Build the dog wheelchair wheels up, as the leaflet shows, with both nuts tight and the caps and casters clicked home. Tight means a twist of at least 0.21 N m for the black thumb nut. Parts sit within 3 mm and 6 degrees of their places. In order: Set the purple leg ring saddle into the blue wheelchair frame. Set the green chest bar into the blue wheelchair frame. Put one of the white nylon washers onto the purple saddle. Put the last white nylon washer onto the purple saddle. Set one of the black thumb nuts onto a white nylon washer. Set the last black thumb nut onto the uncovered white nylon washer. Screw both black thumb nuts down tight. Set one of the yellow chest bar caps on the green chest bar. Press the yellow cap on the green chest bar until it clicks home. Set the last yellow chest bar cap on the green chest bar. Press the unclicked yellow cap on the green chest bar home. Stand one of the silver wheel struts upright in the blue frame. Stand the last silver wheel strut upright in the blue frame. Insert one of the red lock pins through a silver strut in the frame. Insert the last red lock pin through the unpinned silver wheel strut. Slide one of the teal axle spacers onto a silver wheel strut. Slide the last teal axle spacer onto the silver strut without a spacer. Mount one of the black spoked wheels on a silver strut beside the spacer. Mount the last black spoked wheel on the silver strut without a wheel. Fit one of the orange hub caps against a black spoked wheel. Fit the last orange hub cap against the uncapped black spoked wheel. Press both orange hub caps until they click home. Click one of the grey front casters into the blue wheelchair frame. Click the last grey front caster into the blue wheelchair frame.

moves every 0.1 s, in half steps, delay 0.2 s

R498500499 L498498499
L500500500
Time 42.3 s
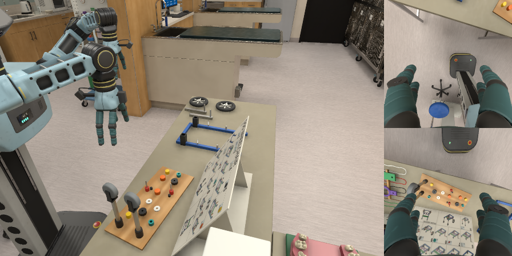C532 R441599410500600500505500600112t519434631i519566631m481566631r481434631e385556359 L417589512500600500495500400112t519566631i519434631m481434631r481566631e366553566

L507508498501504496500
L518524497500510492500
L533542495501520484500
L548558493501530477500
L564574490503542470500
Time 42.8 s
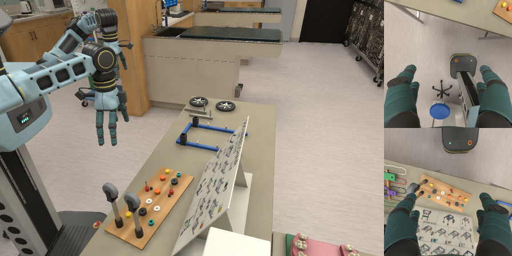C532 R441600410500600500505500600112t519434631i519566631m481566631r481434631e385556359 L419591512502600500493500400112t519566631i519434631m481434631r481566631e366554566

L574586482503554461500
L581594474506568454500
L583592460506582443500
R496498499 L582582441505594433500
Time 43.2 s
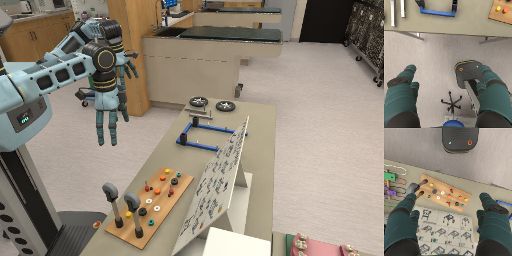C532 R441599410500600500505500600112t519434631i519566631m481566631r481434631e385556359 L429602511517599499471504404112t519566631i519434631m481434631r481566631e369558567

L580558422503602420500e505568525
L572520405498606408500e498574527
L564468398494602396500e490572526
L552414403489594384500
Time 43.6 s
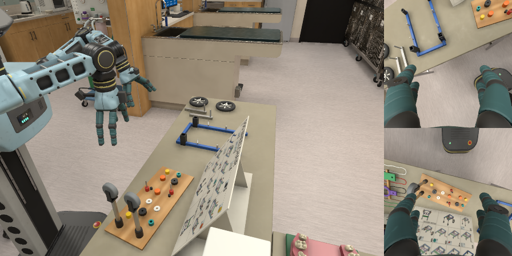C532 R441599410500600500505500600112t519434631i519566631m481566631r481434631e385556359 L445617502547587486433525430112t519566631i519434631m481434631r481566631e371567570

L537366419485584376500
L515330442485578370500
L485316466488574365500
L447326482499574362500
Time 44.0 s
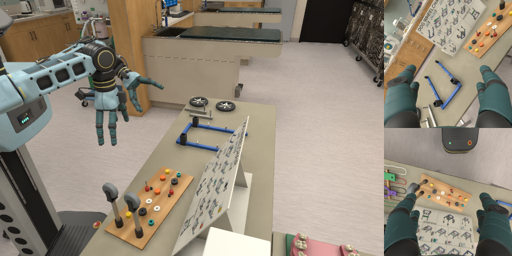C532 R441599410500600500505500600112t519434631i519566631m481566631r481434631e385556359 L456606485572546448434568468112t519566631i519434631m481434631r481566631e369577574

L405362484515578358500
L366420474538586359500e483516509
L346496464559592365500e502508501
L347570460577592377500e521500492
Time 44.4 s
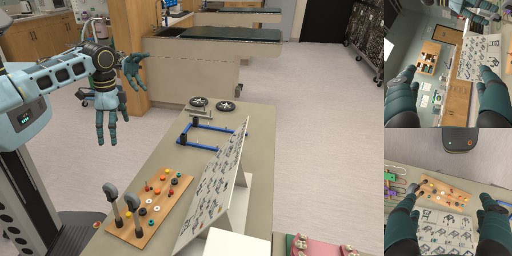C532 R441599410500600500505500600112t519434631i519566631m481566631r481434631e385556359 L450576479556492417493599485112t519566631i519434631m481434631r481566631e364583577

L371626472588590393500e535494488
L401656495596584408500
L436666527601576420500
L468660557602568430500
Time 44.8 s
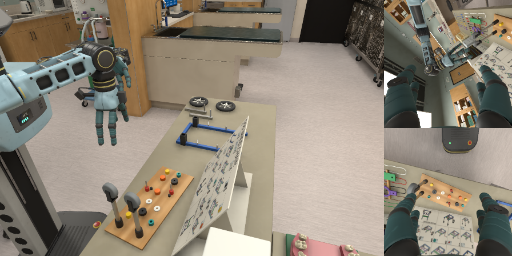C532 R441599410500600500505500600112t519434631i519566631m481566631r481434631e385556359 L424582472502507400562578507112t519566631i519434631m481434631r481566631e364584576

L497642580600560438500
L518618595598550446500e540486479
L534592602592540452500
L542566602585532461500
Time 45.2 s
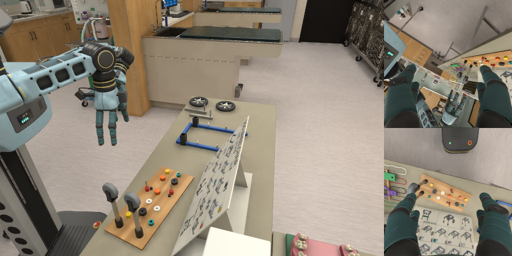C532 R441599410500600500505500600112t519434631i519566631m481566631r481434631e385556359 L416611480480564425592539508112t519566631i519434631m481434631r481566631e371581573

L546542597577524467500
L543524586567518472500
L539510572555514477500
L531502555543510482500e518498489
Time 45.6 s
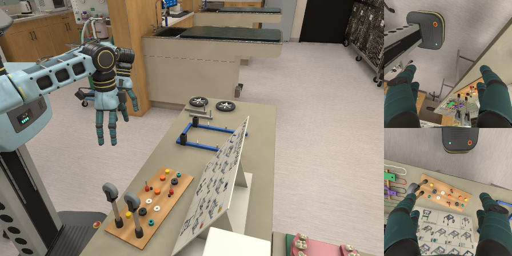C532 R441599410500600500505500600112t519434631i519566631m481566631r481434631e385556359 L422625498488594469599513500112t519566631i519434631m481434631r481566631e376579570

L521498540531506486500e513500491
L512498522
hold
hold
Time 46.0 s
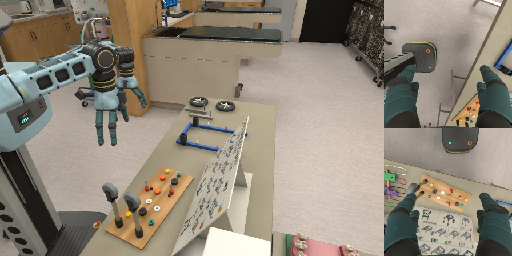C532 R441599410500600500505500600112t519434631i519566631m481566631r481434631e385556359 L429627509498600496600502495112t519566631i519434631m481434631r481566631e379578568

L498498499502500499500
L498498499
hold
hold
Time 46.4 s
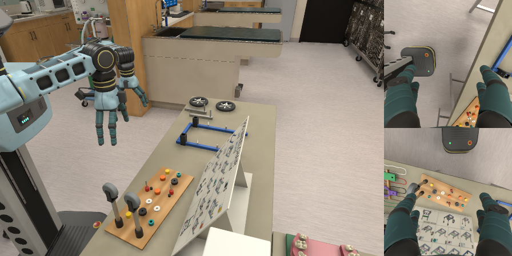C532 R441599410500600500505500600112t519434631i519566631m481566631r481434631e385557359 L429626511500600500600500495112t519566631i519434631m481434631r481566631e379578568

hold
hold
L496498499
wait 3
B501500500
B506502500
B513506500
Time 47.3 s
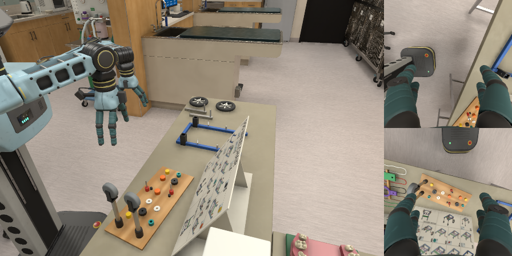C532 R441599410500600500505500600112t519434631i519566631m481566631r481434631e385557359 L429626511500600500600500495112t519566631i519434631m481434631r481566631e379578568

B521510501
L504502501 B529513501
B537516501
B543518501
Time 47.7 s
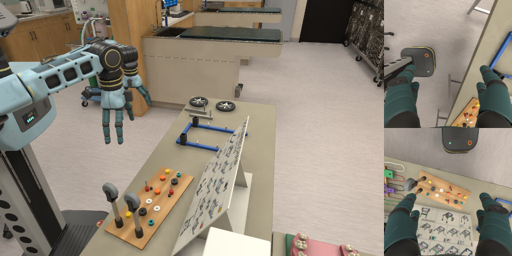C532 R447599413500600500505500600112t519434631i519566631m481566631r481434631e390557361 L435626513500600500600500495112t519566631i519434631m481434631r481566631e384578570

B547520501
B551522501
B555524501
B558525502
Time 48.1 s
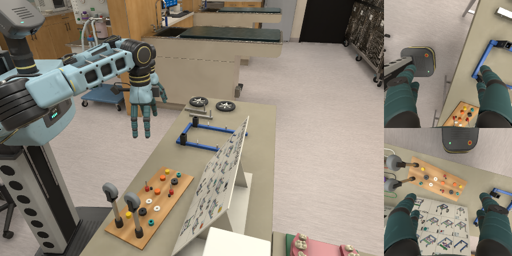C532 R466600420500600500505500600112t519434631i519566631m481566631r481434631e408557368 L454626520500600500600500495112t519566631i519434631m481434631r481566631e401578576

L499500502 B558526502
B558526501
B557525501
B555524501
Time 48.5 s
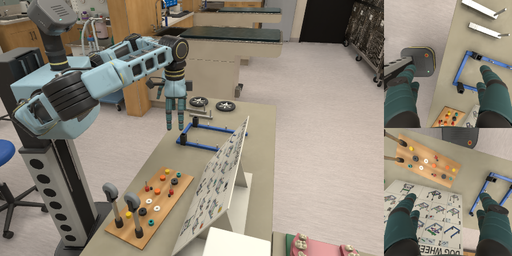C532 R491600430500600500504500600112t519434631i519566631m481566631r481434631e432557377 L479626531500600500600500496112t519566631i519434631m481434631r481566631e425578586

B551522501
B547520501
B541518501
B535515501
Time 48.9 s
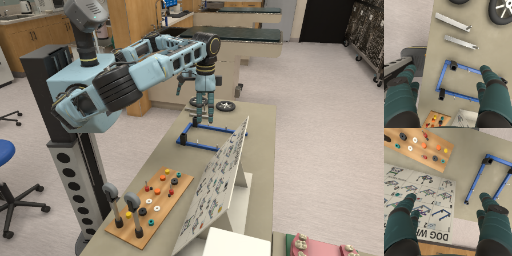C532 R514599440500600500504500600112t519434631i519566631m481566631r481434631e456557387 L502626540500600500600500496112t519566631i519434631m481434631r481566631e448578596

B528512501
B521509501
B513506500
hold
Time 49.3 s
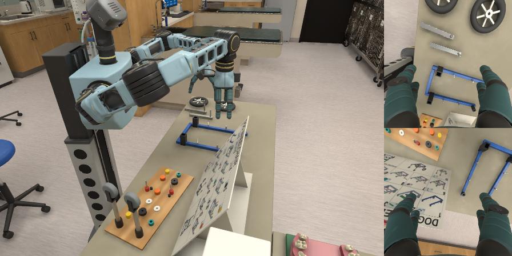C532 R528599445500600500504500600112t519434631i519566631m481566631r481434631e471556393 L515626546500600500600500496112t519566631i519434631m481434631r481566631e463578602

hold
hold
hold
hold
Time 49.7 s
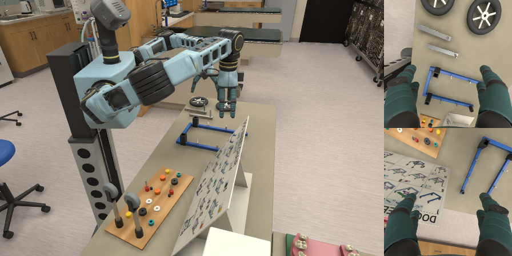C532 R530599446500600500504500600112t519434631i519566631m481566631r481434631e475556394 L517626546500600500600500496112t519566631i519434631m481434631r481566631e466578603

hold
hold
hold
R493498494500498500500t500501500i500499500m500499500r500501500 Lt500499500i500501500m500501500r500499500
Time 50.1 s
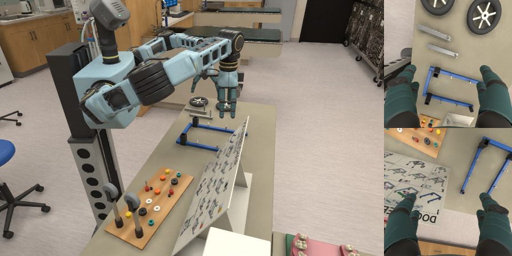C532 R530600446500600500504500600112t519434631i519566631m481566631r481434631e475557394 L518626546500600500600500496112t519566631i519434631m481434631r481566631e466578603

R484500476500492500500t500512500i500488500m500488500r500512500 Lt500488500i500512500m500512500r500488500
R471502452500482500500t500511503i500483504m500483504r500517504
R453504421500472500500t500502499i500498499m500498499r500502499 Lt500489500i500511500m500511500r500489500
R439504398500464500500t500502499i500499499m500499499r500501499 Lt500489500i500511500m500511500r500489500
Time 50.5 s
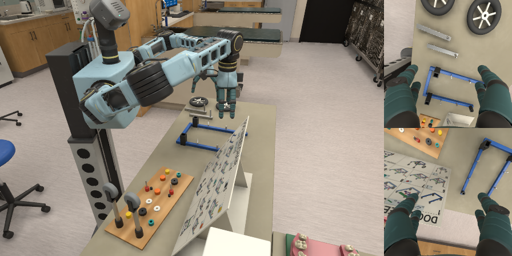C532 R529599444500600500501500600102t519441632i519559632m481559632r481441632e474557393 L517626546500600500600500496102t519559632i519440632m481440632r481560632e466578603

R432506386500462500500t500500498 Lt500489500i500511500m500511500r500489500
R431510381500462500500t500503499i500498499m500498499r500502499 Lt500489500i500511500m500511500r500489500
R431514381499466502500t500512502i500482502m500482502r500518502 Lt500489500i500511500m500511500r500489500
R431516383499468502500t500531500i500455496m500455496r500545496 Lt500489500i500511500m500511500r500489500
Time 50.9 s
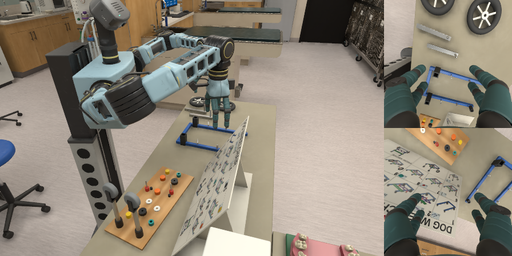C532 R520600427501600500481500598095t519444631i519556632m481556632r481444632e465561380 L517626546500600500600500496075t519545631i519453632m481453632r481547632e466578603

R431520383499472502500t500498500i500502499m500502499r500498499 Lt500489500i500511500m500511500r500489500
R431522383498472501500 Lt500488500i500511500m500511500r500489500
R431524383498474501500 Lt500488500i500512500m500512500r500488500
R430524385498476501500 Lt500489499i500513499m500513499r500487499
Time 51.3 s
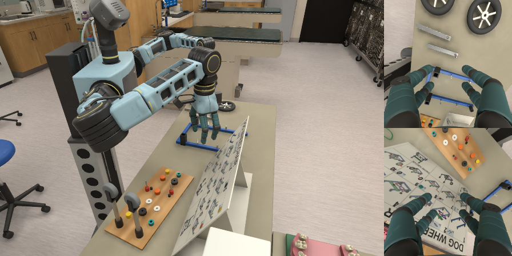C532 R508604407501600501463499593063t519457633i519536633m481536633r481464633e450570367 L517626546500600500600500496049t519531632i519466632m481466632r481534632e466578603

R430524385498476501500 Lt500494499i500511499m500511499r500492499
R432526386498476501500 Lt500496500i500506500m500506500r500494500
R433530388499478502500 Lt500497499i500505498m500505498r500494498
R433530388499478502500i500501500m500501500r500499500e416544500 Lt500499500i500502500m500502500r500497500e503500497
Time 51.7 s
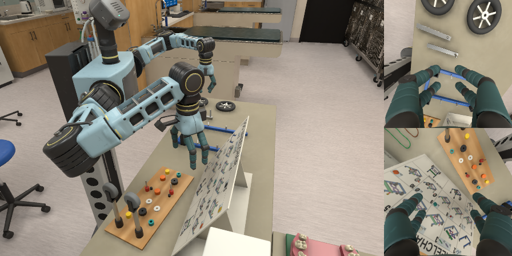C532 R497608388501600501450500587091t519446631i519553631m481553631r481447631e434582360 L517626546500600500600500496024t519520631i519479631m481479631r481522631e466578603

R433532388498478501500e415534504 Lt500491497i500514495m500514495r500486495
R432532386498478501500e416518508 Lt500501501i500500501m500500501r500500501
R431532388498478501500e421506512 Lt500502501r500502501
R431534388498478501500e425496515
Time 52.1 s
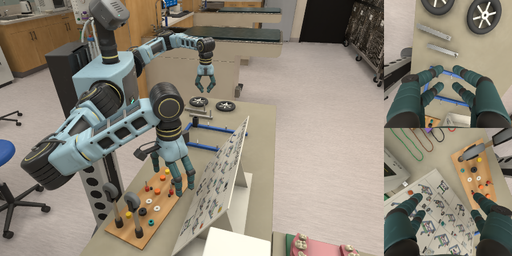C532 R486613369500600501439499579092t519446631i519554631m481554631r481446631e419591360 L517626546500600500600500496010t519514629i519487629m481487629r481513629e466578603

R431536388496476501500e430484517
R432540386496476499500e435470520 Le500500500
R433542388498476499500e449466518
R435546389498476499500
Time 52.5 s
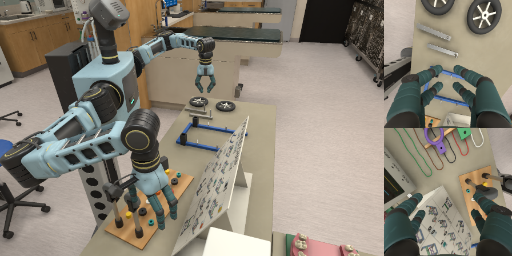C532 R475620349500600501429499570092t519446631i519554631m481554631r481446631e406591362 L517626546500600500600500496019t519518631i519482631m481482631r481517631e466578603

R436552393498474499500
R437560396496472499500
R439568398496472499500
R441576403496470501500
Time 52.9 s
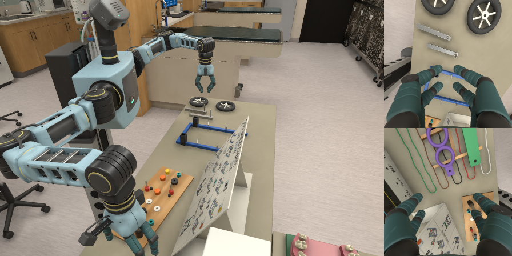C532 R464628331500600502419499559092t519446631i519554631m481554631r481446631e398587365 L517626546500600500600500496019t519518631i519482631m481482631r481518631e466578603

R444582408498468501500e510510495
R447588413498468501500
R453590421498470499500
R458590431496476499500
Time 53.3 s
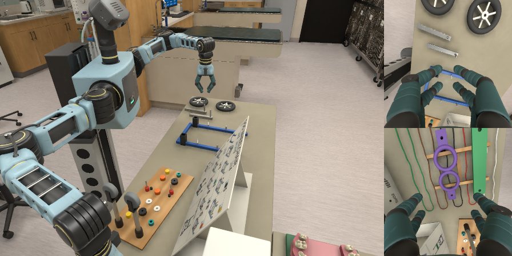C532 R455641314500600501410499543092t519446631i519554631m481554631r481446631e397587365 L517626546500600500600500496019t519518631i519482631m481482631r481518631e466578603

R472574454496484499500
R484554476
R493530494
R496516499
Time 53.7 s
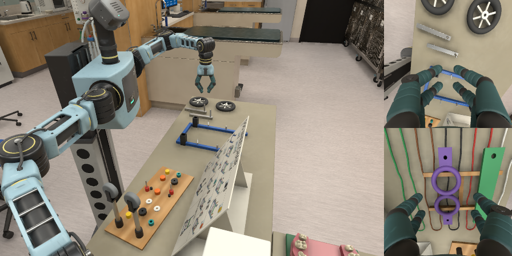C532 R448656304500600501405500531092t519446631i519554631m481554631r481446631e402589363 L517626546500600500600500496019t519518631i519482631m481482631r481518631e466578603

R498506501
hold
hold
hold
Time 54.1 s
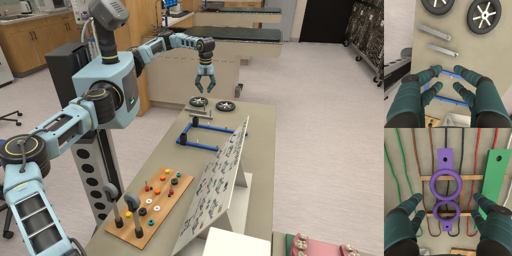C532 R448659303500600500405500530092t519446631i519554631m481554631r481446631e403590363 L517626546500600500600500496019t519518631i519482631m481482631r481518631e466578603

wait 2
L499500504
R497496503
L498500506
hold
L497500503
hold
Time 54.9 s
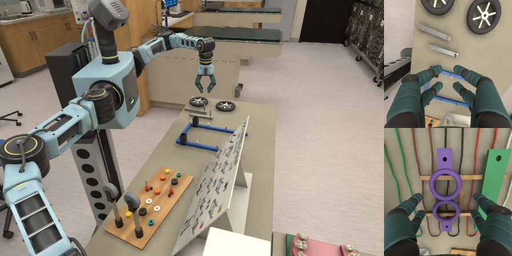C532 R448659303500600500405500530092t519446631i519554631m481554631r481446631e402589363 L517626546500600500600500496019t519518631i519482631m481482631r481518631e466578603

hold
R502510501500498500500t500504500i500495500m500495500r500505500
R506520502
R506530502t500504500
R504532501i500496500m500496500r500504500
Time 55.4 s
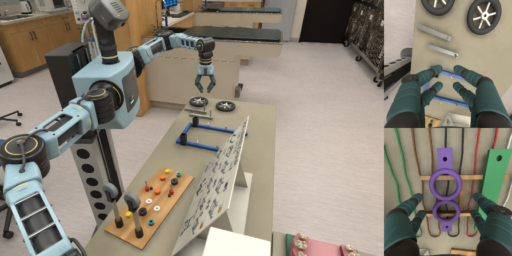C532 R448660303500600500405500530088t519448631i519552631m481552631r481448631e403590363 L517626546500600500600500496019t519518631i519482631m481482631r481518631e466578603

R499528502t500508501i500487501m500487501r500513501
R498522501t500503500i500494500m500494500r500506500e504512499
Rt500499500i500503500m500503500r500497500e502508499
Rt500496499
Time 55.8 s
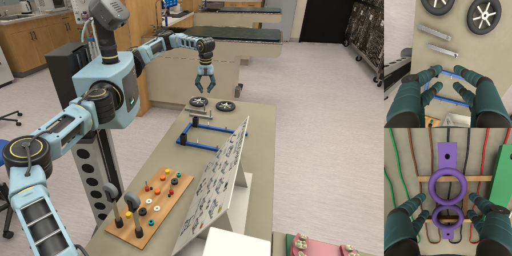C532 R449665303500600500404500529073t519454632i519544632m481544632r481456632e405590362 L517626546500600500600500496019t519518631i519482631m481482631r481518631e466578603

hold
Rt500504500i500496500m500496500r500504500
Ri500496500m500496500r500504500
Rt500505500
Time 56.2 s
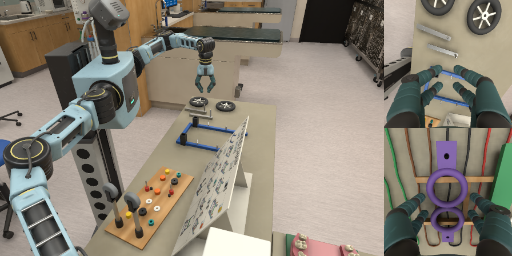C532 R449666303500600500404500529081t519451631i519548632m481548632r481452632e405591362 L517626546500600500600500496019t519518631i519482631m481482631r481518631e466578603

Rt500504500i500496500m500496500r500504500
Rt500504500
Rt500504500i500496500m500496500r500504500
Rt500504500i500496500m500496500r500504500
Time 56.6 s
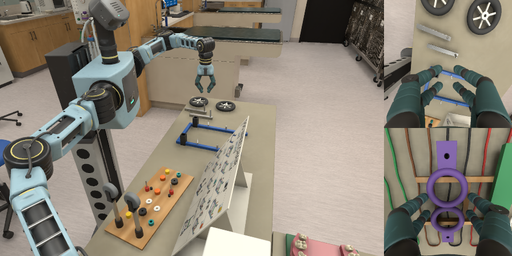C532 R449666303500600500404500529070t519457631i519543632m481543632r481457632e405591362 L517626546500600500600500496019t519518631i519482631m481482631r481518631e466578603

Rt500504500i500496500m500496500r500504500
Rt500499500i500501500m500496500r500504500
Rt500500499i500500499m500500499r500500499
Rt500507499i500490499m500491499r500509499
Rt500514498i500479497m500480497r500520497
Rt500518498i500473496m500473495r500527495
hold
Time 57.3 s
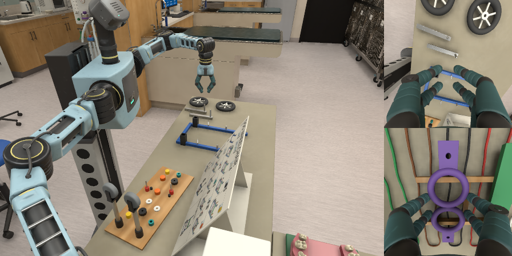C532 R449666303500600500404500529062t519461631i519540631m481538631r481461631e405591362 L517626546500600500600500496019t519518631i519482631m481482631r481518631e466578603

Rt500516498
Ri500474495
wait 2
R501472504
R505444512
R520422539
R534416569e462490514
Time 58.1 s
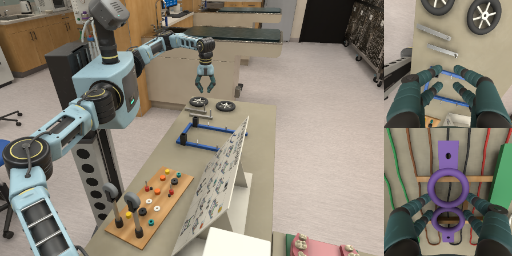C532 R449664303500600500404500529060t518463631i519539631m481538631r481463631e405591362 L517626546500600500600500496019t519518631i519482631m481482631r481518631e466578603

R546416591e462494514
R552418599
R555422602502502501500
R555424604
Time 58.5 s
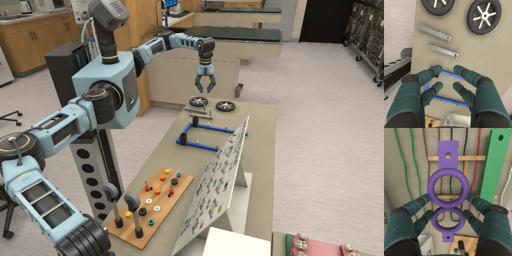C532 R455651314500600499404500529060t518463631i519539631m481538631r481463631e398589365 L517626546500600500600500496019t519518631i519482631m481482631r481518631e466578603

R554424606
R554426606e512498495
R555428608e519502491
R555432610e526504489
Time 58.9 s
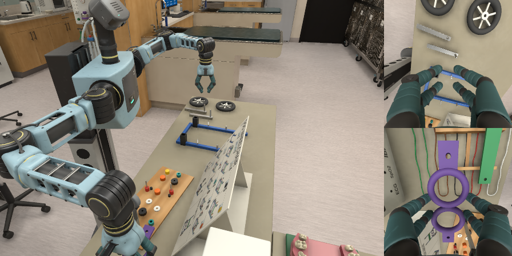C532 R465638331500600499405500530060t518463631i519539631m481538631r481463631e396587366 L517626546500600500600500496019t519518631i519482631m481482631r481518631e466577603

R554436612e536502486
R555442617502502501500
R554446619
R553452622
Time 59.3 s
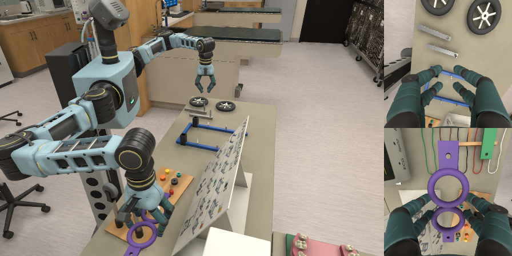C532 R474626350500600499405500530060t518463631i519539631m481538631r481463631e400587364 L517626546500600500600500496019t519518631i519482631m481482631r481518631e466578603

R553460624
R552466626
R551470628
R551472630
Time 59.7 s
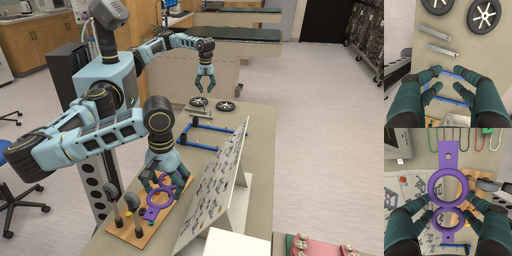C532 R483619370500600499405500531060t518463631i519539631m481538631r481463631e410587361 L517626546500600500600500496019t519518631i519482631m481482631r481518631e466578603

R548476631502502499500
R548482631
R544490632
R543496634e620496525
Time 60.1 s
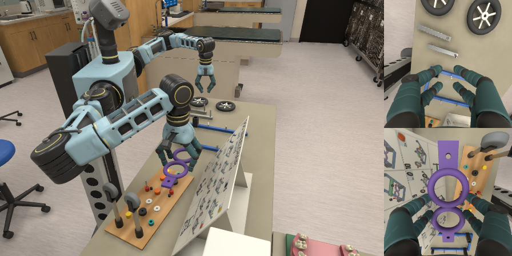C532 R492614391500600499405500532060t518463631i519539631m481538631r481463631e426586359 L517626546500600500600500496019t519518631i519482631m481482631r481518631e466578603

R541502635e617492533
R538508637e620490546
R535516636502502501500e614492553
R530522636
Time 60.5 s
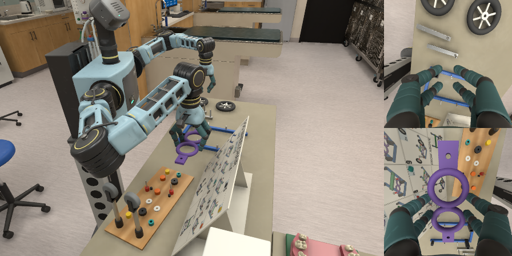C532 R500614414500600499405500533060t518463631i519539631m481538631r481463631e446585363 L517626547500600500600500496019t519518631i519482631m481482631r481518631e466578603

R529526634
R526530635
R525536633
R523542632
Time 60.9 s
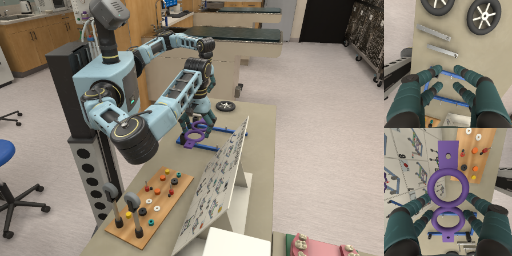C532 R506617436499600499406500533060t518463631i519539631m481538631r481463631e465584373 L517626547500600500600500496019t519518631i519482631m481482631r481518631e466577603

R519548631502502499500
R516554628
R512560627
R509564624
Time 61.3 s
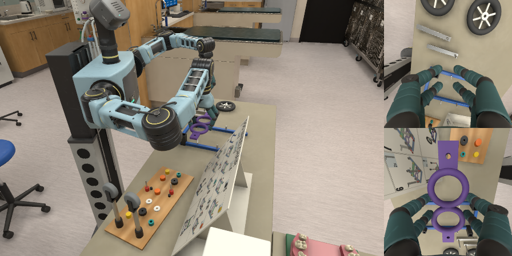C532 R510625458499600499406499534060t518463631i519539631m481538631r481463631e480586388 L517626547500600500600500496019t519518631i519482631m481482631r481518631e466577603

R506570621
R504572618501502498500
R502574618
R503574616
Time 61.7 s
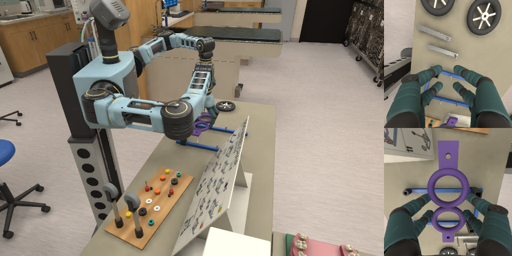C532 R512636479499600500406499534060t518463631i519539631m481538631r481463631e489589405 L517626547500600500600500496019t519518631i519482631m481482631r481518631e466577603

R503578609
R502578597i499474496m499474495r499525495
R499566565i499474496m499474495r499525495
R498550533i499474496m499475495r499525495
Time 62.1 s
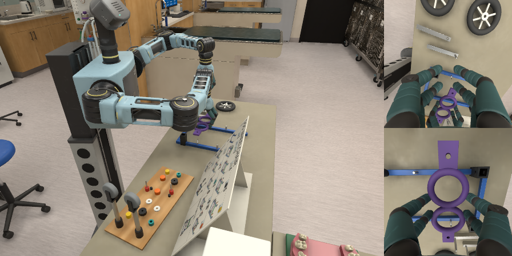C532 R513649499499600499406499535060t518463631i519539631m481538631r481463631e493594423 L517626547500600500600500496019t519518631i519482631m481482631r481518631e466577603

R498530508t501516498i499474495m499475495r499525495
R498516499i499474495m499475495r499525495
Ri499474495m499475495r499525495
Ri499474495m499475495r499525495
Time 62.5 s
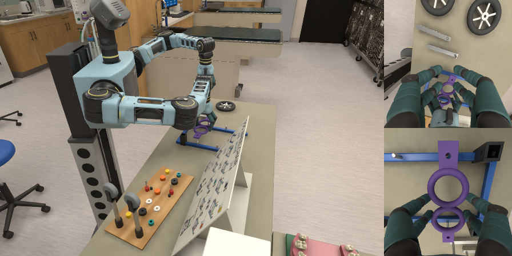C532 R513657505499600499406500535060t518463631i519539631m481538631r481463631e493599431 L517626547500600500600500496019t519518631i519482631m481482631r481518631e466577603

R498500499i499474495m499475495r499525495
Ri499474495m499475495r499525495
Ri499474495m499475495r499525495
Ri499474495m499475495r499525495
Ri499474495m499475495r499525495
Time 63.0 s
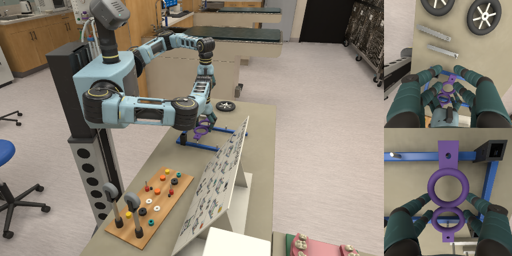C532 R513658505500600500406500535060t518463631i519539631m481538631r481463631e493599431 L517626547500600500600500496019t519518631i519482631m481482631r481518631e466578603

Ri499474495m499475495r499525495
Ri499474495m499475495r499525495
Ri499474495m499475495r499525495
R497500495i499474495m499475495r499525495
Ri499474495m499475495r499525495
Ri499474495m499475495r499525495
Ri499474495m499475495r499525495
Ri499474495m499475495r499525495
Ri499474495m499475495r499525495
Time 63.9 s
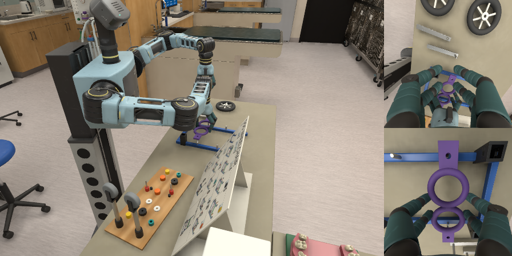C532 R513658505500600500406500535060t518463631i519539631m481538631r481463631e493599431 L517626547500600500600500496019t519518631i519482631m481482631r481518631e466577603

Ri498474495m499475495r499525495
R497498495i498474495m499475495r498525495
R497500491502498499500i498474495m498475495r498525495
R497504489i498474495m498475495r498525495
R497510491i498474495m498475495r498525495
R497516495i498474495m498475495r498525495
R497522497i498474495m498475495r498525495
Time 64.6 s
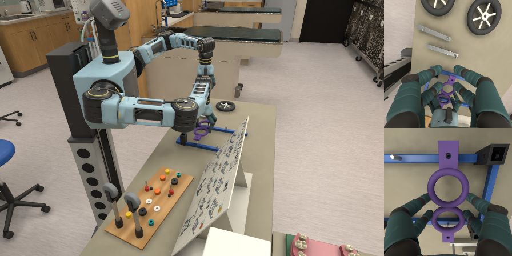C532 R513658504500600501406500534060t518463631i519539631m481538631r481463631e493599430 L517626547500600500600500496019t519518631i519482631m481482631r481518631e466577603

R498526499i498474495m498475495r498525495
R499530498i498474495m498475495r498525495
R499526498i498474495m498475495r498525495
R497520497i498474495m498475495r498525495
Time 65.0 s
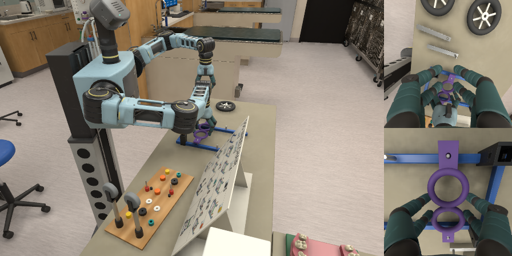C532 R513662503500600501406500534060t518463631i519539631m481538631r481463631e492601429 L517626547500600500600500496019t519518631i519482631m481482631r481518631e466578603

Ri498474495m498475495r498525495
R498504499i498474495m498475495r498525495
Ri498474495m498475495r498525495
Ri498474495m498475495r498525495
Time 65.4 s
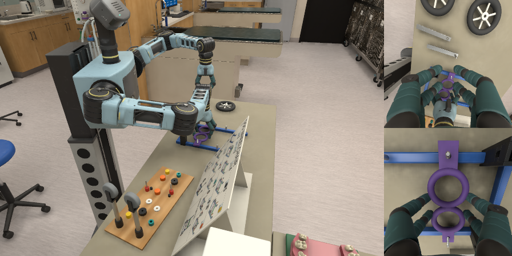C532 R513666503500600501406500534060t518463631i519539631m481538631r481463631e492603429 L517626547500600500600500496019t519518631i519482631m481482631r481518631e466577603

R499498498i498474495m498475495r498525495
Ri498474495m498475495r498525495
Ri498474495m498475495r498525495
Ri498474495m498475495r498525495
Rt500512499i499480497m499481497r499519497
Rt500504500i500493500m500493500r500506500
Rt500499500i500501500m500501500r500499500
Rt500497500i500503500m500503500r500497500
Rt500495500i500505500m500505500r500495500
Rt500489500i500511500m500511500r500489500
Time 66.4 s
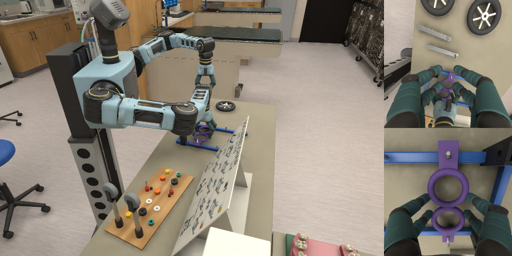C532 R513666503500600501406500534064t518461631i519541631m481539631r481461631e492603430 L517626547500600500600500496019t519518631i519482631m481482631r481518631e466577603

Ri500508500m500509500
Rt500495500i500504500r500494500
Rm500502500
hold
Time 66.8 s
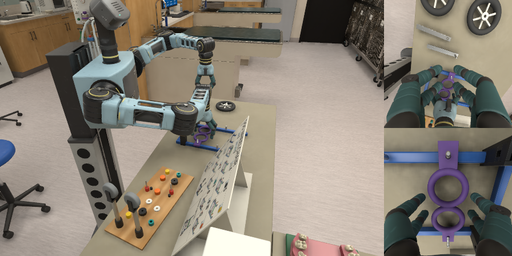C532 R513666503500600501406500534083t518451631i519550631m481548631r481452631e492603430 L517626547500600500600500496019t519518631i519482631m481482631r481518631e466577603

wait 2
R499494498t500506500i500495500m500495500r500505500
R499472498t500512500i500489500m500489500r500511500
R498444493i500489500m500489500r500511500
R501414475498500499500t500503500i500496500m500497500r500503500
R504396457494500498500t500508499i500487499m500488499r500512499
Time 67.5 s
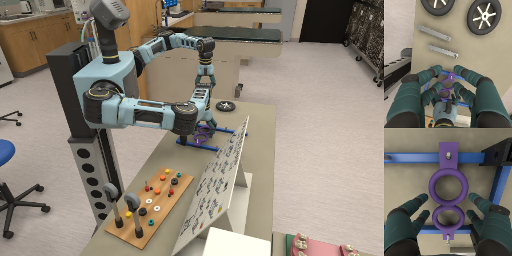C532 R513663503500600501406500534068t518459631i519543631m481543631r481457632e492602429 L517626547500600500600500496019t519518631i519482631m481482631r481518631e466578603

R509386442492500498500t500503500i500496500m500496500r500503500
R509384434492498498500t500510499i500487498m500486498r500514498
R507386427490498497500t500498501i500503500m500502500r500498500
R501392419490498497500i500504500
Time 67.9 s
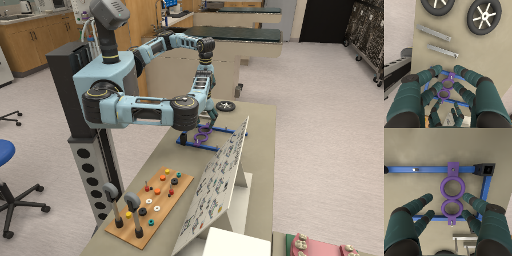C532 R515646496502600498406502534053t518465631i519534631m481535631r481465631e493595424 L517626547500600500600500496019t519518631i519482631m481482631r481518631e466578603

R494402408490500497500e485436433
R484414399492500500500e477430424
R475432388492500500500e464426410
R467446381492498500500e456444403
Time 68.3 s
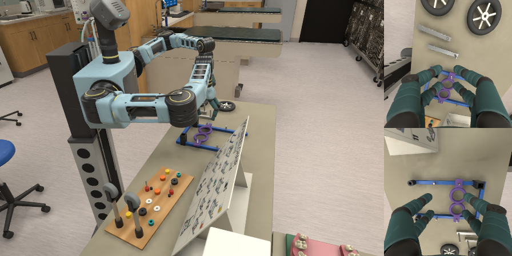C532 R515628483504600494406506533056t518464632i519536631m481536631r481464631e492585415 L517626547500600500600500496019t519518631i519482631m481482631r481518631e466578603

R458464375493498502500e447468397
R452476373493500502500
R449486372
R448490374493500502500
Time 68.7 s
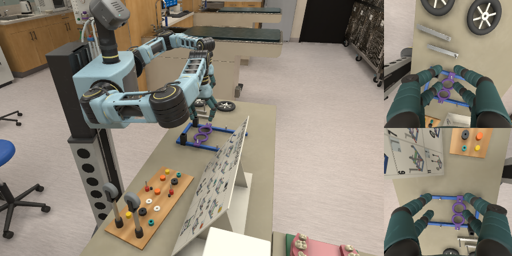C532 R510620463505599490406508532057t518463632i519537631m481536631r481463631e485575398 L517626547500600500600500496019t519518631i519482631m481482631r481518631e466578603

R446492373
R446492373493500502500
R446492373
R447494376493500502500
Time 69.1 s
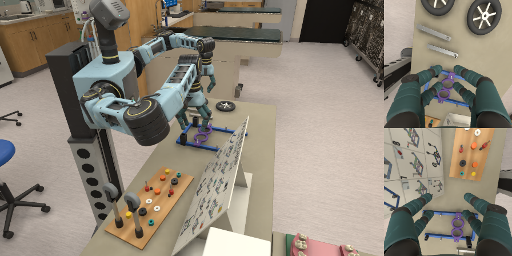C532 R501618441504599488406508532057t518463632i519537631m481536631r481463631e472576380 L517626547500600500600500496019t519518631i519482631m481482631r481518631e466578603

R447494376
R447494376493500502500
R445494375
R444494375495500503500
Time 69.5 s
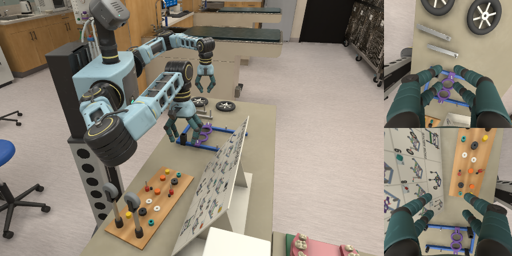C532 R493617420504599486406509532057t518463632i519537631m481536631r481463631e454580366 L517626547500600500600500496019t519518631i519482631m481482631r481518631e466578603

R441494376495500503500
R441496376
R440498378
R438498379497500503500
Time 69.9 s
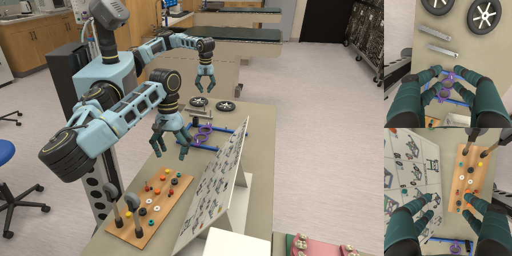C532 R484616399504599484406509532057t518463632i519537631m481536631r481463631e430585360 L517626547500600500600500496019t519518631i519482631m481482631r481518631e466578603

R436498379e378510524 Le502502499
R436500381497500503500e381490533 Le502504499
R434500380e387468543
R434500380497500503500e398456547
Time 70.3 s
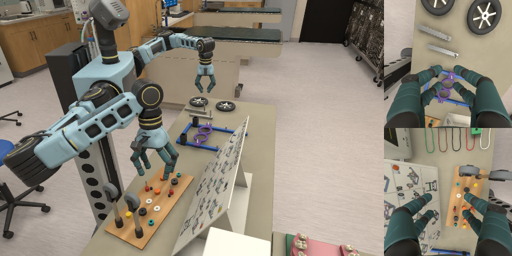C532 R474616378503599484405508532057t518463632i519537631m481536631r481463631e408590361 L517626546500600500600500496019t519518631i519482631m481482631r481518631e466578603

R434500380e414440551
R434500378497500503500e432446546
R434498378
R434498378
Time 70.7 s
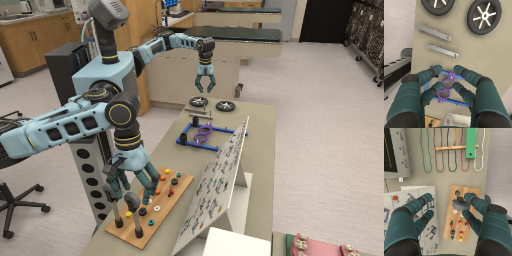C532 R463616358501599484405506532057t518463632i519537631m481537631r481463631e390584369 L517626547500600500600500496019t519518631i519482631m481482631r481518631e466578603

R434502380498500501500
R431506381499500504500
R430516385e494502505
R427528388501500502500e498506501
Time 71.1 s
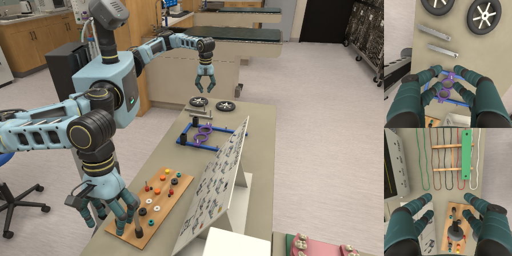C532 R452616337500599484405506532057t518463632i519537631m481537631r481463631e383579374 L517626546500600500600500496019t519518631i519482631m481482631r481518631e466578603

R426548399504500501500e501510498
R426566411508500500500e501516496
R431588431510498501500
R434602447511498499500
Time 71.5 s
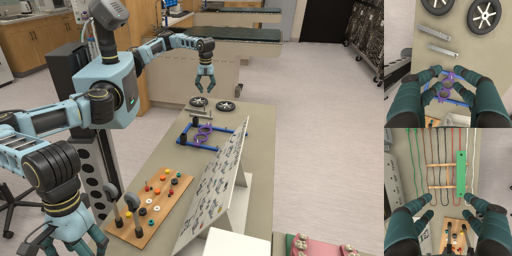C532 R441622319499599486405504532057t518463632i519537631m481537631r481463631e383580375 L517626546500600500600500496019t519518631i519482631m481482631r481518631e466578603

R440614463513498500500
R443618473513498500500e504530495
R451618481513498500500e509534490
R458610485510498501500e509536490
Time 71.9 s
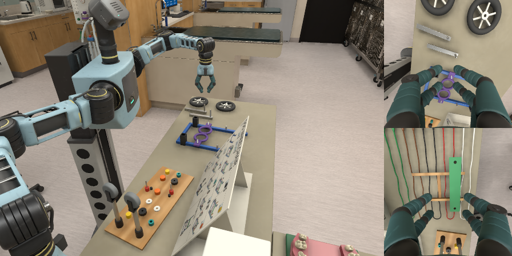C532 R430639310500600495405502531057t518463632i519537631m481537631r481463631e383583374 L517626546500600500600500496019t519518631i519482631m481482631r481518631e466578603

R471586493
R484558497
R493530502
R498514501
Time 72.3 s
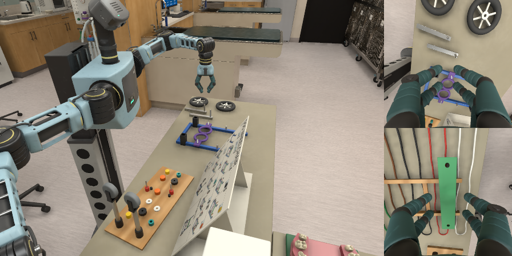C532 R424657308500600501405500530057t518463632i519537631m481537631r481463631e385589372 L517626546500600500600500496019t519518631i519482631m481482631r481518631e466578603

hold
hold
R499498502
hold
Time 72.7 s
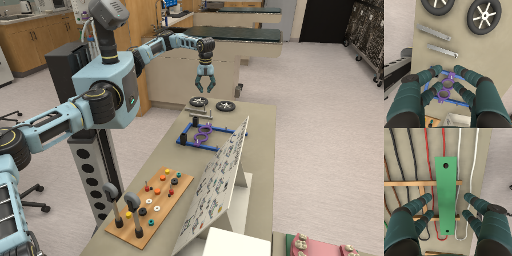C532 R424660308500600500405500530057t518463632i519537631m481537631r481463631e385590372 L517626546500600500600500496019t519518631i519482631m481482631r481518631e466578603

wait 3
R499498504
hold
R499498504
hold
hold
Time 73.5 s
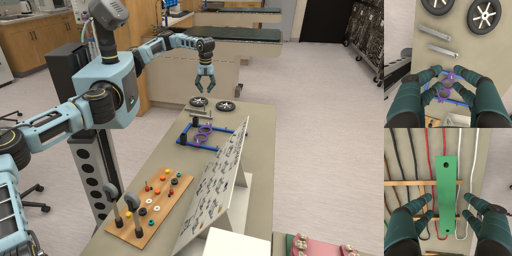C532 R424660308500600500405500530057t518463632i519537631m481537631r481463631e385590372 L517626546500600500600500496019t519518631i519482631m481482631r481518631e466578603

R501508502t500502500i500496500m500496500r500504500
R503518503t500508499i500488499m500488499r500512499
R503528503t500503499i500495499m500495499r500505499
R501528502i500501500m500501500r500499500
R499526502t500498500
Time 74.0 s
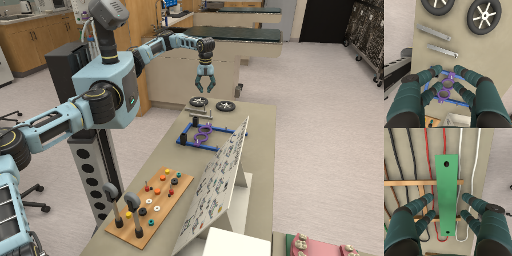C532 R424662308500600500405500530046t518468631i519531631m481530631r481470631e385590372 L517626546500600500600500496019t519518631i519482631m481482631r481518631e466578603

R499518502
R499510502m500502500r500498500
hold
R498500501
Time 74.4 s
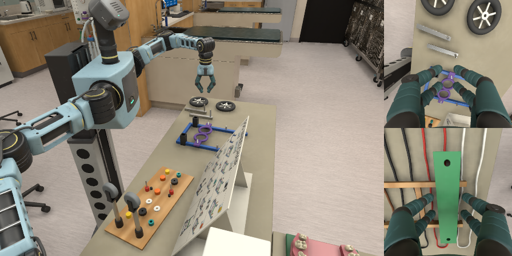C532 R425666308500600500405500530050t518467631i519533631m481533631r481467631e386591371 L517626546500600500600500496019t519518631i519482631m481482631r481518631e466578603

Rt500505500i500495500m500495500r500505500
Rm500495500
Rt500505500i500495500m500495500r500505500
Rt500505500i500495500m500495500r500505500
Rt500505500i500495500m500495500r500505500
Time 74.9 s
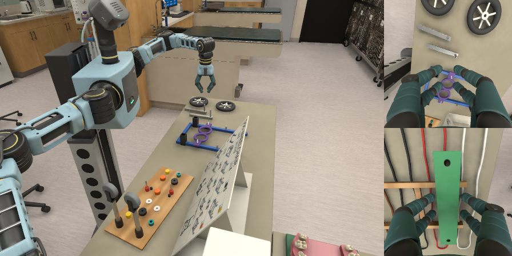C532 R425667308500600500405500530044t518470631i519531631m481531631r481469631e386591371 L517626546500600500600500496019t519518631i519482631m481482631r481518631e466578603

Rt500505500i500495500m500495500r500505500
Rt501500500i500499500m500499500r500501500
Rt500506499i500490498m500490498r500509498
Rt500512496i500481494m500481494r500519494
Rt500517494i500474491m500475491r500525491
hold
Rt500515495
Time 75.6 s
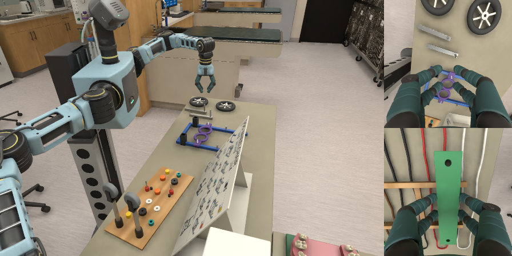C532 R424667308500600500405500530035t519475631i519526631m481526631r481474631e386591371 L517626546500600500600500496019t519518631i519482631m481482631r481518631e466578603

hold
hold
R499472504
R502442507
R515412521501498498500e481480515
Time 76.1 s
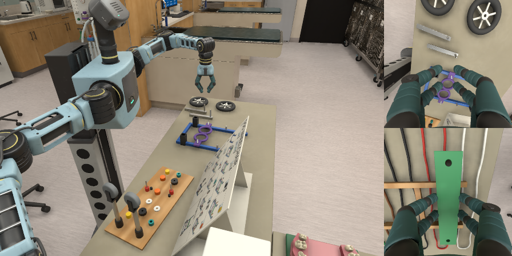C532 R425667308500600500405500530034t519476630i519526631m481525631r481475631e386591371 L517626546500600500600500496019t519518631i519482631m481482631r481518631e466578603

R527394535e478476516 Le500500500
R536386546500498500500e478476518
R541384552500498500500
R545388557500496500500
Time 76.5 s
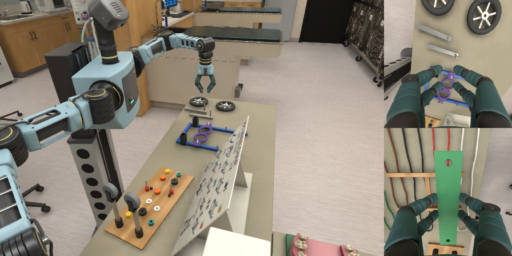C532 R428652312501600500404500529034t519476630i519526631m481525631r481475631e384588373 L517626546500600500600500496019t519518631i519482631m481482631r481518631e466578603

R550392563
R556400571502496501500
R562410579502496501500e507486496
R568424587502496499500e511492493
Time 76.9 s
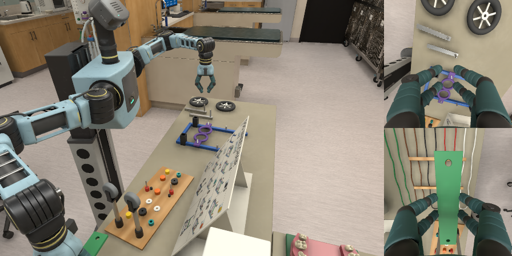C532 R436633321500600499404501527034t519476630i519526631m481525631r481475631e381583375 L517626546500600500600500496019t519518631i519482631m481482631r481518631e466578603

R572436593502496499500e516496488
R578448596502496499500e523480486
R581460599502494501500e528474483
R582470602
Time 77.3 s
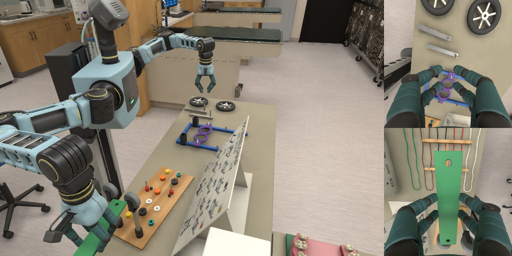C532 R447621336500600499403500525034t519476630i519526631m481525631r481475631e382581375 L517626546500600500600500496019t519518631i519482631m481482631r481518631e466578603

R584476604502494501500e543478475
R584482604e552476474
R584486604502494499500
R586494605502494499500
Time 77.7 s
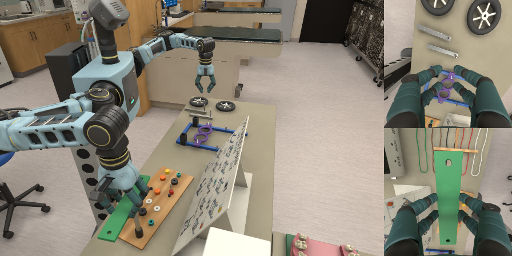C532 R462615352499600499402500522034t519476630i519526631m481525631r481475631e388576371 L517626546500600500600500496019t519518631i519482631m481482631r481518631e466578603

R586500605502494499500
R584516604502494499500
R580532601502494499500
R574554593502492499500
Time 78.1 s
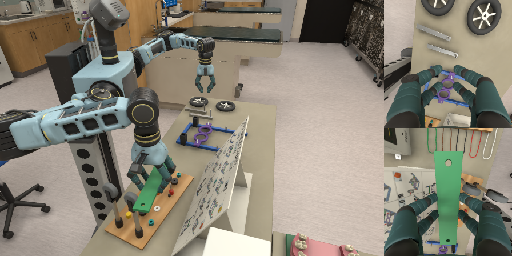C532 R476615370499600499402499519034t519476630i519526631m481525631r481475631e400575366 L517626546500600500600500496019t519518631i519482631m481482631r481518631e466578603

R567572585501492498500
R555592573501492498500
R546602562501492496500
R534592546
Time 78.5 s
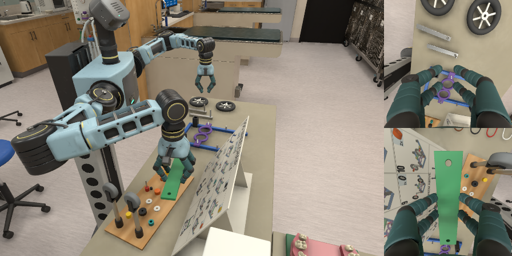C532 R489624385499600499401499515034t519476630i519526631m481525631r481475631e416580360 L517626546500600500600500496019t519518631i519482631m481482631r481518631e466578603

R524572532501494498500
R513542519501496498500
hold
hold
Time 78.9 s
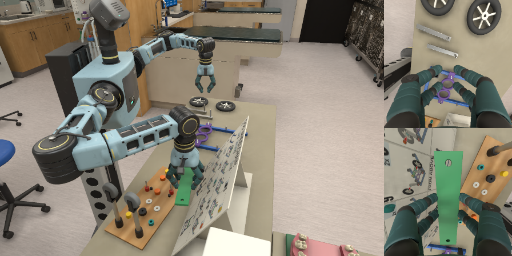C532 R495639392500600500401500511034t519476630i519526631m481525631r481475631e426586359 L517626546500600500600500496019t519518631i519482631m481482631r481518631e466578603

hold
hold
R498496501 L500496500
R498486501e502488501 L500486500e501482498
R498468501e502472501 L498470501e501468498
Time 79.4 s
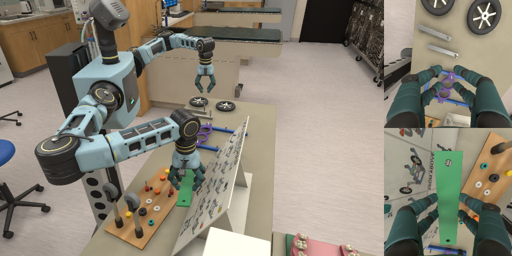C532 R496640393500600500401500510034t519476630i519526631m481525631r481475631e427587359 L517626547500600500600500496019t519518631i519482631m481482631r481518631e466578603

R498452501e502460501 L498452501e500454500
R498442501e502454501 L498444501e502452499
R498442501e502454501 L498442501e502450499
R498448499e502454501 L498448501e502450499
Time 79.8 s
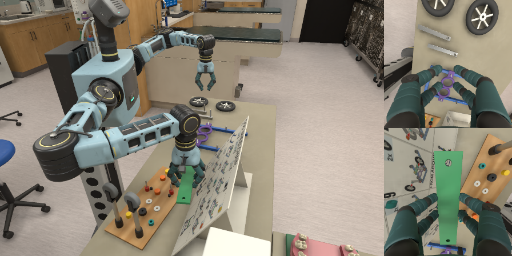C532 R496636393500600500401500510034t519476630i519526631m481525631r481475631e427583359 L517622546500600500600500496019t519518631i519482631m481482631r481518631e466574603

R498450499e502454501 L498452501e502450499
R499450502e502452501 L498452501e502450499
R498446501e502448501 L498448501e502448499
R498446501e502446501 L498446501e502446499
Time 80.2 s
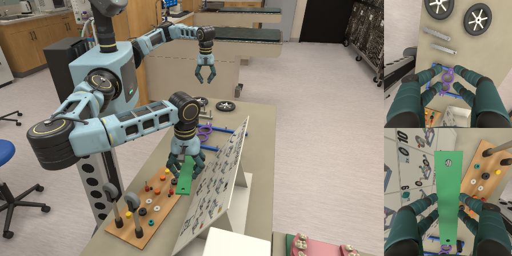C532 R496627393500600500401500510034t519476630i519526631m481525631r481475631e427575359 L517613546500600500600500496019t519518631i519482631m481482631r481518631e466565603

R498444501e502446501 L498444501e502444499
R498444501e502446501 L498444501e502444499
R498448501e502446501 L498448501e502446499
R498458501e502448501 L498460501e502450501
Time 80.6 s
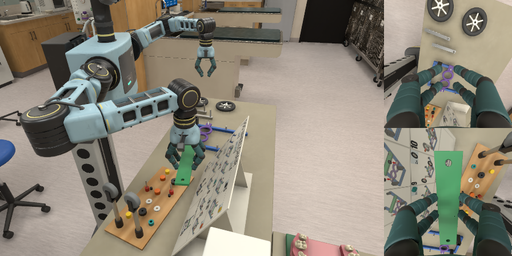C532 R496618393500600500401500510034t519476630i519526631m481525631r481475631e427566359 L517604547500600500600500496019t519518631i519482631m481482631r481518631e466556603

R498474499e502466501 L498474499
Rt500514496i501475491m501475491r501523492
hold
L498498501
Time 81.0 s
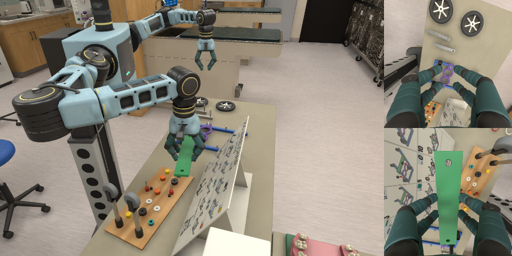C532 R496610393500600500401500510034t519476630i519526631m481525631r481475631e427557359 L517596547500600500600500496019t519518631i519482631m481482631r481518631e466548603

hold
hold
B500501499
B499507497
B498518492
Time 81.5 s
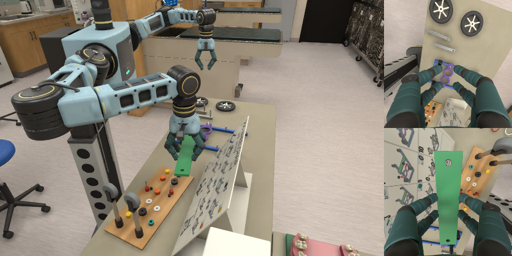C532 R496610393500600500401500510034t519476630i519526631m481525631r481475631e427557359 L517596546500600500600500496019t519518631i519482631m481482631r481518631e466547603

B498530486
B498541481
R498494512 B497550477
B496557473
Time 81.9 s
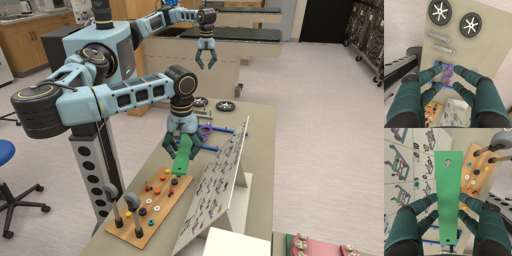C532 R493611396500600500401500513034t519476630i519526631m481525631r481475631e424557366 L518596549500600501600500494019t519518631i519482631m481482631r481518631e468547609

B496562470
Ri501475490m501475491r501523492 B496565469
B496566469
B496564470
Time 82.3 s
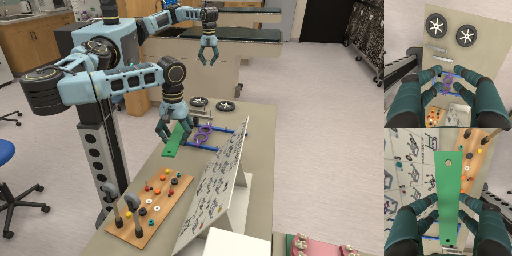C532 R486610415500600500402500520034t519476630i519526631m481525631r481475631e414557388 L523596566500600500599500486019t519518631i519482631m481482631r481518631e477547627

B497561471
B497556474
B497549477
Ri501475491m501476491r501523492 B497540481
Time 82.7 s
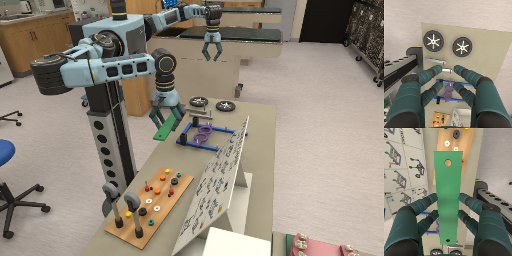C532 R479610436500600500404500528034t519475630i519526631m481525631r481475631e405557415 L529596583500600500597500478019t519518631i519482631m481482631r481518631e489547647

Ri501475491m501476491r501523492 B498530486
Ri501475491m501476491r501523492 B498518491
Ri501475491m501476491r501523492 B499507496
Ri501475491m501476491r501523492
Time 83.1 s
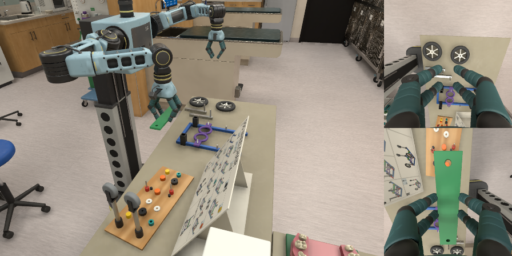C532 R476610450500600499406500534034t519475630i519525631m481525631r481475631e401557433 L534596594500600500596500472019t519518631i519482631m481482631r481518631e498547660

Ri501475491m501476491r501523492
Ri501475491m501476491r501523492
Ri501475491m501476491r501523492
Ri501475491m501476491r501523492
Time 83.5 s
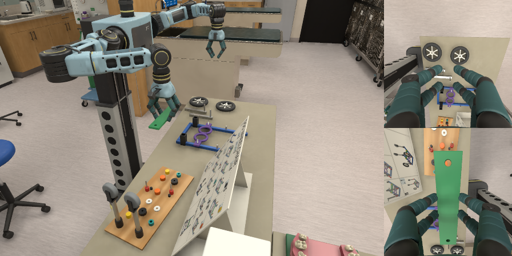C532 R475610450500600500406500535034t519475630i519525631m481525631r481475631e400557435 L534596593500600500596500471019t519518631i519482631m481482631r481518631e499547661

Ri501475491m501476491r501523492
Ri501475491m501476491r501523492
Ri501475491m501476491r501523492
Ri501475491m501476491r501523492
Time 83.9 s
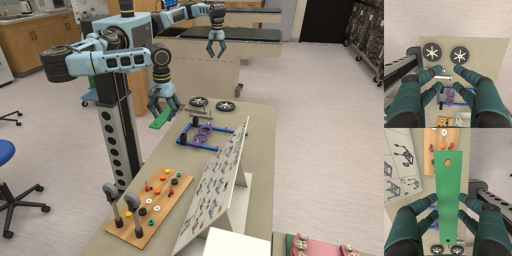C532 R475610451500600500406500535034t519475630i519525631m481525631r481475631e400557435 L534596594500600500596500471019t519518631i519482631m481482631r481518631e499547661

Ri501475491m501476491r501523492
Ri501475491m501476491r501523492
Ri501475491m501476491r501523492
R510508509i501475491m501476491r501523492
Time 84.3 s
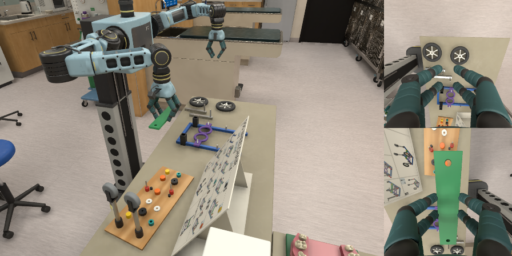C532 R475610450500600500406500535034t519475630i519525631m481525631r481475631e400557435 L534596594500600500596500471019t519518631i519482631m481482631r481518631e499547661

R529520523i501475491m501476491r501523492
R553538541i501475491m501476491r501523492
R573554555i501475491m501476491r502523492
R585564563i502475491m502476491r502523492
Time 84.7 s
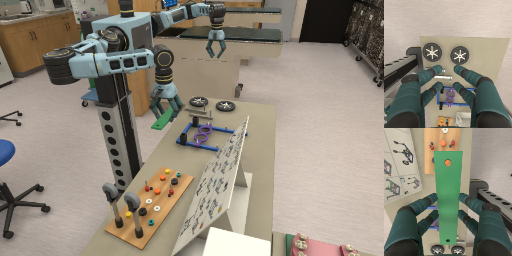C532 R478612452500600500406500535034t519475630i519525631m481525631r481475631e402558435 L534596594500600500596500471019t519518631i519482631m481482631r481518631e499547661

R590568569i502475491m502476491r502523492
R592568569i502475491m502476491r502523492
R590568571i502475491m502476491r502523492
R591568571i502475491m502476491r502523492
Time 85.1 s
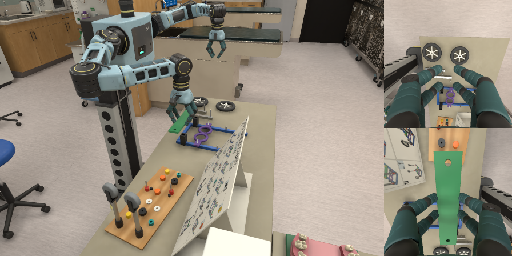C532 R493623463499600500406499535034t519475630i519525631m481525631r481475631e419568434 L535596594500600500596500471019t519518631i519482631m481482631r481518631e499547661

R591568571i502475491m502476491r502523492
R592568569i502475491m502476491r502523492
R592568569i502475491m502476491r502523492
R592568569i502475491m502476491r502523492
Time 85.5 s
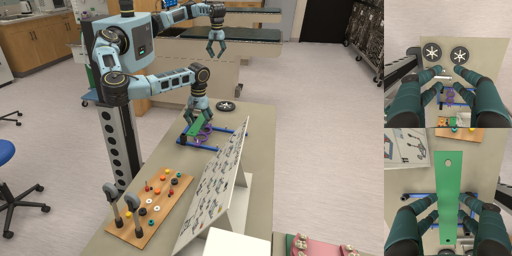C532 R509635474499600500406499535034t519475630i519525631m481525631r481475631e437579440 L534596594500600500596500471019t519518631i519482631m481482631r481518631e499547661

R592568569i502475491m502476491r502523492
R587570564499502498500i502475491m502476491r502523492
R580572560i502475491m502476491r502523492
R560566545i502475491m502476491r502523492
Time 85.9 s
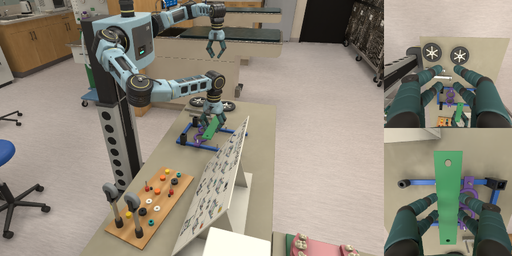C532 R525647486499600500406499535034t519475630i519525631m481525631r481475631e454586452 L534596594500600500596500471019t519518631i519482631m481482631r481518631e499547661

R532552526i502475491m502476491r502523492
R510534507i502475491m502476491r502523492
R500518500i502475491m502476491r502523492
R499508498i502475491m502476491r502523492
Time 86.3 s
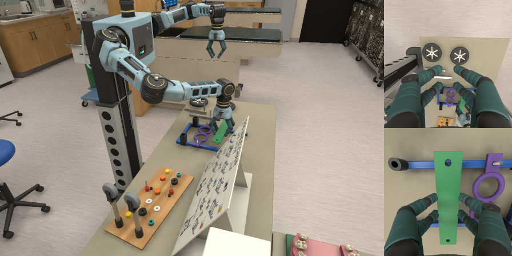C532 R534658493499600499407499535034t519475630i519525631m481525631r481475631e464590465 L535596594500600500596500471019t519518631i519482631m481482631r481518631e499547661

Ri502475491m502476491r502523492
Ri502475491m502475491r502523492
Ri502475491m502475491r502523492
Ri502475491m502476491r502523492
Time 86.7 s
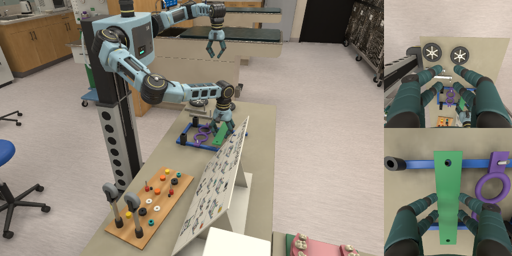C532 R534660493500600499407500535034t519475630i519525631m481525631r481475631e464591466 L535596594500600500596500471019t519518631i519482631m481482631r481518631e499547661

Ri502475491m502476491r502523492
Ri502475491m502475491r502523492
Ri502475491m502475491r502523492
Ri502475491m502475491r502523492
Ri502475491m502476491r502523492
Ri502475491m502476491r502523492
R496500499i502475491m502475491r502523492
Ri502475491m502475491r502523492
Ri502475491m502475491r502523492
Rt499514496i502475491m502475491r502523492
Ri502475491m502475491r502523492
Ri502475491m502475491r502523492
Ri502475491m502475491r502523492
R499500498502498501500i502475491m502475491r502523492
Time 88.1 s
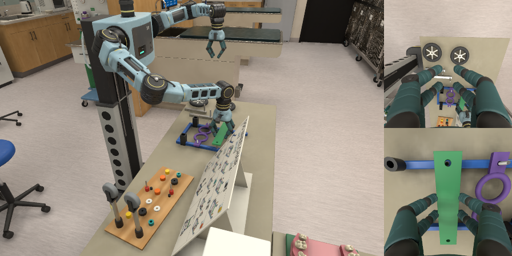C532 R534660493500600499407500535034t518475630i519525631m481525631r481475631e464591466 L535596594500600500596500471019t519518631i519482631m481482631r481518631e499547661

R501502498i502475491m502475491r502523492
R501506498504498501500i502475491m502475491r502523492
R498510499i502475491m502475491r502523492
R498514499i502475491m502475491r502523492
R496518499i502475491m502475491r502523492
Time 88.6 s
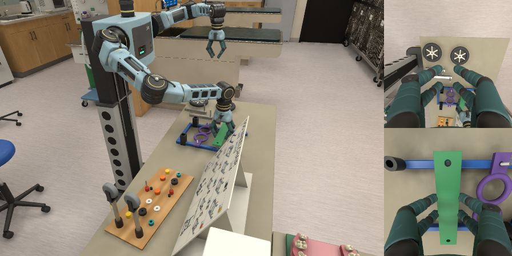C532 R535661493499600501406499535034t518475630i519525631m481525631r481475631e464591466 L535596594500600500596500471019t519518631i519482631m481482631r481518631e499547661

R496520499i502475491m502475491r502523492
R496518499i502475491m502475491r502523492
R498514499i502475491m502475491r502523492
R498510499i502475491m502475491r502523492
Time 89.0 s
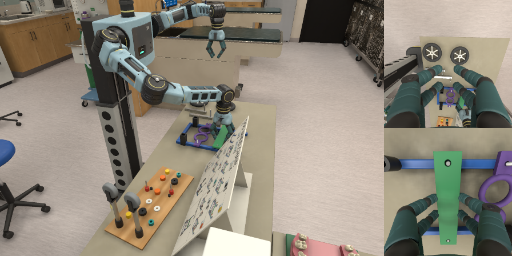C532 R535664493499600501406499534034t518475630i519525631m481525631r481475631e464592467 L534596594500600500596500471019t519518631i519482631m481482631r481518631e499547661

Ri502475491m502475491r502523492
Ri502475491m502475491r502523492
Ri502475491m502475491r502523492
Ri502475491m502475491r502523492
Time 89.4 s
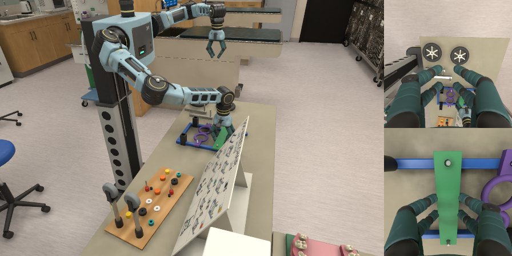C532 R535666493499600501406499534034t518475630i519525631m481525631r481475631e464593468 L535596594500600500596500471019t519518631i519482631m481482631r481518631e499547661

Ri502475491m502475490r502523492
Ri502475491m502475490r502523492
Ri502475491m502475491r502523492
Ri501476491m501477491r502522492
Rt500507499i501488497m501488497r501511498
Rt500499500i500501500m500501500r500499500
Rt500498500i500502500m500502500r500498500
Rt500496500i500504500m500504500r500496500
Rt500493500i500507500m500507500r500493500
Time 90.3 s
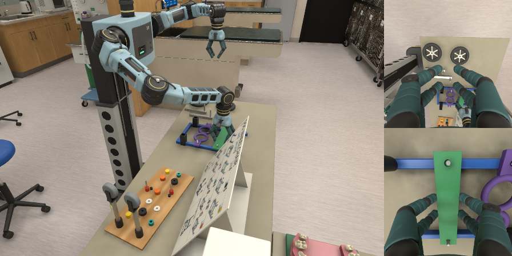C532 R535666493499600501406499534037t518474631i519527631m481527631r481473631e464593468 L535596594500600500596500471019t519518631i519482631m481482631r481518631e499547661

hold
Rt501496500
hold
hold
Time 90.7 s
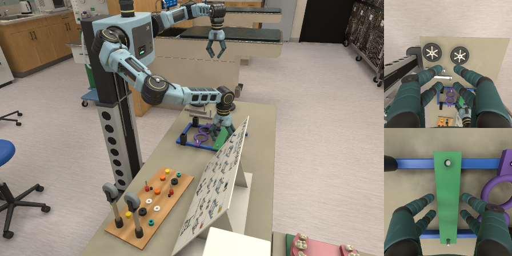C532 R535666493499600501406499534049t518467631i519533631m481533631r481467631e464593468 L534596594500600500596500471019t519518631i519482631m481482631r481518631e499547661

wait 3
R496484499
R495462496
R484448476
R466450446
R449460418500500500500
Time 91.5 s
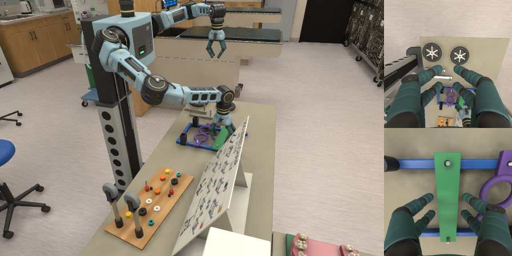C532 R535664493499600501406499534051t519466631i519534631m481534631r481466631e464592467 L535596594500600500596500471019t519518631i519482631m481482631r481518631e499547661

R439470403
R435478397
R435482397
R443482410
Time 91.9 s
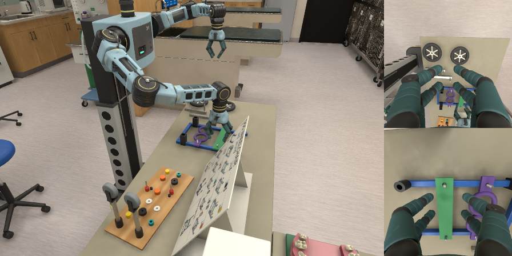C532 R528656481500600501406500534051t519466631i519534631m481534631r481466631e456589456 L534596594500600500596500471019t519518631i519482631m481482631r481518631e499547661

R455486428
R469490455
R484494476
hold
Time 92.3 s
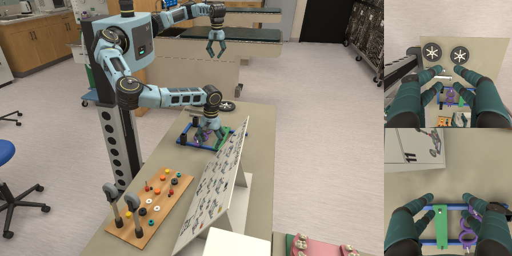C532 R518653465500600501406499534051t519466631i519534631m481534631r481466631e445586446 L534596594500600500596500471019t519518631i519482631m481482631r481518631e499547661

hold
hold
R498500501t500499500
Rt500494501i500506501m500506501r500494501
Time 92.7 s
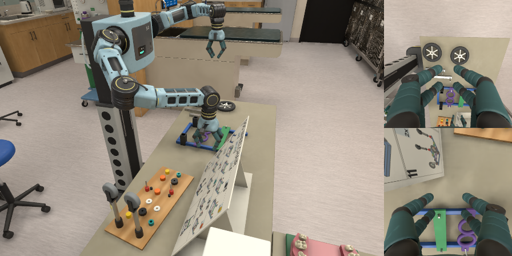C532 R516653462499600501406499534051t519466631i519534631m481534631r481466631e443585445 L535596594500600500596500471019t519518631i519482631m481482631r481518631e499547661

Rt500484502i500516502m500516502r500483502
Rt500475501i500526501m500526501r500474501
Rt500475499i500526499m500526499r500474499
Ri500518498m500518498
hold
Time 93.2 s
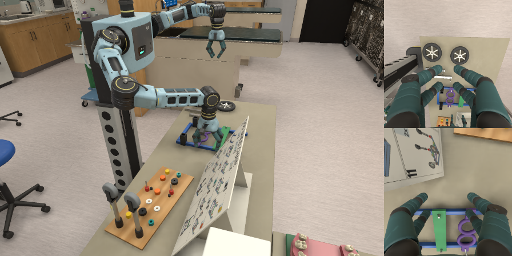C532 R516653462499600501406499534081t519450633i519548633m481548633r481452633e443585445 L534596594500600500596500471019t519518631i519482631m481482631r481518631e499547661

hold
hold
R491494489501508498500t500507500i500493500m500493500r500506500
R483488474501518496500t500512500i500488500m500488500r500511500
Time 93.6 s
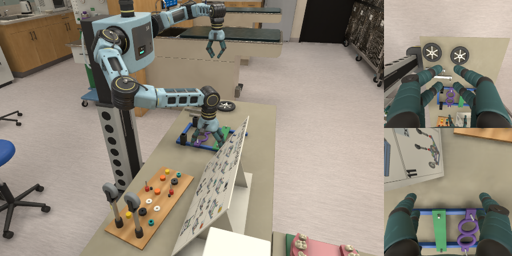C532 R516653462499600501406499534112t519434631i519565631m481565631r481435632e443585445 L534596594500600500596500471019t519518631i519482631m481482631r481518631e499547661

R471482456504532495500t500511500i500488500m500489500r500511500
R463478443504538493500t500510499i500489499m500490499r500510499
R457478435505542491500t500510499i500489499m500490499r500510499
R454482430504542493500t500511494i500489494m500489496r500510498
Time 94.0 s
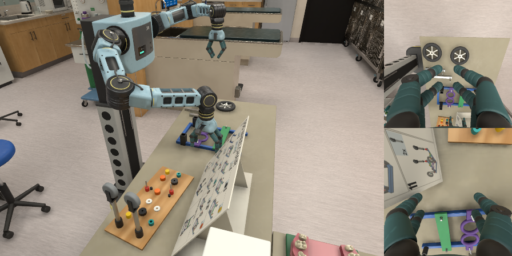C532 R514651458502600502411501545091t519447632i519554631m481554632r481445632e439584443 L535596594500600500596500471019t519518631i519482631m481482631r481518631e499547661

R454486430504540493500t500513487i500487488m500488489r500511491
R454490430504536493500t500516483i500483483m500482482r500514485
R454494430504532495500t500513486i500486485m500485484r500515483
R455496428504530495500t500510490i500490489m500489488r500512487
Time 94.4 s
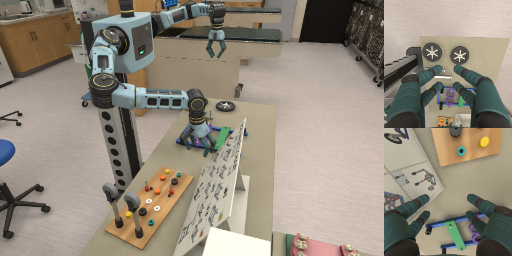C532 R506648446507600504425503566060t519463622i519539624m481540625r481459627e428580438 L534596594500600500596500471019t519518631i519482631m481482631r481518631e499547661

R454500430504530495500t500509495i500492493m500492493r500509491
R455500428504530495500t500502497i500493496m500493496r500509494
R452504429504528495500t500503499i500497498m500498498r500507497
R452504429502528494500t500502499i500497499m500497499r500503498
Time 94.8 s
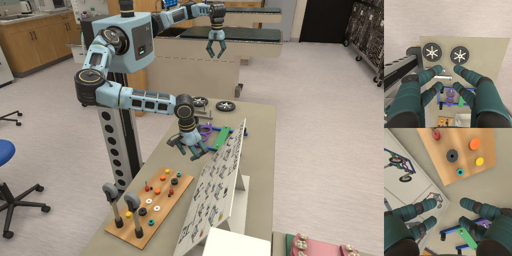C532 R499648434511599504438504578032t519477610i519525610m481525610r481474611e419575435 L534596594500600500596500471019t519518631i519482631m481482631r481518631e499547661

R454506430502528494500t500501500m500498499r500501499
R454506430502530494500t500503498i500494497m500493497r500505497
R454508430504530495500t500502500i500497499m500497499r500503499
R454510430504530495500t500505498i500494497m500494497r500507497
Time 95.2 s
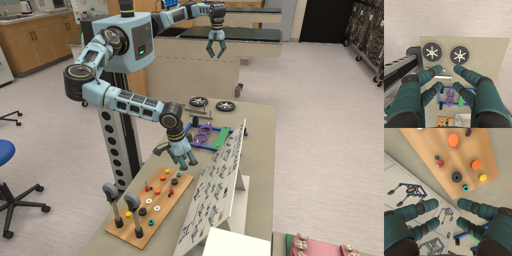C532 R491649421515599504452504588027t519478609i519521609m481521609r481478609e412571434 L534596594500600500596500471019t519518631i519482631m481482631r481518631e499547661

R454512430504530495500t500499501i500502501m500502501r500499501
R455516432502532494500i500503502m500503502r500497502
R455522434502536494500
R456528437502538492500r500498501
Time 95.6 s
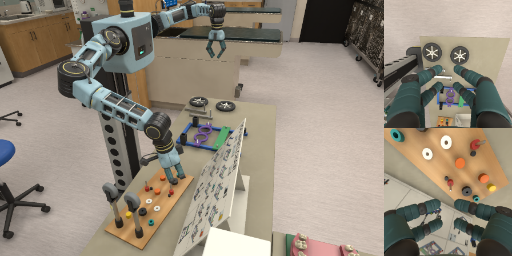C532 R484651409519598504469503595021t519481608i519518607m481518607r481482607e408568434 L534596594500600500596500471019t519518631i519482631m481482631r481518631e499547661

R458534437504542493500
R461538442504542493500
R469546455504534495500
R479550471501522496500
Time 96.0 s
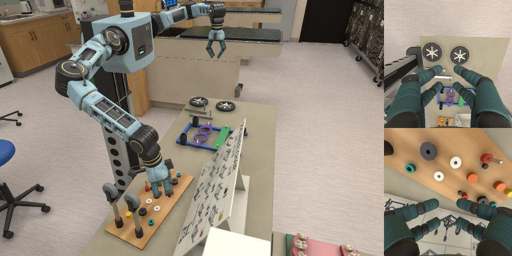C532 R477656398524597501492501600025t519479609i519520609m481521609r481480609e406568434 L534596594500600500596500471019t519518631i519482631m481482631r481518631e499547661

R489542486499512498500
R493530496
R498516501
hold
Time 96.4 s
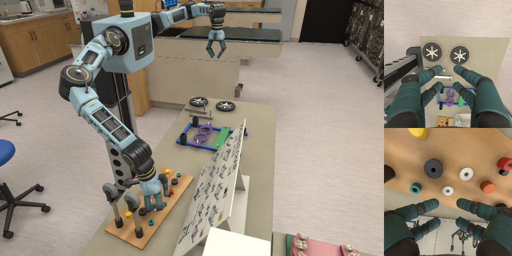C532 R474664392526597499505500600025t519479609i519520609m481521609r481480609e408572435 L534596593500600500596500471019t519518631i519482631m481482631r481518631e499547661

R499502502
R499500502
hold
hold
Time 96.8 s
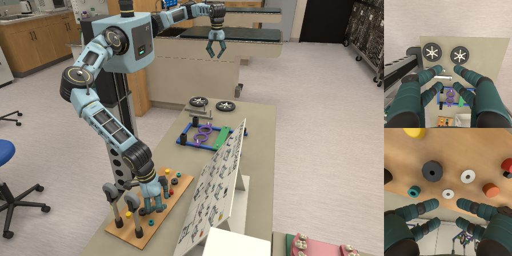C532 R473666392526597498505500600025t519479609i519520609m481521609r481480609e409573435 L534596594500600500596500471019t519518631i519482631m481482631r481518631e499547661

hold
hold
R499498504
hold
R499498504
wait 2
R499510502
R499522502
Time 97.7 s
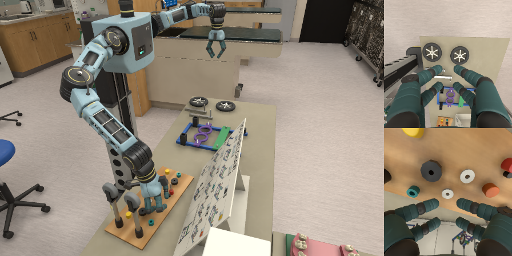C532 R474666393526597498505500600025t519479609i519520609m481521609r481480609e409573435 L534596593500600500596500471019t519518631i519482631m481482631r481518631e499547661

R499528502
R499522502
R499514502
R499504502500500500500
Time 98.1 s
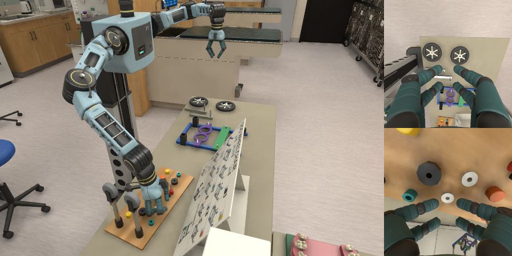C532 R474670393526597498505500600025t519479609i519520609m481521609r481480609e410575436 L534596593500600500596500471019t519518631i519482631m481482631r481518631e499547661

R498500501
Rt500505500i500495500m500495500r500505500
hold
Rt500505500i500495500m500495500r500505500
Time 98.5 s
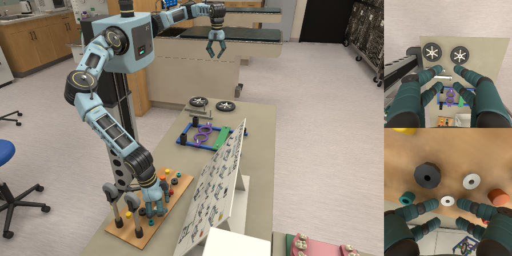C532 R474671393526597499505500600025t519479609i519520609m481520609r481480609e411577436 L534596594500600500596500471019t519518631i519482631m481482631r481518631e499547661

Rt500505500i500495500m500495500r500505500
Rt500505500i500495500m500495500r500505500
Rt500505500i500495500m500495500r500505500
Rt500499500i500501500m500495500r500505500
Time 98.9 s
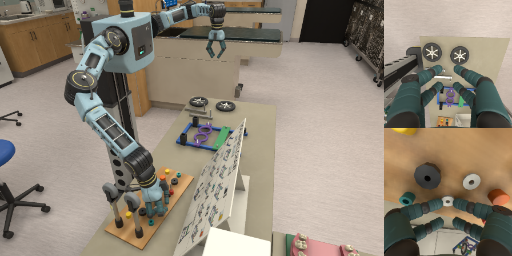C532 R474671392526597499505500600012t519486609i519514609m481514609r481486609e411577436 L534596593500600500596500471019t519518631i519482631m481482631r481518631e499547661

Rm500495500r500505501
Rm500495500r500505500
Rm500495500r500505500
Rt500502499i500497498m500499498r500501498
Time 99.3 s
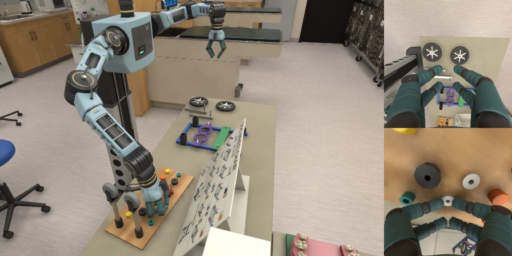C532 R474671393526597499505500600011t519486609i519514609m481508609r481492609e411576436 L534596594500600500596500471019t519518631i519482631m481482631r481518631e499547661

Rt500503499i500496498m500499498r500501498
Rr500500498
Rr500501499
hold
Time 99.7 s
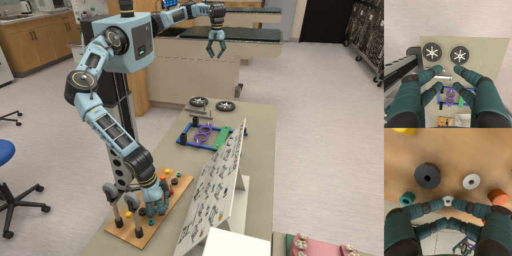C532 R474671393526597499505500600010t519487609i519513608m481507608r481493608e411576436 L534596594500600500596500471019t519518631i519482631m481482631r481518631e499547661

hold
R501472504i500496499
R504446514501496498500r500502499
R515426542501490498500i500496498m500498499
R526426574500482500500
R536434603500478500500t500503498i500495497m500497498r500502498
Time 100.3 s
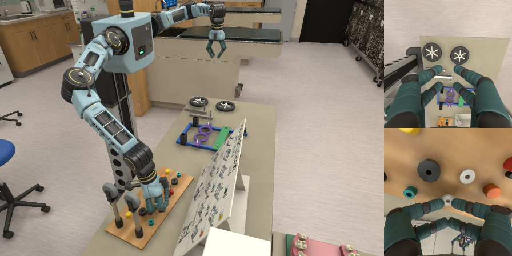C532 R474666394526597499504500600010t519487609i519513609m481507608r481493608e409574435 L534596593500600500596500471019t519518631i519482631m481482631r481518631e499547661

R545446616500476500500r500503498
R546458624502478501500t500504498i500494496m500497497
R548470627502478501500m500496497r500504497
R547478629502480501500i500493496
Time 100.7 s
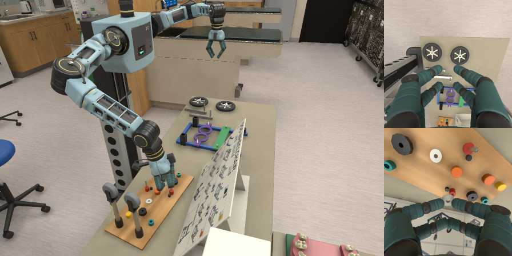C532 R481655410526597501492501600010t519487609i519513609m481506608r481494608e404566435 L534596594500600500596500471019t519518631i519482631m481482631r481518631e499547661

R549482629502482499500
R549486629502482499500
R550488628502482499500e535530500
R547492629500482500500e546534501
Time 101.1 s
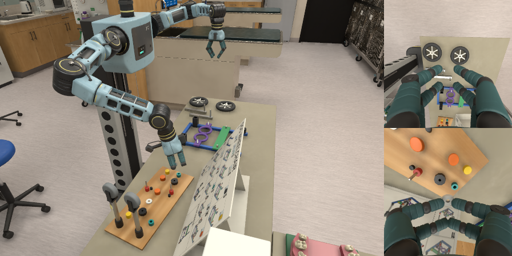C532 R489652432525597505481500598010t519487609i519513609m481506608r481494608e405566434 L534596594500600500596500471019t519518631i519482631m481482631r481518631e499547661

R548494627500482500500e553538503
R548498627500482500500e558550509
R548500627502482501500
R548506627502480499500
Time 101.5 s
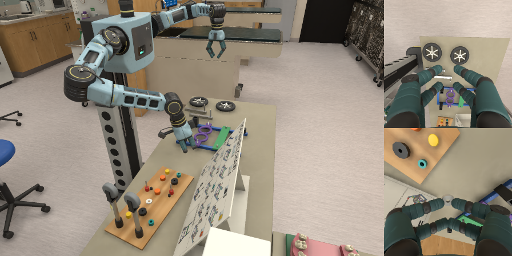C532 R497651453524597507471500596009t519487609i519513609m481506608r481494608e412571435 L534596594500600500596500471019t519518631i519482631m481482631r481518631e499547661

R546516626501478498500
R544530619501476498500
R537540605500476500500
R525542570
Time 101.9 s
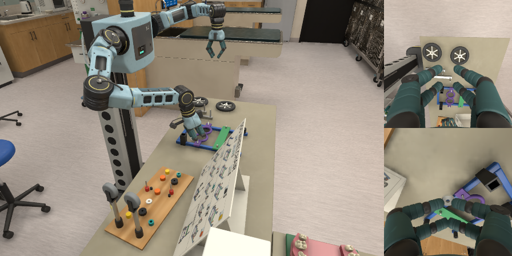C532 R506652475523597511459500591009t519487609i519513609m481506608r481494608e423581438 L534596594500600500596500471019t519518631i519482631m481482631r481518631e499547661

R510538536500490500500
R501526511
R498514501
R498506499
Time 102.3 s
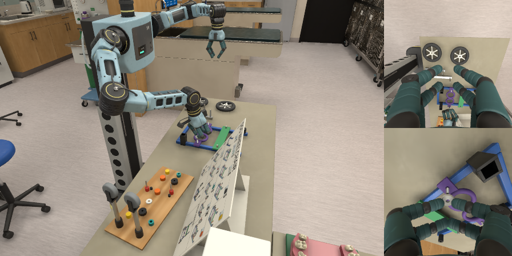C532 R510659487522597513451500587009t519487609i519513609m481506608r481494608e432590443 L535596594500600500596500471019t519518631i519482631m481482631r481518631e499547661

hold
hold
hold
hold
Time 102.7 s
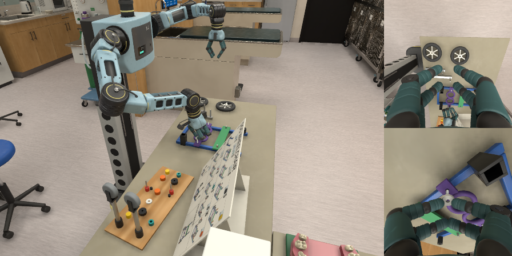C532 R510661487522597513451500587009t519487609i519513609m481506608r481494608e432590444 L534596594500600500596500471019t519518631i519482631m481482631r481518631e499547661

hold
hold
R497500497
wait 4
R499498502502500501500
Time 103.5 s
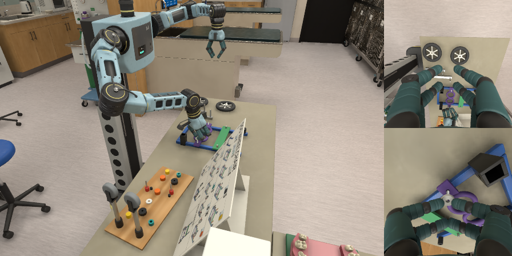C532 R510661486522597513451500587009t519487609i519513609m481506608r481494608e432590444 L534596594500600500596500471019t519518631i519482631m481482631r481518631e499547661

R499500502503500503500
R499506502
R498512499
R498522501
R496526501
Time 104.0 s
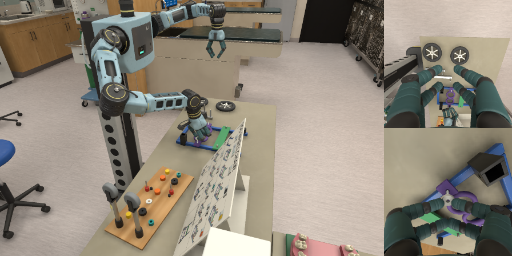C532 R510661486521597514451498587009t519487609i519513609m481506608r481494608e433590444 L534596594500600500596500471019t519518631i519482631m481482631r481518631e499547661

R498526501
R498516499t500503498i500495496m500497498r500503498
R498508499t500501500i500498499m500499500r500501500
Rt500499500i500501500m500501500r500499500
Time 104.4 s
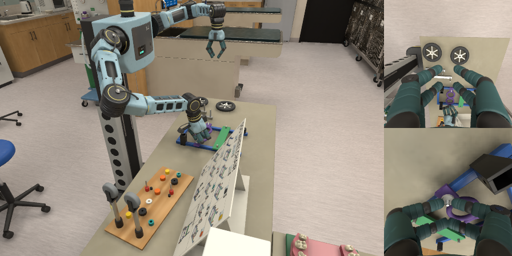C532 R510666486521597514451498587009t519487609i519513609m481506608r481494608e433592445 L534596594500600500596500471019t519518631i519482631m481482631r481518631e499547661

Rt500496500i500504500m500503500r500497500
Rt500494500i500506500m500505500r500495500
Rm500511500r500489500
Rm500510501r500490501
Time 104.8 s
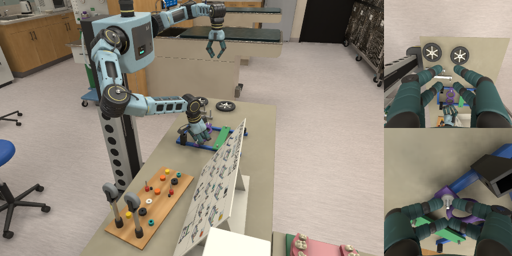C532 R510666486521597514451498587014t519485609i519515609m481508608r481492608e433592445 L534596594500600500596500471019t519518631i519482631m481482631r481518631e499547661

hold
hold
hold
R497474497t500499499i500502499m500502500r500498500
R493452489m500502500
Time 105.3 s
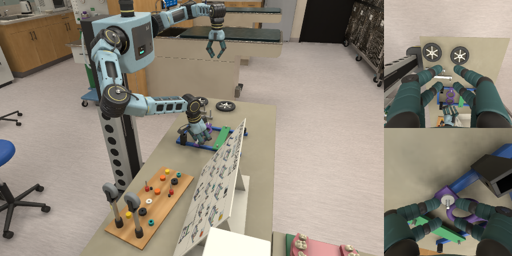C532 R510666486521597514451498587022t519481609i519519610m481518609r481482609e433592445 L534596594500600500596500471019t519518631i519482631m481482631r481518631e499547661

R477444460502500499500t500499500
R459456427505500497500i500501500
R444468400507500496500
R439478390507498496500
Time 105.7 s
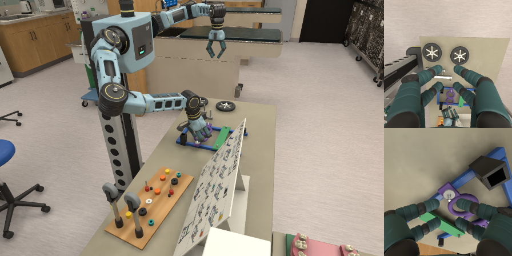C532 R509660484521597514451498587024t519480609i519520609m481520609r481480609e431589443 L535596594500600500596500471019t519518631i519482631m481482631r481518631e499547661

R438482386508500494500
R438486386507500496500
R440488386506502495500
R440490388506502495500
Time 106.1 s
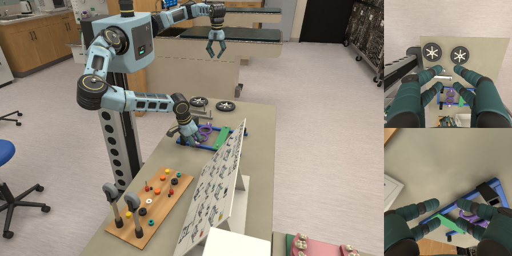C532 R499656467524595519450495587025t519480609i519521609m481520609r481480609e417579436 L534596594500600500596500471019t519518631i519482631m481482631r481518631e499547661

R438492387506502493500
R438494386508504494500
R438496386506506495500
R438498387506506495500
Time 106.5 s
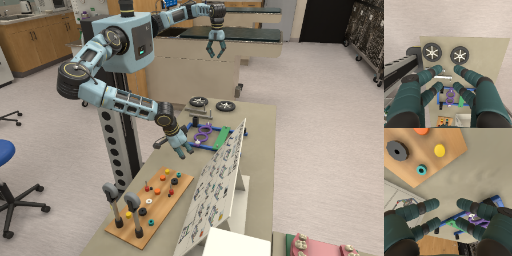C532 R489654447527594522451493587025t519480609i519521609m481520609r481480609e406568435 L534596594500600500596500471019t519518631i519482631m481482631r481518631e499547661

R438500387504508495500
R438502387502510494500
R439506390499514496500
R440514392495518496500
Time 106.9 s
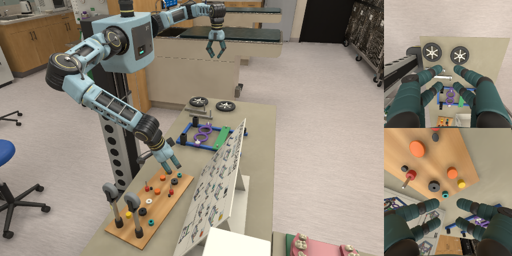C532 R479654427530592525454491588025t519480609i519521609m481520609r481480609e401562435 L534596594500600500596500471019t519518631i519482631m481482631r481518631e499547661

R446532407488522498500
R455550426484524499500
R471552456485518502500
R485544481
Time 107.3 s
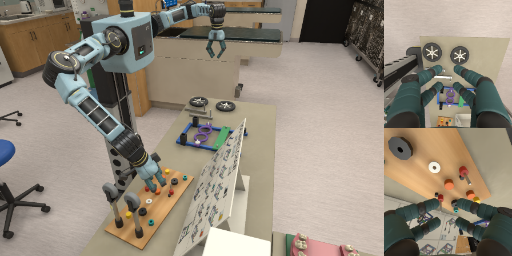C532 R469657409535591520463494593025t519480609i519521609m481520609r481480609e400561435 L534596593500600500596500471019t519518631i519482631m481482631r481518631e499547661

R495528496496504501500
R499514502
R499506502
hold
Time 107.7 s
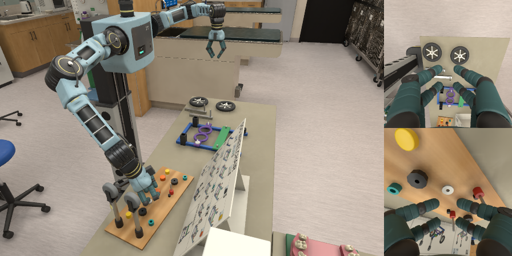C532 R466665402536593512470499595025t519480609i519521609m481520609r481480609e402565435 L534596593500600500596500471019t519518631i519482631m481482631r481518631e499547661

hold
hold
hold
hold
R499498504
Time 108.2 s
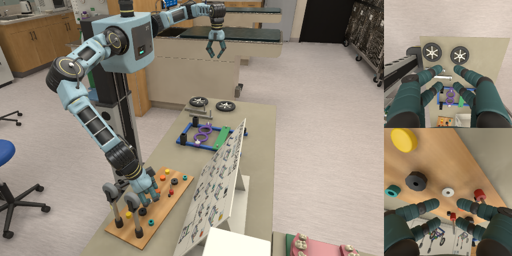C532 R466666402536593512470500595025t519480609i519521609m481520609r481480609e402565435 L534596593500600500596500471019t519518631i519482631m481482631r481518631e499547661

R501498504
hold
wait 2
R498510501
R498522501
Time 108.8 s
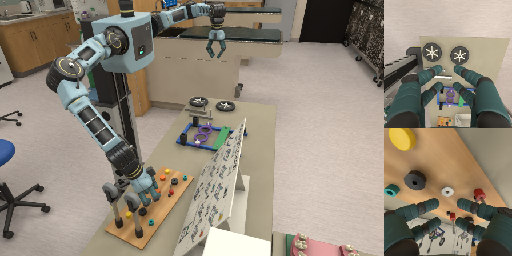C532 R466666403536593512470500595025t519480609i519521609m481520609r481480609e402565435 L534596593500600500596500471019t519518631i519482631m481482631r481518631e499547661

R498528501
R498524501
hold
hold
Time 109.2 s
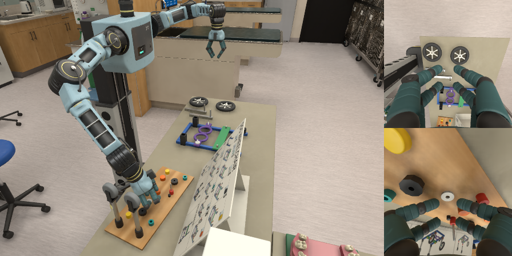C532 R466669403536593512470499595025t519480609i519521609m481520609r481480609e403568435 L534596593500600500596500471019t519518631i519482631m481482631r481518631e499547661

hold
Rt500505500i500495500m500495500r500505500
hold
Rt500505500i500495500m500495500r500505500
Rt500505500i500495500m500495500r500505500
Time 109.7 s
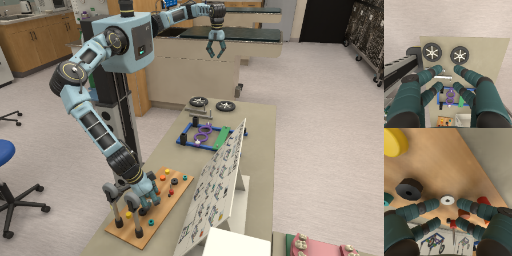C532 R466670403536593512470500595023t519481609i519520609m481519609r481481609e403569435 L534596594500600500596500471019t519518631i519482631m481482631r481518631e499547661

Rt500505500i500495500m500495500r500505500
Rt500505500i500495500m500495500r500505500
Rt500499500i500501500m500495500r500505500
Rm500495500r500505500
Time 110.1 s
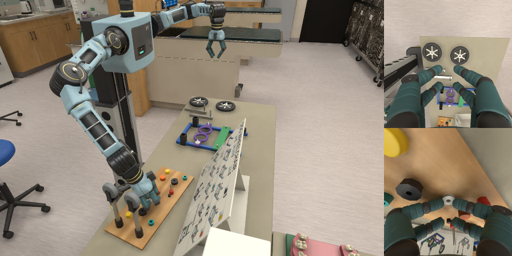C532 R466670403536593512470500595010t519487609i519514609m481513609r481487609e403569435 L534596594500600500596500471019t519518631i519482631m481482631r481518631e499547661

Rm500495500r500505500
Rt500501500i500499500m500497500r500503500
Rt500502499i500497499m500499499r500501499
Rt500503499m500499498r500501498
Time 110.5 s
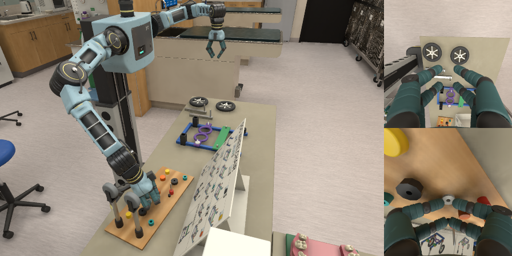C532 R466670403536593512470500595011t519487609i519514609m481507609r481493609e403569435 L534596593500600500596500471019t519518631i519482631m481482631r481518631e499547661

Ri500497499
hold
Ri500496498
Rm500498499r500502499
Rt500503498i500495497m500497498r500503498
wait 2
R499474504499496498500t500502499i500496498m500499499r500501499
R500448506499488498500t500503499
R505430512498468493500t500502499
R510430522497448491500
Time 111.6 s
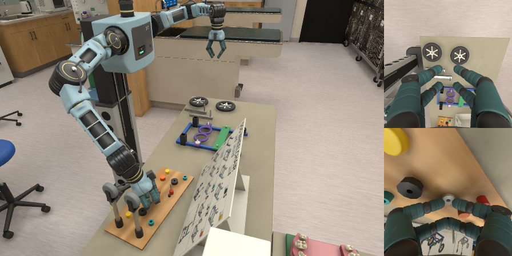C532 R466668403536593512469500595010t519488609i519514609m481507608r481493608e403568435 L534596593500600500596500471019t519518631i519482631m481482631r481518631e499547661

R513440527497432489500t500503498m500498499r500502499
R514448529498426487500i500495497
R515452527498424487500i500494497m500497498r500503498
R514456529496424486500t500504498
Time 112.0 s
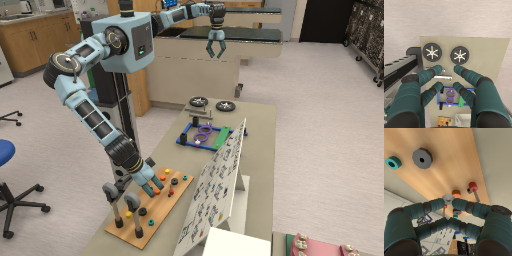C532 R468657406536591521442504582010t519488609i519514609m481507608r481493608e401562435 L534596594500600500596500471019t519518631i519482631m481482631r481518631e499547661

R517458534496424486500t500504497i500493496m500496497r500504497
R518460543496426484500
R522464551496426484500
R527466556494426484500
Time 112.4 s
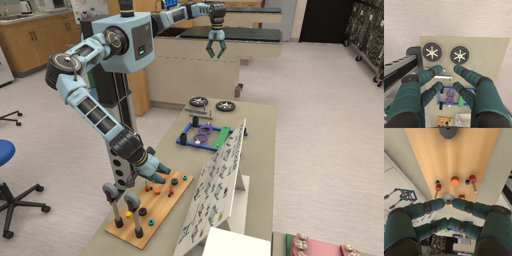C532 R470650411531589534413512548009t519488609i519514610m481506608r481494608e402562435 L534596593500600500596500471019t519518631i519482631m481482631r481518631e499547661

R532470562493426483500
R535474571493426481500t500503498i500494496m500497498r500502498
R537478578493426481500t500504498i500493495r500503498
R540482583493426481500t500503498i500494496
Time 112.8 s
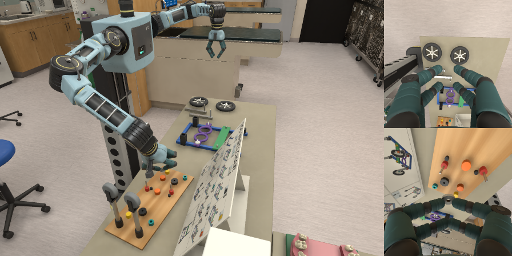C532 R475644421522588542403522506009t519488609i519514610m481506608r481494607e403564435 L534596593500600500596500471019t519518631i519482631m481482631r481518631e499547661

R544484590494428479500t500502499i500496497m500499500r500501500e528518498
R545488595494428479500
R546490597494428479500
R547492600492428479500m500499499r500501499
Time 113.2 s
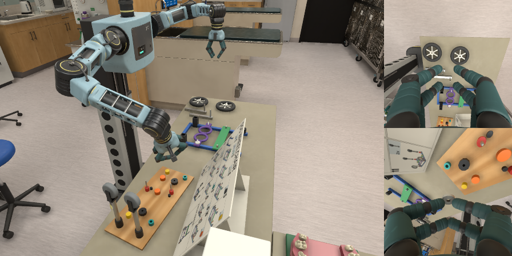C532 R482642435513588546413532463010t519488609i519514609m481506608r481494608e406567434 L534596594500600500596500471019t519518631i519482631m481482631r481518631e499547661

R549492602492428479500
R549492602492428479500
R548492604492428479500
R549494602489428480500
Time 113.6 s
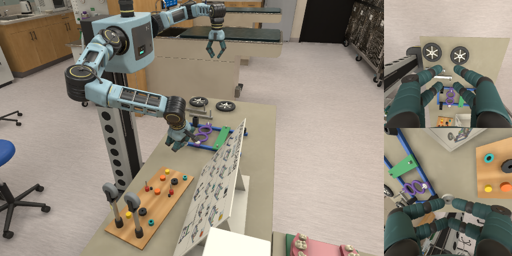C532 R490641452503589545441538429010t519488609i519514609m481507608r481493608e413571434 L534596594500600500596500471019t519518631i519482631m481482631r481518631e499547661

R548496604489428480500i500495497m500498499r500502499
R548496604489428480500t500503498m500498498
R549496602489428480500i500494496m500497498r500503498
R547498600487428481500t500504498
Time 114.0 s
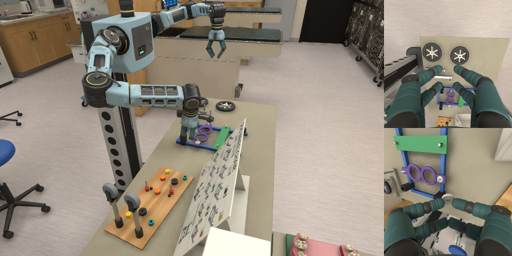C532 R499640470495592539481538409010t519488609i519514609m481507608r481493608e424578437 L534596594500600500596500471019t519518631i519482631m481482631r481518631e499547661

R545500599485428481500t500504497i500493495m500496497r500504497
R542500596484428483500
R541502592484428483500
R539504587484428485500
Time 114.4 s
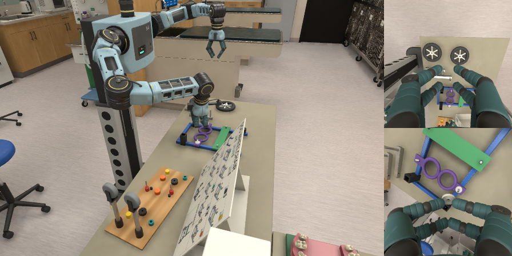C532 R507640487491595529525530408009t519488609i519514609m481506608r481494608e439583442 L534596594500600500596500471019t519518631i519482631m481482631r481518631e499547661

R535508579483428487500
R531512572481428488500
R529514565478428489500
R525518557476428491500
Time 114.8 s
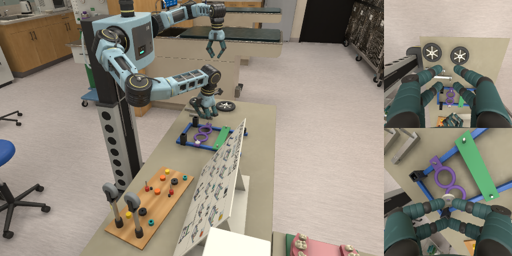C532 R514641501489598515564518425010t519488609i519514609m481506608r481494608e453586451 L535596594500600500596500471019t519518631i519482631m481482631r481518631e499547661

R521520550475428493500
R517524543475430494500
R512526535473430494500
R509528532472430496500
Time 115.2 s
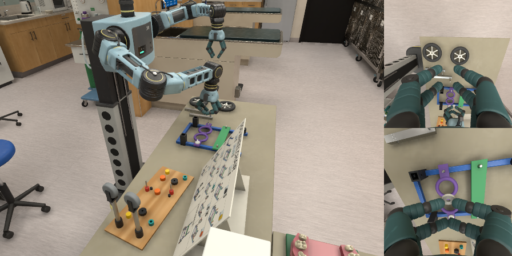C532 R519645510491600496590506457010t519488609i519514609m481506608r481494608e464585462 L535596594500600500596500471019t519518631i519482631m481482631r481518631e499547661

R508528528470430495500
R507532525470430495500
R507540525470432495500
R506546523474436496500
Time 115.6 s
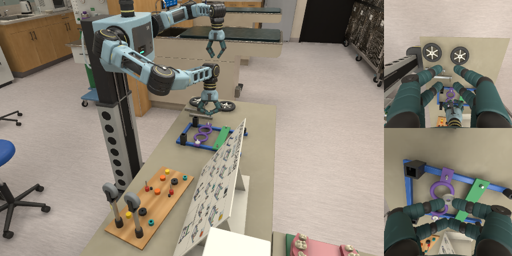C532 R521650515499597477600500497010t519488609i519514609m481506608r481494608e471584470 L535596594500600500596500471019t519518631i519482631m481482631r481518631e499547661

R502544515482454497500
R500538506490476497500
R498526501
R498516499t500503499i500495497m500498499r500502499
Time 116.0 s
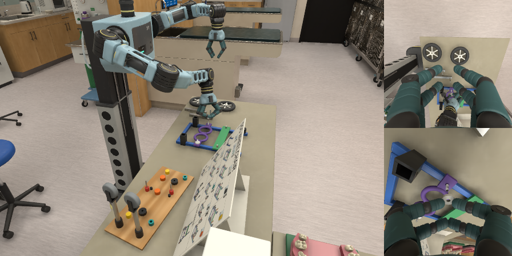C532 R523657519511593465595500531010t519488609i519514609m481506608r481494608e474584477 L535596594500600500596500471019t519518631i519482631m481482631r481518631e499547661

Rt500502499i500496497m500499500r500501500
hold
hold
Rm500499499r500501499
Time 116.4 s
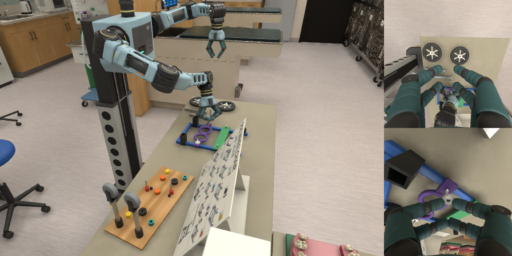C532 R523660519512593464595500533010t519488609i519514609m481506608r481494608e474586479 L535596594500600500596500471019t519518631i519482631m481482631r481518631e499547661

hold
R497500497
R495500494
hold
hold
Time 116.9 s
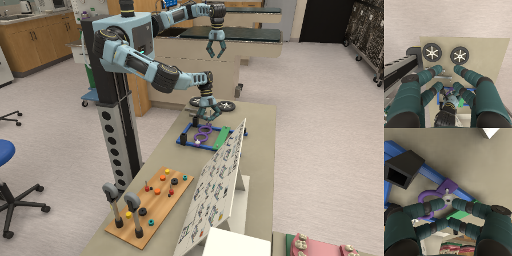C532 R523660519512593464595500532010t519488609i519514609m481507608r481493608e474586479 L535596594500600500596500471019t519518631i519482631m481482631r481518631e499547661

hold
R498498499
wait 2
R498500499499500502500
R498502499501500504500
R496506499
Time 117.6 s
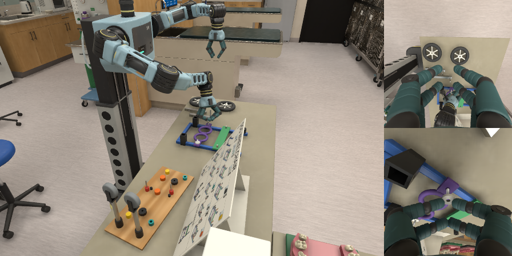C532 R522660518512593464595500532010t519488609i519514609m481507608r481493608e474586478 L535596594500600500596500471019t519518631i519482631m481482631r481518631e499547661

R496512499
R496520499
R498528499
R498524499
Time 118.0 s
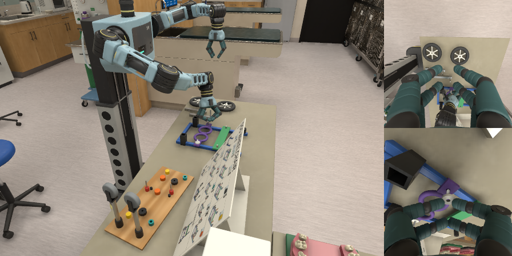C532 R522661519510593464595502532010t519488609i519514609m481507608r481493608e474586479 L535596594500600500596500471019t519518631i519482631m481482631r481518631e499547661

R499518498t500502499i500497498
Rt500501500i500499500m500499500r500501500
Rt500499500i500501500m500501500r500499500
Rt500496500i500504500m500504500r500496500
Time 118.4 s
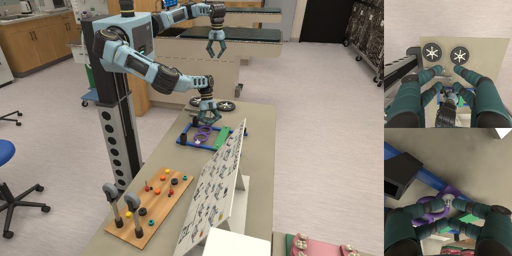C532 R522665519510593464595502532010t519488610i519514609m481507608r481493608e474588480 L535596594500600500596500471019t519518631i519482631m481482631r481518631e499547661

Rt500494500i500506500m500506500r500494500
Rt500494500m500511500r500489500
Ri500502500
Ri500501500
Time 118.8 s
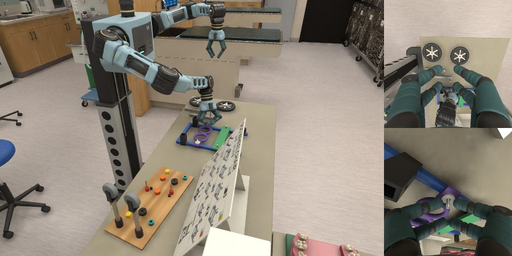C532 R522666518510593465595502532016t519484610i519517609m481510609r481490608e473588480 L535596594500600500596500471019t519518631i519482631m481482631r481518631e499547661

hold
hold
hold
R497476497
R493454489
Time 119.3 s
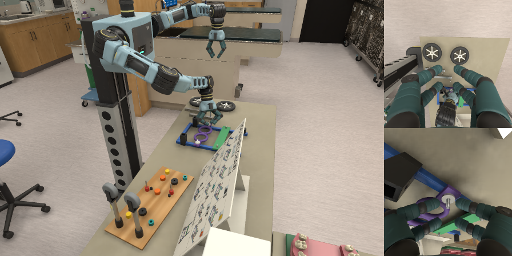C532 R522666518510593465595502532022t519480610i519519609m481519609r481481609e473588480 L535596594500600500596500471019t519518631i519482631m481482631r481518631e499547661

R480446463
R462456432
R450470408
R445480398499500502500e446484407
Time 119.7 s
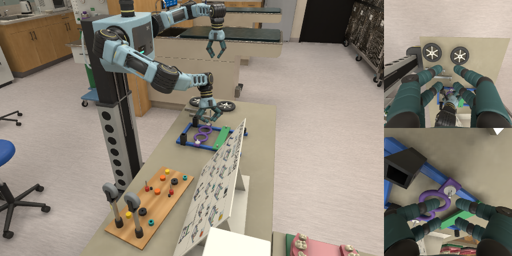C532 R521660517511593465595502533023t519480610i519519609m481519609r481481609e473585477 L535596594500600500596500471019t519518631i519482631m481482631r481518631e499547661

R444484394
R444486394
R444486394
R445488398
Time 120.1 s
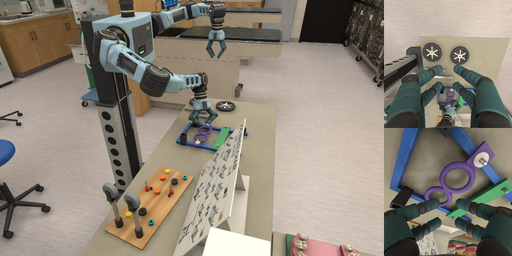C532 R513656501511593465594502533023t519480610i519519609m481519609r481481609e465581460 L534596594500600500596500471019t519518631i519482631m481482631r481518631e499547661

R453490413
R463492435
R480494463
hold
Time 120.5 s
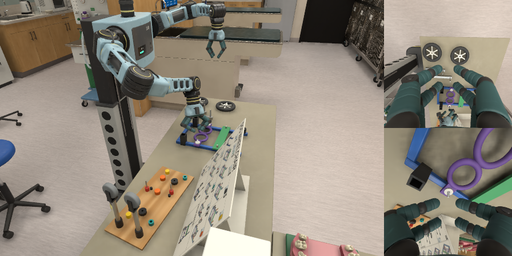C532 R504654483511593465594502533023t519480610i519519609m481519609r481481609e452577447 L534596594500600500596500471019t519518631i519482631m481482631r481518631e499547661

R497498497
hold
hold
hold
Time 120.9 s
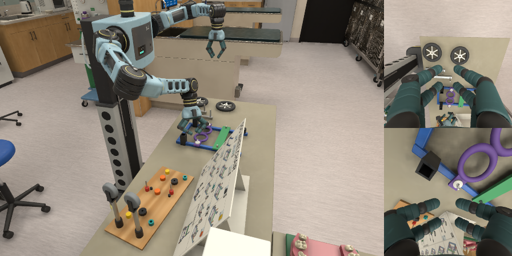C532 R502653479510593465594502533023t519480610i519519609m481519609r481481609e448576444 L534596594500600500596500471019t519518631i519482631m481482631r481518631e499547661

Rt500499502i500502502m500502503r500498503
Rt500489513i500511513m500511514r500488514
R498500499t500474520i500528521m500529521r500471521
Rt500464518i500539519m500539519r500461519
Rt500466508i500534510m500534510r500466510
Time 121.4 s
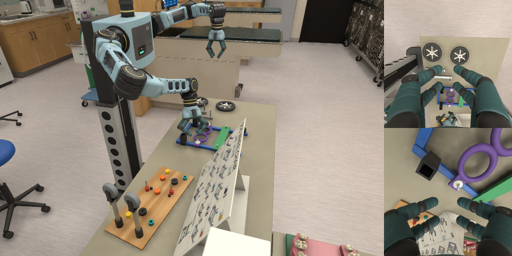C532 R502653479510593464594502533036t519473619i519525617m481525617r481474617e449576444 L534596594500600500596500471019t519518631i519482631m481482631r481518631e499547661

Rt500480501i500522502m500522502r500478502
Rt500491499
hold
hold
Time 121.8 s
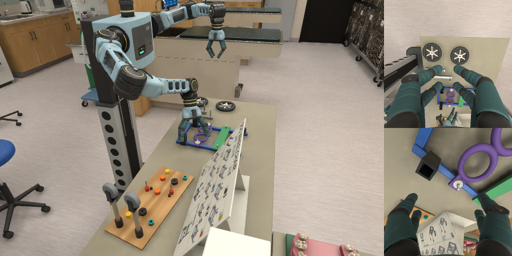C532 R502653479510593464594502533111t519436631i519563632m481563632r481436632e448576444 L534596594500600500596500471019t519518631i519482631m481482631r481518631e499547661

R487492480498512499500t500512500i500488500m500488500r500512500
R477482458498524499500i500488500m500488500r500512500
R463474428498536499500t500511499i500489499m500489499r500511499
R454472411498542499500t500511499i500490499m500490499r500510499
R447474399498546499500t500512500i500489500m500489500r500511500
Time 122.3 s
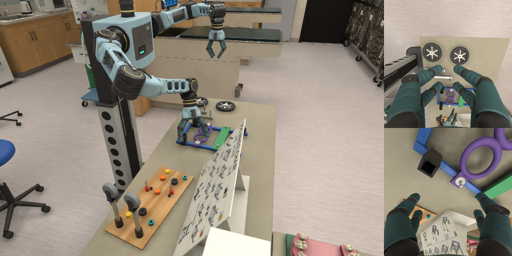C532 R500652476508593463596502527097t519444632i519557632m481557632r481443632e447575443 L535596594500600500596500471019t519518631i519482631m481482631r481518631e499547661

R445478396498544499500t500513500i500488500m500488500r500512500
R446482394498542501500t500513500i500488500m500488500r500512500
R446488394496538501500t500512500i500488500m500488500r500512500
R444492394496534501500t500512500i500488500m500488500r500512500
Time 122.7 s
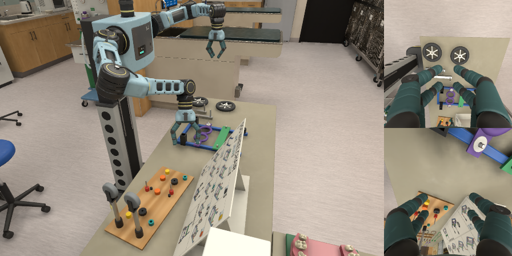C532 R492648460499593462600502502071t519458631i519545631m481545631r481455631e435571437 L534596594500600500596500471019t519518631i519482631m481482631r481518631e499547661

R444494394496532501500t500505500i500488500m500488500r500512500
R444496394498532499500t500505500i500495500m500495500r500505500
R444498394498532499500i500495500m500495500r500505500
R444500394498532499500t500504500i500495499m500495499r500505499
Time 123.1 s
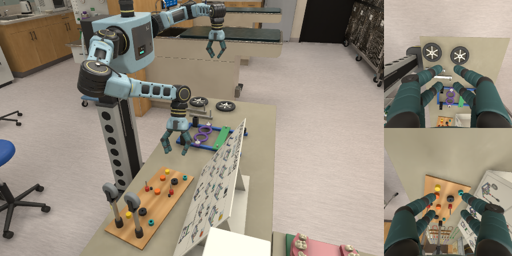C532 R483646441491592462598502481043t519471631i519531631m481531631r481469631e422567434 L534596594500600500596500471019t519518631i519482631m481482631r481518631e499547661

R444500394498532501500t500501500i500498500m500497500r500503500
R444502394498532501500i500499500
R444504394496532501500
R444508394496536499500
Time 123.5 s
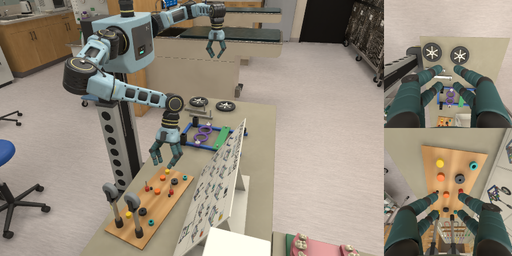C532 R473646423483592464593502462035t519475631i519526631m481526631r481474631e413565434 L534596594500600500596500471019t519518631i519482631m481482631r481518631e499547661

R445512396496538499500
R445520396496544499500
R447526399496546501500
R454538411496544501500
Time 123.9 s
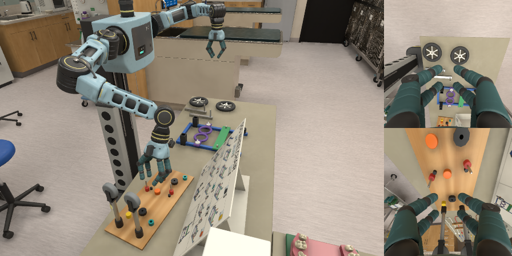C532 R464648404476591467583502444035t519474631i519526631m481526631r481474631e409564434 L534596594500600500596500471019t519518631i519482631m481482631r481518631e499547661

R461548428496538499500
R476546455496524499500
R487538480498512499500
R497524497
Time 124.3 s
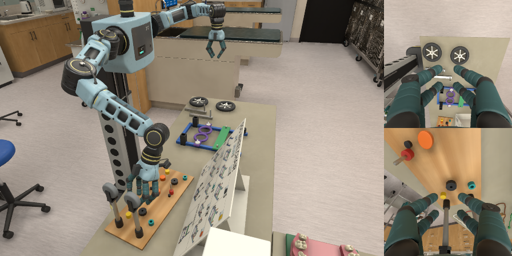C532 R456654388468591473565501424035t519474631i519526631m481526631r481474631e413567434 L534596593500600500596500471019t519518631i519482631m481482631r481518631e499547661

R499512502
hold
R499500502
hold
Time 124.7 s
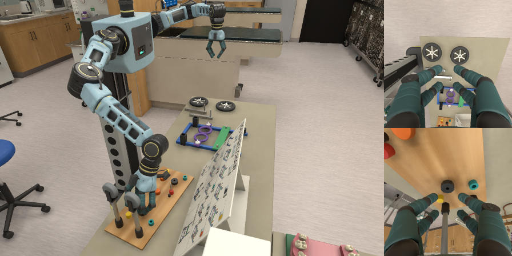C532 R454659385466591475561500421035t519474631i519526631m481526631r481474631e417569434 L534596593500600500596500471019t519518631i519482631m481482631r481518631e499547661

hold
hold
hold
R499498504
R500498506
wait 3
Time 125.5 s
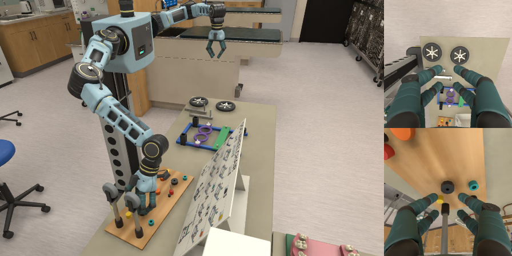C532 R454659386467591474561500421035t519474631i519526631m481526631r481474631e417570434 L534596594500600500596500471019t519518631i519482631m481482631r481518631e499547661

hold
R499512504500504500500
R499524504498508499500e525510501
R499530504498508499500
R499524502
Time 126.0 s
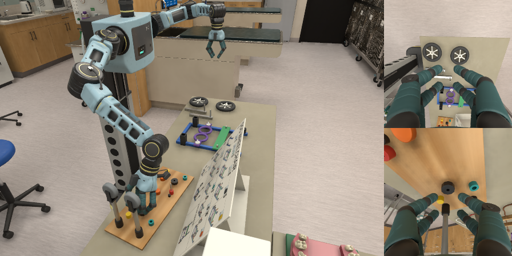C532 R455660386466591474561500421035t519474631i519526631m481526631r481474631e417570434 L534596594500600500596500471019t519518631i519482631m481482631r481518631e499547661

R499514502
hold
hold
Rt500506500i500494500m500495500r500506500
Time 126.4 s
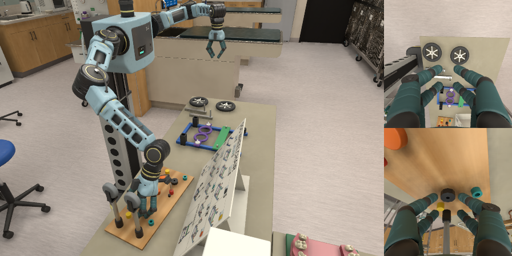C532 R455664386466590475558500419035t519474631i519526631m481526631r481474631e420571435 L534596593500600500596500471019t519518631i519482631m481482631r481518631e499547661

Rt500510500i500490500r500510500
Rt500505500i500495500m500495500r500505500
Rt500505500i500495500m500495500r500506500
Rt500499500i500500499m500495500
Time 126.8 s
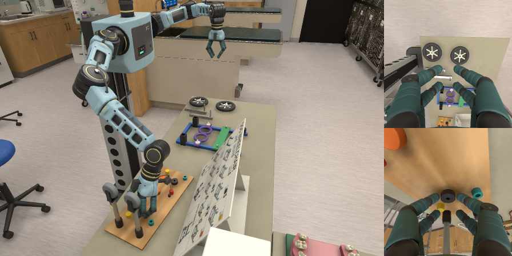C532 R455665386466591475558500419026t519479631i519522631m481523631r481478631e420571435 L534596594500600500596500471019t519518631i519482631m481482631r481518631e499547661

Rt500503499i500495499m500497499r500504499
Rt500508497i500487495m500491496r500510496
Rt500513495i500480493m500485493r500516493
Rt500513495i500479492m500484493r500515493
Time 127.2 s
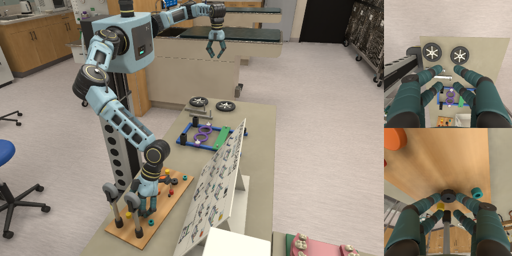C532 R455665386466591475558500419024t519480631i519521631m481518631r481484631e420571435 L534596594500600500596500471019t519518631i519482631m481482631r481518631e499547661

Rt500513495i500479492m500489496r500510495
hold
Rr500506497
hold
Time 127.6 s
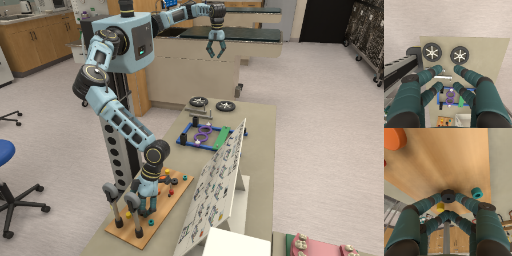C532 R455665386466591475558500419020t519482630i519519631m481507626r481495626e420571435 L534596594500600500596500471019t519518631i519482631m481482631r481518631e499547661

hold
R500472506
R506450516500496500500
R521446548500486500500
R539460585500474500500
R552478612500466500500
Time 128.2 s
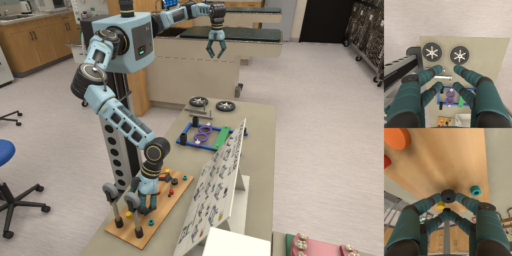C532 R455661387466591475559500419020t519483630i519519631m481507627r481495627e418570434 L534596593500600500596500471019t519518631i519482631m481482631r481518631e499547661

R558486622500464500500
R559490624502464501500
R559492624502462501500
R559492624502462501500
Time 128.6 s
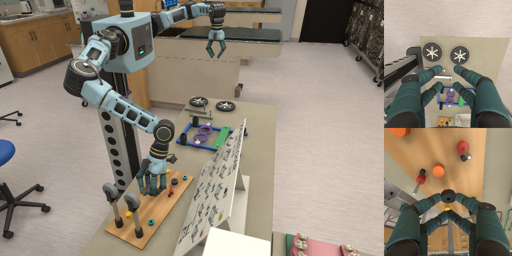C532 R463656403471590469572499430020t519483630i519519631m481507627r481495627e414567434 L534596594500600500596500471019t519518631i519482631m481482631r481518631e499547661

R559494624502462501500
R559492624500462500500e553510505
R559492624500462500500
R559492624500462500500
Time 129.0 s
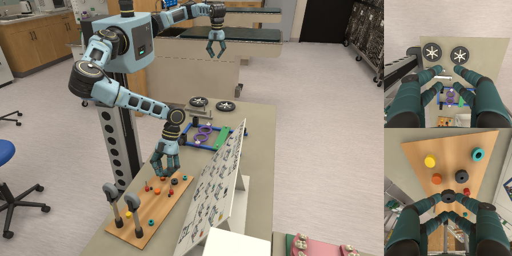C532 R473655423478590463585500448020t519483630i519519631m481507627r481495627e419568434 L534596594500600500596500471019t519518631i519482631m481482631r481518631e499547661

R557492624502464501500
R558492622502462501500
R558492622502462501500
R558492622501462498500
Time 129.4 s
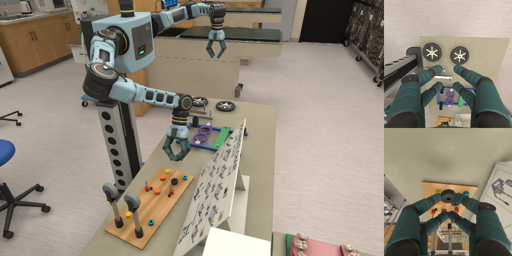C532 R484654444487590459595500469020t519483630i519519631m481507627r481495627e429571436 L534596594500600500596500471019t519518631i519482631m481482631r481518631e499547661

R558492622501462498500
R558492622501462498500
R558492622502462501500
R558492622502462501500
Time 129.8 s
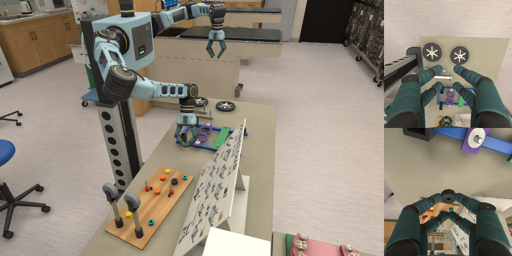C532 R494652465496590457600500491020t519483630i519519631m481507627r481495627e443575441 L534596594500600500596500471019t519518631i519482631m481482631r481518631e499547661

R558492622502462501500
R558492620501462498500
R556490619501462498500
R556490619501462498500
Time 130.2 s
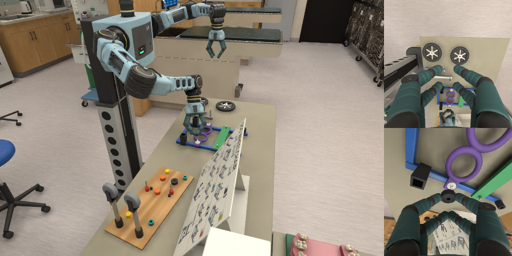C532 R505651486505591458599500513020t519483630i519519631m481507627r481495627e458578451 L535596594500600500596500471019t519518631i519482631m481482631r481518631e499547661

R556492619501462498500
R555500615502464499500
R550508605502466499500
R533518570
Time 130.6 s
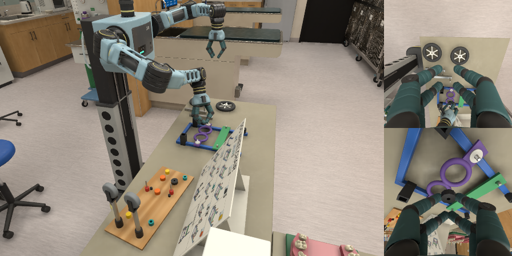C532 R515650506515590460594500535020t519483630i519519631m481507627r481495627e470579465 L535596594500600500596500471019t519518631i519482631m481482631r481518631e499547661

R514526536501488498500
R502522507
R499514498
R497506497t500512496i500478491m500494497
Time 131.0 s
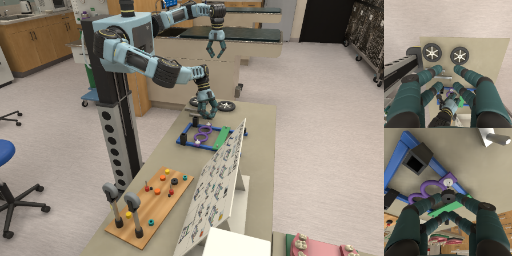C532 R523652521520590463588500548020t519483630i519519631m481507627r481495627e475580477 L535596594500600500596500471019t519518631i519482631m481482631r481518631e499547661

hold
hold
R498500499
hold
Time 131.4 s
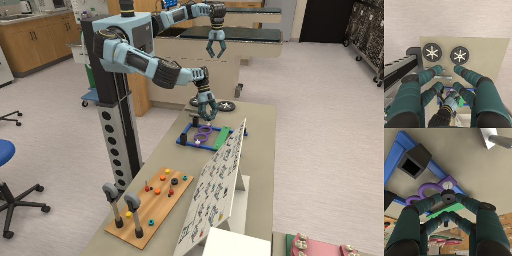C532 R523654521521590463587500549020t519482630i519519631m481507627r481495627e475581478 L534596594500600500596500471019t519518631i519482631m481482631r481518631e499547661

hold
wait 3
R497500497
R495500494
hold
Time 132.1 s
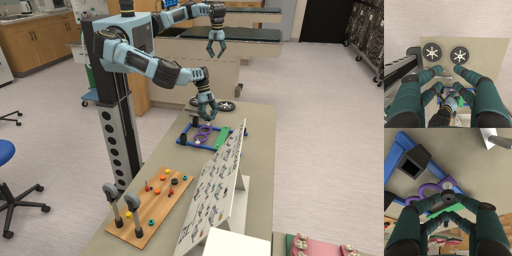C532 R523655521521590463587500549020t519482630i519519631m481507627r481495627e475581478 L535596594500600500596500471019t519518631i519482631m481482631r481518631e499547661

R497498497
hold
hold
R496500499501500498500
R496502499
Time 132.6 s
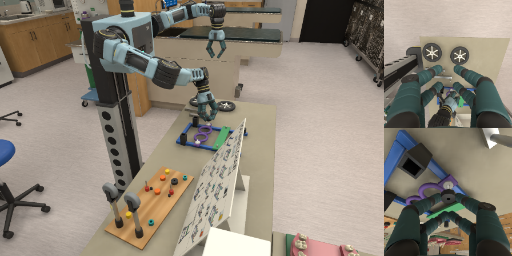C532 R522655520521590463587500549020t519482630i519519631m481507627r481495627e475581477 L535596594500600500596500471019t519518631i519482631m481482631r481518631e499547661

R496508499501500496500
R496512499
R496516499
R498516499
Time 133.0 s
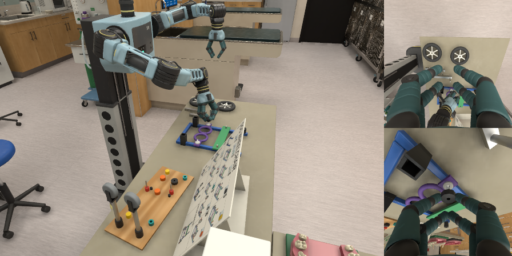C532 R522655520522590463587498549020t519482630i519519631m481507627r481495627e475581477 L535596594500600500596500471019t519518631i519482631m481482631r481518631e499547661

R499514498
R499512498t500509497i500483494m500495498r500505498
Rt500503499i500494498m500498499r500502499
Rt500499500i500501500m500501500r500499500
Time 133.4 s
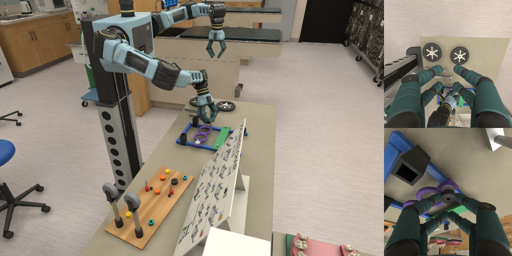C532 R522658520523590463587498549020t519482630i519519631m481507627r481495627e475582478 L535596594500600500596500471019t519518631i519482631m481482631r481518631e499547661

Rt500497500i500503500m500503500r500497500
Rt500495500i500505500m500505500r500495500
Rt500494500i500506500m500511502r500488502
Rt500497500i500503500m500512503r500487503
Ri500501500m500511503r500488503
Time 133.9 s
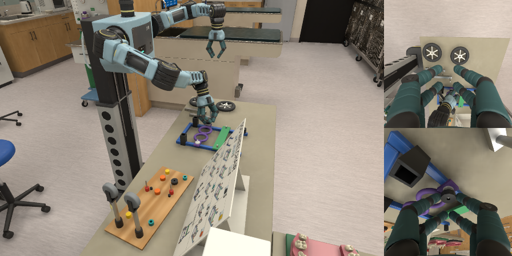C532 R522659520523590463587498549027t519479630i519522631m481510627r481492627e475583478 L535596594500600500596500471019t519518631i519482631m481482631r481518631e499547661

Ri500499500m500507502
Rm500504501r500495501
Rt500500501
Rm500502501r500498501
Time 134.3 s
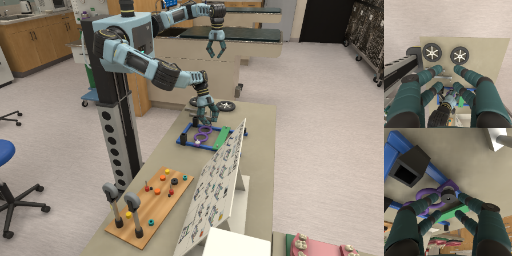C532 R522659520523590463587498549034t519476631i519526631m481522630r481478630e475583478 L535596594500600500596500471019t519518631i519482631m481482631r481518631e499547661

hold
Rm500501500
hold
R497484497t500498500i500501500m500502500r500499500
R495460494500502500500
R487442473500510500500m500501500
R475440438499524502500
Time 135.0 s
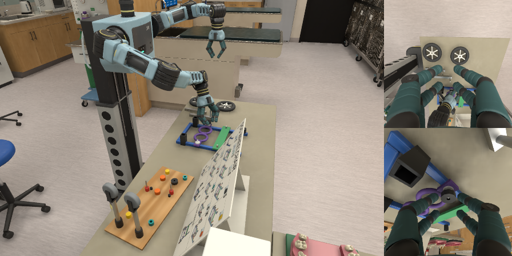C532 R522659520523590463587498549033t519475631i519525631m481525631r481475631e475583477 L535596594500600500596500471019t519518631i519482631m481482631r481518631e499547661

R461448407499536502500
R454460388501540502500
R450472381500540500500e444486414
R449482376500536500500e435490416
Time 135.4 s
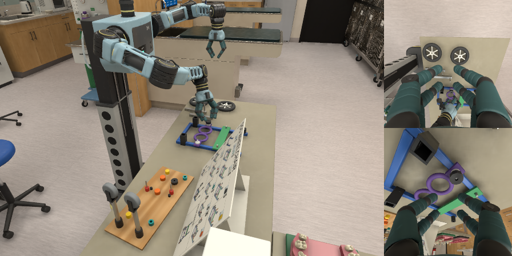C532 R519649512518590461592498539036t519474631i519526631m481526631r481474631e473578469 L535596594500600500596500471019t519518631i519482631m481482631r481518631e499547661

R447488376499532502500
R447492376499530502500
R447494376499530502500
R447498376499528502500
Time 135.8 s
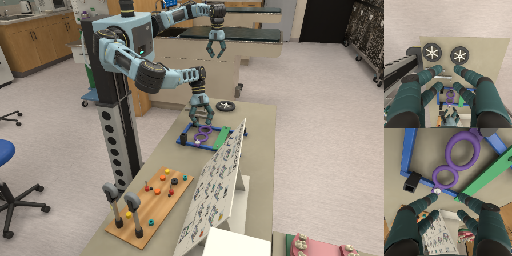C532 R511645492510591459598498519036t519474631i519526631m481526631r481474631e462575454 L534596594500600500596500471019t519518631i519482631m481482631r481518631e499547661

R447500378499528502500
R447502378498528501500
R449502378498528501500
R449504378498528501500
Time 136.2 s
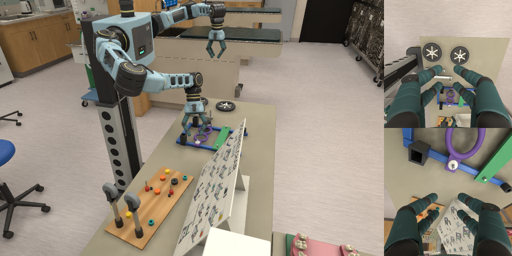C532 R502645471502591459600499502036t519474631i519526631m481526631r481474631e448572443 L534596594500600500596500471019t519518631i519482631m481482631r481518631e499547661

R449508378500528500500
R449512378500530500500
R448518380500532500500
R450524381499536502500
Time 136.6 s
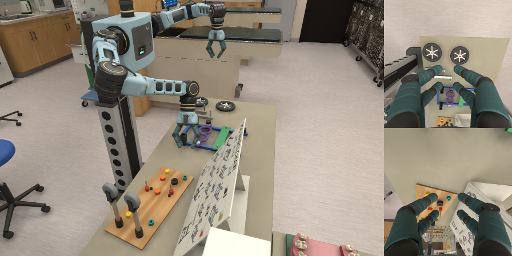C532 R493646450495591458599499486036t519474631i519526631m481526631r481474631e434569437 L534596594500600500596500471019t519518631i519482631m481482631r481518631e499547661

R452534388499538502500
R459546400498538501500
R468550426498530499500
R481546459
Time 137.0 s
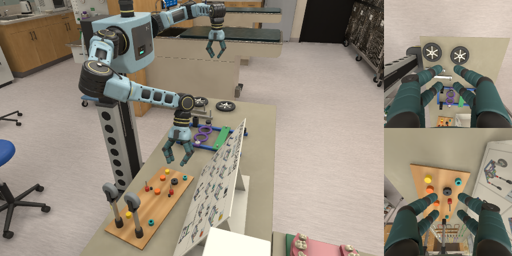C532 R485650429485591461594500466036t519474631i519526631m481526631r481474631e424568435 L534596594500600500596500471019t519518631i519482631m481482631r481518631e499547661

R492534485
R498520499
hold
hold
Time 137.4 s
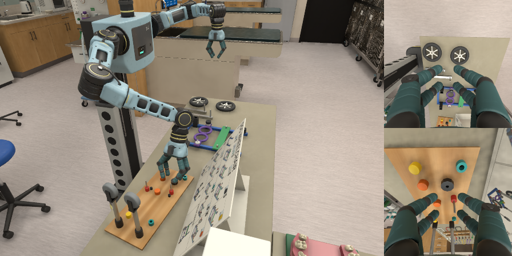C532 R481658419480591463589500453036t519474631i519526631m481526631r481474631e425570435 L534596593500600500596500471019t519518631i519482631m481482631r481518631e499547661

R498500501
hold
hold
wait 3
R499498504
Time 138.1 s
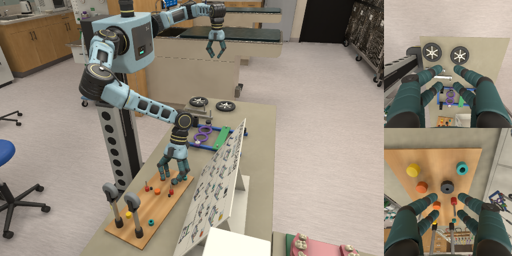C532 R481659419481591463589500454036t519474631i519526631m481526631r481474631e425571435 L534596594500600500596500471019t519518631i519482631m481482631r481518631e499547661

hold
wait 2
R499512504500504500500
R499526504500508500500
R499532504
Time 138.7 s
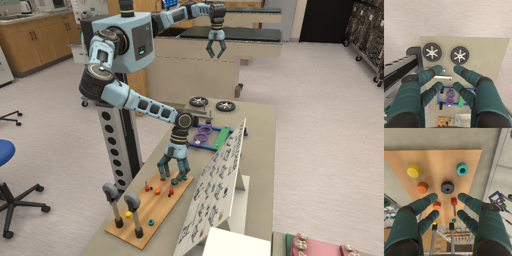C532 R481659420481591463589500454036t519474631i519526631m481526631r481474631e425571435 L534596594500600500596500471019t519518631i519482631m481482631r481518631e499547661

R499526504
hold
R498506501
hold
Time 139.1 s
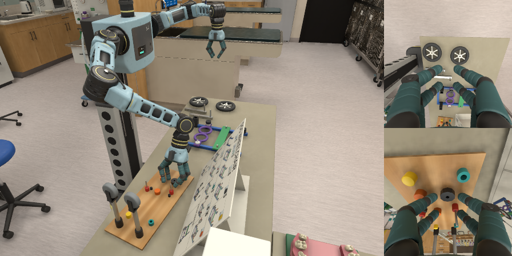C532 R481664420479591463587500451036t519474631i519526631m481526631r481474631e427573436 L535596594500600500596500471019t519518631i519482631m481482631r481518631e499547661

Rt500506500i500495500m500494500r500505500
Rm500490500
Rt500506500i500495500m500495500r500505500
Rt500506500i500495500m500495500r500505500
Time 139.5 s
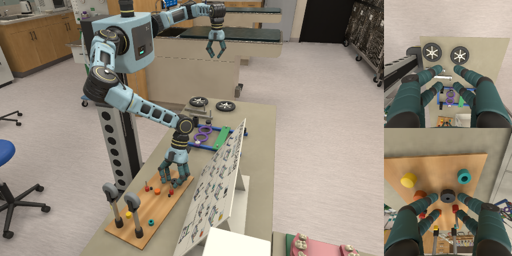C532 R481665420479591463587500451031t519477632i519524631m481523631r481476631e428573436 L534596594500600500596500471019t519518631i519482631m481482631r481518631e499547661

Ri500495500m500497500r500505500
Rt500503499i500495499m500496499r500504499
Rt500507496i500487495m500490496r500510496
Rt500512495i500480492m500484493r500516493
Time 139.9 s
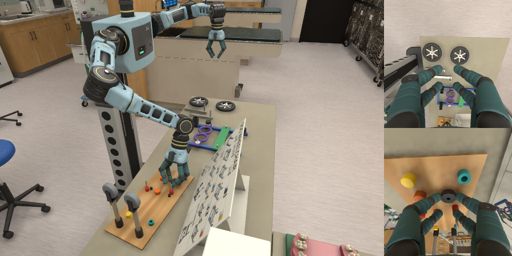C532 R481665420479591463587500451023t519481632i519521632m481517631r481482631e428573436 L534596594500600500596500471019t519518631i519482631m481482631r481518631e499547661

Rt500513495i500480491m500485493r500515493
Rt500513496i500479492m500489496
Rm500493497r500507497
Ri500480492
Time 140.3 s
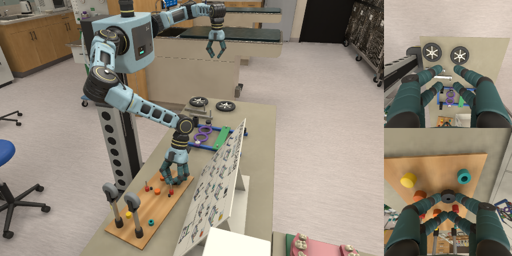C532 R481665420479591463587500451021t519482631i519519631m481506626r481493626e428573436 L534596594500600500596500471019t519518631i519482631m481482631r481518631e499547661

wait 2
R500474506
R504450514500496500500
R517444547500482500500
R530454580500468500500
R543470607500458500500e532496505
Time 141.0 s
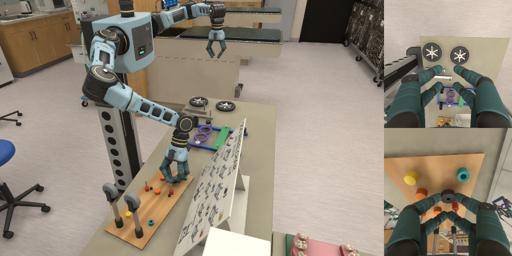C532 R481662421480591463587500451020t519482631i519519631m481505627r481493627e426572436 L534596594500600500596500471019t519518631i519482631m481482631r481518631e499547661

R549478617500454500500
R550482619500452500500
R547482621500452500500
R547482621500452500500
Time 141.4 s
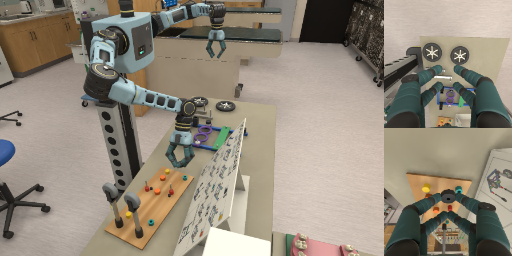C532 R488655436488591460596500471020t519482631i519519631m481505627r481493627e429571436 L534596594500600500596500471019t519518631i519482631m481482631r481518631e499547661

R547484621500452500500
R548484619500452500500
R548486619502452501500
R546492612502454501500
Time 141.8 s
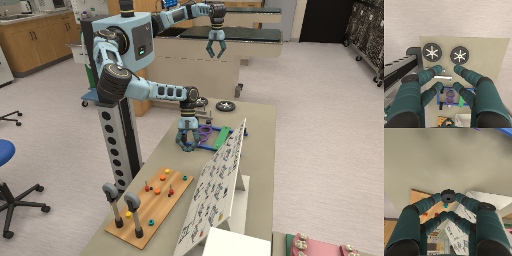C532 R497652457500590457600500499020t519482631i519519631m481505627r481493627e439572439 L534596594500600500596500471019t519518631i519482631m481482631r481518631e499547661

R541502602502458501500
R527514571500470500500
R512522537
R502520509
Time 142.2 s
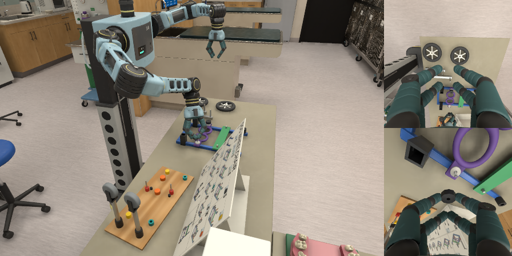C532 R505651476511591459596500526020t519482631i519519631m481505627r481493627e450575445 L535596594500600500596500471019t519518631i519482631m481482631r481518631e499547661

R498514499
hold
R498502499
hold
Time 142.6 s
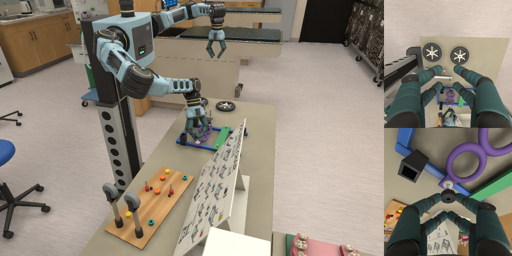C532 R507654481514590460594501533020t519482631i519519631m481505627r481493627e454577448 L534596594500600500596500471019t519518631i519482631m481482631r481518631e499547661

hold
R498502499501500498500
R496506499501500496500
R496510499
R496512499
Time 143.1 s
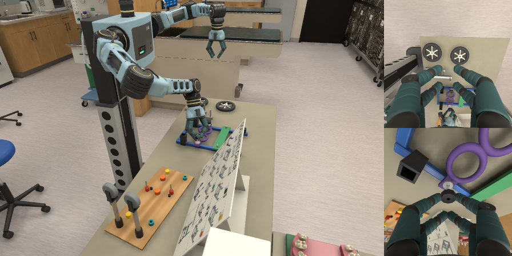C532 R507655481514591460594500533020t519482631i519519631m481505627r481493627e453577448 L535596594500600500596500471019t519518631i519482631m481482631r481518631e499547661

R498516499
R498516499
R498514499
R498510499t500509497i500484494m500495498r500505498
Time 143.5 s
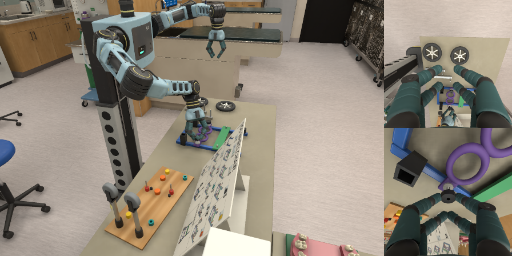C532 R507657480515591460594499533020t519482631i519519631m481505627r481493627e453578448 L534596594500600500596500471019t519518631i519482631m481482631r481518631e499547661

R498506501t500503499i500494498m500498499r500502499
Rt500499500i500501500m500501500r500499500
Rt500497500i500503500m500503500r500497500
Rt500495500i500505500m500505500r500495500
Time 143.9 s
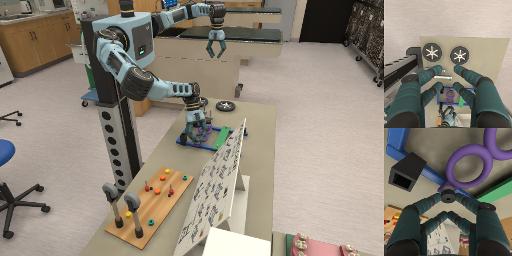C532 R507659480515591460594499533021t519482631i519519631m481506627r481493627e453579448 L534596594500600500596500471019t519518631i519482631m481482631r481518631e499547661

R498500499t500494500i500507500m500513502r500489502
Rt500497500i500503500m500514503r500488503
Rm500512503r500490503
Ri500499500r500493502
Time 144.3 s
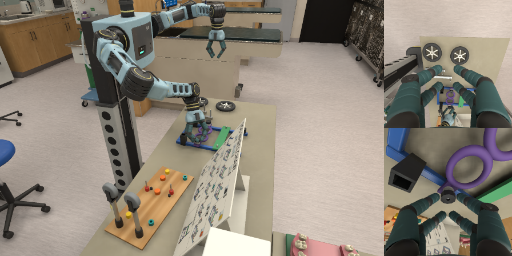C532 R507659481515591460594499533032t519477631i519524631m481511628r481487628e453579449 L535596594500600500596500471019t519518631i519482631m481482631r481518631e499547661

Rm500504501
Ri500499500r500497501
hold
hold
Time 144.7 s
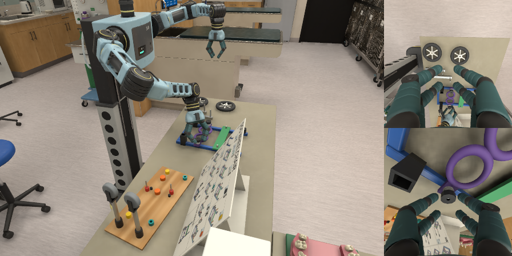C532 R507659480515591460594499533033t519475631i519525631m481523631r481476631e453579448 L534596594500600500596500471019t519518631i519482631m481482631r481518631e499547661

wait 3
R498500499
hold
hold
R498472499502502501500t500505500i500495500m500496501r500505500 L493514481500490500500
R498448501508504502500 L489532459500478500500
R496448505527510508500t500505500i500495500m500496500r500505500 L485552433500464500500
R495468509547518512500t500502499i500497499m500497499r500503499 L482566415500454500500
R495492511562524516500t500506498i500490497m500490497r500510497 L478572406500450500500
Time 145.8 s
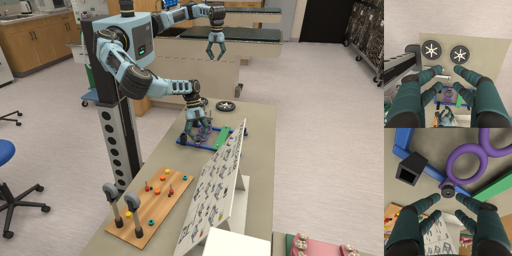C532 R507654481514592462595499532025t519480631i519521631m481521631r481480631e453577447 L534599590500600500598500479019t519518631i519482631m481482631r481518631e500547660

R495506511562526516500t500502500i500496499m500496499r500504499 L477574403498448499500
R496518507547518512500t500506498i500491497m500491497r500509497 L477576403499446498500
R499524504t500498502i500503502m500504502r500496502 L477576403499446498500e542518415
R498522501t500497501r500495502 L477576403498446499500e538522409
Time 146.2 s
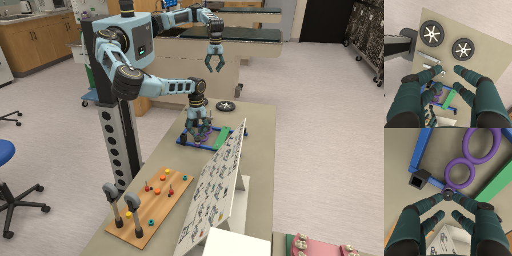C532 R506653483502600493598499519014t519484630i519515629m481514630r481486629e447575443 L531612574499600501600500508019t519518631i519482631m481482631r481518631e508549649

R499514502502500501500m500505502 L479576404498446499500e532526405
L479576404498446499500e526530399
Rm500501500 L479576404498446499500e520538399
Ri500501500e502504501 L479578404499446498500e511542399
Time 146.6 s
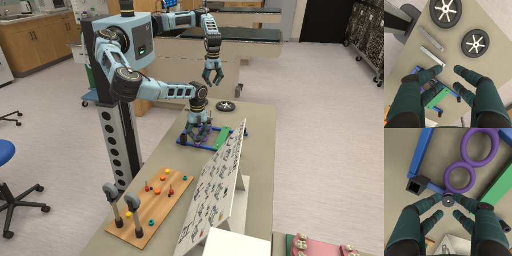C532 R506656484500600500599500516019t519482631i519517631m481517631r481483631e445576443 L527625558500600501592500539019t519518631i519482631m481482631r481518631e515553633

R498498501 L479576404499446498500
L479576404499446498500
L479576404497448497500
L479578410496452499500
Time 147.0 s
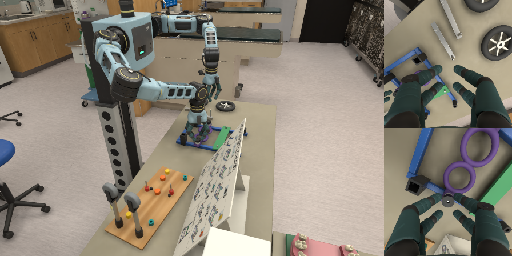C532 R506657484500600500599500517020t519482631i519518631m481518631r481482631e445577443 L524638541500600501575499566019t519518631i519482631m481482631r481518631e518559616

L482576421496456499500
L488562448498470499500
L493546475
L499526496
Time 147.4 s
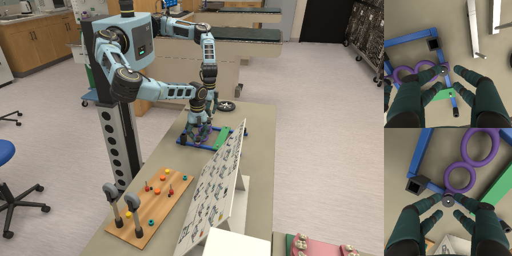C532 R506657483500600500599500517020t519482631i519518631m481518631r481482631e445577443 L521651526499600501554500584019t519518631i519482631m481482631r481518631e515568599

L499514502
hold
L499502502
hold
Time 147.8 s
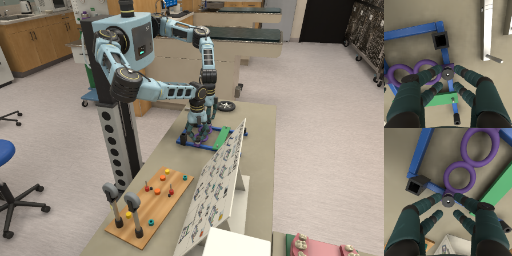C532 R506657484500600500599500517020t519482631i519518631m481518631r481482631e445577443 L520656524500600501551500586019t519518631i519482631m481482631r481518631e513572595

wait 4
R499498504
hold
hold
R499502504500466500500 L499502502500464500500
R499506504500438500500 L499506502500436500500
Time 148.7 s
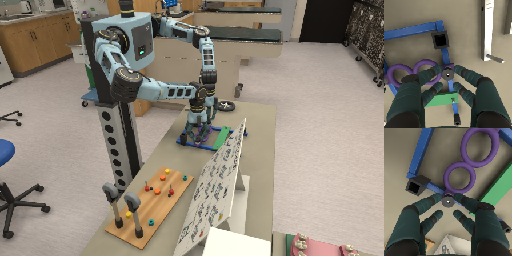C532 R506657484500600500599500517020t519482631i519518631m481518631r481482631e445577443 L520657524500600500551500586019t519518631i519482631m481482631r481518631e513573594

R499514504500440500500 L499514502500438500500
R497518503500464500500t500504500i500494500m500495500r500505500 L498518501t500495500i500505500m500505500r500496500
R497520503 L498520501
R498518501t500504500i500494500m500495500r500505500 L499518502t500495500i500505500m500505500r500496500
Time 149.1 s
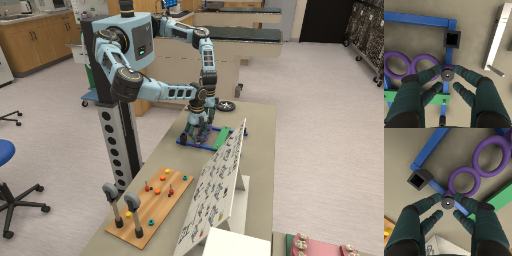C532 R506658484500600500590500543020t519482631i519518631m481518631r481482631e446577443 L521658524500600501524500597019t519517631i519482631m481482631r481518631e513574594

R499512502t500504500i500494500m500495500r500505500 L499512502t500495500i500505500m500505500r500496500
Rt500504500i500494500m500495500r500505500 Lt500495500i500505500m500505500r500496500
Rt500504500i500494500m500495500r500505500 Lt500495500i500505500m500505500r500496500
Rt500504500i500494500m500495500r500505500 Lt500495500i500505500m500506500r500496500
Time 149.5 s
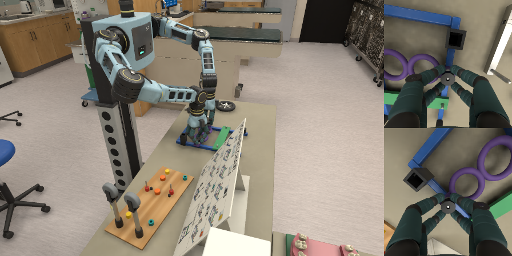C532 R506661484500600500589500546007t519487631i519510631m481512631r481488631e446578444 L521661524500600501522500598006t519511631i519488631m481488631r481513631e512576593

Rt500504500i500500499m500500499r500500499 Lt500499500i500506500m500501500r500501500
Rt500505500m500500499r500500499 Lt500495497i500509496m500510495r500491496
R498500501500526500500t500501500i500496499m500497499r500504499 L499500504498524499500t500489494i500516491m500518490r500483492
R499500502500570500500t500505497i500487495m500488495r500513495 L499500504498568499500t500485491i500521486m500524486r500477487
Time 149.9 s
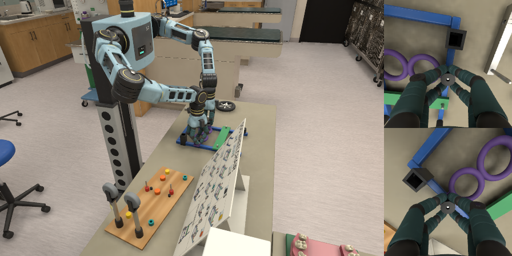C532 R506661484500600500589500546000t519492631i519508632m481510632r481489632e447578444 L521661524500600500522500597000t519508632i519493632m481491632r481511631e512576593

R499498502500610500500t500509495i500480491m500481492r500519492 L497498503498608499500t500486492r500480489
R497498503500632500500t500510494i500480489m500480490r500519490 L497498503500632500500t500486493i500521488
R497498503500640500500t500512494i500480489m500481490r500519490 L497496503500638500500
R498496501500642500500t500513493i500478487m500482489r500518489e499506502 L499496502500640500500i500518489
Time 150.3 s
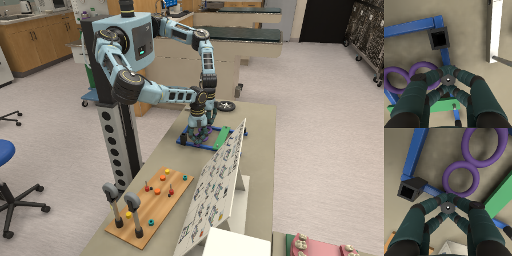C532 R506661484500600500600500506000t519493630i519504631m481506630r481495630e446579444 L521662524500600500559500581000t519503628i519497629m481497629r481503628e512576594

R498496501500642500500t500514493i500477486m500481489r500519488 L499496502498640499500
R499496502500640500500 L499496502498642499500
R499498504499640502500 L497496503498642499500
R499496504499640502500 L497496503498642499500
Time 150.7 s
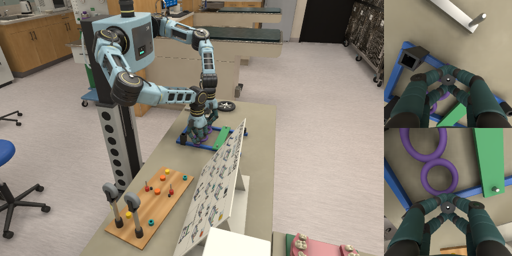C532 R506662484500600501571500430000t519493630i519504630m481503629r481497629e445580444 L521662524499600500599501511000t520502629i519497629m481498629r481503628e512575593

R497496503498642499500 L497496503498640499500
R499496502498642499500 L498496501498640499500
R499498504498642499500 L498496501498640499500
R499498504500642500500 L498498501498640499500
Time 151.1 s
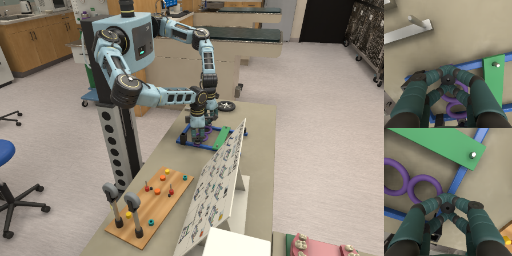C532 R506662484500600500496500400000t519495629i519502630m481503629r481497629e444583445 L521662524499600500575501434000t520502628i519496629m481498629r481504628e512575593

R499496504500640500500 L499498502498642499500
R499496504500640500500 L499496502498642499500e500492494
R499496504500640500500 L498496501498642499500
R497498503499642502500 L498496501498640499500
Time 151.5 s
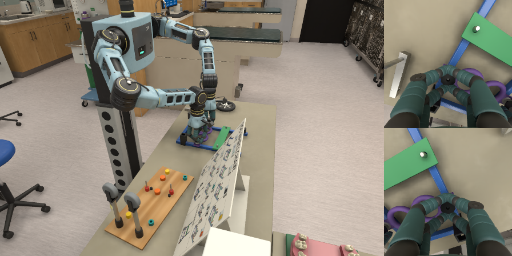C532 R506662484500600500424500436000t519495629i519502630m481503630r481497629e443586445 L521662524499600500501500400000t520502628i519496630m481498629r481503628e512574593

R497498503500642500500 L497498503500640500500i500520488
R499496504500642500500 L497498503500640500500
R499496504500640500500 L497498503500640500500
R499496504499640502500 L498496501498640499500
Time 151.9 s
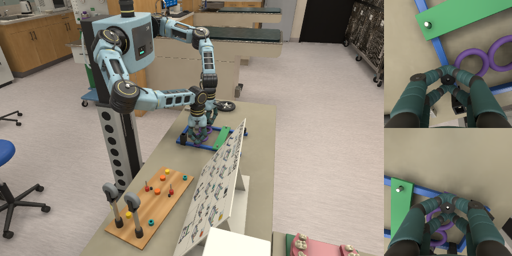C532 R506662484500600501401500513000t519495629i519502630m481503630r481497629e441589446 L521662524499600500427500431000t520502628i519496630m481498629r481503628e512573592

R499496504499642502500e500512508 L499496502498642499500
R499498504499642502500 L499496502498642499500
R499496502498642499500 L498496501500642500500
R498498501498640499500 L497498503500640500500
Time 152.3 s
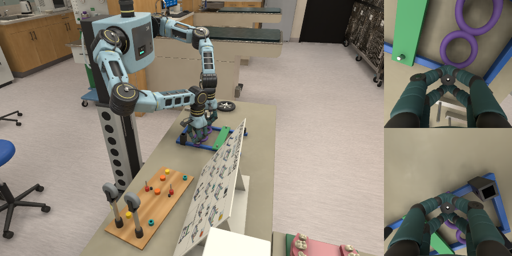C532 R506661484499600501443499582000t519495629i519502630m481503629r481497629e440592447 L521662524500600500400500508000t520502628i519496630m481498629r481504628e512573592

R498496501500640500500t499510495i500482489m500483490r500516490 L497496503500640500500t499492496i500517490m500515491r500486492
R497498503500642500500t499502498i500494495m500494496r500505496 L497498503500640500500t499501499i500506496m500504497r500496498
R497496503500618500500t499493501i500509500m500507501r500492501 L499496504500616500500t499510502i500494500m500491501r500508502
R499496502500572500500t500490502i500514502m500512502r500487502 L499496502500572500500t499513503i500488502m500487503r500512503
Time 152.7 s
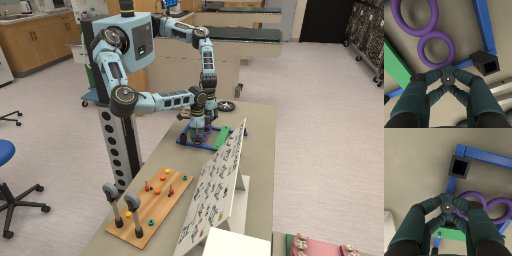C532 R506662484500600501523499597000t519495629i519502630m481503630r481497629e439594448 L521662524500600500438500579000t520502628i519496630m481498629r481504628e512573592

R499496502500506500500t500489502i500516502m500513502r500486502 L499496502500506500500t499513503i500487502m500486503r500513503
R499498502500438500500t500494501i500513501m500511501r500488502 L499498502500440500500t499509502i500490502m500489502r500510502
R499500502500392500500t500498500i500507500m500504500r500496500 L499500502500392500500t500503501i500497501m500496501r500503501
R499498502500368500500i500501500r500500501 L499500504500368500500t500499500m500499500
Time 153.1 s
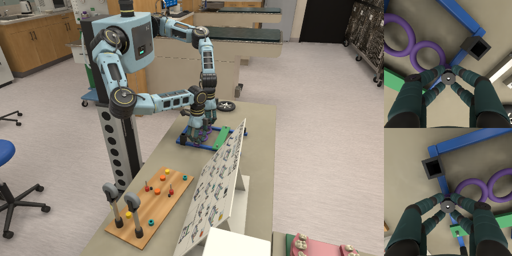C532 R506661484500600501555499584013t519485631i519514631m481514631r481486631e438596450 L521661524500600500469500595014t519515631i519485631m481486631r481515631e512572592

R498498501500360500500t500501500i500498500m500499500r500502500 L497500503500360500500i500501500m500502500
R498498501500358500500i500497500 L497498503500358500500r500499500e501498498
R498498501501358498500m500499500 L498498501500358500500m500501500
R499498502501360498500 L499498502500358500500
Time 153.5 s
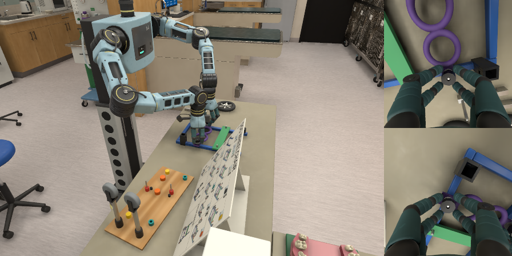C532 R506661484499600501482499598017t519484631i519517631m481517631r481484631e439594448 L521661524500600501412499548016t519516632i519484632m481484631r481516631e512573592

R499498502501360498500 L499498502500360500500
R499498504498360499500e514478494 L499498504500360500500
R497498503498358499500 L499498504500360500500
R498498501500358500500 L499500504500358500500
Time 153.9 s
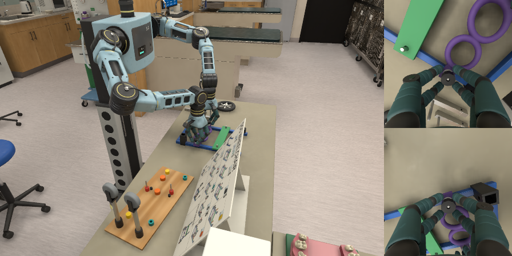C532 R506661484500600501415500553015t519485631i519516631m481516631r481484631e440591447 L521661524499600500406499467016t519516631i519484632m481484631r481516631e512573592

R498498501500358500500 L499500502500358500500
R498498501500360500500 L498500501500358500500
R499498502501360498500 L498498501500358500500
R499498502501360498500 L497498503502360501500
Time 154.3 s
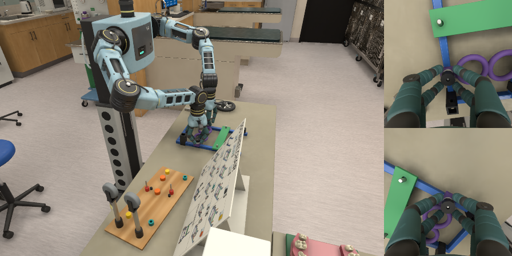C532 R506661484500600500404500472015t519485631i519516631m481516631r481484631e442587446 L521661524499600500461499408016t519516631i519484632m481484631r481516631e512574593

R499498504500358500500 L499498504502360501500
R499498504500358500500 L499498504502360501500e499498498
R499498502500360500500 L499498502500358500500
R499500502500360500500 L499498502500358500500
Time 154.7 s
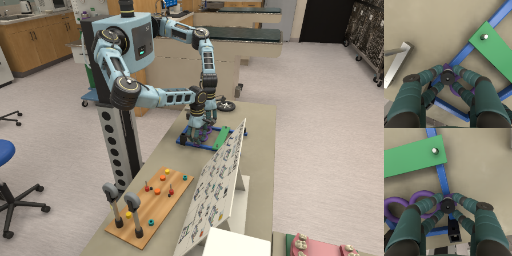C532 R506661484500600500456500410015t519485631i519516631m481516631r481484631e443585445 L521661524499600500542500409016t519516631i519484632m481484631r481516631e512574593

R498498501500360500500 L498500501500358500500
R498498501500358500500 L497500503500360500500
R499498502500358500500 L499500504502360501500
R499498502500358500500 L499498502502360501500
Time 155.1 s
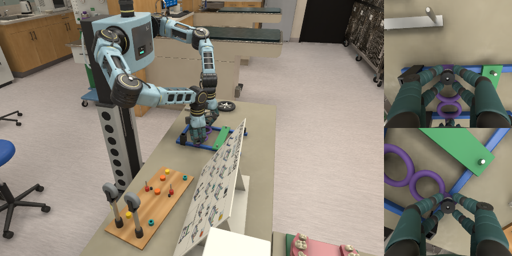C532 R506661484500600500536500407015t519485631i519516631m481516631r481484631e444583445 L521661524499600499596500471016t519516631i519484632m481484631r481516631e512574593

R499498502500360500500 L499498502500358500500
R499498502502360501500 L498498501500358500500
R498498501502360501500t500505500i500496500m500495500r500505500 L497498503500358500500t500494500i500506500m500506500r500494500
R497498503500358500500e511482499 L497498503500360500500e499502496
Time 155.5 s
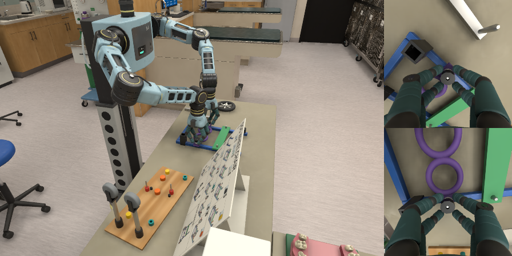C532 R506661484500600500593500464015t519485631i519516631m481516631r481484631e445580444 L521661524500600500586500551016t519516631i519484632m481484631r481516631e512575593

R498498501500384500500t500505500i500496500m500495500r500505500 L499500502500384500500t500494500i500506500m500506500r500494500
R499498502500428500500t500505500i500496500m500495500r500505500 L499500502500428500500t500494500i500506500m500506500r500494500
Rt500505500i500496500m500495500r500505500 Lt500494500i500506500m500506500r500494500
R499500502t500505500i500496500m500495500r500505500 Lt500497498i500504498m500503498r500496498
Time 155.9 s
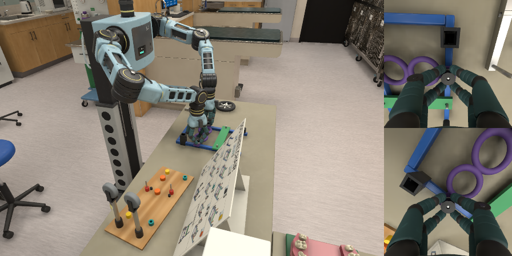C532 R506661484500600500592500539005t519490631i519512631m481511631r481489631e447578444 L521661524500600500527500596004t519510632i519490632m481490631r481510631e512575594

Ri500495500m500495500r500505500 Lt500494496i500510495m500509495r500491495
Rt500501499i500499499m500498499r500502499 Lt500490494i500515492m500515492r500486492
R499500502500508500500t500506497i500491496m500490495r500511495 L499498502500508500500t500489495i500515492m500516492r500485492
R499500502500546500500t500512493i500482490m500482489r500519489 L499496502500546500500i500515492
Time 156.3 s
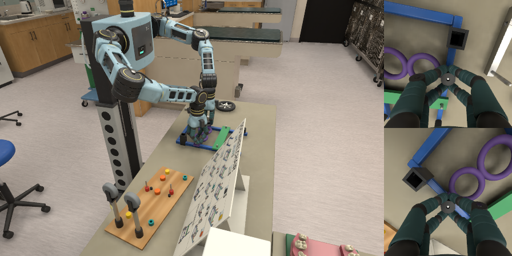C532 R506661484499600500589500546000t519494632i519509631m481507632r481493632e447577444 L521662524500600500520500598000t519507631i519494631m481493630r481506630e512575593

R499498502500590500500t499515491i500477487m500477486r500524485 L499496502500590500500
R497498503498624499500t499514492m500479487r500523486 L498496501500624500500t500489495i500516492m500516492r500484492
R497496503498638499500t499511494i500482489m500482489r500519488 L497496503498638499500t499490495i500517491m500515491r500484491
R497496503498640499500 L497496503498642499500t499489494i500519489m500518490r500482490
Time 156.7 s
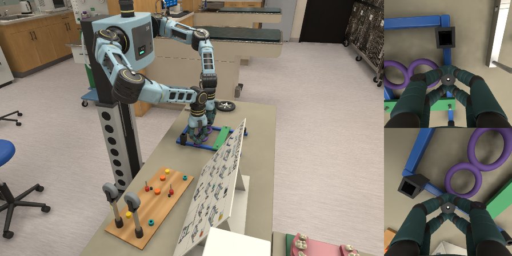C532 R506662484499600501599501516000t519498628i519504629m481503629r481497629e447578444 L521662524500600500549500587000t519503629i519496629m481497629r481503629e512575593

R499496504500642500500 L497496503498642499500t499488494i500519489m500519489r500481489
R499496502500642500500 L498496501500642500500
R499496502500642500500 L498496501500640500500
R498496501498640499500 L498496501500642500500t499488493i500520488r500480488
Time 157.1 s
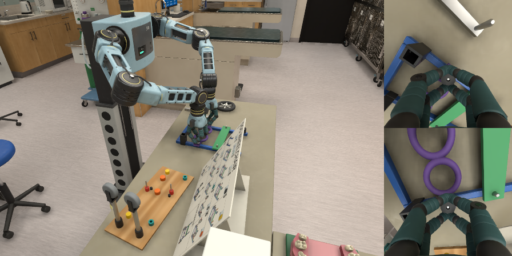C532 R506662484500600500578501438000t519498628i519504629m481503629r481497629e445581444 L521662524500600500597500522000t520503629i519496630m481498629r481504630e512575594

R497496503498640499500 L499498502498642499500
R497498503498640499500 L499498504498642499500
R499496504500642500500 L499498504498640499500
R499498504500642500500e499510504 L497496503498642499500
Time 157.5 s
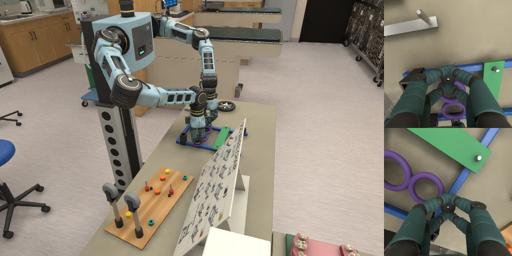C532 R506662484500600500507500400000t519498628i519504629m481503629r481497629e444583445 L521662524499600500582501443000t520502629i519496630m481498629r481504630e512574593

R499496502500642500500 L498496501498642499500
R499496502500642500500 L498496501498642499500
R499496504499640502500 L498496501500642500500
R499498504499640502500 L499498504500642500500
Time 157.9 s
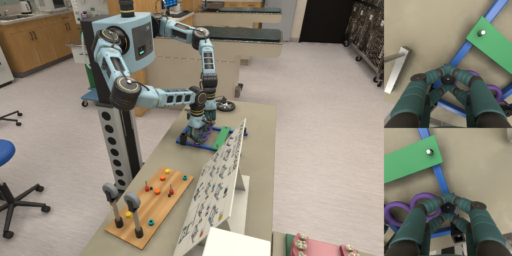C532 R506662484500600500430500428000t519498628i519504629m481503629r481497630e443585445 L521662524499600500512500401000t520502629i519496630m481498629r481504630e512574593

R497498503499640502500 L499498504498642499500t499489494
R499496504500642500500 L498498501498640499500m500519488
R499496504498642499500 L498496501498640499500
R497496503498642499500 L498496501498640499500
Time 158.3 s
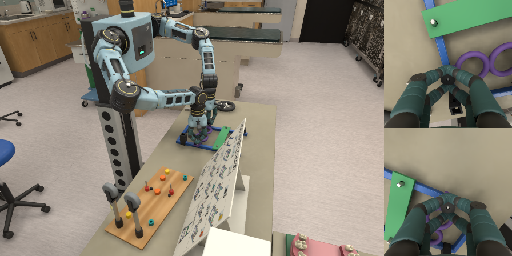C532 R506662484500600501400500503000t519498628i519504629m481503629r481497629e442588446 L521662524499600500435500424000t520502629i519496630m481498629r481504630e512574593

R497496503500642500500 L498496501498642499500
R499496504500642500500 L498496501500642500500
R499496502500640500500e498514508 L497496503500642500500
R499498502500640500500 L497498503500642500500
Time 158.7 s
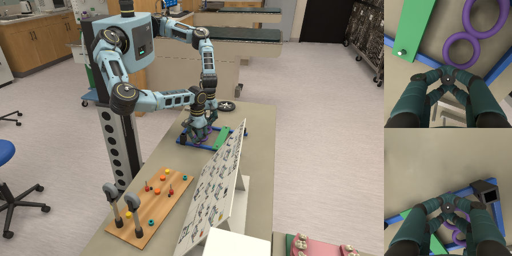C532 R506662484500600500435500576000t519498628i519504629m481503629r481497630e440591447 L521662524500600500400500497000t520502629i519496630m481498629r481504630e512574593

R499496502500640500500 L498498501498642501500
R499498504500642500500t499505497i500488493m500489493r500512492 L498498501500642500500t499495497i500514492m500512493r500487493
R499496504500634500500t499495501i500501499m500502500r500499499 L499496504500634500500t499505500i500500498m500498499r500501498
R497496503500596500500t499488502i500510502m500512502r500489501 L497496503500596500500t499513502i500490501m500488501r500511501
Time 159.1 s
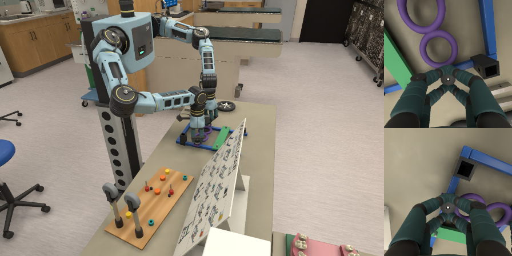C532 R506662484500600500513500599000t519498629i519504629m481503629r481497630e439594448 L521662524500600500431500572000t520502629i519496630m481498629r481504630e512573592

R498496501500542500500t499487503i500513503m500513503r500487502 L497496503500542500500t499513502i500487502m500486502r500512502
R498496501500470500500t499488502i500513503m500513502r500487502 L499496504500470500500t499512502i500488502m500486502r500512502e500494494
R498500501500412500500t500495501m500506501 L499498502500412500500t500505501i500494501m500492501r500506501
R499500502500376500500t500499500i500502500m500502500r500498500 L499500502500376500500t500501500i500499500m500498500r500502500
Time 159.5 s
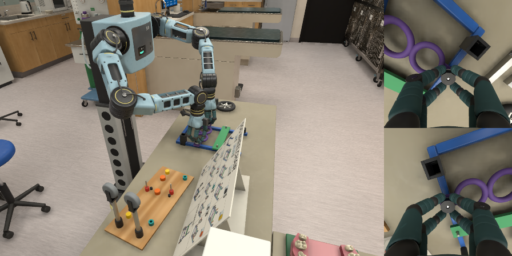C532 R506661484500600501558500581010t519486631i519512631m481513631r481487631e438596449 L520661524500600500474500596011t519514631i519487631m481487630r481513631e512573592

R499500502500364500500t500502500m500499500r500501500 L499500502500362500500t500498500m500501500r500499500
R499498502500360500500r500502500 L499498502500360500500
R498498501501360498500i500499500 L499498502500360500500
R499498502501358498500 L499498504500360500500m500501500
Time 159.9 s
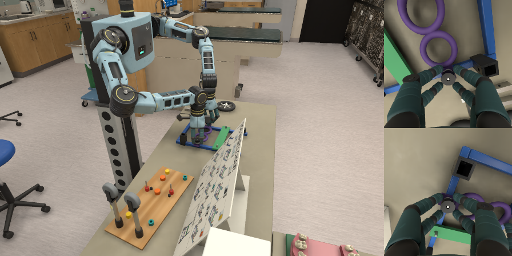C532 R506661484499600501493499600016t518484631i519517631m481516631r481483631e439594448 L521661524500600501418499557016t519516631i519484631m481483631r481516631e512572592

R498498501501358498500 L499500504500358500500
R499498504500358500500 L499500504500358500500
R499498502500360500500 L498498501500358500500
R499498502500360500500 L498498501500360500500
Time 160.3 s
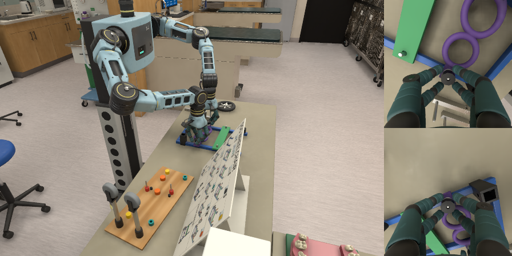C532 R506661484500600501421500561015t518485631i519516631m481516631r481484631e440591447 L521661524499600500403499478015t519516631i519484631m481484631r481516631e512573592

R498498501501360498500e512478493 L498498501500360500500
R498498501501360498500 L499498504502360501500
R498498501500358500500 L499498504502358501500e499500496
R499498502500358500500 L499498504502358501500
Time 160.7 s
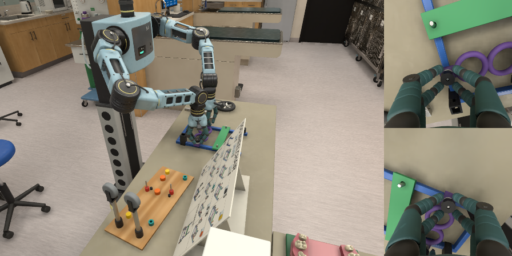C532 R506662484500600500401500483015t518485631i519516631m481516631r481484631e442588446 L521661524499600500451499413015t519516631i519484631m481484631r481516631e512574593

R499498504500358500500 L499500502501358498500
R499498504501360498500 L498500501501360498500
R499498502501360498500 L498500501500360500500
R498498501501360498500 L497498503500360500500
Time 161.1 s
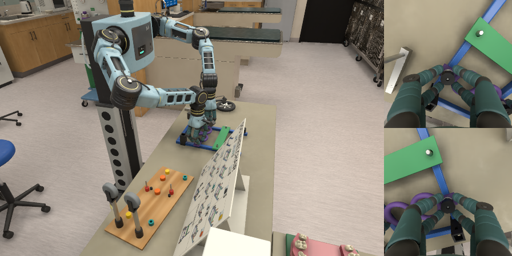C532 R506661484499600500447500415015t518485631i519516631m481516631r481484631e443585445 L521661524499600500532500405015t519516631i519484631m481484631r481516631e512574593

R498498501500358500500 L499498504500358500500
R497498503500358500500 L499498504500358500500
R499498502500358500500 L499498502500358500500
R499498502500360500500 L499498502500360500500e499500496
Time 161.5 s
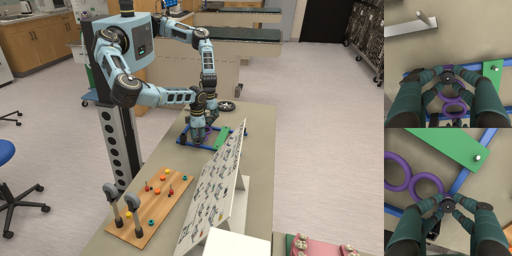C532 R506661484500600500527500404015t518485631i519516631m481516631r481484631e444582445 L521661524500600499591500460015t519516631i519484631m481484631r481516631e512574593

R499498502500360500500 L498498501500360500500
R499498502500360500500 L498498501500360500500
R499498502500358500500t500506500i500495500m500495500r500505500 L498498501500358500500t500495500i500505500m500505500r500495500
R499498502500358500500 L499500502500358500500
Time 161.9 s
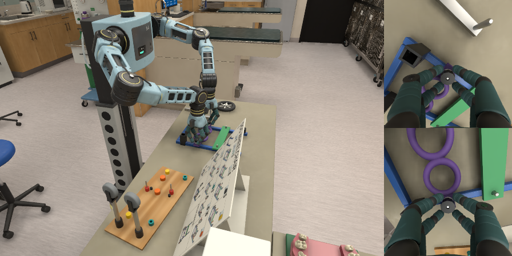C532 R506661484500600500589500455015t518485631i519516631m481516631r481484631e445580444 L521661524500600500591500540015t519516631i519484631m481484631r481516631e512574593

R498498501500366500500t500506500i500495500m500494500r500505500 L499500502500366500500t500495500i500505500m500505500r500495500
R497498503500406500500t500506500i500495500m500494500r500505500 L499500504499406502500t500499500i500506500m500505500r500495500
R498500501500450500500t500505500i500495500m500494500r500505500 L497498503499450502500i500505500m500505500r500495500
R499498502i500495500m500494500r500505500 Li500505500m500505500r500495500
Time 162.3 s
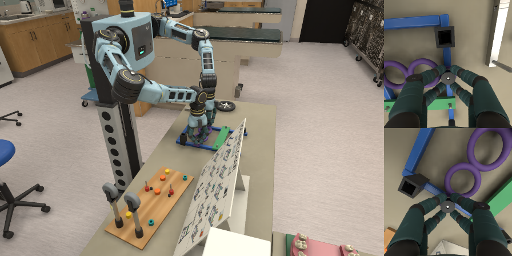C532 R506661484500600500594500534003t518491631i519511631m481510631r481489631e446578444 L521661524500600500534500594006t519511631i519489631m481489631r481511631e512575593

Rt500503498i500496498m500495498r500504498 L499498502t500498499i500502499m500501499r500498499
Rt500509495i500487493m500487493r500512493 Lt500492497i500511495m500509495r500490495
Rt500514492i500481489m500481488r500519489 Lt500487494i500519490m500517490r500482490
R499498502500526500500i500481489m500481489r500519489 L499498502500524500500t500490495i500516491m500515492r500484491
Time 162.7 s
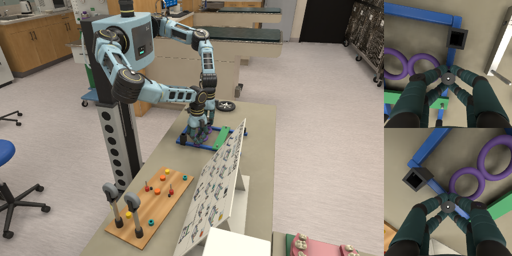C532 R506661484500600500589500546000t519494631i519508631m481507632r481492631e447578444 L521661524500600500521500598002t519510631i519492632m481492631r481508631e512576594

R499498504500570500500 L499498502500568500500t500491496i500514492m500515493r500485492
R497498503500610500500i500481490r500519490e499506502 L497498503498610499500
R498496501500632500500t499510495i500482490m500484490r500517490 L497498503498632499500
R498496501500640500500t499511494i500481489m500482489r500519489 L497496503498640499500t500492496i500514492m500514492r500486492
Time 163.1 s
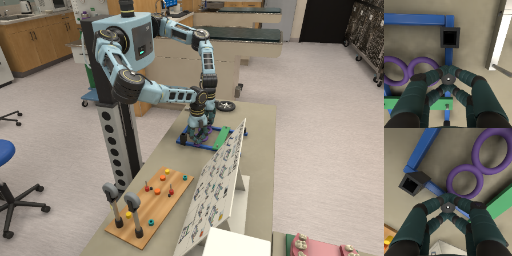C532 R506662484500600500597500525000t519499629i519505629m481502629r481496629e446579444 L521662524499600500542500591000t519505629i519497629m481497629r481503629e512576593

R498496501500642500500 L499496504501642498500t499490496i500517491m500516491r500484491
R499496502498642499500 L499496504499642498500t499489494i500519489m500518489r500481489
R498498501498640499500 L499498504498642499500
R499496504498640499500 L497496503500640500500
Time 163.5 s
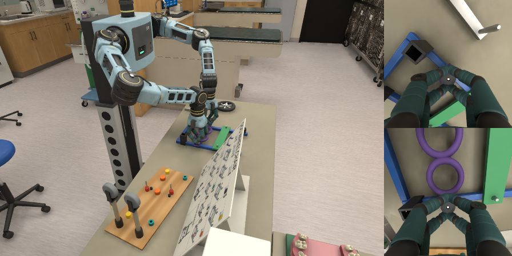C532 R506662484500600501584501446000t519499629i519505629m481502629r481496629e445580444 L521662524500600500595500532000t519504629i519498629m481497629r481503629e512575593

R497496503500640500500 L498496501500640500500
R498496501500642500500 L498496501500640500500
R497498503500642500500 L498498501498642499500
R499498504500642500500e501510504 L499498502498642499500
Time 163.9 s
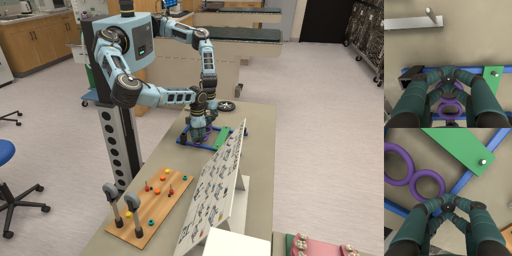C532 R506662484500600500517500402000t519499629i519505630m481502629r481496629e444583445 L521662524499600500587501451000t519504628i519498629m481498629r481503629e512575593

R499496504500642500500 L499496504498642499500
R499496504499642502500i500480488 L499496504498642499500
R499496504499640502500 L498496501498642499500e500492494
R499496502499640502500 L498496501498640499500
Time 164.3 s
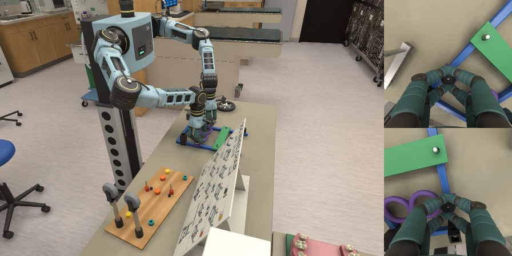C532 R506662484500600501438501421000t519499629i519505630m481502629r481497629e443585445 L521662524499600500522500403000t519504628i519498629m481497629r481503629e512574593

R499496502500640500500 L498496501500640500500
R499496504498642499500 L498496501500640500500
R499498504498642499500 L497498503498642499500
R499498504500642500500 L497498503498642499500
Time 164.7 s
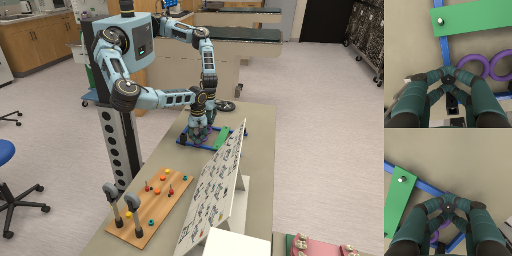C532 R506661484500600501400500492000t519499629i519505630m481502629r481497629e442587446 L521662524499600500443500418000t519503628i519498629m481497629r481503629e512573592

R499498504500642500500 L498498501498642499500
R497496503500642500500t499512494 L498496501498642499500
R497496503500640500500 L498496501498642499500
R499496504500640500500 L498496501500640500500
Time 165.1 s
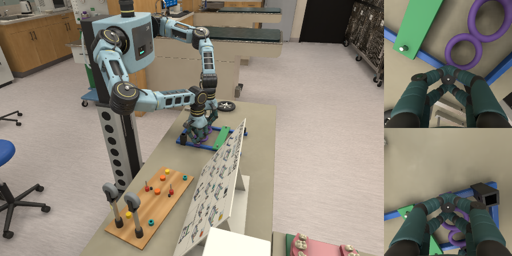C532 R506662484500600500428500569000t519499629i519504630m481502629r481496629e441590447 L521662524499600500401499487000t519503628i519498629m481497629r481503629e512573592

R499498504500640500500e498514508 L499496504500640500500
R499496502499642502500t499510494i500483490m500484490r500517490 L498496501500640500500t499492496i500516490m500516491r500483490
R499496502500642500500t499501498i500494496m500495496r500506496 L498496501498642499500t499500499i500505496m500505496r500494496
R498496501500616500500t499490501i500506500m500508500r500493500 L498496501498616499500t499509502i500492501m500492501r500508501
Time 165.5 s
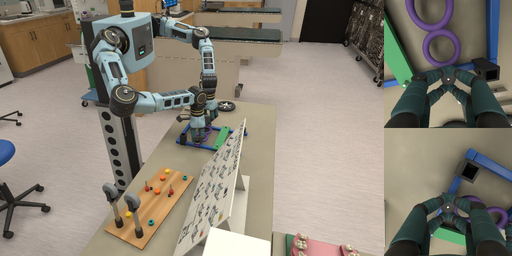C532 R506662484500600500502500600000t519498629i519504630m481502629r481496629e439594448 L521662524500600501424499564000t519504628i519498629m481498629r481503629e512573592

R497498503500572500500t499486502i500512502m500513502r500488502 L499496504500572500500t499511503i500487502m500487502r500512502
R498496501500506500500t499486502i500513502m500514502r500487502 L499498504500506500500t500511503i500486503m500486503r500513502
R497498503500440500500i500511502m500510502r500489502 L499498504500440500500t500508502i500488502m500489502r500510502
R499500502500392500500t500498501i500504501m500504501r500494501 L499500502500392500500t500502500i500495500m500496500r500504500
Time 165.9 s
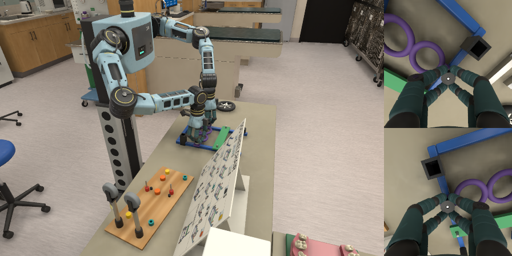C532 R506661484500600501559499581007t519488630i519511630m481511630r481489630e438596449 L521661524500600500474500597007t518513631i519490630m481490630r481511630e512573592

R499500502500368500500t500501500i500500501m500500501r500499500 L499500502500368500500i500499500m500499500r500501500
R499498502500360500500i500498500m500499500r500502500 L499500502500360500500i500502500m500501500r500499500e499498498
R498498501500358500500 L497498503500358500500t500499500m500501500
R499498502501358498500 L497498503500358500500r500499500
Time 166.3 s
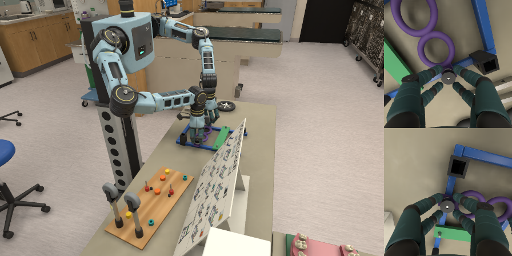C532 R506661484499600501504499600017t518484631i519517632m481516631r481482631e439594448 L521661524500600500424500565018t518517631i519483631m481483631r481517631e512573592

R498498501501360498500 L497498503500360500500m500501500
R499498502501360498500 L499498502500360500500
R499498502498360499500 L499498502500360500500
R499498502498358499500 L499498502500358500500
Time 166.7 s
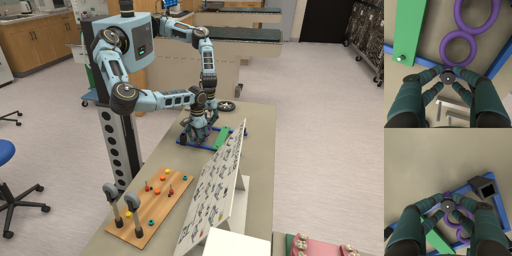C532 R506661484500600501428499570015t518484631i519516631m481516631r481484631e440591447 L521661524499600500401500488015t518516631i519484631m481484631r481516631e512573592

R498498501500358500500 L499500504500358500500
R498498501500358500500 L499500504500358500500
R498498501500360500500 L497498503500358500500
R499498504501360498500 L498498501500360500500e499500496
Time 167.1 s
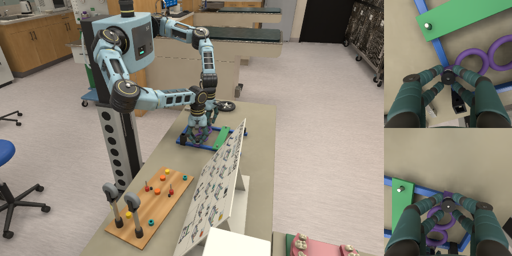C532 R506661484500600500400500493015t518484631i519516631m481516631r481484631e442588446 L521661524499600500443500418015t518516631i519484631m481484631r481516631e512573592

R499498504500360500500 L498498501500360500500
R499498502500358500500 L499498502500360500500
R499498502500358500500 L499498504500358500500
R499498502500360500500 L499500504502358501500
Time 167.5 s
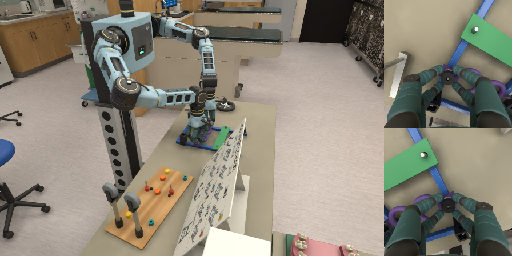C532 R506661484500600500438500422015t518484631i519515631m481516631r481484631e443586445 L521661524499600500522500402015t518516631i519484631m481484631r481516631e512573593

R498498501500360500500 L499500504502358501500
R498498501500360500500e511480497 L498498501500360500500
R498498501502358501500 L498498501500360500500
R499498504502358501500 L498498501500360500500
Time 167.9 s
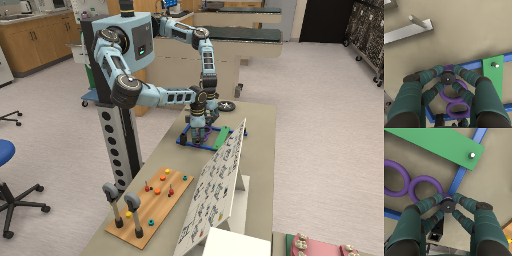C532 R506661484500600500516500401015t518484631i519515631m481516631r481484631e444583445 L521661524499600500587500451015t518516631i519484631m481484631r481516631e512574593

R499498502500358500500 L499500502500358500500e499500496
R499498504501360498500 L499498502500358500500
R499498502501360498500 L499498502500358500500
R498498501500360500500t500505500i500495500m500495500r500505500 L499498504500360500500t500495500i500506500m500505500r500495500
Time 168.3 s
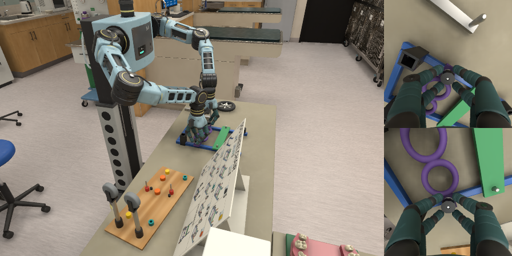C532 R506661484500600500584500446015t518484631i519515631m481516631r481484631e445580444 L521661524500600500595500531015t518516631i519484631m481484631r481516631e512575593

R499498502500358500500 L499500504500360500500
R499498502500384500500t500505500i500495500m500495500r500505500 L499498504500384500500t500494500i500506500m500505500r500495500
R499498502500428500500t500505500i500495500m500495500r500505500 L498498501500428500500t500494500i500506500m500505500r500494500
Rt500505500i500495500m500495500r500505500 Lt500495500i500506500m500505500r500495500
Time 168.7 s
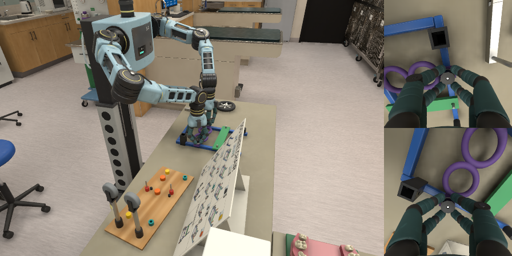C532 R506661484500600500597500525007t518488631i519512631m481512631r481488631e446578444 L521661524500600500541500591006t518512631i519489631m481488631r481512631e512575593

Rt500505500i500495500m500495500r500506500 L499500502500492500500t500495500m500505500r500494500
Rt500502499i500496498m500495498r500504498 Lt500496498i500505498m500504498r500495498
Rt500507496i500488493m500487493r500513493 Lt500491495i500514493m500513494r500486493
R499500504500508500500t500512493i500480488m500479488r500521488 L499500502500508500500t500486492i500522487m500520488r500480488
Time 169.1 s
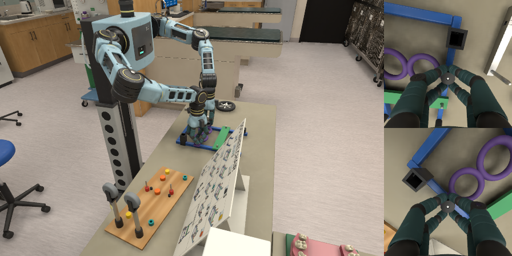C532 R506661484500600501589500545000t519493631i519508632m481509632r481492632e447578444 L521661524500600500520500598000t519507632i519492632m481492632r481508632e512575593

R499498504500546500500t500514492i500478487m500478487r500522487 L499498502500546500500t500485492i500523486m500522487r500479487
R499498504500590500500t500513493r500522487 L499498504500590500500t500485492i500523486r500479487
R497498503500624500500m500482489r500520488 L497498503498624499500r500482489
R498496501500636500500 L497496503498638499500
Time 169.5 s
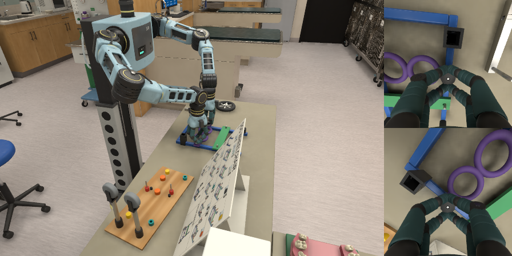C532 R506662484500600501595500533000t519497628i519503629m481502628r481497629e447578444 L521662524500600500534500594000t519503629i519497630m481497629r481502629e512575593

R498496501500640500500e499506502 L497496503500640500500
R499496502500642500500t499510495 L498496501500642500500i500520488
R499496502500642500500 L499496502500642500500
R499496502499642502500 L499496502498642499500
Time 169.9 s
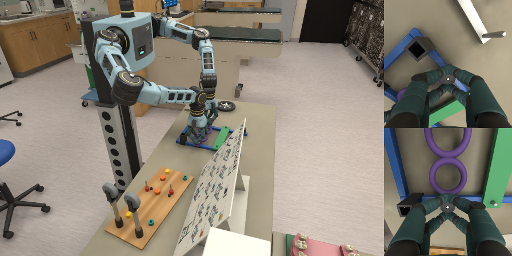C532 R506662484500600501590500456000t519497628i519503629m481502629r481497629e445580444 L521662524500600500591500542000t520503629i519497630m481497629r481502629e512575594

R497496503499640502500 L498496501498640499500
R497496503498640499500 L497498503498640499500
R497498503498640499500 L497498503500642500500
R499496504498642499500 L498496501500642500500
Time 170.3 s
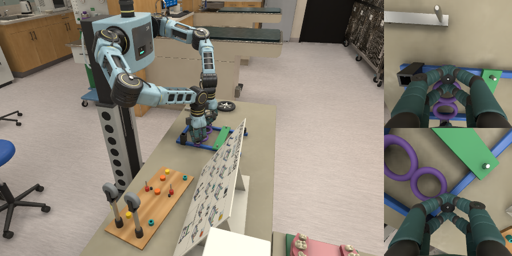C532 R506662484499600501527501404000t519497629i519503629m481502629r481497629e445582444 L521662524500600500592500461000t520503629i519497630m481497629r481503629e512574593

R499496504500642500500 L498496501500642500500
R499496504500642500500 L498496501498642499500
R499496504500640500500 L498498501498642499500
R499498504500640500500 L497498503498642499500
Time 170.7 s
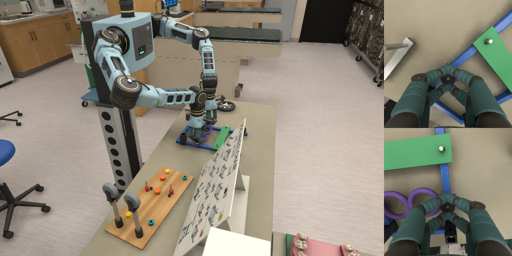C532 R506662484500600500447500415000t519497629i519503629m481503629r481497629e443584445 L521661524499600500533501405000t520502629i519497630m481497629r481503629e512574593

R499498504500640500500 L497498503498640499500
R499496504499642502500 L498496501498640499500i500521487
R499496504499642502500 L499496502500642500500
R499496504500642500500e498512506 L499496502500642500500
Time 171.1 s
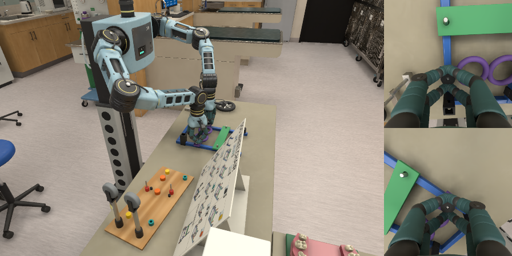C532 R506662484500600500402500482000t519497629i519502629m481503629r481497629e442587446 L521662524499600500452500412000t520502629i519496630m481497629r481503629e512574593

R499498504500640500500 L498498501500642500500
R499496502500640500500 L498498501500642500500
R498496501500642500500 L497498503500642500500
R497496503499642502500 L497496503499642502500
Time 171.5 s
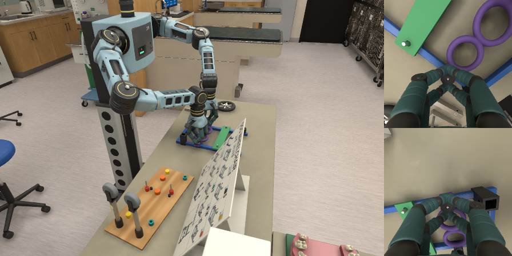C532 R506662484500600500421500561000t519497629i519502629m481503629r481497629e441590446 L521662524500600501403500477000t520502629i519496630m481497629r481503629e512574592

R497496503499642502500 L497496503499640502500
R499496504500640500500i500483490m500483490 L499496504500640500500t499489494e500494494
R499496502498640499500t499505497i500489494m500489494r500511493 L499498502498642499500t499494497i500514492m500511494r500489494
R499498502498634499500t499496500i500503499m500502499r500498499 L499498502498634499500t499505500i500500497m500498499r500502499
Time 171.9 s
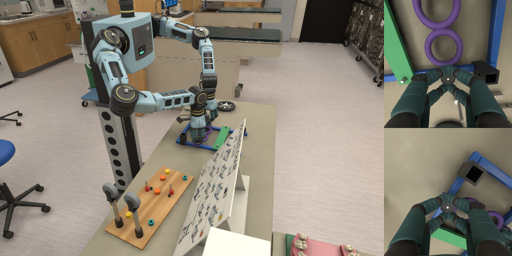C532 R506661484499600501492499600000t519497629i519502629m481503629r481497629e440593448 L521661524499600501418499557000t520502629i519496630m481497629r481503629e512573592

R498498501500596500500t499489502i500512502m500512502r500489502 L498498501500596500500t499512502i500489501m500489502r500512502
R498496501500544500500t499488503i500514503m500513503r500487503 L499496504500542500500t499513502i500487501m500487502r500513502
R497496503500470500500t500489503i500514503m500513503r500487503 L497496503500470500500t499511502i500488502m500487503r500513502
R499498502500412500500t500496501m500506501r500490501 L499498502500412500500t500504501i500493501m500493502r500506501
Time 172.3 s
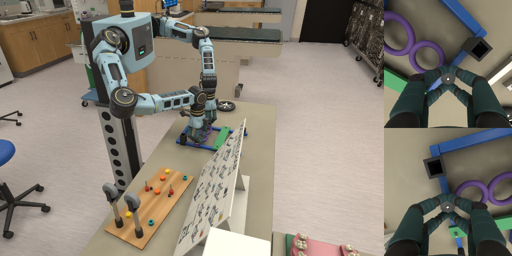C532 R506662484500600500558500582001t519490630i519508629m481509629r481492630e438596449 L521662524500600500473500596002t519510630i519491630m481492629r481508630e512573592

R499500502500376500500i500502500m500501500r500497500 L499500502500376500500i500498500m500498500r500501500
R499500502500362500500t500501500r500501500 L499500502500364500500t500499500i500501500r500499500
R498498501500360500500i500498500r500503500 L499498504500360500500m500501500
R498498501500358500500 L499498504500360500500
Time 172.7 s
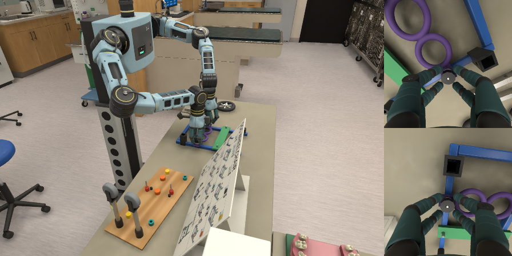C532 R506661484500600500513500599018t518483631i519517631m481517631r481482631e439595449 L521661524500600500432500573017t519517631i519483631m481484631r481516631e512573592

R499498502501360498500e513476491 L497498503500358500500
R499498502501360498500 L498500501500358500500e499498496
R499498502500360500500 L498500501500358500500
R498498501500358500500 L499498502500360500500
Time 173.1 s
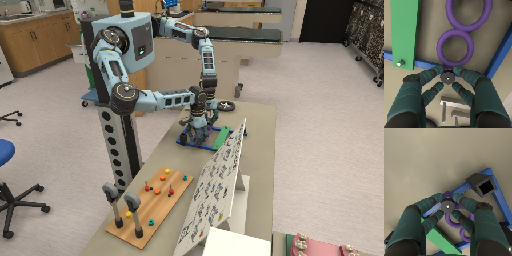C532 R506661484500600500436500576015t519484632i519516631m481516631r481484631e440591447 L521661524499600500400499499015t519516631i519484631m481484631r481516631e512573592

R498498501500358500500 L499498504500360500500
R499498502501358498500 L499498504500360500500
R497498503500360500500 L499498504502358501500
R499498504500360500500 L499498502502358501500
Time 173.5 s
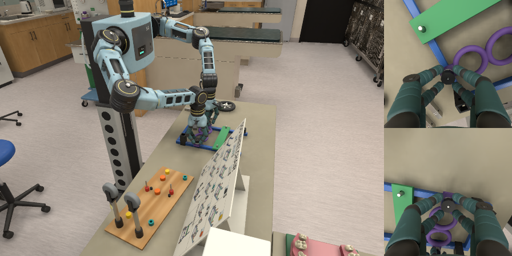C532 R506661484500600500400500503015t519484632i519516631m481516631r481485631e442588446 L521661524499600500434499425015t519516631i519484631m481484631r481516631e512573592

R499498502500360500500 L499498502500358500500
R499498502501358498500 L498500501500360500500
R498498501501358498500 L497500503500360500500
R497498503501358498500 L497498503502360501500
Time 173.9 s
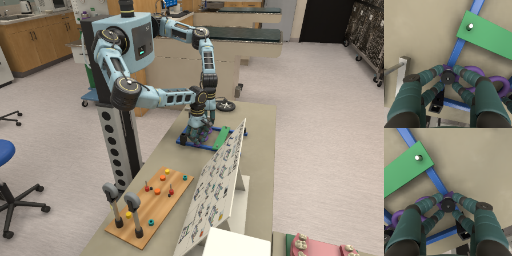C532 R506661484499600500430500428015t519484632i519516631m481516631r481485631e443586445 L521661524499600500511500401015t519516631i519484631m481484631r481516631e512573593

R498498501500360500500 L497498503502358501500
R499498502500360500500 L499498502500358500500
R499498502500360500500 L499500502500358500500
R499498502500358500500e513482500 L499498502500360500500e499498496
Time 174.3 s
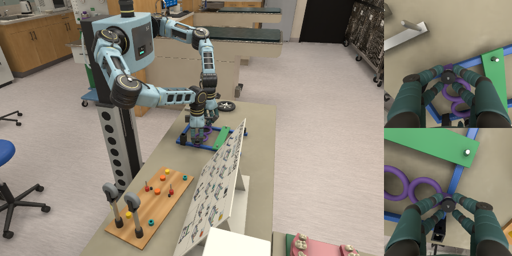C532 R506661484500600500506500400015t519484632i519516631m481516631r481485631e444583445 L520661524499600500581501441015t519516631i519484631m481484631r481516631e512574593

R499498502500358500500 L499498502502360501500
R499498502500358500500 L498498501502360501500
R499498504500360500500 L499500504500358500500
R497498503500360500500t500506500i500494500m500495500r500506500 L499500504500358500500t500495500i500505500m500506500r500495500
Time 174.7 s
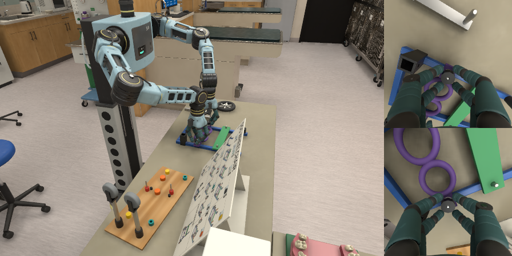C532 R506661484500600500578500438015t519484632i519516631m481516631r481485631e445581444 L521661524500600500598500520015t519516631i519484631m481484631r481516631e512574593

R498498501500360500500 L499498504500358500500
R499498502500366500500t500506500i500494500m500495500r500506500 L498498501500366500500t500495500i500505500m500506500r500495500
R499498502500404500500t500506500i500494500m500495500r500506500 L498498501500406500500t500494500i500505500m500506500r500495500
Rt500506500i500494500m500495500r500500499 L498498501500450500500t500495500i500505500m500506500r500495500
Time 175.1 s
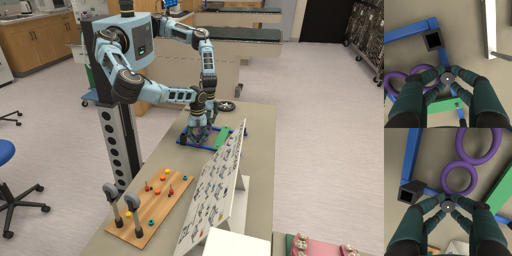C532 R506661484500600500599500516006t519489632i519511631m481512631r481489632e446578444 L521661524500600500550500586007t519512631i519488631m481489631r481512631e512575593

Rm500495500 Lt500494500i500505500r500495500
Rt500504498i500495498m500496498r500506498 Lt500498499i500503499m500502499
R498500501500500500500t500509495i500486493m500487494r500516494 L499500504t500493496i500510495m500511494r500491495
Rt500515491i500478487m500480488r500524488 Lt500488493i500518490m500520489r500483490
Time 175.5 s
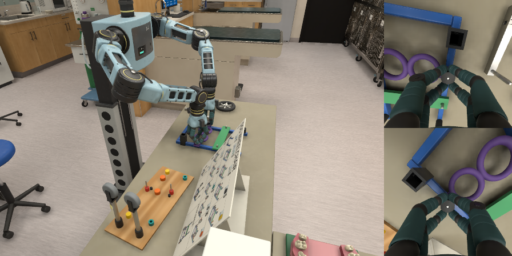C532 R506661484500600500589500546000t519493632i519507632m481508632r481490631e447578444 L521661524500600500521500598000t519507632i519492632m481492632r481508632e512575593

Rt500511494i500483491m500485492r500518492 Lt500484491i500523486m500525485r500478486
R499498504500522500500t500511495i500483491r500517492 L499498502500522500500r500479488
R499498504500562500500t500511495 L499498502500564500500m500523486
R499498504500600500500m500486492r500517491 L499498504500600500500i500519489
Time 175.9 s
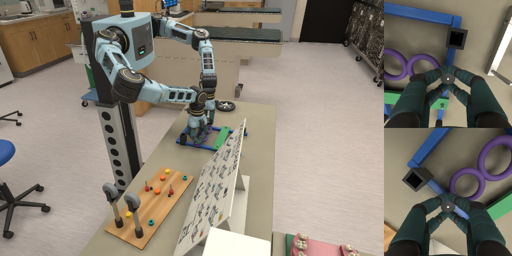C532 R506661484500600500589500545000t519495631i519506631m481505630r481494631e447578444 L521661524500600500521500598000t519505630i519494630m481495631r481505630e512575594

R499496502500622500500i500484491m500486493 L497496503500622500500t499489494m500520488
R499498502500628500500t499510494i500482489m500484491r500517490 L497496503498626499500r500482489
R498498501500628500500t499512494i500480488m500482490r500519489e499506502 L498496501498628499500
R498496501498628499500t499513493i500479487m500481489r500520488 L498496501498628499500
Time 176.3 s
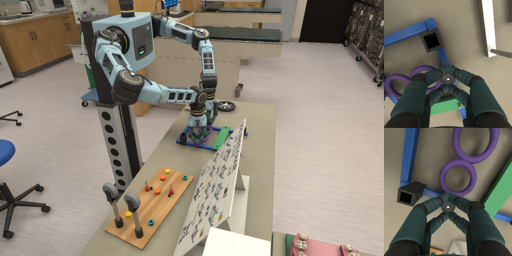C532 R506662484500600501600500491000t520498630i519504630m481504629r481497630e446579444 L521662524500600500570500571000t520502629i519497629m481498630r481503629e512575593

R498496501498628499500 L498496501500630500500t499489494
R499496502500628500500 L499496502500630500500
R499498504500628500500 L499496504500628500500
R499498504500628500500 L499496504498628499500
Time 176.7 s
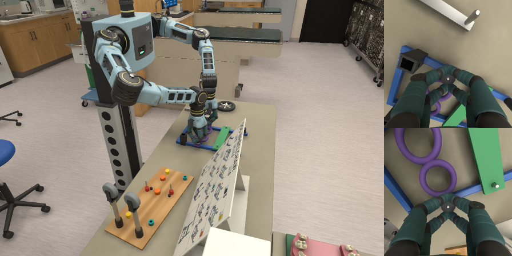C532 R506662484500600500566500425000t520498630i519504630m481504629r481498630e445580444 L521662524499600500600501503000t520502629i519496629m481498630r481503629e512575593

R497498503500630500500 L499498504498628499500
R498496501498630499500 L498496501498630499500
R498496501499630502500 L498496501498630499500
R499496502500628500500 L498496501498628499500
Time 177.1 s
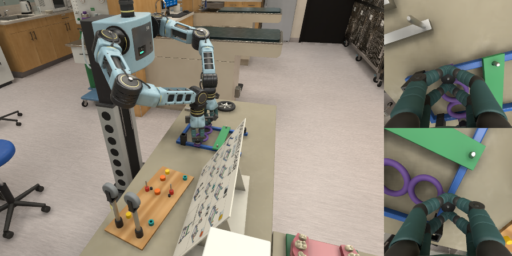C532 R506662484500600501496501400000t520498630i519504630m481504629r481498630e444583445 L521662524499600500575501433000t520502629i519496629m481498630r481503629e512574593

R499498504500628500500 L499498504498628499500
R499498504498628499500 L499498504498628499500
R499496504499628502500 L499496504498630499500
R497496503499628502500 L498496501498630499500
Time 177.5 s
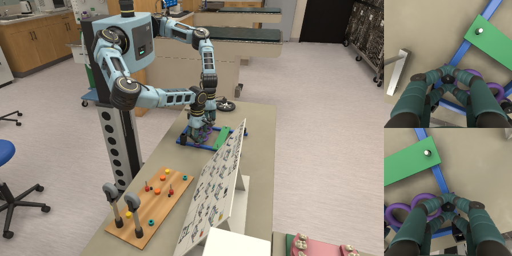C532 R506662484500600501428500430000t520498630i519504630m481504630r481498630e443585445 L521662524499600500508500400000t520502629i519496629m481498630r481503629e512574593

R498496501500628500500 L498496501500628500500
R498498501498606499500t499510494i500482489m500483490r500516490e499506504 L498496501500606500500t499492495i500517490m500517489r500485491e500492492
R499496502498566499500t499500498i500494495m500495496r500504496 L497496503500566500500t499502499i500505496m500504496r500496497
Rt499488501i500510500m500510501r500488501 Lt499513502i500490500m500489500r500510501
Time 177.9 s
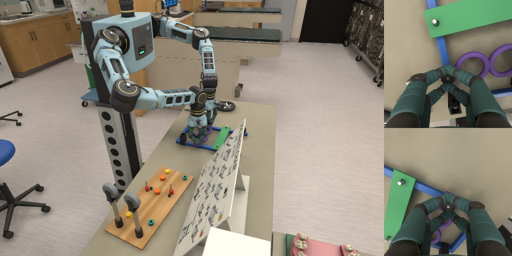C532 R506662484500600500400500498000t520498629i519504630m481504630r481498630e442588446 L521662524499600500437500422000t520502629i519496630m481498630r481503629e512574593

R499496504500508500500t499484502i500516501m500515502r500483502 Lt499516503i500484502m500483502r500515502
Rt499484502i500518502m500516502r500482502 Lt499516502i500484502m500482502r500516502
Rt500492501i500515501r500487501 Lt500508501
Rt500498500i500506500m500504500r500496500 L499500502t500502500i500496500m500496500r500504500
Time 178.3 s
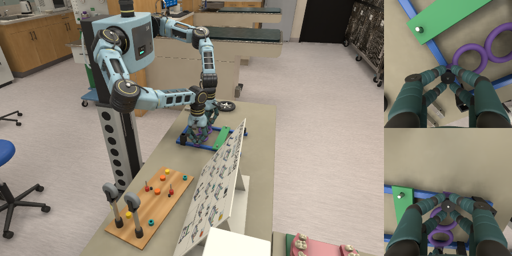C532 R506661484500600500402500518011t519485631i519513630m481514631r481487631e442588446 L521661524499600500423499436013t519515631i519486630m481487630r481513630e512573592

Ri500500501m500500499 Li500500501
Ri500497500m500499500 Li500501500m500501500r500499500
Rm500499500r500501500
R499496504r500501500 L499496504
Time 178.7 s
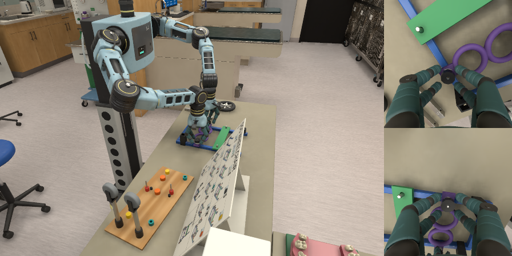C532 R506661484500600500402500518024t519480631i519521631m481520631r481480631e442588446 L521661524499600501423499436023t519520631i519480631m481480631r481520631e512573592

R499492504 L499492504
R499486502500478500500t500494500i500506500m500506500r500495500 L499484502498478499500t500505500i500494500m500494500r500506500
R498478501500442500500 L498478501500438500500
R498476501500408500500i500505500r500495500 L498476501500402500500
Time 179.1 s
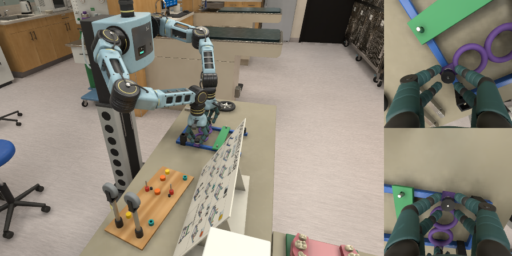C532 R506661484500600500402500518023t519480631i519520631m481519631r481480631e442588446 L521661524499600500423499436023t519520631i519481631m481480631r481519631e512573592

R499480502500390500500i500502500 L499480504500382500500t500502500m500498500
R499486502500384500500 L499486502500376500500
R499492502500382500500 L499494502500376500500
R499496502501382498500 L498498501502376501500
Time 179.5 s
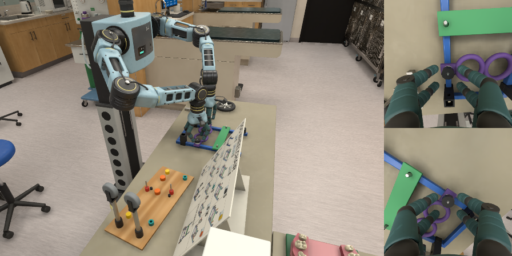C532 R506657484500600500406500467034t519475631i519525631m481525631r481475631e442585445 L521657524499600500469499405033t519525631i519475631m481475631r481525631e513571593

R498498501500382500500 L497498503502374501500
R498498501500404500500 L497498503502374501500
R498498501500440500500 L499498504500374500500
L499500502500376500500
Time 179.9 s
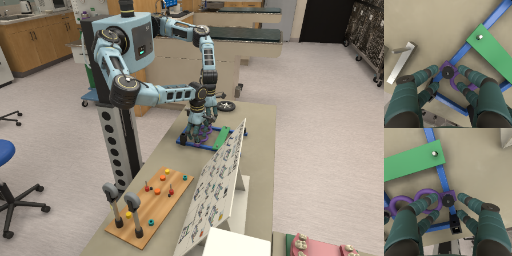C532 R506657484500600500449500414034t519475631i519525631m481525631r481475631e443583444 L521657524499600500541500409034t519525631i519475631m481475631r481525631e513571594

R499498504 L499500502500376500500
L498498501500374500500
L498498501502374501500e499496498
L499498504502378501500
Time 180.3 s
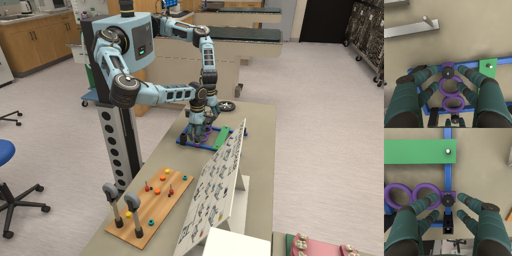C532 R506657484500600500465500406034t519475631i519525631m481525631r481475631e443583444 L521657524499600499592500460034t519525631i519475631m481475631r481525631e513571594

L499498502502384501500
L499500502500406500500
L498500501500436500500
L499500504500466500500
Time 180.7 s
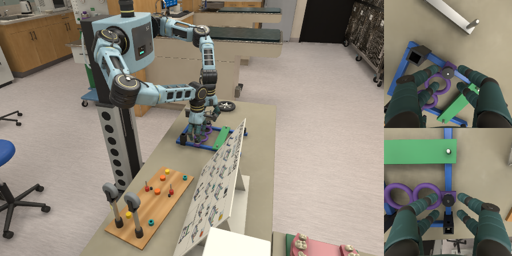C532 R506657484500600500465500406034t519475631i519525631m481525631r481475631e443583444 L521657524499600500595501530034t519525631i519475631m481475631r481525631e513571594

L499498504
hold
hold
hold
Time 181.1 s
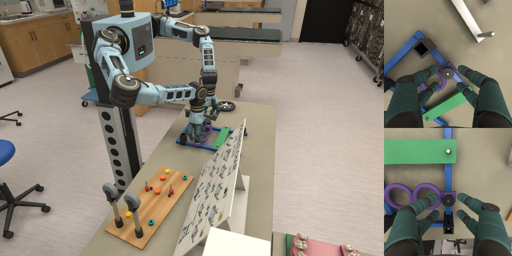C532 R506657484500600500465500406034t519475631i519525631m481525631r481475631e443583444 L521657524500600500587500550034t519525631i519475631m481475631r481525631e513571594

R483500507503500509500 L506502487490500493500
R469504512507500519500 L511506476481500488500
R471512512507500519500 L509512476483500489500
R483518507 L505518489490500493500
R494520505 L501520498
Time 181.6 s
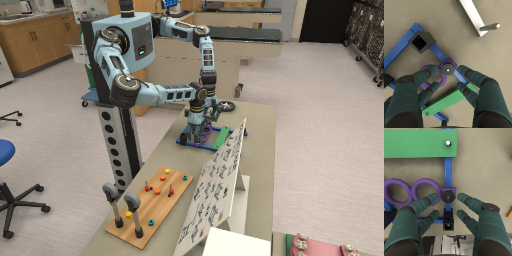C532 R503657485494600503465500406034t519475631i519525631m481525631r481475631e443583444 L522658521504600494587500550034t519525631i519475631m481475631r481525631e513571594

R498518501t500505500i500495500m500495500r500505500 L499520502t500495500i500505500m500505500r500496500
R499512502
Rt500505500i500495500m500495500r500505500 Lt500495500i500505500r500496500
Rt500505500i500495500m500495500r500505500 Lt500495500i500505500m500505500r500496500
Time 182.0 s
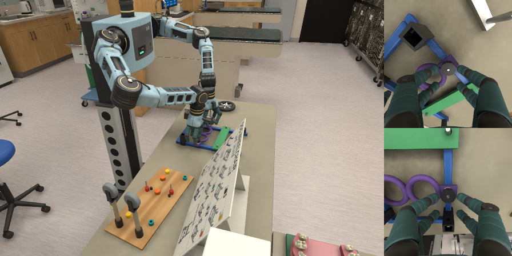C532 R501661486490599504465500406029t519477631i519523631m481523631r481477631e444584445 L523661520506599491587499550029t519523631i519477631m481477631r481524631e513573594

Rt500505500i500498500m500495500r500505500 Lt500501500i500505500r500496500
Rt500499500i500501500m500495500r500505500 Li500501500m500505500r500496500
Rt500499500m500495500r500505500 Li500500499m500505500r500496500
Rm500495500r500505500 Lr500496500
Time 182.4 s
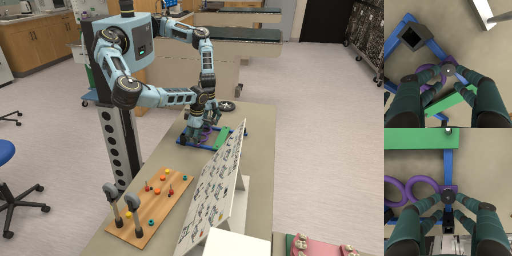C532 R502661486491599504465500406023t519481631i519521631m481517631r481483631e444585445 L523661520506599491587499550024t519521631i519481632m481482631r481519631e512574594

Ri500499500m500495500r500505500 Lm500505500r500496500
Rm500495500r500505500 Lm500505500r500496500
Rm500495500r500505500 Li500499500r500496500
Rm500495500r500505500 Lm500505500r500496500
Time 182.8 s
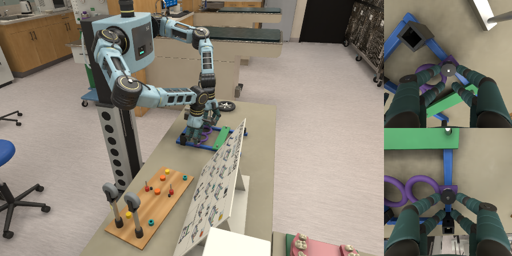C532 R502661486491599504465500406025t519480631i519521631m481512631r481488631e444585445 L523661520506599491587499550026t519522631i519480631m481488631r481514631e512574594

Rm500495500r500505500 Lm500505500r500496500
Rt500505499i500493498m500495498r500505498 Lm500505500r500496500
Rt500513495i500480493m500484491r500516491 Lr500496500
Rt500520491i500470485m500474482r500526482 Lr500496500
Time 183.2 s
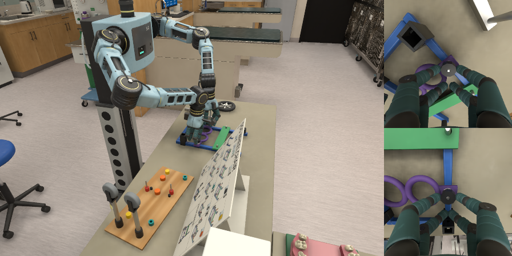C532 R502661485491599504465500406025t519480631i519521631m481507631r481493631e444585445 L523661520506599491587499550026t519522631i519479631m481493631r481510631e512574594

Rt500522490i500467483m500472480r500528480 Lr500495500
R498498501r500528480 Lt500492498i500512497m500512494r500489495
Rm500472481 Lt500495500i500504500m500502499r500496499
Lt500498500i500502500m500505498r500495498
Ri500468483 Lt500490496i500515494m500517491r500483491
Lt500482492i500527487m500528483r500472483
R498498501500502500500 L498500501500502500500t500479490i500531483m500531478r500468478
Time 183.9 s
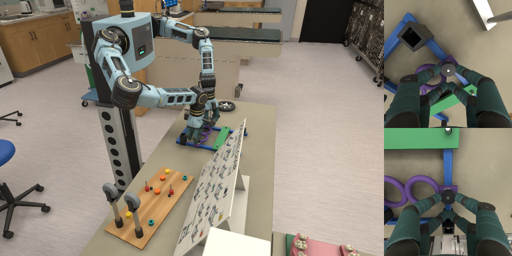C532 R502661486490599504465500406019t519483630i519518631m481505630r481495630e444585445 L523661520506599491587500550023t519520631i519481631m481494631r481507631e512574594

R499498504500514500500 L496498501500512500500
R500498506500526500500 L496498501500526500500i500531484m500531478
R502498509500536500500 L494498500498536499500t500481492
R502498509500540500500 L494498500498540499500
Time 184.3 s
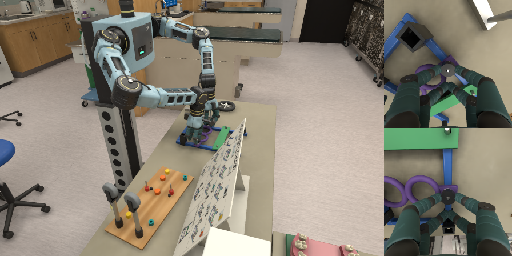C532 R501661485490599504463500407019t519483630i519518631m481505630r481495630e444585445 L523662520505599491588500548020t519518630i519482630m481495631r481505631e512574594

R502498509500542500500 L494498500500542500500
R502498507500542500500 L493498502500542500500
R502498507500540500500 L491498502500542500500
R502498507500538500500 L491498502500538500500
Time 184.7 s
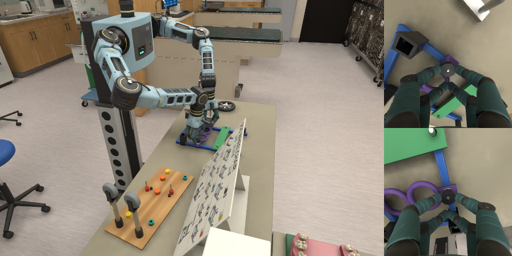C532 R502661486491599506443500418019t519483630i519518631m481505630r481495630e443585445 L522662519503599490596500527020t519518630i519482630m481496631r481505631e512574594

R500498506500528500500 L493498502500526500500
L495498503500514500500
R499498504
hold
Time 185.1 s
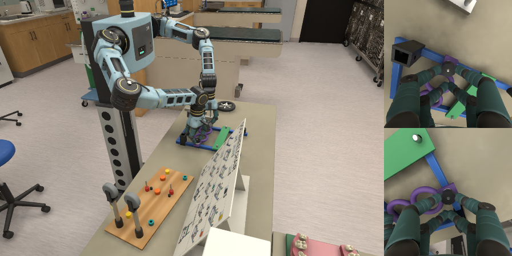C532 R503661487492599508427500432019t518483630i519518631m481505630r481495630e443586446 L521662519501599489600500505020t519518630i519482630m481496631r481505631e512574594

hold
R503498505498530499500t500530483i500456468m500462466r500538466 L495498503500530500500t499471485i500543470m500541463r500459463
R507498506498558499500t500535477i500450458m500457455r500543455 L491498503500560500500t499466479i500548460m500546451r500454452
R510498507498582499500t500535477i500450456m500457454r500543454e498500499 L486498504500582500500t500465478i500549458m500546449r500454450
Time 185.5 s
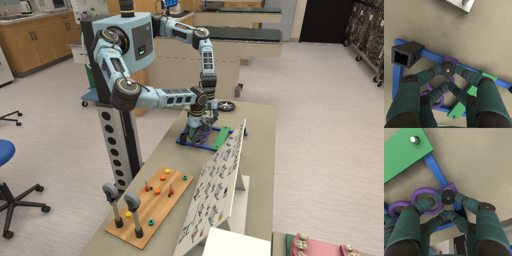C532 R503661487492599508425500434019t518483630i519519631m481505630r481495630e443586446 L521662519500599489600500503019t519518630i519482630m481496631r481505631e512574594

R510496507501588498500 L486498506500588500500
R511496505501590498500m500457454 L485498508498590499500
R511496503501586498500 L487498509498586499500
R510496503500562500500 L491498508498562499500
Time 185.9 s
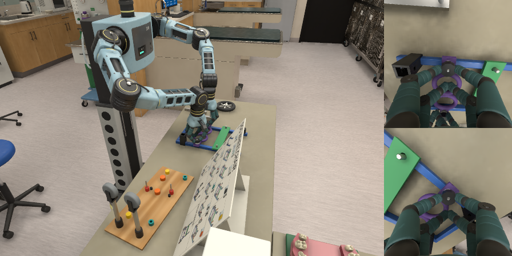C532 R504662488496599510405499468018t518484630i519518631m481504629r481496630e442587446 L519662519496599490593500464018t519517630i519483630m481496631r481505631e512575594

hold
L497498503501512498500
hold
hold
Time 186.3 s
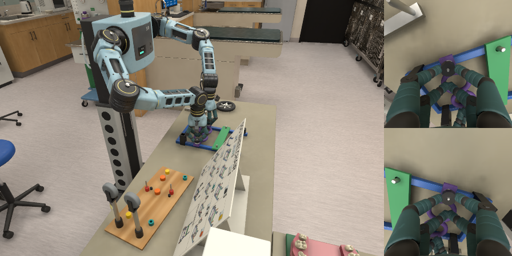C532 R506662488500599511400499507018t517484630i519518631m481504629r481496630e441588446 L518662520492599492573500431018t520517629i519483630m481496631r481505631e512575594

R501496502499520498500 L494498505500524500500
R504496501499540498500 L493498508500548500500
R506496500499556498500 L491498510500566500500
R508498500500560500500 L492498512500566500500
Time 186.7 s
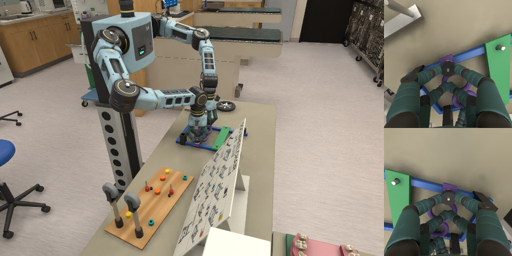C532 R506662488500599511400499510018t517484630i519518631m481504629r481496630e441588446 L517662520493599493570500429018t520517629i519483630m481496631r481505631e512575594

R508496500500562500500 L493498510500548500500t497466479i501548457
R509496498498558499500
R504496499498542499500 Li501548457
Rt502534478i499450455 Lt499466479i501548457
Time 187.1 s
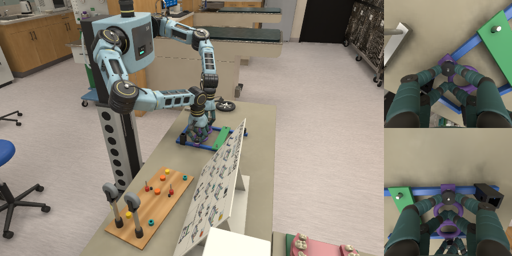C532 R507662488504599510409499542018t517484630i519518631m481504629r481496630e441589446 L517662522490599496541500409018t520517629i519483630m481496631r481505631e512575594

Li501548457
Li501548457
Ri499450455 Li501548457
Ri499450455 Li501548457
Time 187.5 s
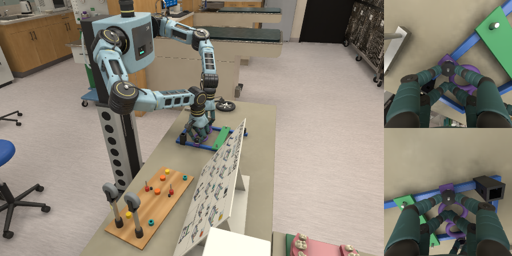C532 R508662488505599509418499557018t517484630i519518631m481504629r481496630e440589446 L517662522490599496538500408018t519517630i519483630m481496631r481505631e512575594

R502496501499510498500i499450455 Li501548457
R504496499499528498500i499450455 Li501548457
R504496499499534498500i499450455 Li501548457
Ri498450455 Li501548457
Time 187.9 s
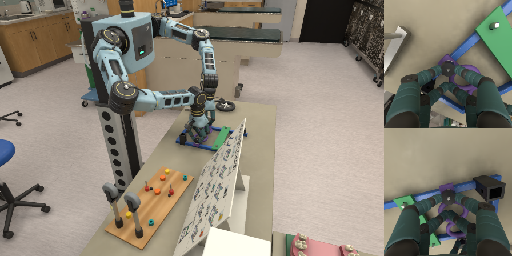C532 R508662488506599509420499560018t518484630i519518631m481504629r481496630e440589446 L517662522490599496538500408018t519517630i519483630m481496631r481505631e512575594

Ri498450455 Li501548457
R502496501500504500500i498450455 Li501548457
Ri498450455 Li501548457
Ri498450455 Li501548457
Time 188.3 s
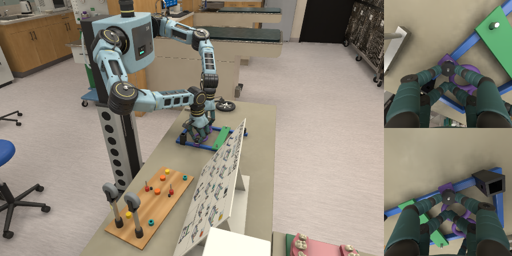C532 R509662487507599508428500569018t518484630i519518631m481504629r481496630e440590446 L517662522490599496538500408018t519517630i519483630m481496631r481505631e512575594

R499496502i498450455 Li501548457
Rt501527485i498457470m500463468r500537468 Lt499473486i501541471m500539465r500460466
Rt500510496i499483493m500485492r500515492 Lt500490496i501516493m500516491r500484491
Rt500499500i500501500m500501500r500499500 Lt500501500i500499500m500499500r500501500
Rt500497500i500503500m500503500r500497500 Lt500503500i500497500m500497500r500503500
Rt500495500i500504500m500505500r500495500 Lt500504500i500495500m500495500r500505500
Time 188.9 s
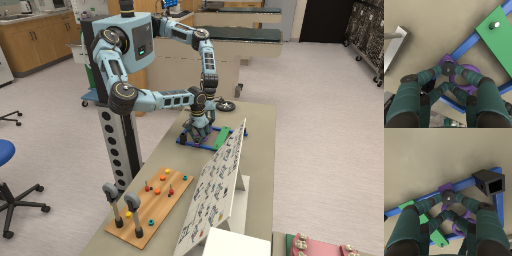C532 R509661487507599508428499570020t517483630i519520631m481505630r481495630e440590446 L516662522490599496538500407020t519519630i519482630m481495631r481506631e512575594

Rt501491500i500506499m500515500r500485500 Lt499508501i500492501m500484500r500516500
Rt501494501i500505500m500514501 Lt499508501i500494501m500484500
Rt501499501i500501500m500511501r500489501 Lt500503501i500499501
Ri500498501r500494501 Lt500497500i500502500
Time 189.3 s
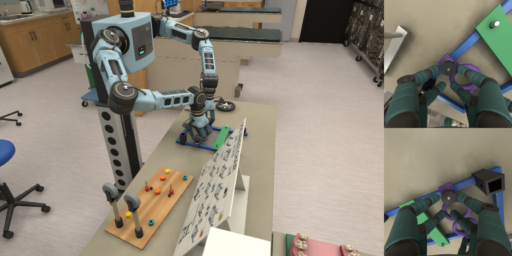C532 R509661487507599508429500570033t518476630i519525631m481515630r481485630e440590446 L516662522490599496538500407033t519525630i519476631m481485631r481516631e512575594

Ri500497500m500503500
Rr500498500 Lt500497500
hold
hold
Lm500499500
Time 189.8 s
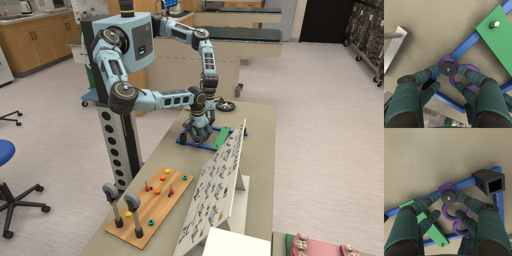C532 R509661487507599508429499570031t519476631i519524631m481523631r481477631e440590446 L516662522490599496538500407031t519524631i519476631m481477631r481523631e512575594

hold
R498486501t500503500i500495499m500495499r500506499 L499486504i500499500m500498500r500501500
R498462499t500513496i500480493m500481493r500520493 L499464504
R486440485503498497500t500506498i500490497m500490497r500510497 L498436512
R468428459506492493500t500497501i500503501m500504501r500495501 L500412529
R449436433509490492500m500510504 L500406550
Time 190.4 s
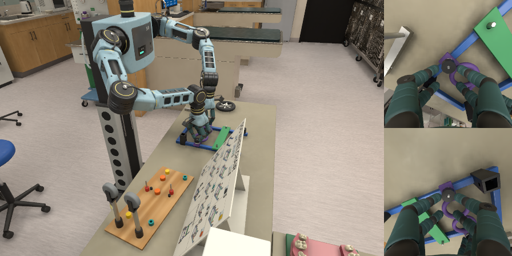C532 R509658487507599508429500570014t519484629i519514628m481513628r481487628e440589446 L516658522490599496538500407031t519524631i519476631m481476631r481524631e512574594

R438452415511488493500 L500410571m500501500e523438578
R430470406511488493500 L498426589
R427484401511488493500 L500444604
R427494401509490492500 L501464615
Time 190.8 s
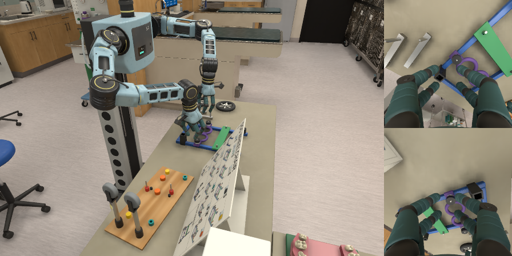C532 R501648475511598514425500566026t519478631i519521631m481520631r481479630e428581438 L516643530491599495538499407032t519524631i519476631m481476631r481524631e516565604

R427500401509490492500 L500486619
R427508401509490492500 L500504606
R429518402511490493500 L500518585
R435536410511488493500 L500520556
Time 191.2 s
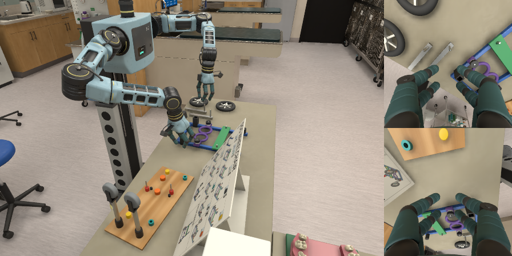C532 R488647458515597520421500561027t519478631i519521631m481521631r481478631e411570434 L517638549491599495538499407032t519524631i519476631m481476631r481524631e517559622

R444554423509488492500
R460560446506492493500
R478552470
R490534491501498498500
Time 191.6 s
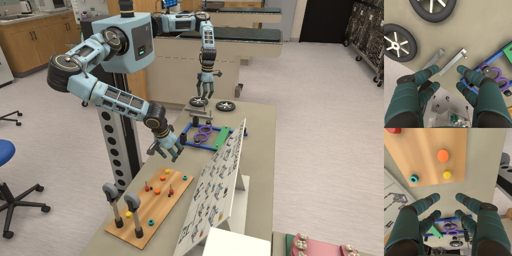C532 R478654444518594528417500555027t519478631i519521631m481521631r481478631e402563435 L517640558490599496538500407032t519524631i519476631m481476631r481524631e516559632

R496518501
R499506504
R499502504
R499500502
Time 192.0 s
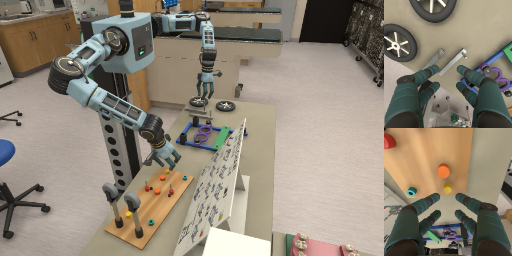C532 R476660441519594529416500554027t519478631i519521631m481521631r481478631e403565435 L517640558490599496538500407032t519524631i519476631m481476631r481524631e516559632

hold
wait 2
R499512502
R499524502
R499530502
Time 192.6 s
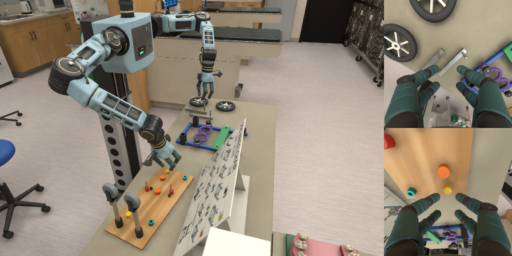C532 R476660441519594529416500554027t519478631i519521631m481521631r481478631e403565435 L517640558490599496538500407032t519524631i519476631m481476631r481524631e516559632

R499524502
R499514502
R497506503
hold
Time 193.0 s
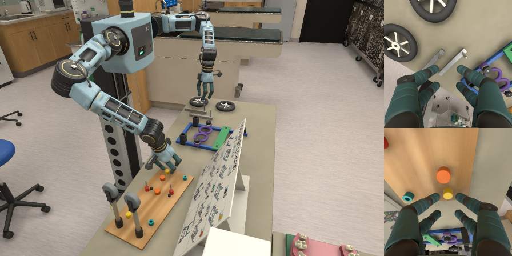C532 R476664441519594529416500554027t519478631i519521631m481521631r481478631e405568435 L517640558490599496538500407032t519524631i519476631m481476631r481524631e516559632

Rt500505500i500496500m500495500r500504500
hold
Rt500505500i500496500m500495500
Rt500505500i500496501m500495500r500504501
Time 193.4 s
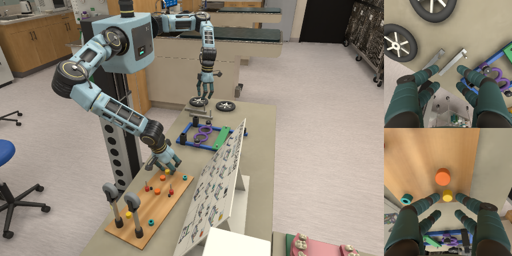C532 R476665441519594529416500554026t519479631i519521631m481520631r481479631e405568435 L517640558490599496538500407032t519524631i519476631m481476631r481524631e516559632

Rt500505500i500496501
Ri500496500r500504500
Rt500502499i500496499m500496499r500503499
Rt500505497i500491496m500492497r500507497
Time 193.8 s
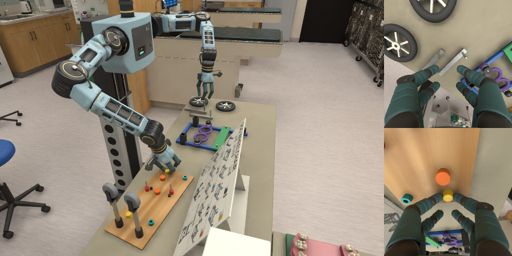C532 R476665441519594528416500554016t519485631i519517632m481514631r481484631e405568435 L517640558490599496538500407032t519524631i519476631m481476631r481524631e516559632

Rt500506497i500490496m500491496r500507497
Rt500507498i500489496m500492497r500507497
Rt500505499i500493498m500499500r500501500
Rt500503499i500495498m500503501r500498501
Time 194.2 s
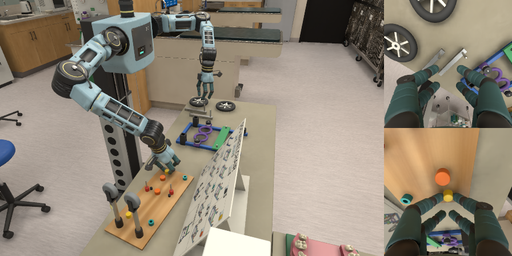C532 R476665441519594529416500554013t519486631i519515631m481507629r481490629e405568435 L517640558490599496538500407032t519524631i519476631m481476631r481524631e516559632

hold
hold
R503472505
R509446511500502500500
R531426536500510500500
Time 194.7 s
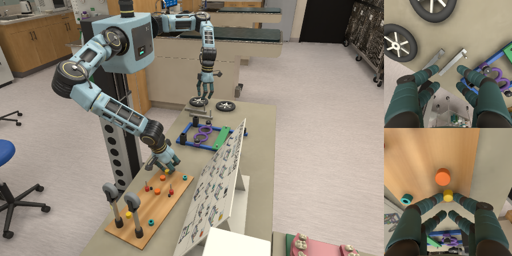C532 R476665441519594529416500554014t519485631i519516631m481508629r481490629e405568435 L517640558490599496538500407032t519524631i519476631m481476631r481524631e516559632

R554428564500516500500
R575438585500520500500t500504499i500493498m500499500r500501500
R586452597500520500500i500494498r500499500 L499500504
R591464600500518500500e563540500
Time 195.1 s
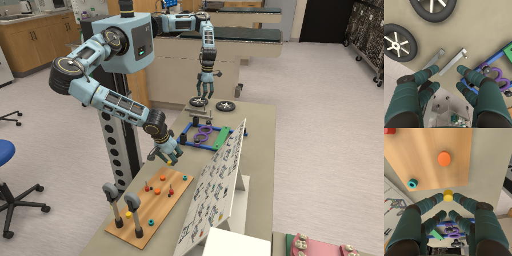C532 R481656446520594528418500558014t519485631i519516631m481508629r481489629e404565435 L517640558490599496538500407032t519524631i519476631m481476631r481524631e516559632

R592472603501518498500e574550505
R592478603501516498500e584552511
R589484606501516498500e590556519
R592488605501514498500
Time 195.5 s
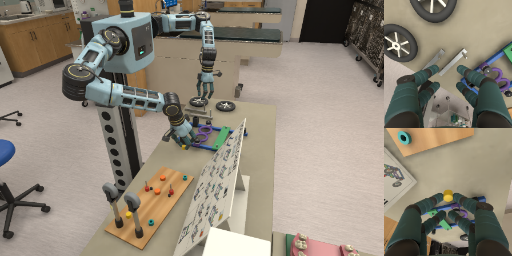C532 R496649462522594525425500567014t519485631i519516631m481508629r481489629e413571435 L517640558490599496538500407032t519524631i519476631m481476631r481524631e516559632

R592492605500514500500
R592494605500514500500
R592494605500516500500i500493498m500499500r500502500
R589498606501516498500t500505498i500492497m500498499r500503499
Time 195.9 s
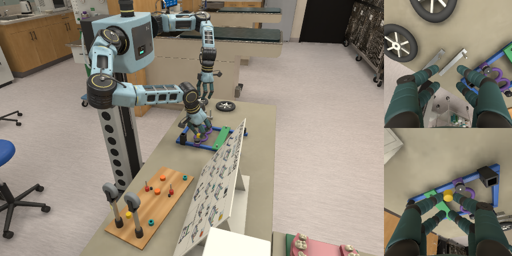C532 R512647479525594523432500573014t519485631i519516631m481507629r481489629e429581438 L517640558490599496538500407032t519524631i519476631m481476631r481524631e516559632

R590502604501516498500t500506498i500491497m500497499r500504499
R590510604499518498500i500490497m500497499r500504499
R591518602499520498500t500507498i500489496m500497499r500503499
R584530596499522498500
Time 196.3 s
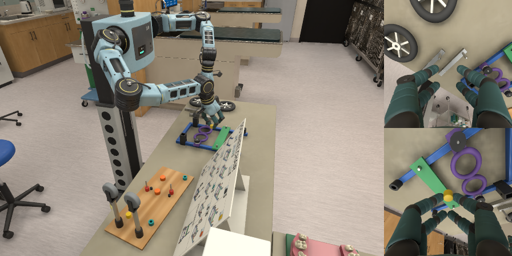C532 R528646497526594521438499579013t519486631i519515631m481506629r481491629e447588449 L517640558490599496538500407032t519524631i519476631m481476631r481524631e516559632

R575542585501520498500
R547544558501514498500
R522540530501508498500
R504528507
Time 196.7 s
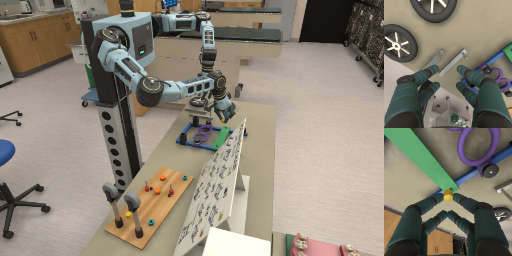C532 R543651514529594517448500586013t519486631i519515631m481505629r481492629e462592465 L517640558490599496538500407032t519524631i519476631m481476631r481524631e516559632

R499516498
R497508497t500504499i500492498m500501500r500499500
Rt500503499i500495498m500503501r500497501
Ri500494498
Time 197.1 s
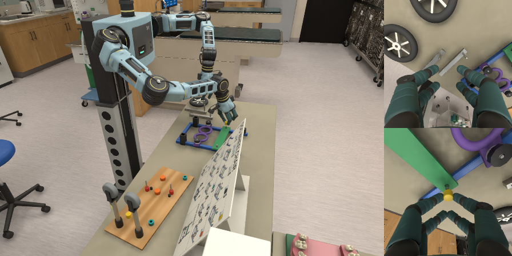C532 R547656518530594517451500587013t519486631i519515631m481505629r481492629e464594470 L517640558490599496538500407032t519524631i519476631m481476631r481524631e515559632

hold
hold
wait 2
R497498497
hold
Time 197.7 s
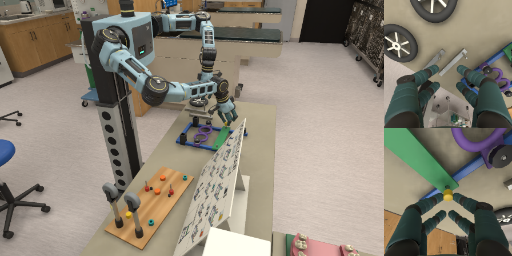C532 R547657517530594517451500587014t519485631i519516631m481508629r481489630e464594470 L517640558490599496538500407032t519524631i519476631m481476631r481524631e515559632

hold
hold
R500502500501500502500
R502506501503500503500
R502510501
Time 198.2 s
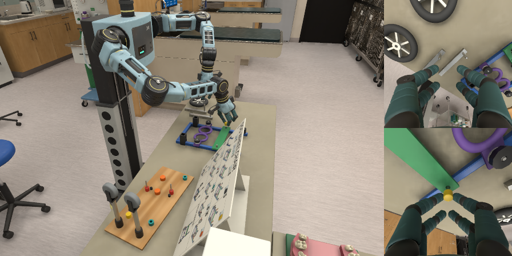C532 R546657517530594517451500587014t519485631i519516631m481508629r481489630e464594470 L517640558490599496538500407032t519524631i519476631m481476631r481524631e515559632

R500512500504500501500
R498512499
R498512499
R498510499
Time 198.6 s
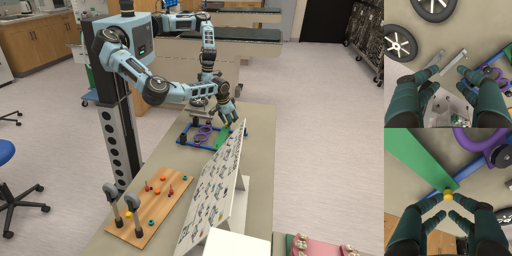C532 R547659517528594518451498587014t519485631i519516631m481508629r481489630e465595471 L517640559490599496538500407032t519524631i519476631m481476631r481524631e516559632

R498508499t500503499i500495499
R498504501t500501500i500498500
Rt500499500i500501500m500501500r500499500
Rt500496500i500503500m500504500r500496500
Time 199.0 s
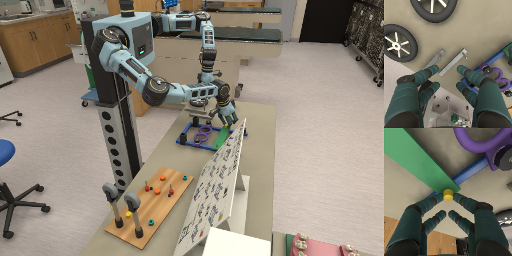C532 R547661517528594519451497587014t519486631i519516631m481508629r481489630e464595471 L517640558490599496538500407032t519524631i519476631m481476631r481524631e516559632

Rt500495500i500505499m500506500r500494500
hold
Ri500501500m500507501r500496501
Rm500506501r500497501
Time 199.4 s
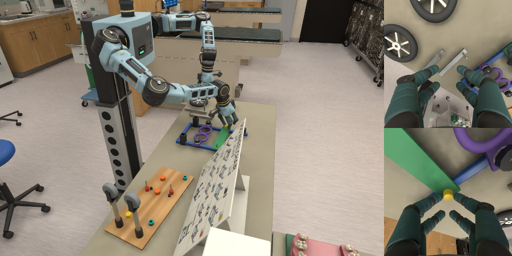C532 R547661517528594519451497587020t519482631i519519631m481511629r481486630e464595472 L517640558490599496538500407032t519524631i519476631m481476631r481524631e516559632

Rm500505501r500497501
hold
Rm500502501
hold
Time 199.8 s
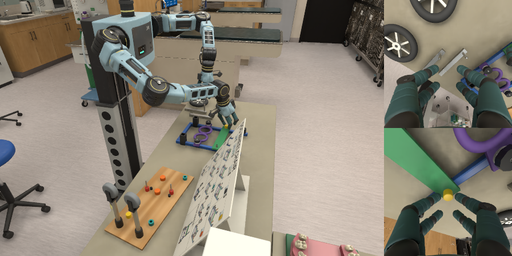C532 R547661517528594519451497587024t519480631i519520631m481518630r481481631e464595472 L517640558490599496538500407032t519524631i519476631m481476631r481524631e516559632

hold
R496486499
R496474499498498499500t500506500i500494500m500495500r500504500
R496474501496484499500
R497484503494470500500t500506500i500494500m500495500r500504500
R494494505492458500500t500506500i500494500m500495500r500504500
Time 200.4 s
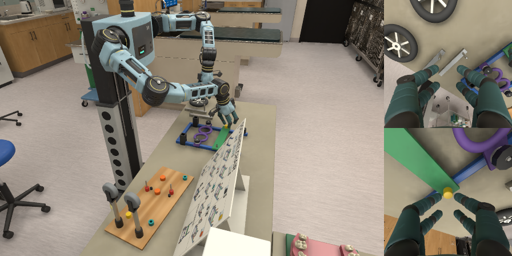C532 R547659517528594519451498587018t519483631i519517631m481518631r481482631e464595471 L517640558490599496538500407032t519524631i519476631m481476631r481524631e515559632

R494498507492454500500t500506500i500494500m500495500r500504500
R492498506490454499500t500506500i500494500m500495500r500504500
R492496506490454499500t500506500i500494500m500495500r500504500
R493496504490454499500i500495500m500495500r500504500
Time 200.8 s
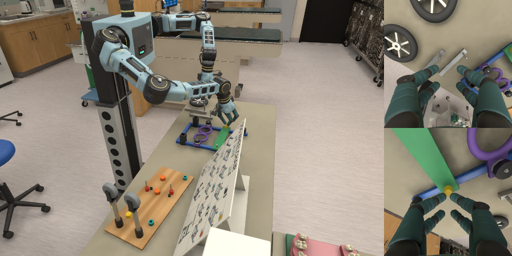C532 R546658518524595521432501573003t519490631i519510631m481512631r481487631e466593471 L517640559490599496538500407032t519524631i519476631m481476631r481524631e516559632

R491498503492454500500m500495500r500504501
R491498503492454500500m500496500r500504500
R491498503492454500500t500502499r500505500
R491498503490454499500t500505498i500493497m500496498r500504498
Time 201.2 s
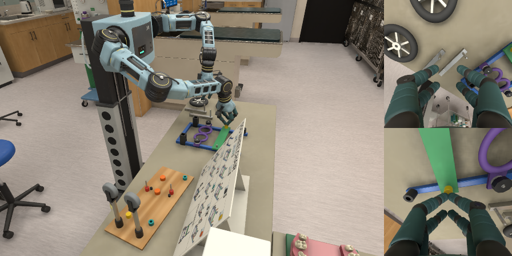C532 R545657519518596521414505551000t519494632i519507632m481506631r481491631e467592472 L517640559490599496538500407032t519524631i519476631m481476631r481524631e516559632

R491498503490454499500m500495498r500504498
R491496503490454499500i500493497
R491496502492454500500i500493497
R489498501492454500500m500496498
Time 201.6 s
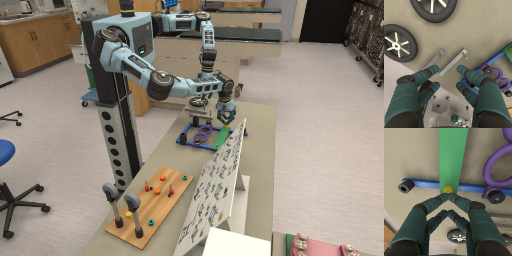C532 R544657519513597520404508526000t519495632i519507632m481506631r481493631e469590473 L517640558490599496538500407032t519524631i519476631m481476631r481524631e516559632

R491500502490454499500t500504498
R491498502490454499500
R491498502490456499500r500504498
R492500500492456500500m500495498
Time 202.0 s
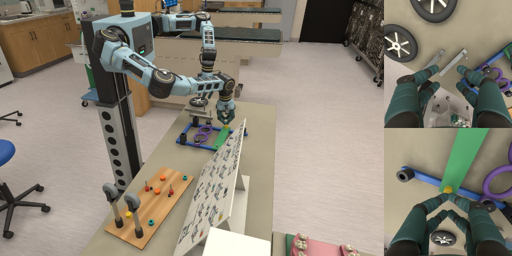C532 R542657519508598517400509498000t519495632i519507632m481505631r481492631e470589475 L517640558490599496538500407032t519524631i519476631m481476631r481524631e515559632

R492500500492454500500
R492500500490454499500t500503498
R492500500490454499500i500494497m500496498
R492500498490454499500
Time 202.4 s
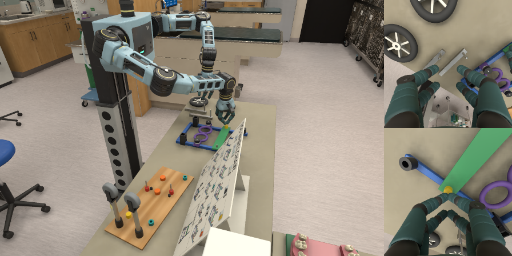C532 R541657519504599514405508471000t519494631i519507632m481505631r481492631e472587476 L517640559490599496538500407032t519524631i519476631m481476631r481524631e515559632

R490500497492454500500
R490500497492454500500
R490500497492454500500t500503498i500495497
R492498498490454499500
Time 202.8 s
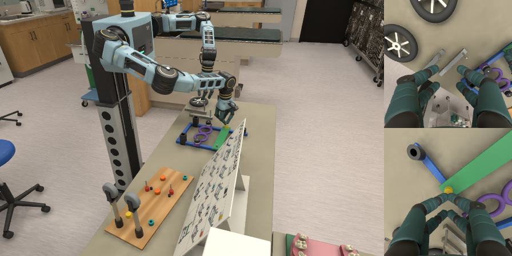C532 R540658519502600509416506446000t519494631i519506631m481505631r481492631e473586478 L517640559490599496538500407032t519524631i519476631m481476631r481524631e515559632

R492498498490454499500
R493498496490454499500
R493500496492458500500t500502499
R495506496494470500500i500496498
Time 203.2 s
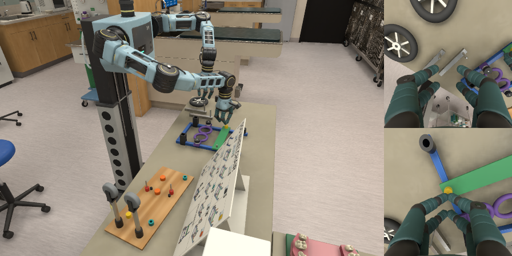C532 R539658519500600504434503425000t519494630i519506631m481505631r481492631e474585479 L517640559490599496538500407032t519524631i519476631m481476631r481524631e515559632

R496512499
R498518499
R498522499r500503498
R496526499
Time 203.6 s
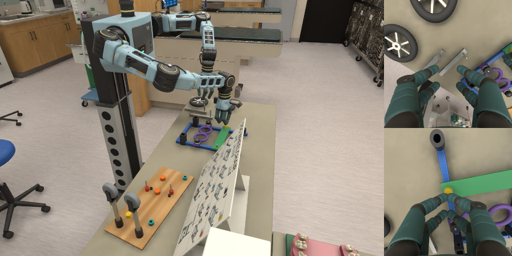C532 R539659518500600500448500415000t519494631i519506631m481505631r481492631e475584480 L517640559490599496538500407032t519524631i519476631m481476631r481524631e515559632

R496532499t500506498i500492498m500493497r500507497
R496538499t500507498i500492498
R499542498501500502500
Rt500507498i500491498
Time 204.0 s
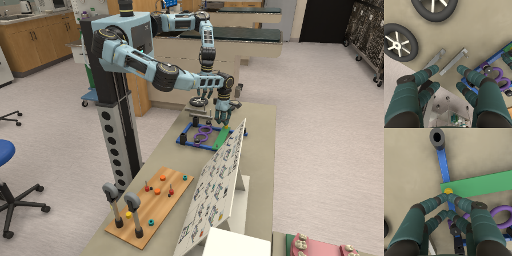C532 R539660518502600499448500415000t519493630i519506629m481505631r481492630e475585481 L516640559490599496538500407032t519524631i519476631m481476631r481524631e516559632

Rt500507498r500507497
hold
Rt500508498i500490498
hold
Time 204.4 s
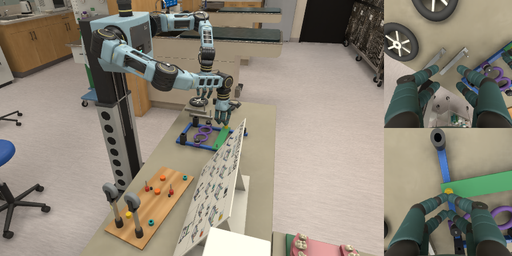C532 R539660518503600499448500414000t519494630i519506629m481505631r481493630e475585481 L516640559491599496538500407032t519524631i519476631m481476631r481524631e516559632

hold
R497514495t499506498i500491498m500494497r500506497
R494490492503498509500t499498500i500500501m500503499r500499499
R478466468502490515500t499489500i500510501m500512500r500491500
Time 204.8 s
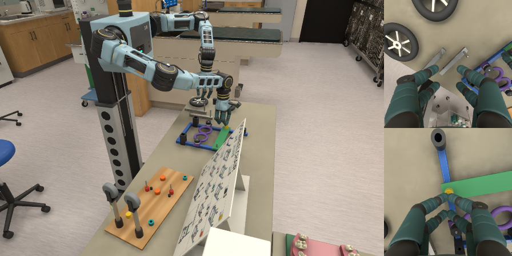C532 R539660518503600498448500414000t519494631i519506629m481505631r481493630e475585481 L516640559491599496538500407032t519524631i519476631m481476631r481524631e516559632

R459446442500478521500t500487501i500514502m500514501r500488501
R437440417498468527500t500490500i500512501
R424450404498464529500t500495500
R423464395497464530500m500503500
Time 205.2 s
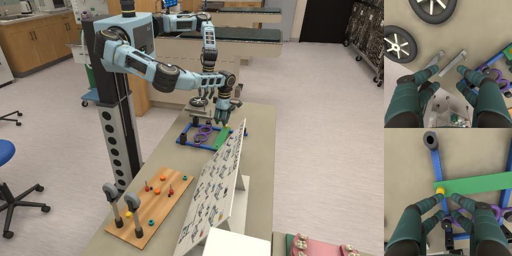C532 R536655512495600498455496411016t518483631i519515631m481515631r481484631e474583476 L518641558490599496538500407032t519524631i519476631m481476631r481524631e516559632

R425476394498466529500
R426482392496468528500
R424486392497472524500
R420486391498474522500
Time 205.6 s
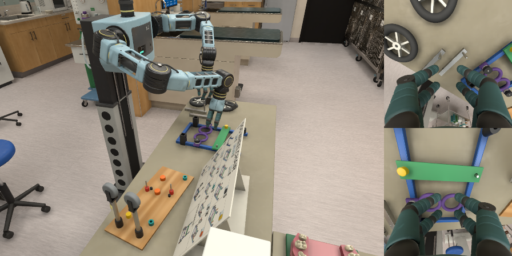C532 R523649495480598494476489404023t518480631i519520631m481520631r481481631e468579464 L517640558490599496538500407032t519524631i519476631m481476631r481524631e515559632

R420490391498476522500
R420492391496476520500
R422494391496476520500
R421494393496476520500
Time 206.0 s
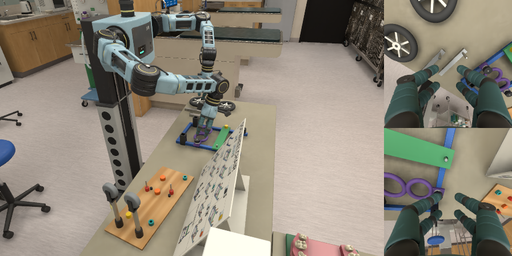C532 R509647476469595489493486401023t518480631i519520631m481520631r481480631e460576453 L517640558490599496538500407032t519524631i519476631m481476631r481524631e515559632

R421496393496478520500
R421496393497478518500
R421496393497478518500
R423498394497478518500
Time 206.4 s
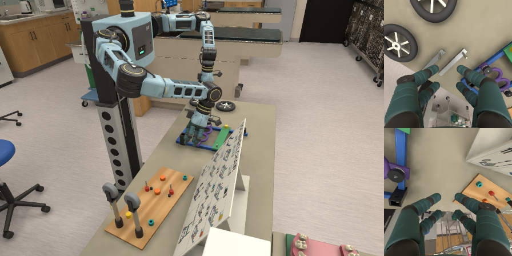C532 R496646458461591482508484402023t518480631i519520631m481520631r481480631e449574444 L517640558490599496538500407032t519524631i519476631m481476631r481524631e515559632

R423500394497478518500
R423500395497478518500
R423500395497476518500
R423500395497476518500
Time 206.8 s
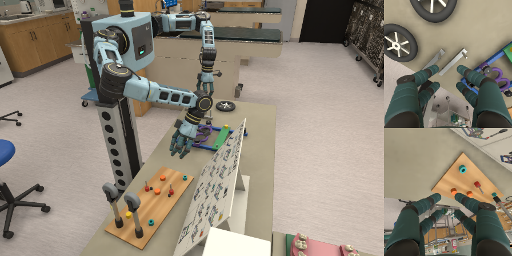C532 R483646439455586476523485404023t518480631i519520631m481520631r481480631e439571439 L517640558490599496538500407032t519524631i519476631m481476631r481524631e516559632

R423502395496476520500
R423504395496476520500
R425506396496474522500
R425510396496470522500
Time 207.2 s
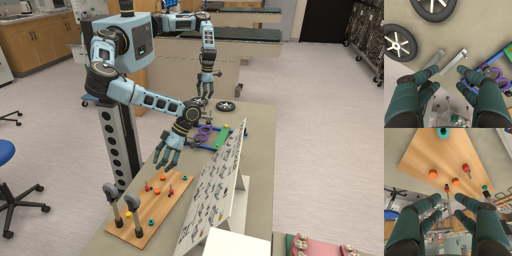C532 R470646420450581468537487408023t518480631i519520631m481520631r481480631e429569436 L517640558490599496538500407032t519524631i519476631m481476631r481524631e515559632

R425514396495468524500
R422518397494464525500
R425522400494462527500
R431532408494462527500
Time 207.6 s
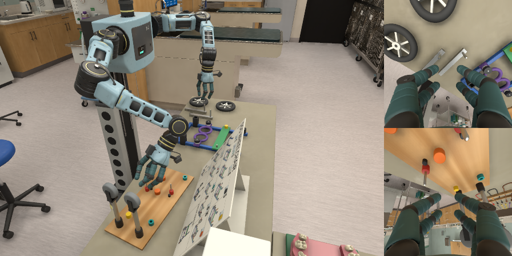C532 R457648402446573458554491416023t518480631i519520631m481520631r481480631e422568434 L517640558490599496538500407032t519524631i519476631m481476631r481524631e516559632

R440540422494466525500
R461542449497478516500
R480536475498488508500
R495526496
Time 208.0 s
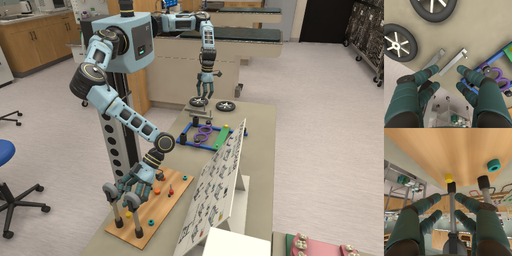C532 R445654386445563445571499429023t518480631i519520631m481520631r481480631e419570434 L517640558490599496538500407032t519524631i519476631m481476631r481524631e515559632

R499514502
R501506504
hold
hold
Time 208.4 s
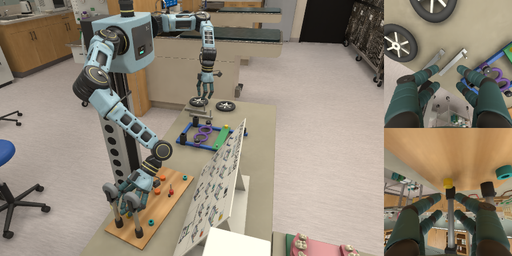C532 R444658384446562443573500432023t518480631i519520631m481520631r481480631e421572435 L517640558490599496538500407032t519524631i519476631m481476631r481524631e515559632

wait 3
R499498504
R501498504
hold
R499496504
hold
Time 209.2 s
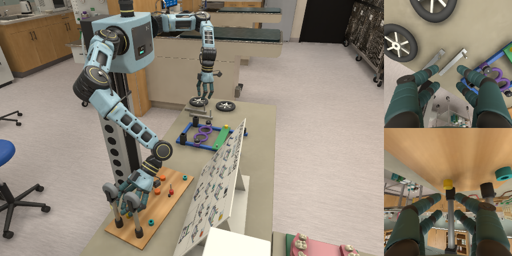C532 R445659384446562443573500432023t518480631i519520631m481520631r481480631e421573435 L517640558490599496538500407032t519524631i519476631m481476631r481524631e516559632

hold
hold
R499512502
R501524502e524510505
R501530502
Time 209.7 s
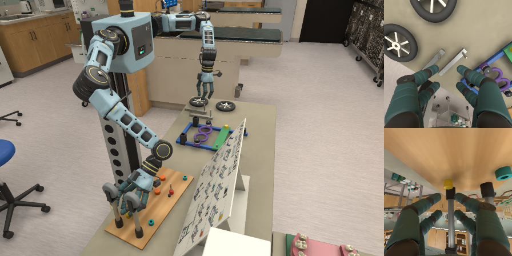C532 R445658384446562443573500432023t518480631i519520631m481520631r481480631e421572435 L517640558490599496538500407032t519524631i519476631m481476631r481524631e516559632

R503524503
R499514504
hold
hold
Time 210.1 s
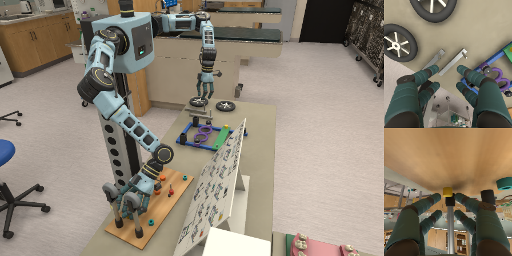C532 R445663384446561442573500432023t518480631i519520631m481520631r481480631e424574436 L517640558490599496538500407032t519524631i519476631m481476631r481524631e516559632

Rt500505500i500494500m500494500r500505500
hold
Rt500505500i500494500r500505500
Rt500502499i500497499m500497499r500503499
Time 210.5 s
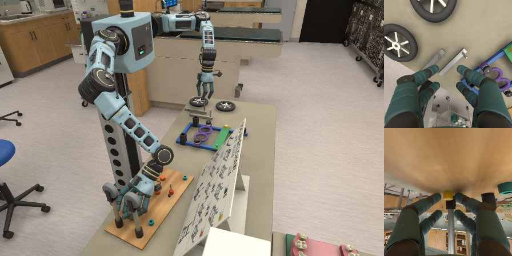C532 R445664384446562442573500432021t518481631i519519631m481519631r481481631e425575436 L517640558490599496538500407032t519524631i519476631m481476631r481524631e515559632

Rt500504498i500492497m500493497r500507497
Rt500506497i500490495m500491496r500509496
Ri500490496m500493497r500507497
hold
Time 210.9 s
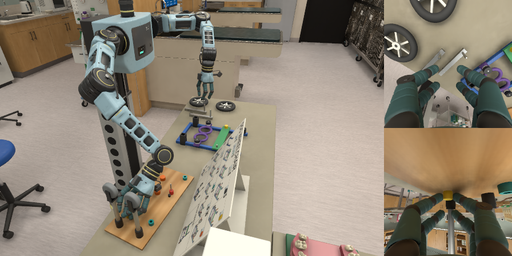C532 R445664384446562443573500432014t518485631i519515631m481513630r481487630e425575436 L517640558490599496538500407032t519524631i519476631m481476631r481524631e515559632

hold
R501472504
R507446511500496500500
R529430536500486500500
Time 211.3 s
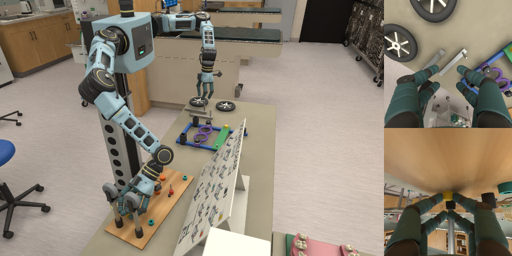C532 R445664384446562443573500432013t518485630i519514631m481507628r481493628e425575436 L517640558490599496538500407032t519524631i519476631m481476631r481524631e515559632

R551432561500476500500
R571444584500470500500
R581454593498468499500
R585464599498470499500
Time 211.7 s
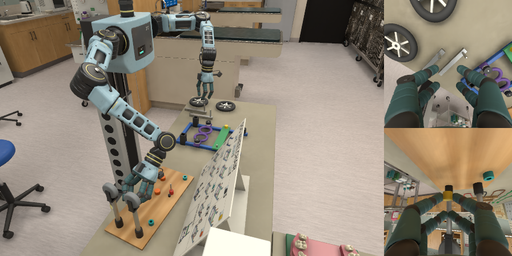C532 R451653390452562438579500439013t518485630i519514631m481507628r481493628e420570434 L517640558490599496538500407032t519524631i519476631m481476631r481524631e515559632

R587472599500472500500
R587480601499474502500
R589484602499476502500
R589486602500478500500
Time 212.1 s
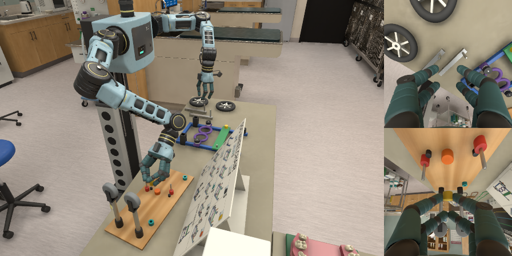C532 R465647407464562430589500454013t518485630i519514631m481507628r481493628e422569434 L517640558490599496538500407032t519524631i519476631m481476631r481524631e516559632

R589488600500478500500
R587490599500478500500e585512530
R587494601500478500500
R587494601500478500500
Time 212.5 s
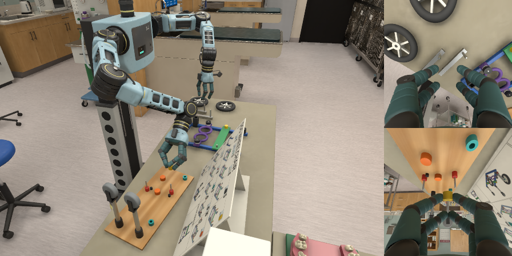C532 R481645423473562426594500466013t518485630i519514631m481507628r481493628e434571437 L517640558490599496538500407032t519524631i519476631m481476631r481524631e516559632

R587496601500478500500e588508549
R587498599501478498500e588502555
R587500599501478498500e587502564
R587502599500476500500
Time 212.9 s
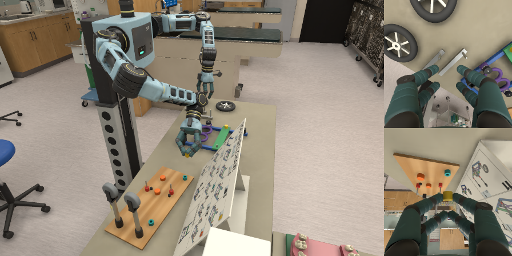C532 R497645440483561423598500479013t518485630i519514631m481507628r481493628e449573444 L517640558490599496538500407032t519524631i519476631m481476631r481524631e516559632

R587504599500474500500
R585512599500470500500
R582518597501468498500
R577530592502466499500
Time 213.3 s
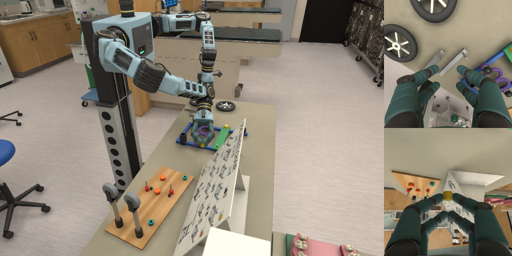C532 R512645457494561421600501492013t518485630i519514631m481507628r481493628e463574455 L517640558490599496538500407032t519524631i519476631m481476631r481524631e516559632

R568538579502468499500
R547542554501476498500
R523538528
R504526507
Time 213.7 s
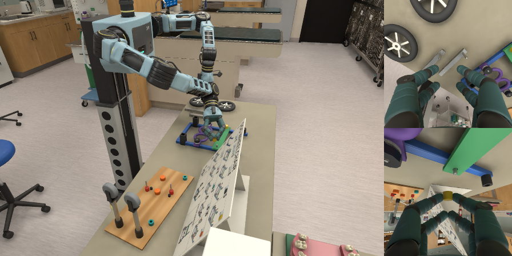C532 R526651472508562422599501511013t518485630i519514631m481507628r481493628e472578469 L517640559490599496538500407032t519524631i519476631m481476631r481524631e516559632

R498516499
hold
hold
hold
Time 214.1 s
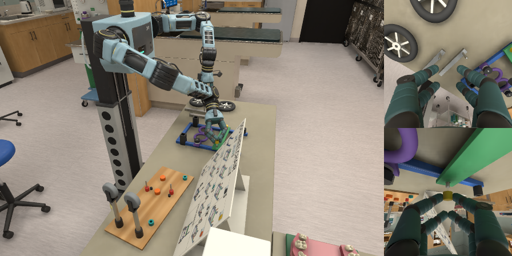C532 R528655474511561422599500514013t518485630i519514631m481507628r481493628e473581473 L517640558490599496538500407032t519524631i519476631m481476631r481524631e516559632

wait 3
R497500497
R495500496
hold
hold
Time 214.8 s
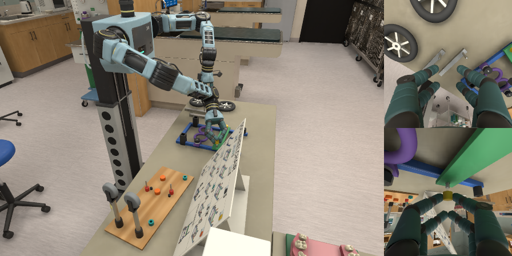C532 R528655474512561422599500515013t518485630i519514631m481507628r481493628e473581473 L517640558490599496538500407032t519524631i519476631m481476631r481524631e515559632

R498498499
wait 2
R500502500504500501500
R500506500506500502500
R501510498
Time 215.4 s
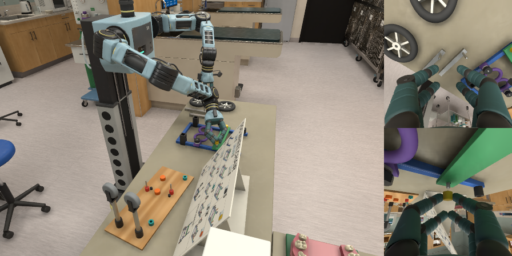C532 R528655474512562422599500515013t518485630i519514631m481507628r481493628e473581473 L517640558490599496538500407032t519524631i519476631m481476631r481524631e516559632

R498514499
R498514499
R498512499
R498510499
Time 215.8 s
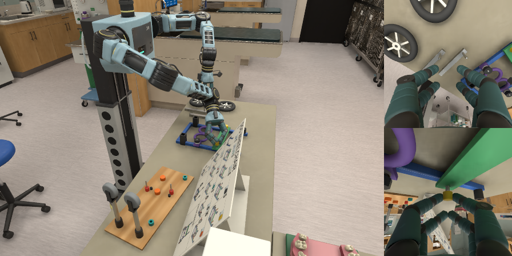C532 R528658474511564424599500514013t518485630i519514631m481507628r481493628e473581473 L517640558490599496538500407032t519524631i519476631m481476631r481524631e516559632

R498508501t500504499i500493498
Rt500501500i500498499m500499500r500501500
Rt500499500i500501500m500501500r500499500
Rt500497500i500503500m500503500r500497500
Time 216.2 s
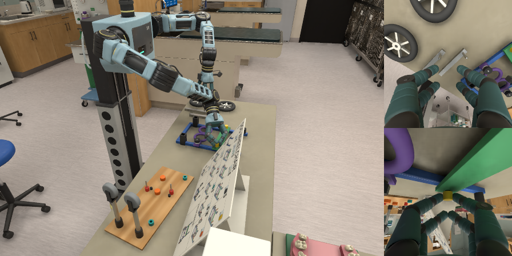C532 R528659474511563423599500514013t518485630i519515631m481507628r481493628e473582474 L517640558490599496538500407032t519524631i519476631m481476631r481524631e516559632

Rt500497500i500503500m500504500r500496500
hold
Ri500502500m500506501r500494501
Rt500499500i500502500m500507502r500493502
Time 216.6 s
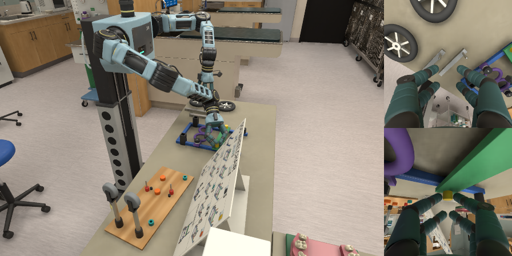C532 R528660474511563424599500515019t518482630i519517631m481510628r481490628e473583474 L517640558490599496538500407032t519524631i519476631m481476631r481524631e516559632

Rm500507502r500493502
Rm500505502r500495502
Rm500504501
Rr500498501
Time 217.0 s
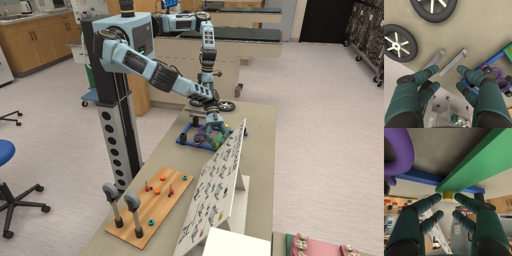C532 R528660474511563424599500515022t518481631i519519631m481517630r481483630e473583474 L517640558490599496538500407032t519524631i519476631m481476631r481524631e516559632

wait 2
R498486499
R498476499502500501500t500504500i500495500m500496500r500505500
R496474499515504500500
R497482497527510500500
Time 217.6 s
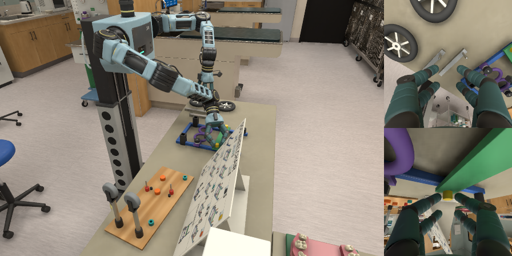C532 R528659474511563424599500515023t518481631i519520631m481520631r481481631e473582474 L517640558490599496538500407032t519524631i519476631m481476631r481524631e516559632

R497490495538514499500t500504500i500495500m500496500r500505500
R498494493542516498500i500495500m500496500r500505500e477496458
R496496493542516498500t500504500i500495500
R495496494542516498500t500504500i500495500m500496500r500505500
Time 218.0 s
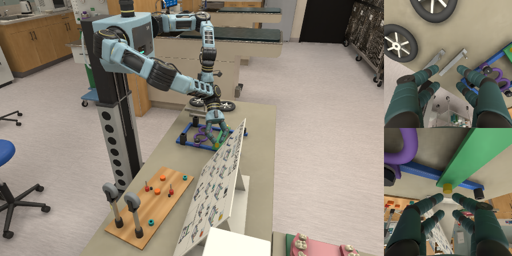C532 R528656474508573432599499510013t518485631i519514631m481516631r481486631e471579468 L517640559490599496538500407032t519524631i519476631m481476631r481524631e515559632

R495496494542516498500i500495500m500496500r500505500
R496498493544516499500t500504500i500495500m500496500r500505500
R497500491544516501500t500504500i500496500m500496500r500504500
R497502491542516498500t500504500i500497500m500496500r500503500
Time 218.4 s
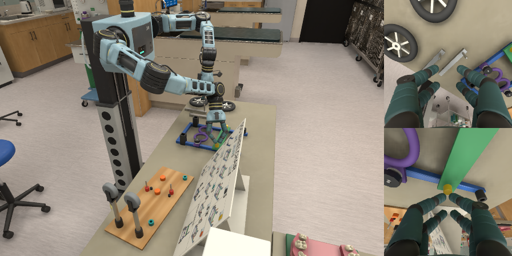C532 R527656473503587452600496500002t518490631i519509631m481511631r481492631e466578461 L517640558490599496538500407032t519524631i519476631m481476631r481524631e515559632

R497502491542516498500t500504500m500496500
R497504491542516498500t500501500m500499500
R495504490542516498500t500503498i500493497m500495498r500507497
R495506490540514499500t500504498i500492497
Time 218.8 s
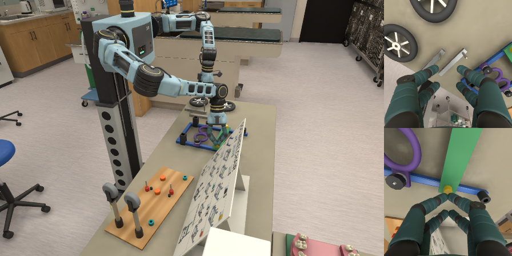C532 R527657472500597475599497490000t518493631i519507632m481508631r481494631e461578455 L517640558490599496538500407032t519524631i519476631m481476631r481524631e515559632

R495508494530510498500
R499512498m500495498
R498518499
R498522499
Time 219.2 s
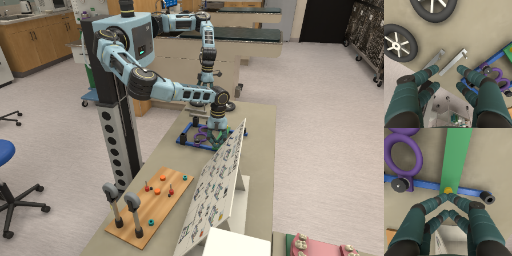C532 R526658471499600498598500481000t518493631i519506632m481508631r481495631e456579451 L517640558490599496538500407032t519524631i519476631m481476631r481524631e515559632

R498526501t500503499
R498532501t500507497i500490495m500490495r500510495
R498538501t500509496i500486493m500486493r500514493
R498542501m500487494
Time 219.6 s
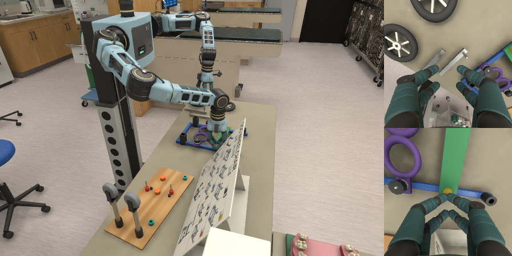C532 R527659471501600501598500480000t518493631i519505631m481508631r481495631e456580451 L516640559490599496538500407032t519524631i519476631m481476631r481524631e516559632

R498542501
hold
hold
hold
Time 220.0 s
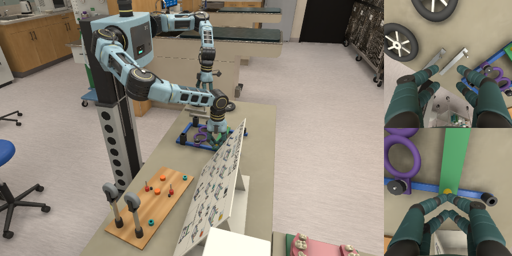C532 R527660471501600502598499480000t518493630i519504630m481507631r481496631e457581452 L516640559490599496538500407032t519524631i519476631m481476631r481524631e516559632

R498516501t501507498i500490496m500490495r500510495 L501510504501516498500
R494492500t501498500i500502499m500500498r500498498 L497522511499532496500
R479464502495502503500t501487501i500515501m500513500r500485500 L487534523500552494500
R461440505t500483501i500519501m500517500r500481500 L478540531500564492500
R448446507498504499500t500487501m500514501r500484501 L470542539499572489500
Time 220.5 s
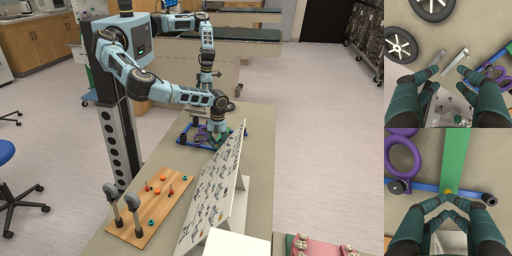C532 R527660471500600502598500480000t518493630i519505630m481508630r481495631e456581452 L516642560491600497531500405032t519524631i519476631m481476631r481524631e515560632

R445474509498504499500i500509501 L467546540499574489500e497506511
R463496506 L472556538499572489500
R482504503 L480562534500564492500
Ri500501500 L489558524500544494500
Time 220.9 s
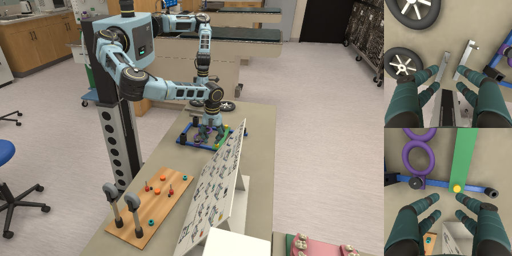C532 R520652472501600501598499478029t519477631i519522631m481523631r481478631e450577446 L512649565496600499491499400032t519524631i519476631m481476631r481524631e515561635

L494546513
L496530505
hold
L496506501
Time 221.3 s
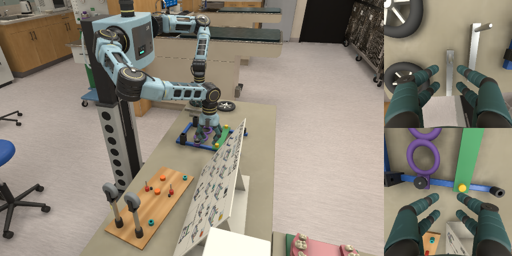C532 R518653472500600500597500478031t519476631i519524631m481523631r481476631e449577445 L510659570499600500462499407032t519524631i519476631m481476631r481524631e514564635

hold
hold
hold
hold
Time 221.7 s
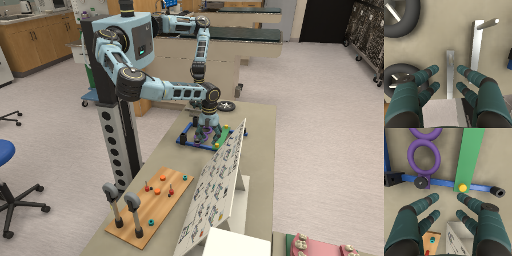C532 R518653472500600500597500478031t519476631i519524631m481523631r481476631e449577445 L510661570500600500462499408032t519524631i519476631m481476631r481524631e514566635

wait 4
L499510498t500498500i500504499m500504499r500495499
L496522493t500492498i500513497m500512497r500487496
L496532493t500497500i500506499m500506499r500494499
R499500502 L497534495t500501501i500498501m500498501r500502501
L498528499r500506502
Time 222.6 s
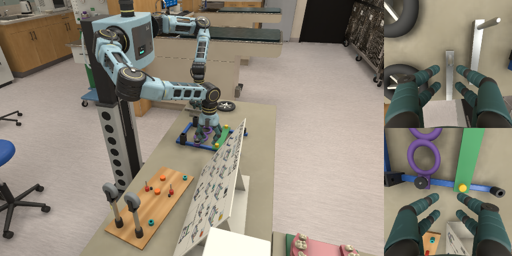C532 R518653472500600500597500478031t519476631i519524631m481523631r481476631e449577445 L510663569499600500462499408025t519521630i519480630m481480630r481520630e515567634

L499522502
Lt500501500
L499506502
hold
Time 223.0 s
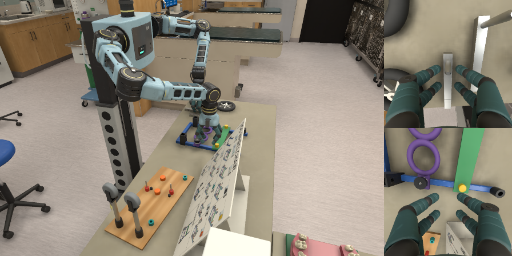C532 R518653472500600500597500478031t519476631i519524631m481523631r481476631e449577445 L510668568499600500462499408026t519521631i519479631m481479631r481521631e515570632

Lt500494500i500505500m500505500r500495500
Lt500495500
Lt500494500i500505500m500505500r500495500
Lt500494500i500505500m500505500r500495500
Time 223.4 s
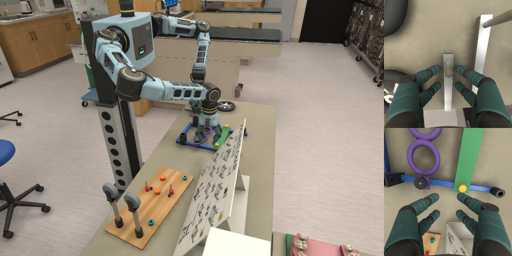C532 R518653472500600500597500478031t519476631i519524631m481523631r481476631e449577445 L510669568500600500462499408026t519521631i519479631m481479631r481521631e515570632

Lt500494500i500505500m500505500r500495500
Lt500494500i500505500m500505500r500495500
Lt500496498i500505498m500504498r500496498
Lt500491496i500515494m500514494r500486494
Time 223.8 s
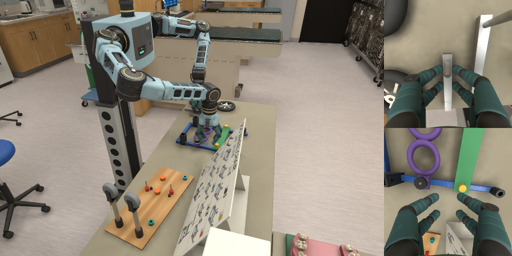C532 R518653472500600500597500478031t519476631i519524631m481523631r481476631e449577445 L510669568500600500462499408013t519514632i519484631m481485631r481515631e515570632

Lt500485492i500524488m500523488r500477488
R498498501 Lt500483492i500527486m500525487r500475487
Lt500484492
hold
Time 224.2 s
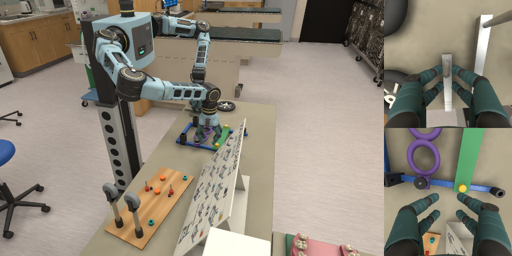C532 R518653472500600500597500478031t519476631i519524631m481523631r481476631e449577445 L510669568500600500462499408010t519512631i519485631m481486631r481513631e515570632

Lm500525487
Lr500477488
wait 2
L498472499502498501500
L499446498503492505500
L498434491506474514500
L498442487507456525500
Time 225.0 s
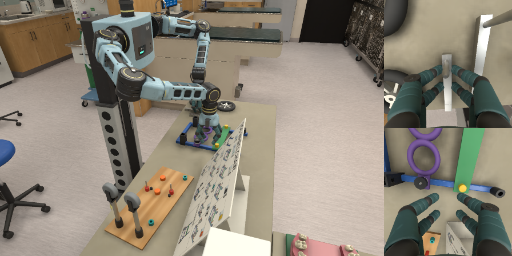C532 R518653472500600500597500478031t519476631i519524631m481523631r481476631e449577445 L510668568500600500462500407010t519511631i519485631m481487631r481513631e515570632

L497456480509442532500e504494487
L500468479510438536500e504498487
L500476479510436536500
L500480479512436537500
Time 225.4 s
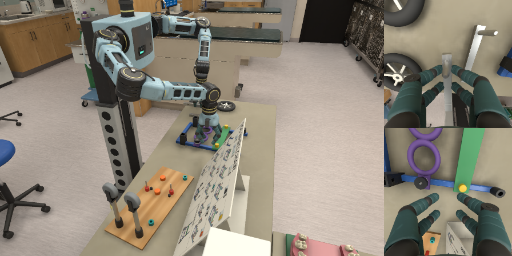C532 R518653472500600500597500478031t519476631i519524631m481523631r481476631e449577445 L509658566488599502483500402010t519511631i519485631m481487631r481513631e515566632

L497482480512436537500
L497482480514438538500
L499482481514438536500
L499484481518438537500
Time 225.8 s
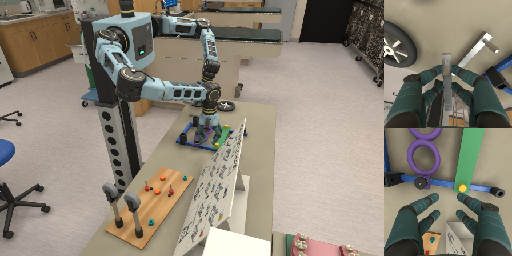C532 R518653472500600500597500478031t519476631i519524631m481523631r481476631e449577445 L509654563466594500520507402010t519511631i519485631m481487631r481513631e515568630

L499484481520438537500
L497484482522440538500
L497484482522442538500
L497484482524442538500
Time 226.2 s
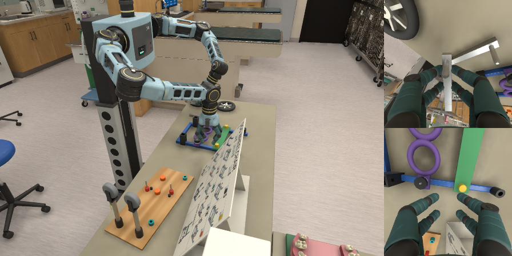C532 R518653472500600500597500478031t519476631i519524631m481523631r481476631e449577445 L509651559447585493551525417010t519511631i519485631m481487631r481513631e515571628

L499484483526442539500
L499486483528444540500
L497486482528446540500
L497484482527446542500
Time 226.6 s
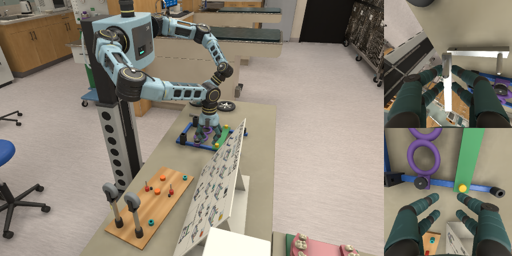C532 R518653472500600500597500478031t519476631i519524631m481523631r481476631e449577445 L508648555433572483567548444010t519511631i519485631m481487631r481513631e515574627

L497484482529448542500
L497484482531448545500
L496486484532450545500
L497486482532452547500
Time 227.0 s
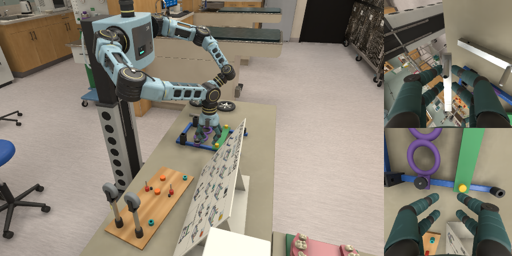C532 R518653472500600500597500478031t519476631i519524631m481523631r481476631e449577445 L508645552425559471565572476010t519511631i519485631m481487631r481513631e514577626

L496484484532454547500
L494484484532454547500
L494484484533456550500e497506503
L494486484533456552500e496508505
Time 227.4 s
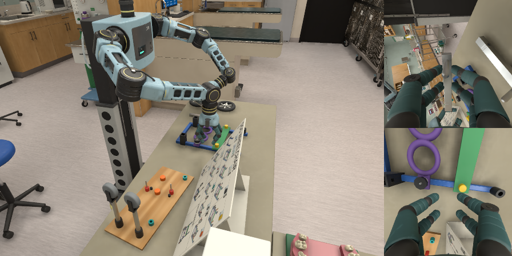C532 R518653472500600500597500478031t519476631i519524631m481523631r481476631e449577445 L508643548420544458545589508010t519511631i519485631m481487631r481513631e513580626

L496486484533458552500
L496486484533460552500
L494484484532462553500
L495484482531462555500
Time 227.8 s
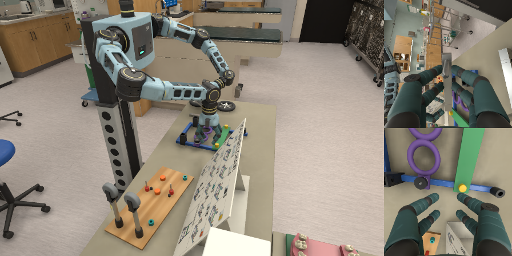C532 R518653472500600500597500478031t519476631i519524631m481523631r481476631e449577445 L507640545422530445512593534010t519511631i519485631m481487631r481513631e512582628

L495484482531462557500
L494484484529464557500
L494484484528464559500
L494484484528466559500
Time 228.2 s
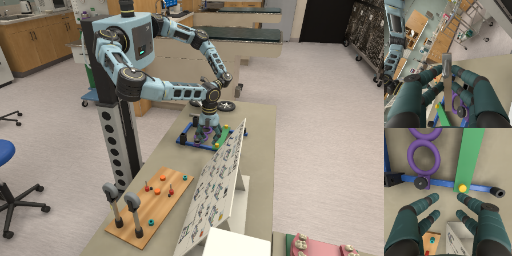C532 R518653472500600500597500478031t519476631i519524631m481523631r481476631e449577445 L507637541429518432473582550010t519511631i519485631m481487631r481513631e511583631

L494484484528466561500
L494484484526468560500t500485493i500527485
L493484483525468562500
L493486483525468562500
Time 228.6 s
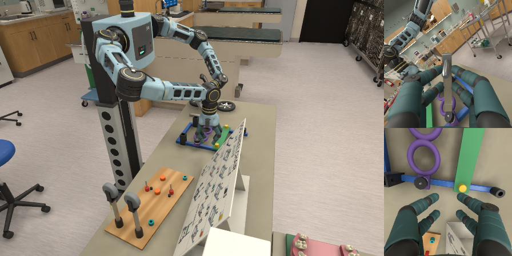C532 R518653472500600500597500478031t519476631i519524631m481523631r481476631e449577445 L506634538440507421437557553010t519511631i519485631m481487631r481513631e509584635

L493490483525468562500
L494500484525470557500
L495512490517478543500
L495522494510488524500
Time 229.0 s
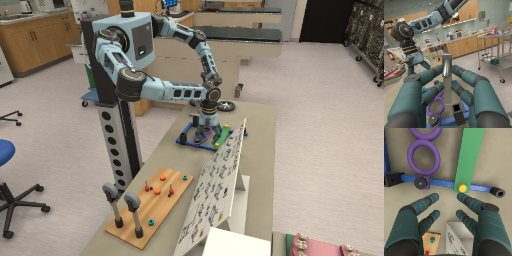C532 R518653472500600500597500478031t519476631i519524631m481523631r481476631e449577445 L506632534455501411413521545010t519512631i519486631m481487631r481513631e507585640

L496520499
L498512499
L498506501
hold
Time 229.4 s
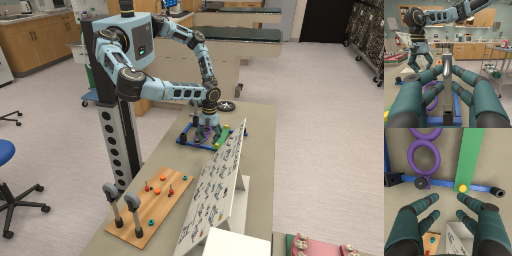C532 R518653472500600500597500478031t519476631i519524631m481523631r481476631e449577445 L506635533463500407407500537010t519512631i519486631m481487631r481513631e506587641

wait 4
L498498499
hold
L498498499
hold
hold
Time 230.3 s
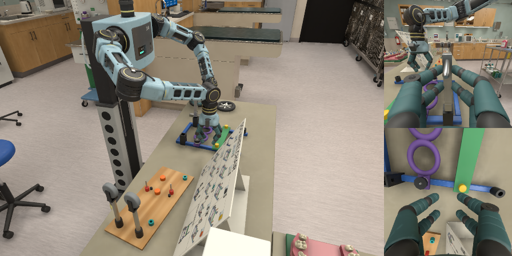C532 R518653472500600500597500478031t519476631i519524631m481523631r481476631e449577445 L506636533463500407407500537010t519512631i519486631m481487631r481513631e506587640

L496500499499498498500
L493502496499496496500
L493508496
L496512499
L498520501
L498526501
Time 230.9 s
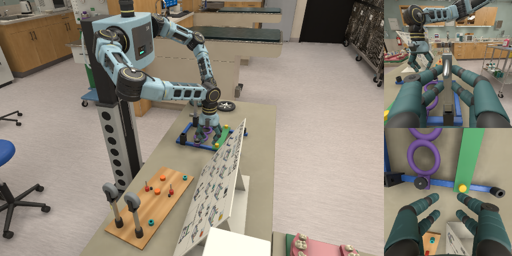C532 R518653472500600500597500478031t519476631i519524631m481523631r481476631e449577445 L505636532465500406406502535010t519512631i519486631m481487631r481513631e506588640

L498532501
L498534499
L498534499
L498532501
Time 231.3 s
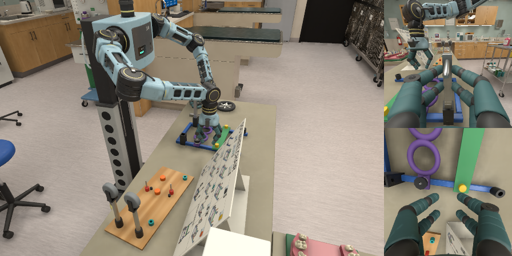C532 R518653472500600500597500478031t519476631i519524631m481523631r481476631e449577445 L505640532465501406406502535010t519512631i519486631m481487631r481513631e505590639

L498524501
L498516501
hold
hold
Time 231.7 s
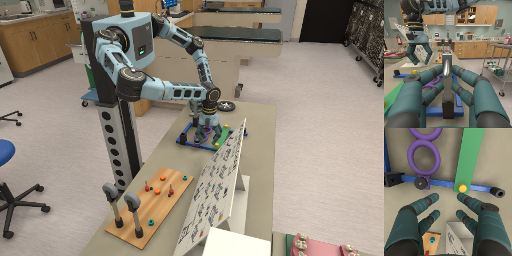C532 R518653472500600500597500478031t519476631i519524631m481523631r481476631e449577445 L505646532465500406406502535010t519512631i519486631m481487631r481513631e504594636

hold
R518494516500512500500 Lt500493497i500514494m500513494r500488495
R542488535501526502500 Lt500499500i500499500m500501500r500501500
R568480558501542502500 Lt500502500i500498500m500498500r500502500
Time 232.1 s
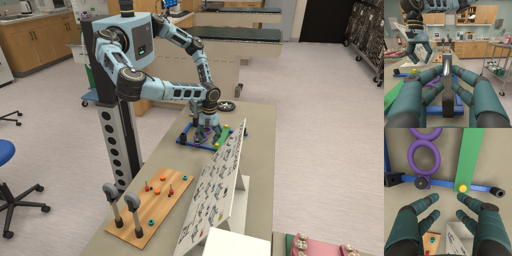C532 R518653472500600500597500477031t519476631i519524631m481523631r481476631e449577445 L505647532465500406406502535010t519512631i519486631m481487631r481513631e504594636

R585476573501554502500 Lt500504500i500496500m500496500r500504500
R592472584502560501500 Lt500508500i500493500m500493500r500507500
R591474592502564501500 L498496501t500503500i500498500m500498500r500502500
R583476600502568501500 L500476508t500504500i500498500m500497500r500503500
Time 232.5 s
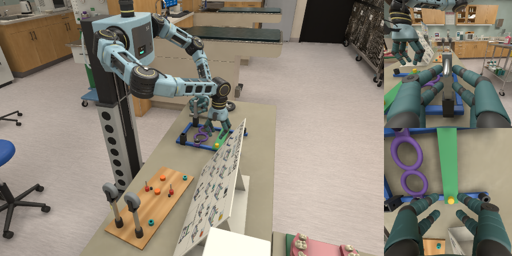C532 R530650481498600501589502454031t519476631i519524631m481523631r481476631e458578452 L505647532465501406406502535017t519516631i519482631m481483631r481516631e504594636

R572478607500570500500 L503450518r500502500
R555482617499570502500 L507420531494498500500e507452548
R538488624498572501500 L506400543487496502500
R512496629498572499500 L508404565482494503500
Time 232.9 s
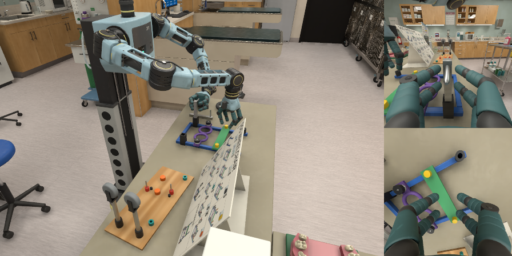C532 R544647498498600503564504423031t519476631i519524631m481523631r481476631e472578469 L506642534465501406406502535025t519521631i519479631m481480631r481520631e504592638

R488502630496572499500 L508420586480494503500
R463510625496568499500 L510448605485496502500
R446516617498564499500 L509470616489498501500
R429522606498558499500 L511488624494500500500
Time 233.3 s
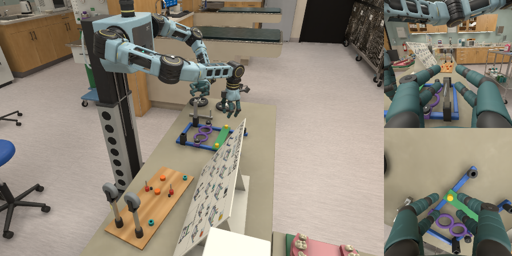C532 R546646520498600502527503404031t519476631i519524631m481523631r481476631e479578485 L508627545469492405405504531025t519521631i519479631m481479631r481521631e502584650

R416524598499554498500 L512494627
R405526588499550498500 L512498627498500499500
R401530581498548499500 L510502626501500498500
R405538572500542500500 L510506626502502499500
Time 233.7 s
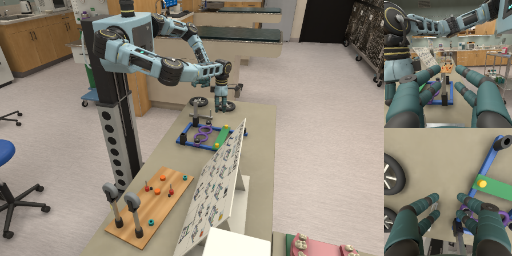C532 R534650539500600501493501400031t519476631i519524631m481523631r481476631e478582488 L510624566470489405405505530025t519521631i519479631m481479631r481521631e495578662

R419546561500536500500 L510512626505504497500
R446544540500524500500 L511532616511506499500
R471538519 L509552601515506498500
R490524505 L507562569517508499500
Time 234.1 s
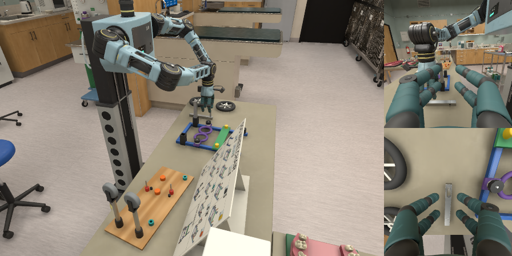C532 R519657551501600500469500405031t519476631i519524631m481523631r481476631e476588489 L512626588469491405405505530025t519521631i519479631m481479631r481521631e488574669

R496516499 L501558538515506498500
L497540516
L496520505506502500500
hold
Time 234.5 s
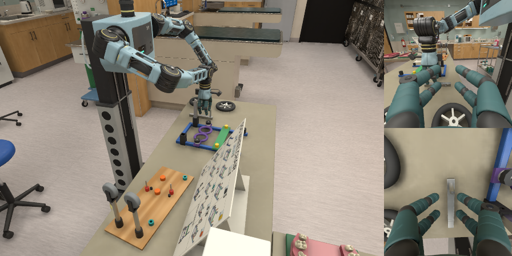C532 R518661553500600500466500406031t519476631i519524631m481523631r481476631e475590491 L514636599466499406406503534025t519521631i519479631m481479631r481521631e488575669

hold
hold
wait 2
R499498498 L497498497
R497498495
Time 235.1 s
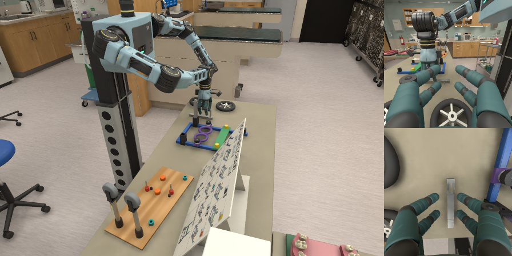C532 R517661553500600500466500406031t519476631i519524631m481523631r481476631e475591491 L513637600465501406406502535025t519521631i519479631m481479631r481521631e489576668

L497498497
hold
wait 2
R497510497t500502499i500496499m500496499r500504499
R494520492t500508498i500487497m500488497r500512497
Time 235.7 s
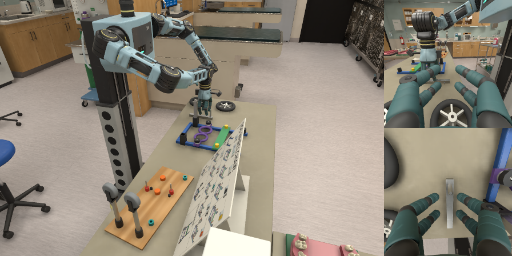C532 R517661552500600500466500406031t519476631i519524631m481523631r481476631e475591490 L513637600465501406406502535025t519521631i519479631m481479631r481521631e489576668

R494530492t500503499i500494499m500495499r500506499
R495532494t500509498i500487496m500487496r500513496
R497528497t500497502i500506502m500506502r500494502
R498520499i500507502
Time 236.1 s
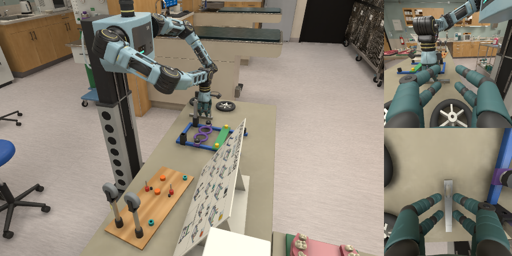C532 R517665551500600500466500406018t519481630i519516630m481516629r481484629e474592490 L513637600465501406406502535025t519521631i519479631m481479631r481521631e489576668

R498512499i500509503
Ri500505501
Rt500499500i500502500
Rt500506500i500494500m500495500r500506500
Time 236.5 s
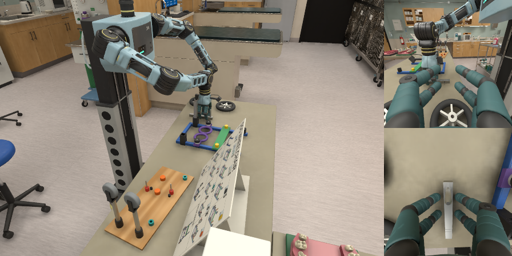C532 R517668551500600500466500406026t519479631i519521631m481521631r481479631e474593491 L513637600465501406406502535025t519521631i519479631m481479631r481521631e489576668

Ri500494500r500506500
Rt500506500m500495500r500506500
Rt500506500i500494500m500495500r500506500
Rt500506500i500494500m500495500r500506500
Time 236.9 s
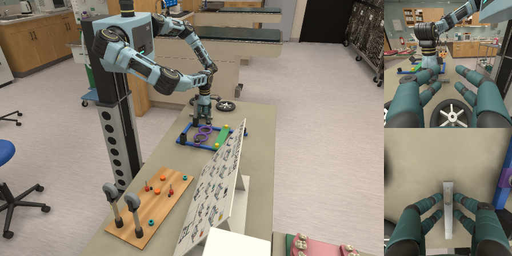C532 R517669551500600500466500406017t519484632i519517631m481518631r481483631e474593491 L513637600465501406406502535025t519521631i519479631m481479631r481521631e489576668

Rt500501500i500497500m500495500r500506500
Rt500505497i500493497m500494497r500506497
Rt500511494i500483492m500484493r500515492
Rt500517492i500475487m500476488r500524487
Rt500518492i500474486m500475487r500525487
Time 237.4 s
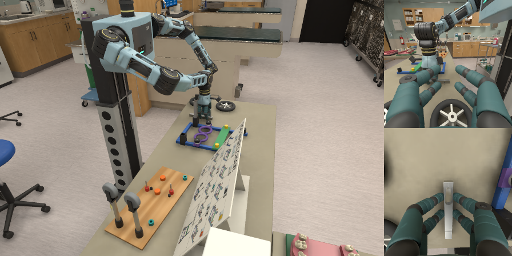C532 R517668551500600500466500406012t519486632i519515632m481515632r481487632e474593491 L513637600465501406406502535025t519521631i519479631m481479631r481521631e489576668

Rt500517492m500475487
hold
hold
R498470499
R498440501501504502500
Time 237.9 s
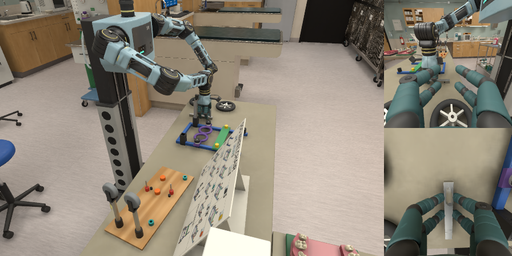C532 R517669551500600500466500406010t519488631i519514631m481514631r481488631e473593491 L513637600465501406406502535025t519521631i519479631m481479631r481521631e489576668

R498408514505518512500
R498392529508534521500
R498386541512548531500e518476530
R496390547514556536500 Le510498495
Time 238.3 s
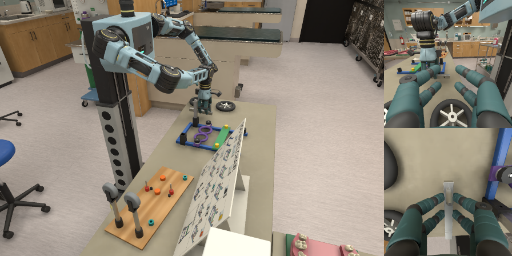C532 R517658553497600502461500408010t519488631i519514631m481514631r481488631e475590490 L513637600465501406406502535025t519521631i519479631m481479631r481521631e489576668

R496394549515562540500
R496398549515562540500 L499498498
R493402544513562539500
R491408537513562539500
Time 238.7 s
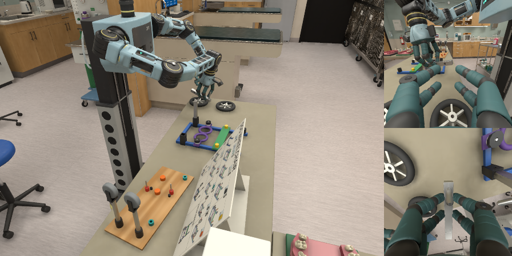C532 R517640561479597514433496426010t519488631i519514631m481514631r481488631e477587494 L513637600465501406406502535025t519521631i519479631m481479631r481521631e490575668

R488416526513562541500
R487426515512562543500
R485436502510560545500
R483446493509560547500
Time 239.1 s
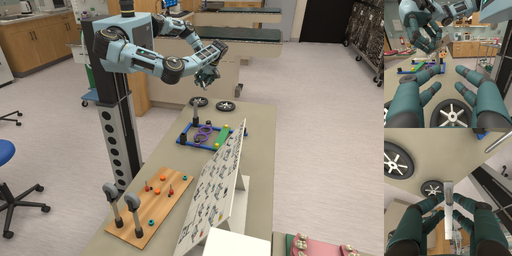C532 R515624568465588531413482454010t519488631i519514631m481514631r481488631e479584498 L513637600465501406406502535025t519521631i519479631m481479631r481521631e490575668

R479456481508558548500
R476466470508558550500
R475476459506556550500
R473484452505556552500
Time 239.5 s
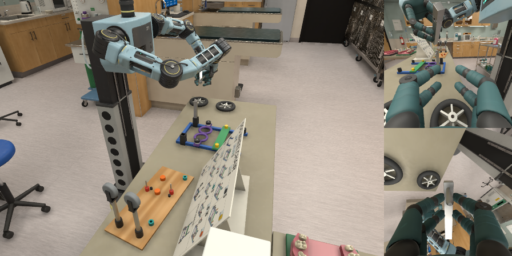C532 R512615567457575550410459485010t519488631i519514631m481514631r481488631e477586493 L514637600465501406406502535025t519521631i519479631m481479631r481521631e490575668

R470490445505554554500e451550441
R470492439505552554500
R469494436506550556500
R470496433506550556500
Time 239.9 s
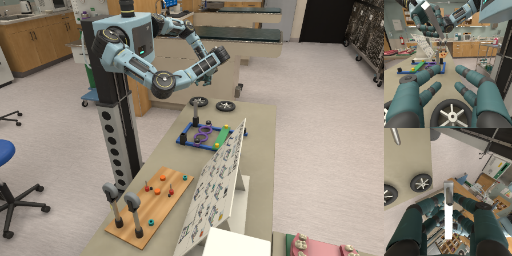C532 R508612559456560567426434511010t519488631i519514631m481514631r481488631e471594482 L513637600465501406406502535025t519521631i519479631m481479631r481521631e490575668

R469496430506548558500
R469498428506548558500
R470498426505546560500
R470498426505544560500t500516493i500474486
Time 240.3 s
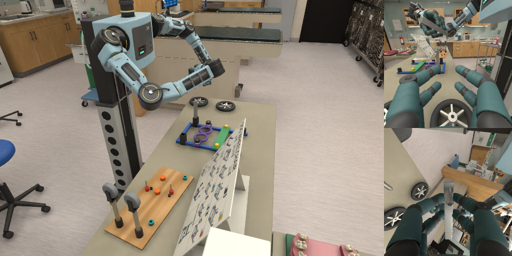C532 R503611548462544581458413527010t519488631i519514631m481514631r481488631e459601471 L513637600465501406406502535025t519521631i519479631m481479631r481521631e490575668

R470498424507542561500
R471498422509542561500
R472502421508540563500
R472504421510540564500
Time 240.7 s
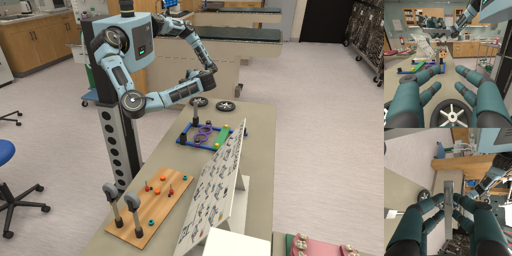C532 R499610536472529592499405530010t519488631i519514631m481514631r481488631e445604460 L513637600465501406406502535025t519521631i519479631m481479631r481521631e490575668

R473508421510538564500e415488462
R475512424510538564500
R477518424512536564500
R477524424514534565500
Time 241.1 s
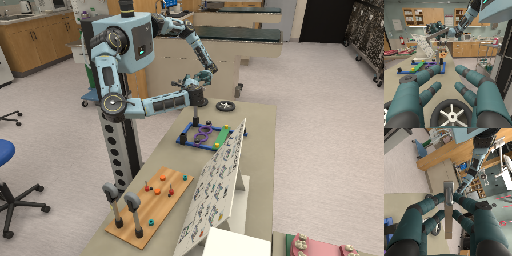C532 R495610522487516598541411520010t519488631i519514631m481514631r481488631e429603451 L513637600465501406406502535025t519521631i519479631m481479631r481521631e490575668

R479530425516534565500
R480536427516534565500
R481542430518532566500
R483546432518530566500
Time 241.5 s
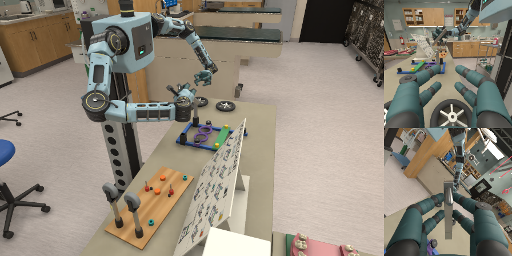C532 R492615509504506600574433501010t519488631i519514631m481514631r481488631e416598446 L513637600465501406406502535025t519521631i519479631m481479631r481521631e490575668

R485550433520530565500
R484552435520530565500
R483558437519530562500
R486562442516526557500
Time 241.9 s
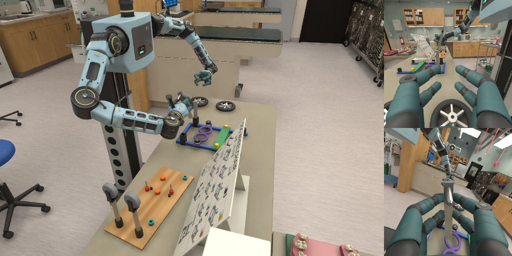C532 R490622497522500598592467480010t519488631i519514631m481514631r481488631e408593443 L513637600465501406406502535025t519521631i519479631m481479631r481521631e490575668

R489558459511518539500
R494546479506510521500
R497528495
R499514502
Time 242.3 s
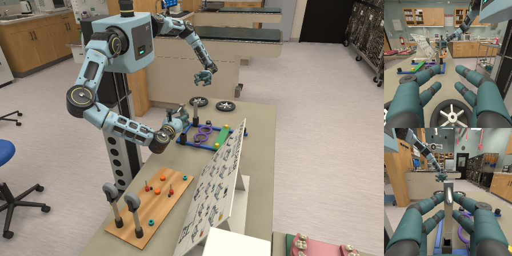C532 R488633488535500594594498465010t519488631i519514631m481514631r481488631e404592443 L513637599465501406406502535025t519521631i519479631m481479631r481521631e490575668

hold
R498502501
hold
hold
Rt500515493m500474486
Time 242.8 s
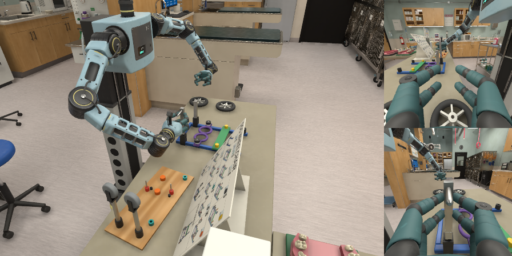C532 R488636488536500593593500464010t519488631i519514631m481514631r481488631e405594444 L513637600465501406406502535025t519521631i519479631m481479631r481521631e490575668

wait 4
R498498501
hold
hold
R499500504501502498500
R498504508501504498500
R498508508
R497512503
R498520501
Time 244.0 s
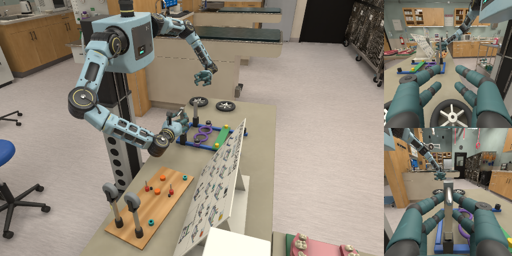C532 R488636488537500593593499463010t519488631i519514631m481514631r481488631e404594444 L513637600465501406406502535025t519521631i519479631m481479631r481521631e490575668

R498526499
R498538501
R498548501t499517492i500475487m500476487e507530519
R500550500
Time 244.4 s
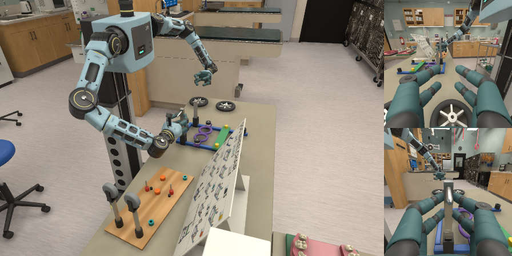C532 R488637489538498593593499462010t519488631i519514631m481514631r481488631e405595445 L513637600465501406406503535025t519521631i519479631m481479631r481521631e490575668

R498548501
R498540501
R498532501
hold
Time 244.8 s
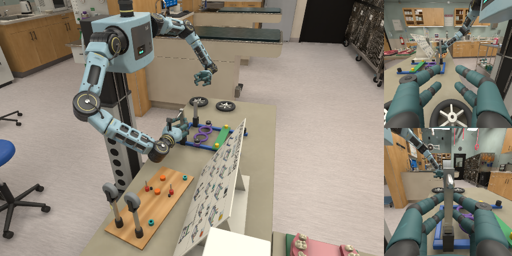C532 R488643489538498593593499462010t519488630i519514631m481514631r481488631e406600448 L513637600465501406406503535025t519521631i519479631m481479631r481521631e490575667

hold
hold
R499502504
R499486502
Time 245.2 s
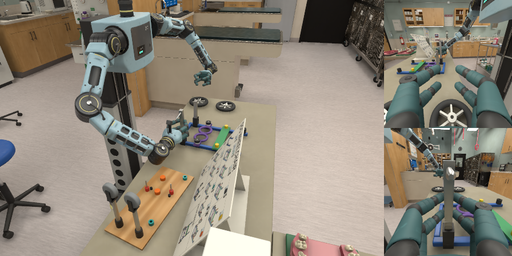C532 R488645489538498593593499462010t519488630i519514631m481514631r481488631e407601449 L513637600465501406406503535025t519521631i519479631m481479631r481521631e490575668

R499470502
R498456501
R496450501
R494456500
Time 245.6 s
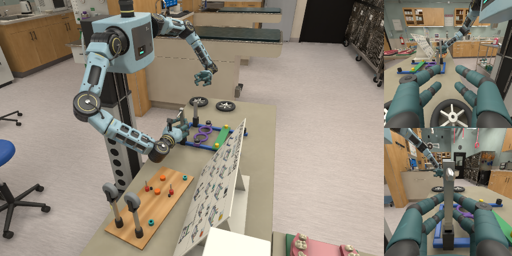C532 R489642489538500593593500462010t519488630i519514631m481514631r481488631e406599447 L514637599465501406406502535025t519521631i519479631m481479631r481521631e490575668

R498468499
R500482500
R500492500
hold
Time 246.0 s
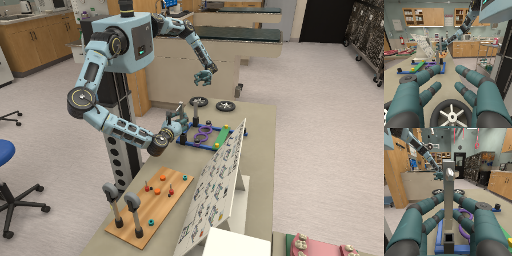C532 R488635489538500593593499462010t519488630i519514631m481514631r481488631e404594444 L513637600465501406406503535025t519521631i519479631m481479631r481521631e490575668

hold
hold
R498510501498500501500
R498520501496500501500
R498530501493500502500
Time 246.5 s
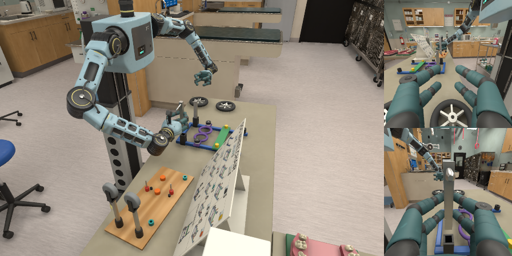C532 R488635489538500593593499462010t519488630i519514631m481514631r481488631e403593444 L513637600465501406406502535025t519521631i519479631m481479631r481521631e490575668

R498532501493500502500
R499530504493500502500
R499528504493500502500
R499520502
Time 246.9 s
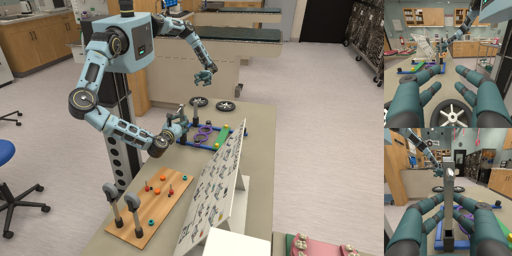C532 R488640489538503593593499462010t519488630i519514631m481514631r481488631e404595445 L513637600465501406406502535025t519521631i519479631m481479631r481521631e490575668

hold
R498504499498500499500
hold
hold
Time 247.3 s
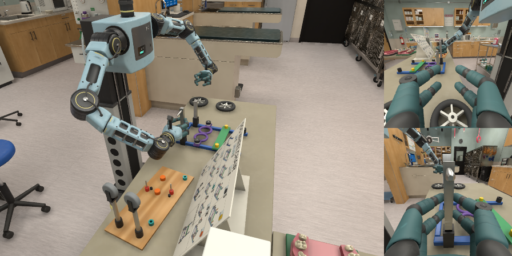C532 R488643489538506592593499462010t519488630i519514631m481514631r481488631e405596446 L513637600465501406406502535025t519521631i519479631m481479631r481521631e490575668

hold
R498502501
R498504501
R498508501
R498510499
R498514499
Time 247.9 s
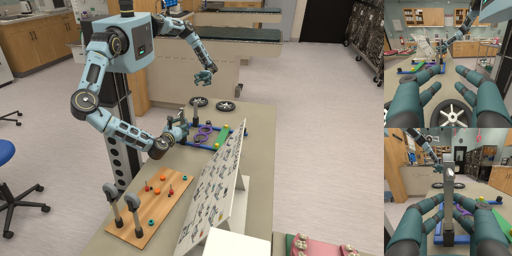C532 R488644489538506592593499462010t519488630i519514631m481514631r481488631e405596446 L513637600465501406406502535025t519521631i519479631m481479631r481521631e490575668

R498520499
R498526499
R498530501
R498528501
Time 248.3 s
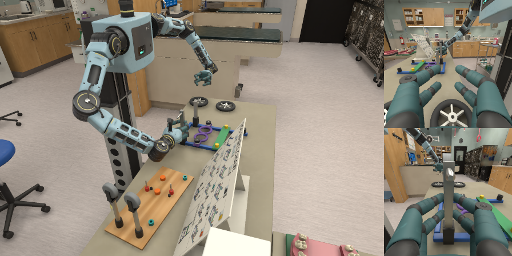C532 R488647489538506592593499462010t519488630i519514631m481514631r481488631e406598447 L513637600465501406406502535025t519521631i519479631m481479631r481521631e490575668

R498522501
R498514501
R498508501
hold
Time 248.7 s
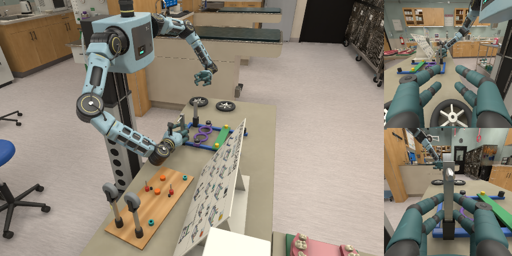C532 R488652489538506592593499462010t519488630i519514631m481514631r481488631e408601449 L513637600465501406406502535025t519521631i519479631m481479631r481521631e490575668

hold
R498500499
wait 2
Rt500513494i499480491m499481491r499519491
Rt500504499i500493498m500493498r500507498
Rt500499500i500501500m500501500r500499500
Rt500497500i500503500m500503500r500497500
Rt500495500i500505500m500505500r500495500
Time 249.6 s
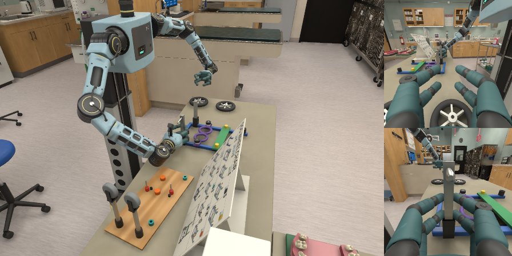C532 R488652489538506592593499462011t519487631i519515632m481515631r481487631e408602449 L513637600465501406406502535025t519521631i519479631m481479631r481521631e490575668

Rt500491500i500507500m500508500r500491500
Rt500493500i500505499m500506500r500493500
Rt500496500m500502500
hold
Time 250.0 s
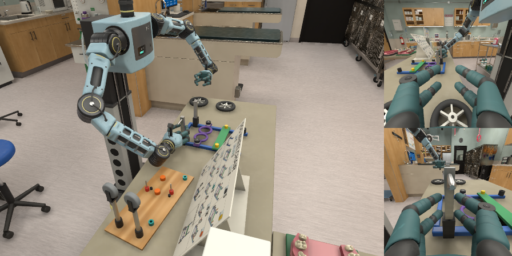C532 R488652489538506592593499462025t519480631i519521632m481521631r481480631e408602449 L513637600465501406406502535025t519521631i519479631m481479631r481521631e490575668

hold
hold
Ri500499500
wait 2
R495472494t500501500i500498500m500497499r500503499
R492444485498498499500t500507498i500490497m500488496r500512496
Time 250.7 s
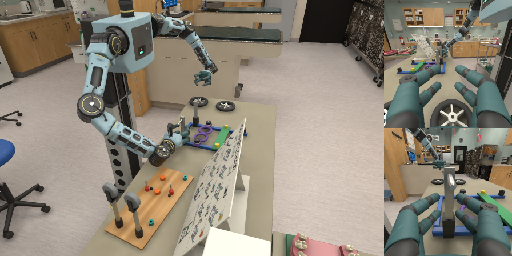C532 R488652489538506592593499462028t519478631i519522631m481522631r481478631e408602449 L513637600465501406406502535025t519521631i519479631m481479631r481521631e490575668

R484420464490492491500t500503499i500495499m500494498r500506498
R475414443479484481500t500499501i500502501m500503501r500498501
R471436422467474469500m500506502
R470464412460466461500
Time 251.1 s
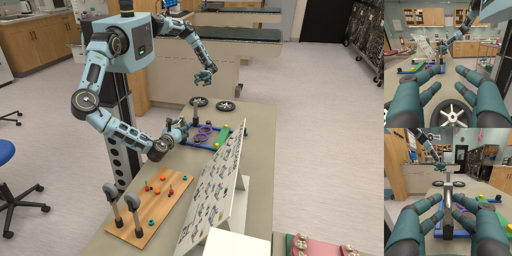C532 R487643486536509593593495465018t519482630i519516629m481515629r481485629e406596445 L513637600465501406406502535025t519521631i519479631m481479631r481521631e490575668

R469488409454460457500t500499500
R467498409452458457500
R466502411451458456500
R466504411451458456500
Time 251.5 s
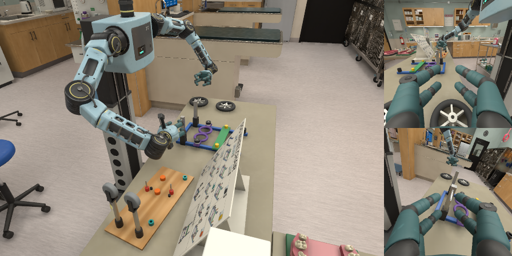C532 R481637471521525594594468487025t519479631i519521631m481520631r481480631e406587440 L513637599465501406406502535025t519521631i519479631m481479631r481521631e490575668

R468506413451458454500
R467506415451460456500
R468508417451460456500
R468508419451460456500
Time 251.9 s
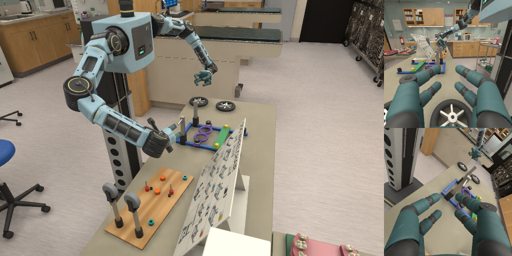C532 R476639456509547588581446521026t519479631i519521631m481521631r481480631e408582438 L513637599465501406406502535025t519521631i519479631m481479631r481521631e490575668

R469508424451458456500
R468508426451458456500
R471510431449460455500
R472510433451460456500
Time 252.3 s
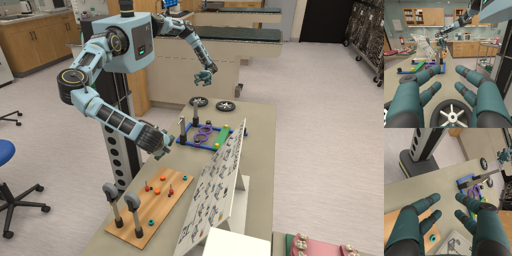C532 R471641442505569572557438555026t519479631i519521631m481521631r481480631e406575436 L513637599465501406406502535025t519521631i519479631m481479631r481521631e490575668

R472512439451460456500
R473512444451460456500
R476514449451460456500
R476514453451460456500
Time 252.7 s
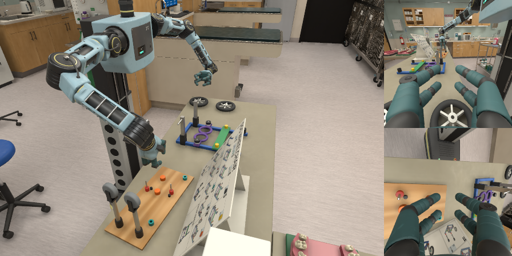C532 R466643430511585551525448581026t519479631i519521631m481521631r481480631e402562435 L513637599465501406406502535025t519521631i519479631m481479631r481521631e490575668

R479514458451460456500
R480516463451462456500
R481526465451462456500
R482536470454466459500
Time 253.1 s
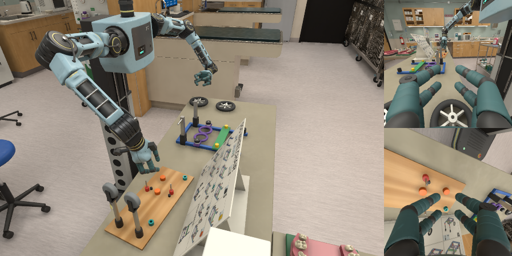C532 R463646421525592530492471595026t519479631i519521631m481521631r481480631e400547436 L513637599465501406406502535025t519521631i519479631m481479631r481521631e490575668

R485542479467476471500
R491538489
R497526497493494496500
R500514500498498499500
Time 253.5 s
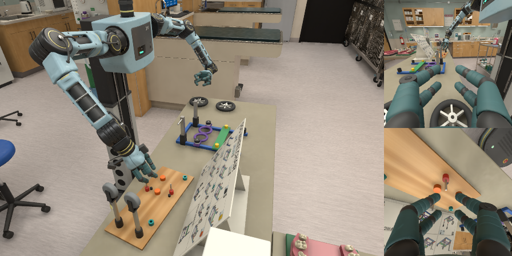C532 R461652416541590514471498596026t519479631i519521631m481521631r481480631e396545437 L513637599465501406406503535025t519521631i519479631m481479631r481521631e490575668

hold
hold
R498500501
hold
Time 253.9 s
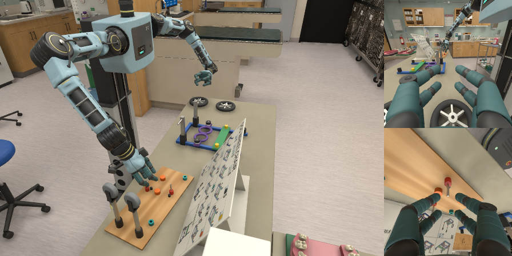C532 R461655416542590513470500595026t519479631i519521631m481521631r481480631e396548437 L513637599465501406406502535025t519521631i519479631m481479631r481521631e490575668

hold
R499514502
R499530502
R499542502
R499544502
R498538499
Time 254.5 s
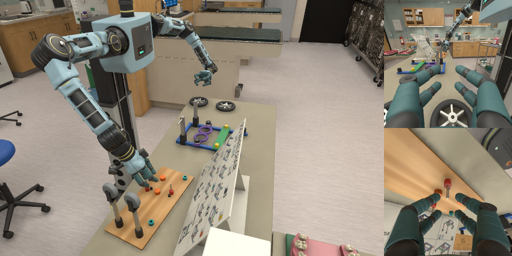C532 R461657416542590513470500595026t519479631i519521631m481521631r481480631e397550436 L513637599465501406406502535025t519521631i519479631m481479631r481521631e490575668

R498530501
hold
R498506501
hold
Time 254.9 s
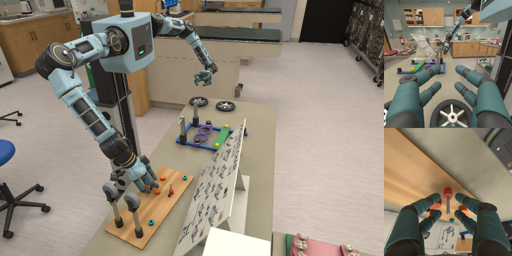C532 R461664416542590513470500595026t519479631i519521631m481521631r481480631e398555436 L513637599465501406406502535025t519521631i519479631m481479631r481521631e490575668

Rt500505500i500495500m500496500r500505500
hold
Rt500505500i500495500m500496500r500505500
Rt500505500i500495500m500496500r500505500
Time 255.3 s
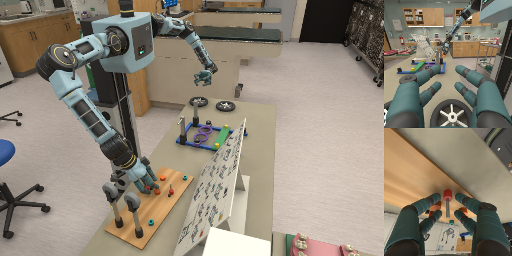C532 R461665416542590513470500595023t519481631i519520631m481519631r481482631e398556435 L513637600465501406406502535025t519521631i519479631m481479631r481521631e490575668

Rt500504500i500494500m500496500
Rt500503499i500494498m500496499r500504499
Rt500506498i500488496m500491497r500509497
hold
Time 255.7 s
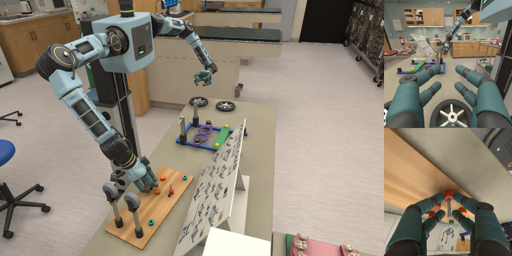C532 R461665416541590513470500595014t519487631i519517632m481514631r481487631e398556436 L513637600465501406406503535025t519521631i519479631m481479631r481521631e490575668

Ri500492497m500495498r500505498
Rt500503499i500493498m500499500r500501500
Rt500502499i500495499m500502501r500498501
hold
Rr500499500
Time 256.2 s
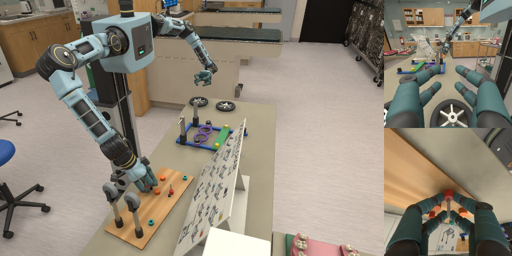C532 R461665416542590513470500595011t519488631i519515631m481508629r481493629e398556435 L513637599465501406406502535025t519521631i519479631m481479631r481521631e490575668

hold
hold
hold
Le510494495
Le520488487
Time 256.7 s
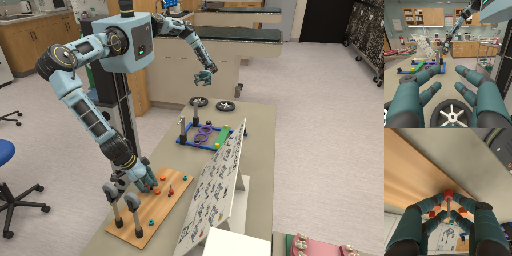C532 R461665416542590513470500595012t519487631i519515631m481510629r481492629e398556435 L513637599465501406406502535025t519521631i519479631m481479631r481521631e490575668

Le525482485
Le529480481
hold
Rt500504499i500494498m500499500r500501500 Le519488487
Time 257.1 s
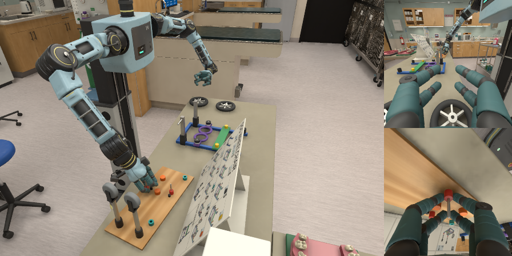C532 R461665416542590513470500595012t519487631i519515631m481510629r481492629e398556435 L513637599465501406406502535025t519521631i519479631m481479631r481521631e492573666

Rt500503499i500495498m500501500r500499500
Rt500504499i500494498m500499500r500501500
Rt500503499i500495498m500501500r500499500
hold
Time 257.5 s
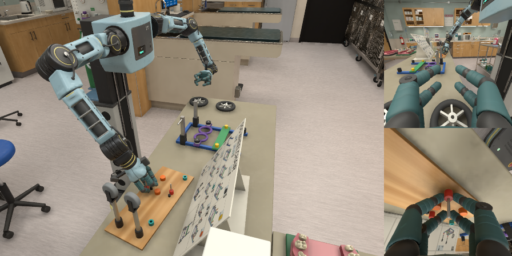C532 R461665416542590513470500595011t519487631i519515631m481510629r481492629e398556435 L513637599465501406406502535025t519521631i519479631m481479631r481521631e495571664

hold
R499474502 L487496475500496506500e489504509
R500446506502500501500 L476492447502492513500e480506517
R506414523504504507500i500495499 L461488415504486522500e470510524
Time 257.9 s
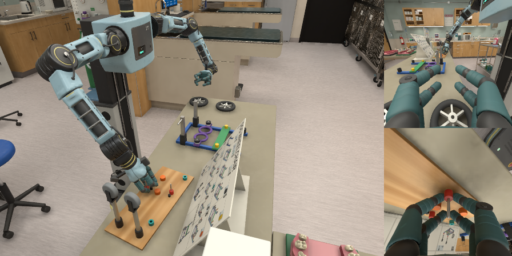C532 R461665416542590513470500595011t519487631i519515631m481510629r481491629e398556435 L513637599465501406406502535025t519521631i519479631m481479631r481521631e496571664

R512400543508508515500 L452484394506482529500e468512524
R522396565512510522500m500498500r500502500 L446482381507480531500e474514517
R528402581515512527500t500504498i500493497m500497499r500503499 L445482377509478534500
R534414596517512528500t500505498i500492497m500497499r500503499 L445482375509478534500
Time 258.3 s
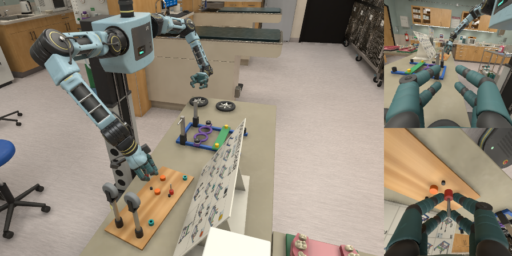C532 R462651420537592514473496596012t519487631i519515631m481510629r481491629e397546437 L507635584473499404404489527026t519521631i519479631m481479631r481521631e492572667

R536424605517512528500i500491497m500497499r500503499 L444482375509478534500
R537436613517510526500t500506498i500490496m500496498r500503498 L444482375507478533500
R536446617515510525500i500490497e557450517 L442482374509478534500
R539454620515510525500m500497499r500503499 L442482374509478534500
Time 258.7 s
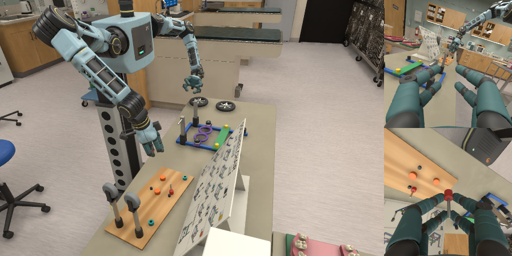C532 R468637436523595520482484597011t519488630i519515631m481508629r481494629e403531440 L499632563485499401406469514026t519521631i519479631m481479631r481521631e491576667

R539460622515510525500 L442482374509478534500
R540464625516510524500 L441482376509478534500e483596453
R540468625514512523500 L441484376509478534500e457616448
R540470625514512523500 L446484380507482531500e444622437
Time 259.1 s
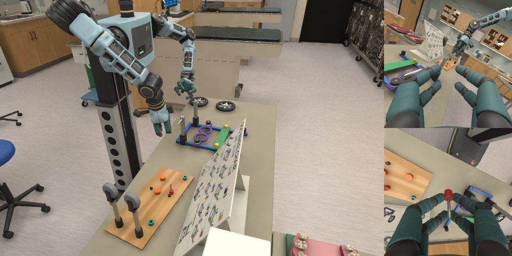C532 R474629456510596526491474596010t519488630i519515631m481507629r481494628e413523443 L490630540498502400413451501026t519521631i519479631m481479631r481521631e493585661

R539474627516512524500e580498513 L455484386505484526500
R541478627517512526500e574520503 L470490412503490518500e479570431
R543484628519512527500e575542493 L485498439
R544492626520516531500e583554496 L495502467
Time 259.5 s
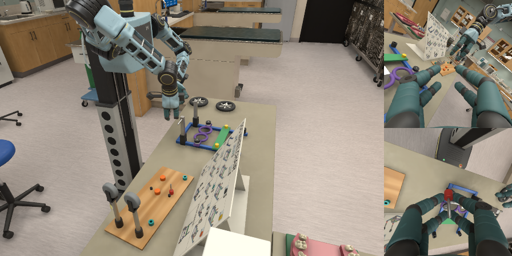C532 R481624477498594533502467594010t519488630i519514631m481507629r481494629e426519447 L482627520508506401423437490026t519521631i519479631m481479631r481521631e486604650

R542498623521518534500e587562501 L498502485
R536502605520516531500e581554510
R525502583518512524500e564542511 L500498500
R514502550512508514500
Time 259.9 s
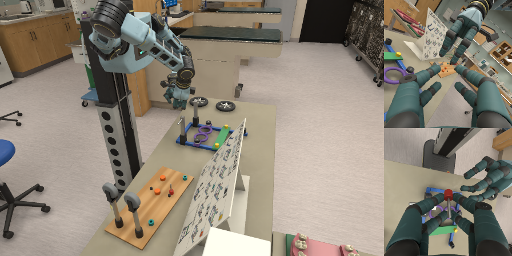C532 R488623498484589543517460590010t519488630i519514631m481507629r481494629e441526447 L481627514509507401425435488026t519521631i519479631m481479631r481521631e486609643

hold
hold
Rt500504499i500494498m500501500r500499500
Rt500502500i500496499m500502501r500498501
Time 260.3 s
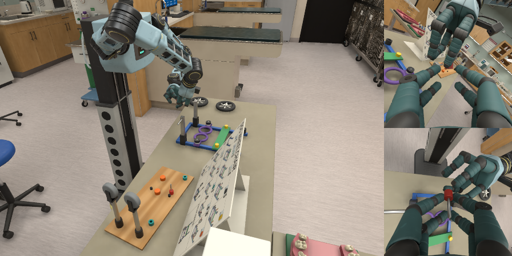C532 R490624507478584549524456587010t519488630i519514631m481507629r481494629e450531449 L481627514509507401425435488026t519521631i519479631m481479631r481521631e486609643

Ri500496498
Rt500503499
hold
L497500503
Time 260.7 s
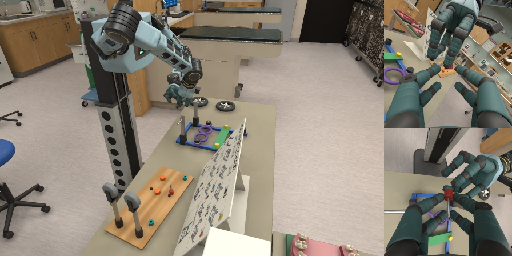C532 R490624507478584550525456586012t519487631i519515631m481509630r481493629e449531449 L481627514509507401425435488026t519521631i519479631m481479631r481521631e486609643

hold
L499500504
hold
hold
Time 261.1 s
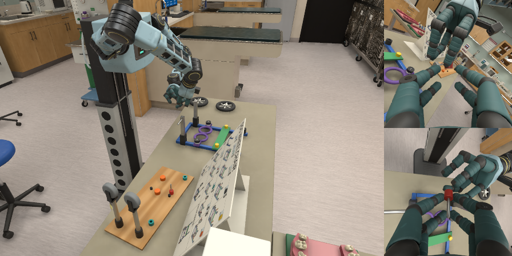C532 R490624507478584550525456586012t519487631i519515631m481509630r481492629e449531449 L481627514509507401425435488026t519521631i519479631m481479631r481521631e486609643

hold
L498496491501502498500
L499496481502504499500
L501496477
L499498481
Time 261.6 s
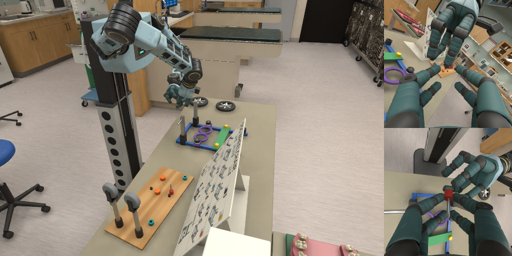C532 R490624507478584550525456586012t519487631i519515631m481509630r481492629e449531449 L481627513509507401424436488026t519521631i519479631m481479631r481521631e486609643

L499500489
hold
hold
Lt500495500i500505500m500505500r500495500
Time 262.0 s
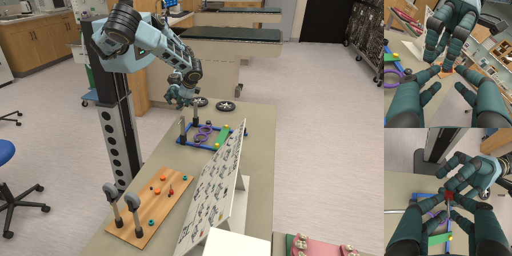C532 R490624506478584550525456586012t519487631i519515631m481509630r481492629e449531449 L482627510508508401424436489026t519521631i519479631m481479631r481521631e489608639

hold
Lt500495500i500505500m500505500r500495500
Lt500495500i500505500m500505500r500495500
Lt500499499i500503499m500503499r500498499
Lt500496498i500507497m500507497r500494497
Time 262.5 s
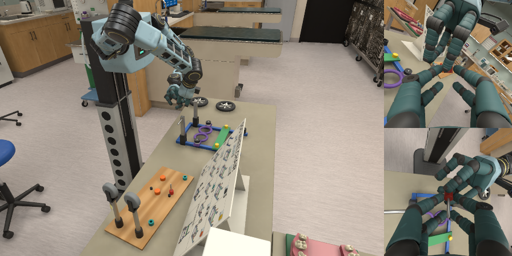C532 R490624506478584550525456586012t519487631i519515631m481509630r481492629e449531449 L482627510508508401424436489016t519516631i519484631m481484631r481517631e489608639

Lt500494497i500510496m500508496r500492496
Lt500494498
Li500508497m500504499r500496499
hold
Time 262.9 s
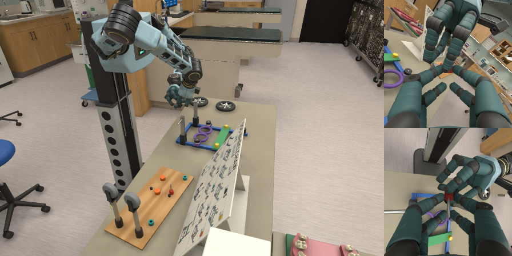C532 R490624507478584550525456586012t519487631i519515631m481509630r481492629e449531449 L482627510508508401424436489012t519514630i519486630m481491628r481509628e489608639

hold
Rt500502500i500498500
Rt500499500i500499500
Rt500498500i500502500m500502500r500498500
Rt500496499i500504499m500505500r500495500
Rt500495500i500506500m500508501r500491501
Ri500504500m500507501r500491501
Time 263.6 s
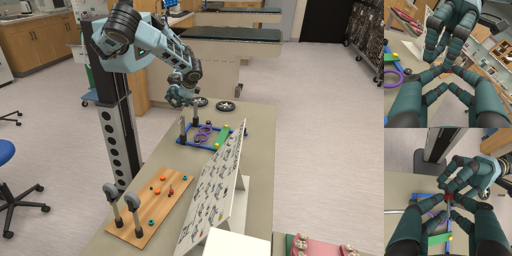C532 R490624507478584550525456586015t519486631i519517631m481510630r481491629e449531449 L482627510508508401424436489011t519514630i519486630m481493628r481508628e489608639

Ri500501500m500505501
Ri500499500m500503501r500496501
R500498500t500499500m500502500
R502496499m500502500
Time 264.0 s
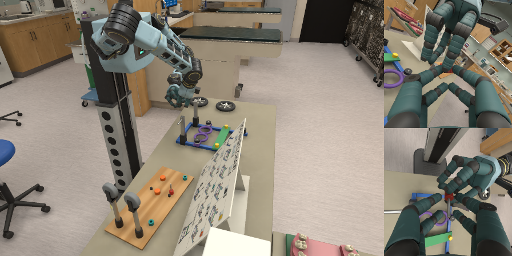C532 R490624506478584550525456586023t519481631i519521631m481518631r481482631e449531449 L482627510508508401424436489011t519514630i519486630m481493628r481508628e489608639

R508490494r500499500
R514482488
R520476483
R525470478
R527470479
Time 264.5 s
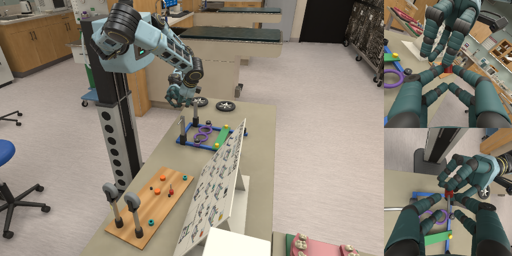C532 R492622505478584550525456586023t519481631i519520631m481519631r481481631e449531449 L482627510508508401424436489011t519514630i519486630m481493628r481508628e489608639

R527470479
R519476485
R511486491
hold
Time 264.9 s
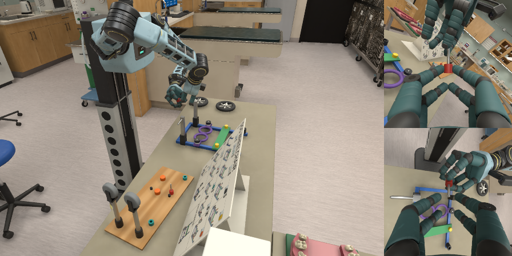C532 R496618501478584550525456586023t519481631i519520631m481520631r481481631e449530449 L482627510508508401424436489011t519514630i519486630m481493628r481508628e489608639

hold
hold
L493516517502496507500
L490536533506492514500
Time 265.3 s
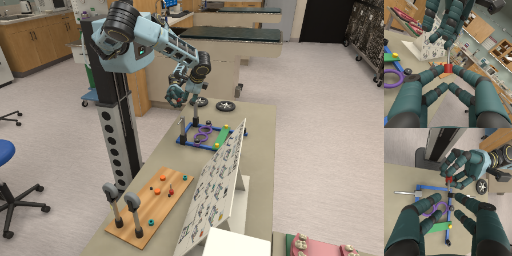C532 R498616500478584550525456586023t519481631i519520631m481520631r481481631e449530449 L482627510508508401424436489011t519514630i519486630m481493628r481508628e489608639

L490562553512486529500
L493578565518482539500
L495590574520480546500
L496594576521478548500
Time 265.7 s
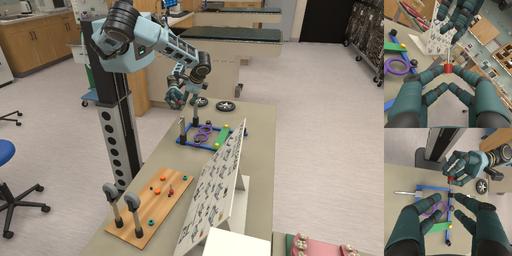C532 R498616500478584550525456586023t519481631i519520631m481520631r481481631e449530449 L481634516512514402432429482011t519514630i519486630m481493628r481508628e486609642

L496594576521478548500
L499592575521478548500
L507588569520478546500
L514578556519480541500
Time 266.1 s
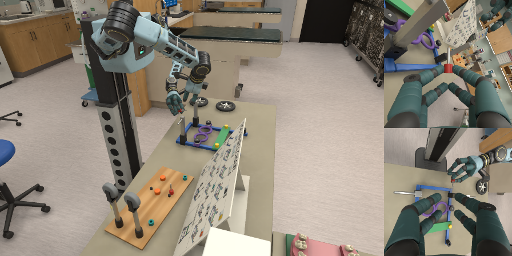C532 R498616500478584550525456586023t519481631i519520631m481520631r481481631e449530449 L480650528518530406458416466011t519514630i519486630m481493628r481508628e479608651

L521554534512488529500
L526526512
L521508500503498503500
R498498501 L511502497
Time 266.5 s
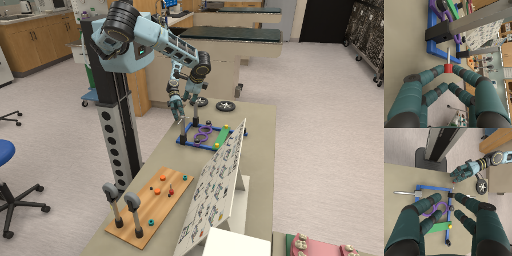C532 R498616500478584550525456586023t519481631i519520631m481520631r481481631e449530449 L483663537519542411481413454011t519514630i519486630m481493628r481508628e477607655

hold
hold
hold
hold
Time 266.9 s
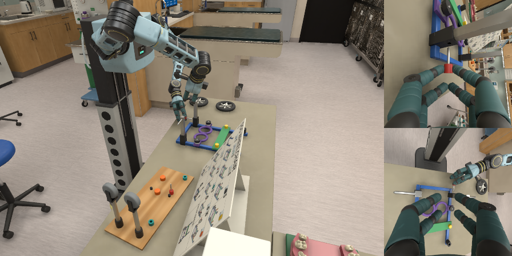C532 R498616500478584550525456586023t519481631i519520631m481520631r481481631e449530449 L485663537519543412482413453011t519514630i519486630m481493628r481508628e479606654

L502498499499500502500
L507496496
L510496495
L512498493
L517498493
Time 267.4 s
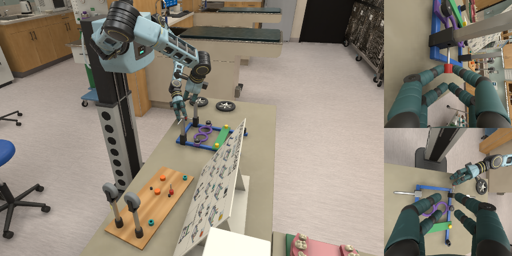C532 R498616500478584550525456586023t519481631i519520631m481520631r481481631e449530449 L486663536519543412482413454011t519514630i519486630m481493628r481508628e480606654

L521498492
L523498492
L524498490
L524500490
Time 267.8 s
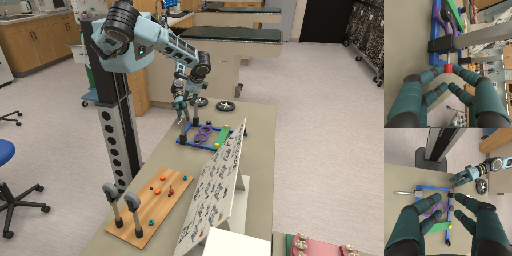C532 R498616500478584550525456586023t519481631i519520631m481520631r481481631e449530449 L489663535519543412482413454011t519514630i519486630m481493628r481508628e482606652

L524498490
L519500493
L512500495
hold
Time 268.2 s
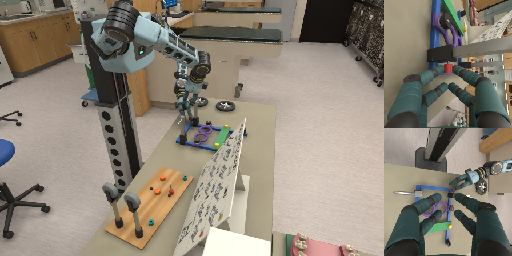C532 R498616500478584550525456586023t519481631i519520631m481520631r481481631e449530449 L494663533519543412482413454011t519514630i519486630m481493628r481508628e484606651

hold
L500498500
hold
hold
Lt500498500i500504499
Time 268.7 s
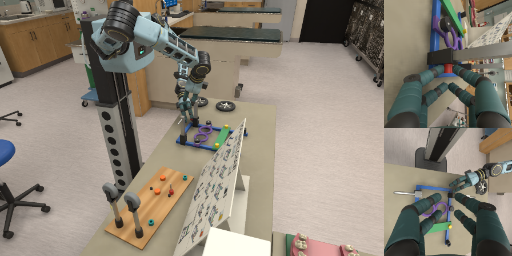C532 R498616500478584550525456586023t519481631i519520631m481520631r481481631e449530449 L495663533519543412482413454011t519514630i519486630m481493628r481508628e485605650

Lt500501500i500501500m500501500r500501500
Lt500502500i500498500m500498500r500502500
Lt500504500i500496500m500495500r500504500
Lt500504500i500495500m500495500r500505500
Lt500502500i500496500m500496500
Li500496500
hold
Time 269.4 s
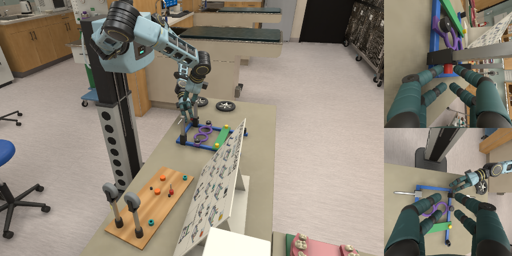C532 R498616500478584550525456586023t519481631i519520631m481520631r481481631e449530449 L495663533519543412482413454018t519518630i519484630m481490628r481511628e485605650

hold
Li500498500
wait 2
L495488524501500498500
L490476547500500492500i500499501
L492466560500504473500t500501500m500496501r500503501
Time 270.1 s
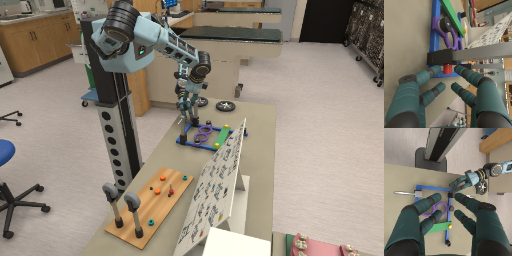C532 R498616500478584550525456586023t519481631i519520631m481520631r481481631e449530449 L495663533519543412482413454022t519519630i519480630m481488628r481514628e485605650

L495462557500508450500t500502500m500494502r500505502
L501466544501512434500m500493502r500506502
L505470531501512427500t500501501m500495502r500505502
L510476522500512425500e471500519
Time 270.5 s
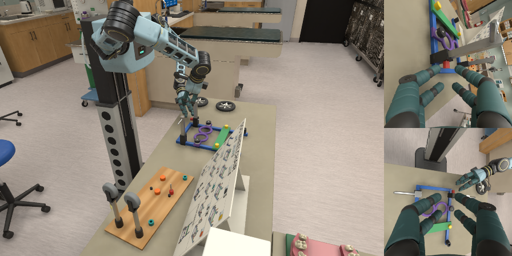C532 R498616500478584550525456586023t519481631i519520631m481520631r481481631e449530449 L494657542524540412466418454025t519520630i519479631m481484629r481517629e481601658

L511478518499512427500m500498501
L510478516499514427500
L508478515499514427500
L509480517501512425500m500499500
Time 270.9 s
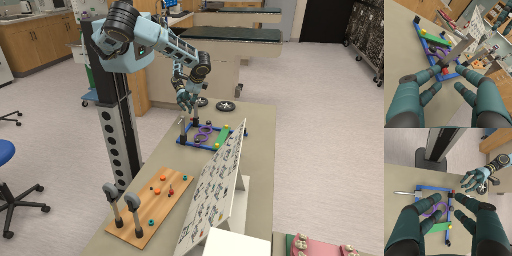C532 R498616500478584550525456586023t519481631i519520631m481520631r481481631e449530449 L496653546532528410431441457025t519521631i519479631m481480631r481520631e475601662

L511480518501510425500
L513482519506510425500
L513482519506508425500t500501500
L515482521508508425500
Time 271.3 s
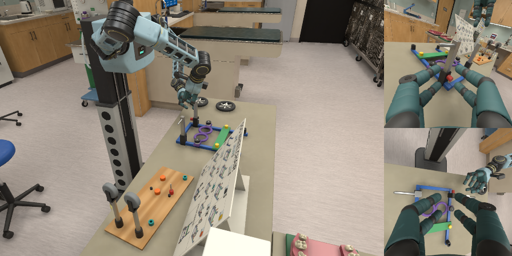C532 R498616500478584550525456586023t519481631i519520631m481520631r481481631e449530449 L499649549535514407410477463025t519521631i519479631m481479631r481520631e475600663

L516484524507506427500
L518484524509504428500
L518486524512502426500
L518486524512500426500
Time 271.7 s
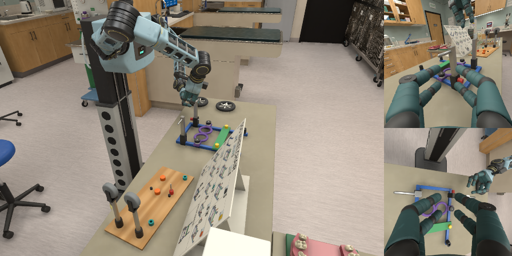C532 R498616500478584550525456586023t519481631i519520631m481520631r481481631e449530449 L501646552534503406408520467026t519521631i519479631m481479631r481520631e476598664

L518488524514500427500
L518488524514498427500e505492504
L519490527514498427500
L519490527514496427500
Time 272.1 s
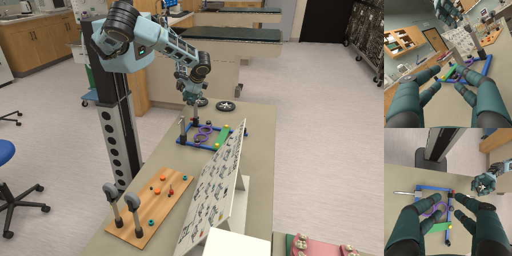C532 R498616500478584550525456586023t519481631i519520631m481520631r481481631e449530449 L505644557533495406425560470026t519521631i519479631m481479631r481520631e475597665

L519490527515496427500
L519490527515496427500
L519490527515496427500
L521492527517496428500
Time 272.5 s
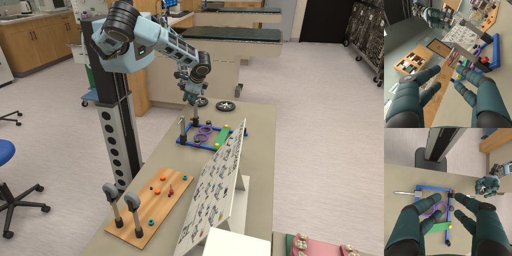C532 R498616500478584550525456586023t519481631i519520631m481520631r481481631e449530449 L508642561532489406459588476026t519521631i519479631m481479631r481520631e476596666

L521492527517496428500
L521492527517496428500
L521492527517496428500
L521492527517496428500
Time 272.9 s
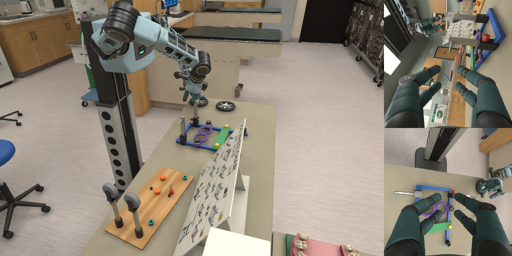C532 R498616500478584550525456586023t519481631i519520631m481520631r481481631e449530449 L512641566528486405500599485026t519521631i519479631m481479631r481520631e476594667

L521492527519496429500
L519494529519496429500
L519494527521496429500
L519494527521498429500
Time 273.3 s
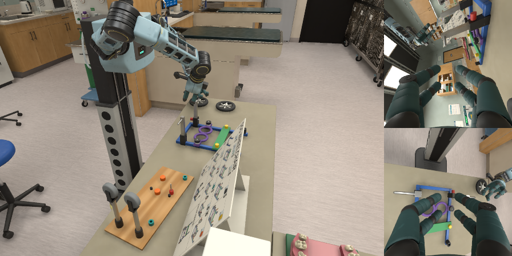C532 R498616500478584550525456586023t519481631i519520631m481520631r481481631e449530449 L516639570524485404542591496026t519521631i519479631m481479631r481520631e476593668

L519494527521498429500
L519494527521498429500
L518494524521498429500
L518494524523498430500
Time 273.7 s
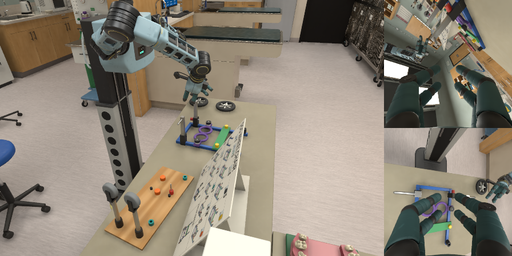C532 R498616500478584550525456586023t519481631i519520631m481520631r481481631e449530449 L519639575519488403576565507026t519521631i519479631m481479631r481520631e476590670

L518496524523500430500
L518496524523500430500e507482506
L516496522523502430500
L516496522523504430500
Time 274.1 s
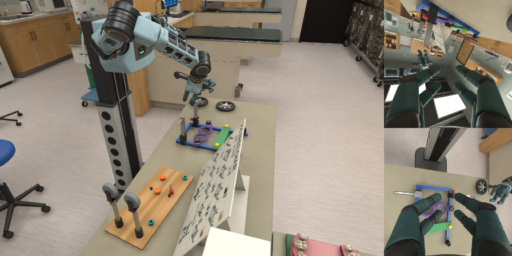C532 R498616500478584550525456586023t519481631i519520631m481520631r481481631e449530449 L523638579516494401595527514026t519521631i519479631m481479631r481520631e475588671

L515498521523506430500
L515498519523508430500
L515500519525508430500
L513500519524510432500
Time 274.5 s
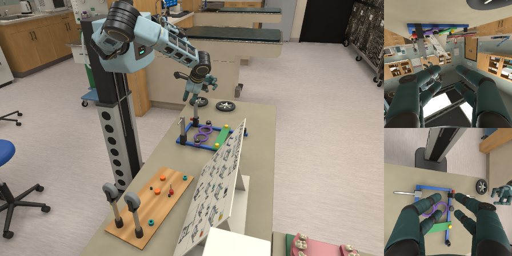C532 R498616500478584550525456586023t519481631i519520631m481520631r481481631e449530449 L526638583512502401598484512026t519521631i519479631m481479631r481520631e476584673

L513500519524510432500
L512500516524512432500
L512500516527512431500
L510500516527512431500
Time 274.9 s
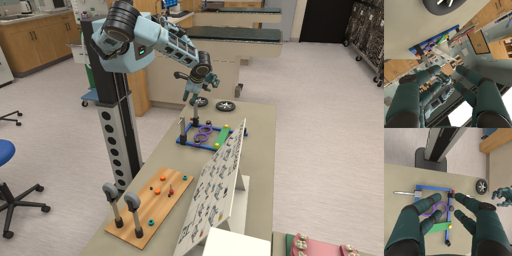C532 R498616500478584549525456586023t519481631i519520631m481520631r481481631e449530449 L529638586509512401583445501026t519521631i519479631m481479631r481520631e476582674

L510500516527512431500
L509502513528514433500
L509502513528516433500
L509502513528516433500
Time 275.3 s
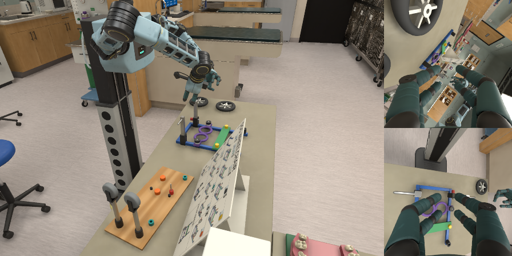C532 R498616500478584549525456586023t519481631i519520631m481520631r481481631e449530449 L531639589509524403554417485026t519521631i519479631m481479631r481520631e476578675

L509502513528516433500
L509504513528514433500
L509504513528514435500
L507502512525512445500
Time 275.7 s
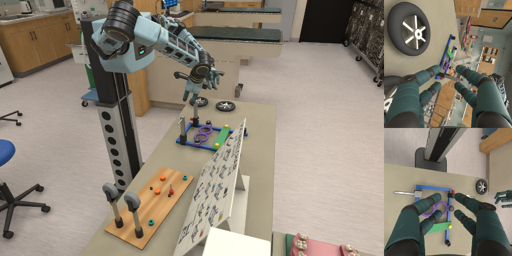C532 R498616500478584549525456586023t519481631i519520631m481520631r481481631e449530449 L533640591512536407516407466026t519521631i519479631m481479631r481520631e475574676

L503502509518510460500
L501500504511506476500
hold
L498498499501500496500
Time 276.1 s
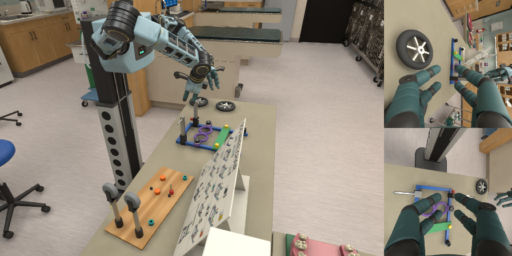C532 R498616500478584549525456586023t519481631i519520631m481520631r481481631e449530449 L534641594518543412485412454026t519521631i519479631m481479631r481520631e475571678

hold
hold
hold
B501497500
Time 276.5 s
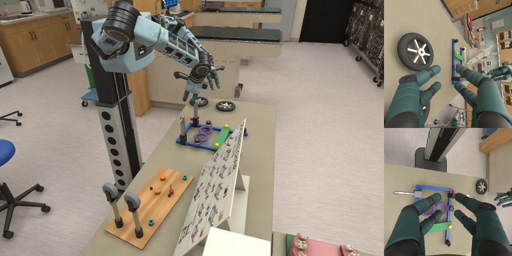C532 R498616500478584549525456586023t519481631i519520631m481520631r481481631e449530449 L534641594519544412482413453026t519521631i519479631m481479631r481520631e475570678

B503488500
B506475500
B510462500
B513452499
B515444499
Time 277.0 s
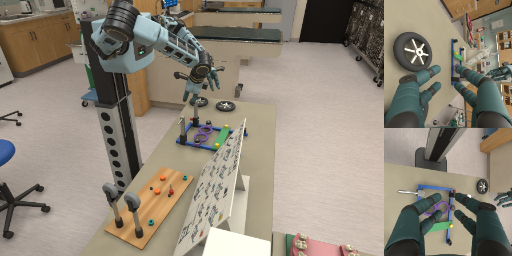C532 R498615497478584549525456587023t519481631i519520631m481520631r481481631e448530444 L534641590519543412483413454026t519521631i519479631m481479631r481520631e474570673

B516438499
B517437499
B516439499
B515443499
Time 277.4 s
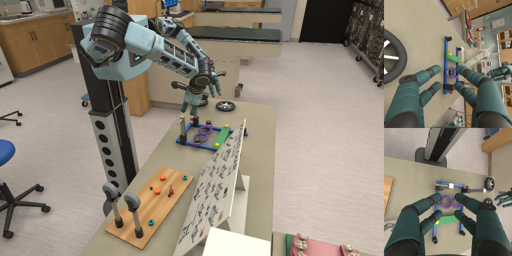C532 R497616472478584550525456586023t519481631i519520631m481520631r481481631e447530421 L534641565519544412482413453026t519521631i519479631m481479631r481520631e474570649

B513450500
B510460500
L498500506 B507472500
B504485500
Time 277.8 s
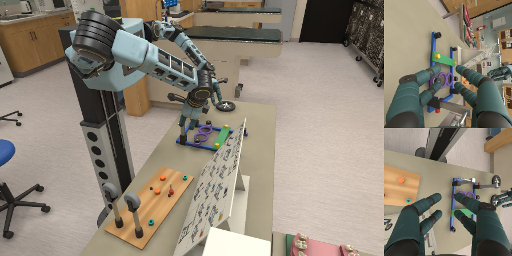C532 R496616446478584550525455586023t519481631i519520631m481520631r481481631e446530396 L533641539519544412482414453026t519521631i519479631m481479631r481520631e473570624

hold
hold
hold
hold
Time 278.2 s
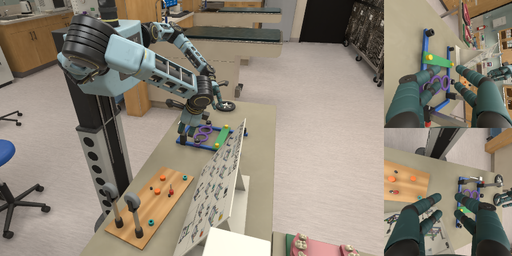C532 R495616438478584550525455586023t519481631i519520631m481520631r481481631e446530388 L532641531519544412482414453026t519521631i519479631m481479631r481520631e473570616

hold
hold
hold
hold
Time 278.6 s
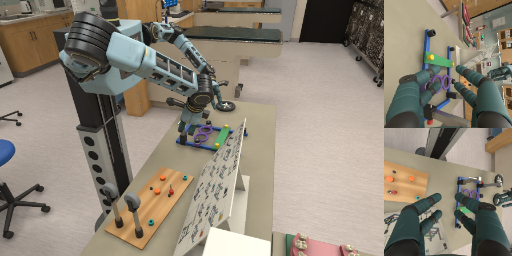C532 R496616439478584550525456586023t519481631i519520631m481520631r481481631e446530388 L532641532519544412482413453026t519521631i519479631m481479631r481520631e473570617

hold
R497498495
R496498478497500497500
R490494449492500493500
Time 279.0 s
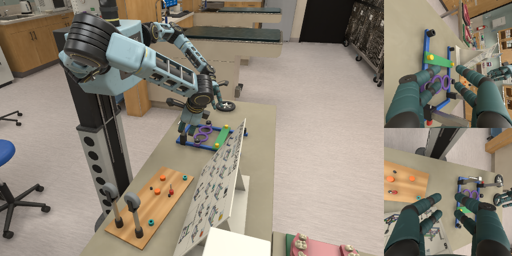C532 R496616439478584550525456586023t519481631i519520631m481520631r481481631e446530388 L533641532519544412482413453026t519521631i519479631m481479631r481520631e473570617

R483490416486502490500
R472486383481502486500
R458486360478502483500
R441488349476500482500
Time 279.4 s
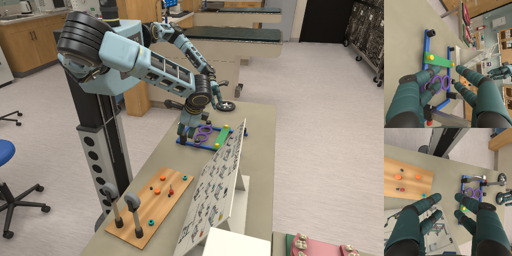C532 R495615432481587546524458588023t519481631i519520631m481520631r481481631e442528386 L533641532519544412482413453026t519521631i519479631m481479631r481520631e473570617

R428496351477498480500
R416508368480492482500e372532468
R416524398484486483500e378558470
R426540434491478483500e391582474
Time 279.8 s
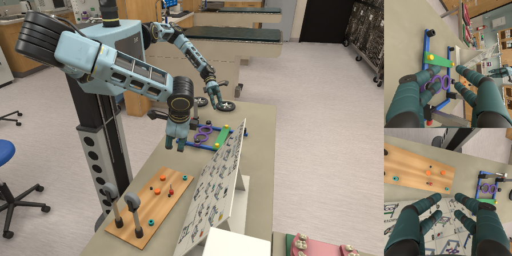C532 R487613407492593536521467592023t519481631i519520631m481520631r481481631e423528380 L532641532519544412482413453026t519521631i519479631m481479631r481520631e473570617

R443554475495470482500e415600479
R467562513497460480500e441614482
R493560546496452478500e469622486
R517554568497446476500
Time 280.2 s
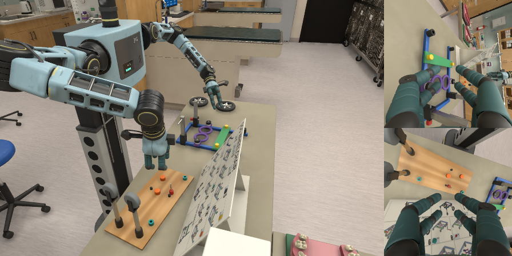C532 R475619393500595530507470595023t519481631i519520631m481520631r481481631e403540375 L532641532519544412482413453026t519521631i519479631m481479631r481520631e473570616

R536542584495444474500e519612493
R545528588493444475500e534598498
R550514586491448474500e546578501
R544506576490454478500e549558502
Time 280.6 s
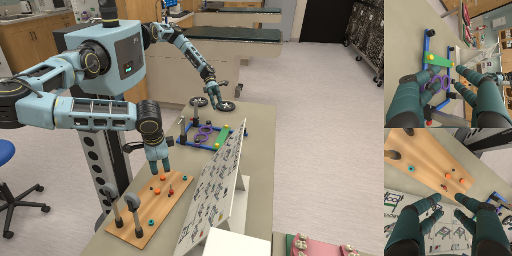C532 R476629402504596529475473593023t519481631i519520631m481520631r481481631e400560373 L532641532519544412482413453026t519521631i519479631m481479631r481520631e473570617

R535500558491464481500e543536502
R523498540493474488500
R510496522
R503498509499494496500
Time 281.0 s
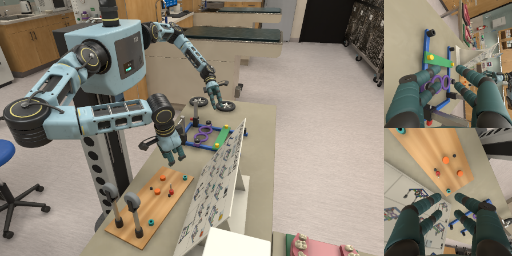C532 R484631416509596525447483583023t519481631i519520631m481520631r481481631e408572374 L533641532519544412482413453026t519521631i519479631m481479631r481520631e473570616

hold
hold
hold
R493520494499494496500t500498500i500501500m500501500r500498500
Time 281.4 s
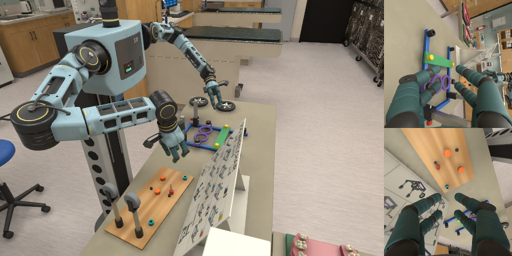C532 R486631418510596524441486580023t519481631i519520631m481520631r481481631e410573374 L532641532519544412482413453026t519521631i519479631m481479631r481520631e473570617

R491544489497488491500
R485572481494482484500m500501500
R484588476494478479500
R484594476494478479500
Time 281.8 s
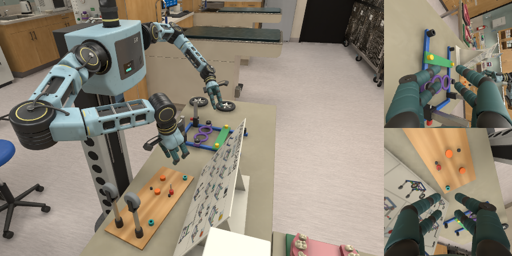C532 R485634418512596524439488578025t519479631i519520631m481520631r481479631e409573374 L533641532519544412482413453026t519521631i519479631m481479631r481520631e473570617

R487590481494482484500
R491570489
R495548494
R498526499499498498500
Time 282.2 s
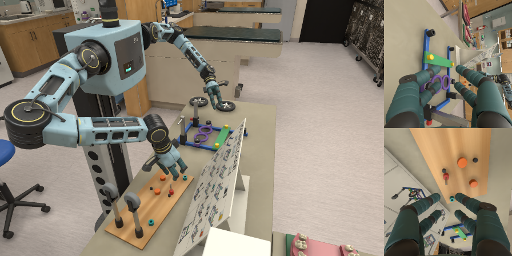C532 R483649414519595523429497570026t519479631i519521631m481521631r481479631e405573374 L532641532519544412482413453026t519521631i519479631m481479631r481520631e473570617

R498512499
hold
R498500499
hold
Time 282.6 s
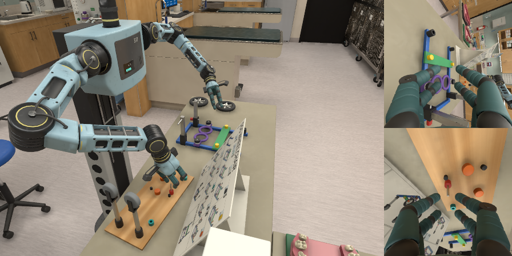C532 R483655413521595523427499568026t519479631i519521631m481521631r481479631e405575375 L532641532519544412482413453026t519521631i519479631m481479631r481520631e473570617

hold
R498514501
R498530501
R498542501
R498544501
R498536501
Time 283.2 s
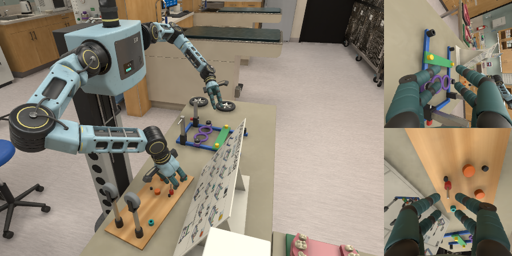C532 R483658413521595523427500568026t519479631i519521631m481521631r481479631e405576375 L532641532519544412482413453026t519521631i519479631m481479631r481520631e473570617

R498528501
R498516499
R498508499
hold
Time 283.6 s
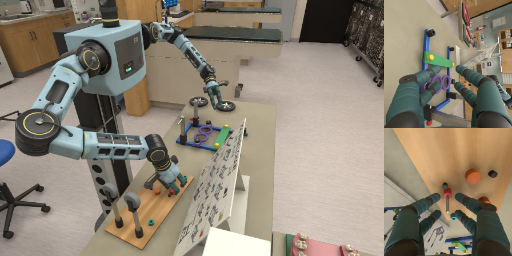C532 R483664413521595523427499568026t519479631i519521631m481521631r481479631e406580376 L532641532519544412482413453026t519521631i519479631m481479631r481520631e473570617

Rt500505500i500495500m500495500r500505500
hold
Rt500505500i500495500m500495500r500505500
Rt500505500i500495500m500495500r500505500
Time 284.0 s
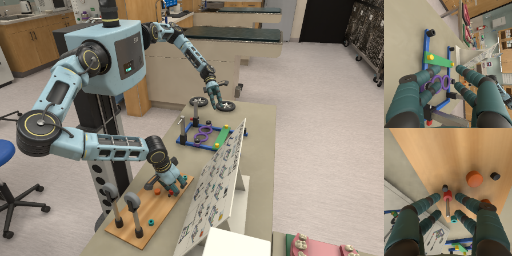C532 R483666413521595523427500568024t519480631i519520631m481520631r481480631e407581376 L532641532519544412482413453026t519521631i519479631m481479631r481520631e473570617

Rt500501499i500497499m500498499r500502499
Rt500504498i500492497m500493497r500507497
Rt500506498i500490496m500491497r500509497
hold
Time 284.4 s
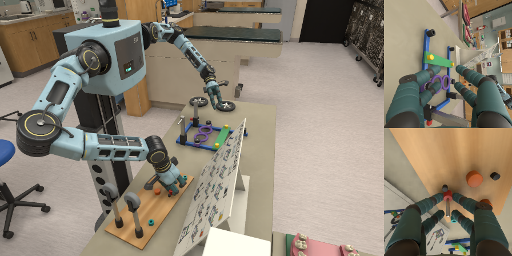C532 R483665413521595523427500568014t519485631i519515631m481514631r481485631e406581376 L532641532519544412482413453026t519521631i519479631m481479631r481520631e473570617

hold
hold
hold
R498476501 L492482493492498512500
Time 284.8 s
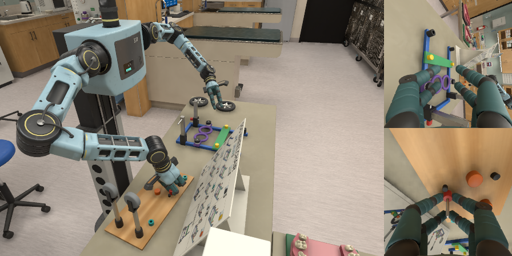C532 R483665413521595523427500568011t519486631i519513631m481507628r481493628e406581376 L532641532519544412482413453026t519521631i519479631m481479631r481520631e473570617

R499450504501502502500 L486462485484498526500
R504430516508508515500 L475440478473496542500
R507426531517516528500 L471426472466494552500
R510434549523522540500 L469420470461494559500
R513444556527526548500 L468418467458494563500
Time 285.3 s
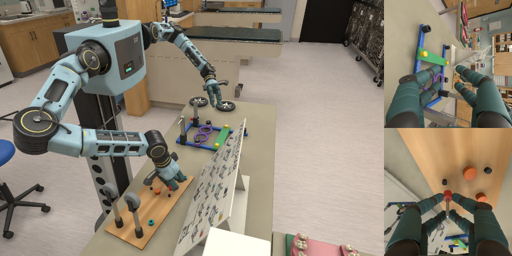C532 R483659414519595523428497569011t519486631i519513631m481507628r481493628e406578375 L531636530515539409494409460026t519521631i519479631m481479631r481520631e473569617

R511452562529528550500 L469422466460496563500
R513456562528528552500 L469426466460496563500
R511458562528528552500 L468432467460498563500
R511460560529526550500 L468436467460500563500
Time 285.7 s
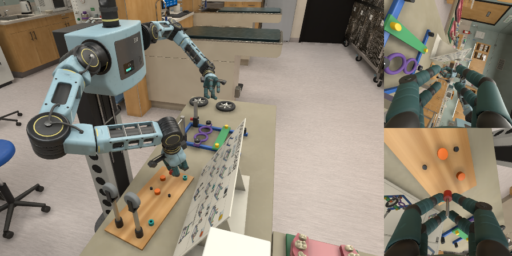C532 R485649423499593536443470577011t519486631i519513631m481507628r481493628e414584377 L525622524507521403529406482026t519521631i519479631m481479631r481520631e473566617

R510466551525524543500 L468442467462504566500
R506474537518518530500 L469448466462506564500
R502484521511510518500 L469454466464506564500
L469458466464508564500
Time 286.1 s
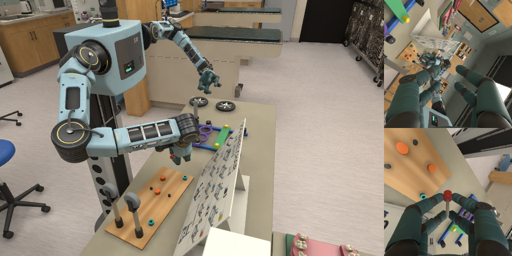C532 R486642433480583552468444577011t519486631i519513630m481507628r481493628e425590381 L520610519504501400563422502026t519521631i519479631m481479631r481520631e473566617

L470464468464510564500
L472470467464512564500
L474476467464512564500
L474478467464514564500
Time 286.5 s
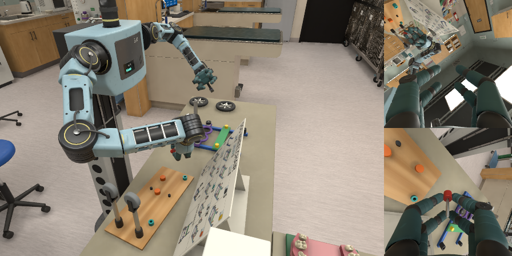C532 R487640436476578557477438575011t519486631i519513630m481507628r481493628e427592382 L515602513503481402588453512026t519521631i519479631m481479631r481520631e473571616

L474482469465514562500
L472484469465516562500
L472488467467516563500
L470492466467518563500
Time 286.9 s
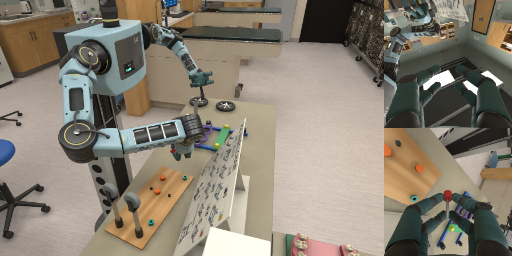C532 R487640436476578557476438575011t519486631i519513630m481507628r481493628e427592382 L511598507507462408599493510026t519521631i519479631m481479631r481520631e473580614

L473494465468520564500
L471496464468522564500e498548472
L471498464468522564500
L471500464470522564500
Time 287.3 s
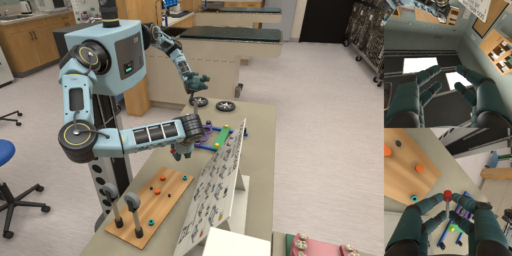C532 R487640436476578557476438575011t519486631i519513630m481507628r481493628e427592382 L507596502515448416595531498026t519521631i519479631m481479631r481520631e472590610

L472504462471524562500
L472508462471526562500
L472510462471526562500
L473512465471528562500
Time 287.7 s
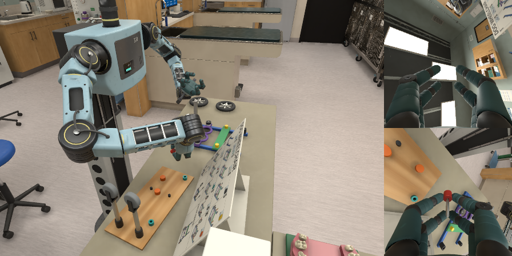C532 R487640436476578557476438575011t519486631i519513630m481507628r481493628e427591382 L503596495526441423575562478026t519521631i519479631m481479631r481520631e470598605

L473514465473528563500
L473516465473530561500
L473520465473530561500
L474522463473530563500
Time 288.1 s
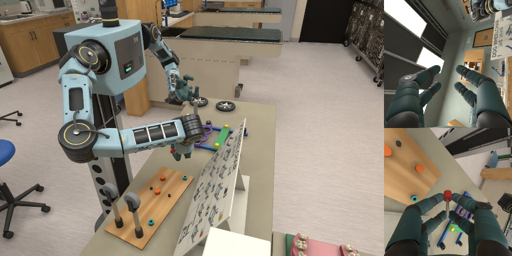C532 R487640436476578557476438575011t519486631i519513630m481507628r481493628e427591382 L499598489537440429543579455026t519521631i519479631m481479631r481520631e468606599

L474526461475528563500
L472530460475528563500e485530466
L471534458477526564500e485530466
L469536457478526566500e483528466
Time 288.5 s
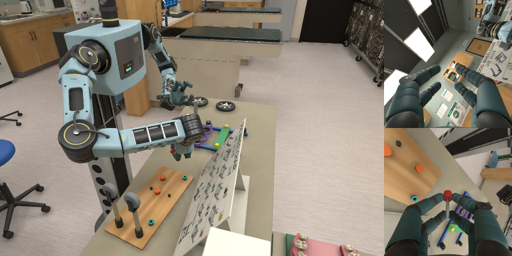C532 R487640436476578557476438575011t519486631i519513630m481507628r481493628e427591382 L495602482546444431504578438026t519521631i519479631m481479631r481520631e465612593

L468542453480524567500
L466546452482524568500
L467552450486524569500
L465556448490524570500
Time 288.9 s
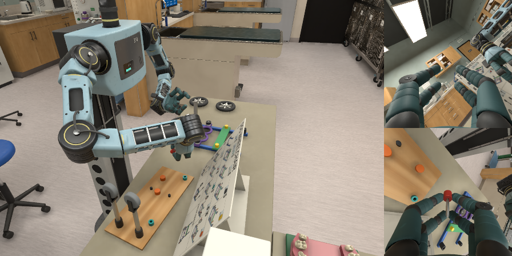C532 R487640436476578557476438575011t519486631i519513630m481507628r481493628e427592382 L490609475556454431465563431026t519521631i519479631m481479631r481520631e462617587

L467562448491522571500
L468568447493520571500
L468570447495520572500
L466572446497520572500e478514468
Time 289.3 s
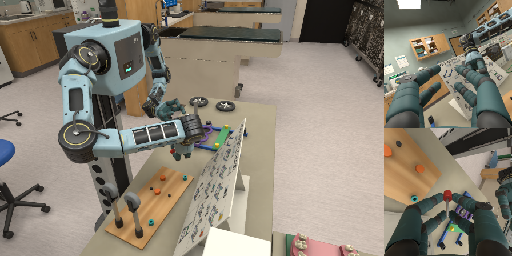C532 R487640436476578557476438575011t519486631i519513630m481507628r481493628e427592382 L485619465561473426435536433026t519521631i519479631m481479631r481520631e456621582

L466574446499522573500
L467576444500522571500
L475574438499520566500
L483566437499516558500
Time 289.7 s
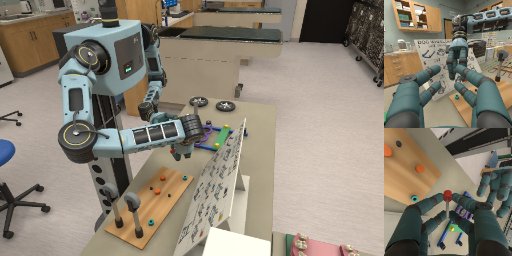C532 R487640436476578557476438575011t519486631i519513630m481507628r481493628e427592382 L479632456559497419419503441026t519521631i519479631m481479631r481520631e452623576

L496546444501512538500
L506526460
L509510478
L507502490
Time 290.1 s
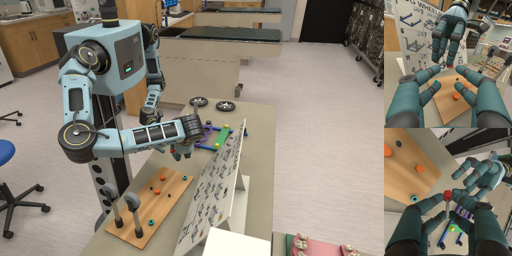C532 R487640436476578557476438575011t519486631i519513630m481507628r481493628e427592382 L476644445548515414418473450026t519521631i519479631m481479631r481520631e451626568

L501500496500500500500
hold
hold
hold
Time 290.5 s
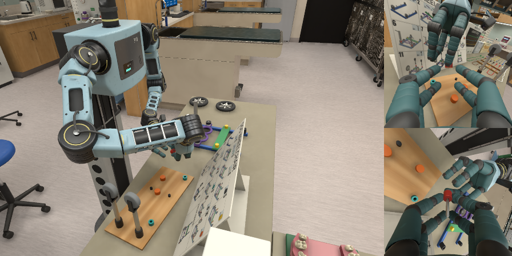C532 R487640436476578557476438575011t519486631i519513630m481507628r481493628e427592382 L477645441547516413418472451026t519521631i519479631m481479631r481520631e452626565

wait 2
R499498504
R501500504
hold
R499500504
hold
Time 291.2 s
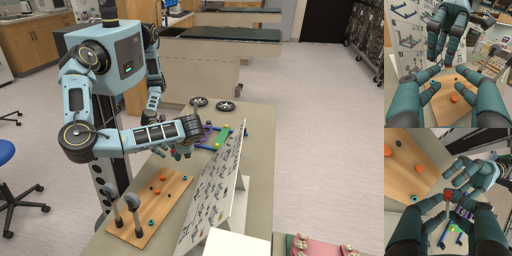C532 R487640436476578557476438575011t519486631i519513630m481507628r481493628e427592382 L477645441547516413418472451026t519521631i519479631m481479631r481520631e451626565

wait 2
L504500493501500502500
L510500482
R499498502 L513502479
L510502482502502501500
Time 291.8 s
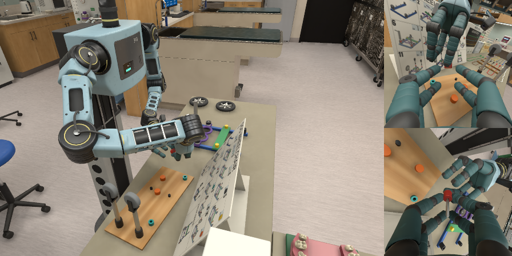C532 R487640436476578557476438575011t519486631i519513630m481507628r481493628e427592383 L477645441547517413418472450026t519521631i519479631m481479631r481520631e452626564

L505502491
hold
hold
Lt500494500i500505500m500505500r500496500
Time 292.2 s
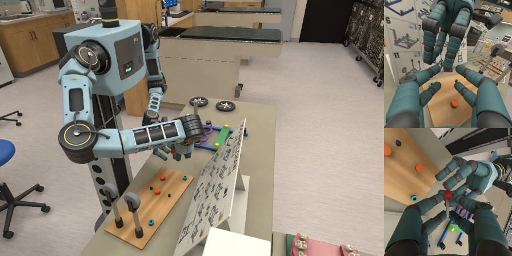C532 R487640436476578557476438575011t519486631i519513630m481507628r481493628e427592383 L479646437546518413418472451026t519521631i519479631m481479631r481520631e453627561

hold
Lt500494500i500505500m500505500r500495500
Lt500495500i500505500m500505500r500496500
Lt500498500i500501500m500501500r500499500
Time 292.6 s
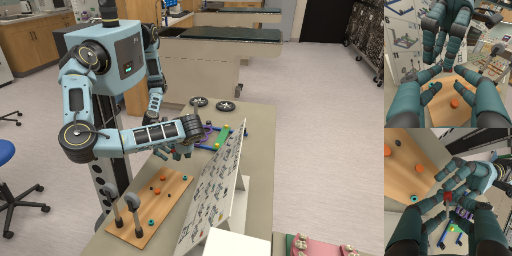C532 R487640436476578557476438575011t519486631i519513630m481507628r481493628e427592383 L479646437546518413418472451019t519517631i519482631m481482631r481518631e453627561

Lt500496498i500506498m500505498r500495498
Lt500493497i500510496m500509496r500491497
hold
Lt500493498m500506498
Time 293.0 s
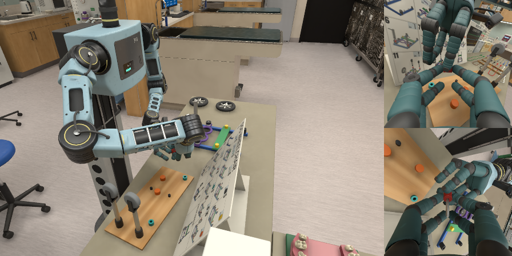C532 R487640436476578557476438575011t519486631i519513631m481507628r481493628e427592383 L479646437546518413418472451013t519514631i519485631m481486631r481514631e453627561

hold
Li500510497
hold
hold
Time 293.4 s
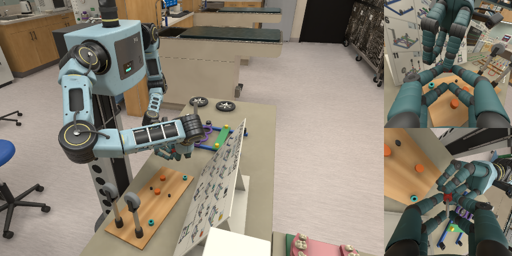C532 R487640436476578557476438575011t519486631i519513631m481507628r481493628e427592383 L479646437546518413418472451011t519513631i519486631m481493628r481508628e453627561

Rt500503499i500496499m500499500r500501500
Rt499500500i500501500m500501500r500501500
Rt500498500i500502500m500502500r500498500
Rt500496500i500504500m500504500r500495500
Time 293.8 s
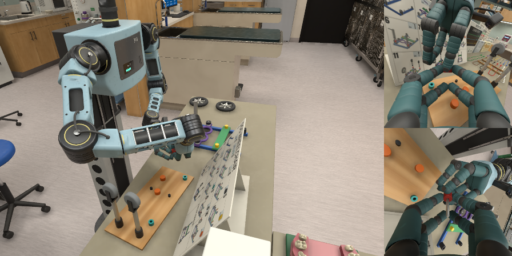C532 R487640436476578557476438575012t519486631i519514631m481507629r481493629e427592383 L479646437546518413418472451011t519513631i519486631m481493628r481508628e453627561

Rt500496500m500504500
Rt500498500m500506501r500494501
Rt500499500i500502500m500507501r500494501
Rt500499500m500507502r500494502
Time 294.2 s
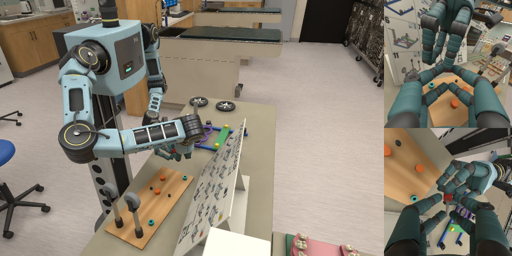C532 R487640436476578557476438575020t518482631i519518631m481511629r481488629e427592383 L479646437546518413418472451011t519513631i519486631m481493628r481508628e453627561

R499498502
R502494501m500503501r500497501
R507488496
R513480491r500498500
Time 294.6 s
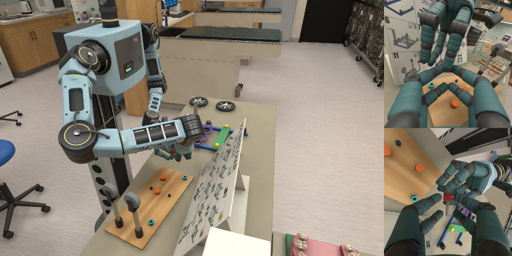C532 R487640436476578557476438575022t518481631i519519631m481518630r481483631e427592383 L479646437546518413418472451011t519513631i519486631m481493628r481508628e453627561

R517472486m500501500
R522466482
R523464480
R522466482
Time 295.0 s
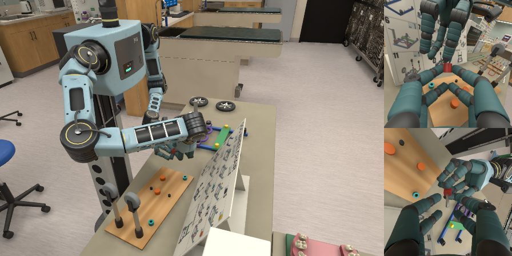C532 R489637434476578557476438575022t518481631i519519631m481519631r481481631e429591383 L479646437546518413418472451011t519513631i519486631m481493628r481508628e453627561

R516472488
R510484495
hold
hold
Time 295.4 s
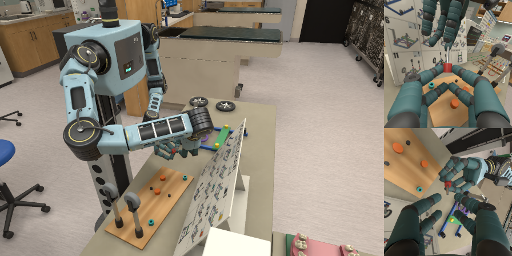C532 R493631431476578557476438575022t518481631i519519631m481519631r481480631e432589383 L479646437546518413418472451011t519513631i519486631m481493628r481508628e453627561

hold
L498504522500500506500
L496510547502500515500
L495512580504502528500
L496512603505502539500
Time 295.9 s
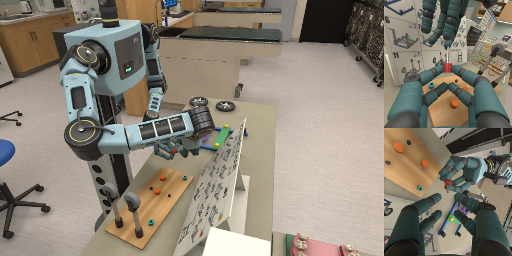C532 R493631431476578557476438575022t518481631i519519631m481519631r481480631e432589383 L479646438546519413418471451011t519513631i519486631m481493628r481508628e453626562

L494514617505500545500
L491516621507498548500
L483520618506496550500
L478524615504494549500
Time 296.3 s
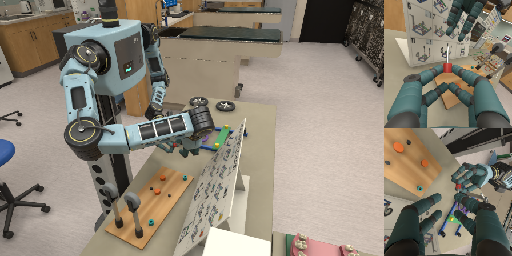C532 R494631431476578557476438575022t518481631i519519631m481519631r481480631e432589383 L479648453540530413425457450011t519513631i519486631m481493628r481508628e456623577

L471530612504492549500
L467534611505490547500
L461538609503488547500
L460540605503486547500
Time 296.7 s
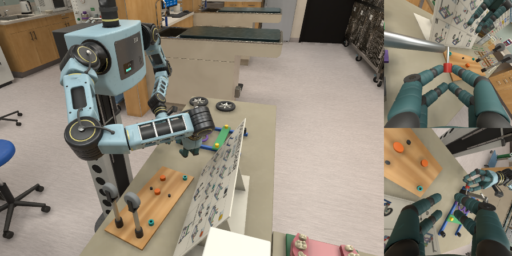C532 R494631431476578557476438575022t518481631i519519631m481519631r481480631e432589383 L475653473532543416442439447011t519513631i519486631m481493628r481508628e458613594

L464542598501484544500
L474540586503484540500
L492530554502490528500
L510516524
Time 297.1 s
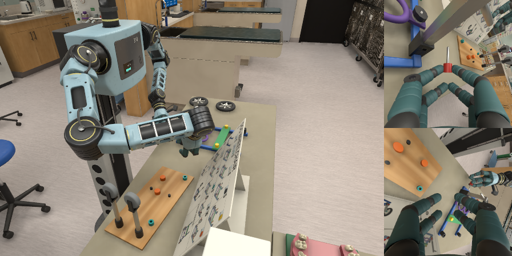C532 R493631431476578557476438575022t518481631i519519631m481519631r481480631e432589383 L469659491525552418465427442011t519513631i519486631m481493628r481508628e454602607

L514504502
L511500497
hold
hold
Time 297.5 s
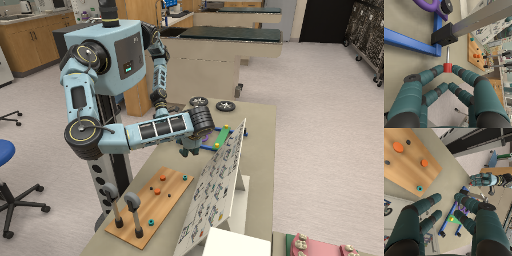C532 R494631431476578557476438575022t518481631i519519631m481519631r481480631e432589383 L469663497522556420476423440011t519513631i519486631m481493628r481508628e455598610

R498498501
Lt500495498i500511495
hold
hold
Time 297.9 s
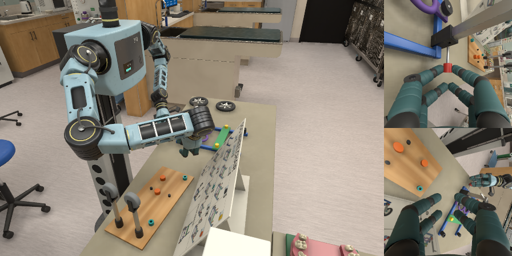C532 R493631431476578557476438575022t518481631i519519631m481519631r481480631e432589383 L470663497522556420476423440011t519513631i519486631m481493628r481508628e455598609

L502498499500498500500
L506496495
L508496494499498502500
L511498493
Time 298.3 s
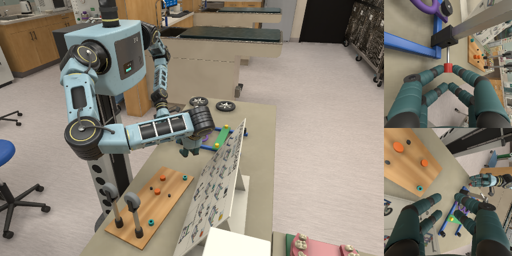C532 R494631431476578557476438575022t518481631i519519631m481519631r481480631e432589383 L470663497522556420477423440011t519514631i519486630m481493628r481508628e455598609

L517498493
L521498492
L523498492e529502492
L523500492e532502491
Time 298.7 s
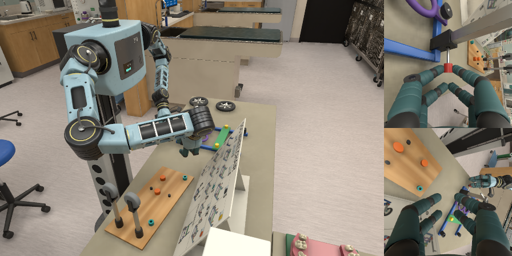C532 R494631431476578557476438575022t518481631i519519631m481519631r481480631e432589383 L472663496522556420478423440011t519514631i519486630m481493628r481508628e457599608

L526500491e532500491
L524500490e530500490
L519500493e526500491
L512500495e521500494
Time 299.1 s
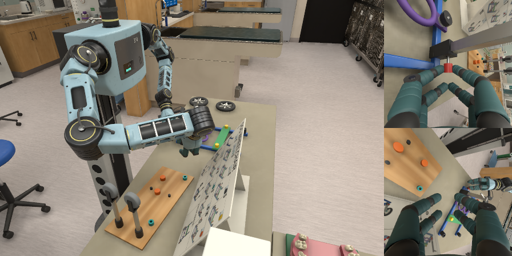C532 R494631431476578557476438575022t518481631i519519631m481519631r481480631e432589383 L476663494522556420478423440011t519514631i519486630m481493628r481508628e462599607

hold
L502498501
hold
hold
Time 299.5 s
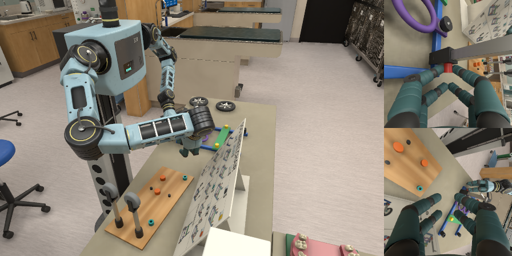C532 R494631431476578557476438575022t518481631i519519631m481519631r481480631e432589383 L479663493522556420478423440011t519514631i519486630m481493628r481508628e465599606

hold
Lt500497499i500505499m500501500r500499500
Lt499500500i500499500m500499500r500499500
Lt500502500i500498500m500498500r500502500
Lt500504500i500496500m500496500r500504500
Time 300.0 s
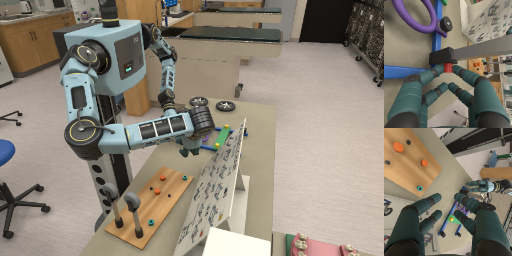C532 R494631431476578557476438575022t518481631i519519631m481519631r481480631e432589383 L480663493522556420478423440011t519514631i519486631m481493628r481508628e466599606

Lt500507500i500494500m500492501r500509501
Lm500490502r500510502
Lt500503500i500497500m500491502r500508502
Lm500494502r500506501
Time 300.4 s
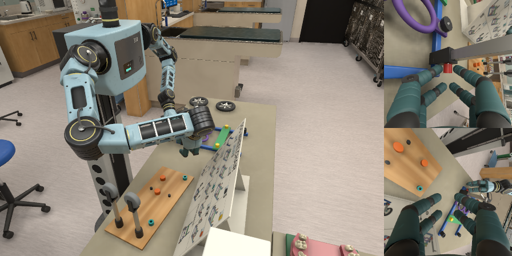C532 R494631431476578557476438575022t518481631i519519631m481519631r481480631e432589383 L480663493522556420478423440020t518518631i519482631m481489628r481511629e466599606

Lm500496501
hold
hold
Le509498498
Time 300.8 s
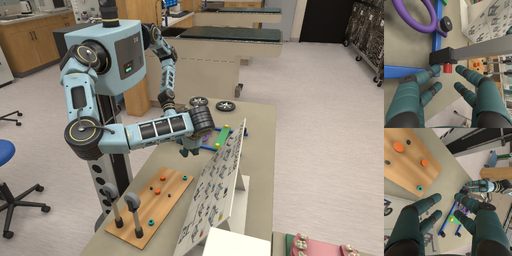C532 R494631431476578557476438575022t518481631i519519631m481519631r481480631e432589383 L479663493522556420478423440026t518521631i519479631m481480631r481520631e466599606

Le525494495
Le538490492
Le547486489
Le550484488
Le548484485
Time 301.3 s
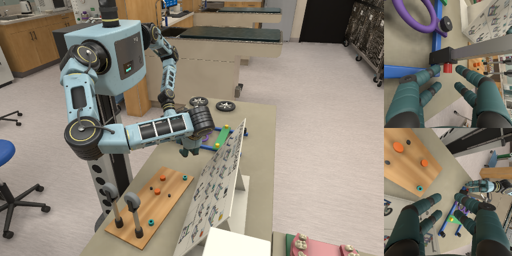C532 R494631431476578557476438575022t518481631i519519631m481519631r481480631e432589383 L479663493522556420478423440026t518521631i519479631m481479631r481521631e469598606

hold
L498500501
hold
hold
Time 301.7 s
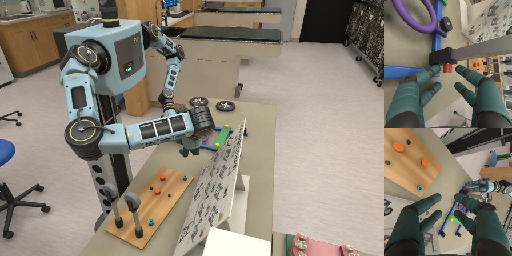C532 R494631431476578557476438575022t518481631i519519631m481519631r481480631e432589383 L480663493522556420478423440026t518521631i519479631m481479631r481521631e476596604

R477498493t500498500i500502500m500502500r500498500 L492484521501500498500m500499500r500501500
R457498485 L488464540499502496500
R428498474i500502500 L485438550494510479500
R411498469 L485418542488520463500
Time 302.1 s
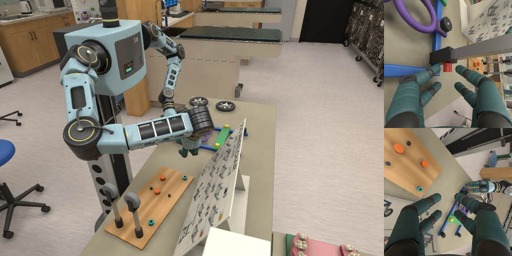C532 R492631430476578557476438575024t518480631i519520631m481520631r481480631e431589382 L479662495522556420478423440026t518521631i519479631m481479631r481521631e476595604

R403498463 L491408524482528449500
R403500463 L495408511478532441500
R418500467499500502500 L498414501477536437500
R438500477 L499416498478536435500
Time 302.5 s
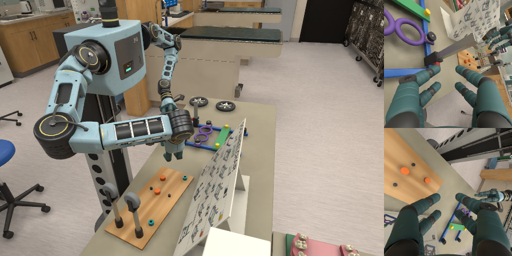C532 R478631425477579557476438575026t518479631i519521631m481521631r481479631e418583377 L477648501524546414455427449026t518521631i519479631m481479631r481522631e472585612

R464498487 L499418496478536435500
R483498495 L500418494477536437500
L499424489477536437500
L500428487475536436500
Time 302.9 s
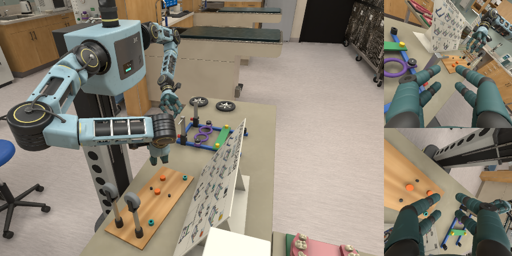C532 R468631421476579557477439575026t518479631i519521631m481521631r481479631e408574374 L477633501519526405422445470026t518521631i519479631m481479631r481522631e471577616

L501434482475534436500
L502440478475534436500
L503446470477534437500
L504452466477534437500e537520475
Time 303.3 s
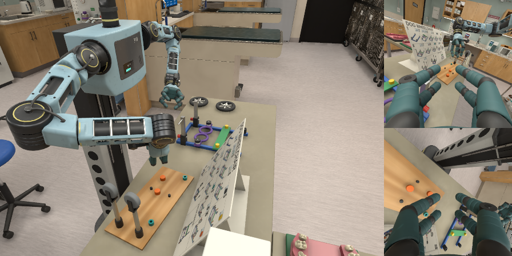C532 R468631421476579557477438575026t518479631i519521631m481521631r481479631e407573374 L478621498505508400403475493026t518521631i519479631m481479631r481522631e472573616

L504460457477534437500
L506468452475534436500
L506476445477534437500
L507484442477532437500
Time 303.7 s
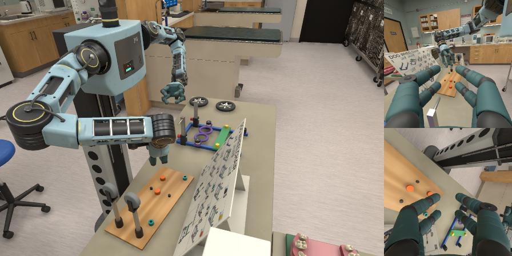C532 R468631421476579557477439575026t518479631i519521631m481521631r481479631e407573374 L478613492485496401402513514026t518521631i519479631m481479631r481522631e477576613

L509490436477532437500
L508494431475532436500
L509496429475532436500
L507496427477532439500
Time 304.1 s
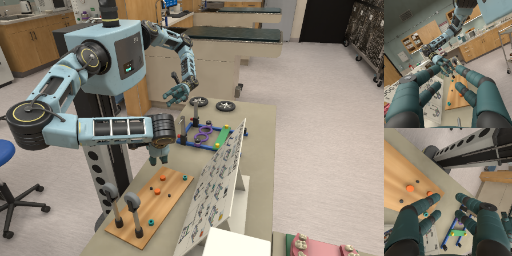C532 R468631421476579557477439575026t518479631i519521631m481521631r481479631e407573374 L479610481464492407418551528026t518521631i519479631m481479631r481522631e488583604

L507496427477532437500
L508496425477532437500
L508496425477530437500
L508496425477530437500
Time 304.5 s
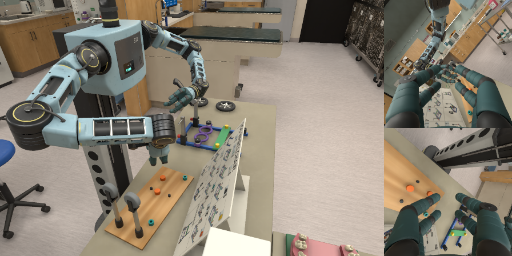C532 R468631421476579557477439575026t518479631i519521631m481521631r481479631e407573374 L480609469444497417449580531026t518521631i519479631m481479631r481522631e499588588

L508496425477530437500
L507498427477532437500
L507500427477532437500
L507502429477530437500
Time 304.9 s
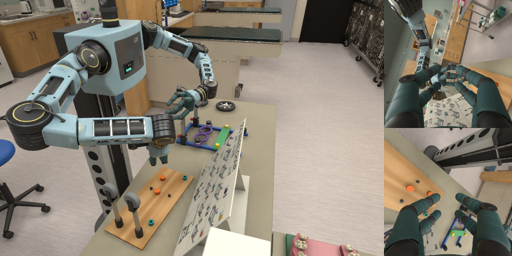C532 R468631421476579557477438575026t518479631i519521631m481521631r481479631e407573374 L482609456430509429488596524026t518521631i519479631m481479631r481522631e507587571

L505508433477530437500
L504514439477530437500
L502524444477530437500
L502534451478530435500
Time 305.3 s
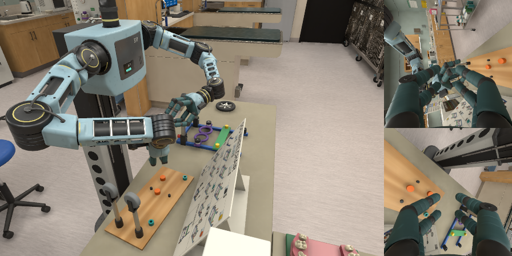C532 R468631421476579557477438575026t518479631i519521631m481521631r481479631e407573374 L483611443424528441528596509026t518521631i519479631m481479631r481522631e511582553

L502546459478530435500
L502556467480530435500
L499568475480528435500
L499578481480528434500
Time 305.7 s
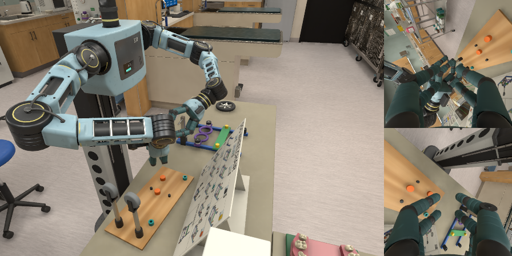C532 R468631421476579557477438575026t518479631i519521631m481521631r481479631e407573374 L484618435428548450561578488026t518521631i519479631m481479631r481522631e511578539

L497588489478530433500
L498592493478530433500
L497596497480530434500
L496600499480528435500
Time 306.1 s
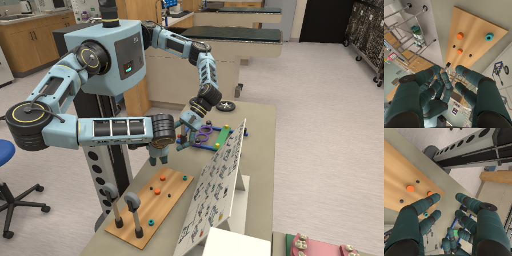C532 R468631421476579557477438575026t518479631i519521631m481521631r481479631e407573374 L484632431442568454582547467026t518521631i519479631m481479631r481522631e509577531

L496602501482526440500
L496600501484522449500
L495580503489514466500
L497556503
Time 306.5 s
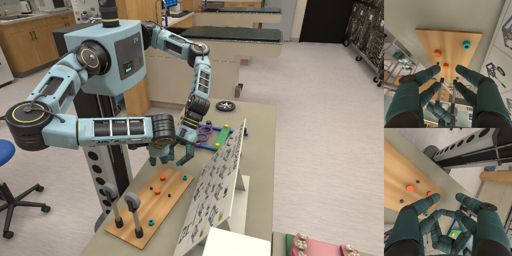C532 R468631421476579557477438575026t518479631i519521631m481521631r481479631e407573374 L484650430462580453586511449026t518521631i519479631m481479631r481522631e508578528

L499530504
L499516502
hold
hold
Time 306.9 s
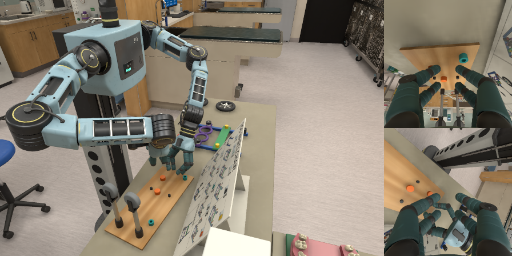C532 R468631421476579557477438575026t518479631i519521631m481521631r481479631e407573374 L484660430469582452584500445026t518521631i519479631m481479631r481522631e506581526

hold
R498488501 L496484499
R498480501 L495472496
R498480501 L495478496
L495496496
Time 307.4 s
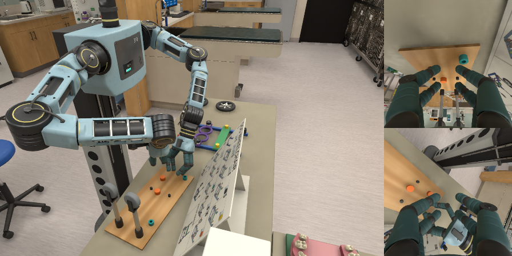C532 R468630421476579557477438575026t518479631i519521631m481521631r481479631e407573374 L484660430469582452584500446026t518521631i519479631m481479631r481522631e505581525

L496512499
L496518499
L498514501
hold
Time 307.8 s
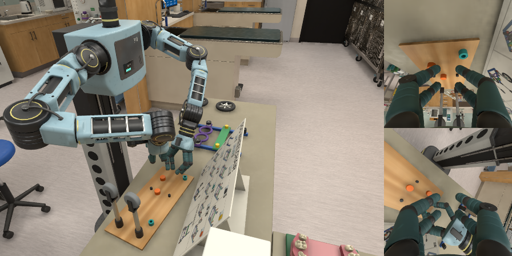C532 R467628420476579557477438575026t518479631i519521631m481521631r481479631e407572374 L483658429469582452584500446026t518521631i519479631m481479631r481522631e505580525

L499502504
hold
hold
L514488496500490500500
L528478490498482499500
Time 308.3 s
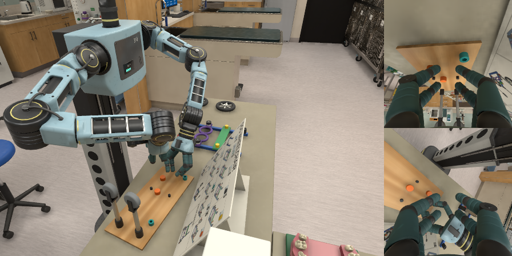C532 R467628420476579557477438575026t518479631i519521631m481521631r481479631e407572374 L483660429469582452584500446026t518521631i519479631m481479631r481522631e505581524

L538478484498474499500
L540490485498474499500
L528506490500480500500
L513516498
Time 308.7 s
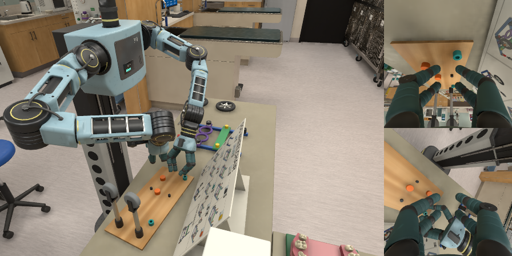C532 R467628420476579557477438575026t518479631i519521631m481521631r481479631e407572374 L487658427473582449588500453026t518521631i519479631m481479631r481522631e505579524

L502516501
hold
L499504502
hold
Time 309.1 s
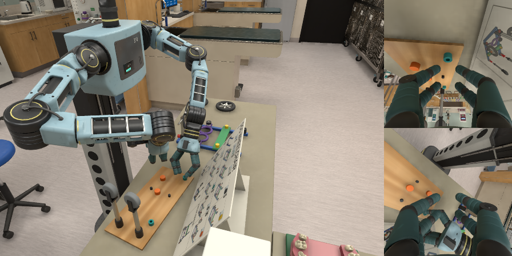C532 R467628420476579557477438575026t518479631i519521631m481521631r481479631e407572374 L491660426477582448592500461026t518521631i519479631m481479631r481522631e505580523

hold
hold
L497510503
L496520505
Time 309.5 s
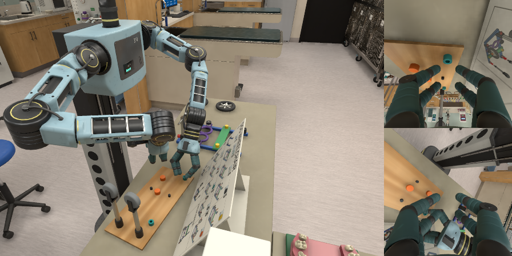C532 R467628420476579557477438575026t518479631i519521631m481521631r481479631e407572374 L491660426477582447592500461026t518521631i519479631m481479631r481522631e504580523

L496526505
L498522506
L499512504
hold
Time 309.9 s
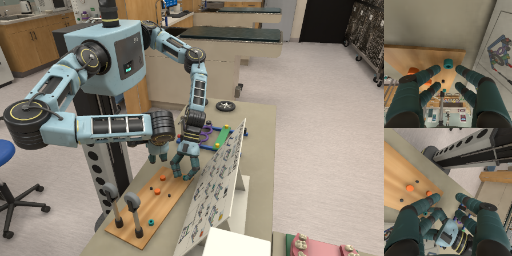C532 R467628420476579557477438575026t518479631i519521631m481521631r481479631e407572374 L491664426477582447592500461026t518521631i519479631m481479631r481522631e503582523

hold
Lt500494500i500505500m500504500r500496500
hold
Lm500504500
Lt500496499i500505500m500504500r500496500
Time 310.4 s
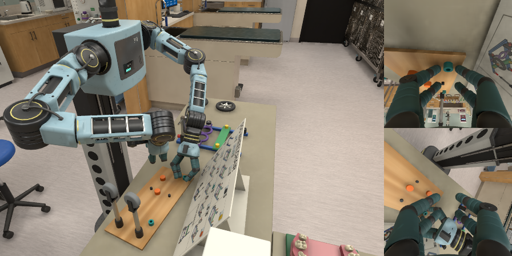C532 R467628420476579557477438575026t518479631i519521631m481521631r481479631e407572374 L491665426478582447592500461022t518519632i519481631m481480631r481520631e503583523

Lm500504500
Lr500496500
Lt500497499i500504498m500503499r500498499
Lt500493497i500509496m500507497r500494497
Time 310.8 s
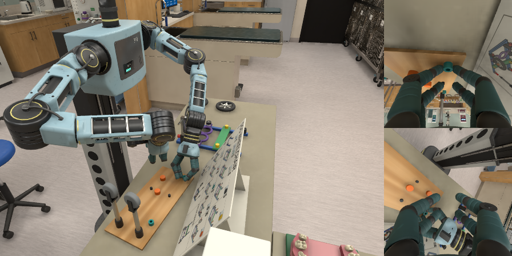C532 R467628421476579557477438575026t518479631i519521631m481521631r481479631e407572374 L491665426478582447592500461015t518516631i519485631m481485631r481516631e503583523

Li500510496m500507497r500493497
L499500502t500495499i500507498m500503499r500497499
Lt500498500i500504499m500498501r500502501
hold
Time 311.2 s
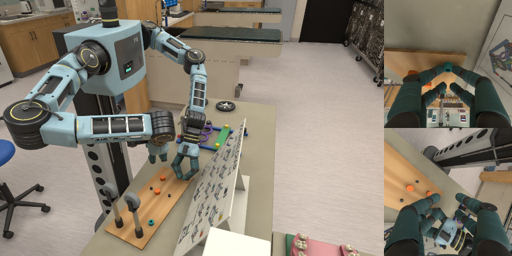C532 R467628420476579557477438575026t518479631i519521631m481521631r481479631e407572374 L491665426477582448592500461013t518514630i519485631m481491628r481510628e503583523

Lt500497499i500505499r500502501
Lt500496499i500506498m500501500r500499500
L499496502t500495498i500508497m500502499r500498499
L499474504499498502500t501494498i500509497m500503499r500497499
L503448511498498506500t501495498i500508497m500502499r500498499
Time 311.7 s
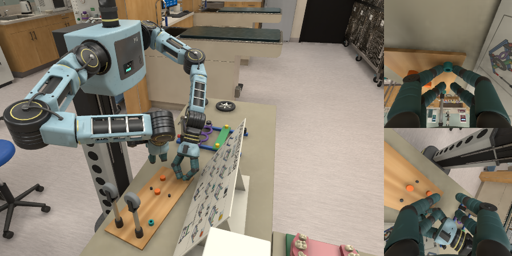C532 R467628420476579557477438575026t518479631i519521631m481521631r481479631e407572374 L491665426477582448592500461013t518515631i519485631m481489629r481512629e503583523

L511426539499494516500t500497499i500504499m500498501r500502501
R499498504 L520416566499490531500
L527414590498486541500i500506498m500498500r500502501
L533416600498484548500t500496499i500507498m500501500r500499500
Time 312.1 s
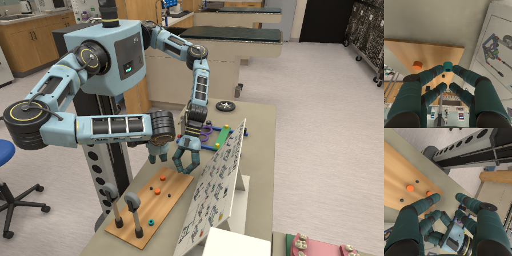C532 R467628420476579557477438575026t518479631i519521631m481521631r481479631e407572374 L492656429474581447593505463013t519514631i519485631m481490629r481511629e506579526

L533422606498484549500i500508497m500502499r500498499
L532426608495484551500t500495498i500509497m500503499r500497499
L533432612495484553500t500494498i500510497m500503499r500497499
L533438614493484552500
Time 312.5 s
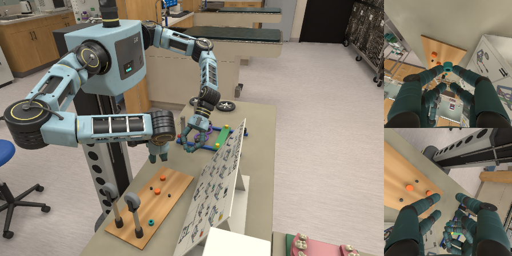C532 R468628421476579557477438575026t518479631i519521631m481521631r481479631e407572374 L497642446460571443592529472013t518515631i519485631m481490629r481511629e513577546

L531444620491482552500
L530452624489482551500
L529458626489480551500
L529466628487480550500e453504603
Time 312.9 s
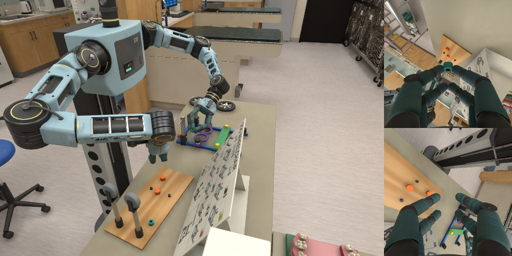C532 R468628421476579557477438575026t518479631i519521631m481521631r481479631e407572374 L503631464448555435582554480012t518514631i519486631m481492628r481508628e511579568

L528472629485478550500
L528476631484478547500
L527480633482476545500
L524484635481474542500
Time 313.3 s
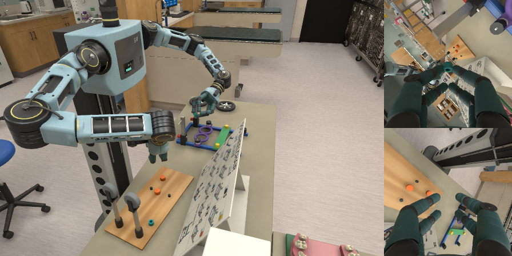C532 R468628421476579557477438575026t518479631i519521631m481521631r481479631e407572374 L508625486444534425565574485012t518514631i519486631m481493628r481508628e503580587

L523488634480470540500
L523490634478468537500
L521496634477466535500
L521502634476464530500
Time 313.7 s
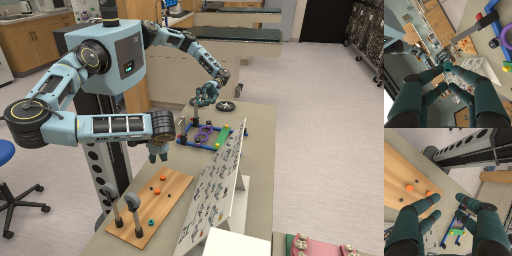C532 R468628421476579557477438575026t518479631i519521631m481521631r481479631e407572374 L512622508451513414548587486012t518514631i519486631m481493628r481508628e492579601

L516512634474460526500
L512520633473454519500
L506540625471446512500
L499556615472442504500
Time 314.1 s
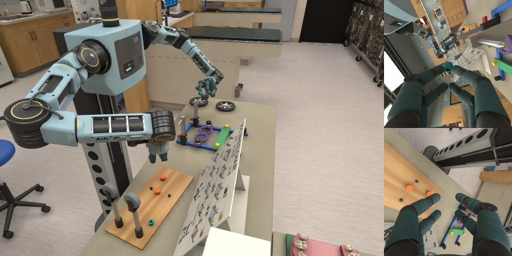C532 R468628421476579557477438575026t518479631i519521631m481521631r481479631e407572374 L516622530471493405536592482012t518514631i519486631m481493628r481508628e482576610

L491574591472438496500
L484580566476440489500
L481562530484456489500
L481534501
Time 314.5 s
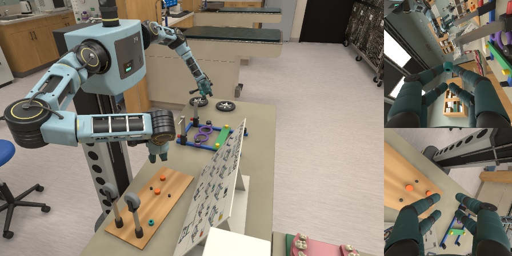C532 R468628421476579557477438575026t518479631i519521631m481521631r481479631e407572374 L517631548504476403540589480012t518514631i519486631m481493628r481508628e477578613

L485512487e503506497
L491502489500496500500t500496499i501506498m500498501r500502501
L495500494t500497499i501504498m500496501r500504501
Li501504498
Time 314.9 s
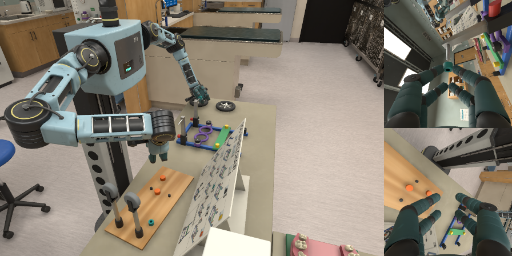C532 R468628421476579557477438575026t518479631i519521631m481521631r481479631e407572374 L515637549517471406547587482012t518514631i519486631m481493628r481508628e475583611

L498500499i501505498m500497501r500503501
Li501505498
hold
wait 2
L497498497
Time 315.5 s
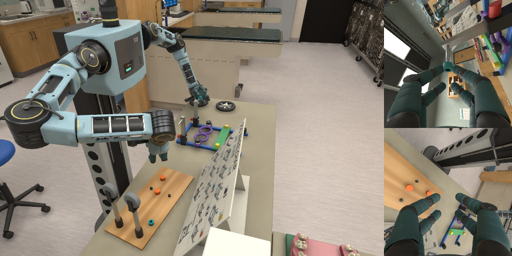C532 R468628421476579557477438575026t518479631i519521631m481521631r481479631e407572374 L515637549518471406547587482013t518515631i519485631m481489630r481512630e475583611

L498496493500502500500
L497496489
L494496486
L490498478
L486500471
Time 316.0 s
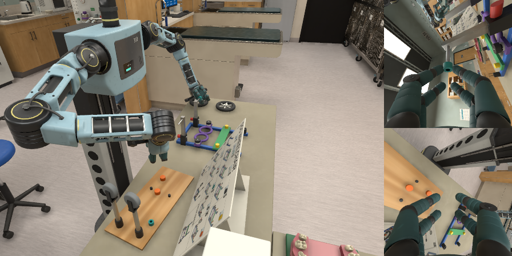C532 R468628421476579557477438575026t518479631i519521631m481521631r481479631e407572374 L515637548517471406546587482013t518515631i519485631m481489630r481512630e476583611

L485500466
L483500466
L484498464
L485498466
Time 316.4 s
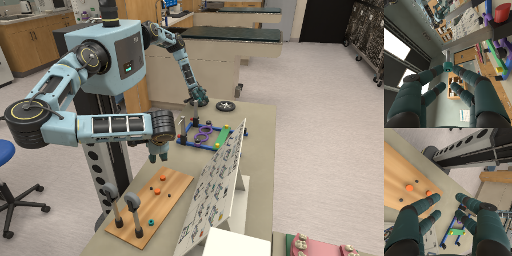C532 R468628421476579557477438575026t518479631i519521631m481521631r481479631e407572374 L513637543517471406546587482013t518515631i519485631m481489630r481512630e476583611

L487498473
L491500483
hold
hold
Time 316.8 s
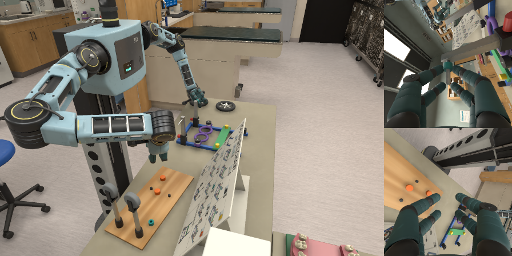C532 R468628421476579557477438575026t518479631i519521631m481521631r481479631e407572374 L511636538517471406546587482013t518515631i519485631m481489630r481512630e475584611

hold
R498504493502486494500 Lt500498499i501504499
R498508487502472488500 Lt500499500i500501500
R498512479504452480500 Lt500501500i500499500m500499500r500501500
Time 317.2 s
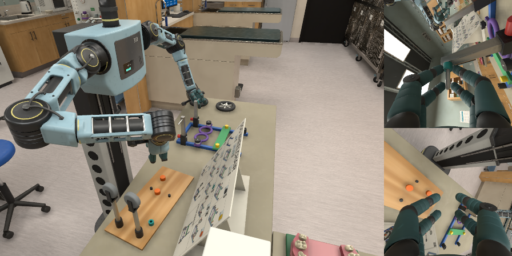C532 R468628421476579557477438575026t518479631i519521631m481521631r481479631e407572374 L510637537517471406546587482013t518515631i519485631m481489630r481512630e475584611

R497514474506440475500 Lt500503500i500497500m500496500r500504500
R497516470506434473500 Lt500505500i500495500m500494500r500506500
R495516469506432473500 Lt500506500i500494500m500492501r500507501
R495516469506430473500 Li500496500r500506501
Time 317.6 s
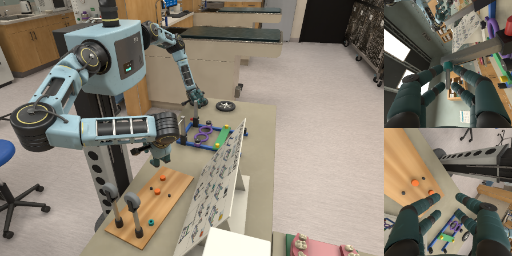C532 R467630417470580551450441563026t518479631i519521631m481521631r481479631e409575374 L510637537517471406546587482018t518517631i519483631m481486630r481514630e475584611

R495516469506430473500 L498500506m500495501
R497518468506430475500 L496506526
R497518468507428477500 L499508544
R497516470506428479500 L529496528
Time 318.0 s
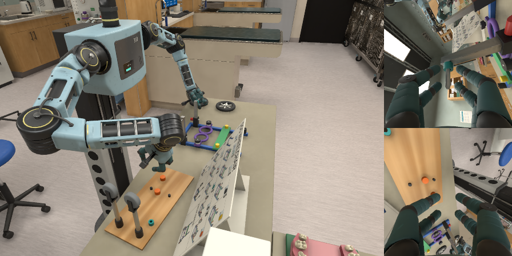C532 R467633411464584541421450534026t518479631i519521631m481521631r481479631e411577375 L510637537517471406546587482027t518522631i519479631m481480631r481521631e475584611

R496516472508428481500 L564476496r500501500
R496516472507428483500 L592460463
R497518470508426486500 L600454451
R495516467508426488500 L585458452
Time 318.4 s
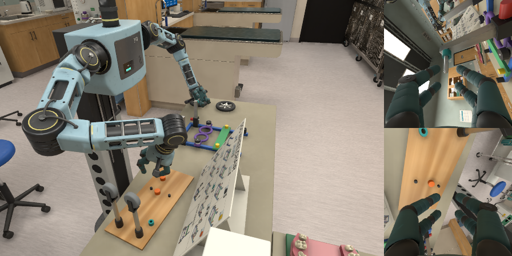C532 R466636406460587529409460495026t518479631i519521631m481521631r481479631e413579375 L517635540517471406546587482028t518522631i519478631m481479631r481521631e476584611

R495516469509426490500 L563466465
R494516471509426492500 L535478479
R494516471510426495500 L515490492
R496518472509424497500
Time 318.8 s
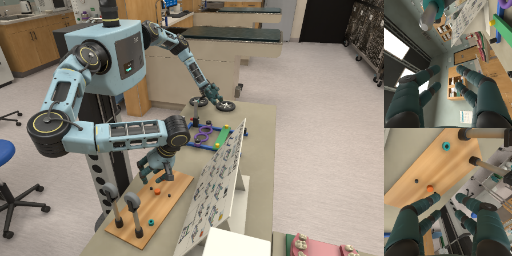C532 R466640400456589515417467454026t518479631i519521631m481521631r481478631e415580376 L531629533516471406546587482028t518522631i519478631m481479631r481522631e480585608

R497516470509424498500
R497518470510426503500
R494516471509426505500
R494516471508426507500
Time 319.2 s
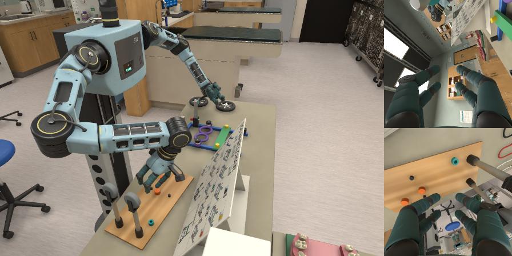C532 R465643394455589500445472421026t518479631i519521631m481521631r481478631e417581376 L532628532517471406546587482028t518522631i519478631m481479631r481522631e481585608

R494516471508426509500
R496516472509426513500
R496518472508426515500
R497518470507428519500
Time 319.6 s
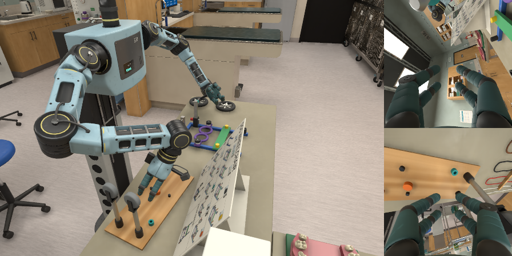C532 R465646389454587484486475404026t518479631i519521631m481521631r481478631e418582377 L532628532517471406546587482028t518522631i519478631m481479631r481522631e481585608

R495518469506428521500
R495516469506428523500
R494516471505430525500
R496516472505430526500
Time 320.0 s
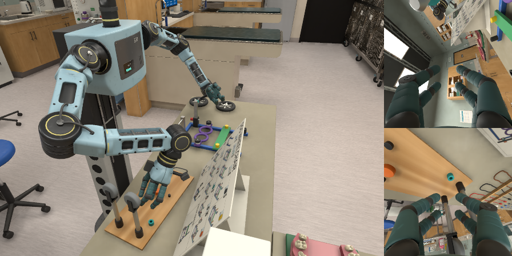C532 R464649383454583468530481407026t518479631i519521631m481521631r481478631e419583377 L532628532517471406546587482028t518522631i519478631m481479631r481522631e481585608

R496520472505430526500
R496528472505432526500
R493536475505438526500
R495540482503456518500
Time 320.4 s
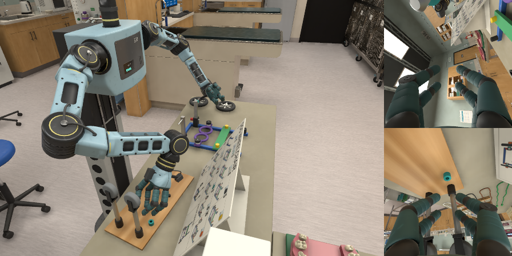C532 R464652378458577452567491427026t518479631i519521631m481521631r481478631e420583377 L532628532517471406546587482028t518522631i519478631m481479631r481522631e481585608

R497536491502476509500
R499526498
R498514501
R498506501500500500500
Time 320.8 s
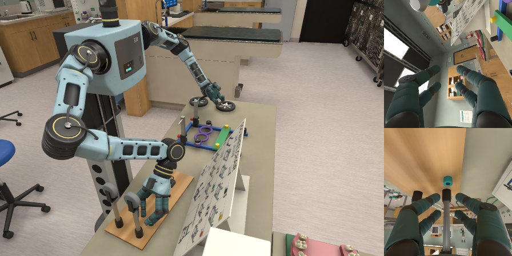C532 R464658375463574444584500445026t518479631i519521631m481521631r481478631e420584378 L532628532517471406546587482028t518522631i519478631m481479631r481522631e481585608

hold
R498500499
hold
hold
hold
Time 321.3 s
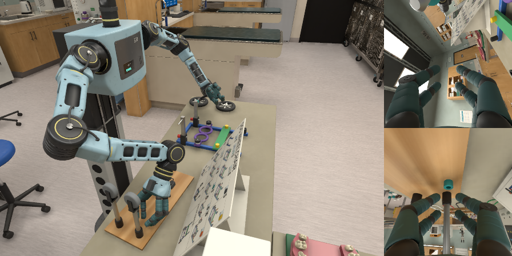C532 R464660375463574444584500446026t518479631i519521631m481521631r481478631e421585378 L532628532517471406546587482028t518522631i519478631m481479631r481522631e481585608

hold
R498500499
R499500498
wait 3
Li500499500m500499500
R498498501 Lt500511502i500488502m500488502r500511502
Lt500536501i500464501m500464501r500536501
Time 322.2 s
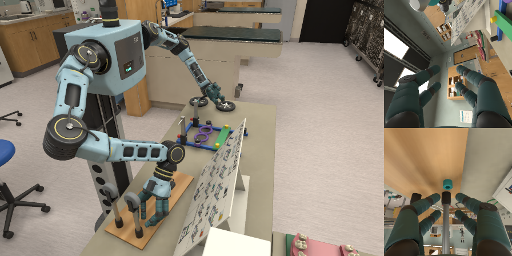C532 R464660374463574444584500445026t518479631i519521631m481521631r481478631e421585378 L532628532517471406546587482028t518522631i519478631m481479631r481522631e481585608

Lt500554492i500442491m500442491r500558491
Lt500556481i500441481m500441481r500560481
Lt500538480i500459480m500458480r500542480
R498500499
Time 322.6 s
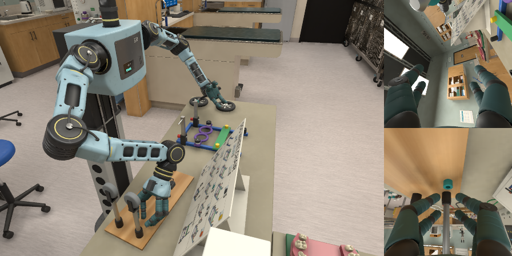C532 R464660374463574444584500446026t518479631i519521631m481521631r481478631e420585378 L532628532517471406546587482112t518567630i519436631m481436631r481564631e481585608

hold
hold
R502510507
R505520512 Li500499499
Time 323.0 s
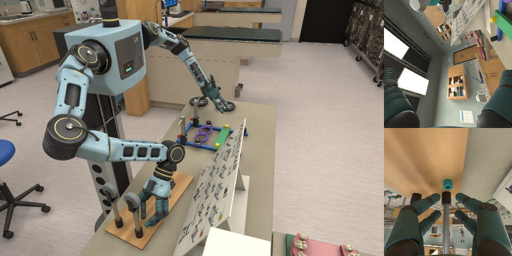C532 R464660374463574444584500445026t518479631i519521631m481521631r481478631e420585378 L532628532517471406546587482112t518594613i519407614m481406613r481594614e481585608

R505526512
R502522507
R499514502
hold
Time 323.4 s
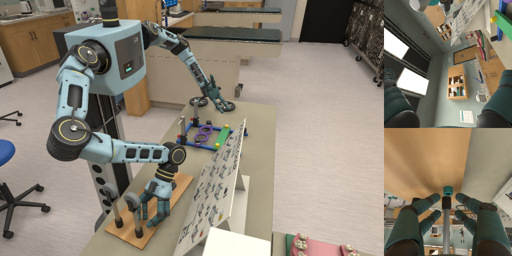C532 R464663376463574444584500445026t518479631i519521631m481521631r481478631e422587379 L532628532517471406546587482112t518594613i519406613m481405613r481594613e481585608

hold
Rt500504500i500495500m500496500r500504500
hold
Rt500504500i500495500m500496500r500504500
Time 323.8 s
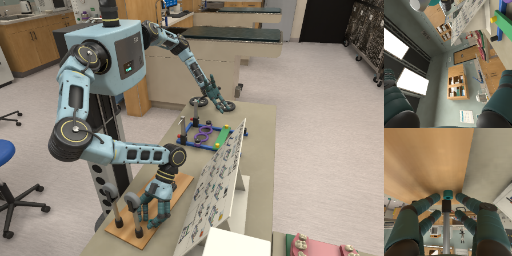C532 R464664376463574444584500446026t518479631i519521631m481521631r481479631e422588380 L532628532517471406546587482112t518594613i519406613m481405613r481594613e481585608

Rt500504500i500495500m500496500r500504500
Rt500504500m500496500r500504500
Rt500501500m500498500r500502500
Rt500503498i500493497m500495498r500506498
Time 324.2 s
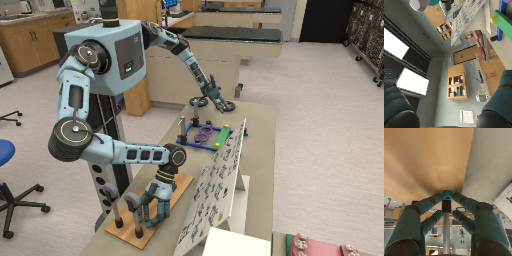C532 R464664376463574444584500446015t518484631i519515631m481516631r481484631e422588380 L532628532517471406546587482112t518594613i519406613m481405613r481594613e481585608

Rt500505498i500490496m500492497r500508497
hold
Rt500506498i500491497
Rt500504499i500494498m500501500r500499500
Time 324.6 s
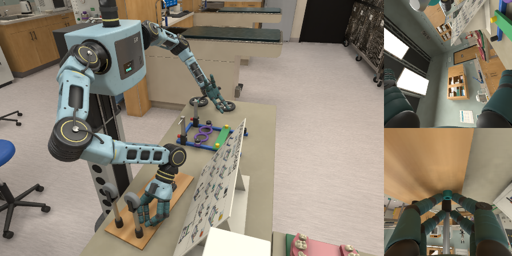C532 R464664376463574444584500446012t518485630i519514631m481510629r481490629e422588380 L532628532517471406546587482112t518594613i519406613m481405613r481594613e481585608

Rt500502500i500496499m500504502r500496502
hold
Rm500502501
Rt500503499r500499500
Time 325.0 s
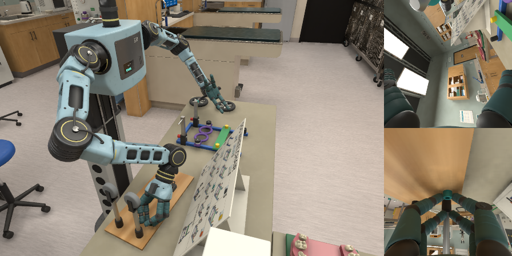C532 R464664376463574444584500446013t518485631i519514631m481510629r481490629e422588380 L532628532517471406546587482112t518594613i519406613m481405613r481594613e481585608

R499486504502500499500 Lt500487509i500513509m500514509r500487509
R500460506
R503444530516502496500 Lt500487508i500513508m500511506r500489506
R509444567534506491500 Lt500490506i500511506m500510505r500491504
R513456602553510489500 Lt500497501i500509505m500505503r500491505
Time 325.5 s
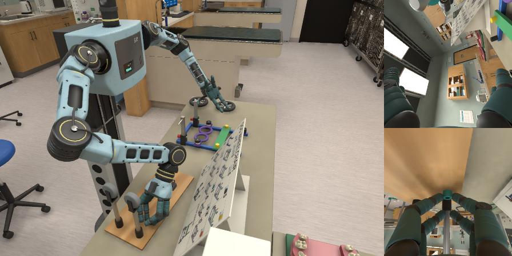C532 R464662376464575444584500446013t518485631i519514631m481511630r481488629e422587379 L532628532517471406546587482112t518584620i519414619m481415620r481586620e481585608

R518466620562510487500t500504498i500493497m500498499r500502499 Lt500496503i500506504m500505504r500495504
R519470627567510487500t500505498i500492497m500497499r500503499 Lm500504503r500496503
R518474629567512487500i500491497m500496499r500504499 Lt500497502i500502501r500497501
R518474629569512487500t500506499m500497499r500504499 Li500499500m500501501r500498501
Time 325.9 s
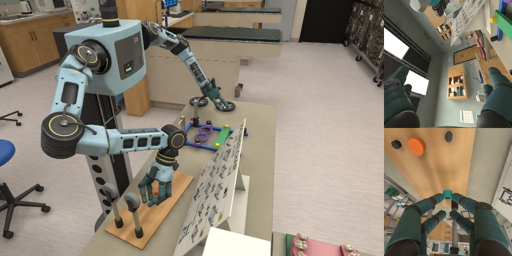C532 R467654391467588466582509443013t518485631i519514631m481511629r481489629e420583377 L532628532517471406546587482112t518577624i519425625m481423624r481576625e481585608

R518476629569512487500 Li500500501m500501500
R520476629569512485500 Li500499500m500501500
R519476631569512485500i500490496 Li500501500
R519476631569512485500
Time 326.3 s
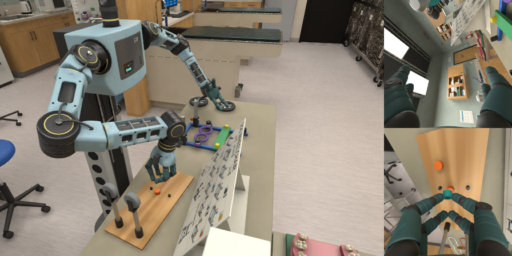C532 R470650413473596504580524445012t518486631i519514631m481508628r481492628e418582377 L532628532517471406546587482112t518574627i519425626m481425626r481574627e481585608

R517476630569510485500
R518478629569512485500
R520478629569512485500
R520480629567512487500
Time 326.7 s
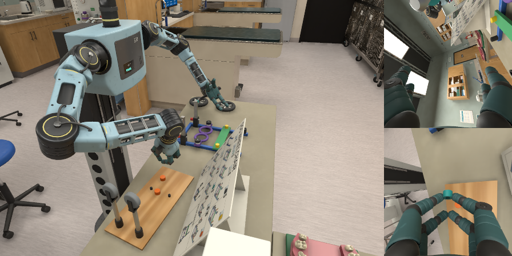C532 R474646437482589542579538453012t518486631i519514631m481507628r481493628e417584377 L532628532517471406546587482112t518574627i519426626m481426626r481574627e481585608

R521482625562510487500
R520486606547508489500
R516492578529506492500
R511496547
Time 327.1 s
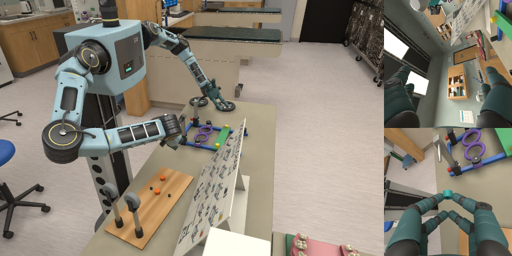C532 R478642459492568573580548464012t518486631i519514631m481507628r481493628e417591381 L532628532517471406546587482112t518574627i519426626m481426626r481574627e481585608

R505498525
R503500511t500503499i500494498m500502501r500498501
R499500504t500502499i500496499m500504501r500496501
hold
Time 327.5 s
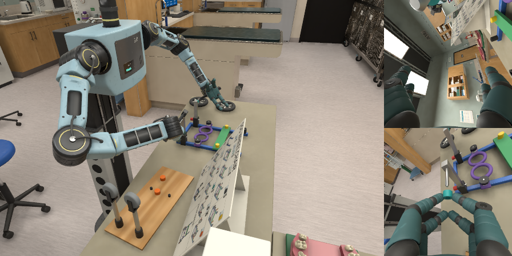C532 R480641470495558581581550469012t518486631i519514631m481507628r481493628e419596384 L532628532517471406546587482112t518574627i519426626m481426626r481574627e481585608

hold
hold
hold
hold
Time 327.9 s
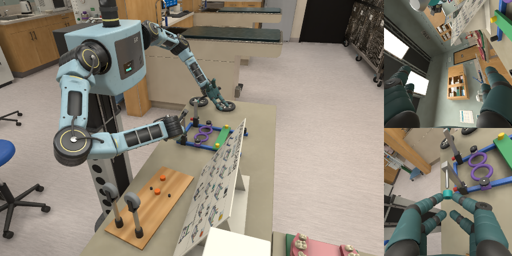C532 R481641470496558581581550469013t518485631i519515631m481511629r481489629e419597384 L532628532517471406546587482112t518574627i519426626m481426626r481574627e481585608

hold
hold
L497498497
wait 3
R499498504
R502498509
R502498513
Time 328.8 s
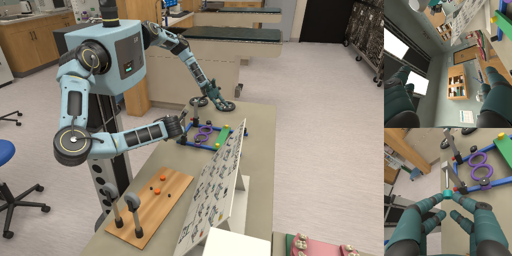C532 R481641470496558581581550469013t518485631i519515631m481511629r481489629e419597384 L532628532517471406546587482112t518574627i519426626m481426626r481574627e481585608

R504498516
R506498523
R508498528
R511500533
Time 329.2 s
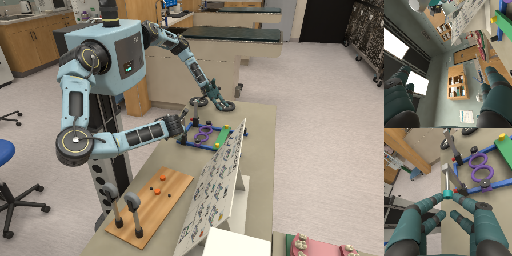C532 R481641472496558581581550469013t518485631i519515631m481511629r481489629e420598385 L532628532517471406546587482112t518574627i519426626m481426626r481574627e481585608

R512500535
R512500537
R511498534e527510514
R509498526
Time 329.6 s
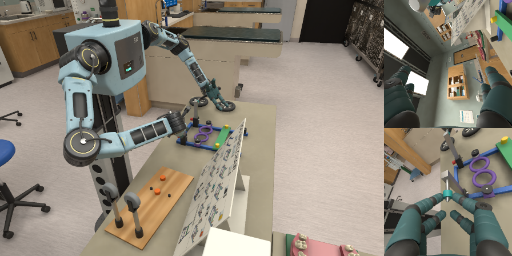C532 R483641477496558581581550469013t518485631i519515631m481511629r481489629e424600388 L532628532517471406546587482112t518574627i519426626m481426626r481574627e481585608

R506498516
hold
hold
hold
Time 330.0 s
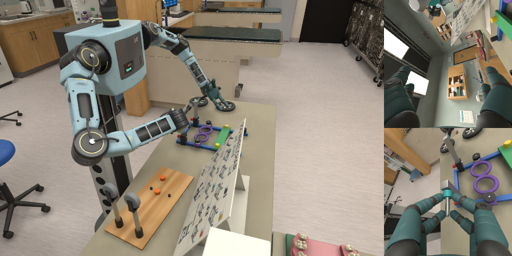C532 R485640482496558581581550469013t518485631i519514631m481511629r481489629e428602390 L532628532517471406546587482112t518574627i519426626m481426626r481574627e481585608

Rt500502499i500497499 L504506516515500500500
Rt500501500i500499500 L510512530530502503500
Rt500499500i500501500m500501500r500499500 L517518549551502505500
Rt500497500i500503500m500504500r500496500 L520524560563504506500
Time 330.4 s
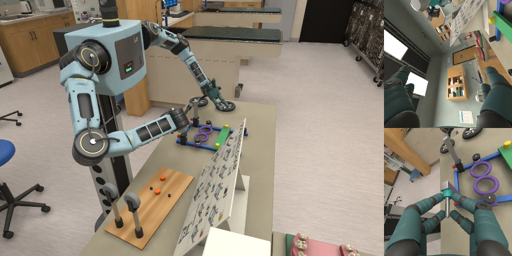C532 R485640483496558581581550469013t518485631i519515631m481511629r481489629e428602390 L533629533517475405546588485112t518574627i519426626m481426626r481574627e481584608

Rt500495500i500505500m500506500r500494500 L522526567571504507500
Rt500494500i500507500m500507501r500493501 L523528570573504507500
Rt500496500m500506501r500494501 L523528570575504508500
R497498497i500503499m500505501r500495501 L526528568575504508500
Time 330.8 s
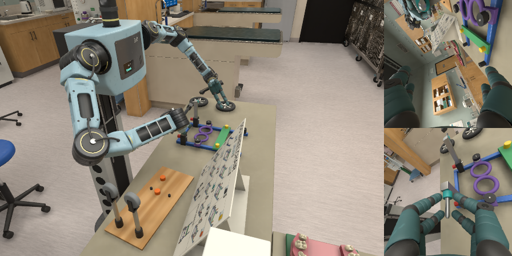C532 R485640483496558581581550469021t518481631i519518631m481515629r481485629e428602390 L536634543515511402543589517112t518574627i519426626m481426626r481574627e478574613

R499488483i500501500 L526528566575504508500
R501476463498500499500 L524528566575504508500
R504470437489504501500r500498501 L524528566575502508500
R506472416476508503500 L524528566575504506500
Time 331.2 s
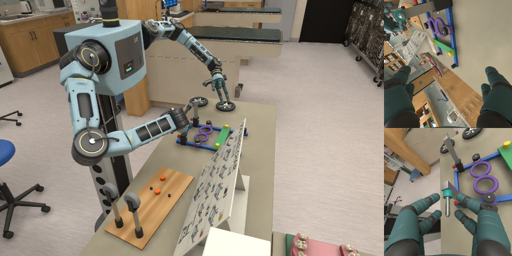C532 R485640481496558581581550469028t518478631i519522631m481521630r481479630e428602390 L540640555511552416540576552112t518574627i519426626m481426626r481574627e475566616

R510480405463512504500 L524530566575504506500
R513488402457514506500 L525532564575504508500
R513494416459512504500 L525534564577504508500
R509498436467510505500 L525536564577504508500
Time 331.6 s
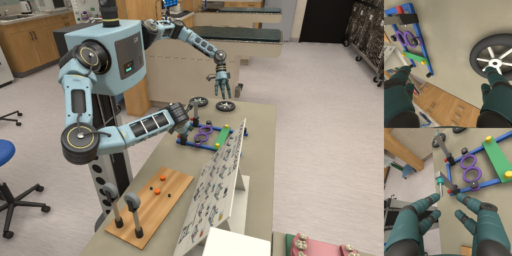C532 R487636467499569572578546458028t518478631i519523631m481521631r481478631e425595384 L545646567506584445538548579112t518574626i519426626m481426626r481574627e476564616

R505498464480506503500 L524542559573504507500e549520469
L519550554565502507500
L512548535544502505500
L503540518
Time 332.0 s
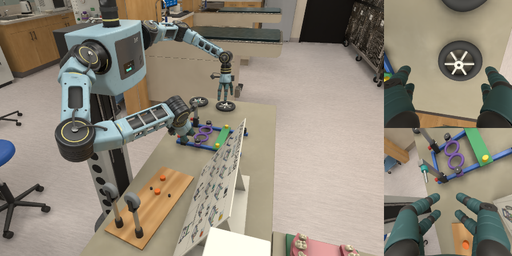C532 R489635457501581559574539446028t518478631i519523631m481521631r481478631e425589381 L549653579501599485539514591112t518574626i519426626m481426626r481574627e482567613

L496528505
L494516500
L496506499
hold
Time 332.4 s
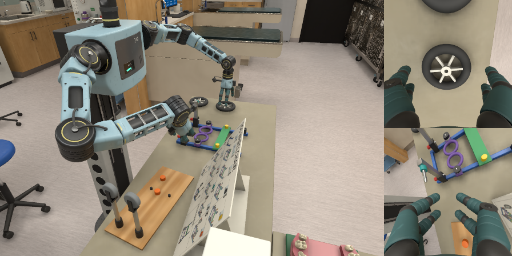C532 R489635457501581558574539445028t518478631i519523631m481521631r481478631e426589381 L551660583500600499539501592112t518574627i519426626m481426626r481574627e487570609

hold
Rm500501501
Rt500489502i500511502m500512503r500489502
Rt500464501i500536501m500537501r500464501
Rt500446492i500558490m500559490r500442490
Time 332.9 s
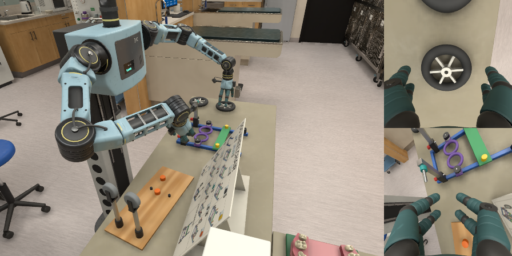C532 R489635457501581559574539446029t518478631i519523632m481522631r481477631e426589381 L551660583499600499539501592112t518574627i519426626m481426626r481574627e487571608

Rt500445482i500559480m500560480r500441480
Rt500462480i500541479m500541479r500459479
Rm500520486r500479486
hold
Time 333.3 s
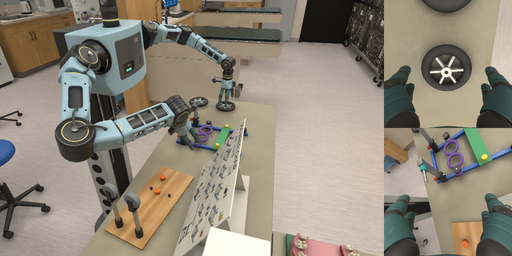C532 R489635457501581559574539446112t518418622i519581623m481582623r481419623e426589381 L551660583499600499539501592112t518574627i519426626m481426626r481574627e487571608

hold
L495512494502500499500t500498501i500502501m500502501r500499501
Rm500501499 L496526493t500495502i500507503m500506503r500492504
L496538493t500499501i500501501m500501501r500499501
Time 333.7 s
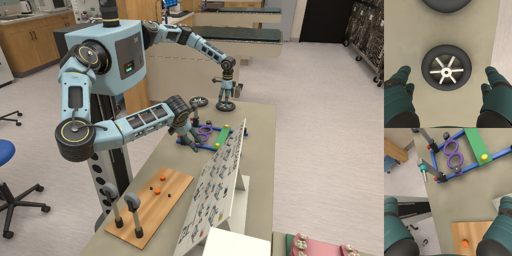C532 R489635457501581559574539446112t518410616i519592615m481594613r481406613e426589381 L551660583499600499539501592112t518574627i519426626m481426626r481574627e487571608

L497538497t500493503i500510504m500510504r500488504
L497534497t500502499i500498499m500498499r500501499
L496524499t500502499i500497499m500498499r500503498
L496514499
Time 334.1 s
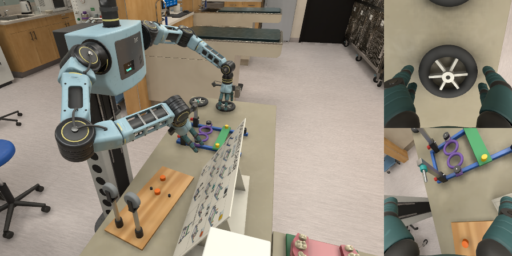C532 R489635457501581559574539446112t518410616i519592615m481594613r481406613e426589381 L550667582500600500539500592112t518568629i519433629m481432629r481566630e489573607

hold
L498500499
Lt500496503i500505503m500503502r500497502
Lt500489503i500512503m500509503r500491503
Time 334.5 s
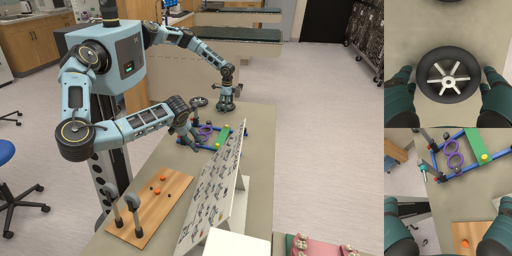C532 R489635457501581559574539446112t518410616i519592615m481594613r481406613e426589381 L550669582500600500539500592112t518572628i519428628m481429628r481571628e489574606

Lt500488503i500512503m500509503r500491503
Lm500509502r500491502
Lt500495502i500508503m500509503r500491503
Lt500486504i500523505m500523505r500478505
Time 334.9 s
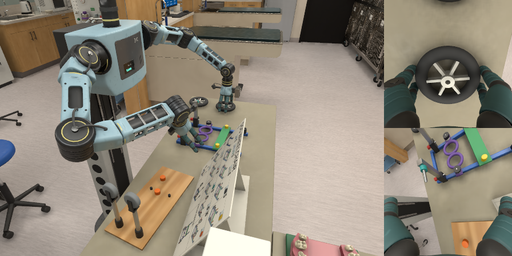C532 R489635457501581559574539446112t518410616i519592615m481594613r481406613e426589381 L550669582500600500539500592111t518563630i519436630m481435630r481564630e489574606

Lt500476505i500538505m500537505r500464505
Lt500473504i500542503m500541503r500460503
L498500499i500541503m500540503
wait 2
Rt500513509i500487509m500487509r500513509 L496472499
L493446496495500503500
Rt500512508i500487508m500487508r500513508 L477428485476500510500
Rt500507504i500490506m500489507r500511507 L460428473454498520500
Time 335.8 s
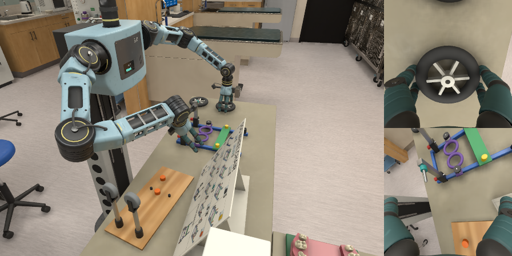C532 R489635457501581559574539446112t518411617i519591616m481592615r481408615e426589381 L550669582500600500539500592108t519562631i519437631m481437631r481562631e489574606

Rt500506503i500502498m500499500r500501500 L446438463438498525500
Rt500508504i500495502m500494503r500506503 L442450458429498527500
Rt500502501i500496502m500497502r500503502 L440460455427500528500
Rt500503501i500490505m500492504r500508504 L440464455427500528500
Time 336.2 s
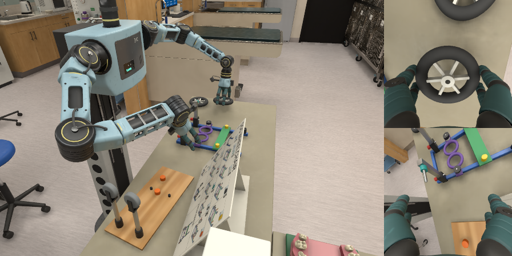C532 R489635457501581559574539446112t518425626i519578624m481578624r481421624e426589381 L545657578491598480537522590108t519562631i519437631m481437631r481562631e484569611

Rt500497499i500498502m500497502r500503502 L441464453426500530500
Rt500497499m500499501r500501501 L439466453426498530500
L439466453426498530500
L439468453427498528500
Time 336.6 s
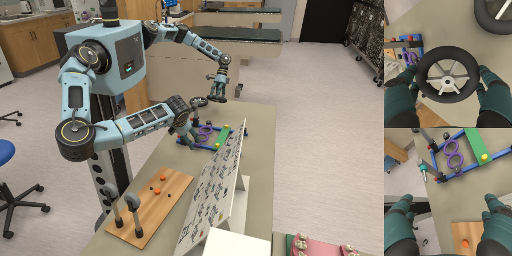C532 R489635457501581559574539446112t518429628i519572627m481573626r481427626e426589381 L534651569476578443530562572108t519562631i519437631m481437631r481562631e481570612

L439468453427498528500
L438470450427498528500
L436470448431498529500
L439474444436498525500
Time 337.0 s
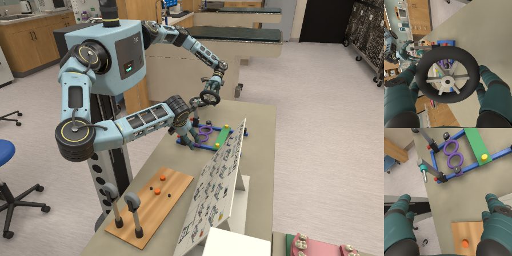C532 R489635457501581559574539446112t518426627i519574627m481574626r481426626e426589381 L524644560466543416516590539108t519562631i519437631m481437631r481562631e481574611

L453480448457500518500
L467490457476500510500
L481496471
L491498483
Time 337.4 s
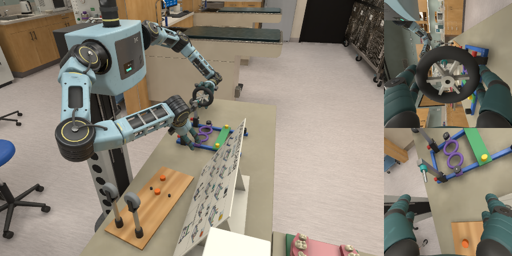C532 R489635457501581559574539446112t518426627i519574627m481574626r481426626e426589381 L514639551464504407502600504108t519562631i519437631m481437631r481562631e481581609

hold
hold
hold
L495498494502500499500
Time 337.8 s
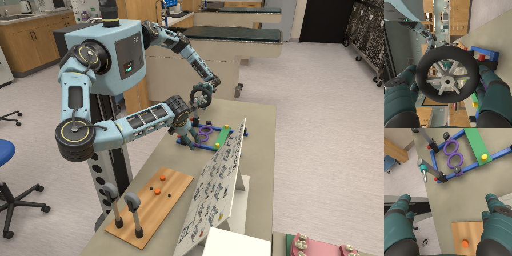C532 R489635457501581559574539446112t518426627i519574627m481574626r481426626e426589381 L512639548464500407500600500108t519562631i519437631m481437631r481562631e481582609

L493496489i501542503m501540503r501462503
L489496486
L490496484
L489498480
L488498476
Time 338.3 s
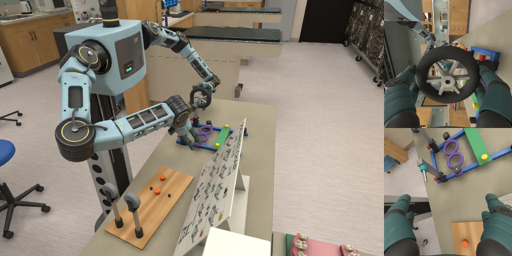C532 R489635457501581559574539446112t518426627i519574627m481574626r481426626e426589381 L511638546464501407500600501108t519562631i519437631m481437631r481562631e481581609

L487498473
L488498471
L486498471
L488500471
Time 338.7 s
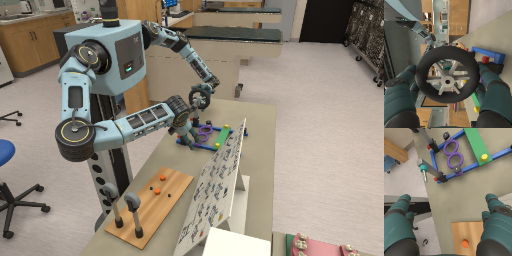C532 R489635457501581559574539446112t518426627i519574627m481574626r481426626e426589381 L510638543464501407500600501108t519562631i519437631m481437631r481562631e481581610

L490500478
L492498485e504496499
Le504494499
hold
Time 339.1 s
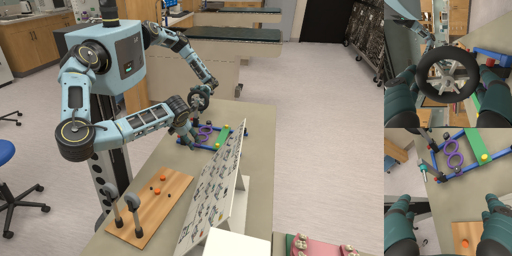C532 R489635457501581559574539446112t518426627i519574627m481574626r481426626e426589381 L508638538464501407500600501108t519562631i519437631m481437631r481562631e480581609

hold
L497500497
Li501541503m501539503r501462503
hold
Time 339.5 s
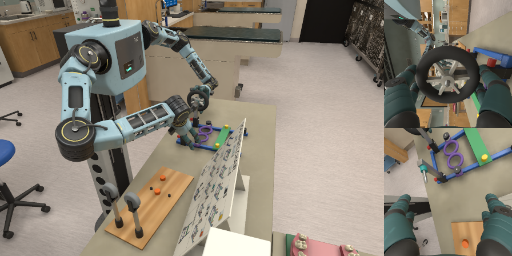C532 R489635457501581559574539446112t518426627i519574627m481574626r481426626e426589381 L508638537464501407500600501108t519562631i519437631m481437631r481562631e481580610

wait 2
R509486517493508502500 L497500495t499474504i501541503m501540503r501462503
R521472540484516506500 L495500494t499480504i501531504m501530504r501472504
R539454566477526508500 Lt500493502i500510503m500510503r500491503
R548444583470534510500 Lt500501500i500499500m500499500r500501500
R555436594467538511500 Lt500503500i500497500m500497500r500503500
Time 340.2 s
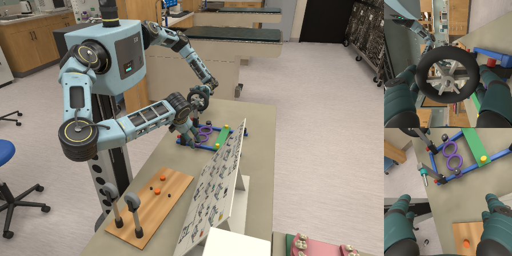C532 R490634459501583556572538442112t518426627i519574627m481574626r481426626e429590382 L508638537464501407500600501108t518562631i519437631m481437631r481562631e481581609

R557434596465540512500 Lt500505499i500496499m500496499r500504499
R557432596465542512500 Lt500509496i500492496m500492496r500509496
R553434595467540511500 L499498502t500507497i500493497m500494497r500507497
R542444582472534508500 L510498524501500498500t500504498i500496498m500496498
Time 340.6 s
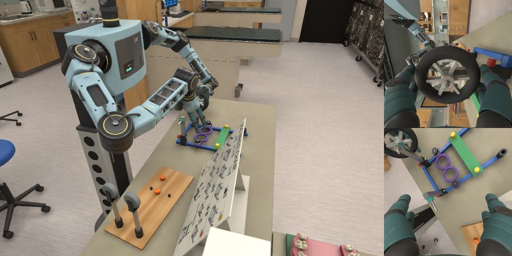C532 R500624474505592539555530422112t518426627i519574627m481574626r481426626e451591394 L508638537464501407500600501112t519566631i519433630m481433630r481566631e481581609

R532458562479526506500 L528496546504502495500m500499500
R517474534489516503500 L563490554509510484500
L593480545514520473500
L613470521520530460500
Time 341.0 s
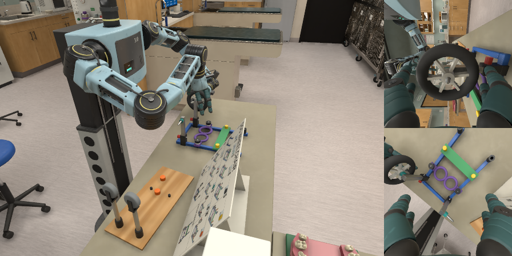C532 R508614488505598520536517408112t518426627i519574627m481574626r481426626e470584413 L510638540464502407501600501112t519572628i519428628m481428627r481572628e481580609

R497500495500500500500 L612464496524536453500
L585458459528540448500
R496500499 L552454430529538446500
L520458420524532453500
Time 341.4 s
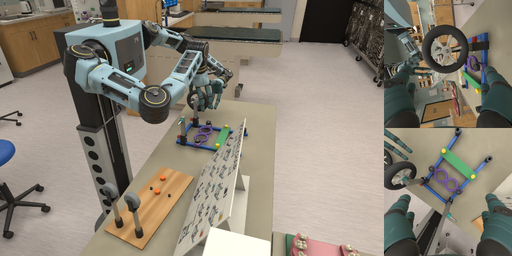C532 R510613490505598518532516407112t518426627i519574627m481574626r481426626e472582415 L526635546452519414522597510112t519572627i519428627m481428628r481572628e490582603

L502466432519524464500
L494480457510514480500
L496490480505506491500
hold
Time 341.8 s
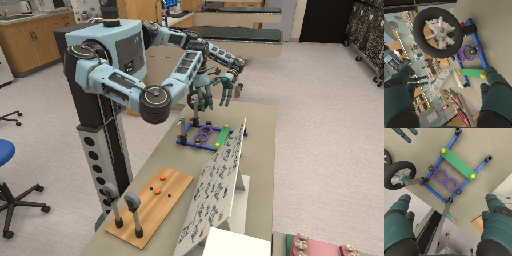C532 R509613490505598518533515407112t518426627i519574627m481574626r481426626e472582416 L533629535445545430550585516112t519572627i519428627m481428628r481572628e496577599

hold
hold
L497498497
hold
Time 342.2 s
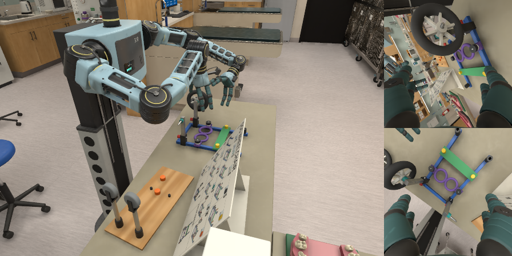C532 R510613490505598518533515407112t518426627i519574627m481574626r481426626e472582416 L533628533445549432553583516112t519572627i519428627m481428628r481572628e496576599

hold
R497500495 L497498497
hold
L497498497
hold
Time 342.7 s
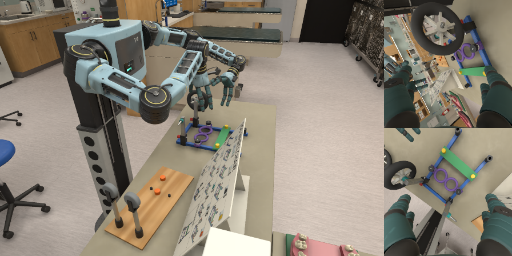C532 R509613490505598518533515407112t518426627i519574627m481574626r481426626e472582416 L533628532445549432553583516112t519572627i519428627m481428628r481572628e496576599

R498498499
hold
hold
B499502500
B498507500
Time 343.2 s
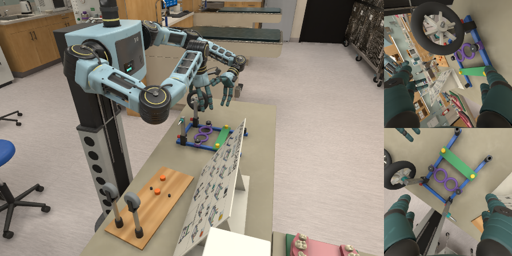C532 R509613490505598518533516407112t518426627i519574627m481574626r481426626e472582415 L533628532445549432553583516112t519572627i519428627m481428628r481572628e496576599

B496514500
B494523500
B491531500
B489538499
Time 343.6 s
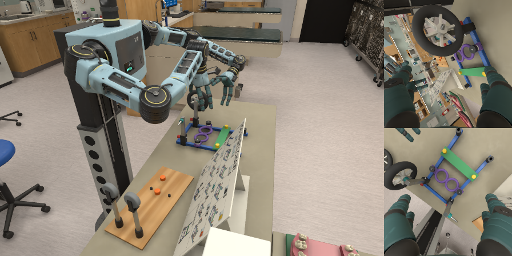C532 R509613492505598518533516407112t518426627i519574627m481574626r481426626e472582418 L533628534445549432553583517112t519572627i519428627m481428628r481572628e496576601

B487543499
B486549500
B485554500
B484558500
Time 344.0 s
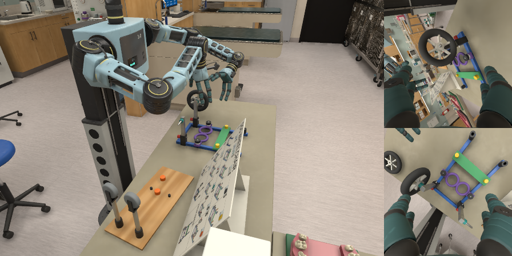C532 R510613508505598518532516407112t518426627i519574627m481574626r481426626e472582434 L533628550445549432553583516112t519572627i519428627m481428628r481572628e496576617

B482560500
B482562500
B482564499
B482564499
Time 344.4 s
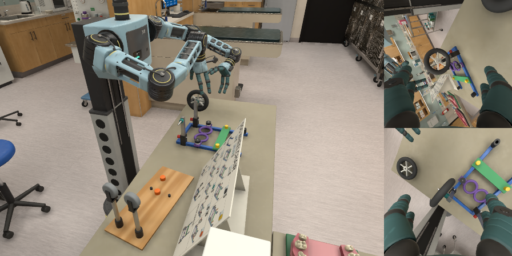C532 R510613532505598518532516407112t518426627i519574627m481574626r481426626e473582459 L533628575445549432553583516112t519572627i519428627m481428628r481572628e497576642

B481563500
B482561500
B483558500
B485553499
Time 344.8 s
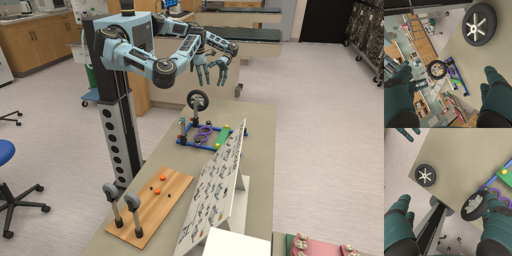C532 R511613560505598518532515407112t518426627i519574627m481574626r481426626e473582486 L534628603445549432553583516112t519572627i519428627m481428628r481572628e498576669

B486548500
B488543500
B489537500
B491530499
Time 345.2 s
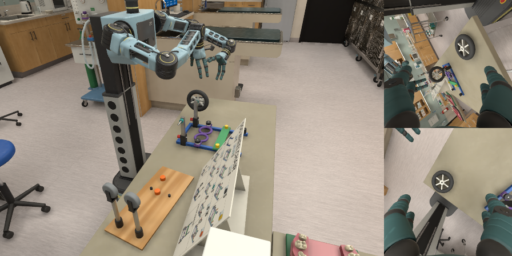C532 R511613584505598518532515407112t518426627i519574627m481574626r481426626e473582510 L534628627445549432553583516112t519572627i519428627m481428628r481572628e498576693

B494523500
B496515500
B498507500
hold
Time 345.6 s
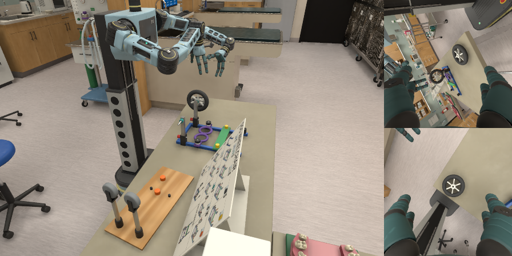C532 R511613598505598518532515407112t518426627i519574627m481574626r481426626e473582523 L534628640445549432553583516112t519572627i519428627m481428628r481572628e498576707

hold
hold
hold
hold
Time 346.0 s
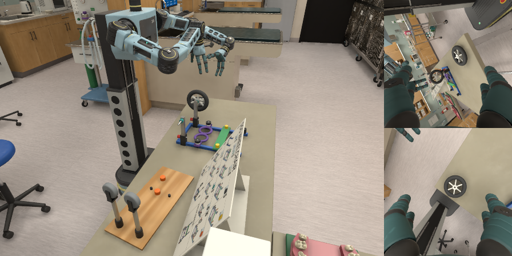C532 R511613599505598518532516407112t518426627i519574627m481574626r481426626e473582525 L534628641445549433553583516112t519572627i519428627m481428628r481572628e498576708

hold
hold
hold
R496522499498504501500
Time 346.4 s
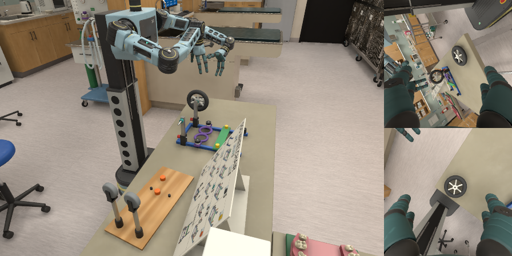C532 R511613600505598518532515407112t518426627i519574627m481574626r481426626e473582526 L534628642445549432553583516112t519572627i519428627m481428628r481572628e498576708

R496548499493506502500
R496578501491512503500
R498598501489514503500
R498610501486516504500
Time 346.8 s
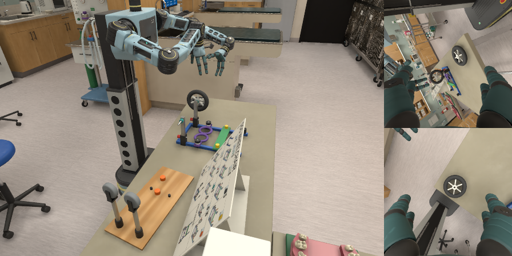C532 R511616599504599516530514406112t518426627i519574627m481574626r481426626e473583526 L534628642445549433553583516112t519572627i519428627m481428628r481572628e498576708

R496614499486516504500
R496614499486516504500
R494612498486516504500
R494606500489514503500
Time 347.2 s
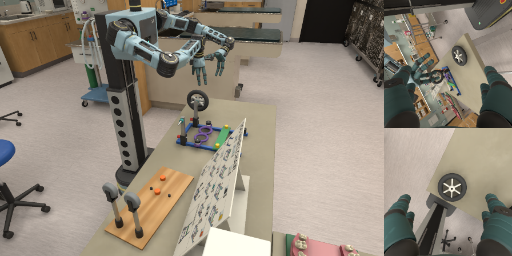C532 R511634600502600508522508403112t518426627i519574627m481574626r481426626e472588529 L534628642445549433553583516112t519572627i519428627m481428628r481572628e498576708

R496598499491510502500e487536530
R496576499496506501500
R496550499
R498526499
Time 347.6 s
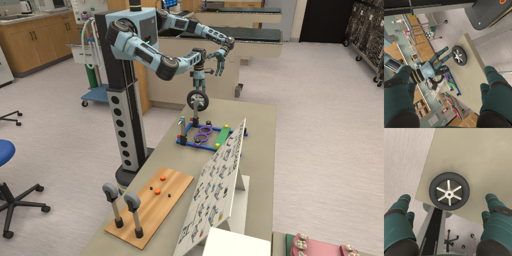C532 R511653600500600501513501401112t518426627i519574627m481574626r481426626e470594534 L534628642445549433553583516112t519572627i519428627m481428628r481572628e498576708

R498512499
hold
hold
hold
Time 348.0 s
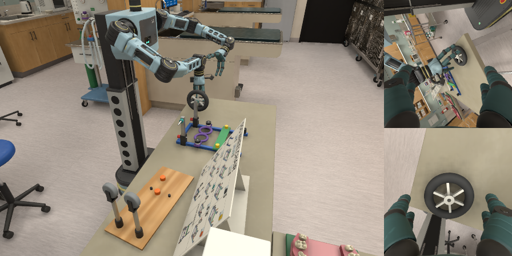C532 R511660600500600500512500401112t518426627i519574627m481574626r481426626e469597536 L534628642445549433553583516112t519572627i519428627m481428628r481572628e498576708

hold
Lt500499501i500501501m500501501r500499501
Lt500497502i500503502m500503502r500497502
Lt500495503i500505503m500505503r500495503
Lt500495503i500505503m500505503r500495503
Li500504502r500496502
Lm500502501
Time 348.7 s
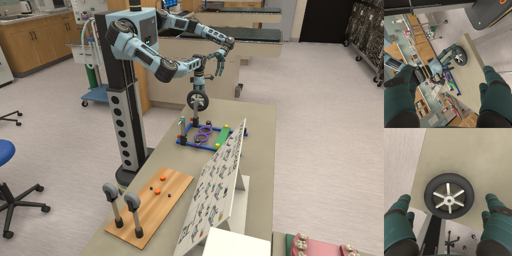C532 R511660600500600500512500401112t518426627i519574627m481574626r481426626e469597536 L534628642445549432553583516112t519570629i519430629m481430629r481570629e498576708

Lt500499500
hold
R496502499t500503501i500498501m500499500r500501500
R495512494t500502501m500498501r500502501
R496526493
R496534493
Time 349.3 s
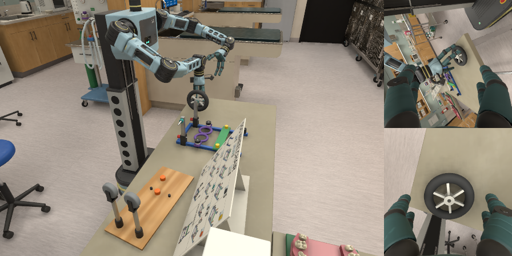C532 R511660600500600500512500401112t518427627i519574627m481574626r481426626e469597536 L534628642445549432553583516112t519566631i519434631m481434631r481566631e498576708

R497538495
R496532499
R498526499
R498514499
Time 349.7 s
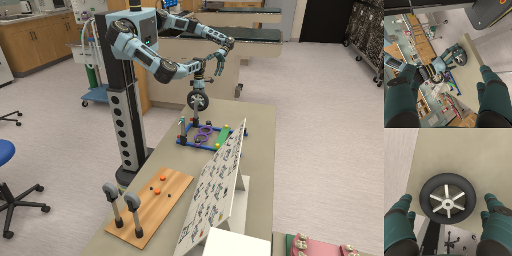C532 R510666599500600500512500401112t518428628i519573627m481572627r481428627e468598536 L534628642445549433553583516112t519566631i519434631m481434631r481566631e498576708

hold
hold
Rt500507503i500494503m500495503r500505503
Rt500513503i500488504m500489504r500511504
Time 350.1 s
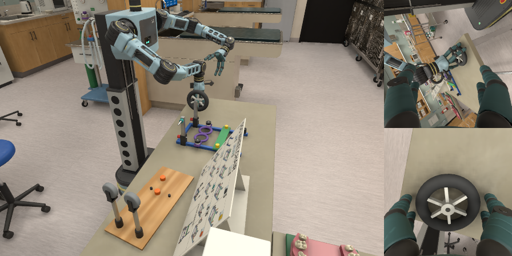C532 R510669599500600500512500401112t518428628i519573627m481572627r481428627e467599537 L534628642445549432553583516112t519566631i519434631m481434631r481566631e498576708

Rt500512502i500488503m500489503r500511503
Rt500505501m500491502r500509502
Rt500503501i500497501m500497501r500502501
Rt500512503i500484504m500484504r500515504
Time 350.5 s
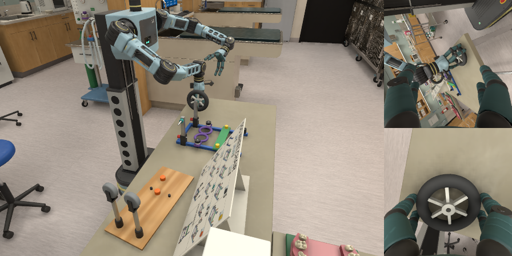C532 R510669599500600500512500401111t518437630i519564630m481565630r481436630e467599537 L534628642445549432553583516112t519566631i519434631m481434631r481566631e498576708

Rt500522504i500469505m500469505r500530505
Rt500528503i500458504m500458504r500540503
hold
Rt500527503
Ri500459503
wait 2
R497472497 L496476499504506493500t500488500i500512500m500512500r500488500
R495444494504502499500 L496448499509512484500
R493410483521508498500 L497416497514518475500t500489499i500511499m500510499r500490499
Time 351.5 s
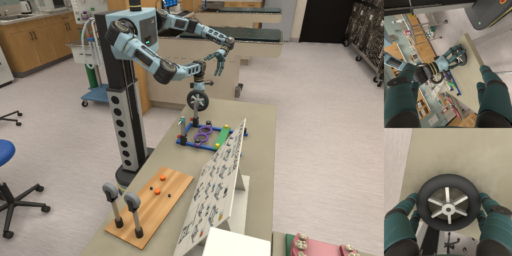C532 R510669599500600500512500401107t519439631i519563631m481563631r481439631e467599537 L534628642445549432553583516112t519566631i519434631m481434631r481566631e498576708

R488394469542514498500 L497396497516524467500t500489499i500511499m500509499r500490499
R485392454559520497500 L495386494519526464500t500488500i500512500m500510500r500489500
R485396445570522498500 L495384494519526464500t500487500i500513500m500511500r500488500
R484402443572524496500 L495402496515522471500t500487500i500513500m500512500r500488500
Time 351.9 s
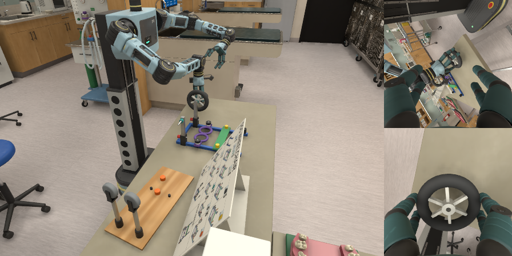C532 R510657597501599510508510401107t519439631i519563631m481563631r481439631e466597528 L534617642446560441565575516087t519551631i519448631m481447631r481553631e498571711

R485402445574524497500e391506403 L496426499511518478500t500488500i500512500m500511500r500489500
R484404447574524497500 L498458501508512488500t500488500i500512500m500511500r500488500
R484406447574524497500 L498480499504506495500t500489500i500512500m500512500r500488500
R483406447574524497500 Lt500495500i500511500m500512500r500488500
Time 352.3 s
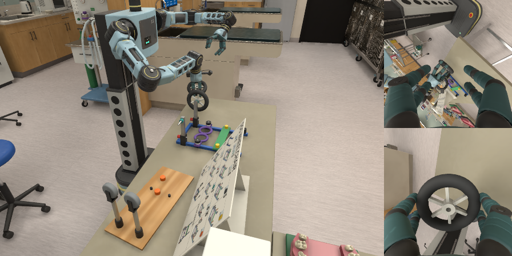C532 R507639589507587549496549413107t519439631i519563631m481563631r481439631e450597507 L534600642451575455579559513055t519534631i519463631m481460631r481539631e499564711

R483408447574524497500 Lt500496500i500505500m500507500r500495500
R483408447576524498500 Li500504500m500506500r500495500
R484408449576524498500 Lt500497500i500505499m500505499r500495499
R484408449576524498500 Lt500490498i500515496m500515496r500484496
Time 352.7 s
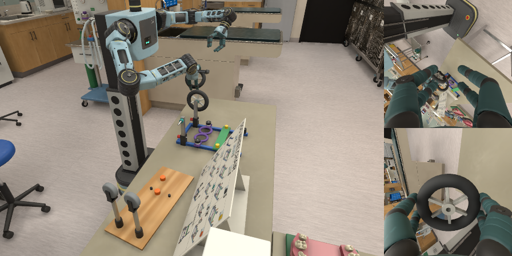C532 R505623581517559579487581443107t519439631i519563631m481563631r481439631e431596496 L534598642452576457581557512034t519525631i519475631m481473631r481527631e499563711

R485410452572524496500t499527503i501459503m501459503r501538503 Lt500501500i500501500m500501500r500499500
R487426459561522497500 Li500496501
R491444468547516497500i501459503m501459503r501537503 Lt500505501
R494468479530510498500i501459503m501459503r501537503
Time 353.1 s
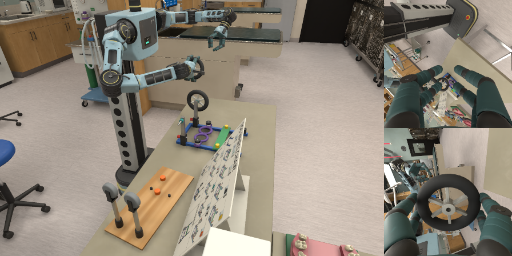C532 R502606573530521593483597484107t519439631i519563631m481563631r481439631e414596493 L534598642452576457581558512019t519519630i519483629m481482630r481518630e499564711

Ri501459503m501459503r501537503 Lm500499500
Ri501459503m501459503r501537503
Ri501459503m501459503r501537503
Ri501459503m501459503r501537503
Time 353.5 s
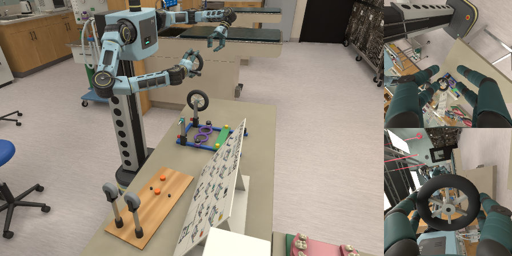C532 R501598569537501593484599506107t519439631i519563631m481563631r481439631e408597495 L534598642452576457581558512031t519524631i519477631m481477631r481523631e499564711

Ri501459503m501459503r501537503
Ri501459503m501459503r501537503
R498498501i502459503m502459503r502537503
R497498503i502459503m502459503r502537503 L497500503
Ri502459503m502459503r502537503
R497498503i502459503m502459503r502537503
Ri502459503m502459503r502537503
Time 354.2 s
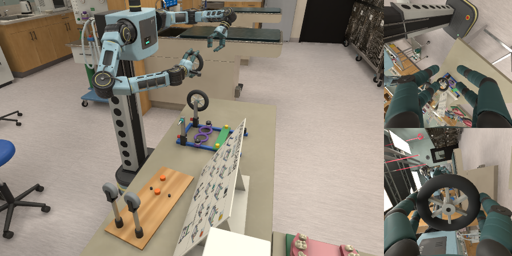C532 R501598569537500593484598506107t519439631i519563631m481563631r481439631e408598495 L534598642452576457581558512031t519524631i519476631m481477631r481523631e499564711

Ri502459503m502459503r502537503
Ri502459503m502459503r502537503
Rt498527503i502459503m502459503r502537503
Ri502459503m502459503r502537503 B500498500
Ri502459503m502459503r502537503 B501493500
Ri502459503m502459503r502537503 B502484500
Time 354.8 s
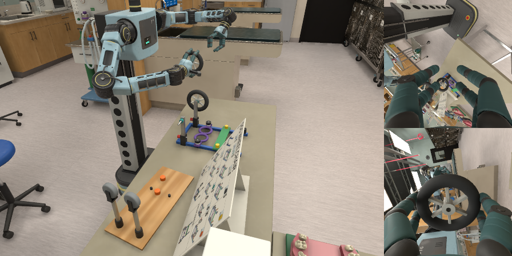C532 R501598569537500593484598506107t519439631i519563631m481563631r481439631e408598495 L534598642452576457581558512031t519524631i519476631m481477631r481523631e499564711

Ri502459503m502459503r502536503 B504475500
Ri502459503m502459503r502536503 B505467501
Ri502459503m502459503r502536503 B505459501
Ri502459503m502459503r502536503 B506452501
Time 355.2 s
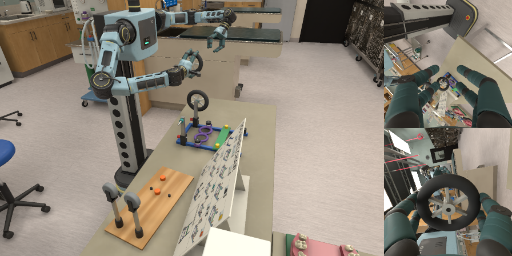C532 R501598564537500593484598506107t518439631i519563631m481563631r481439631e407598489 L534598637452576457581558512031t519524631i519476631m481477631r481523631e498564705

Ri502459503m502459503r502536503 B507446500
Ri502459503m502459503r502536503 B508441500
Ri502459503m502459503r502536503 B509437500
Ri502459503m502459503r502536503 B509433501
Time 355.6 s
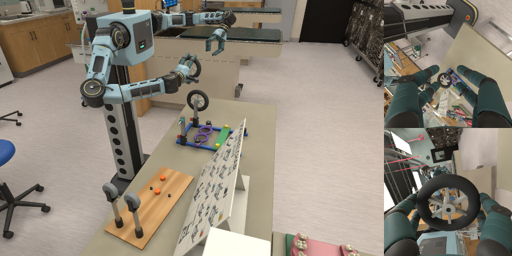C532 R497598544537500593484598506107t518439631i519563631m481563631r481439631e404598470 L530598618452576457581558512031t519524631i519476631m481477631r481523631e495564686

Ri502459503m502459503r502536503 B510431501
Ri502459503m502459503r502536503 B510429501
Ri502459503m502459503r502536503 B510429501
Ri502459503m502459503r502536503 B509430501
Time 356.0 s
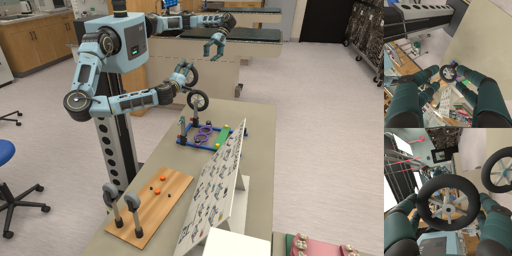C532 R493598517537500593484598506107t518439631i519563631m481563631r481439631e400598443 L526598590452576457581558512031t519524631i519476631m481477631r481523631e490564659

Ri502459503m502459503r502536503 L498498501 B509432500
Ri502459503m502459503r502536503 B509434500
Ri502459503m502459503r502536503 B508438501
Ri502459503m502459503r502536503 B508443501
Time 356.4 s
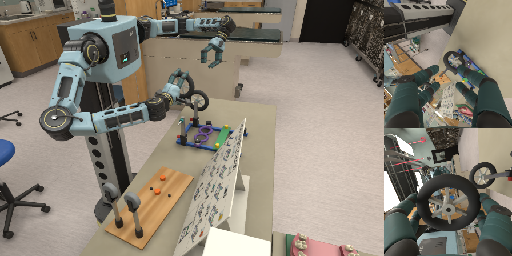C532 R488598487536500593484598506107t518439631i519563631m481563631r481439631e395598413 L521598561452576457581558512031t519524631i519476631m481477631r481523631e485564629

Ri502459503m502459503r502536503 B507449500
Ri502459503m502459503r502536503 B506456500
Rt499528503i502459503m502459503r502536503 B505463501
Ri502459503m502459503r502536503 B504471501
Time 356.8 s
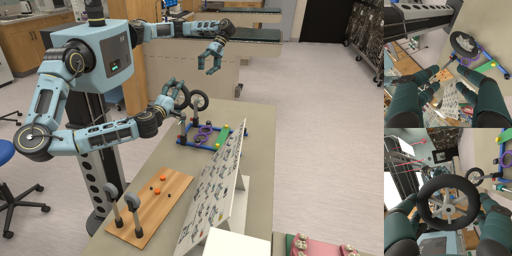C532 R484598463536500593484598506107t518439631i519563631m481563631r481439631e391598389 L517598536452577457581557513031t519524631i519476631m481477631r481523631e481564605

Ri502459503m502459503r502536503 B503479500
Ri502459503m502459503r502536503 B501487500
Ri502459503m502459503r502535503
Ri502459503m502459503r502535503
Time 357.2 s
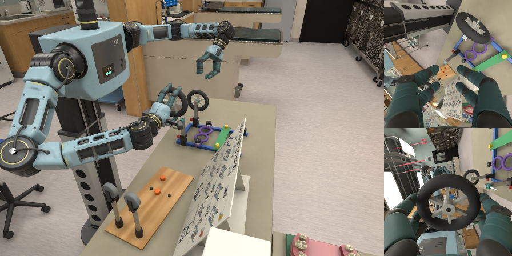C532 R482598450536500593484598506107t518439631i519563631m481563631r481439631e390598376 L515598523452577457581557513031t519524631i519476631m481477631r481523631e479563593

Ri502459503m502459503r502535503
Ri502459503m502459503r502535503
Ri502459503m502459503r502535503
Ri502458503m502459503r502535503
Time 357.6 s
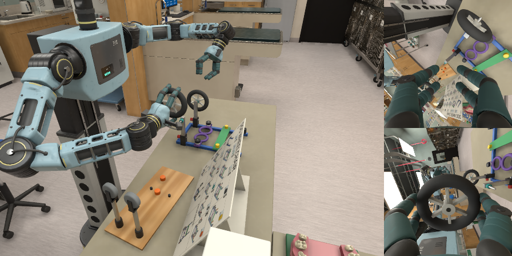C532 R482598450536500593484598506107t518439631i519563631m481563631r481439631e389598375 L514598523452576457581558513031t519524631i519476631m481477631r481523631e479564591

Ri502458503m502459503r502535503
Ri502458503m502459503r502535503
Ri502458503m502459503r502535503
Ri502458503m502459503r502535503
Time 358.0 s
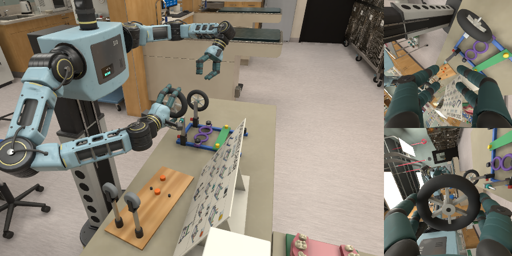C532 R482598449536500593484598506107t518439631i519563631m481563631r481439631e389598375 L515598523452576457581558513031t519524631i519476631m481477631r481523631e479564591

Ri502458503m502459503r502535503
Ri502458503m502459503r502535503
Ri502458503m502459503r502535503
R496514507i502458503m502459503r502535503
R495536517i502458503m502459503r502535503
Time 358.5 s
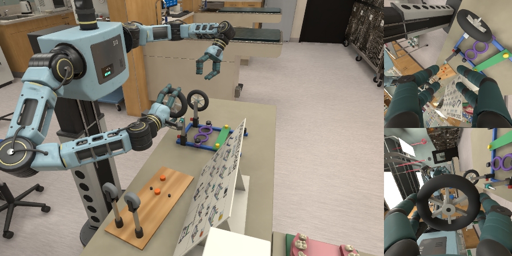C532 R482598449536500593484598506107t518439631i519563631m481563631r481439631e389598375 L515598523452576457581558513031t519524631i519476631m481477631r481523631e479564591

R495564530i502458503m502459503r502535503
R495586538i502458503m502459503r502535503
R493600544i502458503m502459503r502535503
R493606546i502458503m502459503r502535503
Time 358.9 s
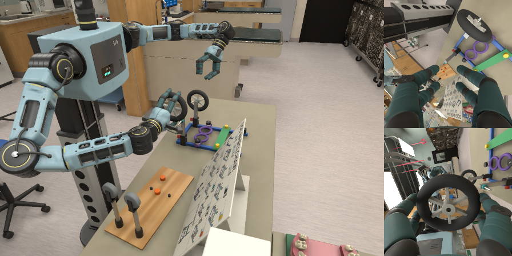C532 R482605452536500593484598506107t518439631i519563631m481563631r481439631e389600377 L515598523452576457581558513031t519524631i519476631m481477631r481523631e479564591

R492608548i502458503m502458503r502535503
R492606548i502458503m502458503r502535503
R495600551i502458503m502458503r502535503
R498590556i502458503m502458503r502535503
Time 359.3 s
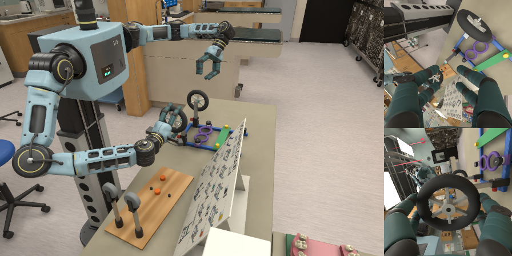C532 R481624460536499593484598507107t518439631i519563631m481563631r481439631e390609385 L515598523452576457581558513031t519524631i519476631m481477631r481523631e479564591

R503562551i502458503m502458503r502535503
R506534542i502458503m502458503r502535503
R507510527i502458503m502458503r502534503
R502502513i502458503m502458503r502534503
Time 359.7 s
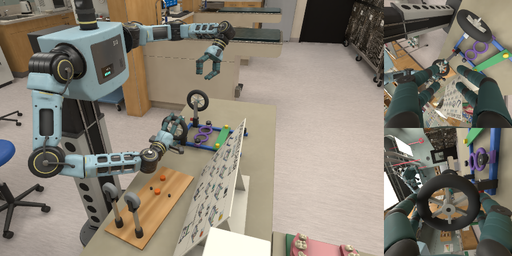C532 R482638469536499593484598507107t518439631i519563631m481563631r481439631e392616394 L515598523452576457581558513031t519524631i519476631m481477631r481523631e479564591

Ri502458503m502458503r502534503
R498498501i502458503m502458503r502534503
Ri502458503m502458503r502534503
Ri502458503m502458503r502534503
Ri502458503m502458503r502534503
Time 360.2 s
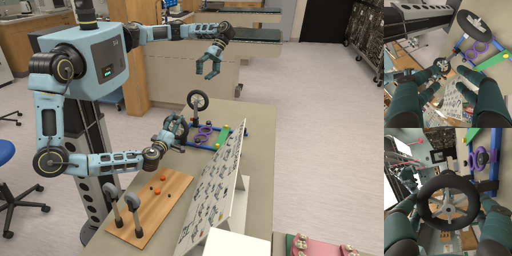C532 R482639472536500593484598506107t518439631i519563631m481563631r481439631e393617396 L515598523452576457581558513031t519524631i519476631m481477631r481523631e479564591

Ri502458503m502458503r502534503
Ri502458503m502458503r502534503
Ri502458503m502458503r502534503
Ri502458503m502458503r502534503
Ri502458503m502458503r502534503
R500498500i502458503m502458503r502534503
R503496503502498499500i502458503m502458503r502534503
R505496506i502458503m502458503r502534503
R505496510i502458503m502458503r502534503
R506498516i502458503m502458503r503534503
R506498523i502458503m502458503r503534503
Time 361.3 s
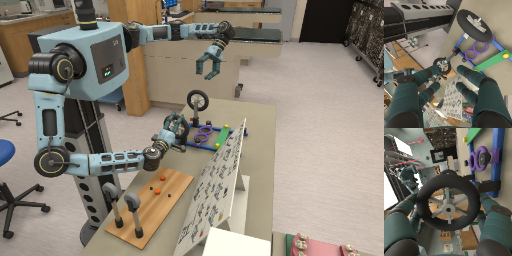C532 R483638473535499594484598507107t518439631i519563631m481563631r481439631e394618396 L515598523452576457581558513031t519524631i519476631m481477631r481523631e479564591

R507498525i502458503m502458503r503534503
R508498528i502458503m503458503r503534503
R508498528i503458503m503458503r503534503
R508498528i503458503m503458503r503534503
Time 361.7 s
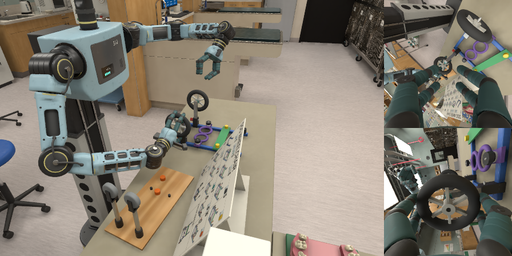C532 R485638476535499594484598507107t518439631i519563631m481563631r481439631e396619398 L515598523452576457581558513031t519524631i519476631m481477631r481523631e479564591

R506498523i503458503m503458503r503534503
R504500516i503458503m503458503r503534503
Ri503458503m503458503r503534503
Rt499529503i503458503m503458503r503534503
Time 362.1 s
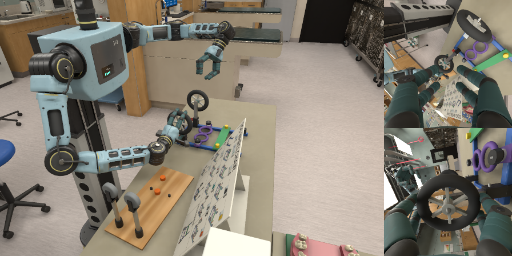C532 R486638481535499594484598507107t518439631i519563631m481563631r481439631e398620400 L515598523452576457581558513031t519524631i519476631m481477631r481523631e479564591

R499500502i503458503m503458503r503534503
Ri503458503m503458503r503533503
Ri503458503m503458503r503533503
Ri503458503m503458503r503533503
Ri503458503m503458503r503533503
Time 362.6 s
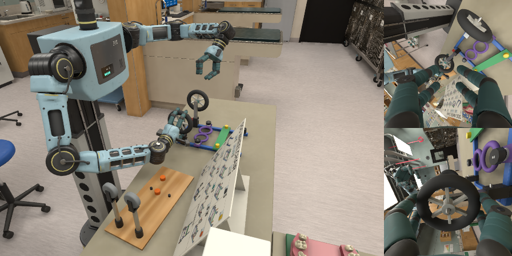C532 R487638482535499594484598507107t518439631i519563631m481563631r481438631e399620401 L515598523452576457581558513031t519524631i519476631m481477631r481523631e479564591

Ri503458503m503458503r503533503
Ri503458503m503458503r503533503
R499500504i503458503m503458503r503533503
Rt499519503i502473504m502473504r502522503
Rt500504501i500494502m500494502r500505501
Rt500499500i500502500m500502500r500499500
Rt500497500i500504500m500504500r500497500
Rt500493499i500506498m500506498r500494499
Rt500489497i500509496m500509496r500490496
Rt500493497i500507496m500506496r500493497
R498498499i500502499m500502499r500497499
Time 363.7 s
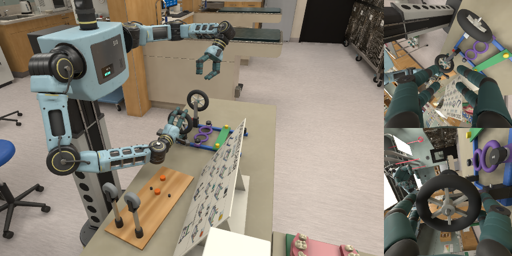C532 R487638482535499594484598507112t519434630i519567630m481568630r481434630e399620401 L515598523452576457581558513031t519524631i519476631m481477631r481523631e479564591

Rt500501500
hold
hold
Rr500500499
L494498492499502498500
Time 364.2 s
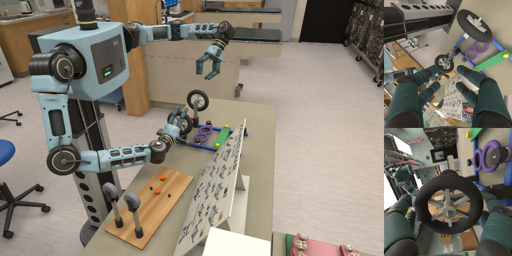C532 R487638482535499594484598507112t519428628i519572628m481572628r481428628e399620401 L515598523452576457581558513031t519524631i519476631m481477631r481523631e479564591

L484500470498506493500
R495500490 L471504443496510486500
R487498467 L457508414494516479500
R480496435496500501500 L448512395492518477500
R479490404484498504500 L443518385492520477500
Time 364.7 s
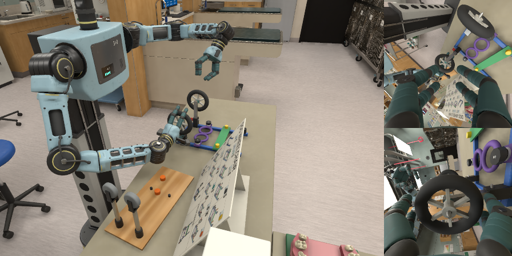C532 R487638482535499594484598507112t519428628i519572628m481572628r481428627e399620401 L513598519454578457583555510031t519524631i519476631m481477631r481523631e479564591

R483484382475498507500 L441524382492518479500
R488480371470496510500 L441528382493516481500
R489478369467496511500 L443532385493514483500
R489478369470496510500 L442536387493512483500
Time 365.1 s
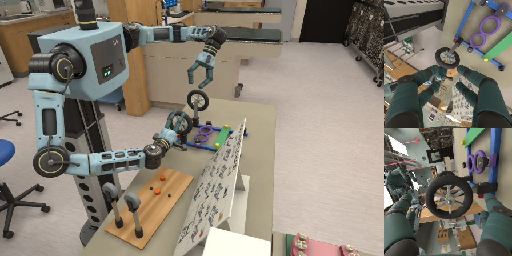C532 R484637468535507593482598500112t519428628i519572628m481572628r481428627e395615391 L504602501460582459590544498031t519524631i519476631m481477631r481523631e483566586

R489478369471498508500 L443540389494512484500e535516431
R489480369475498507500 L443544389494512484500e534518422
R489478369475498507500 L443546389494512486500e532520415
R489480369477498508500 L445548390492512485500e527524410
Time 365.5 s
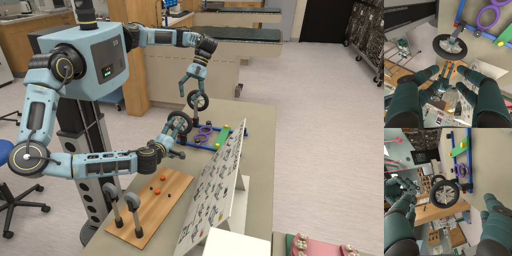C532 R482634446532526591476595481112t519428628i519572628m481572628r481428627e392601377 L495608481464584459593534489031t519524631i519476631m481477631r481523631e489569575

R487480369477498508500 L447552392492512485500e522524406
R487480369477498506500 L448556395494512484500
R487480375479498506500 L447560397494512484500
R491484399482498505500 L450566402493512483500
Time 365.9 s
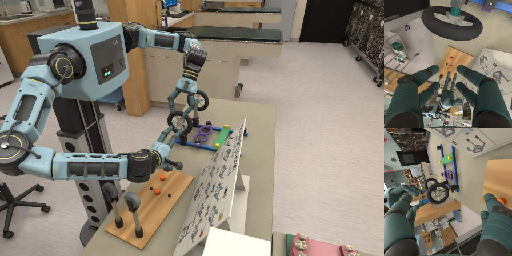C532 R480631423530540587472591468112t519428628i519572628m481572628r481428627e390590370 L486616462468586459595526481031t519524631i519476631m481477631r481523631e494572561

R493488427486498504500 L453574407493512483500
R495492461 L457584414493512483500
L459592421493512481500
R498498499 L461600428493512481500
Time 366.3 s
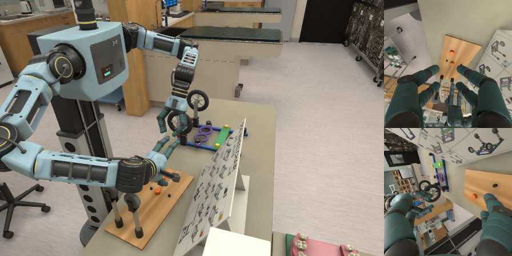C532 R479628404528550582470586458112t519428628i519572628m481572628r481428627e389583367 L478627445473587459595517473031t519524631i519476631m481477631r481523631e495577544

L465604435493512481500
L470606445494512484500
L477598458496510486500
L487576475
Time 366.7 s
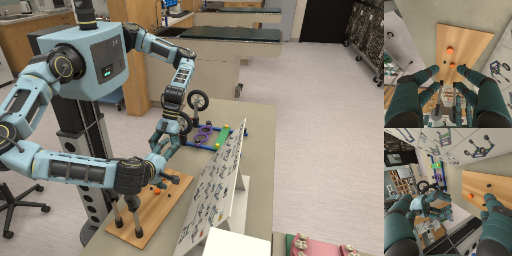C532 R479628402527551581470585456112t519428628i519572628m481572628r481428627e389582367 L472644431478588458594506465031t519524631i519476631m481477631r481523631e491584530

L493550489497502495500
L498528499
hold
hold
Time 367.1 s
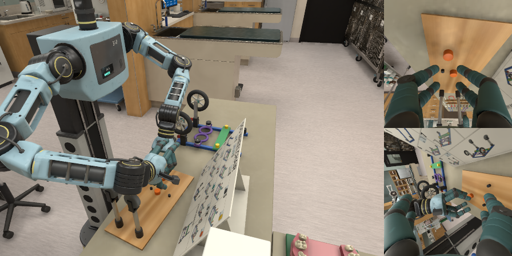C532 R479628402527551581470585456112t519428628i519572628m481572628r481428627e389582367 L469658425481588457592501461031t519524631i519476631m481477631r481523631e486590523

L499502502
hold
hold
L499498504
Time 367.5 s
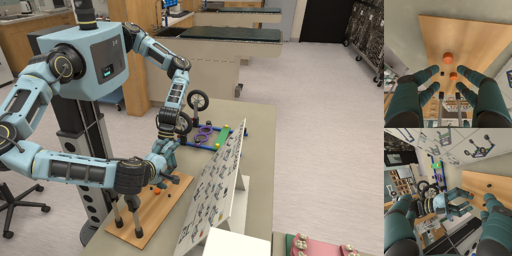C532 R479628402527551581470585456112t519428628i519572628m481572628r481428627e389582367 L469660425482588457592500461031t519524631i519476631m481477631r481523631e486591523

hold
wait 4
R499498504 L501498504
hold
hold
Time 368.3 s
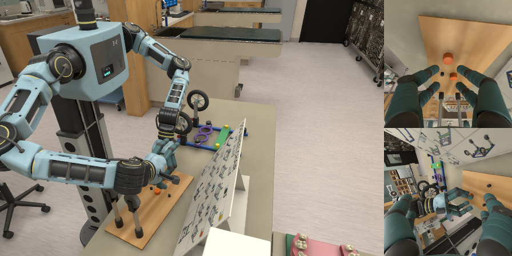C532 R479628402527551581470585457112t519428628i519572628m481572628r481428627e389582367 L469660425482588457592500461031t519524631i519476631m481477631r481523631e486591523

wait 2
Rm500499500r500501501
Rt500502501i500498501m500498501r500502502
Rt500504502i500496502m500496502r500504502
Rt500505503i500495503m500495503r500505503
hold
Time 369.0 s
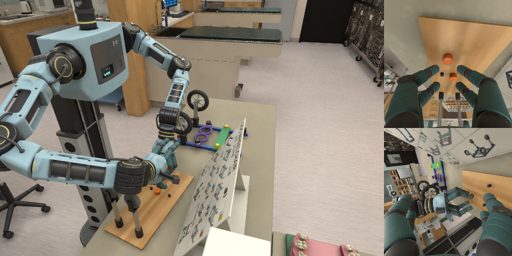C532 R479628402527551581470585457112t519429628i519572628m481571628r481429628e389582367 L469660425482588457592500461031t519524631i519476631m481476631r481523631e486591523

hold
hold
Ri500499500
hold
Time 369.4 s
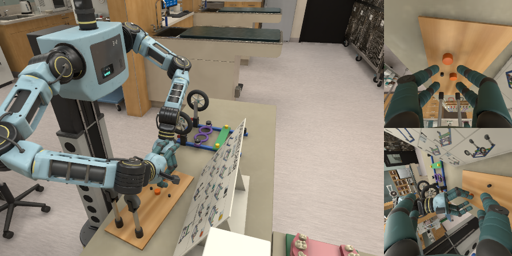C532 R479628402527551581470585457112t519434631i519567631m481567631r481433631e389582367 L469660425482588457592500461031t519524631i519476631m481476631r481523631e486591523

L498510501
L498524501
L498530501
L497528503
L497518503
hold
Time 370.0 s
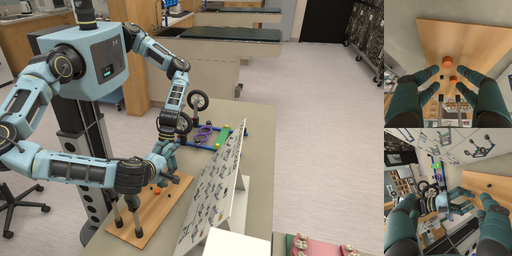C532 R479628402527551581470585456112t519434631i519566631m481567631r481433631e389582367 L469663425482588457592500461031t519524631i519476631m481477631r481523631e485592522

hold
Lt500498500i500502500m500502500r500497500
Lt500495500i500505500m500505500r500495500
Lr500495500
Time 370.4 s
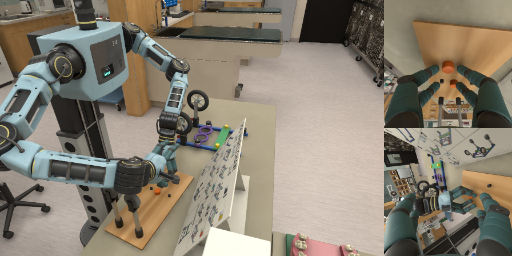C532 R479628402527551581470585456112t519434631i519566631m481567631r481433631e389582367 L469665425482588457592500461031t519524631i519476631m481477631r481523631e484593522

Lt500495500i500505500m500505500r500495500
Lt500495500i500506500m500504500r500496500
hold
Lt500499499i500503499
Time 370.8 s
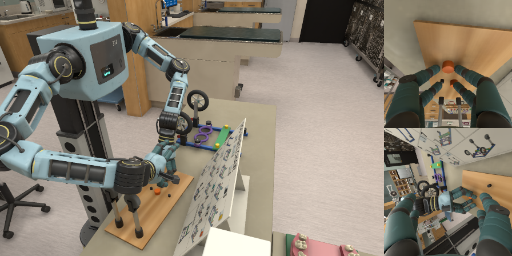C532 R479628402527551581470585456112t519434631i519566631m481567631r481433631e389582367 L469665425482588457592500461024t519518631i519478632m481482631r481518631e484593522

Lt500496499i500509498m500507498r500493498
Lt500493498i500513496m500511496r500489496
hold
Lm500505498r500494498
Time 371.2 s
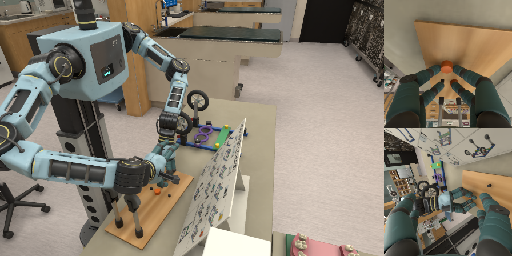C532 R479628402527551581470585456112t519434631i519566631m481567631r481433631e389583367 L469665425481588457592501461019t519515631i519480632m481487630r481513630e484593522

Lt500497499i500510497m500500501r500499500
Lt500498499i500508498m500498501r500502501
Li500507498m500497501r500503501
Lt500499500i500506499m500497502r500504502
L501494502i500505499m500497501
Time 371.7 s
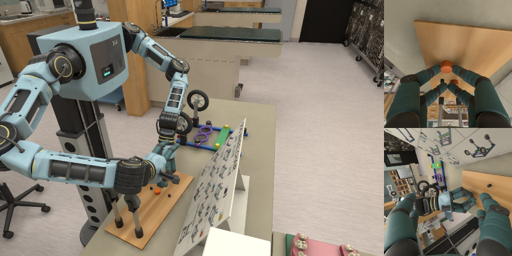C532 R479628402527551581470585456112t519434631i519566631m481567631r481433631e389583367 L469665425481588457592500461018t519514631i519480631m481491629r481508629e484593522

L501468502498500499500r500502501
L502436509495498503500i500504499
L506404523488496507500i500503499m500499500r500502500e536464548
R499498504 L512384537481494513500m500499500
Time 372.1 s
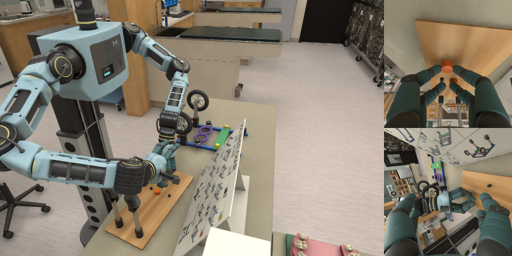C532 R479628402527551581470585457112t519434631i519566631m481567631r481433631e389583367 L469662425482588457592500461018t519515631i519481631m481488630r481511630e484593522

L517374547476492518500t500498499
L518372551473492521500m500499500
L517372553472490523500
L517372553472492523500t500496499i500506498m500502499r500497499
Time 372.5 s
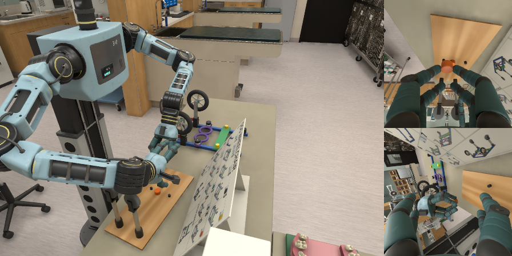C532 R479628402527551581470585457112t519434631i519566631m481567631r481433631e389583367 L471643431477582447594503465018t519515631i519481631m481487630r481512630e491587533

L517372553472492523500t500494498i500510497m500507498r500493498
L517372553471492521500t500493498i500511497m500507498r500492498
L517372553471490521500t500495498i500509497m500504498r500496498
L516380551473492521500t500496499i500507498m500499500r500501500
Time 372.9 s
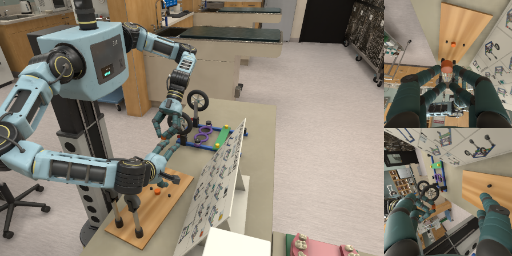C532 R479628402527551581470585457112t519434631i519566631m481567631r481433631e389583367 L474621439471569433595509469017t519515631i519481631m481491629r481509629e493583551

L513400541478494518500t500497499i500505499m500497501r500503501
L510428530483496514500t500498499i500504499r500503501
L506458516489498507500m500497501r500503501
Li500503499m500497501r500503501
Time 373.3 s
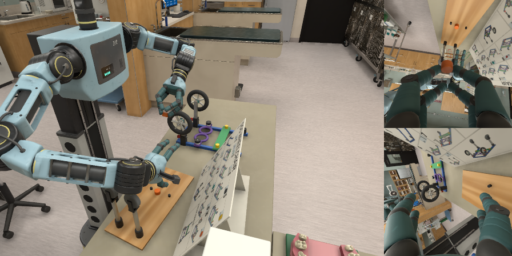C532 R479628402527551581470585457112t519434631i519566631m481567631r481433631e389583367 L477602447468555423595515472018t519515631i519481631m481491629r481508629e491580565

L499494504m500498501
Lt500496499i500506498m500501500r500499500
hold
hold
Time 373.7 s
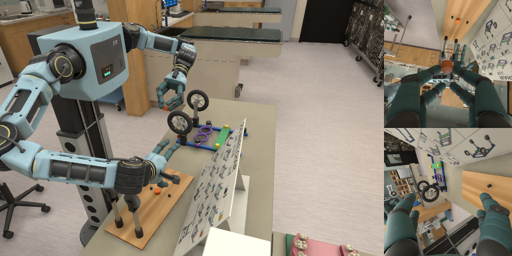C532 R479628402527551581470585457112t519434631i519566631m481567631r481433631e389583367 L478598448468552421595516472018t519515630i519481631m481488630r481511630e490580567

B501504500
B503515500
B506528500
Lt500498499i500504499m500499500r500501500 B509541500
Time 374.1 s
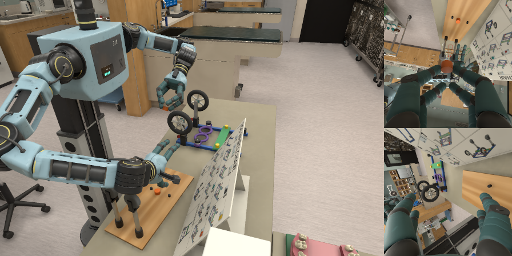C532 R479628403528551581470585457112t519434631i519566631m481567631r481433631e390583367 L478598448468552421595517472018t519515631i519481631m481489630r481509630e490580568

Lr500502500 B511551500
Lt500498500i500503500m500498501r500502501 B513559500
Lt500497499i500505499m500500501r500501500 B514562500
Lt500496499m500501500r500499500 B514563499
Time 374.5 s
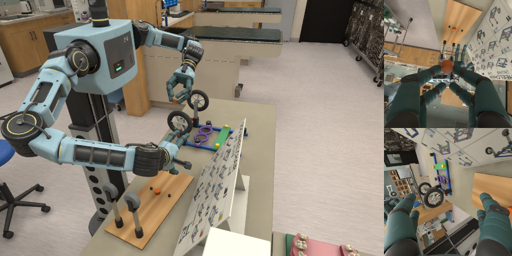C532 R488628419527551581470585456112t519434631i519566631m481567631r481433631e397583381 L487598465467552421595517472018t519515631i519481631m481489630r481511630e497580583

Li500506498m500502499r500498499 B513561499
B512556500
Lt500497499i500505499m500499500r500500501 B510547500
Lt500498500i500504499r500501501 B508537500
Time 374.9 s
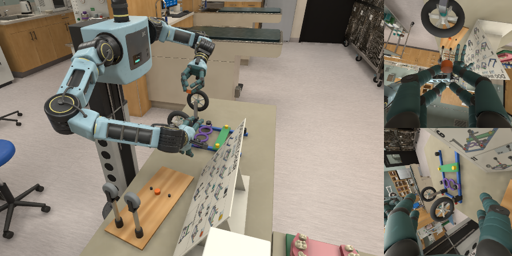C532 R501628443528551581470585457112t519434631i519566631m481567631r481433631e410583405 L500598489467552421594517472018t519515631i519481632m481489630r481510630e511580605

Lm500498501r500502501 B505524500
Li500503499 B502511500
Lt500498499
Lm500499500r500501500
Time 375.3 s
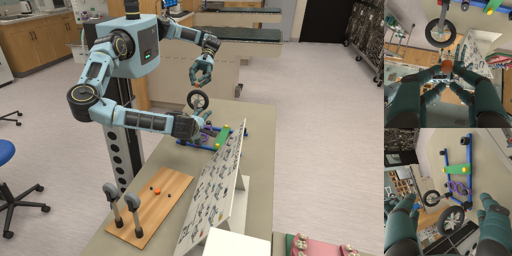C532 R508628456527552581470585456112t519434631i519566631m481567631r481433631e418582419 L507598502467551421594517472018t519515631i519481632m481488630r481511630e519580620

Lr500501500
L501500504m500499500
Lt500499500r500501500
hold
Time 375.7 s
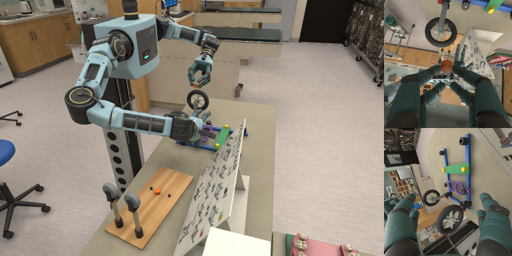C532 R507628454528551581470585457112t519434631i519566631m481567631r481433631e418583420 L506598500467552421595517472018t519515631i519480632m481487630r481512630e519580620

hold
hold
hold
Lm500499500
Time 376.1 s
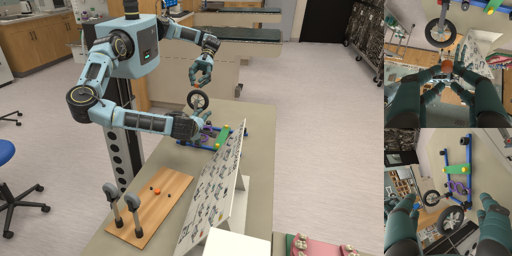C532 R508628455528551581470585457112t519434631i519566631m481567631r481433631e418583420 L506598501467552421595517472019t519516631i519481631m481487630r481513630e519580620

hold
hold
Rt500511500i500489500m500489500r500511500 L512504524500502506500
Rt500512500i500487500m500488500r500512500 L525508549502506515500
Rt500511500i500488500m500489500r500511500 L544516578501510523500
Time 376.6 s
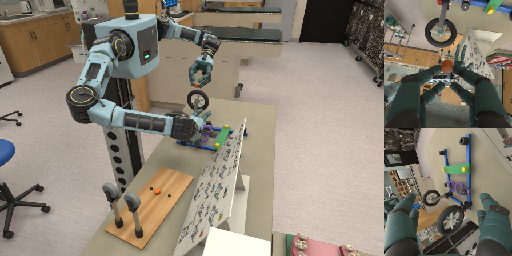C532 R508628455528551581470585457112t519434631i519566631m481567631r481433631e418583420 L506598501467552421594517472019t519516631i519481631m481486630r481513630e519580620

Rt500511500i500489500m500489500r500511500 L554522600499514531500
Rt500512500i500488500m500489500r500511500 L559530611495514538500
Rt500511500i500488500m500489500r500511500 L555536615489514545500
Rt500511500i500489500m500489500r500511500 L545546614479512550500
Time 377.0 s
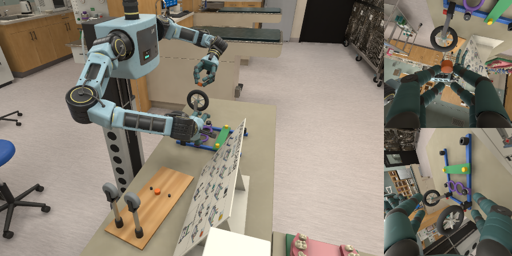C532 R508628455528551581470585457087t519448631i519552631m481553631r481447631e418583420 L512601511458548423591528468019t519516631i519481631m481486630r481513630e515582627

Rt500511500i500488500m500489500r500511500 L536556611469506553500
Rt500512500i500488500m500489500r500511500 L523568603460498551500
Rt500512500i500488500m500489500r500511500 L510574593453486546500
Rt500505500i500489500m500488500r500512500 L494580582451474540500
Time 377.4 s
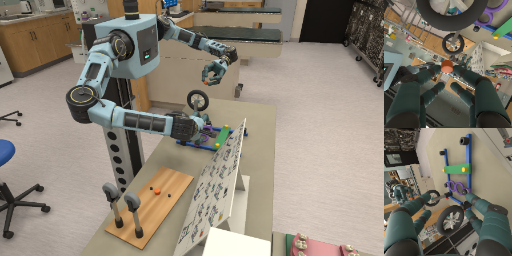C532 R508628455528551581470585457059t519463631i519538631m481540631r481460632e418583420 L521607530442526423577548458019t519516631i519481631m481486630r481513630e507587635

Rt500506500i500495500m500495500r500505500 L485582571450464533500
Ri500496500m500494500r500506500 L476582560453454526500
Rt500504499i500495499m500495499r500506499 L469580549457446518500
Rt500510497i500484495m500483495r500517495 L462578537462442514500
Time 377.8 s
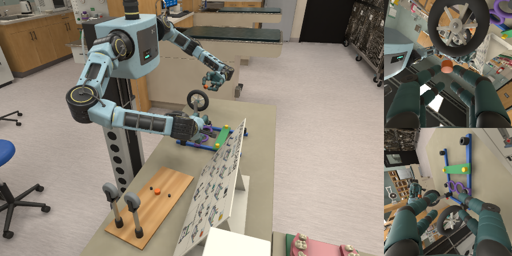C532 R508628455528551581470585457036t519473631i519526631m481528632r481472632e418583420 L522620545450489414570553453019t519516631i519481631m481486630r481513630e496596640

Rt500501500i500499500m500498500r500502500 L460570523467444511500
Rt500498501 L466550502479460508500
L477524487
L487508481
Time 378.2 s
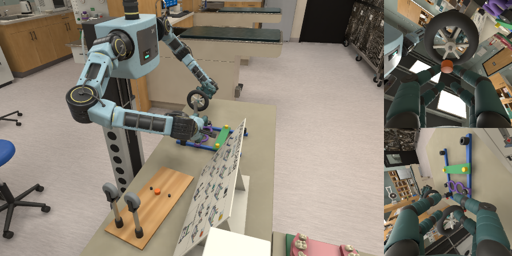C532 R508628455528551581470585456019t519481630i519517629m481518629r481482629e418583420 L517632552481464409579550464019t519516631i519481631m481486630r481513630e482605642

Rt500499500
Ri500501500r500499500 L495500494
hold
hold
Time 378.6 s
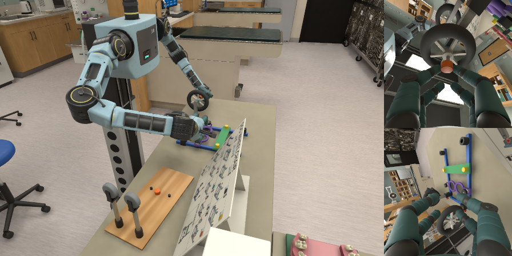C532 R508628455528551581470585457029t519477631i519523631m481523631r481477631e418583420 L514635549491459409581550469019t519516631i519481631m481486630r481513630e478608640

hold
hold
L501498498501500498500
L500498494502500499500
L499498489
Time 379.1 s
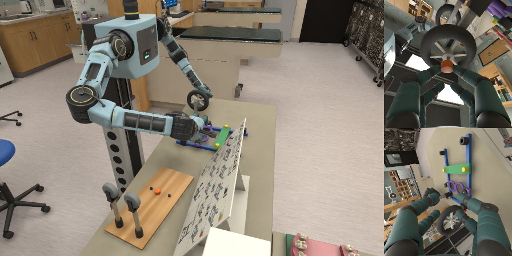C532 R508628455528551581470585457030t519477631i519523631m481523631r481476631e418583420 L514635549491460409581550469019t519516631i519481631m481486630r481513630e478608640

L495498488502500499500
L493498488
L493498489
L494500492
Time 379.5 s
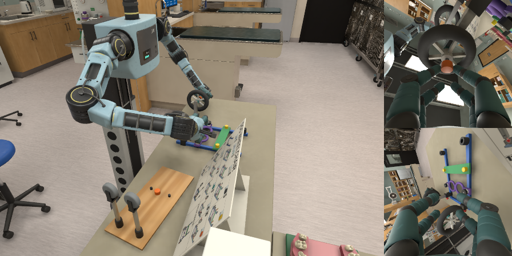C532 R508628455528551581470585457030t519477631i519523631m481523631r481476631e418583420 L514635547490461408581550470019t519516631i519481631m481486630r481513630e478608640

L496500493
hold
hold
L498498501
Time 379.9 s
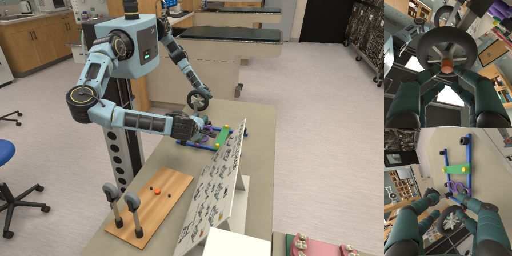C532 R508628455528551581470585457030t519477631i519523631m481523631r481476631e418583420 L513635545490461408581550470019t519516631i519481631m481486630r481513630e478609639

hold
hold
hold
Lt500499500i500501500
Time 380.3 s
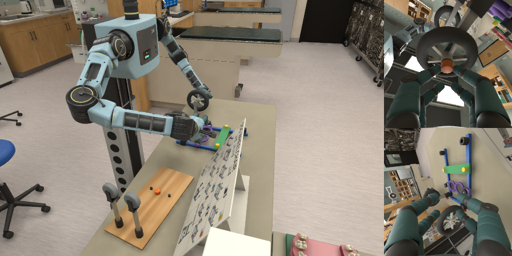C532 R508628455528551581470585457030t519477631i519523631m481523631r481476631e418583420 L513635545490461408581550470019t519516631i519481631m481486630r481513630e478609639

Lt500501500i500499500
Lt500502500i500498500m500498500r500502500
Lt500504500i500496500m500495500r500505500
Lt500506500i500494500m500493500r500508500
Li500498500r500507501
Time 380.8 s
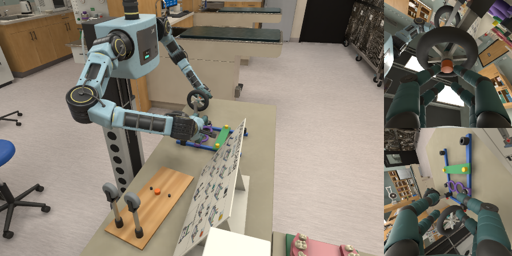C532 R508628455528551581470585457030t519477631i519523631m481523631r481476631e418583420 L513635545490461408581550470022t519517631i519479632m481485630r481514630e478609639

Lm500496501r500505501
Li500502499r500503500
L500500506r500502500
L505500518m500499500
L507500525505502497500t500494500i500505500m500506500r500495500
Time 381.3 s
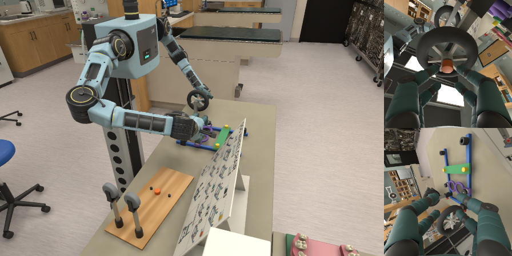C532 R508628455528551581470585457030t519477631i519523631m481523631r481476631e418583420 L513635545490461408581550470030t519523631i519476631m481479631r481521631e478609639

L506498523514510494500r500495500
L502498513524516490500t500494500i500504500r500495500
L500498508528520490500t500494500i500505500m500506500r500495500
L501496504529520488500t500494500i500505500m500506500r500495500
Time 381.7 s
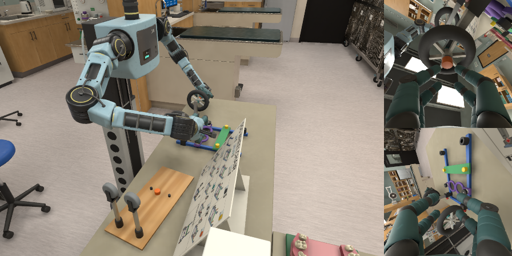C532 R508628455528551581470585457030t519477631i519523631m481523631r481476631e418583420 L514635548488464407581550470022t519518632i519480631m481482631r481519631e479607641

L502494501529520486500t500494500m500506500r500495500
L501492498529520488500t500494500i500505500m500506500r500495500
L501492496529520488500t500494500i500505500m500506500r500495500
L499494496524516490500t500495500i500505500m500506500r500495500
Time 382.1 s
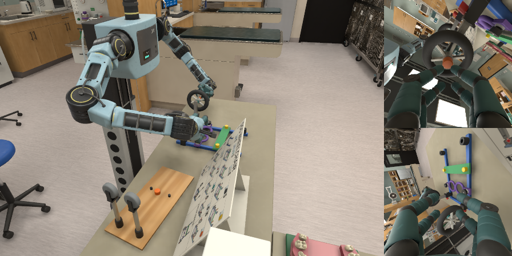C532 R508628455528551581470585457030t519477631i519523631m481523631r481476631e418583420 L514635549475481405581550469010t519511632i519485631m481488631r481513631e483601645

L499496498516512494500i500505500r500495500
L498496499507506496500i500505500r500495500
Li500505500
Lt500496498i500504498m500506497r500496498
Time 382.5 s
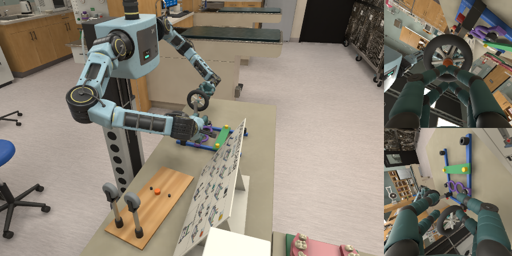C532 R508628455528551581470585457030t519477631i519523631m481523631r481476631e418583420 L514635548465497406581549468000t519505632i519491631m481494632r481508631e487596646

Lm500506497r500496498
Lr500496498
Lt500496498i500505498m500507497r500494497
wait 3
R481508486492500506500 Lm500506498r500495498
R464518468483498514500 Li500505498
R442530449472496525500 Lt500497499
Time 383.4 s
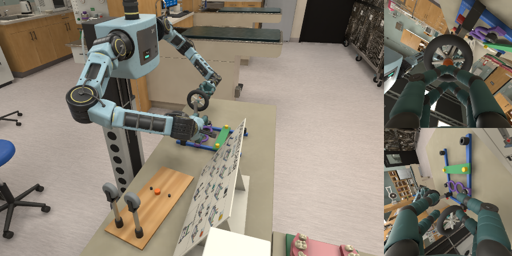C532 R508628455528551581470585457030t519477631i519523631m481523631r481476631e418583420 L514634548464498407581549468000t519504631i519492631m481495631r481507631e488596646

R430536435464496531500 Lm500505497
R423540429459496534500
R420542426456496535500 Li500504498r500495498
R420544426456494535500 Lr500496498
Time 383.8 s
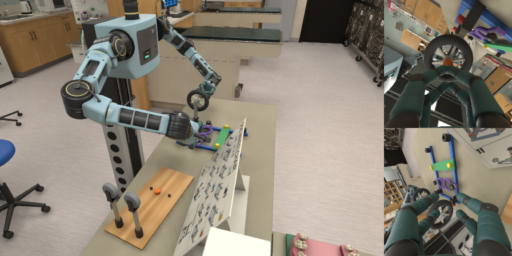C532 R500633448520565574461574445030t519477631i519523631m481523631r481476631e416577418 L514634548464498407581549468000t519504631i519492631m481495632r481507631e488596646

R418546425456494535500 Lt500497498
R418546425458494535500 Lt500498498
R418546425458496537500
R418546425456496537500 Lm500504498
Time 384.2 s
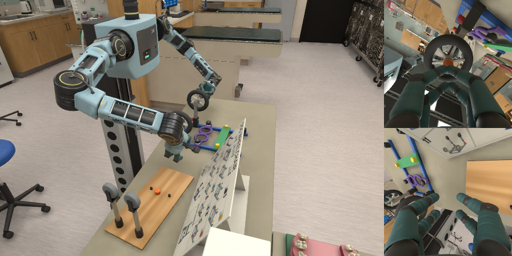C532 R486641434503583555451550429030t519477631i519523631m481523631r481476631e413569417 L514634548464498407581549468000t519504631i519492631m481495631r481507631e488596646

R420546426456496535500 Lr500496498
R428552435461494532500
R441556447467496528500
R462554466478496518500
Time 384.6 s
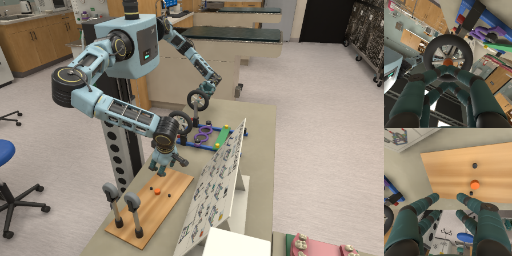C532 R472649421484593533445520419030t519477631i519523631m481523631r481476631e412567417 L514634548464498407581549468000t519505630i519492631m481495631r481507631e488596646

R480542484
R493526496
R498514501
hold
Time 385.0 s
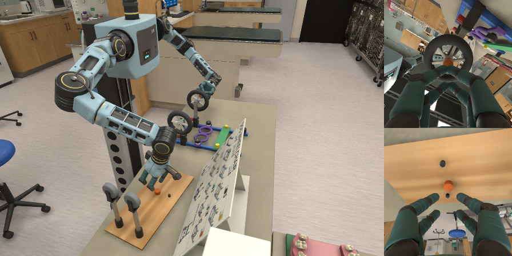C532 R464658413471594520445501416030t519477631i519523631m481523631r481476631e413572417 L514634548464498407581549468000t519505630i519492631m481495631r481507631e488596646

hold
Lm500504498
Lt500498499r500497498
Li500503498
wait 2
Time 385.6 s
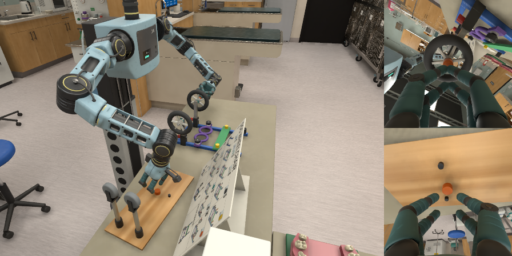C532 R464660413471594519446500416030t519477631i519523631m481523631r481476631e414573417 L514634548464498407581549468000t519505630i519492630m481495631r481508630e488596646

R499512502 Li500503499
R499524504 Lm500503498
R499530504
R499524504
R499514502
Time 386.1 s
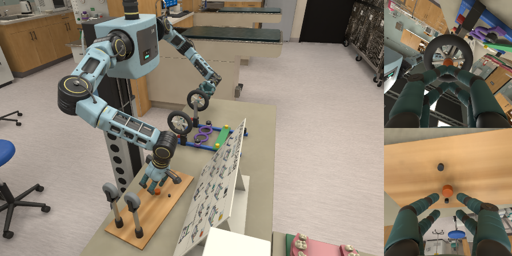C532 R464663413471594519446500416030t519477631i519523631m481523631r481476631e414574418 L514634548464498407581549468000t519505630i519492630m481495630r481508630e488596646

hold
hold
Rt500505500i500495500m500494500r500506500
hold
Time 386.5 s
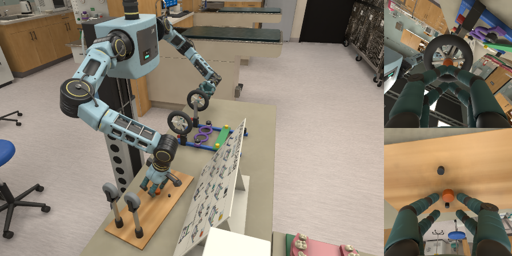C532 R464665413471594519446500416030t519477631i519523631m481523631r481476631e415577418 L514634548464498407581549468000t519505630i519492630m481495630r481508630e488596646

Rt500505500i500495500m500494500r500506500
Rm500498500r500502500
Rt500504499i500494498m500494498r500506498
Rt500506498i500490497m500491497r500510497
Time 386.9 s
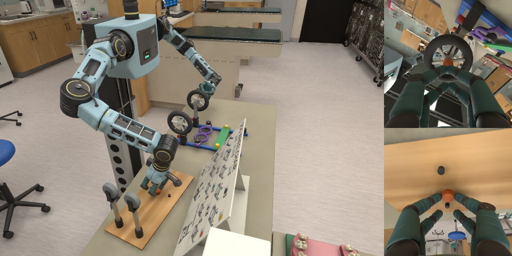C532 R464665413471594519446500416021t519482631i519519631m481518631r481482631e415577418 L514634548464498407581549468000t519505630i519492630m481495630r481508630e488596646

Rt500505499i500493498m500493498r500507498
Rt500505499i500493498r500504499
Rm500498499
Rt500505498r500501499
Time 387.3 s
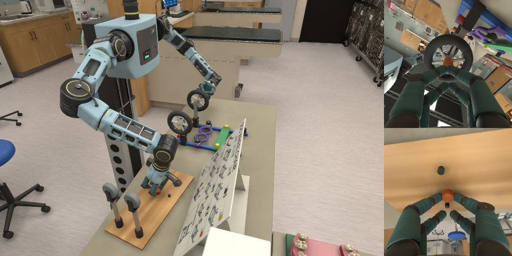C532 R464665413471594519446500416018t519483631i519517631m481510629r481490629e415577418 L514634548464498407581549468000t519505630i519492630m481495630r481508630e488596646

hold
Ri500492498m500499500
Rr500501500
R499484504501500498500m500499500
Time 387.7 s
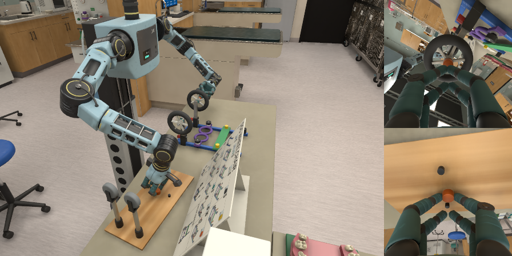C532 R464665413471594519446500416017t519484631i519517631m481509628r481491628e415577418 L514634548464498407581549468000t519505630i519492630m481495630r481508630e488596646

R498460506503500497500i500491497
R502442521517500491500r500501500
R507440546537496480500t500505498i500490496m500499499
R512450570556494473500m500498499r500502499
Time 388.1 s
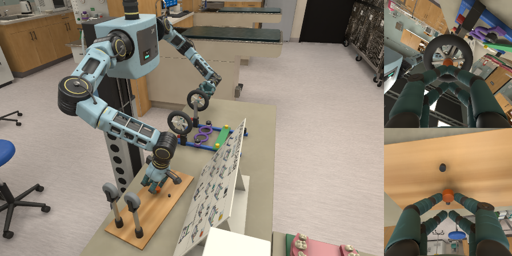C532 R464662414472594520446501416017t519484631i519517631m481508628r481492628e414575418 L514634548464498407581549468000t519505630i519492630m481495630r481508630e488596646

R517460582566492468500t500506498
R518466587569492466500i500491497
R518468585569494464500
R518470587569494464500 Li500504499
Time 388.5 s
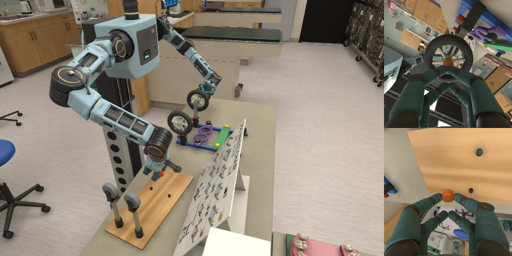C532 R467653426485587547452535420017t519483630i519517631m481507628r481493628e411567417 L514634548464498407581549468000t519505630i519492630m481495630r481508630e488596646

R519470589571494465500
R519470589571492465500
R519470589569492464500
R517472589569492464500
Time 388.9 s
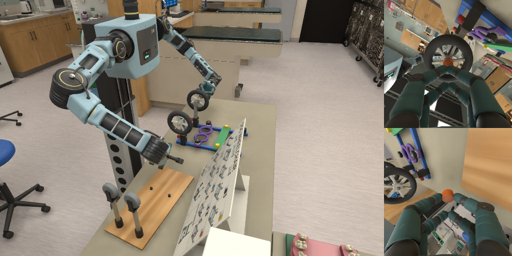C532 R470648441498563577466572440017t519484630i519517631m481507628r481493628e411569417 L514634548464498407581549468000t519505630i519492630m481495630r481508630e488596646

R517472589569494464500
R521474592567494466500
R522476594562494468500
R520480585549494475500
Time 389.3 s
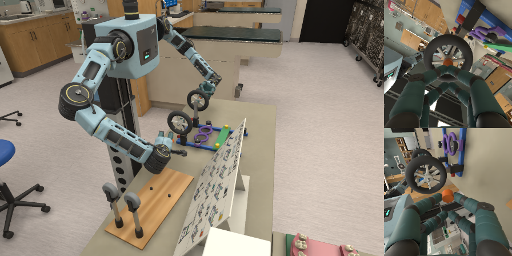C532 R474642457503527596486595473017t519484630i519517631m481507628r481493628e412581420 L514634548464498407581549468000t519505630i519492631m481495630r481508630e488596646

R518486566530496484500 L499500502
R512494543t500504499i500494498m500502501r500498501
R508498523t500503500i500495499m500504502r500496502
R501500511t500502500
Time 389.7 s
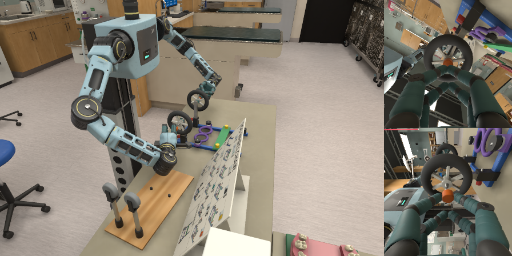C532 R478638470502501600500600499017t519484630i519517631m481507628r481493628e415594425 L514634548464498407581549468000t519505630i519492631m481495630r481508630e488596646

Ri500495499
Rt500503499
Li500503499
hold
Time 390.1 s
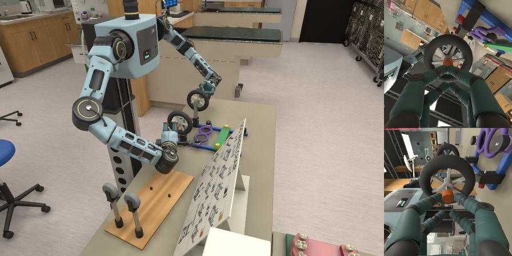C532 R478639472502500600500600500018t519483631i519517631m481511630r481489630e415595426 L514634548464498407581549468000t519505630i519492631m481495630r481508630e488596646

hold
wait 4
R502498501495502503500
R503498503493504504500
R504498507493504504500
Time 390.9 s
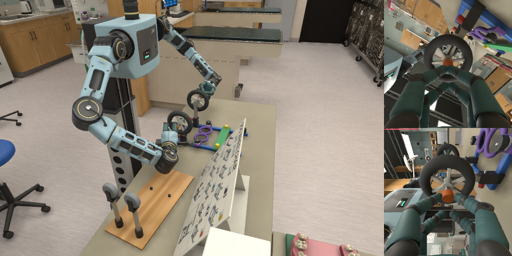C532 R478639472502500600500600500018t519483631i519517631m481511630r481489630e415595426 L514635548464498407581549468000t519505630i519492631m481495630r481508630e488596646

R503498511
R502498513498502499500
R502498513
R503498511
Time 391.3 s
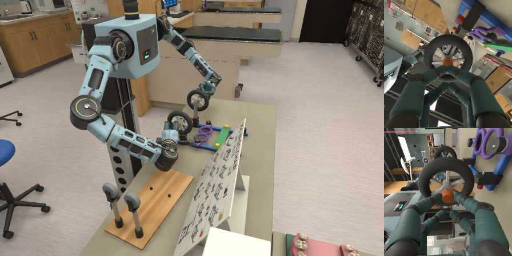C532 R479638473504504600498600496018t519483631i519517631m481511630r481489630e414593425 L514634548464498407581549468000t519505630i519492631m481495630r481508630e488596646

R502500509
R500500506
hold
hold
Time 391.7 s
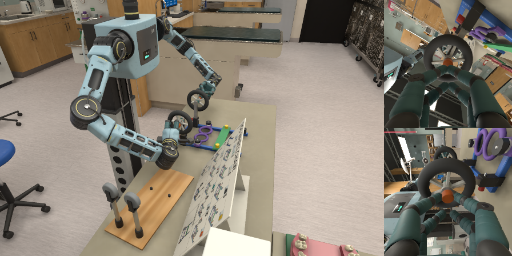C532 R480638475504504600499600496018t519483631i519517631m481511630r481489630e414593426 L514634548464498407581549468000t519505630i519492631m481495630r481508630e488596646

hold
hold
R497498497
R494498492
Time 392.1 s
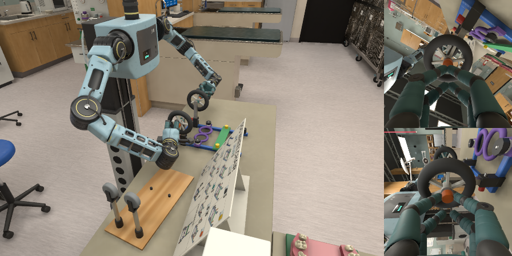C532 R480638475504504600499600496018t519483631i519517631m481511630r481489630e414594426 L514635548464498407581549468000t519505630i519492631m481495630r481508630e488596646

R493500488
R492500485
R492500485
R493500488
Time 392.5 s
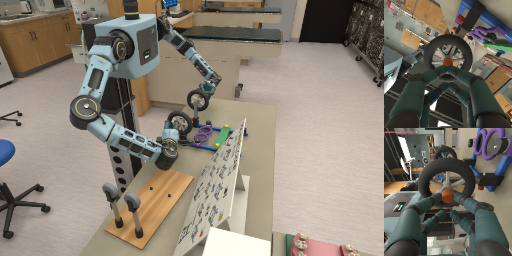C532 R479638474504504600499600496018t519483631i519517631m481511630r481489630e414593425 L514635548464498407581549468000t519505630i519492631m481495630r481508630e488596646

R494500492
hold
hold
hold
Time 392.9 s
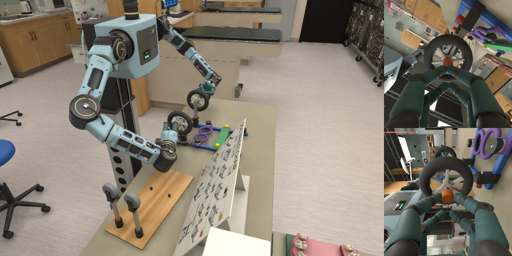C532 R479638471504504600499600496018t519483631i519517631m481511630r481489630e414593425 L514635548464498407581549468000t519505630i519492631m481495630r481508630e488596646

hold
R499498504498502501500
R502498509495502503500
R502498513
R504498514
R502498513
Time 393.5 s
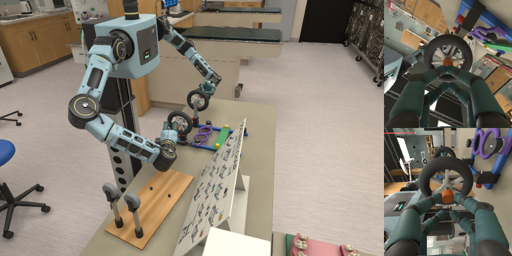C532 R479638472505506600497600494018t519483631i519517631m481511630r481489630e413592425 L514634548464498407581549468000t519505630i519492631m481495630r481508630e488596646

R502498513
R503500511
R502500509
R500500506
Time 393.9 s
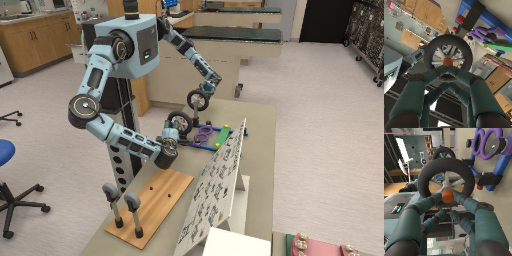C532 R479638474505506600497600494018t519483631i519517631m481511630r481489630e413592425 L514635548464498407581549468000t519505630i519492631m481495630r481508630e488596646

hold
hold
hold
R499498502t500502500i500498499
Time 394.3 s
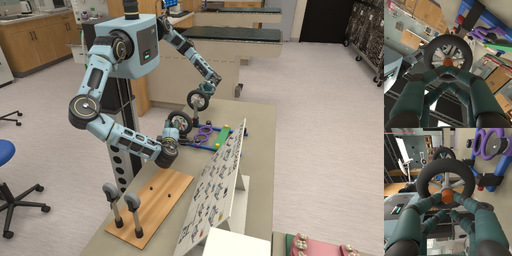C532 R480638475505506600497600494018t519483631i519517631m481511630r481489630e413592425 L514634548464498407581549468000t519505630i519492631m481495630r481508630e488596646

Rt500501500i500501500
Rt500498500i500502500m500502500r500498500
Rt500496500i500504500m500505500r500495500
Rt500494500i500506500m500509501r500491501
Rt500497500i500504500m500509501r500491501
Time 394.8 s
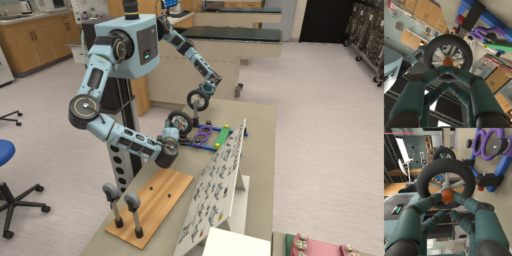C532 R480638475505506600497600494020t519482631i519518631m481511630r481489630e413592425 L514635548464498407581549468000t519505630i519492631m481495630r481508630e488596646

Ri500502500
hold
R495500494
R491500483m500502501
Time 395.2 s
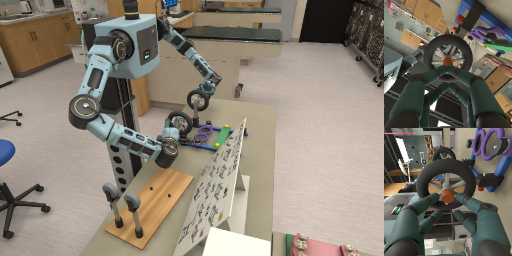C532 R480638475505506600497600494029t519477631i519523631m481520631r481480631e413592425 L514634548464498407581549468000t519505630i519492631m481495630r481508630e488596646

R488500478500506500500t500506500i500494500m500496501r500504501
R487500480504518499500r500504500
R489500488507528498500t500506500i500494500m500494500r500505500
R491500495507534498500t500506500i500494500m500494500r500505500
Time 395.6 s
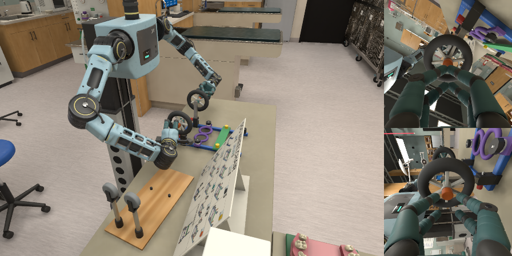C532 R479638473506506600497600494027t519479631i519522631m481521631r481479631e413592425 L514635548464498407581549468000t519505630i519492631m481495630r481508630e488596646

R491500502507534498500t500506500i500494500m500494500r500505500e471468491
R493500504506534500500t500506500i500494500m500494500r500505500
R494500505506528500500t500506500i500494500m500494500r500505500
R496500505504518499500t500506500i500494500m500494500r500505500
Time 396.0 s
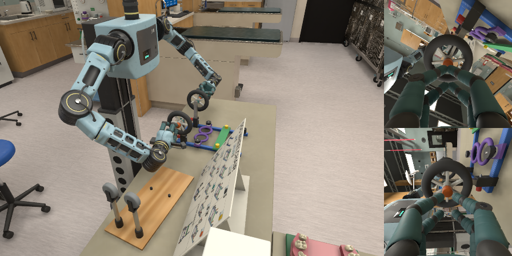C532 R478638471523502597497600498011t519487631i519514631m481514632r481485631e407587424 L514634548464498407581549468000t519505630i519492631m481495630r481508630e488596646

Rt500505500i500494500m500494500r500505500
R498498501502504499500i500495500m500495500r500505500
Rr500505500
Rt500505498i500493497m500494497r500505498 Lr500497499
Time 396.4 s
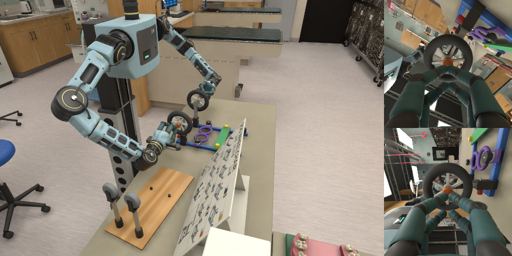C532 R478638472535500594498600501000t519494632i519508632m481507632r481491631e405584423 L514634548464498407581549468000t519505630i519492631m481495630r481508630e488596646

Rt500504498i500494497m500495497r500504498
R499500502m500495498r500503498
Rt500504498i500494497m500495498r500504498
Rt500505498i500493497m500494498r500505498
Rm500494497
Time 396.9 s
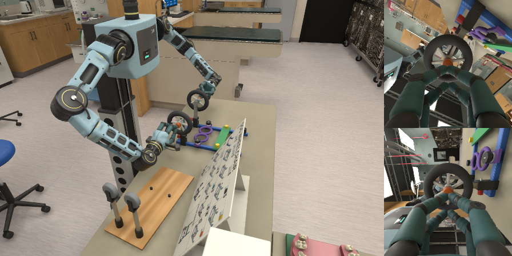C532 R478638472536499593498600502000t519494632i519507632m481505631r481493631e405584423 L514634548464498407581549468000t519505630i519492631m481495630r481508630e488596646

Rt500504498
R498500501497500491500 L496498501497500491500
R498502501493500481500 L494498500493500481500
R497504503490500476500i500494497 L494498500491500474500
R499504504491500474500t500503498 L494498500491500474500
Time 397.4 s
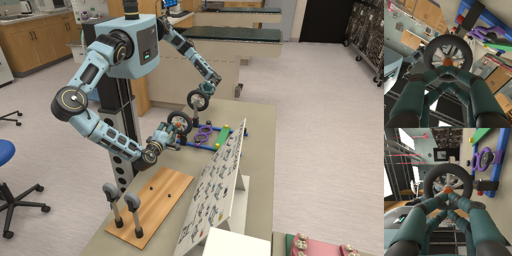C532 R478638472536499593500600501000t519495631i519507632m481505631r481493631e405584423 L514634548464498407582547467000t519505630i519492631m481495630r481508630e488596646

R500502508493500481500 L493498496493500481500
R503500511m500495498 L492498491i500502499
R504498514 L493496488
R504496514i500495498r500504498 L493494488
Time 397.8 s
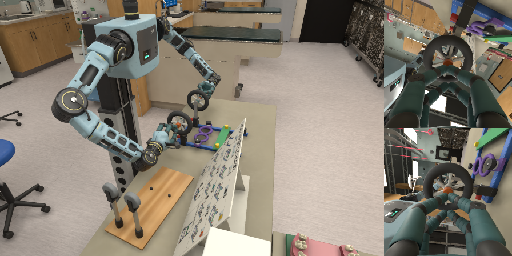C532 R478639473536498593514599497000t519494631i519506631m481505631r481493631e404586424 L513634547464498407588534466000t519505630i519492631m481495630r481508630e487596646

R505496518 L493494483
R506496523t500503499 L489496480t500497499i500505498m500506498r500494498
R507498525i500496498 L488498478t500493497i500510495m500511495r500489495
R508498529t500506497i500491496m500491495r500509496 L487498473t500493497i500512494m500513494r500487494
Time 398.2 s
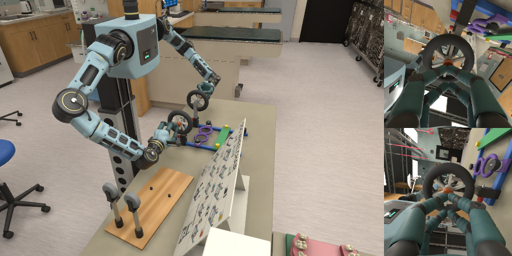C532 R479639475536498593514599496000t519494631i519506631m481505631r481492631e404586424 L512634545464499407588533466000t519505630i519492630m481495630r481508630e487597646

R509498532t500510496i500488494m500487493r500513494 L486500471t500493497
R510498536m500487493 L483500466
Ri500488495
Li500514496m500513494
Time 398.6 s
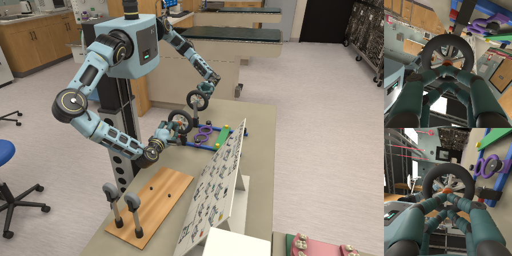C532 R479638476537498593515599496000t518493630i519505629m481504631r481493631e404587424 L512633544464500407588533466000t518503629i519491629m481496630r481507630e488597646

R500500500500500500500t500509497i500489495 L499500502500500500500t500494499r500487495
Rt500511497i500487496m500487494r500513494
hold
Ri500486495 Lt500493497r500486494
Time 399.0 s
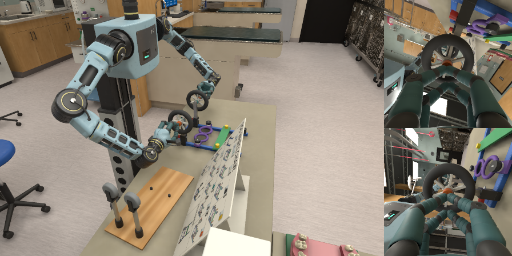C532 R479639475539498592515599496000t518494630i519505630m481504631r481493631e404587424 L512634544463502407588533466000t518503629i519491629m481496630r481507630e488597646

L497500495m500514494
hold
R500498506 L499500498
hold
R499498504 L500500500
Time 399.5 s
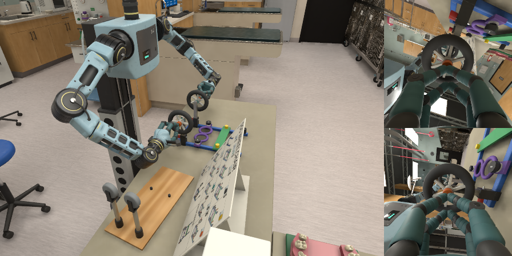C532 R479639475538498592515599496000t518494631i519505631m481504631r481493631e404586424 L513634545463502407588533466000t518503630i519492630m481495631r481507631e488596646

R498498501 L499500502
R498498499 L501500504
R497498497i500486493 L500500506
R497500497 L500498508
R493500494t500508496i500488494m500489494r500511495 L501498511t500494497i500512495m500512494r500488494
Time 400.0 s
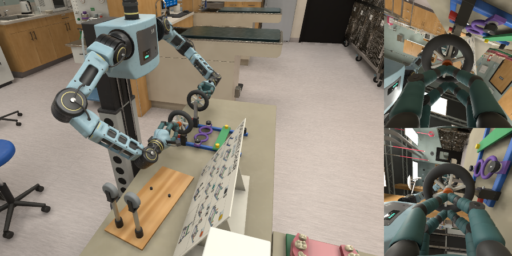C532 R479638475538498592515599496000t518495631i519505631m481504631r481493631e404586424 L513634545463501407588533466000t518503630i519492630m481496631r481507631e488596646

R493500489t500500498i500498497m500499498r500502498 L502498513t500503499i500503498m500502497r500498497
R492500485t500489500i500510500m500511500r500491500 L504500516t500513501i500492500m500489499r500509499
R493500483t500485500i500515500m500516500r500486500 L505500518t500517501i500487501m500484500r500514500
R494500486 L504500516t500513501
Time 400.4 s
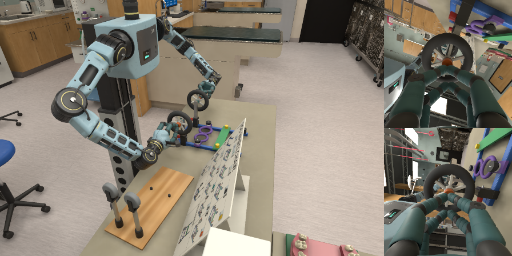C532 R479638473538498593515599496000t518493631i519506631m481506631r481492631e404586424 L514633547464501407588533466000t518506630i519492630m481495631r481508631e488596646

R494498492 L503500511
R497498497
hold
hold
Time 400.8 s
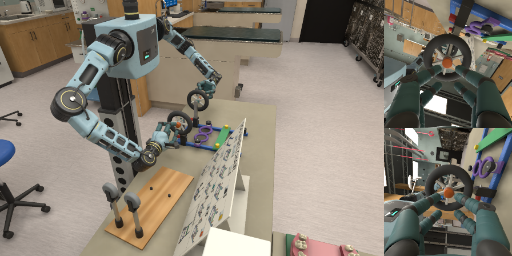C532 R478639471538498593515599496024t518479631i519520631m481520631r481480631e404585424 L514634549464501407588533466024t518521631i519480631m481480631r481520631e487595647

hold
hold
L498500499
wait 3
R490498476498498506500t500492500i500508500m500508500r500492500 L505494518
R483496451495498515500 L511488534
R479488429490494534500i500507500 L511476533
R481482425485492552500 L505466518
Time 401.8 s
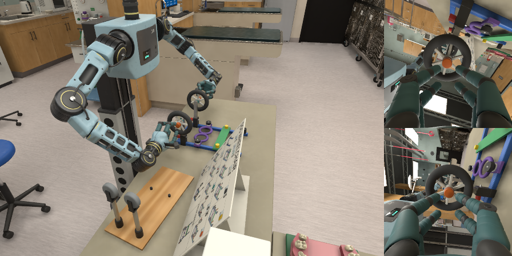C532 R478638470538498593514599496029t518477631i519522631m481522631r481477631e404584424 L515634549464501407588533466025t518521631i519479631m481479631r481521631e487595647

R486476423481490565500 L500472506
R487476423479492571500 L498482501
R487476423477496570500 L499494502
R485476425477500570500
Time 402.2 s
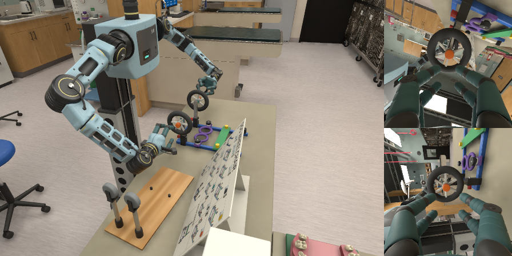C532 R474637458532515594488599488041t518471631i519529631m481529631r481471631e407572419 L516629553464501407588533466025t518521631i519479631m481479631r481521631e487591650

R485474425477508568500
R485476425476516568500
R484476426474524565500
R486478429471530562500
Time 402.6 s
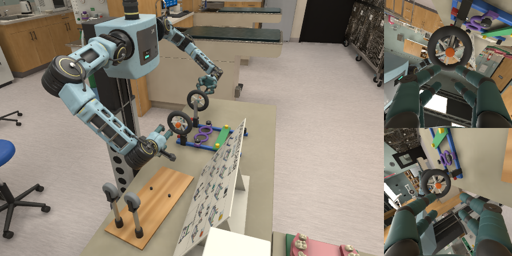C532 R472633444520538590449583476042t518471631i519529631m481529631r481471631e411558416 L516628553464501407588533466025t518521631i519479631m481479631r481521631e487591650

R487478433470534558500
R487478433471540556500
R486478435472544552500
R486478435473548548500
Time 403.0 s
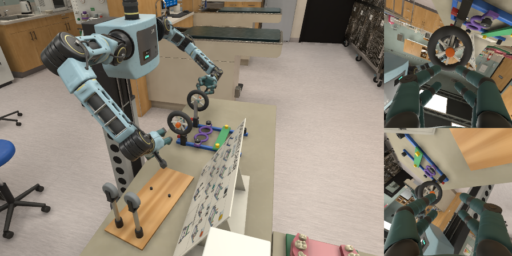C532 R470630431516559579419553476042t518471631i519529631m481529631r481471631e417543417 L516628553464501407588533466025t518521631i519479631m481479631r481521631e487591650

R485480437474552544500
R485480437477556543500
R485480437478560539500
R487482440479562535500
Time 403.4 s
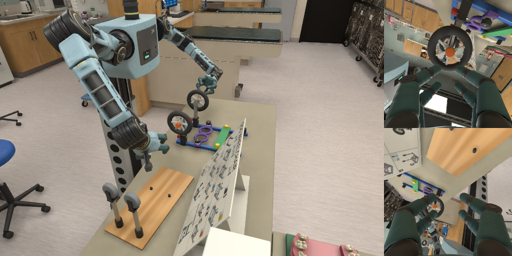C532 R468627419515575564403524495042t518471631i519529631m481529631r481471631e421530421 L516628553464501407588533466025t518521631i519479631m481479631r481521631e487591650

R486482442480564532500
R488482442481566528500e527460527
R487482444482568526500
R487484444482568524500e518470522
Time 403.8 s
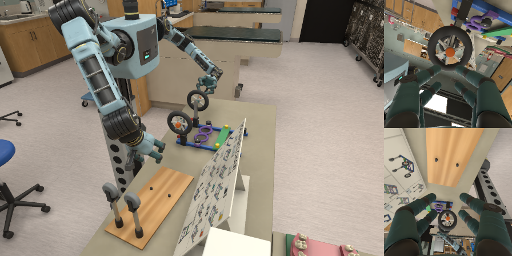C532 R466624408518586548405504529042t518471631i519529631m481529631r481471631e425522426 L516628553464501407588533466025t518521631i519479631m481479631r481521631e487591650

R487484444485570521500e502478515
R487484444487570517500e491486510
R486484442490572514500e493488508
R486484444492572512500e492492506
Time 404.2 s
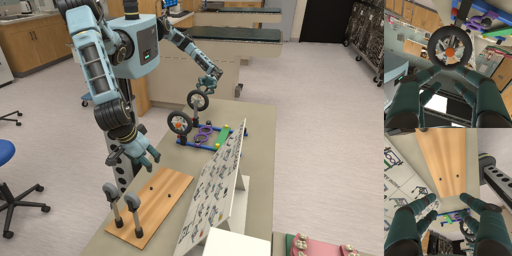C532 R464622398521593531424495565042t518471631i519529631m481529631r481471631e428517429 L516628553464501407588533466025t518521631i519479631m481479631r481521631e487591650

R487484444493574510500e498492506
R489484447493574508500e496494505
R489484447494574505500e499496504
R487484446495574503500
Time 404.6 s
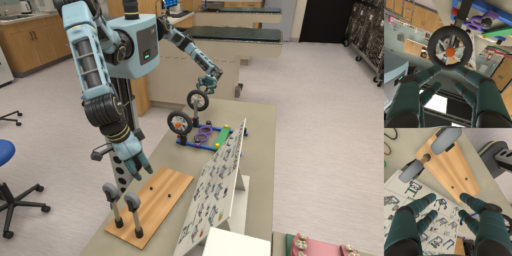C532 R462619387524596516459495591042t518471631i519529631m481529631r481471631e426515430 L516628553464501407588533466025t518521631i519479631m481479631r481521631e487591650

R487484446496574501500
R489486447496574501500e512498502
R488496448498574501500e513504498
R490506451496568499500e519510493
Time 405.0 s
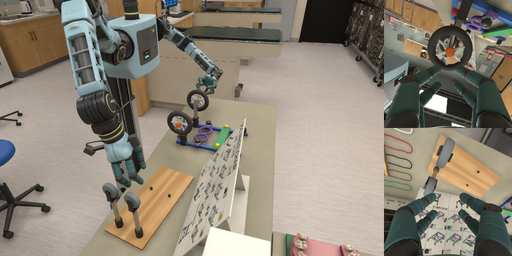C532 R460617377525597503502497600042t518471631i519529631m481529631r481471631e427514431 L516628553464501407588533466025t518521631i519479631m481479631r481521631e487591650

R491520466498548499500e519514491
R494526484
R497522497
R498512501
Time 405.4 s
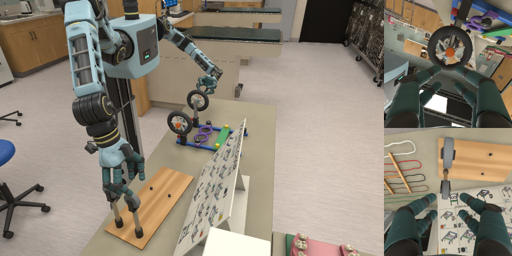C532 R458617369524597491541498591042t518471631i519529631m481529631r481471631e430515430 L516628553464501407588533466025t518521631i519479631m481479631r481521631e487591650

R499504502
hold
R499500502
hold
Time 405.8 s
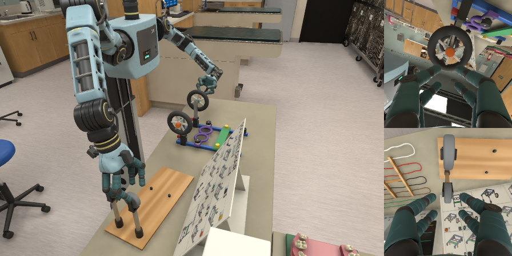C532 R458620368524597491544498590042t518471631i519529631m481529631r481471631e430517429 L516628553464501407588533466025t518521631i519479631m481479631r481521631e487591650

hold
R496514505498504499500t500503499i500495499m500496499r500504499
R494528507498508501500t500511497i500482495m500483496r500517496
R494540507498508501500t500504499i500494499m500494499r500506499
R497542503t500513497i500481494m500481494r500518495
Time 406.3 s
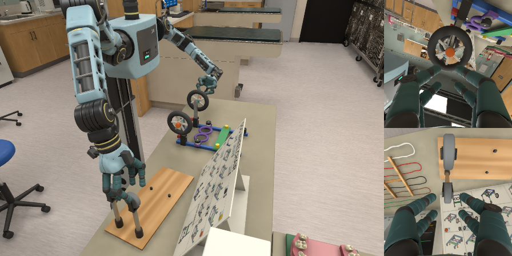C532 R458621368524597490544499590040t518472631i519528631m481528631r481472631e430517429 L516628553464501407588533466025t518521631i519479631m481479631r481521631e487591650

R498538501t500497502i500507502m500506502r500494502
R498528501
R497516503m500512503r500489503
R499506504m500506501r500495501
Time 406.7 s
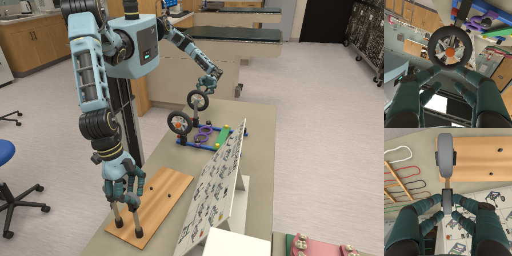C532 R458628368523597488547500588016t518482629i519514628m481514628r481485628e431520427 L516628553464501407588533466025t518521631i519479631m481479631r481521631e487591650

hold
Rt500505500i500496500m500496500r500504500
hold
Rt500505500r500504500
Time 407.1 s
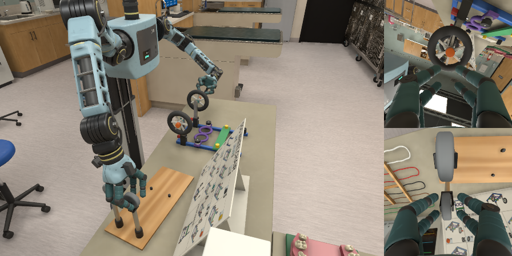C532 R458630368523597488547500588033t518475631i519525631m481525631r481475631e430522426 L516628553464501407588533466025t518521631i519479631m481479631r481521631e487591650

Rt500505500i500496500m500496500r500504500
Rt500505500i500496500m500496500r500504500
Rt500505500i500496500m500496500r500504500
Rt500505500i500496500m500496500r500504500
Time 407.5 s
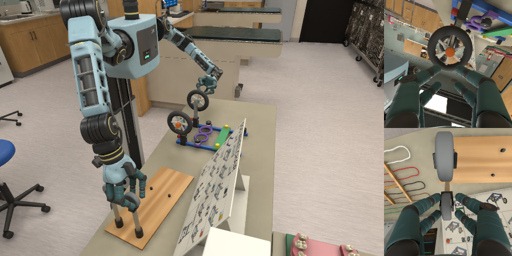C532 R458630369523597488547500588022t518482631i519520631m481521631r481480631e430522426 L516628553464501407588533466025t518521631i519479631m481479631r481521631e487591650

Rt500505500i500496501m500496501r500504501
Rt500501499i500496500m500496500r500504500
Ri500501500m500495500r500505500
Rt500503499i500497499m500498499r500502499
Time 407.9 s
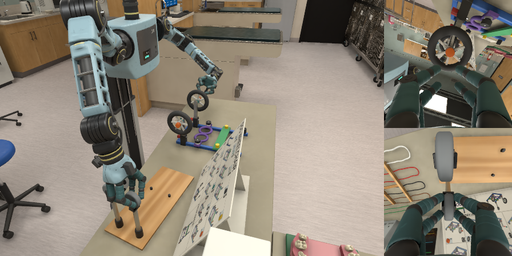C532 R458630369523597488547500588013t518487632i519517631m481516631r481484631e430522426 L516628553464501407588533466025t518521631i519479631m481479631r481521631e487591650

Rt500513495i500483493m500485493r500515493
Rt500521490i500469484m500472484r500529484
Rt500525485i500462475m500464476r500536476
Rt500525486r500535477
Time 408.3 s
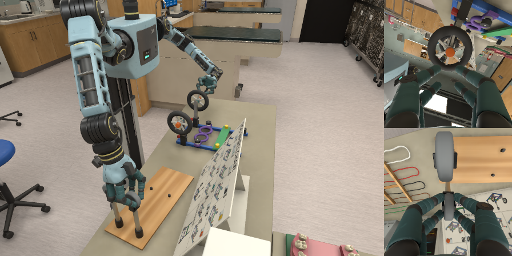C532 R458630369523597488547500588011t518488631i519516631m481514631r481486631e430522426 L516628553464501407588533466025t518521631i519479631m481479631r481521631e487591650

Ri500463476
Rt500524487
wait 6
Re492502498
Re474504496
Re458508494
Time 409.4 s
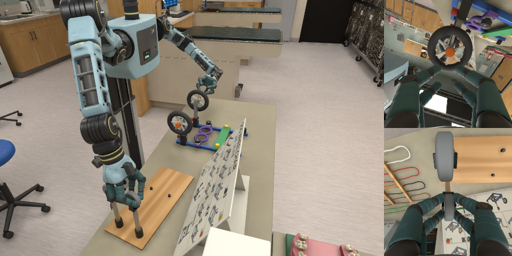C532 R458630368523597488547500588009t518489630i519515631m481513630r481488630e430522426 L516628553464501407588533466025t518521631i519479631m481479631r481521631e487591650

Re450510491
Re448514491
Re448516493
Re450520493
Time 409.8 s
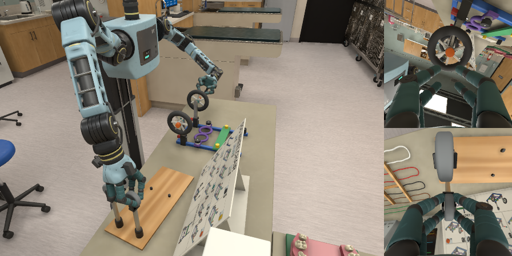C532 R458630369523597488547500588009t518489630i519515631m481513630r481488630e425523425 L516628553464501407588533466025t518521631i519479631m481479631r481521631e487591650

Re449522495
Re449526495
Re447530495
Re449532495
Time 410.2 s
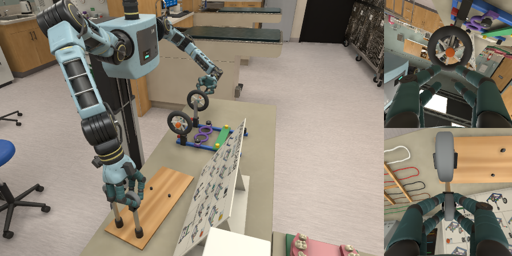C532 R458630368523597488547500588009t518489630i519515631m481513630r481488630e416526424 L516628553464501407588533466025t518521631i519479631m481479631r481521631e487591650

Re449538495
Re452538498
Re454542499
Re458542500
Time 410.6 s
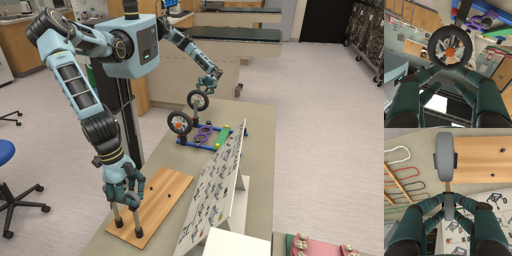C532 R458630368523597488547500588009t518489630i519515631m481513630r481488630e407531423 L516628553464501407588533466025t518521631i519479631m481479631r481521631e487591650

Re461548499
Re464544502
Re468546501
Re472544502
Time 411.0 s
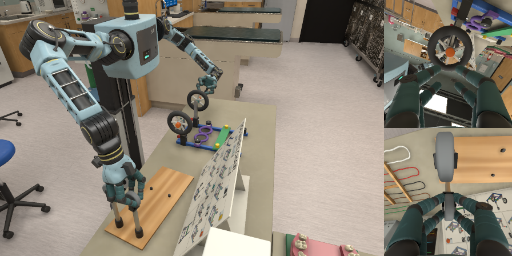C532 R458630368523597488547500588009t518489630i519515631m481513630r481488630e399539423 L516628553464501407588533466025t518521631i519479631m481479631r481521631e487591650

R499488502e474538505
R499462502e477520508
R503434509
R515412525
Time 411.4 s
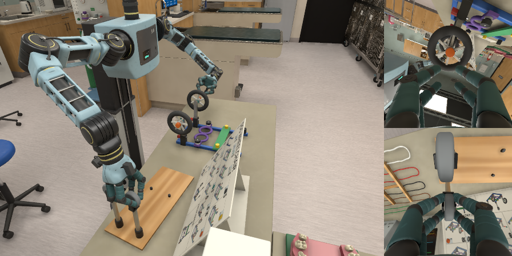C532 R458630368523597488547500588009t518489630i519515631m481513630r481488630e394546423 L516628553464501407588533466025t518521631i519479631m481479631r481521631e487591650

R534408548500498500500
R555426573
R569450592501496498500
R578470603501496498500
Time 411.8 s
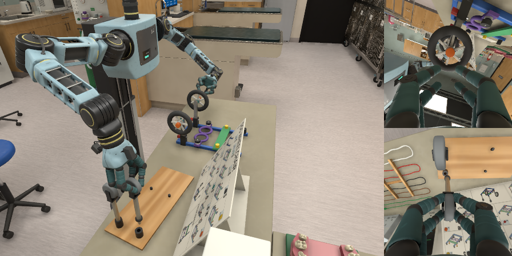C532 R460618372523597488547500588009t518489630i519515631m481513630r481488630e391545425 L516628553464501407588533466025t518521631i519479631m481479631r481521631e487591650

R579478607
R580482609500496500500t500523488i500463475
R578486609
R580490609502496499500
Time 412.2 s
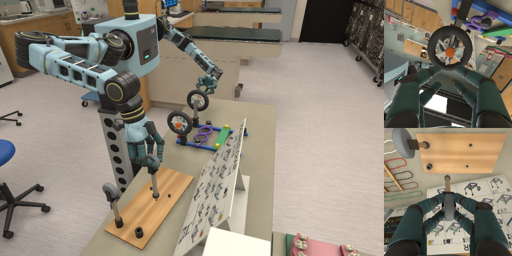C532 R473611387523597488545500589009t518489630i519515631m481513630r481488630e392543425 L516628553464501407588533466025t518521631i519479631m481479631r481521631e487591650

R581492608
R581494608
R579496607501498498500
R578496609
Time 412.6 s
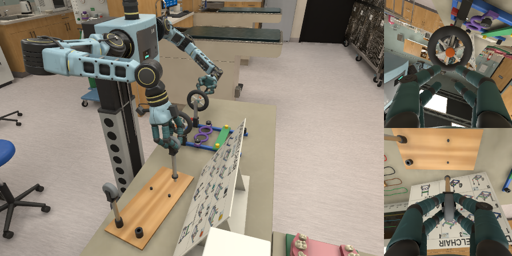C532 R487609406523597489544500590009t518489630i519515631m481513630r481488630e398547421 L516628553464501407588533466025t518521631i519479631m481479631r481521631e487591650

R578496609500496500500
R581496608e613576486
R581498608e620574498
R581498608501498498500e624560510
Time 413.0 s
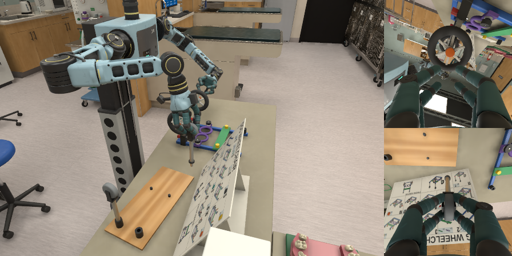C532 R501608424523597489543500590009t518489630i519515631m481513630r481488630e413559416 L516628553464501407588533466025t518521631i519479631m481479631r481521631e487591650

R578500609501498498500e625552521
R578500609e626544531
R579500607501496498500e623536541
R579502607e621528551
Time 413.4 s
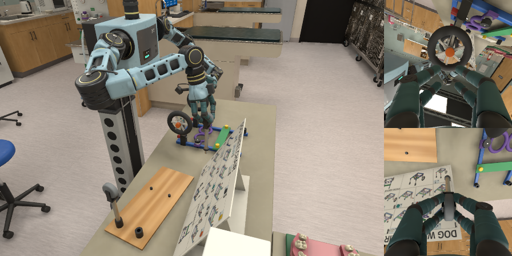C532 R515608442523597489542500591009t518489630i519515631m481513630r481488630e434570417 L516628553464501407588533466025t518521631i519479631m481479631r481521631e487591650

R579502607
R577504606
R577504606499498498500
R577506606
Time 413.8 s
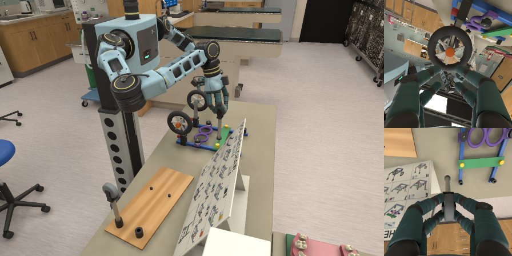C532 R529609461523597490540500591009t518489630i519515631m481513630r481488630e455576425 L516629553464501407588533466025t518521631i519479631m481479631r481521631e487591650

R579510607501496498500
R579512607501496498500
R577516605501496498500
R575520604501496498500
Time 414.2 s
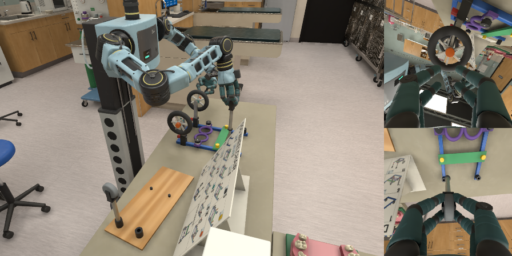C532 R543610479523597489540501592009t518489630i519515631m481513630r481488630e472577438 L516628554464501407588533466025t518521631i519479631m481479631r481521631e487591650

R575526600501496498500
R570534594
R559540576501496496500
R534540546
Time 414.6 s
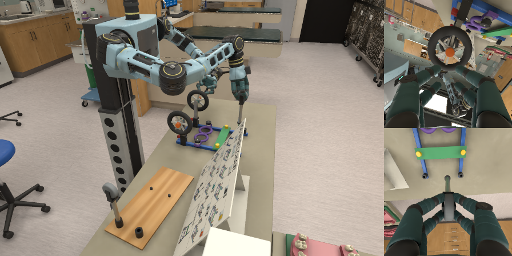C532 R556613497523597489538501593009t518489630i519515631m481513630r481488630e485576456 L516629554464501407588533466025t518521631i519479631m481479631r481521631e487591650

R513534519
R502522501
R497512495
hold
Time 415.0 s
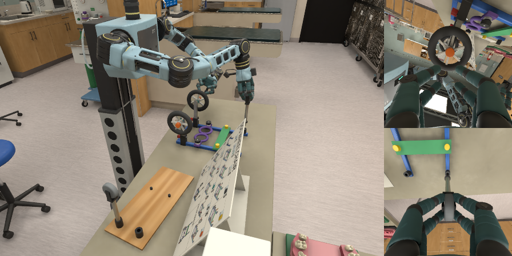C532 R564620508524597490536501593009t518489630i519515631m481513630r481488630e489576468 L516629554464501407588533466025t518521631i519479631m481479631r481521631e487591650

hold
R498500499
hold
hold
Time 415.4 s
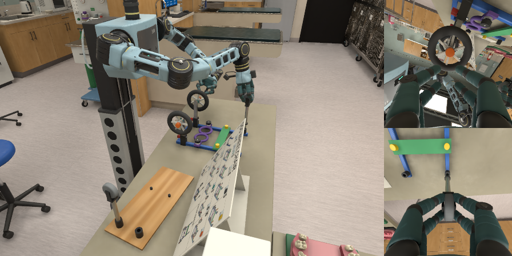C532 R564622507525596490536500593009t518489630i519515631m481513630r481488630e489577468 L516628554464501407588533466025t518521631i519479631m481479631r481521631e487591650

hold
hold
hold
R495498494
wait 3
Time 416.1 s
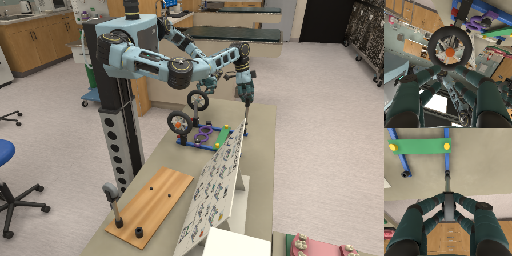C532 R564622507525596490536500593009t518489630i519515631m481513630r481488630e489577468 L516629554464501407588533466025t518521631i519479631m481479631r481521631e487591650

hold
R494502498502496501500
R492504500504492499500
R492508498504492499500
R494512498
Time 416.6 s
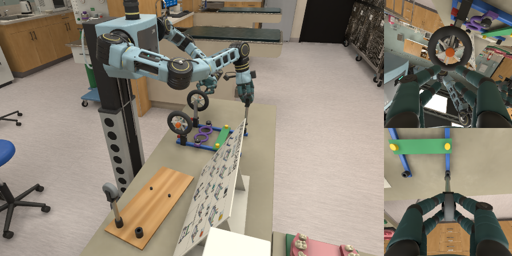C532 R564622507525596491535500594009t518489630i519515631m481513630r481488630e488577467 L516629554464501407588533466025t518521631i519479631m481479631r481521631e487591650

R496520499
R496526499
R496524499
R496516499
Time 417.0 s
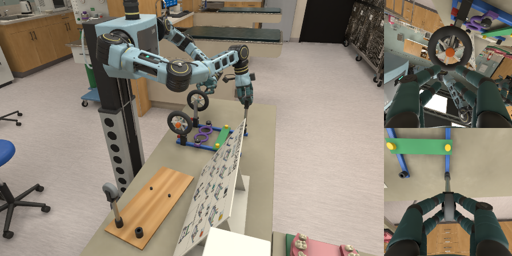C532 R563625507525597493532498595009t518489630i519515631m481513630r481488630e488578466 L516628554464501407588533466025t518521631i519479631m481479631r481521631e487591650

hold
hold
hold
Rt500526485i500458468m500460469r500539471
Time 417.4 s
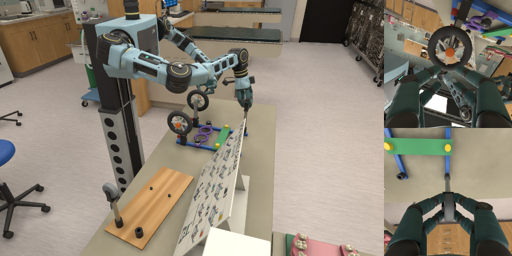C532 R563628507525597493532498595009t518489630i519515631m481513630r481488630e487580466 L516629554464501407588533466025t518521631i519479631m481479631r481521631e487591650

R496500499502498501500t500533478i500452456m500453457r500545459
R499508498t500534477i500451454m500453455r500546457
R499518498i500451453r500546456
R499522498
R501526498
R501530496t500535474i500452455m500453456r500546456 L501500498
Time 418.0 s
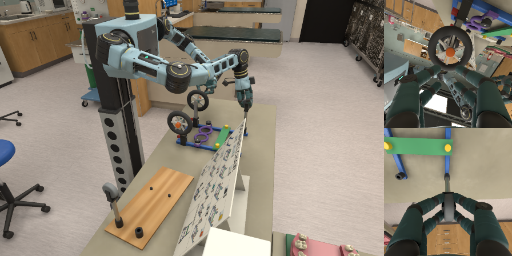C532 R563628507525597494531498595008t518489630i519514631m481513630r481488630e487580466 L516628554464501407588533466025t518521631i519479631m481479631r481521631e487591650

R503534497
hold
R501530496
R501520496
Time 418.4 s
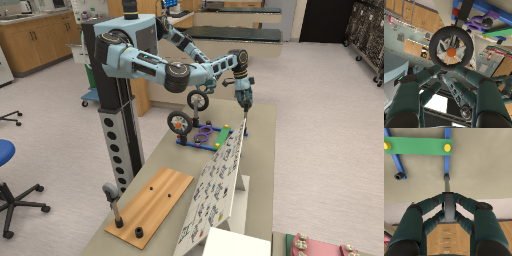C532 R563629507526596494531497595008t518490630i519514631m481513630r481489630e487580467 L516628554464501407588533466025t518521631i519479631m481479631r481521631e487591650

R499510496
R499502496
R497496497
R496492499
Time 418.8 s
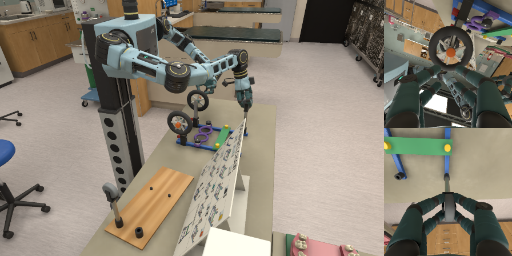C532 R563629507526596494531497595008t518490630i519514631m481513630r481489630e487580466 L516629554464501407588533466025t518521631i519479631m481479631r481521631e487591650

R496490499e499504504
hold
hold
hold
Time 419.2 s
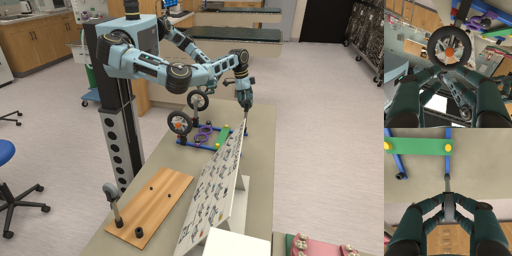C532 R564628507525597494531497595008t518490630i519514631m481513630r481488630e487580466 L517629554464501407588533466025t518521631i519479631m481479631r481521631e487591650

hold
R496496499
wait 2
R496500499
R496502499t500528482i500459469m500460470r500539470
R496504499t500510496i500483493m500484493r500515493
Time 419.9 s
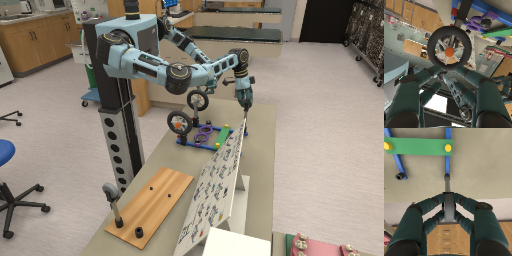C532 R563628507525597494531497595008t518490630i519514631m481513630r481488630e487581466 L516628554464501407588533466025t518521631i519479631m481479631r481521631e487590650

Rt500499500i500501500m500501500r500499500
Rt500497500i500503500m500503500r500497500
Rt500496500i500505500m500504500r500496500
Rt500488500i500510500m500510500r500489500
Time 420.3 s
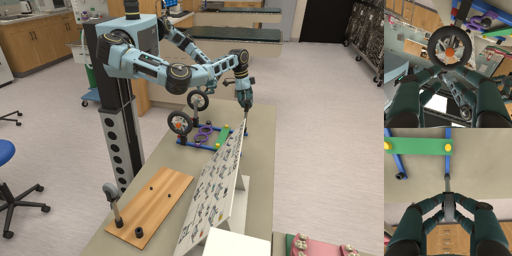C532 R564628507525597494531497595011t518488630i519516631m481515631r481487630e487581466 L516628554464501407588533466025t518521631i519479631m481479631r481521631e487590650

Rm500510500
Rt500492501i500505500m500506500r500493501
Ri500501500
hold
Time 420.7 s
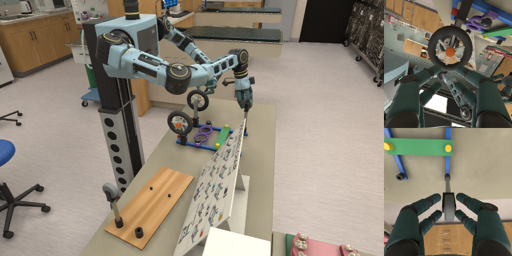C532 R563628507525597494532498595030t518478630i519524631m481523631r481478630e487581466 L516628554464501407588533466025t518521631i519479631m481479631r481521631e487591650

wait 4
R496494499t500496500i500504500m500504500r500496500
R490468499
R480440496498500499500i500503500
R459424477494502500500
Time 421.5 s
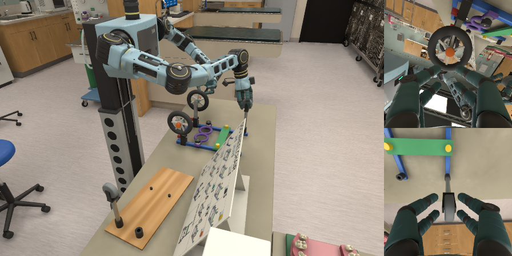C532 R563628507525597494532498595036t518474631i519526631m481526631r481475631e487581466 L516628554464501407588533466025t518521631i519479631m481479631r481521631e487591650

R437426452487504502500
R420440426484506506500
R412454411481506507500
R410466404483506507500
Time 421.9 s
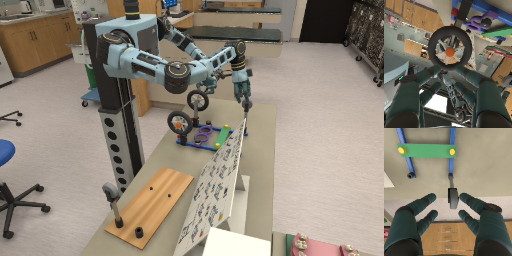C532 R558618504525596491532501595041t518471631i519529631m481529631r481472631e486578461 L516628554464501407588533466025t518521631i519479631m481479631r481521631e487591650

R408476404488506507500
R406484401489506507500
R405490400491506508500
R405492399491504508500e423486416
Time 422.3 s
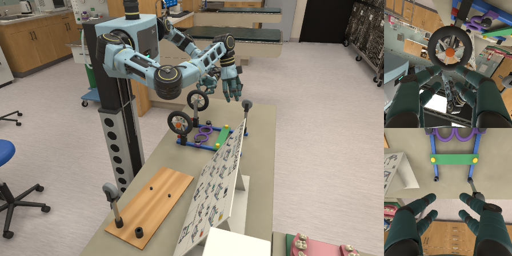C532 R543611489522596481535510593042t518471631i519529631m481529631r481471631e479578446 L516628554464501407588533466025t518521631i519479631m481479631r481521631e487591650

R405496399494504507500e413474415
R405498399496504507500e401472418
R403498400496504507500
R405498400496504507500
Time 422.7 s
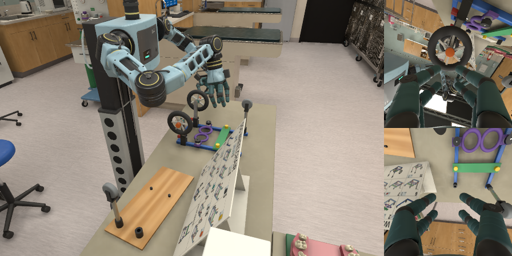C532 R528609472519595476537515592042t518471631i519529631m481529631r481471631e465576432 L516628554464501407588533466025t518521631i519479631m481479631r481521631e487591650

R405498400496504507500
R405498399496504507500
R405498399498504508500
R405498400498504506500
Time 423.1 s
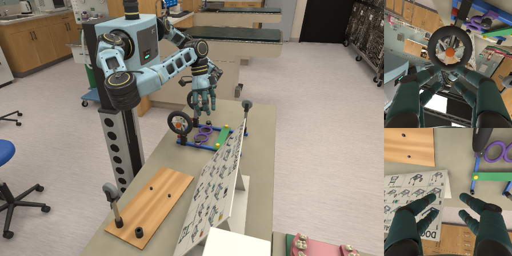C532 R512609455516595474538518591042t518471631i519529631m481529631r481471631e446572420 L516628554464501407588533466025t518521631i519479631m481479631r481521631e487591650

R405498400498506506500
R406498401
R406496401500504506500
R406498403503504505500
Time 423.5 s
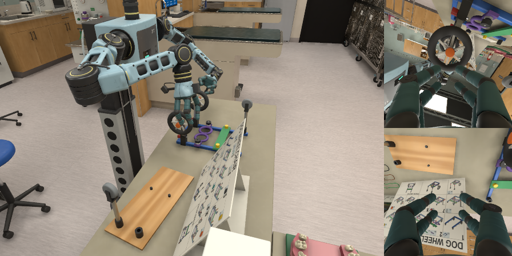C532 R496609438513595473540520590042t518471631i519529631m481529631r481471631e423564415 L516628553464501407588533466025t518521631i519479631m481479631r481521631e487591650

R406498403503504505500
R406498401503504505500
R406496401503504505500
R406498401503504505500
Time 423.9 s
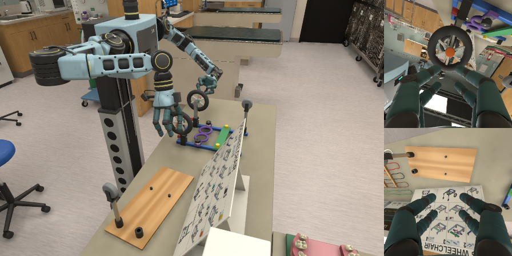C532 R480609421509596474541520589042t518471631i519529631m481529631r481471631e400551420 L516628553464501407588533466025t518521631i519479631m481479631r481521631e487591650

R408498404503504503500e440470547
R408500402503504503500e450480541
R408502404505504504500e461488534
R406506403510504503500e472494525
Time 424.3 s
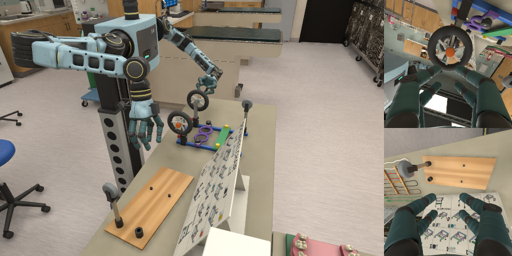C532 R464609403507597476542519589042t518471631i519529631m481529631r481471631e386543429 L516628553464501407588533466025t518521631i519479631m481479631r481521631e487591650

R408514404516506501500
R418534413526506497500
R432552427531506495500
R457554454525504495500
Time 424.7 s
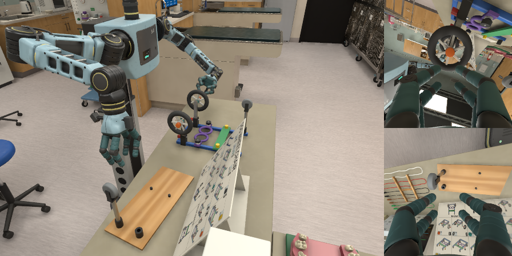C532 R449610387505598482544514589042t518471631i519529631m481529631r481471631e380541433 L516628553464501407588533466025t518521631i519479631m481479631r481521631e487591650

R479544479
R493526496
R499514504500500500500
hold
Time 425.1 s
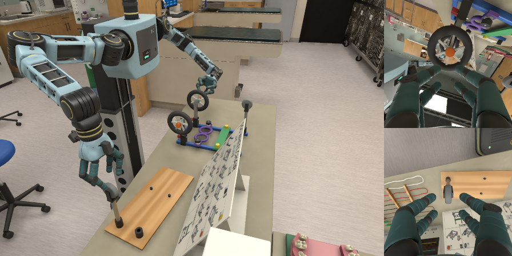C532 R440619377508600497547499588042t518471631i519529631m481529631r481471631e383544431 L516628553464501407588533466025t518521631i519479631m481479631r481521631e487591650

hold
hold
hold
hold
R499498504
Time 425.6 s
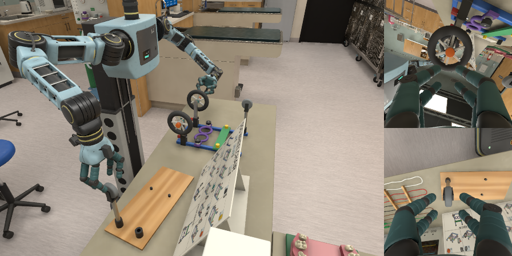C532 R440620377508600497547499588042t518471631i519529631m481529631r481471631e383545430 L516628553464501407588533466025t518521631i519479631m481479631r481521631e487591650

R500498506
hold
hold
hold
R500514500t500504500i500496500m500496500r500504500
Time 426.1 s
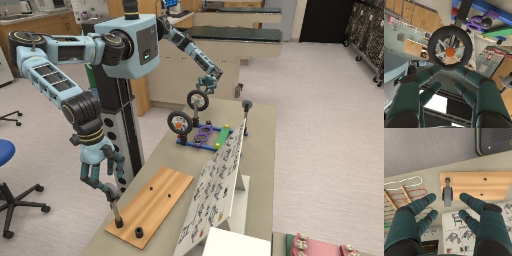C532 R440620378508600497547499588042t518471631i519529631m481529631r481471631e383544431 L516628553464501407588533466025t518521631i519479631m481479631r481521631e487591650

R500530500t500507499i500489498m500490499r500511498
R500542500t500503500i500497500m500497500r500503500
R500542500t500509498i500487497m500487497r500514497
R498536501t500499501i500503501m500502501r500497501
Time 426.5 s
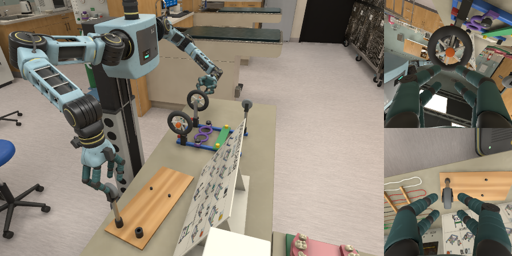C532 R440624377508600497547499588031t518476631i519523631m481524631r481477631e384545430 L516628553464501407588533466025t518521631i519479631m481479631r481521631e487591650

R497528503499500502500t500498501
R497516503r500493501
hold
Ri500501500
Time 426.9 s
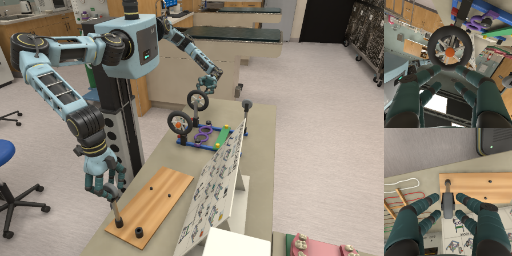C532 R440630377507600497547499588031t518476631i519523631m481523631r481477631e385546429 L516628553464501407588533466025t518521631i519479631m481479631r481521631e487591650

Rt500506500i500494500m500494500r500505500
Ri500494500r500505500
Rt500506500i500494500m500494500r500505500
Rt500506500i500494500m500494500r500505500
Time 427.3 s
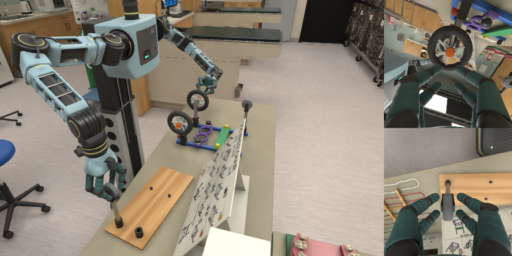C532 R440630377507600497547500588028t518478632i519522631m481522631r481477631e386546428 L516628553464501407588533466025t518521631i519479631m481479631r481521631e487591650

Rt500506500i500494500m500494500r500505500
Rt500506500i500494500m500494500r500505500
Rt500506500i500494500m500494500r500505500
Rt500501499i500499499m500499499r500505500
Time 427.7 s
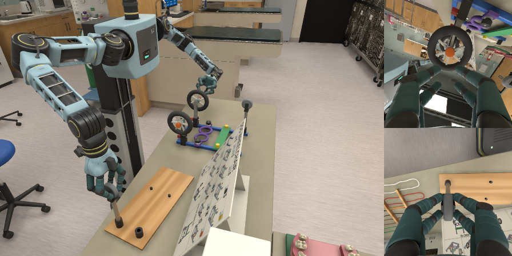C532 R440630377507600497547500588014t518485632i519516631m481515631r481483631e386546428 L516628553464501407588533466025t518521631i519479631m481479631r481521631e487591650

Rt500511495i500484493m500485493r500514494
Rt500520489i500470483m500472484r500527485
Rt500527484i500461474m500462474r500535476
Rt500526485i500462475m500463475r500534477
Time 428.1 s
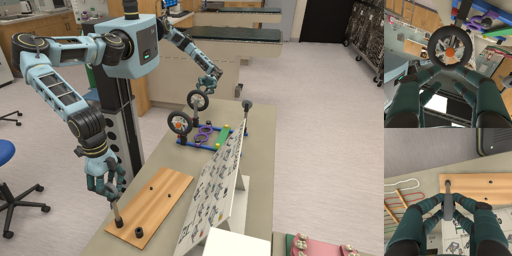C532 R440630377507600497547500588011t518488631i519515631m481513631r481486631e386546428 L516628553464501407588533466025t518521631i519479631m481479631r481521631e487591650

Rt500525486
Rr500533478
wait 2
R499472502e489502507
R503444505
R515416521
R531410543500498500500
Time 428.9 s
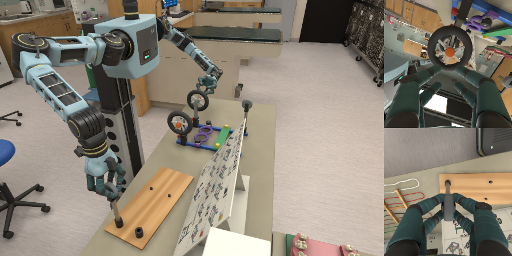C532 R440630377507600497547500588009t518489630i519514631m481513631r481487630e385546428 L516628553464501407588533466025t518521631i519479631m481479631r481521631e487591650

R555430569
R572456588500496500500
R583478600e511502491
R586486603501496498500e520510483
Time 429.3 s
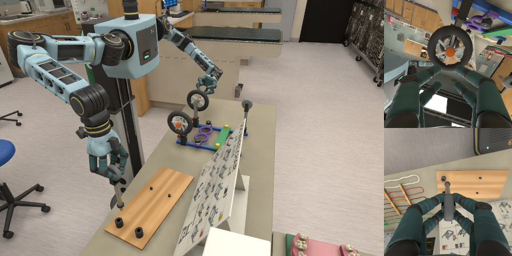C532 R445616383507600496546500589009t518489630i519514631m481513631r481487630e383544431 L516628553464501407588533466025t518521631i519479631m481479631r481521631e487591650

R588490604501496498500e530514476
R590490604e541520468
R592492603502496499500
R594492599
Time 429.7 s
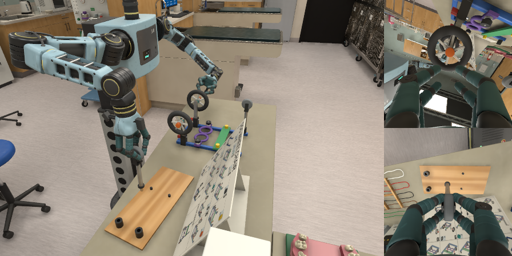C532 R460613399507600496544501590009t518489630i519514631m481513631r481487630e385544429 L516628553464501407588533466025t518521631i519479631m481479631r481521631e487591650

R597494596
R597496594501498498500
R600496592501496498500
R600498592
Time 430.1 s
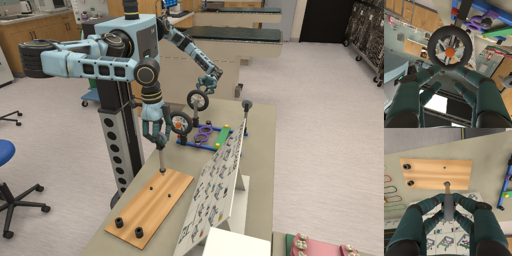C532 R476612416507600496543500590009t518489630i519514631m481513631r481487630e396550422 L516628553464501407588533466025t518521631i519479631m481479631r481521631e487591650

R600498591
R603498589501498498500
R603500587t501524487i500462474e633554502
R603500587501498498500e635546515
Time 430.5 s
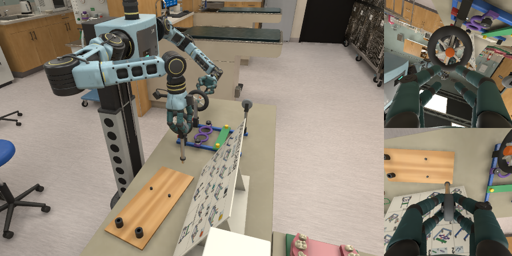C532 R493611432507600497541500591009t518489630i519514631m481513631r481487630e415560416 L516628553464501407588533466025t518521631i519479631m481479631r481521631e487591650

R603502587501496498500
R603502587
R604504583499496498500
R605506582
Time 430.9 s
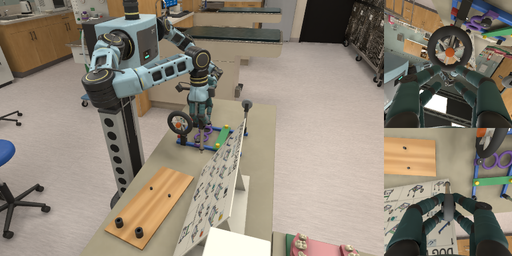C532 R512612446507600497540500591009t519489630i519514631m481513631r481487630e439569417 L516628553464501407588533466025t518521631i519479631m481479631r481521631e487591650

R609510576499496498500
R609514568
R608526551501494498500
R600536534
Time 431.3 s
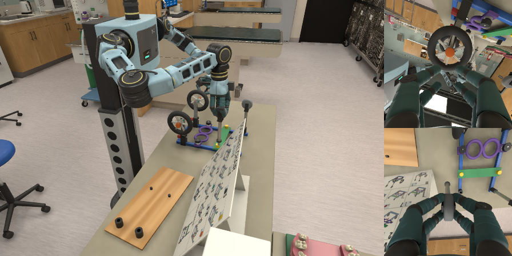C532 R530613460507600497539500592009t519489630i519514631m481513631r481487630e460573427 L516628553464501407588533466025t518521631i519479631m481479631r481521631e487591650

R568542516
R534538504499498496500
R509526497
R500514494
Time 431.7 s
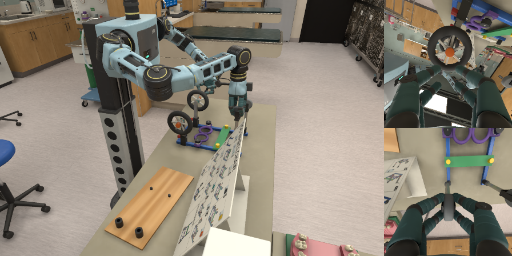C532 R548618468506600497536500593009t519489630i519514631m481513631r481487630e474574439 L516629554464501407588533466025t518521631i519479631m481479631r481521631e487591650

R497506495
hold
hold
hold
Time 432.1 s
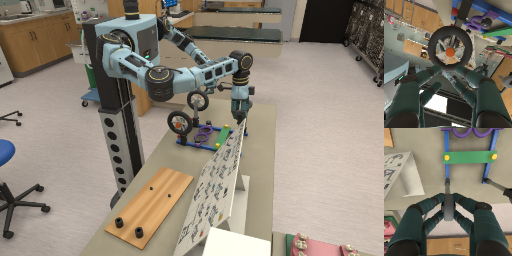C532 R549622468508600497536500593009t519489630i519514631m481513631r481487630e474575440 L516628554464501407588533466025t518521631i519479631m481479631r481521631e487590650

hold
hold
hold
R495500496
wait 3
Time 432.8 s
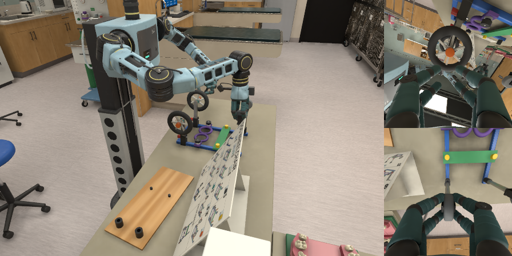C532 R549622468508600497536500593009t519489630i519514631m481513631r481487630e474575440 L516628554464501407588533466025t518521631i519479631m481479631r481521631e487591650

Rt499523488
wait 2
R498500499502496501500
R499502498504492499500
R499508498504492499500
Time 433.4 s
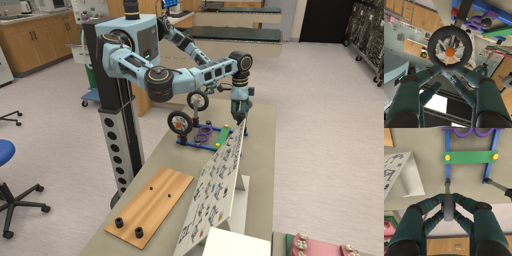C532 R549622467508600497536500593009t518488631i519514631m481513631r481487630e474575439 L516628554464501407588533466025t518521631i519479631m481479631r481521631e487591650

R497512497
R496520499
R496526499
R498524499
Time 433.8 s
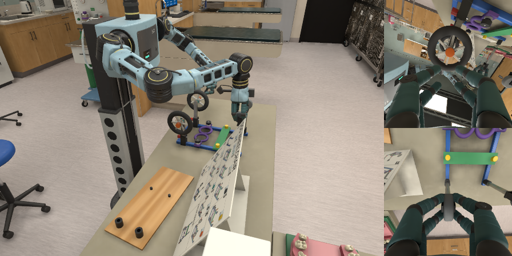C532 R549624467508600499532498595009t518488631i519514631m481513631r481487630e473576439 L516628554464501407588533466025t518521631i519479631m481479631r481521631e487591650

R498516499
R498508499
hold
hold
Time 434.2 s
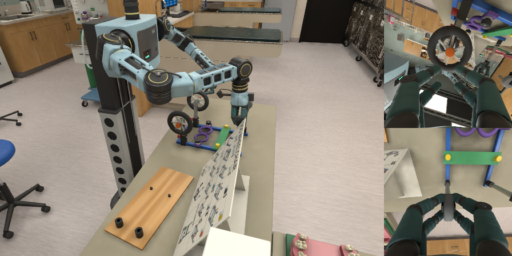C532 R549628467508600499532498595009t518488631i519514631m481513631r481487630e473578439 L516628554464501407588533466025t518521631i519479631m481479631r481521631e487591650

hold
Rt501527484i500458467m500458467r500538471
R498500501500498500500t501534477i500452455m500452455r500545459
R498508501t500535476i500451453m500452453r500546457
R498518499i500451452m500452452
R496522499
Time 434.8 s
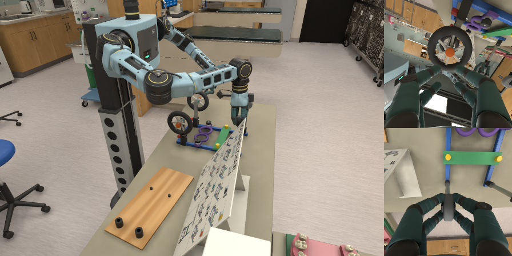C532 R549628467508600499532498595008t519489630i519513631m481512631r481487630e473578439 L516628554464501407588533466025t518521631i519479631m481479631r481521631e487591650

R499528498
R499532498t501536473i500452454m500452454r500546456
R501534498
R499534498
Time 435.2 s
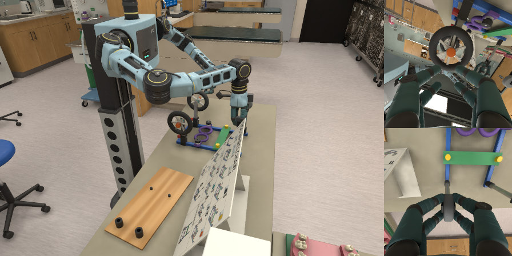C532 R549629468509600499531498595008t518489630i519513631m481512630r481488630e473578440 L516628554464501407588533466025t518521631i519479631m481479631r481521631e487591650

R499532498
R499522498
R499512498
R499504498
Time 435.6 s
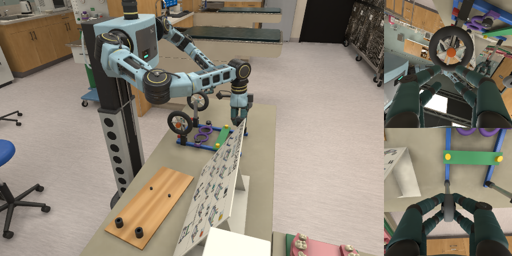C532 R549629468510600499531498595008t519489630i519513631m481512631r481488630e473578440 L516628554464501407588533466025t518521631i519479631m481479631r481521631e487591650

R497498497
R496494499
R496492501
R496490501
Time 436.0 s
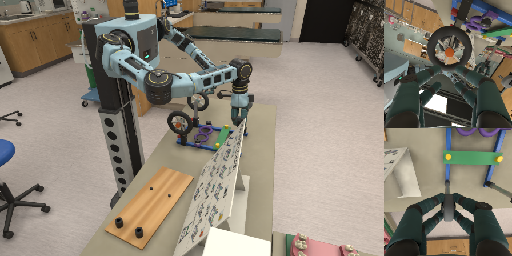C532 R549629467508600500531498595008t519489630i519514631m481512631r481488630e473578440 L516629554464501407588533466025t518521631i519479631m481479631r481521631e487591650

hold
hold
hold
hold
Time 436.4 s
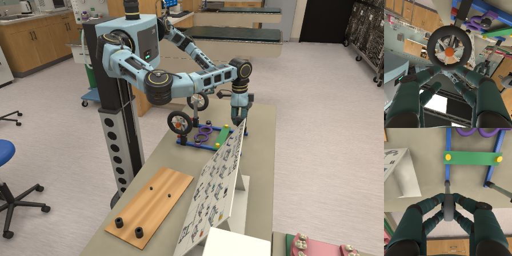C532 R549628467509600499531498595008t519489630i519514631m481512631r481488630e473578439 L516628554464501407588533466025t518521631i519479631m481479631r481521631e487590650

hold
R498492499
R499488498
R499484498
R496486499
R496494501
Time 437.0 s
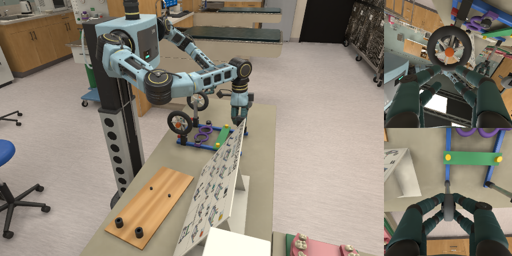C532 R549627467509600499531498595008t519489630i519514631m481512631r481488630e473578439 L516628554464501407588533466025t518521631i519479631m481479631r481521631e487590650

R496502501501500502500
R496508499
R496510501
R496518501
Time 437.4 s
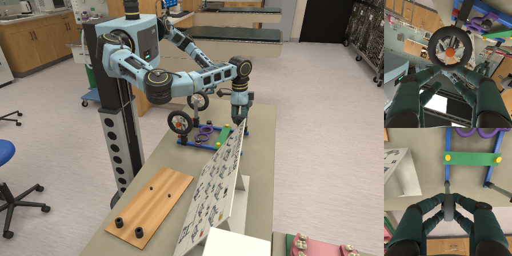C532 R549627467509600499531498595008t519489630i519514631m481512631r481488630e473577439 L516628554464501407588533466025t518521631i519479631m481479631r481521631e487590650

R497524503
R498528501
R498536501
R498542501
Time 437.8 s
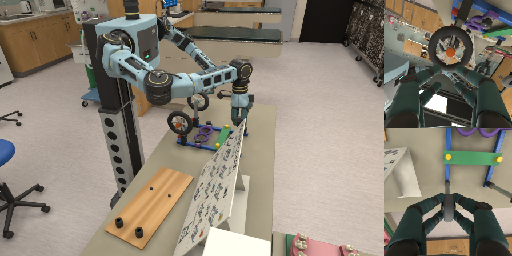C532 R549629467509600500531498595008t519489630i519514631m481512631r481488630e473578439 L516628554464501407588533466025t518521631i519479631m481479631r481521631e487590650

R498546501
hold
R498544501
R498532501
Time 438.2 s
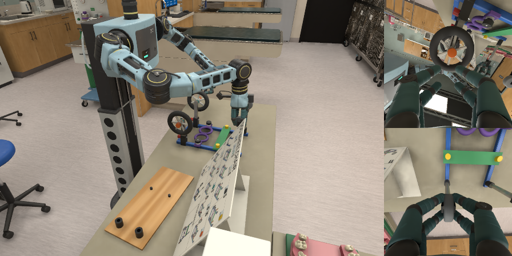C532 R549629467510600500531497595008t519489630i519513630m481512630r481488630e473578440 L515628554464501407588533466025t518521631i519479631m481479631r481521631e487591650

R498518501
R498506501
R496498501
R496494501
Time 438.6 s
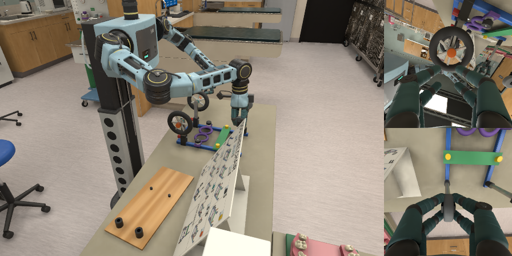C532 R549629467509600500531498595008t519489630i519513630m481512630r481488630e473578440 L516629554464501407588533466025t518521631i519479631m481479631r481521631e487591650

R496492501
hold
R495492503
R496492501
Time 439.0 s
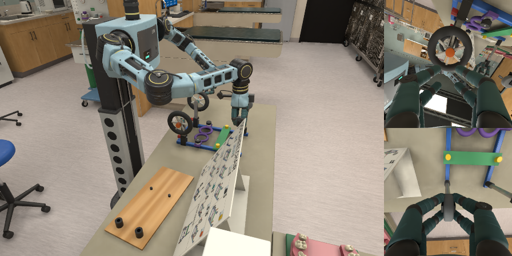C532 R549629467508600500531498595008t519489630i519513630m481512630r481488630e473578439 L517629554464501407588533466025t518521631i519479631m481479631r481521631e487591650

hold
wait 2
R498492501
R496486501
R496484501
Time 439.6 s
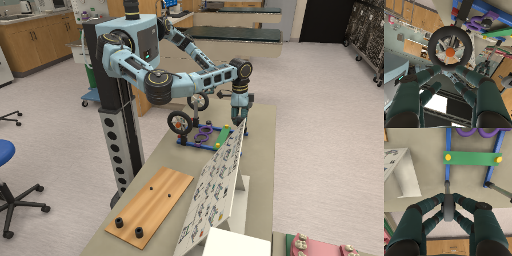C532 R549628467508600500531498595008t519489630i519513631m481512630r481488630e473578439 L516628554464501407588533466025t518521631i519479631m481479631r481521631e487590650

R496484499
R498494499
R498498499
R498504499
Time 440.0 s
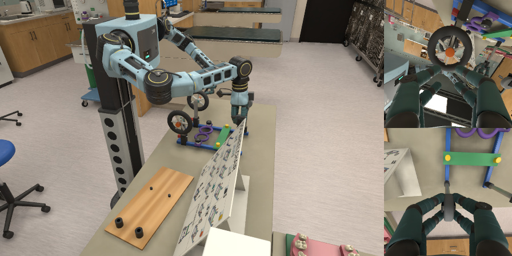C532 R549627467509600500531498595008t519489630i519514631m481512630r481488630e473577439 L516628554464501407588533466025t518521631i519479631m481479631r481521631e487590650

R496508499501500502500
R496520501
R495530503
R497532503
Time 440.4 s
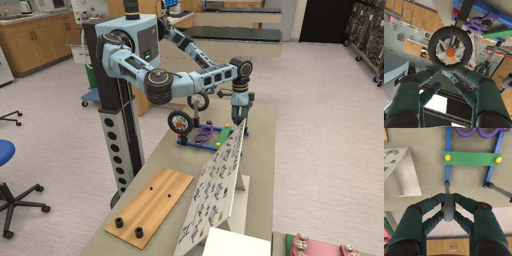C532 R549627467509600500531498595008t519489630i519513631m481512630r481488630e473578439 L516628553464501407588533466025t518521631i519479631m481479631r481521631e487590650

R498540501
R498546501
R498552501
hold
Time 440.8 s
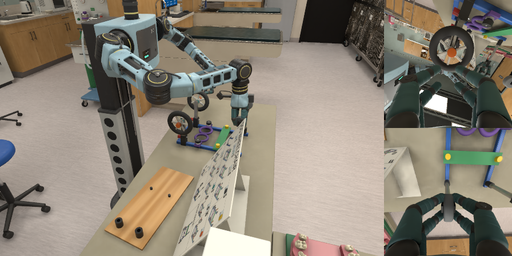C532 R549629467509600500531497595008t519489630i519513630m481512630r481488630e473578440 L516628554464501407588533466025t518521631i519479631m481479631r481521631e487591650

R498548501
R506500495501500502500
hold
R505502497500500500500
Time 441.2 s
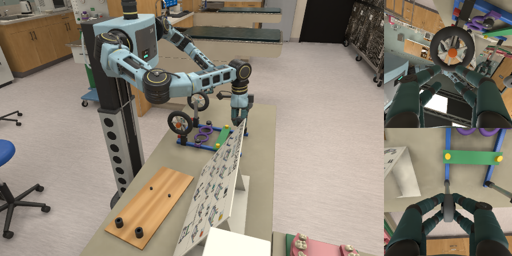C532 R549629467510600500531497595008t519489629i519513630m481512630r481487630e473578440 L515628554464501407588533466025t518521631i519479631m481479631r481521631e487591650

hold
hold
L496500499
hold
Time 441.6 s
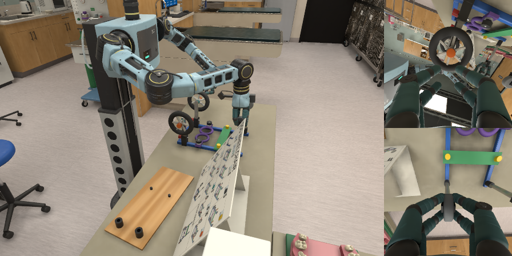C532 R550629467509600500531497595008t519489630i519513630m481512630r481488630e473578440 L516629554464501407588533466025t518521631i519479631m481479631r481521631e487591650

R491502502
R487500502499500502500
R487498502
R489496501
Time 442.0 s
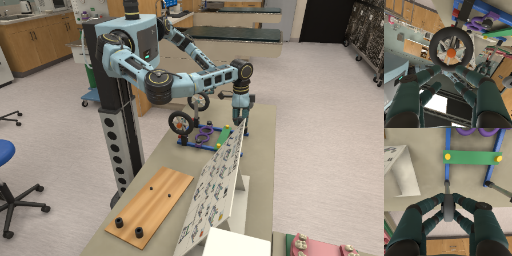C532 R550629467509600500531497595008t519489630i519513630m481512630r481487630e473578440 L516629554464501407588533466025t518521631i519479631m481479631r481521631e487591650

R493496502 L496498501
hold
hold
hold
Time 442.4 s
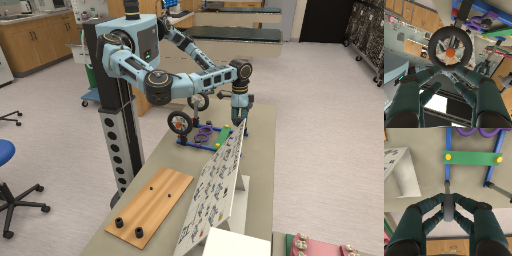C532 R549629467509600500531497595008t519489630i519513630m481512630r481487630e473578439 L516629553464501407588533466025t518521631i519479631m481479631r481521631e487591650

hold
R496498501 L506482508t500507500i500493500m500493500r500507500
R496506501500500500500t500528483i500459469m500460469r500539471 L516464515t500519500i500481500m500481500r500519500
Rt500510496i500483493m500484493r500516493 L530440526t500520500i500479500m500479500r500521500
Rt500499500i500501500m500501500r500499500 L537428530t500514500
R498506501t500497500i500503500m500503500r500497500 L536432527
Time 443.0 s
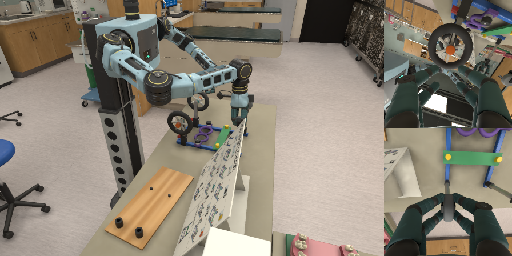C532 R549629467509600500531497595008t519489630i519513630m481512630r481487630e473578439 L518626554464501407588533466040t518529631i519473632m481473631r481528631e487589651

Rt500496500i500505500m500505500r500496500 L527448521
Rt500489500i500510500m500511500r500490500 L515468513
R496496499t500491500i500507500m500508500
R494470498t500483501i500516500m500516500r500483501
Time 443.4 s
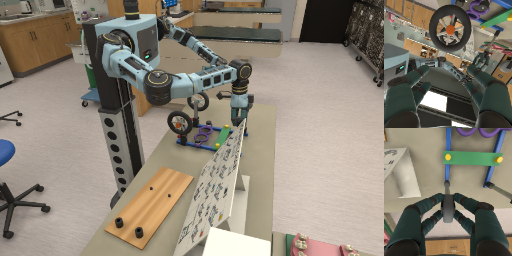C532 R549629467509600500531498595016t519485630i519517631m481515631r481483630e473578439 L524615559464501407588533466068t518542631i519458631m481458631r481543631e488583653

R489440497t500479501i500520500m500521500r500480501
R469416486500494500500
R445408473499490502500t500491500r500490500
R419420457501486504500i500505500
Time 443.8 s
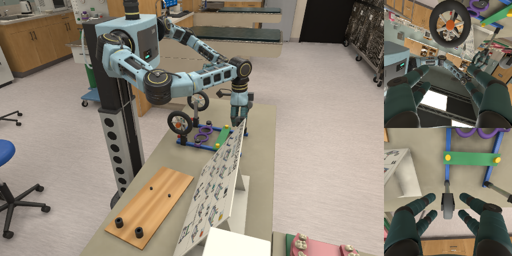C532 R549625467509600500531498595050t519466631i519532631m481532631r481467631e473577439 L525613560464501407588533466069t518543631i519457631m481457631r481543631e488582654

R401438445500484506500
R391460438500484506500
R385476437500486508500
R382488435500486508500
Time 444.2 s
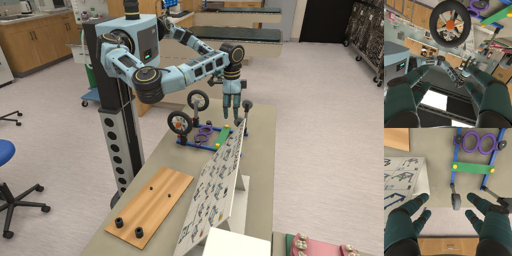C532 R537612461508600500524498597069t519457631i519542631m481542631r481458631e465573430 L525614560464501407588533466069t518543631i519457631m481457631r481543631e488582654

R382498435500486508500
R382512435500484506500
R387522439500484506500
R406528451498484506500
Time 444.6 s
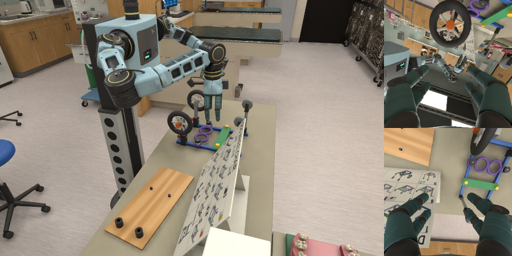C532 R518609451505600500516499599069t519457631i519543631m481542631r481458631e447570420 L525614560464501407588533466069t518543631i519457631m481457631r481543631e488583654

R429528464498488506500
R460520480498492506500
hold
hold
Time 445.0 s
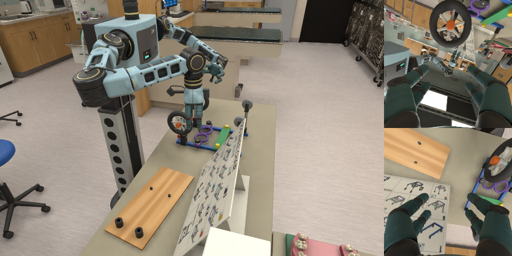C532 R502613442502600500507500600069t519457631i519543631m481542631r481458631e429567416 L524613560464501407588533466069t518543631i519457631m481457631r481543631e488583654

hold
hold
hold
hold
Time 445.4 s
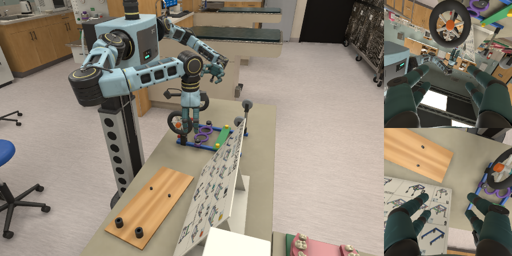C532 R500614440500600500505500600069t519457631i519543631m481542631r481458631e427566416 L525613560464501407588533466069t518543631i519457631m481457631r481543631e488583654

hold
hold
R499500502
hold
hold
R498500499
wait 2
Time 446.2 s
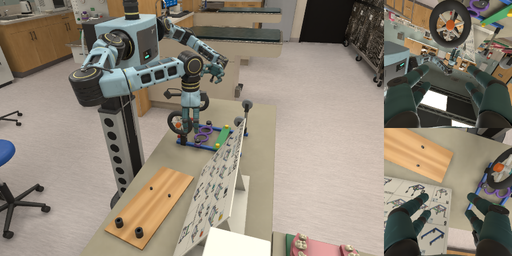C532 R500614441500600500505500600069t519457631i519543631m481542631r481458631e427567416 L525613560464501407588533466069t518543631i519457631m481457631r481543631e488583654

hold
hold
hold
hold
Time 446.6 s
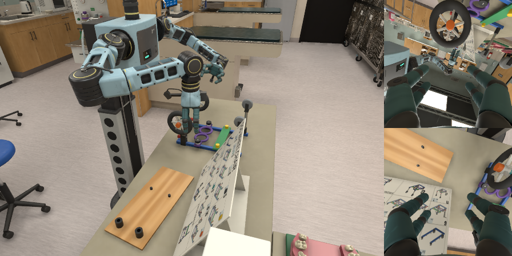C532 R500614440500600500505500600069t519457631i519543631m481542631r481458631e427567416 L525614560464501407588533466069t518543631i519457631m481457631r481543631e488583654

hold
hold
hold
hold
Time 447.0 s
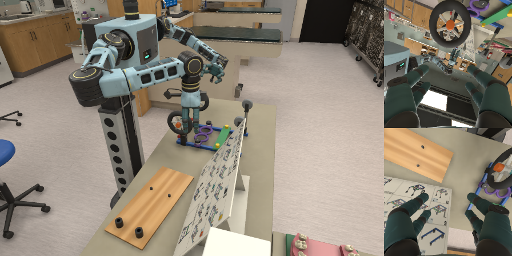C532 R500614440500600500505500600069t519457631i519543631m481542631r481458631e427567416 L525613560464501407588533466069t518543631i519457631m481457631r481543631e488583654

done
